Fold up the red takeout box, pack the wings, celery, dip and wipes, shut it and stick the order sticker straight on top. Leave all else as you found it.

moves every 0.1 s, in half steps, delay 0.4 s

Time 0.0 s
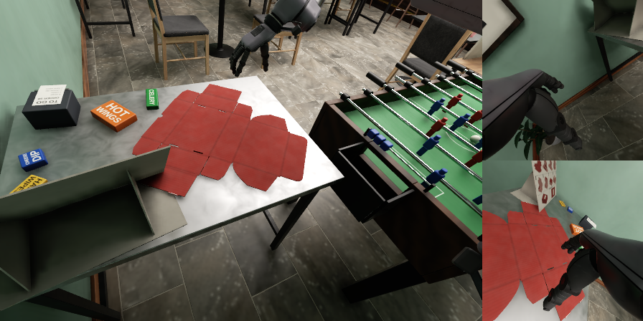C549 R518597437500600500409500458096t515488623i526605624m505606625r484606622l460602603e588527511 L556597247500600500591500542096t515512623i526395624m505394625r484394622l460398603e648570292

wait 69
R500492500e500492500 L500492500e500492500
R500476500e500476500 L500476500e500476500
R500458500e480438507 L500458500e499462498
R500450500e453404517 L500450500e500456497
R500448503e457410512 L498450501e499456496
R500454503e485442503 L500454500e499456498
R500466500e547508486 L502466499e501458504
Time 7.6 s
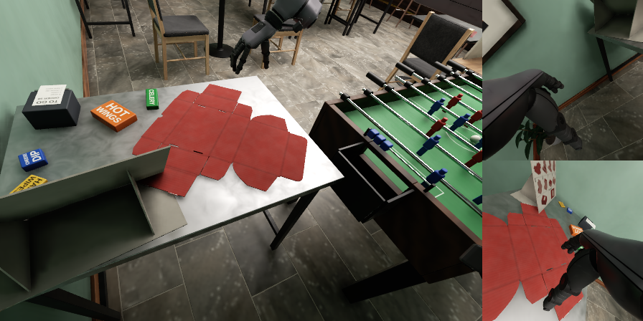C549 R518593437500600500409500458096t515488623i526605624m505606625r484606622l460602603e588525511 L556593247500600500591500542096t515512623i526395624m505394625r484394622l460398603e648568292

R500482500e556534482 L500484500e499474506
R503496498e526520491 L502496499
Re502502499
hold
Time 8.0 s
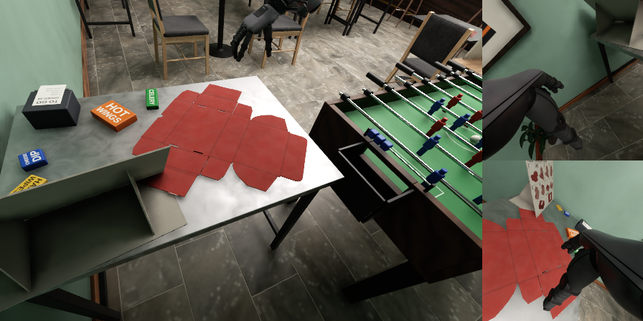C549 R518583437500600501409500458096t515488623i526605624m505606625r484606622l460602603e581508513 L556582247500600500591500542096t515512623i526395624m505394625r484394622l460398603e648558291

L500498500
hold
hold
hold
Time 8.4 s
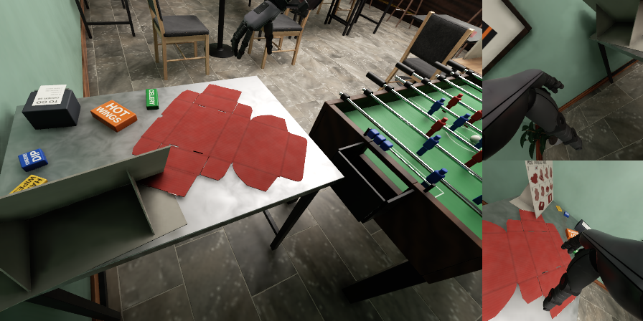C549 R518582437500600500409500458096t515488623i526605624m505606625r484606622l460602603e588512511 L556581247500600500591500542096t515512623i526395624m505394625r484394622l460398603e649555292

hold
Lm500512501r501507501l500501500
Lm500543488r503533498l504518506
Lm500558464r505561474l510548499
Li500501500m500541455r504552453l512560473
Lm500517467r501526452l507540454
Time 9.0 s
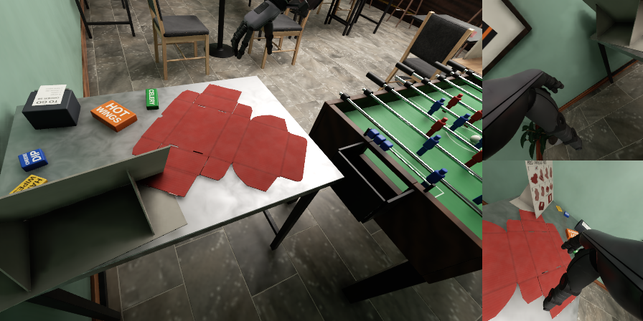C549 R518582437500600500409500458096t515488623i526605624m505606625r484606622l460602603e588512511 L556581247500600500591500542096t515512623i526395624m505394625r484394622l460398603e648555292

Lr500506472l502513461
Lm500502493r500501490
Lr500500496l500500494
hold
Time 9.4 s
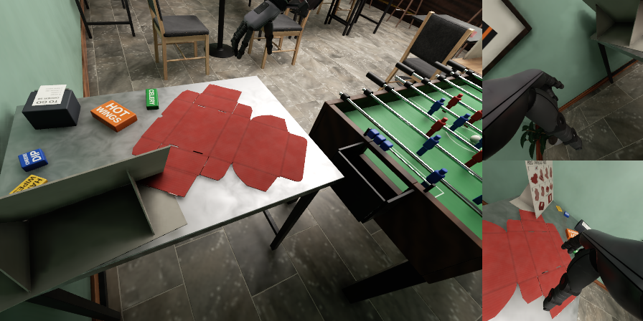C549 R518582437500600500409500458096t515488623i526605624m505606625r484606622l460602603e588512511 L556581247500600500591500542072t515512623i526396625m505454585r489458585l473458589e648555292

Lr500500499l500500499
hold
Rm500490500r500497501
Rm500466493r502477499l503488505
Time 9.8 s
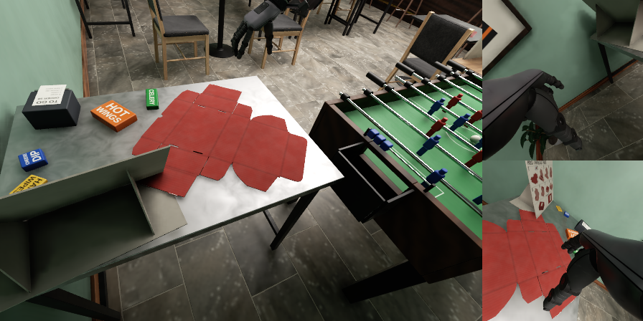C549 R518582437500600500409500458096t515488623i526605624m505606625r484606622l460602603e588512511 L556581247500600500591500542071t515512623i526396624m505457575r489460566l473463560e648555292

Rm500446471r505443480l509458503
Ri500499500m500453457r504442455l512439479
Rm500476463r502465451l509454455
Rl503482457
Ri500501500m500498493
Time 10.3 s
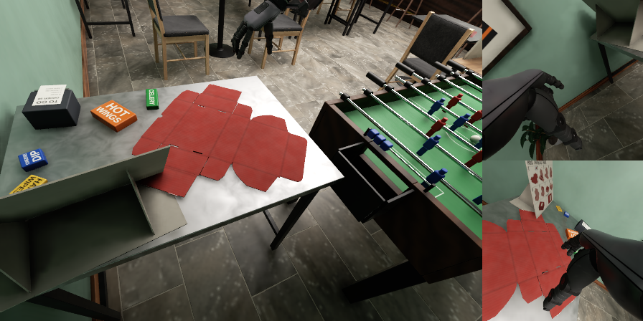C549 R518581437500600500409500458090t515488623i526605624m505580621r486588622l462593607e588512511 L556581247500600500591500542071t515512623i526396624m505457574r489460566l473462559e648555292

Rm500499495r500500494l500500493
Rl500500498
Rm500500498
hold
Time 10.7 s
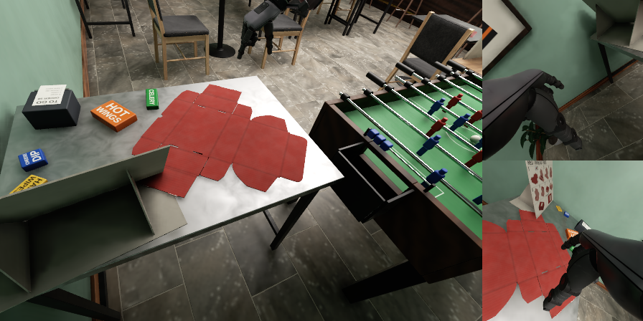C549 R518581437500600500409500458071t515488623i526604625m505544579r489540572l473537567e588512511 L556581247500600500591500542071t515512623i526396624m505457574r489460566l473462559e648555292

hold
hold
hold
hold
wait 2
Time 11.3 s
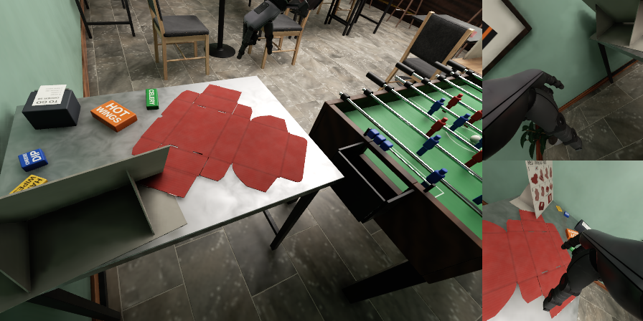C549 R518581437500600500409500458072t515488623i526605625m505543574r489540566l473538560e588512511 L556581247500600500591500542071t515512623i526396624m505457574r489460566l473462559e648555292

hold
hold
hold
hold
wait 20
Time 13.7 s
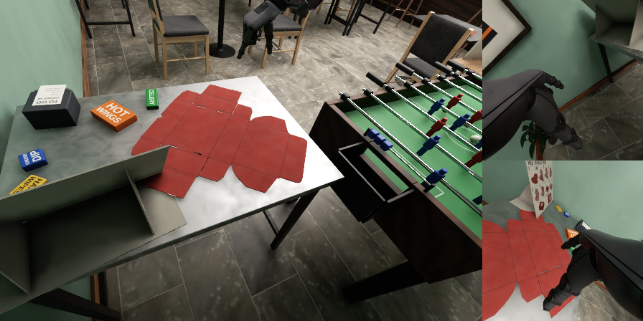C549 R518581437500600500409500458072t515488623i526605625m505543574r489540566l473538560e588512511 L556581247500600500591500542071t515512623i526396624m505457574r489460566l473462559e648555292

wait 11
R503510483498476501500t500502501i500498501 L520510538500524503500t500498500i499506501
R507522465497450502500t500505501i499495501 L541520577498548504500t500495501i499509501
R513528456497440502500t500508501i499492501 L552528593500556503500t500493501i499511501
R508526457495440504500t500510501i499491500 L548526594501556504500t500491501i499510499
R504524458495440504500t500511501i499491500 L546524590502554506500t500490501i499510494
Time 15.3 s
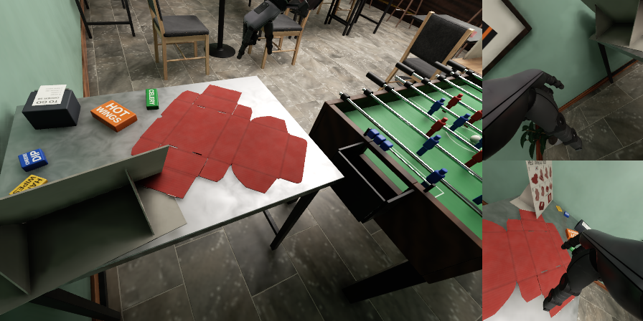C549 R518582436500600500412500452071t515488623i526605625m505543574r489540566l473538560e590514510 L557582250499600500593501536069t515511623i526397625m505457574r489460566l473462559e652554292

R508526457495438504500i499490495 L551526594504552505500t500490496i499510489
R512528455494440502500i499490491 L548524591504548505500t500489491i499509487
R510530453494442499500t500502496i500490487 L546522590504546505500t500490487i500504493
R511530450494440499500t500505492i500496493 L547524592504544502500t500496493i500502495
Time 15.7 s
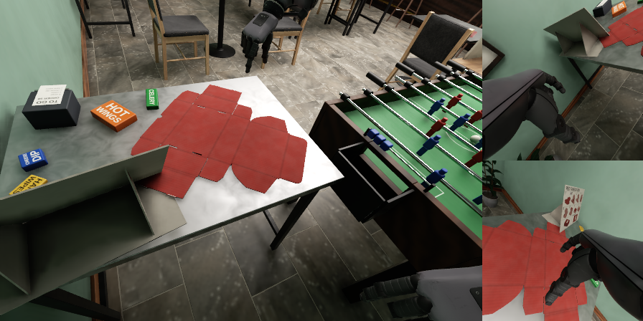C549 R520588427498600496442496419054t515500626i525593626m505543574r489540566l473538560e593526504 L567587270496600499600504496051t515501625i524413624m505457574r489460566l473462559e669551295

R513534446493438500500t500508488i500496494 L550526593504542502500t500496493i500501498
R513538443494440499500t500509487i500499498 L548524591505540504500t500498500i500503499
R516542437494440499500t500508500i499493497m500500499r500500499l500500499 L550524593504540502500t500492499i499507498m500500497r500500498l500500498
R517544431496440501500t500499501i500500498m500501500r500501500l500500499 L548524591504536502500t500499499i500499500m500499500r500500499l500500501
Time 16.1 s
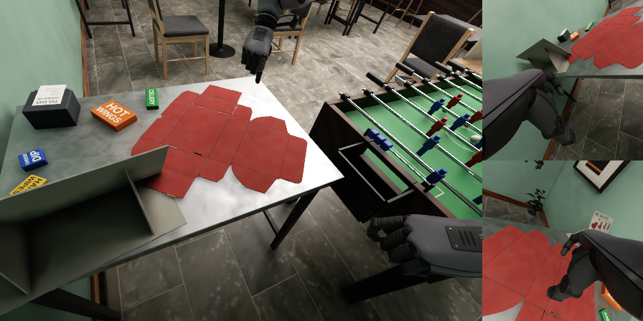C549 R523595416500600492482492402040t515507622i524579613m505543574r489540566l473538560e591541491 L578593289493600502592507463033t515488613i524422611m505457574r489460566l473462559e679549302

R515544435496442501500t500500497i500501500m500501500l500499500 L547524596504536502500t500500496i500497500m500500501r500500501l500500501
R510528459499464498500i500503500m500500501r500500501l500500501 L547522592504536502500t500502497r500500501l500500501
R502510486t500501495 L547522592504536502500
L549524595503534500500
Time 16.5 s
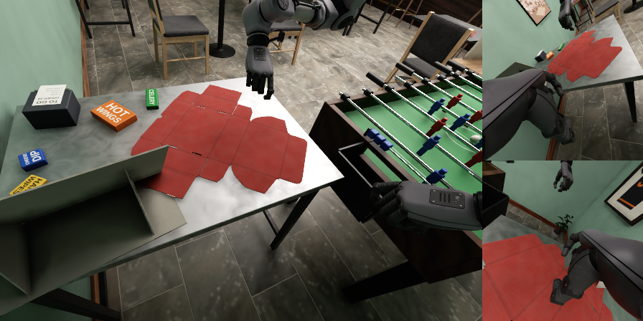C549 R526603402503599487527487405029t515515615i523575610m505544574r489540565l473538559e588558465 L588598309492600506578510438026t516483611i523426609m505456573r489460565l473462559e684551317

L548524594503534500500
Rm500500499 L547522592503534500500
R500500500 L542520583504530499500
L526512553503520498500
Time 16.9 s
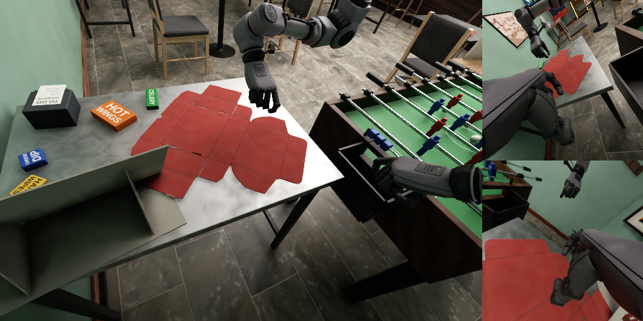C549 R528607397506599487542486410030t516515609i524578610m505544575r489540566l473538560e586561453 L598603329492599509560512421030t515484608i524422610m505457574r489460566l473462560e684552341

hold
hold
hold
hold
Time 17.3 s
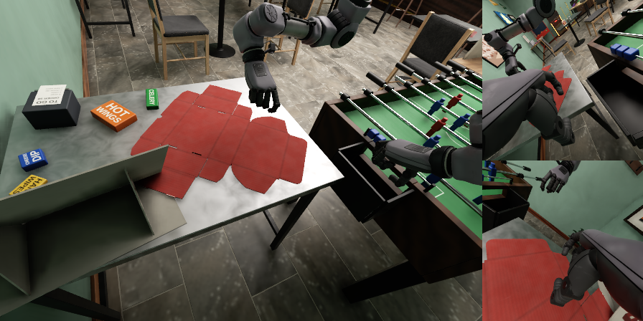C549 R528607397506599488541486410030t516515608i524578610m505544574r489540566l473538560e586561453 L606607346494599512542514410030t515484608i524422610m505457574r489460566l473462560e678549363

hold
hold
B500499501
B499495506
B498490512
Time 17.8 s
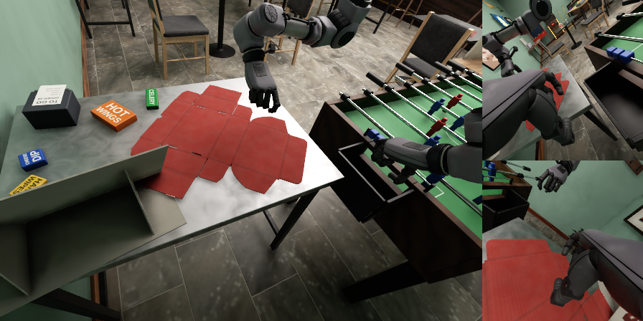C549 R528607397506599488541486410030t516515608i524578610m505544574r489540566l473538560e586561453 L606607346494599513542514410030t515484608i524422610m505457574r489460566l473462560e678549364

B497485518
B496479524
B495474531
B494469537
B493465542
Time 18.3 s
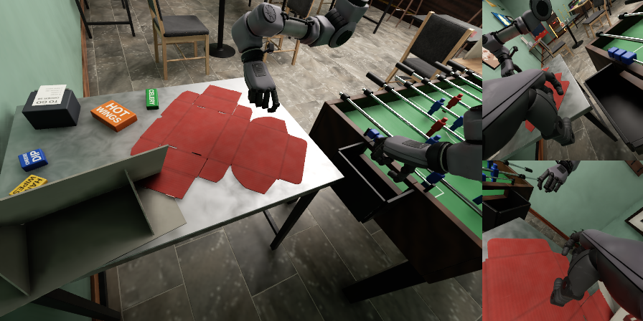C549 R527607398506599488544486411030t516515608i524578610m505544574r489540566l473538560e583561456 L606607349494599512545514412030t515484608i524422610m505457574r489460566l473462560e678549369

B493459548
B492454553
B492451557
B491448562
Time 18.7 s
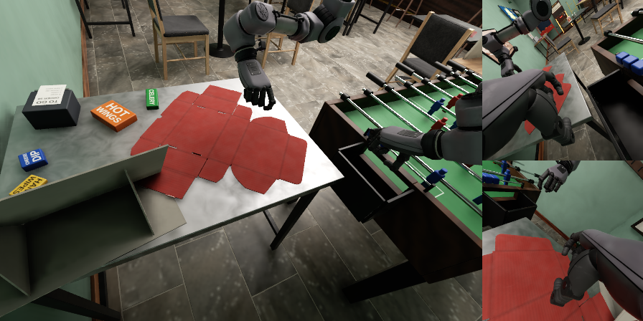C549 R523607399508599489553486417030t516515608i524578610m505544574r489540566l473538560e572561463 L607607359493599512554514417030t515484608i524422610m505457574r489460566l473462560e676549387

B491445566
B491441569
B491436575
B490435577
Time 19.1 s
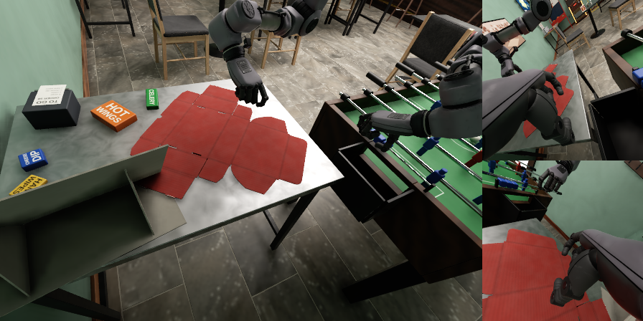C549 R515607402510599490567486427030t516515608i524578610m505544574r489540566l473538560e553561473 L605607377491599510567514427030t515484608i524422610m505457574r489460566l473462560e668549416

B490433580
B490431581
B490429583
B490427585
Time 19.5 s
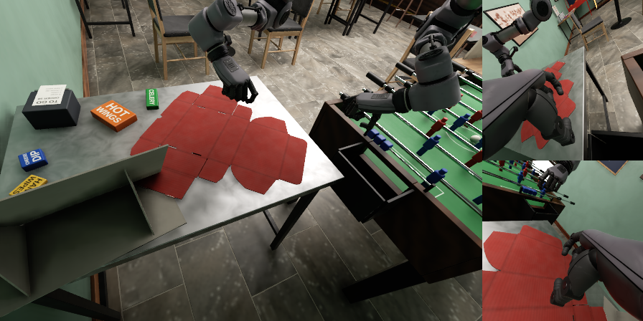C549 R507607403511599492580486441030t516515608i524578610m505544574r489540566l473538560e535561479 L600607396489599509580514441030t515484608i524422610m505457574r489460566l473462560e657549441

B490428585
B490428585
B490428585
B490428584
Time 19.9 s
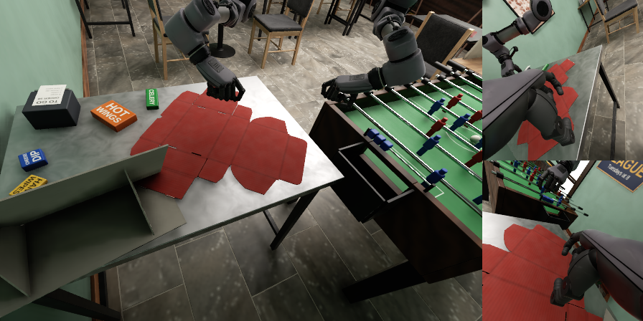C549 R495607402513599496593486465030t516515608i524578610m505544574r489540566l473538560e496561482 L586607420487599505593514466030t515484608i524422610m505457574r489460566l473462560e625549484

B490429584
B490429584
B490432580
B490433578
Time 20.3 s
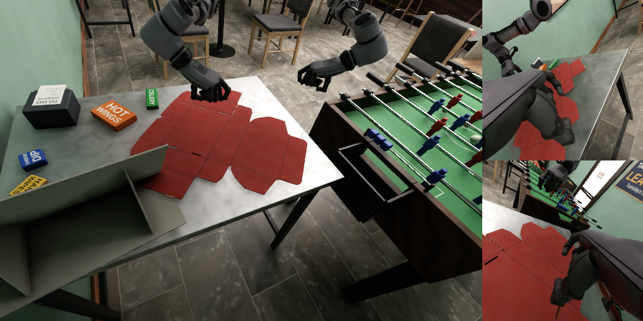C549 R485607398514599499599486490030t516515608i524578610m505544574r489540566l473538560e466561476 L569607439486599502599514490030t515484608i524422610m505457574r489460566l473462560e590549510

B490436576
B490439572
B491442569
B492446564
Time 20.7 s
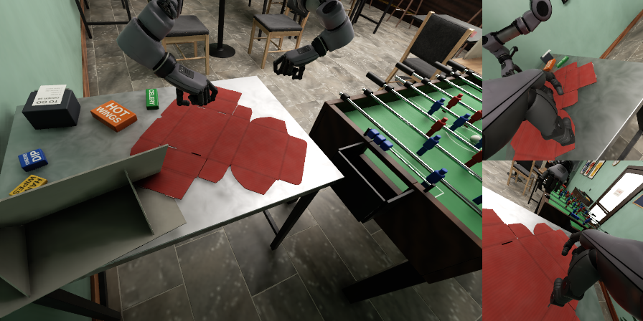C549 R476607391513599502598486514030t516515608i524578610m505544574r489540566l473538560e439561463 L548607451486599498598514515030t515484608i524422610m505457574r489460566l473462560e551549526

B492449560
B492454554
B492458550
B493463544
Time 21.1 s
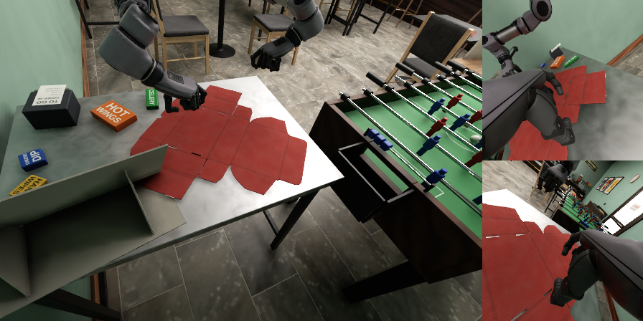C549 R470607384513599505593486534030t516515608i524578610m505544574r489540566l473538560e419561446 L528607458487599495593514535030t515484608i524422610m505457574r489460566l473462560e516549531

B494468539
B495472533
B495477527
B496483520
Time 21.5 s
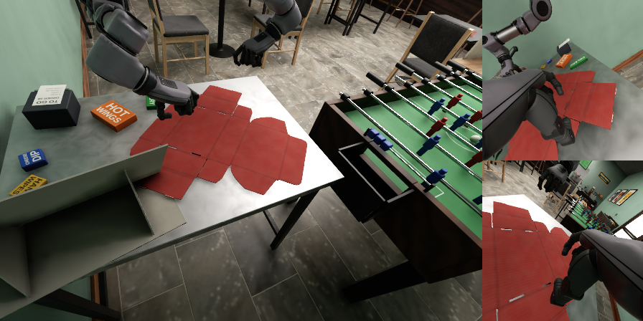C549 R467607379512599507587486548030t516515608i524578610m505544574r489540566l473538560e407561432 L513607460488599493587514548030t515484608i524422610m505457574r489460566l473462560e490549531

B498488514
B499493508
hold
hold
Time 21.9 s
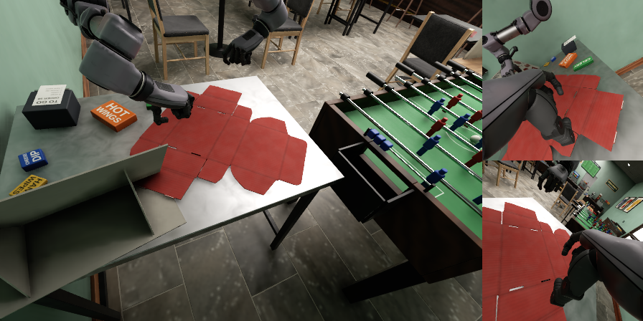C549 R465607375511599508583486555030t516515608i524578610m505544574r489540566l473538560e401561424 L504607460488599492582514555030t515484608i524422610m505457574r489460566l473462560e475549529

hold
hold
hold
hold
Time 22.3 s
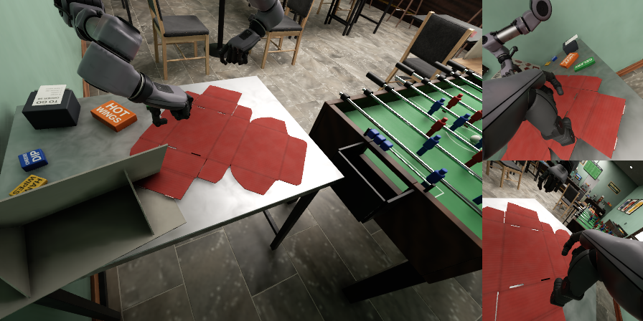C549 R465607375511599508582486556030t516515608i524578610m505544574r489540566l473538560e400561422 L503607460489599492581514556030t515484608i524422610m505457574r489460566l473462560e473549528

hold
hold
hold
hold
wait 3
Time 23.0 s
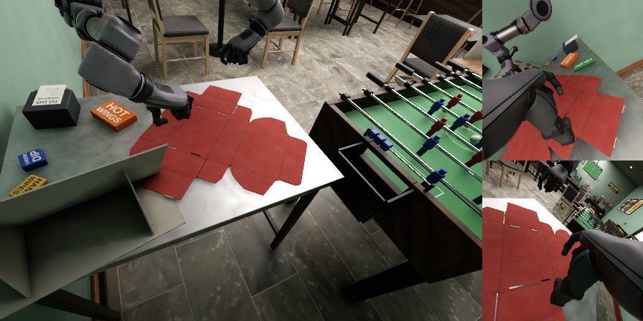C549 R465607375511599508582486556030t516515608i524578610m505544574r489540566l473538560e400561422 L503607460489599492581514556030t515484608i524422610m505457574r489460566l473462560e473549528

hold
hold
hold
hold
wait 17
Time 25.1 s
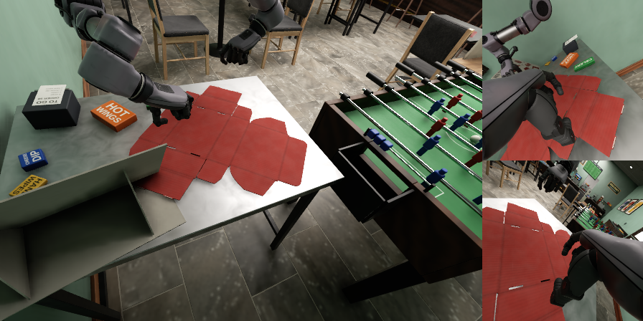C549 R465607375511599508582486556030t516515608i524578610m505544574r489540566l473538560e400561422 L503607460489599492581514556030t515484608i524422610m505457574r489460566l473462560e473549528

hold
hold
hold
hold
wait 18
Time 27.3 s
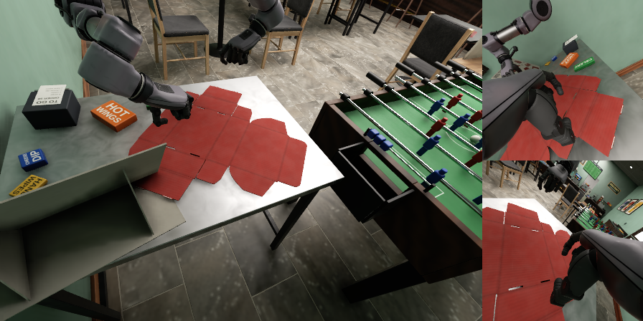C549 R465607375511599508582486556030t516515608i524578610m505544574r489540566l473538560e400561422 L503607460489599492581514556030t515484608i524422610m505457574r489460566l473462560e473549528

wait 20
R497530490492498496500 L496540498498500504500
R495558479485496489500 L493578493494502509500
R494570477482496486500 L493594493493502510500
R494568477481496487500 L493592493491502509500
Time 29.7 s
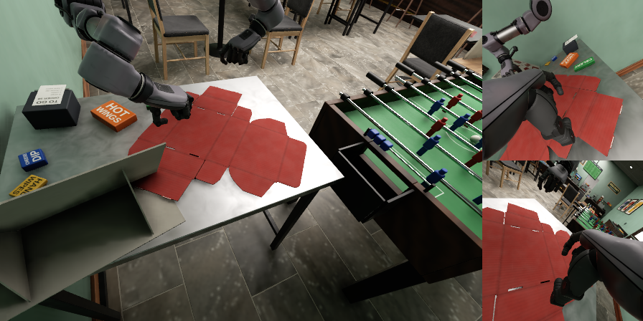C549 R465607375511599508582486556030t516515608i524578610m505544574r489540566l473538560e400561422 L503607460489599492581514556030t515484608i524422610m505457574r489460566l473462560e473549528

R495564476482496488500 L494588495495500506500
R499558478485498489500 L496582498496500505500
R502550479487500492500 L499568498
R503542483490500493500 L500552500499500498500
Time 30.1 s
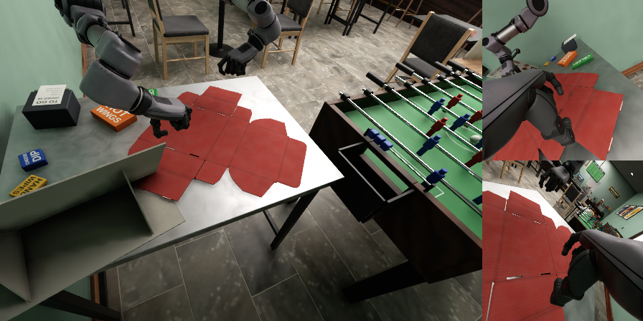C549 R465617371518598500579486559030t516515608i524578610m505544574r489540566l473538560e400561422 L501620459483598490581520555030t515484608i524422610m505457574r489460566l473462560e479551529

R503540483491500494500 L501536502
R503536483491500494500 L500524500
R505522489 L500512500
R502512496 L500506500
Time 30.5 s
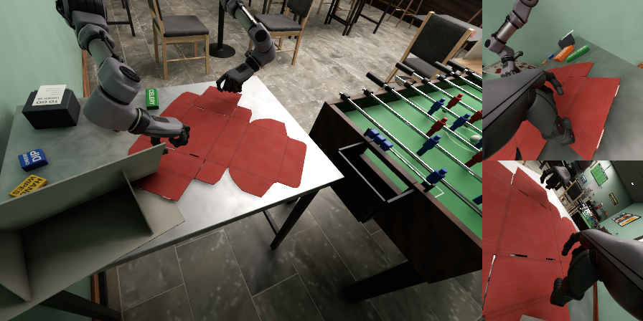C549 R465631365526596489577486562030t516515608i524578610m505544574r489540566l473538560e402561420 L500639458479597487581525554030t515484608i524422610m505457574r489460566l473462560e487556525

hold
Lt500501501
hold
Lt500502501
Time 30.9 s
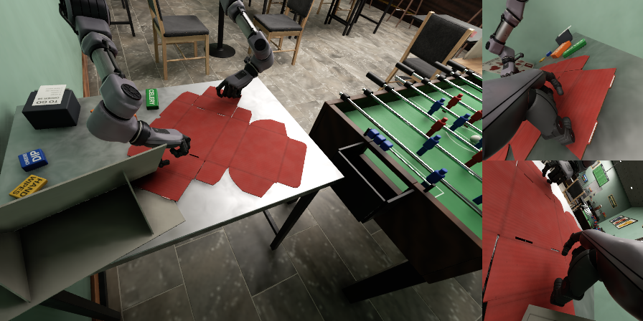C549 R466637362529594485577486563030t516515608i524578610m505544574r489540566l473538560e405562418 L500643458480597487581524554029t516484608i524422610m505457574r489460566l473462560e488557524

R500500500499500498500 L498502501
hold
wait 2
Lt499502501
hold
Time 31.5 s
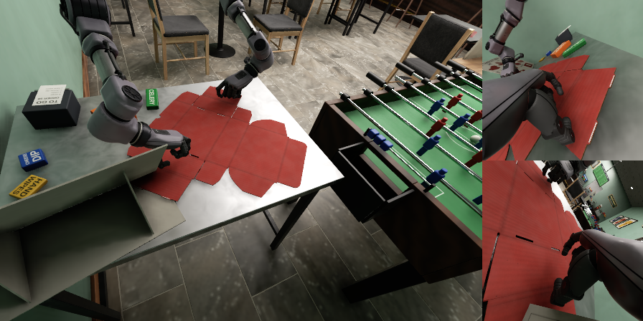C549 R466637362530594484577486563030t516515608i524578610m505544574r489540566l473538560e404562418 L500643458480597487581524554029t516484608i524422610m505457574r489460566l473462560e488557524

Lt500503501
Lt500503501
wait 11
R496506495 L500504500t500503500
R492514489 L500506500
R489516485
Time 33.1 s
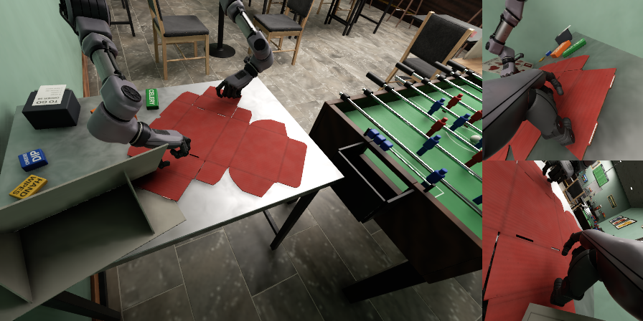C549 R466637362530594484577486563030t516515608i524578610m505544574r489540566l473538560e404562418 L500643458481597487581523554030t515485609i524422610m505457574r489460566l473462560e488557524

R488514487 L498508501
R485510489 L498508501
R485506489t500496501 Lt500503500
L502508506
Rt500495501 L507508513
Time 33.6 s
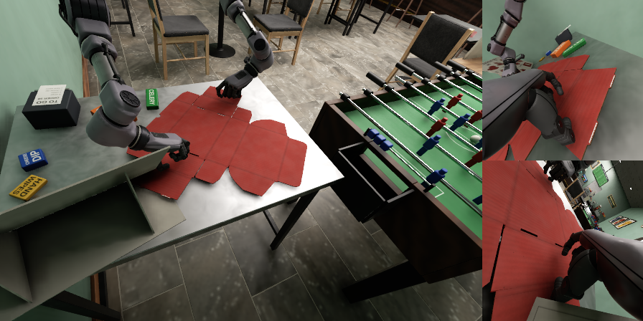C549 R465640360530594484577486563028t516518608i524578610m505544574r489540566l473538560e405561416 L501643458481597487581523554029t516484608i524422610m505457574r489460566l473462560e488557524

R493502497t500494500 L514508519
Rt500493500 L520508525
L523506528t501507501
Rt500493500 L523506528t501508501
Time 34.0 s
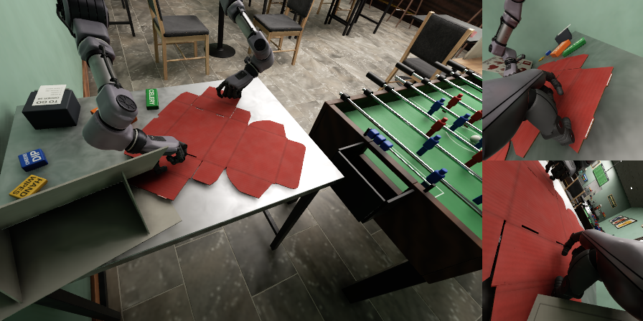C549 R464641359530594484577487563027t516518609i524578610m505544574r489540566l473538560e405561415 L501643458481597487581523554028t515483608i524422610m505457574r489460566l473462560e489557524

Rt500492500 L520506525t501509500
Rt500492499 L518506522t501509500
L512506516t500509500
Lt500503500
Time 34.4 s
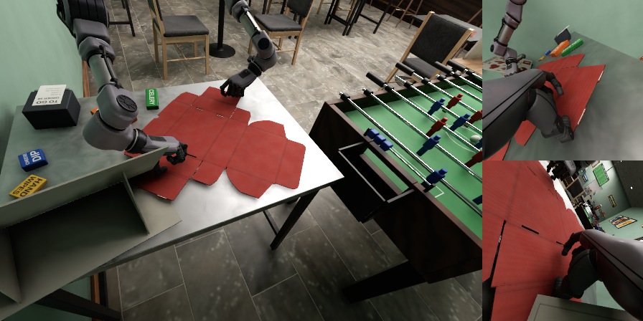C549 R464641359530594484577487563028t516518609i524578610m505544574r489540566l473538560e405561415 L506644463481597487581523554026t515481608i524422610m505457574r489460566l473462560e494556529

L498504501t500502499
Rt500493498 Lt500501499
Lt499501499
L496504501t499501499
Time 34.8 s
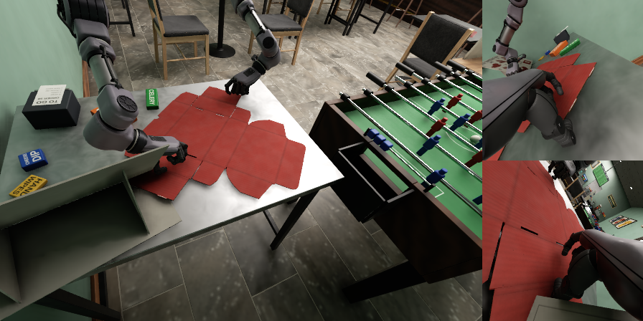C549 R464641359530594484577486563030t515516609i524578610m505544574r489540566l473538560e405561414 L510644467481597487581523554032t516487609i524422610m505457574r489460566l473462560e498556532

Rt500493498 Lt499501499
Lt500501499
Lt500501499
Rt500494497
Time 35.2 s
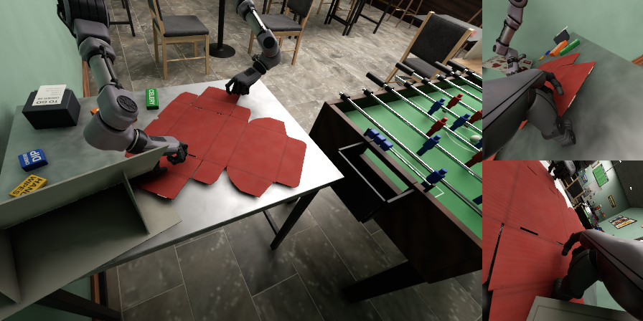C549 R464641359530594484577486563030t515515609i524578610m505544574r489540566l473538560e405561414 L510644467481597487581523554031t516486609i524422610m505457574r489460566l473462560e498556532

Lt500501499
hold
Rt500495497
hold
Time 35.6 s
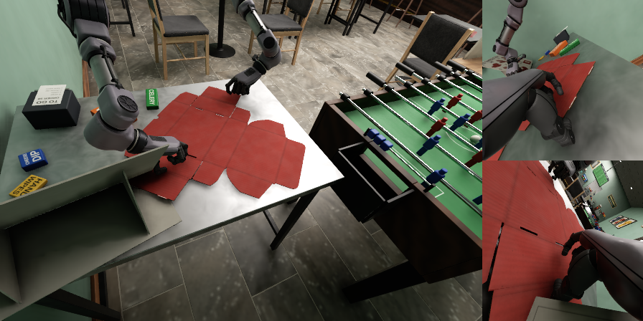C549 R464641359530594484577486563031t515514609i524578610m505544574r489540566l473538560e405561414 L510644467481597487581523554031t515485608i524422610m505457574r489460566l473462560e498556532

Lt500501500
Rt500495497
hold
Rt500494497
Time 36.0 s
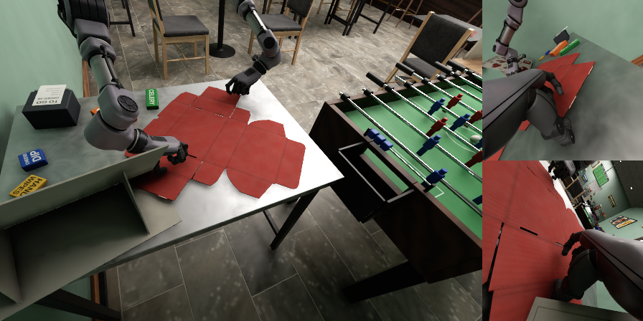C549 R464641359530594484577486563031t515515609i524578610m505544574r489540566l473538560e405561415 L510644467481597487581523554030t515485608i524422610m505457574r489460566l473462560e498556532

hold
hold
hold
Rt500493497
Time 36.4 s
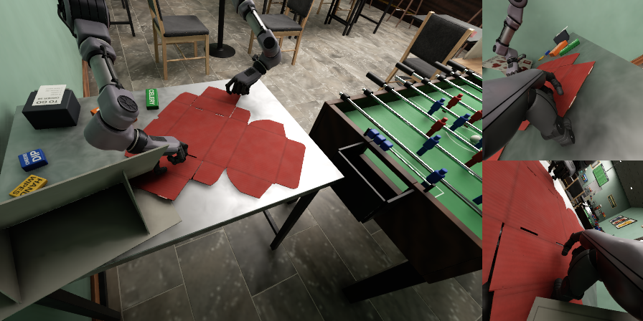C549 R464641359530594484577486563031t515515609i524578610m505544574r489540566l473538560e405561415 L510644467481597487581523554030t515485608i524422610m505457574r489460566l473462560e498556532

Lt501500500
hold
hold
R491500494 L493482497
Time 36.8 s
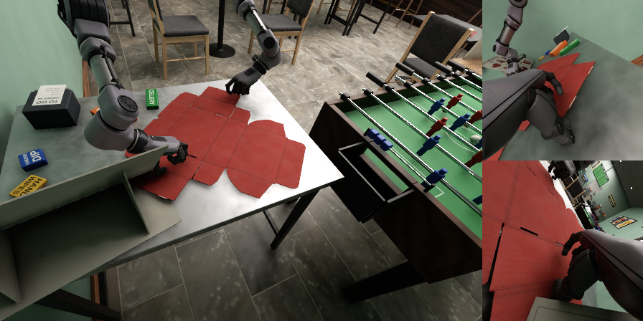C549 R464641359530594484577486563031t515515609i524578610m505544574r489540566l473538560e405561415 L510644467481597487581523554030t515485608i524422610m505457574r489460566l473462560e498556532

R492500496t500493497 L492464496
R495500496 L485460489503498498500
R496500498 L476466478505494494500t499500500
R495498496 L469470471507492490500
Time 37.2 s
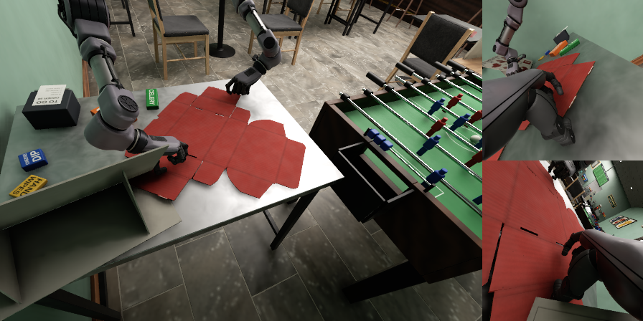C549 R464641359530594484577486563032t515514609i524578610m505544574r489540566l473538560e405561415 L510644467481597487581523554030t516485608i524422610m505457574r489460566l473462560e498555533

L473474473506494488500
L482484481504496492500
hold
hold
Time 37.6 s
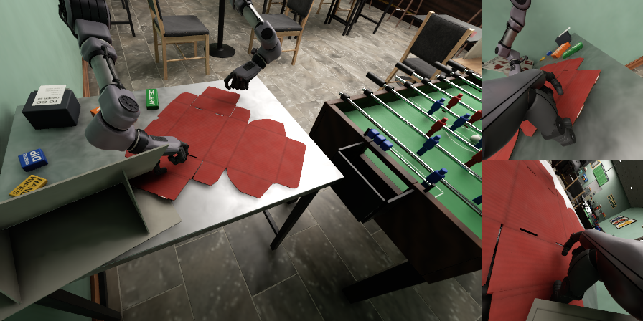C549 R464641359530594484577486563034t515512609i524578610m505544574r489540566l473538560e406561415 L507636464484598489580519557030t516485608i524422610m505457574r489460566l473462560e488553532

L497500500
hold
Rt500496497
hold
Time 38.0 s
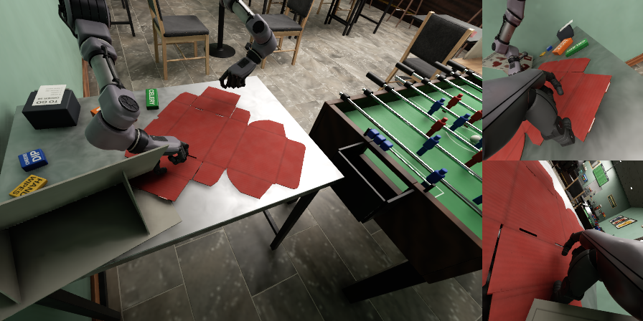C549 R465641359530594484577486563035t515511609i524578610m505544574r489540566l473538560e406561415 L504633461489599491579514559030t515485608i524422610m505457574r489460566l473462560e482552529

L496500498
hold
hold
hold
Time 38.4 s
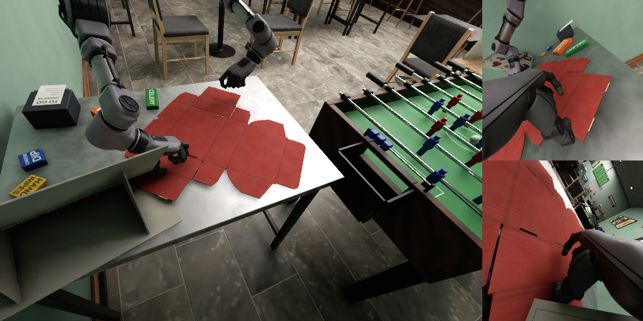C549 R465641359530594484577486563035t515511609i524578610m505544574r489540566l473538560e406561415 L504633462489599491579514559030t515485608i524422610m505457574r489460566l473462560e482552529

hold
hold
hold
Rt500496498 Lt500502504i500496506m500500505r500500501
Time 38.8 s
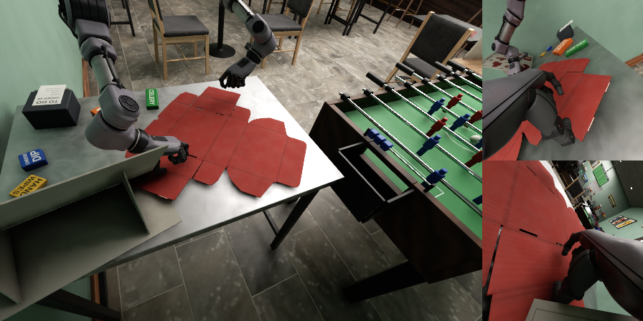C549 R465641359530594484577486563034t515511609i524578610m505544574r489540566l473538560e406561415 L504633461489599491579514559030t515485608i524422610m505457574r489460566l473462560e482552529

Lt500509512i501487514m500497522r501502515l501502507
Lt500519515i502478514m500475543r500489540l500498529
Lt500522510i502480507m500443542r497450552l495472546
Lt500517502i501491501m500443524r495435536l488440535
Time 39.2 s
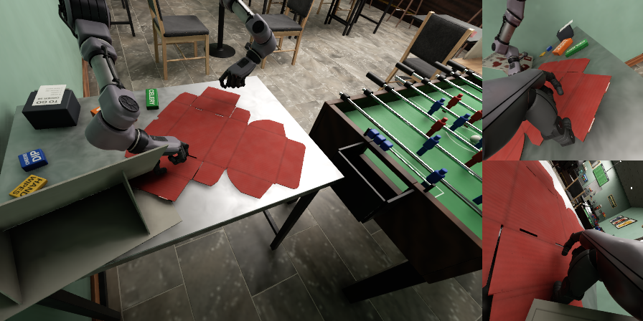C549 R464641359530594484577486563035t515511609i524578610m505544574r489540566l473538560e406561415 L504633461489599491579514559030t515485608i524422610m505457575r489460566l473462560e482552529

Li500496499m500469507r496450512l488441511
Lm500487499r498481499
Rt501496498 Lm500495499r499493499l497489495
Ll499496498
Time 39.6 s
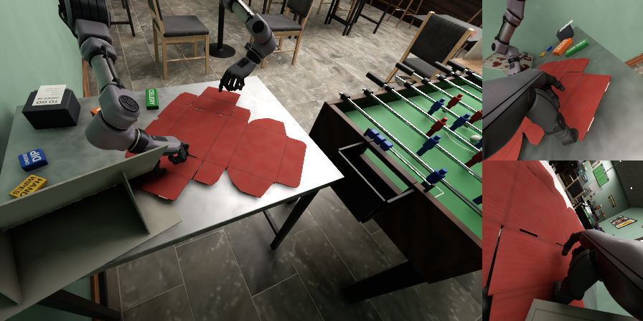C549 R465641359530594484577486563035t514511609i524578610m505544574r489540566l473538560e406561415 L504633461489599491579514559085t515507624i526397625m505417625r487431619l471448603e482552529

hold
hold
hold
hold
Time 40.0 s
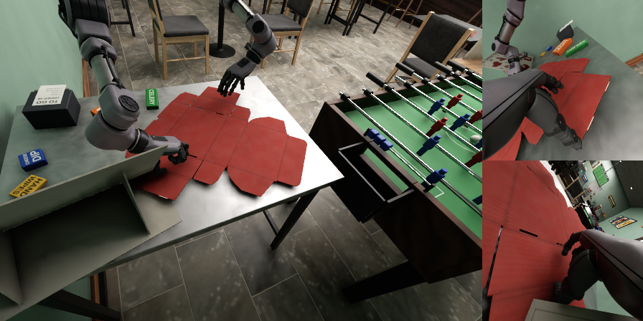C549 R465641359530594484577486563035t515510609i524578610m505544574r489540566l473538560e406561415 L504633461489599491579514559096t515512623i526395624m505394625r484395622l461399604e482552529

Lt500492501i499507501m500504500r500503500l501502501
Rt500497498 Lt500491501i499508501m500505500r500505500l501504502
Lt500492501i499507500m500505500
Lt500494500i500505500m500505500r500504500l500501501
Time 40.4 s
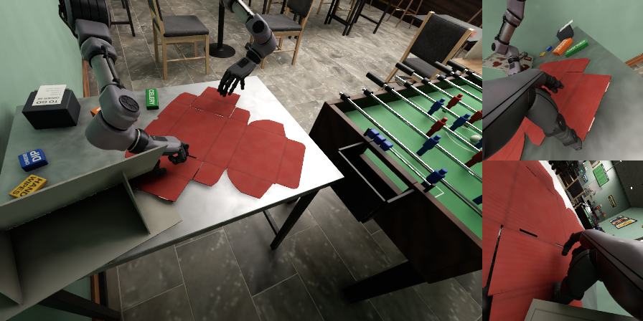C549 R465641359530594484577486563036t515510610i524578610m505544574r489540566l473538560e406561415 L504633461489599491579514559096t515512623i526395624m505394625r484394622l460398603e482552529

Lt500494500i499505500m500505500r500504500
Lt500495500i499506500m500505500r500504500l500501501
Lt500493500i499505500m500505500r500504500l501504502
Lt500493500i499505500m500505500r500504500
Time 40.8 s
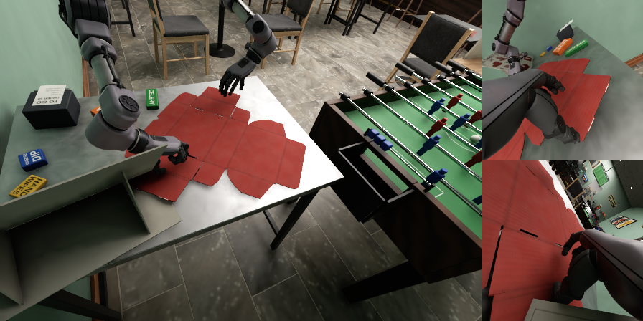C549 R465641359530594484577486563036t515510610i524578610m505544574r489540566l473538560e406561415 L504633462489599491579514559087t515503624i525403625m505399625r484398622l461401605e482552529

Lt500494500i499506500m500505500r500504500
Lt500495500i499505500m500505500r500504500l501504502
Rt500496498 Lt500496500i500505500m500505500r500504500
Lt500496500i500505500m500505500r500504500l501504501
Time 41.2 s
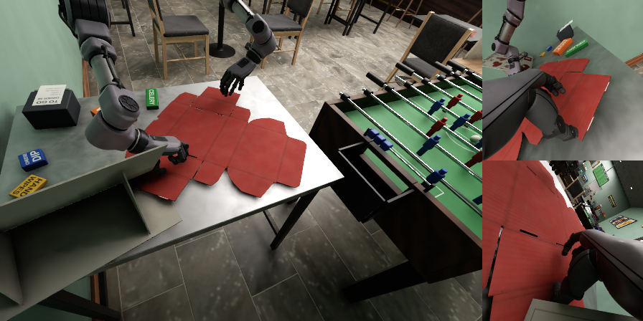C549 R465641359530594484577486563036t515510610i524578610m505544574r489540566l473538560e406561415 L504633461489599491579514559073t515496624i524410625m505405625r485403622l461403606e482552529

Lt500497500i500505500m500505500r500504500l501503501
Lt500497500i500505500m500505500r500504500l501504501
Lt500497500i500505500m500505500r500505500l501506501
Lt500497500i500505500m500505500r500505500l501507500
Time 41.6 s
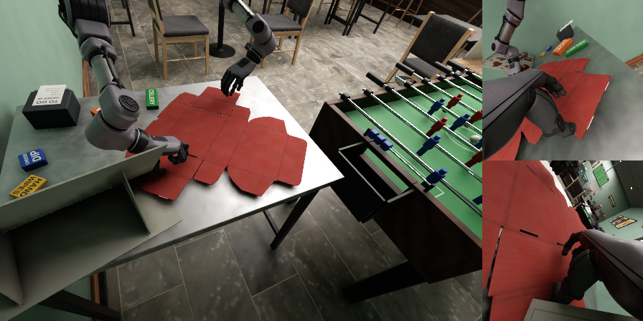C549 R465641359530594484577486563036t514510610i524578610m505544574r489540566l473538560e406561415 L504633461489599491579514559058t515489624i524417625m505412625r485409622l463408608e482552529

Lt500497500i500505500m500505500r500505500l501505500
Lt500497500i500505500m500505500r500505500l501504500
Lt500497500i500505500m500505500r500505500l501505500
Lt500497500i500505500m500505500r500505500l501505500
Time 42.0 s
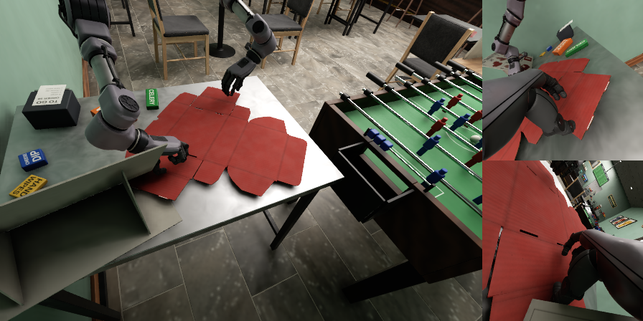C549 R465641359530594484577486563036t514510610i524578610m505544574r489540566l473538560e406561415 L504633461489599491579514559048t515485624i523424625m505419625r486415622l464415610e482552529

Lt500497500i500505500m500505500r500505500l501505500
Lt500497500i500505500m500505500r500505500l501505500
Lt500496500i500505500m500505500r500505500l501505500
Lt500496500i500505500m500505500r500506500l501505500
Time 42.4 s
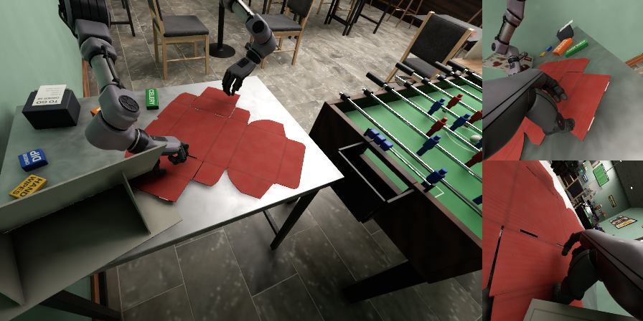C549 R464641359530594484577486563037t514509610i524578610m505544574r489540566l473538560e406561415 L504633461489599491579514559038t515481624i523430625m505425625r486421622l465422609e482552529

Lt500496500i500505500m500505500r500506500l501505500
Lt500496500i500505500m500505500r500506500l501505500
Lt499496500i500505500m500505500r501506500l501505500
Lt499496500i499505500m500505500r501506500l501505500
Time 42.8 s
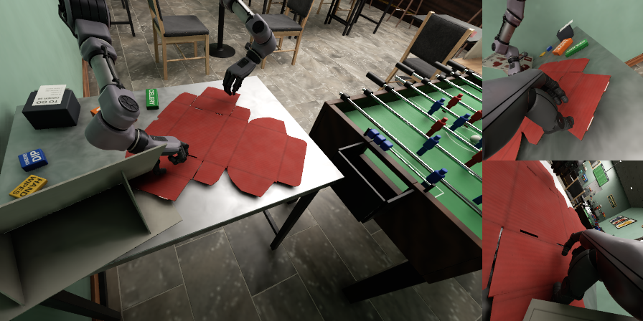C549 R464641359530594484577486563036t514509610i524578610m505544574r489540566l473538560e406561415 L504633461489599491579514559028t515477624i522437625m505432625r487428622l467428609e482552529

Lt500495500i499506500m500505500r501506500l501505500
Lt500495500i499506500m500505500r501506500l501505500
Lt500495500m500505500r501506500l501505500
Lt500495500m500505500r501506500l501505500
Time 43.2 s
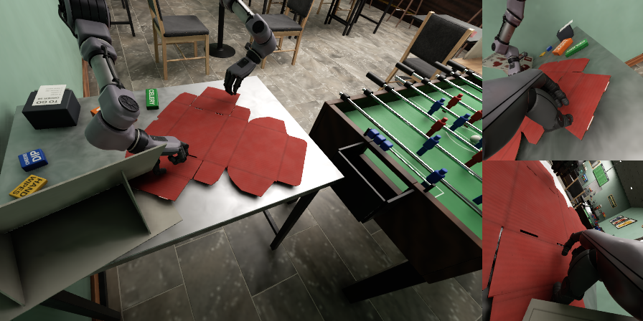C549 R464641359530594484577486563036t514509610i524578610m505544574r489540566l473538560e406561415 L504633461489599491579514559017t515473624i521443626m505438625r488436622l468435609e482552529

Lt500495500m500505500r501506499l501505500
Lt500495500m500504500r500505499l501505500
L496506498t500495500r500503500l501504500
L492516496t500495500
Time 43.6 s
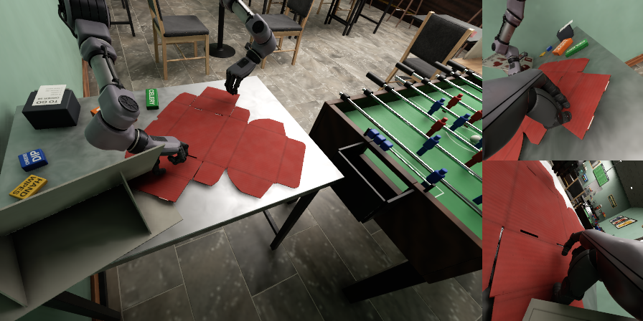C549 R464641359530594484577486563037t514509610i524578610m505544574r489540566l473538560e406561415 L504633461489599491579514559005t515467624i521449626m505444625r488443622l469441609e482552529

L488522494t500496499i500502499m500501500
L488524494t502484494i499509496m500505498
L491522494t502482492i499510495m500505497
L496518498t502490496i499506497m500503498
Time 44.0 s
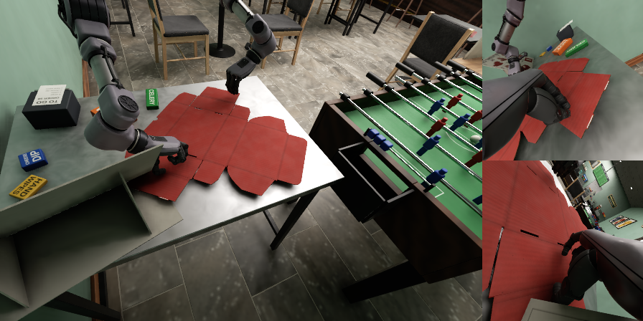C549 R464641359530594484577486563037t514509610i524578610m505544574r489540566l473538560e406561415 L503634461489599491579514559000t515461625i521449626m505449625r489449622l471447609e481553528

Rt500498498 L498518501t501498499i500502499m500501500
L500518500t501499499m500501500
L497520500m500501500
L497524500t502486494i499510496m500505497
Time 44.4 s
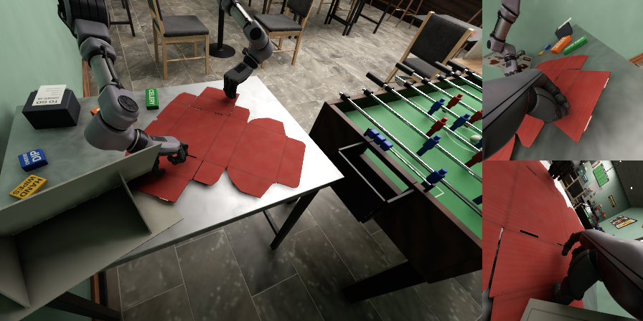C549 R464641359530594484577486563037t515508610i524578610m505544574r489540566l473538560e406561415 L501639460489599491579514559000t514457623i521449625m505450625r489449622l471447609e481554526

L498522501t504473486i499518492m500508495
Lt506466481i498523489m500511494
Lt506467481i498522489
hold
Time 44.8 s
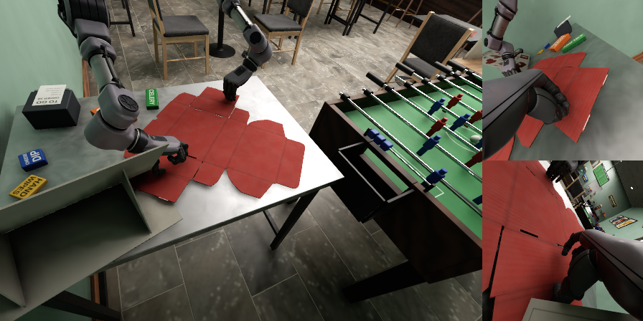C549 R464641359530594484577487563037t514509610i524578610m505544574r489540566l473538560e406561415 L502641460489599491579514559000t515457622i521448625m505450625r489449622l471447609e482554525

hold
hold
hold
Rt501498498
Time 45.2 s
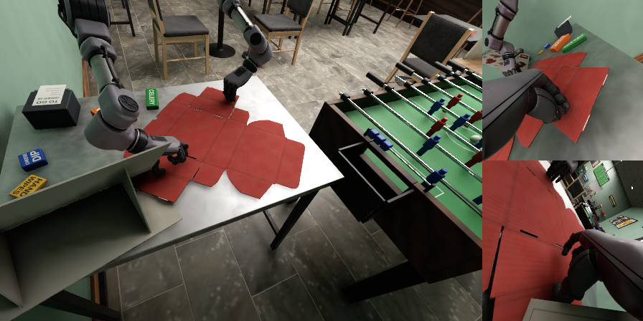C549 R464641359530594484577487563037t514509610i524578610m505544574r489540566l473538560e406561415 L502641460488599491579515559000t513453622i521450625m505451624r489449622l471447609e483554525

hold
Lt506470482i498520490m500509496
L499520506t505478487i499515493m500507497
L503520510t503485492i499511495m500504498
L505520514t502494496i500506498m500501500
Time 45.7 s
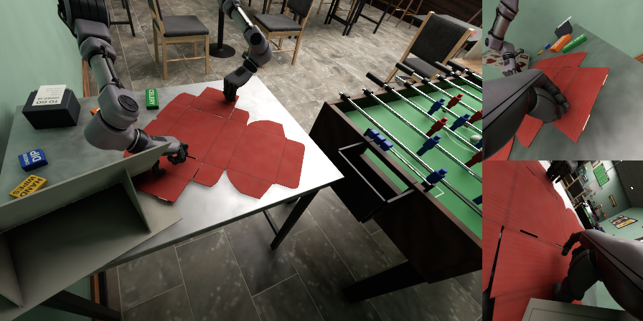C549 R464641359530594484577487563037t514509610i524578610m505544574r489540566l473538560e406561415 L502641460488599491579515559000t513453622i521450625m505451624r489449622l471447609e483554525

L506520518t500502500i500501500m500499501
L509520523t500504500i500501500
L510520527m500500501
L511520532
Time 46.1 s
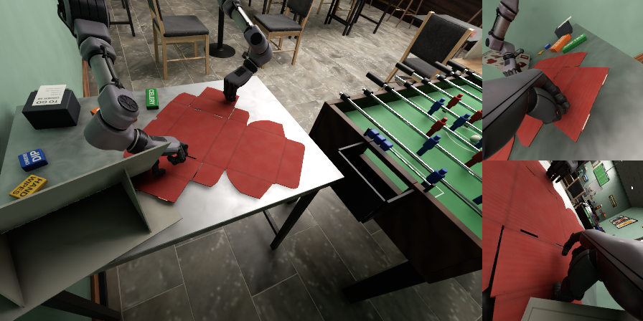C549 R464641359530594483577487563036t514510610i524578610m505544574r489540566l473538560e406561415 L502641460488599490579516559000t514454621i521448626m505449625r489449622l471447609e484554526

L510520535t502488495i499512495m500508498
L510522535t504473487i499518491m500513495
L510522535t505471484i499518490m500515494
L509520533t504482491i499515493m500509496
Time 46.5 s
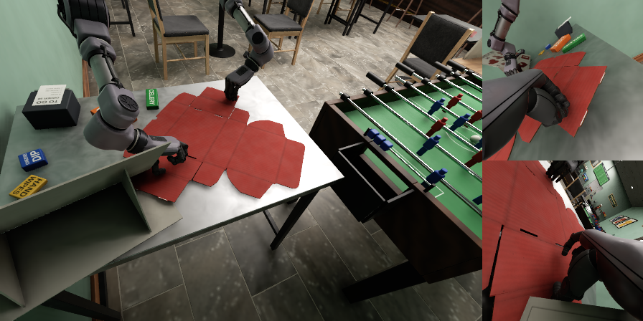C549 R464640359529594483577487563036t515510610i524578610m505544574r489540566l473538560e405561415 L504641462488599489579516559000t514458621i521447627m505444626r489449622l471447609e486554529

L509520533t502492496i499511496m500507498
L508520529t501500499i500505498m500505499
Lt500507502i500502500m500503500
L503520518
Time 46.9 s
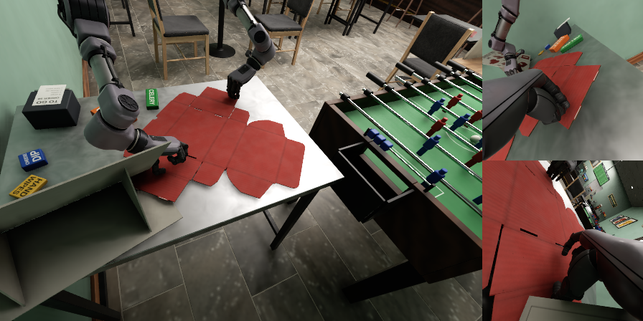C549 R464640359529594483577487563036t515510610i524578610m505544574r489540566l473538560e406561415 L506641466488599489579516559000t513451619i521448625m505447625r489449622l471447609e488553532

hold
hold
Lt502487495i499511496m500507498
Lt505473487i498519491m500511495
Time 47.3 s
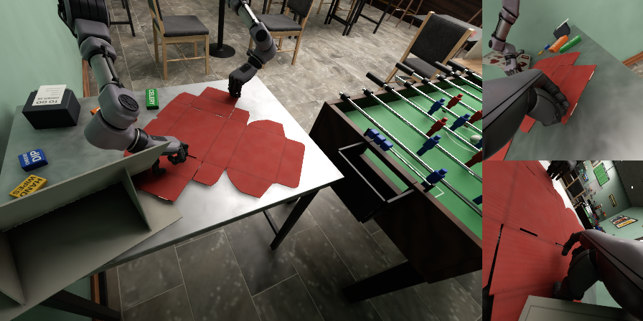C549 R464640359529594483577487563036t515510610i524578610m505544574r489540566l473538560e406561415 L507641468488599489579516559000t513456621i521446627m505446626r489449622l471447609e490553535

Lt506468482i498523488m500514494
Lt506472484i498523488
hold
Rt500497498
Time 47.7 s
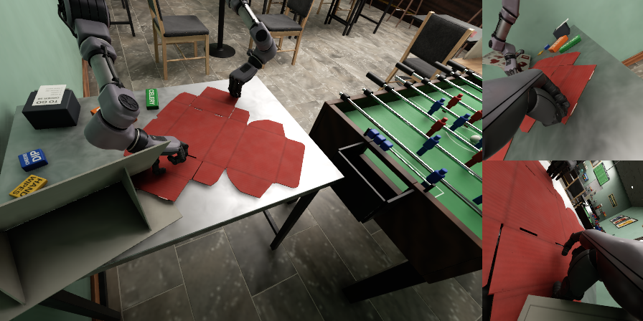C549 R464640359529594483577487563036t515510610i524578610m505544574r489540566l473538560e405561415 L507641468488599489579516559000t513452620i521447626m505447625r489449622l471447609e490553535

Lt506474484
Lt507473484i498524488m500514494
Lt505479488i498520491m500512495
Lt504486492i499515493m500509496
Lt502494496i499511496m500507498
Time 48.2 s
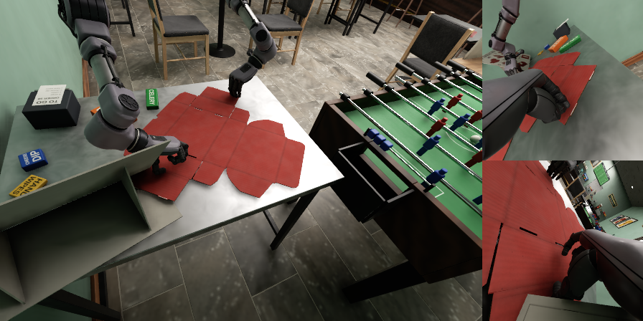C549 R464640359529594483577487563035t515510610i524578610m505544574r489540566l473538560e405561415 L507641468488599490579516559000t513450620i521447626m505447625r489449622l471447609e490553535

Lt501502499i500506498m500504499
Lt500507501i500502499m500503500
Li500502499
Li500502500
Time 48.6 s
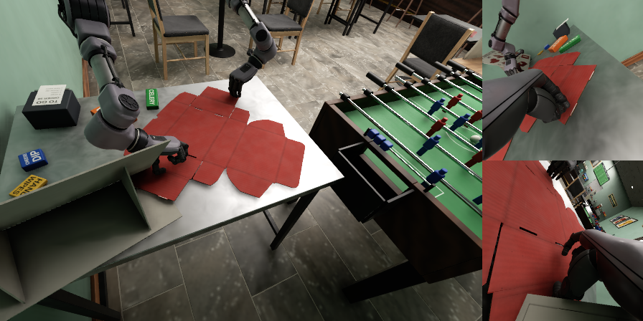C549 R464640359529594483577487563036t515510609i524578610m505544574r489540566l473538560e405561415 L507641468488599490579516559000t513451620i521447626m505447625r489449622l471447609e490553535

hold
hold
Lt501501501
Li500501500
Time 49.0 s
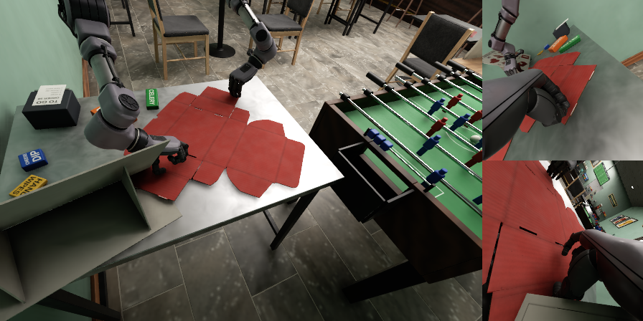C549 R464640359529594483577487563036t514510609i524578610m505544574r489540566l473538560e405561415 L507641468488599490579516559000t513456620i521447626m505447625r489449622l471447609e490553535

Lt501500501i500502500m500503500
Lt502488496i499508497m500506498
R503502510 L498498504t504474488i499517492m500511496
R513496525 L498470494t506467481i498520489m500514494
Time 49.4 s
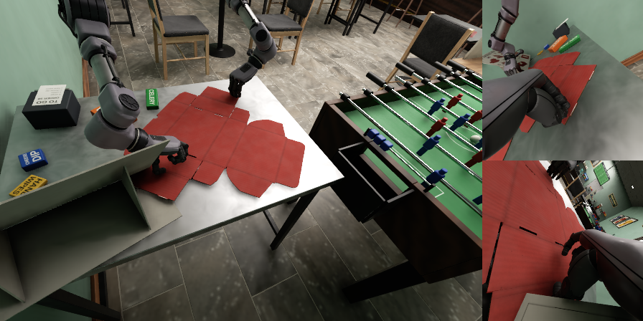C549 R464640359529594483577487563036t514510609i524578610m505544574r489540566l473538560e405561415 L507641468488599490579516559000t513458621i521448626m505447625r489449622l471447609e490553535

R521476536t501500499 L507436483m500512494
R522450534t501504499 L520414476t508470482
R517430534t500505499 L525406472t509471483i499518490
R516422533t500504499 L521410475
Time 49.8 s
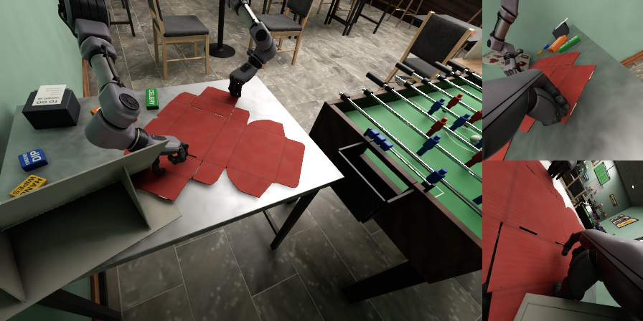C549 R464640360529594483577487563036t515509610i524578610m505544574r489540566l473538560e405562418 L507640469489599491579515559000t512455621i520452625m505449625r489449622l471447609e489552535

R511442522 L514438482
R504478509t500501500 L505476494
Lt507477487i499515493m500512494
Lt505484492i499510496m500509496
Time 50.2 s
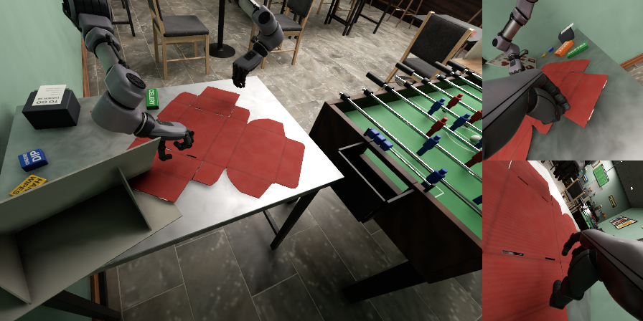C549 R469628368530594484577487563032t515514609i524578610m505544574r489540566l473538560e401562427 L511622464489599491579514559000t511452620i520452624m505447626r489449622l471447609e489551537

Lt504492496i499506498m500507497
Lt503500499i500502499m500504498
L503500500t502505501i500500501m500502499
R500500500
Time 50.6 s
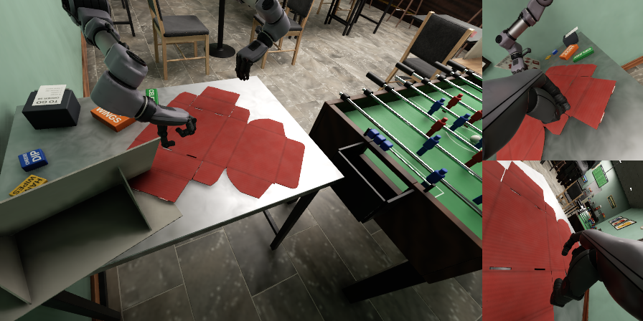C549 R469623370530594484577487563031t515515609i524578610m505544574r489540566l473538560e401562428 L512616462489599491579514559000t512452620i521451625m505447626r489449622l471447609e489551537

L503502500
Lt501501500
hold
hold
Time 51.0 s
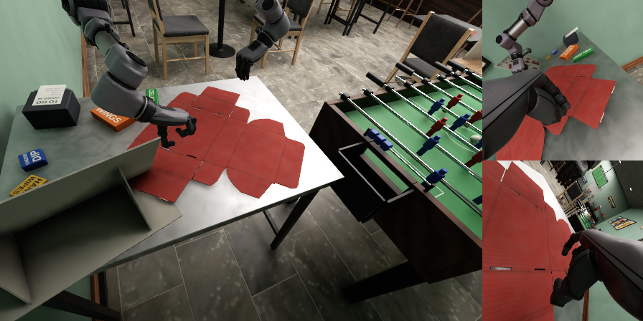C549 R470623370530594484577486563031t515515609i524578610m505544574r489540566l473538560e401562428 L512616462489599491579514559000t513456621i521449626m505447626r489449622l471447609e490551538

hold
Ri500500501 Lm500502499
Rt500498506i500505508m500500508r500499502
Rt500489513i501515514m500508528r501497518l501498510
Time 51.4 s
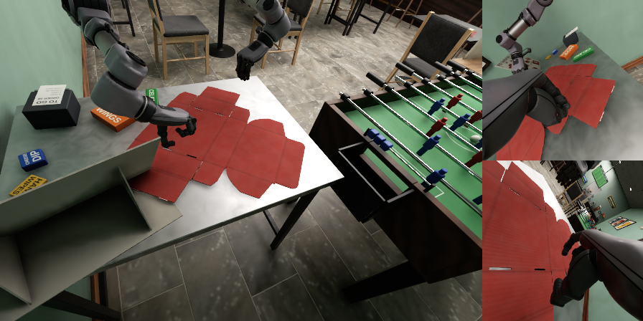C549 R470623370530594484577486563031t515515609i524578610m505544574r489540566l473538560e401562428 L512616462489599491579514559000t513458621i521450626m505448626r489449622l471447609e490551538

Rt500479514i502523512m500534546r499519545l499506534
Rt500477507i502519505m500556539r496553551l493535547
Ri501508501m500545520r495565532l487563530
Ri500503500m500526503l489554506
Ri500501500m500513500r498519498 Lm500502499
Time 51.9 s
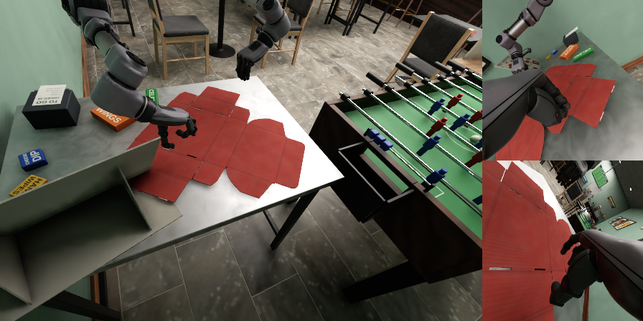C549 R470623370530594484577486563056t515503622i525595624m505553606r489539591l474535576e401562428 L512616462489599491579514559000t513458621i521450626m505449626r489449622l471447609e490551538

Rt500499500r499506498l498509496
hold
hold
B499503500
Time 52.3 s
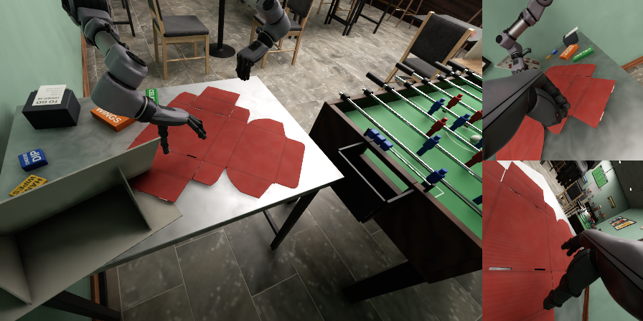C549 R470623370530594484577486563096t515488623i526605625m505602626r484603623l462596606e401562428 L512616462489599491579514559000t513458621i521450626m505449626r489449622l471447609e490551538

B494512501
B486525502
B479537502
B476545503
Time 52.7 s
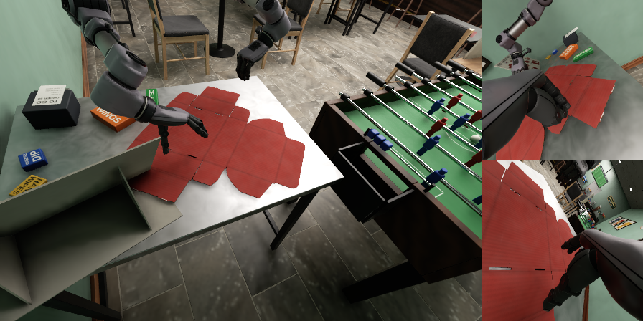C549 R470623370530594484577487563096t515488623i526605625m505606626r484606621l461601604e401562428 L513616462489599491579514559000t513458621i521450626m505449626r489449622l471447609e490551538

B476546503
B478541503
B483530502
Li500499500 B492515501
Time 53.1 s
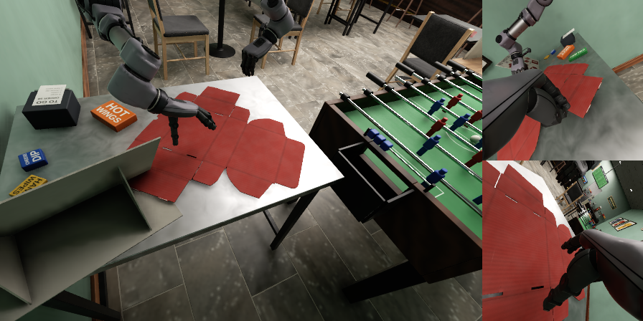C549 R478623385530594484576486563096t515488623i526605625m505606626r484606621l461601604e408562442 L520616477489599491579514560000t513458621i521450626m505449626r489449622l471447609e497551552

hold
Lt501500500
hold
hold
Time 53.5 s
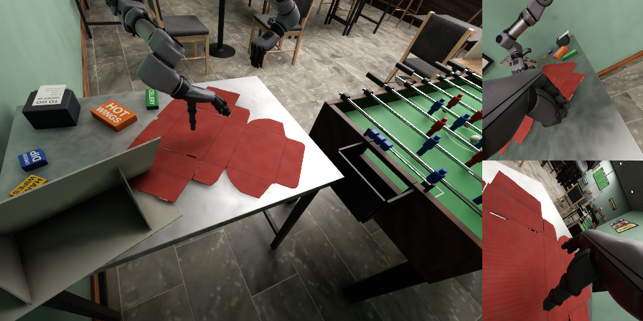C549 R485624399530594485576486564096t515488623i526605625m505606626r484606621l461601604e415562455 L527616492489599491579514560000t513458621i521450626m505449626r489449622l471447609e503551565

Lt501500500
hold
hold
R497504490484526504500t500501500i500499500m500499499r500499500l500499501 L516502457500502500500
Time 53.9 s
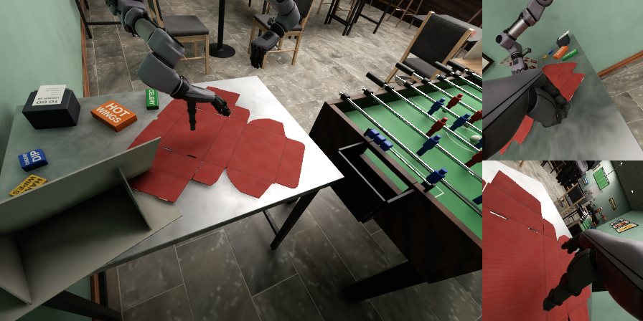C549 R485623398530594484576486564096t515488623i526605625m505606626r484606621l461601604e415562455 L527616491489599491579514560000t512459622i521451625m505449626r489449622l471447609e503551566

R495508476470552509500t500504501i500496501m500496499r500495500l501496502 L533504412500504500500i500497501
R490508465465560516500t500507502i499493501m500493500r501492500l501494503 L540504395500506500500
R483506456464560521500t500509501i499491500m500491500r501490500l502493503 L540504395500506500500
R473506445464560526500t500510500i499490500m500490500r501490500l502493503 L538502396500506500500
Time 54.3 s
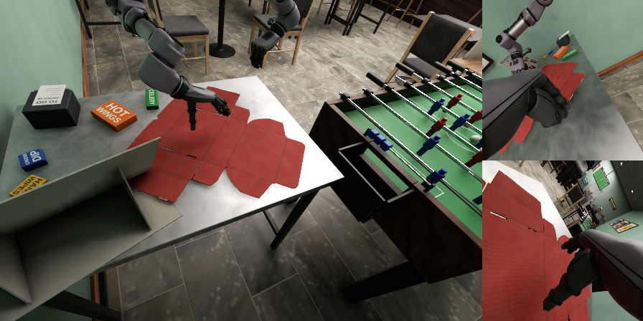C549 R485624397527594478580490559096t515488623i526605625m505606626r484606621l461600604e415562458 L528617487489599491579514560000t512459622i521451625m505449625r489449622l471448609e504553562

R464508433465560530500t500510500i499491500m500489500r501490500l502492502 L538502396500506500500
R455508421467558536500t500510500i500495500m500489500r501494500l502493501 L540504395500506500500
R448508414469556539500t500505500i500496500m500495500r500495500 L540504395500506497500t500499500i500499500
R448508414470554541500t500504500i500496500m500496500r500496500 L538502396500506497500i500501500
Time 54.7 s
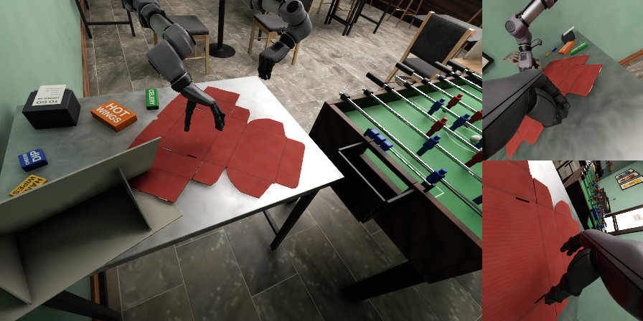C549 R481625388503588452597510524084t515497625i525595626m505597625r485596621l462593607e420563471 L535618468488599492581515557000t513459621i521449626m505449625r489449622l471448609e508561543

R450512420470554541500t500502500i500498500m500499500 L536504395500506500500
R471514439472552540500t500515499i499493500m500495500 L538502399500506500500i500499500
R487512462475546538500t500501500i500499500m500499500 L534502414499504498500
R497508482483530524500 L522502445i500501500
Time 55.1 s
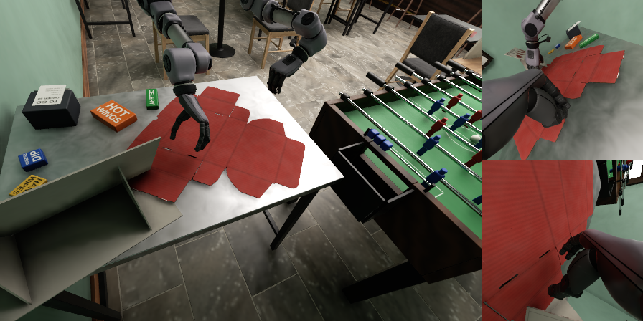C549 R467627369453567443588538473064t515507625i524587626m505586625r486586621l464585609e435564470 L545619443488599493584514552000t513459622i521450625m505449625r489449622l471448609e520563514

R500502493491512511500i500502500 L510502476
R496502501496504505500 Lt500499500
L500500500
hold
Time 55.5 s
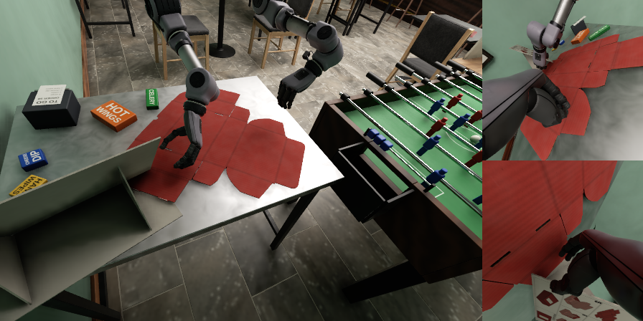C549 R462629359422543454563550440057t515512625i524584626m505584625r486585621l464585609e445564457 L552619424488599494586514549000t513458622i521449626m505449625r489449622l471448609e530559497

hold
Li500502499
R500500500
L498500501
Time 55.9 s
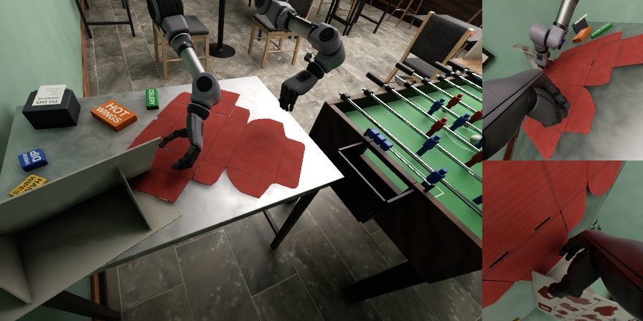C549 R462629360421540455561550438060t515509625i524584626m505584625r486585621l464585609e446563456 L552619424488599493586514550000t513458622i521449626m505449625r489449622l471448609e531559496

hold
Lt500498500
hold
hold
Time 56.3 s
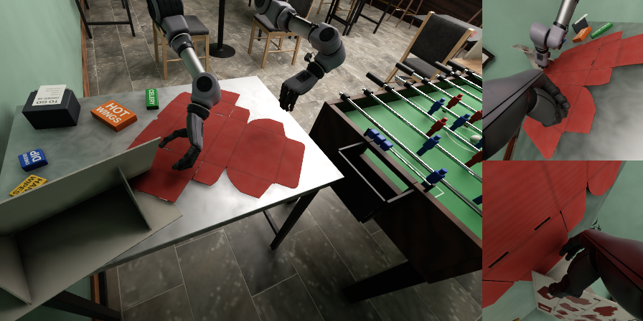C549 R462629359421540455561550438060t515509625i524584626m505584625r486585621l464585609e446563456 L552619424488599493586514550000t513458622i521449625m505449625r489449622l471448609e531559496

R472498478500508500500t500501500i500499500m500498500r500498500l501496500
R446496455500516500500t500505500i500495500m500495500r500495500l501493500
R440494447500512500500t500508500i499492500m500492500r501492500l502491500 L498500497
R450498455t500510500i499490500m500490500r501490500 Li500503499
R461502469t500505500i500495500m500495500r500495500l501494500
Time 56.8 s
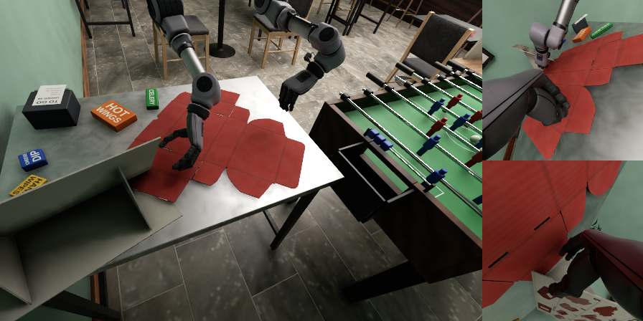C549 R459629358420541456559550437059t515509625i524584626m505584625r486584621l464584609e445563454 L552619424488599493586514550000t513458622i521449626m505449626r489449622l471448609e531559496

R470500475t500503500i500495500m500496500r500495500
R485498486t500504500
Rt500508498i500495499m500498499
R501500502t500501500i500499500m500499500
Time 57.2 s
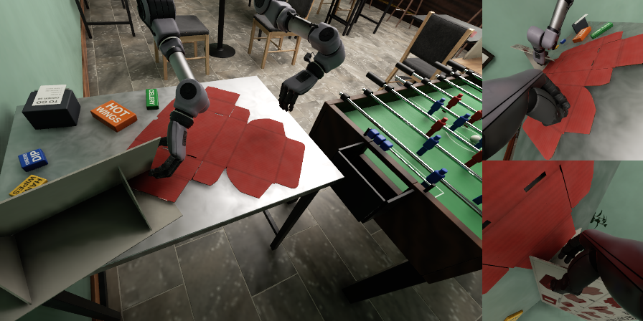C549 R448628349417540461556550434040t515519625i523574626m505573625r487574621l466574609e440563446 L552619424488599493586514550000t513458622i521449625m505449626r489449622l471448609e531559496

Rt500499500
Rt500499500i500499500r500499500l500498500
Rt500504500i500495500m500496500r500495500l501495500
Rm500495500l501495500
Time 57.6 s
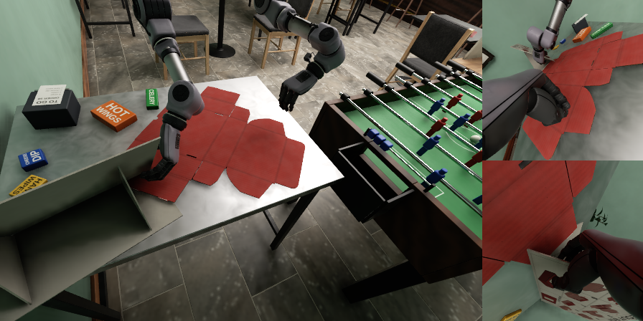C549 R446628347417541461556550434033t515523624i523570625m505571625r487572621l467572609e439563445 L552619424488599493586514550000t513458622i521449625m505449626r489449622l471448609e531559496

Rt500504500i500495500m500495500r500495500l501495500
Rt500504500i499495500m500495500r500495500l501496500
Rt500504500i500495500m500495500r500495500l501496500
Rt500504500i499495500m500495500r500495500l501496500
Rt500504500i499494500m500495500r500495500l501496500 Lt500498500
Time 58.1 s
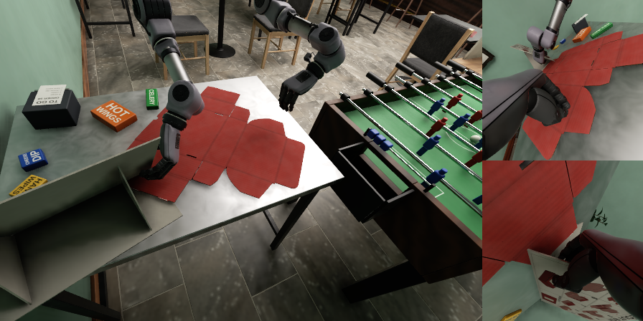C549 R446628347417541461556550434025t515526624i522566625m505566625r487566621l468567609e439563445 L552619424488599493586514550000t513458622i521449625m505449626r489449622l471448609e531559496

Rt500504500i499494500m500495500r500495500l501496500
Rt500504500i499494500m500495500r500495500l501496500 Lm500502499
Rt500504500i500498499m500495500r500495500l501496500
Rt500504500m500495500r500495500l501496500
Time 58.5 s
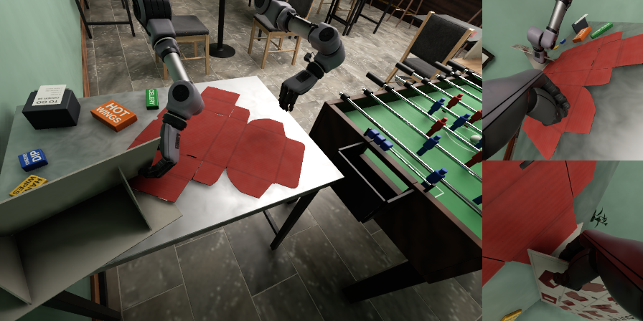C549 R446628347417541461556550434013t515531624i521559626m505560625r488560622l469561609e439563445 L552619424488599493586514550000t513458622i521449625m505449626r489449622l471448609e531559496

Rt499504500m500495500r500495500l501496500
Rt499504500i500501500m500499499r500499500l501496500
R500500500t500501499m500499499r500499499l501496500
R510500503t502515494i499493497m500495497r500497499l501496500 L500506500
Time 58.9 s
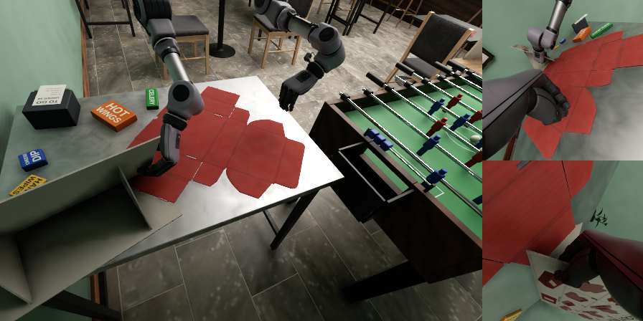C549 R446628347418541461556550434003t516536624i521555625m505554626r489554622l470556609e439563445 L552619424488599493586514550000t513458623i521449625m505449626r489449622l471448609e531559496

R521500509t504528487i499485494m500491496r500495498l500499500 L502512499
R540500518t505537480i499482492m500488494r500494497l500497499 L503516498
R551500523499502498500i499484492r501494497l500496499 L502516499
R555500525l500497499 L502514499
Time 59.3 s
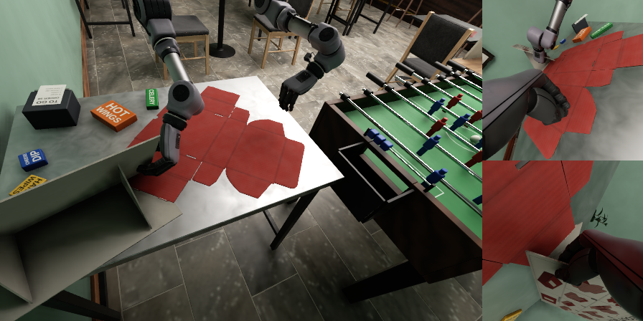C549 R447628347417540461556550434000t515538624i521554624m505553625r489553622l471552609e440563445 L552620424488599493586514550000t513458623i521449625m505449626r489449622l471448609e531559496

R554500523500502500500t506535480l500497499 L502514499
R555500522l500496499 L502514499
R555500522t507535480l500497499 L503514500
R555500525499502498500 L502516499
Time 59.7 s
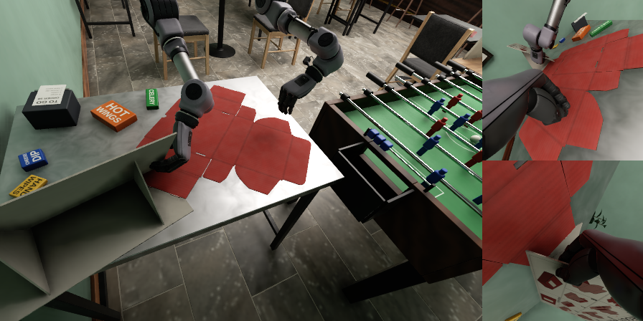C549 R456628351417541461556550434000t514540624i521552624m505552625r489552622l471552609e446562447 L552623423488599493586514550000t513458623i521449625m505449626r489449622l471448609e532559495

R554500523l500496499 L502516499
R542500517l499497499 L503514498
R529500513l499497499 L502512499
R516500508l499496499 L502508499
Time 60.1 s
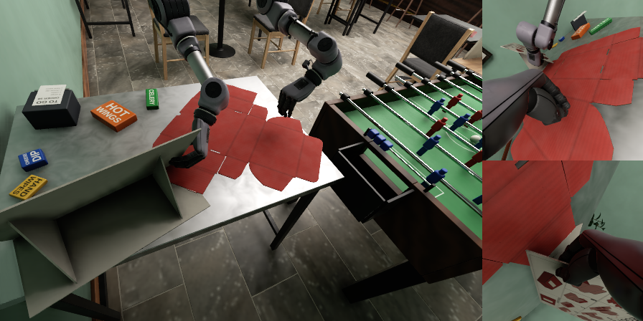C549 R468628357417541462555551434000t515540623i521552624m505552625r489552622l471552609e454561449 L552627423488599493586514550000t513458623i521449625m505449626r489449622l471448609e533558494

R507500503500502500500l499497499
Rl499496499
Rl499496499
Rl499497499
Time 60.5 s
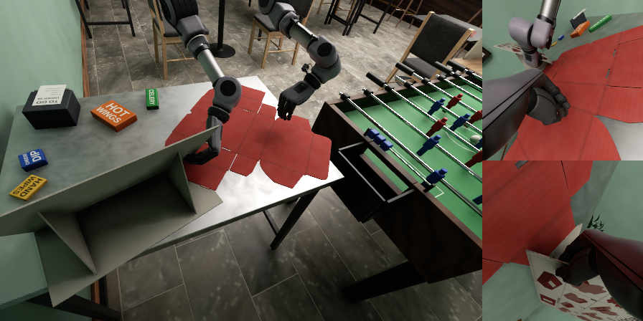C549 R475628360417541462555550433000t515540623i521552624m505552625r489552622l471552609e459560450 L553629423488599493586514550000t513458623i521449625m505449626r489449622l471448609e534558494

Rl499496499
Rl499497499
R501500502497500500500l499497499
Rl499496499
Rl499496499
R500500500l499496499
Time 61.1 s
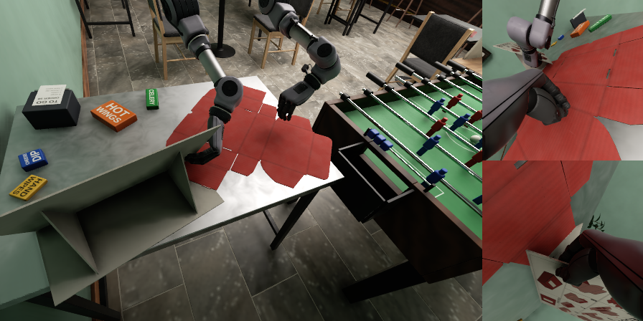C549 R475628360417541463554551433000t515540623i521552624m505552625r489552622l471551609e459560449 L553629423488599493586514550000t513458623i521449625m505449626r489449622l471448609e534558494

Rl499496499
Rl499496499
Rl499496499
Rt507535480l499496499
Rl498496498
Rl498495498
Rl498496499
Rl498497499
Rl498497499
Rl498496499
Rl498497499
Rl498497499
Rl498497499
Rl498497499
Rm500489495l498497499 L502512499
Rl498497499 L509544496500502500500
Rl497497499 L514560495
Rm500489494l497497499 L510544497
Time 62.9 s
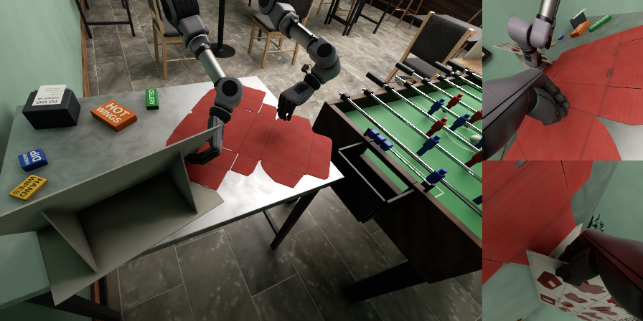C549 R475628360417541463555551433000t515540623i521552624m505552625r489552622l471552609e459560449 L553629423488599493586514550000t513458623i521449625m505449626r489449622l471448609e534558494

Rl497498499 L503524500
Rl497498499 L498518501
Rl497498499 L500518500
Rl497499500 L500518500
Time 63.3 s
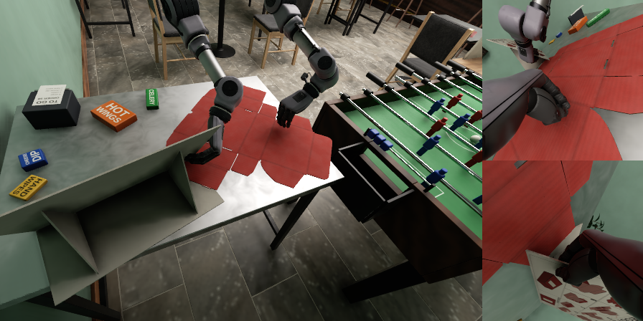C549 R475628360417541463555551433000t515540623i521552624m505552626r489552622l471552609e459560449 L555638422488599494586514549000t513458623i521449625m505449626r489449622l471448609e539555489

R497500500l497499500 L501520502t501488496i499509497m500505498
R495500496l497499500 L500520503t503475488i499517493m500509496
R490500493500502500500l497498500 Lt505466480i498522488m500512494
R485500489t508535481i499485493l497499500 Lt506468481
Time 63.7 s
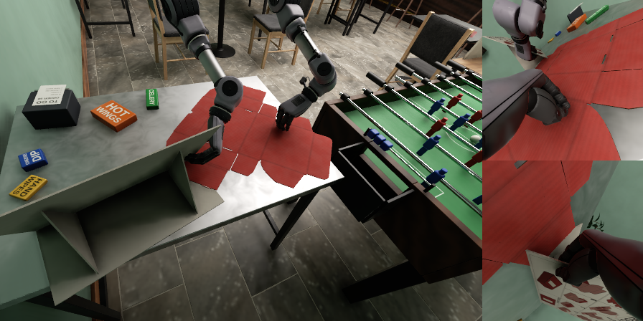C549 R475628360417541463555551433000t515540623i521552624m505552625r489552622l471552608e459560449 L555641422488599493586514549000t514457622i521449626m505449625r489449622l471448609e542553486

R481500487l497499500
R474500482497502500500l497498499 Li498522489
R468500476l497498499 L499520506t507471483
R465500476498504501500t505536479i499484492r500496498l499501500
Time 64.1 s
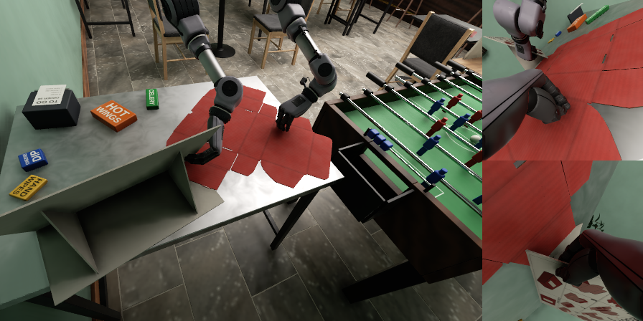C549 R475628359417541463554551433000t515540623i521552624m505552625r489552621l471552608e459560449 L555641421487599493586515549000t513452621i521449626m505449625r489449622l471448609e543552486

R460500475 Li498523488
R460500475
R461500476498502501500t505535480l499501501 Lt506478487i498520491m500512495
R461500476498504501500 Lt504485492i499514494m500510497
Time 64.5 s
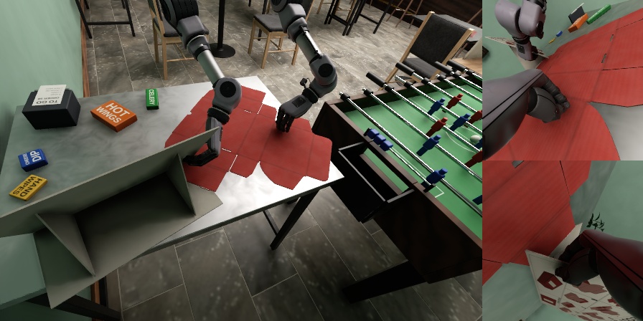C549 R474628357417542464554550433000t516540624i521551624m505552625r489552621l471552608e458560448 L555641420487599492586515549000t513450621i521448626m505446625r489449622l471448609e543552485

R460500475 Lt503493496i499509497m500508498
R461500476l500499500 Lt502502499i500506498m500505499
R465500479 Lt501506501i500502500m500504500
R471500484
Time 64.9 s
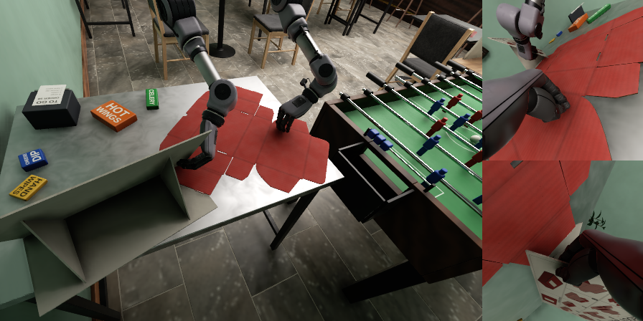C549 R470628354416542465553550432000t515540623i521552624m505552625r489552621l470554609e456560446 L555641420487599492586515549000t513450621i521448626m505446626r489449622l471448609e543552485

R473500487l500498500
R476500490498502501500 Lm500506499
hold
Lm500507499
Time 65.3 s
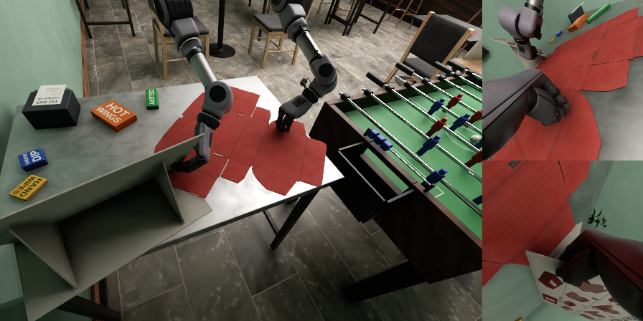C549 R467628351416542465553550432000t515540623i521552624m505552625r489552621l471554609e455560443 L555641420487599491586516548000t512457622i521450626m505444626r489449622l471448609e543552485

Rl500498499
hold
hold
hold
hold
hold
hold
Lm500508498
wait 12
Lt502500500
Li500501500
hold
hold
Lt502497499i500503499
Lt504482493i499511495m500512496
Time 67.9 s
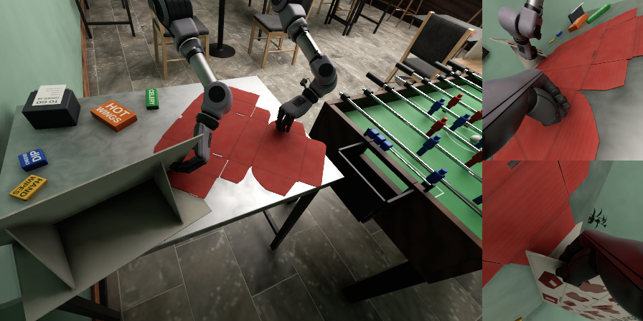C549 R467628351416542466553550431000t515540623i521552624m505552625r489552621l471553609e455560443 L555641420487599491586516548000t512457622i521449626m505443626r489449622l471448609e543552485

Lt506470484i499519490m500516493
Lt507468482i498520489m500517493
hold
Lt508473484i498522489
hold
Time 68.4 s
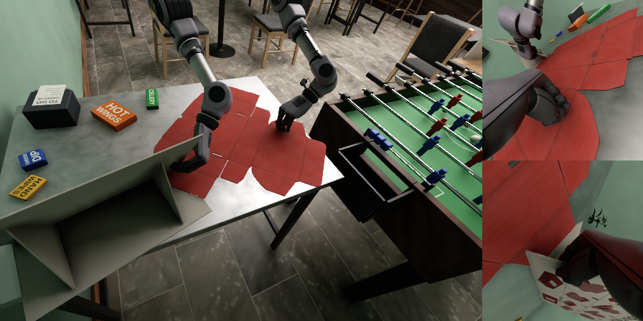C549 R467628351416542466553550431000t515540623i521552624m505552625r489552621l471553609e455560443 L555641420487599491586516548000t512453621i521450625m505444626r489449622l471448609e543552485

L499522516
L499526516t507479487i499518491m500513494
L499530516t505486492i499513494m500511496
L500534517t504494497i499509497m500508498
L501536519t502501500i500504499m500505500
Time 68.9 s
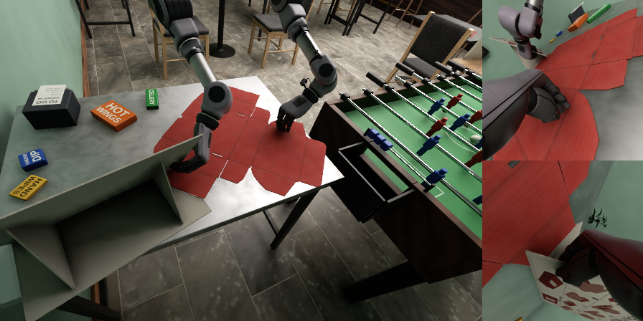C549 R467628351416542466553550431000t515540623i521552624m505552625r489552621l471553609e455560443 L555641420487599491586515549000t512450620i521449625m505445626r489449622l471448609e543552485

R475500489 Lt502506501i500501500m500504500
R472500488 Li500499500m500504501
R469500485 Lt502499499i500502499m500505500
R467500485 Lt504484494i499510496m500510498
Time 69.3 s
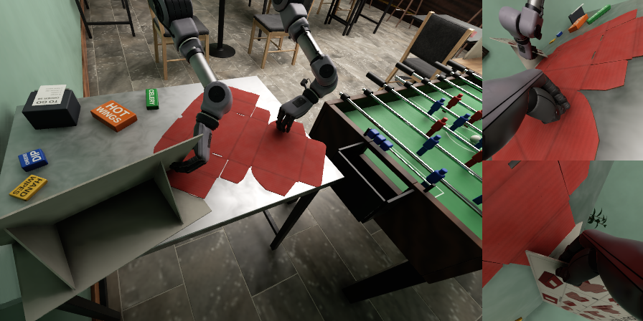C549 R467628351416542466553550431000t515540623i521552624m505552625r489552621l471553609e455560443 L555641420486599492586516548000t512452621i521450626m505445625r489449622l471448609e544551484

R464500481 Lt506471485i499517491m500514496
R462500481 Lt507469482i498520489m500515495
R460500479 Lt508472484
R459500478
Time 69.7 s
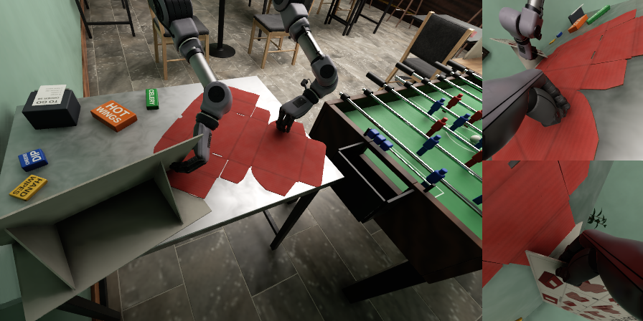C549 R467628351416542466553550432000t515540623i521551624m505552625r489552621l471552609e454560443 L555641420486599491586517548000t512456621i521450625m505445625r489449622l471448609e544551484

R459500478 Lt508474485m500516494
hold
Li498523488m500517493
Lt507477485i498522489m500516494
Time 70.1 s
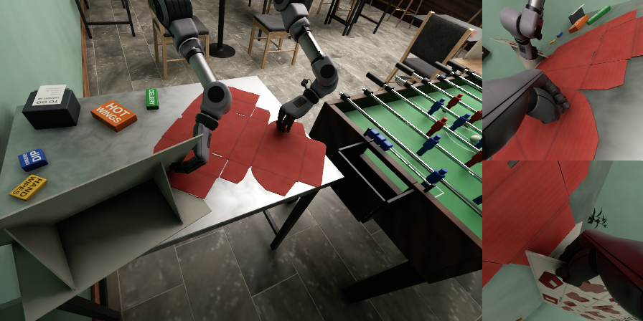C549 R466628351416542466553550432000t515540623i521551623m505552625r489552621l471552609e454560443 L555641420485599491586517548000t512449619i521448626m505444626r489449622l471448609e545551483

Lt506484490i499517492m500513495
Lt504491495i499513495m500511497
R464500484 L501536522t503499498i499508497m500509498
R471500487 L498532518t502507502i500504499m500506500
R479500491 L498528514t502507502i500503499
R485500493 L497526510
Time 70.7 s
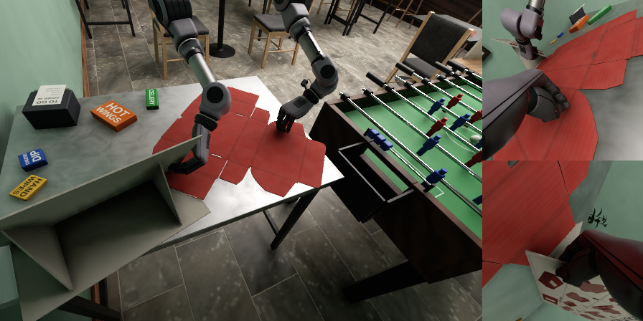C549 R466628350416542466553550432000t515540623i521551623m505552625r489552621l471552609e454560442 L555641419485599491586517548000t512449620i521447626m505443626r489449622l471448609e545551483

R490500497 L497522507
R497500500 L501518504t501502500i500501500
R500502500 L501510504t501502500m500504500
R500502500 L502498503t503491497i500506498m500506499
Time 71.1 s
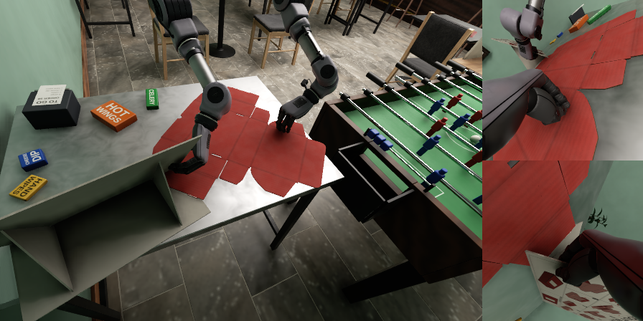C549 R466628350416542466553550431000t515540623i521551624m505552625r489552621l471552609e455560442 L555641419486599491586517548000t512455621i521448626m505444626r489449622l471448609e545551483

R500500500 L501484504t505476489i499514493m500510496
L500474503t507467481i498520489m500512493
L498474501t507469482
L500486500t508471483m500513493
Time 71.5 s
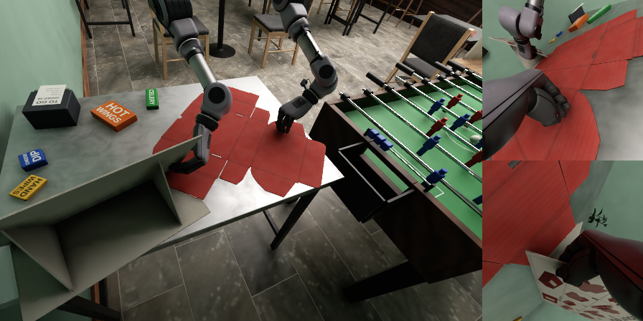C549 R466628351415541466552550431000t514540623i521551624m505552625r489553621l471552609e455560442 L554641419487599492586515548000t512457621i521449626m505447625r489449622l471448609e544551483

hold
Lt508475485i499514493m500514493
Lt506482490i499509496m500511495
Lt505489494i500505498m500509496
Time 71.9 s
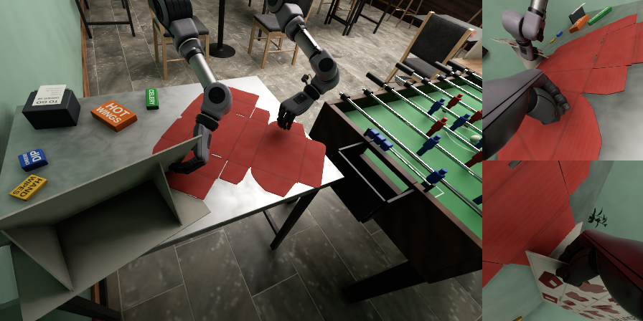C549 R466628351415541466552550431000t514540623i521552624m505552625r489553621l471552609e455560442 L555637419488599493586514549000t511451620i520454624m505446626r489449622l471448609e540554487

Lt503497498i500501500m500506498
L502502499t502505501i500497501m500504499
Lt502505501i500497501m500503499
Lt502504501m500502499
hold
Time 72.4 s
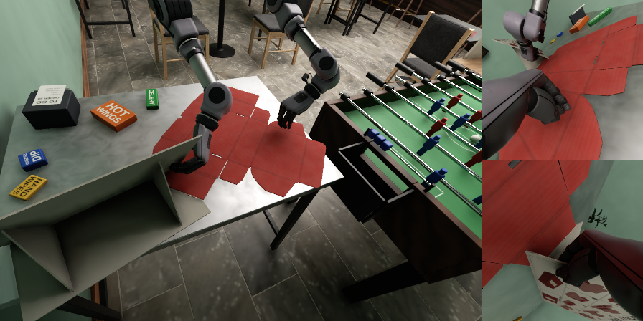C549 R466628351415541466552550431000t514540623i521552624m505552625r489553621l471553609e455560442 L555636419488599493586514549000t511452620i520452625m505446627r489449622l471448609e540554487

hold
Lt501502500
hold
hold
Lm500501500
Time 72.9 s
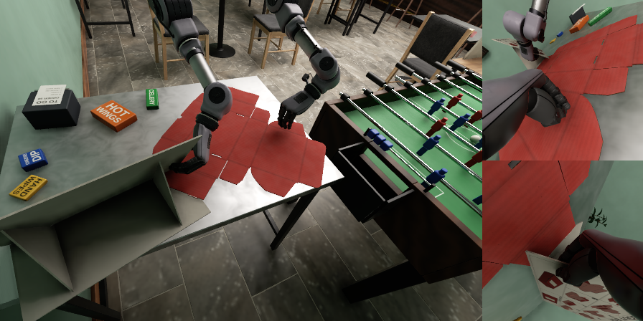C549 R466628351415541466552550431000t514540623i521552624m505552625r489553621l471553609e455560442 L555636419488599493586514549000t512457621i521449626m505448626r489449622l471448609e541554487

Rt507534482l500499500 Lt500500501
Rt503517493i499492497m500494497r500498499 Lm500502500
Rt499500500i500501500m500499500r500501500l500500499 Lm500502499
Rt499500500m500501500l500501500 Li500501500
Rt500500499i500501500r500501500 L500500500t501499500
Ri500501500m500501500r500501500l500502500
Rt500500499i500501500m500502500r500502500l500502500
Rt500496500i501505500m500506500r499506500l499506500 Lt500499500i500502499
Rt500491501i501510501m500511500r499509500l498509500
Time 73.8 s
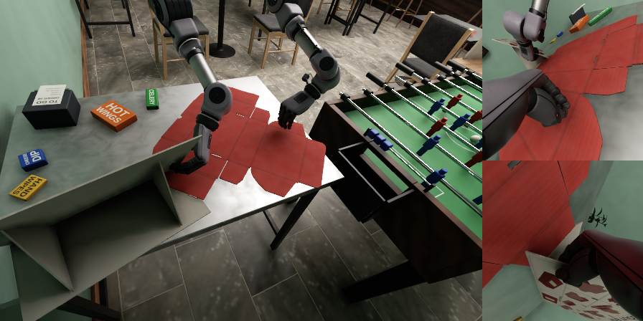C549 R467628351415541466552550431001t514537624i521553624m505554626r489554622l471554609e455560442 L555636419488599493586514549000t512458622i521449626m505449626r489449622l471448609e541554487

Rt501491501i501510501r499509500l498509500 Lm500502499
Rt501495501l499507500
hold
hold
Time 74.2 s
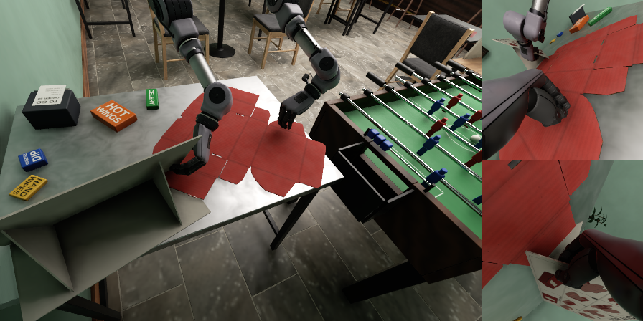C549 R466628351415541466552550431007t514535623i521557624m505558626r488558621l470558609e455560442 L555636419488599493586514549000t512458622i521449626m505449626r489449622l471448609e541554487

hold
hold
hold
hold
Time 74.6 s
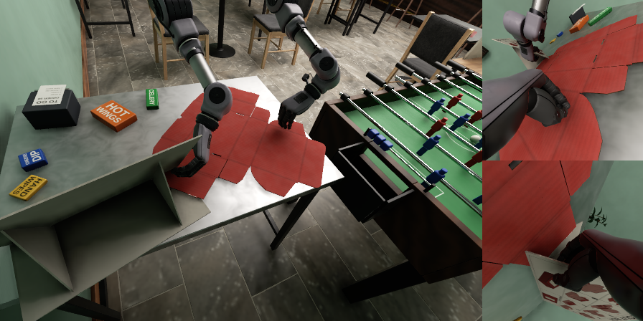C549 R466628351415541466552550431022t515528624i522565625m505565626r488565622l468566609e455560442 L555636419488599493586514549000t512458622i521449625m505449626r489449622l471448609e541554487

hold
hold
hold
hold
Li500502499
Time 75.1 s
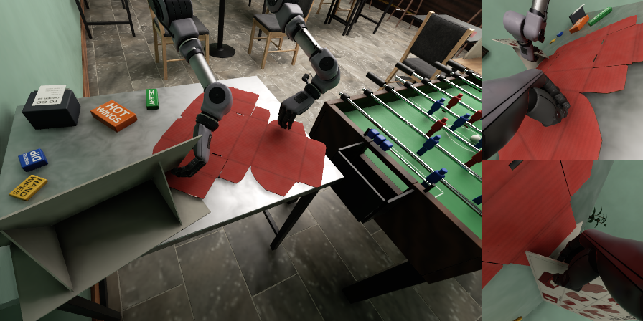C549 R466628351415541466552550431022t515528624i522565625m505565626r488566622l468566609e455560442 L555636419488599493586514549000t512458622i521449625m505449626r489449622l471448609e541554487

hold
Lt500498500
hold
hold
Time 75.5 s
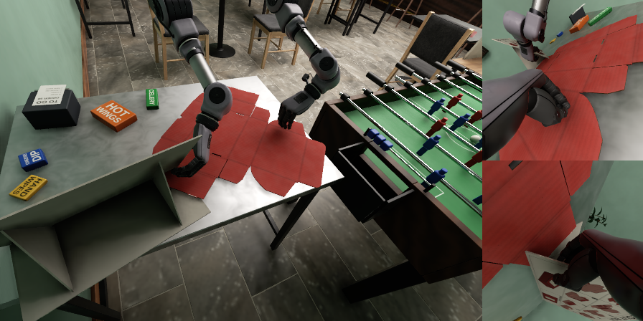C549 R466628351415541466552550431022t515528624i522565625m505565626r488566622l468566609e455560442 L555636419488599493586514549000t512458622i521449625m505449626r489449622l471448609e541554487

Li500503500
hold
hold
hold
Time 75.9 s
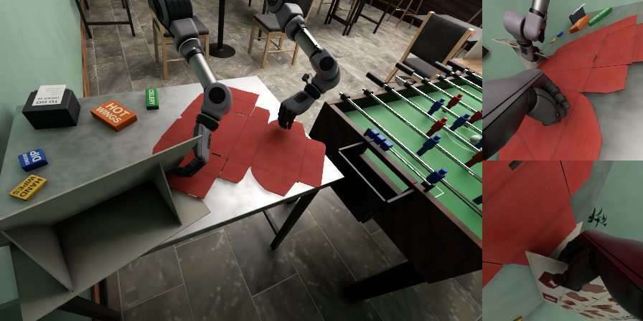C549 R466628351415541466552550431022t515528624i522565625m505565626r488566622l468566609e455560442 L555636419488599493586514549000t512457622i521449625m505448626r489449622l471448609e541554487

hold
hold
hold
hold
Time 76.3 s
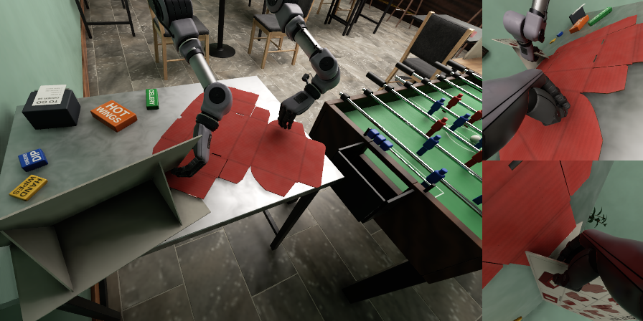C549 R466628351415541466552550431022t515528624i522565625m505565626r488566622l468566609e455560442 L555636419488599493586514549000t512457622i521449626m505448627r489449622l471448609e541554487

hold
hold
hold
hold
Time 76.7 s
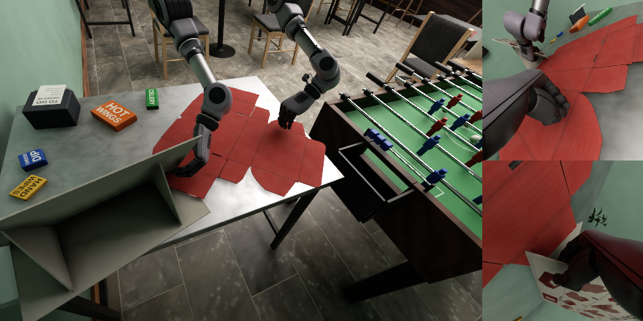C549 R466628351415541466552550431022t515528624i522565625m505565626r488566622l468566609e455560442 L555636419488599493586514549000t512457622i521449626m505448627r489449622l471448609e541554487

hold
hold
hold
hold
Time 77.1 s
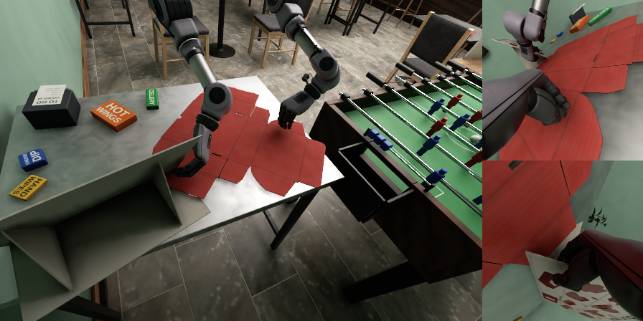C549 R466628351415541466552550431022t515528624i522565625m505565626r488566622l468566609e455560442 L555636419488599493586514549000t512457622i521449626m505448627r489449622l471448609e541554487

Li500503499
hold
hold
hold
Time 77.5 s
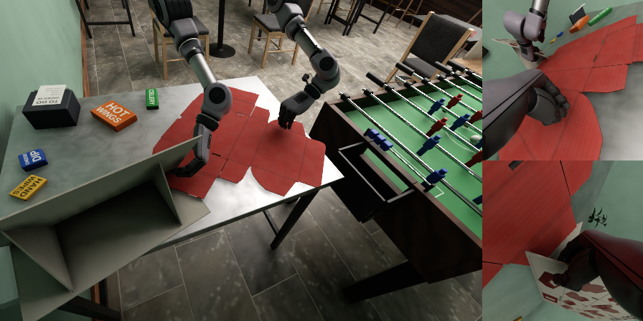C549 R466628351415541466552550431022t515528624i522565625m505565626r488566622l468566609e455560442 L555636419488599493586514549000t512457622i521449626m505448627r489449622l471448609e541554487

hold
hold
hold
hold
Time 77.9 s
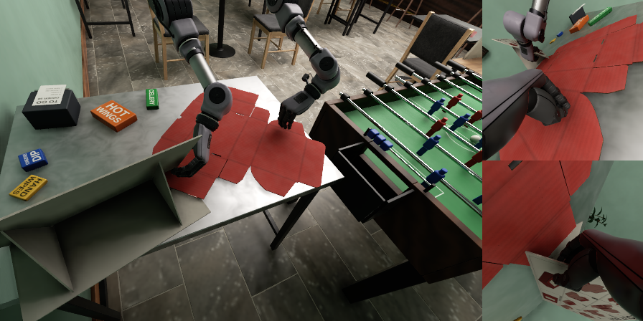C549 R466628351415541466552550431022t515528624i522565625m505565626r488566622l468566609e455560442 L555636419488599493586514549000t512457622i521450626m505448627r489449622l471448609e541554487

hold
hold
hold
hold
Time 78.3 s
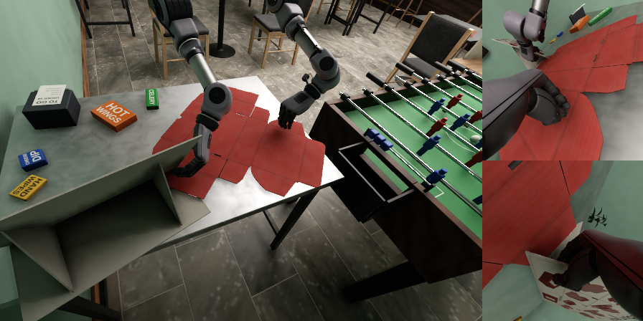C549 R466628351415541466552550431022t515528624i522565625m505565626r488566622l468566609e455560442 L555636419488599493586514549000t512457622i521450626m505448627r489449622l471448609e541554487

hold
hold
hold
hold
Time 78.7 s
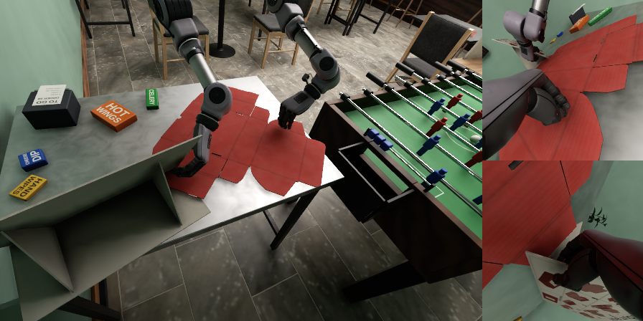C549 R466628351415541466552550431022t515528624i522565625m505565626r488566622l468566609e455560442 L555636419488599493586514549000t512457622i521450626m505448627r489449622l471448609e541554487

hold
hold
hold
hold
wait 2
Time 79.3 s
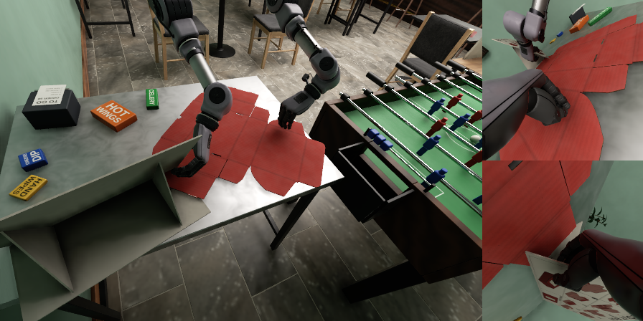C549 R466628351415541466552550431022t515528624i522565625m505565626r488566622l468566609e455560442 L555636419488599493586514549000t512457622i521450626m505448627r489449622l471448609e541554487

hold
hold
hold
hold
hold
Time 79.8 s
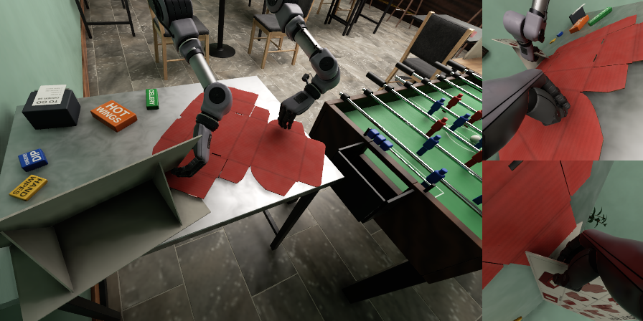C549 R466628351415541466552550431022t515528624i522565625m505565626r488566622l468566609e455560442 L555636419488599493586514549000t512457622i521450626m505448627r489449622l471448609e541554487

hold
hold
hold
hold
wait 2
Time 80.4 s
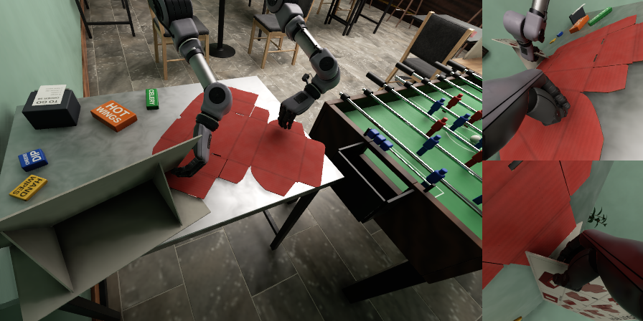C549 R466628351415541466552550431022t515528624i522565625m505565626r488566622l468566609e455560442 L555636419488599493586514549000t512457622i521450626m505448627r489449622l471448609e541554487

hold
hold
hold
hold
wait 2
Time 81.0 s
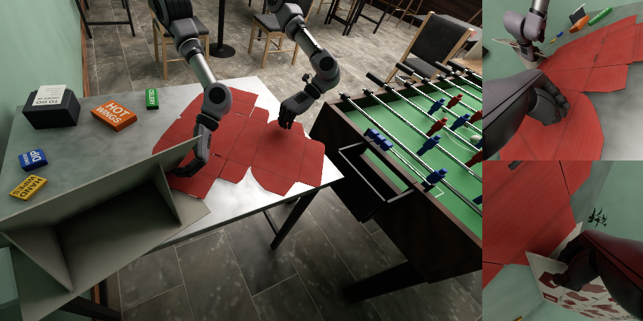C549 R466628351415541466552550431022t515528624i522565625m505565626r488566622l468566609e455560442 L555636419488599493586514549000t512457622i521450626m505448627r489449622l471448609e541554487

hold
hold
hold
hold
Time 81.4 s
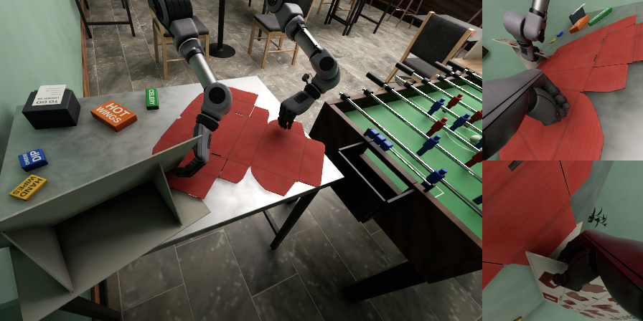C549 R466628351415541466552550431022t515528624i522565625m505565626r488566622l468566609e455560442 L555636419488599493586514549000t512457622i521450626m505448627r489449622l471448609e541554487

hold
hold
hold
hold
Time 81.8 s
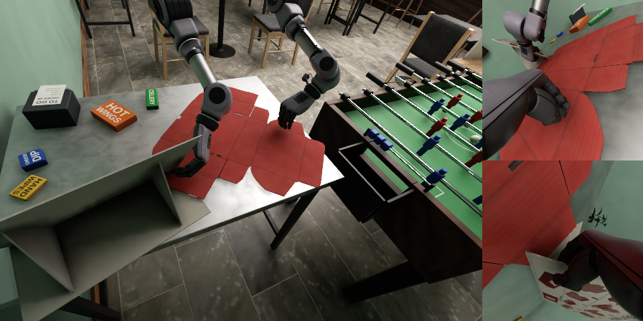C549 R466628351415541466552550431022t515528624i522565625m505565626r488566622l468566609e455560442 L555636419488599493586514549000t512457622i521450626m505448627r489449622l471448609e541554487

hold
hold
hold
hold
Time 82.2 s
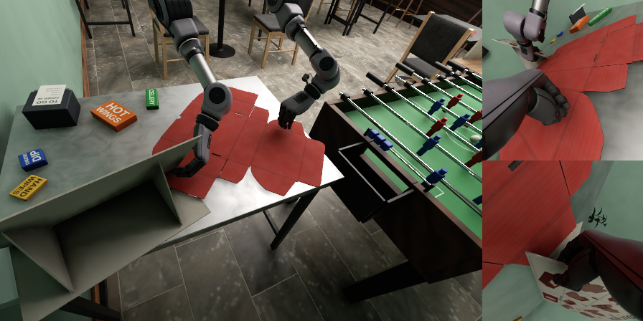C549 R466628351415541466552550431022t515528624i522565625m505565626r488566622l468566609e455560442 L555636419488599493586514549000t512457622i521450626m505448627r489449622l471448609e541554487

hold
Rt500505500i500497500m500496500r500497500l501498500
Rt500506500i500496500m500494500r500495500l501496500
Rt500506500i500496500m500494500
Rt500505500i500496500m500494499r500495500l501496500
Rt500505500i500496500m500494499r500495500l501496500
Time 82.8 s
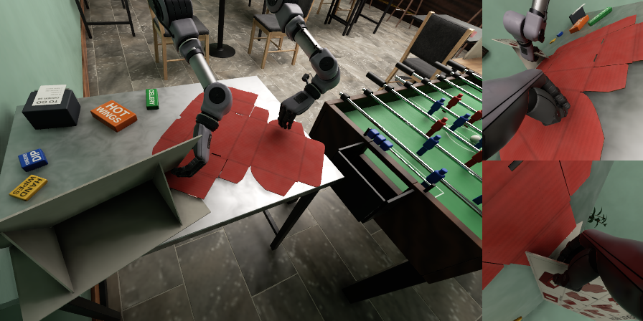C549 R466628351415541466552550431020t515529625i522564625m505564626r488565622l468566609e455560442 L555636419488599493586514549000t512457622i521450626m505448627r489449622l471448609e541554487

Rt500505500i500496500m500495500r500495500
Rt500505500i500495500m500495500r500495500l501496500
Rt500500499i500495500m500496500r500495500
Rt500500499i500495500m500500499r500496500l501496500
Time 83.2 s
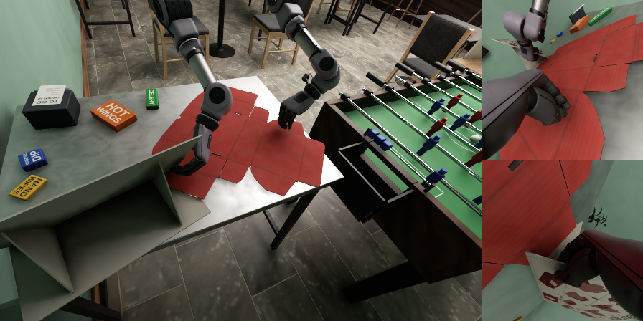C549 R466628351415541466552550431006t515536625i522559625m505556625r488558622l469561609e455560442 L555636419488599493586514549000t512457622i521450626m505448627r489449622l471448609e541554487

Rt501510498i500497499m500497499l501495500
R500500500t503526491i499491496m500494497r500497499l501493500
Rt505538481i499484492m500490495r500495498
Rt506540476i499482490m500488493r501493497l500498499
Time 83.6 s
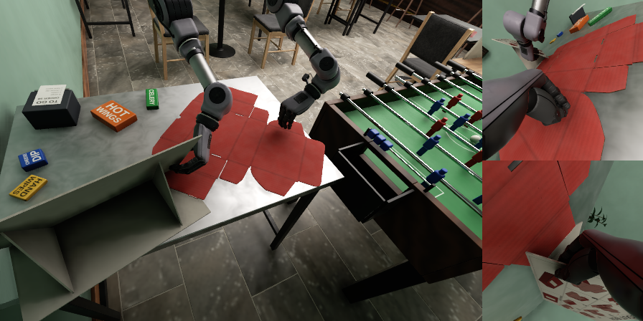C549 R467628351415541466552550431002t515537625i521553625m505553626r489553622l470556609e455560442 L555636419488599493586514549000t512457622i521450626m505448627r489449622l471448609e541554487

Rt506540477i499481490m500487493l500496499
Rl500496499
Rl500497499
Rt507540477m500488494l500496499
hold
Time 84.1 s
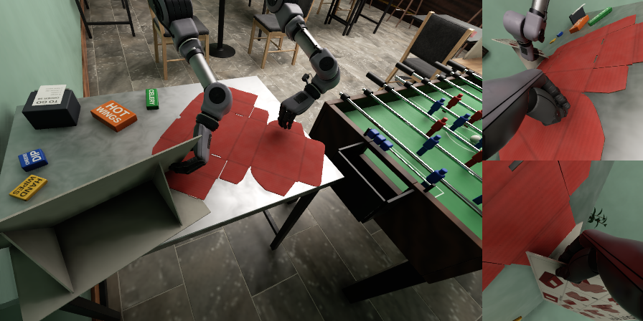C549 R466628351415541466552550431000t514541624i521552624m505553625r489553622l471552610e455559442 L555636419488599493586514549000t512457622i521450626m505448627r489449622l471448609e541554487

R499494498i499482491l500497499
R499486498500500497500
R498480497502502496500
R496480498504502495500
R496480498503500493500
R496480498501500494500
R498480497
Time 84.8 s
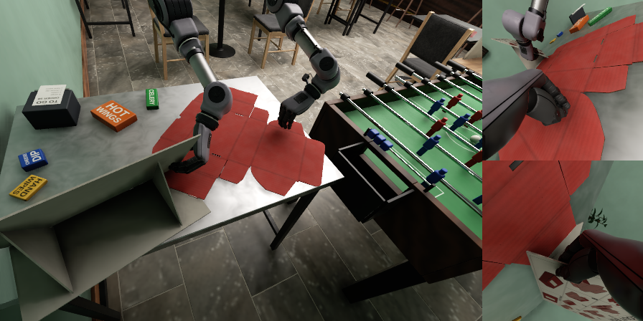C549 R466627351416542466553551432000t514541624i521552625m505553626r489553622l471552609e455560443 L555636419488599493586514549000t512457622i521450626m505448627r489449622l471448609e541554487

R499482496500502497500t508539478r501492496l499497499
R498486497500502497500l499497499
Rl499497499
Rl499497499
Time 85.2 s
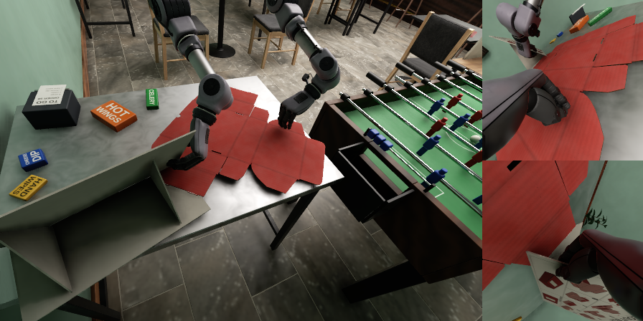C549 R465623350417546467555550433000t514541624i521552625m505553626r489553622l471552609e453561445 L555636419488599493586514549000t512457622i521450626m505448627r489449622l471448609e541554487

Rr501493497l499497499
Rl499497499
Rl499497499
Rl499497499
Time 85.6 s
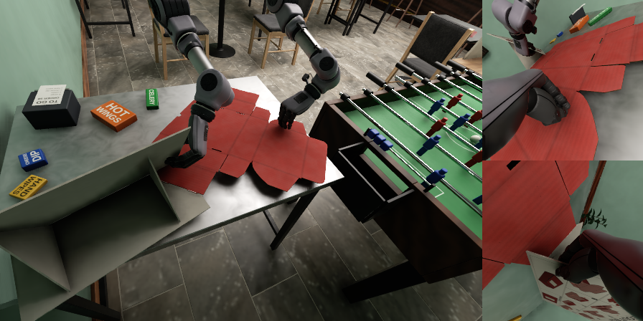C549 R465621350418547468555551433000t515541625i521552625m505553626r489553622l471552609e453561445 L555636419488599493586514549000t512457622i521450626m505448627r489449622l471448609e541554487

Rr501492496l499497499
Rl499497499
R502498499i499482491l499498499
Rl499498499
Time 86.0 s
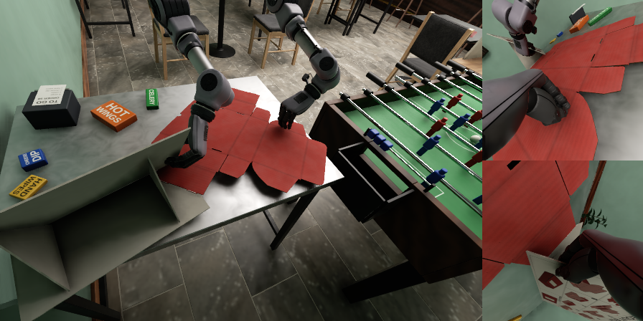C549 R465621350418547468555551433000t515541624i521552625m505553626r489553622l471553609e453561445 L555636419488599493586514549000t512457622i521450626m505448627r489449622l471448609e541554487

Rl499498499
Rl499498499
Rl498499500
Rl498499500
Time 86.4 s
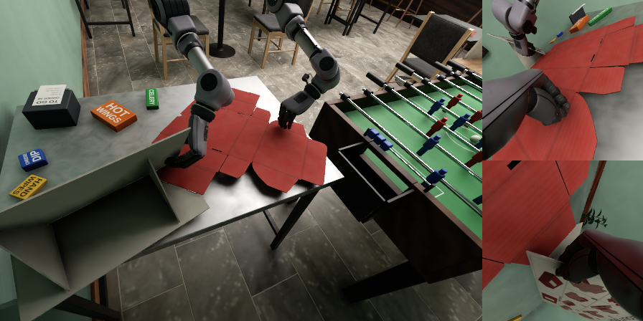C549 R465621350418547468555551433000t515541624i521552625m505553626r489553622l471553609e453561445 L555636419488599493586514549000t512457622i521450626m505448627r489449622l471448609e541554487

Rl498499500
Rl499498499
Rl499498499
Rl498499500
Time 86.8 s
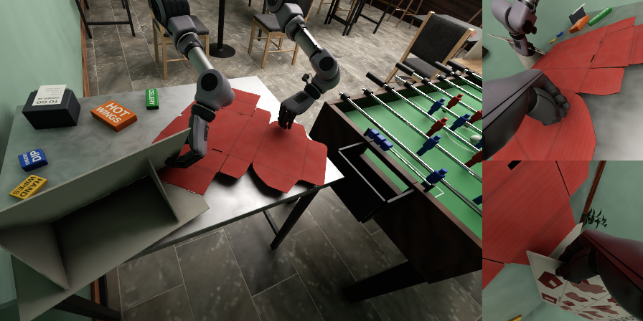C549 R465621350418547468555550433000t515541624i521552625m505553626r489553622l471553609e453561445 L555636419488599493586514549000t512457622i521450626m505448627r489449622l471448609e541554487

Ri499483492l498499500
Rl498499500
Rm500487493l498498500 L498498501
R501504494497504500500l498498500 L495492511
R500510490497510502500l499498499 L489484523
R501514487497512502500l499497499 L487482529
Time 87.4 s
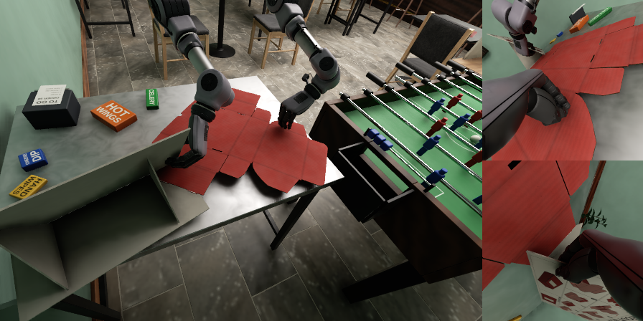C549 R465621350418547468555550433000t515541624i521553625m505553626r489553622l471554609e453561445 L555636419488599493586514549000t512457622i521450626m505448627r489449622l471448609e541554487

R502514489497512502500l498498499 L487482527
R500512490497512502500l498499500 L487482527
R500512490495512504500l498499500 L489482525
R500514490497512502500l498500500 L492490516
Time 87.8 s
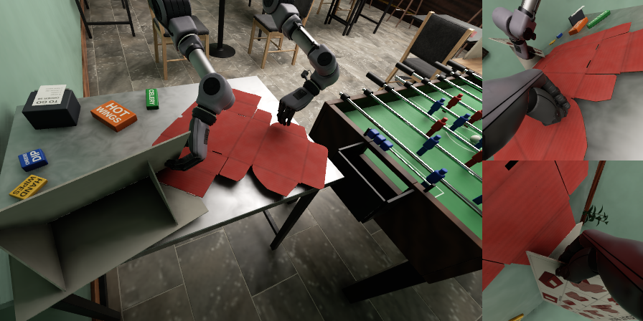C549 R465623348415546472550550430000t515541624i521552625m505553626r489553622l471553609e455559441 L553633423488599493586514549000t512457622i521450626m505448627r489449622l471448609e536557493

R502514489497512502500l498499500
R502514486497512502500t508539478l498499500
R502512489497512502500l498499500
R501506494497508500500r501491496l498499500
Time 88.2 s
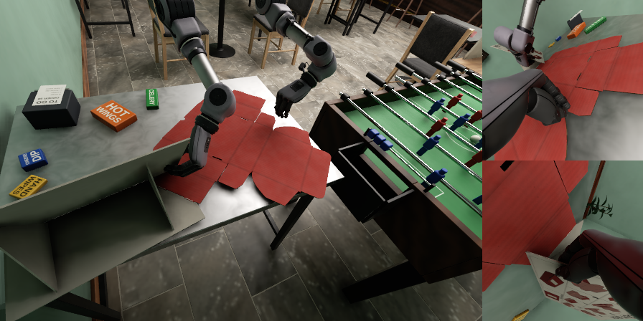C549 R465626347412543479543551425000t515541625i521552625m505553626r489553622l471553609e459556434 L551630429488599493586514549000t512457622i521450626m505448627r489449622l471448609e531560499

Rl498499500
Rl498499500
Rl498498500
Rl498498499
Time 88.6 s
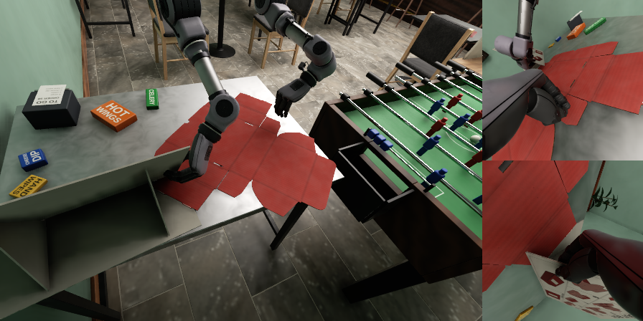C549 R465628345410540484536550421000t515541625i521552625m505553626r489553622l471553609e464551426 L551630428488599493586514549000t512457622i521450626m505448627r489449622l471448609e531560499

R500500503l498498499 B501500500
R498500504l498498500 B502499500
R497500507l498500500 B504499500
R497500510i499484492r501491495l498499500 B505499499
R495500511l498498500 B506499499
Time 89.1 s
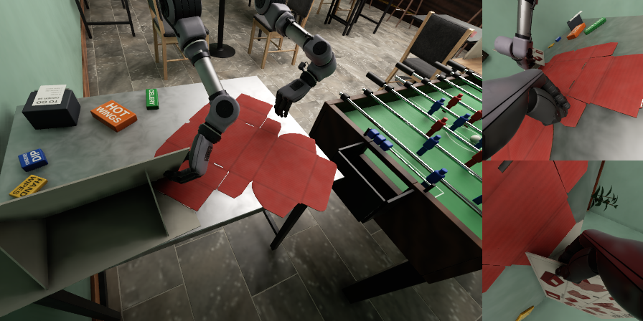C549 R465628345410541484536550422000t515541625i521552625m505553626r489553622l471553608e463552427 L551630428488599493586514549000t512457622i521450626m505448627r489449622l471448609e532560499

R493500515l498499500 B507499499
R493500517r501492496l498498499 B509499500
R494500519l498498499 B511498499
R494500519l498499500 B511498499
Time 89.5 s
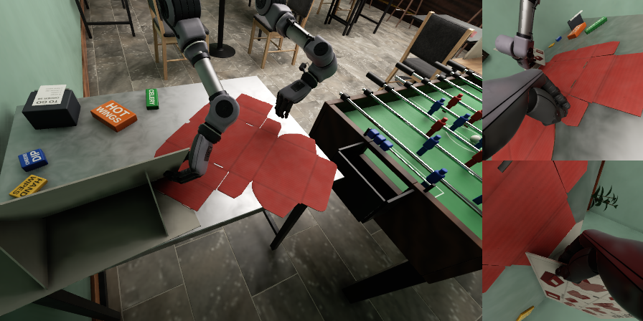C549 R465628345410541485536550422000t515541625i521552625m505553626r489553621l471554609e463553427 L552630426488599493586514549000t512457622i521450626m505448627r489449622l471448609e532560497

R492500520l498500500 B512498499
R492500526l498499500 B513498499
R492500526l498499500 B514497499
R490500527498500501500l498499500 B515497499
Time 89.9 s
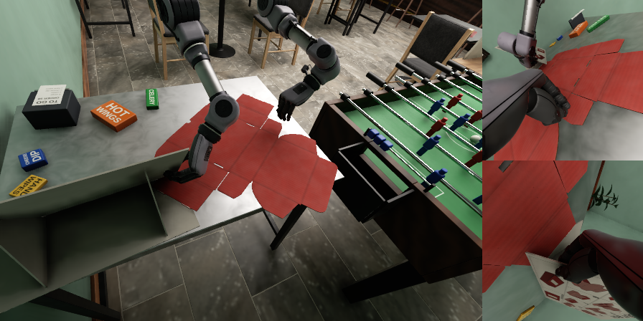C549 R465628344410541485536550421000t515541625i521552625m505553626r489553621l471554609e462556429 L553630422488599493586514548000t512457622i521450626m505448627r489449622l471448609e534560492

R490500527l498498500 B515497499
R489500530l498498500 B516497498
R489500530l498498499 B516497498
R488500531l499498499 B516497499
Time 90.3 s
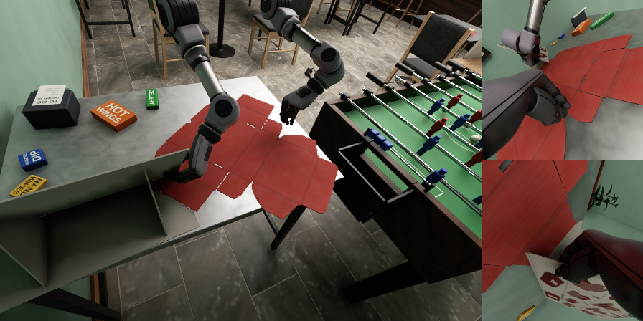C549 R465628345410541485536550421000t515541625i521552625m505553626r489553621l470554609e461559430 L556630416488599493586514548000t512457622i521450626m505448627r489449622l471448609e537560487

R489500530497500500500l498498500 B516498499
R489500530l498500500 B517498499
R489500530l498499500 B517497498
R489500530500500500500l498498499 B516497498
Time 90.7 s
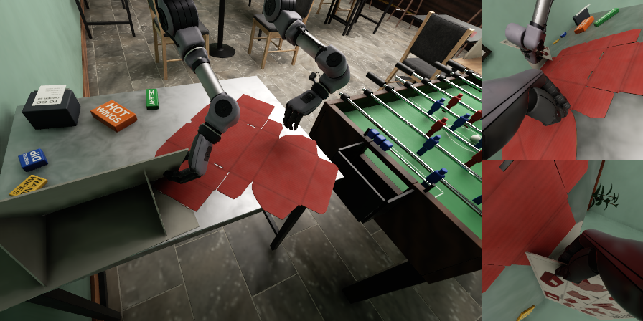C549 R465628345410541485536550421000t515541625i521552625m505553626r489553621l471553608e461561431 L558630409488599493587514548000t512457622i521450626m505448627r489449622l471448609e540560480

R488500528l498498500 B515497499
R488500528l498499500 B515497499
R490500527l498499500 B515497499
R490500524497500500500l498498499 B514498499
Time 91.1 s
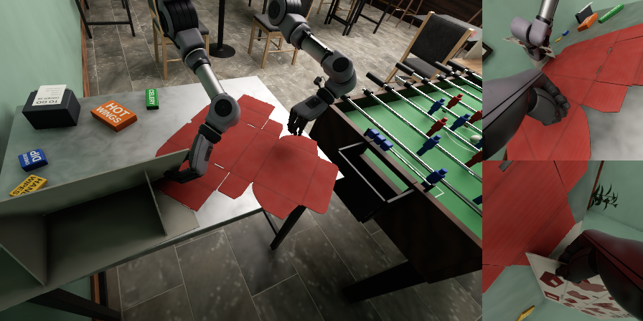C549 R465628345410541485536550421000t515541625i521552625m505553626r489553621l471554609e461563431 L561630402488599493587514547000t512457622i521450626m505448627r489449622l471448609e543560473

R492500523l498498499 B514498499
R492500520i499485493l498499500 B512498499
R494500519l498500500 B511498499
R494500519l498499500 B510498499
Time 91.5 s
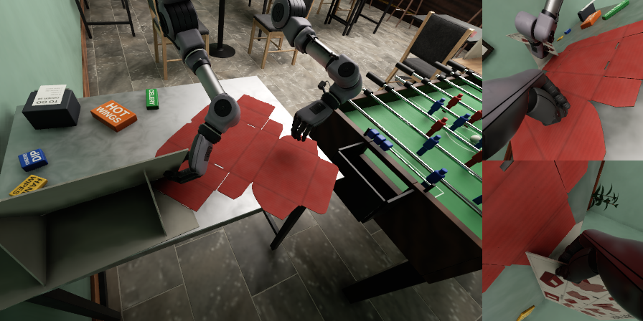C549 R465628345410541485536550421000t515541625i521552625m505553626r489553621l471554609e461563432 L563630396488599493587514547000t512457622i521450626m505448627r489449622l471448609e545560467

R495500516500500500500l498499500 B509498499
R495500514l498499500 B507499499
R494500512l498499500 B506499500
R496500508l499498500 B505499500
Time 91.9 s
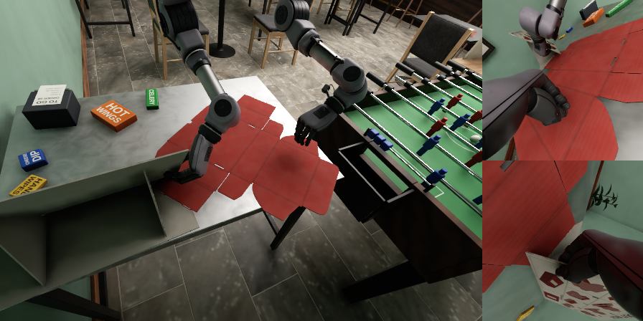C549 R466628344410541485536550421000t515541625i521552625m505553626r489553621l470554609e461563432 L565630392488599494587514547000t512457622i521450626m505448627r489449622l471448609e547560462

R497500507l499498500 B504499500
Rl499498500
Rl499498499
Rl499498499
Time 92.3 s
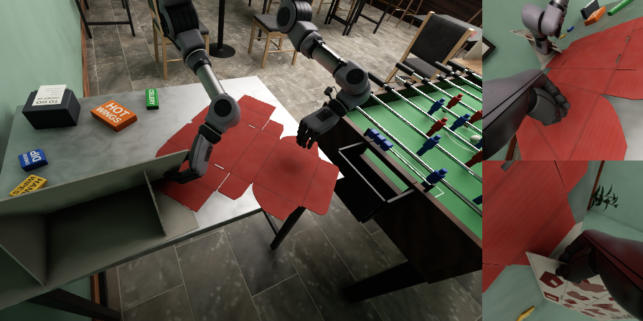C549 R466628344410541485536550421000t515541625i521552625m505553626r489553621l470554609e461563431 L566630389488599494587514547000t512457622i521450626m505448627r489449622l471448609e549560460

Rm500486492l499498499
Rl498499500
Rl498499500
Rl498499500
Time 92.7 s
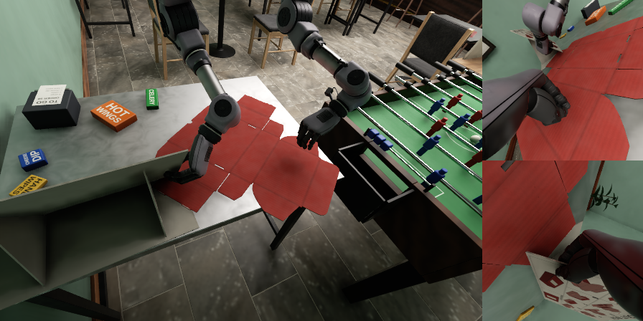C549 R466628344410541485536550421000t515541625i521552625m505553625r489553621l471553608e461563431 L566630389488599494587514547000t512457622i521450626m505448627r489449622l471448609e549560459

Rl499499500
Rl499499500
Rl499498499
Rt509538478l499498499
Rl499499500
Rl498500500
Rl498499500
Rl499499500
Rl499499500
Rl499499500
R503500488499504498500t508538478l499498500 L500502507
R505500469497510500500l499498499 L503504518
R508500453497514500500t508539478l499498499 L505508524500498500500
R509500447498516501500l499499500 L504508526
R508500453498516501500l499500500 L503508528
R507500458499516498500l499499500 L503508525500498500500
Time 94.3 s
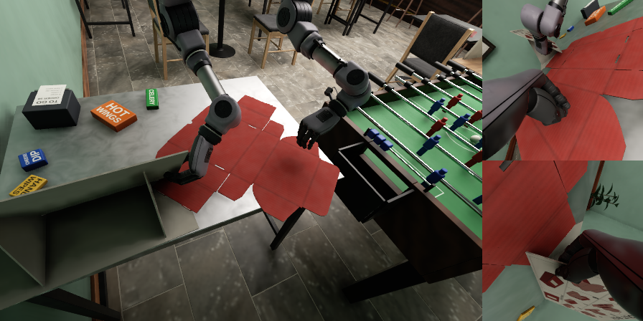C549 R466628343410541487535550421000t515540625i521552625m505552625r489553621l471553609e462563430 L566630390488599494587514547000t512457622i521450626m505448627r489449622l471448609e549560460

R503500463499516498500l499498500 L503508525
R501500464497514500500i499486493l499499500 L503508525
R502500469497514500500l499498500 L504508526
R502500472499514498500l499498499 L503508525500498500500
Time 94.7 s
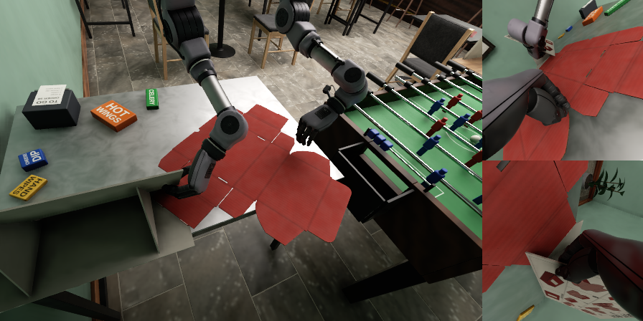C549 R468628332409541498524550417000t515540625i521552625m505552625r489553621l471554609e468562414 L567632396488599493587514548000t512457622i521450626m505448627r489449622l471448609e548562466

R501500477499512498500l499498499 L503504518
R501500487m500487493l499498499 L501504512
R500500497l499499500
R500500500l499500500
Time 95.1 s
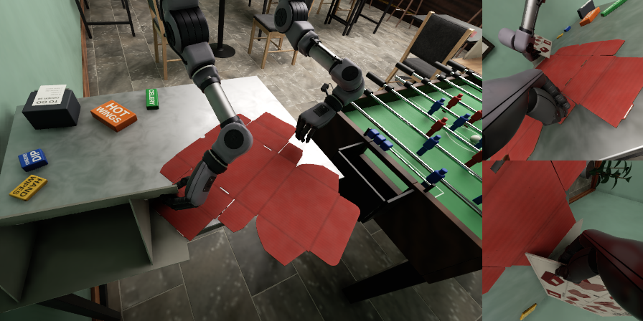C549 R468628326409541508515550415000t515540625i521552624m505552625r489553621l471553609e472559403 L568634401488599493586514549000t512457622i521450626m505448627r489449622l471448609e548563471

Rl499499500
Ri499486494l499499500
Rl499499500
Rl499498500
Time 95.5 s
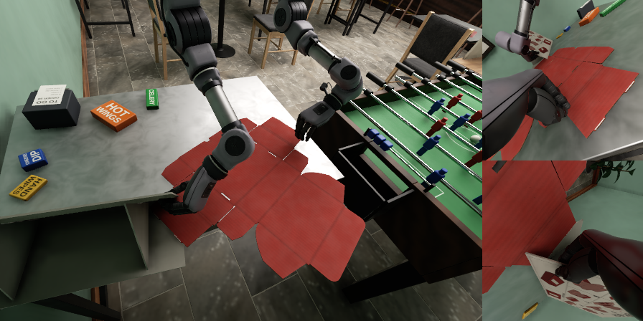C549 R468628324409541510513550415000t515540625i521552624m505553625r489553621l471553609e473558400 L568634403488599493586514549000t512457622i521450626m505448627r489449622l471448609e548563472

Rl499498499
Rl499498499 L500498500
Rl499498499
Rl499499500
Rl499499500
Rl499499500
R499500498l499499500 L497502502
R493500497l499499500 L482506513
R486500495497498500500l499498500 L468510521
R481500494498496501500l499498499 L460514526
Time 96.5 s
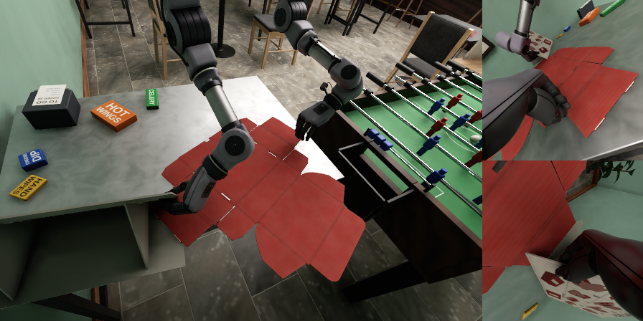C549 R468628324409541510514550415000t515540625i521552625m505553625r489553621l471553609e473558400 L568634403488599493586514549000t512457622i521450626m505448627r489449622l471448609e548563472

R482500496498496501500l499498499 L462514525
R484500495497496500500i499486493l499498499 L463514524
R484500495497496500500l499499500 L465514523
Rl499500500 L476516515
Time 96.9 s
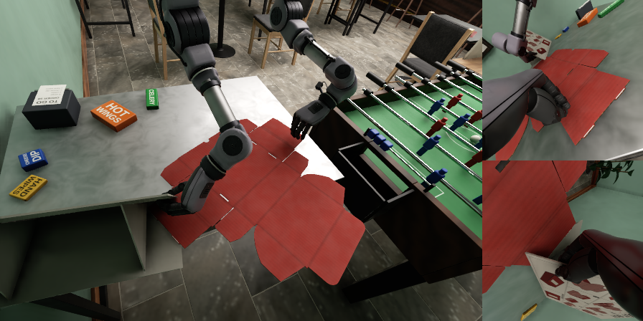C549 R466628323409541508515550415000t515540625i521552625m505552625r489553621l471553609e471559401 L563636407488599493586514549000t512457622i521450626m505448627r489449622l471448609e543564476

Rl499499500 L490518503
Rl499499500 L498518497
Ri499487494l499499500 L498516497
Rt507539478l499499500 L496520498
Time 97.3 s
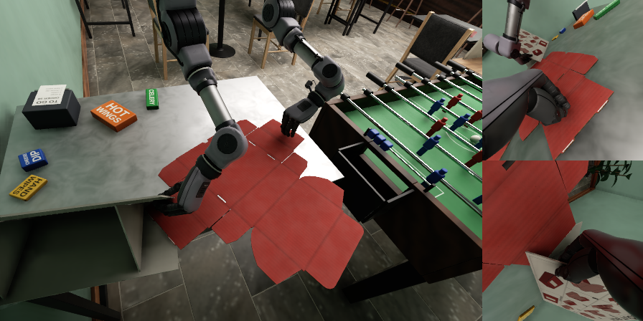C549 R465628323409542506518550415000t516540625i521552624m505552625r489552621l471553609e469559402 L556639411488599493586514549000t512457622i521450626m505448627r489449622l471448609e537564480

Rl499498500 L497522500t501499500
Rl499498499 L497524500t503484494i499511496m500506498
Rl499498499 Lt505471485i499518491m500510495
Rl499498500 Lt506466481i498522489m500512495
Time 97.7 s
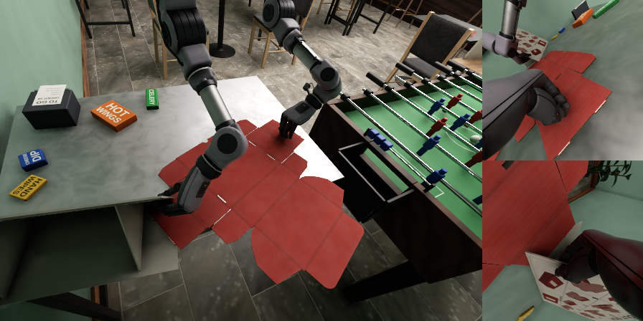C549 R465628323409542506517550415000t515540625i521552624m505552625r489553621l471553609e469559402 L556641411488599493586514549000t512457622i521450626m505449625r489449622l471448609e538564479

Rl499500500 Lt507468481m500511495
Rl499499500 Li498521489
Rl499498499 Lt507470482
Rl499498500
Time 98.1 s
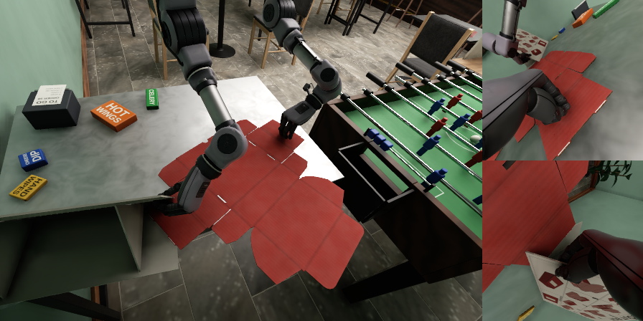C549 R465628323409542506517550415000t515540625i521552624m505552625r489552621l471553608e469559402 L556641411488599493586515549000t512454621i521451625m505449624r489449622l471448609e538564479

Rl499499500
Rl499499500 Li498521489
Rl499498499 Lt507474484i499519490m500510495
Rl499498499 Lt506481489i499514493m500507497
R484500495l499498500 Lt505489494i499509496m500504499
R480500492l499499500 L497526502t504497497i500505498m500502500
R473500490l499499500 L496530501t503505500i500500501m500499501
R468500486t506540477i499482491m500489494r500496498 L497534502m500499502
R462500485 L497538502
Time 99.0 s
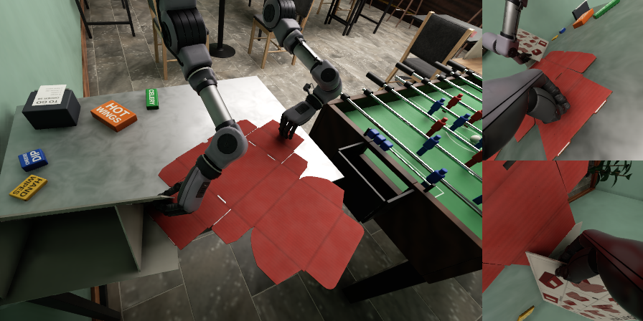C549 R465628323409542506517550415000t515540625i521552624m505552625r489552621l471553608e469559402 L556641411487599493586515549000t513453621i521450625m505449625r489449622l471448609e538564479

R459500490500498503500
R454500498498496504500
R451500501498496504500 Lt501501500
R449502505498494504500
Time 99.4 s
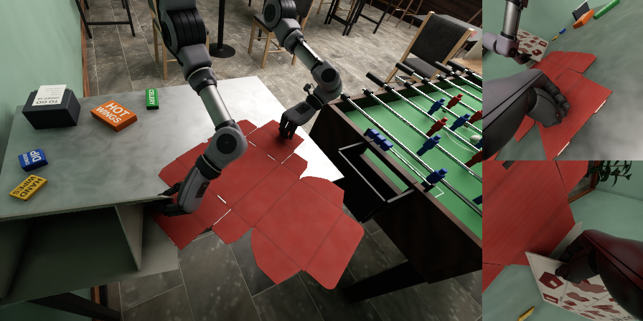C549 R465628323409542506518550415000t515540625i521551624m505552625r489552621l471553609e468559402 L556641411486599493586515549000t514458621i521450625m505449624r489449622l471448609e539564478

R447502506 Lm500500501
R446502507498496504500
R451502501
Lt503487496i500506498m500504499
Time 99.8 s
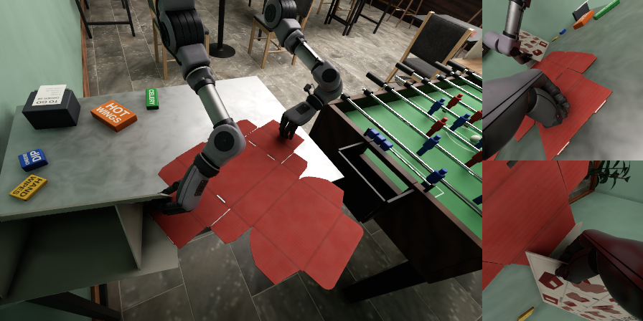C549 R464628324410543503520550416000t515540625i521551624m505551624r489552621l471553609e466561406 L557641411486599492586516549000t514459621i521450625m505449625r489449622l471448609e539564478

Lt505474489i499514494m500508497
Lt506467482i498519490m500511495
Lt506469483
Li498520489
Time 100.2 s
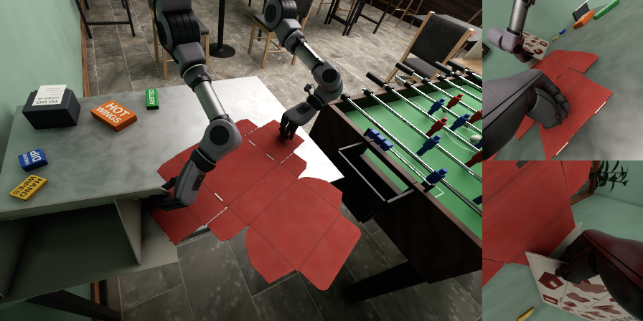C549 R462628326410543501523549416000t515539625i521550624m505551624r489552620l471553609e463562409 L557641411486599492586516549000t514459621i521450625m505449624r489449622l471448609e539564478

Lt507471483
hold
hold
Lt506475486i499518491m500510496
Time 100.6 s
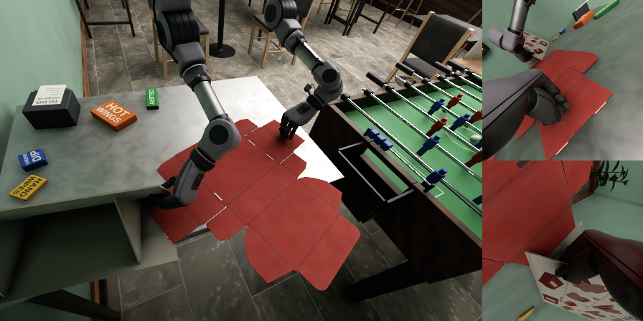C549 R461628327409542501522549416000t515539625i521550624m505551624r489552620l471552609e463562409 L557641411486599493586516549000t513453620i521450625m505449624r489449622l471448609e539564478

Lt505482490i499514494m500508497
R458500493500498503500 Lt503490495i499509497m500505499
R454500498500494503500 Lt502498498i500504499m500503500
R452502505498494504500 L491538504t501505501i500499500m500500501
R449502507498494504500 Lt501504500
R450502509500494503500
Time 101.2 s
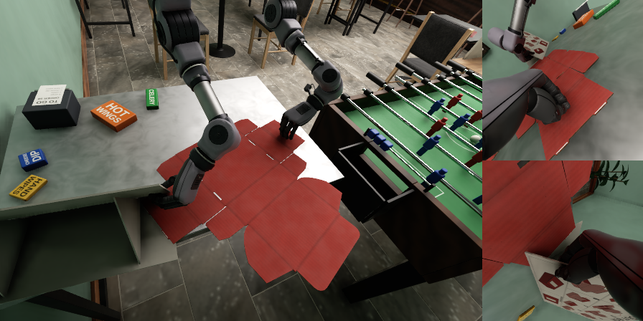C549 R461629327409542501522549416000t515539625i521550624m505550624r489551620l471552609e463562409 L557641411486599492586516549000t513453620i521449625m505448625r489449622l471448609e539564478

R451500508500494503500
R451502511499494506500 Li500499501
R454502508498494504500 Lm500501501
R456500507500494503500
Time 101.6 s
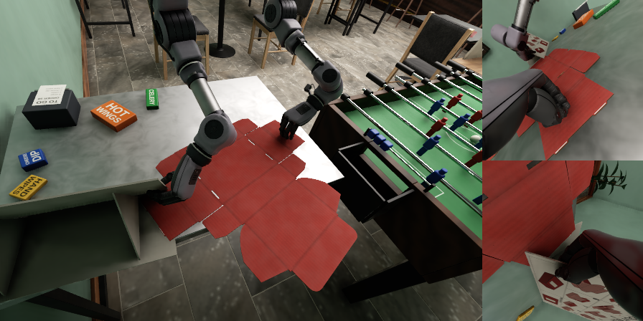C549 R459628330410543497526549417000t515539625i521550624m505551624r489551620l471552609e459563415 L557641410486599492586516549000t513458621i521449625m505448625r489449622l471448609e539564478

R454502508500494503500 Lm500502501
R455502510 Lt502488496i500506498m500506499
R455500510498496504500 Lt504474488i499514493m500510496
R457502509498494504500 Lt506467483i498519490m500513495
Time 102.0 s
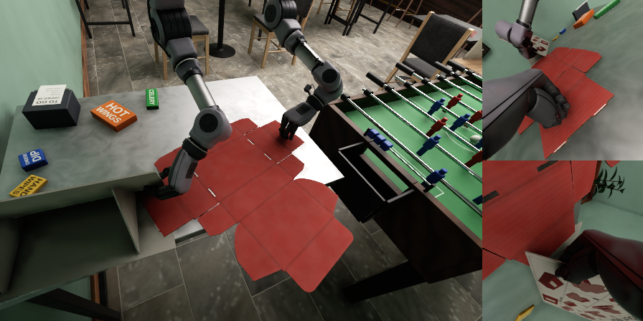C549 R456628333410542493529549418000t515539625i521550624m505551624r489552620l471552609e457564419 L557641410486599492586516549000t513459621i521450626m505447625r489449622l471448609e539564478

R457504512500494503500
R460502506 Li498520489
R460504506r500497499 Li498521489
Lm500514494
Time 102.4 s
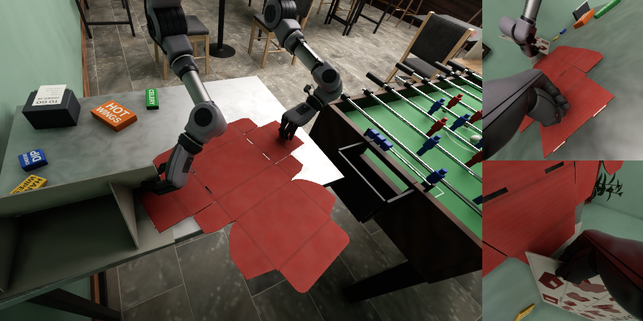C549 R453628336410542489533549419000t515539625i521551624m505551624r489552620l471553609e453564424 L556641409486599492586516549000t512452619i521449626m505447625r489449622l471448609e539564478

Lt507473484
Lt506479488i499518491m500512495
Lt505486493i499513494m500509497
Lt503494497i499508497m500507499
R458506510501500504500 Lt502502500i500504499m500504500
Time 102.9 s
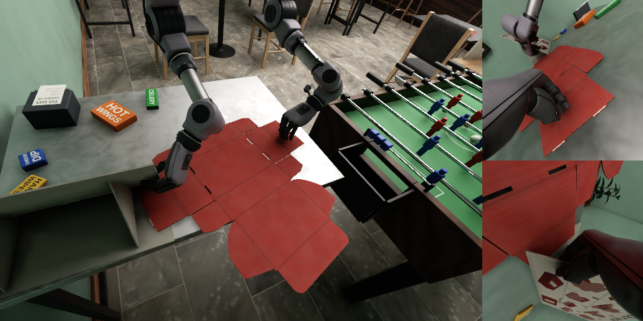C549 R453628336410543487535549420000t515541624i521552624m505553625r489554621l470554609e452564426 L556641409486599492586516549000t512451620i521449625m505446625r489449622l471448609e539564478

R456506517501498504500 Lt501506501i500501500m500503500
R455508523501496504500 Lt501505501m500503501
R453508527
R452510532501498504500
R462506523500496503500
R465506520500496503500 Lm500503500
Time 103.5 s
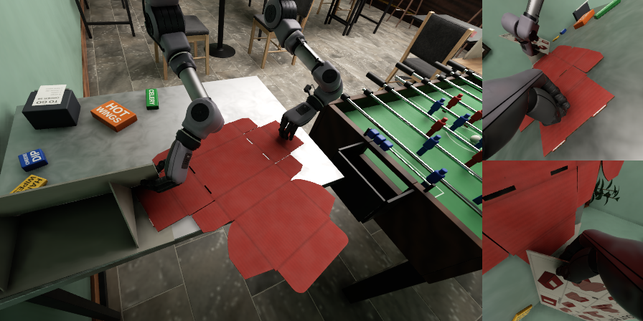C549 R453628337411543484537548421000t514543624i521554625m505555625r489555622l470556610e450564428 L556641409486599492586516549000t513456621i521449626m505446625r489449622l471448609e539564478

R466506522500498503500
R464508529501498504500
R463510531502498503500
R461510535502498503500 Lm500504500
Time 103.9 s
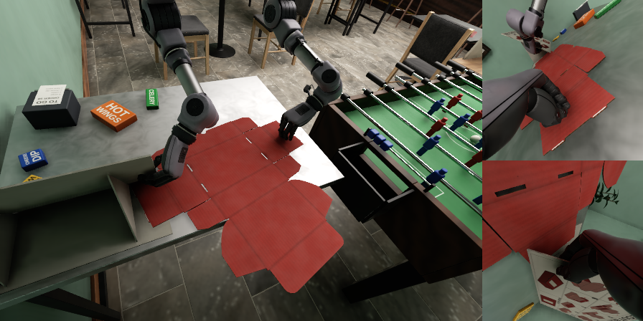C549 R450628341411542482539549422000t514543624i521554625m505555625r489555622l470555609e448564432 L556641409486599491586516549000t513457621i521449626m505446625r489449622l471448609e539564478

R461512538
R461512535501502504500
Lt503488496i499506498m500507499
Lt505475488i499514493m500510496
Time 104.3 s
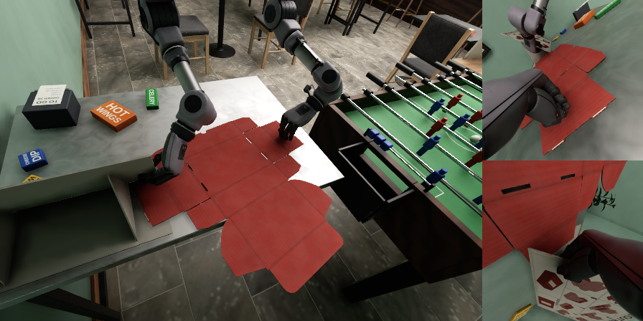C549 R450627342412542478543548423000t514546623i521557626m505557626r488557623l470558610e445563436 L556641409486599492586516549000t513457621i521450626m505447625r489449622l471448609e539564478

Lt507467482i498519490m500513495
hold
hold
R466510517502508503500 Lt507472483i498520489
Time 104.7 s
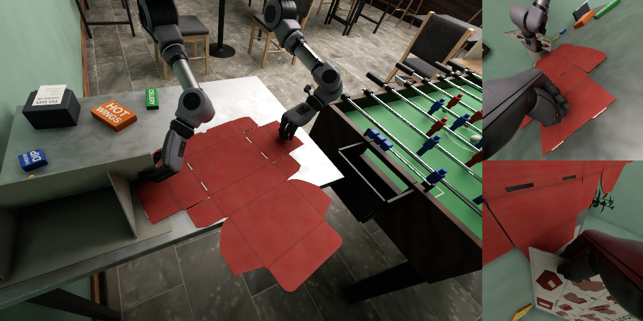C549 R449627343412542477543548424000t514546623i521557626m505557626r488558623l470558610e445563437 L556641409486599492586516548000t512456621i521451625m505447625r489449622l471448609e539564478

R467510506502512503500 L498538511t508472484m500513494
R469510498501514504500 L502538506i498521489
R470508492501516504500 L507538500502502496500t507476485i499519490m500512495
R469506485501516502500 L511538492t505483491i499514494m500510497
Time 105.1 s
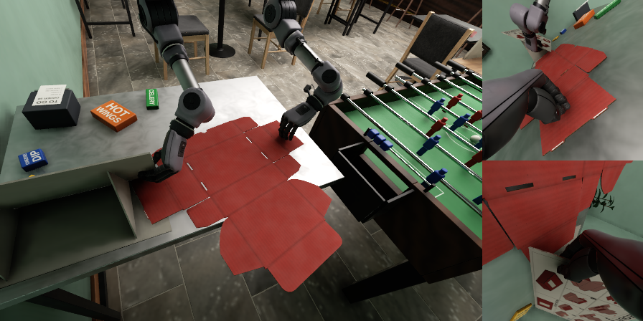C549 R449627343412542478542548423000t514546623i521557626m505557626r488558623l470558610e445563437 L556641409486599492586516549000t512451620i521450625m505447625r489449622l471448609e539564478

R470504479501514502500 L517540486501502494500t504491495i499510496m500507498
R492496499498498501500 L492500496500500500500t503500499i500506499m500505500
R491496501 Lt502507501i500501500m500503501
Lm500502500
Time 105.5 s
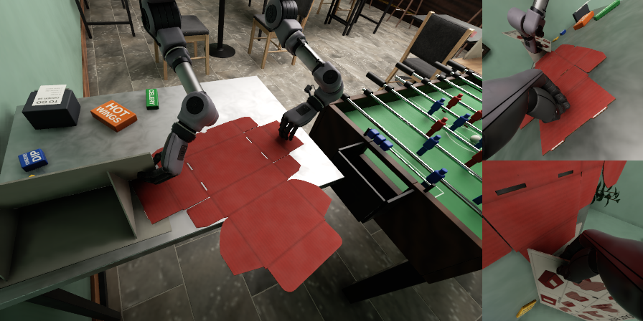C549 R449628343410542486535549421000t514543624i521554625m505555625r488555622l470556609e448564432 L557641409485599493586517548000t512450620i521449626m505446625r489449622l471448609e540564476

Lt501503500
hold
L494500505
R491502494 L486486522m500501500
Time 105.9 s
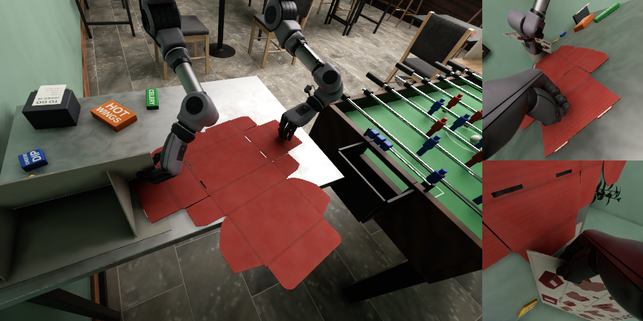C549 R449627343410542485536549421000t514542624i521554625m505554626r489555622l470555609e448564433 L555641409484598493586518547000t513456621i521449626m505448626r489449622l471448609e540564476

R490502493 L478476541500498500500i500501500
R489500491497502502500 L472484550500494500500t501500501
R487500489 L466496552500490497500
R485500489498502501500 L465502550500490497500i500501500m500501500
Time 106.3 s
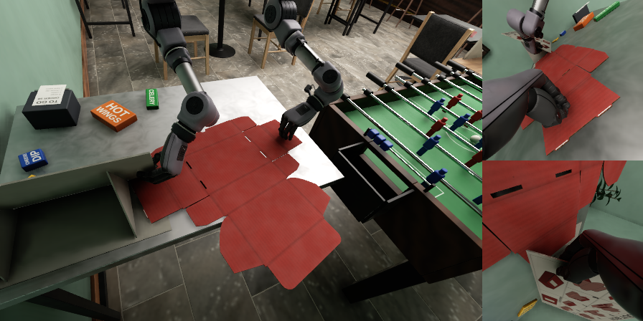C549 R449628343410542486536550421000t514542624i521554625m505554626r489555622l470555609e448564432 L555640411485599493586517548000t513458621i521448626m505448626r489449622l471448609e538564479

R481500487498504501500 L463504551500490497500t501499500
R479500485 L464504553499490498500m500501499
R477500485 L464506546500490500500m500501499
R476500483497502502500 L472514530500492500500t501499500
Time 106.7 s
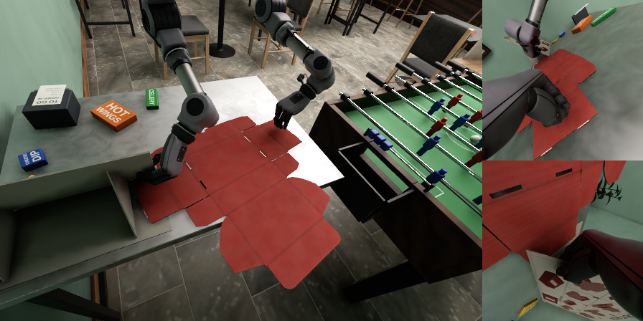C549 R449628342410542486535550421000t514542624i521553625m505554626r489555622l470555609e448564431 L549637423487599492584515553000t514458622i521449626m505449626r489449622l471448609e529563491

R474502482 L483524510m500502499
R472502481497504502500 L488530501i500502499
R469500481 L494528492500500500500
R469500481 L500520483
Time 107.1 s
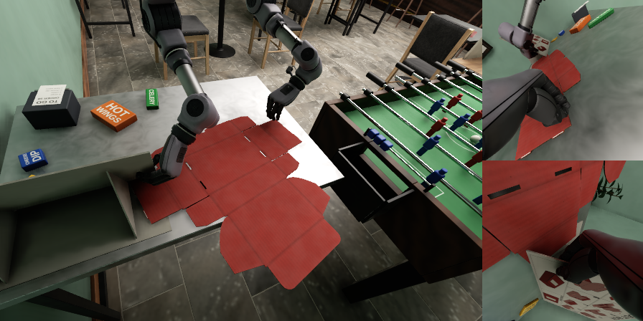C549 R449628342410542488534550420000t514542624i521553625m505553625r489554621l470554609e448564430 L544638433489599492580514559000t514458622i521449626m505449626r489449622l471448609e522560502

L506518478500502500500t501490497i499507498m500503499
L513518471499504498500t503476490i499515494m500507497
L518518467500506497500t506466481i498522489m500510495
L518518467500506497500
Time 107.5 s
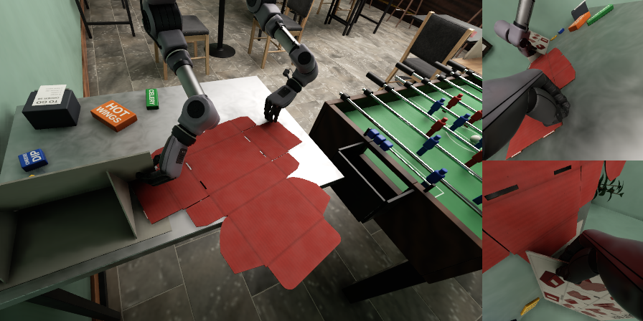C549 R449629342410541489533549419000t514541624i521552625m505553625r489554621l471554609e448564429 L544642433488599492579514559000t514458622i521449626m505450625r489450621l471448609e523560501

L517518468499506498500t507469482i498522488
L515518467499504498500t507470482
R460502492501502504500 L519518464500504497500
L519518464500504497500
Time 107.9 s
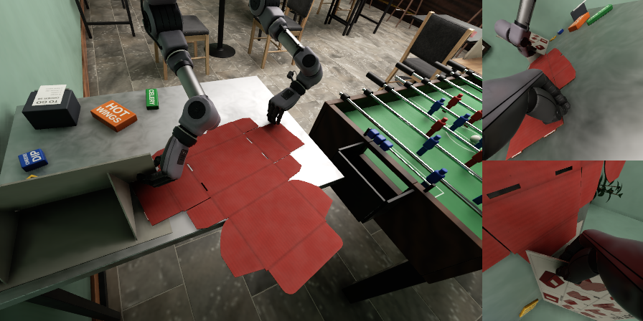C549 R450628341410542488533549419000t514541624i521552625m505553625r489554621l470554609e449564429 L547642430488599492582514556000t513453621i521450626m505450624r489450621l471448609e527562497

L517518466499504498500
L517518466498504497500t506472482i498520489m500510495
L513518471500504497500t505479488i499515493m500507497
R464500491 L517518463500504497500t503487493i499511496m500505499
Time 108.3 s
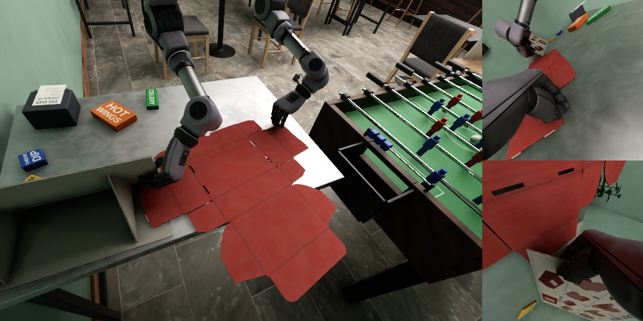C549 R451628339410542488534549419000t514543624i521554625m505554625r489555622l470555609e450564428 L551642426487599493584515552000t513452621i521449625m505450624r489450621l471448609e531563492

L516518464499504498500t502496497i499506498m500503500
L513518466499504498500t500504500i500502500m500500501
L514518465500504497500t500505500i500501500m500499501
L517518463500504497500m500498502
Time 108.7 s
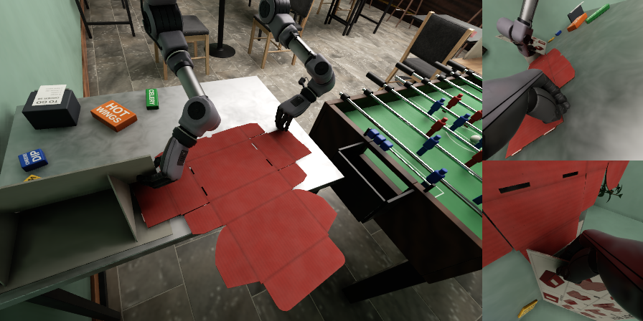C549 R450628340410542488534549420000t514543624i521554625m505554625r489555622l470555609e449564428 L555642421487599493586514549000t513453621i521448626m505449625r489449621l471448609e536564487

L513518466499504498500
L505518476
hold
Lm500498502
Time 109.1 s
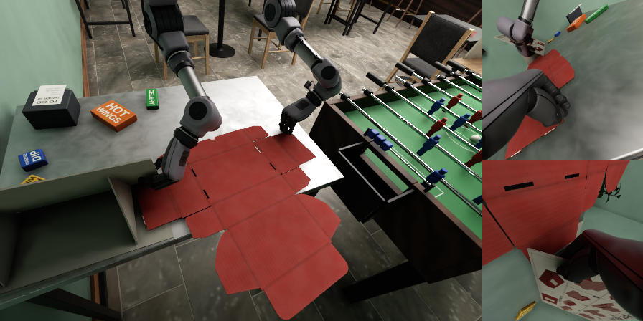C549 R451628339410542487534548420000t514544623i521555625m505556626r488556622l470556610e449564428 L558642417487599494588515545000t514457621i521448626m505450624r489450621l471448609e539564483

hold
hold
R447508509 L504518475500500497500
R445508510 L509518464500502497500i500502500m500499502
R447508511 L511518457500504497500
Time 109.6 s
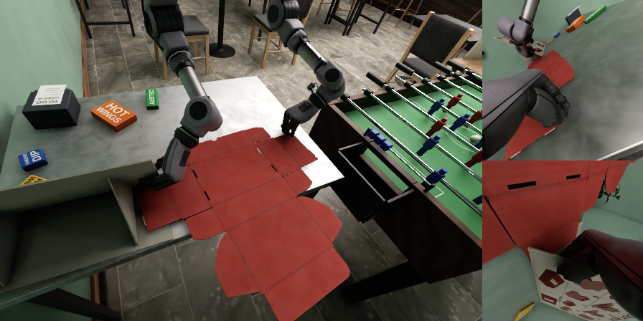C549 R452628338410542487535548420000t514545623i521556626m505557626r488557622l470557610e450564428 L560642416486599494589515543000t514458621i521448626m505450624r489450621l471448609e541564480

R443510514 L506518461499504498500
L507518458498504497500
R442512515 L511518450i500502499
R439512514m500483493r501493497l501495499 L506518451498502497500
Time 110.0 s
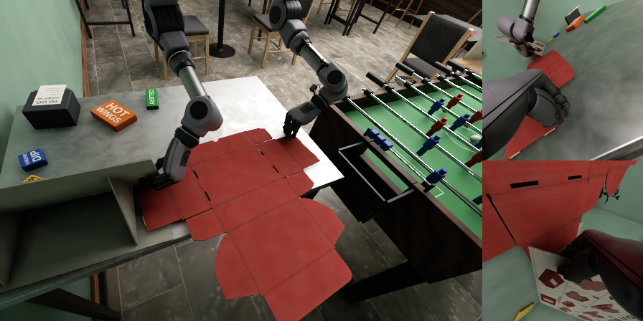C549 R452627338410542486535548420000t514546623i521557626m505557626r488557622l470557610e450564428 L562642413486599495590515541000t514459621i521448626m505451624r489451620l471448609e544564476

Rt506532480i498475488 L498518457499504498500
L502518452496504498500t500493498i500505498m500498501
L503518446496504498500t502478492i499513495m500501500
L500518446496504498500t505466482i498520490m500505497
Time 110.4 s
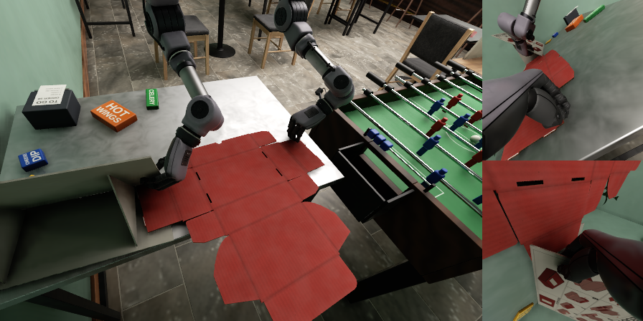C549 R453627338411543486536547419000t514548622i521559626m505558627r488558623l470558610e450564429 L565642408486599496591514538000t514459621i521449625m505453624r489453619l471448609e547563471

Rt506530482r501493497 L497518448494504499500t505466482i498520490
Li498520489m500505497
R479496495498500501500 L479504495500500503500
L476504500t506469482m500506497
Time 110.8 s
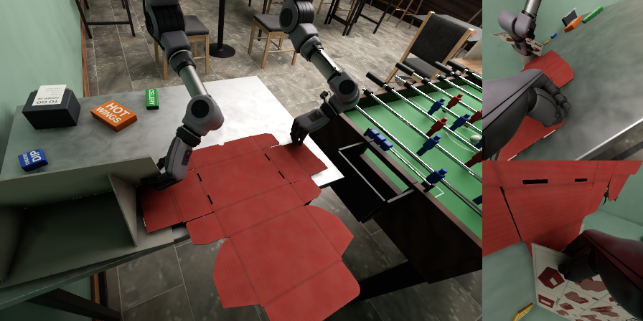C549 R453627338411543485536547420000t514550621i522561627m505560628r488560623l469559610e450564429 L568642404486599498593513534000t514456621i521450625m505454623r489454619l471448609e551561464

R476498498 Li498522489m500508496
Lm500509495
Li498522489m500509495
L492502496500500500500t505475484i498520490m500508496
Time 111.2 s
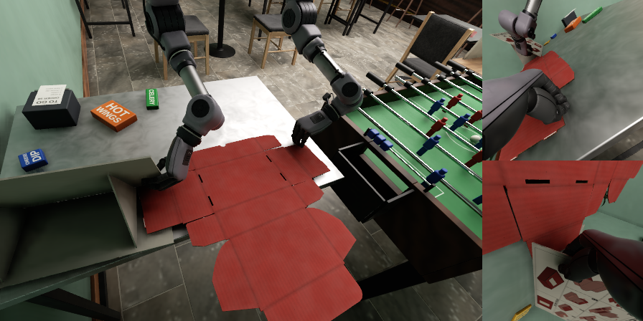C549 R453626338412544483538546420000t514549622i522560627m505559628r488559622l470558610e450564429 L566642403485599498593515533000t514452621i521449625m505451624r489455619l471448609e552561463

L490484503t503482489i499515493m500505497
L485464511t502490494i499510496m500503499
R477504499498504504500 L490458510498494504500t501498498i500505499m500500501
R477506499499506506500 L495464504495486506500t499506500i500501500m500498501
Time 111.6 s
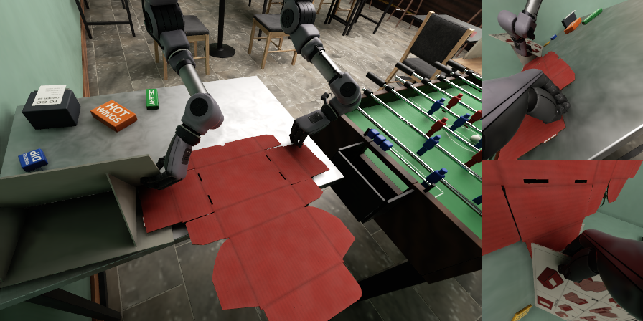C549 R453626338411544484537547420000t514548622i522559627m505559628r488559622l470558610e450564429 L566642403485599498593515533000t514452621i521448626m505451624r489454619l471448609e552561463

R476508500502508506500 L502472499493480510500i500501500m500499501
R474510504502508506500 L503476498491476511500t500503500
R469512508502508506500 L505478496490474510500
R474510504501506504500 L503480500491474511500t502488496i499506498m500505498
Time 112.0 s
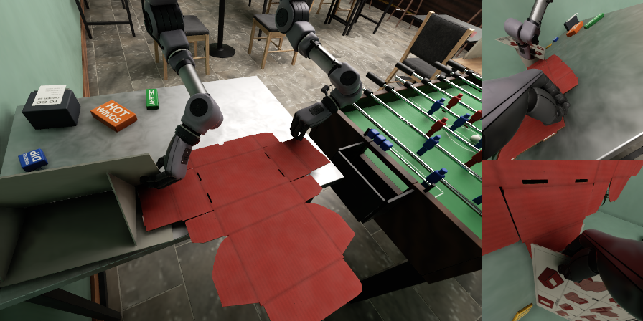C549 R453626338411543485536547419000t514548622i521559626m505559628r488559622l470558610e451564429 L565634406484599496591517538000t514456621i521448626m505448626r489449622l471448609e548563471

R486502498500504503500t507534480i498477490r500495498 L507480500491474511500t504475488i499515493m500509495
R493500493 L509480499491476511500t505470483i499518491m500510494
L503480500491476511500t504480489i499512494m500507495
L504482502491476511500t503489494i499506497m500505497
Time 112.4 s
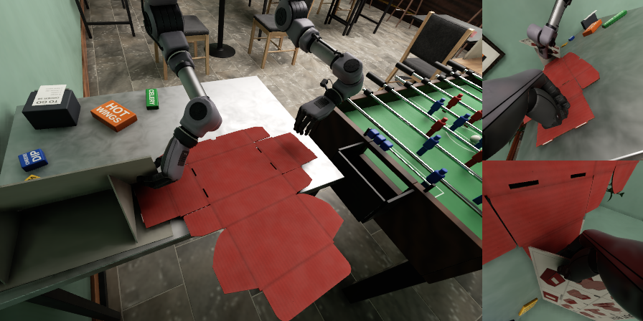C549 R449628341409540490531550419000t514545623i521557626m505557628r488558622l470557610e450564428 L566629406478597486581526552000t513458621i521449626m505449626r489449622l471448609e550564480

L503488500493484507500t502498499i500502500m500503499
Lt500507502i500498501m500501500
Lt500506501i500498500
Rt507535478i498478490m500484492l500496499
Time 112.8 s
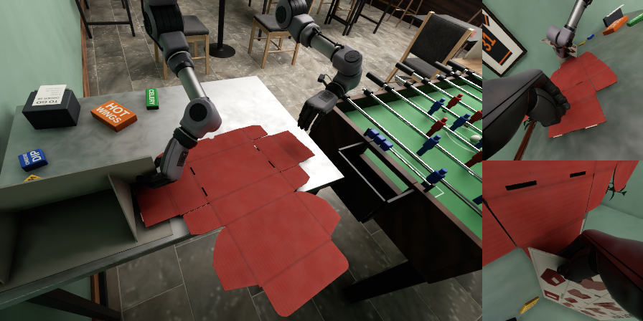C549 R449628341409540491530551419000t514545623i521557626m505557628r488558622l470557610e451564428 L568624406474593476568536564000t512453619i521450625m505448626r489449622l471448609e551564490

hold
Li500497501
L498502497m500501500
L496502495t502488496i500504499m500505498
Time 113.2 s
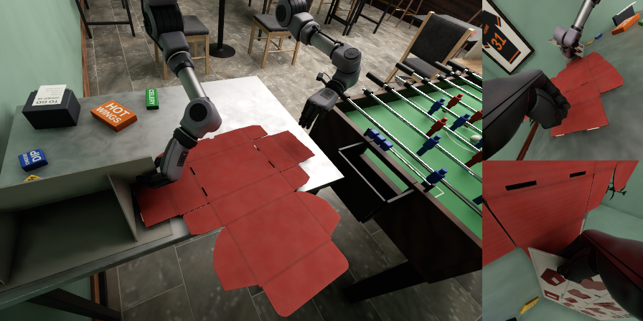C549 R449628341409540491530551419000t514545623i521557626m505557628r488558622l470557610e451564428 L569624406474593474566537565000t512459620i521451625m505449626r489449622l471448609e551564491

L496502495t504474488i499514493m500508495
Lt500511503i500497501m500499500
Lt500510503
hold
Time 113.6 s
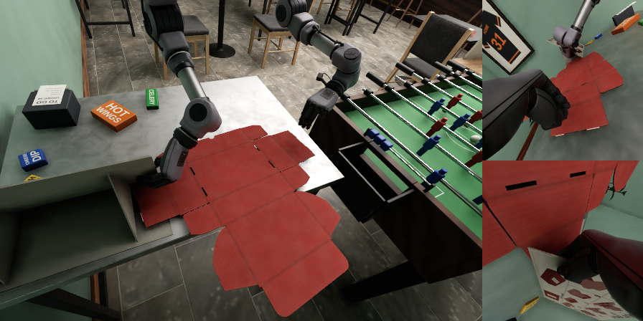C549 R449628341409540491530551419000t514545623i521557626m505557628r488558622l470557610e451564428 L568624406474593474566537565000t513458620i521449626m505450626r489449622l471448609e551564491

Lt500503501
Lt501501501i500501500
Li500502500 B501501499
Lt501500501 B502502498
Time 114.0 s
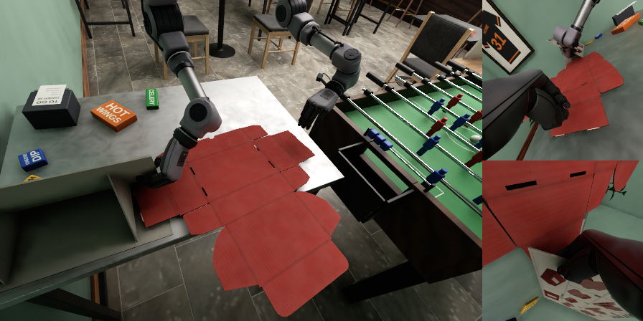C549 R449628341409540491530551419000t514545623i521557626m505557628r488558622l470557610e451564428 L568624405474593474566537565001t513464622i521446627m505449626r489449622l471448609e551564491

R494498495498500501500 Lt501499501 B503502496
Rt508536478i498479490r500496499l500496499 Lt501498501m500501500 B504502495
Lt501497501i500499500 B504503495
R492500496497498500500 Lt501496500 B504503495
R493500497 Lt501495500i500499500 B505504493
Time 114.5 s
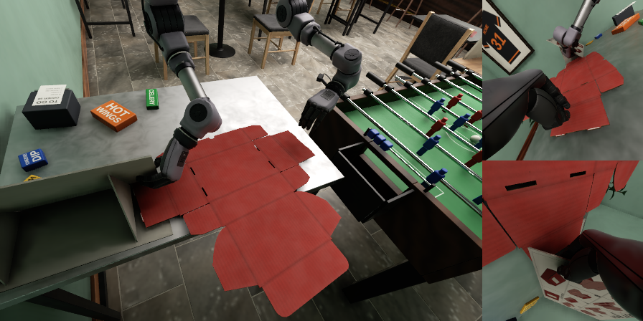C549 R449628341409540491530551419000t514545623i521557626m505557628r488558622l470557610e451564428 L569624405473593474566537565001t514465623i521450626m505449626r489449622l471448609e552564490

R493498497498498501500 Lt501495500 B506504492
R495498496498498501500r500495498l499496499 Lt500495500 B507504491
R495500496497498500500l499496499 Lt501496499i500499500m500500499 B508505491
R494498495497498500500t508536477l499496499 Lt501497499 B508505490
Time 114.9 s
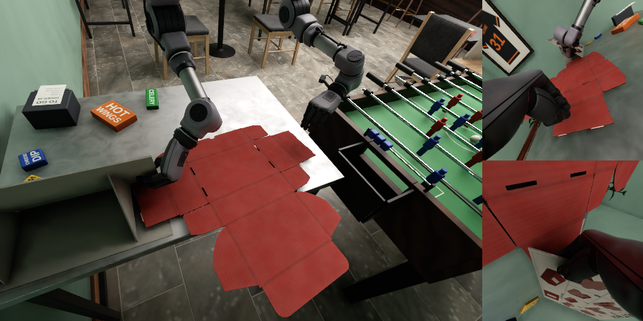C549 R449628341409540491530550419000t514545623i521557626m505557628r488558622l470557610e452564429 L570624403473593474567537564000t515462624i521452625m505450626r489449622l471448609e555564488

R495498496500496500500m500485492l499496499 B508506489
R493498497500496500500l499496499 Lt501495499 B509506488
R493500497497496500500l499496499 Li500500499m500501500 B510506488
R493500497497496500500l499496499 B510507487
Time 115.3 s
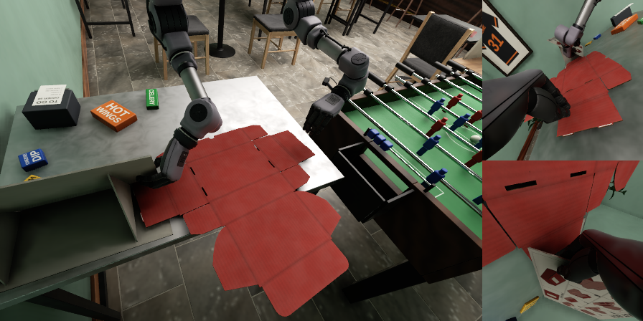C549 R449628341409539491530550419000t514545623i521556626m505557628r488558622l470557610e454564429 L572624399472593475569537562000t514461625i521451625m505450625r489449622l471448609e558564486

R493498497498496501500r500496499l499497499 Lt501496499i500499500 B510507487
R493500497498496501500l499497499 Lt500497498m500499500 B511507486
R493500497497496500500l499497499 Lm500499500 B511508485
R493498497497496500500r500495498l499497499 Lm500501500 B512508484
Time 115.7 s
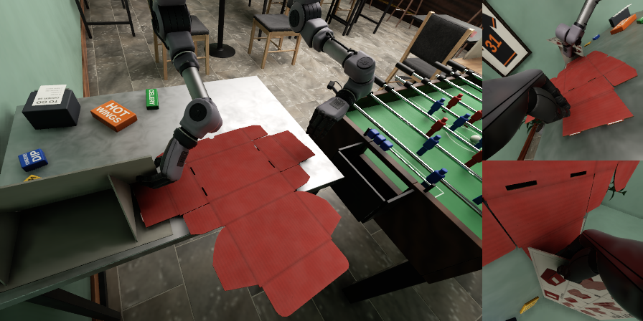C549 R449628341409540490530550419000t514545623i521557626m505557628r488558622l470557610e456564430 L574624395472593476571537559000t514461625i521451625m505450625r489449622l471448609e563564482

R492498499498496501500l499497499 Lt501495498m500501500 B512508485
R492500499498494501500t508536477l499498499 Li500499500 B513508484
R495500496498494501500l499498500 B513509483
R493498497500494500500l499499500 Lt501495499 B513509483
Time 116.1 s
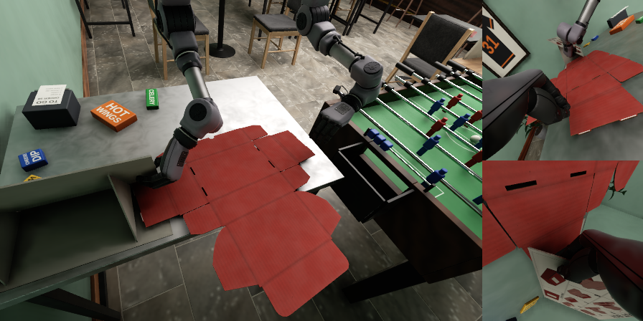C549 R449628341409540491530550419000t514545623i521557626m505558628r488558622l470557610e459564432 L576624388470593477574537556000t514462624i520452625m505450625r489449622l471448609e571564475

R493498497499494498500l499498500 B514509483
R494500499497494500500l499497499 B514509482
R493500497498494501500l499497499 B514509482
R493500497498494501500l499498499 B514510482
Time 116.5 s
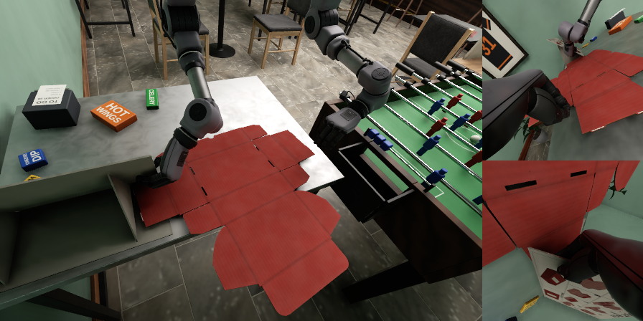C549 R449628341409539491530551419000t514545623i521557626m505558628r488558622l470558610e463563433 L579624381469593479577537552000t514461624i520452625m505450625r489449622l471448609e577564469

R493498497498494501500l499499500 B514510481
R494498499498494501500l499499500 B515510481
R493500500500494500500l499499500 B515509482
R494500499500494500500l499498500 Lt501496498 B515510481
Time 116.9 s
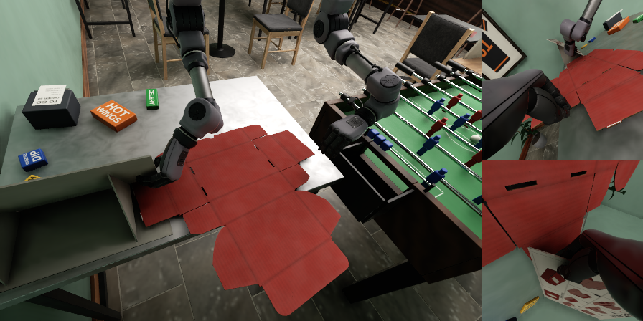C549 R449628341409540491530550419000t514545623i521557626m505558628r488558622l470558609e465563433 L580624375468593480579537548000t514461624i520452625m505450625r489449622l471448609e582564463

R494500499497494500500t508537476l499498500 B514510481
R494500499498494501500l499498499 B514509482
R493500500500494500500l499497499 B515509482
R494498499500494500500l499498500 Li500498500 B515510481
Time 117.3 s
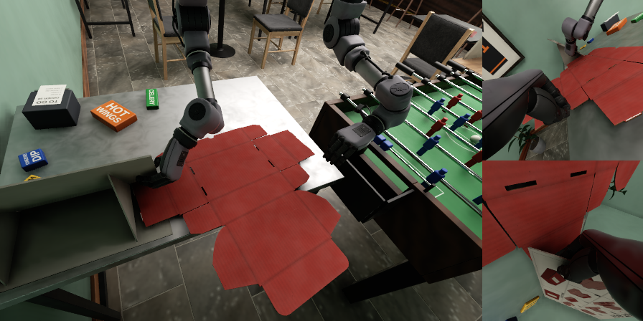C549 R449628341409540491530551419000t514546623i521557626m505558628r488558622l470558609e469563434 L582624367467593482582537544000t514461624i520452625m505450625r489449622l471448609e589564455

R493498497498494501500l499499500 B514510481
R494500499498494501500l499498500 B514509482
R494500499498494501500l499497499 B514509482
R494500499498494501500l499498499 B514509482
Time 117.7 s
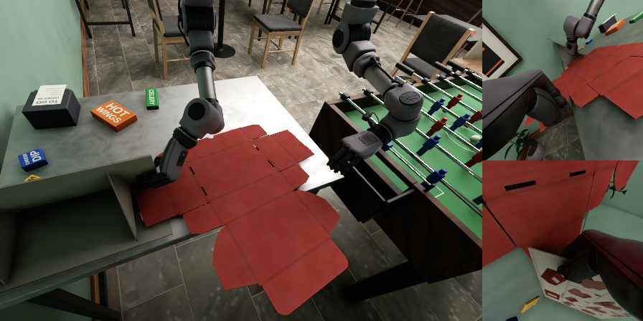C549 R449628341409540491530551419000t514546623i521557626m505558628r488558622l470558609e475562435 L584624358466593484584537539000t514462624i520452625m505450625r489449622l471448609e597564444

R494498499499494498500l499498500 B513509483
R494498499499494498500t509537476l499499500 B513509483
R494500499498494501500l499498500 B513509483
R494500499498496501500l499497499 B513509484
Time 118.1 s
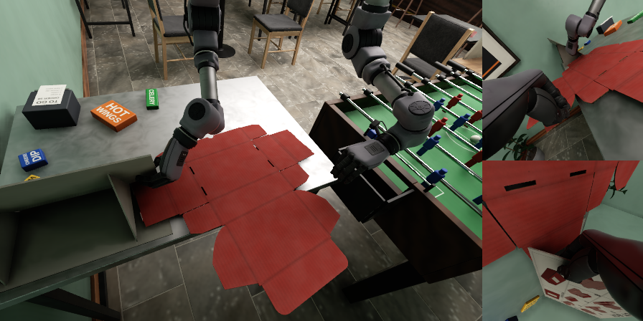C549 R449628341408539491529550419000t514546623i521557626m505558628r488558622l470558609e479561435 L584624350465593486586537534000t514462624i520452625m505450625r489449622l471448609e602564435

R494500499500496500500l499498499 B512508485
R494500499500494500500l499498500 B512508485
Rm500484493l499499500 Li500498500 B511508485
R496500498498496501500l499499500 B511507486
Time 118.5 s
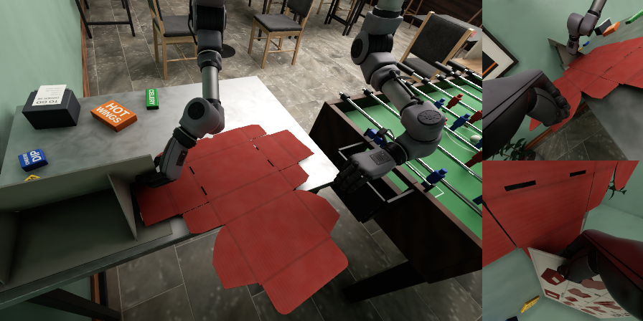C549 R449628341409539491529550419000t514546623i521557626m505558628r488558622l470558610e482561435 L585624343465593488588537530000t514462624i520452625m505450625r489449622l471448609e607564427

R496500498498496501500l499498500 B511507486
R494500499499496498500m500484492l499498500 B510507487
R494500499499496498500l499498499 Lt500496499 B509506488
R494500499498496501500l499497499 B509506489
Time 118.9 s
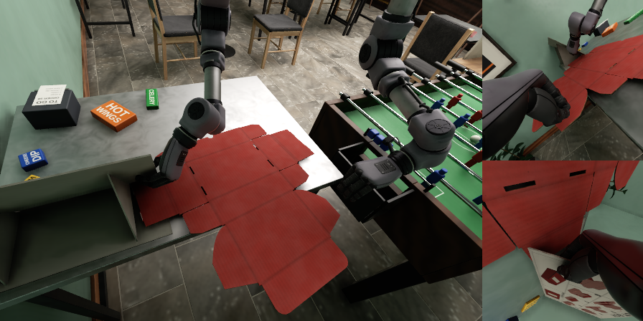C549 R449628341408539491529551419000t514546623i521557626m505558628r488558622l470558610e485560435 L585624337464593489589537526000t514462624i520452625m505450625r489449622l471448609e611564420

Rl499498500 B509506489
R496500498500498500500l499499500 B508505490
R496498498500498500500t509538475l499498500 B507504491
R494500499498498501500l499498499 B506504492
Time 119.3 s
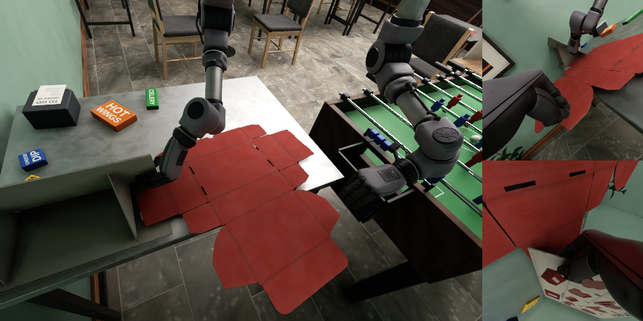C549 R449628341409540491530550419000t514546623i521557626m505558628r488558622l470558609e488560435 L585624332464593491590537522000t513462624i520452625m505450625r489449622l471448609e614564414

R496500498498498501500l499498500 B506504492
B505504493
R496500498499500498500 B505503494
R496500498499498498500l499497499 B504503495
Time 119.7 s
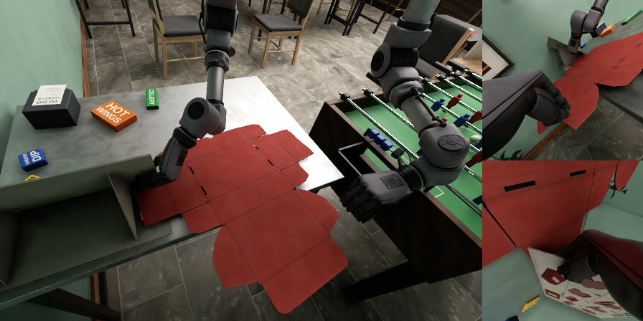C549 R449628341408539491529550419000t514546623i521557626m505558628r488558622l470558610e490559434 L584624327464593492591537520000t513462624i520452625m505450625r489449622l471448609e616564409

B503502496
B502502497
Rl499498500 B502501498
Rl499499500 B501501498
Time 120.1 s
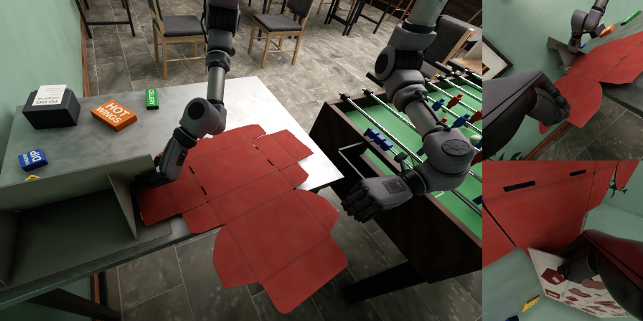C549 R449628341409540491530550419000t514546623i521557626m505558628r488558622l470558610e491559434 L584624325463593493591537518000t513462624i520452625m505450625r489449622l471448609e617564405

hold
R496500498l499498499
Lt501496499
hold
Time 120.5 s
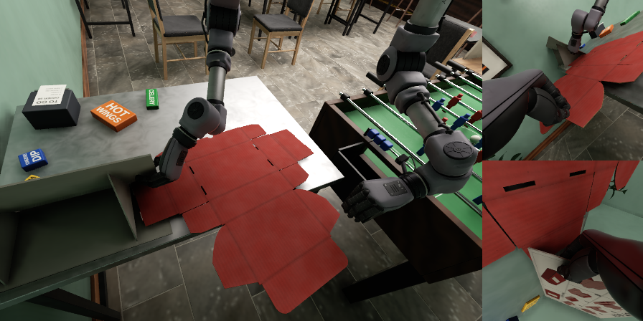C549 R449628341409540491529550419000t514545623i521557626m505558628r488558622l470558610e491559434 L584624324463593493591537517000t513462624i520452625m505450625r489449622l471448609e618564404

Rl499499500
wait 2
R499498498
hold
Re502510506 L499498498e501512504
R499498498e503520510 Le503522508
Re504524512 Le504528509
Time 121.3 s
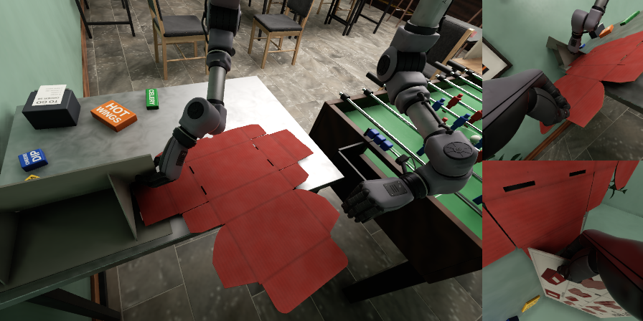C549 R449628341409540491529550419000t514546623i521557626m505558628r488558622l470559609e492559434 L584624324463593493591537517000t514462624i520452625m505450625r489449622l471448609e618564404

Re504526512 L500498500e504530509
Re504528512 Le504532509
Re504532512 Le506536508
Re504534512 Le505540506
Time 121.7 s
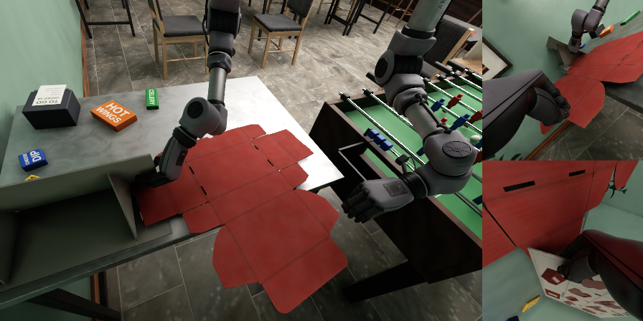C549 R449628341409540492529550419000t514546623i521557626m505558628r488559622l470559610e492562436 L584624324463593493591537517000t514462624i520452625m505450625r489449622l471448609e618568405

Re504536512 Le505540506
Re503536510 Le506540505
Re504536509 Li500498500e505538504
Re503536508 Le507538503
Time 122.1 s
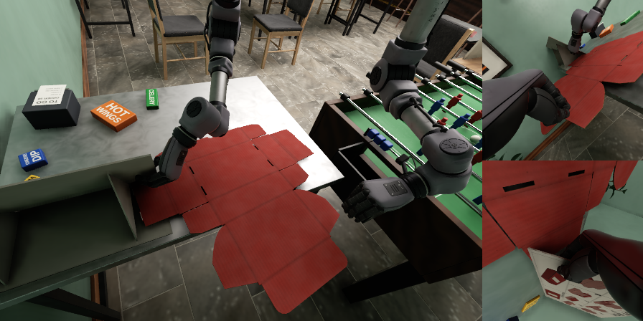C549 R449628341409540491530550419000t514546623i521557626m505558628r488559622l469559610e493567437 L584624324463593493591537517000t514462624i520452625m505450625r489449622l471448609e619573407

Re503538508 Le507540503
Re503538508 Le507540500
Re504534505 Le507536500
Rt509539474i498479491e502526503 L499500498e504526499
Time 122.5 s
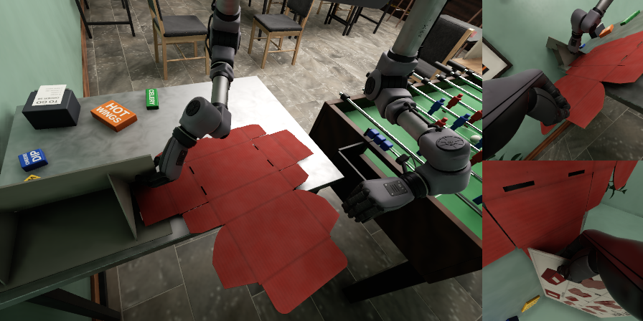C549 R449628341409540491530550419000t514546623i521557626m505558628r488559622l469559610e494577440 L584624324464593493591537517000t514462624i520452625m505450625r489449622l471448609e620584408

R500500500e501520502 L499502498e504520499
R498502501e501514502 Le502514499
Re498508501
hold
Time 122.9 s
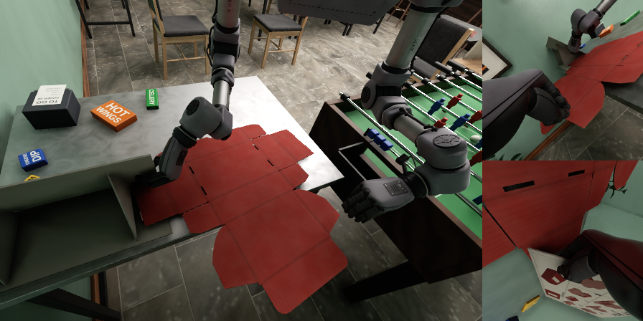C549 R449628341409540491529550419000t514546623i521557626m505558628r488559622l469559610e494584441 L584624324464593493591537517000t514462624i520452625m505450625r489449622l471448609e622591408

R499500498499500498500
hold
hold
R499500498498502501500
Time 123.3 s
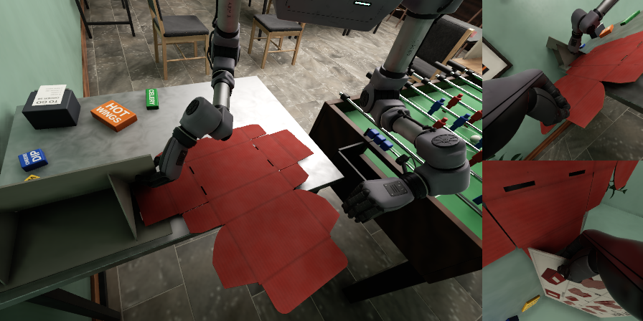C549 R449628341409540492529550419000t514546623i521558627m505558628r488559622l469559610e495586442 L584624324463593493591537517000t514462624i520452625m505450625r489449622l471448609e622593408

L500504490500494503500
L503510470497480507500
L508514453495470511500
L510516449495466514500
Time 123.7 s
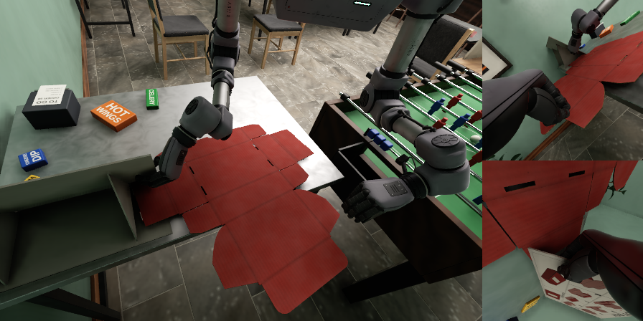C549 R449628341409540491530550419000t514546623i521558627m505558628r488559622l469559610e494586442 L584624324463593493591537517000t514462624i520452625m505450625r489449622l471448609e622593408

L511520450495468514500
L508526460495472511500
L505536469496478508500
L499550486
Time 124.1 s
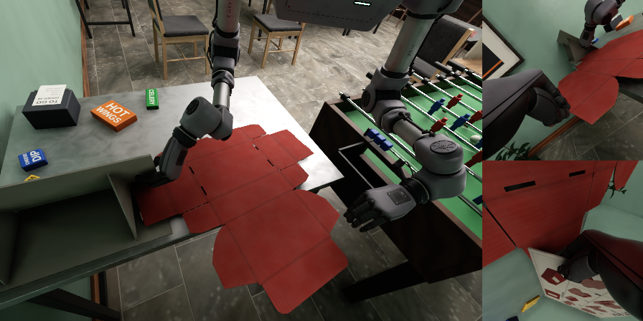C549 R449628341409540491530550419000t514546623i521558626m505558628r488559622l469559610e494586442 L585626316460590485585543530000t514462624i520452625m505450625r489449622l471448609e624593408

L498560494
L498560497
L499548498
L498528501
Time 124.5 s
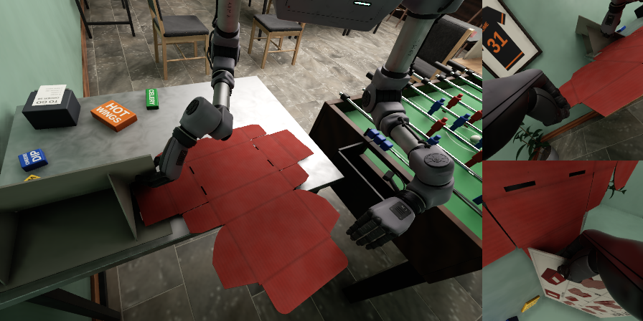C549 R449628341409540491530550419000t514546623i521558626m505558628r488559622l469559610e494586442 L587634308456587475575550544000t514462624i520452625m505450625r489449622l471448609e623593408

L498510501
hold
hold
hold
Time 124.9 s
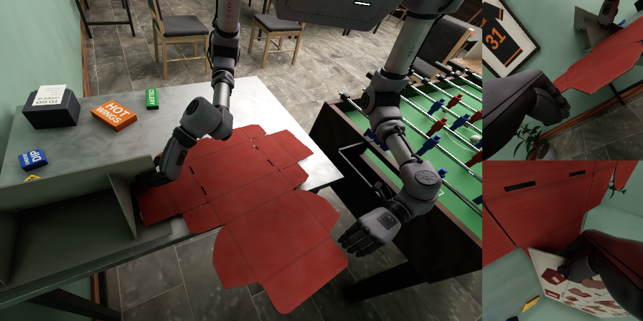C549 R449628341409540491530550419000t514546623i521558626m505558628r488559622l469559610e494586442 L586644308456587475575550544000t514462624i520452625m505450625r489449622l471448609e622593406

L499500498
R497500500
R490500497 L491500494
R482502496500500500500 L483500490
R474502492500498500500 L476500488
R470502489 L474500484
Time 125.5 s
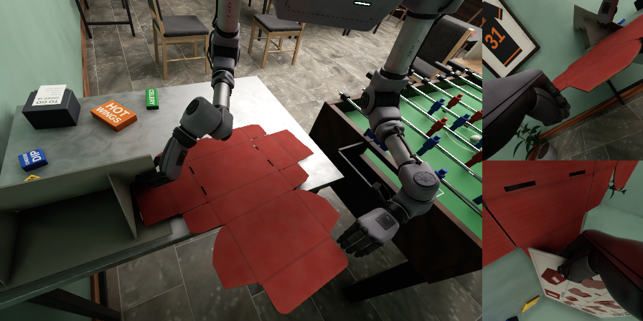C549 R449628341409540491530550419000t514546623i521558627m505558628r488559622l469559610e494586442 L586644308457587475575550544000t514462624i520452625m505450625r489449622l471448609e622593405

R472502485t507534479i498476488m500483491l500497499 L474498482
L474498477i500498500
L468498473498502501500
L466496473
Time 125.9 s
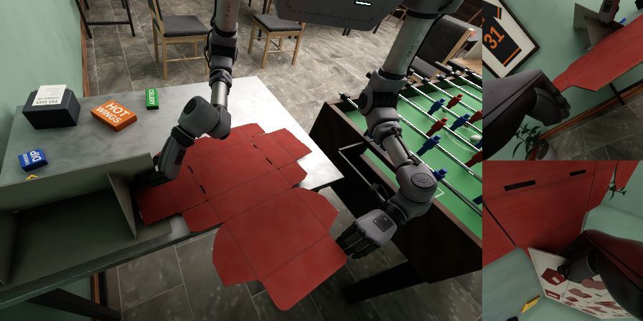C549 R447629342409540490531550419000t514546623i521557626m505557627r488558622l470558609e491586442 L583645307457587475575550544000t514462624i520452625m505451625r489449622l471448609e618594403

L463496473500504500500t500495498
R473498490498500501500 L465496471
R476498488 L472498471500504500500
L476496470m500496502
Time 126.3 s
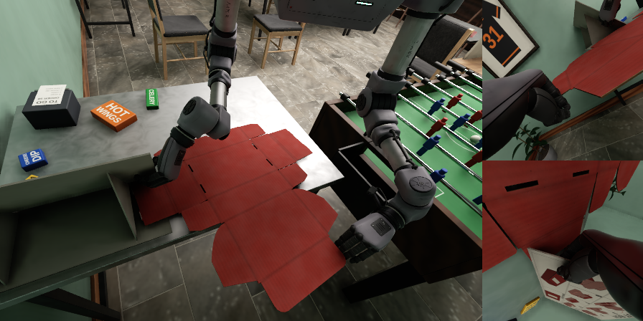C549 R448629341409541490531550419000t514543623i521555625m505555626r488556621l470557609e490586441 L581645304457587475575550543000t514463624i520452625m505456623r489450622l471448609e615594400

L474496467498504501500t501495498
L474496467i501494501
L477496475
Lt501494498i501492502
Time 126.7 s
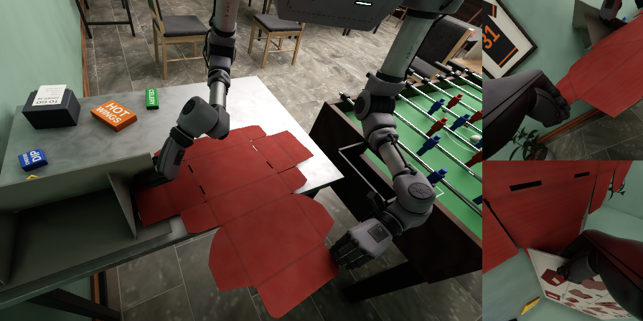C549 R448629341409541490532550419000t514543623i521554625m505555626r488556621l470556609e490586442 L578645300457587477577549541000t513464624i520455624m505455623r489450621l471448609e612594395

hold
hold
hold
hold
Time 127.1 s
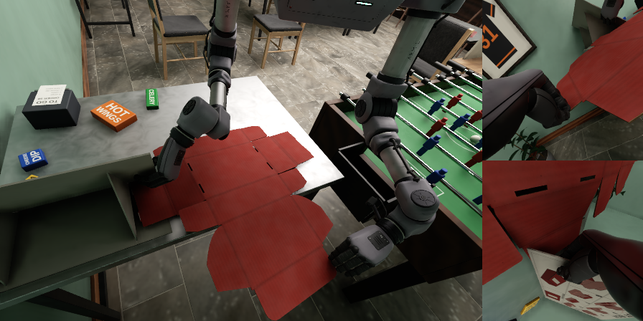C549 R447629341409541490531550419000t514543623i521554625m505555626r488556621l470556609e490586442 L575644296456587477577550540000t513463623i520453624m505451625r489449622l471448609e611593391

hold
hold
L488500494
L485498493
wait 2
L492500496
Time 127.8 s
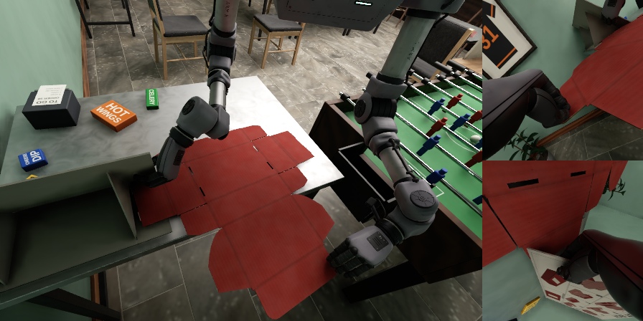C549 R447629341409541490531550419000t514543623i521554625m505555626r488556621l470556609e490586442 L575645296456587477577550540000t513462623i520452625m505450625r489449622l471448609e610593391

L505498506498500504500
L517496520497498507500
L524496527497496507500
L522498524497496507500t501496500
L521500522496498508500
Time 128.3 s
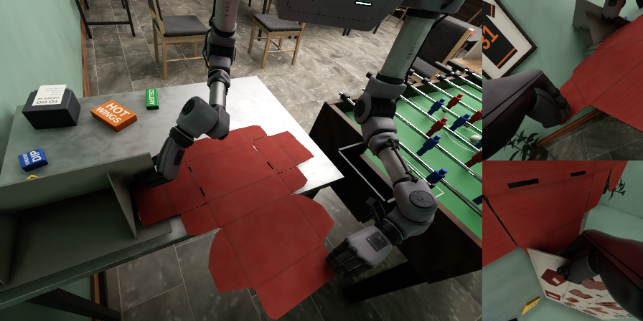C549 R447629341409541490531550419000t514543623i521554625m505555626r488556621l470556609e490586442 L575644296456587477577550540000t513462623i520452625m505450625r489449622l471448609e611593392

L520502520494498509500i500497500
L511510512492498513500
L502520503491500519500i500498500
L500524500491500519500i500498500
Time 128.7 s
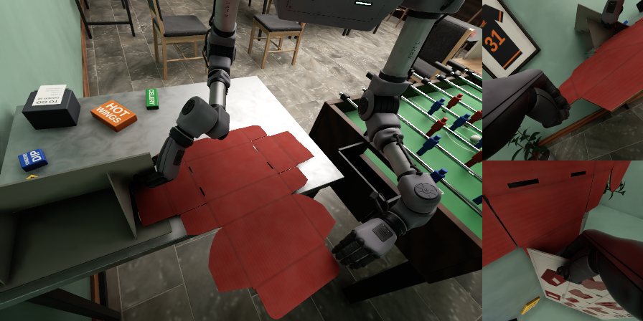C549 R447629341409541490531550419000t514543623i521554625m505555626r488556621l470556609e490586442 L582644302453584474574554541000t513462623i520452625m505450625r489449622l471448609e619593399

L499522498490500517500
L494514499494500512500
L494506495
hold
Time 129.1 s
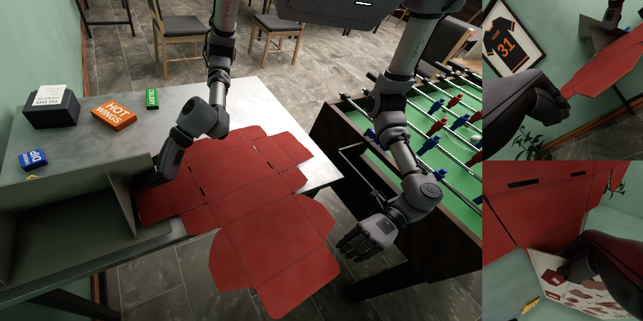C549 R447629341409541490531550419000t514543623i521554625m505555626r488556621l470556609e490586442 L585646305445577469567563538000t513462624i520452625m505450625r489449622l471448609e625592399

L492500496498500501500
hold
hold
L477510489
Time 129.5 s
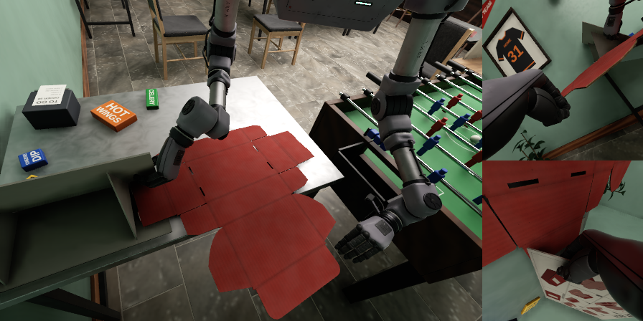C549 R447629341409541490531550419000t514543623i521554625m505555626r488556621l470556609e490586442 L586649305440572466563569536000t513462624i520452625m505450625r489449622l471448609e627592397

L466520483
L456520480
L455506478
L465498479500502500500
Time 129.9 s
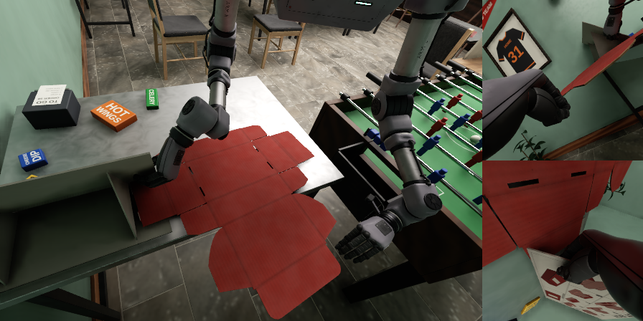C549 R447629341409541490531550419000t514543623i521554625m505555626r488556621l470556609e490586442 L586649305440572465563569535000t513462624i520452625m505450625r489449622l471448609e626592396

L469498481
L473498483m500499500
L469498478
L468498476500502500500
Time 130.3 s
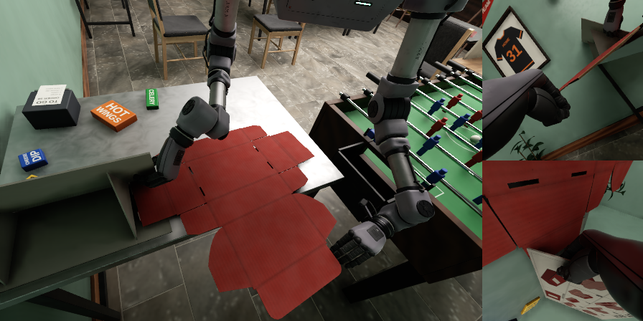C549 R447629341409541490531550419000t514543623i521554625m505555626r488556621l470556609e490586442 L581652302440572466563569535000t513462624i520452625m505450625r489449622l471448609e622592393

L468496473
L473496473500504500500
L476496470
L477496468500504500500
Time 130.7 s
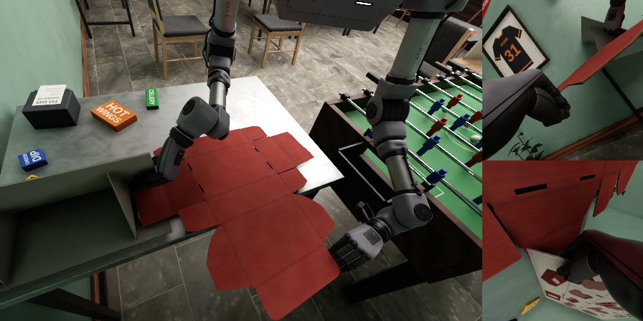C549 R447629341409541490531550419000t513543623i521554625m505555626r488556621l470556609e490586442 L577652300439572466563569535000t513463624i520453625m505454623r489449622l471448609e619592389

L478498469500504500500
L478498469500504500500
L478496469500504500500
L479496471500504500500
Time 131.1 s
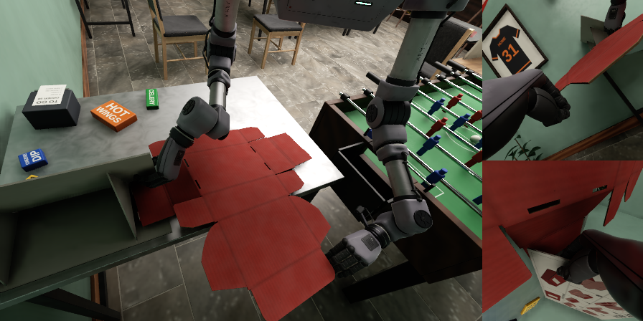C549 R447629341409541490531550419000t513543623i521554625m505555626r488556621l470556609e490586442 L574652296439572468564569533000t513462624i520453625m505453623r489449622l471448609e617591383

L480498472500504500500
L479498471500504500500
L479498471500504500500i500498500
L480498472500504500500
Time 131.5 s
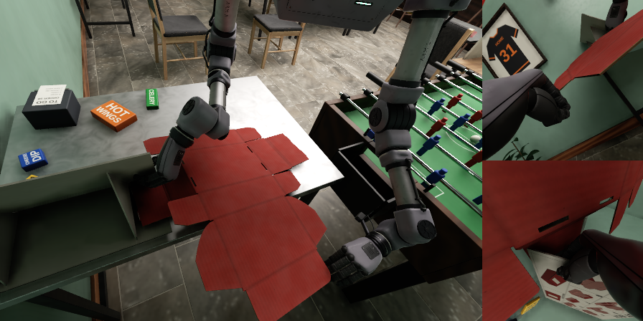C549 R447629341409541490531550419000t514543623i521554625m505555626r488556621l470556609e490586442 L573652291438572470565569531000t513462624i520453625m505453624r489449622l471448609e616589376

L481498477500504500500
L483498483
hold
hold
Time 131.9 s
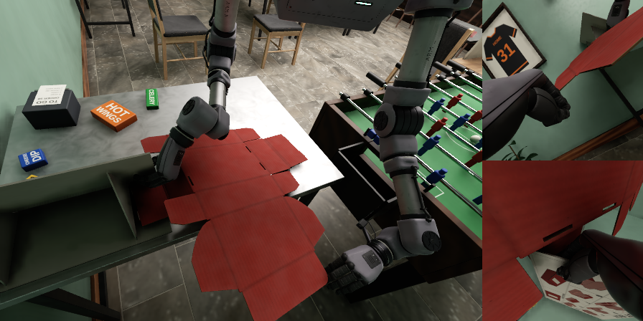C549 R447629341409541490531550419000t514543623i521554625m505555626r488556621l470556609e490586442 L571652287437572471566569530000t513462624i520453625m505452624r489449622l471448609e615586368

hold
hold
hold
hold
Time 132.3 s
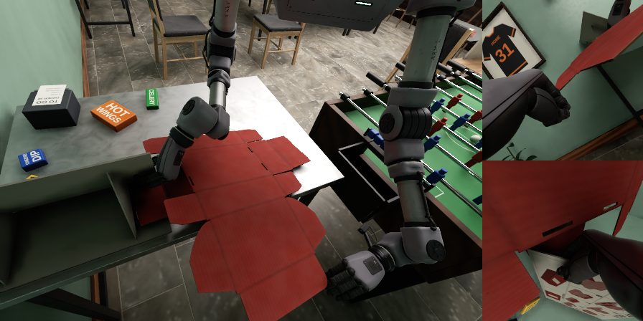C549 R447629341409541490531550419000t514543623i521554625m505555626r488556621l470556609e490586442 L570652285437572472566569529000t513462624i520453625m505452624r489449622l471448609e615584365

hold
hold
hold
hold
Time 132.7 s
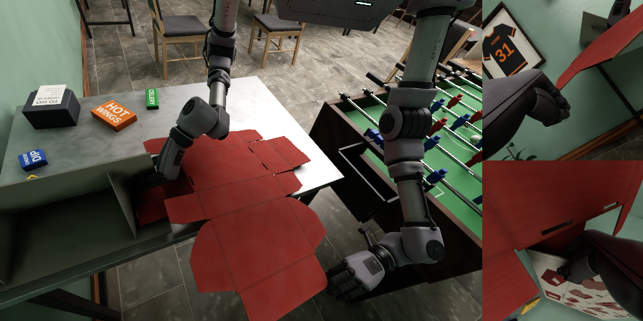C549 R447629341409541490531550419000t514543623i521554625m505555626r488556621l470556609e490586442 L570652285437572472566569529000t513462624i520453625m505452624r489449622l471448609e615584365

hold
hold
hold
hold
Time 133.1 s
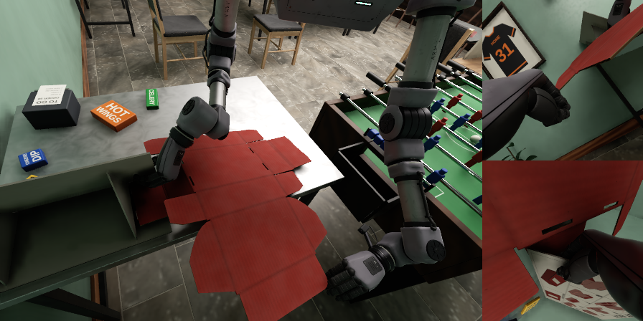C549 R447629341409541490531550419000t514543623i521554625m505555626r488556621l470556609e490586442 L570652285437572472566569529000t513462624i520453625m505452624r489449622l471448609e615584364

L485500496
hold
hold
L500498503
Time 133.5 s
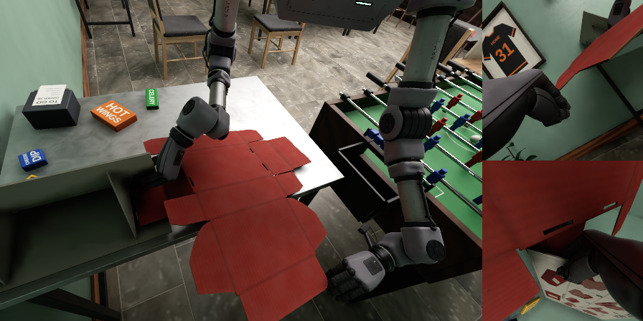C549 R447629341409541490531550419000t514543623i521554625m505555626r488556621l470556609e490586442 L570652285437572472566569529000t513462624i520453625m505452624r489449622l471448609e615584364

L511498509
L517500513
L517500513
L517498513
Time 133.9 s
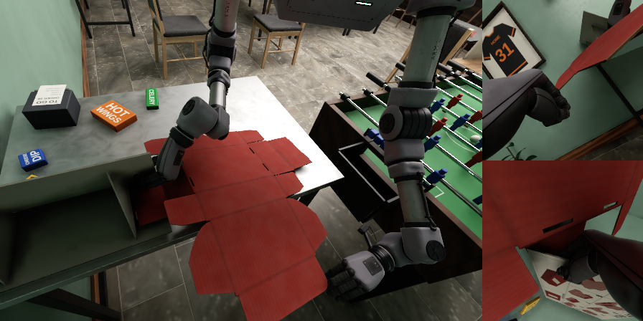C549 R447629341409541490531550419000t514543623i521554625m505555626r488556621l470556609e490586442 L570652285437572472566569529000t513462624i520453625m505452624r489449622l471448609e615584365

L519500513
L520500510
L520500510
L520500510
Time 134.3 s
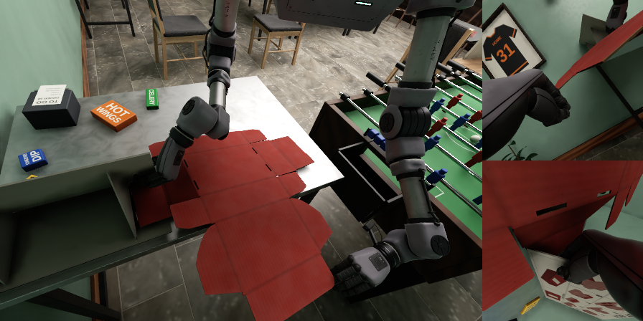C549 R447629341409541490531550419000t514543623i521554625m505555626r488556621l470556609e490586442 L576652288437572472566569529000t513462624i520453625m505452624r489449622l471448609e619586370

L520498510
L521500512
L517500510
L507498503
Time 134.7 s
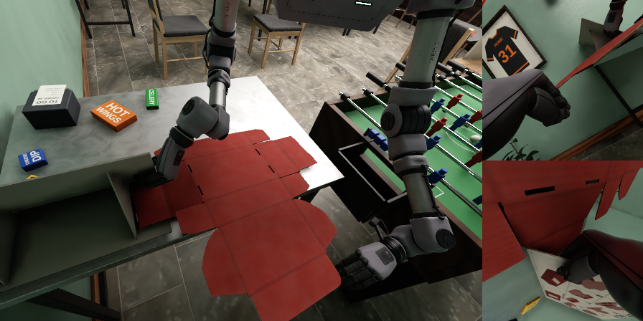C549 R447629341409541490531550419000t514543623i521554625m505555626r488556621l470556609e490586442 L582652291437572472566569529000t513462624i520453625m505451624r489449622l471448609e622587373

L497500500
hold
hold
Li500497500
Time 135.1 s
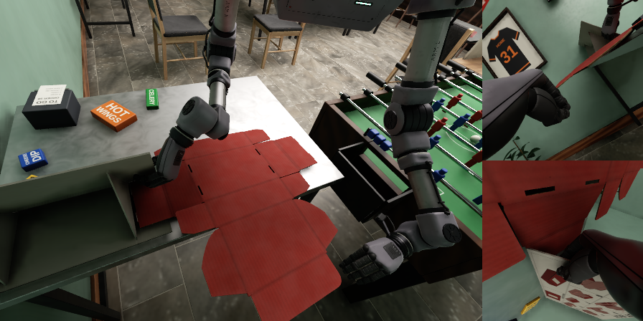C549 R447629341409541490531550419000t514543623i521554625m505555626r488556621l470556609e490586442 L588652294437572472566569529000t513462624i520453625m505451624r489449622l471448609e626588376

hold
R477498489500500503500t505529485i499485493m500489495
R483498493t502510496i500495498m500496498r500499500
R489500495t500499500i500501500m500501500r500501500l500501500
R494500499
R501500502500502500500i500501500m500501500r500501500l500502500
Rt500500499m500501500r500501500
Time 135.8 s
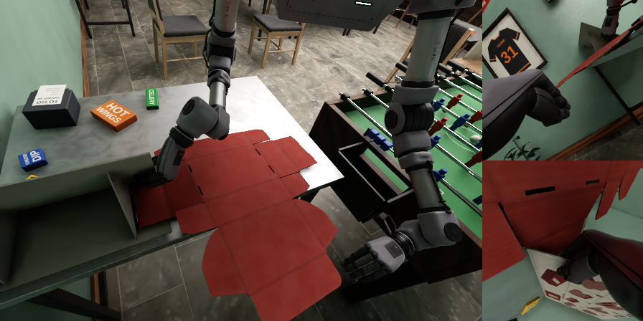C549 R447629341409541490531550419000t513543623i521554625m505555626r488556621l470556609e490586442 L589652295437572472566569529000t513462624i520452625m505451624r489449622l471448609e626588376

R507500503t500498500i500502500m500502500r500503500l499503500
R522490504t501493500i501507500m500506500r499507500l499507500
R542478504t501488500i501510500m500508499r499510500l498509501 L500500500
R551474503t501490500m500507499l498508501
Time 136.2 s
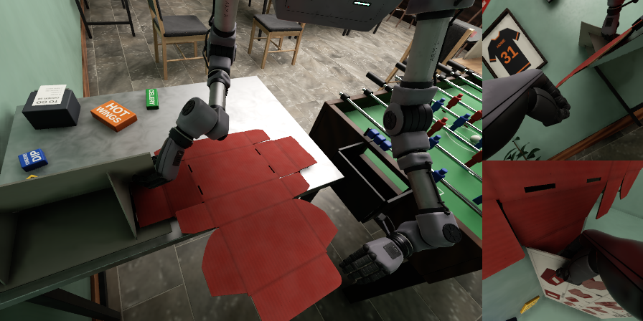C549 R447629341409540491530550419002t513540624i521556625m505557626r488557621l470558609e492586442 L587652294436572472566569529000t513462624i520452625m505451624r489449622l471448609e626588376

R548474502t501494501
R528482502r500500501l500501500
Rl500499500
Rr500499500
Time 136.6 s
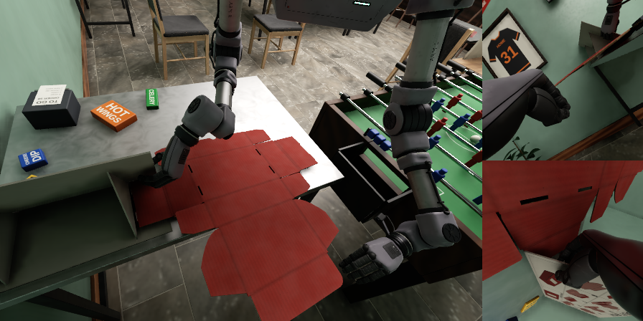C549 R453626342409540491530550419018t514531624i522564625m505564625r488566621l468566609e503586442 L587652294437572472566569529000t513462624i520452625m505451624r489449622l471448609e626588376

hold
hold
hold
R501502502
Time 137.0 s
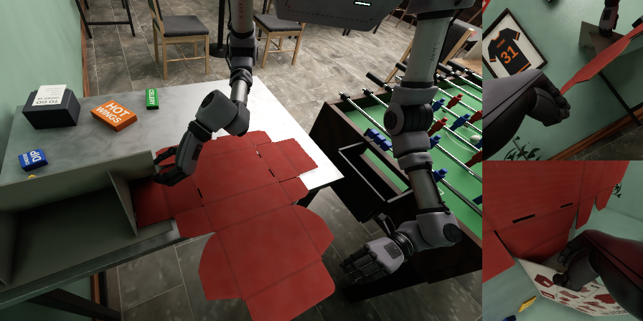C549 R458623342409540491530550419024t515527625i522567625m505566625r487567622l468568610e510585442 L587652294437572472566569529000t513462624i520452625m505451624r489449622l471448609e626588376

hold
hold
hold
hold
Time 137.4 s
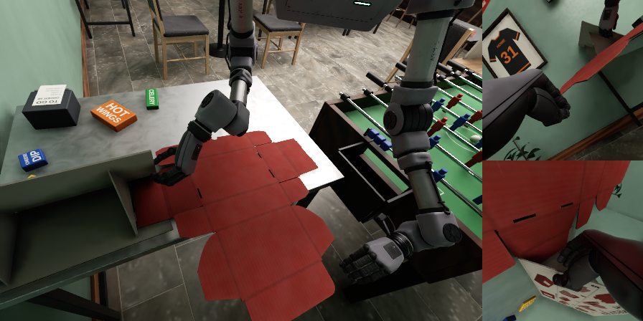C549 R458623342409540491530550419024t515527625i522567625m505566625r487567621l468567610e509585442 L587652294437572472566569529000t513462624i520452625m505451624r489449622l471448609e626588376

hold
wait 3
Li500498500
Li500498500
hold
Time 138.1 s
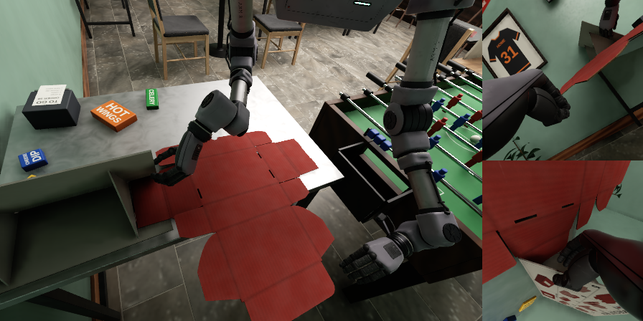C549 R458623342409540491530550419024t515527625i522567625m505566625r487567621l468567610e510585442 L587652294437572472566569529000t513462624i520452625m505451624r489449622l471448609e626588376

hold
hold
hold
hold
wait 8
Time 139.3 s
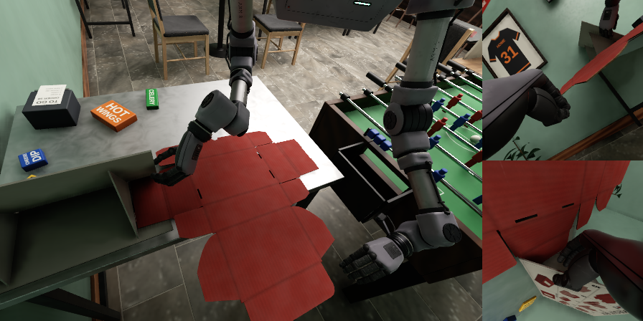C549 R458623342409540491530550419024t515527625i522567625m505566625r487567621l468567610e510585442 L587652294437572472566569529000t513462624i520452625m505451624r489449622l471448609e626588376

hold
hold
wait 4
Li500497500
hold
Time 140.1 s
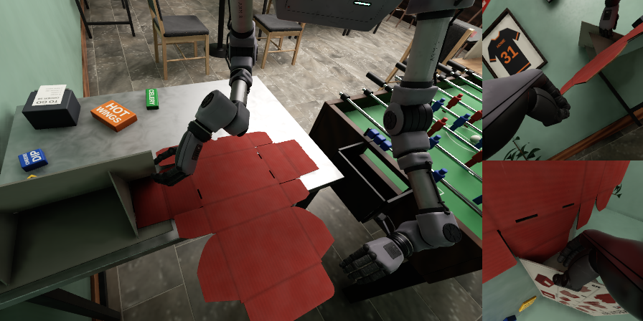C549 R458623342409540491530550419024t515527625i522567625m505566625r487567621l468567610e510585442 L587652294437572472566569529000t513462624i520452625m505451624r489449622l471448609e626588376

hold
hold
hold
hold
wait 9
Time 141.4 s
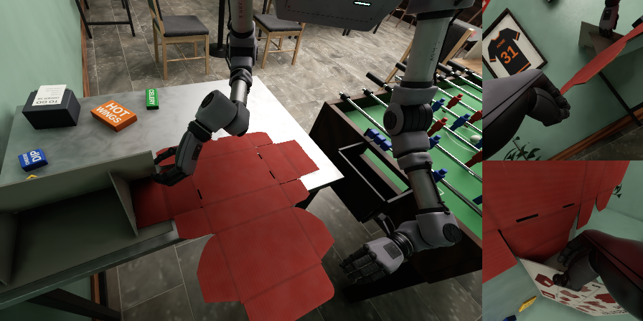C549 R458623342409540491530550419024t515527625i522567625m505566625r487567621l468567610e510585442 L587652294437572472566569529000t513462624i520452625m505451624r489449622l471448609e626588376

hold
Li500498500
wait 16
Li500497500
hold
hold
hold
hold
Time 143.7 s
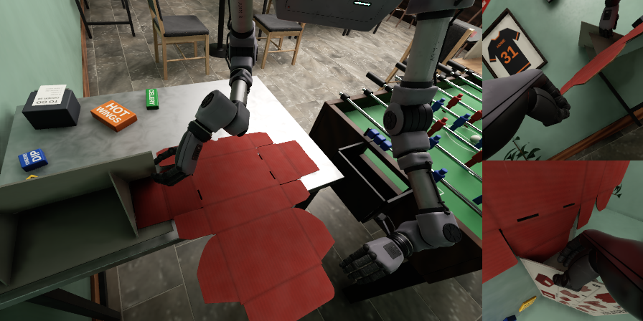C549 R458623342409540491530550419024t515527625i522567625m505566625r487567621l468567610e510585442 L587652294437572472566569529000t513462624i520452625m505451624r489449622l471448609e626588376

hold
hold
hold
hold
hold
hold
hold
hold
hold
hold
hold
Li500498500
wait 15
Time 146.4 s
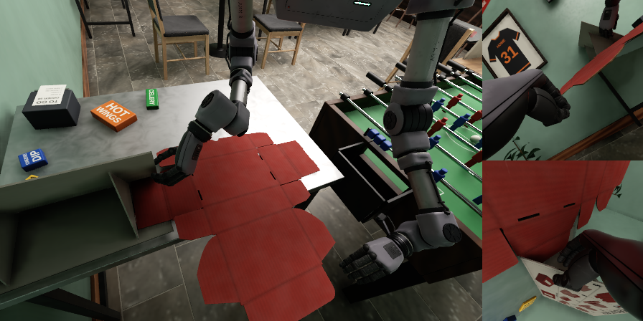C549 R458623342409540491530550419024t515527625i522567625m505566625r487567621l468567610e510585442 L587652294437572472566569529000t513462624i520452625m505451624r489449622l471448609e626588376

hold
Li500497500
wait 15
R503500500502498499500
R506500505504486492500 Li500498500
R509502509507474485500
R508502511509470481500
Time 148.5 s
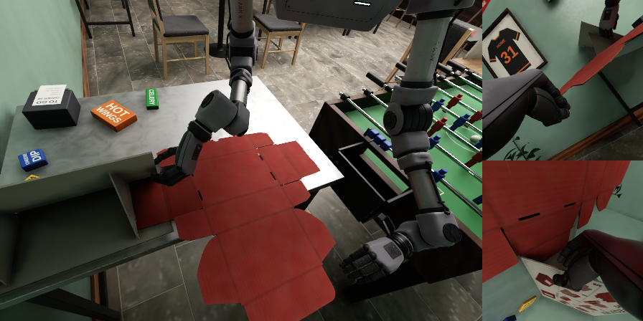C549 R458623342409540491530550419024t515527625i522567625m505566625r487567621l468567610e510585442 L587652294437572472566569529000t513462624i520452625m505451624r489449622l471448609e626588376

R508502511508472480500
R513500511499482481500
R514496512488496479500
R517496513479508478500
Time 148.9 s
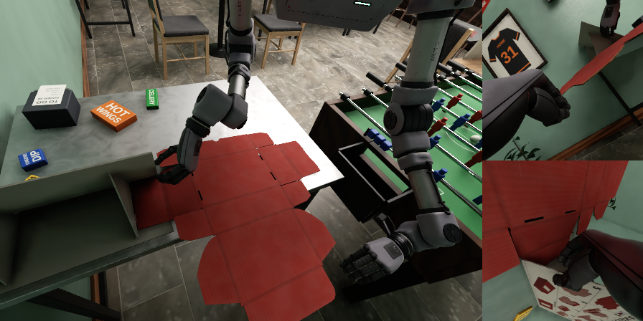C549 R460624344415549479547550427024t515527625i522567625m505566625r487567621l468567610e506583447 L587652294436572472566569529000t513462624i520452625m505451624r489449622l471448609e626588376

R515496511475516479500
R515496511475518479500
R517494513474516477500
R515494514472516478500
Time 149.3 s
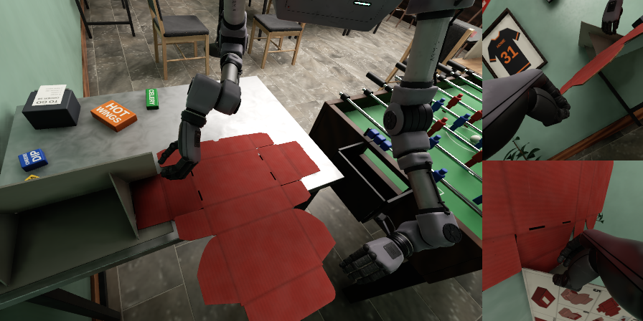C549 R464624346425559470558536427024t515527625i522567625m505566625r487567621l468567610e500579454 L587652294436572472566569529000t513462624i520452625m505451624r489449622l471448609e626588376

R515496514473518480500
R511498509478520479500
R509502506482522478500
R504504502486526478500
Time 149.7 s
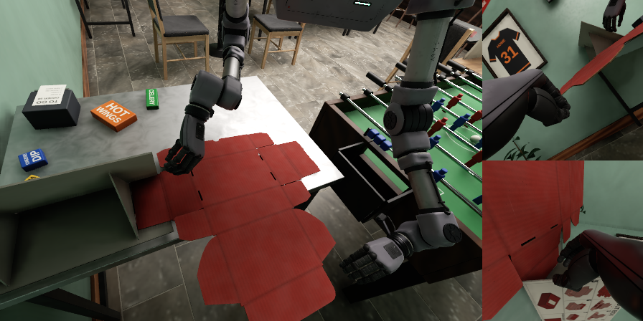C549 R467623348431565468551512415024t515527625i522567625m505566625r487567621l468567610e502574460 L587652294436572472566569529000t513462624i520452625m505451624r489449622l471448609e626588376

R502506499488528477500
R500506497490530475500
R499506498492528479500
R499504498496518488500 Li500497500
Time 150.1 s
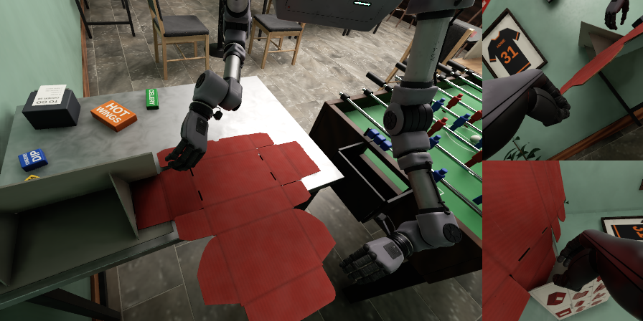C549 R469623350437571470536493407024t515527625i522567625m505566625r487567621l468567610e503571463 L587652294436572472566569529000t513462624i520452625m505451624r489449622l471448609e626588376

R500502500498506497500
hold
hold
hold
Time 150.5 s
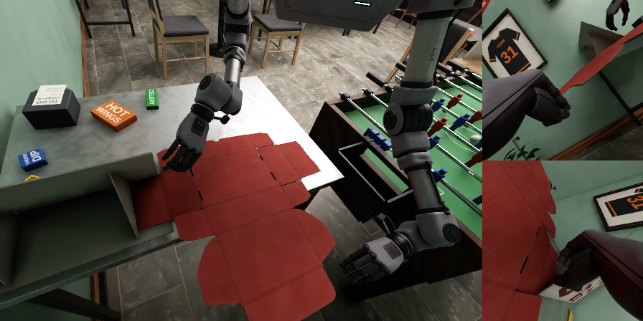C549 R470625350442578476517483403024t515527625i522567625m505566625r487567621l468567610e503573462 L587652294437572472566569529000t513462624i520452625m505451624r489449622l471448609e626588376

hold
R500502500497512490500t500502499l500499500
R499506498493524480500t500505500i500496500m500496500r500496500l501495500
R500506497491528477500t500505500r500495500l501495500
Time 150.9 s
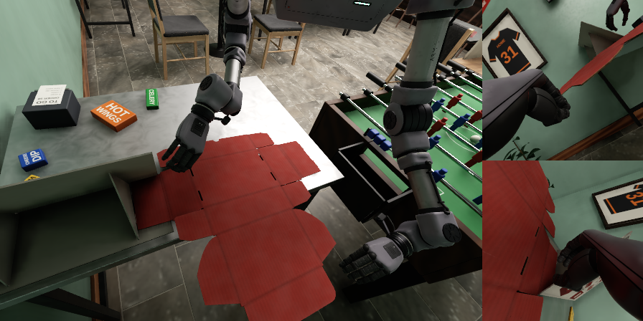C549 R470625350442578476516483403024t515527625i522567625m505566625r487567621l468567610e503573462 L587652294437572472566569529000t513462624i520452625m505451624r489449622l471448609e626588376

R499506498491530477500t500504500i500496500m500496500r500495500l501494500
R499506498491530477500t500505500i500495500m500495500r500495500l501494500
R500506500491530477500r500495500l501494500
R500508500491530477500t500504500i500495500m500495500r500495500l501494500
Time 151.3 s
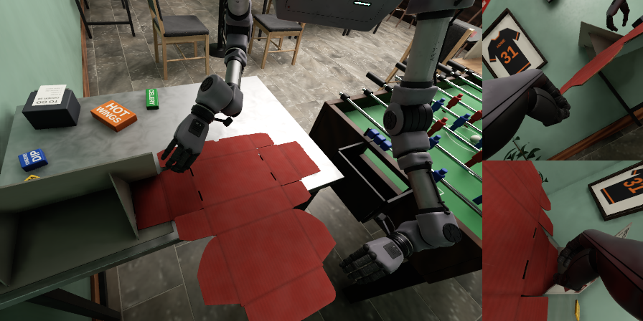C549 R470626350449584481500478402017t515531625i522564625m505563625r488564622l469563610e505574460 L587652294437572472566569529000t513462624i520452625m505451624r489449622l471448609e626588376

R499508498492528479500t500505500i500495500m500495500r500495500l501494500
R497506500492528479500t500505500i500495500m500495500r500495500
R498506501491528477500t500505500i499495500m500495500r500495500
R498508501491530477500t500504499i500497500m500499500 Li500498500
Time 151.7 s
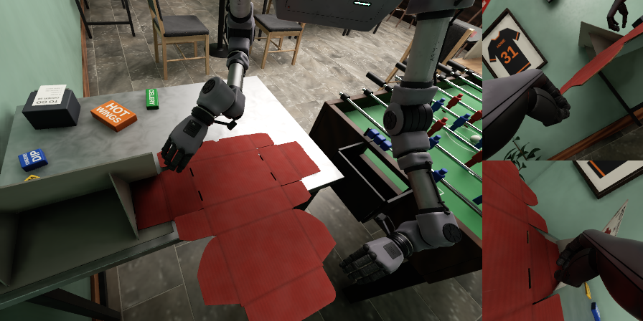C549 R470627350459590485477474406008t515536625i522559625m505559625r488558622l470557610e506575459 L587652294437572472566569529000t513462624i520452625m505451624r489449622l471448609e626588376

R498508501492530479500t501516494i499491497m500496498
R500508500492530479500t504529486i499484493m500492496
R500510500492526479500t505531483i499482491m500491496
R502522496495516486500t504521489i499486493m500494497
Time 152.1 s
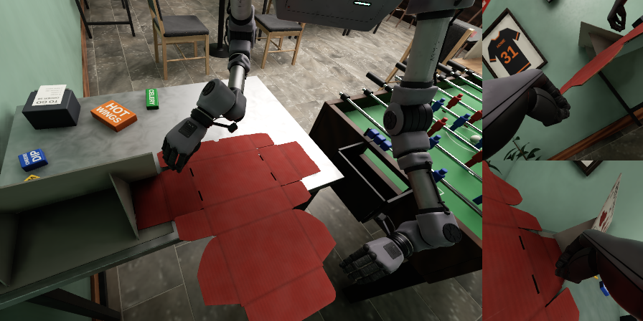C549 R470629350472595486454474415000t515541625i521553626m505553625r489552622l471552610e508576456 L587652294437572472566569529000t513462624i520452625m505451624r489449622l471448609e626588376

R505534494t502511494i499491496m500496498
R508540494t501502499i500496499m500499500
R506540495500500500500t501498500i500499500m500500501
R503534498
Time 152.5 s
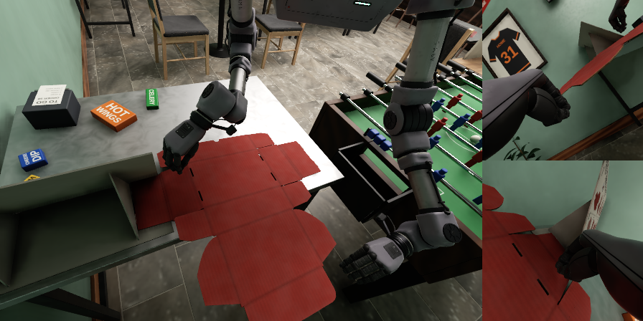C549 R471632350485598485433478429000t514547622i521553625m505552625r489551622l471552610e508578454 L587652294437572472566569529000t513462624i520452625m505451624r489449622l471448609e626588376

R502526499
R500522500t502514494i499491496m500496497
R500528500t504527486i499483492m500492495
R501528502t506533480i498479489m500490494
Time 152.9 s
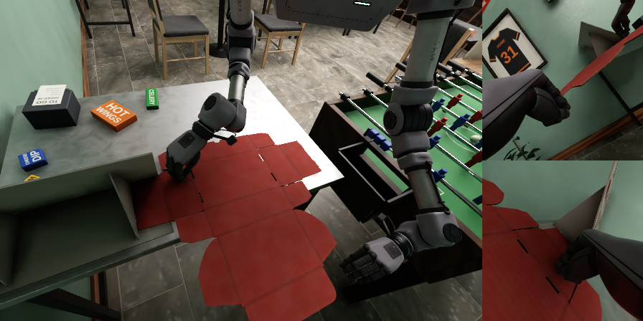C549 R472641349485598485433479429000t515544623i521554626m505552626r489551622l471552610e507580452 L587652294437572472566569529000t513462624i520452625m505451624r489449622l471448609e626588376

Rt506532481
R504526505m500491496
Rt507530482
Rt507530482 Li500497500
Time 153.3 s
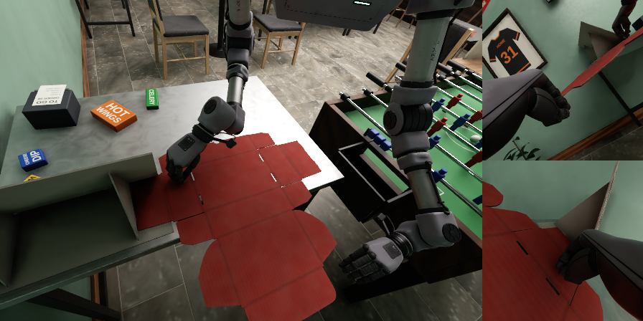C549 R471641348484597483433477429000t513548621i521551625m505551624r489551622l471552610e507580451 L587652294436572472566569529000t513462624i520452625m505451624r489449622l471448609e626587376

hold
Rt507530482
hold
hold
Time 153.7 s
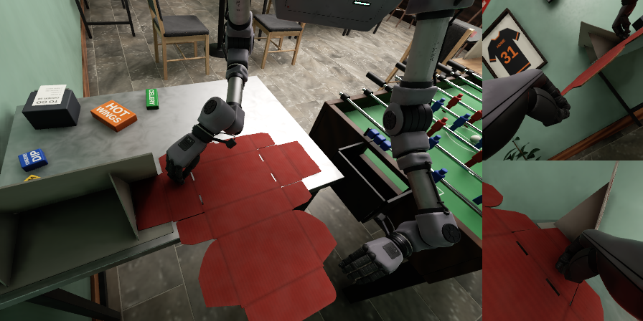C549 R471641348484597483433477429000t513549621i521551624m505551624r489551622l471552610e506580451 L587652294436572472566569529000t513462624i520452625m505451624r489449622l471448609e626587376

Rt505524485i499484493m500493497
Rt504516490i499489495m500495498
Rt502508495i499494498m500498500
Rt501500499i500498500m500500501
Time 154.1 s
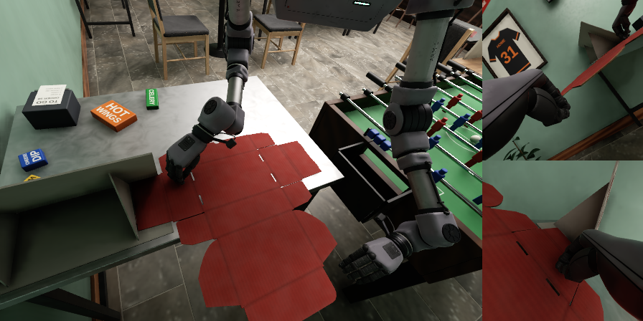C549 R471641348484597483433477429000t513549621i521551624m505552624r489551622l471552610e506580451 L587652294436572472566569529000t513462624i520452625m505451624r489449622l471448609e626587376

Rt500495500i500502501m500502502
Rt501500500i500500501m500501502
Rt503516493i499492496m500497499
Rt505530485i499485492m500493497
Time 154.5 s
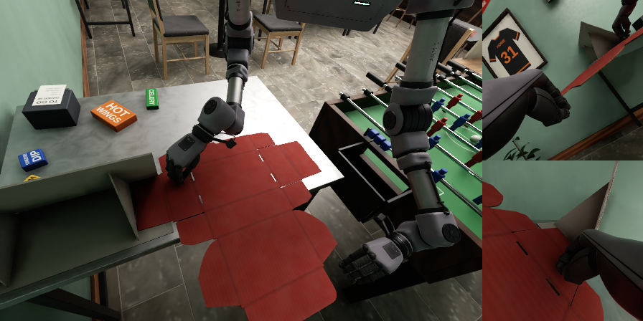C549 R471641348484597483433477429000t513546621i521551625m505552624r489551622l471552610e506580451 L587652294436572472566569529000t513462624i520452625m505451624r489449622l471448609e626587376

Rt506533481i499482490m500491495
Rt506530482m500491496
Rt507529483
Li500498500
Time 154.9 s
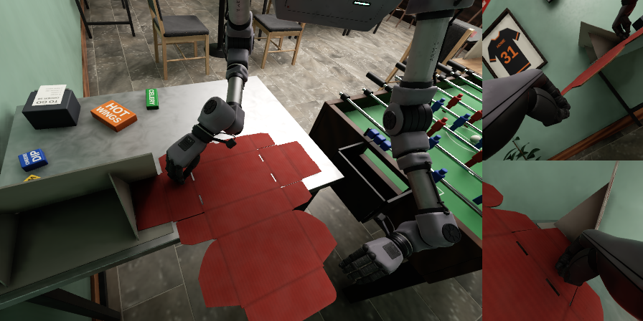C549 R471641348484597483433477429000t513547620i521551624m505551624r489551622l471552610e506580451 L587652294436572472566569529000t513462624i520452625m505451624r489449622l471448609e626588376

hold
Rt507529482i498481490
Rt507528482i499481491
Rt505523486i499485493m500492497
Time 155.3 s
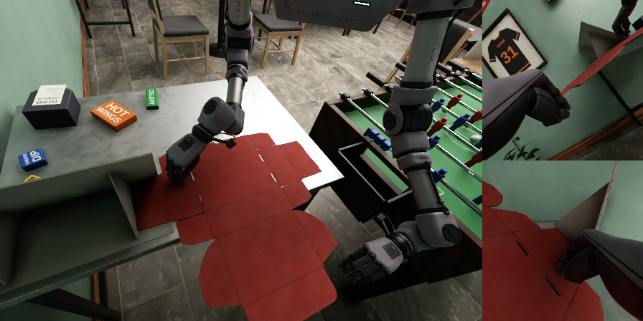C549 R471641348484597483433477430000t513550620i521551624m505552624r489551622l471552610e506580451 L587652294436572472566569529000t513462624i520452625m505451624r489449622l471448609e626588376

Rt504516491i499489496m500495499
Rt502508495i499494498m500497500
Rt501499499i500499500m500500501
Rt500494500i500502501m500502502
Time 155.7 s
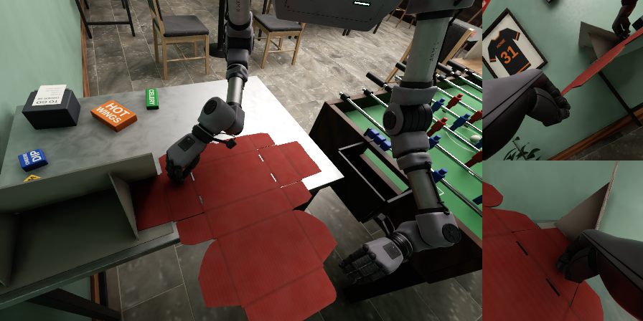C549 R471641348484597483433477430000t513550621i521551625m505552624r489551622l471552610e506580451 L587652294436572472566569529000t513462624i520452625m505451624r489449622l471448609e626588376

hold
Ri500503502
hold
hold
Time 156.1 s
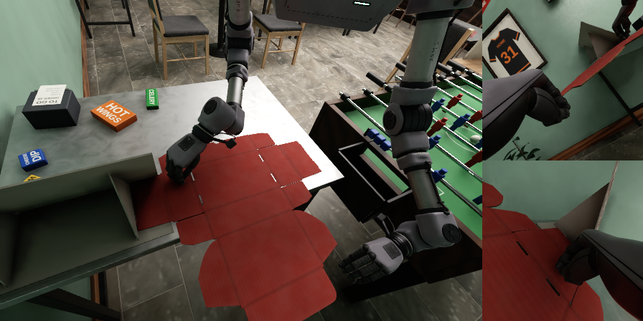C549 R471641348484597483433477429000t513545621i521551625m505552624r489551622l471552610e506580451 L587652294436572472566569529000t513462624i520452625m505451624r489449622l471448609e626588376

Rt501503499i500502500m500501501
Rt503518493i500494496m500497499
Rt506531485i499486492m500493497
Rt507532483i499483491m500491496 Li500497500
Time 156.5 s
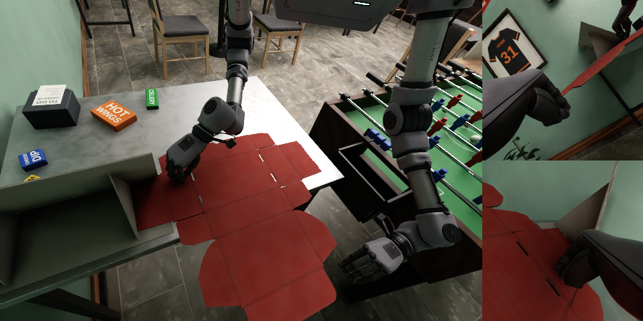C549 R471641348484597483433477429000t512543621i521550625m505552625r489551622l471552610e506580451 L587652294436572472566569529000t513462624i520452625m505451624r489449622l471448609e626588376

Rt507530483
hold
Rm500490495
Rt507528483i499482490m500489495
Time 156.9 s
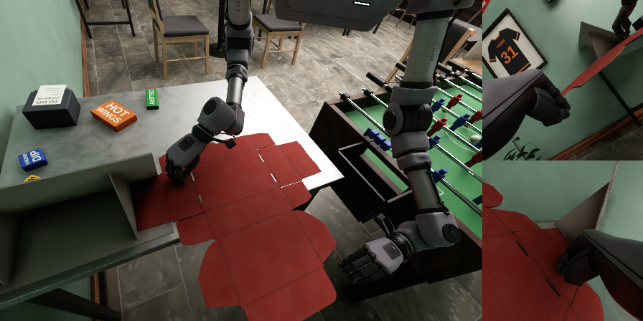C549 R471641348484597483433477430000t513549620i521551625m505552624r489551622l471552610e506580451 L587652294436572472566569529000t513462624i520452625m505451624r489449622l471448609e626588376

Rt507527484i499483491m500490496
Rt505519489i499487494m500492497
Rt503511494i499492497m500495499
Rt502503498i500497500m500497501
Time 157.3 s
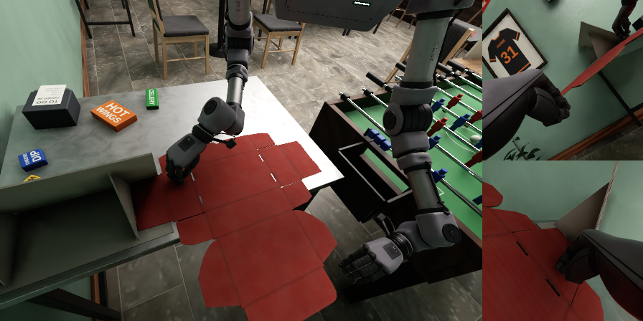C549 R471641348484597483433477430000t512550620i521551624m505553625r489551622l471552610e506580451 L587652294436572472566569529000t513462624i520452625m505451624r489449622l471448609e626588376

Rt501495501i500501502m500500502
Rt501495501i500503502m500501502
hold
Rt501498500
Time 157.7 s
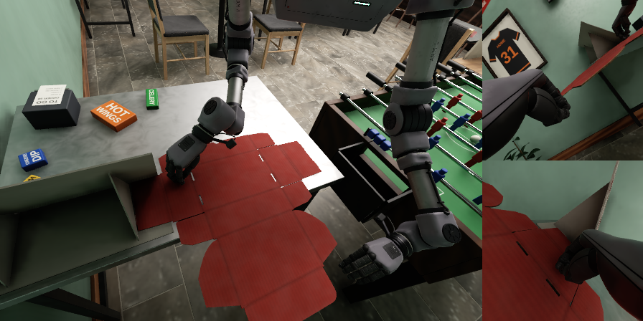C549 R471641348484597483433477429000t512548620i521551625m505554625r489551622l471552610e507580451 L587652294436572472566569529000t513462624i520452625m505451624r489449622l471448609e626588376

Rt502509496i500498498m500498500
Rt505524489i499490494m500493497
Rt507533482i499484490m500490495
Rt507530483i499483491
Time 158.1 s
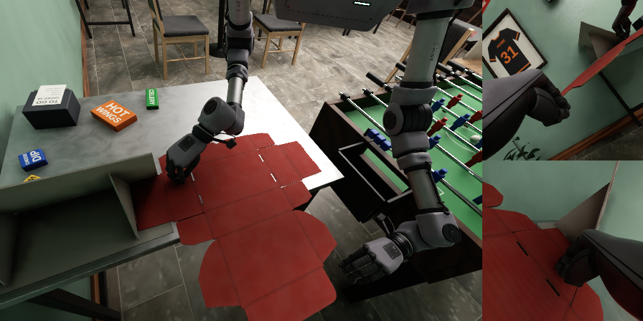C549 R471641348484597483433477429000t512544621i521549625m505553625r489551622l471552610e507580451 L587652294436572472566569529000t513462624i520452625m505451624r489449622l471448609e626588376

Li500498500
Rt507527484m500488495
Ri499482491
Rt508527484
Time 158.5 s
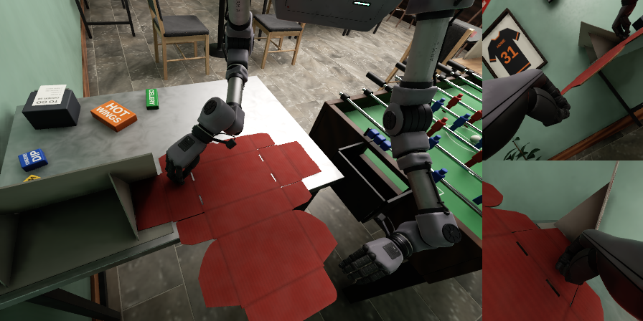C549 R471641347484597483433477430000t512550619i521550624m505554625r489551622l471552610e506580451 L587651294436572472566569529000t513462624i520452625m505451624r489449622l471448609e626588376

Rt507521488i499486493m500490496
Rt506513493i499491496m500493498
Rt504505497i500495499m500495500
Rt503497500i500500501m500498501
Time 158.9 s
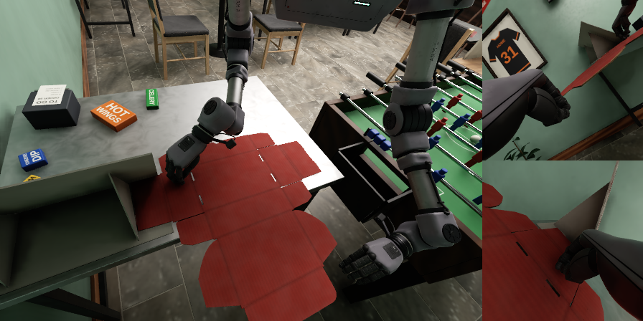C549 R471641347484597483433477430000t512551620i521550624m505554625r489551622l471552610e506580451 L587651294436572472566569529000t513462624i520452625m505451624r489449622l471448609e626588376

Rt502494501i500502501m500499501
Ri500503501
hold
Rt502498501i500504502
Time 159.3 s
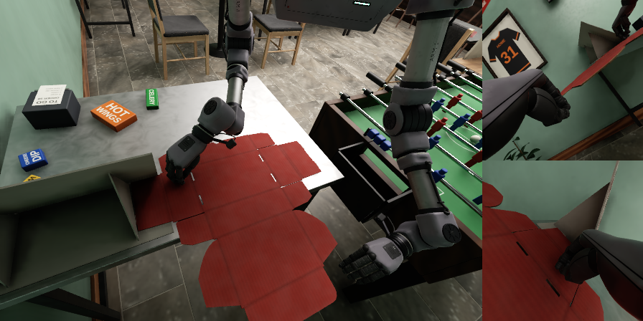C549 R471641347484597483433477429000t512548620i521550625m505554625r489551622l471552610e506580451 L587651294436572472566569529000t513462624i520452625m505451624r489449622l471448609e626588376

hold
Rt502498500
Rt503505498i500501500m500497500
Rt505520492i499492496m500493498
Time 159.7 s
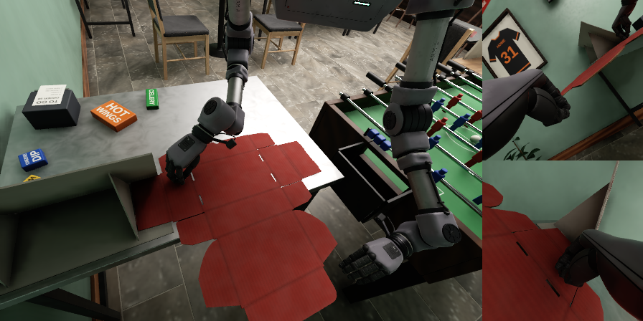C549 R471641347484597483433477429000t512545620i521550625m505554625r489551622l471552610e506580451 L587651294436572472566569529000t513462624i520452625m505451624r489449622l471448609e626588376

Rt507532483i499485491m500489495
Rt507531483i499484491m500489495
Ri499483491 Li500497500
Rm500488495
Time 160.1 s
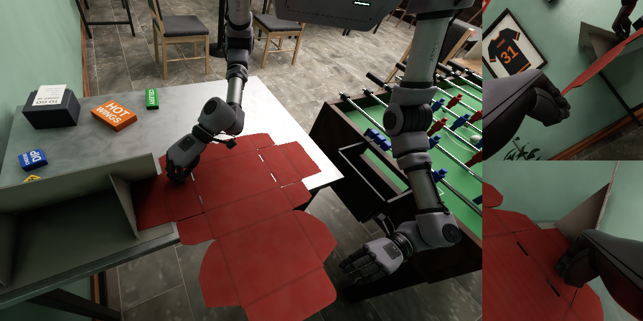C549 R471641347484597483433477429000t512546620i521549625m505554625r489551622l471552610e506580451 L587651294436572472566569529000t513462624i520452625m505451624r489449622l471448609e626588376

Rt508527484
R504524509 L508500504
R504520509t507521488i499487493m500490496 L516500508
R510518510506496498500t506513493i499491496m500492498 L523500511
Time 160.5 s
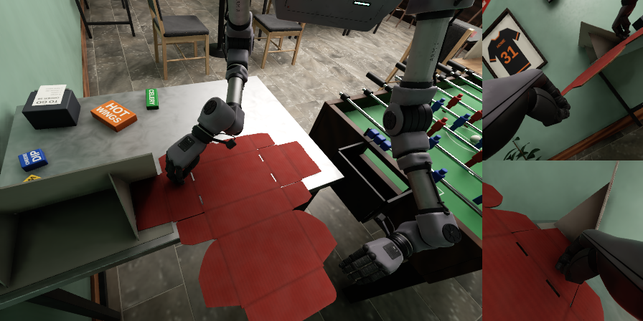C549 R471641347484597483433477430000t512550620i521550624m505554625r489551622l471552610e506580451 L587651294436572472566569529000t513462624i520452625m505451624r489449622l471448609e626588376

R517518513508488497500t505505497i500495498m500495499 L525500511
R522518514506482495500t503497501i500499501m500496500 L525500511
R528518515505480494500t502493501i500501501m500497500 L527502513
R528518515505480494500 L521502509
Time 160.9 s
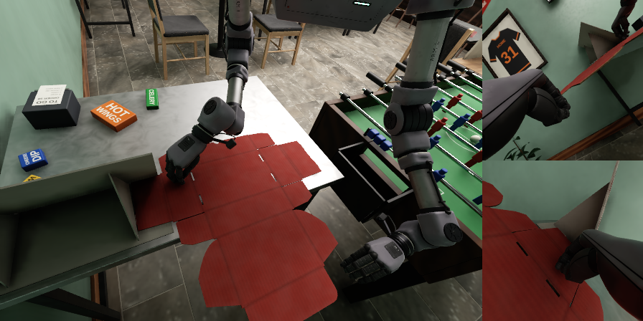C549 R472641348484597484434477429000t512551620i521551625m505556626r489551622l471552610e507580451 L589651295437572472566569529000t513462624i520452625m505451624r489449622l471448609e628588378

R528518515508478494500 L512500506
R523518511506484495500i500503501
hold
R509516509502498496500
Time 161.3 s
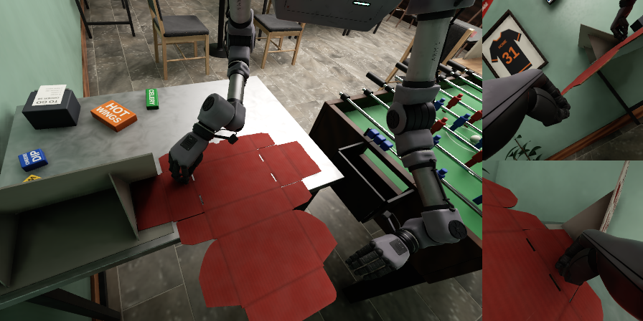C549 R475641349488598484444480420000t512544621i521550626m505555625r489551622l471552610e508578454 L593652297436572472566569529000t513462624i520452625m505451624r489449622l471448609e631587379

Rm500498501
hold
Rm500498500 Li500498500
Rm500498500
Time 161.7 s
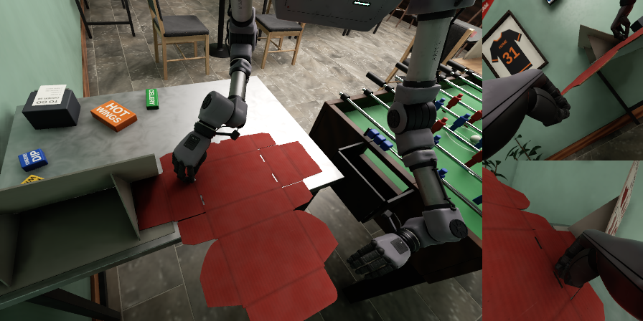C549 R478641350490598485450482415000t512543621i521551626m505554625r489551622l471552610e509577455 L594651297436572472566569529000t513462624i520452625m505451624r489449622l471448609e631587379

Ri500501500
Rm500498500
L507500503
Rt501501500m500498500 L511502505
Rt502507498i500497499m500496499 L512502506
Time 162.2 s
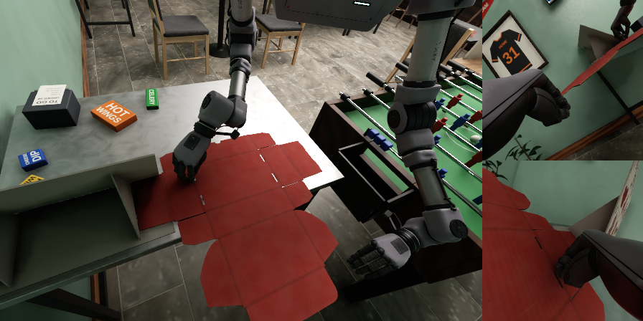C549 R478641350490598485450482415000t513543621i521552626m505554625r489551622l471552610e509577455 L594651297436572472566569529000t513462624i520452625m505451624r489449622l471448609e631587379

Rt501501501i500499500m500498500 L511502505
L508500504
hold
hold
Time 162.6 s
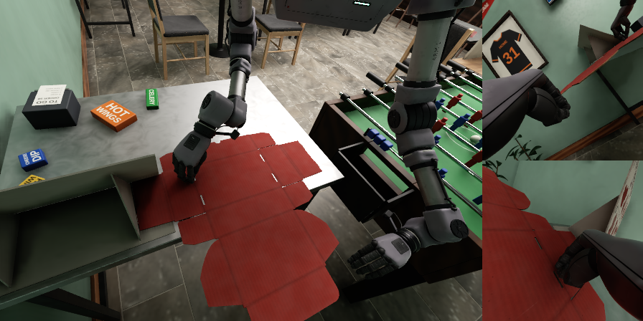C549 R478641350490598485450482415000t513543621i521552626m505553625r489551622l471552610e509577455 L595652297436572472566569529000t513462624i520452625m505451624r489449622l471448609e632587379

Rt503516493i499491496m500494498
Rt505529485i499484491m500490496
Rt507534481i498480489m500489495
Rt507531482
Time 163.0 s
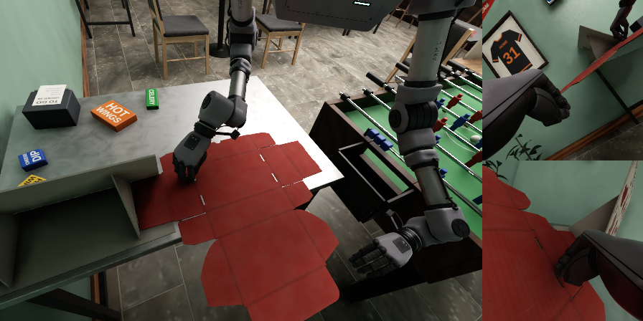C549 R478641350490598485450482415000t513543622i521552626m505553625r489551622l471552610e509577455 L595652298436572472566569529000t513462624i520452625m505451624r489449622l471448609e632587380

Rm500489495
Li500497500
Rt507529483i498479489
hold
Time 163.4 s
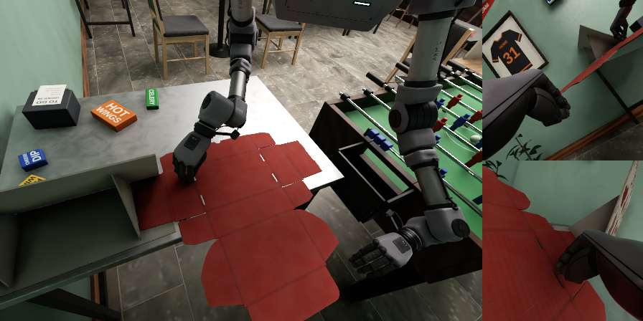C549 R478641350491598485450482415000t513550620i521552625m505553625r489551622l471552610e509577455 L595652298436572472566569529000t513462624i520452625m505451624r489449622l471448609e632587380

Rt506527483i498481490m500489495
Rt505519488i499485493m500492496
R503512508t504514491i499488495m500493498 L501500502
R499484508t502505495i500495498m500499500r500504501l499504500 L494498502500494503500t501503499i501492501m500494501r500494501l499495501
R494452509503500500500t501487501i501509501m500510502r499508500l497513501 L486494505498486504500t501514500i502480502m500488501r499489500l497488501
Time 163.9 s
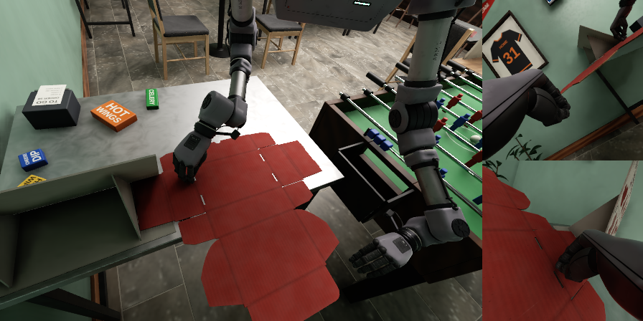C549 R478641350491598485450482415000t513551621i521553625m505553625r489551622l471552610e509577455 L595652298436572472566569529000t513462624i520452625m505451624r489449622l471448609e632587380

R488446504503494510500t499473502i502517502m500518502r498519500l496517500 L482492506496482505500t501522500i503472501m500479501r498479501l496479500
R484462499504486522500t499472503i502519502m500514501l498511500 L481490504496480505500t500519501i502479500m500485500r499485500l497484499
R484476495504482529500t500482502m500510500r499510500l499506499 L481490501495480506500t500510500i501488499m500486500r499491499
R482484496504482529500t501494501i500505499m500504499r500504500l499505499 L481492504495480506500r499493499l499495499
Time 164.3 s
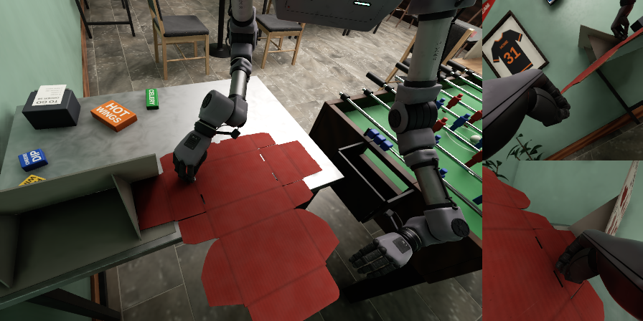C549 R478640351491599486450483415000t513549620i521553625m505554625r489552622l471553610e509577455 L595651298436571471565570530000t513462624i521451625m505449625r489448622l471446610e632588381

R482484496503482532500i500501499m500502499 L479492505496480505500
R483484497503480532500i500499499 L479492505496480505500
R487488499505478528500t501501501 L479490505495480506500t500499501
R484490512507476527500m500499500 L465498520497480507500
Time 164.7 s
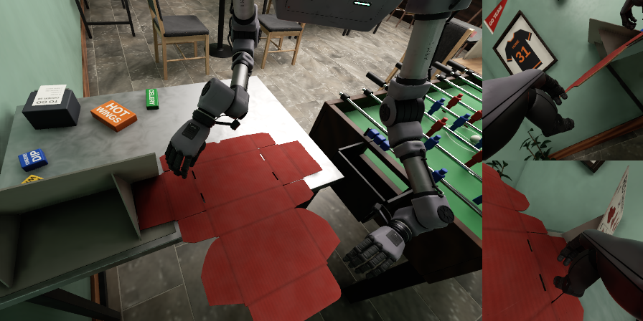C549 R474631351476596487462478410036t513521623i523573627m505572627r487570622l467569610e510576457 L591649298439568459557574537043t514484624i523424626m505427625r487428622l466426609e629591393

R488502518499504496500 L486510518503500500500t501499500i500501499
Ri500499499 Lt501499500
Rt501501500 L486508518501500502500
hold
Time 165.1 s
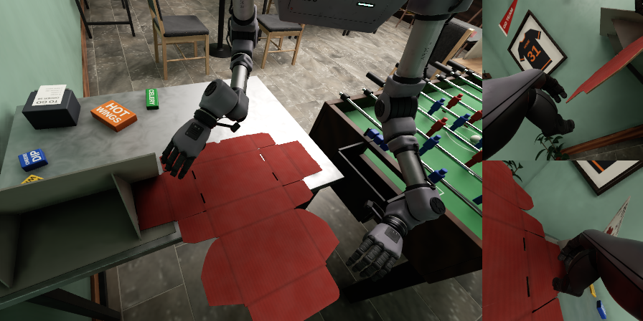C549 R472627348458589484481475405036t514521624i523572626m505573626r487572622l467573609e507575459 L590646295443565450552576540045t514484624i523423626m505424626r487423622l466423609e628592398

L487508519
L493506510501500502500
L495506504
L499506498
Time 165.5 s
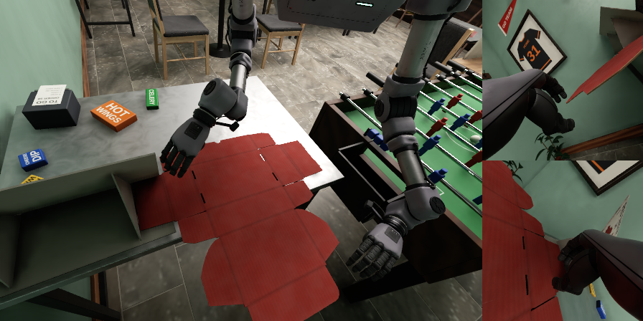C549 R472628348462591485476474406034t515522624i523571625m505572626r487572622l467573609e508575458 L590646295444566450552575540043t515483624i523424625m505424626r487423622l466423609e628592397

L501506494
L501502494
hold
hold
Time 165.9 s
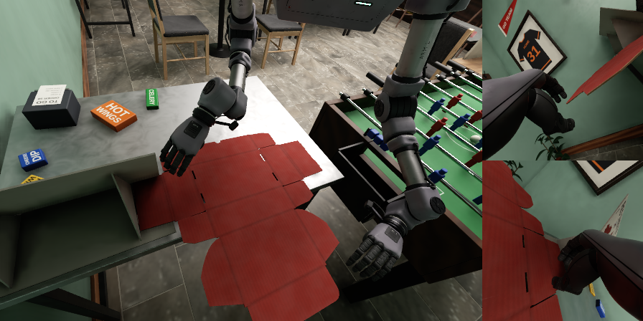C549 R471628350462591485476474406034t515522624i523571625m505572626r487572622l467573609e508575458 L590646295443566450552575540043t515483625i523424625m505424626r487423622l466423609e629591396

hold
hold
hold
hold
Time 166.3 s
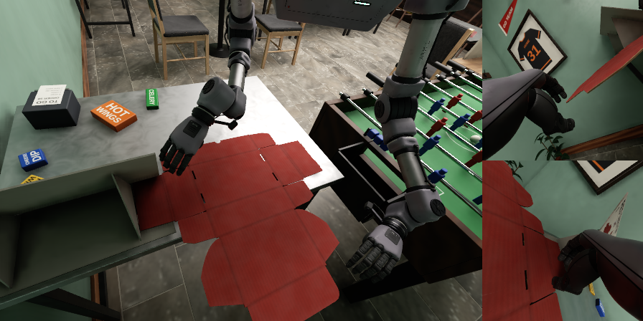C549 R471628350462591485476474406034t515522624i523571625m505572626r487572622l467573609e508575458 L590647294443566450552575541043t515483625i523424625m505424626r487423622l466423609e629591394

hold
hold
hold
hold
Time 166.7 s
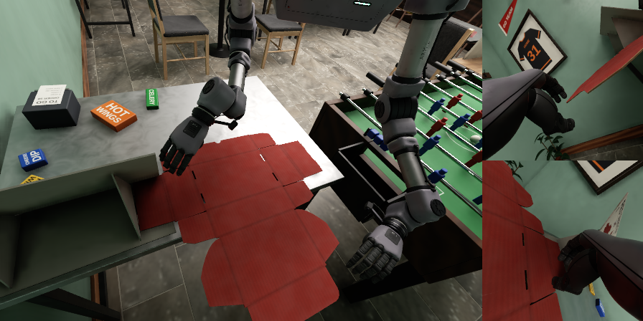C549 R471628350462591485476474406034t515522624i523571625m505572626r487572622l467573609e508575458 L590647294443566450552575541043t515483625i523424625m505424626r487423622l466423609e629591394

hold
hold
hold
hold
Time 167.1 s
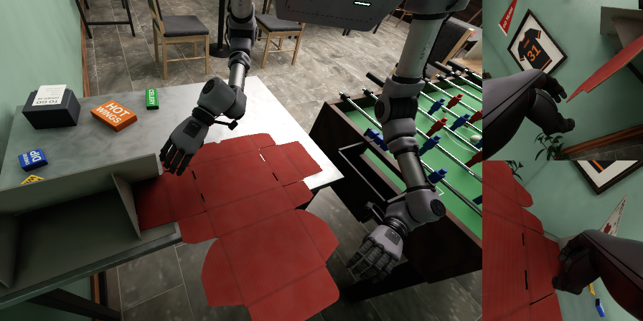C549 R471628350462591485476475406034t515522624i523571625m505572626r487572622l467573609e508575458 L590647294443566450552575541043t515483625i523424625m505424626r487423622l466423609e629591394

hold
hold
hold
hold
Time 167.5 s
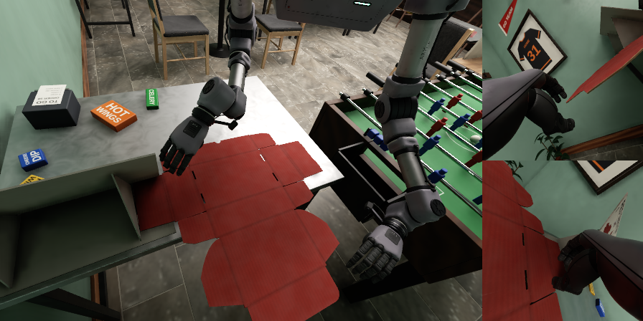C549 R471628350462591485476475406034t515522624i523571625m505572626r487572622l467573609e508575458 L590647294443566450552575541043t515483625i523424625m505424626r487423622l466423609e629591394

hold
hold
hold
hold
hold
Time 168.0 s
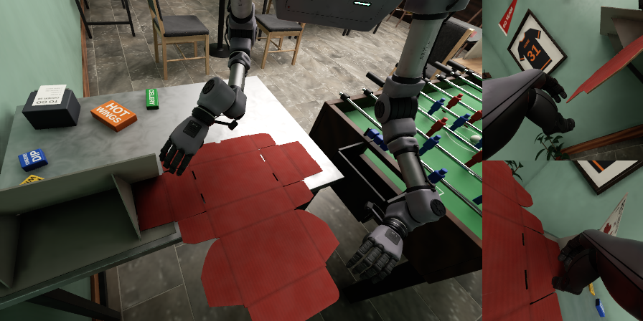C549 R471628350462591485476475406034t515522624i523571625m505572626r487572622l467573609e508575458 L590647294443566450552575541043t515483625i523424625m505424626r487423622l466423609e629591394

hold
hold
hold
hold
hold
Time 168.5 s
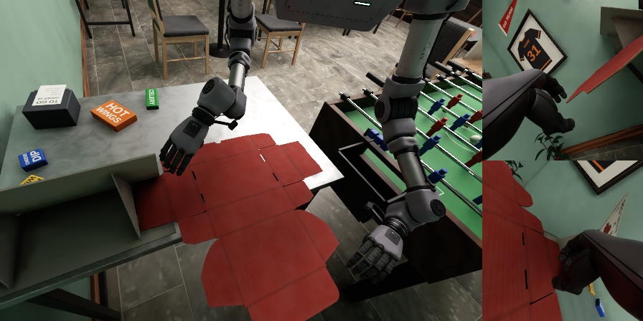C549 R471628350462591485476475406034t515522624i523571625m505572626r487572622l467573609e508575458 L590647294443566450552575541043t515483625i523424625m505424626r487423622l466423609e629591394

hold
hold
hold
hold
hold
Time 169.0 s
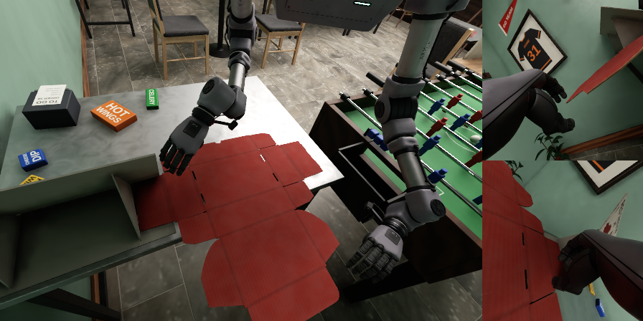C549 R471628350462591485476475406034t515522624i523571625m505572626r487572622l467573609e508575458 L590647294443566450552575541043t515483625i523424625m505424626r487423622l466423609e629591394

hold
hold
hold
hold
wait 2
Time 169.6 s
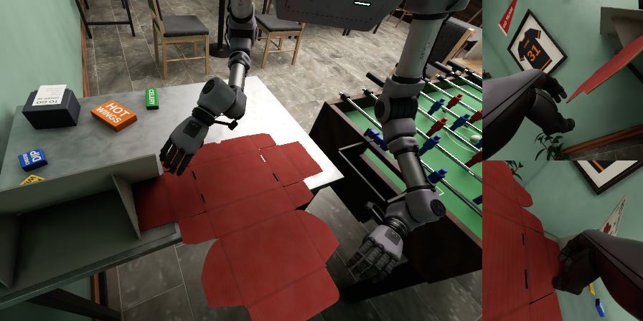C549 R471628350462591485476475406034t515522624i523571625m505572626r487572622l467573609e508575458 L590647294443566450552575541043t515483625i523424625m505424626r487423622l466423609e629591394

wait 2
R496494501503490510500 L488496494
R493490500507480520500 L475494489
R493490500508474521500 L467492485
R497492500508474521500 L469494485
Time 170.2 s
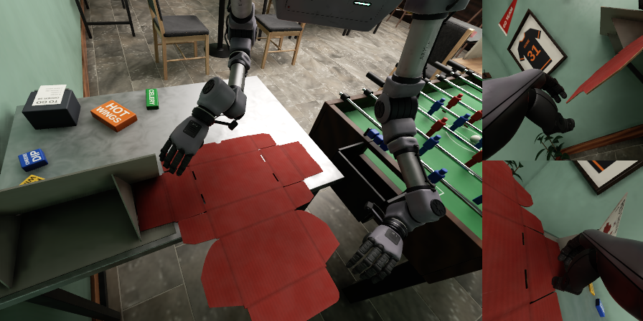C549 R471628350462591485476475406034t515522624i523571625m505572626r487572622l467573609e508575458 L590647294443566450552575541043t515483625i523424625m505424626r487423622l466423609e629591394

R501494502508472521500 L471496487
R501494502508472521500 L469498491
R500494503508472521500 L466498490
R500494500508472521500 L467498489
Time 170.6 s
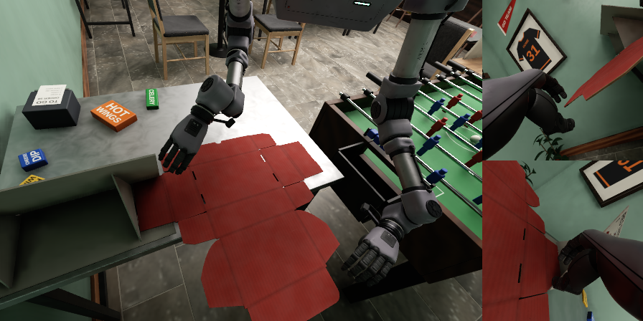C549 R469626350451585482497477403034t515522624i523571625m505572626r487572622l467573609e505574460 L585645292443566450552575541043t515483625i523424625m505424626r487423622l466423609e624592393

R501494502508472521500 L469498488
R501494502508472521500 L469498491
R497496500511474522500 L469500491
R493498497515474521500 L469500491
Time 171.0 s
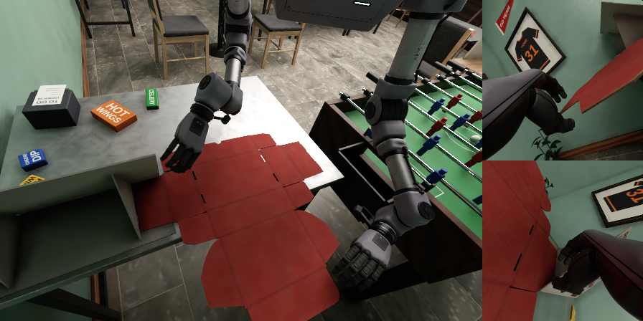C549 R469624350443579477517484403034t515522624i523571625m505572626r487572622l467573609e504573462 L578645289443566450552575540043t515483625i523424625m505424626r487423622l466423609e620592392

R490498493517478520500 L483498493
R489500491520480520500
R490504490522480521500
R489504488525480521500
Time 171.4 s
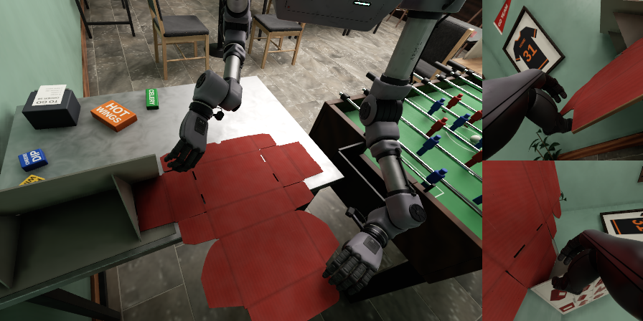C549 R469623350436571470539496408034t515522624i523571625m505572626r487572622l467573609e503572463 L572645287443566450552575541043t515483625i523424625m505424626r487423622l466423609e615593390

R485506489524486522500
R485508489520492525500
R485516489517502527500
R482520488514510529500
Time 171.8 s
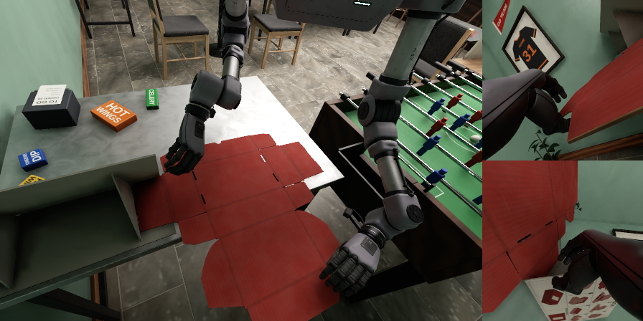C549 R466623348430564470553519417034t515522624i523571625m505572626r487572622l467573609e501576458 L570645287443566450552575541043t515483625i523424625m505424626r487423622l466423609e613593389

R482520488512512531500
R485518489511510529500
R493512493506508518500
R496506498503504508500
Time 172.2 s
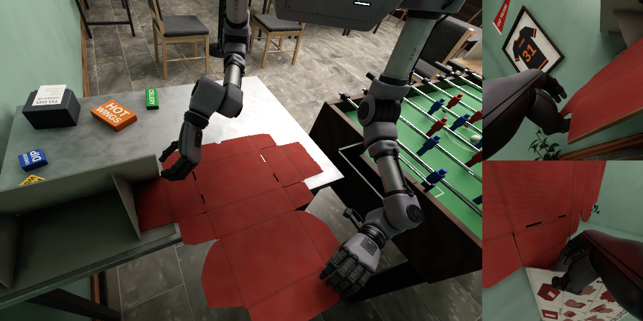C549 R462626345418553477547540421034t515522624i523571625m505572626r487572622l467573609e505581451 L570645287443566450552575541043t515483625i523424625m505424626r487423622l466423609e613593389

R497502500
hold
hold
hold
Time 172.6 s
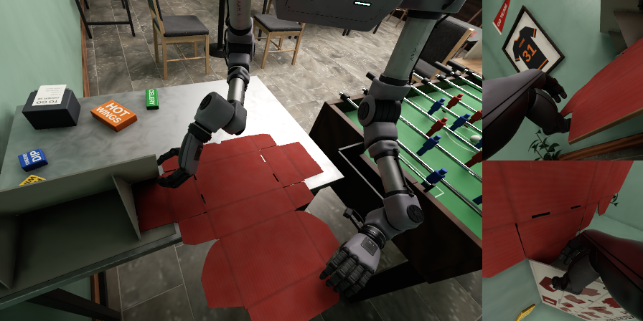C549 R459628344410541485536550421034t515522624i523571625m505572626r487572622l467573609e507583446 L570645287443566450552575541043t515483625i523424625m505424626r487423622l466423609e614593389

hold
L499500498
L496500498
R498500501
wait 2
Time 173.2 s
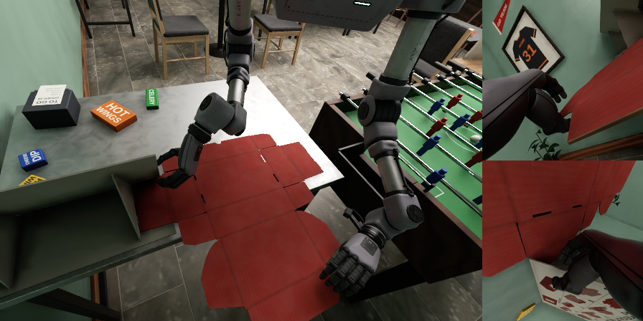C549 R459628344410541485536550421034t515522624i523571625m505572626r487572622l467573609e507583446 L570645287443566450552575541043t515483625i523424625m505424626r487423622l466423609e613593389

hold
L500500500
hold
hold
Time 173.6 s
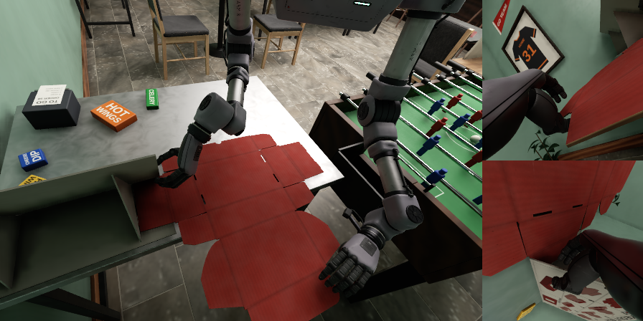C549 R459628344410541485536550421034t515522624i523571625m505572626r487572622l467573609e507583446 L570645286443566450552575541043t515483625i523424625m505424626r487423622l466423609e613593389

hold
hold
hold
hold
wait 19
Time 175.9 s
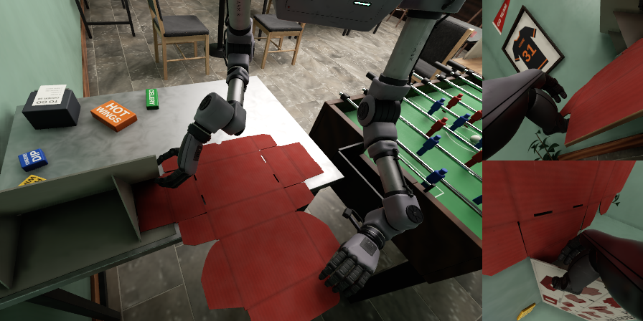C549 R459628344410541485536550421034t515522624i523571625m505572626r487572622l467573609e507583446 L570645286443566450552575541043t515483625i523424625m505424626r487423622l466423609e613593389

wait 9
Rt500499500m500499499r500499500l500499500 Lm500501500l500502500
R490500497t500503500i500497500m500495499r500496500l501496500 L499500498t500496500i500503501m500504500r500504500l501505500
R480500492t500504500i500496500m500494499r500494500l501495500 L497500500t500495500i500504501m500505500r500505500l501506500
R473498490i500496500m500495500r501494500l501495500 L494500499t500495500i500505500m500505500r500505500l501506500
R474498492t500503500i500496500m500496500r501494500l501495500 Lt500495500i499506500m500506500r500505500l501505500
R476500490t500503500i500496500m500496500r501494500l501496500 L499500498t500496500i499506500m500505500r500505500l501505500
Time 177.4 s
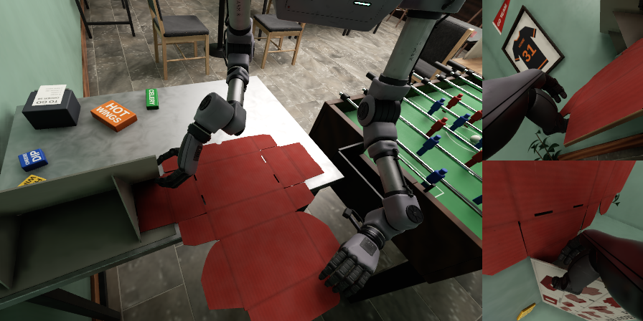C549 R459628344410541485536550421034t515522624i523571625m505571626r487572622l467572609e507583446 L570645286443566450552575541043t515483625i523424625m505424626r487423622l466424609e613593389

R479500491t500503500i500496500m500496500r501494500l501496500 Lt500495500i499506500m500506500r500505500l501504500
R486500495t500503500i500496500m500496500r501494500l501496500 Lt500495500i499507500m500506500r500505500l501504500
R494500499t500503500i500495500m500496500r500499499l501496500 Lt500495500i499507500m500506500r500505500l501504500
Rt500504500i500495500m500496500r500500499l501496500 Lt500495500i499507500m500506500r500505500l501504500
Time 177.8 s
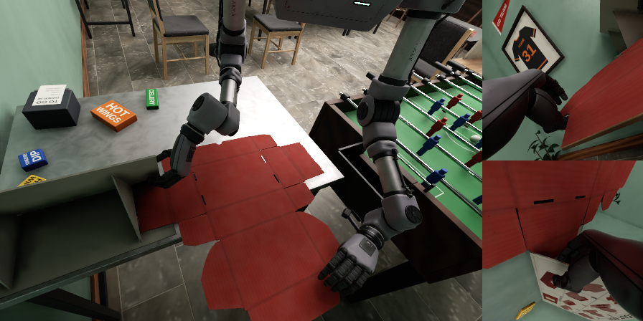C549 R453628342410541485536550421023t515527624i522566625m505564625r488563622l468565609e498585444 L569645286443566450552575541030t515476625i522431626m505432626r487430622l468432609e613593388

Rt500504500i500495500m500496500l501496500 Lt500495500i499507500m500506500r500505500l501504500
Rt500504500i500495500m500501500l501496500 Lt500495500i499507500m500506500r500505500l501504500
Rt500504500i500500499l501496500 Lt500499500i500502499m500506500r500505500l501504500
Rt500504501i500501500l500499500 Lt500492498i499508498m500502499r501506500l501505500
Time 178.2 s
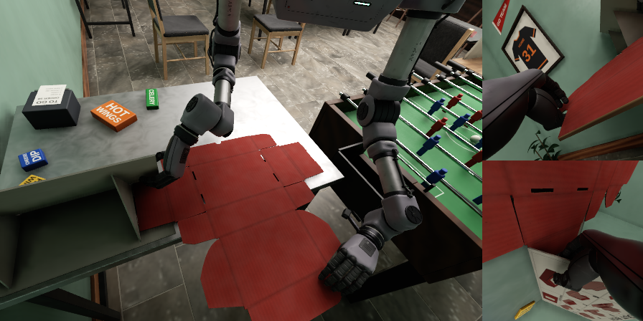C549 R451628341410541485536550421015t515530624i522560625m505559625r488559622l469560609e495585444 L569645286443566450552575541016t515470625i522439626m505439626r488437622l469437609e613593388

Rt500504500i500501500l500502500 Lt502476491i499514495m500505497r501508500l501507500
Rt500505500 Lt504462482i498520491m500509494r501507500l501506500
Rt500506500l500501500 Lt505461479i498522489m500511494l501504500
Lt505464481i498524488m500512494
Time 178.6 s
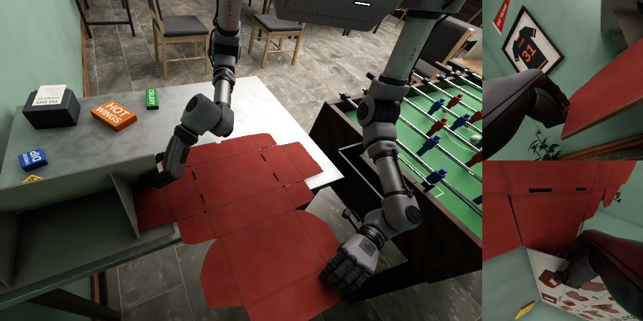C549 R451628341410541485536550421008t515535624i521557625m505560625r488559621l470556609e495585444 L569645286443566450552575540010t515470625i521444626m505445626r488443622l470443609e613593388

Rt500505498i500496499m500498499 Lt504468483i498525487r500501500l500502500
Rt502516493i499489497m500494498r500498500
Rt504529485i499482493m500491497r500497499l500499500
Rt505535479i498479490m500490496r500495498l500498500
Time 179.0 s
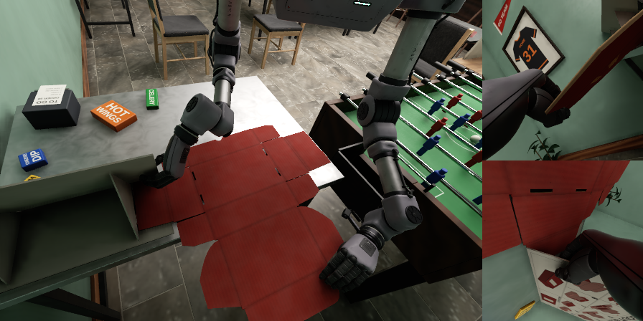C549 R451628341410541485536550421003t515541625i521558626m505560625r488559621l470558609e495585444 L569644286443565450551576540001t516461623i521444626m505446625r489451622l471449609e613593388

R500502500 L500496500
R493502497t506535479i498478490m500491496l500498499 L500468500
R488504494l500498499 L498438501
R483504493 L497426500i498525487r500505498
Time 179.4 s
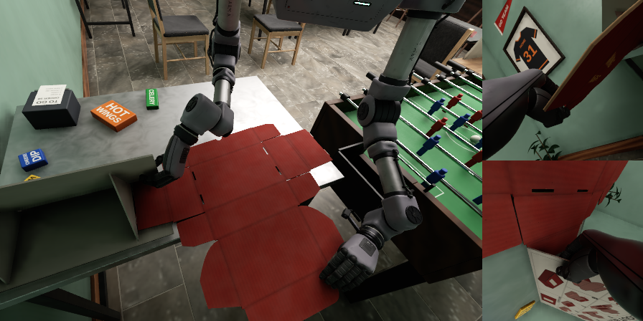C549 R451628341410541485536550421000t515544623i521556625m505557624r488557621l470557609e495585444 L569644286443565450551576540001t516461623i521445626m505446625r489452622l471451609e613593388

R479504495l500499500 L502428499
R476504498 L507434500
R474504499 L513440501499498498500
R473504500 L521462509499494498500
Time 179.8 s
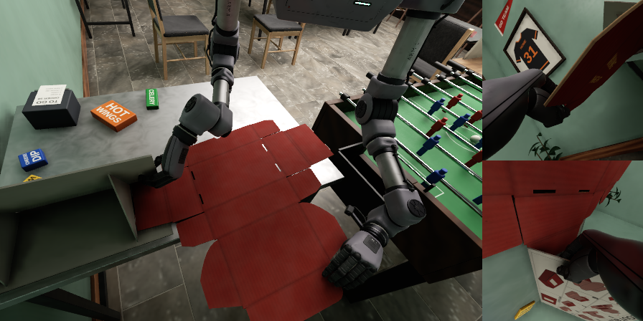C549 R450628340410541485536550421000t514544623i521555625m505556624r488557620l470556609e493585443 L569636287443565450551576540000t516461623i521445626m505447625r489451622l471451609e611594394

R474504502 L530482518499492498500t502468482i498523489m500508495r500503498
L535492529499490498500
R476508498 L536494540499488498500
L536496546499486498500r500506497
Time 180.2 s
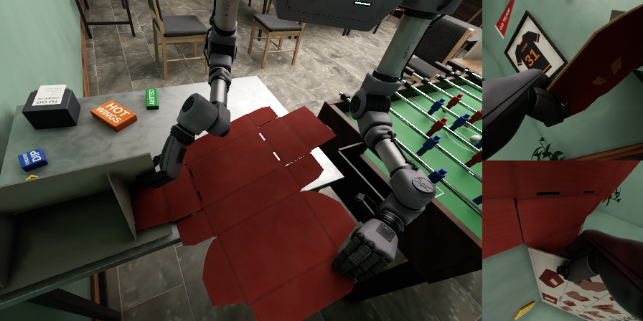C549 R449628341411542484537549421000t514545623i521556626m505556624r488557620l470556609e491585444 L569623289443565450551576541000t519459623i521446626m505448624r489452622l471451609e610594400

L529498551500486500500
L523498552500488500500
L524496554500488500500
L523496552499488498500
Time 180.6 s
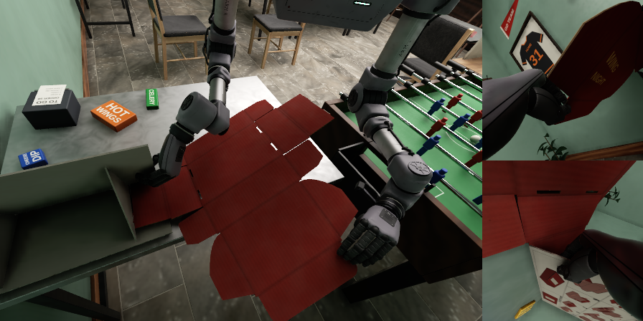C549 R449628341411542484537549421000t515545623i521557626m505557624r488557620l470557609e490585444 L574622297447565446548576544000t520457622i521444626m505447624r489453621l471451609e613594412

L521498549499488498500
L517496530500492500500
hold
hold
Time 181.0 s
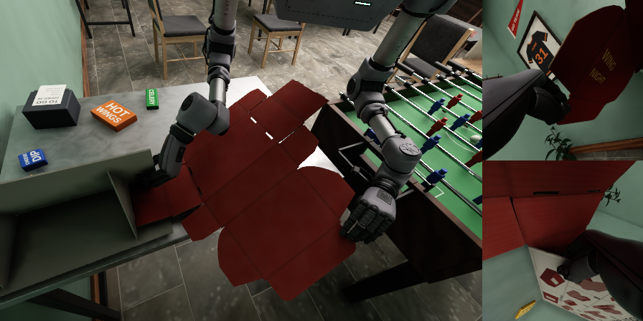C549 R448628341411542484537550421000t515546623i521557626m505557624r488557620l470557609e490585444 L578622309451565442544576548000t521455621i521443627m505447624r489455620l471451609e615591427

hold
R478506496 L509498496
L507498493499500498500
R478508494 L505492476494506502500
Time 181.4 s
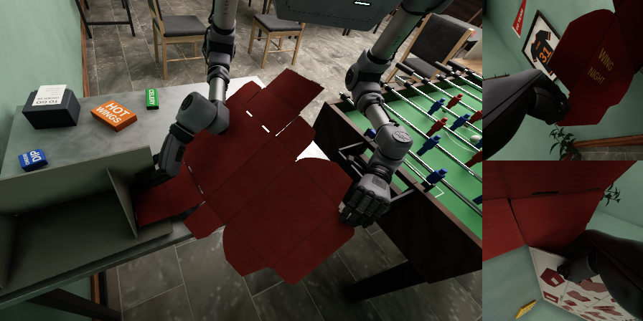C549 R448628341411542484537549421000t515545623i521557626m505557624r488557620l470556609e490584444 L579622315454565440542576550000t521455621i521443627m505448624r489456620l471451609e615590432

R476510490 L502484462487512507500
R475510489 L499478454485516506500
R471512491 L496474456484516504500
L494472460482516506500
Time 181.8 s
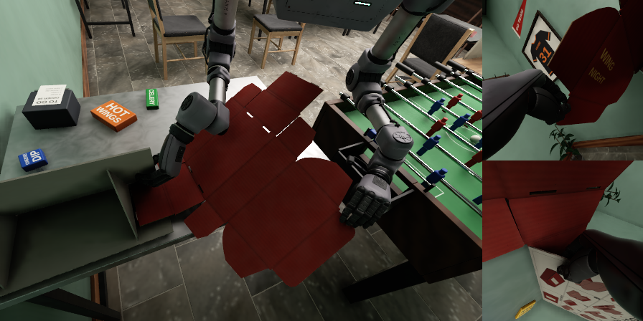C549 R448628341411542484537550421000t514545623i521557626m505557624r488557620l470556609e490585444 L579622314453565440542576549000t521455621i521443627m505447624r489455620l471451609e617590430

R472510495 L492470461482516506500
L491466464484514504500
L487464468484514504500
L486462473484516504500r500501500
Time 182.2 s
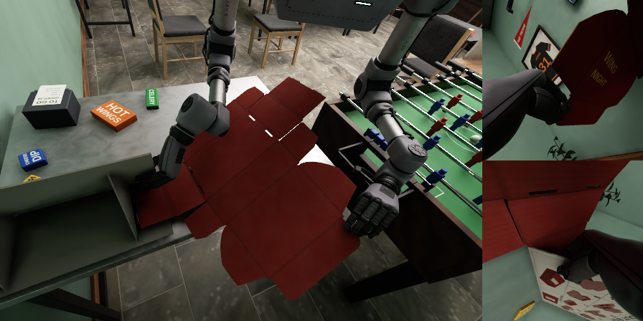C549 R448628340411542484537550421000t514545623i521556626m505557624r488557620l470557609e490585443 L578618306444556438544583535000t521455621i521443627m505448624r489455620l471451609e622592419

L485460476484516504500
L485460479484514504500
L484458482482514503500
L485458486482514503500t500469482i498522489m500507497r500500501
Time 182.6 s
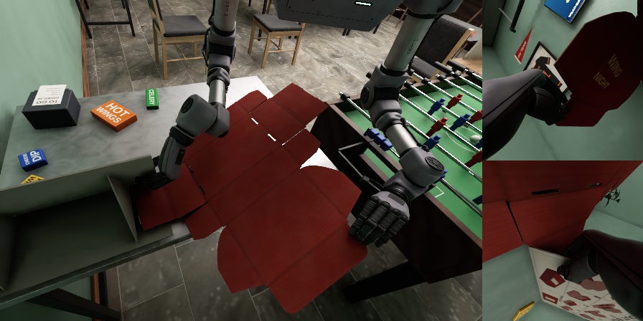C549 R448629340411542484537549421000t514545623i521557626m505557624r488558621l470558609e490585443 L575611299436546438545587518000t521457622i521444626m505448624r489455619l471451609e624593409

L486456491482514503500
L485458493484512502500
L488460494487512502500
L492472496490508503500
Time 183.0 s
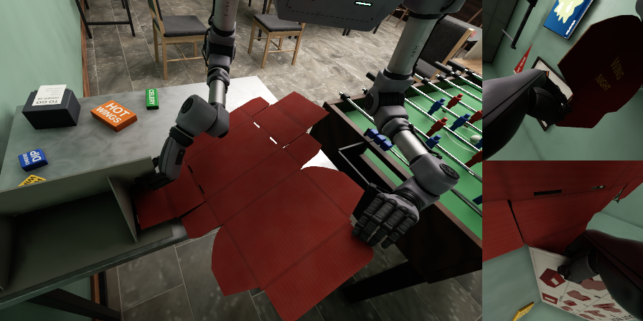C549 R448629340411542483537549421000t514546622i521557626m505557624r488558621l470558609e490585443 L572603297430538439546589503000t521457622i521445626m505449623r489455619l471451609e624593403

L495484494
L498490494500504503500t499470482i498523488m500507496
hold
hold
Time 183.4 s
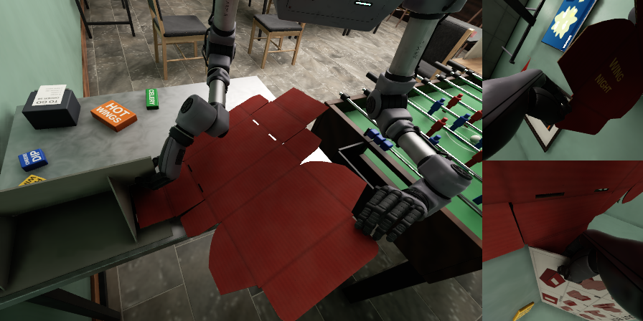C549 R448629340411542483537549421000t514546622i521557626m505557624r488558621l470558609e490585443 L569595297425530441545588487000t521458622i521446626m505449624r489456619l471451609e624593399

hold
hold
hold
L487500499
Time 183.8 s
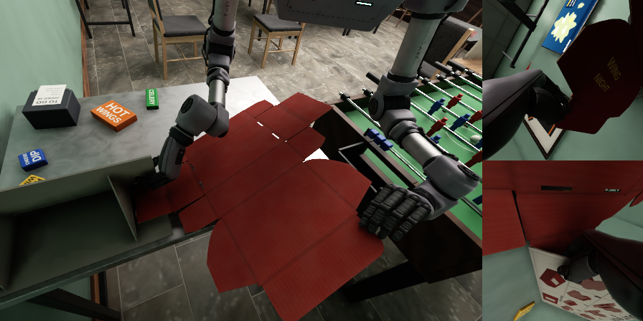C549 R448629340410542484537549421000t513545623i521556626m505557624r488558621l470558609e489585443 L570593296424528441545588485000t521458622i521446626m505450624r490457619l471451609e625593398

L484500499
L484500499
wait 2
R482506498 L503498498
R489504498 L514496495
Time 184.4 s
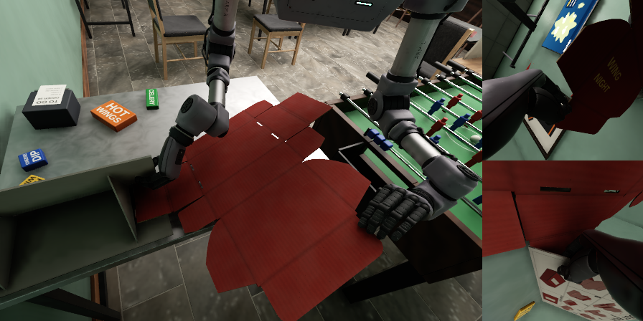C549 R448629340410542484537550421000t513545623i521556626m505557624r488558621l470558609e489585443 L569593296424528441545588485000t521458622i521446626m505450624r490457619l471451609e623593398

R494502499 L524496495
R497502500 L527498500
L528500505
R497502500 L526500506503502500500
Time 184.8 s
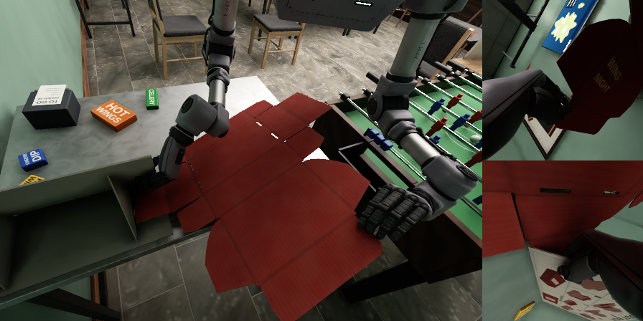C549 R448629340410541484537550421000t513545623i521556626m505557624r488558621l470557609e490585443 L570593296424528441544588485000t521458622i521446626m505450624r490456619l471451609e626592397

L517500503
hold
hold
Lt500470482i498523489r500500501
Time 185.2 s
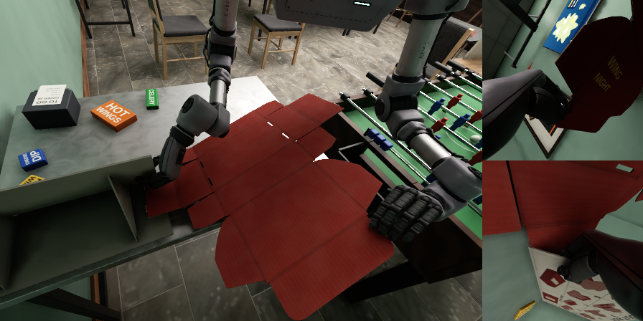C549 R448628340410541485537550422000t513545623i521557626m505557625r488558621l470557609e491585443 L576592296424528441544588485000t521458622i521446626m505449624r489456619l471451609e632591397

hold
hold
L501500502
L506500501
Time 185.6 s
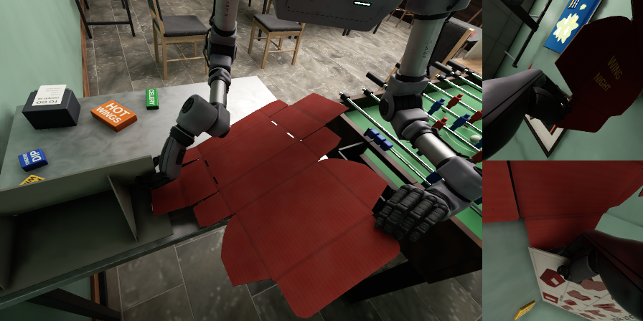C549 R448628340410541485536550422000t513545623i521556626m505557625r488558621l470557609e491585443 L577592296424528442544588485000t521458622i521446626m505449624r489456619l471451609e633590397

L507500500
hold
Lm500506497r500501500
hold
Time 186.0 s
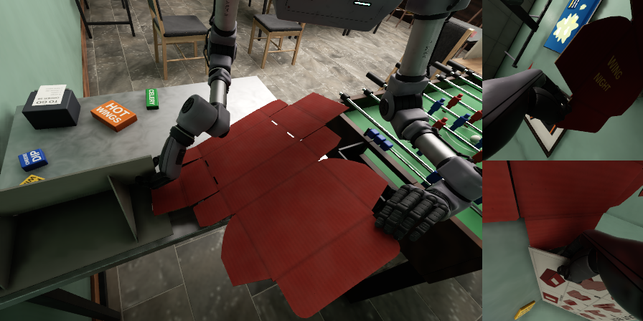C549 R448628340410541485536550422000t513545623i521557626m505557625r488558621l470557609e491585443 L578592296424528442544588485000t521458622i521446626m505449624r490456619l471451609e634590397

hold
R503500500 L519500509
R510500503 L538500519
R514500505 L548500522
R512500503 L545500522
R507500503 L542500521
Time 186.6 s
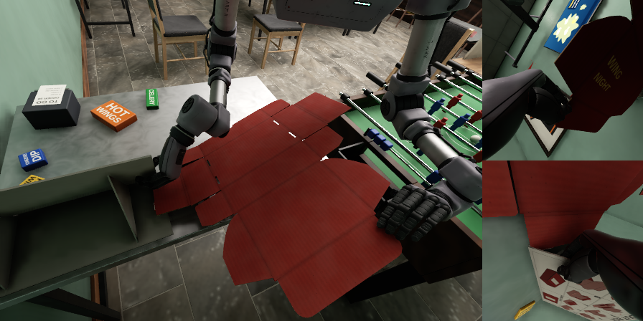C549 R448628340410541485536550422000t513545623i521557626m505557625r488558621l470557609e492585443 L578592296424528442544589485000t521458622i521446626m505449624r490456619l471451609e636590398

L539500516
L525502511
L511500505
L503500500
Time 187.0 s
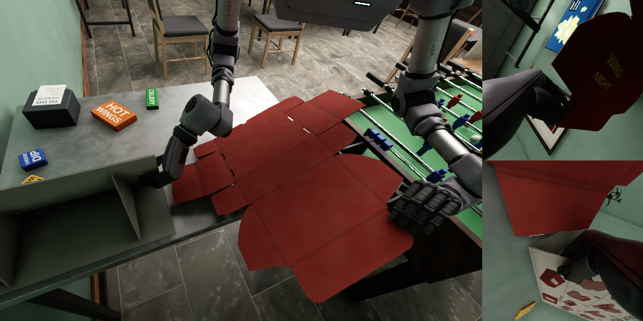C549 R451628341410541485536550422000t514545623i521557626m505557625r488558621l470557609e495585444 L588592301424529442544588485000t521457622i521446626m505449624r489456620l471451609e647585402

Rt507533480m500489495
hold
hold
Rt503518492i499488496m500494498r500498499l500499500
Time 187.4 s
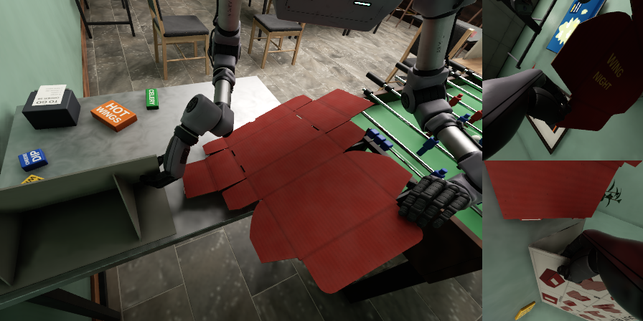C549 R451628341410541485536550422000t514545623i521557626m505557625r488558621l470557609e495585444 L593592303424529442544589485000t521457622i521446626m505449624r489456620l471451609e650584403

Rt500501500i500499500m500499500r500501500l500501500
Rt500499500i500501500m500501500
Rr500501500l500501500 Lt501471483m500507496
Rt500500499i500501499m500501499r500501500l500501500
Rm500501499r500502500l500502500
Rt500496500i500505500m500505500r500505500l499505500
Rt501487501i501507500m500508501r499509500l499507500
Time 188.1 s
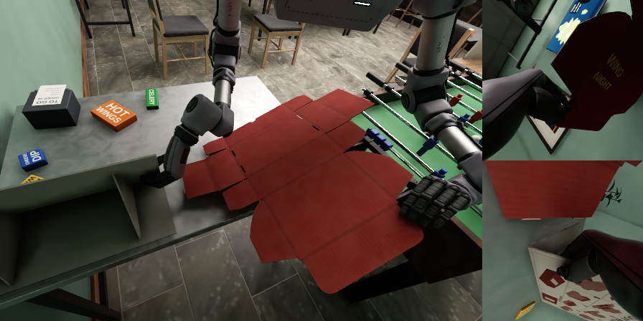C549 R451628341410541485536550421001t513542623i521558626m505559625r488559621l470558609e495585444 L593592303424528442544589485000t521457622i521446626m505449624r489456620l471451609e650584403

Rt501484501i501509500m500511501r499511501l498508500
Rt501487501r499509501l498507500
Rm500504500r500504500
Rm500500499r500500499
Rm500498500r500498500
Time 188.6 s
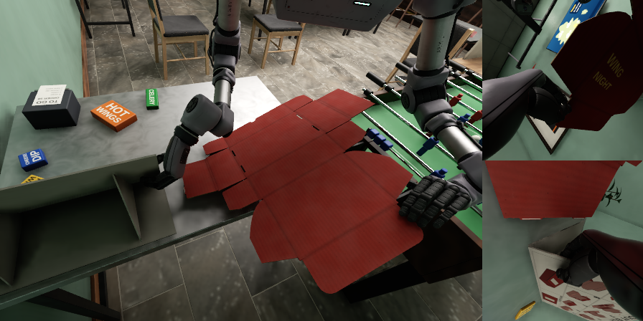C549 R451628341410541485536550421016t514534624i522564626m505565625r487566621l468565609e495585444 L593592303424528442544589485000t521457622i521446626m505449624r489456620l471451609e650584403

Rr500498500
Lt502471483r500502498
Rr500499500
R501500502 Lr500503498
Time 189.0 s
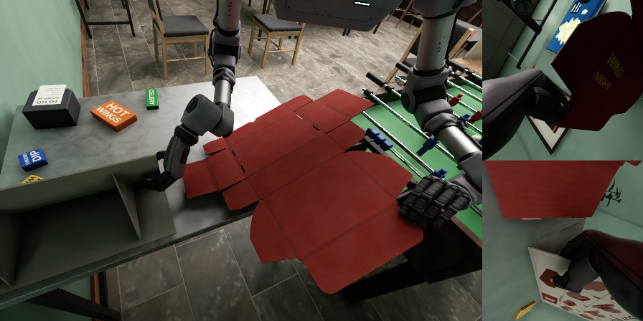C549 R451628341410541485536550421030t515524624i522569626m505569625r487570621l467570609e495585444 L593592303424528442544589485000t521457622i521446626m505449624r489456620l471451609e650584403

R504500502
R515498507498496501500
R527496513498492501500
R537494520500484500500
R540490525502476499500 L501500502500498500500
R527480535500474500500
R506464545500476500500
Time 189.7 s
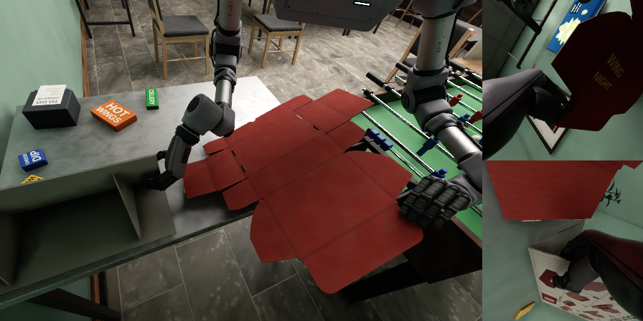C549 R453628342410540483537550422030t515524624i522569626m505569625r487570621l467570609e499584446 L593592303423528442544589485000t521457622i521446626m505449624r489456619l471451609e650584402

R484454553500478500500
R471452553500480500500 L497500500
R475462540500486500500
R487482517
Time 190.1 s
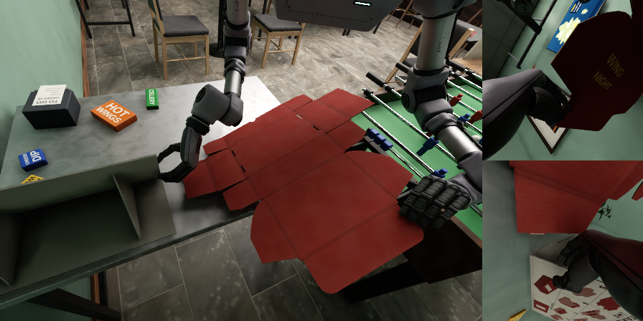C549 R460625348414541468550550429030t515524624i522569626m505569625r487570621l467570609e502576457 L593592303424528442544589485000t521457622i521446626m505449624r489456619l471451609e651583403

hold
R503502498500500500500
hold
hold
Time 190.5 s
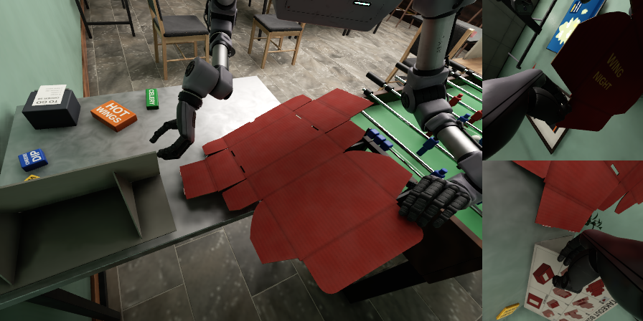C549 R455616357419541458559550436030t515524624i522569626m505569626r487570621l467570609e486565469 L592592303424528442544589485000t521457622i521446626m505449624r489456619l471451609e650583403

R500500500
B499499500
B495496503
Lr500504498 B487490508
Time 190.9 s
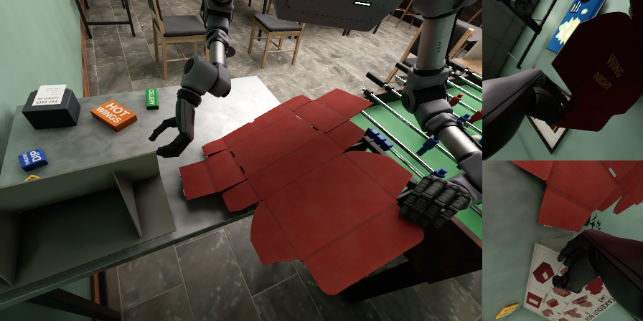C549 R456616357419541458559550436030t515524624i522569626m505569626r487570621l467570609e486565469 L593592303424528442544589485000t521457622i521446626m505449624r489456619l471451609e650583403

B477482514
B468474519
B461467524
B456463527
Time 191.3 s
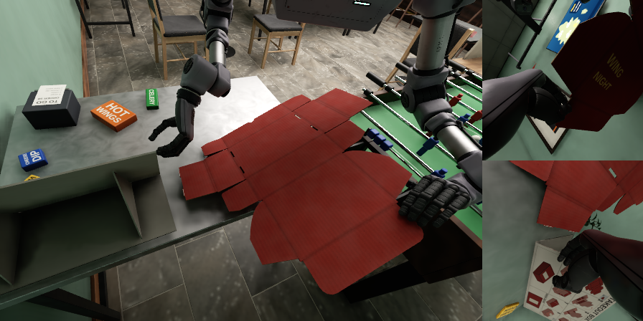C549 R455616358419541457559550437030t515524624i522569626m505569626r487570621l467570609e483565470 L593592304424528441544588485000t521457622i521446626m505449624r489456619l471451609e649583406

B452460529
B451459530
B450458531
B453461529
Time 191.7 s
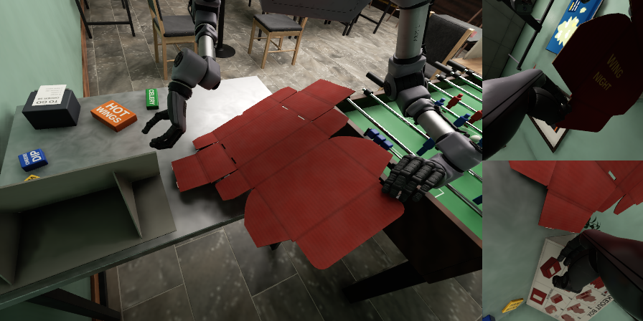C549 R448616365422541454562550440030t515524624i522569626m505569626r487570621l467570609e472565478 L588592319427528437545588488000t521457622i521446626m505449624r489456619l471451609e640583422

B457464527
B462469523
B470475518
B479482513
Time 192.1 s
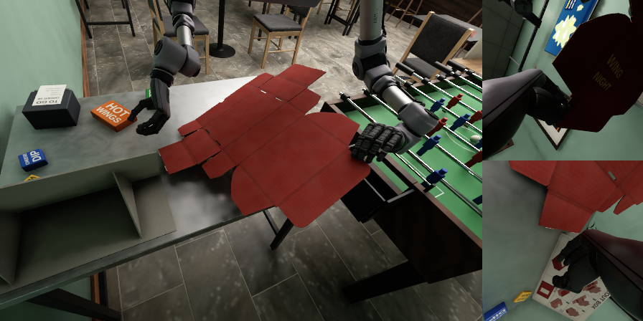C549 R433616378427541446568550446030t515524624i522569626m505569626r487570621l467570609e443565494 L577592347434528430546589493000t521457622i521446626m505449624r489456619l471451609e616583457

B487490508
hold
hold
hold
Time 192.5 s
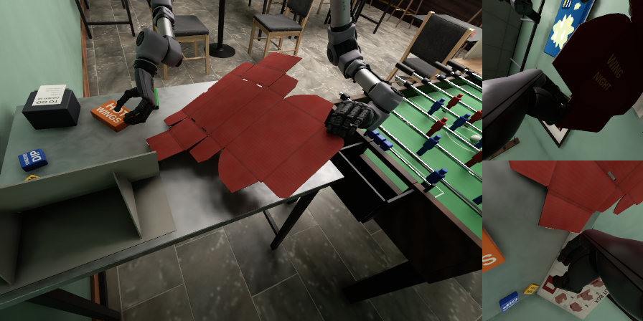C549 R422616386430541441571550451030t515524624i522569626m505569626r487570621l467570609e427565501 L568592364439528426546589496000t521457622i521446626m505449624r489456619l471451609e602583474

hold
hold
hold
hold
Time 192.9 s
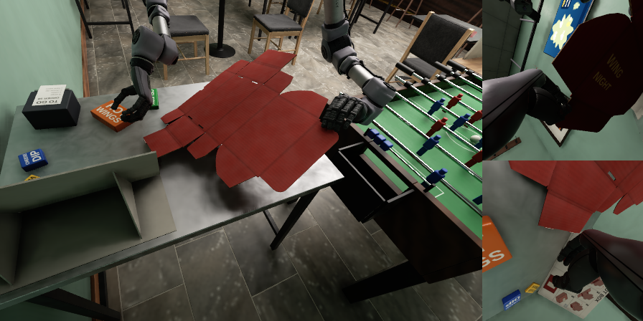C549 R422616386431541440572550451030t515524624i522569626m505569626r487570621l467570609e426565502 L568592365439528426546588496000t521457622i521446626m505449624r489456619l471451609e601583476

hold
L499518498509500506500
L496534495517498510500
L493536490523500511500
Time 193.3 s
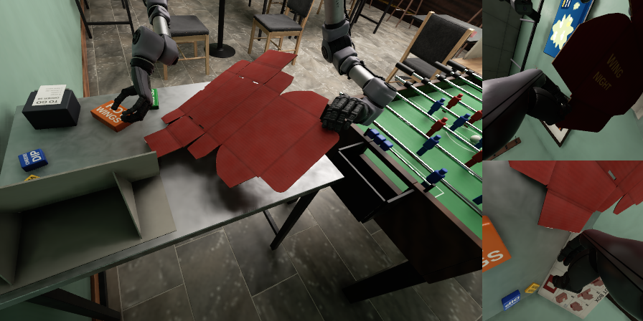C549 R422616386431541440572550451030t515524624i522569626m505569626r487570621l467570609e426565502 L568592365439528426546588496000t521457622i521446626m505449624r489456619l471451609e601583476

L493530487523502511500
L493524483521504509500i498522489m500506497r500505497
L491520484520504508500
L489516485516504505500
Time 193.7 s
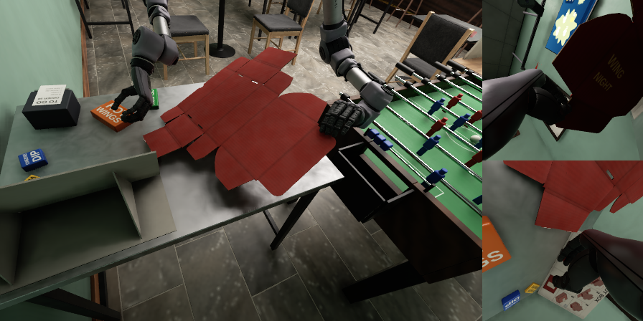C549 R422616387431541440572550451030t515524624i522569626m505569626r487570621l467570609e426565502 L567598364438532428542591505000t521458622i521446626m505449624r489456619l471451609e598585475

L492512486512504503500
L496506491
L499500498504500502500
hold
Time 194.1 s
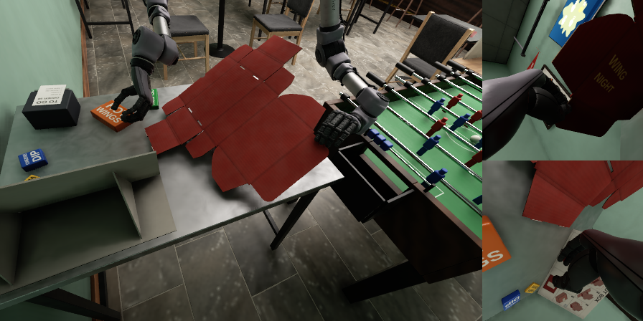C549 R422616386431541440572550451030t515524624i522569626m505569626r487570621l467570609e426565502 L565603361434538435537592516000t521457622i521446626m505449624r489456619l471451609e594587471

hold
hold
hold
L502500499
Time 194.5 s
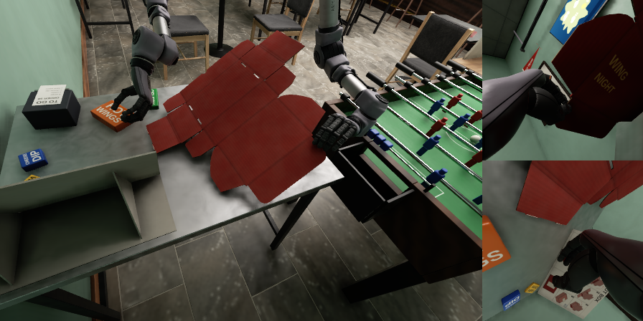C549 R422616386431541440572550451030t515524624i522569626m505569626r487570621l467570609e426565502 L564603360433539437536591519000t521457622i521446626m505449624r489456619l471451609e593588469

hold
hold
L502500499
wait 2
L491500494510500490500t500485493i499511495m500503498r500503498
L485502489522500482500t500501500i500501500m500501500r500501500
L486514483525498480500i500499500m500499500r500499500l500499500
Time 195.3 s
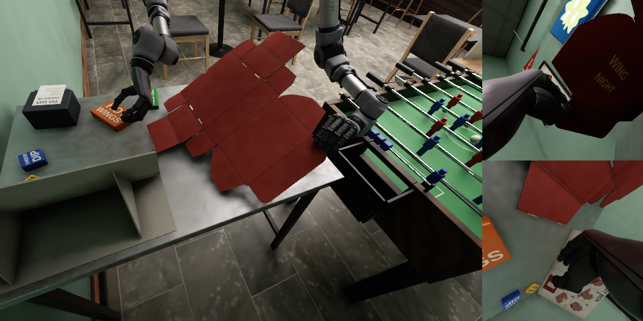C549 R422616386431541440572550451030t515524624i522569626m505569626r487570621l467570609e425565502 L565604360433539437536591519000t521457622i521446626m505449624r489456619l471451609e593588469

L493532480525496480500
L496546478525498477500t500498499i500498500m500499500r500500499l500498500
L496556478525498477500m500499500r500501499l500498500
L496566478525498477500t500499498i500495500m500494500r500497499l499495500
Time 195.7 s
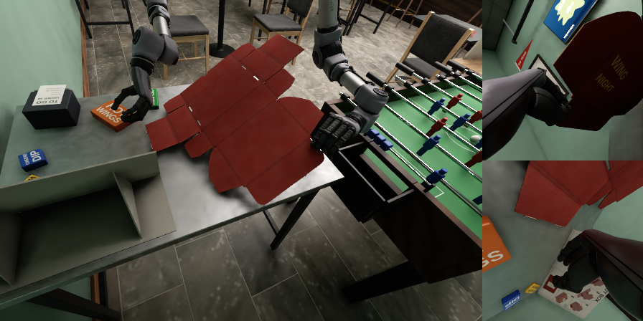C549 R422616386431541440572550451030t515524624i522569626m505569626r487570621l467570609e426565502 L562605358438553442545584529000t522462623i521446626m505448625r489454620l471451609e591589469

L498574480526498478500t497505499i501491499m500489500r499489500l498489501
L498578480525498477500t495511500i501489499m500486500r498476502l497487500
L499578481525498477500t493516501i501489500m500488501r498482501l497486500
L498564484520498480500t494515500i501492500m500492501r499488500
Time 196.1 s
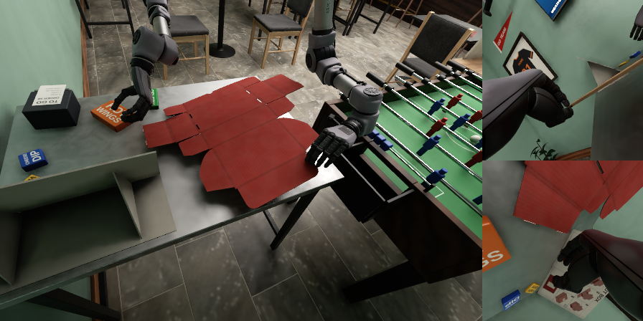C549 R422616386431541440572550451030t515524624i522569626m505569626r487570621l467570609e426565502 L562618354449572453557569544005t521464623i521443626m505446624r489451620l471448609e583591462

L500544490515498487500t498505500r500497500l499493500
L515524504t501498501
L527506517
L536492523500500497500
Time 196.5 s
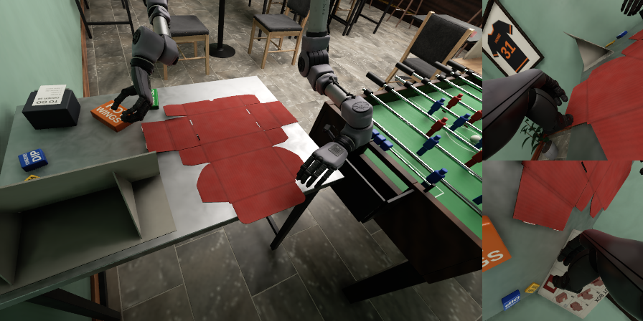C549 R422616386431541440572550451030t515524624i522569626m505569626r487570621l467570609e426565502 L562633350460585465565553555031t515478624i522431625m505431625r487430621l468433609e576592455

L531480519
L518448512
L506420508
L491412514
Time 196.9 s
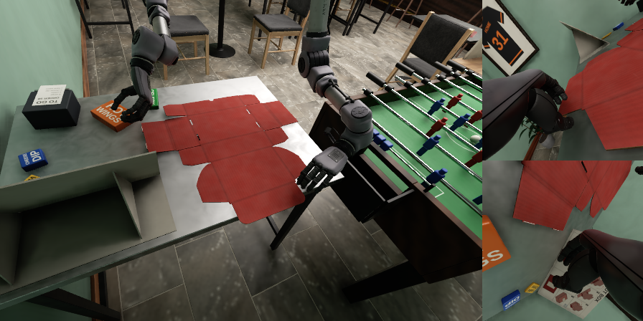C549 R422616387431541440572550451030t515524624i522569626m505569626r487570621l467570609e425565502 L567637353464588470567547558035t515478625i523428625m505429625r487428621l467428609e577591454

L481422521
L481448518
L490476510
L497492502
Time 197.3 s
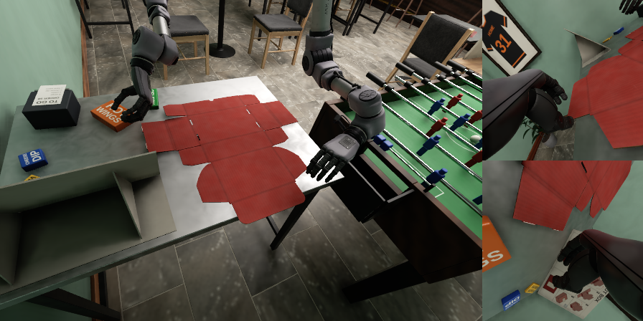C549 R422616386431541440572550451030t515524624i522569626m505569626r487570621l467570609e425565502 L569623355465589469567546558034t515478625i523428625m505429625r487428621l467428609e581591459

hold
hold
hold
R500496500 L500498500
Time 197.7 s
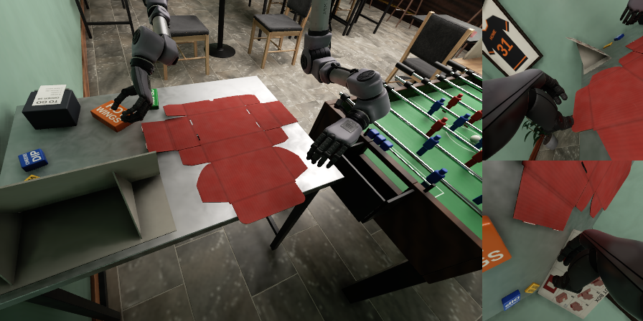C549 R422616386431541440572550451030t515524624i522569626m505569626r487570621l467570609e425565502 L566615358465589469567547558034t515478625i523428625m505429625r487428621l467428609e580592462

R500486500e500486500 L500488500e500486500
R500474500e500472500 L500472500e500472500
R500462500e500462500 L500460500e500462500
R500450500e498458501 L500450500e503458500
R500448500e498456501 L500450500e503458500
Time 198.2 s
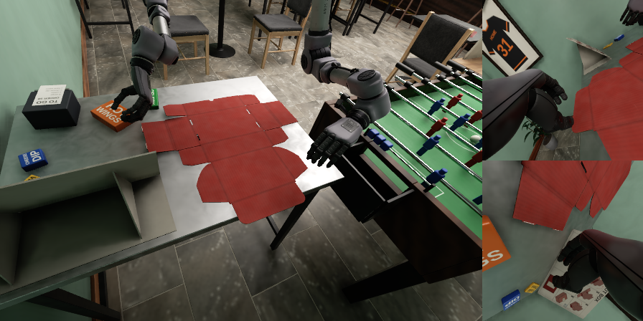C549 R422614386431541441572550451030t515524624i522569626m505569626r487570621l467570609e425564502 L566614358465588470567547558034t515478625i523428625m505429625r487428621l467428609e580591462

R500456500e500458500 L500456500e500458500
R500460500e502458499 L500460500e500458500
R500458500e500460500 L500460500e500458500
R500458500e500460500 L500458500e500460500
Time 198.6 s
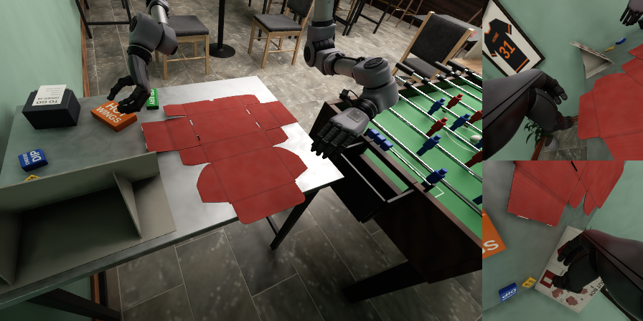C549 R422606386431541440572550451030t515524624i522569626m505569626r487570621l467570609e425558502 L566605358465588469567547557034t515478625i523428625m505429625r487428621l467428609e580584462

R500460500e500460500 L500460500e500460500
R500464500e502460499 L500464500e500460500
R500460500e500458500 L500460500e500458500
R500458500e500458500 L500458500e500458500
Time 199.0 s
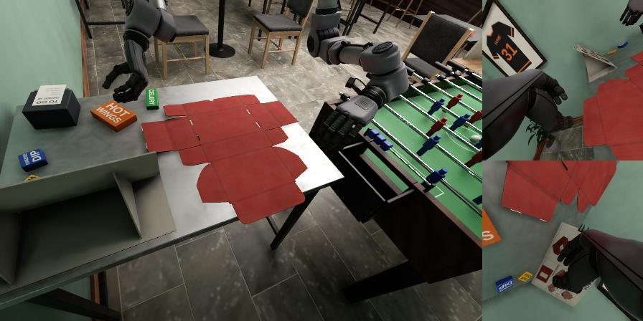C549 R422595386431541440572550451030t515524624i522569626m505569626r487570621l467570609e425546502 L566595358465588469567547558034t515478625i523428625m505429625r487428621l467428609e581573462

R500462500e500460500 L500462500e500460500
R500470500e502462499 L500470500e498460501
R500484500e502474499 L500484500e498472501
hold
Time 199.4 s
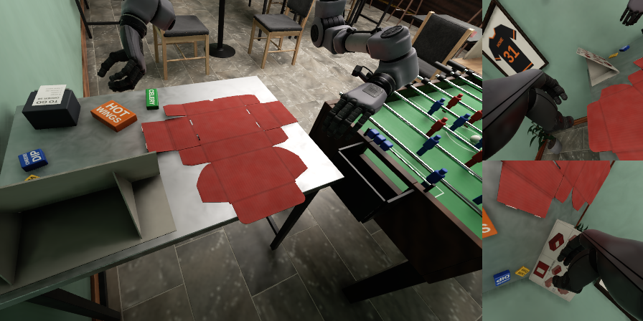C549 R422587386431541440572550451030t515524624i522569626m505569626r487570621l467570609e425537502 L566586358465588469567547558034t515478625i523428625m505429625r487428621l467428609e581564462

hold
hold
hold
hold
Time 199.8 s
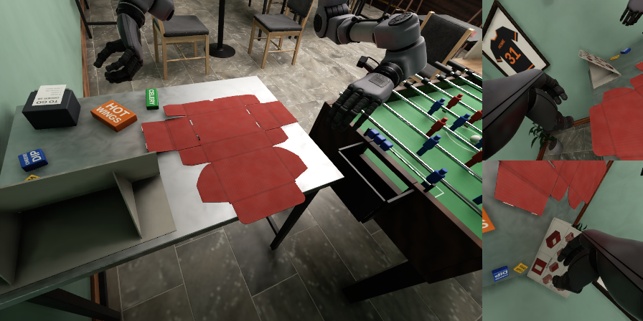C549 R422583386431541440572550451030t515524624i522569626m505569626r487570621l467570609e426532502 L566582358465588470567547557034t515478625i523428625m505429625r487428621l467428609e580558462

Lt500501500i500498501m500501499
Lt500509501i501489502m500510494r501507497l500502500
Lt500521501i502478502m500521477r502522485l503516495
Lt500529499i503474499m500525460r502531463l506533477
Lt500524497i502480497m500515461r501521456l506530459
Lt500514497r500507468l502514460
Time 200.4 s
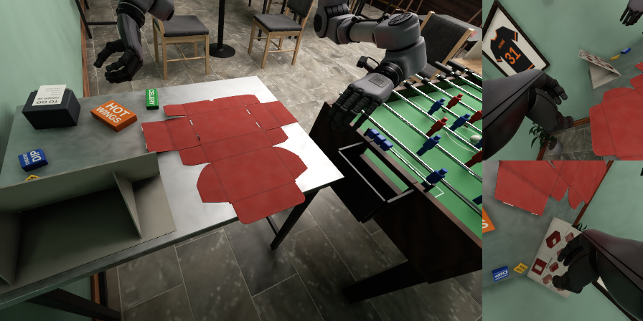C549 R422583386431541440572550451030t515524624i522569626m505569626r487570621l467570609e425532502 L566582358465588469567547558037t515481625i523424626m505432623r487430621l467428609e580558462

Lm500501490r500499485l500501476
Lm500500496r500500492
Ll500500497
hold
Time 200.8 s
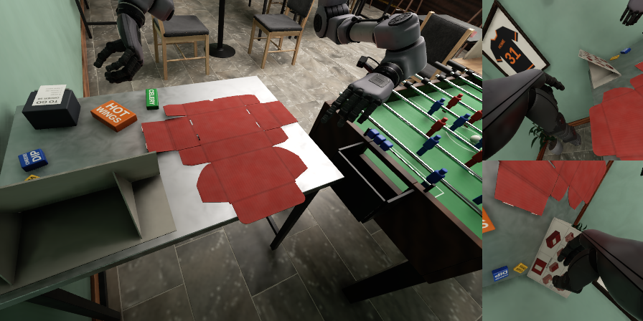C549 R422583386431541440572550451030t515524624i522569626m505569626r487570621l467570609e425532502 L566582358465588469567547558069t515510623i526396625m505456578r489460574l473464569e580558462

hold
Rt500499500i500501500
Rt500493501i501508501m500493495r500497499
Rt500481502i502521502m500479480r501483489l502490497
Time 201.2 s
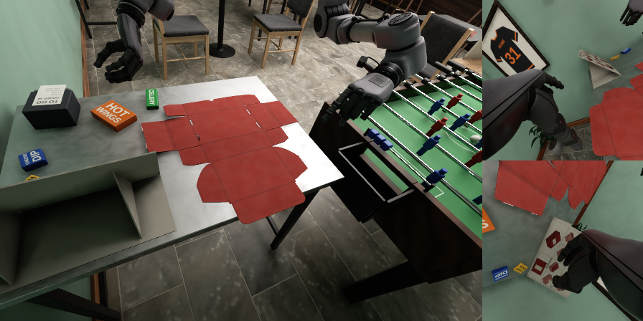C549 R422583386431541440572550451030t515524624i522569626m505569626r487570621l467570609e425532502 L566582358465588469567547558071t515512623i526396625m505456574r489460566l473463560e580558462

Rt500471500i502529500m500476464r502470469l505475485
Rt500472497i502525497m500485458r501475457l506468463
Rr500491463l503480456
Rr499501480l500495473
Rm500500496r500501491l499502488
Rr500500495l500501496
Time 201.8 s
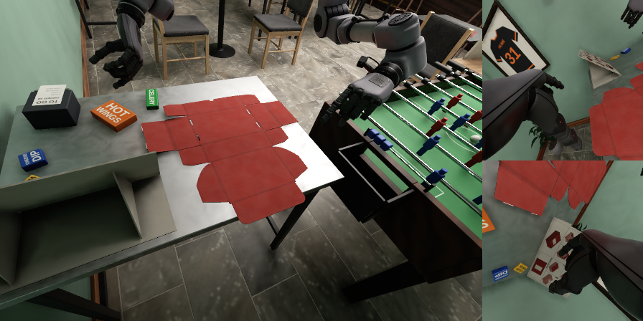C549 R422583386431541440572550451055t515500626i525596627m505545595r489544598l471550599e425532502 L566582358465588469567547558071t515512623i526396625m505456574r489460566l473463560e580558462

Rt501499500m500500499
hold
hold
hold
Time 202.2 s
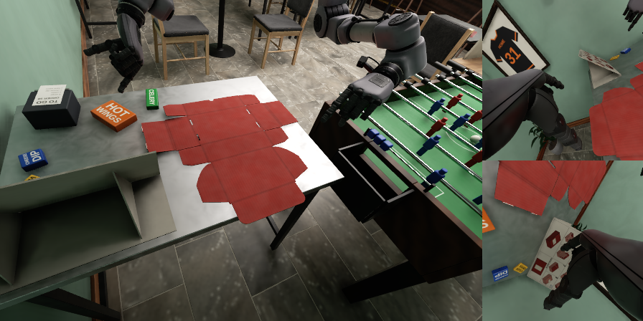C549 R422583386431541440572550451068t514489623i525600626m505544575r489541569l473538562e425532502 L566582358465588469567547558071t515512623i526396625m505456574r489460566l473463560e580558462

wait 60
R515532514517490486500t499505501i500502499 L505520538504508495500t500495502i500503501
R531562529532480469500t500509502i500499500 L509540577509518489500t500491502i499507501
R543572536537476463500t500511501i500496499 L511550598511522485500t500489501i499510501
R543568528539478465500t500511500i499495499 L510548592511522485500t500489500i499510500
R542564521541478465500t500511495i500494499 L511546591511522485500t500492500i499510496
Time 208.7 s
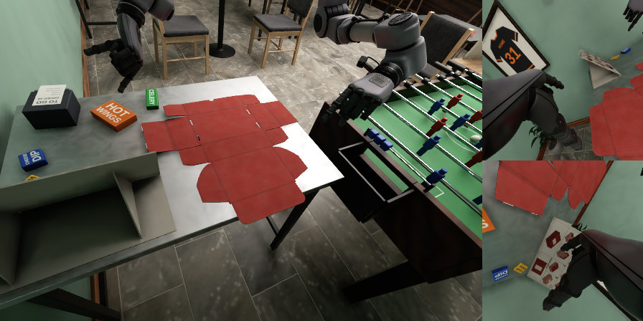C549 R422583387432543441572550453069t515488623i525600626m505543574r489540566l473538560e425532502 L567582359465589470568546557071t515512623i526396625m505456574r489460566l473463560e581558464

R543562518546476464500t500511490i499493497 L511548593510522483500i499510492
R539556516544478466500t500510486i499492492 L510548592508522484500t500498496i499509488
R535550511544478466500t500504493i500491488 L511550593508522484500t500494491i500504493
R527544510545478467500t500504494i500494491 L512548592508520484500t500491488i500504494
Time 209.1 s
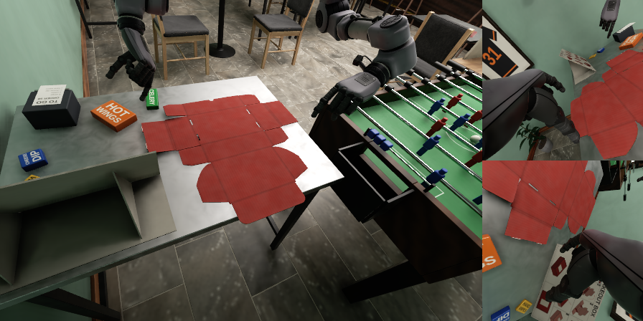C549 R432600394456573447590539479051t515502624i525593626m505544574r489540566l473538560e414532495 L569593379471594482581534549050t515498626i525409626m505456574r489460566l473463560e585557477

R520538508547478469500i500496494 L511546593507518485500t500491489i500501498
R516534505548478470500t500503499i500498500 L512548595505516486500t500494501i499508496m500500499r500500499l500500499
R512528503545478473500t500508499i499492499m500500498r500500498l500500498 L512548592505514489500t500502501i500501498m500500501r500499500l500499500
R507516500529486482500t500499500i500499498m500500501r500499500l500500499 L512548595505514489500t500499496i500499499m500500501
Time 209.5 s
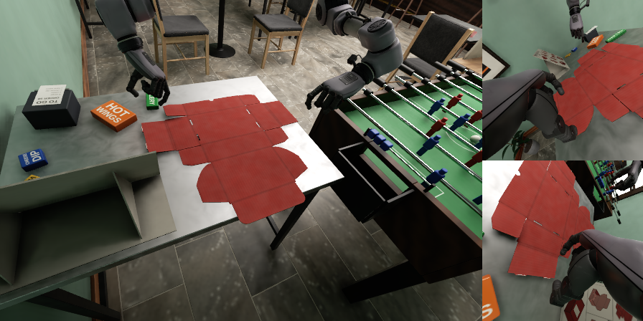C549 R441612398483594469598519504034t515513612i524581616m505543574r489540566l473538560e401535479 L572604400481598491591521537038t515491619i524419614m505456574r489460566l473463560e586554489

Rt500503498i500496496m500500499r500500499 L509544587503512490500t500499493i500497499r500500501l500500501
Rt500496499i500503497m500500501r500500501l500500501 L505528555t500499495
L502510520
Ri500503500 L502500499m500500499
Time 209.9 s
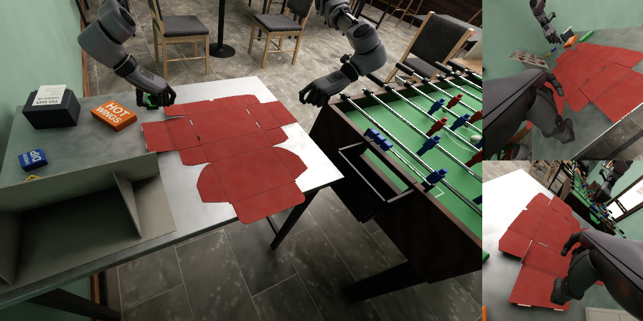C549 R445619400505600499597495522025t515519609i523575613m505544573r489540565l473538559e400541463 L574615421490599497596511526031t515486615i524424610m505456574r489460566l473462559e586549503

hold
B500499501
B495493511
B487481528
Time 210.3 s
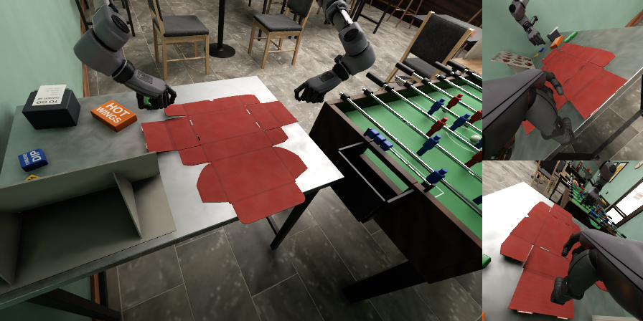C549 R445619400507600501597493522028t515517608i524576609m505543574r489540566l473538559e400541462 L575619430493600498597507523030t515485608i524422609m505456575r489460566l473462560e586547508

B480469544
B476463552
B478465550
B483474538
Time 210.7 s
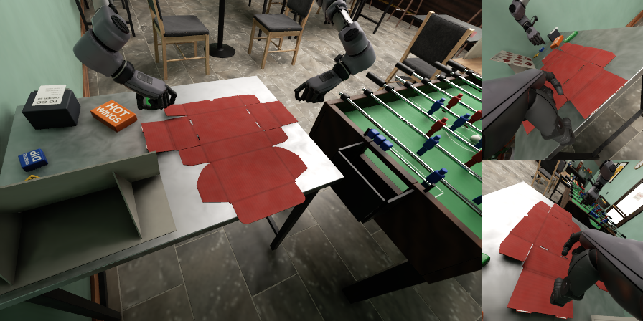C549 R445619399507600501597493525030t515515608i524577610m505543574r489540566l473538559e396542460 L575619432493600498597507525030t515485608i524422609m505456574r489460567l473462560e581547512

B492487518
hold
hold
hold
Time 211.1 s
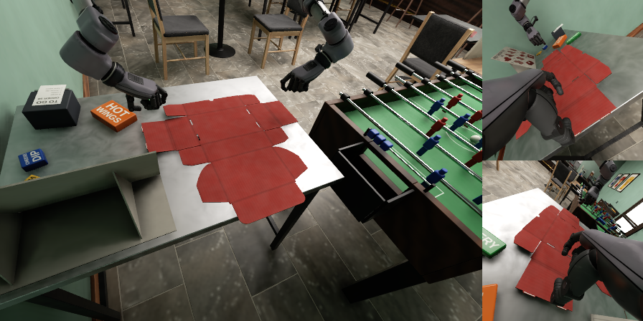C549 R438619398506600502593494537030t515515608i524577610m505543574r489540566l473538559e384542452 L562619447493600497592508537030t515485608i524422609m505456574r489460567l473462560e561547525

hold
hold
hold
R496534488 L506530498
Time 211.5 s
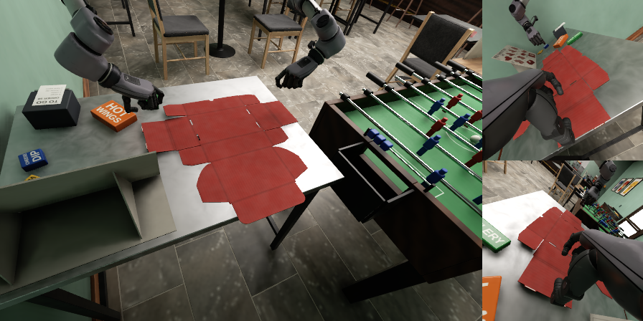C549 R437619397506600503591493540030t515515608i524577610m505543574r489540566l473538559e381541449 L559619450494600497591507540030t515485608i524422609m505456574r489460567l473462560e556547528

R492570476500498500500 L512562496500498500500
R495584469 L517574493
R495582472500496500500 L516572496
R496572481 L512568496502498499500
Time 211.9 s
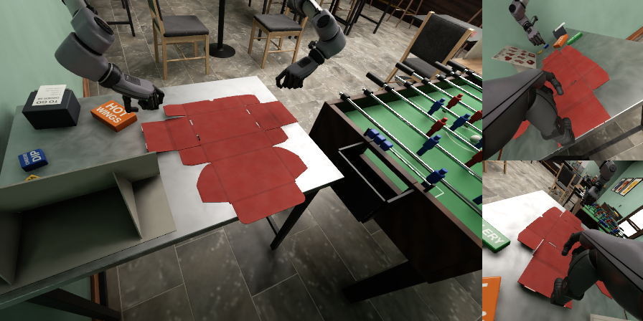C549 R436622396506600503591494540030t515515608i524577610m505543574r489540566l473538559e383543449 L560622450493600497591507540030t515485608i524422609m505456574r489460567l473462560e555548527

R497560490 L509562499
R499542496 L504546499
R501526502 L500532500
R501512502 L497516500
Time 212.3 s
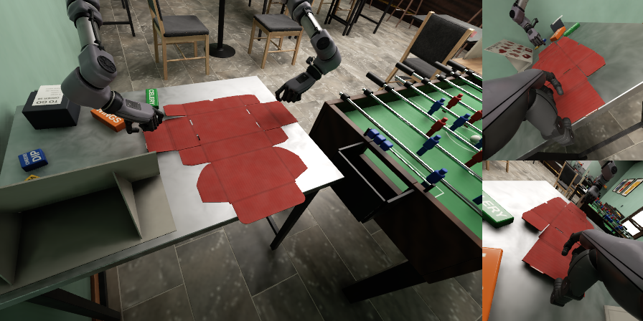C549 R435638391507600503591493542030t515515608i524577610m505543574r489540566l473538559e393550444 L563636449493600497591508541030t515485608i524422609m505456574r489460567l473462560e553552520

hold
L501500502
hold
L499500498
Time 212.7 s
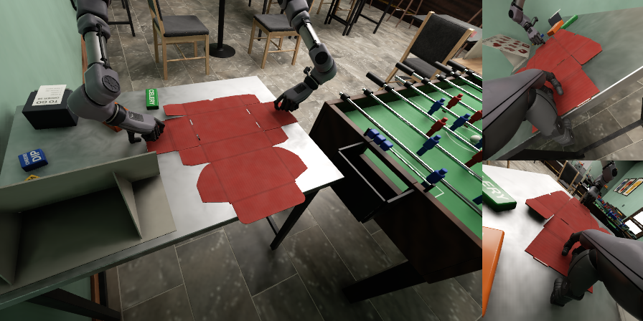C549 R435646390506600503590493542030t516516608i524577609m505543574r489540566l473538559e400554440 L563645449493600497591507542030t515485608i524422609m505456574r489460567l473462560e552555513

R506502505t500499501 L490502493
R513500508500502500500i500501501 L481504484500502500500
R520502510 L477504485
R520502510 L479504488
R514504509i500501501 L483504493
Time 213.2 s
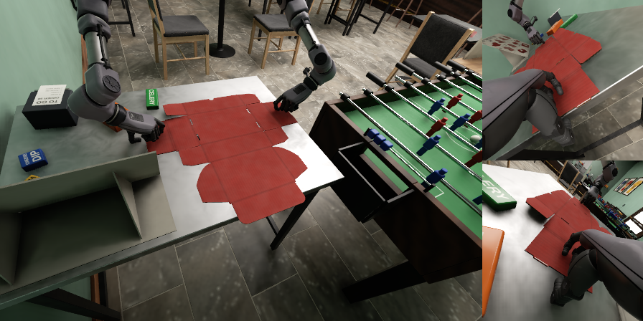C549 R436646390506600503590493542030t516516608i524577609m505543574r489540566l473538559e400554440 L563645449494600497591507542030t515485608i524422609m505456574r489460567l473462560e552555513

R510502507i500501501 Li500500501
R507498507502502496500 L490500497498500504500t499497499
R506494505503502493500t500503499 L492494499497500507500t499496499
R505488504503500490500t500504498i500500499 L493488497494500509500t499495499
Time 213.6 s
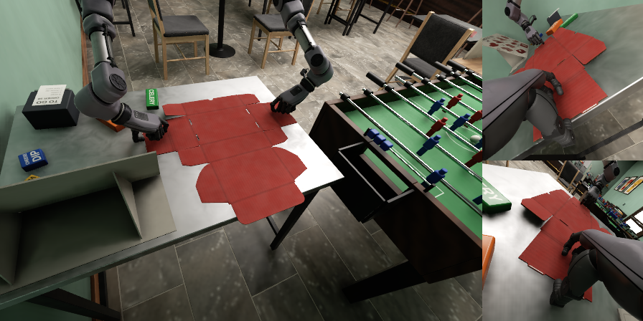C549 R439645391505600502591494542032t516513609i524578610m505543574r489540566l473538559e402554442 L559645446495600498591506541033t516487609i524423609m505456574r489460567l473462560e547556510

R505482504506500488500t500505498 L495482496494500512500t499494498
R507478503508500484500t500506497 L493478497493498517500t499493497
R510474503509500479500 L492474496491498521500
R514468505511500475500t499507496 L489470495489500525500t499492496
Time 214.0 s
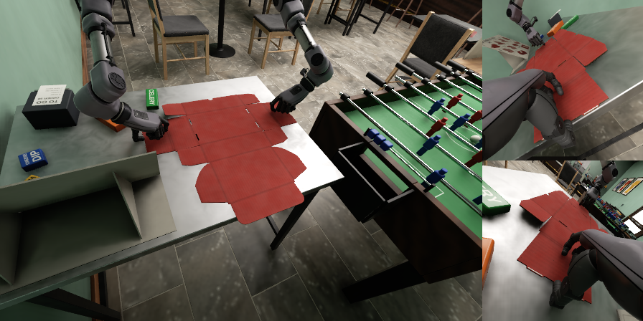C549 R439644392508600503591491541034t516512610i524578610m505543574r489540566l473538559e400554442 L559644446491600496591509541033t516488610i524423610m505456574r489460567l473462560e549556511

R516466505511500475500t499508496 L485468493489500525500t500492496
R519468509511500475500 L481468491489500525500t500492496
R523470511511500475500t499507497 L477470489490500524500
R527476513511500477500 L475476489491500521500t500493497
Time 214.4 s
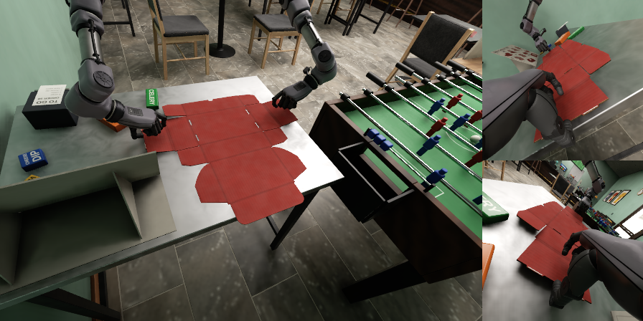C549 R439639392521597509589477540034t516512610i524578609m505543574r489540566l473538559e395552438 L559639446479597491589523540033t515487610i524423610m505456574r489460567l473462560e555554514

R528482512507500483500t499505498 L473484490493500517500t499495498
R519500509503500493500 L481500494496500508500
R508518504500500503500t498500500 L492518499500500497500t499500500
R504526502497502507500t498498501 L498526501503500493500t499502501
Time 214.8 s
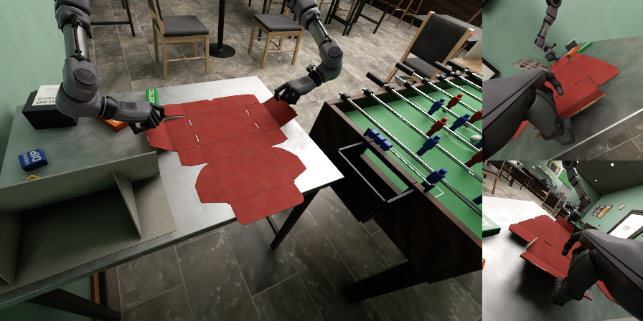C549 R441631393535592516584462538028t516518607i524578609m505543574r489540566l473538559e391549436 L557631445465593484584538538027t516482607i524423610m505456574r489460567l473462560e560552516

R504526502497502507500t499497502 L498528501504500492500t499504502
R504528502497500510500t499497501 L497532500505500489500t499504502
R504530502495500514500t499498501 L497532500506498488500t500503502
R503530500493500515500 L500528500508498487500
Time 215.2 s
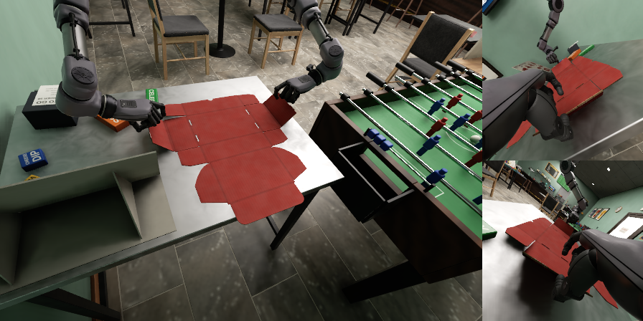C549 R441631393534593515584463539025t516520606i524578609m505543574r489540566l473538559e391549436 L556631445466593484585537538024t516479606i524423610m505456574r489460567l473462560e560552516

R499526498494500512500 L504526502507500485500
R488524494496500508500 L515526507
R477518492497500507500t499502500 L521520512501500494500t500498499
R485482506496500508500t500501500 L508482514504500492500t500499499
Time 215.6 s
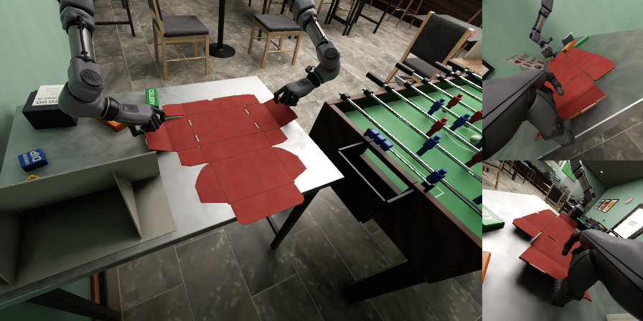C549 R439638392523597510588475540032t515514609i524578609m505543574r489540566l473538559e394551438 L559637446477597490588526540031t515486609i524423610m505456574r489460567l473462560e557553514

R499444530495500511500t501500500 L480444520506500488500
R510442562495500511500 L446444534505500489500t500501500
R517460582497500510500 L427460543503500490500
R521476594497500507500 L418476547504500492500
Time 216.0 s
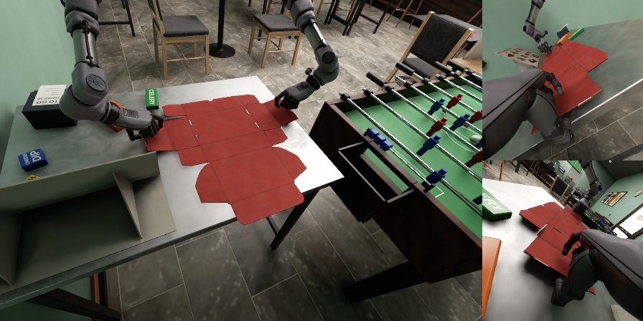C549 R436639391517598507590481540030t514516608i524578609m505543574r489540566l473538559e393551439 L562639448483598492589519541029t515484608i524423610m505456574r489460567l473462560e556553515

R522488592496500505500 L417488545504500495500
R524498588496500505500 L417498542504500495500
R524504581499500506500 L424504538502500496500
R516506550 L452504522500500497500
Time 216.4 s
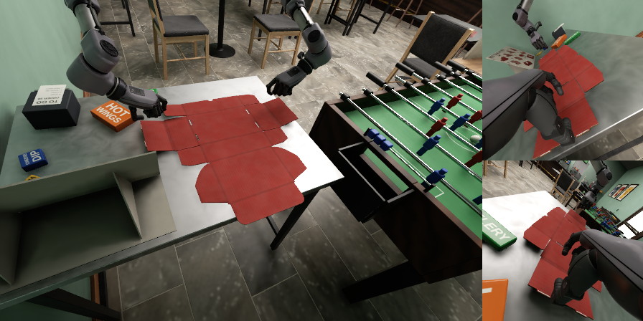C549 R438630407510599504591489541030t515516608i524578609m505543574r489540566l473538559e387545456 L548630456490599495590511541030t515485608i524423610m505456574r489460567l473462560e543549529

R510504525 L477502509
L494502502
hold
hold
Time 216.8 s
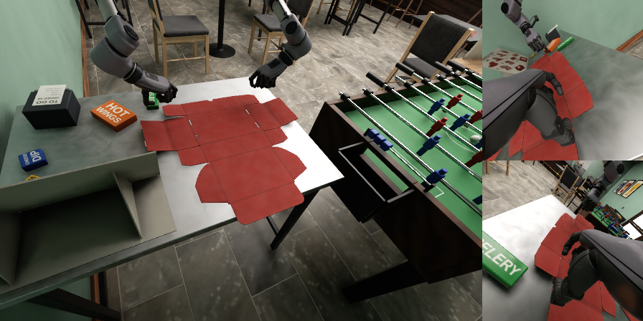C549 R443630423506600503591493541030t515516608i524578609m505543574r489540566l473538559e394543473 L533630464493600497591507542030t515485608i524423610m505456574r489460567l473462560e525545533

hold
hold
hold
R502542499 L488542494
R503580498 L479580488
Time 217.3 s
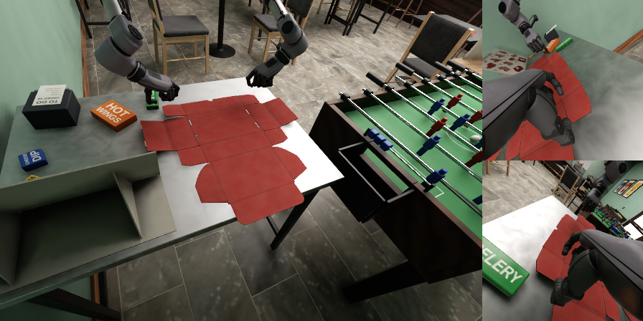C549 R443630424506600503591493541030t515516608i524578609m505543574r489540566l473538559e395543474 L532630464493600497591507541030t515485608i524423610m505456574r489460567l473462560e524545533

R503576498 L483576487
R503550500 L494550495
R507526507 L492526499
R515510507 L486508495
R517502507 L480502492
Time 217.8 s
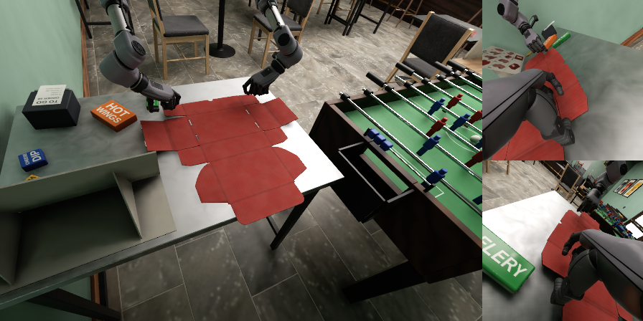C549 R444641423507600503591493541030t515516608i524578609m505543574r489540566l473538559e399547471 L529641462493600497591508541030t515485608i524423610m505456574r489460567l473462560e522548528

R520502510i500500501 L480504492i500499500
R513502508 L484504495t500499500
R512502506 L486504495
R509498506502500496500 L489500498t500496499
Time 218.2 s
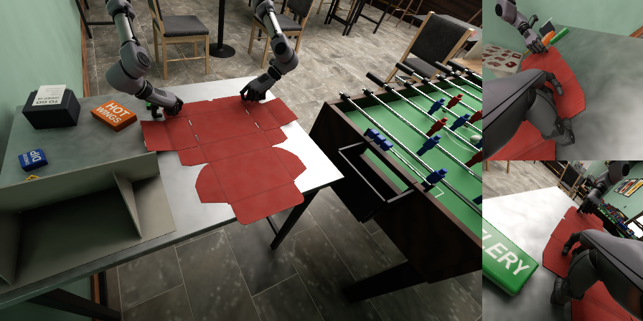C549 R446646424506600503591493541030t515516608i524578609m505543574r489540566l473538559e404549470 L527645461493600497591507541030t515485608i524423610m505456574r489460567l473462560e521550523

R506494505503500493500t500504499 L490494497497500507500t500495499
R505488504503500490500t500505499 L490488497495500511500t500494499
R508482504505500489500t500506498 L493482497495500514500t500493498
R508476504508502484500t499507497 L493476497493498517500t499492497
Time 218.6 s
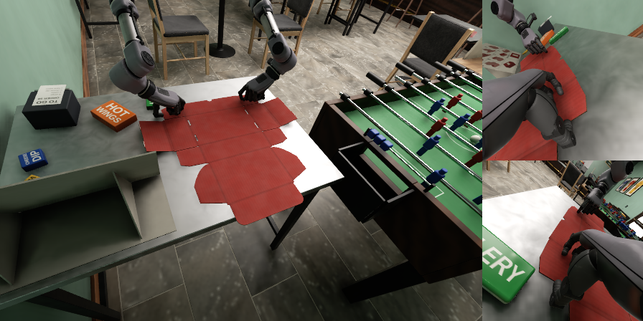C549 R447645425506600503591493541034t516512609i524578610m505543574r489540566l473538559e406550471 L526645461495600497591506541034t516488609i524422610m505456574r489460567l473462560e518550522

R508474504511502477500 L492474496491498521500t499491496
R511470505511500475500t499508497 L488470494490500524500
R515468507511500475500t500508497 L485468493489500525500t500490495
R517470507510502476500 L481468491489500525500t500490495
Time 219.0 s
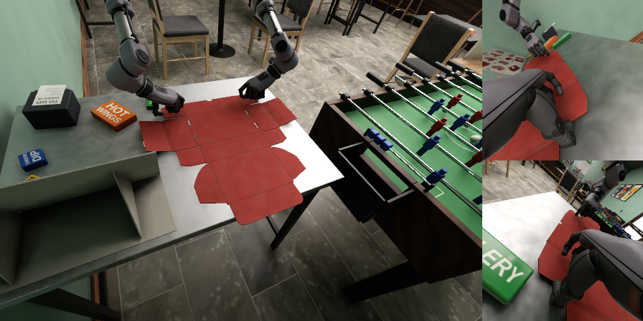C549 R447642425513599506590486541034t516512610i524578610m505543574r489540566l473538559e402549469 L526642461487599494590515541034t516489611i524422610m505456574r489460567l473462560e522550525

R519472509511502477500t499507498 L476470490489500525500t499490495
R523474511511500477500 L472474488492500523500
R523482511509500481500 L472484488494500519500
R514500505503500493500t500502499 L481502491496500508500t499500500
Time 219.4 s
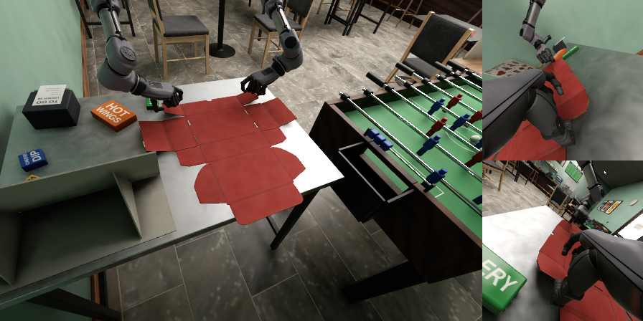C549 R448636425527596512587471540031t516515608i524578610m505543574r489540566l473538559e396547466 L525636460474596488587529539032t516486609i524422610m505456574r489460567l473462560e528549528

R499510498498500504500t501500500 L500510500502500496500t500503502
R490516497495500511500t500498501 L509516506506500491500t501506503
R489518495495500514500t500496502 L512518506505500489500t501506503
R489520495495500514500 L512522506505500486500
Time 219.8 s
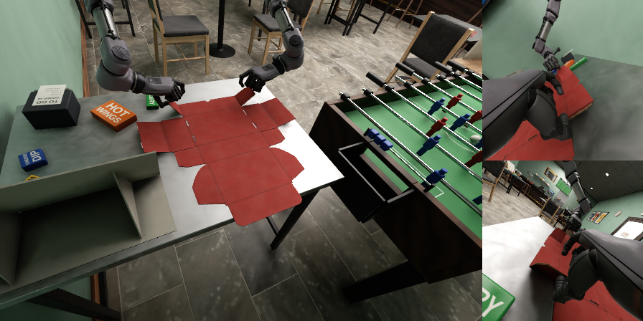C549 R452631427538591517583459538025t515520606i524578610m505543574r489540566l473538559e393546464 L520631458462591483583541537023t515477605i524422610m505456574r489460567l473462560e531549529

R489522495493500515500t500497501 L512522506508500484500
R488522497492500516500 L510522503507500483500
R486522495492500516500 L512522503505500484500
R480524490495500511500 L521524509505500489500
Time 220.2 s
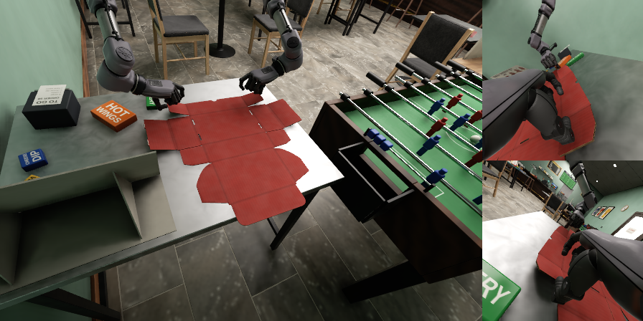C549 R450635426531594514586466539028t515517608i524578610m505543574r489540566l473538559e394547465 L523635459469594486586535539029t516484608i524422610m505456574r489460567l473462560e530549529

R473524487 L527526513504500492500
R480522490 L517530507509500479500
R496518498500500497500 L504530502514500468500
R513510508502500496500 L496518498510500476500
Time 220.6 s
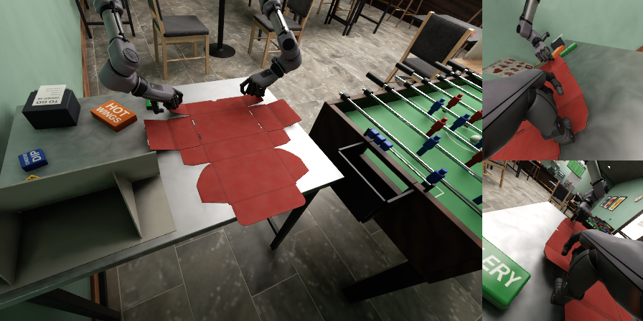C549 R446640425520598509589478540030t515515608i524578610m505543574r489540566l473538559e397548466 L526640461480598491589522540030t516485609i524422610m505456574r489460567l473462560e527549527

R529502513503500493500i500500499
R535488514506500488500 L498506501t499501501
R528476512507500483500t501500500 Lt499502501
R520462508510500476500 Li500501500
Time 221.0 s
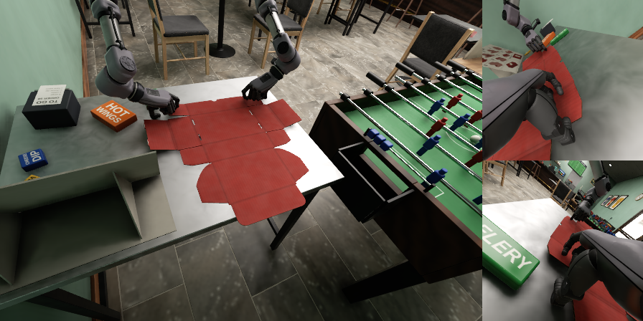C549 R445644424521597510588477540030t515515608i524578610m505543574r489540566l473538559e398549463 L529645462496600498591504541029t516484608i524422610m505456574r489460567l473462560e520550524

R517454510513500473500
R520454510513500471500
R529458513515500469500 Lt499503501
R539464516513500473500
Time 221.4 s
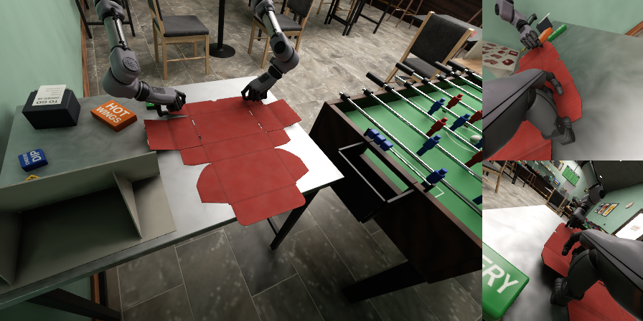C549 R452639427533593515585464539030t516515608i524578609m505543574r489540566l473538559e398549464 L530645462497600499591503541029t516483608i524422610m505456574r489460567l473462560e520550524

R550474521509500479500
R555492525505500486500t499500500
R554512523504500492500 L500506500500500503500
R551528523504500495500 L501504502495500511500
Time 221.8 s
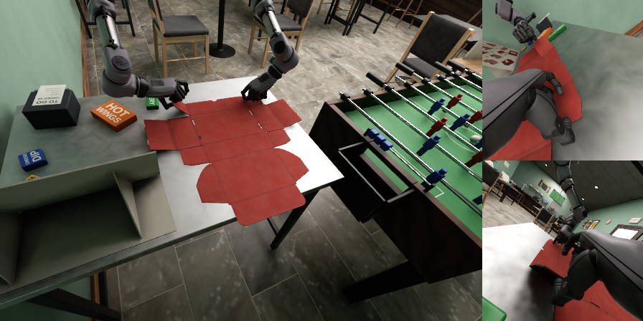C549 R459629430551583523575444534031t516515608i524578609m505543574r489540566l473538559e397549462 L529645462498600499591503541030t516484608i524423610m505456574r489460567l473462560e519550524

R546538519502500496500 L501500502491500521500
R534548517t500501500 L502500503489500525500t499502501
R523542511502500499500 L500500500489500525500
R509524506 L484500492491500519500
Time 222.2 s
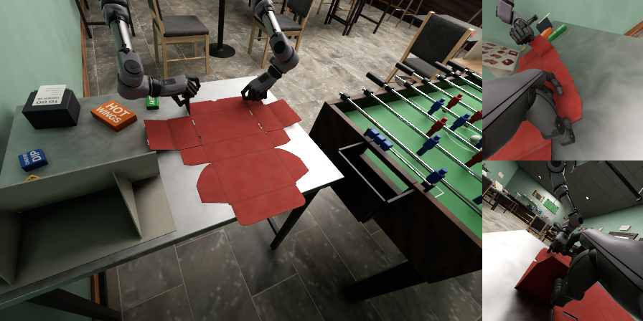C549 R470630435558577526570437532031t515515608i524578609m505545575r489540566l473538559e406552465 L529645462495600498591505541030t516485608i524423610m505456574r489460567l473462560e521550524

Rt501499501 L468500486493500515500
L461494484493500517500
R501506502 L466482487491500521500
Rt501498500 L476466490487500527500t500499500
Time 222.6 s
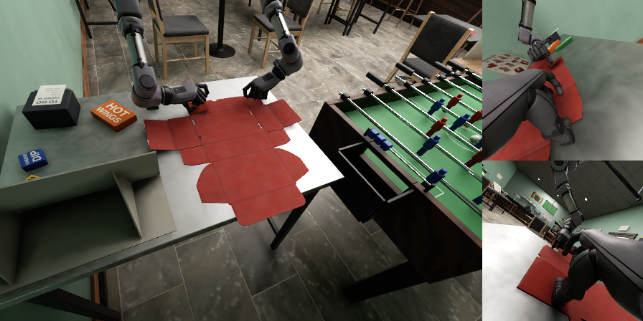C549 R475638438558577527570436532029t515516608i524578609m505544574r489540566l473538559e414555462 L529644462482598492589520541031t515486608i524423610m505456574r489460567l473462560e529550526

Rt501497500 L483454493487500529500t501498499
L479452491486500532500
Rt501496500 L471456487486500532500
L463464483489500525500
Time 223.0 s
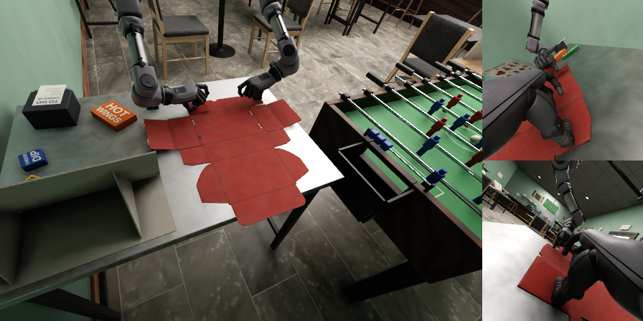C549 R475638438557578526571437532028t515517609i524578609m505544574r489540566l473538559e414555463 L521639459468593485585536539032t515487609i524423610m505456574r489460567l473462560e529551525

L453474480492500520500
L446492477493500515500
L446510477497500510500
L450526479497500507500
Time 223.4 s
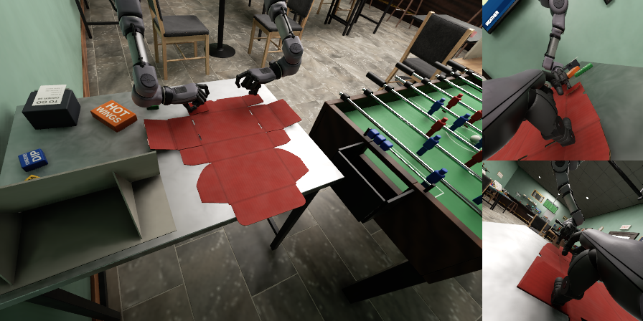C549 R476638438557578526571437532030t516516608i524578609m505544574r489540566l473538559e414555463 L514630455449583477576556534030t516485608i524423610m505456574r489460567l473462560e532550526

R498502501502500496500t500496500 L457538482498500504500
R496478501 L467542485500500503500
R490450497 L479532491
R483434493498500504500 L497482500500500497500
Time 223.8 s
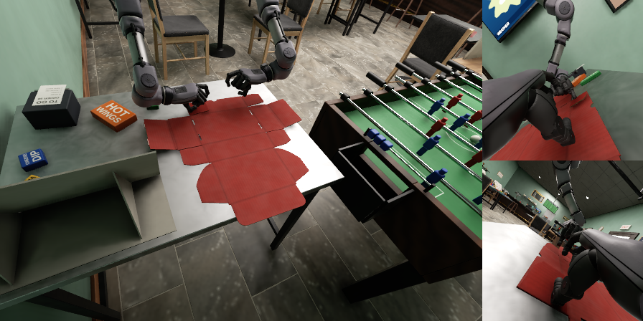C549 R476638438557578526571437532029t515516608i524578609m505544574r489540566l473538559e414555463 L502631450442577474570563532030t516485608i524423610m505456574r489460567l473462560e524553519

R480432492495500511500t500501499 L515430507503500493500
R478436494493500515500t500502499 L526408516507500485500
R480444492493500515500 L531414515509500481500
R485464493496500508500t500501500 L520444508507500485500
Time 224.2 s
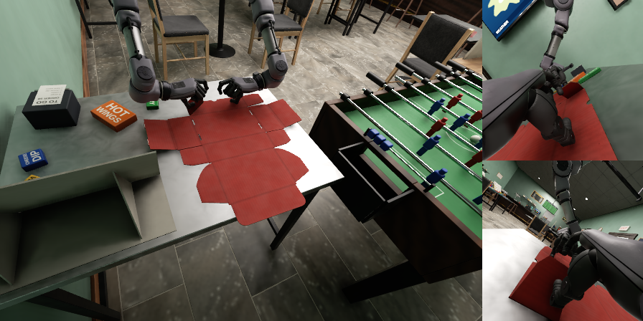C549 R474631437558577526571437532033t515513609i524578609m505544574r489540566l473538559e411554466 L497636448441577473570564532030t516485608i524423610m505456574r489460567l473462560e522555513

R495484496500500503500 L510474503
R499494498 L503492500500500497500
R500498500500500500500
hold
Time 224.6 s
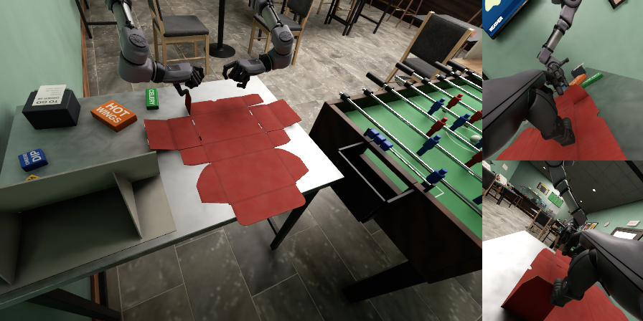C549 R469618435549585522577447535031t516515608i524578609m505544574r489540566l473538559e401546474 L504618451451584478577554535030t516485608i524423610m505456574r489460567l473462560e517547527

L500500500
hold
hold
R500502500
hold
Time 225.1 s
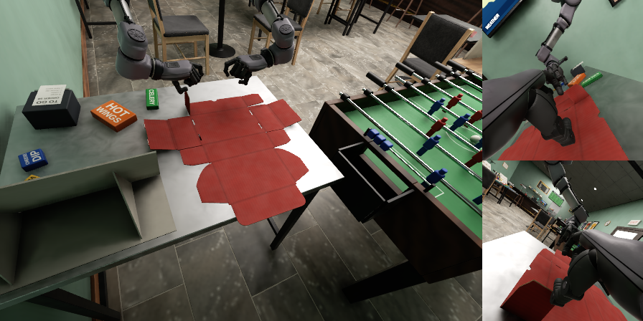C549 R469617435548585522577447535030t516515609i524578609m505544574r489540566l473538559e400546474 L504617451452585478577553535030t516485608i524423610m505456574r489460567l473462560e516547527

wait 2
R502500462493504517500 L538512512506502488500
R502504427485506533500 L576524524513502473500
R499522424482504540500 L597528529514504465500
R487546445482502540500 L589530527514504468500
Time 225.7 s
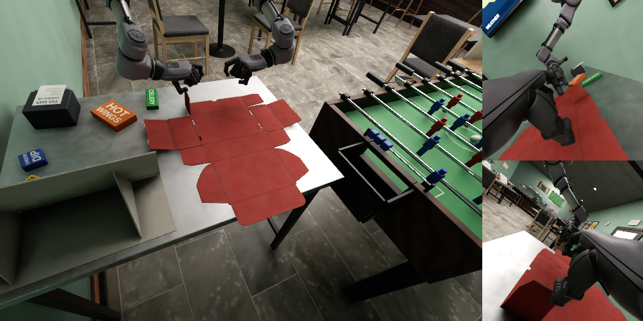C549 R469617435548585522577447535030t516515609i524578609m505544574r489540566l473538559e400546474 L504617451452585478577553535030t516485608i524423610m505456574r489460567l473462560e516547527

R481562457484502539500 L575544525514502468500
R486566463486500535500 L562562522512500469500
R492568479490500527500 L547576518512500472500
R497568492491500519500 L537584517511500475500
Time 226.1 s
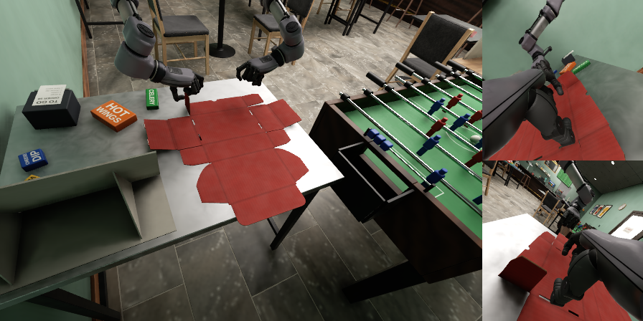C549 R467623421525596510589473538030t516515608i524578609m505544574r489540566l473538559e409551472 L522623457471595488587532537030t516485608i524423610m505456574r489460567l473462560e527547531

R498560501492500513500 L519568509505500484500
R498550501495500511500 L504548502
R501538502497500507500 L497526500
R502526499498500504500
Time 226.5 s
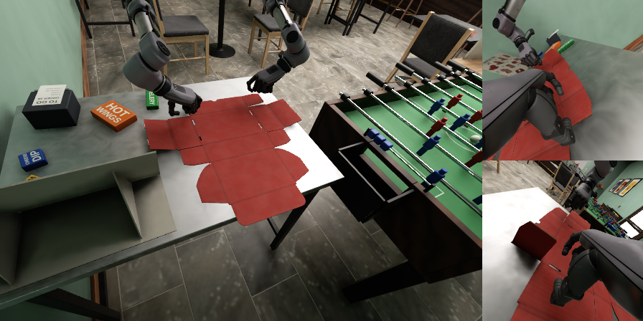C549 R464638415506600503592494539030t516515608i524578609m505544574r489540566l473538559e421554470 L535639462491599497592510539030t516485608i524423610m505456574r489460567l473462560e528550527

R500512500 L490502497
Ri500500501 L486502495
R501510502 L483502493i500499500
Rt499499501i500499502 L481504494
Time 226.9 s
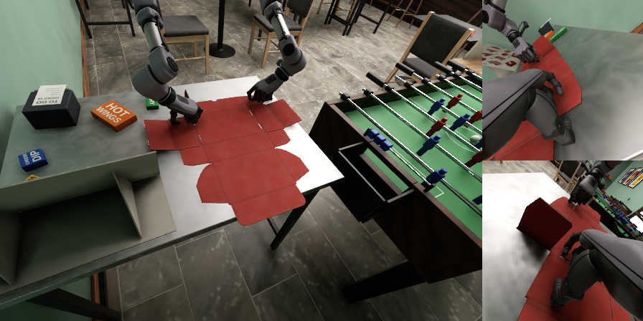C549 R464645415500600500592500539030t516516608i524578609m505544574r489540566l473538559e425555468 L535645462493600497592507539030t516485608i524423610m505456574r489460567l473462560e528551524

L485504496
L492502499
L493498500500500503500t499499500
Rt498500501 L494492499497500507500
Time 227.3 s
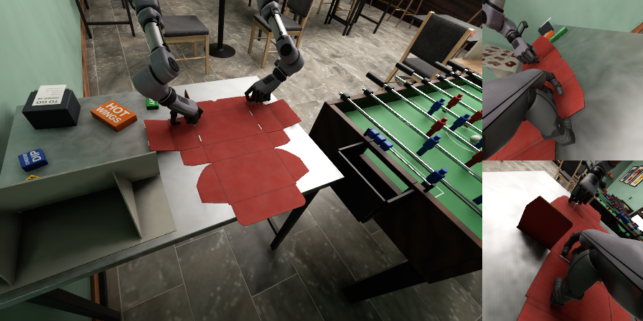C549 R464645415500600500592500539030t516516608i524578609m505544574r489540566l473538559e425555468 L532646460494600497592507539030t516485608i524423609m505456574r489460567l473462560e524551522

L496486498497500510500t500498500
Ri500501502 L496482498495500511500t500497499
L496476498493500517500
L493474497491500521500
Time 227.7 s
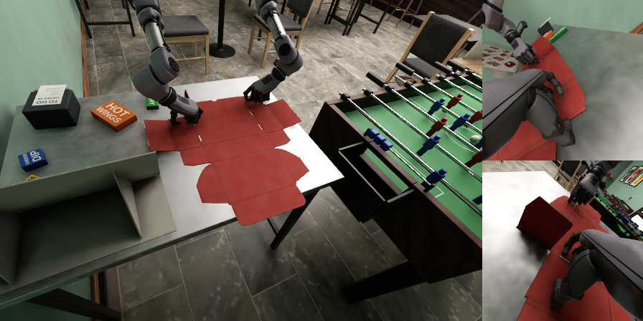C549 R464645415500600500592500539030t516515608i524577609m505544574r489540566l473538559e425556468 L532645460493600497592508539032t515487609i524422609m505456574r489460567l473462560e524551523

L492470496490500524500t500496498
Ri500501503 L489466495490500524500
Ri500502503 L485466493490500524500t500495498
L483470493490500524500
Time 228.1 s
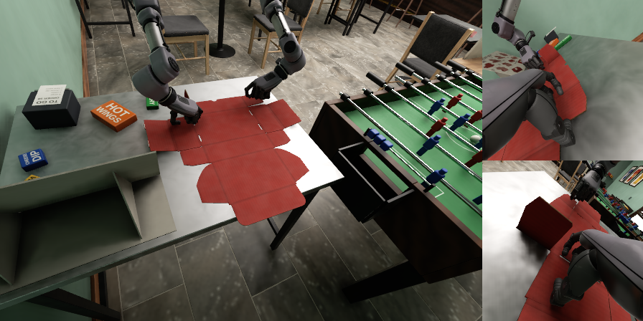C549 R464645415500600500592500539030t516515608i524577609m505544574r489540566l473538559e425556468 L531640460482598492591519538032t515487609i524422609m505456574r489460567l473462560e530550526

L479472491491500521500
Ri500504503 L479480491495500516500
L486496495497500507500
Ri500505503 L494514499500500497500
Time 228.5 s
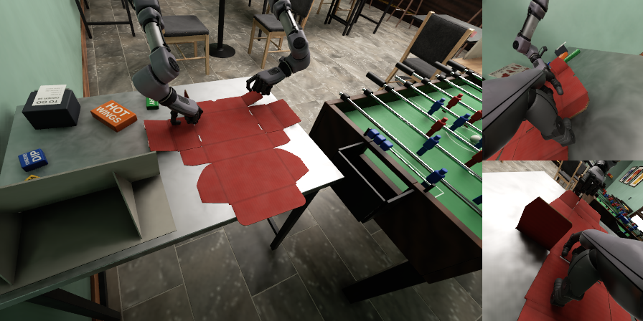C549 R464645415500600500592500539029t515515608i524576609m505544574r489540566l473538559e425556468 L530633459467594486586535536030t516485608i524422609m505456574r489460567l473462560e537549529

L500522500504500492500t499499500
L500524500506500491500t499500500
Ri501506503 L500524500505500489500
L500526500505498486500t499500500
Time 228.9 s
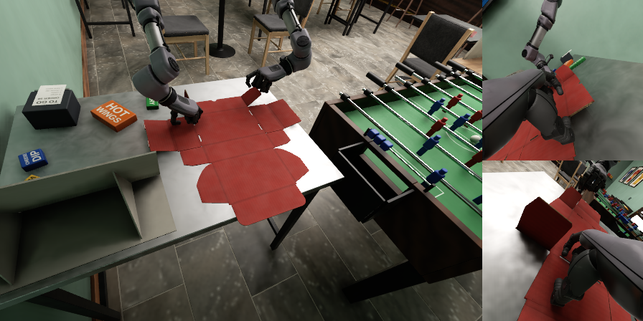C549 R464645415500600501592500539029t515515608i524576609m505544574r489540566l473538559e425556468 L529631459464592485585539535028t516483607i524422609m505456574r489460567l473462560e538549529

L503526500507500485500
Rt499499502 L506524501505500486500t500499500
Ri501506503 L516526505503500490500
L526526508
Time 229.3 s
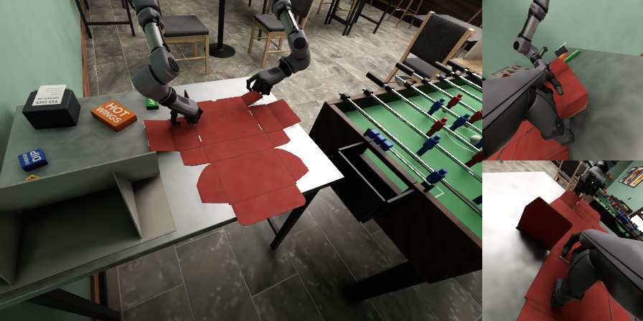C549 R464645415500600501592499539029t515516608i524576609m505544574r489540566l473538559e425556468 L531635460472595488588530537029t515484608i524422609m505456574r489460567l473462560e536549528

L521522509t500500501
Rt499497502 L507516503500500503500t500501500
Ri501506503 L486510495498500504500t500501500
Rt499496502 L472500488497500507500
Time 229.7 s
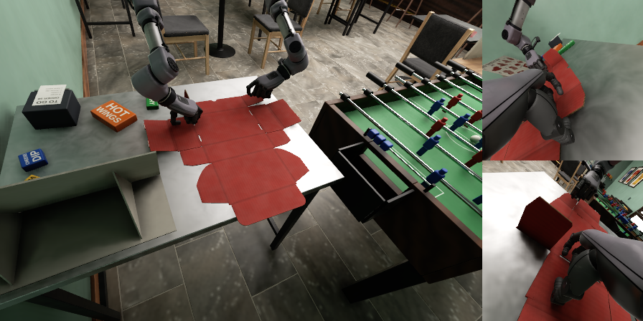C549 R464645415500600501592499539029t515517608i524577609m505544574r489540566l473538559e425556468 L534642461480598491590522538029t515484608i524422609m505456574r489460567l473462560e535551526

L466488487497500512500
L472476488493500517500
L480464492490500524500
Rt499495501 L483456493488500528500
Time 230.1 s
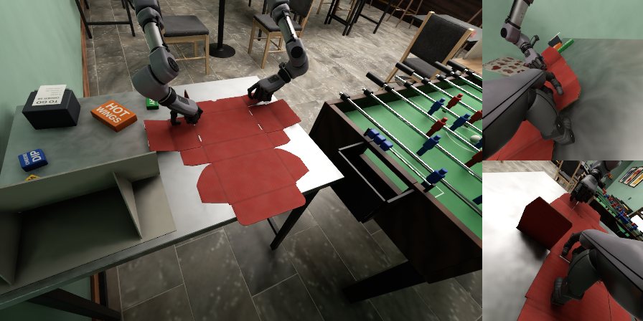C549 R464645415500600500592500539029t515517608i524577609m505544574r489540566l473538559e425556468 L532644460477597490589525538030t515484608i524422609m505456574r489460567l473462560e535552524

L479452491488500531500
L471456487488500531500
L461464484489500525500
Rt499495501i501507503 L453474480491500521500
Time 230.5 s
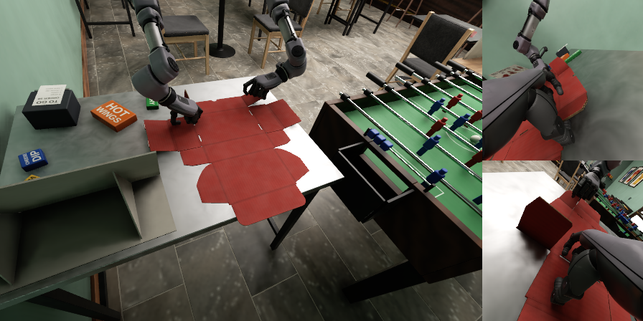C549 R464645415500600500592500539029t515516608i524577609m505544574r489540566l473538559e425556468 L526636458462591484584542535030t515485608i524422609m505456574r489460567l473462560e537551525

Rt498495501 L445492478495500514500
L445510478497500510500t501500500
Rt498495501 L449528480497500507500
L457538482498500504500
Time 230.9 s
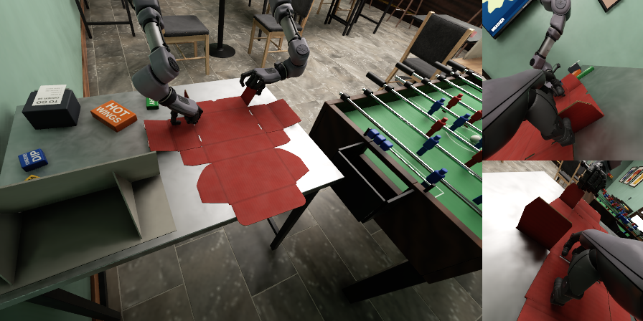C549 R464645415500600500592500539029t516516609i524577610m505544574r489540566l473538559e425556468 L519629455447582477575558532030t515485608i524422609m505456574r489460567l473462560e538551525

Rt498494501 L467542485500500503500
R498506501 L479534491
R498476501503500493500t498494500 L498484501500500497500
R499440498505500484500 L515428507503500493500t499500500
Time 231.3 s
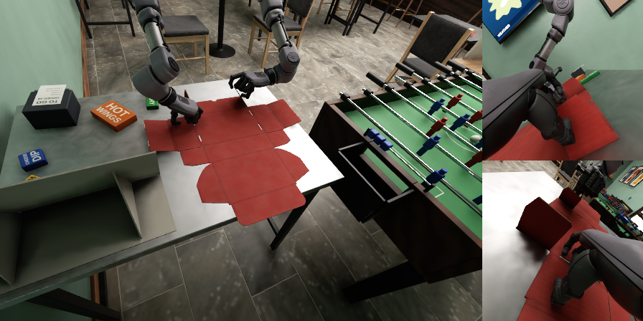C549 R464645415500600500592500538029t516516609i524577610m505544574r489540566l473538559e425556468 L506633450441577475571564530030t516485608i524422609m505456574r489460567l473462560e528555516

R496418491508500480500t501502499i500498499 L525404514507500485500
R496414481510498476500t502504499i500495497 L531404512509500479500
R497420475510498476500i500495498 L522442506507500485500
R495428476509500479500i500497499 L508480501
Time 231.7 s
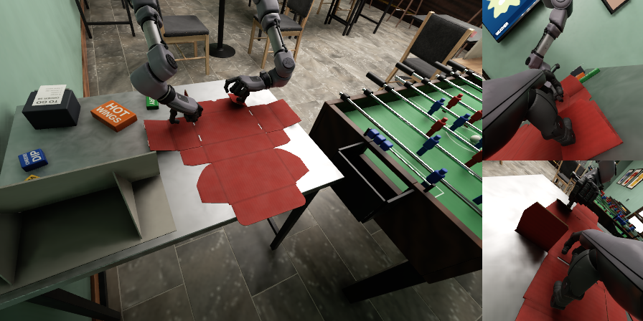C549 R464641415503600501592496538037t514511609i524583612m505544574r489540566l473538559e424555469 L504632449442578475571563530030t516485608i524422609m505456574r489460567l473462560e527555514

R497452485508500487500t500501500
R499478496504500492500
R502492499
R500498500
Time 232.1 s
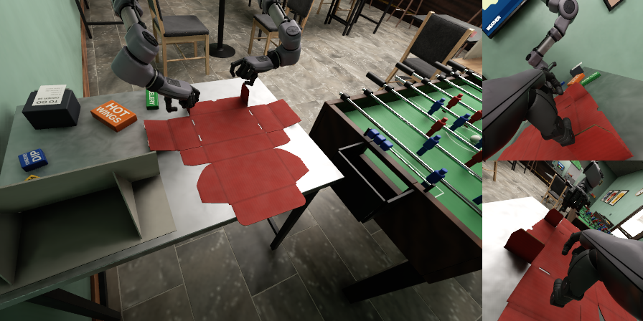C549 R464622411521597508590478538031t516515608i524578610m505544574r489540566l473538559e407552464 L510617451451585480578553533030t515485608i524422609m505456574r489460567l473462560e524548528

L500500500
hold
R504500499 L505500496500500497500
R526500491504500495500 L531502475503500490500
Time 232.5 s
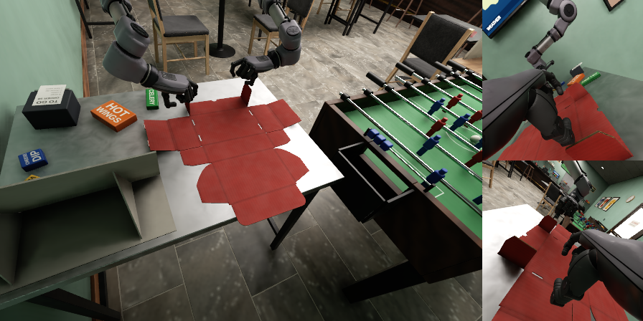C549 R464619410524597510589474538030t516515609i524578610m505544574r489540566l473538559e403552463 L510617451451585480578553533030t515485608i524422609m505456574r489460567l473462560e524548528

R546500482505500489500 L560502449505500484500
R542504462501500494500 L576502435508500480500
R521512450498500504500 L576502435509500479500
R502518442497500510500 L572506436509500479500
R500520438495500511500 L572512436509500479500
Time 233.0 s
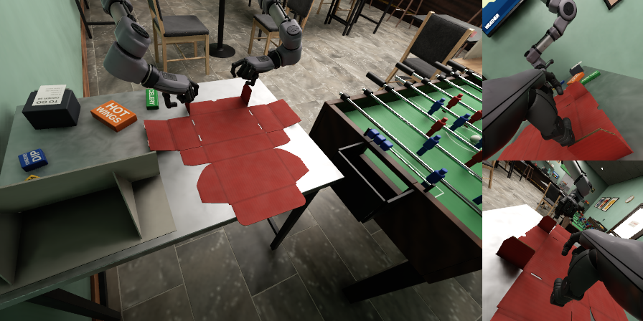C549 R467619409526596512588471537030t515515609i524578610m505544574r489540566l473538559e408554461 L514617448455587481580549534030t515485608i524422609m505456574r489460567l473462560e527551524

R497522438495500514500 L570520437508500480500
R497522438495500514500 L567528439507500483500
R497522438495500514500 L566532438508500480500
R499520437494500512500 L565530436508500480500
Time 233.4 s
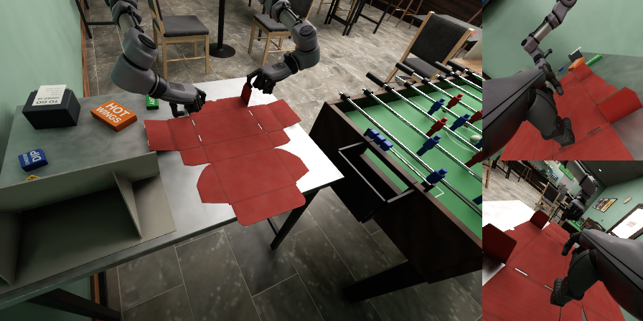C549 R471622398524597510589474538030t515515609i524578610m505544574r489540566l473538559e414558451 L531619434469594487587534537030t515485608i524422609m505456574r489460567l473462560e535557511

R499520441494500512500 L561528441507500483500
R499518447494500512500 L556526447505500484500
R497512465 L537518466503500488500
R497504485498500504500 L515508484
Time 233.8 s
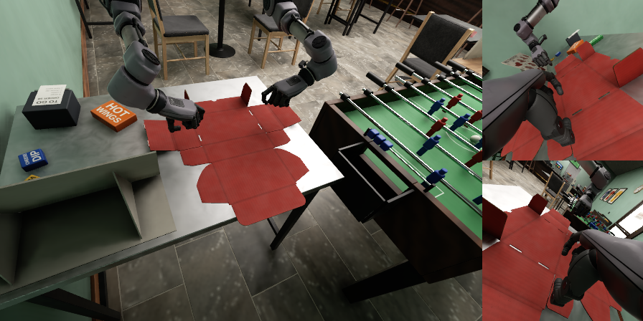C549 R471627384515599507591484538030t515515609i524578610m505544574r489540566l473538559e421560440 L546625421482598493590519538030t515485608i524422609m505456574r489460567l473462560e541560495

R497502500 L505504496500500497500
hold
R502500499
hold
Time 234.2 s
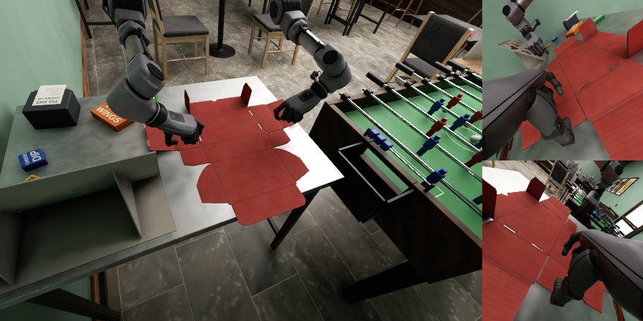C549 R470630374509600504592491539030t515515609i524578610m505544574r489540566l473538559e424560434 L557630411491600497592509538030t515485608i524422609m505456574r489460567l473462560e545561484

R500508500 L498506501
R500542500498500501500 L498542501500500497500
R500576497500500503500 L497578500
R502574499500500503500 L496574498500500497500
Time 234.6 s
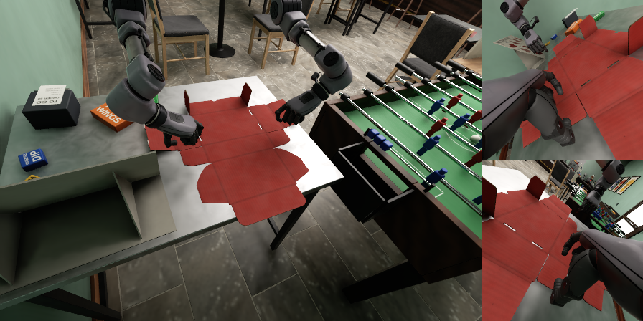C549 R470630375508600503592491539030t515515609i524578610m505544574r489540566l473538559e425560434 L557630411492600497592509538030t515485608i524422609m505456574r489460567l473462560e545561484

R504552499 L496550498
R508526504 L492526499
R515510507 L485510496
R519502509 L480504492
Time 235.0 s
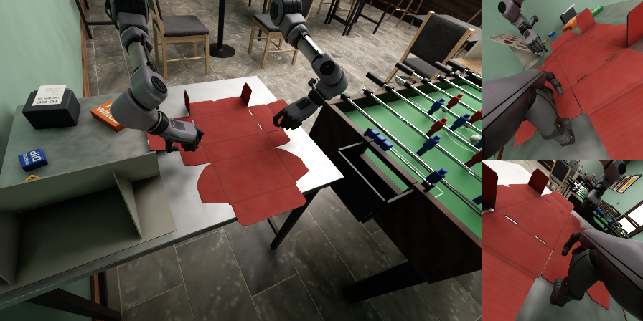C549 R470641374507600504592492539030t515515609i524578610m505544574r489540566l473538559e429560429 L557641411493600497592508538030t515485608i524422609m505456574r489460567l473462560e545561479

R518504512 L478504494
R514504509 L484504495
R513504511 L486504498500498503500t500498500i500500501
R509500509502500496500t499503499 L489500498499498506500
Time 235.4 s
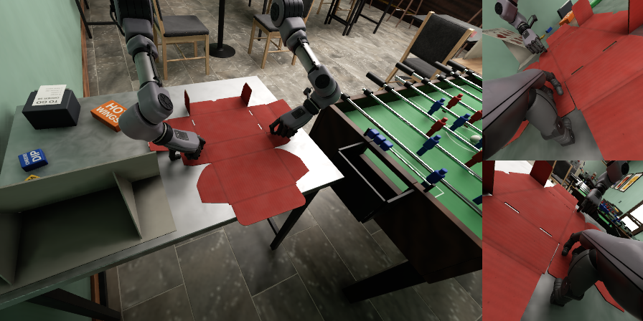C549 R472646375506600503592493539030t516515608i524577609m505544574r489540566l473538559e432560429 L555645410494600497592507538030t515485608i524423609m505456574r489460567l473462560e543560476

R509494509503500493500t499504499i500501500 L490494500497500507500t499496499
R507488507503500490500t499505499 L490488500497500510500t499495499
R507482507506500488500t500506498 L492484499495500514500t499494498
R508476504507500483500 L492478496493500517500t499493497
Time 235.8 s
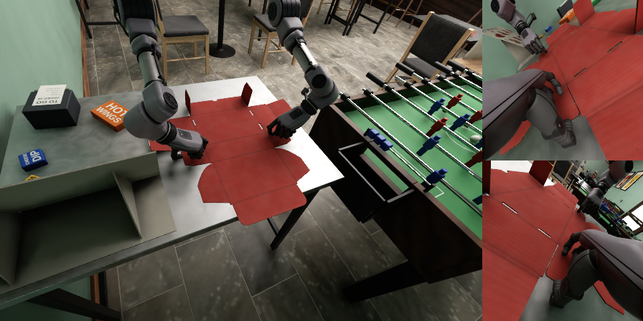C549 R474645375505600502592494539033t516512609i524577610m505544574r489540566l473538559e433560429 L554645409495600497592506539033t516488609i524422610m505456574r489460567l473462560e542561476

R511472502509500479500t500507497 L489472495491500521500
R514470505511500475500t500508496i500499500 L486468495490500524500t499492496
R517468507511500475500t500509496 L483468493490500527500
R520468510511500475500t499509495 L479468491490500527500t499492496
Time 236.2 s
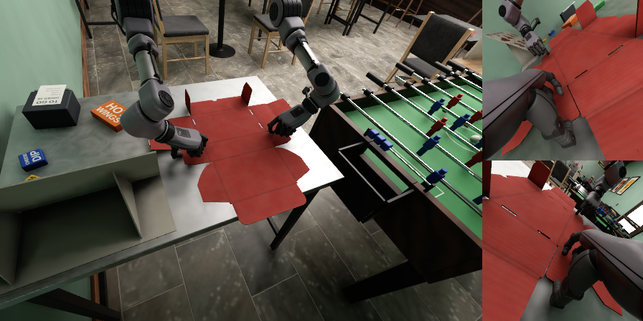C549 R474643376512599505591487539034t515512610i524578610m505544574r489540566l473538559e429560429 L553643410488599495591513539034t516488610i524423610m505456574r489460567l473462560e545561478

R524470512511500475500t499508496 L476470490490500524500t499492496
R527476513511500477500t499507497 L470476489491500521500t499493497
R529484513507500483500 L470484489491500519500
R520502510504500492500t499501500 L478500494497500510500t498498499
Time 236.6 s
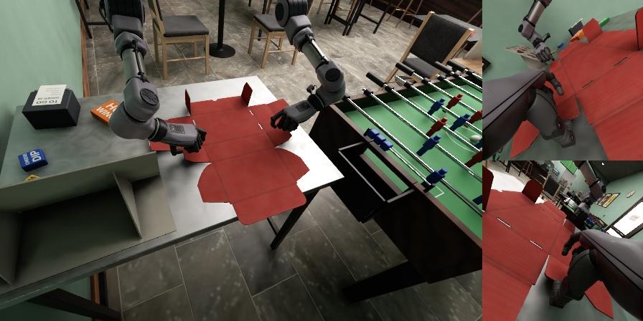C549 R475636376527596511588471538032t516514609i524577610m505544574r489540566l473538559e423559427 L553636409473596489588529538032t516486609i524423610m505456574r489460567l473462560e551560481

R506518505500500503500t498498501 L490518500502502499500t498501500
R501528504497500507500t498495502 L496528501505502494500t498503502
R501530504499500508500t497494503 L496530501504500492500t497505502
R504532505497500510500t497495502 L493532500505500489500t497505502
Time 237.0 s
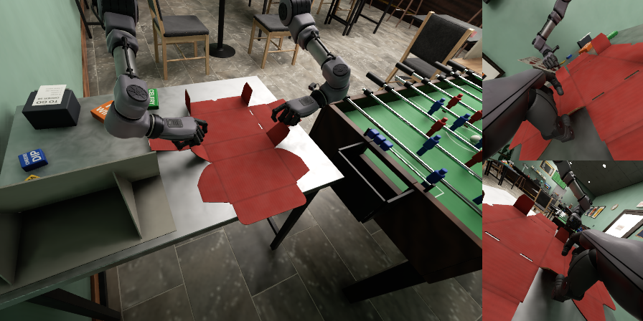C549 R478630377538591515584460536023t517523605i524577610m505544574r489540566l473538559e421559426 L550630408463591483584541536023t517478605i524423610m505456574r489460567l473462560e552560482

R505530504495500514500t498497501 L493532500506500488500t497504501
R504528502495500514500 L494528499506500488500t498501500
R499526498494500512500 L500524500503500488500
R487526492496500508500t499503499 L512524503503500490500
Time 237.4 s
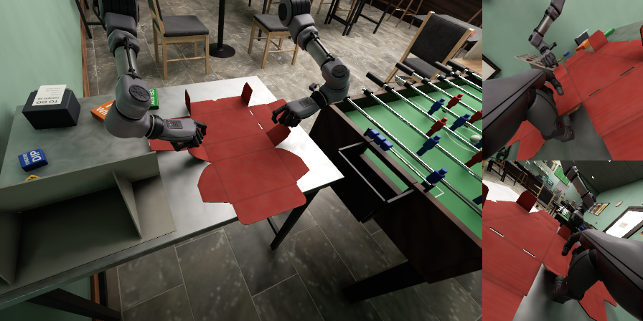C549 R475634376530595513587467537030t515516608i524577610m505544574r489540566l473538559e423559427 L552634409470595487587532537028t516483607i524423610m505456574r489460567l473462560e551560481

R477524489t500503499 L523528508504502492500t499498500
R481522491 L517530507509502481500t501499500
R494518499502500499500t501500500 L504528502512500469500
R513510508502500496500 L496518501510500476500t502500500
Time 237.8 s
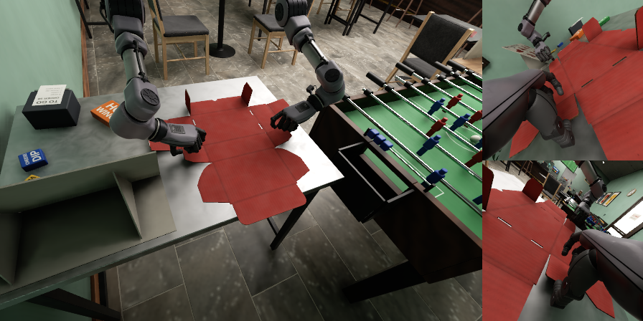C549 R473640376521598508590478538032t514514609i524577610m505544574r489540566l473538559e426560427 L554640410480598491590522538031t514486609i524423610m505456574r489460567l473462560e549560479

R529500513503500493500
R535488514505498486500t501500500 Li500498501
R528478512507498483500
R517464507511500477500 Li500499501
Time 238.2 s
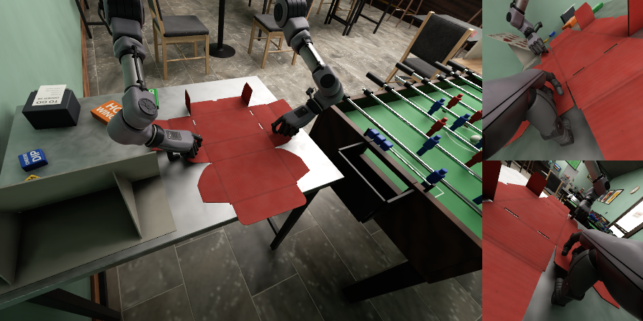C549 R471644374520598509590478538030t514516608i524577610m505544574r489540566l473538559e426559424 L557645411492600497592509539030t514485608i524423610m505456574r489460567l473462560e546560477

R519454509512500472500
R523454511512500469500
R529458513513500471500
R540464518511500475500
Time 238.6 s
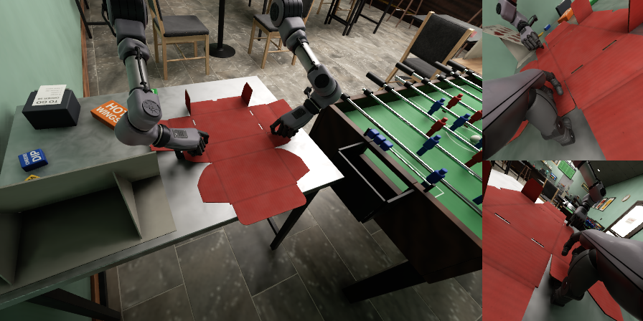C549 R478640377531594513587466537030t516515608i524577610m505544574r489540566l473538559e427559424 L557645411496600499592504539030t516485608i524423609m505456574r489460567l473462560e544560477

R550474521509500479500 Li500498502
R554494523507500485500
R555510522504500492500 L501504502500498500500
R552526521503500493500t500500501 L501500502496498508500i500498502
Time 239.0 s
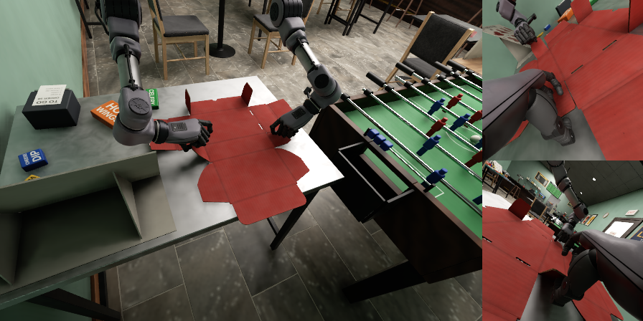C549 R484630380550584521577446533030t516515608i524577610m505544574r489540566l473538559e425559423 L557646411496600499592504539030t516485608i524423609m505456574r489460567l473462560e544560477

R546538519501500494500 L502498503493500517500
R534544513 L501496502491500521500
R523540508 L498494501489500523500
R509526506t499500500 L484496495491500519500
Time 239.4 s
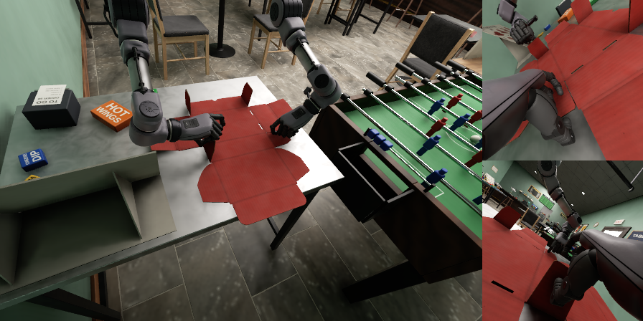C549 R496630385558578525572437531030t516515608i524577610m505544574r489540566l473538559e433559422 L557645411495600498592505539030t516485608i524423609m505456574r489460567l473462560e545560477

L469496488495500514500i500501499
R500510507502500499500t498496500 L465488489495500514500
L473478490494500519500i500501499
Rt499493500 L481464491490500524500
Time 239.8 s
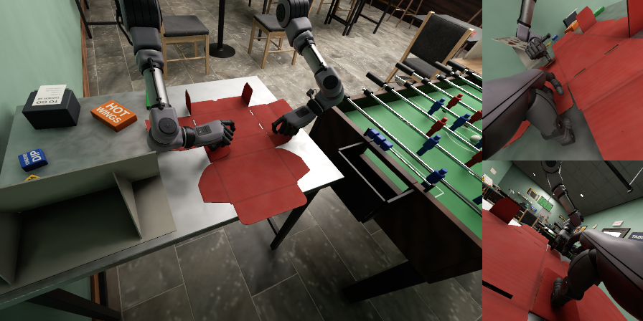C549 R502637387559576525570436530029t516516609i524577610m505544574r489540566l473538559e440558417 L557644411482598492590519538030t516485608i524421611m505456574r489460567l473462560e550560477

Rt499493500 L483454493488500528500
Rt498492500 L478452494488500531500
Rt498492500 L472454488488500531500
Rt498492500 L461462484489500525500
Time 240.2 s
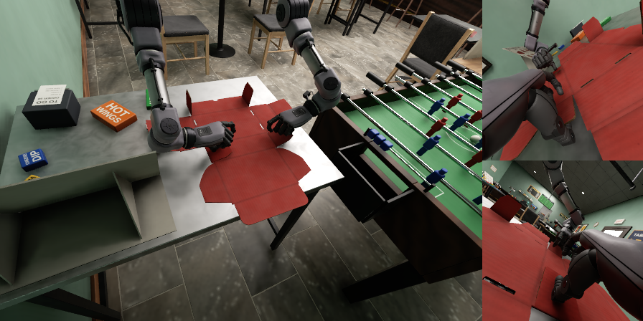C549 R502638387558578524572438530026t516519608i524577610m505544574r489540566l473538559e440558418 L549641408469594487587534537030t516485608i524422610m505456574r489460567l473462560e551560476

Rt498492499 L452474481491500521500
Rt498492499 L445492478493500515500
Rt498491499 L446510477497500510500
L452526481499500506500t499499499
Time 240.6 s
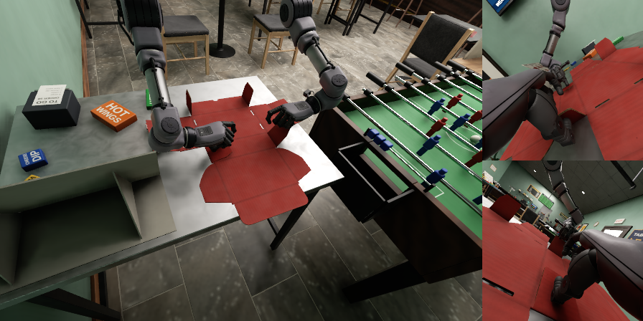C549 R503638387557578524572438530028t516518609i524577610m505544574r489540566l473538559e440558418 L544632406452585480579552533030t516485609i524422610m505456574r489460567l473462560e553559478

R497506507 L456538483498500504500
R494482505t497491498 L466542487
R488454501 L479536491
R485442496502498499500 L493496497502500499500t500501500
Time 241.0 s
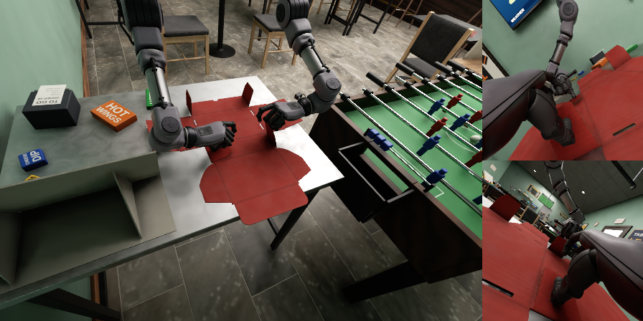C549 R503637387557578524572438530029t516517609i524577610m505544574r489540566l473538559e440558418 L531630400442578476571563530030t516485609i524422610m505456574r489460567l473462560e548559471

R484448495498500504500t500499497 L507456503502500496500
R483452497496500508500t501503498 L513436511502500496500
R481450494495500511500t502504499 L523424511505500489500
R480448492495500514500t502503499 L528420512509500481500
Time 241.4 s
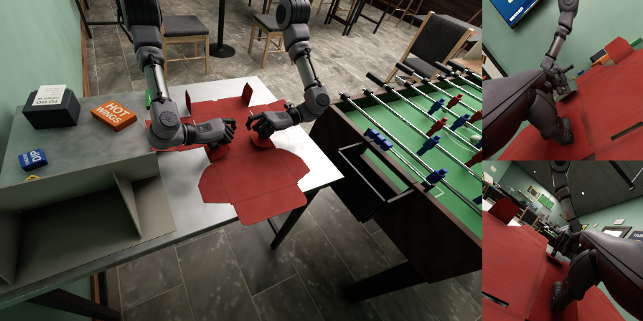C549 R502631387558578524572437530035t513510609i524577610m505544574r489540566l473538559e435560425 L525637397441577475571564530029t515483608i524422610m505456574r489460567l473462560e547558465

R485462493495500511500 L521442509507500485500
R493484497t500501500 L509474506503500493500
R499496498 L506492501
hold
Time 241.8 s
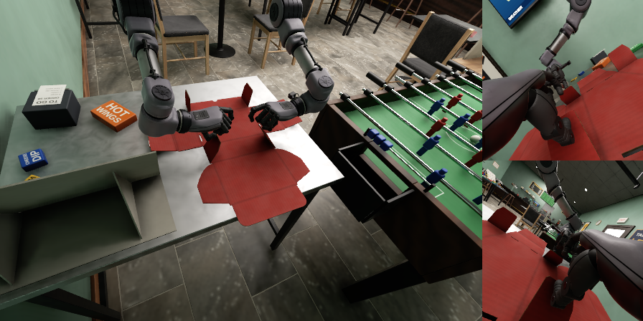C549 R497621386552583522576444532031t515514609i524577610m505544574r489540566l473538559e429561433 L529623399447581477575558532030t515484608i524422610m505456574r489460567l473462560e542561480

hold
hold
hold
R480494534497500510500 L518492497519502492500
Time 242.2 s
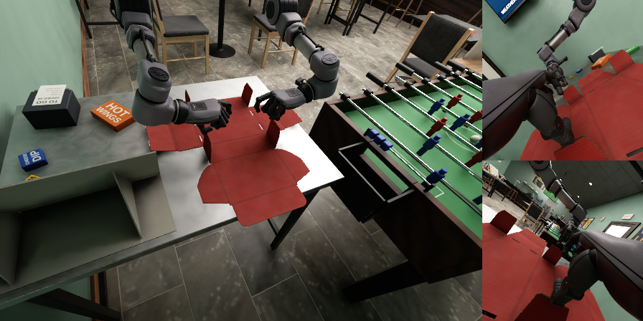C549 R496617385549585520578447533030t515515608i524577610m505544574r489540566l473538559e429561434 L531617400451585479578553533030t515484608i524422610m505456574r489460567l473462560e541561482

R462490570493500517500 L535486497537504483500
R454490587491500519500 L540484498544506483500
R453488586491500519500 L542486497546506482500
R453490581490500517500 L543486494545506480500
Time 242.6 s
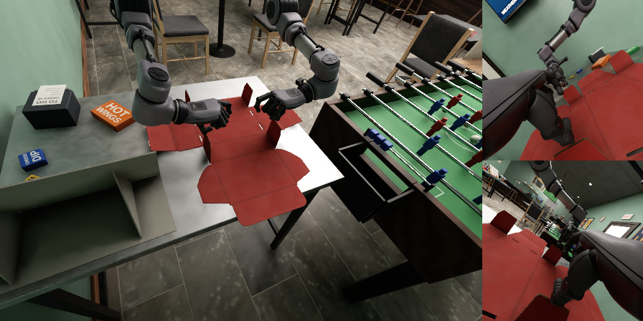C549 R495617386548585520578448533030t515515608i524577610m505544574r489540566l473538559e427561438 L532617401451585481578552534030t515484608i524422610m505456574r489460567l473462560e541561481

R451492582486500515500 L538486495542506482500
R449496586481500511500 L525490497526504488500
R448500582475502506500 L507498500509502496500
R443500585472502505500
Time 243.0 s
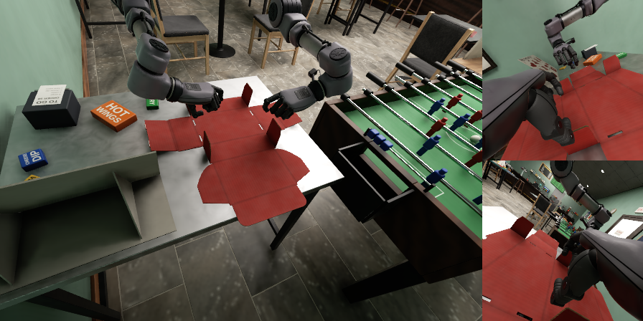C549 R485615403536592514585462536030t515515608i524577610m505544574r489540566l473538559e421558460 L541614401463592511585529544030t515484608i524422610m505456574r489460567l473462560e543560469

R443500585470502507500 L498500501
R448502582472502505500
R450502578472502505500
R466500549482502503500
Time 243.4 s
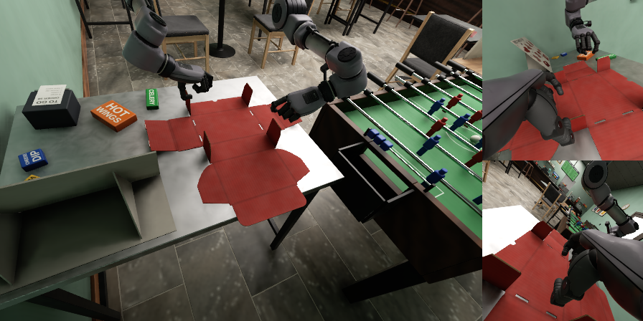C549 R473614421529596498588474540030t515515608i524577610m505544574r489540566l473538559e414546483 L546613401469591527588516545030t515484608i524422610m505456574r489460567l473462560e544558464

hold
R500500497
hold
hold
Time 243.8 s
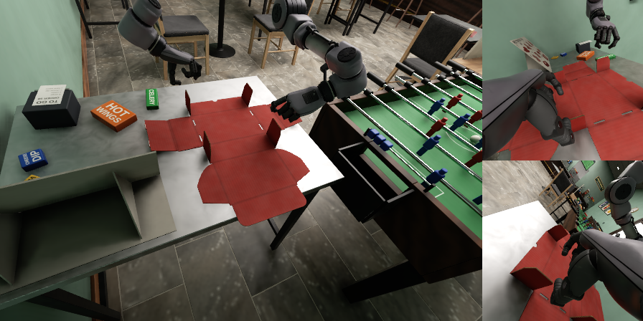C549 R462614437525594478589486543030t515515608i524577610m505544574r489540566l473538559e409530500 L545613401469591527588516545030t515484608i524422610m505456574r489460567l473462560e544558464

hold
L500502500
hold
hold
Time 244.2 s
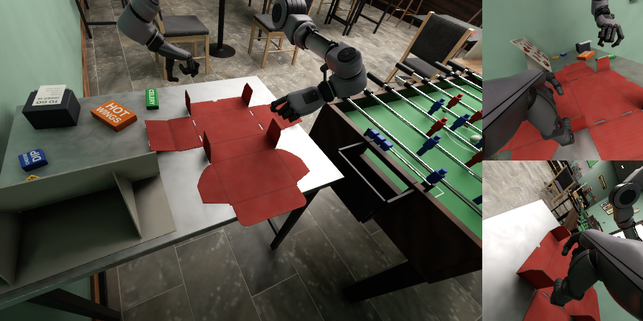C549 R461614437525594477589487543030t515515608i524577610m505544574r489540566l473538559e409530500 L545613401469591527588516545030t515484608i524422610m505456574r489460567l473462560e544558464

hold
Lt501501501i500499502m500500501
Lt500504508i500493510m500499512r500501504
Lt500513515i501483515m500488533r500499524l501502514
Lt500522513i502479511m500459546r499473550l499490538
Lt500522506i501484504m500446536r496446548l492457546
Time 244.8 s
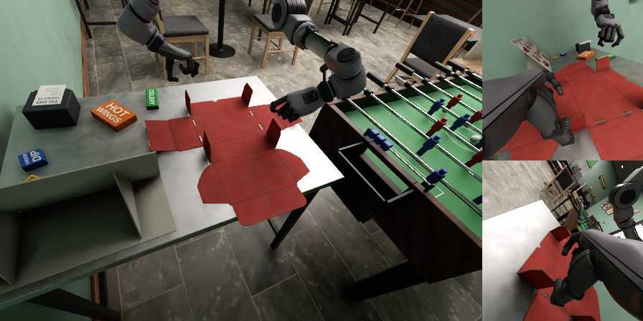C549 R461614437525594477589486543030t515515608i524577610m505544574r489540566l473538559e409530500 L545613401469591527588516545030t515484608i524422610m505456574r489460567l473462560e544558464

Lm500458515r495438525l487437526
Li500496499m500475501l490453504
Lm500488499r498483498l495479495
Ll498492496
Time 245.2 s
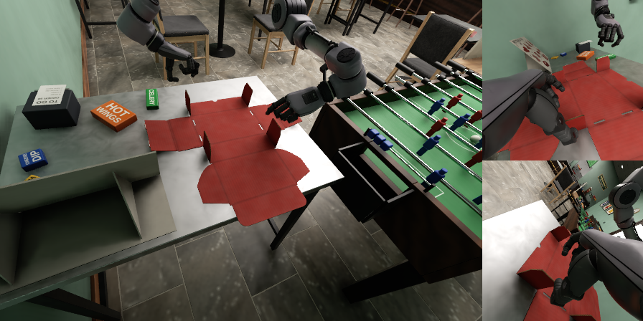C549 R461614437525594477589486543030t515515608i524577610m505544574r489540566l473538559e409530500 L545613401469591527588516545072t515503624i525400625m505431619r488447609l473460591e544558464

Lm500498500
hold
hold
Rt500499503i500504505m500500504r500500501
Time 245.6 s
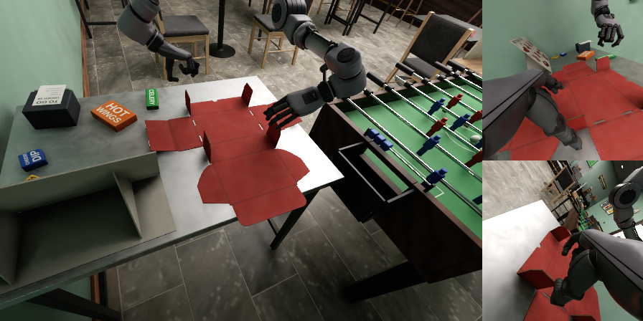C549 R461614437525594477589486543030t515515608i524577610m505544574r489540566l473538559e409530500 L545613401469591527588516545096t515512623i526396625m505395625r484395622l461402605e544558464

Rt500492511i501512513m500505522r500498513l500498506
Rt500482514i502521514m500528543r500507537l500500526
Rt500476510i502519508m500551542r497544552l496525546
Ri501514502m500550525r495561539l489555538
Rm500534507r496549515l488557515
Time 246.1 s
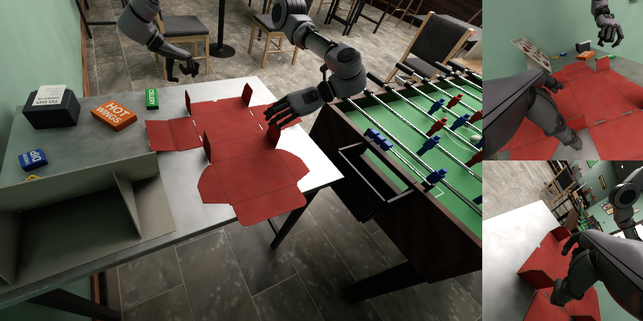C549 R461614437525594477589486543033t515514611i524580614m505543578r489540567l473537560e409530500 L545613401469591527588516545096t515512623i526396625m505394625r484394622l460398603e544558464

Rt500497499m500516500r498523500
Rm500507499r499512498l497514496
hold
Rl499503498
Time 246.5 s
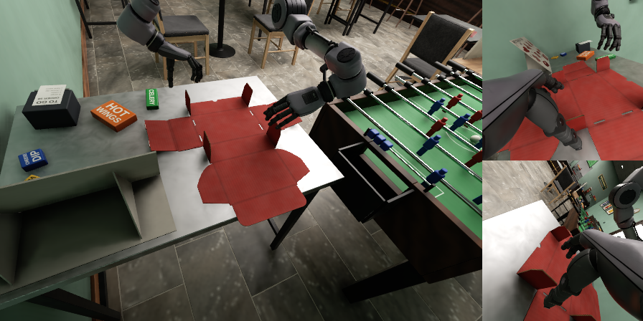C549 R461614437525594477589486543096t515489623i526605624m505599626r485594623l464585609e409530500 L545613401469591527588516545096t515512623i526396625m505394625r484394622l460398603e544558464

Rl499503498
hold
hold
hold
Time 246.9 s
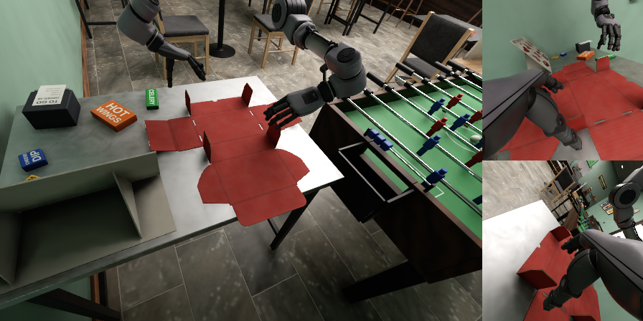C549 R461614437525594477589486543096t515488623i526604625m505606625r484606622l461599605e409530500 L545613401469591527588516545096t515512623i526396625m505394625r484394622l460398603e544558464

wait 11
R502502499497502502500t500508502i500497501m500497501r500497500l501497502 L502502496507502500500t500493501i500502500m500503500r500503500l500501501
R503504498492502503500t500511502i500495501m500494501r501494500l501495503 L506502491513504501500t500491501i500505500m500505500r500505500l501503502
R505504496490502503500t500509501i500496500m500495500 L509500489514504502500t500492501m500505500r500505500
R503506498490504503500t500505500m500496499r500495500l501496502 L507500490514502502500t500494500i500502499m500505500r500505500
R502508499491502501500t500504500m500496500r501494500l501496502 L507502493516502501500t500495500i500503500m500505500r501506500l501504502
R502510499493502500500t500505500m500495500r501494500l501495502 L507502490514502499500t500495500i499506500m500505500r501505500
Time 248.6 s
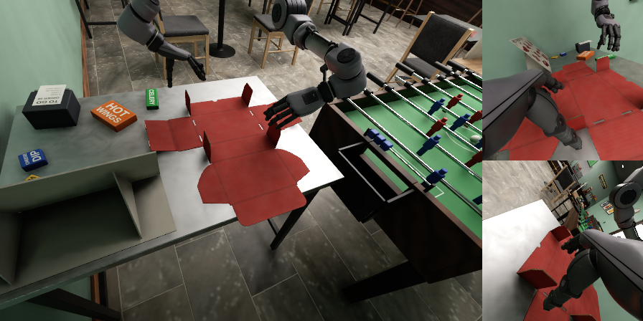C549 R461614437524594476590488542096t515492624i526602626m505604626r484604622l461597606e411529502 L546613401469590530588515545095t515508624i525399626m505395625r484396622l460399604e545557461

R502512496494500499500t500505500i501508498m500495500r501494500l501495501 L506502488513504501500t500494500m500505500r501505500l501504502
R502514499496500498500t500505500m500495500r501494500l501496500 L507502493514504502500t500494500i500505500m500505500r501506500l501504502
R500514500496500498500t500505500m500495500r501494500l501496500 L505502494513502501500t500494500i499505500m500505500r500505500l501504502
R498512501496500498500t500504500m500495500r501495500l501496500 L505504496510502500500t500495500i499506500m500505500r500505500l501504501
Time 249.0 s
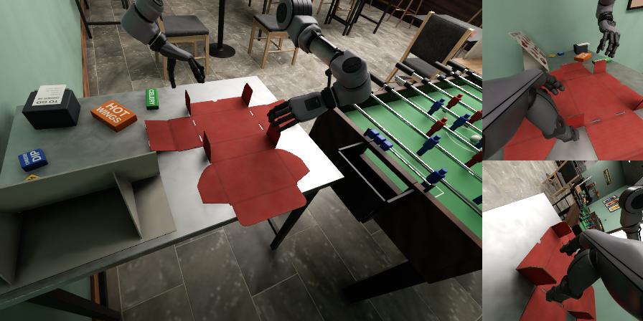C549 R462615436522593469591492542082t515499624i525595627m505599625r485597621l463591608e413528503 L547613400469586539589512544083t515500624i525402625m505401625r485402621l461402606e547555455

R500514500496500498500t500504500m500495500r500495500l501495500 L500512503t500495500i500505500m500505500r500505500l501504501
R500514500496500498500t500504500m500495500r500495500l501496500 L497516507502500499500t500496500i499505500m500505500r500505500l501504501
R501514502496500498500t500504500m500495500r500495500l501496500 L494518509t500496500i500505500m500505500r500505500l501503500
R498514501494500499500t500504500m500495500r500495500l501496500 L494518509t500497500i500505500m500505500r500505500l500501499
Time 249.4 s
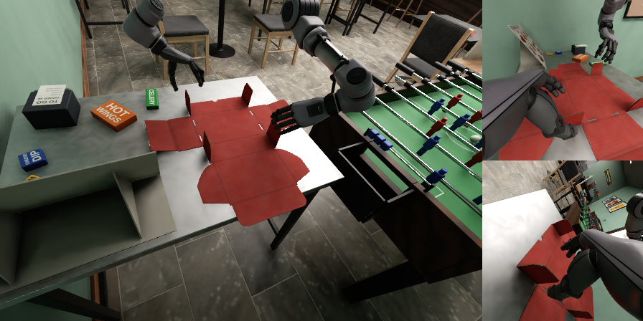C549 R462618436523591466591492542077t515506624i526603625m505592625r485589621l464584609e413529503 L549613398469582548590508543069t515493624i524410625m505408625r485410621l462408608e549552448

R500514500494500499500t500504500m500495500r500495500l501496500 L494518509t500497500i500505500m500505500r500505500l500498498
R500514500496500498500m500495500r500495500l501496500 L494518509t500497500i500505500m500505500r500505500
R500514500496500498500t500503500m500495500r500495500l501496500 L494516509t500496500i500505500m500505500r500505500
R500514500496500498500t500503500m500495500r500495500l501496500 L494516509i500505500m500505500r500505500l500502499
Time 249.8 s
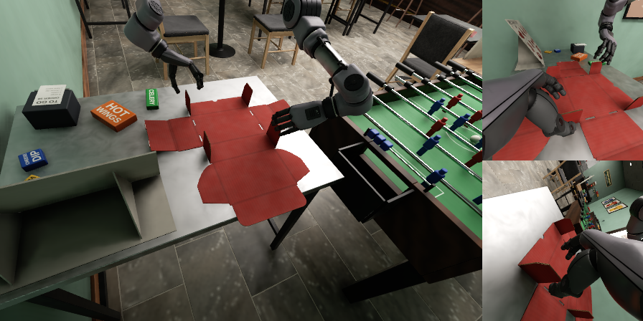C549 R462621436525589463590492542068t515511624i526603625m505585625r486582621l465578610e412530502 L548617399469580551590507543055t515487624i524418625m505415625r486416621l465419611e549552447

R500514500496500498500t500503500m500495500r500495500l501496500 L495518511t500496500i500505500m500505500r500505500l501506500
R500514500496500498500t500503500m500495500r500495500l501495500 L495518511i500505500m500505500r500505500l501506500
R502514499494500499500t500503500m500495500r500495500l501495500 L496516508t500496500i500505500m500505500r500505500l501506500
R502514499494500499500t500503500m500495500r500495500l501495500 L496516508t500496500i500505500m500505500r500505500l501506500
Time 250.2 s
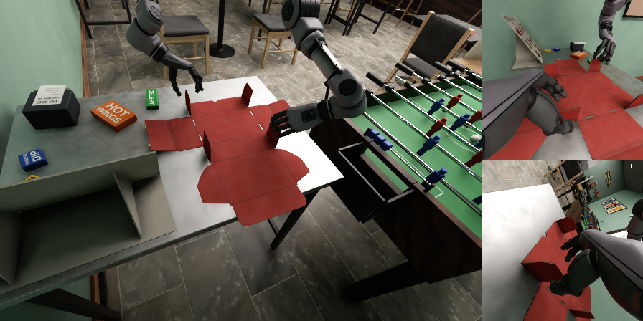C549 R462624436526588460590493542062t515515624i526603625m505579625r487577621l466573610e412530501 L547620401469581551590507543047t515484624i523423625m505421625r486422621l464417609e549552447

R500514500496500498500t500503500m500495500r500495500l501495500 L494516509i500505500m500505500r500505500l501506500
R498514501496500498500t500504500m500495500r500495500l501494500 L494518509t500496500i500505500m500505500r500505500l501506500
R500512500496500498500t500504500m500495500r500495500l501494500 L494518509t500496500i500505500m500505500r500505500l501505500
R500512500496500498500t500504500m500495500r500495500l501494500 L496514508t500496500i500505500m500505500r500505500l501505500
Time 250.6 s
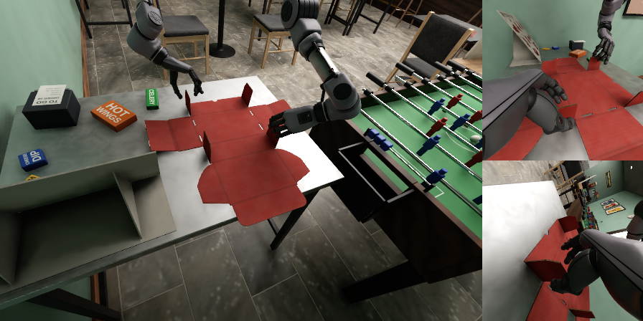C549 R463627436527586457590493542054t515519624i526603625m505572625r487569621l468567610e411532500 L546624403469581551590507543035t515479624i522430625m505428625r487429621l466425609e549552448

R500508500t500504500m500495500r500495500l501494500 L496508505t500496500i500505500m500505500r500505500l501504500
Rt500504500m500495500r500495500l501494500 Lt499495500i500505500m500505500r500505500l501504500
Rt500504500m500495500r500495500 Lt499495500i500505500m500505500r500505500l501504500
Rt499505500m500495500r500495500 Lt500495500i499505500m500505500r500505500l501504500
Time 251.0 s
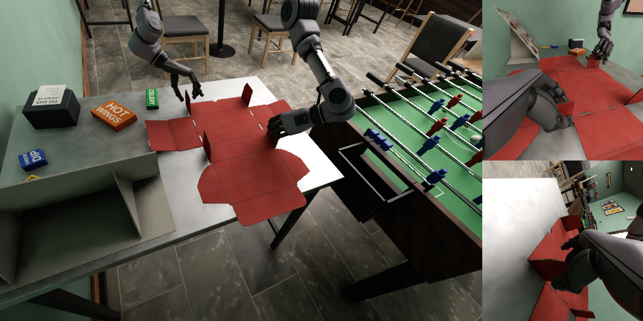C549 R463630435528584454590493542046t515523625i526603625m505565625r488563621l469559610e410533498 L545628405469581551590507543024t515474624i522437625m505434625r488436621l467432609e548552448

Rt499505500m500495500r500495500 Lt500495500i499506500m500505500r500505500l501504500
Rt500504500m500495500r500495500 Lt500495500i499506500m500505500r500505500l501504500
Rt500505500m500494500 Lt500495500m500505500r500505500l501504500
Rt500505500 Lt500497500m500505500r500501500l501504500
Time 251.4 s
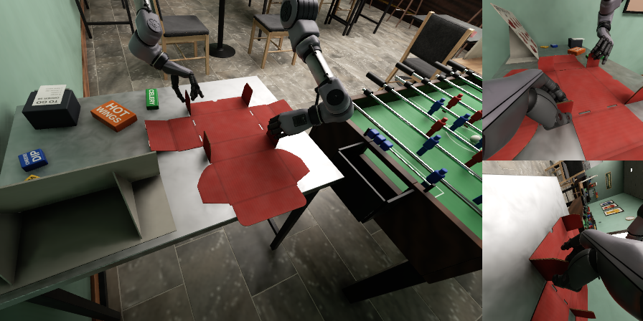C549 R463631435529584453590493543038t515528625i526603625m505559625r488557622l471553610e410533498 L544629406469581551590507543012t515469624i521443626m505441625r488442622l469437609e548552448

Rt500505500 Lt502486495i499509496m500503498r500503499l501506500
Rt500501499r499507501l499507500 Lt504471487i499516493m500505496r500505498l502508500
Rt502515494i499492502m500496497r498520500l496520500 Lt506462478i498521489m500508494r501507497
Rt504528487i499483504m500491495 Lt505464480l500503499
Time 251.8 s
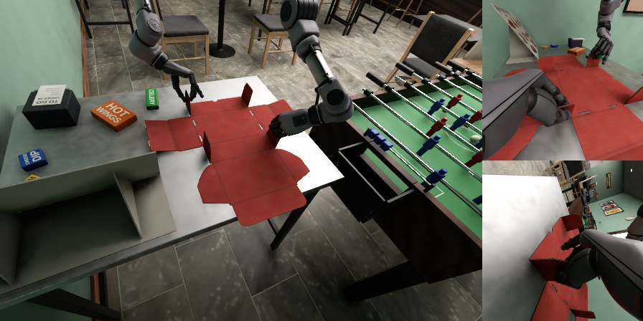C549 R463631435529584453590493543029t515534625i526603625m505552626r489551622l471553610e410533498 L544629406469581551590507543001t515465625i521449626m505447626r489446622l470442609e548552448

Rt505535481i499479503m500488493 Lt505464480i498523488m500509495l500505498
Rt504530484i499484502m500485492 Ll500504499
R500500500t504526486i500492500m500482490 Ll500503499
Rt504524487 Lm500509496l500504499
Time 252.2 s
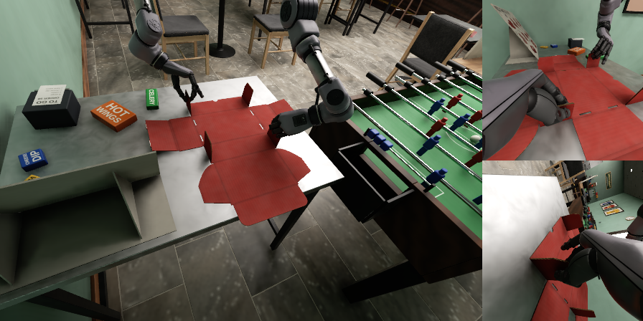C549 R463631435529584453590493543021t515539623i525598627m505552626r488565622l468566610e410533498 L544629406469581551590507543000t515461624i521450625m505448624r489448622l471447610e548552448

Rt503524491i500499499m500486494r500499500l500499500
Rt501508498m500494498
Rt500500499i500504500m500501500r500501500l500501500
Rt500499498i501507500
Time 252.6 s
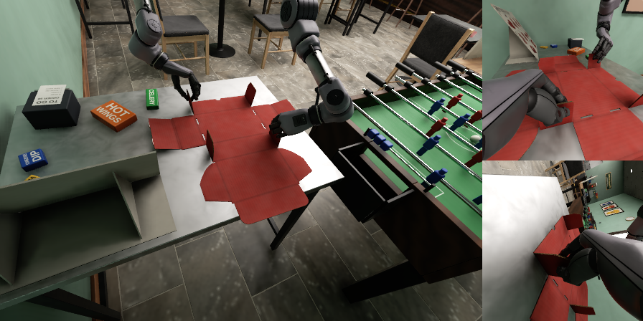C549 R463631435529584453590493543006t515544622i523576630m505555626r487571622l467572610e410533498 L544629406470581551590507543000t515461623i521450626m505448624r489448622l471447610e548552448

Rt500500499r500502500l500502500
Rt500500499i501506500m500501500r500502500l500502500 Li498525487l499504499
Rt500497500m500503500r500504500l499504500 Ll499504499
Rt500490501i500503499m500509499r499506500l499506500 Ll499504499
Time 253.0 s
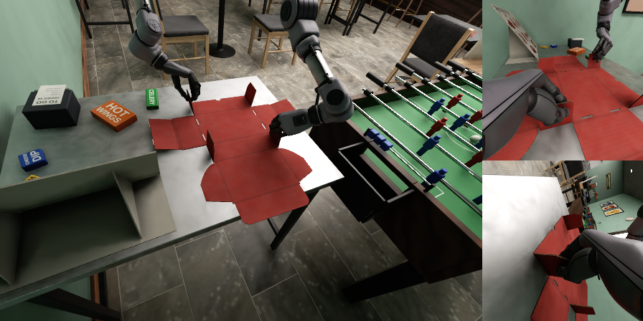C549 R462631435529584453590493543006t515543623i523572629m505556627r487571622l467572610e410533498 L544629406470581551590507543000t515461623i521449626m505449625r489448622l471448610e548552448

Rt500485502i500500498m500510499r499508500l498509500 Ll499504499
Rt500484502i500498498m500510499r499510500l498508500 Ll499504499
Rt500487501i500497497m500507499r499509500l498508499 Ll499504499
Ri500495498r500504500l499504500 Ll499504499
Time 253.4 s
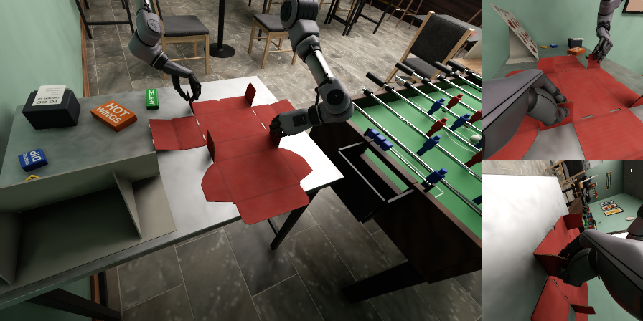C549 R463631435529584453590493543013t515541622i523579630m505558627r487574622l466575610e410533498 L544629406470581551590507543000t515461623i521450626m505449625r489448622l471448610e548552448

Rt500497500l500501500 Ll499504499
Rt500501500i500497499r500498500l500498500 Lt506465481l499504499
Rr500497500l501497500 Ll499504499
Rt500501500i500497500m500499500r500499500l500499500 Ll499504499
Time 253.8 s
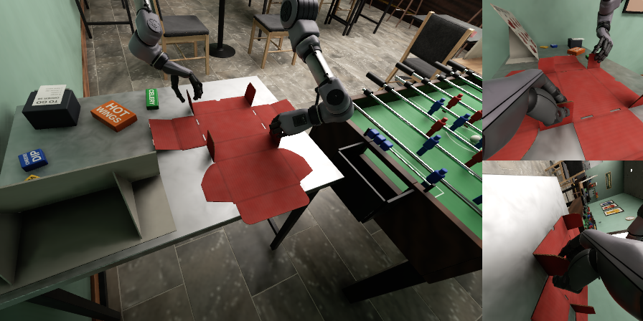C549 R463631435529584453590493543035t515523624i523576627m505570625r486586622l464586609e410533498 L544629406470581551590507543000t515461623i521450626m505449625r489448621l471448610e548552448

Rt500503500i500496500m500495500r500497500l501497500 Lm500508496l498504499
Ri500496500r500495500l501495500 Lt505465481l498504499
Rt500503500i500495500m500495500 Ll498504499
Rt500503500i500496500m500495500r500495500l501496500 Ll498504499
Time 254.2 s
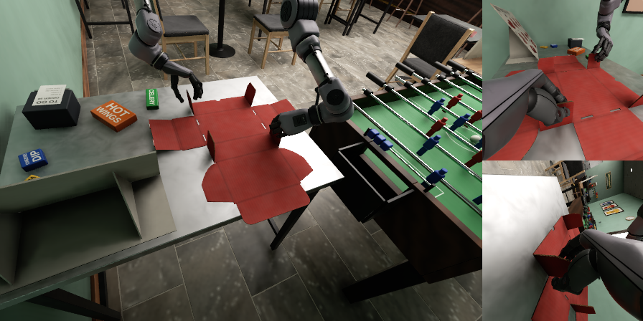C549 R463631435529584453590493543035t515522624i523572625m505572625r486585622l464585609e410533498 L544629406470581551590507543000t515461624i521450626m505449625r489449621l471449610e548552448

Rt500503500i500495500m500495500r500495500l501496500 Ll498504499
Rt500503500i500495500m500495500r500495500l501496500 Ll498504499
Rt500503500i500495500m500495500r500495500l501496500 Ll498504498
Rt500503500i500495500m500495500r500495500l501496500 Ll498504498
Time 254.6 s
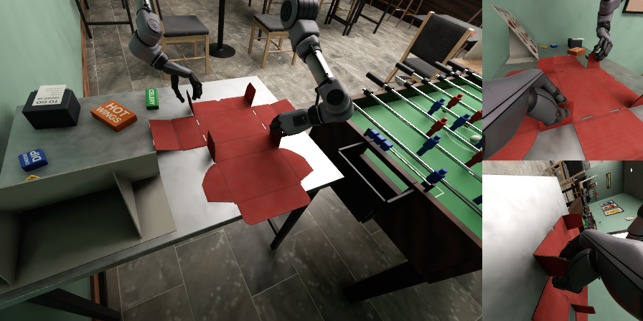C549 R463631435529584453590493543027t515524624i522566625m505566625r486580622l465580609e410533498 L544629406470581551590507543000t515461624i521450626m505449625r489449621l471449610e548552448

Rt500504500i500495500m500495500r500494500l501496500 Ll498504499
Rt500504500i500495500m500495500r501494500l501496500 Ll497502499
Rt500504500i500495500m500495500r501494500l501495500 Ll497502499
Rt500504500i499494500m500495500r501494500l501495500 Lr500504499l497503499
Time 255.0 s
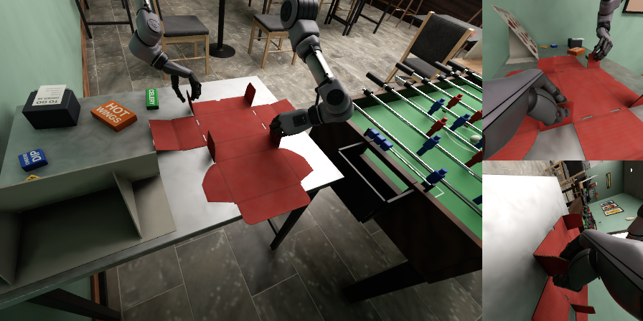C549 R463631435529584453590493543017t515528624i522560625m505560625r487573622l466575609e410533498 L544629406470581551590507543000t515461624i521449626m505449625r489449621l471449609e548552448

Rt500504500r501494500l501495500 Ll497501499
Rt500504500m500498500r501494500l501495500 Ll497501499
Rt500504500r501494500l501495500 Lr500505498l497501500
Rt501513495i499491496m500496498r501493500l501493500 Ll496500500
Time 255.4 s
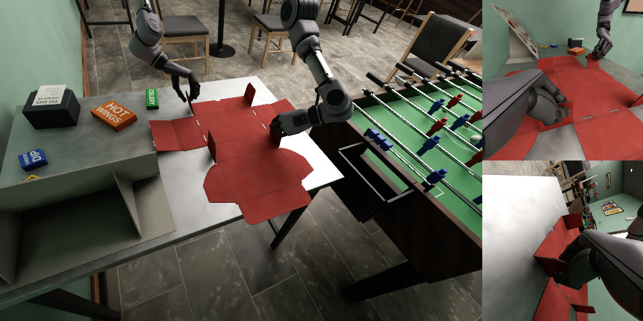C549 R463631435529584453590493543006t515533624i521554626m505553625r488566622l467569609e410533498 L544629406469580551590507543000t515461624i521449626m505449625r489449621l471449609e548552448

Rt503527488i499483492m500492496r501491499l502491500 Ll496500500
Rt505536480i498477488m500489494r501490499l502490500 Ll497501500
Rl502490500 Ll499499500
Ri498476488m500488493r501493498
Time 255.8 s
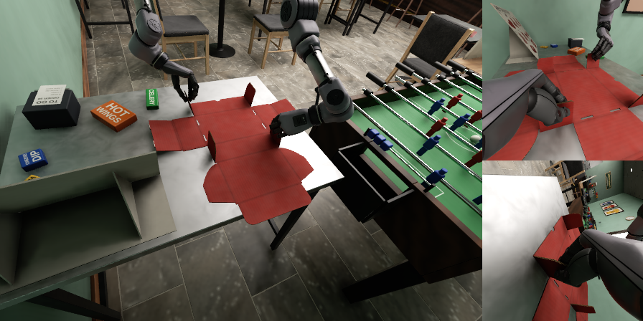C549 R463631436529584453590493543000t515536625i521552626m505551625r488558622l469563610e410533498 L544629406469581551590507543000t515461624i521449626m505449625r489449622l471448608e548552448

hold
hold
R505494489530500511500 L492502506485500493500
R510490476559500524500 L484500512468502486500
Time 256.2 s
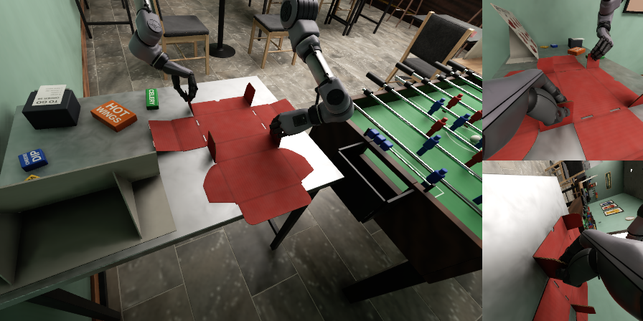C549 R463631435529584453590493543000t515539623i521551625m505550625r489550622l471551610e410533498 L544629406469581551590507543000t515461624i521449626m505449625r489449622l471447608e548552448

R511490467568500530500 L482498520461502484500t505466482l499499500
R514492465564502528500t506536480m500490495 L485498523460500482500
R516496461559502527500 L485500528453500480500
R518500460554500523500 L485502533446502477500
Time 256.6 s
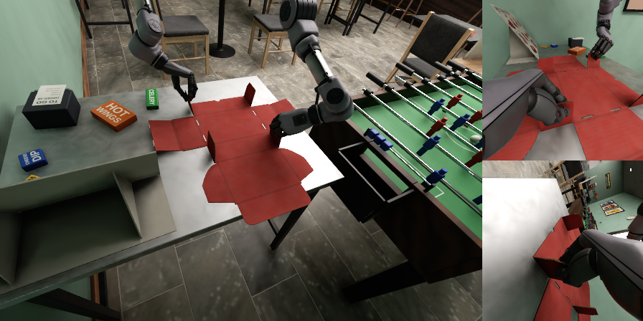C549 R463630435525591466590491542000t515538624i521550625m505549625r489548622l472548610e415537495 L544629406472585545590507542000t515461623i521449626m505449625r489449622l471446608e543556456

R520504459543500518500 L484504536452502478500
R520510459529498513500 L484508536460500482500
R525514460512492503500 L486512535466500483500
R526520464493486493500 L487514534469500485500t504466482i498526486r500505498l499499501
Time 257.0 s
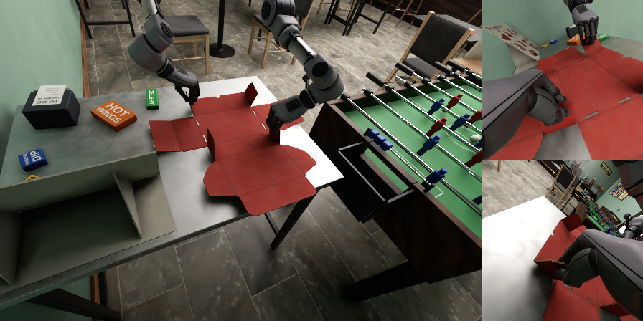C549 R465628429506599510592491538000t515537624i521550625m505549624r489548621l472548610e424550479 L541628410487598514591507540000t515461624i521449626m505449625r489450622l470445608e531561478

R525528470479480488500 L487516534473502487500
R521532475473478487500 L487520537476502488500
R519536482473478487500 L486522532476500488500m500507496l500502500
R515536487473480487500r500494497 L485528533476500488500
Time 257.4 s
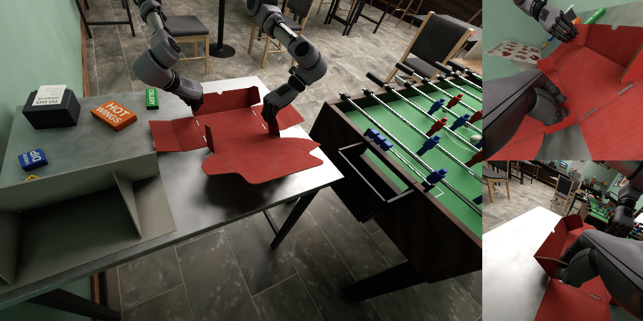C549 R468628422499596526591490540000t516538623i521550626m505549624r489548622l472548610e428556469 L539629414499599488592505538000t515461623i521449626m505449625r489450622l470445608e523560491

R508526494483488493500 L486532532473500487500
R502516499 L486538532467498485500
L486544532464498481500l500502500
L488544528464498481500
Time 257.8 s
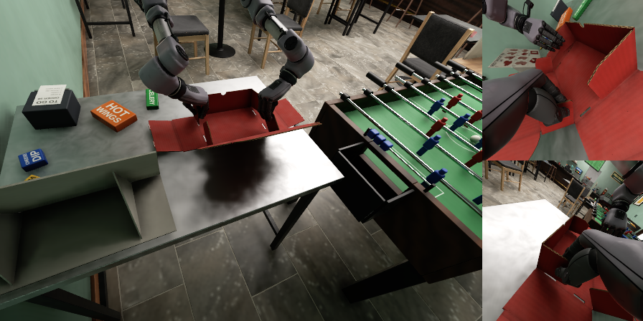C549 R474633415506599509582490556000t516540623i521552626m505550626r489548622l472548610e434557465 L537631420510594467593503538000t515461623i521449626m505449624r489451622l470445609e515556506

L490532517467498482500
L490520510474496484500i498527485m500506497l500502499
L492512506483496490500
L494508505494498495500
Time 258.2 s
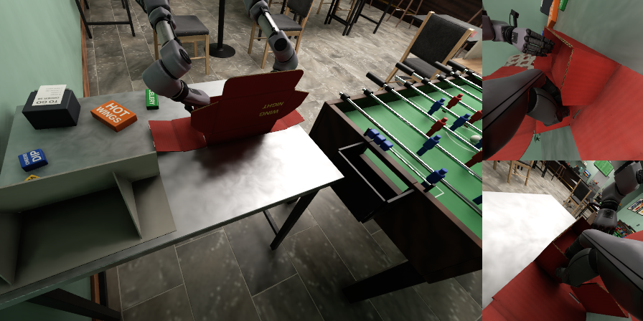C549 R475634414508600504580491559000t516540623i521552626m505550626r489548622l472548610e435557465 L535636424521583448592501538000t515461623i521449626m505450624r489451621l471446609e513552514

L495508506
Lt505466482l499499501
hold
L494508505497500500500
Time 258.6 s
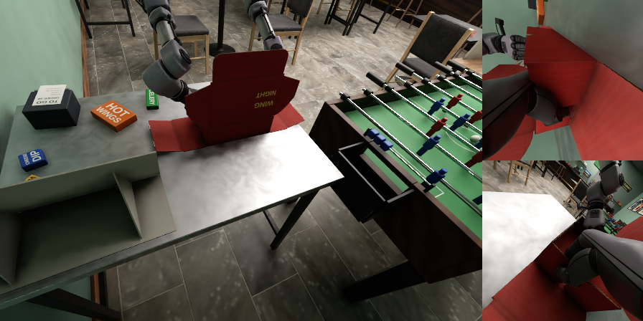C549 R475634414508600504580491559000t516540623i521552626m505550626r489548622l472548610e435557465 L534639425531568433591498541000t515461623i521449626m505450624r489451622l471449608e513550519

Lm500506497l500501500
hold
Rt503526488i498481492m500492495r500496498
R500508503t501509497i499493498m500497499r500499499 L495506506i498528485l500502500
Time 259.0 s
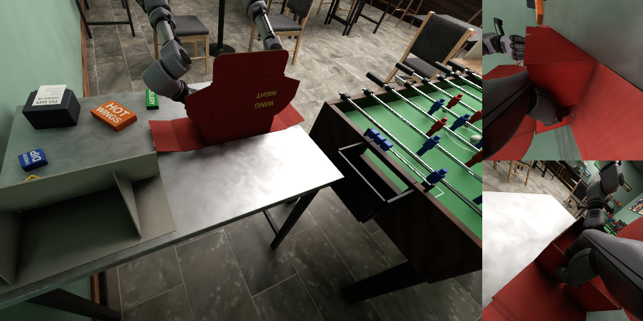C549 R475634414508600504580491559000t516540623i521552626m505550626r489548622l472548610e435557465 L534639425532568434591498541000t515461623i521449626m505450624r489451622l471448609e513550519

R500506503t500499500i500500499m500501500r500501500 L495504506
R498504501i500501500l500501500 L494504505
R497494502i500502501m500501500r500501500l500502500 L494502505t506467483r500505498l500502499
R494456499t500500499i500505501m500501500r500502500 L494500505
R492420499500504497500t500499500i500503500m500503500r500503500l499504500
R485420493507522490500t499493500i501510499m500508499r499508500l498508500 L497502502
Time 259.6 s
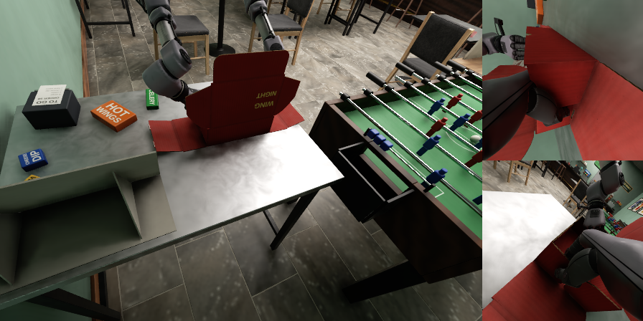C549 R475634414508600504580492559000t516537623i521552626m505551626r489549622l472549610e435557465 L534639425532568433591497541000t515461623i521449626m505449624r489451622l471450609e513550519

R475440489514536482500t499490501i501513500m500512500r499513501l497512501
R451464474516528478500t499488501i501511499m500513500r499515500l497512500
R429478460515516477500t499488501i501508499m500512500r499509499l497513500
R413494447511508477500t500488501i501508499m500511500r499512499
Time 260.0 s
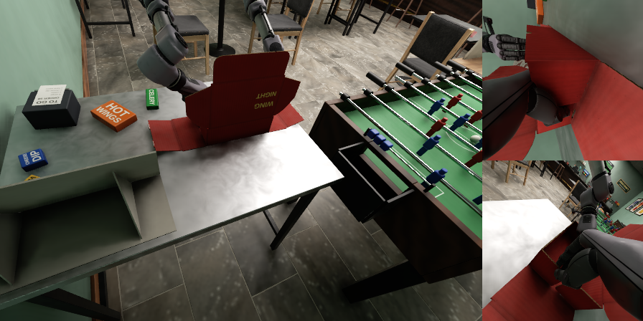C549 R473621413511599505584488554006t516535623i521557626m505555625r489553622l471553609e429556469 L534639426532567433591497541000t515461624i521449626m505449624r489451622l472451608e512550520

R407506444509504479500t500490500i501509500m500510500r499511500l497512500
R407522439509502481500t500494500r499509500 Lt505467483m500505498r500505497
R414538439507500485500t500498500
R428562451507500485500t500501500
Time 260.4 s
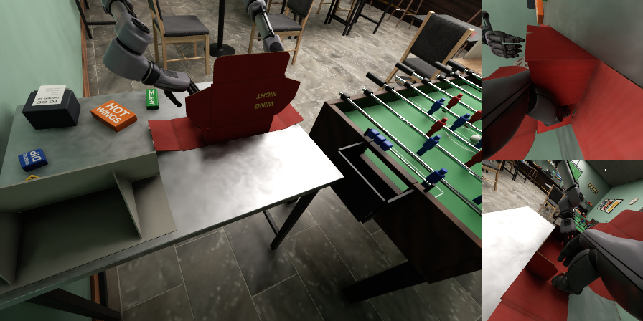C549 R461616406527596512587471540036t515520624i523571625m505571625r487568621l467569610e397550457 L534638426532567433591498541000t515461624i521449626m505449624r489451622l472451608e512550520

R449580470507502485500t500502500
R476588488505502489500
R496576498
R502546503
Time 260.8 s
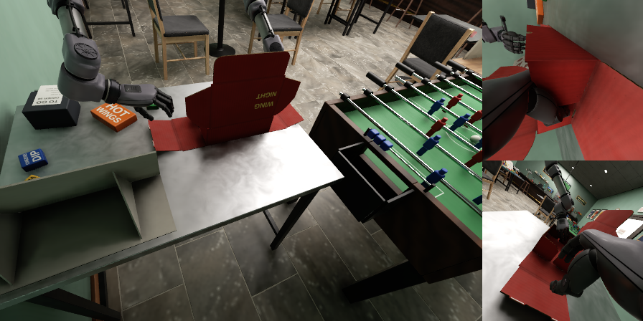C549 R443623394539591517583458537048t515515624i523577625m505577625r487577621l466578610e386546437 L533638426532567433591498541000t515461624i521449626m505449625r489451622l472451608e512550520

R500518503
hold
hold
R527502513t500500501i500498500m500498500r500499500
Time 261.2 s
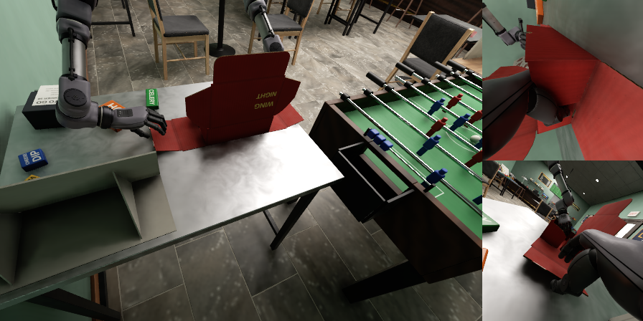C549 R441638392544588519580452535045t515517624i523577625m505577625r487577621l465578610e398552428 L534638426532567433591497541000t515461624i521449626m505449625r489451622l472451608e512550520

R553500526t500504500i499495500m500495500r500495500l501497499
R565494532t500508500i499492500m500492500r501492500l501494499
R560482528t500499500i500495500m500495500r501490500l502492500
R550454521t500497500i499495500m500495500r500496500
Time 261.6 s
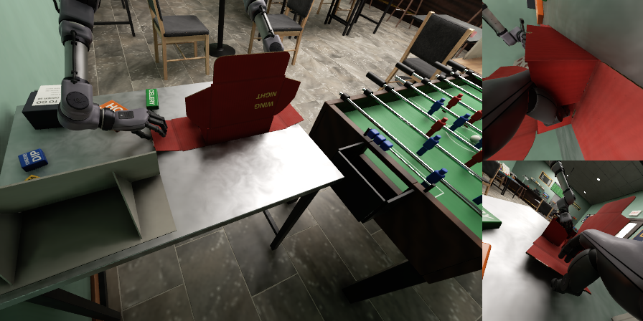C549 R442638393543588519581453536044t515518624i523577625m505577625r487577621l465578610e398553430 L533638425532567433591498541000t515461624i521449626m505450625r489451622l472451608e512550520

R540430518t500500499i500499500m500499500r500496500l501495500 Lt504467483i498528484r500504498l499499500
R544422520t501513498i500495499m500498499r500497500l501496500
R552426524t502527494i499489497m500495498
R564438530t504538487i499483494m500491497
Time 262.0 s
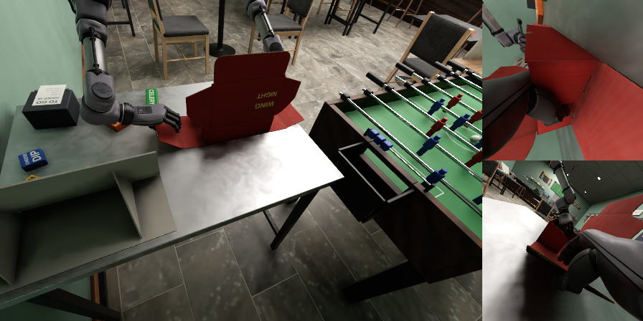C549 R454636398543589519581453536035t515520624i523570625m505570625r487568621l467571609e401554437 L534638426532567433591497541000t515461624i521449626m505450625r489451621l472451608e512550520

R573448533t504532486i499485494m500492497
R578460533t502519491i499490497m500493498r500499500l500497500
R575468532t501508497i500494499m500497500r500495500
R548482519t500501501i500498501m500501502r501494500l500498500
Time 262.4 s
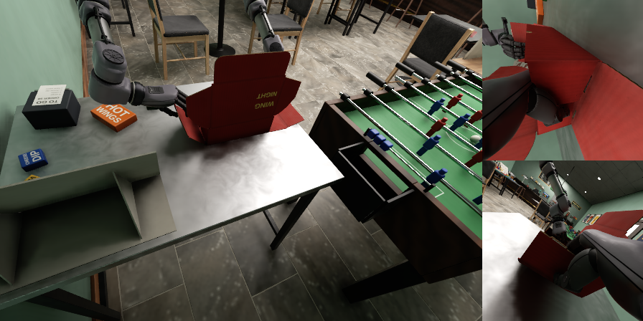C549 R465618404542589519581454536005t516541620i521557622m505563623r488565621l468566609e399552450 L534638426532567433591498541000t515461624i521449626m505450625r489451621l471450608e513550520

R519494506t500496502i500504502m500504503 Li497530483r500501500
Rt499495502i501508502m500504502
R503502500t499496501i501506502m500503501
Rt499498501
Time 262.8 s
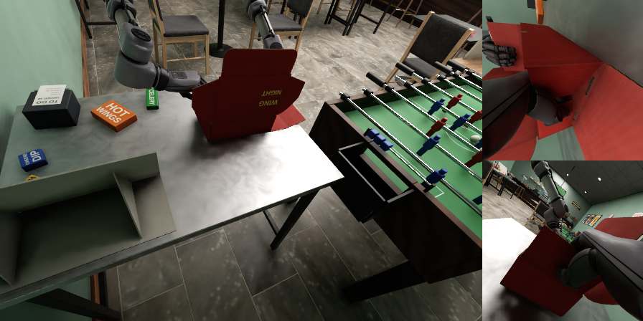C549 R479612410542589518581454536000t516541620i521555622m505558622r488562621l468565610e409555458 L534638426532566433591497541000t515461624i521449626m505451624r489454620l471450608e513550520

Rt499499500i500501500m500502500
Ri500501500l500499500
Rt500501499
Rt500501500
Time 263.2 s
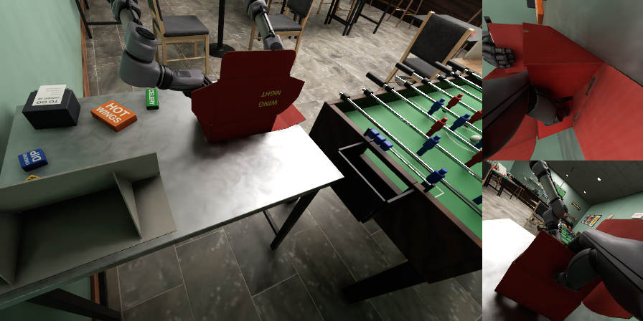C549 R480611410543588519581453536018t516530624i522562625m505562625r488558621l468564609e412555459 L534638426532567433591497541000t515461624i521449626m505450624r489453621l471450608e513550520

R490500497500498497500i500501500r500501500
R456494483507498485500t500497500i500505500m500504501r500506501l499504500
R419492467513500473500t500492500i501510501m500510501r499514501l498510500
R405498460514500468500t500489500i501513500m500512500r499511500l498511500
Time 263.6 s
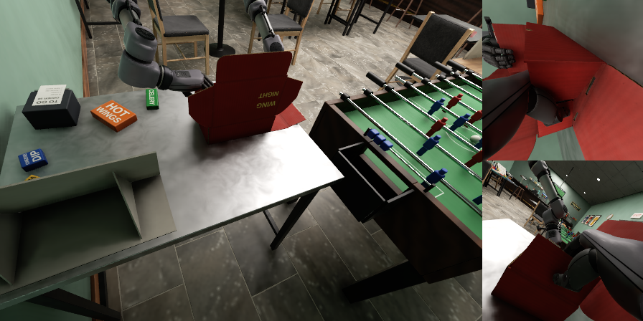C549 R480611410543588519581453535020t515528624i522563625m505564625r488558621l468564609e411555459 L534638426532567433591497541000t515461624i521449626m505450625r489452621l471450608e513550520

R410508461515500467500m500509500r499512499l498510500
R412514460515502469500
R406516459511502475500
R404516459505500484500
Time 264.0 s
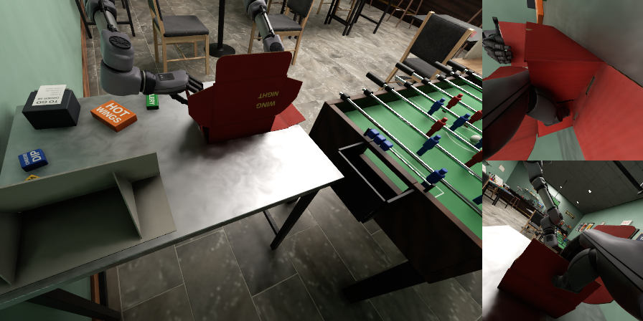C549 R467610405556579525572438532037t515520624i523572626m505573625r487570622l467573610e394551446 L533638426532567433591498541000t515461624i521449626m505450625r489452622l471450608e512550520

R413522462
R440546474
R481564494
R534548517
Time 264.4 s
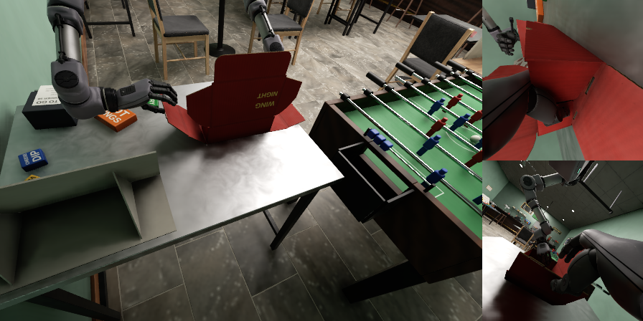C549 R448612396570564530559423526046t515516624i523577625m505577625r487577621l465578610e390548430 L534638426532567433591497541000t515461624i521449626m505450625r489452622l471450608e512550520

R569524531
R580508539
R581498537
R581494537498500504500
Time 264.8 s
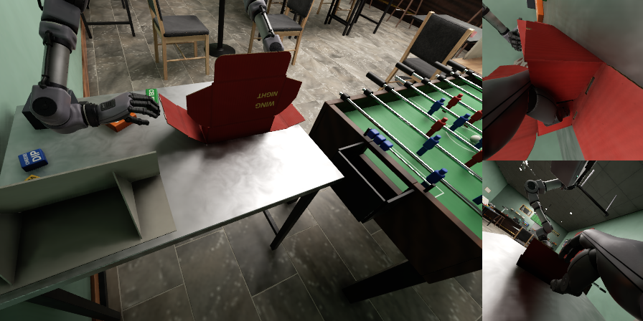C549 R443622393571563531558423526046t515516624i523577625m505577625r487577621l465578610e398551421 L534638426532567433591497541000t515461624i521449626m505450625r489452622l471450608e512550520

R580494536497500510500
R573498533495500516500
R565502529491500521500
R552508524489500525500
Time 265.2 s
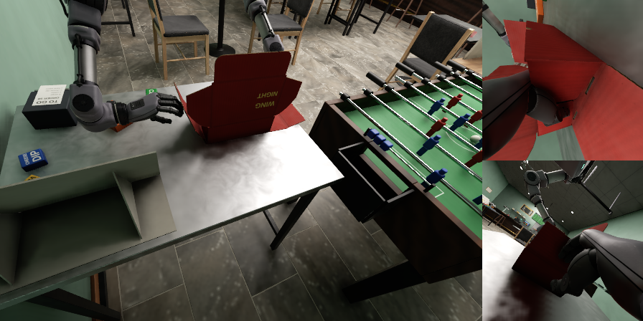C549 R458623401570565531559424526046t515516624i523577625m505577625r487577621l465578610e401554430 L534638426532567433591497541000t515461624i521449626m505450625r489452622l471450608e512550520

R544514520487500529500
R537520517485500531500i500502501m500503501
R528520515487502529500m500505502
R512514506 Lt504468484i497531482m500504498r500503499
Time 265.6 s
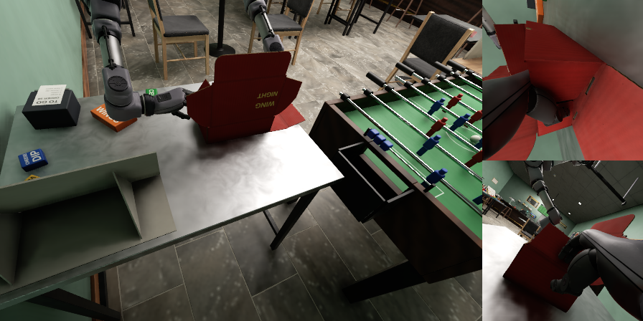C549 R473623407561575528568434531044t515516624i523576625m505576625r487577621l465578610e406556443 L534638426532567433591497541000t515461624i521449626m505450625r489452622l471450608e512550520

R501506502497500507500
Rm500500501
Rm500499501
Ri500499500
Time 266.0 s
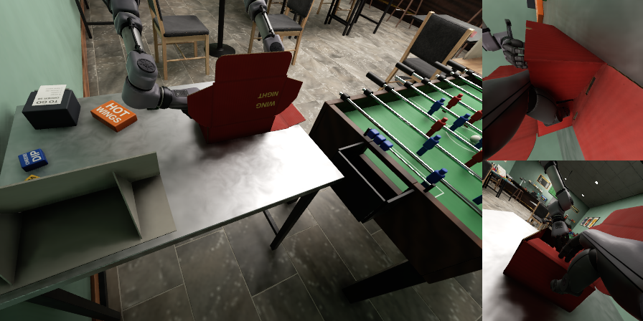C549 R479627410544588519580452535047t515516624i523578626m505579625r487577621l465578610e415557454 L534638426532567433591497541000t515461624i521449626m505450625r489452622l471450608e512550520

Rm500498500
R498506501500500503500t500502500r500498500l500499500
R499518498495500514500t500505500m500499499r500496500l501496500
R501530494491500521500t500505500r500496500
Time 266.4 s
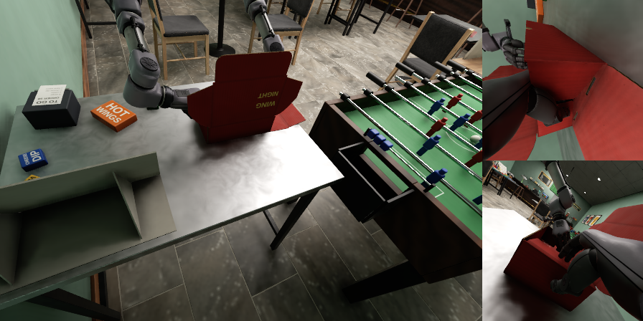C549 R479627410543588519581453536047t515516624i523578626m505579626r487577621l465578610e415558455 L534638426532567433591497541000t515461624i521449626m505450625r489452622l471450608e512550520

R503536490489500525500t500505500r500496500l501496500
R501538492489500525500i500497500m500498500r500500501
R500538493488500528500t500505499i500495500
R499534496488500528500t500507498i499494499m500496499r500499500l500498500
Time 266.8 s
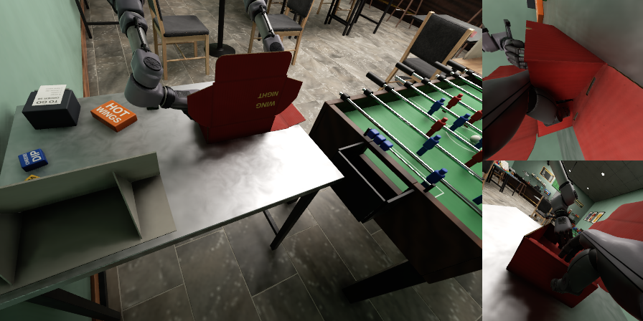C549 R479629409538591517583459537044t515519624i523578626m505578625r487575621l466576610e417558455 L534638426532567433591497541000t515461624i521449626m505450625r489452622l471450608e512550520

R502526496487500529500t501507498i499493499m500496499r500498499l501498500
R502520496488500531500t501506499i499493499m500496500r500498499l501498500
R502514499488500531500t500505499m500497500
R499510498489500525500t500505499i499493499m500496500r500499500l500498500
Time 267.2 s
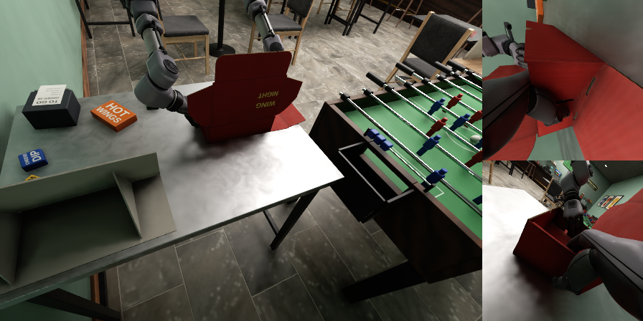C549 R479638407518598508590480540035t515526624i523576626m505576625r487575622l467572610e429559458 L534638426532567433591497541000t515461624i521449626m505450625r489452622l471450608e512550520

R496508501493498517500t500506499i499492499
Rt500507499i499491499m500496500
R492508499498500504500t501508498r500499500
Rt501510497m500496499
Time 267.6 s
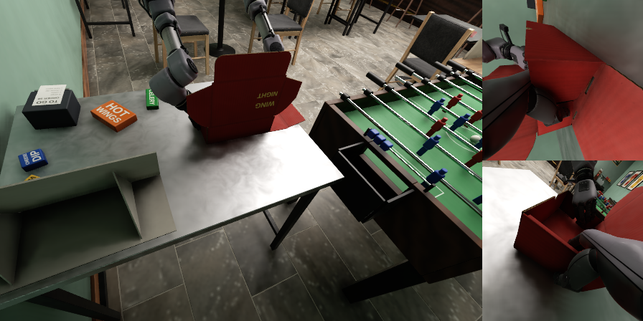C549 R480640407498600499592502540028t516531623i523574625m505574625r487574621l467570610e441557463 L534638426532567433591497541000t515461624i521449626m505450625r489452622l471450608e512550520

Ri499490498m500495499r500498500
Rt501508498i499491499m500496500r500499500
Rt500505498i499493499m500497500r500499500
Rt500504499i500494500m500498500 Lt503476490i498522489m500503498
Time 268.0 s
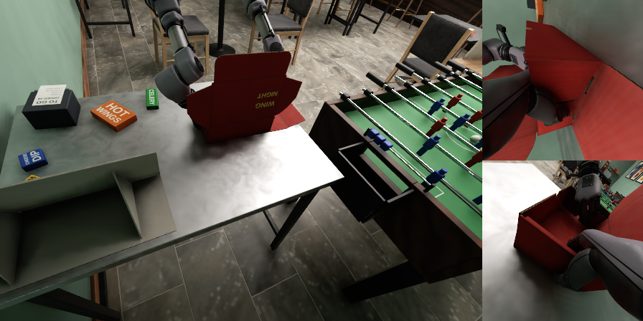C549 R480640407496600498591505540027t516531623i523574625m505574625r487573621l467569610e442557464 L534638426532567433591497541000t515461624i521449626m505450625r489452622l471450608e512550520

Rt500503499 L496502501t501493498i499507498m500501500r500501500
Ri500495499 L494502502t500501500i500499500m500499500r500499500
Rt500503499i500495499m500499500 L495500504l500499500
Rt500502499i500496499 L497492507500502503500i500497501m500499500r500499500l500498500
Rt501504499i500496500 L506468515495512511500t500499499i501494501m500498500r500498500
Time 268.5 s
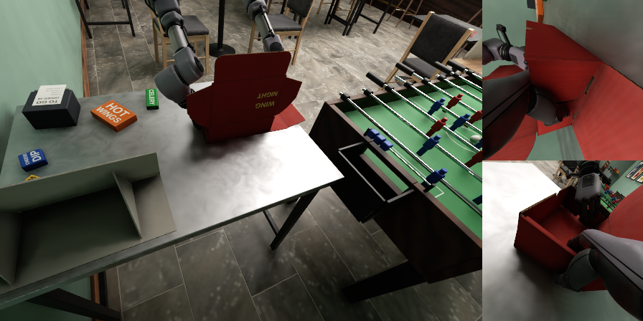C549 R480640407496600498591505540027t516531623i523573625m505573625r487572621l467569610e442557464 L534638426532567433591497541000t515462624i521449626m505450625r489452622l471450608e512550520

Rt501508498i500495500m500498500r500499500 L512442521493520517500t500501499i500495500m500496500r500496500l499496500
Rt501511497i500494499m500497500 L520422520497526527500t500506500i501489500m500492500r499491500l498491501
Rt501512497i500494499r500499500 L523420515506526533500t500510500m500489500r499488499l497488501
Ri499493499m500497500l500499500 L538434519519522533500t500510501i501487500m500488501r499486500
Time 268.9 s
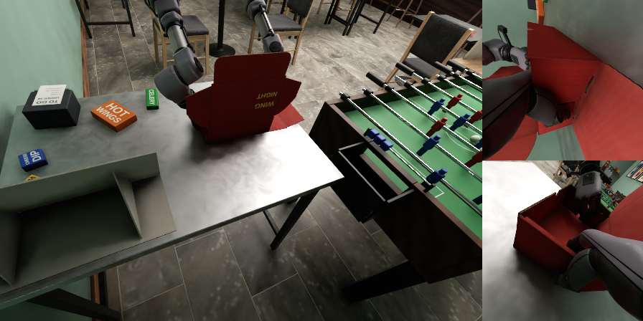C549 R479641406495600498591505540028t515530623i523572625m505573625r487572621l467569610e442557464 L533637427530567432592499540001t515465624i521448626m505449625r489450622l471449608e514549523

Rt502510498i500494500 L556452526529516533500t500510501i501489499m500488501r499491500l498489500
Rt501507499i500495500m500498500l500499500 L573472536538510532500t500510500i501489499m500489500r499489500l497488500
Rt501505499i500496500 L582488542542506531500t500509500i501490499m500490500r499489500l498489500
Rt501503499i500498499m500499500 L586504544544504530500l498493500
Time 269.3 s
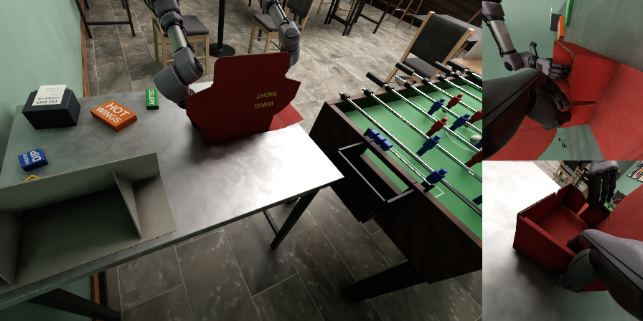C549 R479641406495600498591506540026t515530623i523572625m505572625r487572621l467569610e442557464 L537621431504572431596517524018t515472624i522438626m505438625r488439621l469438609e533547531

Rt501501500i500499500m500500501 L582514542544504527500t500502500
Rt501500500 L581520540546502526500t500499500
L575530535540502525500t500499500l500499500
Ri500499500 L559556527524502522500
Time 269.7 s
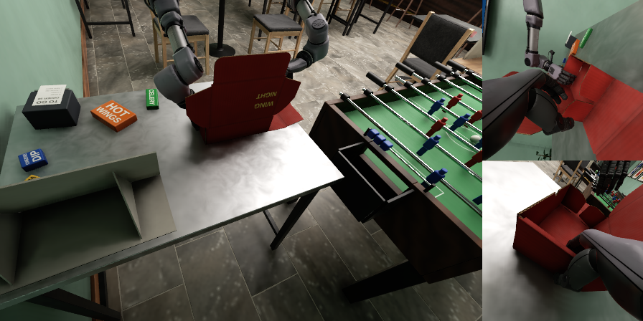C549 R479641406495600498591506540027t515529623i523571625m505572625r487571621l467568610e442557464 L552617440481586454591533524044t515484624i523424625m505424625r487425622l466425609e562543531

Rt500499500 L540580518507500517500
Ri500501500m500501500 L514584509500500510500
Rt500499500 L492570499
Ri500499500 L466540487
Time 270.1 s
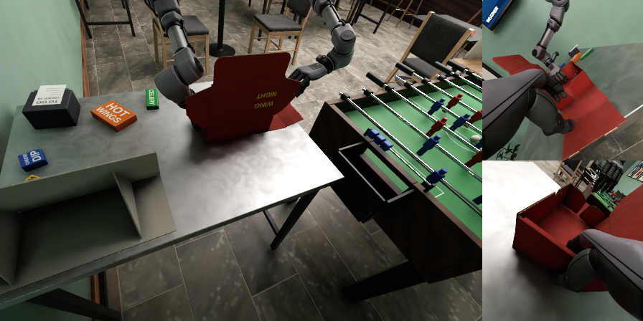C549 R479641406495600497591506540029t516528623i523572625m505572626r487571621l467568610e442557464 L568623450462591481584542534046t515484625i523423625m505423625r487423622l465422609e573545518

Rt500503500i500497500m500499500 L448512479
Rt500507499i500495500m500498500 L439500477
Rt500507498i500495499m500498499 L442492478
Rt500506499m500497499l500499500 L452470481
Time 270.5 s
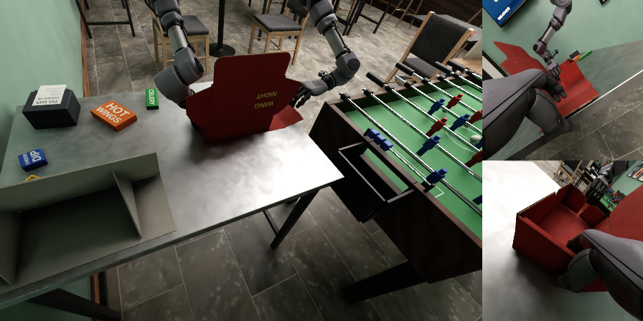C549 R479641406495600497591506540030t516527624i523572625m505572625r487571621l467568610e442557464 L570638451456588481581548534046t515484625i523423625m505423625r487423622l465422609e570552505

Rt500504500i500497500m500498500l500498500 L453448482t500496500
Rt500502500i500498500m500499500 L461432484
Ri500499500 L461430484
Rt500502499 L450434479
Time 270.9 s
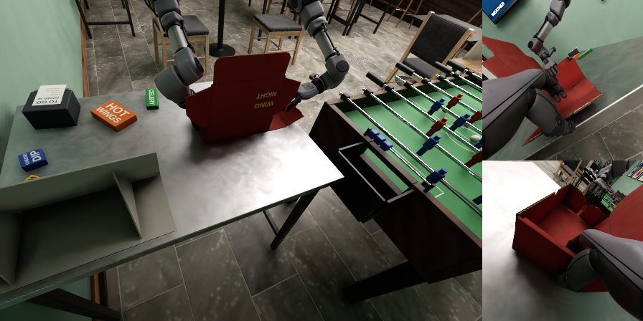C549 R480641406495600498591506540028t515528624i523570625m505571625r487571621l467568610e442557464 L560637447457589482582546534049t515487625i523423625m505423625r487423622l465422609e564553507

Rt500501499i500501500m500501500 L442444478t501497500
Rt501501500r500501500 L437452474t501496499
L431460473
Rt501505500i500500501 L427470471
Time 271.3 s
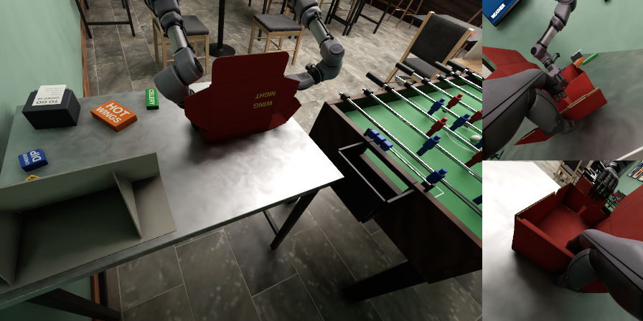C549 R479641406495600498591506540028t515526624i522569625m505570625r487571621l468567610e442557464 L549622442457589482582546534047t515485625i523423625m505423625r487423622l465422609e558551519

L442476478498500504500
Rt500503499m500499500 L504482502495500516500
L569488531490500527500
Rt500501500m500499500 L605500543487500534500t500498500
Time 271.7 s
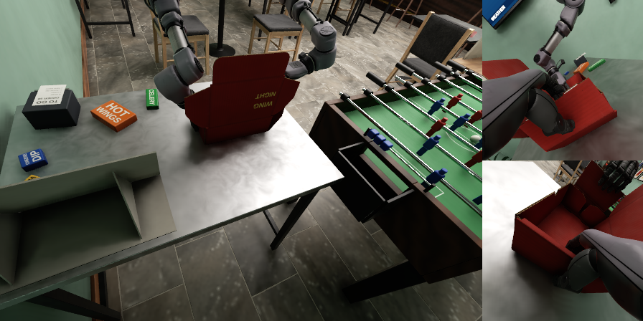C549 R479641406494600498591506540029t516526624i523570625m505571625r487572621l468566610e442557464 L536612436457589482582546534046t515484624i523423625m505423625r487423622l465422609e545554519

Rt500501500i500501500 L604512541486500535500
Ri500502500 L600518536486500532500t500500501
L600520539489500525500t500501501
L601520541493498515500t500502500
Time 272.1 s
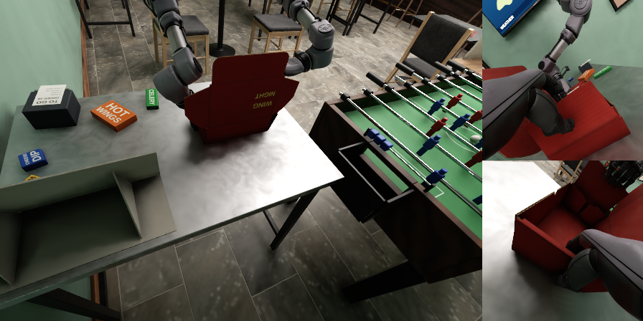C549 R479641406495600498591506540029t515525624i522569625m505571625r487572621l468566610e442557464 L539609439446581478575558531045t515483624i523423625m505423625r487423622l465422609e561549521

Rt500501500 L594526538
L564550528
Ri500502501 L521564509
L466548487
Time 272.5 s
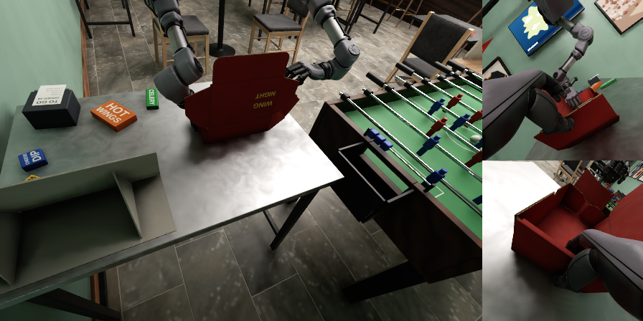C549 R479641406495600498591506540030t515525624i522569625m505571625r487572621l468566610e442557464 L560612447430565470560576525045t515483625i523423625m505423625r487423622l465422609e576547512

L433524472502502499500
Rt500501500 L418508468
Ri500502500 L412502467
L412498467504500495500i500501500
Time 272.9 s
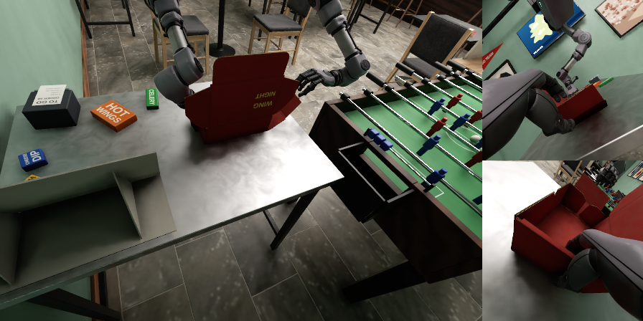C549 R479641406495600498591506540030t515525624i523570625m505571625r487572621l468566610e442557464 L570622451429564469559577525046t515484624i523423625m505423625r487423622l465422609e577550499

L414496466504500492500
L422498470507500485500i500502500
L431502473508500477500
L439512477508500474500
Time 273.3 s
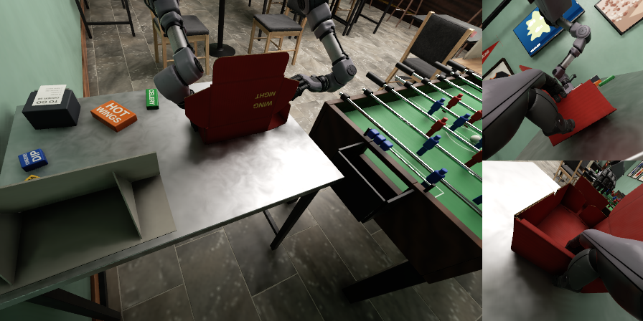C549 R479641406495600498591506540030t515525625i522569625m505571625r487572621l468566610e442557464 L553623444429564470559577525046t515484624i523421625m505423625r487423622l465422609e566554504

L446518480510500473500t499498501
L465518486513500471500t499498501i500499500
L477518489512500469500
L486522491510500473500
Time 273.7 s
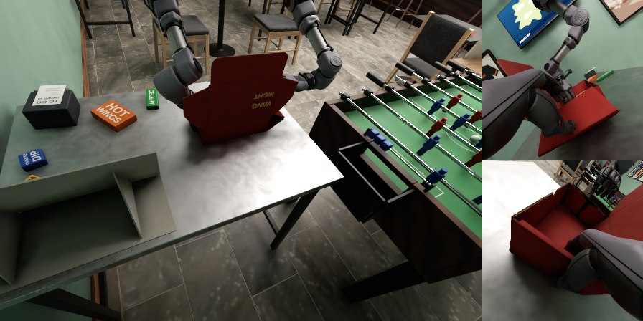C549 R479641406495600498591505541034t515522625i523570625m505571625r487572621l468566610e441557463 L538623438439575475570566529047t516485624i523423625m505423625r487423622l465422609e553556510

L493526490510498476500
L497530490508500477500t500501500
L497530492508500477500
L497530492510500476500
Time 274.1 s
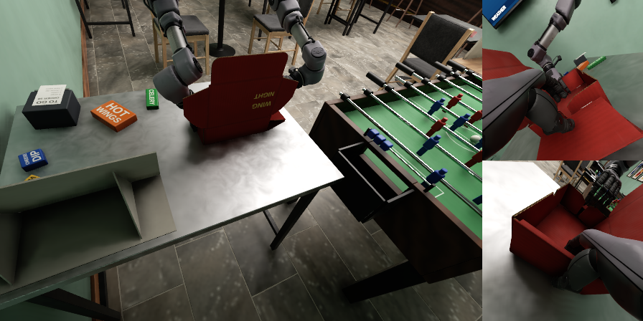C549 R479641406495600498591506540033t515523625i523571625m505571625r487572621l468566610e442557464 L532627435455587482581548534045t515483625i523423625m505423625r487423622l465422609e542557511

L499528496509500479500t499502500
L500516497505500486500
L502506499t499502499
hold
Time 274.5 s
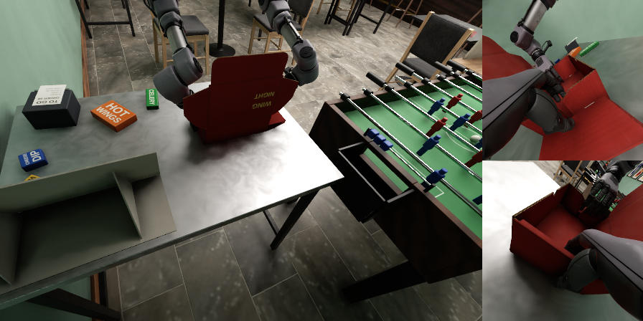C549 R479641406495600498591506540033t515523625i523571625m505571625r487572621l468566610e442557464 L531634433473596489588529537044t515482625i523422625m505423625r487423622l465422609e531558506

hold
Lt499502500
R501504504500500497500 L501502502t499499501i500502500m500502500r500502500l500502500
R497502512507502485500 L504506502500500497500t500496501i500505500m500505500r500505500l501505500
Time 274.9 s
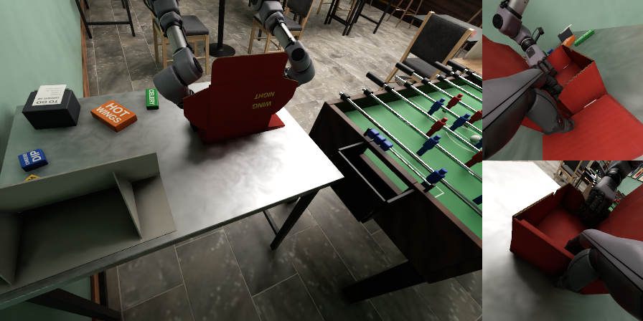C549 R479641406495600498591506540033t515523625i523571625m505571625r487572621l468566610e442557464 L531637432481598492590520538046t515483624i523422625m505423625r487423622l465422609e528558504

R493500517510504476500 L506510501504500495500m500505500l501505500
R491500511509502481500 L504512502503500493500t500495500i500504500m500504500r500504500
R494500505 L504512502503500493500t500494499i500503500
R498502501502500496500 L507512503504500492500t501485497i499507499m500504499
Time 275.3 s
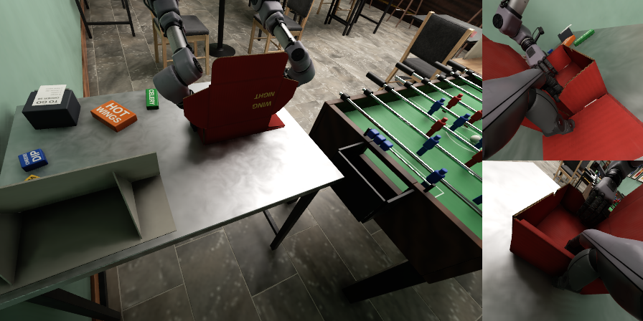C549 R479641406496600498591505540033t515523625i523571625m505571625r487572621l468566610e441557464 L531637432481598492590520538046t515484624i523423625m505423625r487423622l466422609e528558504

R496502501 L506510501503500493500t500500501i500501500m500501500
R496502501500500497500 L504510499503500493500t500503501i500498500m500499500
R497502500 L506510501503500493500t499508501
R497502500 L504510502t499510501
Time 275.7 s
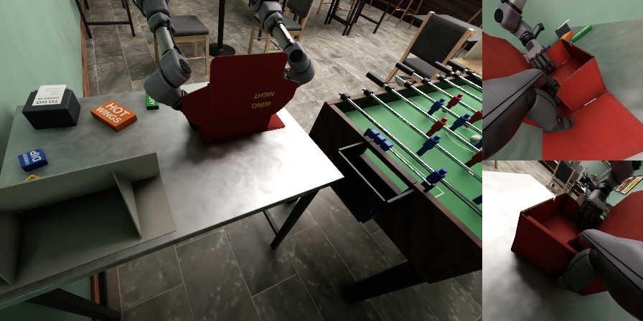C549 R478641408507600503592492539034t515523625i523572625m505572625r487572621l468566610e434558462 L533639433487599494591514539032t515477624i523429625m505429625r487429622l467427609e526559502

Lt498512502
Lt497514502
Lt497516503
Rt501505499i500498500m500498500 Lt498509502i500502500m500502500r500502500l500502500
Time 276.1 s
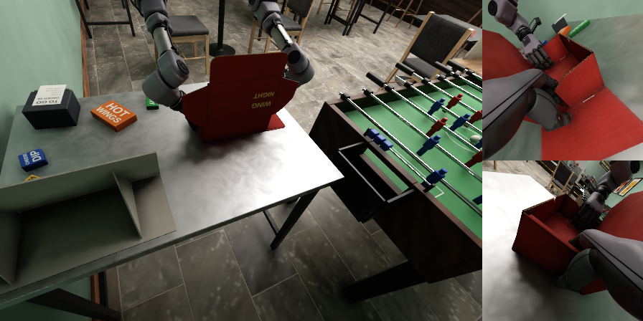C549 R477641408509600503592491539032t515525625i523572625m505572625r487572621l468567610e433558462 L534640433491600496592510539026t517470623i523429625m505429625r487429622l467427609e525559502

Rt502518495i499491499m500494499r500498500 Lt498503502i500504500m500505500r500505500l501505500
Rt503523493i499488498m500493498 Lt498502502i500504500r500505500
Rt503523492i499488497m500493498r500498500l500499500 Lt498502502i500504500m500505500r500505500l501505500
Rt503524492i499488497m500493498r500498500l500498500 Lt499501501i500505500m500505500r500505500l501505500
Rt503524491r500497500 Lt499500501m500505500r500505500l501505500
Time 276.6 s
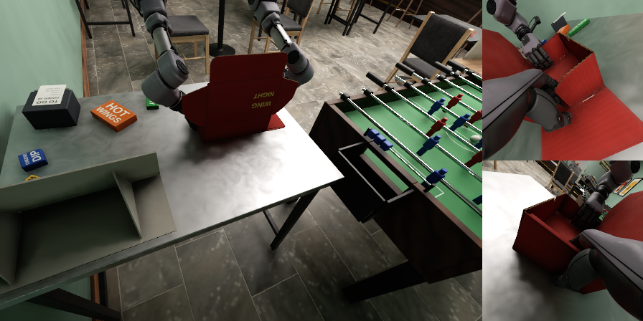C549 R477641408509600503592491539027t515528624i523570625m505570625r487572621l468567610e432558462 L534640433492600497592509539023t516469623i522431625m505431625r487431622l467429609e525559502

Rt503525491i499488497 Li500505500m500505500r500505500l501505500
Rt504526490m500494498r500497500 Lt498500501i500505500m500505500r500505500l501505500
Rt504527490r500497499 Lt498499501i500505500m500505500r500505500l501505500
Rt504528489i499488496r500497499 Lt498498501i500505500m500505500r500505500l501505500
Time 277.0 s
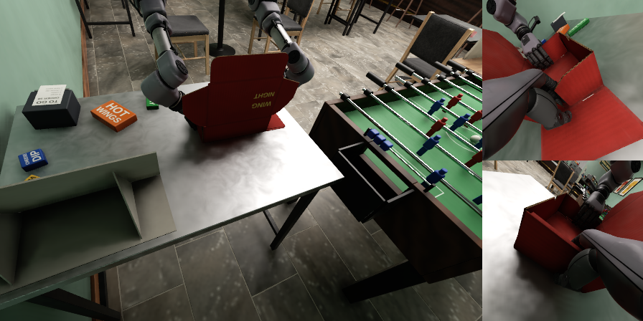C549 R477641408508600503592491539022t515530624i522566625m505567625r487569621l468565610e432558461 L535640433492600497592508539015t517467623i522436625m505437625r488438622l468436609e525559502

Rt504529488m500494498 Lt499497500i500505500m500505500r500505500l500501500
Rt504529488i499488496 Lt499501500i500505500m500505500r500505500
Rt505530487i499488496r500498500 Li499505500m500504500r500501500
Rt505530487i499487496m500494498 Lt499490497i500504498m500502498r500503499l500502500
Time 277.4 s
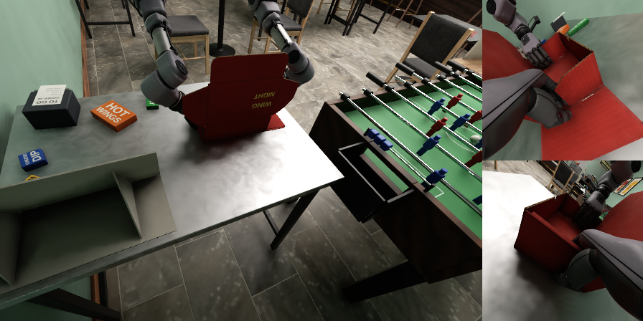C549 R477641408508600503592491539020t515531624i522565625m505566624r488566621l468565610e432558461 L535640433492600497592508539008t516466624i521442625m505444625r488444622l469441610e525558502

Rt505531486r500498500 Lt501475491i499510495m500504497r500505498l500502499
Ri499487496r500497500 L500510500t503463482i499516491m500507495r500506497l500503499
Rt505534484i499484495m500491497r500497499l500498500 Lt504465481m500509494r501508497l500504499
Ri499482494m500490497r500495499l501497500 L503506500500500500500t504469483m500513493r501508496l500501500
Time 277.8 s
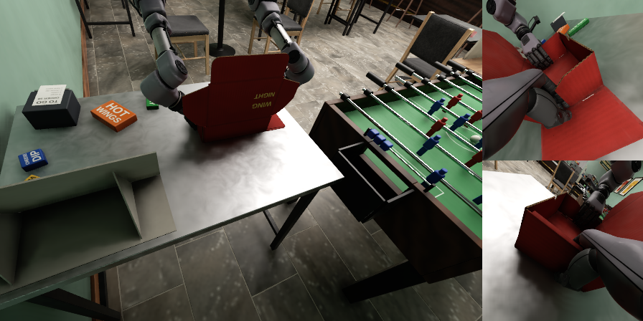C549 R476641408508600503592491539017t515532623i522564624m505565624r488565621l468565610e432558461 L535640433492600497592508539003t516466624i521449625m505449625r489446622l470441610e525559502

R497500500500500500500t505529485i498480493m500489496r500495499l501496500 L501504502500500500500t505471484i499512493
R496500498504500495500t505529485m500490497r500496499l501496500 L505502504499500506500i499513493m500514494l499500500
R493498497505500489500i499482493r500496499l500496499 L511502505495498511500t506470484r500506498
R491496494505502486500 L512502503495498514500i499514493m500514493
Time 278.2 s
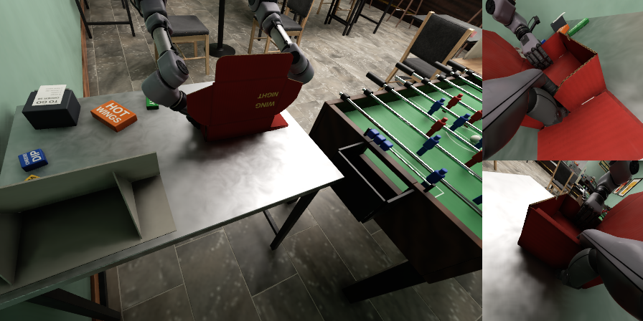C549 R477641408509600504592490539006t515541621i522562624m505562624r488562621l469563610e432558462 L534641433492600496592509538000t515458622i520453622m505447624r489447622l470445609e525559501

R491494494505502486500m500490496r500496499l500496499 L512500506497500512500i499515492m500515492
R491494491t505529484l499498500 Lt507470484i499516492m500516492r501509496
R494496492501504492500
hold
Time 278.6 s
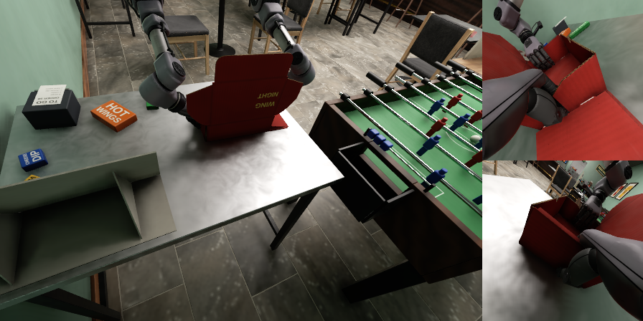C549 R477641409514599507591485539003t515542622i522560624m505560624r488560620l469561609e429559459 L535640433485599493591516538000t514458622i521451623m505447625r489446622l470444609e529559502

Lm500517491
Rr500496499l499497499 Lt507470483i499517491
Rl499497499 Ll500502500
Rt505528485l499498500 Lt505478490i499512494m500513494r500507497l500501500
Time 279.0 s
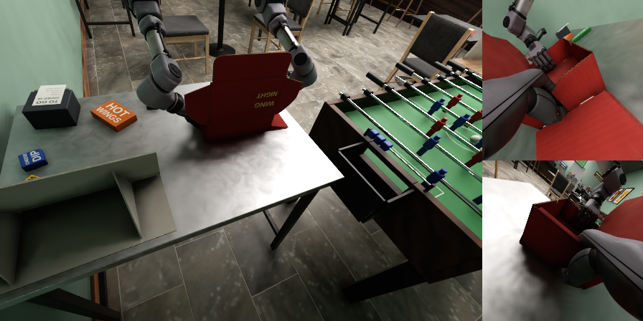C549 R477641409515599507590483541003t516542622i522560624m505560624r488560621l469561609e428559459 L535640433482598492591519537000t515457622i521451624m505446625r489446622l470443609e531559502

R496498495r500496499l499499500 L506504505t502493498i500504499m500504499r500502499
R498500497l499499500 L504504505500498500500t500501500i500499500m500499500r500499500l500499500
R498502497r500495498l499498500 L502502503
R499502498l499498500 L501496502500500500500t500501499i500500499m500500499l500499500
Rl499498500 L500480500t500502500i500500499m500500499r500499500l500499500
Rl499498500 L501464502t501504500i500498500m500497499r500497500l499497500
Rl498498500 L501454502t501508501i501493501m500494500r499493499l499494500
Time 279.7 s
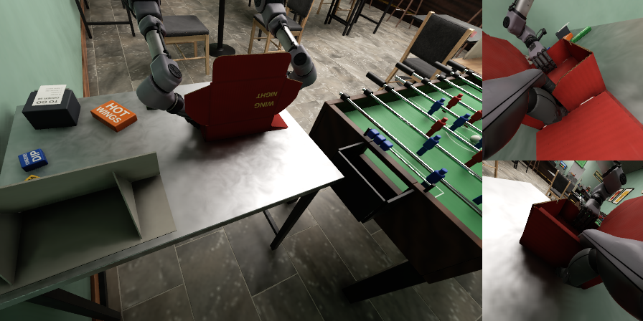C549 R477642409516598507590482540003t516542622i522560624m505559624r488559621l469562609e428559458 L535640433482598492591519537000t514458623i521448624m505444626r488444623l470442609e530559503

Rl498498500 L503450500t501510501i501492501m500495500r500495499l499494500
Rl498498500 L505446504499500506500t501510502l500498500
Rl498498500 L508438504499502508500t502507502i500497501l500501500
Rl498498500 L511430509497504510500i500498501l501503500
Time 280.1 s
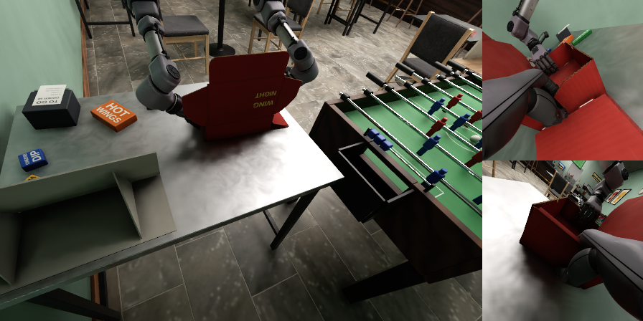C549 R476642409517598507590481539003t516541622i522560624m505559624r488559621l469560609e427559458 L535633433483598492591519537003t514462622i521446624m505441625r488441622l469438609e529558505

Rl498498500 L511432509497504512500l500502500
Ri499481492r500497499l498498500 L509456506t499496500
L506480501499502506500
Lt499496499
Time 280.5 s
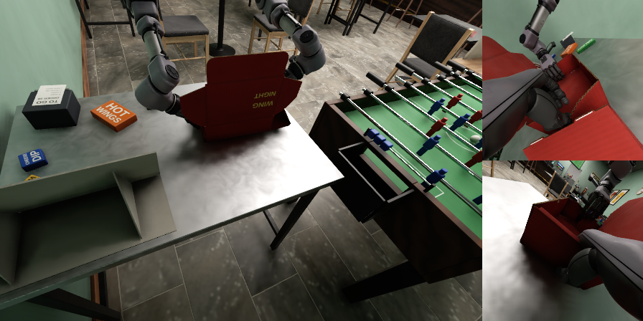C549 R476642408518598508590480539003t516542622i522560624m505559624r488558620l469559609e427559458 L536620434479597491591523535018t516473625i522439625m505439625r488438622l469437609e533557511

L500498500
hold
hold
L476496515503510490500
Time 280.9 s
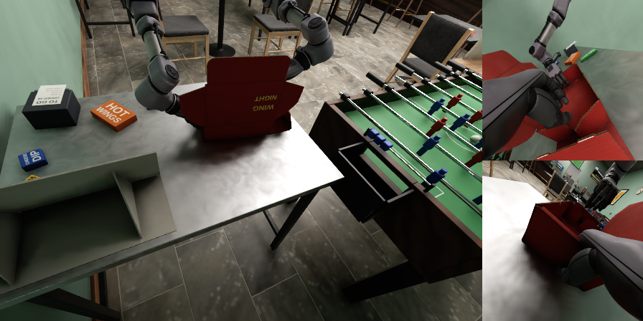C549 R476642408518598508590480538003t516542622i522560624m505559624r488558620l470558609e427559458 L537614434474596490590528533015t515469625i522439626m505439625r488438622l469438609e538556514

L457492526504520482500
L464494519503514488500
R500500500t504527486l500498500
L503500500502502499500
hold
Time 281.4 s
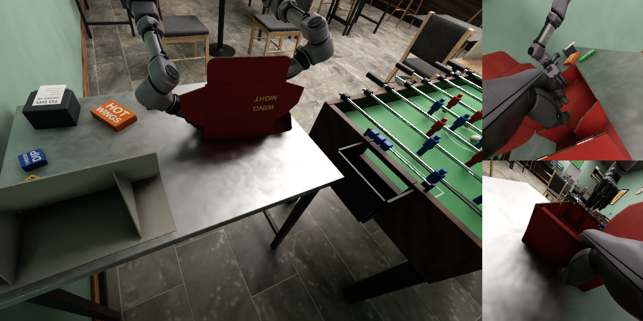C549 R477642408518598508590480538003t516542622i522560624m505559624r488558620l470558609e427559458 L534613437478597493593523529014t515468624i522439626m505439625r488438622l469438609e528556512

Rt503527486l500501500
Lt499509500i501492500m500492500r499492500l498492500
Lt496525500i501491500m500490500r499489501l497486501
Lt495529501i502483502m500485503r499484503l497486500
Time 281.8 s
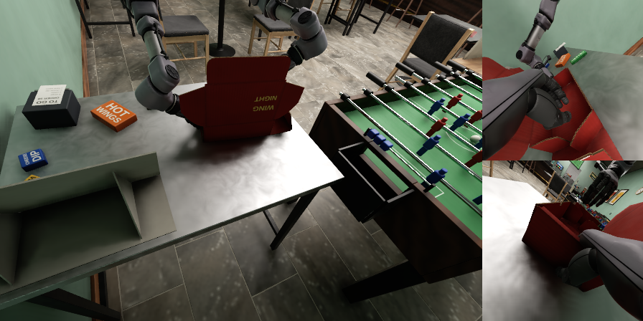C549 R477642408518598508590480538003t517542622i522560624m505559624r488557620l470557609e427559458 L531613438481598495595519525014t515468624i522439626m505438625r488438622l469438609e525556511

Lt496522500i502483501m500483503r499483502l497486499
Lt498515499i502483500m500483502r498483501l497486498
Lt498514498i502483499m500483501r498483499l497486497
Rl500499499 Lt498511498i502483498m500482500r498483498l497486495
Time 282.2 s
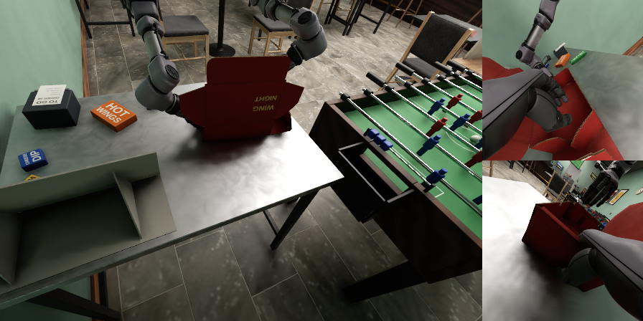C549 R477642408518598508590480538003t516542622i522560624m505559624r488557620l470558609e427559458 L531613438481598495595519525038t512484625i522431626m505430625r487429623l466427610e525556511

Li502483496m500482498r498483497l497487494
Li502483495m500482497r498483495l497487493
Lt500501500i502484494m500482496r498483494l497487493
Li502484493m500483494r498484493l497488492
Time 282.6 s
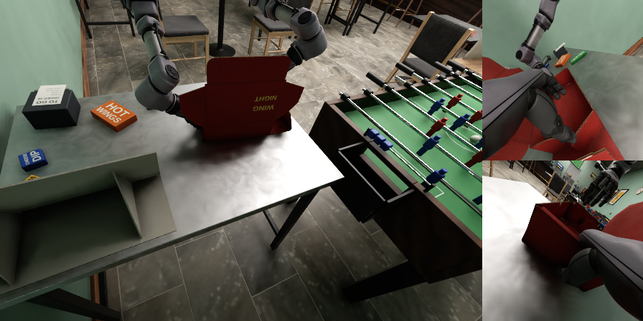C549 R477642408518598508590480538003t516542622i522560624m505559624r488557620l470558609e427559458 L531613438481598495595519525085t509508624i525407626m505407629r485406624l463409607e525556511

Li501488493m500483493r498484492l498490492
Li501489493m500483491r498485491l499494494
Rt502526487 L500502503i501490493m500486492r499489492l499496496
L499522508i501490492m500490494l499496496
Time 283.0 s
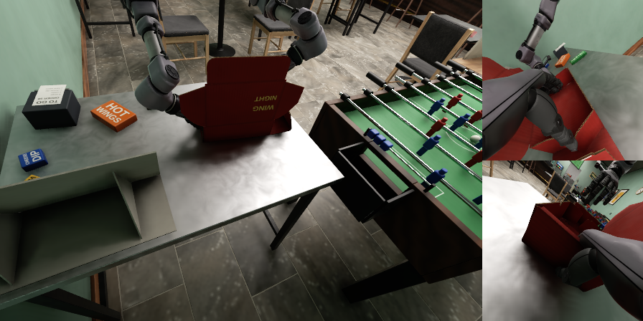C549 R477642408518598508590480538003t516542622i522560624m505559624r488557620l470557608e427559458 L531613438481598495595519525096t508511623i527385620m505383625r483383618l459391598e525556511

L494544512m500493496
L491550509498500504500l500499499
L489542498497500510500i500497497
L482522488496500518500l500501501
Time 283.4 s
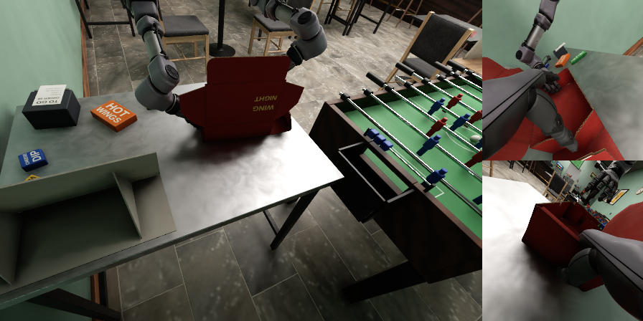C549 R477642408518598508590480538003t516541622i522560624m505559624r488557620l470557608e427559458 L531613438481598495595519525096t508511622i529369610m505362615r481365607l457384592e525556511

L472504481493500527500
L470494482492500530500i500497497
L470490489493498527500
L466490495493498527500
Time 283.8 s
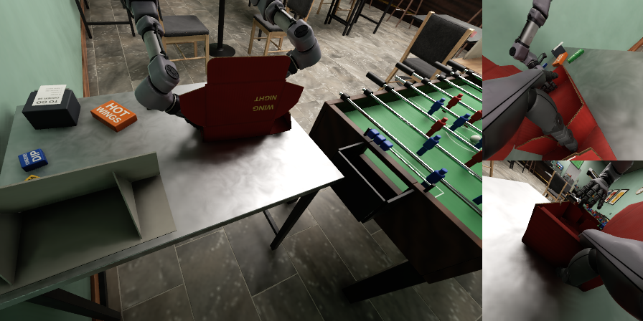C549 R477642408518598508590480538003t516541622i522560624m505559624r488558620l470557608e427559458 L529623439476597494594524525096t508512622i529367608m505357612r481364606l457382590e527557510

L468492496493500525500
L480494497496500515500t500499500
Lt500498500
Lt500499500
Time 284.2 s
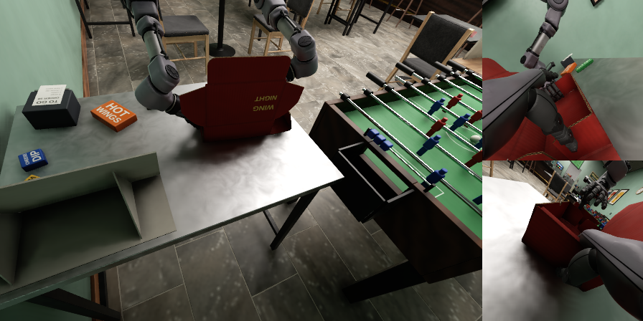C549 R477642408518598508590480538003t516541622i522560624m505559624r488558620l470557608e427559458 L521621436457590488586545523096t508512622i529367608m505357612r481364606l457382591e530557509

L504500502t500501500
L529494506500500497500t500499500
L554484510503500493500t500502499
L560454508501500492500t500500501
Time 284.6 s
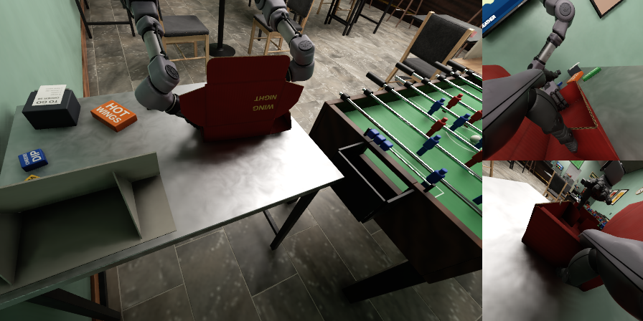C549 R477642408518598508590480538003t516541622i522560624m505559624r488558620l470557609e427559458 L518620435449585486582553522096t508512622i529367608m505357612r481364606l457382591e530558508

L551430503t500499501
L559434499
L569454500500500503500
L553474499
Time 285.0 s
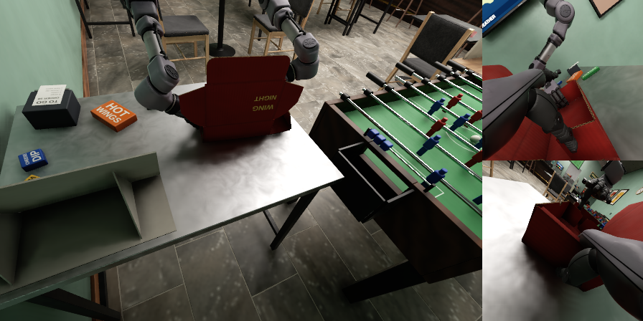C549 R477642408518598508590480538003t516541622i522560624m505559624r488558620l470557609e427559458 L525617437452587487584550523096t508512622i529366608m505357612r481364606l457382591e539556512

L524490500
L504498499
hold
hold
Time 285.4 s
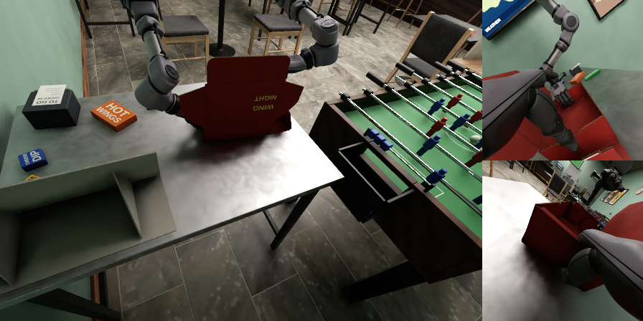C549 R477642408518598508590480538003t516541622i522560624m505559624r488558620l470557609e427559458 L537606437452587487584549522096t508511623i529366608m505357612r481364606l457382591e552553517

L537518503499500506500
L570542504497500512500
Rt502525488r499498499l499499500 L569568500496500515500
L539586496497500512500
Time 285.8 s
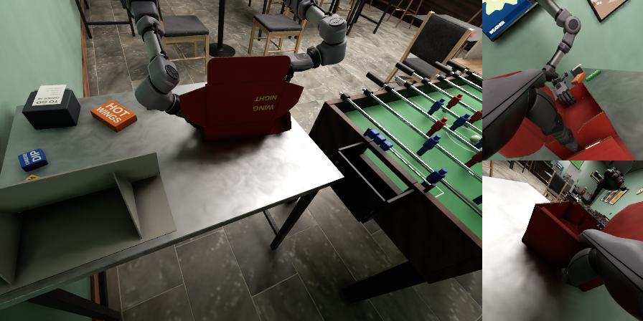C549 R477642408518598508590480538003t516541622i522560624m505559624r488558620l470557609e427559458 L540604437452587487584550523096t508511623i529366607m505357612r481364606l457382591e556552517

L512592496497500510500
L502586499499500506500
L494568499500500503500
L486550498
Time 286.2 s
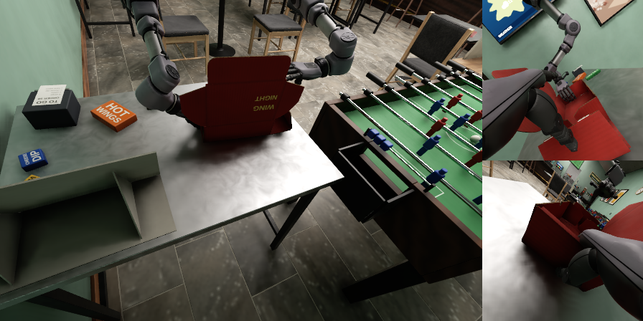C549 R477642409518598508590480538003t516541622i522560624m505559624r488558620l470557609e427559458 L551615437444582485579558521096t508511623i529366607m505357612r481364606l457382591e564554507

L476528495502500499500
L473506493
L476488495
L482474496
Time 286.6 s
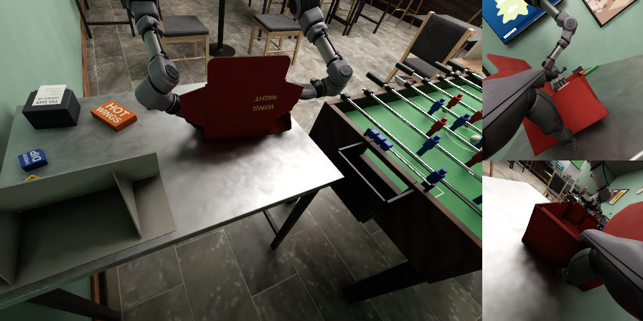C549 R477642408518598508590480538003t516541622i522560624m505559624r488558620l470557609e427559458 L551631437440578483576562520096t508511623i529366607m505357612r481364606l457382591e562557493

L483466497
L478464494t501496501
L473466493t501495501
L469468491
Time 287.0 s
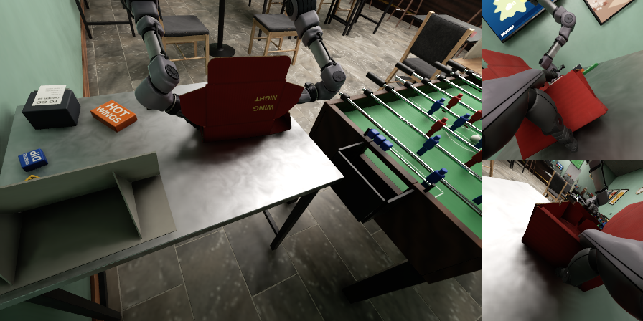C549 R476642408518598508590480538003t516541622i522560624m505559624r488558620l470557609e427559458 L546632435441579484576561521096t508513622i529366607m505357612r481364606l457382591e558558496

L467474492t500498501
L467480492
L476490495
L488496497
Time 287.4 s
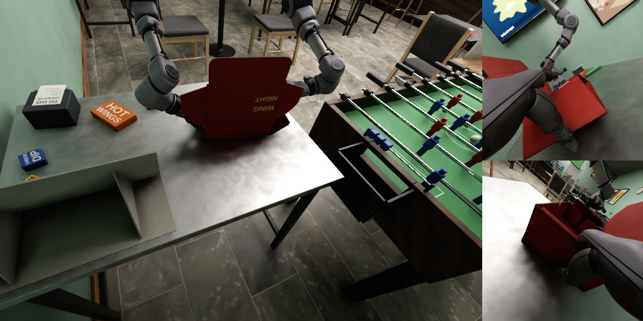C549 R476642408518598508590481538003t516541622i522560624m505558624r488558620l470557609e427559458 L542624434441579484577561521096t508512622i529366607m505357612r481364606l457382591e555557502

hold
Ri499483493r499499500l499499500
Rr499499500l499499500
Rr499498500l499499500
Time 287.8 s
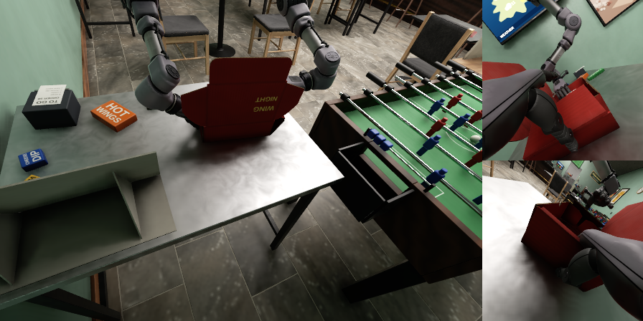C549 R476642408518598508590481538003t516541622i522560624m505558624r488558620l470557609e427559458 L536620433441579484576561521096t508512622i529366607m505357612r481364606l457382591e551558504

Rr499498499l499498500 Lt507498502i499511509m500525512r503526514l502509508
Rr499498499l499498500 L493500497500500500500i496534519m500542514r503535516l504519514
Rr499498499l499498499 L486502495500500497500i496534516m500538509r503531511l504520513
Rr499498500l499498499 L484504495502500496500t502500500i497525507m500523502r502518503l503515508
Rr499498500l499498500 L484508495502500496500i499510500m500511500r501512500
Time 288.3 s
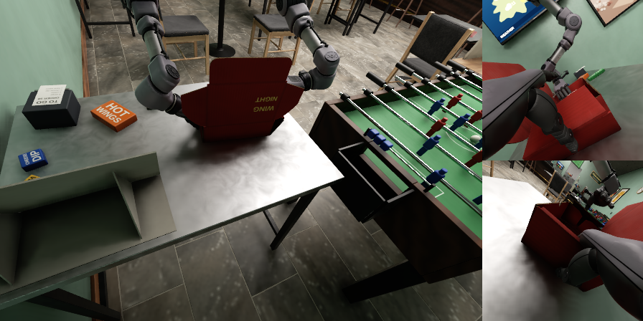C549 R476642408518598507590481538003t516541622i522560624m505558624r488558621l470557609e427559458 L536620433441579484576561521096t508512622i529366607m505358613r481365607l457383591e551558504

Rr499498499l499499500 L485508493500500497500i500505498m500509500r501511500l501505503
Rr499497499l499499500 L490508493499500496500i500505499m500509500r501511500l501506503
Rr499497499l499498499 L493508493501500494500i499507500m500510500r501511500l502508502
Rr499498499l499498499 L495508494i499509500m500510500r501506500l502510501
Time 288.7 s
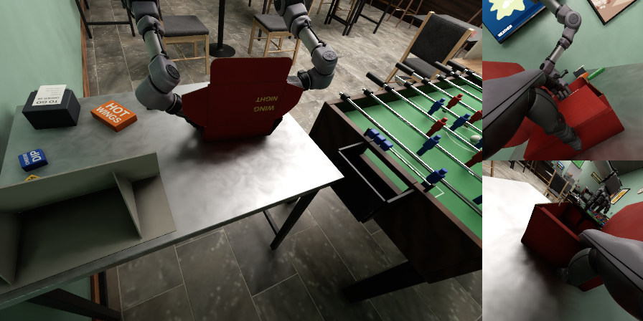C549 R476642408517598507590481539003t516541622i522560624m505558624r488558621l470557608e427559458 L534621432443580485577560521095t515513623i525404627m505401625r485402622l462404606e549558503

Rr499498499l499499500 L499506496502500496500i499510500m500505500r500505500l502509500
Rr499498499l498500500 L502506499501500494500i500505500m500501500r500504500l501506499
Rr499498499l498499500 L500506500501500494500t500492502i500499500r500504500l500500499
Rr499498499l498499500 L501506502t500475504i500506499m500504499l500502500
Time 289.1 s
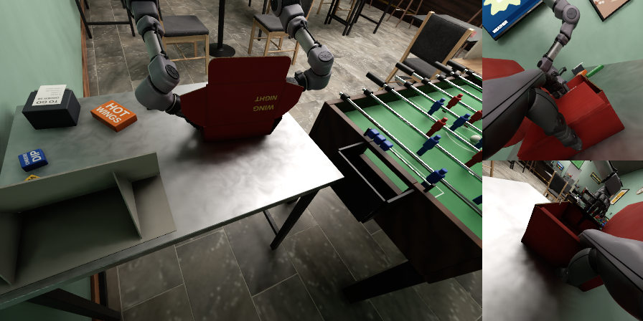C549 R477642408518598508590480538003t516541622i522560624m505558624r488557621l470557608e427559458 L532623430445582485580557522083t515513623i524414625m505415625r486418622l464414610e545559502

Rr499498500l498499500 L501506502500500497500t501461504i499516498m500509499
Rt502525488r499498500l498499500 L500508500501500494500t502453499i498521496m500511498
Rr499498499l498499500 L500506500i499514497
Rm500492495r499497499 L500504500500500497500t501480495i499511498m500507499r500503500l501503500
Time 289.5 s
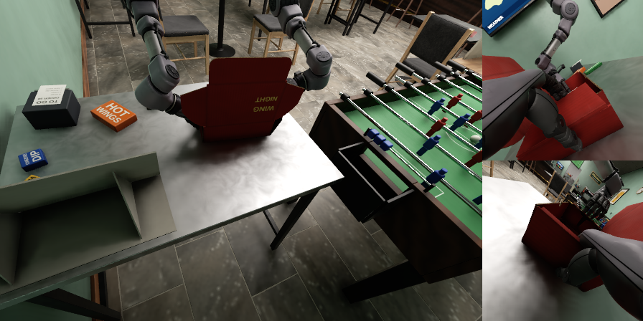C549 R476642408518598508590481538003t516541622i522560624m505558624r488557620l470557609e427559458 L532624430448585486582553522077t515510623i524418625m505418625r486422622l465421609e545559501

Rt503526487r499497499 L497506500500500497500t501476490i498521497m500521498r501507500l501506500
Rr499498499 L496506498502500496500t501486493i499517498m500518499r501509500l502509500
L497506500502500496500t500492497i499510499m500510500r501510500l502510500
L500508500501500494500t501494498i500504499m500501501r501510500l502510500
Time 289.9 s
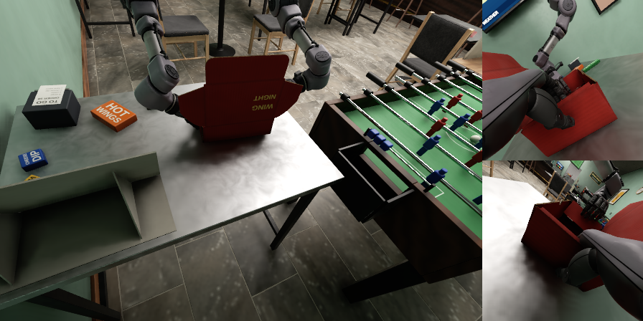C549 R476642408518598508590480538003t516540623i522559624m505558624r488557621l470557609e427559458 L533625430451586487583550523028t516475626i522435623m505429623r487423622l466423610e544559502

L500516497502500489500t501496499i500501500m500499501r501511500l502510500
L498524494504500482500t500499500i500501500m500498501r501511500l502510500
L497530492505500476500t500501500i500499500
L497532492507500475500t499502500r500502499
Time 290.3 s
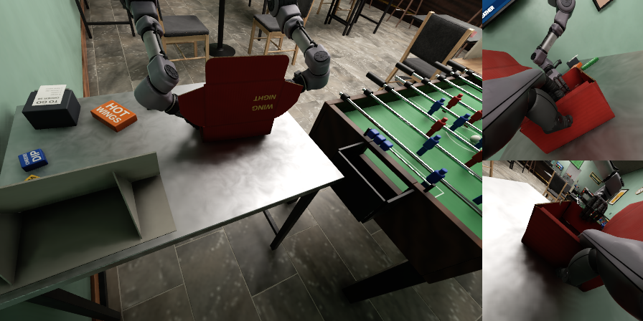C549 R476642408518598508590480538003t516541622i522560624m505558624r488557620l470557609e427559458 L533626430454588488585548523016t515476624i521445624m505444624r487433622l468433610e543559501

L500532493507500475500t500502500m500501500r500503499
L502530496506500478500t500501500i500501500r500503499
L504522499505500484500t500501500i500501500r500502499
L506514501m500501499
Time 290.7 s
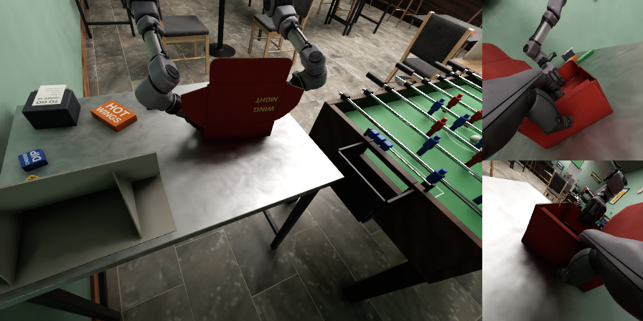C549 R476642408518598507590481538003t516541622i522560624m505558624r488557620l470557609e427559458 L533631429466594490590535525021t515478624i521443625m505442625r488443623l470444610e536560498

Ri499482492m500492496r499498499 L507508503502498496500i500501500m500501500
Lt500501500r500501499
hold
Rr499498500 Lt500492501i501492500m500492500r499490500l498492499
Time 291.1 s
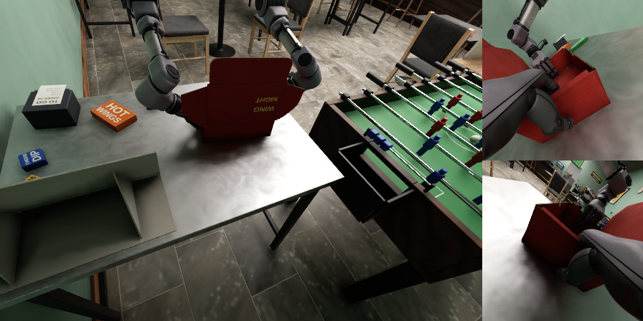C549 R476642408517598507590481538003t516541622i522560625m505558624r488557620l470557609e427559458 L533636428478597494594522525024t515480624i521441625m505441625r488443622l470444610e531560496

Rr499498500 Lt500495501i501487500m500489499r499490500l497486499
L504504502502500499500t501500500i502483499m500487498r499485499l496482499
Rt502525488r499497499l500499500 Lt501507499i502483498m500483498l497486500
Lt501508500i501492500m500485499r499488499l498491500
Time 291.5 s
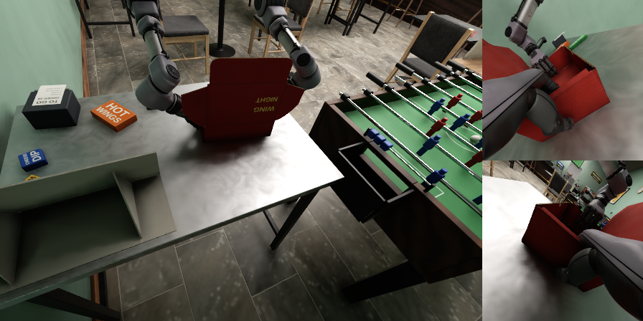C549 R477642408517598507590481538003t516541622i522560625m505558624r488557620l470557609e427559458 L533636428479598494594522526025t515481624i522441625m505441626r488442622l470444610e531560496

Lt500504500i500499501m500491500r499494501l499497500
Li500503501m500502501
Li500503500m500506501r500501501
Li500503500r500502500
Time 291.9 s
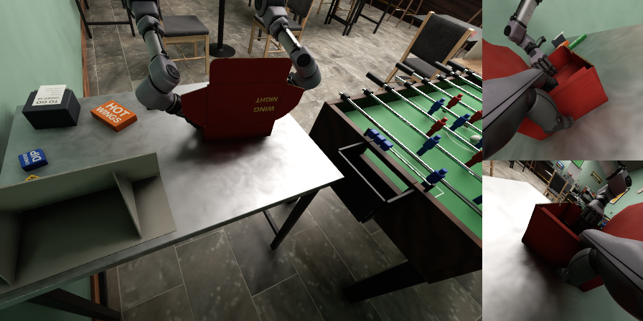C549 R477642408518598507590481538003t516541622i522560625m505558624r488557621l470557609e427559458 L534637428480598494594521526045t515481624i523420624m505421624r487425621l466424609e531560496

Li500503500m500503501
Li500503500
Lr500501500
Rm500493497r499497499l500498500
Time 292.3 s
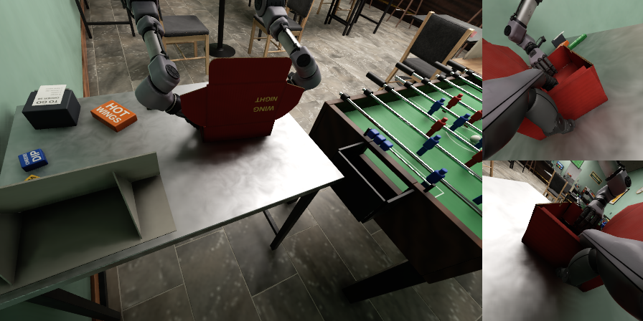C549 R477642408518598507590481538003t516541622i522560625m505558624r488557621l470557609e427559458 L534637428480598494594521526048t515484624i523421625m505421625r486421622l465422609e531560496

Rt502524489i499483493r500497499 Lm500501500l500501500
Rt501512495i500492497m500497498r500499500l500499500 L503504500500500497500t500497500i500501500m500504500r500503500l501504500
Rt500500499i500501500m500500499r500501500l500501500 L507508500501500494500t500495500i500499500m500502500r500505500l501505500
R502500503501504502500t500499500m500501500 L510510500503500493500m500500499r500505500l501504500
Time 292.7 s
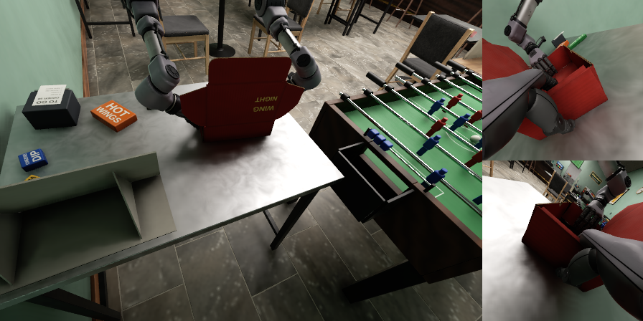C549 R477642408518598508590481538003t516541622i522560625m505558624r488557621l470557609e427559458 L534637428480598494594521526046t515484624i523423625m505422626r486422622l465422609e531560496

R506500508499508506500r500501500l500501500 L512510499503500493500t499500500i500501500m500501500r500501500l501503500
R507498513497512507500t499500500i500501500m500501500r500501500l500502500 L513510501501500492500t500491498i499507499m500505499r500502499
R507498513497512507500t500499500m500502500r500502500l499502500 L513510501503502490500t502477494i499514498m500508499r500504499
R507498513496512508500t500494500i500505500m500506500r499506500l499506500 L510512500503502490500t504465487i498519495m500511497r500505499l500502500
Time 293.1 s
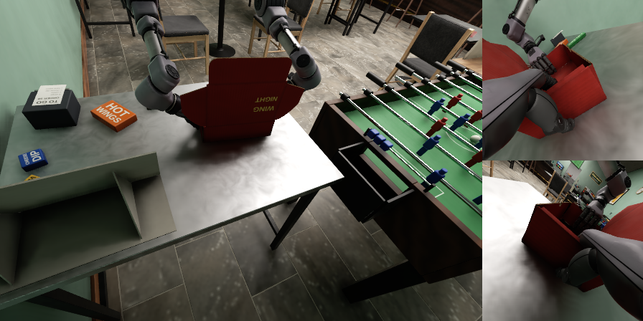C549 R477642408518598507590481538006t516539622i522561625m505560624r488558621l470557609e428559459 L535638428482598495595519526042t515480624i523423625m505424626r487425622l466426609e531560495

R507498510496512508500t500488501i501509500m500510500r499510500l498511500 L510512497503500490500t503475490i499515496l500502500
R506498508497510507500t500489501m500507501l498508500 L506508501t501485495i499512497m500508498r500504500
Rt500492501i500503500m500503501l499505500 Lt500498501i499507499m500505500r500501500
Ri500499500 Lt500507503i500502501m500502501
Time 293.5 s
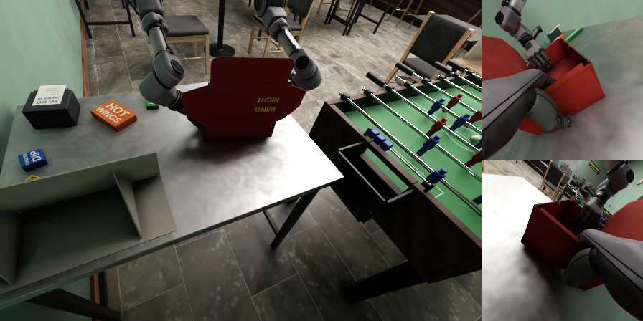C549 R478641411513599505594487531010t515538623i522563625m505562624r488560621l469560609e431557465 L538640428488599497596512525024t516468622i523429625m505428625r487427621l467429609e530560494

R500500500m500499500l500501500 Lt499512504i500498501m500500501r500498501
Rl500501500 Lt499511503r500499501
Li500497500m500499500
hold
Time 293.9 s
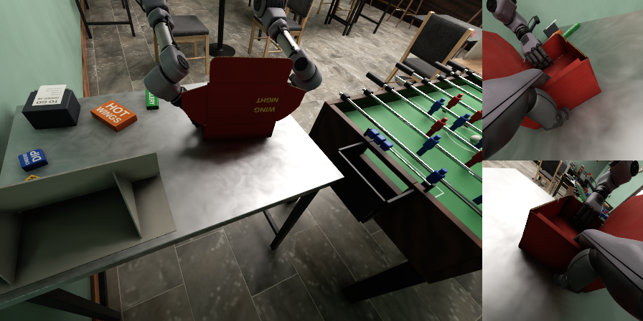C549 R479641412509600502596491525030t515526624i523571625m505570625r487570621l467569609e432556468 L539641428491600498596509526014t516462621i522433624m505432624r487430621l467430609e530560493

Lt501502500
hold
Rt500502500i500498500m500497500r500498500l501497500 Lt501493499i500504500m500503500r500502500
Rt500504500i500496500m500496500r500496500l501495500 Lt502479494i499510498m500506499r500503499l500501500
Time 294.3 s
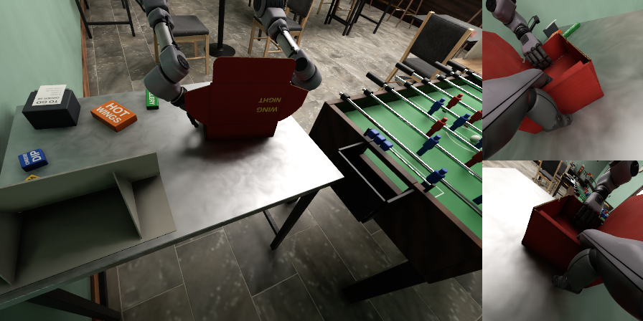C549 R479641412509600502596491526030t515525624i523570625m505569625r487570621l467570609e432556468 L539641428491600498596509526027t515473624i522431625m505431625r487429622l467430609e530560493

Rm500496500r500496500l501495500 Lt503467487i499517495m500510497r500505499l500502500
Rt500503500i500496500m500495500r500496500l501495500 Lt504468485i499517494m500511496r500505499l500502500
Rt500503500i500496500m500496500r500496500l501495500 Lt503472487i498519494m500513496l500502500
Ri500496500m500495500r500496500l501495500 Li498519494m500513496r500504499l500502500
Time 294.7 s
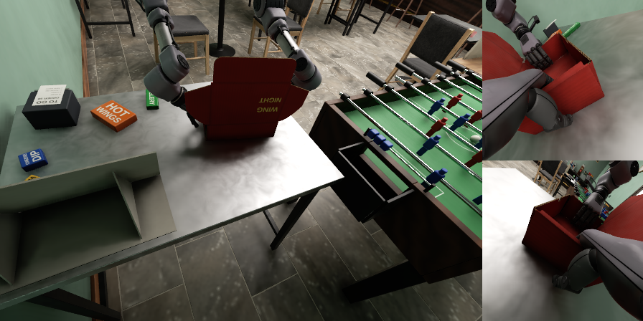C549 R479641412509600502596491526026t515526624i522568625m505567625r487568621l468567609e433556468 L539641428491600498596509526022t516470623i522433625m505432625r487431622l467430609e530560493

Rt499503500i500496500m500495500r500496500l501495500 Lt504473487i498519493m500512496r500504499l500502500
Rt499503500i500496500m500495500r500496500l501495500 Lt504471486i498519493m500512496l500502500
Rt500503500i500496500m500495500r500496500l501495500 Lm500512496l500502500
Rt500503500i500496500m500495500r500496500l501495500
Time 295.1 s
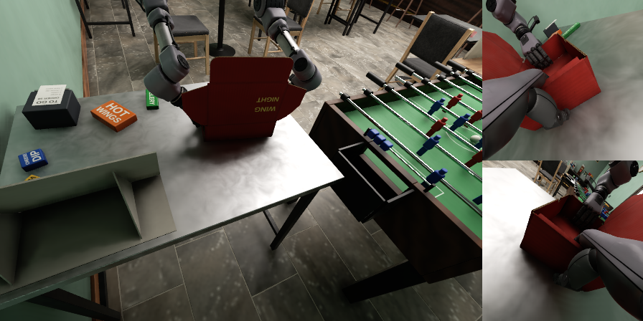C549 R479641412509600502596491526017t516530624i522563625m505561625r488563621l469561609e432556468 L539641428491600498596509526010t515462622i522438624m505437624r488435621l468433609e530560493

Rt500503500i500496500m500500499r500496500l501496500 Lt504470485i498519493m500512496r500503500l500502500
Rt500499500i500496500r500496500l500499500
Ri500495500m500502500r500496500
Rt501506499i500498499m500499500r500496500l500498499 Lt505469484i499518492m500512495r500503499l500502500
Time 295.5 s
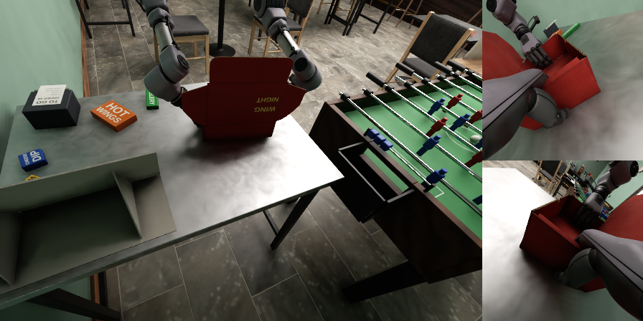C549 R479641412509600502596491526008t515533624i521558625m505556626r488558621l470555610e432556468 L539641428491600498596509526006t515461622i522441624m505440624r488437620l468435609e530560493

Rt502522493i499491496m500495498r500497499
Rt504535484i499485492m500491496r500496498l500498499
Rt505538480i498481491m500491496r500494497 Li499518492m500512495l499502500
Rt506538480i498480490m500491496
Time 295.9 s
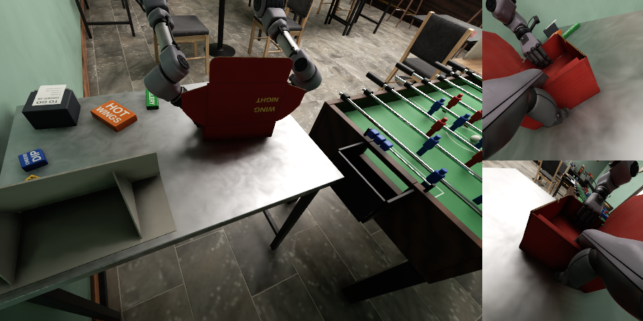C549 R479641412509600502596491526008t515533624i521555626m505557625r489554622l471554609e433556468 L539641428491600498596509526003t515460622i521442624m505441624r488439621l468437609e530560493

R500500500500500497500 L502500499500500503500l499502500
R497498500503500490500 L506500501497500507500l499502500
R493498497503502488500t506537480 L508498501497500512500l499502500
R489498498503502488500 L510496503496498515500l499502499
R489500498503502490500t506535481m500490495l500496499 L511494502497498512500r500502500l499503499
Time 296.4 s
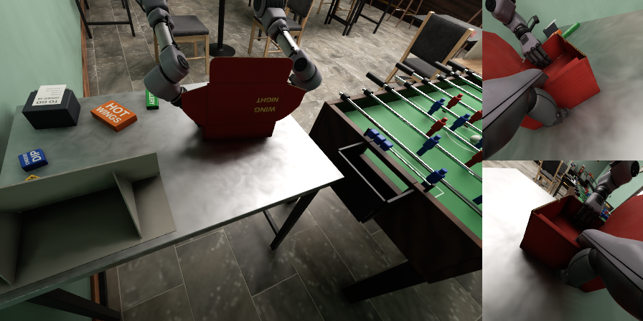C549 R479641412510599502596490526003t515536624i521554625m505554624r489554622l470554609e432556468 L539641428491600498596510525003t515460622i521443624m505442625r488440620l469438609e530560493

R489502498503502493500 Ll498502500
Ll498500500
R490502500 Lr500503499l498501500
Ll498502500
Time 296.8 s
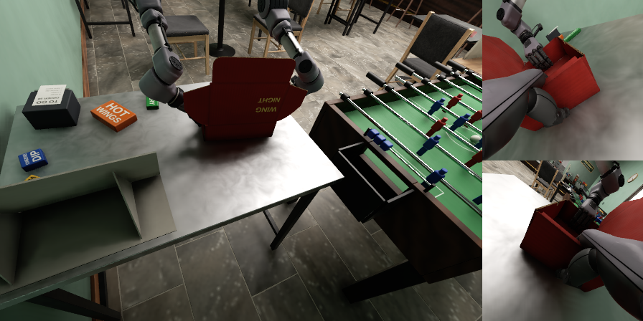C549 R479640412517598505595482526003t515538623i521555625m505556625r489555622l470557610e428557466 L539641429484599497596516524003t515461622i521443624m505442625r488440620l469438609e534561493

Ll498501500
Ll498502500
R491504501494504495500t503520492i499488495m500494497r500495498l501497499 L510500500489494505500t502482493i499511496m500507497r500501500l499501500
R491508504479502488500t500502500i500499500m500499500r500499500l500499500 L507506503474494504500t500498500i500501500m500501500r500501500
R490514507468502483500t500499500i500501500m500501500r500501500l500501500 L506510508462496503500t500501500i500499500m500499500r500499500l500501500
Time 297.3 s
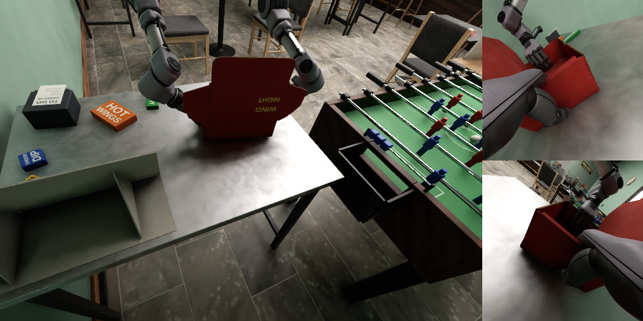C549 R478640412518598505595481527003t515538623i521556625m505556625r489555622l470557610e427557465 L539641429484599497596516523003t515460622i521442625m505442625r488440621l468436609e534561493

R493514507463504483500 L504512509457496502500l500499500
R495516506461504484500t500499499i500500499m500500499r500501499l500501500 L503516508456498500500t500500499i500499500m500500499r500499500
R495522506461500484500t499499500m500501500l500501500 L503524510456498497500t499501500i500499500m500499500r500499500l500499500
R493526507465500486500t498496500i500504500m500504500r500504500l499503500 L503528515463500497500t499500499m500499499l500499500
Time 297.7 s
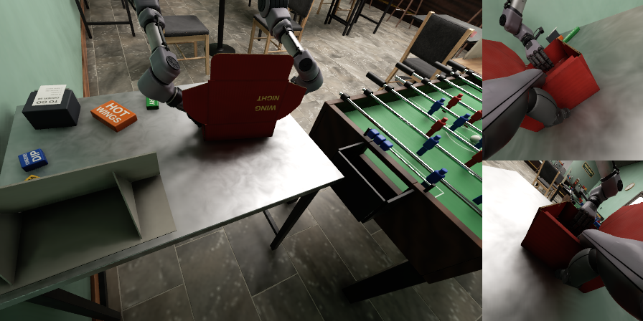C549 R478641411524597492593479530006t515537624i521558626m505557626r488557623l470558610e425555469 L539641428485597483596518521006t516462623i521441625m505440626r488440621l468435609e534560498

Rt498496500l499503500 L502532523476502498500t499499499l500500499
Ri500504500 Ll500501500
Rt500499500 Lt500504502i500498501m500498501l500500501
Rt501501500 Lt500500501i500501500m500500501r500504500l501503501
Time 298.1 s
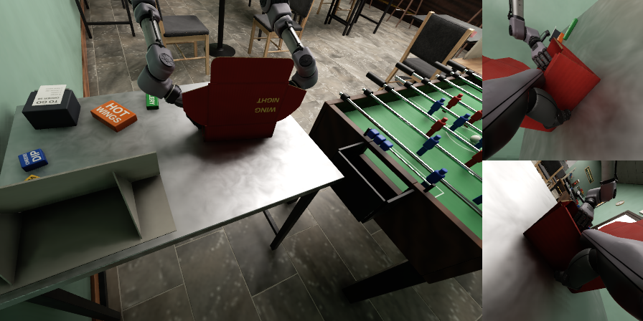C549 R479641409533589469592477533011t515533623i522559625m505559625r488559622l469560610e421552474 L540640426488590458596521518010t516465623i522440625m505439625r488438621l468434609e536558506

Lt501495499i500504499m500501500r500500501
Ri500499500 Lt500501500i500499500m500501500r500499500
Rt500501500 L503528518489506498500t500503501i500499500m500502500r500499500l501503500
L505516514493504497500m500504500l500502500
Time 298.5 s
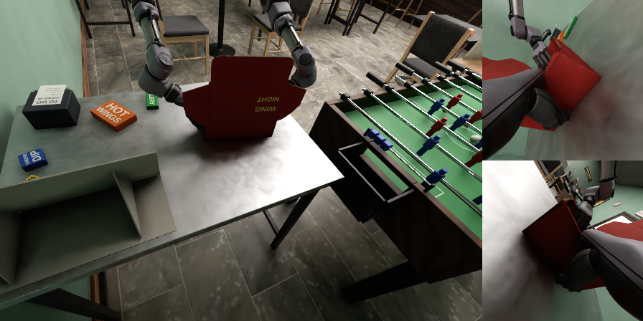C549 R479641410533589469592477532016t514531623i522563625m505561625r488561622l469562610e421552475 L540640426488590457596521518013t515467624i522439625m505438625r488439621l468435610e536558507

Ri500499500 L507510513493504497500i500499500m500505500
Ri500498500 L507510510t501488496i500505498m500503498r500502499l501503499
Lt503473489i499513495m500507496r500504499l501504499
Lt505464481i498520492m500510494r500505498
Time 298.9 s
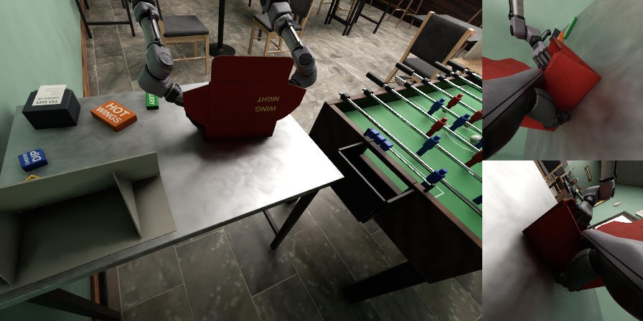C549 R479641410532589469592477531015t515532623i522562625m505561625r488561622l469562610e421552475 L540640427489591459596520519013t515468624i522439625m505439626r488438622l469437610e535558507

L504514509t504468483i499517493
L503518510491504501500i499517493m500510496r500504499
L502524513490504503500
L501530514487504502500
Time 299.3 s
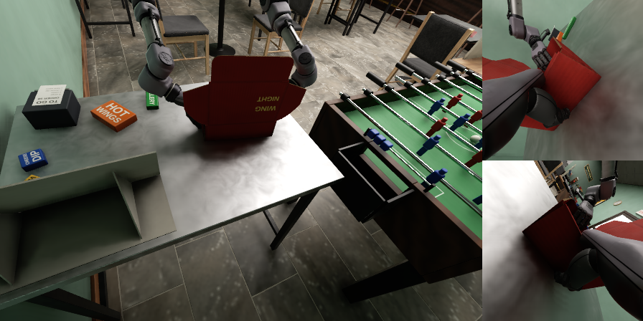C549 R479641410532589469592478531014t515533623i522561625m505561625r488561622l469562610e421552475 L540640427489590458596520518004t515461622i521442624m505441625r488440621l469438610e535558508

L501534514r500504499
hold
hold
hold
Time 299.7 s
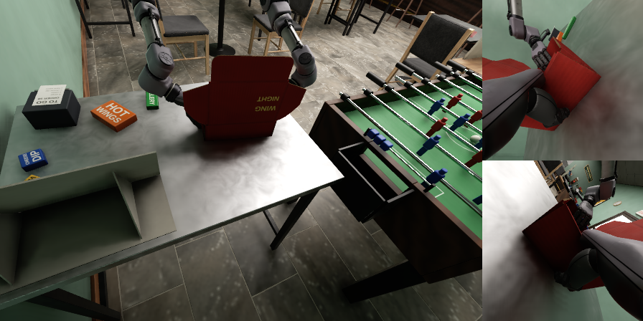C549 R479641410532589469592477531014t515533623i522561625m505561625r488561622l469562610e421552475 L540640427489590457596520518003t515461622i521443624m505442625r488440621l469438610e536558508

hold
hold
hold
Lt504475488i499514494m500508496
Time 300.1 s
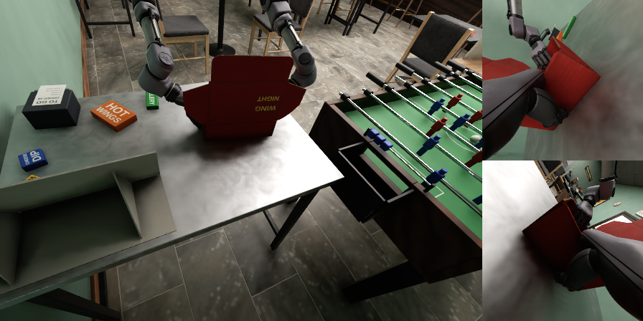C549 R479641411533589469592477532014t515533623i522561625m505561625r488561622l469562610e421552475 L540640427489590458596520518003t514460622i521443624m505442625r488440622l469437610e535558508

L499536513t503482492i499510496m500506497r500503499l500503499
L499538513t503486495i499507498m500504498
Lt502489496i500506498r500502499l500502500
Lt502491498i500505499m500503499l500501500
Lt502493498i500504499r500501500
Lt502494498i500503499m500502499l500502500
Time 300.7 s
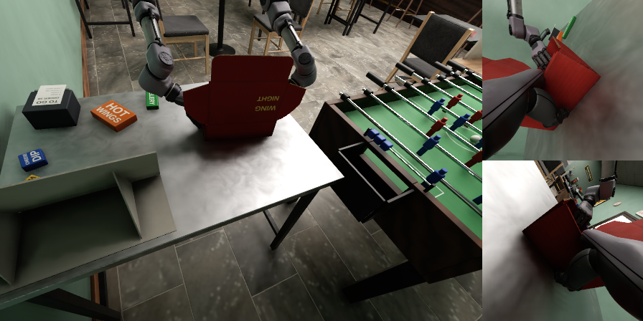C549 R479641411533589469592478532014t515533623i522561625m505561625r488561622l469562610e421552475 L540640427489590458596520518004t514461622i521442624m505441625r488440621l469437609e535558508

hold
Lt501495499
Li500502499l500503499
Lt501496499
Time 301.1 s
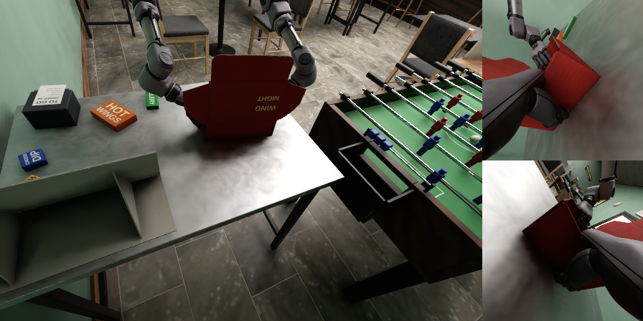C549 R479641411532589469592478532014t515533623i522561625m505561625r488561622l469562610e421552475 L540641427489590458596521518005t515462623i521442625m505441625r488439622l469437610e536558508

Rt500498501m500498500r500496499l501496499 Lt501497499m500501500l500502500
R490520507t500502501m500495500r501493499l502493499 L501526512t500499500i500501500r500501500l500501500
R489512505489494498500m500495500 L500516510487504499500t500500499i500500501m500499500r500499500l500499500
R491502504t500504500m500495500r500500499l500499500 L499506508487504499500t500501500i500499500
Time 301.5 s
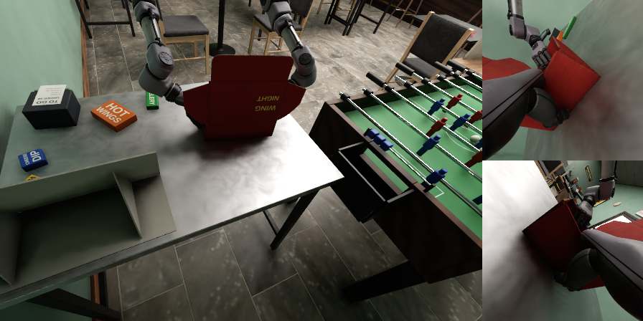C549 R479641411532589468592478532014t515533623i522561625m505561625r488561622l469562610e421552475 L540641427489590457596521518006t515462623i521442624m505441625r488440622l469438609e536558508

R491496504t500504500m500500499r500501499 L499494508489504498500m500499500r500499500l500499500
R492496503492498496500t500504500m500500499 L497468507493502497500t500501500i500499499r500499500l500499500
Rt500502500i500499500m500497499l500498499 L500442503498500497500t500503500i500498499m500497499r500497500l499497500
Rt501505498i500496499m500495499 L502426503504500499500t500508500i501493500m500493499r499493500l499496500
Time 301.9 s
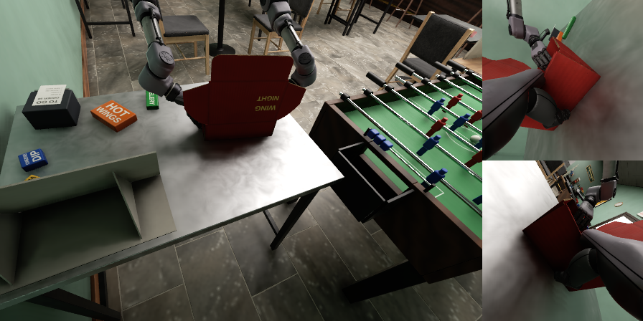C549 R479640411532589467592479533010t515534624i522561625m505557626r488558622l469559610e421552476 L540640427489589457596520518008t515464623i522441625m505440625r488439622l468436610e535558508

R496504498499500498500t501506497m500494498 L503424508511500502500t500512501i501487501m500490500r499491500l499494500
R481504491l500501500 L507422513517500503500t500511502i501487501l499494499
R463506480t500503499i500495498m500493497r500499500l500501500 L511422519522500506500i501490500l499495499
R442508468t500502500m500492497 L520434538523498508500m500498500r500499499
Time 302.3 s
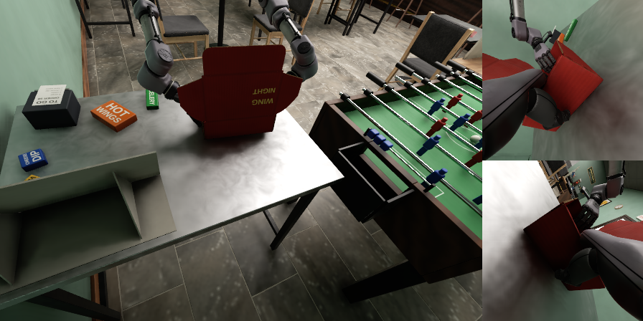C549 R478639411533588465592479534008t515537624i522561625m505559626r488559622l469559609e420552477 L540631428491590457597518518013t514466623i522438624m505437625r488436622l468433610e534557512

R424514459t500501500m500488496r500495498l500498500 L531448559522498506500i500501500l501504500
R410518454499500506500i499486497m500484495r501492497l501496499 L537458579524498505500i499511501m500512497r501513497l501507500
R500500500502500499500r501490497l499506499 L500498500500500503500t501506500i498518502m500516496r501516497l501506501
R502498496l501496499 Li498519501m500516495r501517497l501507501
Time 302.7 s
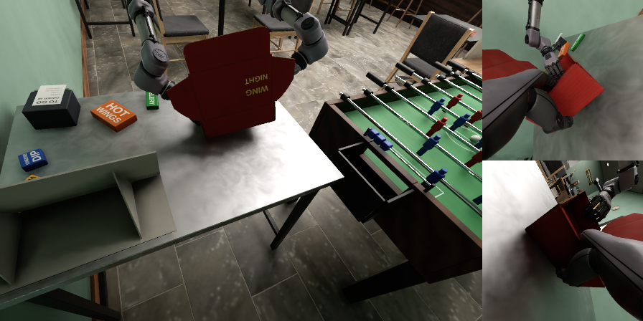C549 R475638408536587465591477535013t516542622i523570627m505569629r487568624l468567610e415552473 L539615433489596473596517521048t514478625i524414625m505417628r486415624l464416608e533554518

Rl500499499 L507496503498500504500i498517500m500514495r501515497
Rl500501500 Li499515499m500513495r501514497l501503501
Rl500499500 Li499516499m500513495r501514497
Rl500499500 Li499516499m500513495r501514497
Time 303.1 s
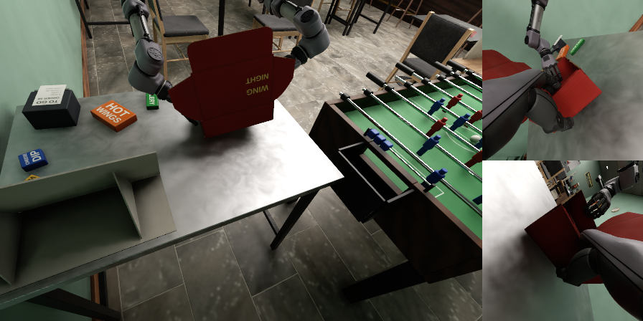C549 R475636407537587466590476536009t516543622i522567627m505567629r487567623l467572610e414551473 L538614435489597477596516522052t515482625i524414625m505417627r486416622l465421609e531554518

Rl500500499 L511496505i499516498m500513495r501514496l500500501
Rl500499500 Li499516498m500513495r501514496
Rl500499500 Lm500513495r501514496l500498500
Rl500499500 Li499516498m500514495r501515496
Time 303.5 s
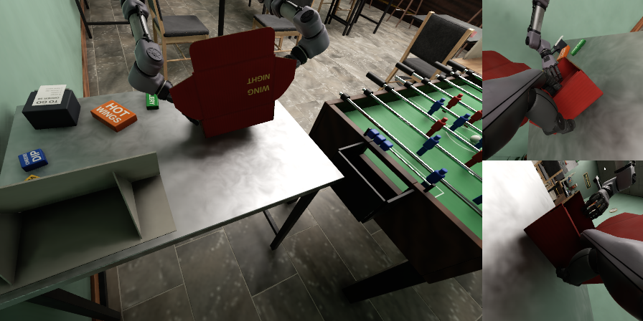C549 R475636407537587467590475536009t516543622i522567627m505567629r487568623l467570609e414552473 L538614435489596476596517522050t515484625i524418626m505419625r486419622l466424609e531554518

Ll499497500
Li498517497
Lm500514495r501515496l499497500
Lm500515495r501516496l499496499
Li498517497
Ll499496500
Li498517498r501515496l500498500
Rr500495498 Ll500501500
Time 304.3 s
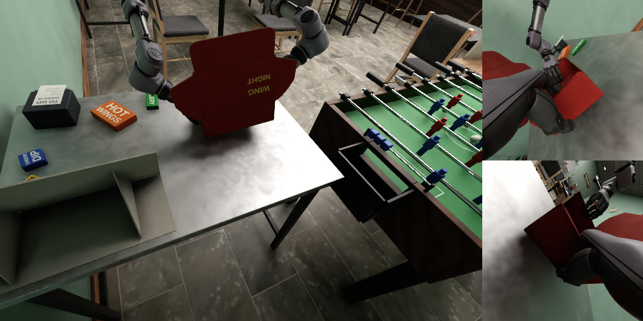C549 R475636407537587467590475536010t516543622i522568627m505567629r487568623l467570609e414552473 L538614435489596476596517522048t515484625i523420625m505421625r486420622l466423610e531554518

Lm500513496l500502500
hold
Rr500496499
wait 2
Li499515497r501513497
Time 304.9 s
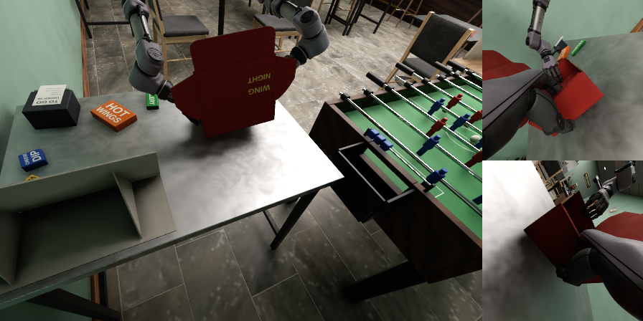C549 R475636407537586466590475535010t516543622i522569627m505568629r487569623l467570609e414552473 L538614435488596477596517522046t515484625i523422625m505423625r486423621l465421609e531554518

hold
hold
Lm500512497
Lm500511497r501512497
hold
hold
hold
Li499514498
Lm500510497
Lr501511497
hold
hold
hold
Li499514497
Lm500510496
hold
hold
Lm500510497
hold
Lr501511498
hold
Lm500509497
R485508496 Li499515498
Lr501511497l500501500
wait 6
Li499516498
hold
hold
hold
Li499516497
hold
hold
R486512498498500504500 L514512502l500501501
R488514501 L516528501
R490516503499498506500 L516534501m500510497
R491514504r500496499 L516536501m500509497l500501500
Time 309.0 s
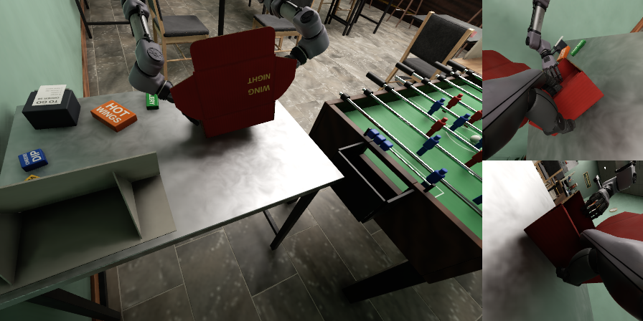C549 R475636407537587466590475535010t516543622i522569627m505568629r487569623l467570609e414552473 L538614436488597477596517522047t515484625i523422625m505422625r486422622l465421609e531554518

R491514504500498503500 L514538499
R492512506500498503500 L512538499r501509498l500500499
R492512506498496504500r500498499 L512532499m500507498r501508498
R491514509 L508524501i499511498
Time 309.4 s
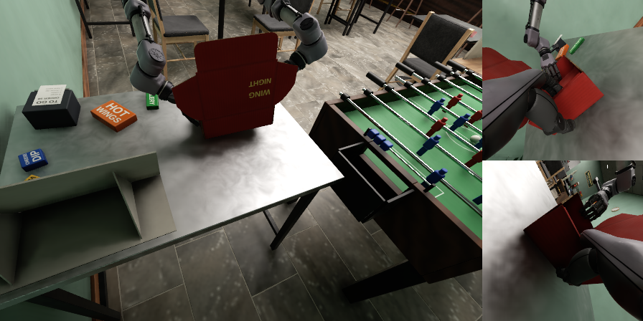C549 R475638408535587465591478536008t516543622i522566626m505565628r487567622l467569609e416552474 L538620435488596476596517522046t515484625i523423625m505423625r487423621l465422610e532555515

L497510500m500504499r500505498l500499500
L485492496i499509499r500504499
R491508504496496498500 L488464497i499507499m500502499r500502500
R494508505 L497438502i500503500m500498501
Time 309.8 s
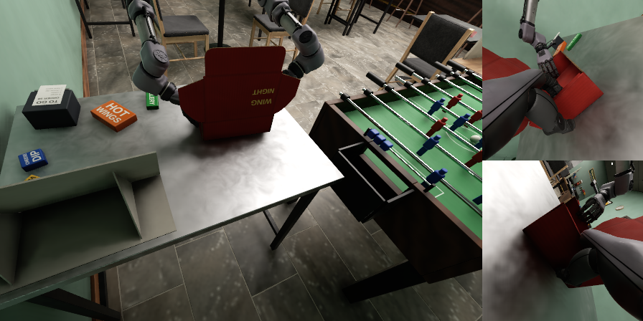C549 R476640409532588465591481536005t516541622i522562625m505561627r488564621l467569609e418552475 L539628434488596476596518522043t515484625i523426625m505425624r487426621l465422609e532556513

L506426515503496500500i500501500m500494502r500496501
L512428523505492504500i500501500m500495502r500496501
L512450521i500503499m500497500
L511472512501498502500
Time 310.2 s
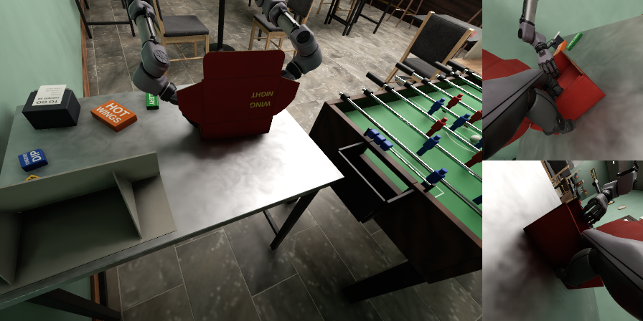C549 R475640409532589467591481537005t516540623i522561625m505560627r488564621l467569609e417552474 L536623433488596476596517522040t515484625i523430625m505428623r487428620l465421609e529556514

Rr500499500 L508486504m500504499r501507499
Li499511499m500506499r501509498
Li499512498m500507499r501511498
Li499513498m500508499r501512498
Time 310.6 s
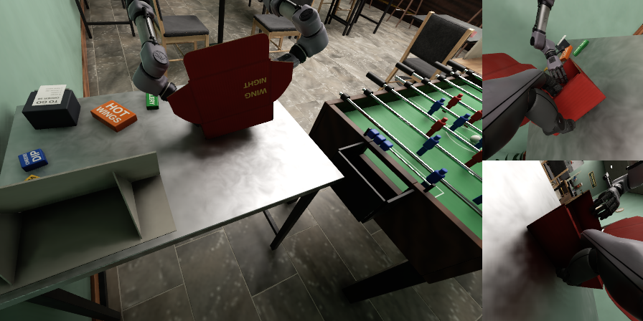C549 R476640410534588466590479538009t516543622i522568627m505566629r488565622l467569609e417552474 L537612437488597478595518526050t515484625i524419626m505418626r486416622l465421609e530554519

Li499513498r501513498
Li499513498m500508498r501513498
Li499513498m500509498r501514498
Li499514498r501514497
Lm500509498r501515497
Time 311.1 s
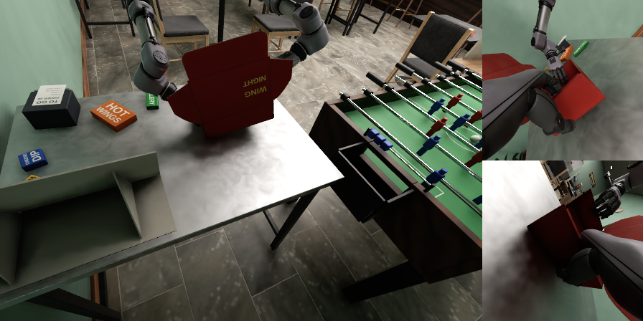C549 R476640410535587466590479538010t516543622i522569627m505567629r488566622l467569609e417552474 L537612437488597478595517526050t515484625i524419625m505418626r486417622l465421609e530553520

hold
Li499513498r501515497
Lm500509498r501515497
Lm500509498r501515497
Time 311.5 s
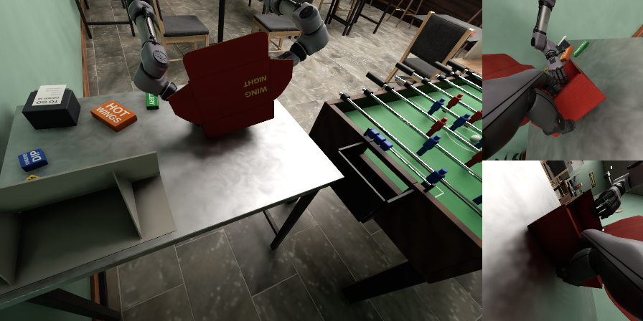C549 R476640410535587466590479538011t516543622i522569627m505568629r487567622l467569609e417552474 L537612437488597478595518526048t515484625i523421625m505420626r486419622l465421609e530553520

Lm500509497r501516496
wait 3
Li499511498r501516496
hold
hold
Li499510498
hold
Lr501517496
L513502501
L516524498497502500500i499509498m500507497
L518542494494504499500
L517550493494504499500m500506498
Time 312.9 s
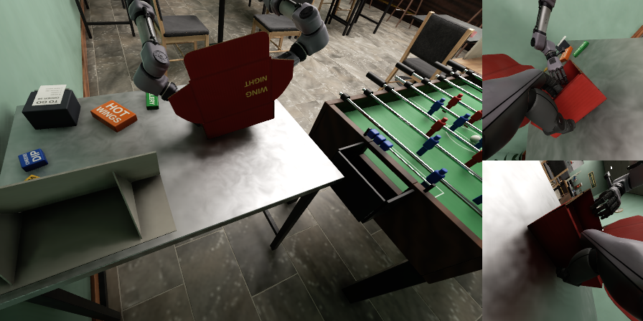C549 R476640410535587466590479538011t516543622i522570627m505568629r487567622l467569609e418552474 L537612437488597478595518525046t515484625i523423625m505422625r486421622l465421609e530553519

L516546496496504498500i499507499
Rr500499500 L513536498i499506499m500504499r501512497
Rr500499500 L512530499i500505500
L509526499i500504500m500503500r501510498
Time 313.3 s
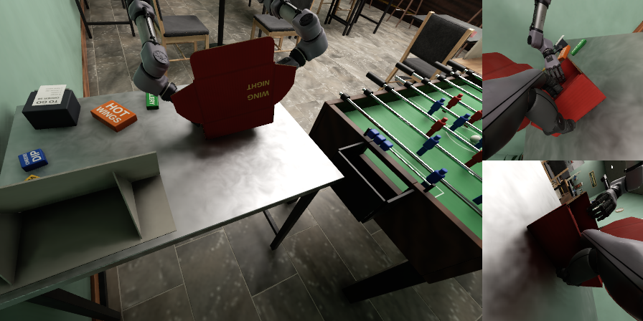C549 R476640410534588465591480537007t516543622i522566626m505565628r488566622l467569609e418552474 L538619436488597477596518523045t515484625i523425625m505424624r487424621l465421609e532555516

Rr500499500 L509520499m500502500r501509498
L509512499i500504500m500502500r501508498
Rr500499500 Li500503500m500501500
Lr501507499
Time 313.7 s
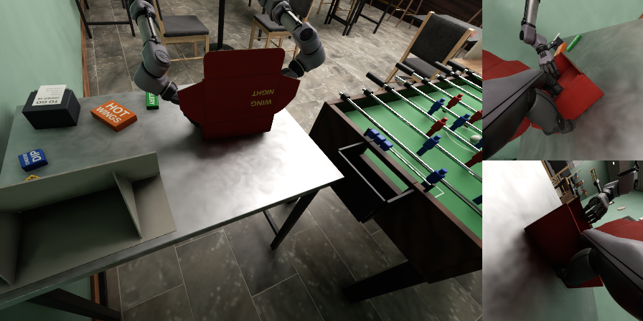C549 R476640410532588465591481536005t515541622i522562626m505561628r488564622l467569609e418552475 L539626435488596476596518521044t515484625i523425625m505425624r487426621l465421609e532556514

L506504501m500501500
Li500503499r501507499
Lm500501500r501506499
L503502500t500502500i500501500m500499501r500504500l500498500
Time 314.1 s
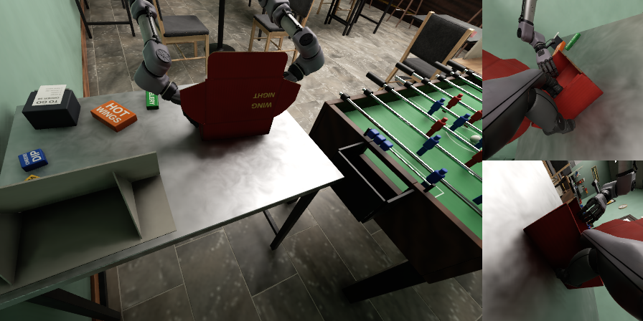C549 R475640410530589465592482535005t515540623i522561625m505560627r488563622l467569609e419551475 L540628434487596476596518521046t515484625i523423625m505423625r487424621l465421609e533556513

L499502498t500506499i500496500m500494500r500499500l499496500
L493500497t500508499i501492500m500491500r500497500l499495500
L490500497t500506500i501492500m500492500r500495500
L490498497m500496500r499494500l500498500
L490496497r499494500l500498500
L490498497l500498500
L493500500r500498500
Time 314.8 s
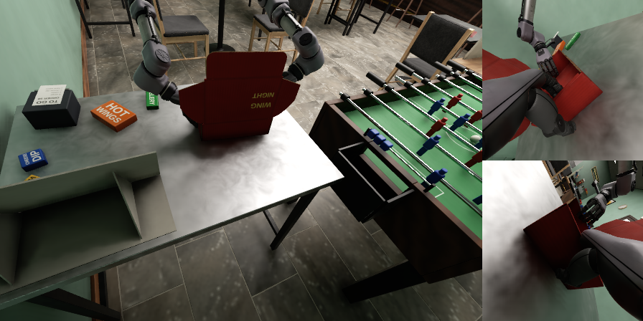C549 R475640409531588465591482536005t515539623i522560625m505559627r488563622l467569609e418552475 L539628434488596476596517521059t515491624i524417625m505416625r486421621l464416609e532556512

hold
hold
hold
R497508502497498502500 L498474501
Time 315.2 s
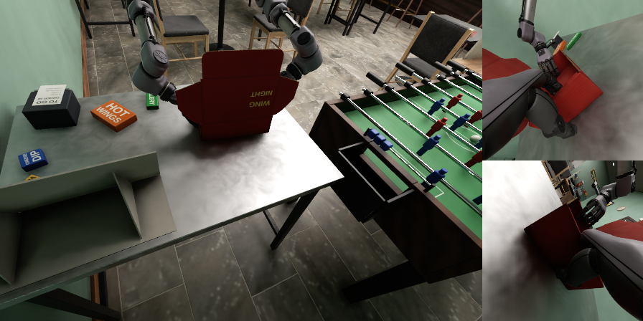C549 R475640409533588466591481537005t515539623i522560625m505559627r488563622l467569609e417552474 L537628433488596476596517521064t515492625i524413625m505413625r486414621l464414609e530556512

R497508502495498504500 L497450502
R498508504496500505500 L499438513506498501500
R497508502496500505500 L504438526510496503500
L510440535514494505500
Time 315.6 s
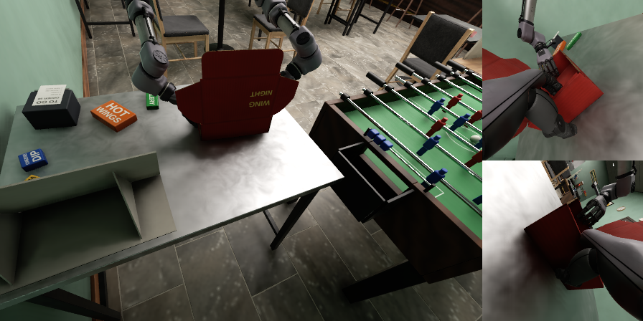C549 R475640409532588466591481537005t515539623i522560625m505559627r488563622l467569609e417552474 L537625433488596476596517521064t515492625i524413625m505413625r486414621l464414609e529556512

L511448539516494505500
L507466527511496505500
L502484513
L501494504503500500500
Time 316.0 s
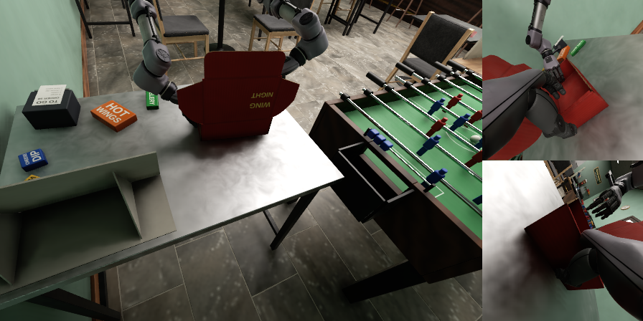C549 R475640409530589465591484537005t515539623i522560625m505559627r488563622l467569609e419552475 L538612438488597482595517525064t515492625i524413625m505413625r486414621l464414609e532553520

hold
hold
hold
R481508491
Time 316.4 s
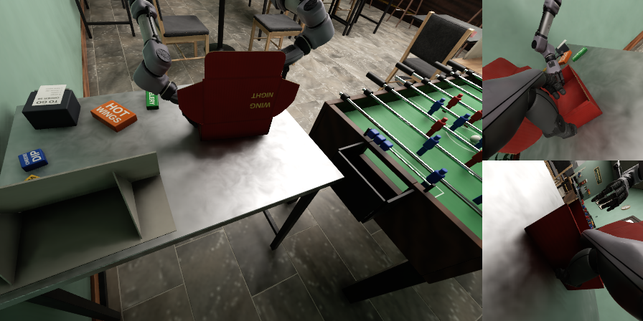C549 R475640409530589465591484537005t515539623i522560625m505559627r488563622l467569609e419552475 L539607443486598487595517528064t515492625i524413625m505413625r486414621l464414609e536552524

R464508481
R447508467
R439508460 L497502500
R430506454m500496499r500499500
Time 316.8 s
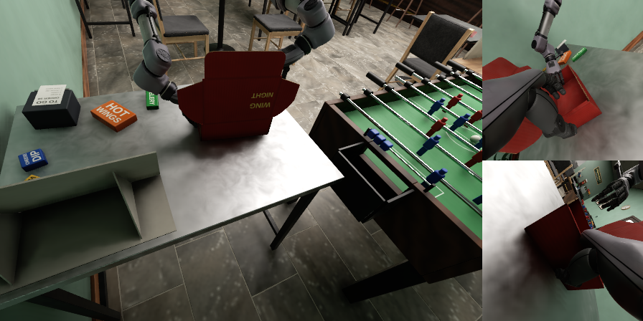C549 R474640409530589465591484537005t515539623i522560625m505559627r488563622l467569609e418552475 L539607443486598487595517528064t515492625i524413625m505413625r486414621l464414609e536552524

R429506453
R426506452
R429506453
R429506453
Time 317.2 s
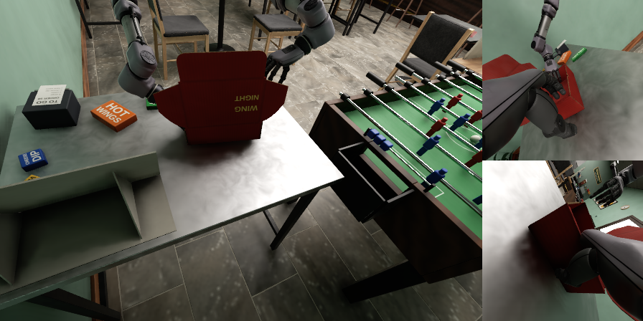C549 R462640401530589465591484537005t516539623i522561625m505558627r488562622l467569609e406551467 L539607442486598487595517527064t515492625i524413625m505413625r486414621l464414609e536552524

R429506453
R427506454
R426506452
R429506453
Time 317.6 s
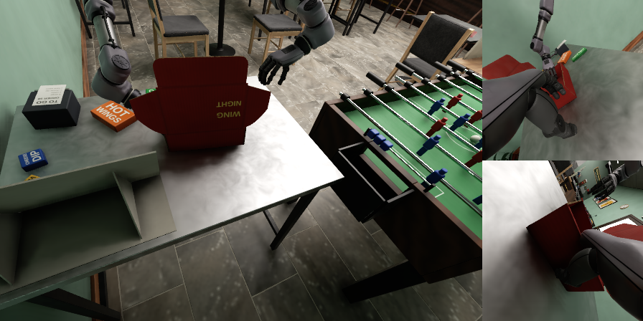C549 R447640391530589465591484538005t516539623i522561625m505559627r488562622l467569609e393548455 L539607443486598487595517527064t515492625i524413625m505413625r486414621l464414609e536552524

R438506458
R448506466t499504499m500496498r500499500
R461506474
R475506486
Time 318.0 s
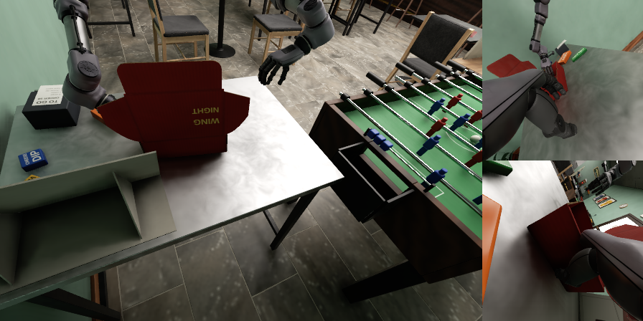C549 R433640381530589465591484537005t516539623i522561625m505558627r488562622l467569609e385545444 L539607442486598487595517527064t515492625i524413625m505413625r486414621l464414609e536552524

R488506494
hold
hold
R497506500497498502500t499503499i500496499m500497499r500499500 L514500537504492502500t500499500i500502500m500502500r500502500l500502500
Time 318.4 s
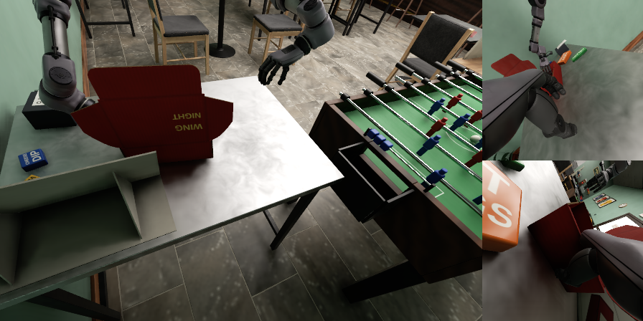C549 R425640375530589465591484537005t516539623i522561625m505558627r488561622l467569609e382543437 L539607442486598487595517527064t515492625i524413625m505413625r486414621l464414609e536552524

Rt500501500i500499500m500499500r500499500 L529502575510484503500t500495500i499506500m500505500r500505500l501505500
Rt500499500i500501500m500501500r500501500 L540500597511484505500t500492500i499509500m500508500r501509500l502508500
R502506503498500501500l500501500 L536498587509486506500t500490500i499510500m500510500r501510500l502509500
R501506502497500502500i500502500m500501500r500502500l500502500 L523496555t500491500i500505500m500505500r500505500l501505500
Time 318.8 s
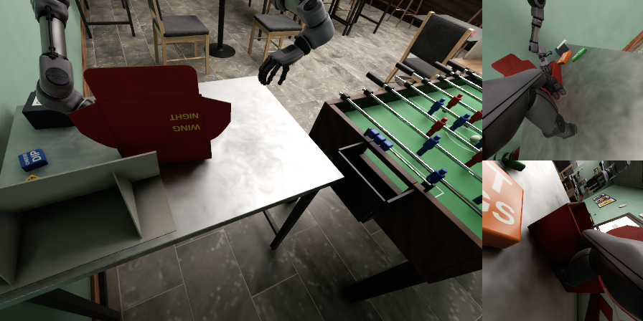C549 R424640375529589465591485538005t516539623i522561625m505558627r488561622l467569609e382543437 L540607445486598488594517530063t515492625i524414625m505414625r486414621l464414609e539550527

R500500503t500500499m500502500r500502500 Lt500497500i500505500m500505500r500505500l501504500
R497476510499508498500t500498500i500504500m500504500r500504500l499503500 L498500501500500500500t500497500m500504500
R498448518502516496500t500492500i501507500m500508499r499507500l499506500 Lt500492498i500505499m500503499r500502500
R499428523506516495500t500487501i501509500m500510499r499509500l498508500 Lt500499500i500501500m500501500l500501500
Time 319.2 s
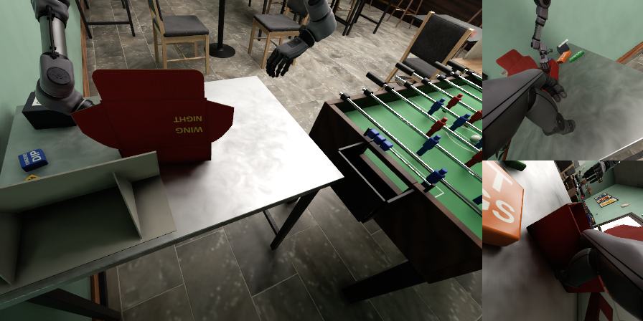C549 R424640375528589465592486538009t516537624i522562625m505559627r488562622l467570609e382543437 L547607462484598493590517540043t515482625i523424625m505424625r487425621l466424609e560532544

R498422521512512496500t500486501i501510500m500511499r499510500l498509500 Lt500496499i500502500m500501500
R493420517517508500500t499487501i501510500m500510499r499510500l498510500 L500500497t500502501i500499501
R487422527522500504500t499488500i501510500m500510499r499510500
R487456564524478512500t500488500i501510500m500510500r499511500l498510498 Li500499500
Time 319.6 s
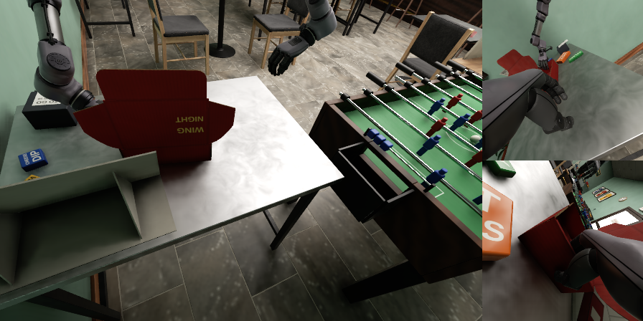C549 R424630378526590465594484529024t516529624i522569625m505567626r487569622l466577609e372534441 L546607463484598493590518540033t515476624i523429625m505427625r487427621l466426609e561532545

R486496604522456521500t500489500i501510500m500510500r499511500l498510497 Lt500501500
R488520627519450526500t500489500i501511500m500510500r499511500l498510496
R486522628514452527500t500489500i501511500m500511500r499510500l498508497
R485518619512456526500t500489500i501511500m500511500r499510500l499506497
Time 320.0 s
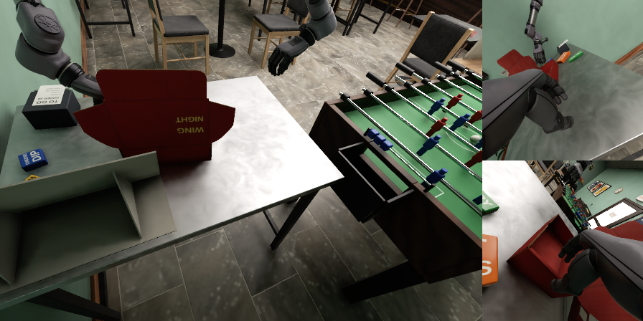C549 R421616386522595479594485530053t515513624i524583626m505581625r486582622l463589609e360517437 L546607462484598493590518540035t515478625i523428626m505428625r487427621l466427609e561532545

R485514609510460525500t500489500i501510500m500511500r499509500
R489510574507474517500t500490499i501508499m500510500r499508500
R496504535504488509500t500493499m500508500r499507500
R497502510
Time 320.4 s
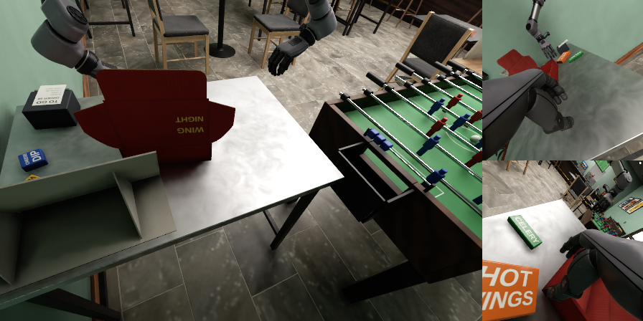C549 R418620413508600495580496560082t515499625i525598626m505595625r485596622l461600604e363522451 L546607462484598493590517540035t515479624i523428625m505428625r487427621l466427609e560532544

hold
hold
hold
hold
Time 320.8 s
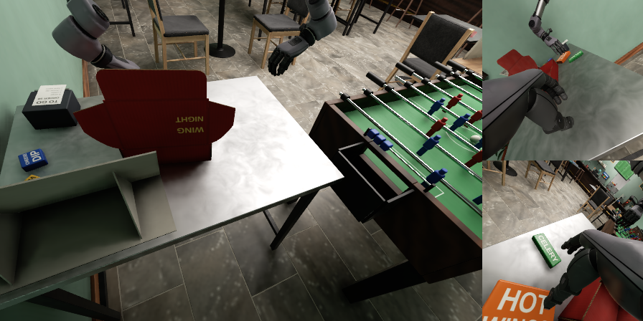C549 R416621424500600499572500569096t515489623i526605625m505605626r484606622l461600604e368525460 L547607462484598493590517540035t515479624i523428625m505428625r487427621l466427609e560532544

hold
B499499502
B494492511
B485480527
B475467543
B469459553
B469458554
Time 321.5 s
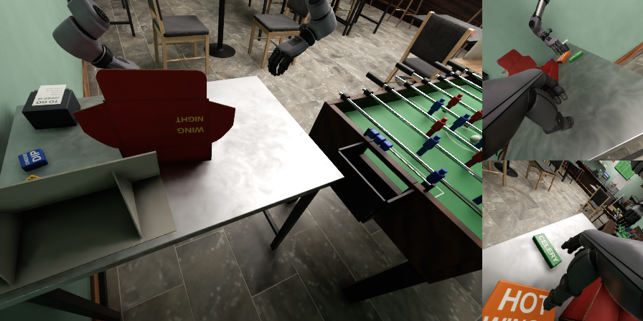C549 R416621424500600499572500570096t515488623i526605624m505606626r484607622l461600604e367525459 L546607463484598493590517540035t515479624i523428625m505428625r487427621l466427609e558532546

B473462550
B480472537
B489485521
hold
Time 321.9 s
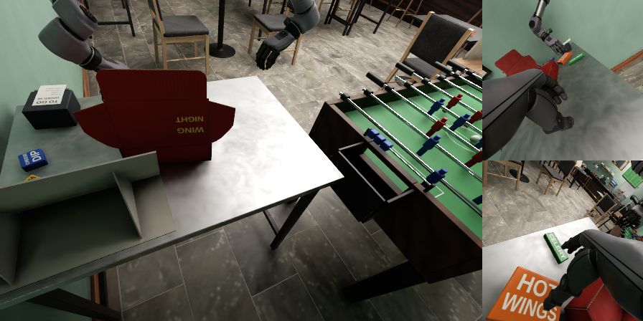C549 R404621419500600499562501578096t515488623i526605624m505606626r484607622l461600604e350525447 L529607475485598491584518552035t515479624i523428625m505428625r487427621l466427609e527532560

hold
hold
hold
hold
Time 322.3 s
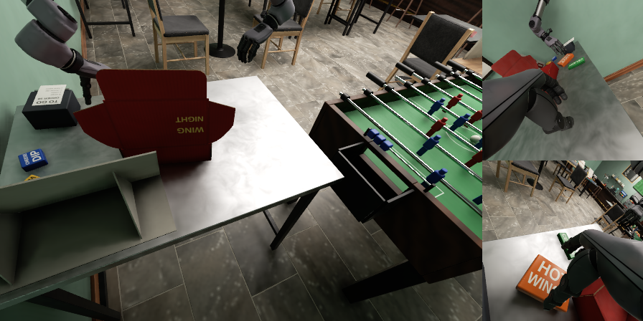C549 R397621415500600499554500584096t515488623i526605624m505606626r484607622l461600604e343525439 L515607482486598489578518560035t515479624i523428625m505428625r487427621l466427609e511532565

hold
hold
hold
hold
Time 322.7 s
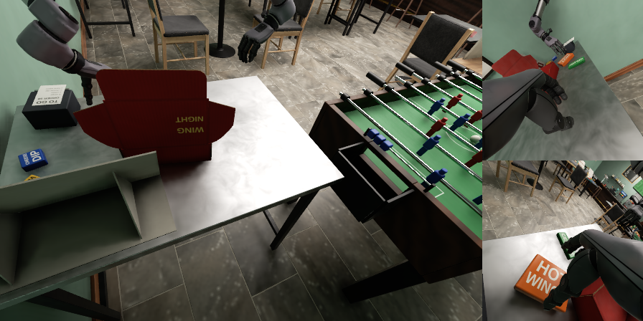C549 R398621415500600499555500584096t515488623i526605624m505606626r484607622l461600604e343525439 L517607482486598489579517559035t515479624i523428625m505428625r487427621l466427609e512532565

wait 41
R498530497
R497558492500498500500
R501566494
R499558496501498502500
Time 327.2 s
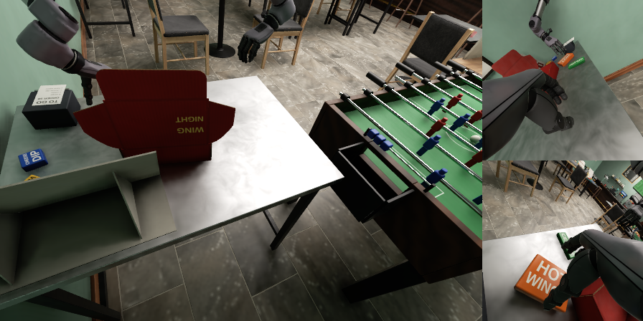C549 R398621415500600499555500584096t515488623i526605624m505606626r484607622l461600604e343525439 L516607482486598489579517559035t515479624i523428625m505428625r487427621l466427609e511532565

R499548498
R500536500
R500520500
R500506500
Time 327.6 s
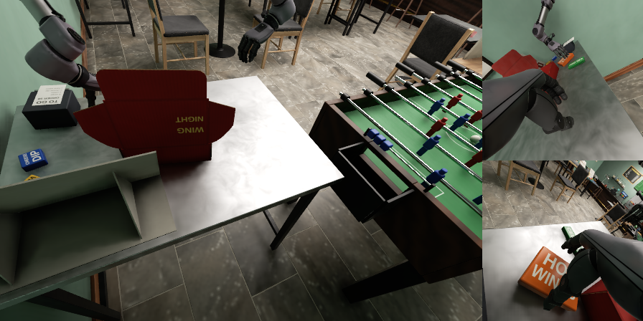C549 R398633413501600500554500584096t515488623i526606624m505606625r484607622l461600604e350534443 L517607482486598489579517559035t515479624i523428625m505428625r487427621l466427609e511532565

hold
hold
hold
hold
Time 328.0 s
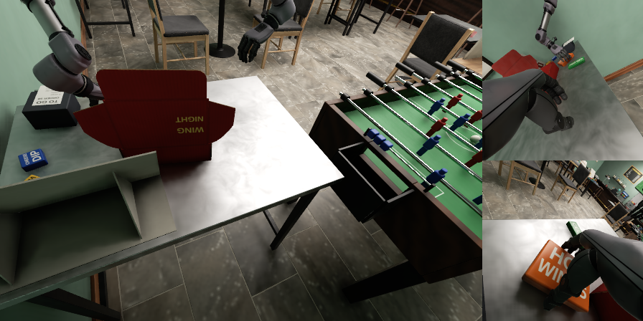C549 R397639413500600500553500585096t515488623i526606624m505606625r484607622l461600604e357540444 L516607482486598489579517559035t515479624i523428625m505428625r487427621l466427609e511532565

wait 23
Rt500505501i500496501m500499500r500499500l500499501
Rt500509501i499493501m500496500r500495500l501496502
Rt500508501i499493501
Ri500495500m500495500r500496500
Rt500499500i500501500m500495500r500496500l500498501
Ri500501500m500495500r500496500
Rm500495500r500496500l501498501
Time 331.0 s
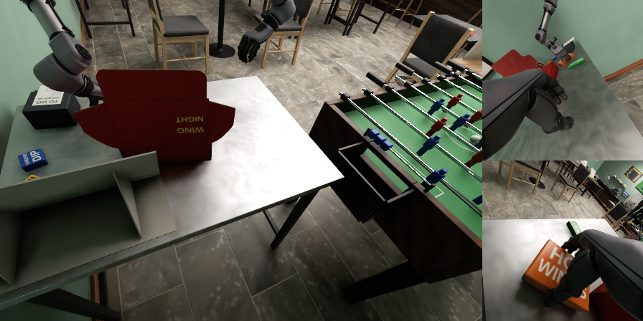C549 R397639413500600500553500585092t515495624i525599626m505603625r484603622l461598605e357540444 L516607482486598489579517559035t515479624i523428625m505428625r487427621l466427609e511532565

Rt500504501i500498500m500499500r500495500l501497501
Rt501513502i500494501m500498500
Rt501522502i499490502m500496500r500498500
R500498500t501525501i499489502m500494500r500497500
R502486506500502500500r500496501
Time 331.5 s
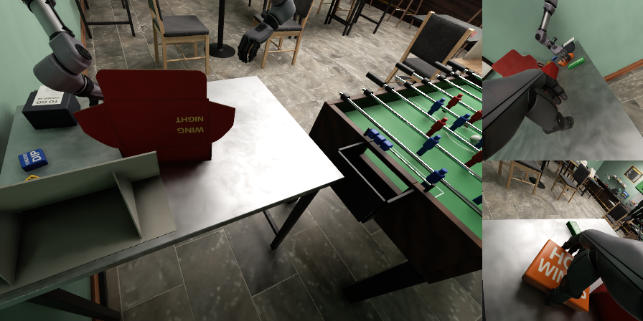C549 R397639413500600500553500585087t515496624i525598626m505598625r485597622l462592608e357540444 L516607482486598489579517559035t515479624i523428625m505428625r487427621l466427609e511532565

R507468513499504498500i499487501m500493500
R517440527497512500500t500522501
R532414541496520498500
R554408540496528498500
R574416523495538496500
R594438494495544496500
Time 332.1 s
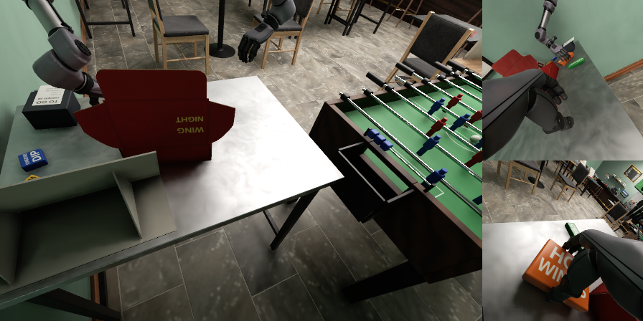C549 R399634415500600499555501583085t515497625i525598626m505598625r485597622l462592608e352535447 L517607482486598489579517559035t515479624i523428625m505428625r487427621l466427609e511532565

R603464468498546497500
R606486446499544496500
R602496436499540496500
R597500433500536497500
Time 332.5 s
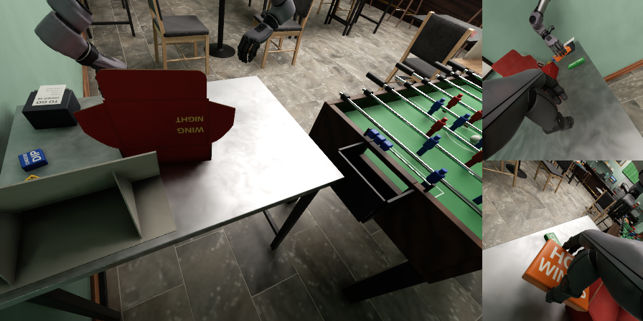C549 R411616422501600495574503567085t515498625i525597625m505598625r485598622l462593608e349528457 L516607482486598489579517559035t515479624i523428625m505428625r487427621l466427609e511532565

R599500429502534499500
R600496430503528500500
R600494433504526499500
R594502442504520499500
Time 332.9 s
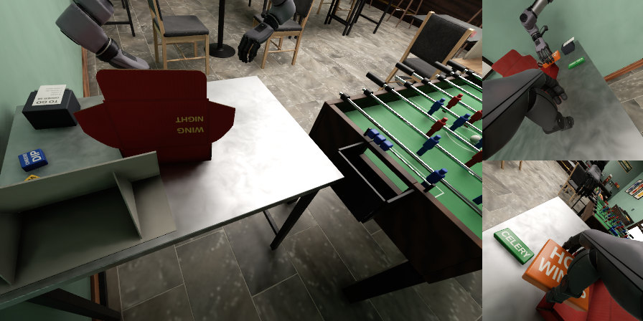C549 R434613410501600495591501541085t515497625i525597625m505598625r485598622l462593608e370544462 L516607482486598489579517559035t515479624i523428625m505428625r487427621l466427609e511532565

R582514456504516499500
R557514473503510500500
R526508488
R506502495
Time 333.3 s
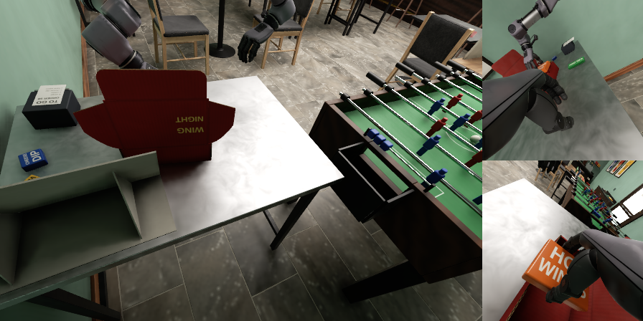C549 R455613396501600498598500521085t514497625i525597625m505598625r485598622l462593608e395556457 L517607482486598489579517559035t515479624i523428625m505428625r487427621l466427609e511532565

hold
hold
hold
R500538500
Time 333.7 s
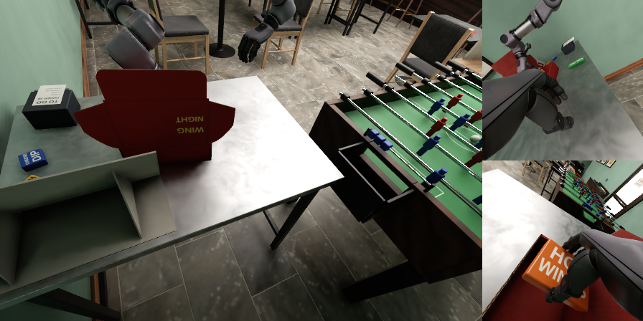C549 R465616391500600500599500515085t514497625i525597625m505598625r485598622l462593608e405558454 L517607482486598489579517559035t515479624i523428625m505428625r487427621l466427609e511532565

R500576500
R500590500
R500580500
R497558500
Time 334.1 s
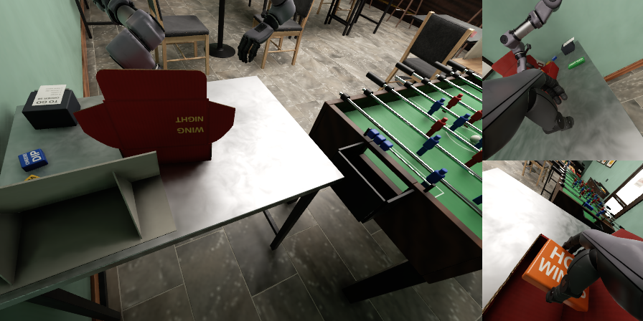C549 R466619391500600500599500515085t514497625i525597625m505598625r485598622l462593608e405558454 L516607482486598489579517559035t515479624i523428625m505428625r487427621l466427609e511532565

R499534498
R499514498
hold
hold
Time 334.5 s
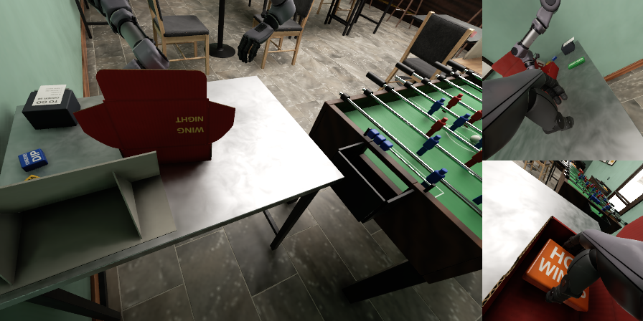C549 R465636391500600500599500515085t514497625i525597625m505598625r485598622l462593608e406559449 L517607482486598489579517559035t515479624i523428625m505428625r487427621l466427609e511532565

hold
R500500500t501511501i500494501m500496500r500498500
Rt499500500i500499500m500499500r500500501
Rt500499500i500501500m500501500r500501500l500501500
Rr500501500
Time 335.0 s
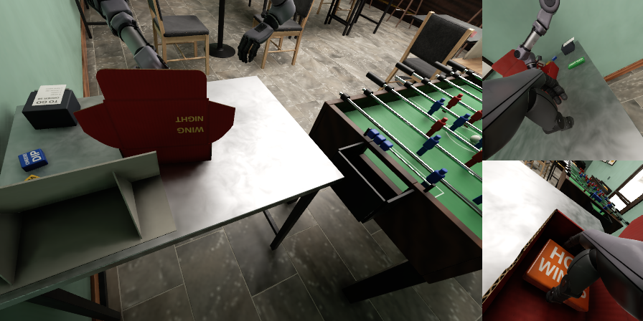C549 R465638391500600500599500515085t514497625i525597625m505598625r485598622l462593608e406560449 L516607482486598489579517559035t515479624i523428625m505428625r487427621l466427609e511532565

Rt500501500i500501500m500501500r500501500l500501500
Rt500500501i500501500m500502500r500502500l500501499
Rt500496500i500504500m500505500r500505500l499504498
Rt501494499m500506500r499506500l499506497
Rt501495498i500504499
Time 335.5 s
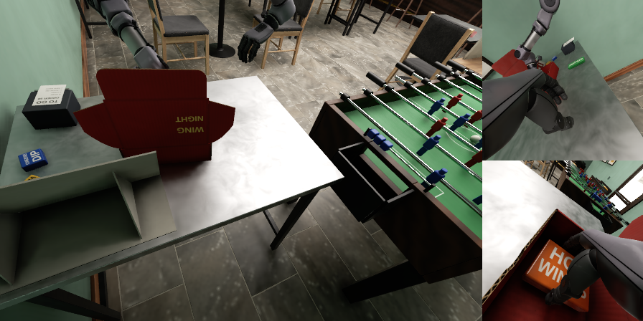C549 R465638391500600500599500515089t514495624i525599625m505599625r485599622l462594607e406560449 L516607482486598489579517559035t515479624i523428625m505428625r487427621l466427609e511532565

Rt501498500l499507497
hold
hold
hold
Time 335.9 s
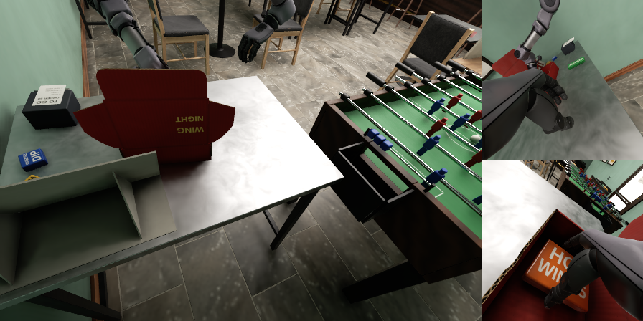C549 R465638391500600500599500515096t515489623i526604625m505605625r484605622l462596606e406560449 L517607482486598489579517559035t515479624i523428625m505428625r487427621l466427609e511532565

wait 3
R500490500
R500472500
R501452502
R501438502
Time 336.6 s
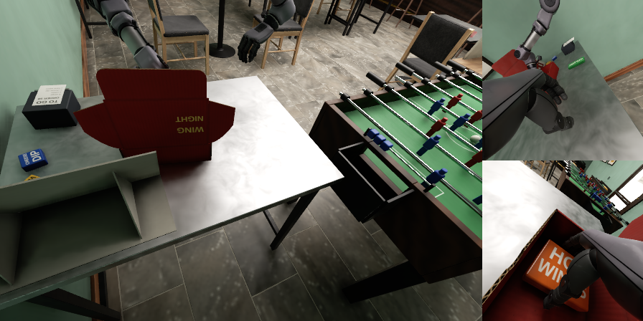C549 R465638391500600500599500515096t515489623i526605624m505605625r484606622l460601603e406560449 L516607482486598489579517559035t515479624i523428625m505428625r487427621l466427609e511532565

R486432518503498500500
R459432552504498499500
R435446581509496499500
R424468599512494499500
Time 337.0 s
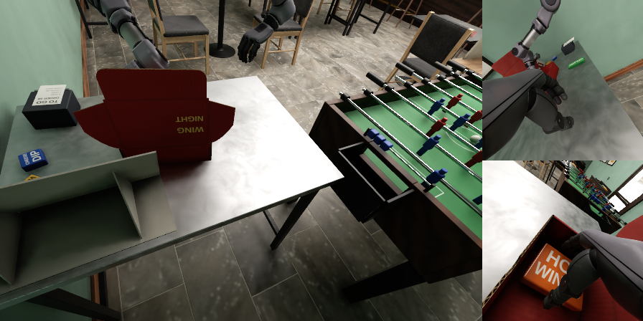C549 R465630391500600500599500515096t515489623i526605624m505605625r484606622l460601603e405559452 L516607482486598489579517559035t515479624i523428625m505428625r487427621l466427609e511532565

R422490601514492499500
R421510606517490500500
R422520608517488503500
R425520608516488505500
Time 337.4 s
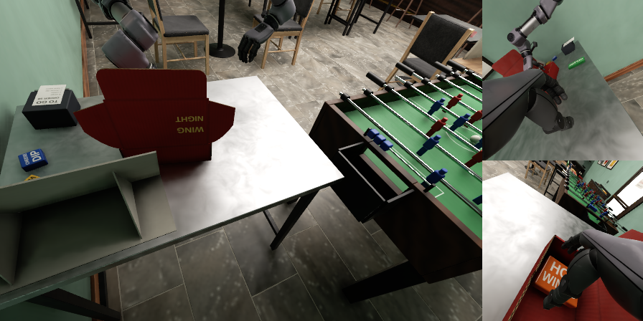C549 R456617403501600503598499517096t515489623i526605624m505605625r484606622l460602603e393553465 L516607482486598490579518559035t515479624i523428625m505428625r487427621l466427609e511532565

R430518608514490505500
R435516598509494506500
R449514579
R470508544502498503500
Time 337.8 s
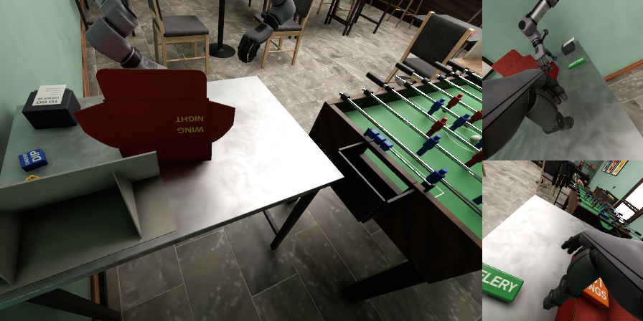C549 R439619426499599514597498524096t515489623i526605624m505605625r484606622l460602603e378541476 L516607482486598489579518559035t515479624i523428625m505428625r487427621l466427609e511532565

R489502515
hold
hold
hold
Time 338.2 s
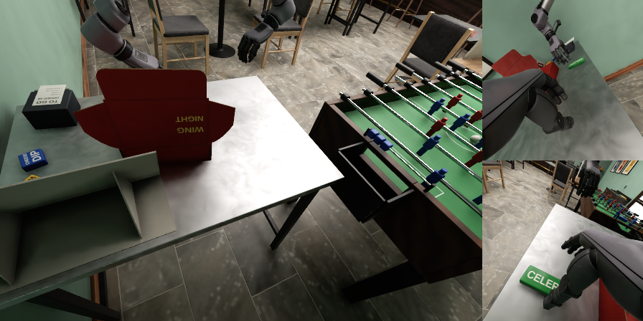C549 R427622444495598519596499528096t515489623i526605624m505605625r484606622l460602603e374533484 L516607482486598490579517559035t515479624i523428625m505428625r487427621l466427609e511532565

hold
hold
hold
hold
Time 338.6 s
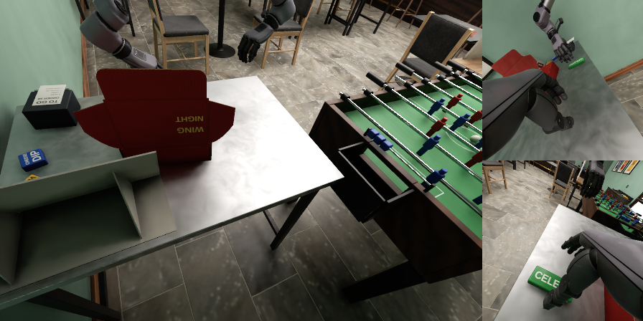C549 R425622446494598520596500529096t515489623i526605624m505605625r484606622l460602603e373532485 L516607482486598489579517559035t515479624i523428625m505428625r487427621l466427609e511532565

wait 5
R499532498t500507501i499494501m500498500r500498499l500499501
R498562497t500510501i499490501m500494500r500495499l501497502
R498570494t500512501i499489501m500491500r501492500l501494503
R496562495t500506500m500490500r501491500l502493503
R497552500t500505500i500495500m500490500r501490500l502492504
R500538500t499504500i500496500m500495500r500495500l501493503
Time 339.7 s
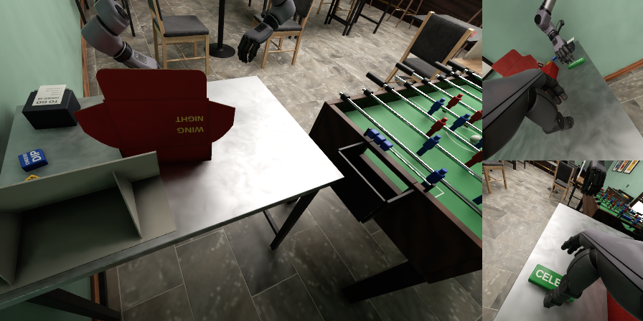C549 R425629446494598520596500529090t515495624i525599625m505603625r484603622l461600604e375535483 L516607482486598489579517559035t515479624i523428625m505428625r487427621l466427609e511532565

R502520499i500501500m500501500r500495500
R500506500t500508500i500498500m500499500
Rt501513500i500495500m500497500
Rt501519499i499490500m500494500
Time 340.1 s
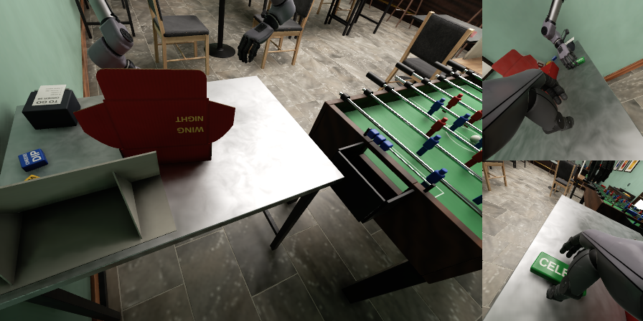C549 R425640445494598520596500529072t515504624i524590626m505591625r485592622l463590609e377540478 L516607482486598489579517559035t515479624i523428625m505428625r487427621l466427609e511532565

Rt500499500i500500499m500499500r500498500l500499500
Rt499495500i500499500m500497500r500495500l501495500
Ri500497500m500495500r500495500
Rt500498500i499494500r500495500l501496500
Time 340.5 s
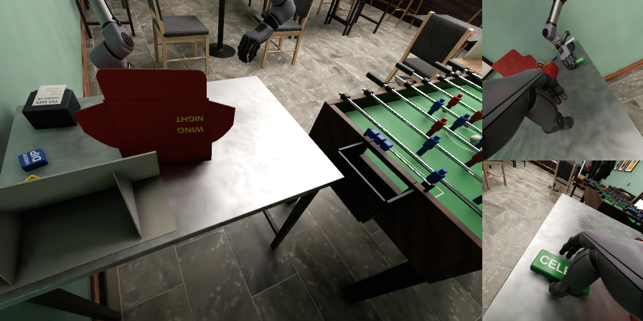C549 R425641445494598520596500529055t516517624i524585626m505589625r485589622l463589609e377540477 L517607482486598489579517559035t515479624i523428625m505428625r487427621l466427609e511532565

Rt500499500i500495500m500495500r500495500l501495500
Ri500495500m500495500r500495500l501495500
Ri500495500m500495500r500495500l501496500
Ri500495500m500495500r500495500l501495500
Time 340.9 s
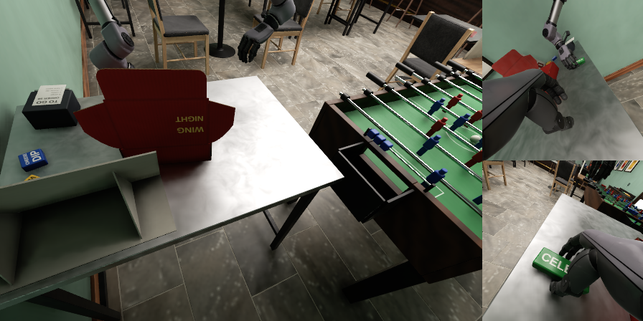C549 R425641445494598520596500529055t515512624i524582625m505584625r486584621l464583609e377540478 L517607482486598489579517559035t515479624i523428625m505428625r487427621l466427609e511532565

Ri500495500m500495500r500495500l501495500
Ri500495500m500495500r500495500l501496500
Ri500495500m500495500r500495500l501495500
Ri500495500m500495500r500495500l501495500
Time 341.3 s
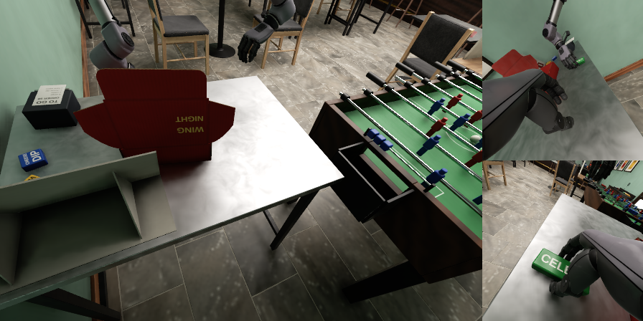C549 R425641445494598520596500529050t515512624i523576625m505578625r487577622l466577609e377540478 L517607482486598489579517559035t515479624i523428625m505428625r487427621l466427609e511532565

Ri500495500m500495500r500495500l501495500
Ri500500499m500495500r500495500l501495500
Ri500501500m500495500r500495500l501495500
Rm500495500r500495500l501495500
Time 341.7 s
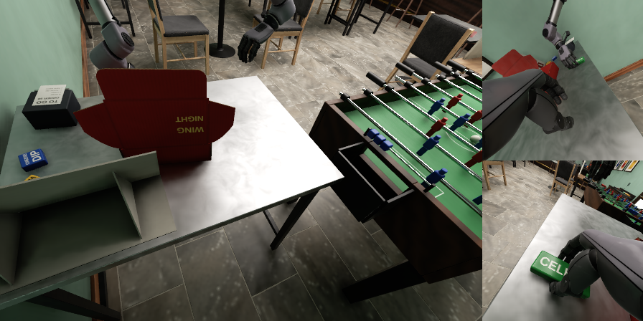C549 R425641445494598520596500529044t515511624i523570625m505572625r487571622l467570609e377540478 L517607482486598489579517559035t515479624i523428625m505428625r487427621l466427609e511532565

Rt500508500i500498500m500500499r500499500l500499500
Rt500516499i500494499m500500499r500499500
Rt501522497i499491498m500498499r500498499
Rt500520497m500495498l500498500
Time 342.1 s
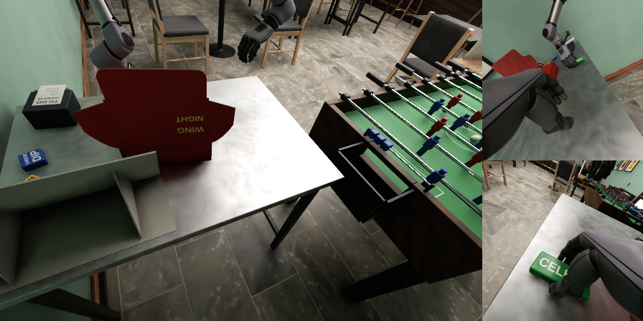C549 R425641445494598520596500529044t515509624i523570625m505567626r488566622l468564610e377540478 L517607482486598489579517559035t515479624i523428625m505428625r487427621l466427609e511532565

R502498499t500520497i499490498m500493498
R503482490
R506460478499502498500l500497499
R513434456496506498500t499520497
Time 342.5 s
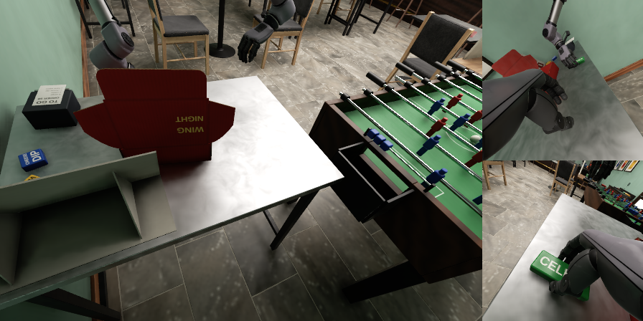C549 R425641445494598520596500529040t516513624i522569625m505568625r487567622l468565610e377540478 L516607482486598489579517559035t515479624i523428625m505428625r487427621l466427609e511532565

R519414434493510497500
R522410415493512497500l500499500
R525420405495514496500
R528444391499512498500
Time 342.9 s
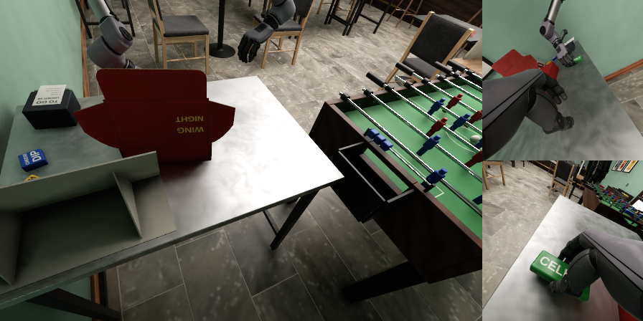C549 R426633440495598519596500527040t516513625i522568625m505567625r488566622l468564609e374538478 L516607482486598489579517559035t515479624i523428625m505428625r487427621l466427609e511532565

R531468379503510500500
R533486375506506501500
R532496373506502501500
R529510383504500502500
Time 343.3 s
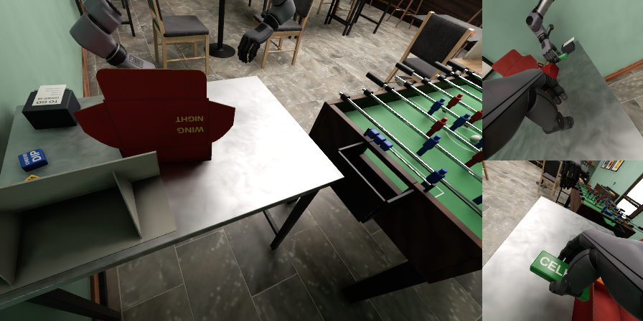C549 R432617420498599515598499518040t515513625i522568625m505567625r488566622l468565609e366540466 L516607482486598489579518559035t515479624i523428625m505428625r487427621l466427609e511532565

R526520400
R519518434501500502500
R507508473
R500502493
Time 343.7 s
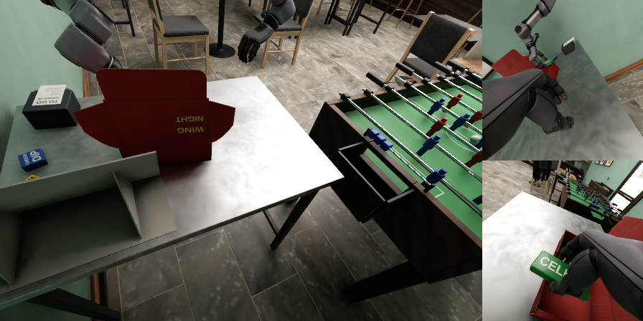C549 R439616394497598520599499515040t515513625i522568625m505567625r488566622l468565609e369549440 L516607481486598489579517559035t515479624i523428625m505428625r487427621l466427609e511532565

R500500497
hold
R501500502
hold
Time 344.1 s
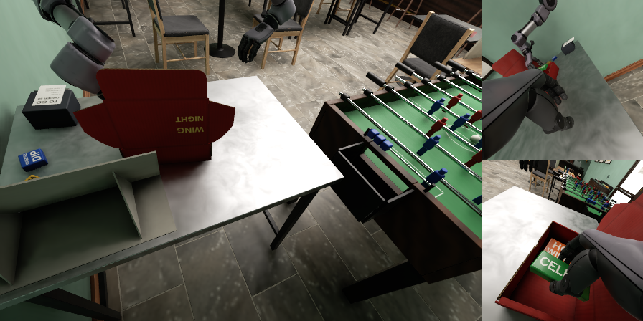C549 R441618385497598520599500515040t515513625i522568625m505567625r488566622l468565609e375552432 L516607482486598489579517559035t515479624i523428625m505428625r487427621l466427609e511532565

hold
R497538500500494500500
R497578500500490500500
R500590500
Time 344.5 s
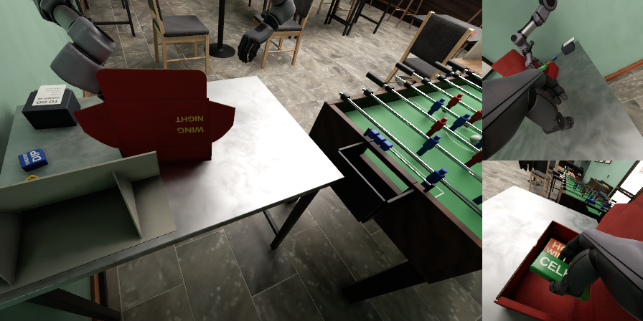C549 R441618385497598520599500515040t515513625i522568625m505567625r488566622l468565609e375552432 L516607482486598489579517559035t515479624i523428625m505428625r487427621l466427609e511532565

R500580500500498500500
R497556500
R499534498
R500516500t498520497m500494499l500499500
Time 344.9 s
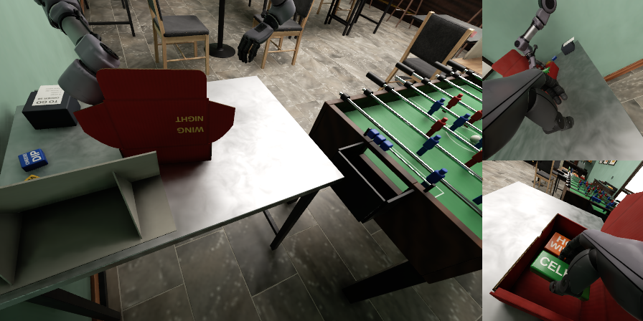C549 R441631385496598520598500520040t515513625i522568625m505567625r488566622l468565609e382555432 L517607482486598489579517559035t515479624i523428625m505428625r487427621l466427609e511532565

hold
hold
hold
Rt500510499i500495499m500497499r500498500l500499500
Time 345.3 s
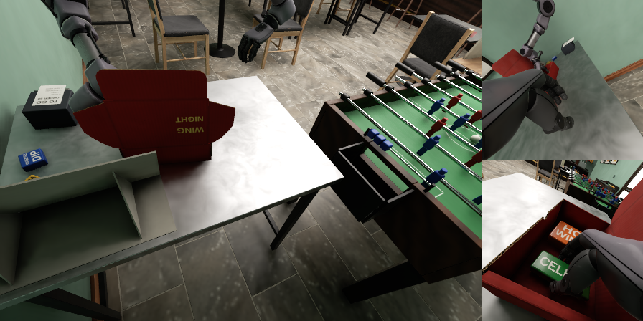C549 R441640385496598520598500520040t515513625i522568625m505567625r487566622l468565609e387557430 L516607482486598489579517559035t515479624i523428625m505428625r487427621l466427609e511532565

Rt501500500i500501500m500500499r500499500l500499500
Rt500499500m500501500r500501500l500501500
Ri500501500m500501500
Ri500501500m500501500r500502500l500502500
Rt500499500i500501500m500502500l500502500
Rt500496500i500505500m500505500r500505500l499505500
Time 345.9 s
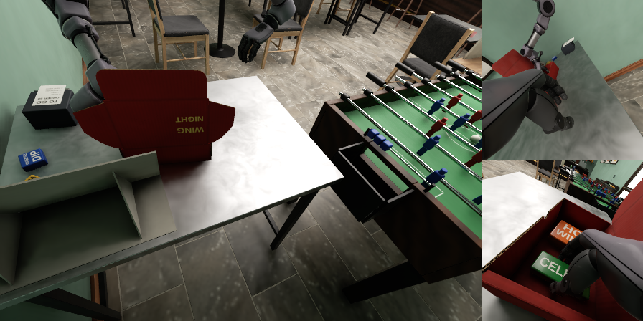C549 R441640385496598520598500520043t515511625i522569626m505568625r487567622l468565610e387557431 L516607482486598489579517559035t515479624i523428625m505428625r487427621l466427609e511532565

Rt500495500i501511500m500511500r499511500l498511500
Rt500494500i501513500m500514500r499512500l497516500
Rt500494500i501512500m500513500r499513500l497515500
Rt501497500m500509500r499509500
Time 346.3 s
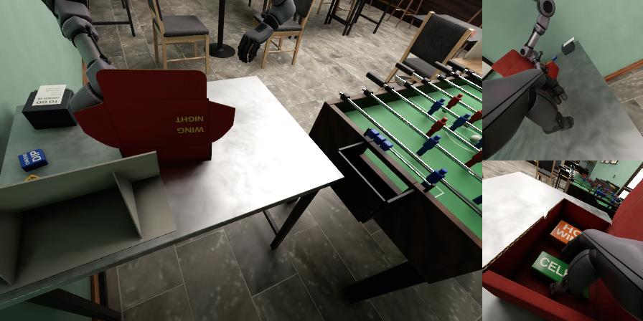C549 R441640385496598520598500520045t514510625i523570626m505570626r487569622l468568610e387557431 L516607482486598489579517559035t515479624i523428625m505428625r487427621l466427609e511532565

Rt501500500m500507500
R502488499t500502500m500505499
R502468499t500503500
R500446500t500503500
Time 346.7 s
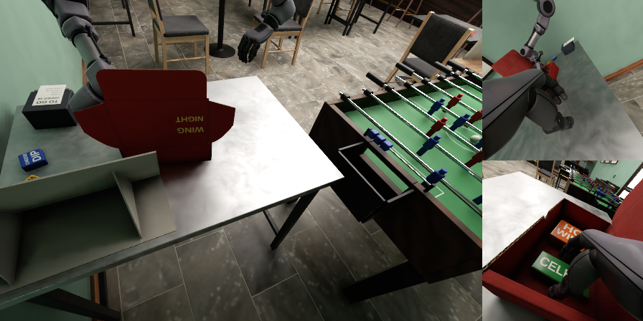C549 R441640385496598520598500520067t514503625i524585626m505585626r486584622l464587610e387557431 L516607482486598489579517559035t515479624i523428625m505428625r487427621l466427609e511532565

R500426500m500499500
R499420508501516502500m500497501
R501424522505544506500
R493438527504566509500m500498500
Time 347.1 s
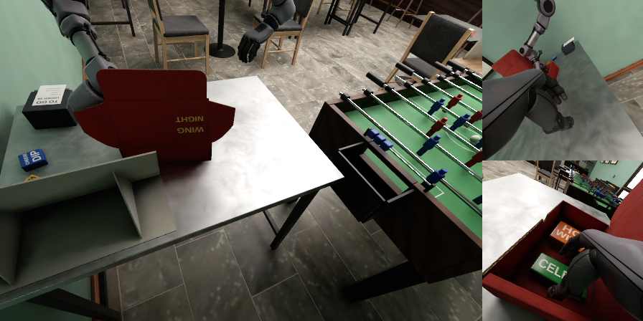C549 R441637385496598520598500520069t515504625i524587626m505590625r486587622l463588610e385556431 L516607482486598489579517559035t515479624i523428625m505428625r487427621l466427609e511532565

R480456520501578509500
R463472507498582511500
R449482495497580512500
R437490484494580512500
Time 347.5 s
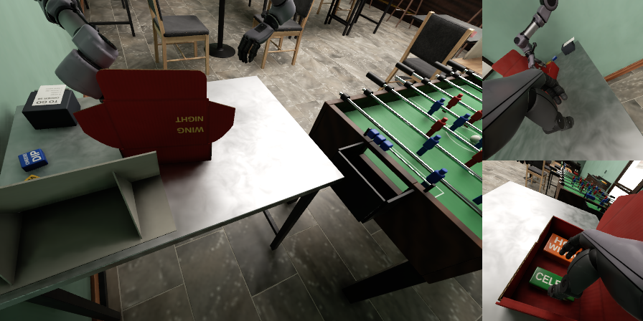C549 R441619387497598522600503499066t515506625i524587626m505588626r486587622l463588610e372550440 L516607482486598489579518559035t515479624i523428625m505428625r487427621l466427609e511532565

R424496473492582513500
R415500468491582514500
R411504463491580514500
R406508459491578514500
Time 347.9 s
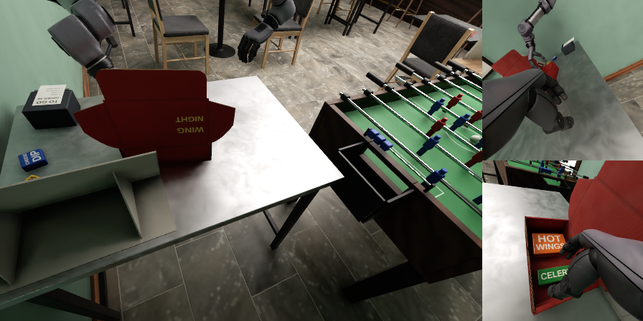C549 R432613388502598521582511444066t515506625i524587626m505587625r486587622l463588610e363542454 L517607482486598489579518559035t515479624i523428625m505428625r487427621l466427609e511532565

R400512457491578514500
R397514453491580514500
R390516451489582513500
R389518449488580511500
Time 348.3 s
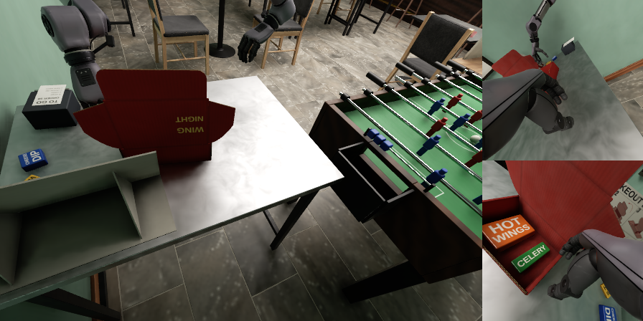C549 R414613380503599514534512407066t515506625i524587626m505587625r486587622l463588610e357536458 L517607482486598489579518559035t515479624i523428625m505428625r487427621l466427609e511532565

R389522449490580510500
R393524451493578507500
R400524457494574505500
R419520467494560502500
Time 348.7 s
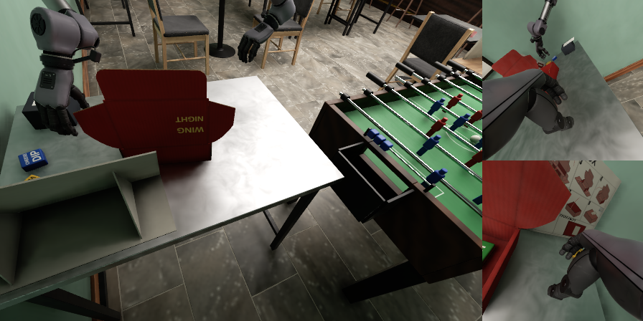C549 R392616370502600507475507403066t515506625i524587626m505587625r486587622l463588610e352534450 L517607482486598489579518559035t515479624i523428625m505428625r487427621l466427609e511532565

R454512481497534502500
R480506492500514503500
hold
hold
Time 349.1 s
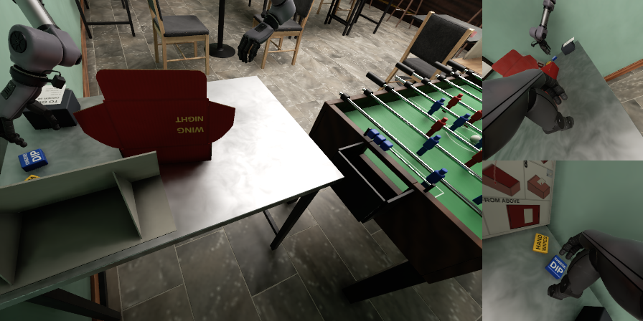C549 R370621360501600501428501431066t515506625i524587626m505587625r486587622l463588610e350534438 L516607482486598489579518559035t515479624i523428625m505428625r487427621l466427609e511532565

hold
R494532495500498500500t500498500i500503500m500503500r500503500l499502499
R486562488500496500500t500495500i500505500m500505500r500505500l499504498
R486570488
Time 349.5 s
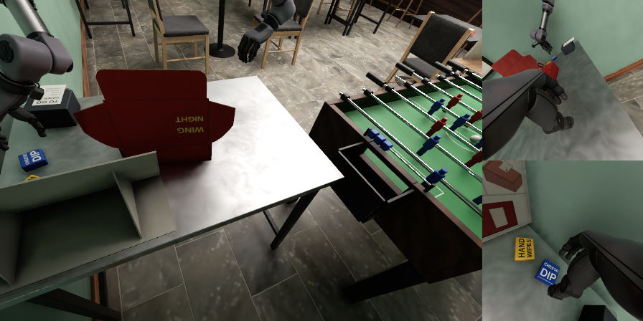C549 R366622358500600500421500439066t515506625i524587626m505587625r486587622l463588610e351535437 L516607482486598489579517559035t515479624i523428625m505428625r487427621l466427609e511532565

R489560491498498501500
R494550495
R499540498
R502522499
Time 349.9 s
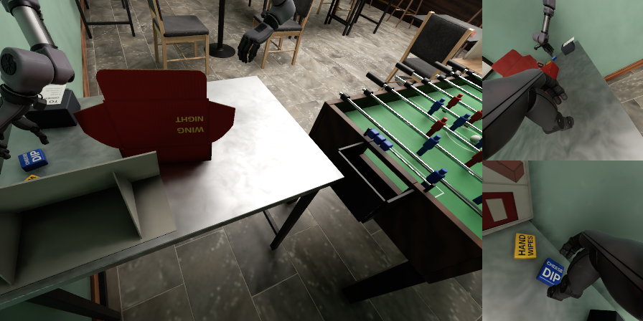C549 R364632356500600501422501438074t515502625i525591626m505591625r485592622l463588609e357541436 L517607482486598489579517559035t515479624i523428625m505428625r487427621l466427609e511532565

hold
hold
hold
Rt500501500m500498500l500499500
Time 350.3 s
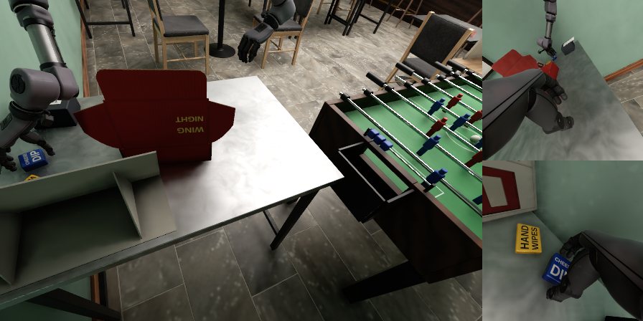C549 R363641355500600500422500437076t515501625i525592626m505592625r485592622l463588609e363546435 L517607482486598489579517559035t515479624i523428625m505428625r487427621l466427609e511532565

Rt500504500i500496500m500495500r500496500l501496500
Rm500495500l501497500
Rt500504500m500495500r500496500l500500499
Rt500504500i500496500m500495500r500496500l499503498
Rt500504500m500495500r500496500l499503498
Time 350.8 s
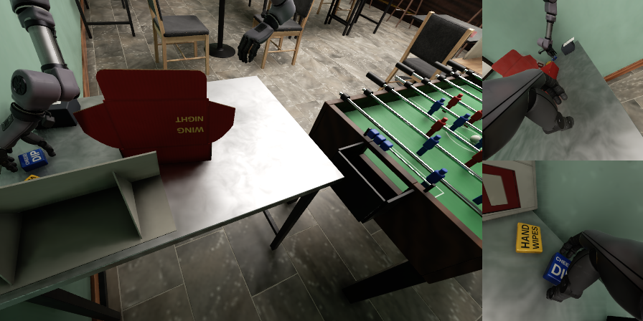C549 R363641355500600500422500437073t515503625i525591626m505590625r485591622l464584611e364546436 L516607482486598489579517559035t515479624i523428625m505428625r487427621l466427609e511532565

Rt500504500i500496500m500495500r500496500l499503498
Rt500504500i500496500m500495500r500495500l499503498
Rt500504500i500496500m500495500r500495500l498508498
Rt500504500i500495500m500495500r500495500
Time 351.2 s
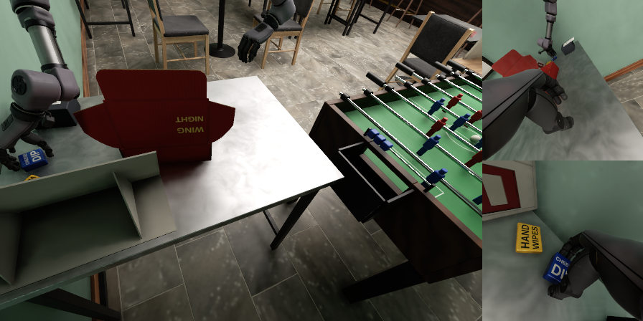C549 R363641355500600500422500437063t515507625i524586626m505584625r486586622l465580611e364546436 L516607482486598489579517559035t515479624i523428625m505428625r487427621l466427609e511532565

Rt500499500i500495500m500501500r500495500
Ri500495500m500501500r500495500
Ri500495500r500499499
Ri500498500
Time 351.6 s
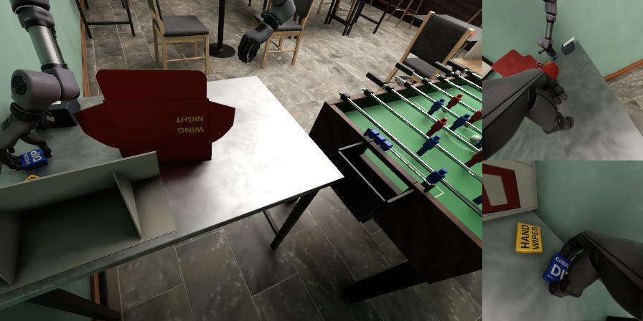C549 R363641355500600500422500437054t515511625i524581626m505579625r486580622l464584611e364546435 L516607482486598489579517559035t515479624i523428625m505428625r487427621l466427609e511532565

Rt500508499i500498499m500498499r500499500
Rt500515499i500495499m500496499r500499500
R501498502500496500500t501519498i499491498m500495499r500498500
R513488508502486499500t501517498r500497499
R531474515503472500500t501518498i499488498m500494499
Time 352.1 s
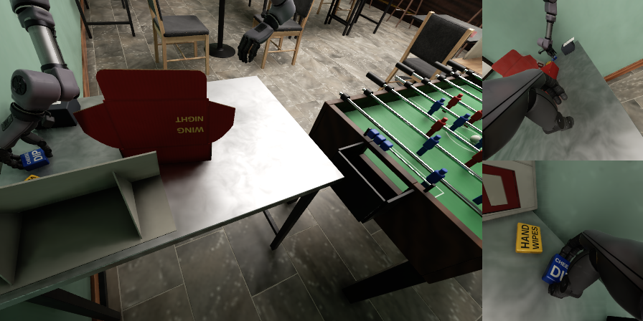C549 R363641355500600500422500437054t515509625i523576626m505579625r487577621l464587610e364546435 L516607482486598489579517559035t515479624i523428625m505428625r487427621l466427609e511532565

R561466530506448501500
R588462543509426499500
R603458551509414496500i499489499
R606456552509412496500
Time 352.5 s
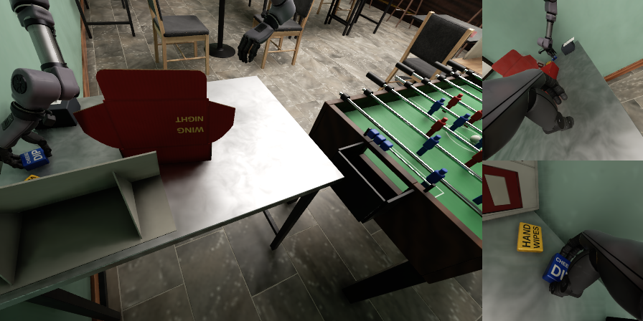C549 R365639356500600501427500432050t515512624i523577625m505577625r487577621l464587610e361544438 L516607482486598489579517559035t515479624i523428625m505428625r487427621l466427609e511532565

R605454550508414494500
R610448549509412491500
R610444549509414491500
R613442547507416490500
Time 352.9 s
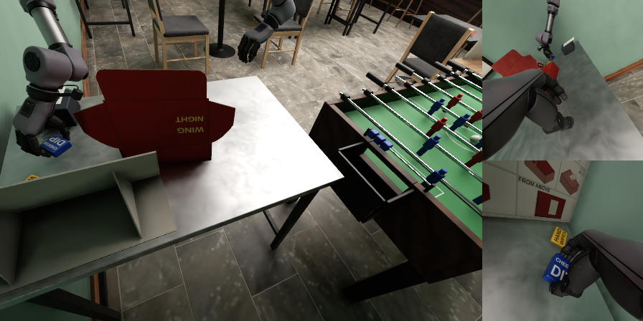C549 R384630366498600506473505404050t515511624i523576626m505577625r487577621l464587610e357539449 L516607482486598490579517559035t515479624i523428625m505428625r487427621l466427609e511532565

R615446543505418489500
R617450539503416490500
R619462532502416489500
R626474528499414488500
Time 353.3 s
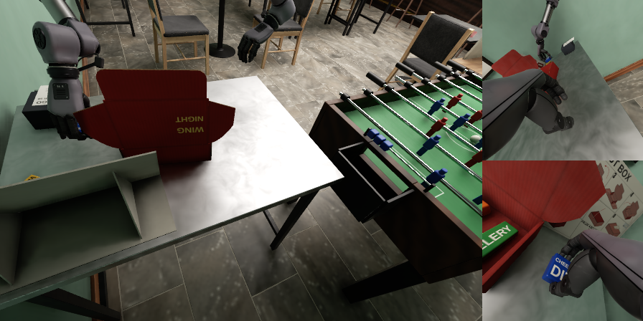C549 R407619377497599510536511407050t515511624i523576626m505577625r487577621l464587610e357536456 L516607482486598490579517559035t515479624i523428625m505428625r487427621l466427609e511532565

R631494521496412488500
R625516513494416492500
R618534506493418493500
R607542504493426493500
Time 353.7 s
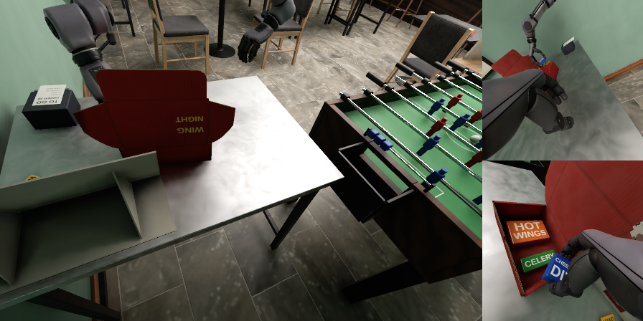C549 R432610385497600509584508446050t515511624i523576626m505577625r487577621l464587610e369546456 L516607482486598490579517559035t515479624i523428625m505428625r487427621l466427609e511532565

R571532503496450495500
R534514503499478498500
R508504501499492498500
hold
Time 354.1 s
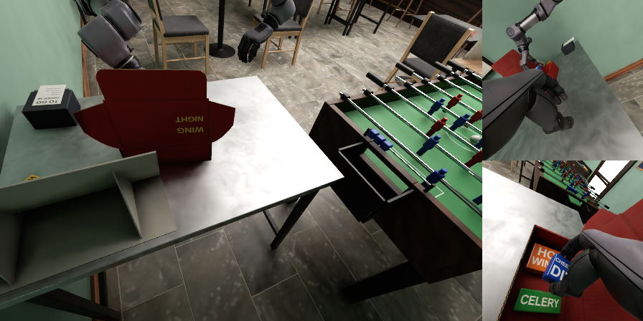C549 R458615387499600501600501504050t515511624i523576626m505577625r487577621l464587610e398558451 L517607482486599490579517559035t515479624i523428625m505428625r487427621l466427609e511532565

hold
R502540499500502500500
R500576500
R501572502
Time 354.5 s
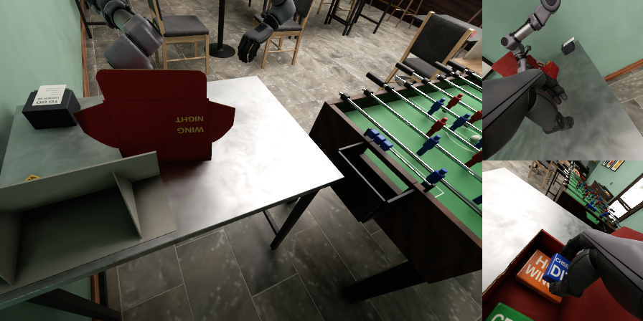C549 R465618388500600500598500521050t515511624i523576626m505577625r487577621l464587610e403559449 L516607482486598490579517559035t515479624i523428625m505428625r487427621l466427609e511532565

R500546500
R500522500
hold
R500500500
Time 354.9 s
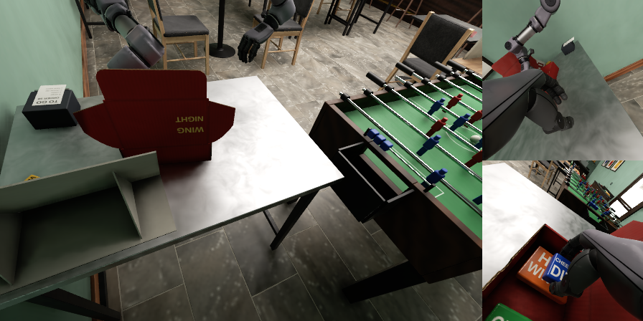C549 R465628388500600500598500520050t515511624i523576626m505577625r487577621l464587610e404560447 L517607482486598489579517559035t515479624i523428625m505428625r487427621l466427609e511532565

hold
Rt502514499i499492499m500497500r500498500
R500500500t501505500i500497500m500499500r500499500l500501500
Rt500499500i500501500m500500499r500501500
Rm500501500
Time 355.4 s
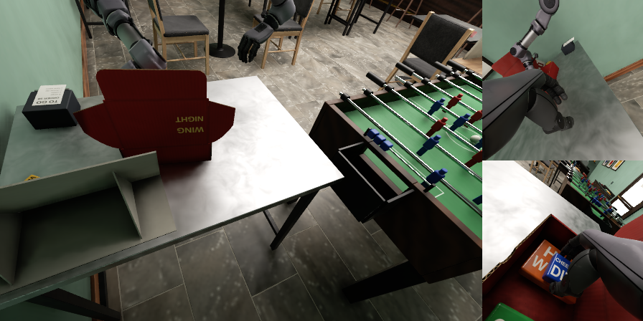C549 R465632388500600500598500520050t515511624i523576626m505577625r487577621l464587610e405560447 L516607482486598489579517559035t515479624i523428625m505428625r487427621l466427609e511532565

Rt499500500i500501500m500501500r500501500l500501500
Rt500499500i500501500m500501500r500502500l500501500
Rt500497500i500503500m500503500r500503500l499503499
Rt500494500i501508500m500508500r499508500l499506498
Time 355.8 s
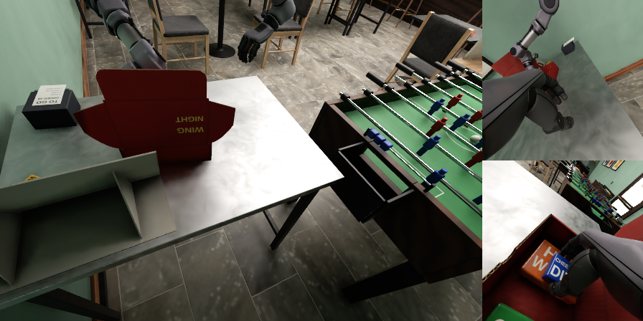C549 R465632388500600500598500520053t515509625i523578626m505578625r486578621l463588609e405560447 L516607482486598489579517559035t515479624i523428625m505428625r487427621l466427609e511532565

Rt500493500i501511500m500510501r499510500l498507497
Rt500497499i501508499m500507500
R500496500t500500499l500502499
R500472500t500501500l500501500
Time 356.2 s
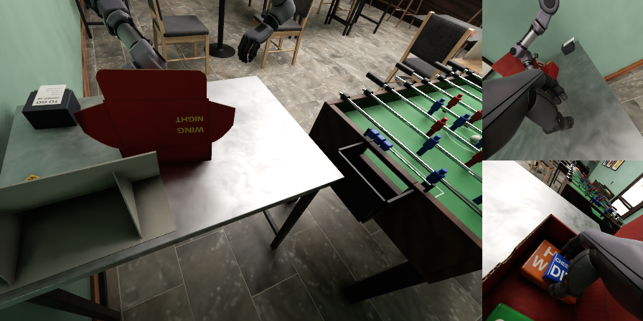C549 R465632388500600500598500520061t515506625i524582626m505582625r486582621l463591608e405560447 L516607482486598489579517559035t515479624i523428625m505428625r487427621l466427609e511532565

R496446501501506502500
R476436500503532500500l500499500
R454440501503558500500t500501500
R437458501503574500500i500499500l500498501
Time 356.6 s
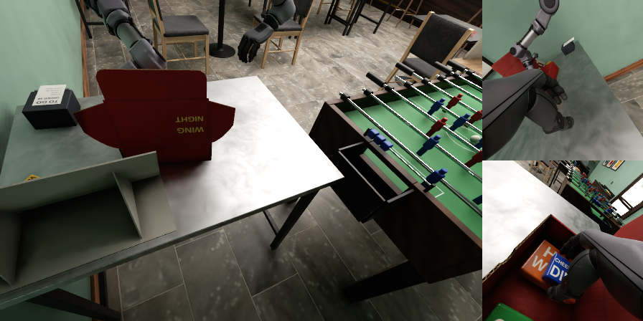C549 R465630388500600499598500520071t515504624i524590625m505589625r485589621l462594607e404560448 L517607482486598489579517559035t515479624i523428625m505428625r487427621l466427609e511532565

R436474500503582500500l500499501
R434484498503582500500l501498501
R433486496503582500500l501498501
R431488493502584503500l501498501
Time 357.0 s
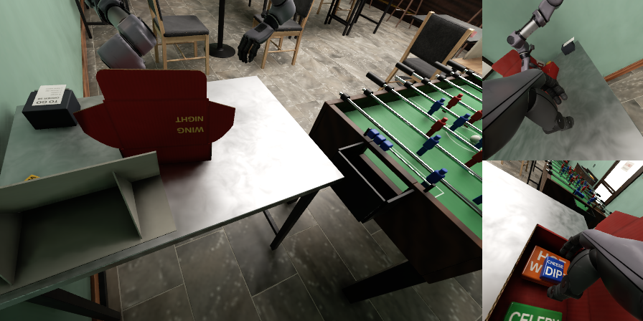C549 R456618388500600501599500484070t515504624i524590625m505589625r485589621l462593607e395556458 L516607482486598489579518559035t515479624i523428625m505428625r487427621l466427609e511532565

R433490492502580503500
R432492488501582504500
R429494484502582506500
R428492478502584506500
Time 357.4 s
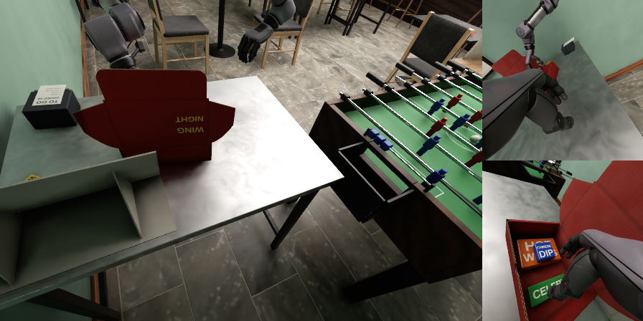C549 R442614387501600504571503430069t515505624i524589625m505589625r485589621l463590609e388549471 L516607482486598489579518559035t515479624i523428625m505428625r487427621l466427609e511532565

R426492472502580506500
R421492463502582506500
R419494453500582507500
R418494441501582509500
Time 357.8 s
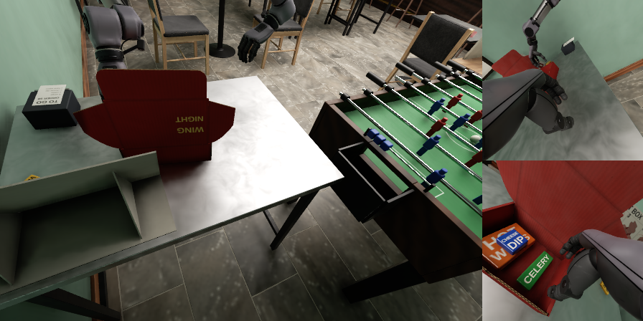C549 R427612384501600506518506402069t515505624i524589625m505589625r485589621l463590609e385546475 L517607482486598489579517559035t515479624i523428625m505428625r487427621l466427609e511532565

R415496430501582509500
R413500417499582508500
R414504412499582508500
R415510406497582507500
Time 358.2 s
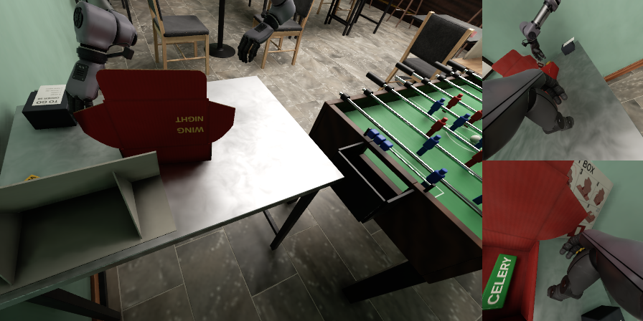C549 R410611374502600507459507409069t515505624i524589625m505589625r485589621l463590609e378548463 L517607482486598489579518559035t515479624i523428625m505428625r487427621l466427609e511532565

R419516405496580508500
R421524411496582508500
R425530416496582505500
R430538427495576504500
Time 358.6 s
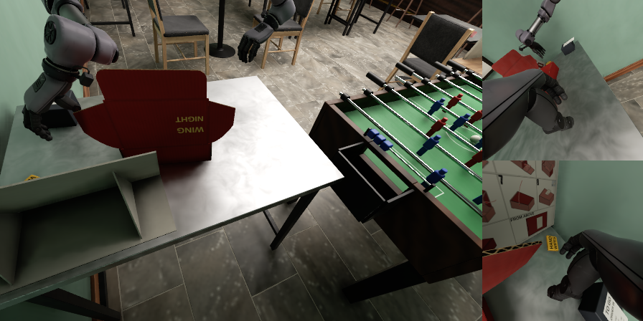C549 R392612356502600505414504449069t515505624i524589625m505589625r485589621l463590609e371550436 L516607482486598489579518559035t515479624i523428625m505428625r487427621l466427609e511532565

R441542442495568504500
R461532464498544504500
R480516482500522503500
R493506497500508500500
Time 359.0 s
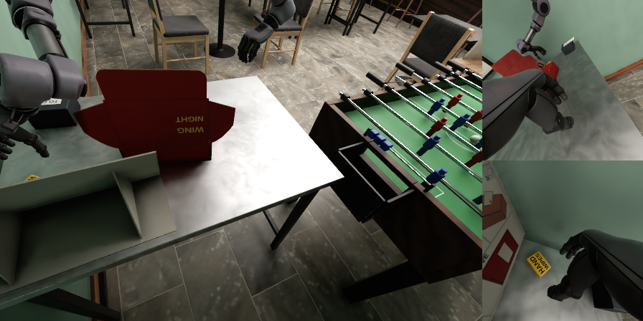C549 R376619338501600501400501505069t515505624i524589625m505589625r485589621l463590609e376550412 L516607481486598489579518559035t515479624i523428625m505428625r487427621l466427609e511532565

hold
hold
R502544499500502500500
R503586500500504500500
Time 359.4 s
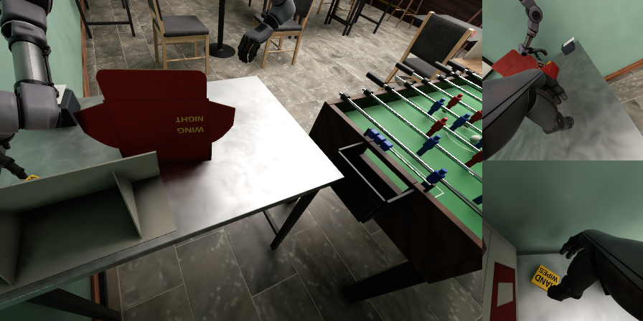C549 R371623333500600500404500527069t515505624i524589625m505589625r485589621l463590609e381549403 L516607482486598489579517559035t515479624i523428625m505428625r487427621l466427609e511532565

R507592503
R503570500498502501500
R500540500
hold
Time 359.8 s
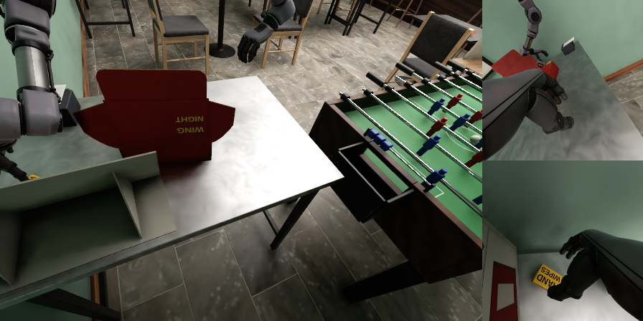C549 R371632333501600500404501528069t515505624i524589625m505589625r485589621l463590609e389551400 L516607482486598489579517559035t515479624i523428625m505428625r487427621l466427609e511532565

hold
hold
Rt500502500i500497500m500498500r500498500l500499500
Rt500506500i499494500m500495500r501494500l501495501
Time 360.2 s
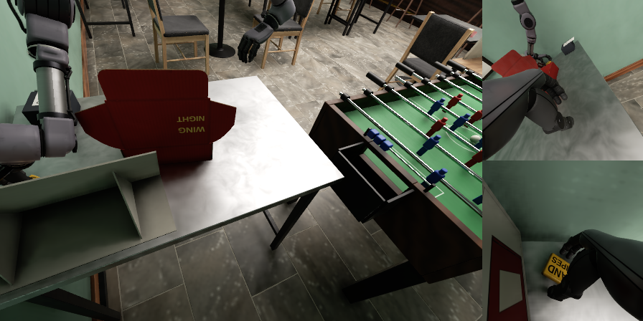C549 R372642333500600500404500529069t515505624i524589625m505589625r485589621l463590609e397551396 L516607482486598489579517559035t515479624i523428625m505428625r487427621l466427609e511532565

Ri499494500m500495500l501494500
Rt500505500i499494500m500495500r500495500l501495500
Rt500505500i499494500m500495500r500495500l501496500
Rm500495500r500495500l501495500
Rt500504500i500495500m500495500r500495500
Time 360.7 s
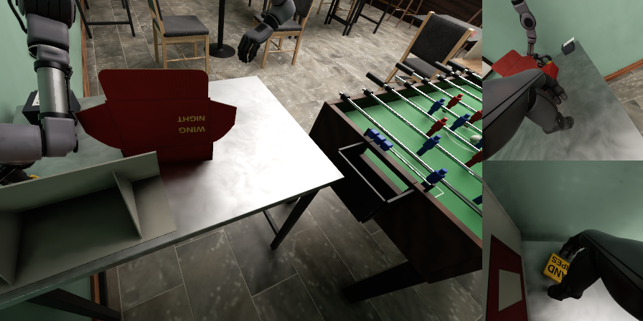C549 R372642333500600500404500529062t515508624i524585625m505586625r486585621l464586610e397551396 L516607482486598489579517559035t515479624i523428625m505428625r487427621l466427609e511532565

Rt500504500i500495500m500495500r500495500l501496500
Rt500499500i500499500m500495500r500495500l501496500
Ri500502500m500495500r500495500l501496500
Rt500505500i500499500m500501500r500501500l501496500
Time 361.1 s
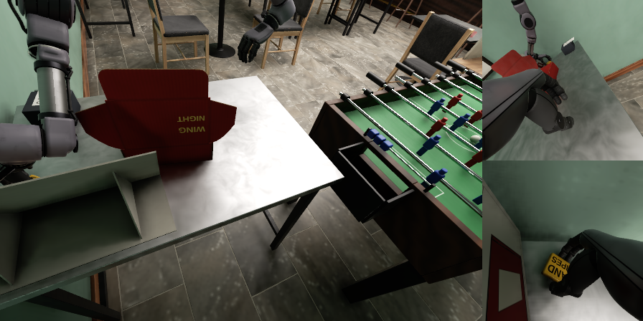C549 R372642333500600500404500529050t515514624i523578625m505579625r486579621l465579609e397551396 L516607482486598489579517559035t515479624i523428625m505428625r487427621l466427609e511532565

Rt500511499i500496500m500501500r500501500
R500496500t500515498i499493499m500500499r500499500
R500470500501494502500t500512498m500497499r500499500
R501440502501486502500t500512499i499492499m500495499r500498500l500498500
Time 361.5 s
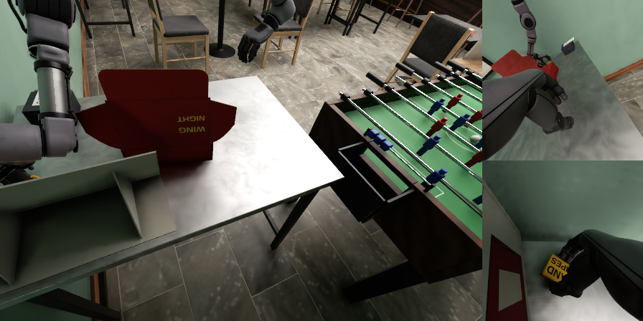C549 R372642333500600500404500529049t515512624i523577625m505575625r487575622l466574609e397551396 L516607482486598489579517559035t515479624i523428625m505428625r487427621l466427609e511532565

R507420507503464500500
R515410514506442498500
R527418530509426499500t501512498i500494499
R537434545509418499500
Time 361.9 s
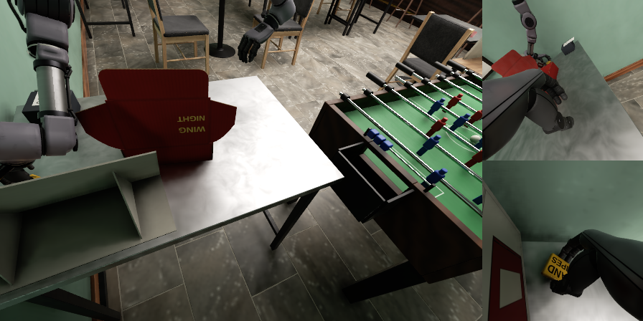C549 R372637333500600500403500526046t515516624i523576625m505577625r487577622l467572609e391551401 L517607482486598489579517559035t515479624i523428625m505428625r487427621l466427609e511532565

R554452565508414497500
R566462581506410495500
R576472591505410494500
R581480595504410492500
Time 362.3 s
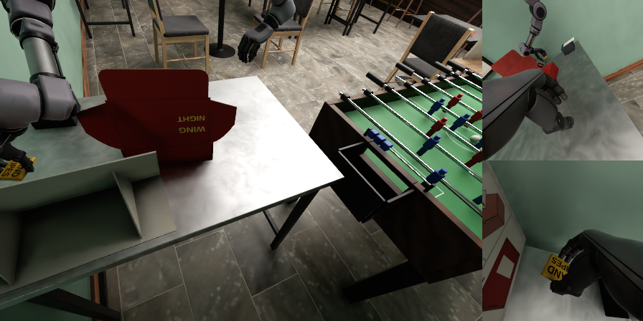C549 R375621336499600503401499489046t515515624i523575625m505576625r487577622l467571609e376550413 L516607482486598489579518559035t515479624i523428625m505428625r487427621l466427609e511532565

R582488589503414490500
R582492584501412492500
R580498573499412491500
R578500564499410491500
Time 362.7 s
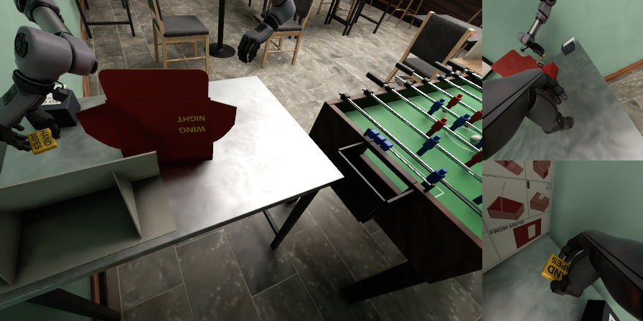C549 R390612355498600507433504426046t515515624i523575625m505576625r487577622l467571609e364545441 L516607482486598490579517559035t515479624i523428625m505428625r487427621l466427609e511532565

R571502555499410491500
R566506544499412491500
R563508536500410493500
R560508528498412494500
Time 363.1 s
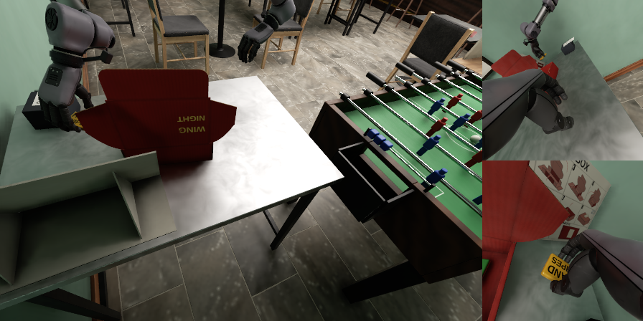C549 R408610372498600507493507400046t515515624i523575625m505576625r487577622l467571609e365542461 L517607482486598490579517559035t515479624i523428625m505428625r487427621l466427609e511532565

R558510522497410492500
R554512517498412494500
R551512513499410496500
R550514508499412496500t502512499
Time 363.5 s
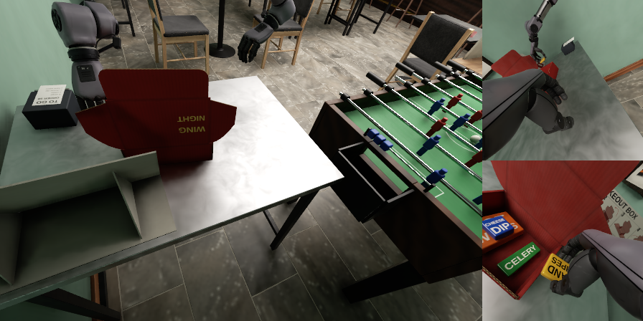C549 R422612381498600505555505417046t515515624i523575625m505576625r487577622l467571609e365540463 L516607482486598490579517559035t515479624i523428625m505428625r487427621l466427609e511532565

R545518504498414497500
R541524502498418497500
R532520499499440496500
R516510498500470497500
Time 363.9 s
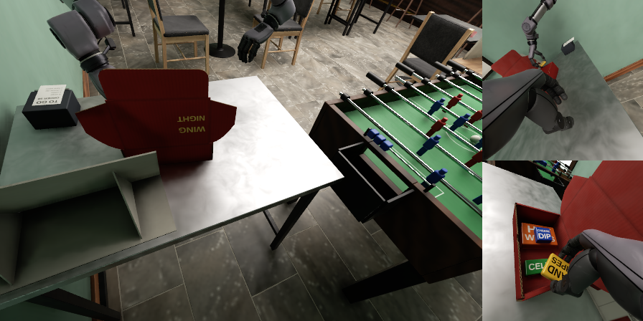C549 R432614385498600502592502460046t515515624i523575625m505576625r487577622l467571609e364543454 L516607482486598490579517559035t515479624i523428625m505428625r487427621l466427609e511532565

R504504499500488500500
hold
hold
hold
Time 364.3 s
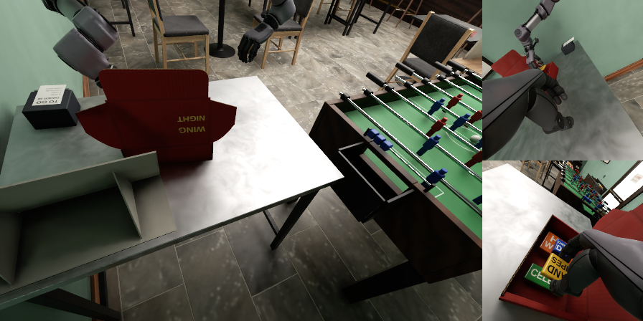C549 R441618385500600499599500517046t516515624i523576625m505576625r487576622l467571609e372550442 L517607481486598489579517559035t515479624i523428625m505428625r487427621l466427609e511532565

R499532498502498499500
R499560498500494500500
R500568500
R500560500
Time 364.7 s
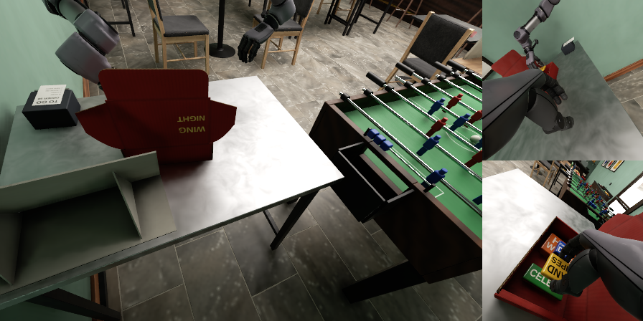C549 R441619385500600499598500520046t516515624i523576625m505576625r487576622l467571609e373551441 L516607482486598489579517559035t515479624i523428625m505428625r487427621l466427609e511532565

R500546500t500512498r500498499
R500528500500500500500
R500514500
hold
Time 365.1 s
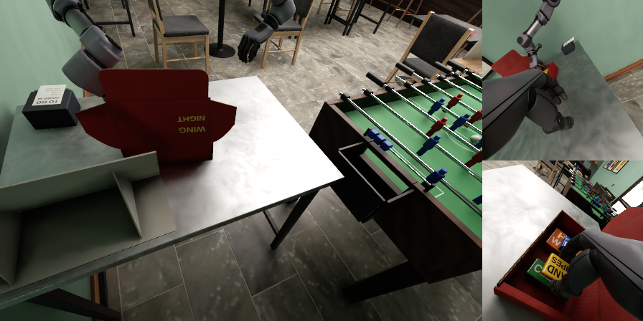C549 R441630385500600500597500523046t516515624i523576625m505576625r487576622l467571609e379554441 L517607482486598489579517559035t515479624i523428625m505428625r487427621l466427609e511532565

hold
hold
Rt500506500i500497500m500498500r500499500
Rt501500500i500499500m500499500r500499500
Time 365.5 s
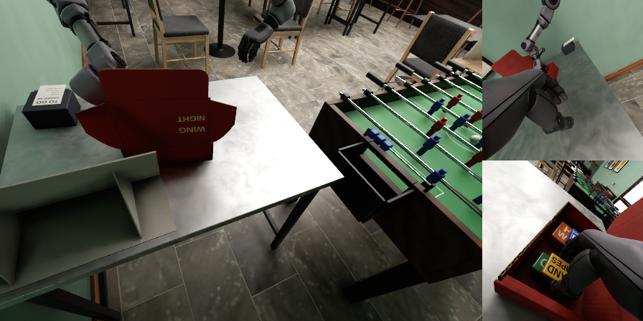C549 R441636385500600500597500523046t516515624i523576625m505576625r487576621l467571609e381555440 L516607482486598489579517559035t515479624i523428625m505428625r487427621l466427609e511532565

Rt500499500i500501500m500501500r500501500l500501500
hold
Rt499500500i500501500m500502500r500502500l500502500
Rt500499500i500501500r500502500l500502500
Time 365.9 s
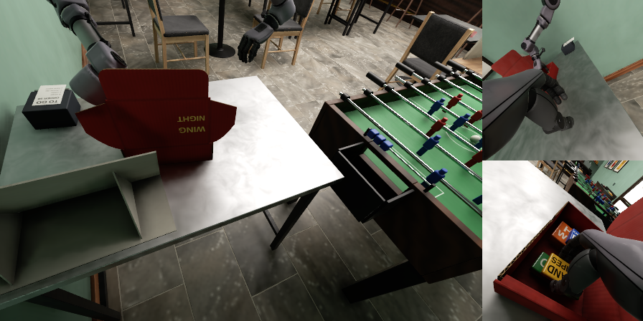C549 R441636385500600500597500523048t516514624i523576625m505576625r487576621l467571609e381555440 L516607482486598489579517559035t515479624i523428625m505428625r487427621l466427609e511532565

Rt500495500i500505500m500505500r500505500l499505500
Rt500493500i501509500m500508500r499508500l498511500
Rt500495500l498510500
hold
Rl499503500
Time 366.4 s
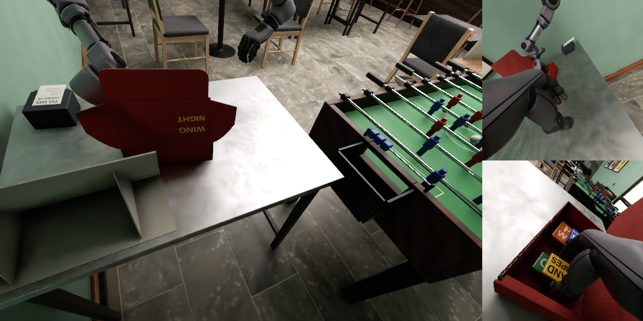C549 R441636385500600500597500523051t516512624i523578625m505578625r486578621l467573610e381555440 L516607482486598489579517559035t515479624i523428625m505428625r487427621l466427609e511532565

Rl499503500
R500492500t500501500
R500476500
R499458498
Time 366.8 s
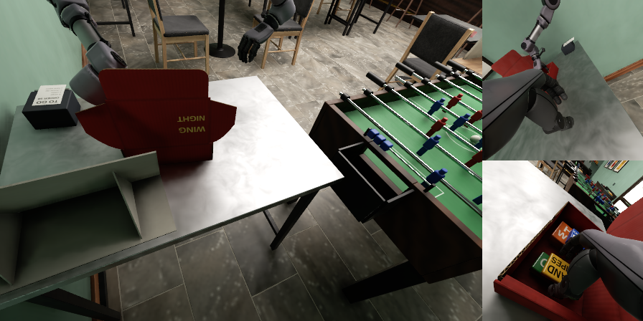C549 R441636385500600500597500523064t516507624i524586625m505586625r486586621l464584610e381555440 L516607482486598489579517559035t515479624i523428625m505428625r487427621l466427609e511532565

R497448500
R497438510
R496426522
R493420532
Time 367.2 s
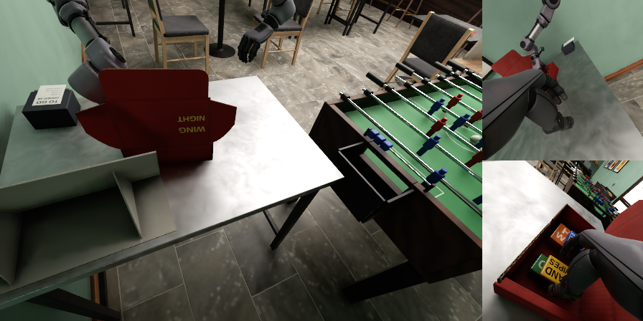C549 R441632385500600500597500523064t516507624i524586625m505586625r486586621l464586610e380554440 L517607482486598489579517559035t515479624i523428625m505428625r487427621l466427609e511532565

R493420535
R494436529
R496468515
R500492503
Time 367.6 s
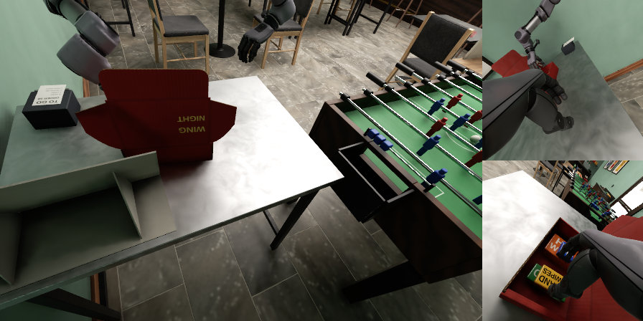C549 R440618388500600499597500523064t516507624i524586625m505586625r486586621l464586610e373551443 L517607482486598489579518559035t515479624i523428625m505428625r487427621l466427609e511532565

hold
hold
B501498496
B502493483
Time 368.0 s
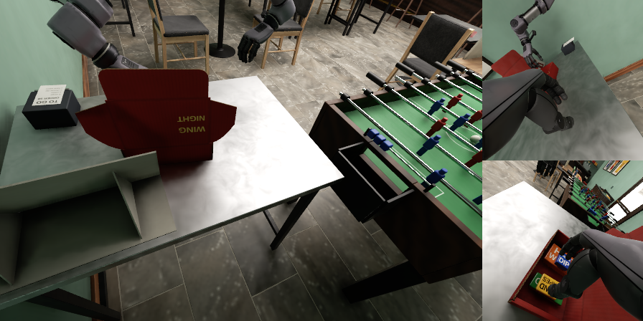C549 R439607393500600499597500523064t516507624i524586625m505586625r486586621l464586610e365546445 L517607482486598489579517559035t515479624i523428625m505428625r487427621l466427609e511532565

B503485466
B505478450
B506472439
B506470434
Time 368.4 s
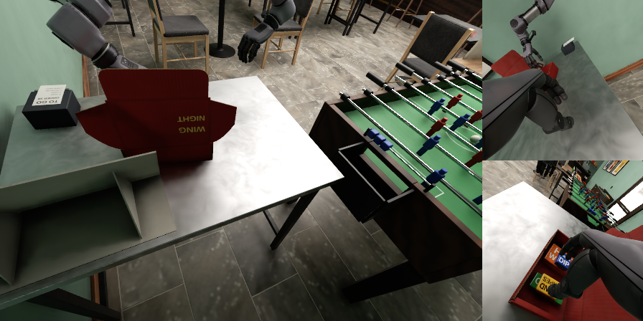C549 R437607392500600500598500521064t516507624i524586625m505586625r486586621l464586610e364546446 L516607480486598490580517558035t515479624i523428625m505428625r487427621l466427609e512532563

B505470435
B505473440
B504478450
B503485466
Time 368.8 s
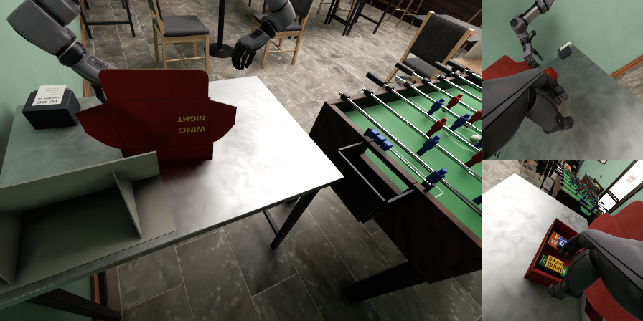C549 R418607388500600500600500506064t516507624i524586625m505586625r486586621l464586610e356546451 L510607463485598492587517546035t515479624i523428625m505428625r487427621l466427609e517532549

B501493485
hold
hold
hold
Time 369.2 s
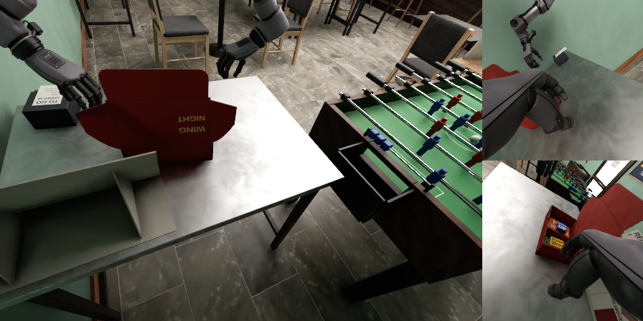C549 R396607386500600500599500490064t516507624i524586625m505586625r486586621l464586610e344546460 L498607445483598495594517530035t515479624i523428625m505428625r487427621l466427609e521532527

hold
hold
hold
R532474497490508480500t499498500i500502500m500503500r500503500l500501500 L509500481514478509500
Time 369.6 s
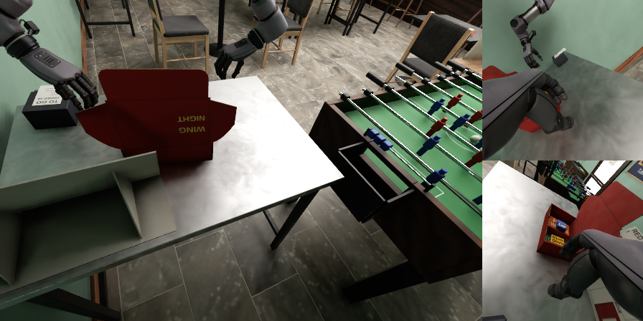C549 R395607387500600500599500488064t516507624i524586625m505586625r486586621l464586610e343546462 L498607445483598495594517529035t515479624i523428625m505428625r487427621l466427609e521532524

R564448493482516461500t499494500i501506500m500506500r499506500l499503499 L519500462527458517500
R576434489479518454500t500491500i501509500m500509500r499509500l499507498 L523498454534452523500
R577430487479518451500t500489500i501510500m500510500r499510500l498509496 L520498453532452527500
R574426483479518451500t500489500i501510500m500511500r499509500l498510496 L518498450531454529500
R574426483477518450500t500490499i501510499m500511500r499507500l498509496 L518498450531456532500
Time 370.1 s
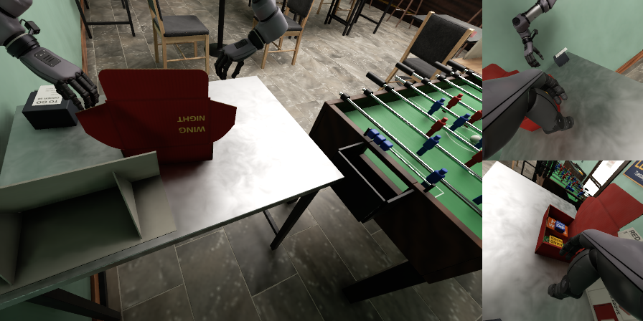C549 R400603386510599495598490485066t515506624i524587625m505588625r486588621l463587609e342544464 L499607442479598500589519541035t515479624i523428625m505428625r487427621l466427609e524533522

R575428478477518450500r499506500l499505498 L519496447530456535500
R577430474478518449500r500505500l500502499 L520496446530456538500
R579438465479518451500 L519496444527458537500
R578448458480518452500r500502500 L518496443524458540500
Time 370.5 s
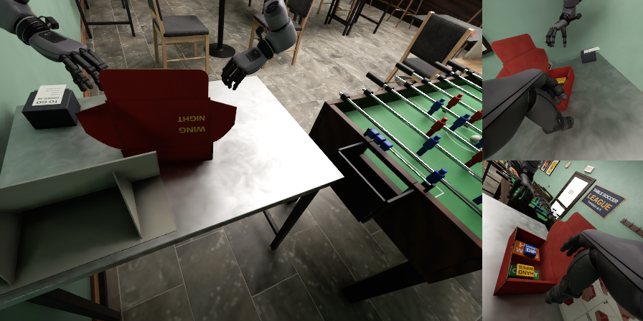C549 R417588383541588477586454477094t515492624i526602625m505601626r484600621l461599605e345543471 L502606432457590512565521573035t515479624i523428625m505428625r487427621l466427609e530536514

R574468442481518457500 L518496440522458541500
R568484431483516463500 L521496433520456542500
R542494452491508477500 L522496428518456542500
R516498481 L522496425516454543500
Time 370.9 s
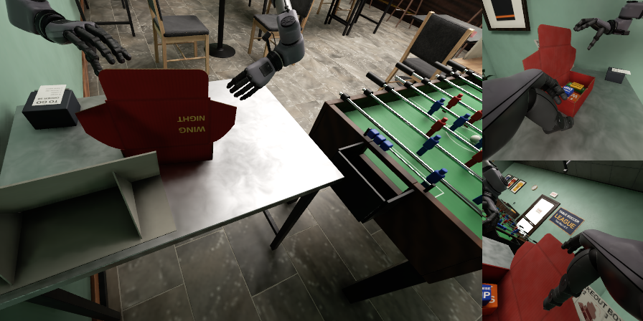C549 R435573376564563457560423476096t515488623i526606624m505606626r484606621l460602603e361548474 L505605420430571511532517593035t515479624i523428625m505428625r487427621l466427609e532541506

L521496420514452544500
R498502501500500500500 L524496414510452542500
L528494408507454537500
L526494410505456534500
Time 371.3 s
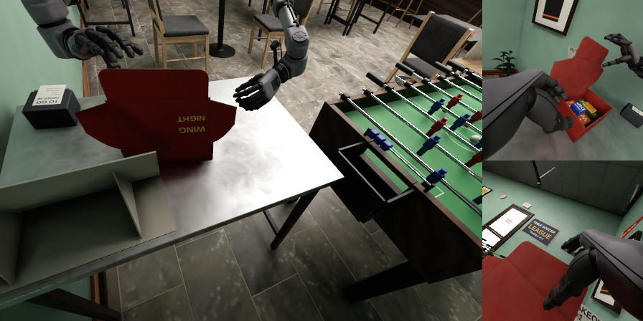C549 R447569365572544446539410479096t515488623i526606624m505606626r484607621l460602603e372554467 L510602405410544494497507600035t515479624i523428625m505428625r487427621l466427609e530546498

L518496440502470520500
L507498473501486509500
L503500493501494502500
hold
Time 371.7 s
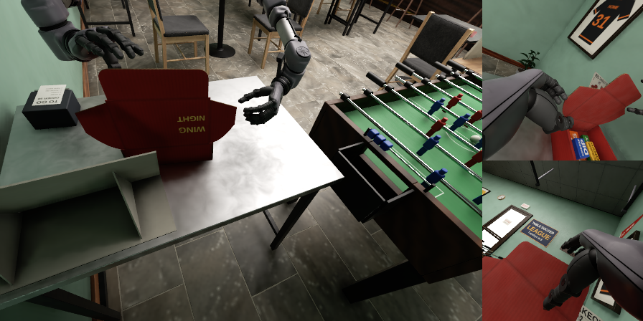C549 R446569365572544446539410479096t515488623i526606624m505606626r484607621l460602603e372554467 L515600385408517464463494593035t515479624i523428625m505428625r487427621l466427609e525551489

L500500500
hold
hold
hold
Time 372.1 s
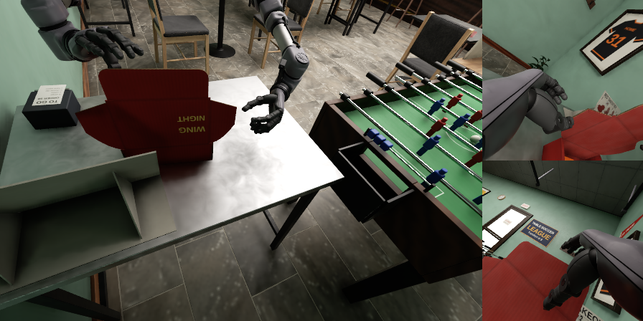C549 R446569365572544446539410479096t515488623i526606624m505606626r484607621l460602603e372554467 L517600378411511455454490588035t515479624i523428625m505428625r487427621l466427609e524552487

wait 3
R495526496500502500500t500508501i500497501m500497500r500496500l501498501
R490550493t500511501i499493501m500493500r501492500l501495503
R493550500495502494500t500512501i499491501m500490500r501490500l501493503
R501538509488500487500t500511500i499491500m500489500r501490500l501494503
R505538514483500480500t500511500i500501500m500490500r501490500l501494503 L501500502
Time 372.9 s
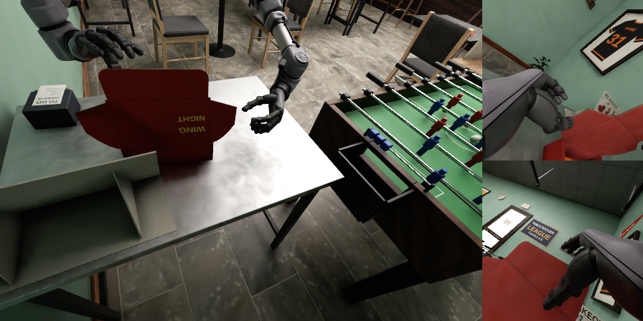C549 R446571364572544446539410479096t515490624i526605625m505606626r484605621l460601604e371554466 L517600378411511455454490588035t515479624i523428625m505428625r487427621l466427609e524552487

R505538511478500474500t500511500i500497502m500490500r501490500l501494503
R507544503481500477500t500511500m500499500r501490500l500502499
R509554499488502484500i499494502m500499500r500500501
R504570509t500505500m500499500r500500501
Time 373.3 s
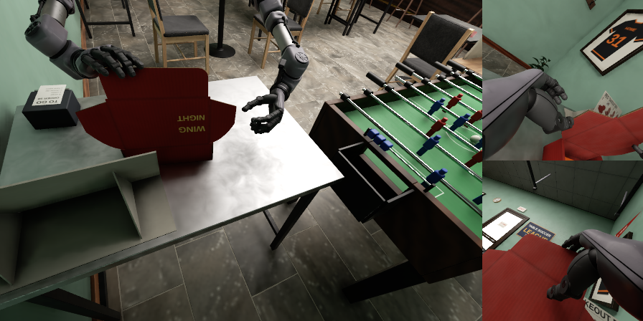C549 R446578365575532442529405486081t515506624i526610622m505595625r485592621l462594607e368555460 L517600378411511455454490588035t515479624i523428625m505428625r487427621l466427609e524552487

R501562522506500501500t500503500m500501500l500499501
R495552521511500509500m500501500 L501498502
R495550516515500514500t500502500i500499501
R493554510518498519500r500501500l500501499
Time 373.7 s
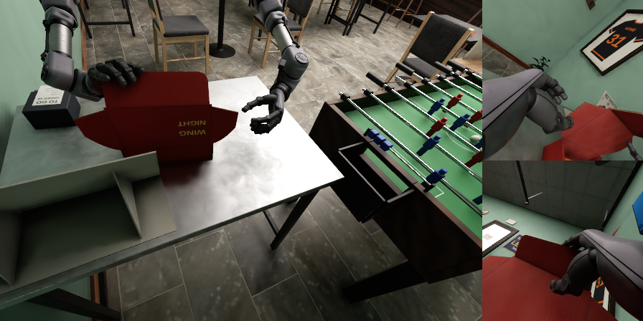C549 R446586366578516439517402497069t515517624i526607624m505595625r485590622l461598606e372559452 L517600378411511455454490588035t515479624i523428625m505428625r487427621l466427609e524552487

R494556505519498523500m500499500r500499500l500502499
R494556495520500525500r500498500l499504498
R495548494522500524500t500501500m500499500r500497501
R493518517514500517500r500496502l499502499
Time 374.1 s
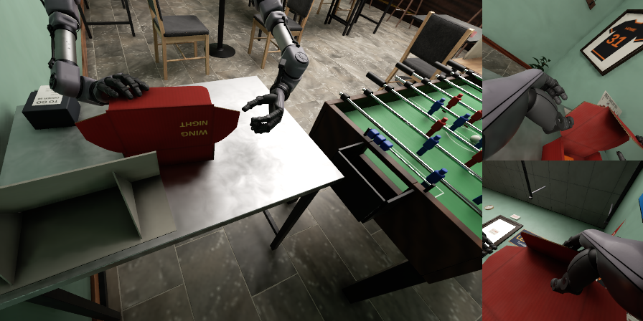C549 R445597369576528441527404489068t515519624i526606624m505599625r485597621l461597606e371558453 L517600379411511455454490588035t515479624i523428625m505428625r487427621l466427609e524552487

R488486548
R486466569502500499500t500501500r500497501
R488456575499500496500t500499500i500497501m500498500r500498501
R489452577493500490500t500504499i500494502m500497500
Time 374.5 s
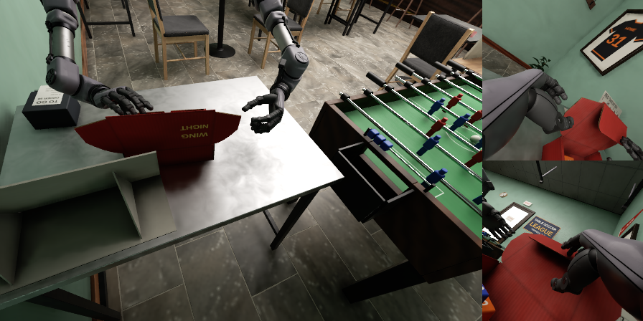C549 R444606369571545445540411478067t515519624i526605625m505598625r484602620l461601604e370558454 L517600378411511455454490588035t515479624i523428625m505428625r487427621l466427609e524552487

R488454573493500483500t500505499r500499500
R472474547514498478500i500496501
R455498516540498474500t500503499i500497500m500498500
R448510493553498471500t500504499i500497500m500497500r500499500
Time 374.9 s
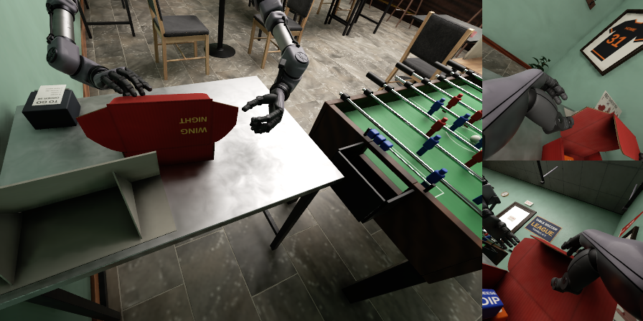C549 R440597385571543444538410479064t515520624i526602626m505597625r484600622l460602603e365550471 L517600379411511455454490588035t515479624i523428625m505428625r487427621l466427609e524552487

R448514486557498469500t499496501i500503499m500498500l500499500
R447516474555498470500i500501499m500496500r500495500l501497502
R440516462556498472500i500497499m500493500r501492500l501495503
R431514446556498472500i499492499m500490500r501490500l501493503
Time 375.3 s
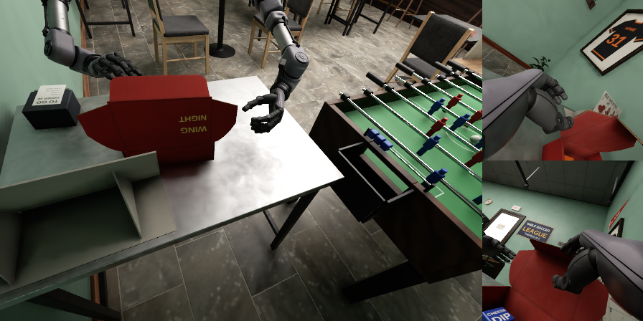C549 R432595391579542455523412458054t516526623i525597626m505594625r485599622l460602603e356546474 L517600378411511455454490588035t515479624i523428625m505428625r487427621l466427609e524552487

R428512434555500470500i499490500m500490500r501490500l501493503
R428510424555500470500i499490500m500490500r501490500l501494502
R434508419557500469500i499490500m500490500r501490500l501494501
R444506415557498469500i499490500m500495500r501490500l501493500
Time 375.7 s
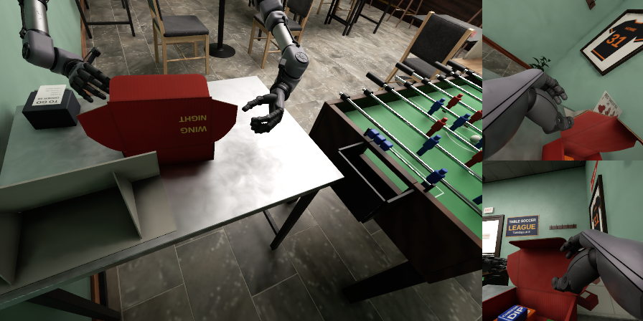C549 R420598384588539474507434425054t515521624i525593625m505586625r485591622l462595607e345545465 L517600379411511455454490588035t515479624i523428625m505428625r487427621l466427609e524552487

R456506418553498471500i499490500m500496500r500495500l501493499
R473504426552500473500t501501500i500499500m500499500r500495500l502492499
R488504435547500476500t501506499i500499500m500498500l502493499
R498502457530500483500t501500500i500497500m500499500l500501500
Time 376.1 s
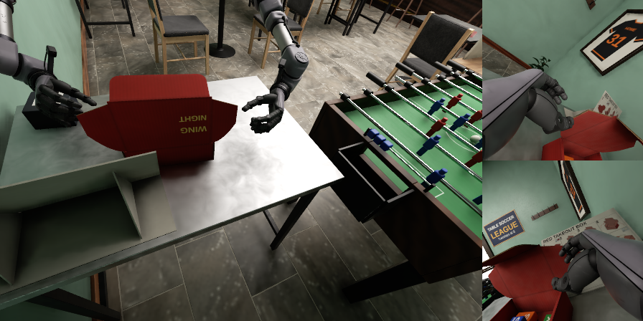C549 R406599367596526489497471404041t515521624i524580625m505574625r486578622l464584611e336544450 L517600379411511455454490588035t515479624i523428625m505428625r487427621l466427609e524552487

R499502478514500492500t500501500i500497500l500499500
R499502496506500498500t500504500i500496500m500498500l500498500
R500500500t500498500i500498500m500501500l501496500
Rm500501500
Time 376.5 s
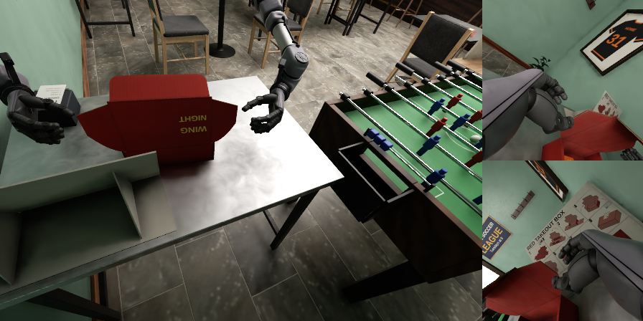C549 R402600354599511496496503400035t515524624i523576625m505572625r487573622l466576609e336546441 L517600378411511455454490588035t515479624i523428625m505428625r487427621l466427609e524552487

hold
R503500500t500501500i500498500m500499500r500498500l500498500 L497500500t500498500i500501500m500501500r500501500l500502500
R520500503500502500500t500504500i500495500m500496500r500495500l501495500 L480500497497496500500t500495500i500505500m500505500r500505500l501505500
R538500505500506500500m500496500r500495500 L462500495497492500500t500495500
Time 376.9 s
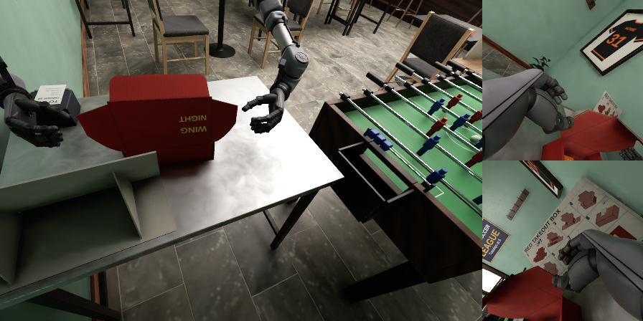C549 R402600353599510497496506400035t515523624i523572625m505572625r487573622l466573609e336546440 L517600379411511455454490588035t515479624i523428625m505428625r487427621l466427609e524552487

R546500506500508500500t500504500i500495500m500496500r500495500l501495500 L453500497497490500500t500495500i500505500m500505500r500504500l501505500
R546500506500508500500t500503500i500495500m500496500r500495500l501495500 L455500496494490499500t500496500i500505500m500505500r500504500l501505500
R545500504500506500500t500503500i500495500m500496500r500495500l501495500 L455500493494490499500t500496500i500505500m500505500r500504500l501505500
R542500504500506500500t499504500i500495500m500496500r500495500l501495500 L458500493497490500500t500496500i500505500m500505500r500504500l501505500
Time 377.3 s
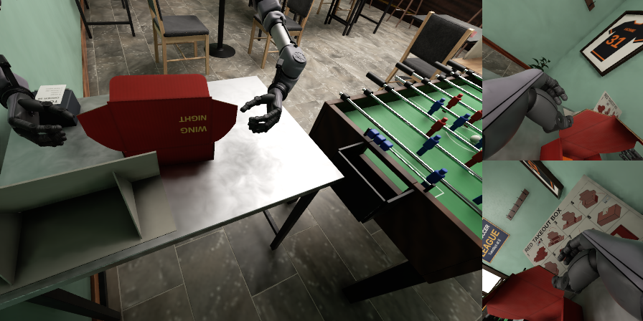C549 R406600353599510495494505400029t515525624i522568625m505569625r487568622l467569609e339548442 L513600378413511452451492587028t515475624i522432625m505432625r487431621l467431609e520553489

R527500503500506500500m500496500r500495500l501495500 L473500497497490500500t500496500i500505500m500505500r500504500l501505500
R512500503500506500500t500504500i500501500m500495500r500500499l501495500 L488500501499492498500t500495500i500505500m500505500r500504500l501505500
R502500503500506500500t500504500i500502500m500495500r500501500l501495500 L500500503500494500500t500495500i500505500m500505500r500504500l501505500
R500500503500506500500t500504500m500495500r500502500l501495500 L500500503501494502500t500495500i500505500m500505500r500505500l501506500
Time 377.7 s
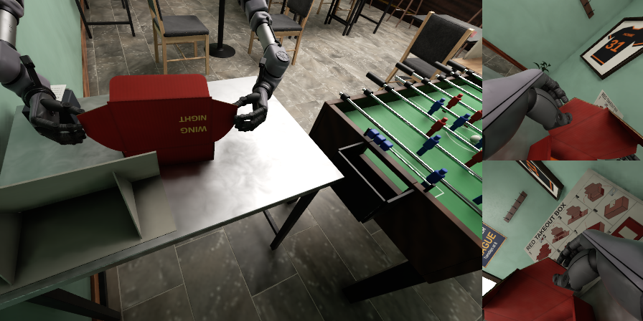C549 R416600354599510490489506401020t515529624i522562626m505564625r488563622l469563609e347551447 L504600376417510446445494583017t515470624i522438625m505438625r488436621l469437609e511555491

R500500503500506500500t500504500m500501500l501495500 L500500503500494500500t500500499i499505500m500505500r500505500l500501500
R500500503500506500500t500504500l501496500 L498500501500494500500t500500499i499506500m500505500r500505500
R500502503500506500500t500504500 L498500501500494500500t501484495i499507497m500502498r501506500l501504499
R500500503500506500500t500504500 L498500504500494500500t503469487i499513493m500505496r501506500l500504499
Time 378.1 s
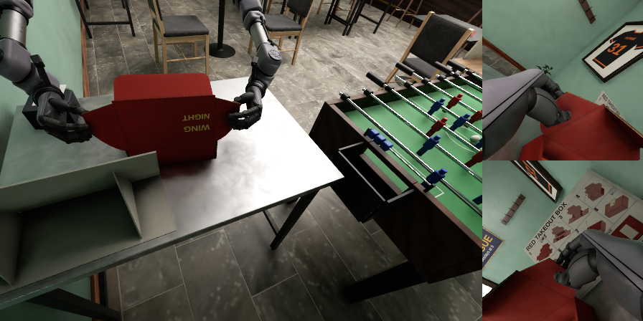C549 R417600355598510485485505401013t515534624i522563626m505559626r488562622l470556609e348552449 L502600376420510441440495580007t515466625i521444626m505445625r488441621l470442610e508556493

R499500508499508498500t500504500 L497502507500492500500t506460479i499516490m500508494r500506498l500504499
R499500516499512498500t500504500 L498502511501488502500t506463480m500509495r501508496l500504499
R499502523500512500500t500501500i500499500l499503500 L493502517501488502500i499518491r501509496l500504499
R503502528501510502500t501508496i500494498m500496498r500499500l499505500 L489502523501490502500t506465481r501508496l500504499
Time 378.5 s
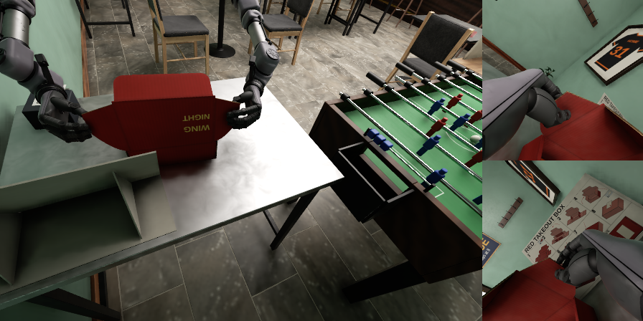C549 R417600355598510481480505402009t515538624i522563626m505562626r488563622l471553610e348552451 L502599377422510438437495578000t515462624i521449624m505448624r489447622l470442610e506555494

R505500528500508500500t503520490i499487496m500492497r500497499 L485502523501492502500l500503499
R507500530t504531482i499482492m500489495r500496499 L480502524501494502500l500503499
R511500532499502498500t505529482i499482492m500489495r500495498 L475502523
R517500530t505527484r500494498 L471502521l499501500
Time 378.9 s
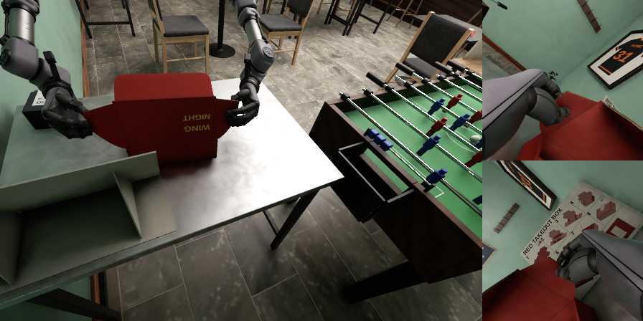C549 R417600359596510473472505404004t515543623i522562625m505562625r488562622l470555609e349551456 L501599379427510432431496573000t515461623i521449624m505448624r489447622l470443609e504554498

R523500525 L469502515500500503500
R525500521r500496499 L469502512r500505498
R517500513t506528483 L475502506
R509500506t506531481i499484493 L484502502
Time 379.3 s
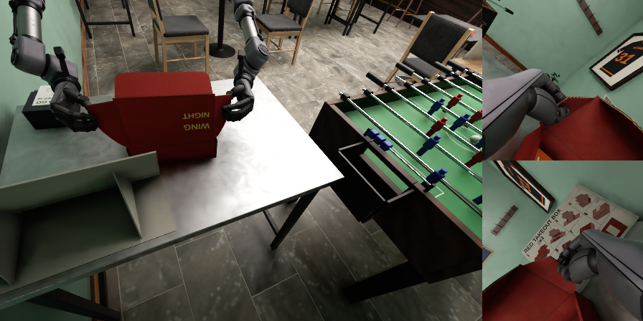C549 R418600365595510470469505405000t515548621i522559624m505561624r488562621l470557610e350549461 L497600384430510430429495570000t515461623i521449624m505448624r489448621l470446609e500553503

hold
hold
hold
R493498507500496500500 L486502498500490503500
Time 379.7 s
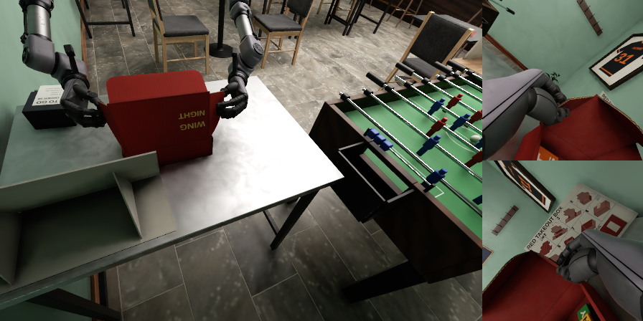C549 R421600368595510469469505405000t515545623i521558624m505560624r488559620l470557610e353550464 L493600386430509429429495570000t515461623i521449624m505448624r489448621l470445609e497553505

R482498513 L479504495500480503500
R483498510 L474504492499480506500
R497498502498496501500 L477504489499482506500
Rt506533480i499484494m500491497 L486504491500488503500i499517491m500508497r500506497l500501500
L488504494500494503500
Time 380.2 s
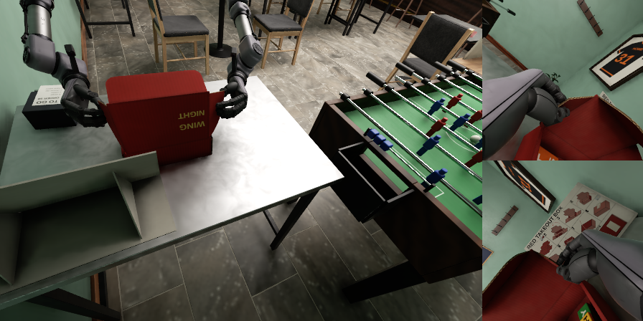C549 R420600369595510470469505405000t515545623i521558624m505560624r488559620l470557610e350548464 L493600385434509425425495566000t515461623i521449624m505448623r489448621l470445609e493553505

hold
hold
R501500514500498500500 L489504485500490503500
R497500527500500500500 L488506474498480504500
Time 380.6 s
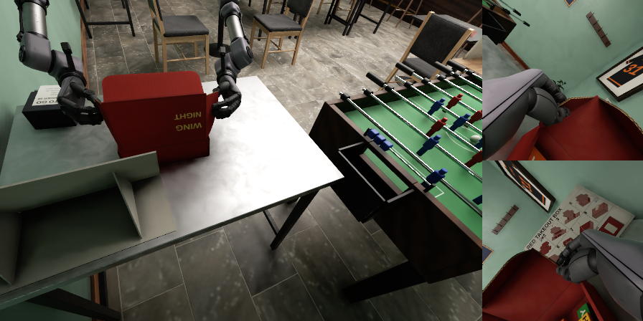C549 R418600370595511470469504405000t515545623i522559624m505561624r488559620l470557610e349548464 L490600384443507418418494557000t515461623i521449624m505448623r489448621l470445609e489553505

R496500525500500503500 L488506477498482504500
R502500513 L495504486500490503500
Rt504517490i499485494r500499500
Rt504512493i499488495m500494498r500500501
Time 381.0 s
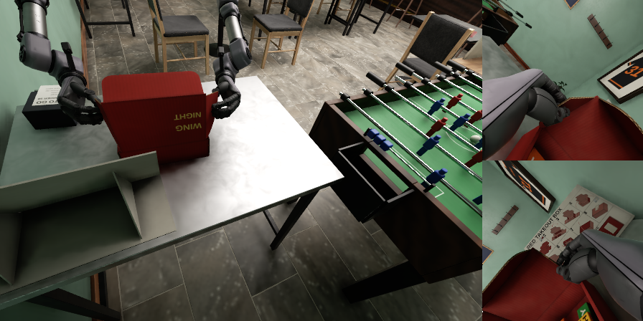C549 R418600371595511469469505405001t515545623i522560624m505562625r488558620l470557610e349547466 L490600382448507415415493552000t515461624i521450624m505448624r489448621l471446609e485553503

Rt500488506i500503501m500503502r500501502l501496500
Rt501493503i500499500m500501501r500498501l500499500
Rl500501500
Rr500498500
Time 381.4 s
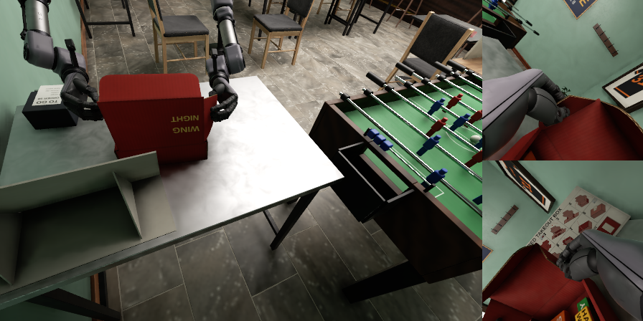C549 R418600374594512469469504405000t514554619i521559624m505558624r488558620l470557610e349546467 L490600380453505412412492546000t515461624i521450624m505448624r489447621l470446609e484554501

R499500498502500499500
R500498497511500495500t500496501i500500499m500501500r500502500l500502500
R501496494517500493500t500489502i500502500m500502500r500504500l499504500
R503496493514500495500t500486502i500503501r499506500l499506500 Lt506464480i499516492m500507497l500502500
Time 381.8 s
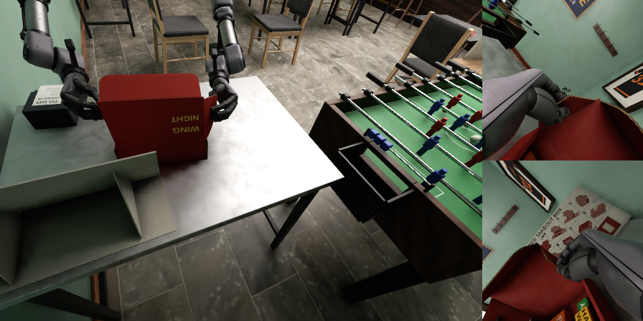C549 R418600374595512469469504405000t515547622i522559625m505560625r488556621l470557610e349546467 L490600380453505412412492546000t515461624i521450624m505448624r489447621l470446609e484554501

R503498493506498498500t500489501i500503501m500502500
R504498492500496500500m500501501
R504498492m500501501 Ll500503499
R502498496500498500500
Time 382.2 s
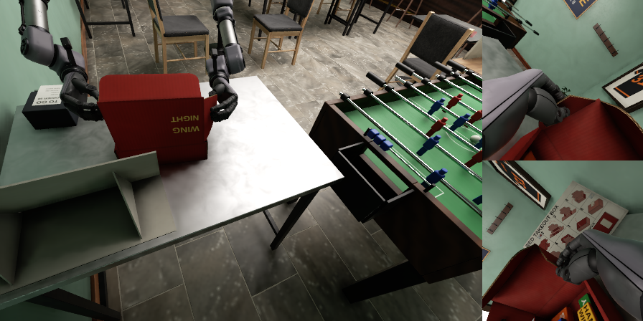C549 R418599373595511471469514406009t515537624i522561625m505561625r488560621l469561610e349546468 L490600380453505412412492546000t515461623i521450624m505448624r489447621l470446609e484554501

R502500499
hold
hold
hold
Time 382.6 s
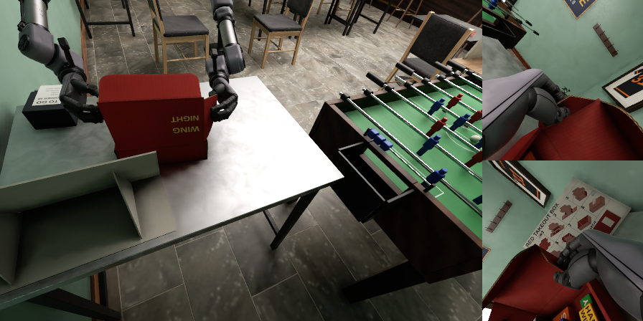C549 R419599372596511472471514405016t515532624i522562625m505563625r488563622l468564610e349547467 L490599380453505412412493546000t515461623i521449624m505448624r489447621l471447609e484554501

Rt500495500i500504500m500504500r500504500l499504500 L494502502505502504500t503480492i499508496m500504498r500503499l500501500
R501500502t500492500i501508500m500508500r499508500l499507500 L486500505512504506500t500501500i500501500m500501500r500501500l500501500
R504500505t500492500i501508500m500511500r499508500l498508500 L489498508512502506500i500499500m500499500r500499500l500499500
R502500506500498500500m500508500l499505500 L493496507508504504500
R502498506500496500500 L492496506504508502500t500499499i500499500m500499500r500499499l500498500
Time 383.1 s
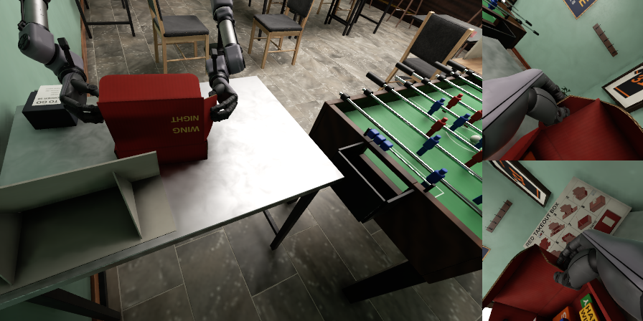C549 R419599372596511473471514405016t515532624i522562625m505563625r488563622l468564610e350547467 L489599380453506412412492547000t515461624i521449624m505448624r489447621l471447609e483554502

R505498506m500499500 L489496505500510500500t500500499i500499500m500499500
R506500508m500497500 L486498508500512500500t501504500i501495500m500495500r500496500l499495500
R507500507500498500500 L487498509500514500500t501508500i501489500m500490500r499494500l498492500
R506500505500496500500m500496500 L483498507500514500500t500510501i502484500m500487500r499488500l497488500
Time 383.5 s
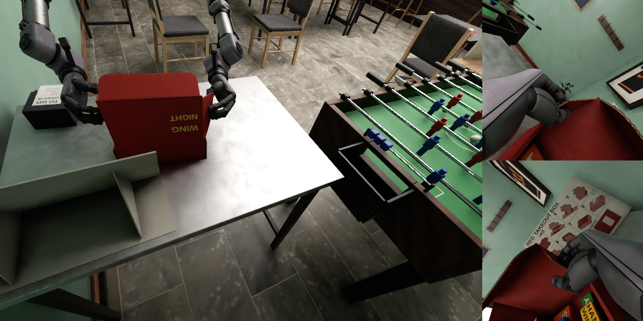C549 R420599373596510473472514405035t515523624i523572625m505575625r487571622l467572610e350547468 L487599382450510414414486549001t514464624i521448624m505446624r489445622l470446609e477552504

R508500501500494500500 L480498507500514500500t500511501i502481500m500484500r499484499
R511500502m500496499 L480500507501514502500i501490501m500486500l498491500
R511500502m500496499 L479500505501514502500t500504500i500499501m500490500r499491499
R512500503500498500500 L479500505500514500500m500501501r500499500l499496500
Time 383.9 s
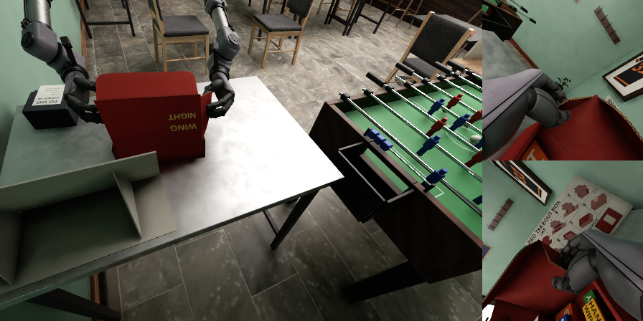C549 R421599374596511475474514405035t515523624i523572625m505574626r487572622l467572610e351546469 L485599384442511419418487556015t515469624i522439625m505438624r488438621l469439609e476551505

R510500503 L485500503m500506501r500501501
Rm500501500 L493500500498504501500i499505499r500505501l500499500
L494500499i500505499m500506500l500501500
Lr500503500
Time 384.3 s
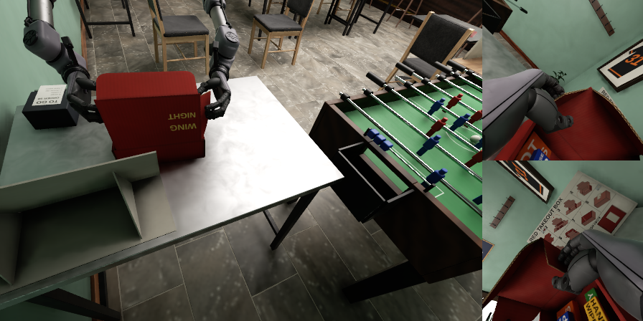C549 R423599375597511477476514404034t515523624i523571625m505571625r487572622l467572610e353547470 L481599385436511424424486563039t515478624i523425626m505422624r487423620l467428609e474551505

Rm500501500 Li500503500m500504499r500502500
Ri500498500 Lm500504499
hold
L502500499500502500500
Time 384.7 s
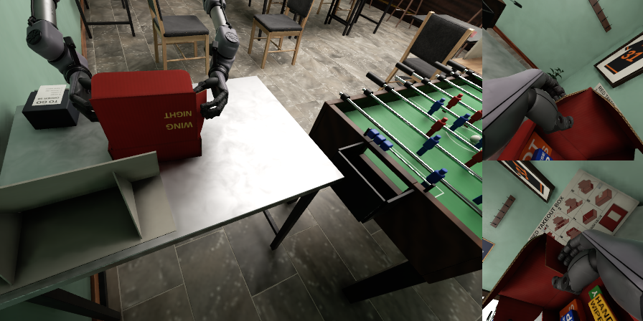C549 R424599375597511478476514404034t515523624i523572625m505571625r487572622l467572610e354547471 L479599386433510427426486566035t515478624i523429625m505427626r487427621l467427609e475551505

R493500500 L509500499500506500500
R485500503500498500500 L516498496500510500500
R482500503i500500501 L520498493500512500500i500499500m500502500
R483500500 L521500492500514500500
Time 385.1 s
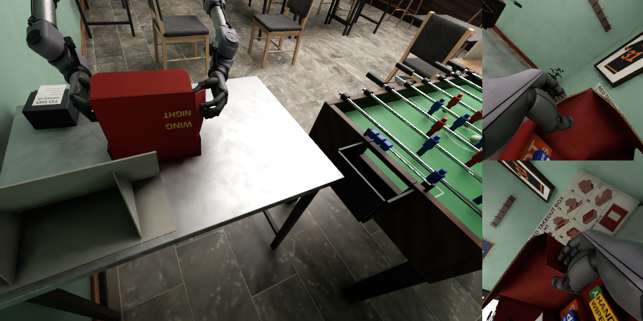C549 R424599375597511478476514404034t515523624i523571625m505571625r487572622l467572610e354547471 L479599386432510427426486566033t515478624i523430625m505429625r487428621l467427609e475551505

R484500499 L523500491500514500500m500501500
R483500497 L527500490500514500500i500499500m500500499
L530500498500512500500m500498500
L535500504500510500500
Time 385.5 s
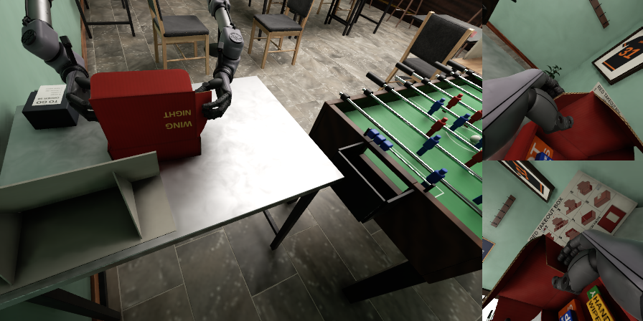C549 R421599375597511478477514404033t515523624i523571625m505571625r487572622l467572610e350546470 L482598385428510431431486571032t515478624i522430625m505430625r487428621l467428609e480552505

Ri500500499 L531500509
L524500510
L512500506
L505500504
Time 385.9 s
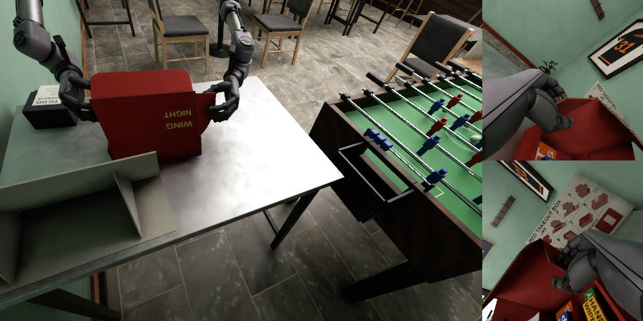C549 R418599375597511478477514404034t515523624i523571626m505571625r487572622l467572610e347545468 L488599384421510440439486578033t515478624i523429625m505430625r487428621l467428609e493554503

hold
hold
hold
hold
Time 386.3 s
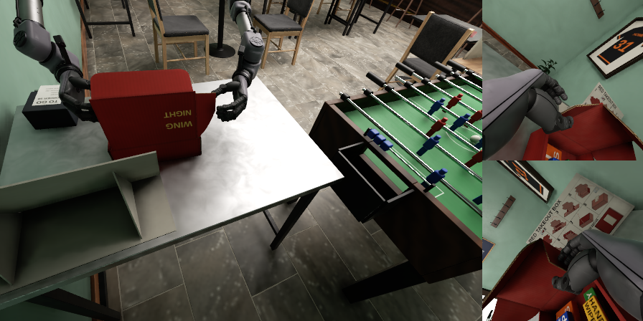C549 R418599375597511478477514404034t515523624i523571625m505572625r487572622l467572610e347545468 L492599386420510441440486579034t515478624i523429625m505429625r487428621l467428609e498553504

hold
R501500502
Rm500500501
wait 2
Rm500499500
L499500506
R503502500500498500500 L493500515500496500500
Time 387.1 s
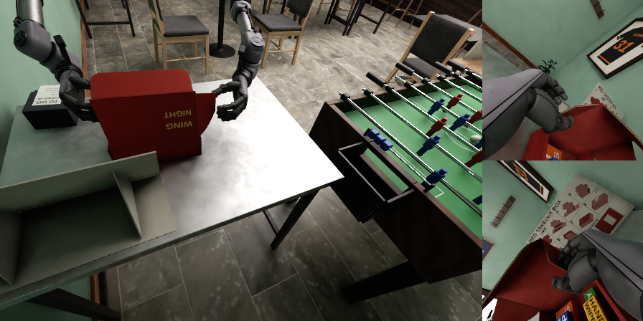C549 R418599375597511478477514404034t515523624i523571625m505572626r487572622l467572610e347545468 L492599386420510441440486579034t515478624i523429625m505429625r487428621l467428609e498553504

R503502500500496500500 L489500523500494500500
R501500502500494500500 L488500524500494500500
L486500522500492500500
R506500501 L480500524500492500500
R508500501 L473500524500490500500
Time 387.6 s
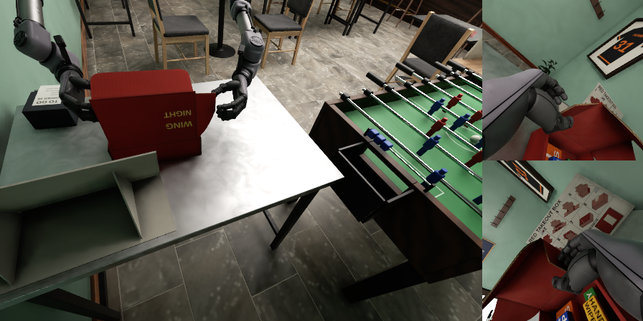C549 R418599375597511479478514403034t515523624i523571625m505571626r487572622l467572610e347545468 L491599388421510439438486578034t515478624i523429625m505429625r487428621l467428609e496552506

R508500501m500499499 L472500520500490500500
R507500500 L469500515500492500500
R508500501 L470500509500494500500
R508500501m500501500 L472500505
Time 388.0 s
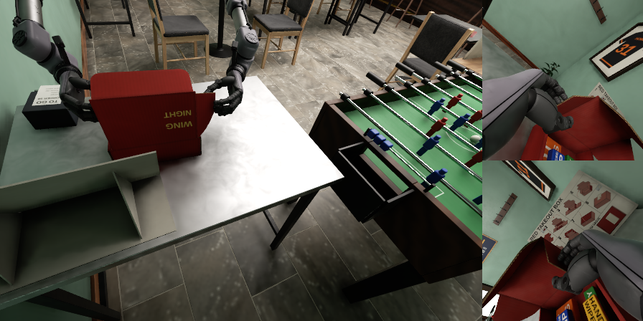C549 R419599376598511481480514403034t515523624i523571625m505571626r487572622l467572610e347546468 L487599393425511435434486574034t515478624i523429625m505429625r487428621l467428609e491549511

R507500500 L470500502
R506500498 L469500498
R506500498 L469500495500504500500m500501500
L470500492
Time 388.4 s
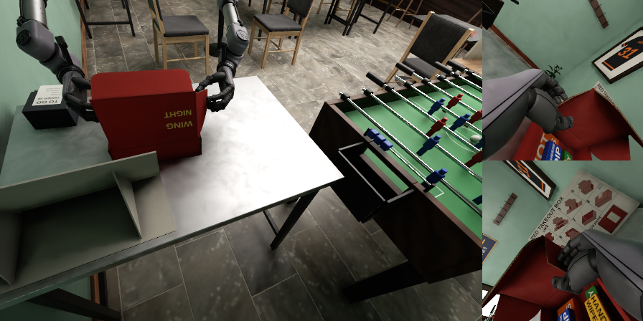C549 R420599376598511481480514403033t515523624i523571625m505570625r487572622l467572610e349546468 L482599395429511431430486570034t515478624i523429625m505428625r487428621l467428609e485548513

R504500499 L472500488500506500500
R504500499 L473500487500506500500
R506500498 L477500485500508500500
L483502487500508500500
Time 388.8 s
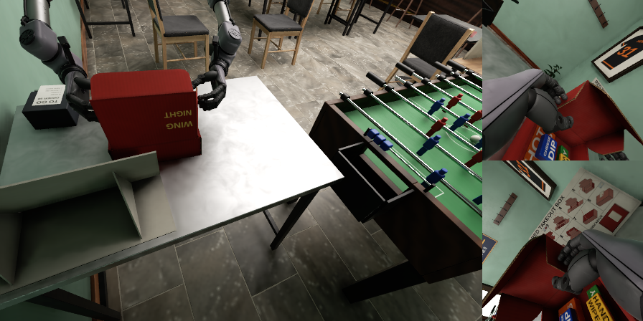C549 R422599375598511481480514403034t515523624i523572625m505571625r487572622l467572610e351547469 L475599395428511431431486571034t515478624i523429625m505428625r487428621l467428609e475547512

L490500493
L496500498
Li500501500
Ri500499500 L499500498
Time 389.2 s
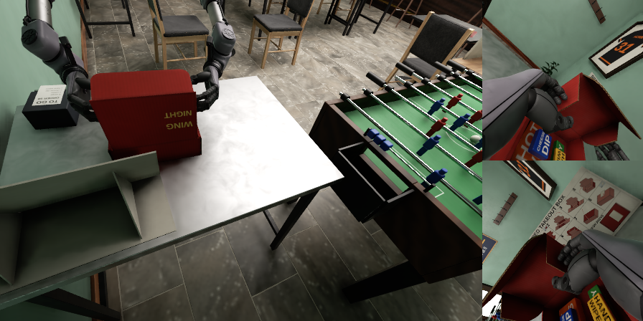C549 R423599375598511481480514403034t515523624i523572625m505571625r487572622l467572610e352547469 L470599393425511435434486574034t515478624i523428625m505429625r487428621l467428609e471548508

hold
Ri500499501
hold
R506500501500496500500t500495500i500504500m500504500r500504500l499504500 L494500495500504500500t500504500i500497500m500496500r500496500l499497500
R513500501500490500500t500492500i501509500m500508500r499508500l498507500 L485500489500510500500t500507500i501492500m500492500r499493500l499493500
R520500498500488500500i501509499 L479500481500512500500t500507500i501491500r499493500
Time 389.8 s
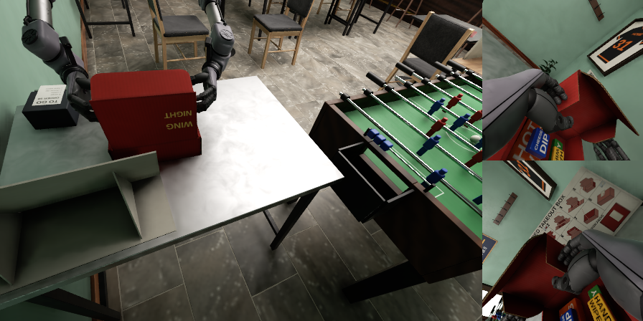C549 R423599375598511481480514403034t515523624i523572625m505571625r487572622l467572610e352547469 L469599392424511435435486574034t515478624i523428625m505429625r487428621l467428609e470548508

R525500494500490500500i501507499 L479500478500510500500i501493500l499496500
R529500492500492500500 L484498477500510500500i500496500
R526500488500492500500i500501500l500501500 L488498477500510500500
R502500496 L501500494
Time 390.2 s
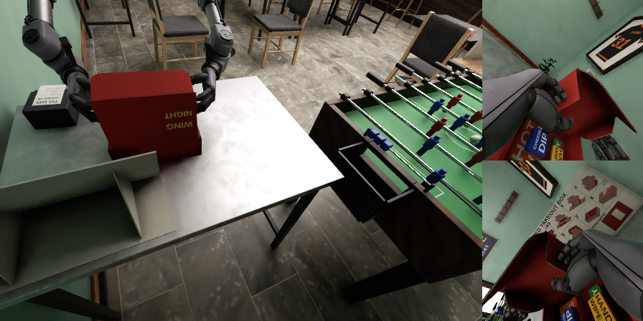C549 R425599376598511486484514402045t515517624i523578626m505577625r487577622l465578610e354548469 L467599391422510439438486577044t515483624i523423625m505423625r487423621l466423609e469549505

R464500511i500498500 L519500530500500500500i500500501
R434502521i500498500 L537502555500492500500i500501500
R424502508i500498501 L550502553500484500500
R423500486500496500500 L563500536500486500500
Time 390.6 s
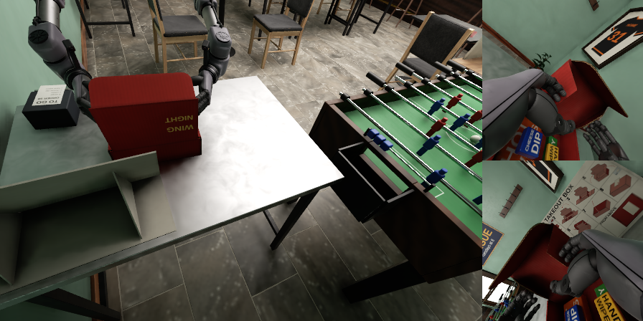C549 R430598374599510491490514401051t515515624i524583625m505579625r486579621l465580610e358550467 L464598386418510444443486581051t515486624i524418625m505421625r486420621l465420609e468551501

R426500472500490500500 L571500523i500501500
R439500460500482500500 L572500505500510500500
R456500446500470500500 L569500482500526500500
R481496440498462501500i500499499 L555494460498534497500
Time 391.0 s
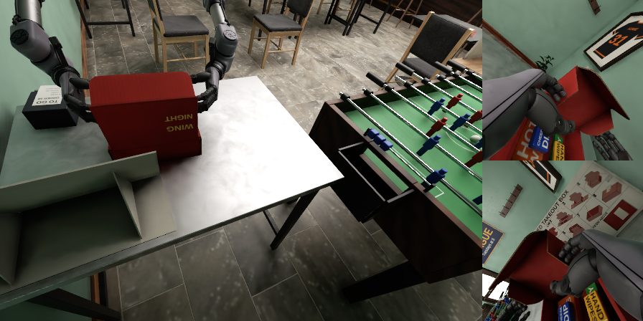C549 R416599376599511492491514401050t515515624i524580626m505579625r486579621l465580610e340544462 L473598396422510438438486577050t515486624i524419625m505421625r486420621l465420609e480548512

R502490442492462506500 L534490451497534490500
R514486448487464509500 L516486451497532485500
R521484450485466511500 L509486451496530484500
R519488462489476508500 L506488461496524488500
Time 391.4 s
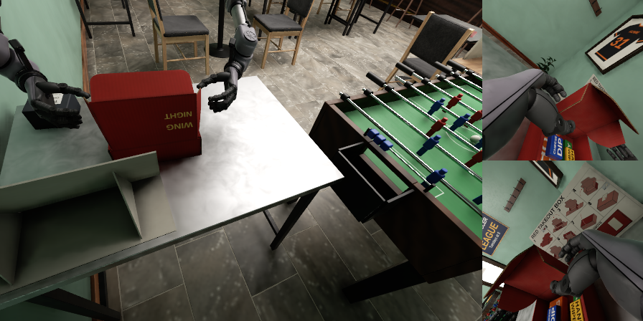C549 R404599367599511509508514401050t515515624i523580626m505579625r486579621l465580610e333543445 L487598396415511448447487583050t515486624i523420625m505421625r486420621l465420609e501550508

R510494480494486505500 L505494479500514493500
R504498495 L501498494
L499500498499500498500
hold
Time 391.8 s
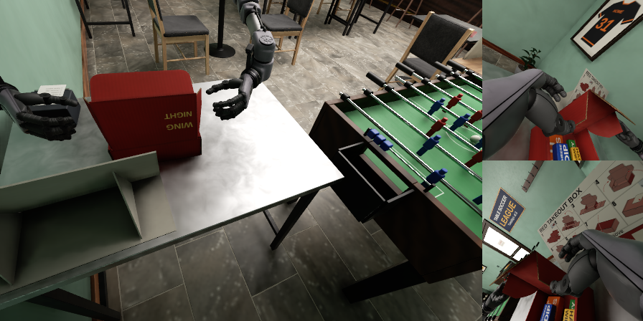C549 R408596357593519533532506406049t515515624i523579625m505579625r486579621l465580610e338547432 L491596386407519468466494594050t515486624i523420625m505421625r486420621l465420609e507555496

L500500500500500500500
hold
hold
R523492498503492500500 L483492483501510502500
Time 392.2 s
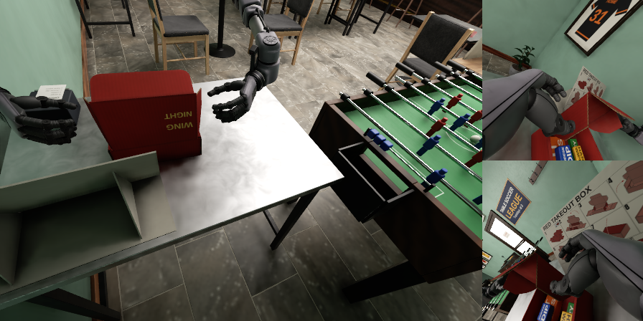C549 R408596356591520536536505407049t515515624i523579625m505579625r486579621l465580610e339548430 L491595384406521472470495595050t515486624i523420625m505421625r486420621l465420609e508555494

R546484499506484501500 L467484467505518504500
R549482496506482501500 L463482463505520504500
R537490503504484502500 L468490476503518500500
R529496509503486500500 L471494487501514502500
R527496507502488499500 L473494490501512502500
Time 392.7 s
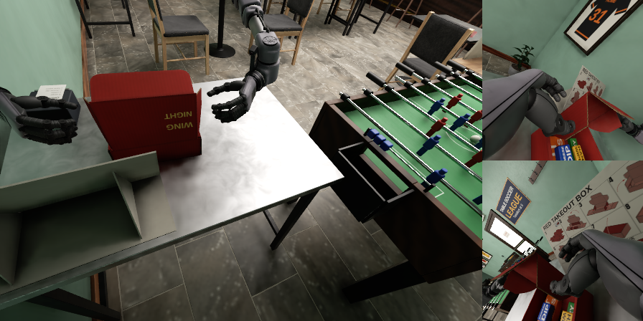C549 R412595356589520540540507408049t515515624i523579625m505579625r486579621l465580610e342550429 L488594383405520477475494597050t515486624i523420625m505421625r486420621l465420609e505557489

R526496508499488498500 L475496489500512500500
R524496510496490498500 L474498494497512500500
R510502520485494493500 L479504512484508495500
R496510535471498491500t501500501 L483510532470502489500
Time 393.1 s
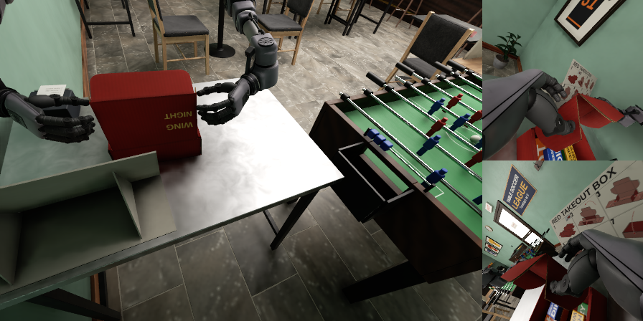C549 R419592357584519551550509414050t515515624i523579625m505579625r486579621l465580610e348553427 L481592378402518489487491599050t515486624i523420625m505421625r486420621l465420609e501559482

R486518542466500490500 L486518542465500489500
R485520541463502487500 L488520541463498490500
R486524535463502487500 L490522534465498489500
R486530535465502489500 L491528536465498489500
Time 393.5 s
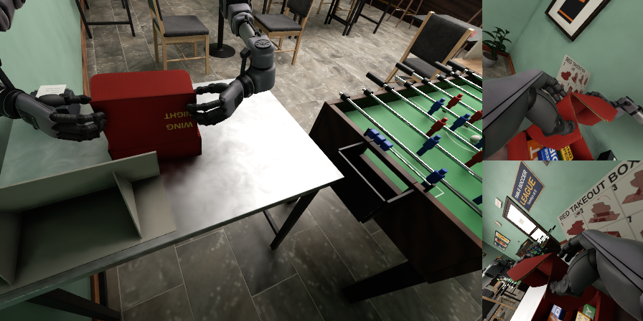C549 R423592360581520554555501417050t515514624i523579625m505579625r486579621l465580610e350554428 L476592379402521494494499600050t515486624i523420625m505421625r486420621l465420609e499560482

R489532533463502487500i500499501 L490532534463498490500
R489534530463500487500t499500500i500498501 L489534530462500488500i500501500
R491532529463494490500t499500499 L492534526464504484500t500500501
R492530526461490494500i500497500m500500501 L492530526466510483500i500502500
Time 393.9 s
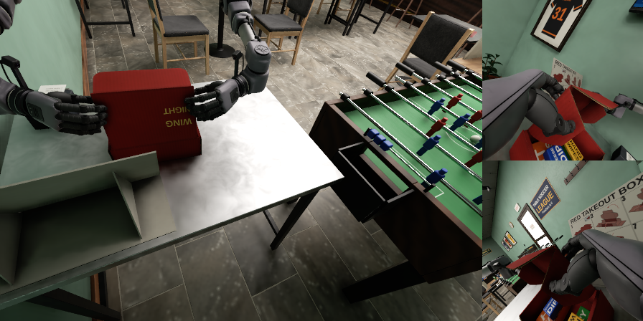C549 R420597368584527547553473420051t516514625i524581625m505579625r486579621l465580610e348553432 L474597387405527486494527596050t515486624i523420625m505421625r486420621l465420609e499558487

R495530524462488498500 L493528525468512479500
R494530522463488500500i500497499 L494528522469514478500t500499500i500502500
R494528519464486501500i500496499 L493528517471514477500
R496524515468486503500t500501500m500499499 L493524515475512479500i500502500
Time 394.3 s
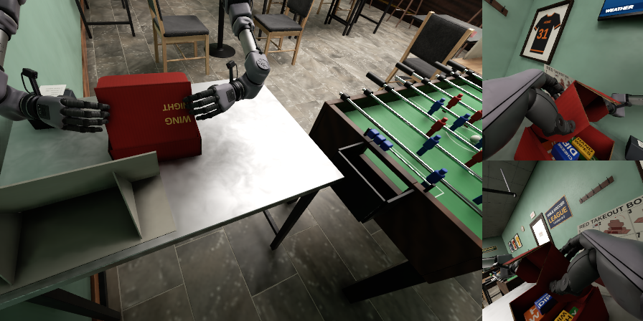C549 R417604374586532540551448432052t515514624i524581626m505580625r486579621l465580610e351554431 L472604393407532480499552585051t515486625i524420625m505421625r486420621l465420609e500559486

R498516511477490502500 L494516509484510485500t500499499i500502500
R500508507 L496508505493506493500
R501504502498498501500
Rt501502500
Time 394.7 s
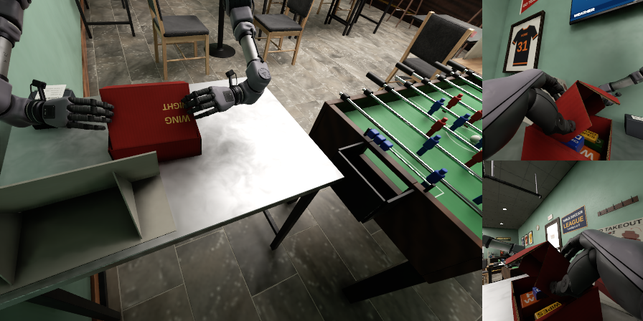C549 R416610379583542538556431453051t515513624i523580625m505580626r486579621l465580610e354555427 L471610397412542480516569571050t515486625i523420625m505421625r486420621l465420609e501559483

hold
hold
L517496503503492508500t500502500i500497500m500496500r500497500l499497500
R502500499t501502501i500498501 L532490507507486517500t500507500i501493500m500493500r499493500l499496500
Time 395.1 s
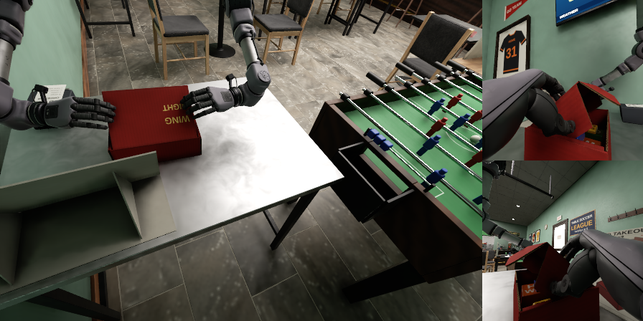C549 R416612380581545537558429460050t514514624i523579625m505579625r486579621l465580610e354555426 L470612398413545480522572566050t515486624i523421625m505421625r486420621l465420609e501559482

R504500499 L524478517516484523500t500509500i501491500m500492500r499492500l499495501
L506466523522486526500
Rt500501500 L497462530524486527500t500503500
L497460530524486527500l500498499
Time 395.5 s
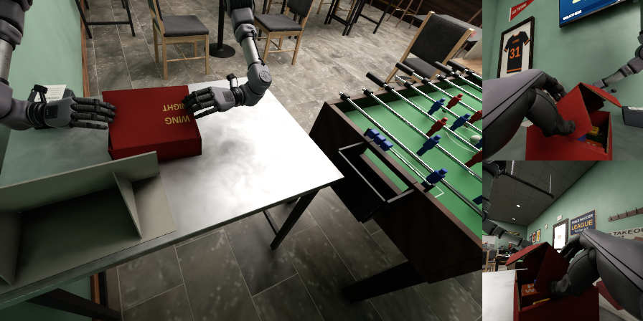C549 R416612379581545537558429460050t515514624i523579625m505579625r486579621l465580610e354555426 L472611398412542478517571568053t515487624i524420626m505419625r486419621l465418609e502559482

R503502500i500498499 L495458528524486527500
Rt499501499 L493458527524486527500
L486464522521488522500
Ri500499500 L474472512517490517500
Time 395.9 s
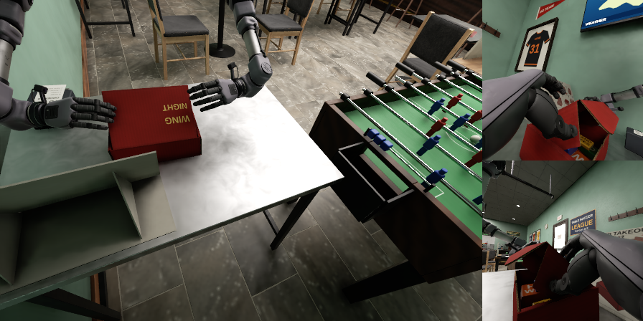C549 R416612379581545537558429460049t516515625i523579626m505579625r486579621l465580610e355555426 L474604403408529474496561579068t515495624i524412625m505412625r486412621l464414610e503557492

Rt499500500 L456484497
L445498485502498503500
L450512482
L463520487
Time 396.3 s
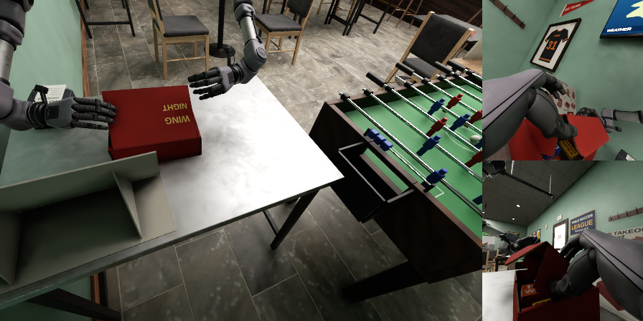C549 R416612379581545537558429460049t515515624i523579625m505579625r486579621l465580610e355556426 L471594408407517468478543588068t515495624i524412625m505412625r486412621l464415610e499551507

Ri500498500 L481516494
hold
hold
hold
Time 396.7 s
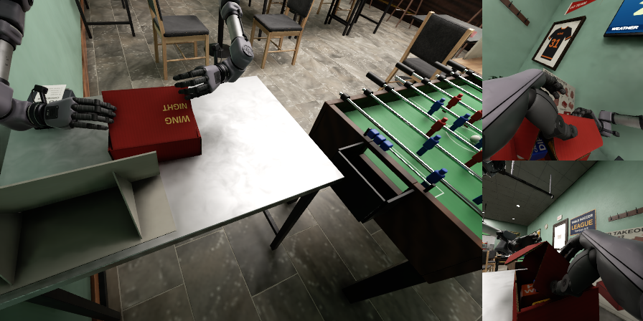C549 R416612379581545537558429460050t515515624i523580625m505579625r486579621l465580610e355556426 L460596405407515468476541588068t515495624i524412625m505412625r486412621l464415610e488553505

Rt501500500
hold
L500506500496502498500t500496500i500503500m500503500r500504500l500499499
L501516502488502497500t500494500i500505500m500505500r500505500l500501499
L501522502483500493500t500494500m500505500r500505500l500500499
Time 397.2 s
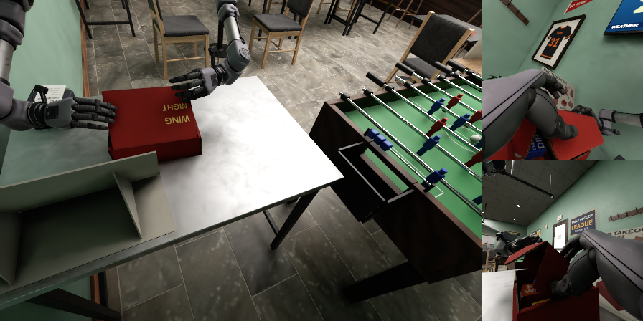C549 R416612379581545537558429460050t515515624i523579625m505579625r486579621l465580610e355556426 L459597405407516468477541588068t515495624i524412625m505412625r486412621l464415610e487553504

L501524502480500492500t500495500i500505500m500505500r500505500l500498498
R500500500500498500500i500498500 L500522500480502492500t500499500i500501500m500501500l498493498
L502520496480502492500t500484498i499508499m500504499
Ri500499500 L503518493483502493500t501470494i499516498m500508499l500499500
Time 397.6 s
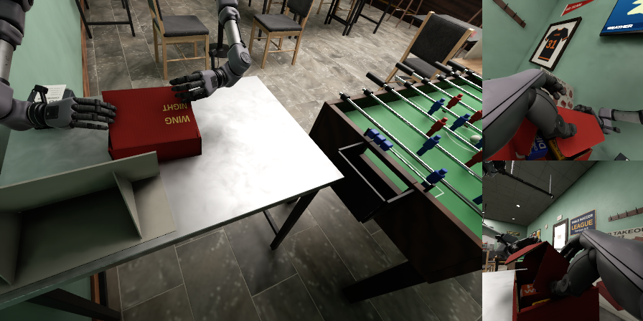C549 R416612379581545537558429460050t515514624i523579625m505579625r486579621l465580610e355556426 L459599405407516467479549585059t515490624i524416625m505416625r486416621l465419611e488554501

Ri500501500 L503520490485502493500t501467491i499518497m500511498
Ri500501500 L503516488488502494500t498512502i500495501m500499501l502508500
R500500500 Lt496525504i501489501m500495501r500501500
L500504497497500500500t496530503i501488501m500494501
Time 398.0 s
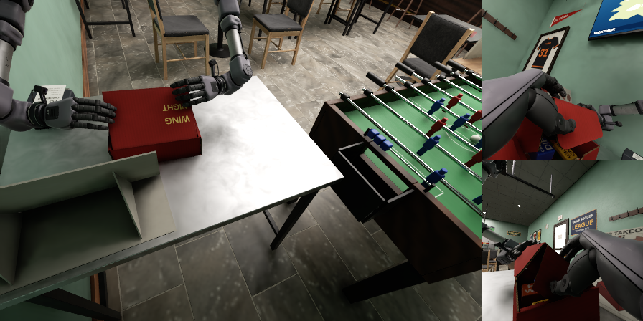C549 R416612379581545538558429461049t515514624i523578625m505579625r486579621l465580610e355556426 L460604405407516466482562577035t517475623i523426625m505422625r486419621l463413609e491557494

Rt500500501 Lt497519500i500497500m500498500
L500502500
Rt499500500 Lt498504500
Rt500501499 Lt499499500
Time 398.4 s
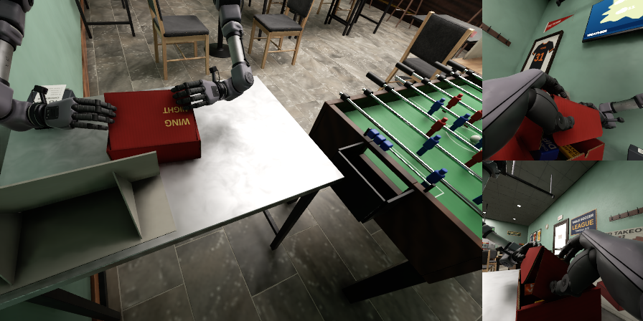C549 R416612379581545538558429461050t515514624i523579625m505579625r486579621l465580610e355556426 L460606403408517466485566573047t516484625i523421625m505421625r486420621l465420609e492558490

Lt499496500
Lt501484499
Lt502475498
Lt503471496
Lt502477496
Lt500490498
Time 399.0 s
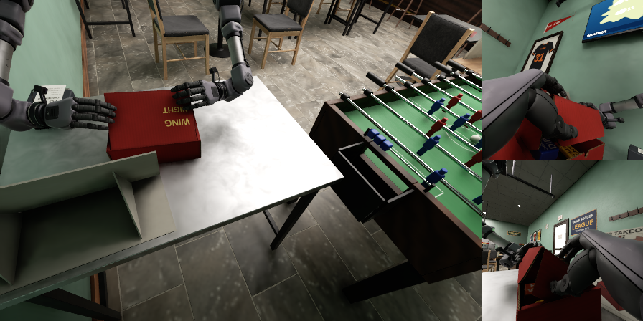C549 R416612379581545538558429461050t515514624i523579625m505579625r486579621l465580610e355556426 L460606403408516465484567573060t514496624i523420625m505420625r486420621l465419609e492558489

Lt498507502
Rt500499500
hold
Lt496523500
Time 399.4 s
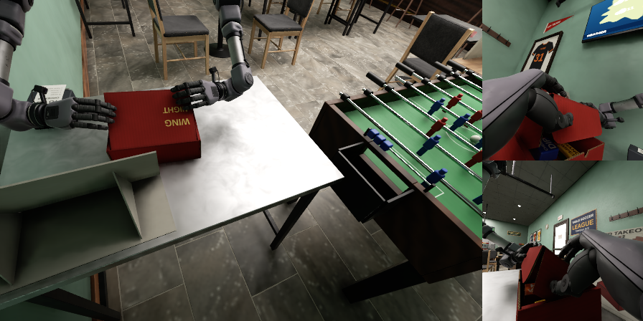C549 R416612379581545538558429461049t515515624i523579625m505579625r486579621l465580610e355556426 L460606403408516465484567573034t518469622i523420625m505420625r486420621l465418609e492558489

Lt495524500
Lt496520499
Lt498508499
Lt499499500
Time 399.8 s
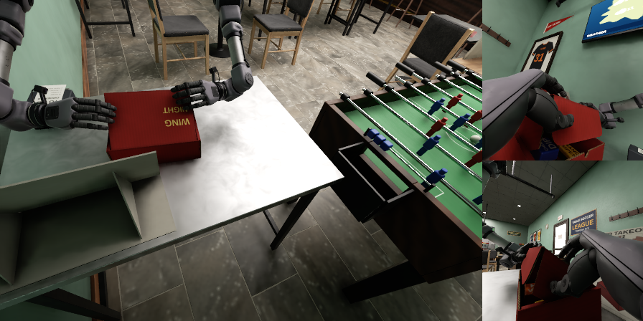C549 R416612379581545538558429461050t515514624i523579625m505579625r486579621l465580610e355556426 L460606403408516465484567573041t517477624i523420625m505420625r486420621l465419609e492558489

Lt500496500
Lt501495500i500503500m500503500r500503500l500501500
Lt501493500i500505500m500505500r500505500
Lt501490500m500505500
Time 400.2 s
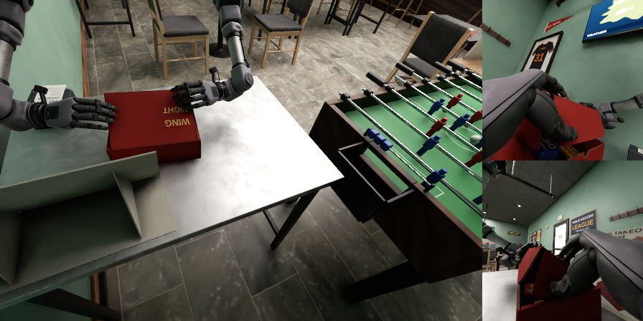C549 R416612379581545538558429461050t515514624i523579625m505579625r486579621l465580610e355556426 L460606403408516465484567573063t514498624i523420625m505420625r486420621l465419609e492558489

Lt500488500i500505500m500505500r500499500
Lt499487500r500499500
Lt499492500i500503500m500502500r500501500
Lt501479497i499509498m500505498r500503500l500503500
Lt502466491i499516496m500510497r500505499
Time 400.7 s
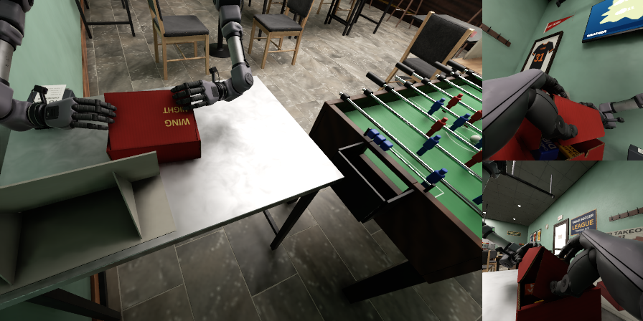C549 R416612379581545538558429461050t515514624i523579625m505579625r486579621l465580610e355556426 L460606403408516465484567573051t516492624i523425625m505425625r486422622l465419609e492558489

Lt502466490i499516496m500510497r500505499l500504501
Lt501477492i499514496m500512498r500504500l500503500
Lt498494499i499511498l500502500
Lt498502501i499507499m500508499
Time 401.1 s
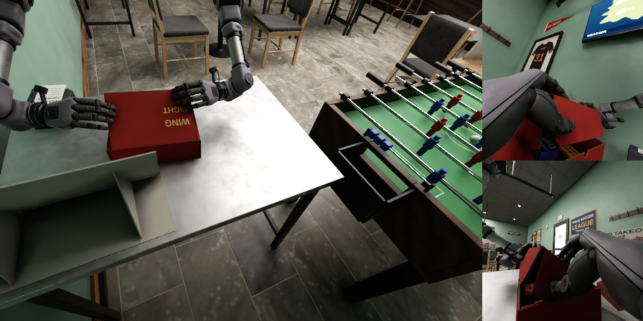C549 R416612379581545538558429461050t515514624i523579625m505579625r486579621l465580610e355556426 L460606403408516465484567573032t517477623i522432624m505427625r487423622l465420609e492558489

Lt498505502i500503500m500506499l500501500
Lt499505501i500501500m500504499r500501500
Lt499505501i500498501m500502500l500501500
Lt498505501i500497501m500501500
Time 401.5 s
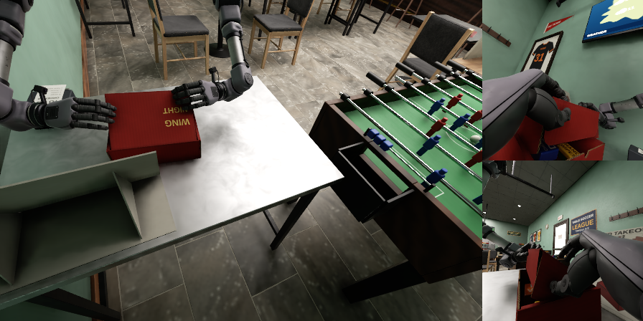C549 R416612379581545538558429461050t515514624i523579625m505579625r486579621l465580610e355556426 L460606403408516465484567573013t517465621i522438624m505433625r487427621l466423609e492558489

Lt498505501
Lt497505501l500501500
Li500499500
Lt498504500i500499500
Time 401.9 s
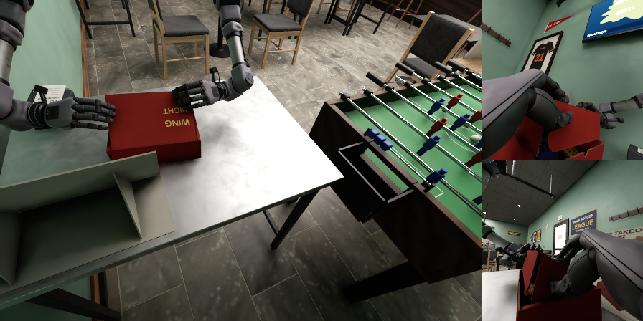C549 R416612379581545538558429461050t515514624i523579625m505579625r486579621l465580610e355556426 L460606403408516465484566573019t518471623i522439625m505435625r487428621l466424609e492558490

Lt498503500i500499500
Li500499500
hold
L500500497499500498500
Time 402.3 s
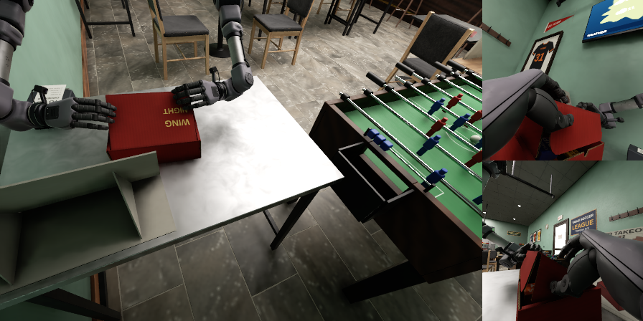C549 R416612379581545538558429461050t515514624i523579625m505579625r486579621l465580610e355556426 L460606403408516465484566573024t517475624i522436625m505435625r487428621l466425609e492558490

L500500497496500498500t499492499i500504499m500502499r500501500l500501500
L500500497490500497500t500479495i499511497m500505498r500502500
L500500497488500497500t501468489i499516494m500509497r500504499l500502500
L500500497488500497500t500474491i499512496l500502500
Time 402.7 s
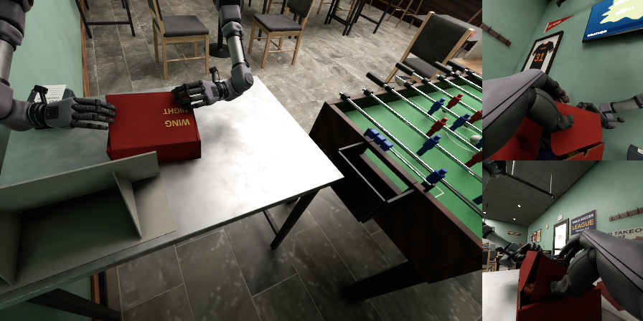C549 R416612379581545538558429461050t515514624i523579625m505579625r486579621l465580610e355556426 L460606403408516465484566573026t517477624i522435625m505436625r487428621l466425609e492558490

L502500499489500498500t499484494i499512496m500510497l500502500
L500500500492500499500t498493498i499508498m500507498
Lt498498500i500505499m500505499r500499501
L500502500497502500500t498501500i500502499m500504499l500501500
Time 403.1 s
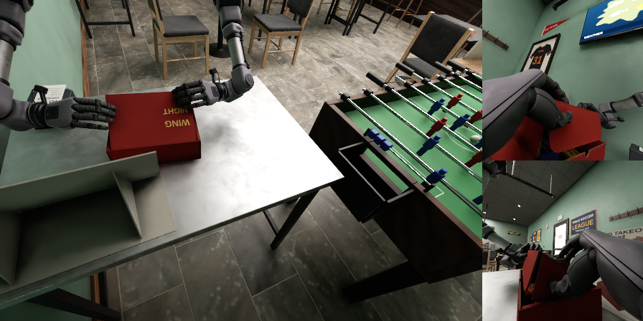C549 R416612379581545538558429461050t515514624i523579625m505579625r486579621l465580610e355556426 L460606403408516464486571569010t519464622i522441623m505437625r487431621l466426609e493559487

Lt498503500i500501500m500503499
Lt498504501i500499501m500502500
Lt497504501i500498501m500501500
Lt497504501
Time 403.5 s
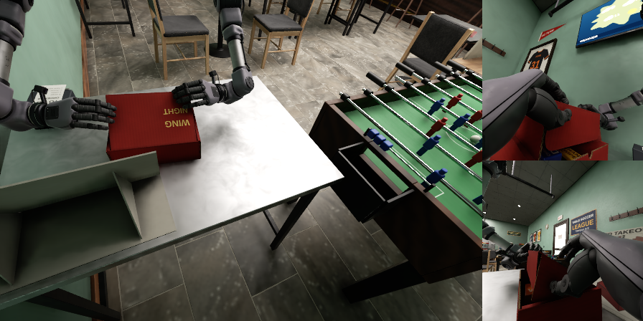C549 R416612379581545538558429461050t515514624i523579625m505579625r486579621l465580610e355556426 L460606403408515463486575565010t518466623i521442624m505439625r487432621l467427609e493559486

Lt497504501i500498500
hold
R496498498 L497504500496500495500t497502500i500496500m500497500
R488496497 L497512502493502490500i500496500m500495500
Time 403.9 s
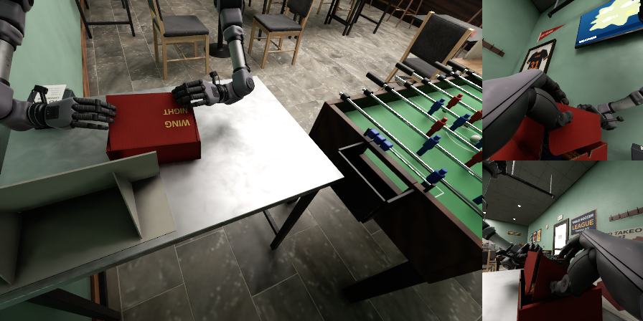C549 R416612379581545538558429461050t515514624i523579625m505579625r486579621l465580610e355556426 L460606403408515464487575565015t518470623i522441625m505439625r487431621l467428609e493559486

R488496497 L498516504491506487500t497500500i500496500r500502500l501503500
L498516504489506485500t497500501r500503500l501505500
L499516506493504487500t496500501
L499516506499504491500
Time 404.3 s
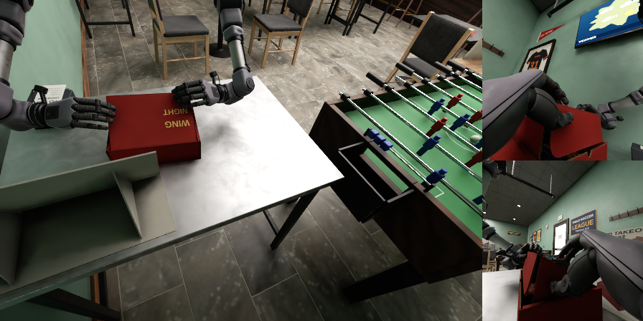C549 R416612379581545538558429461050t515514624i523579625m505579625r486579621l465580610e355555426 L460606403408516464488576564018t518472624i522439625m505439625r487431621l467428609e493559486

R499500498 L500512503t496500500l500502500
L500506500t496500500r500502500
hold
Lt496499500
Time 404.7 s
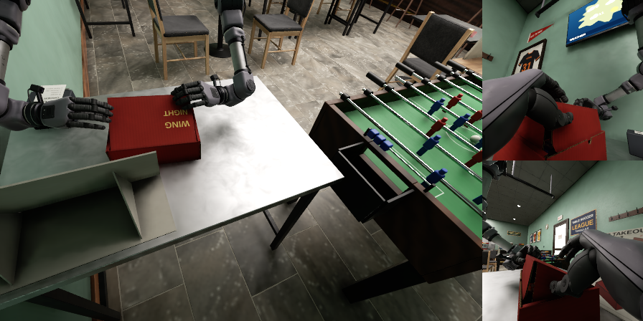C549 R414612379581545538558429461050t515514624i523579625m505579625r486579621l465580610e354555426 L460610405409523466498580560022t517472625i522435625m505435625r487433622l468432609e494560483

Ll500502500
Lt496498499
Lr500502500
Lt497497499l501502500
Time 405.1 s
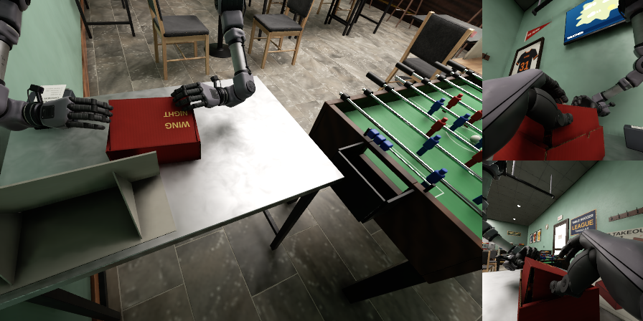C549 R414612379581545538558429461050t515514624i523579625m505579625r486579621l465580610e354555425 L459611405409524467500580560023t515473625i522435625m505435625r488434622l468433609e494560483

hold
hold
Ll501503500
Lt497496499r500501499
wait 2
R486494491505506504500 L501502502504510502500t497498498i500497500m500497500r500498500l500500499
R473484483513510511500 L501504504507518503500t497503498i501494500m500494500r499494500l500498499
R469470478517502517500 L499506506511516502500t498508499i501491501m500491500r499493500l499495500
R480460480520494520500 L500506510514510499500t498513500i501490501m500490500r499489500l498490500
R491470487514494512500 L499506513516508496500t501511500i501492500m500492500l498490500
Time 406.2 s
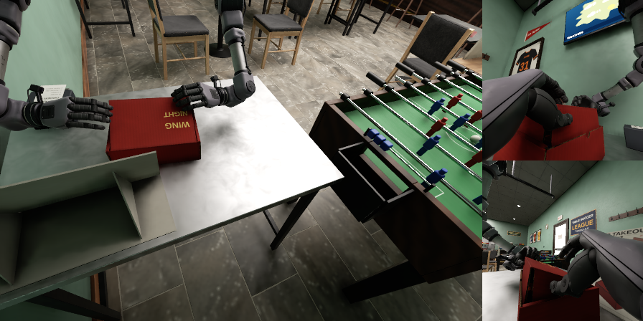C549 R413611378581546537558430459050t515514624i523579625m505579625r486579621l465580610e352555426 L460612406408524470501580561023t514473624i522434625m505434625r487433622l468433610e495560482

R496490498 L498508514517508493500t502506501l498491499
L499510516517510493500t502502501
R500500500500500500500 L500512517515510494500t502500501
R500500500 L502516513516512491500
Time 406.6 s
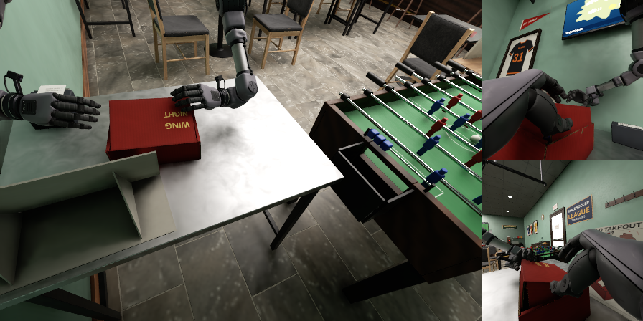C549 R408605374574550544567443452050t515514624i523579625m505579625r486579621l465580610e345551427 L460613408406527481507574567046t512484623i523423626m505422625r486422622l465421609e495560482

L503520510515516489500l500501501
L505520506509518486500l501504501
L504518502505520484500l501506502
L503518500505516486500l501506501
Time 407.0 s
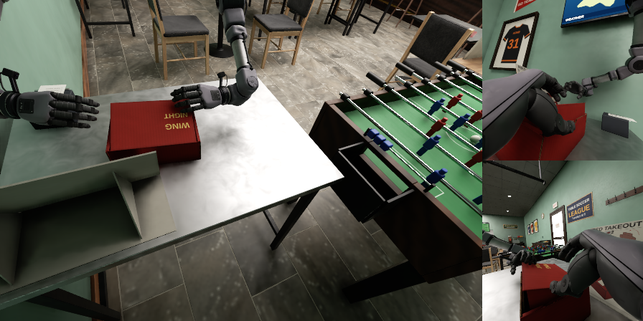C549 R408605374574550545567443452050t515514624i523579625m505579625r486579621l465580610e345551427 L460616411406534492517565575050t515486625i523421625m505421625r486420622l464414608e495559485

L500518500504510492500l501507501
L500512503
L500500503l501506501
L501476502l501506501
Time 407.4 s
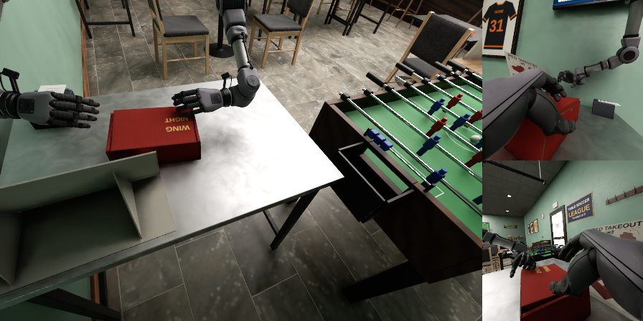C549 R408605374574550545567443452050t515514624i523579625m505579625r486579621l465580610e345551427 L461620412410544505533558574050t515486625i523421625m505421625r486420622l464416609e496560481

L500450500
L499428498l500500499
L500422500500500500500l499497499
L500444500
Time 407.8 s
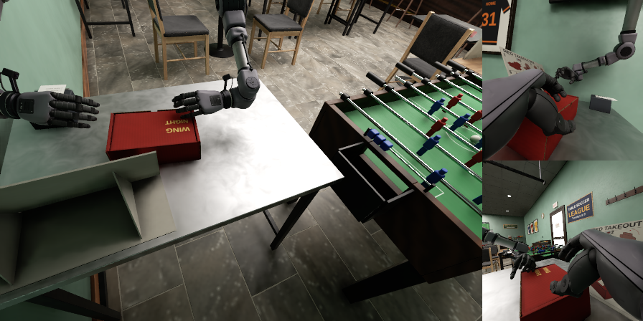C549 R408605374574550545567443452050t515514624i523579625m505579625r486579621l465580610e345551427 L461619413411545508535557574050t515486625i523421625m505421625r486420622l465422610e495560482

L500474500
hold
hold
hold
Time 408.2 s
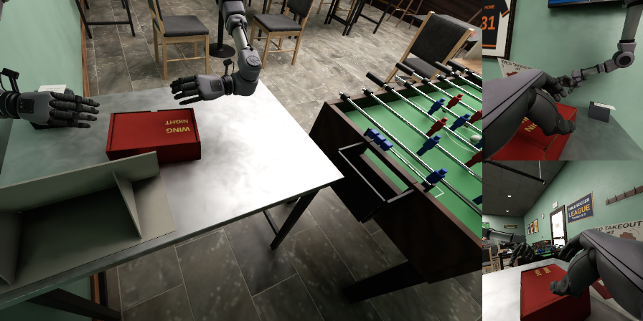C549 R408605374574550545567443452050t515514624i523579625m505579625r486579621l465580610e345551427 L461605413412546508536556574050t515486625i523421625m505421625r486420622l465421609e494558491

Ri500502500m500501500
Rt500494501i501508501m500505501r500494498l500499500
Rt500485501i501514501m500513501r502474487l503483497
Rt500478500i502521500m500521501r503464468l507465483
Rt500481498i502518498m500521499r502471454l507462462
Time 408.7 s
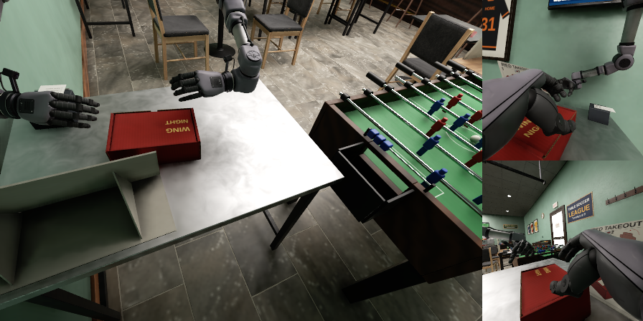C549 R408605374574550545567443452050t515514624i523579625m505579625r486579621l465580610e345551427 L461604412411545508535557574050t515486625i523421625m505421625r486420622l465420609e494558492

Rr500489463l504479457
Rm500506499r500498480l501494474
Rr500500492l500501489
Rl500500495
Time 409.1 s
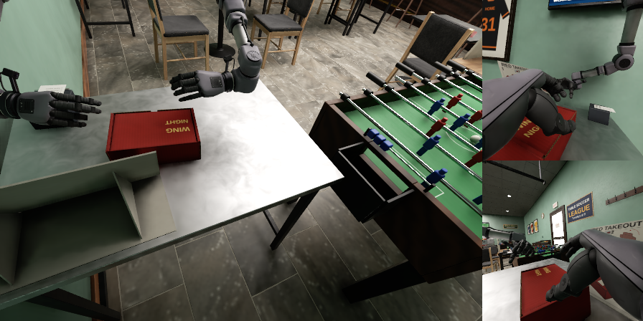C549 R408605374574550545567443452088t515495625i525599626m505597626r489546597l471550598e345551427 L461604412411545508535557574050t515486625i523421625m505421625r486420622l465420609e494558492

R495500516486508495500t500508501i500497501m500496500
R488498548459526485500t500511501i499493501m500492500
R485494565443540482500t500513501i499491501m500490500
R491490556436546487500t500511500i499491500m500489500
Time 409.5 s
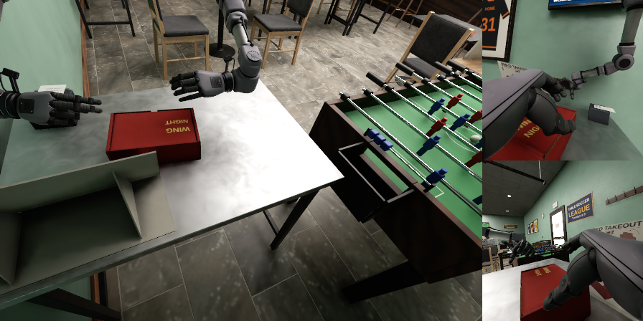C549 R408605374574550545567443452096t515488623i526606624m505606625r489540566l473538561e345551427 L461604412411545508535557574050t515486625i523421625m505421625r486420622l465420609e494558492

R501486539434546494500t500511500i499491500m500489500
R506486533432546502500t500511500i499490500m500489500 L500498497
R504490526449536505500t500511500i499490500m500490500
R502494513474518502500t500511500i499490500m500490500
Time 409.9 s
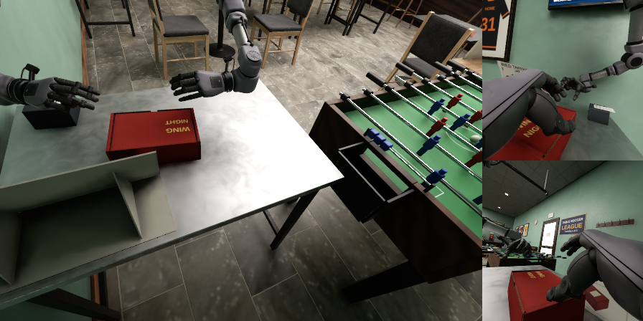C549 R406604382585552512552424460081t515501624i525597626m505597625r489540566l473537559e338548439 L461604413411545508535557574050t515486625i523421625m505421625r486420622l465420609e494558491

Rt500510500i499490500m500489500
Rt500509500i499489500m500489500
Rt500507500i499489500m500489500
Rt500502500i499494500m500495500
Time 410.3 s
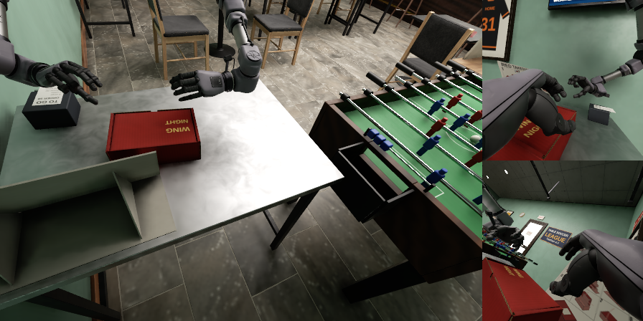C549 R407601387581548466544412482050t515517624i524582626m505581625r489540566l473537559e334542455 L461604413411545508535557574050t515486625i523421625m505421625r486420622l465420609e494558492

Rt500503500i500495500m500496500
Rt501508498i500494499m500496499r500500499l500500499
Rt500501500i500498500m500498500r500500501l500501500 B499499494
Rt500499500r500500501 B497497483
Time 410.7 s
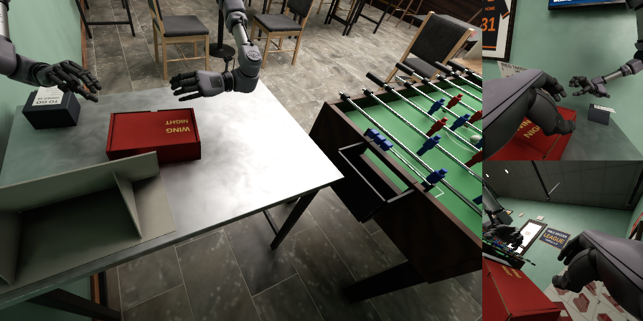C549 R407601387582547466543412482029t515525624i523570626m505569625r489540566l473537559e334542455 L461604412411545508535557574050t515486625i523421625m505421625r486420622l465420609e494558492

Ri500501500l500500501 B494494471
B492491459
B490489449
B489487441
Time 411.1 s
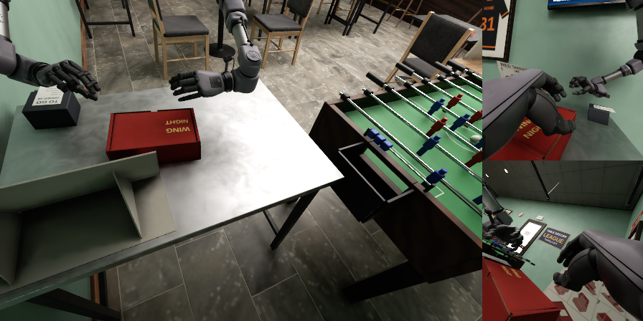C549 R405601387581547465543412481023t515528624i522566626m505566625r489540566l473538559e334542457 L460604412411545510537557574050t515486625i523421625m505421625r486420622l465420609e494558491

R498500501 B487485434
B486484427
B485484423
B485484423
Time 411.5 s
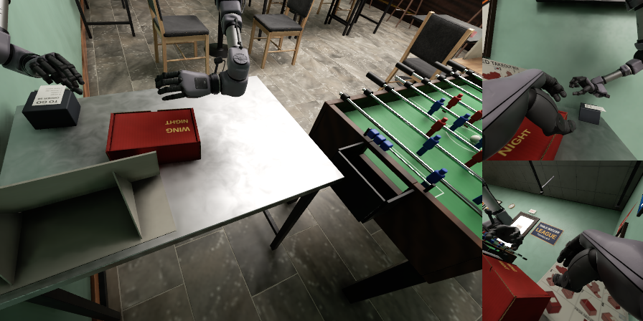C549 R392601394576547455540412476024t515527624i522566625m505566625r489540567l473538560e330542469 L449604412413545520546557568050t515486625i523421625m505421625r486420622l465420609e493558486

R502500499500502500500 B485484422
R500500500 B485485425
B486485430
B488486436
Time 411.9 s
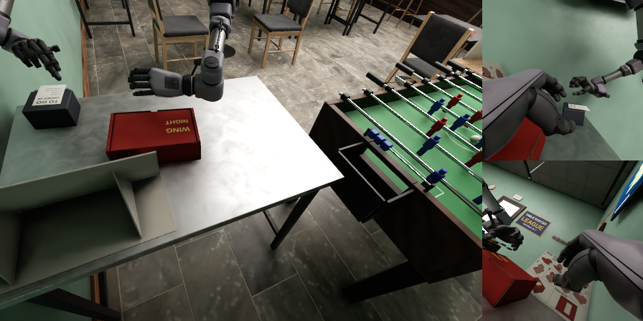C549 R367601412563547438533412467024t515527624i522566625m505566625r489540567l473538560e326542502 L427604415421545541561557555050t515486625i523421625m505421625r486420622l465420609e488558475

B490488444
B491491455
B493493465
B496495476
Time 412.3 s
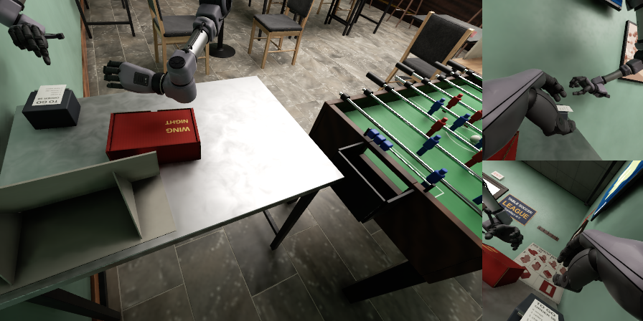C549 R352601429549547427526412461024t515527624i522566625m505566625r489540567l473538560e329542523 L411604421430545556571557542050t515486625i523421625m505421625r486420622l465420609e484558469

B498497488
hold
hold
hold
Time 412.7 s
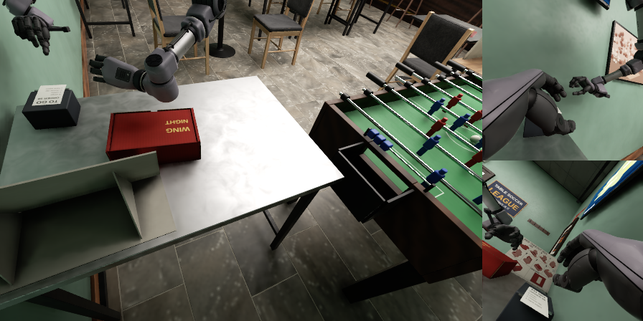C549 R344601443539547421521412458024t515527624i522566625m505566625r489540567l473538560e334542542 L401604427438545564576557533050t515486625i523421625m505421625r486420622l465420609e478558464

hold
hold
R499532488496500498500
R500566476493500497500
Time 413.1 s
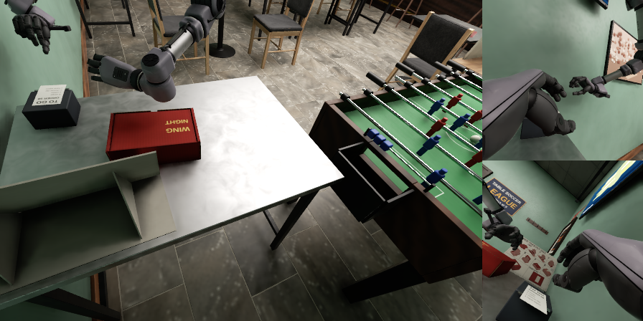C549 R343601443538547420520412458024t515527624i522566625m505566625r489540567l473538560e334542542 L401604427439545565576557532050t515486625i523421625m505421625r486420622l465420609e478558464

R502578469492498496500
R502578472492498496500
R500570473493498497500
R503564473493498497500
R509548469
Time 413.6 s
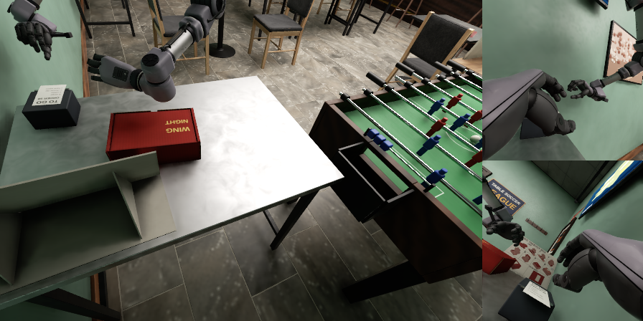C549 R343610440539544419519410461024t515527624i522566625m505566625r489540567l473538560e338551530 L401604427439545565576557532050t515486625i523421625m505421625r486420622l465420609e478558464

R516524461
R519512462
R517508463
R511504475
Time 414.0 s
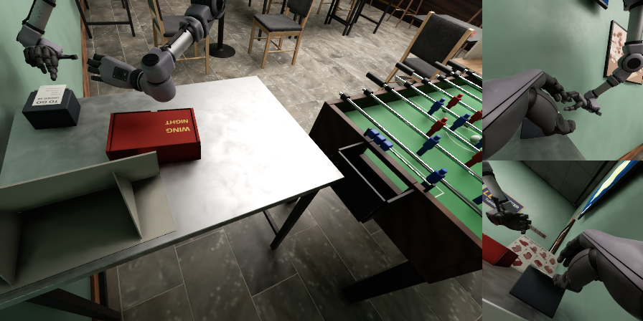C549 R344624434541537417516407467024t515527624i522566625m505566625r489540567l473538560e337558506 L401604427439545565576557532050t515486625i523421625m505421625r486420622l465420609e478558464

R505500489
R500500500
hold
Lt500499500m500501500l500502500
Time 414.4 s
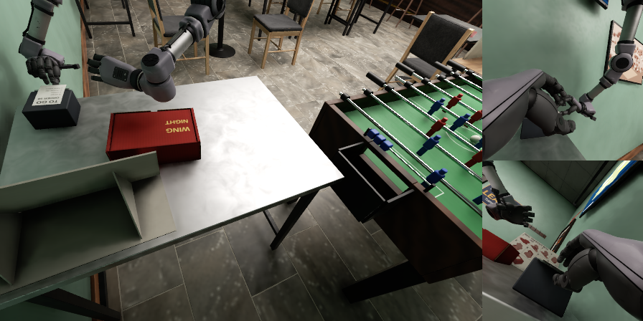C549 R348626426541537417517407467024t515527624i522566625m505566625r489540567l473538560e338559499 L401604427439545565576557532050t515486625i523421625m505421625r486420622l465420609e478558464

Rt500503500i500496500m500496500 Lt500496500i500504500m500504500r500504500l501505500
Rt500504500i500495500m500495500 Lt500495500i500505500m500505500r500505500l501506500
Rt500504500i500495500m500495500 Lt500495500i500505500m500505500r500505500l501506500
Rt500503500i500495500m500495500 Lt500495500i500505500m500505500r500505500l501506500
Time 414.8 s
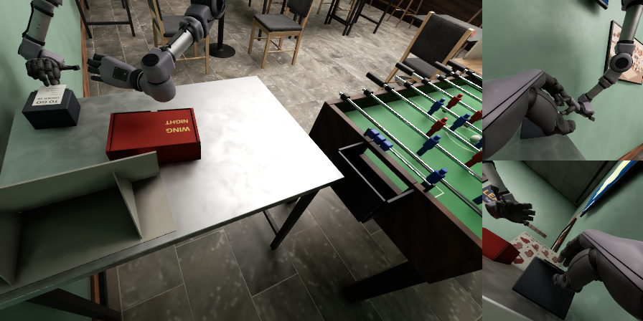C549 R348626425541538417517407466024t515527624i522566625m505566625r489540567l473538560e338559500 L401604427439545565576557532050t515486625i523421625m505421625r486420622l465420609e478558464

Rt500503500i500495500m500495500 Lt500495500i500504500m500505500r500505500l501505500
Rt500503500i500495500m500495500 Lt500495500i500504500m500505500r500505500l501505500
Rt500503500i499495500m500495500 Lt500495500i500504500m500505500r500505500l501505500
Rt500503500i499494500m500495500 Lt500495500i500504500m500505500r500505500l501504500
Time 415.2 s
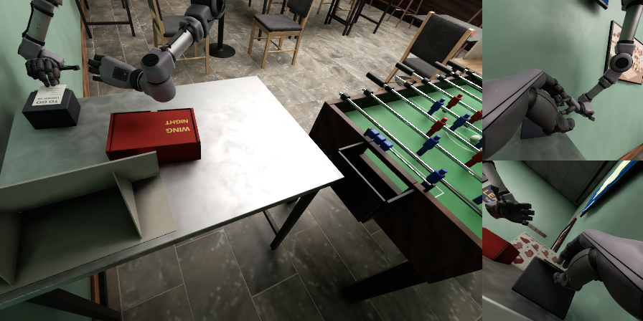C549 R348626425541538417517407466015t515531624i522561625m505561625r489540567l473538560e338559500 L401604427439545565576557532039t515481625i523426625m505426625r487426622l467428609e478558464

Rt500504501m500495500 Lt500495500i500504500m500505500r500505500l501504500
Rt500504500i500499499m500500499 Lt500495500i500504500m500505500r500505500l501504500
Rt500505500m500501499 Lt500495500i500504500m500505500r500505500l501504500
Rt500506499i500498499m500498499 Lt500495500i500504500m500505500r500505500l501504500
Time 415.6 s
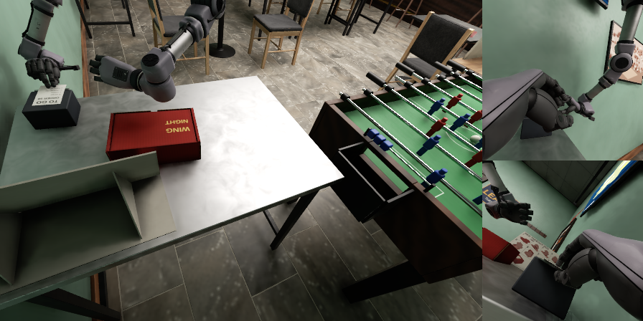C549 R348626425541538417517407466006t515534624i521556626m505555625r489540567l473538560e338559500 L401604427439545565576557532029t515476625i522431625m505432625r487431622l468433609e478558464

Rt502516494i499488497m500489496r500500498l500500498 Lt500495500i500504500m500505500r500505500l501504500
Rt504529486i498480492m500482491r500500497 Lt500494500i500505500m500505500r500505500l501504500
Rt505536479i498476488m500479487r500500497l500500497 Lt500494500i500505500m500505500r500505500l501504500
Rr500500497 Lt500494500i500505500m500505500r500505500l501504500
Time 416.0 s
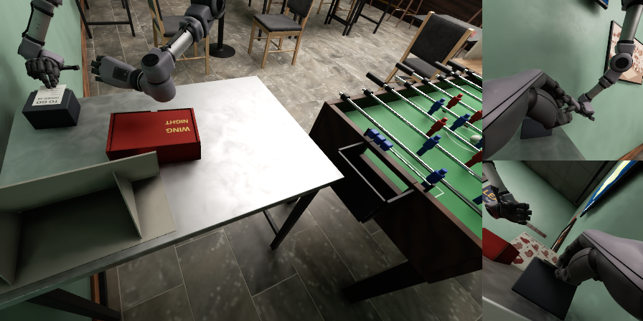C549 R348626425541538417517407466001t515539625i521554625m505555625r489540567l473538560e338559500 L401604427439545565576557532015t515469625i522436625m505439625r488439622l469439609e478558464

Rr500500497l500500498 Lt500494500i500505500m500505500r500505500l501504500
Rr500500497l500500498 L499500498i500505500
R500490500t506534480r500500497l500500498 L494492465485498503500t500498499i500504500m500501500
R502470496 L487484418466496505500t500490496i500505498m500503498
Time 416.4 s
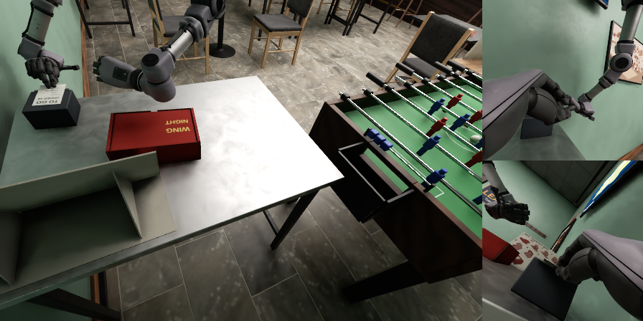C549 R348626425541537417517407467000t515542624i521552626m505552625r489540563l473538557e338559500 L401604427439545565576557532002t515462625i521442625m505446625r489445622l470444609e478558464

R504456492r500501497l500501498 L484478388455494506500t502480492i499510496m500505497
R505452489 L480476384450492506500t502485494i499507497m500504498
R509452486 L479476382447492506500t501495499i500503499m500501500
R508452484r500501499l500501498 L480478384449492505500t500498499i500502499
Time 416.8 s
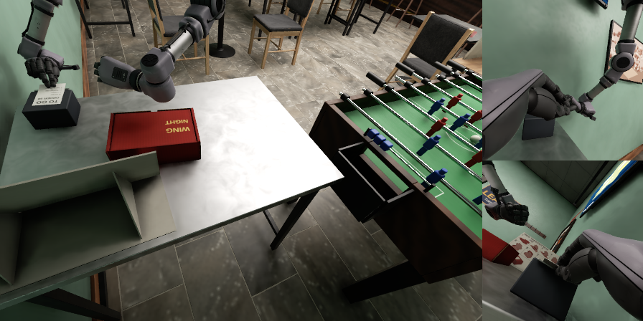C549 R349624425541537417517407467000t515542623i521552626m505551625r489540560l473538555e340559505 L400603421437549560575560528000t515458625i521447626m505449626r489449622l471448609e478559459

R509452481 L480476384448492503500
R509452481 L481476385448492503500
R508452487t506532481i498477488r500501499l500501499 L487482418462494503500
R504452492 L495494466484498502500
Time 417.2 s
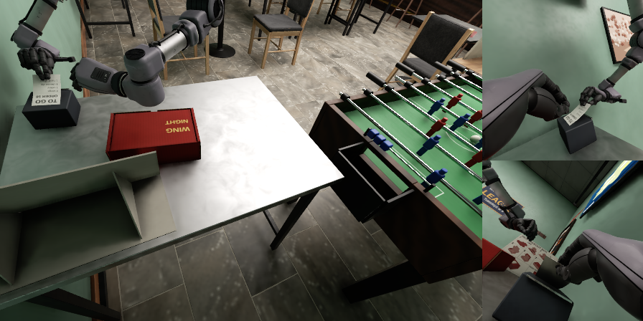C549 R350614422541538417517408466000t515543623i521552626m505551625r488541557l473539553e343557516 L396599395432565536571570508000t515456624i521446626m505449626r489449622l471448609e476559444

R503452500
R501454502
R500466500
R500482500
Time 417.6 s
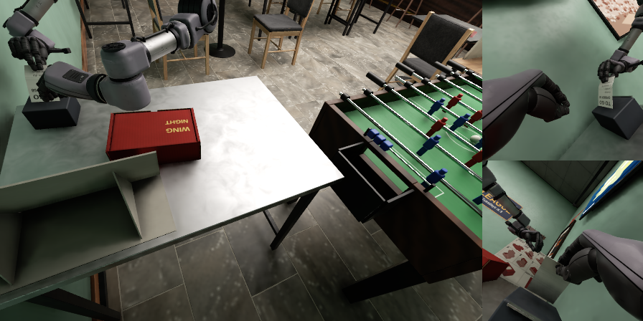C549 R351605418541538417517408466000t515543623i521552626m505551625r488542556l472540551e345556521 L393595374430570513570571490000t515457624i521446625m505449626r489449622l471448609e474559435

hold
Lt501495499i500503499
R500500500499500498500
hold
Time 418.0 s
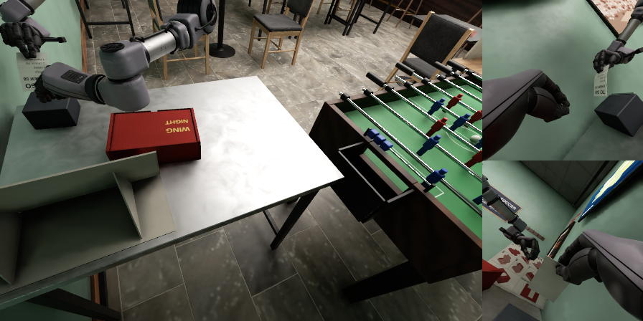C549 R352595419541538417517408466000t515543623i521552626m505551625r488543556l472540551e344553527 L393595374430570511569571489000t515457624i521446625m505449626r489449622l471448609e474559434

hold
B499504499
Lt500496498i500502499 B497512495
B494523490
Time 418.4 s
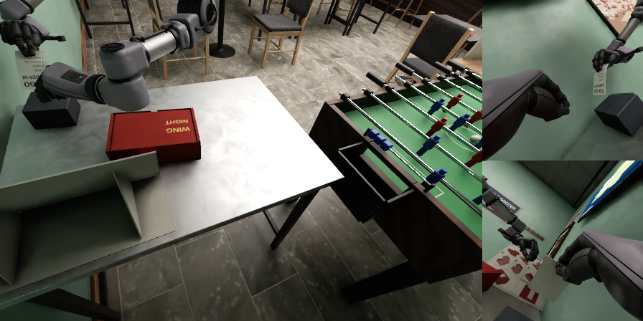C549 R352595419541537417516407466000t515543623i521552626m505551625r488543556l472540551e344553527 L393595374430570511570571489000t515457624i521446625m505449626r489449622l471448609e474559434

B492534485
B490544481
Li500503499 B488552478
B487558475
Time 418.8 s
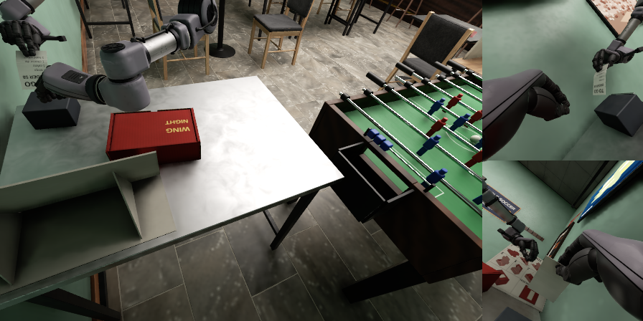C549 R353595419541537417516407466000t515543623i521552626m505551625r488543556l472540551e347553527 L394595374430570512569571488000t515456624i521446625m505449626r489449622l471448609e475559434

Rt506532482i498476487m500482489 B486562473
B485565472
B485566472
L502500499 B485563473
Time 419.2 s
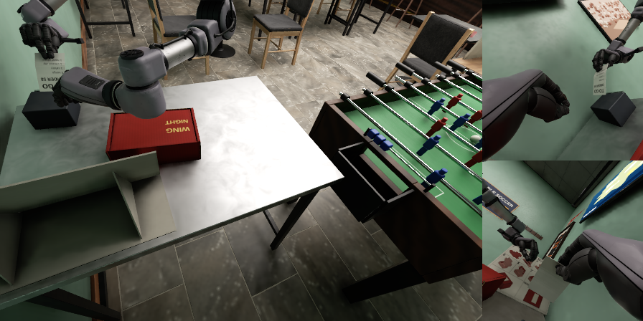C549 R371595418536537414514407465000t515543623i521552626m505551625r488543556l472540551e374553527 L408595371431570516569571484000t515457624i521446625m505449626r489449622l471448609e496559424

B486560474
B487555476
R497500500 B489549479
B491539483
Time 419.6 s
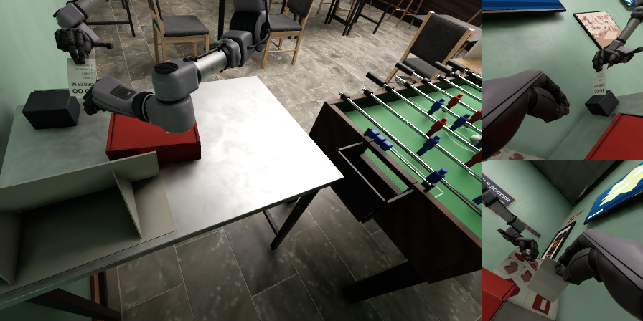C549 R394595416528537412511407464000t515543623i521552626m505551625r488543556l472540551e407553524 L428595365433571522567571478000t515457624i521446625m505449626r489449622l471448609e519559411

B493528488
B496518492
B498508496
hold
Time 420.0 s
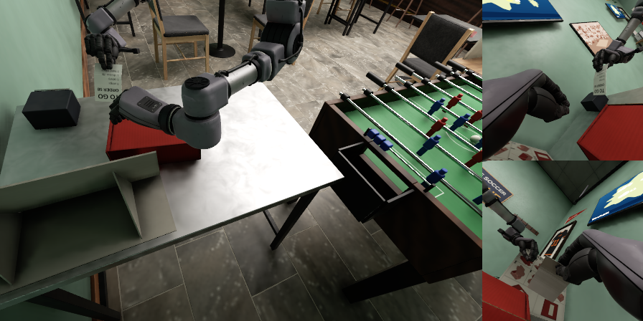C549 R413595412522537410508407464000t515543623i521552626m505551625r488543556l472540551e431553519 L443595359434571527565571474000t515457624i521446625m505449626r489449622l471448609e536559400

hold
hold
hold
hold
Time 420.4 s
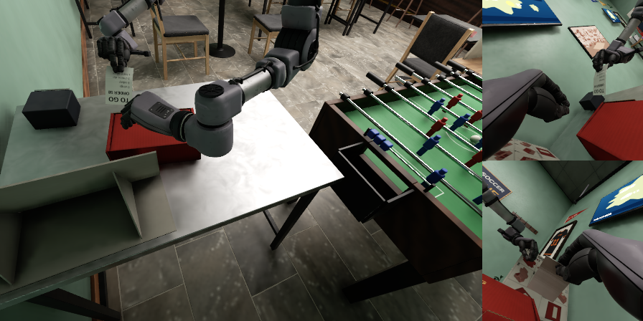C549 R418595411520537409508407464000t515543623i521552626m505551625r488543556l472540551e437553518 L447595358435570528565571472000t515457624i521446625m505449626r489449622l471448609e540559397

hold
R525506467501490502500
R551510434503480500500
R564510417503478500500
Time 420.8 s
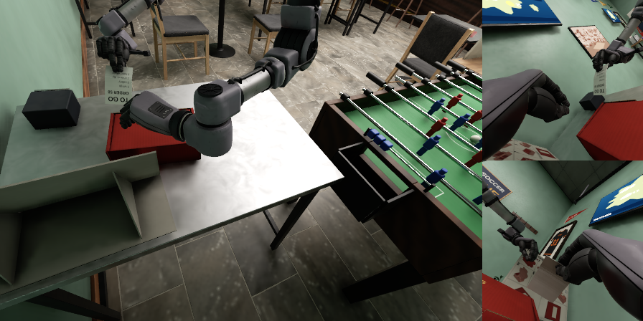C549 R417595411520537409508407464000t515543623i521552626m505551625r488543556l472540551e436553518 L447595358435570528565571472000t515457624i521446625m505449626r489449622l471448609e539559397

R560508422504480502500
R555508429504484502500
R550508432503488500500
R533504457503494500500
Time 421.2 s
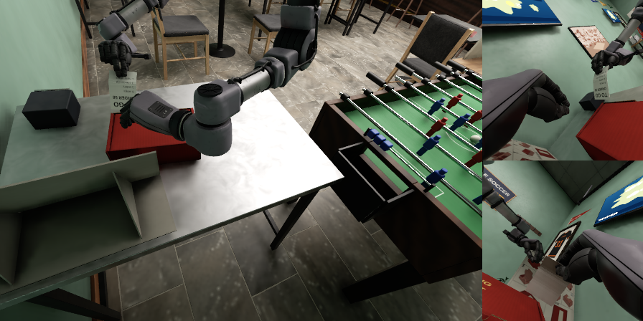C549 R425596402528538412512408464000t515543623i521552626m505551625r488543556l472540551e442558507 L447595358435570528565571472000t515457624i521446625m505449626r489449622l471448609e539559397

R516502481
R505502496t506531483i498475487
hold
hold
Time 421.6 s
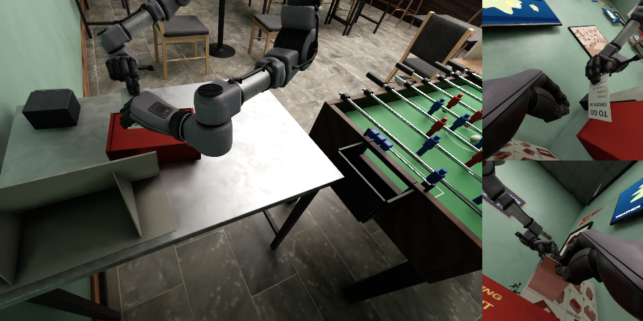C549 R437598387537540416516408464000t515543623i521552626m505551625r488543556l472540551e449560493 L447595358435570528565571472000t515457624i521446625m505449626r489449622l471448609e539559397

hold
hold
hold
hold
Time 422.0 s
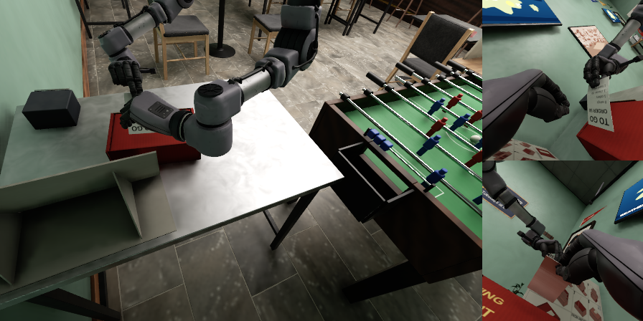C549 R438598386537541416516409463000t515542623i521552626m505550625r488543556l472540551e450560492 L447595358435570528565571472000t515457624i521446625m505449626r489449622l471448609e539559397

R498500501
hold
hold
hold
R502524503500498500500 L496524515
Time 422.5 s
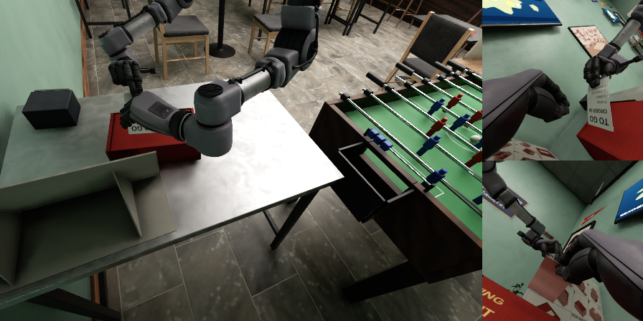C549 R438598386537541416516409463000t515542623i521552626m505550625r488543556l472540551e450560492 L447595358435570528565571472000t515457624i521446625m505449626r489449622l471448609e539559397

R504546505500496500500 L493548532
R500546510 L492558540
R498538511 L493558537
R497534517 L493558537
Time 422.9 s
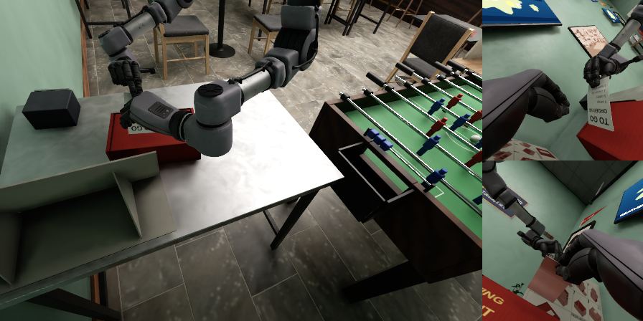C549 R438599386537541416517409463000t515542623i521552626m505550625r488543556l472540551e449560492 L447595358435570528565571472000t515457624i521446625m505449626r489449622l471448609e539559398

R495534521 L491558536
R494538522 L493558532
R495536516 L495556524
R496522508i498475486 L497546512
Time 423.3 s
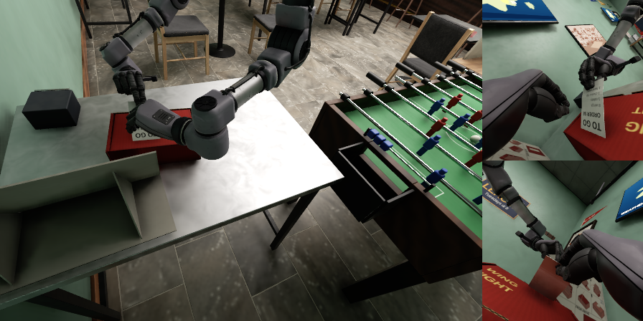C549 R438608388538540417517408463000t515542623i521552626m505550625r488543556l472540551e444561489 L445608366435570528565571472000t515457624i521446625m505449626r489449622l471448609e534560403

L497534507
L500518503
L501512504t502486495i499512496m500506497
Lt504474486i498520491m500511494
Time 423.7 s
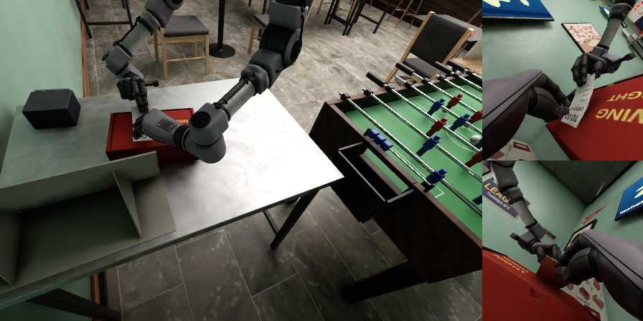C549 R437616392538540417517408463000t515542623i521552626m505550625r488543556l472540551e440561487 L443620372434570528564571472000t515457624i521446625m505449626r489449622l471448609e529560403

Lt505469481i498524489m500513493
Rt504524489i498480490m500487492 Lt505473485i498521491m500513494r500504500l501504500
R503496498504500502500t501508497i499493497m500495497 Lt504478488i499518492m500511495
R504490495508500504500t500499500i500501500m500501500 L501506504500500497500t504483492i499515494m500510496
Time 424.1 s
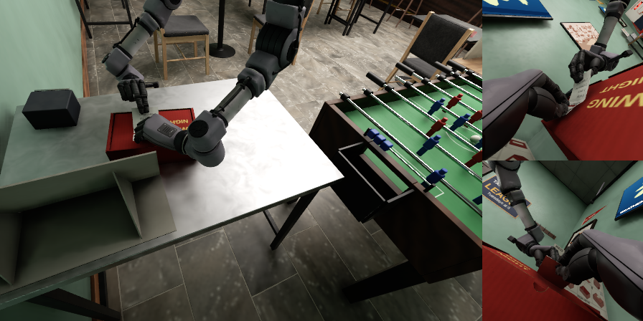C549 R437616392538540417517409463000t516542623i521551626m505550625r488543556l472540551e440561487 L443622372434570528564571472000t515450622i521444626m505448626r489449622l471448609e528560402

R505488494508500504500 Lt503488495i499512495m500508497
R505490496510500503500i500501500m500501500 Lt502494498i499510497m500507498
R504496499514500505500t500499500 L502508503t501499500i499507498m500505498
R504502499516500508500t500497500i500502500m500503500
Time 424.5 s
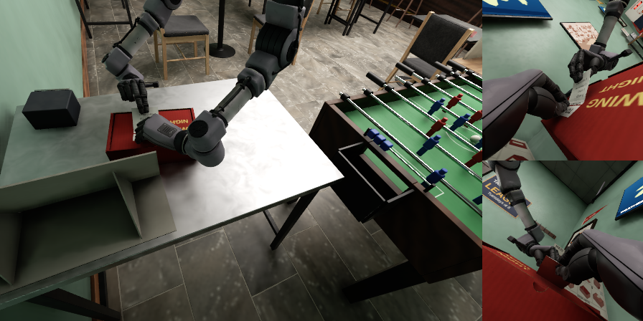C549 R437615392538543418518410461000t515541623i521552626m505551625r488543556l472540551e442561488 L443622372434570528564571472000t514449622i521444626m505448626r489452622l472451609e529560402

R504506499519500509500t501492500i501508499m500509499r500499503l500499502
R503506500519500509500t501487501i501511500m500511500r500499505l500499504
R503506500515500507500t501483500i501512500m500512500r500499505l500499504
R503504500511500505500t501483500i501509500m500509501r500499506l500499505
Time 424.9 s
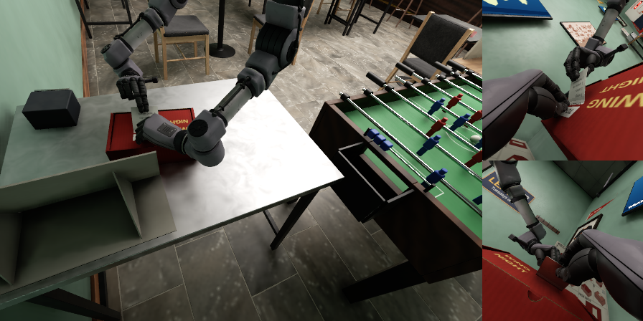C549 R437614391537549421521413455000t515540623i521554626m505552625r488543556l472540551e445561491 L443622372434570528564571472000t515450622i521443627m505448627r489453622l472452609e529560402

R502502499511500505500t501487499r500499505l500499504
R500502500511500505500r500499504l500499504
R500502500511500505500t500497500m500501500
R500502503511500505500t499500501 Lr500501499
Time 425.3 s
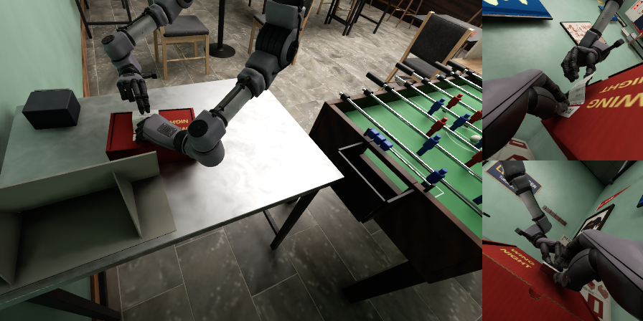C549 R438616391533562429526421444027t515524624i522566625m505566625r488541561l473539555e451560492 L443622372434570528564571472000t515450622i521443627m505448627r489453622l472452609e528560402

R499500508t499502501 L502508503
R498500514t499503501
R497500517t500503500
R497500520t500502500
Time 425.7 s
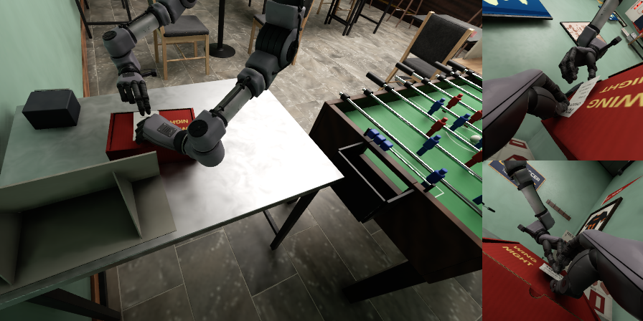C549 R438617391532567433529426439039t516515623i522569625m505569626r489540566l473538559e453560492 L443622372434570528564571472000t515450622i521443627m505448627r489453622l472452609e528560402

R496498515t500504500
R496500515t500505500
R495498521
R495496524
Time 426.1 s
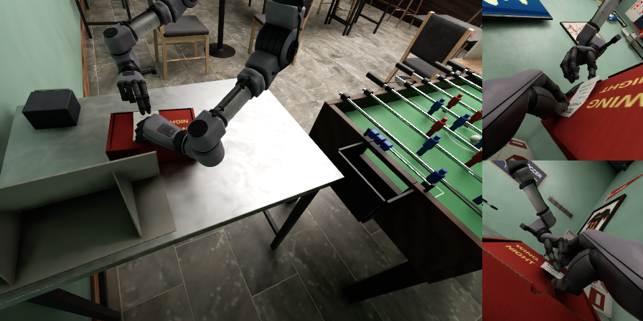C549 R437617393531569435529428437035t515519624i522570625m505569626r489540566l473538560e454560495 L443622372434570528564571472000t515450622i521443627m505448627r489453621l472452609e528560402

R496498518
R498500511
hold
hold
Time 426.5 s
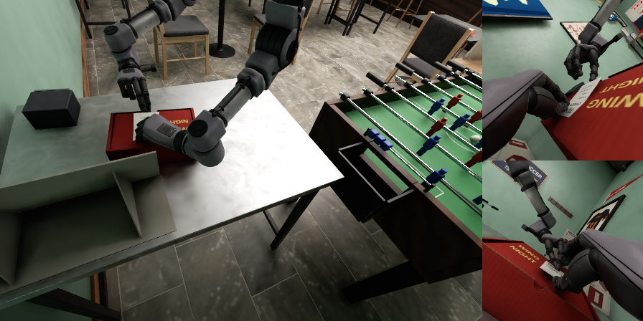C549 R436616397531570435529428437030t515524624i522570625m505569626r489540566l473538560e453559498 L443622372434570528564571472000t515450622i521443627m505448627r489453621l472452609e528560402

hold
R490488537489500495500 L498506511
R481474573479500491500 L494506522
R476458586477500489500 L490506537t500504501i499506498m500503498r500497500l500499500
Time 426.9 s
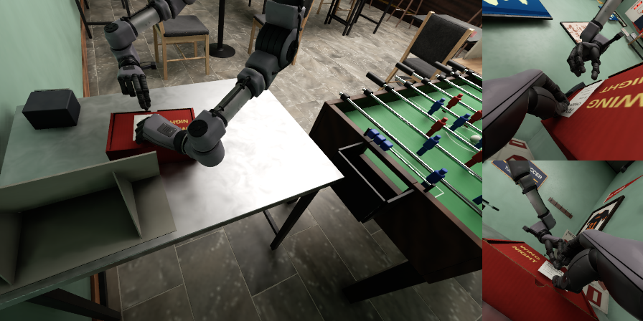C549 R436616399531569435529428437030t515524624i522570625m505569626r489540566l473538560e452559500 L443622372434570528564571472000t515450622i521443627m505448627r489453621l472452609e528560402

R479442577477500489500 L490506544r500496501l499496500
R482434567477500489500 L491506546t501502500
R486438562479500491500 L491506546t501497499i499509497m500505498r500499500
R489460540485500493500 L491508549t501496499i499510497
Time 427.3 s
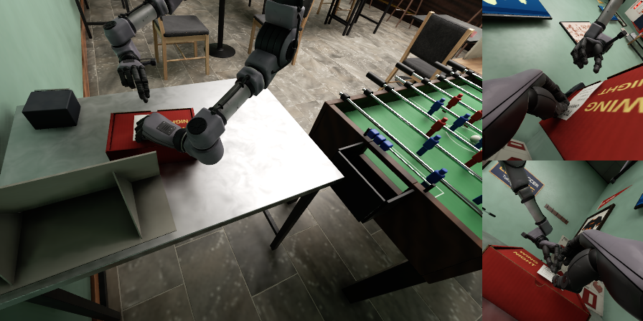C549 R433610410534560428525420446030t515524624i523570625m505569626r489540566l473538560e445556511 L441622376435570528565571472000t515450623i521443627m505448626r489453621l472452609e528561405

L490506547t501495498i499510496
R500498500 L490504544m500505497
L492504543t501497499i499508497m500504498
R500500503 L495504531t501495498i499509497m500505497
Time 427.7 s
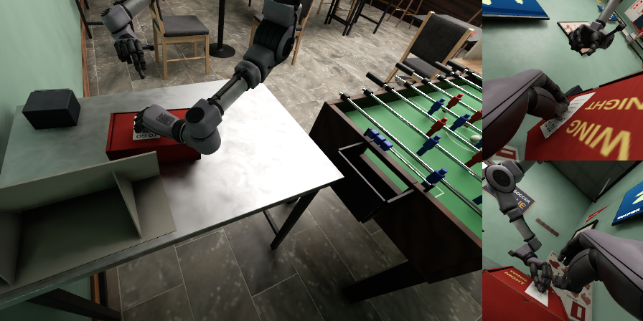C549 R429598422537548420520412457030t515524624i523570625m505569626r489540566l473538560e438550525 L439623385435570528565571472000t515450622i521443627m505448626r489450621l471448609e527561413

hold
Lt502494498i499510497
Lt502493497i499511496r500501500
Rt500498500i500502500m500502500 L502498499t501496499i499509497m500504498r500500499l500502500
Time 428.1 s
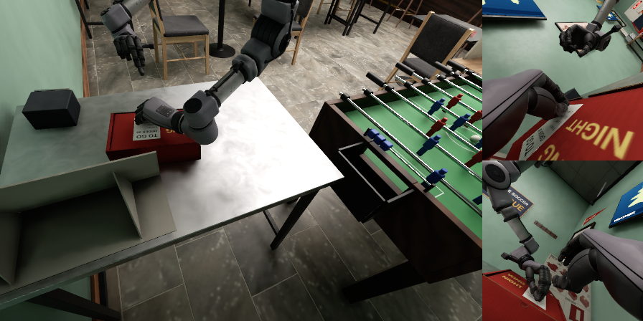C549 R429598422537547420520412458030t515524624i523570625m505569626r489540566l473538560e438550525 L437623393435570528565571472000t515450622i521443626m505448626r489450621l471448609e526561420

Rt500497500i500503500m500503500 L506478491t501503500i500503498m500498499r500494501l499497501
L515452477t500517502i501492499m500493499r499489501l497487501
L531436458t500523502i501486500m500482500r498479501l497484500
L546434444t500524502i501485500m500485501l497484499
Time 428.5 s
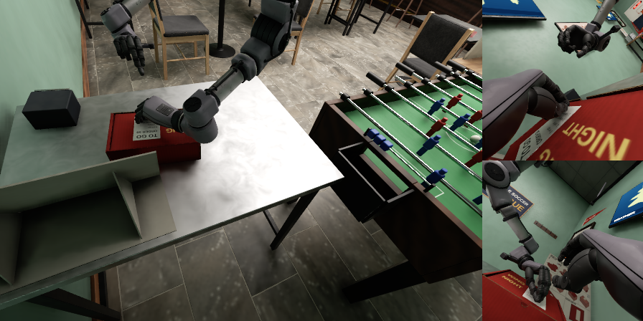C549 R429598422537547420520412458030t515524624i523570625m505570626r489540566l473538560e438550525 L437623393435570528565571472000t515450622i521444626m505448626r489451621l471448609e526561420

L554434439t500514500m500488500r499490500
L554434439r500496500l499495500
L552436443
L547442446l500499500
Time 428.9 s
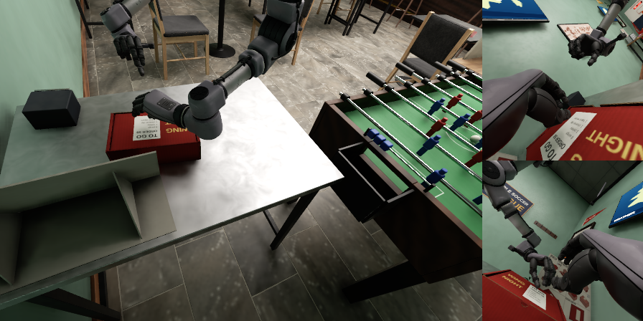C549 R429598422538547420520412458036t515522624i523572625m505572626r489540566l473538560e438550525 L443611385435571528565570472025t515472625i522431626m505433626r487431622l468432610e535561420

L530462466
L513480483
L502494496
hold
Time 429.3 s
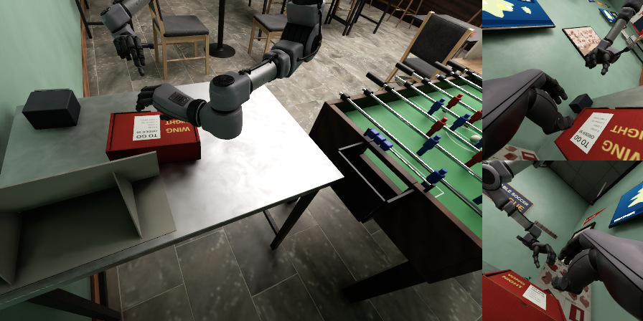C549 R429598422538547420520412458036t515522624i523572625m505572626r489540566l473538560e438550525 L454599374435571528565570472035t515478624i523428626m505428625r487427622l467427610e546560413

L502500499
hold
hold
hold
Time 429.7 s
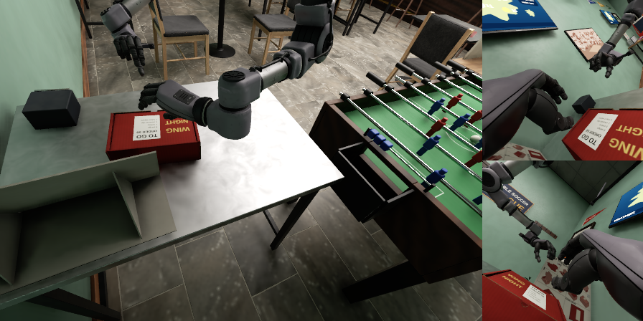C549 R429598422537547420520412458036t515522624i523572625m505572626r489540566l473538560e438550525 L456595371435571528565571472036t515479624i523428626m505428625r487427622l466427609e552558408

hold
hold
hold
hold
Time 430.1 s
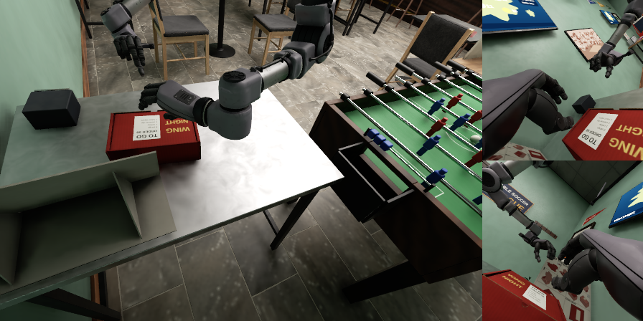C549 R429598422537547420520412458036t515522624i523572625m505572626r489540566l473538560e438550525 L457595371435571528565571472036t515479624i523428626m505428625r487427622l466427609e552558408

hold
hold
hold
hold
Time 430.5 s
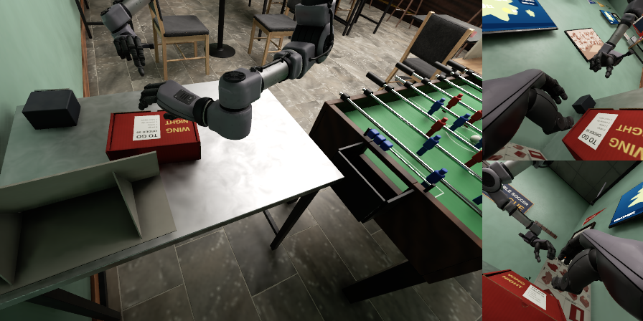C549 R429598422537547420520412458036t515522624i523572625m505572626r489540566l473538560e438550525 L457595371435571528565571472036t515479624i523428626m505428625r487427622l466427609e552558408

done
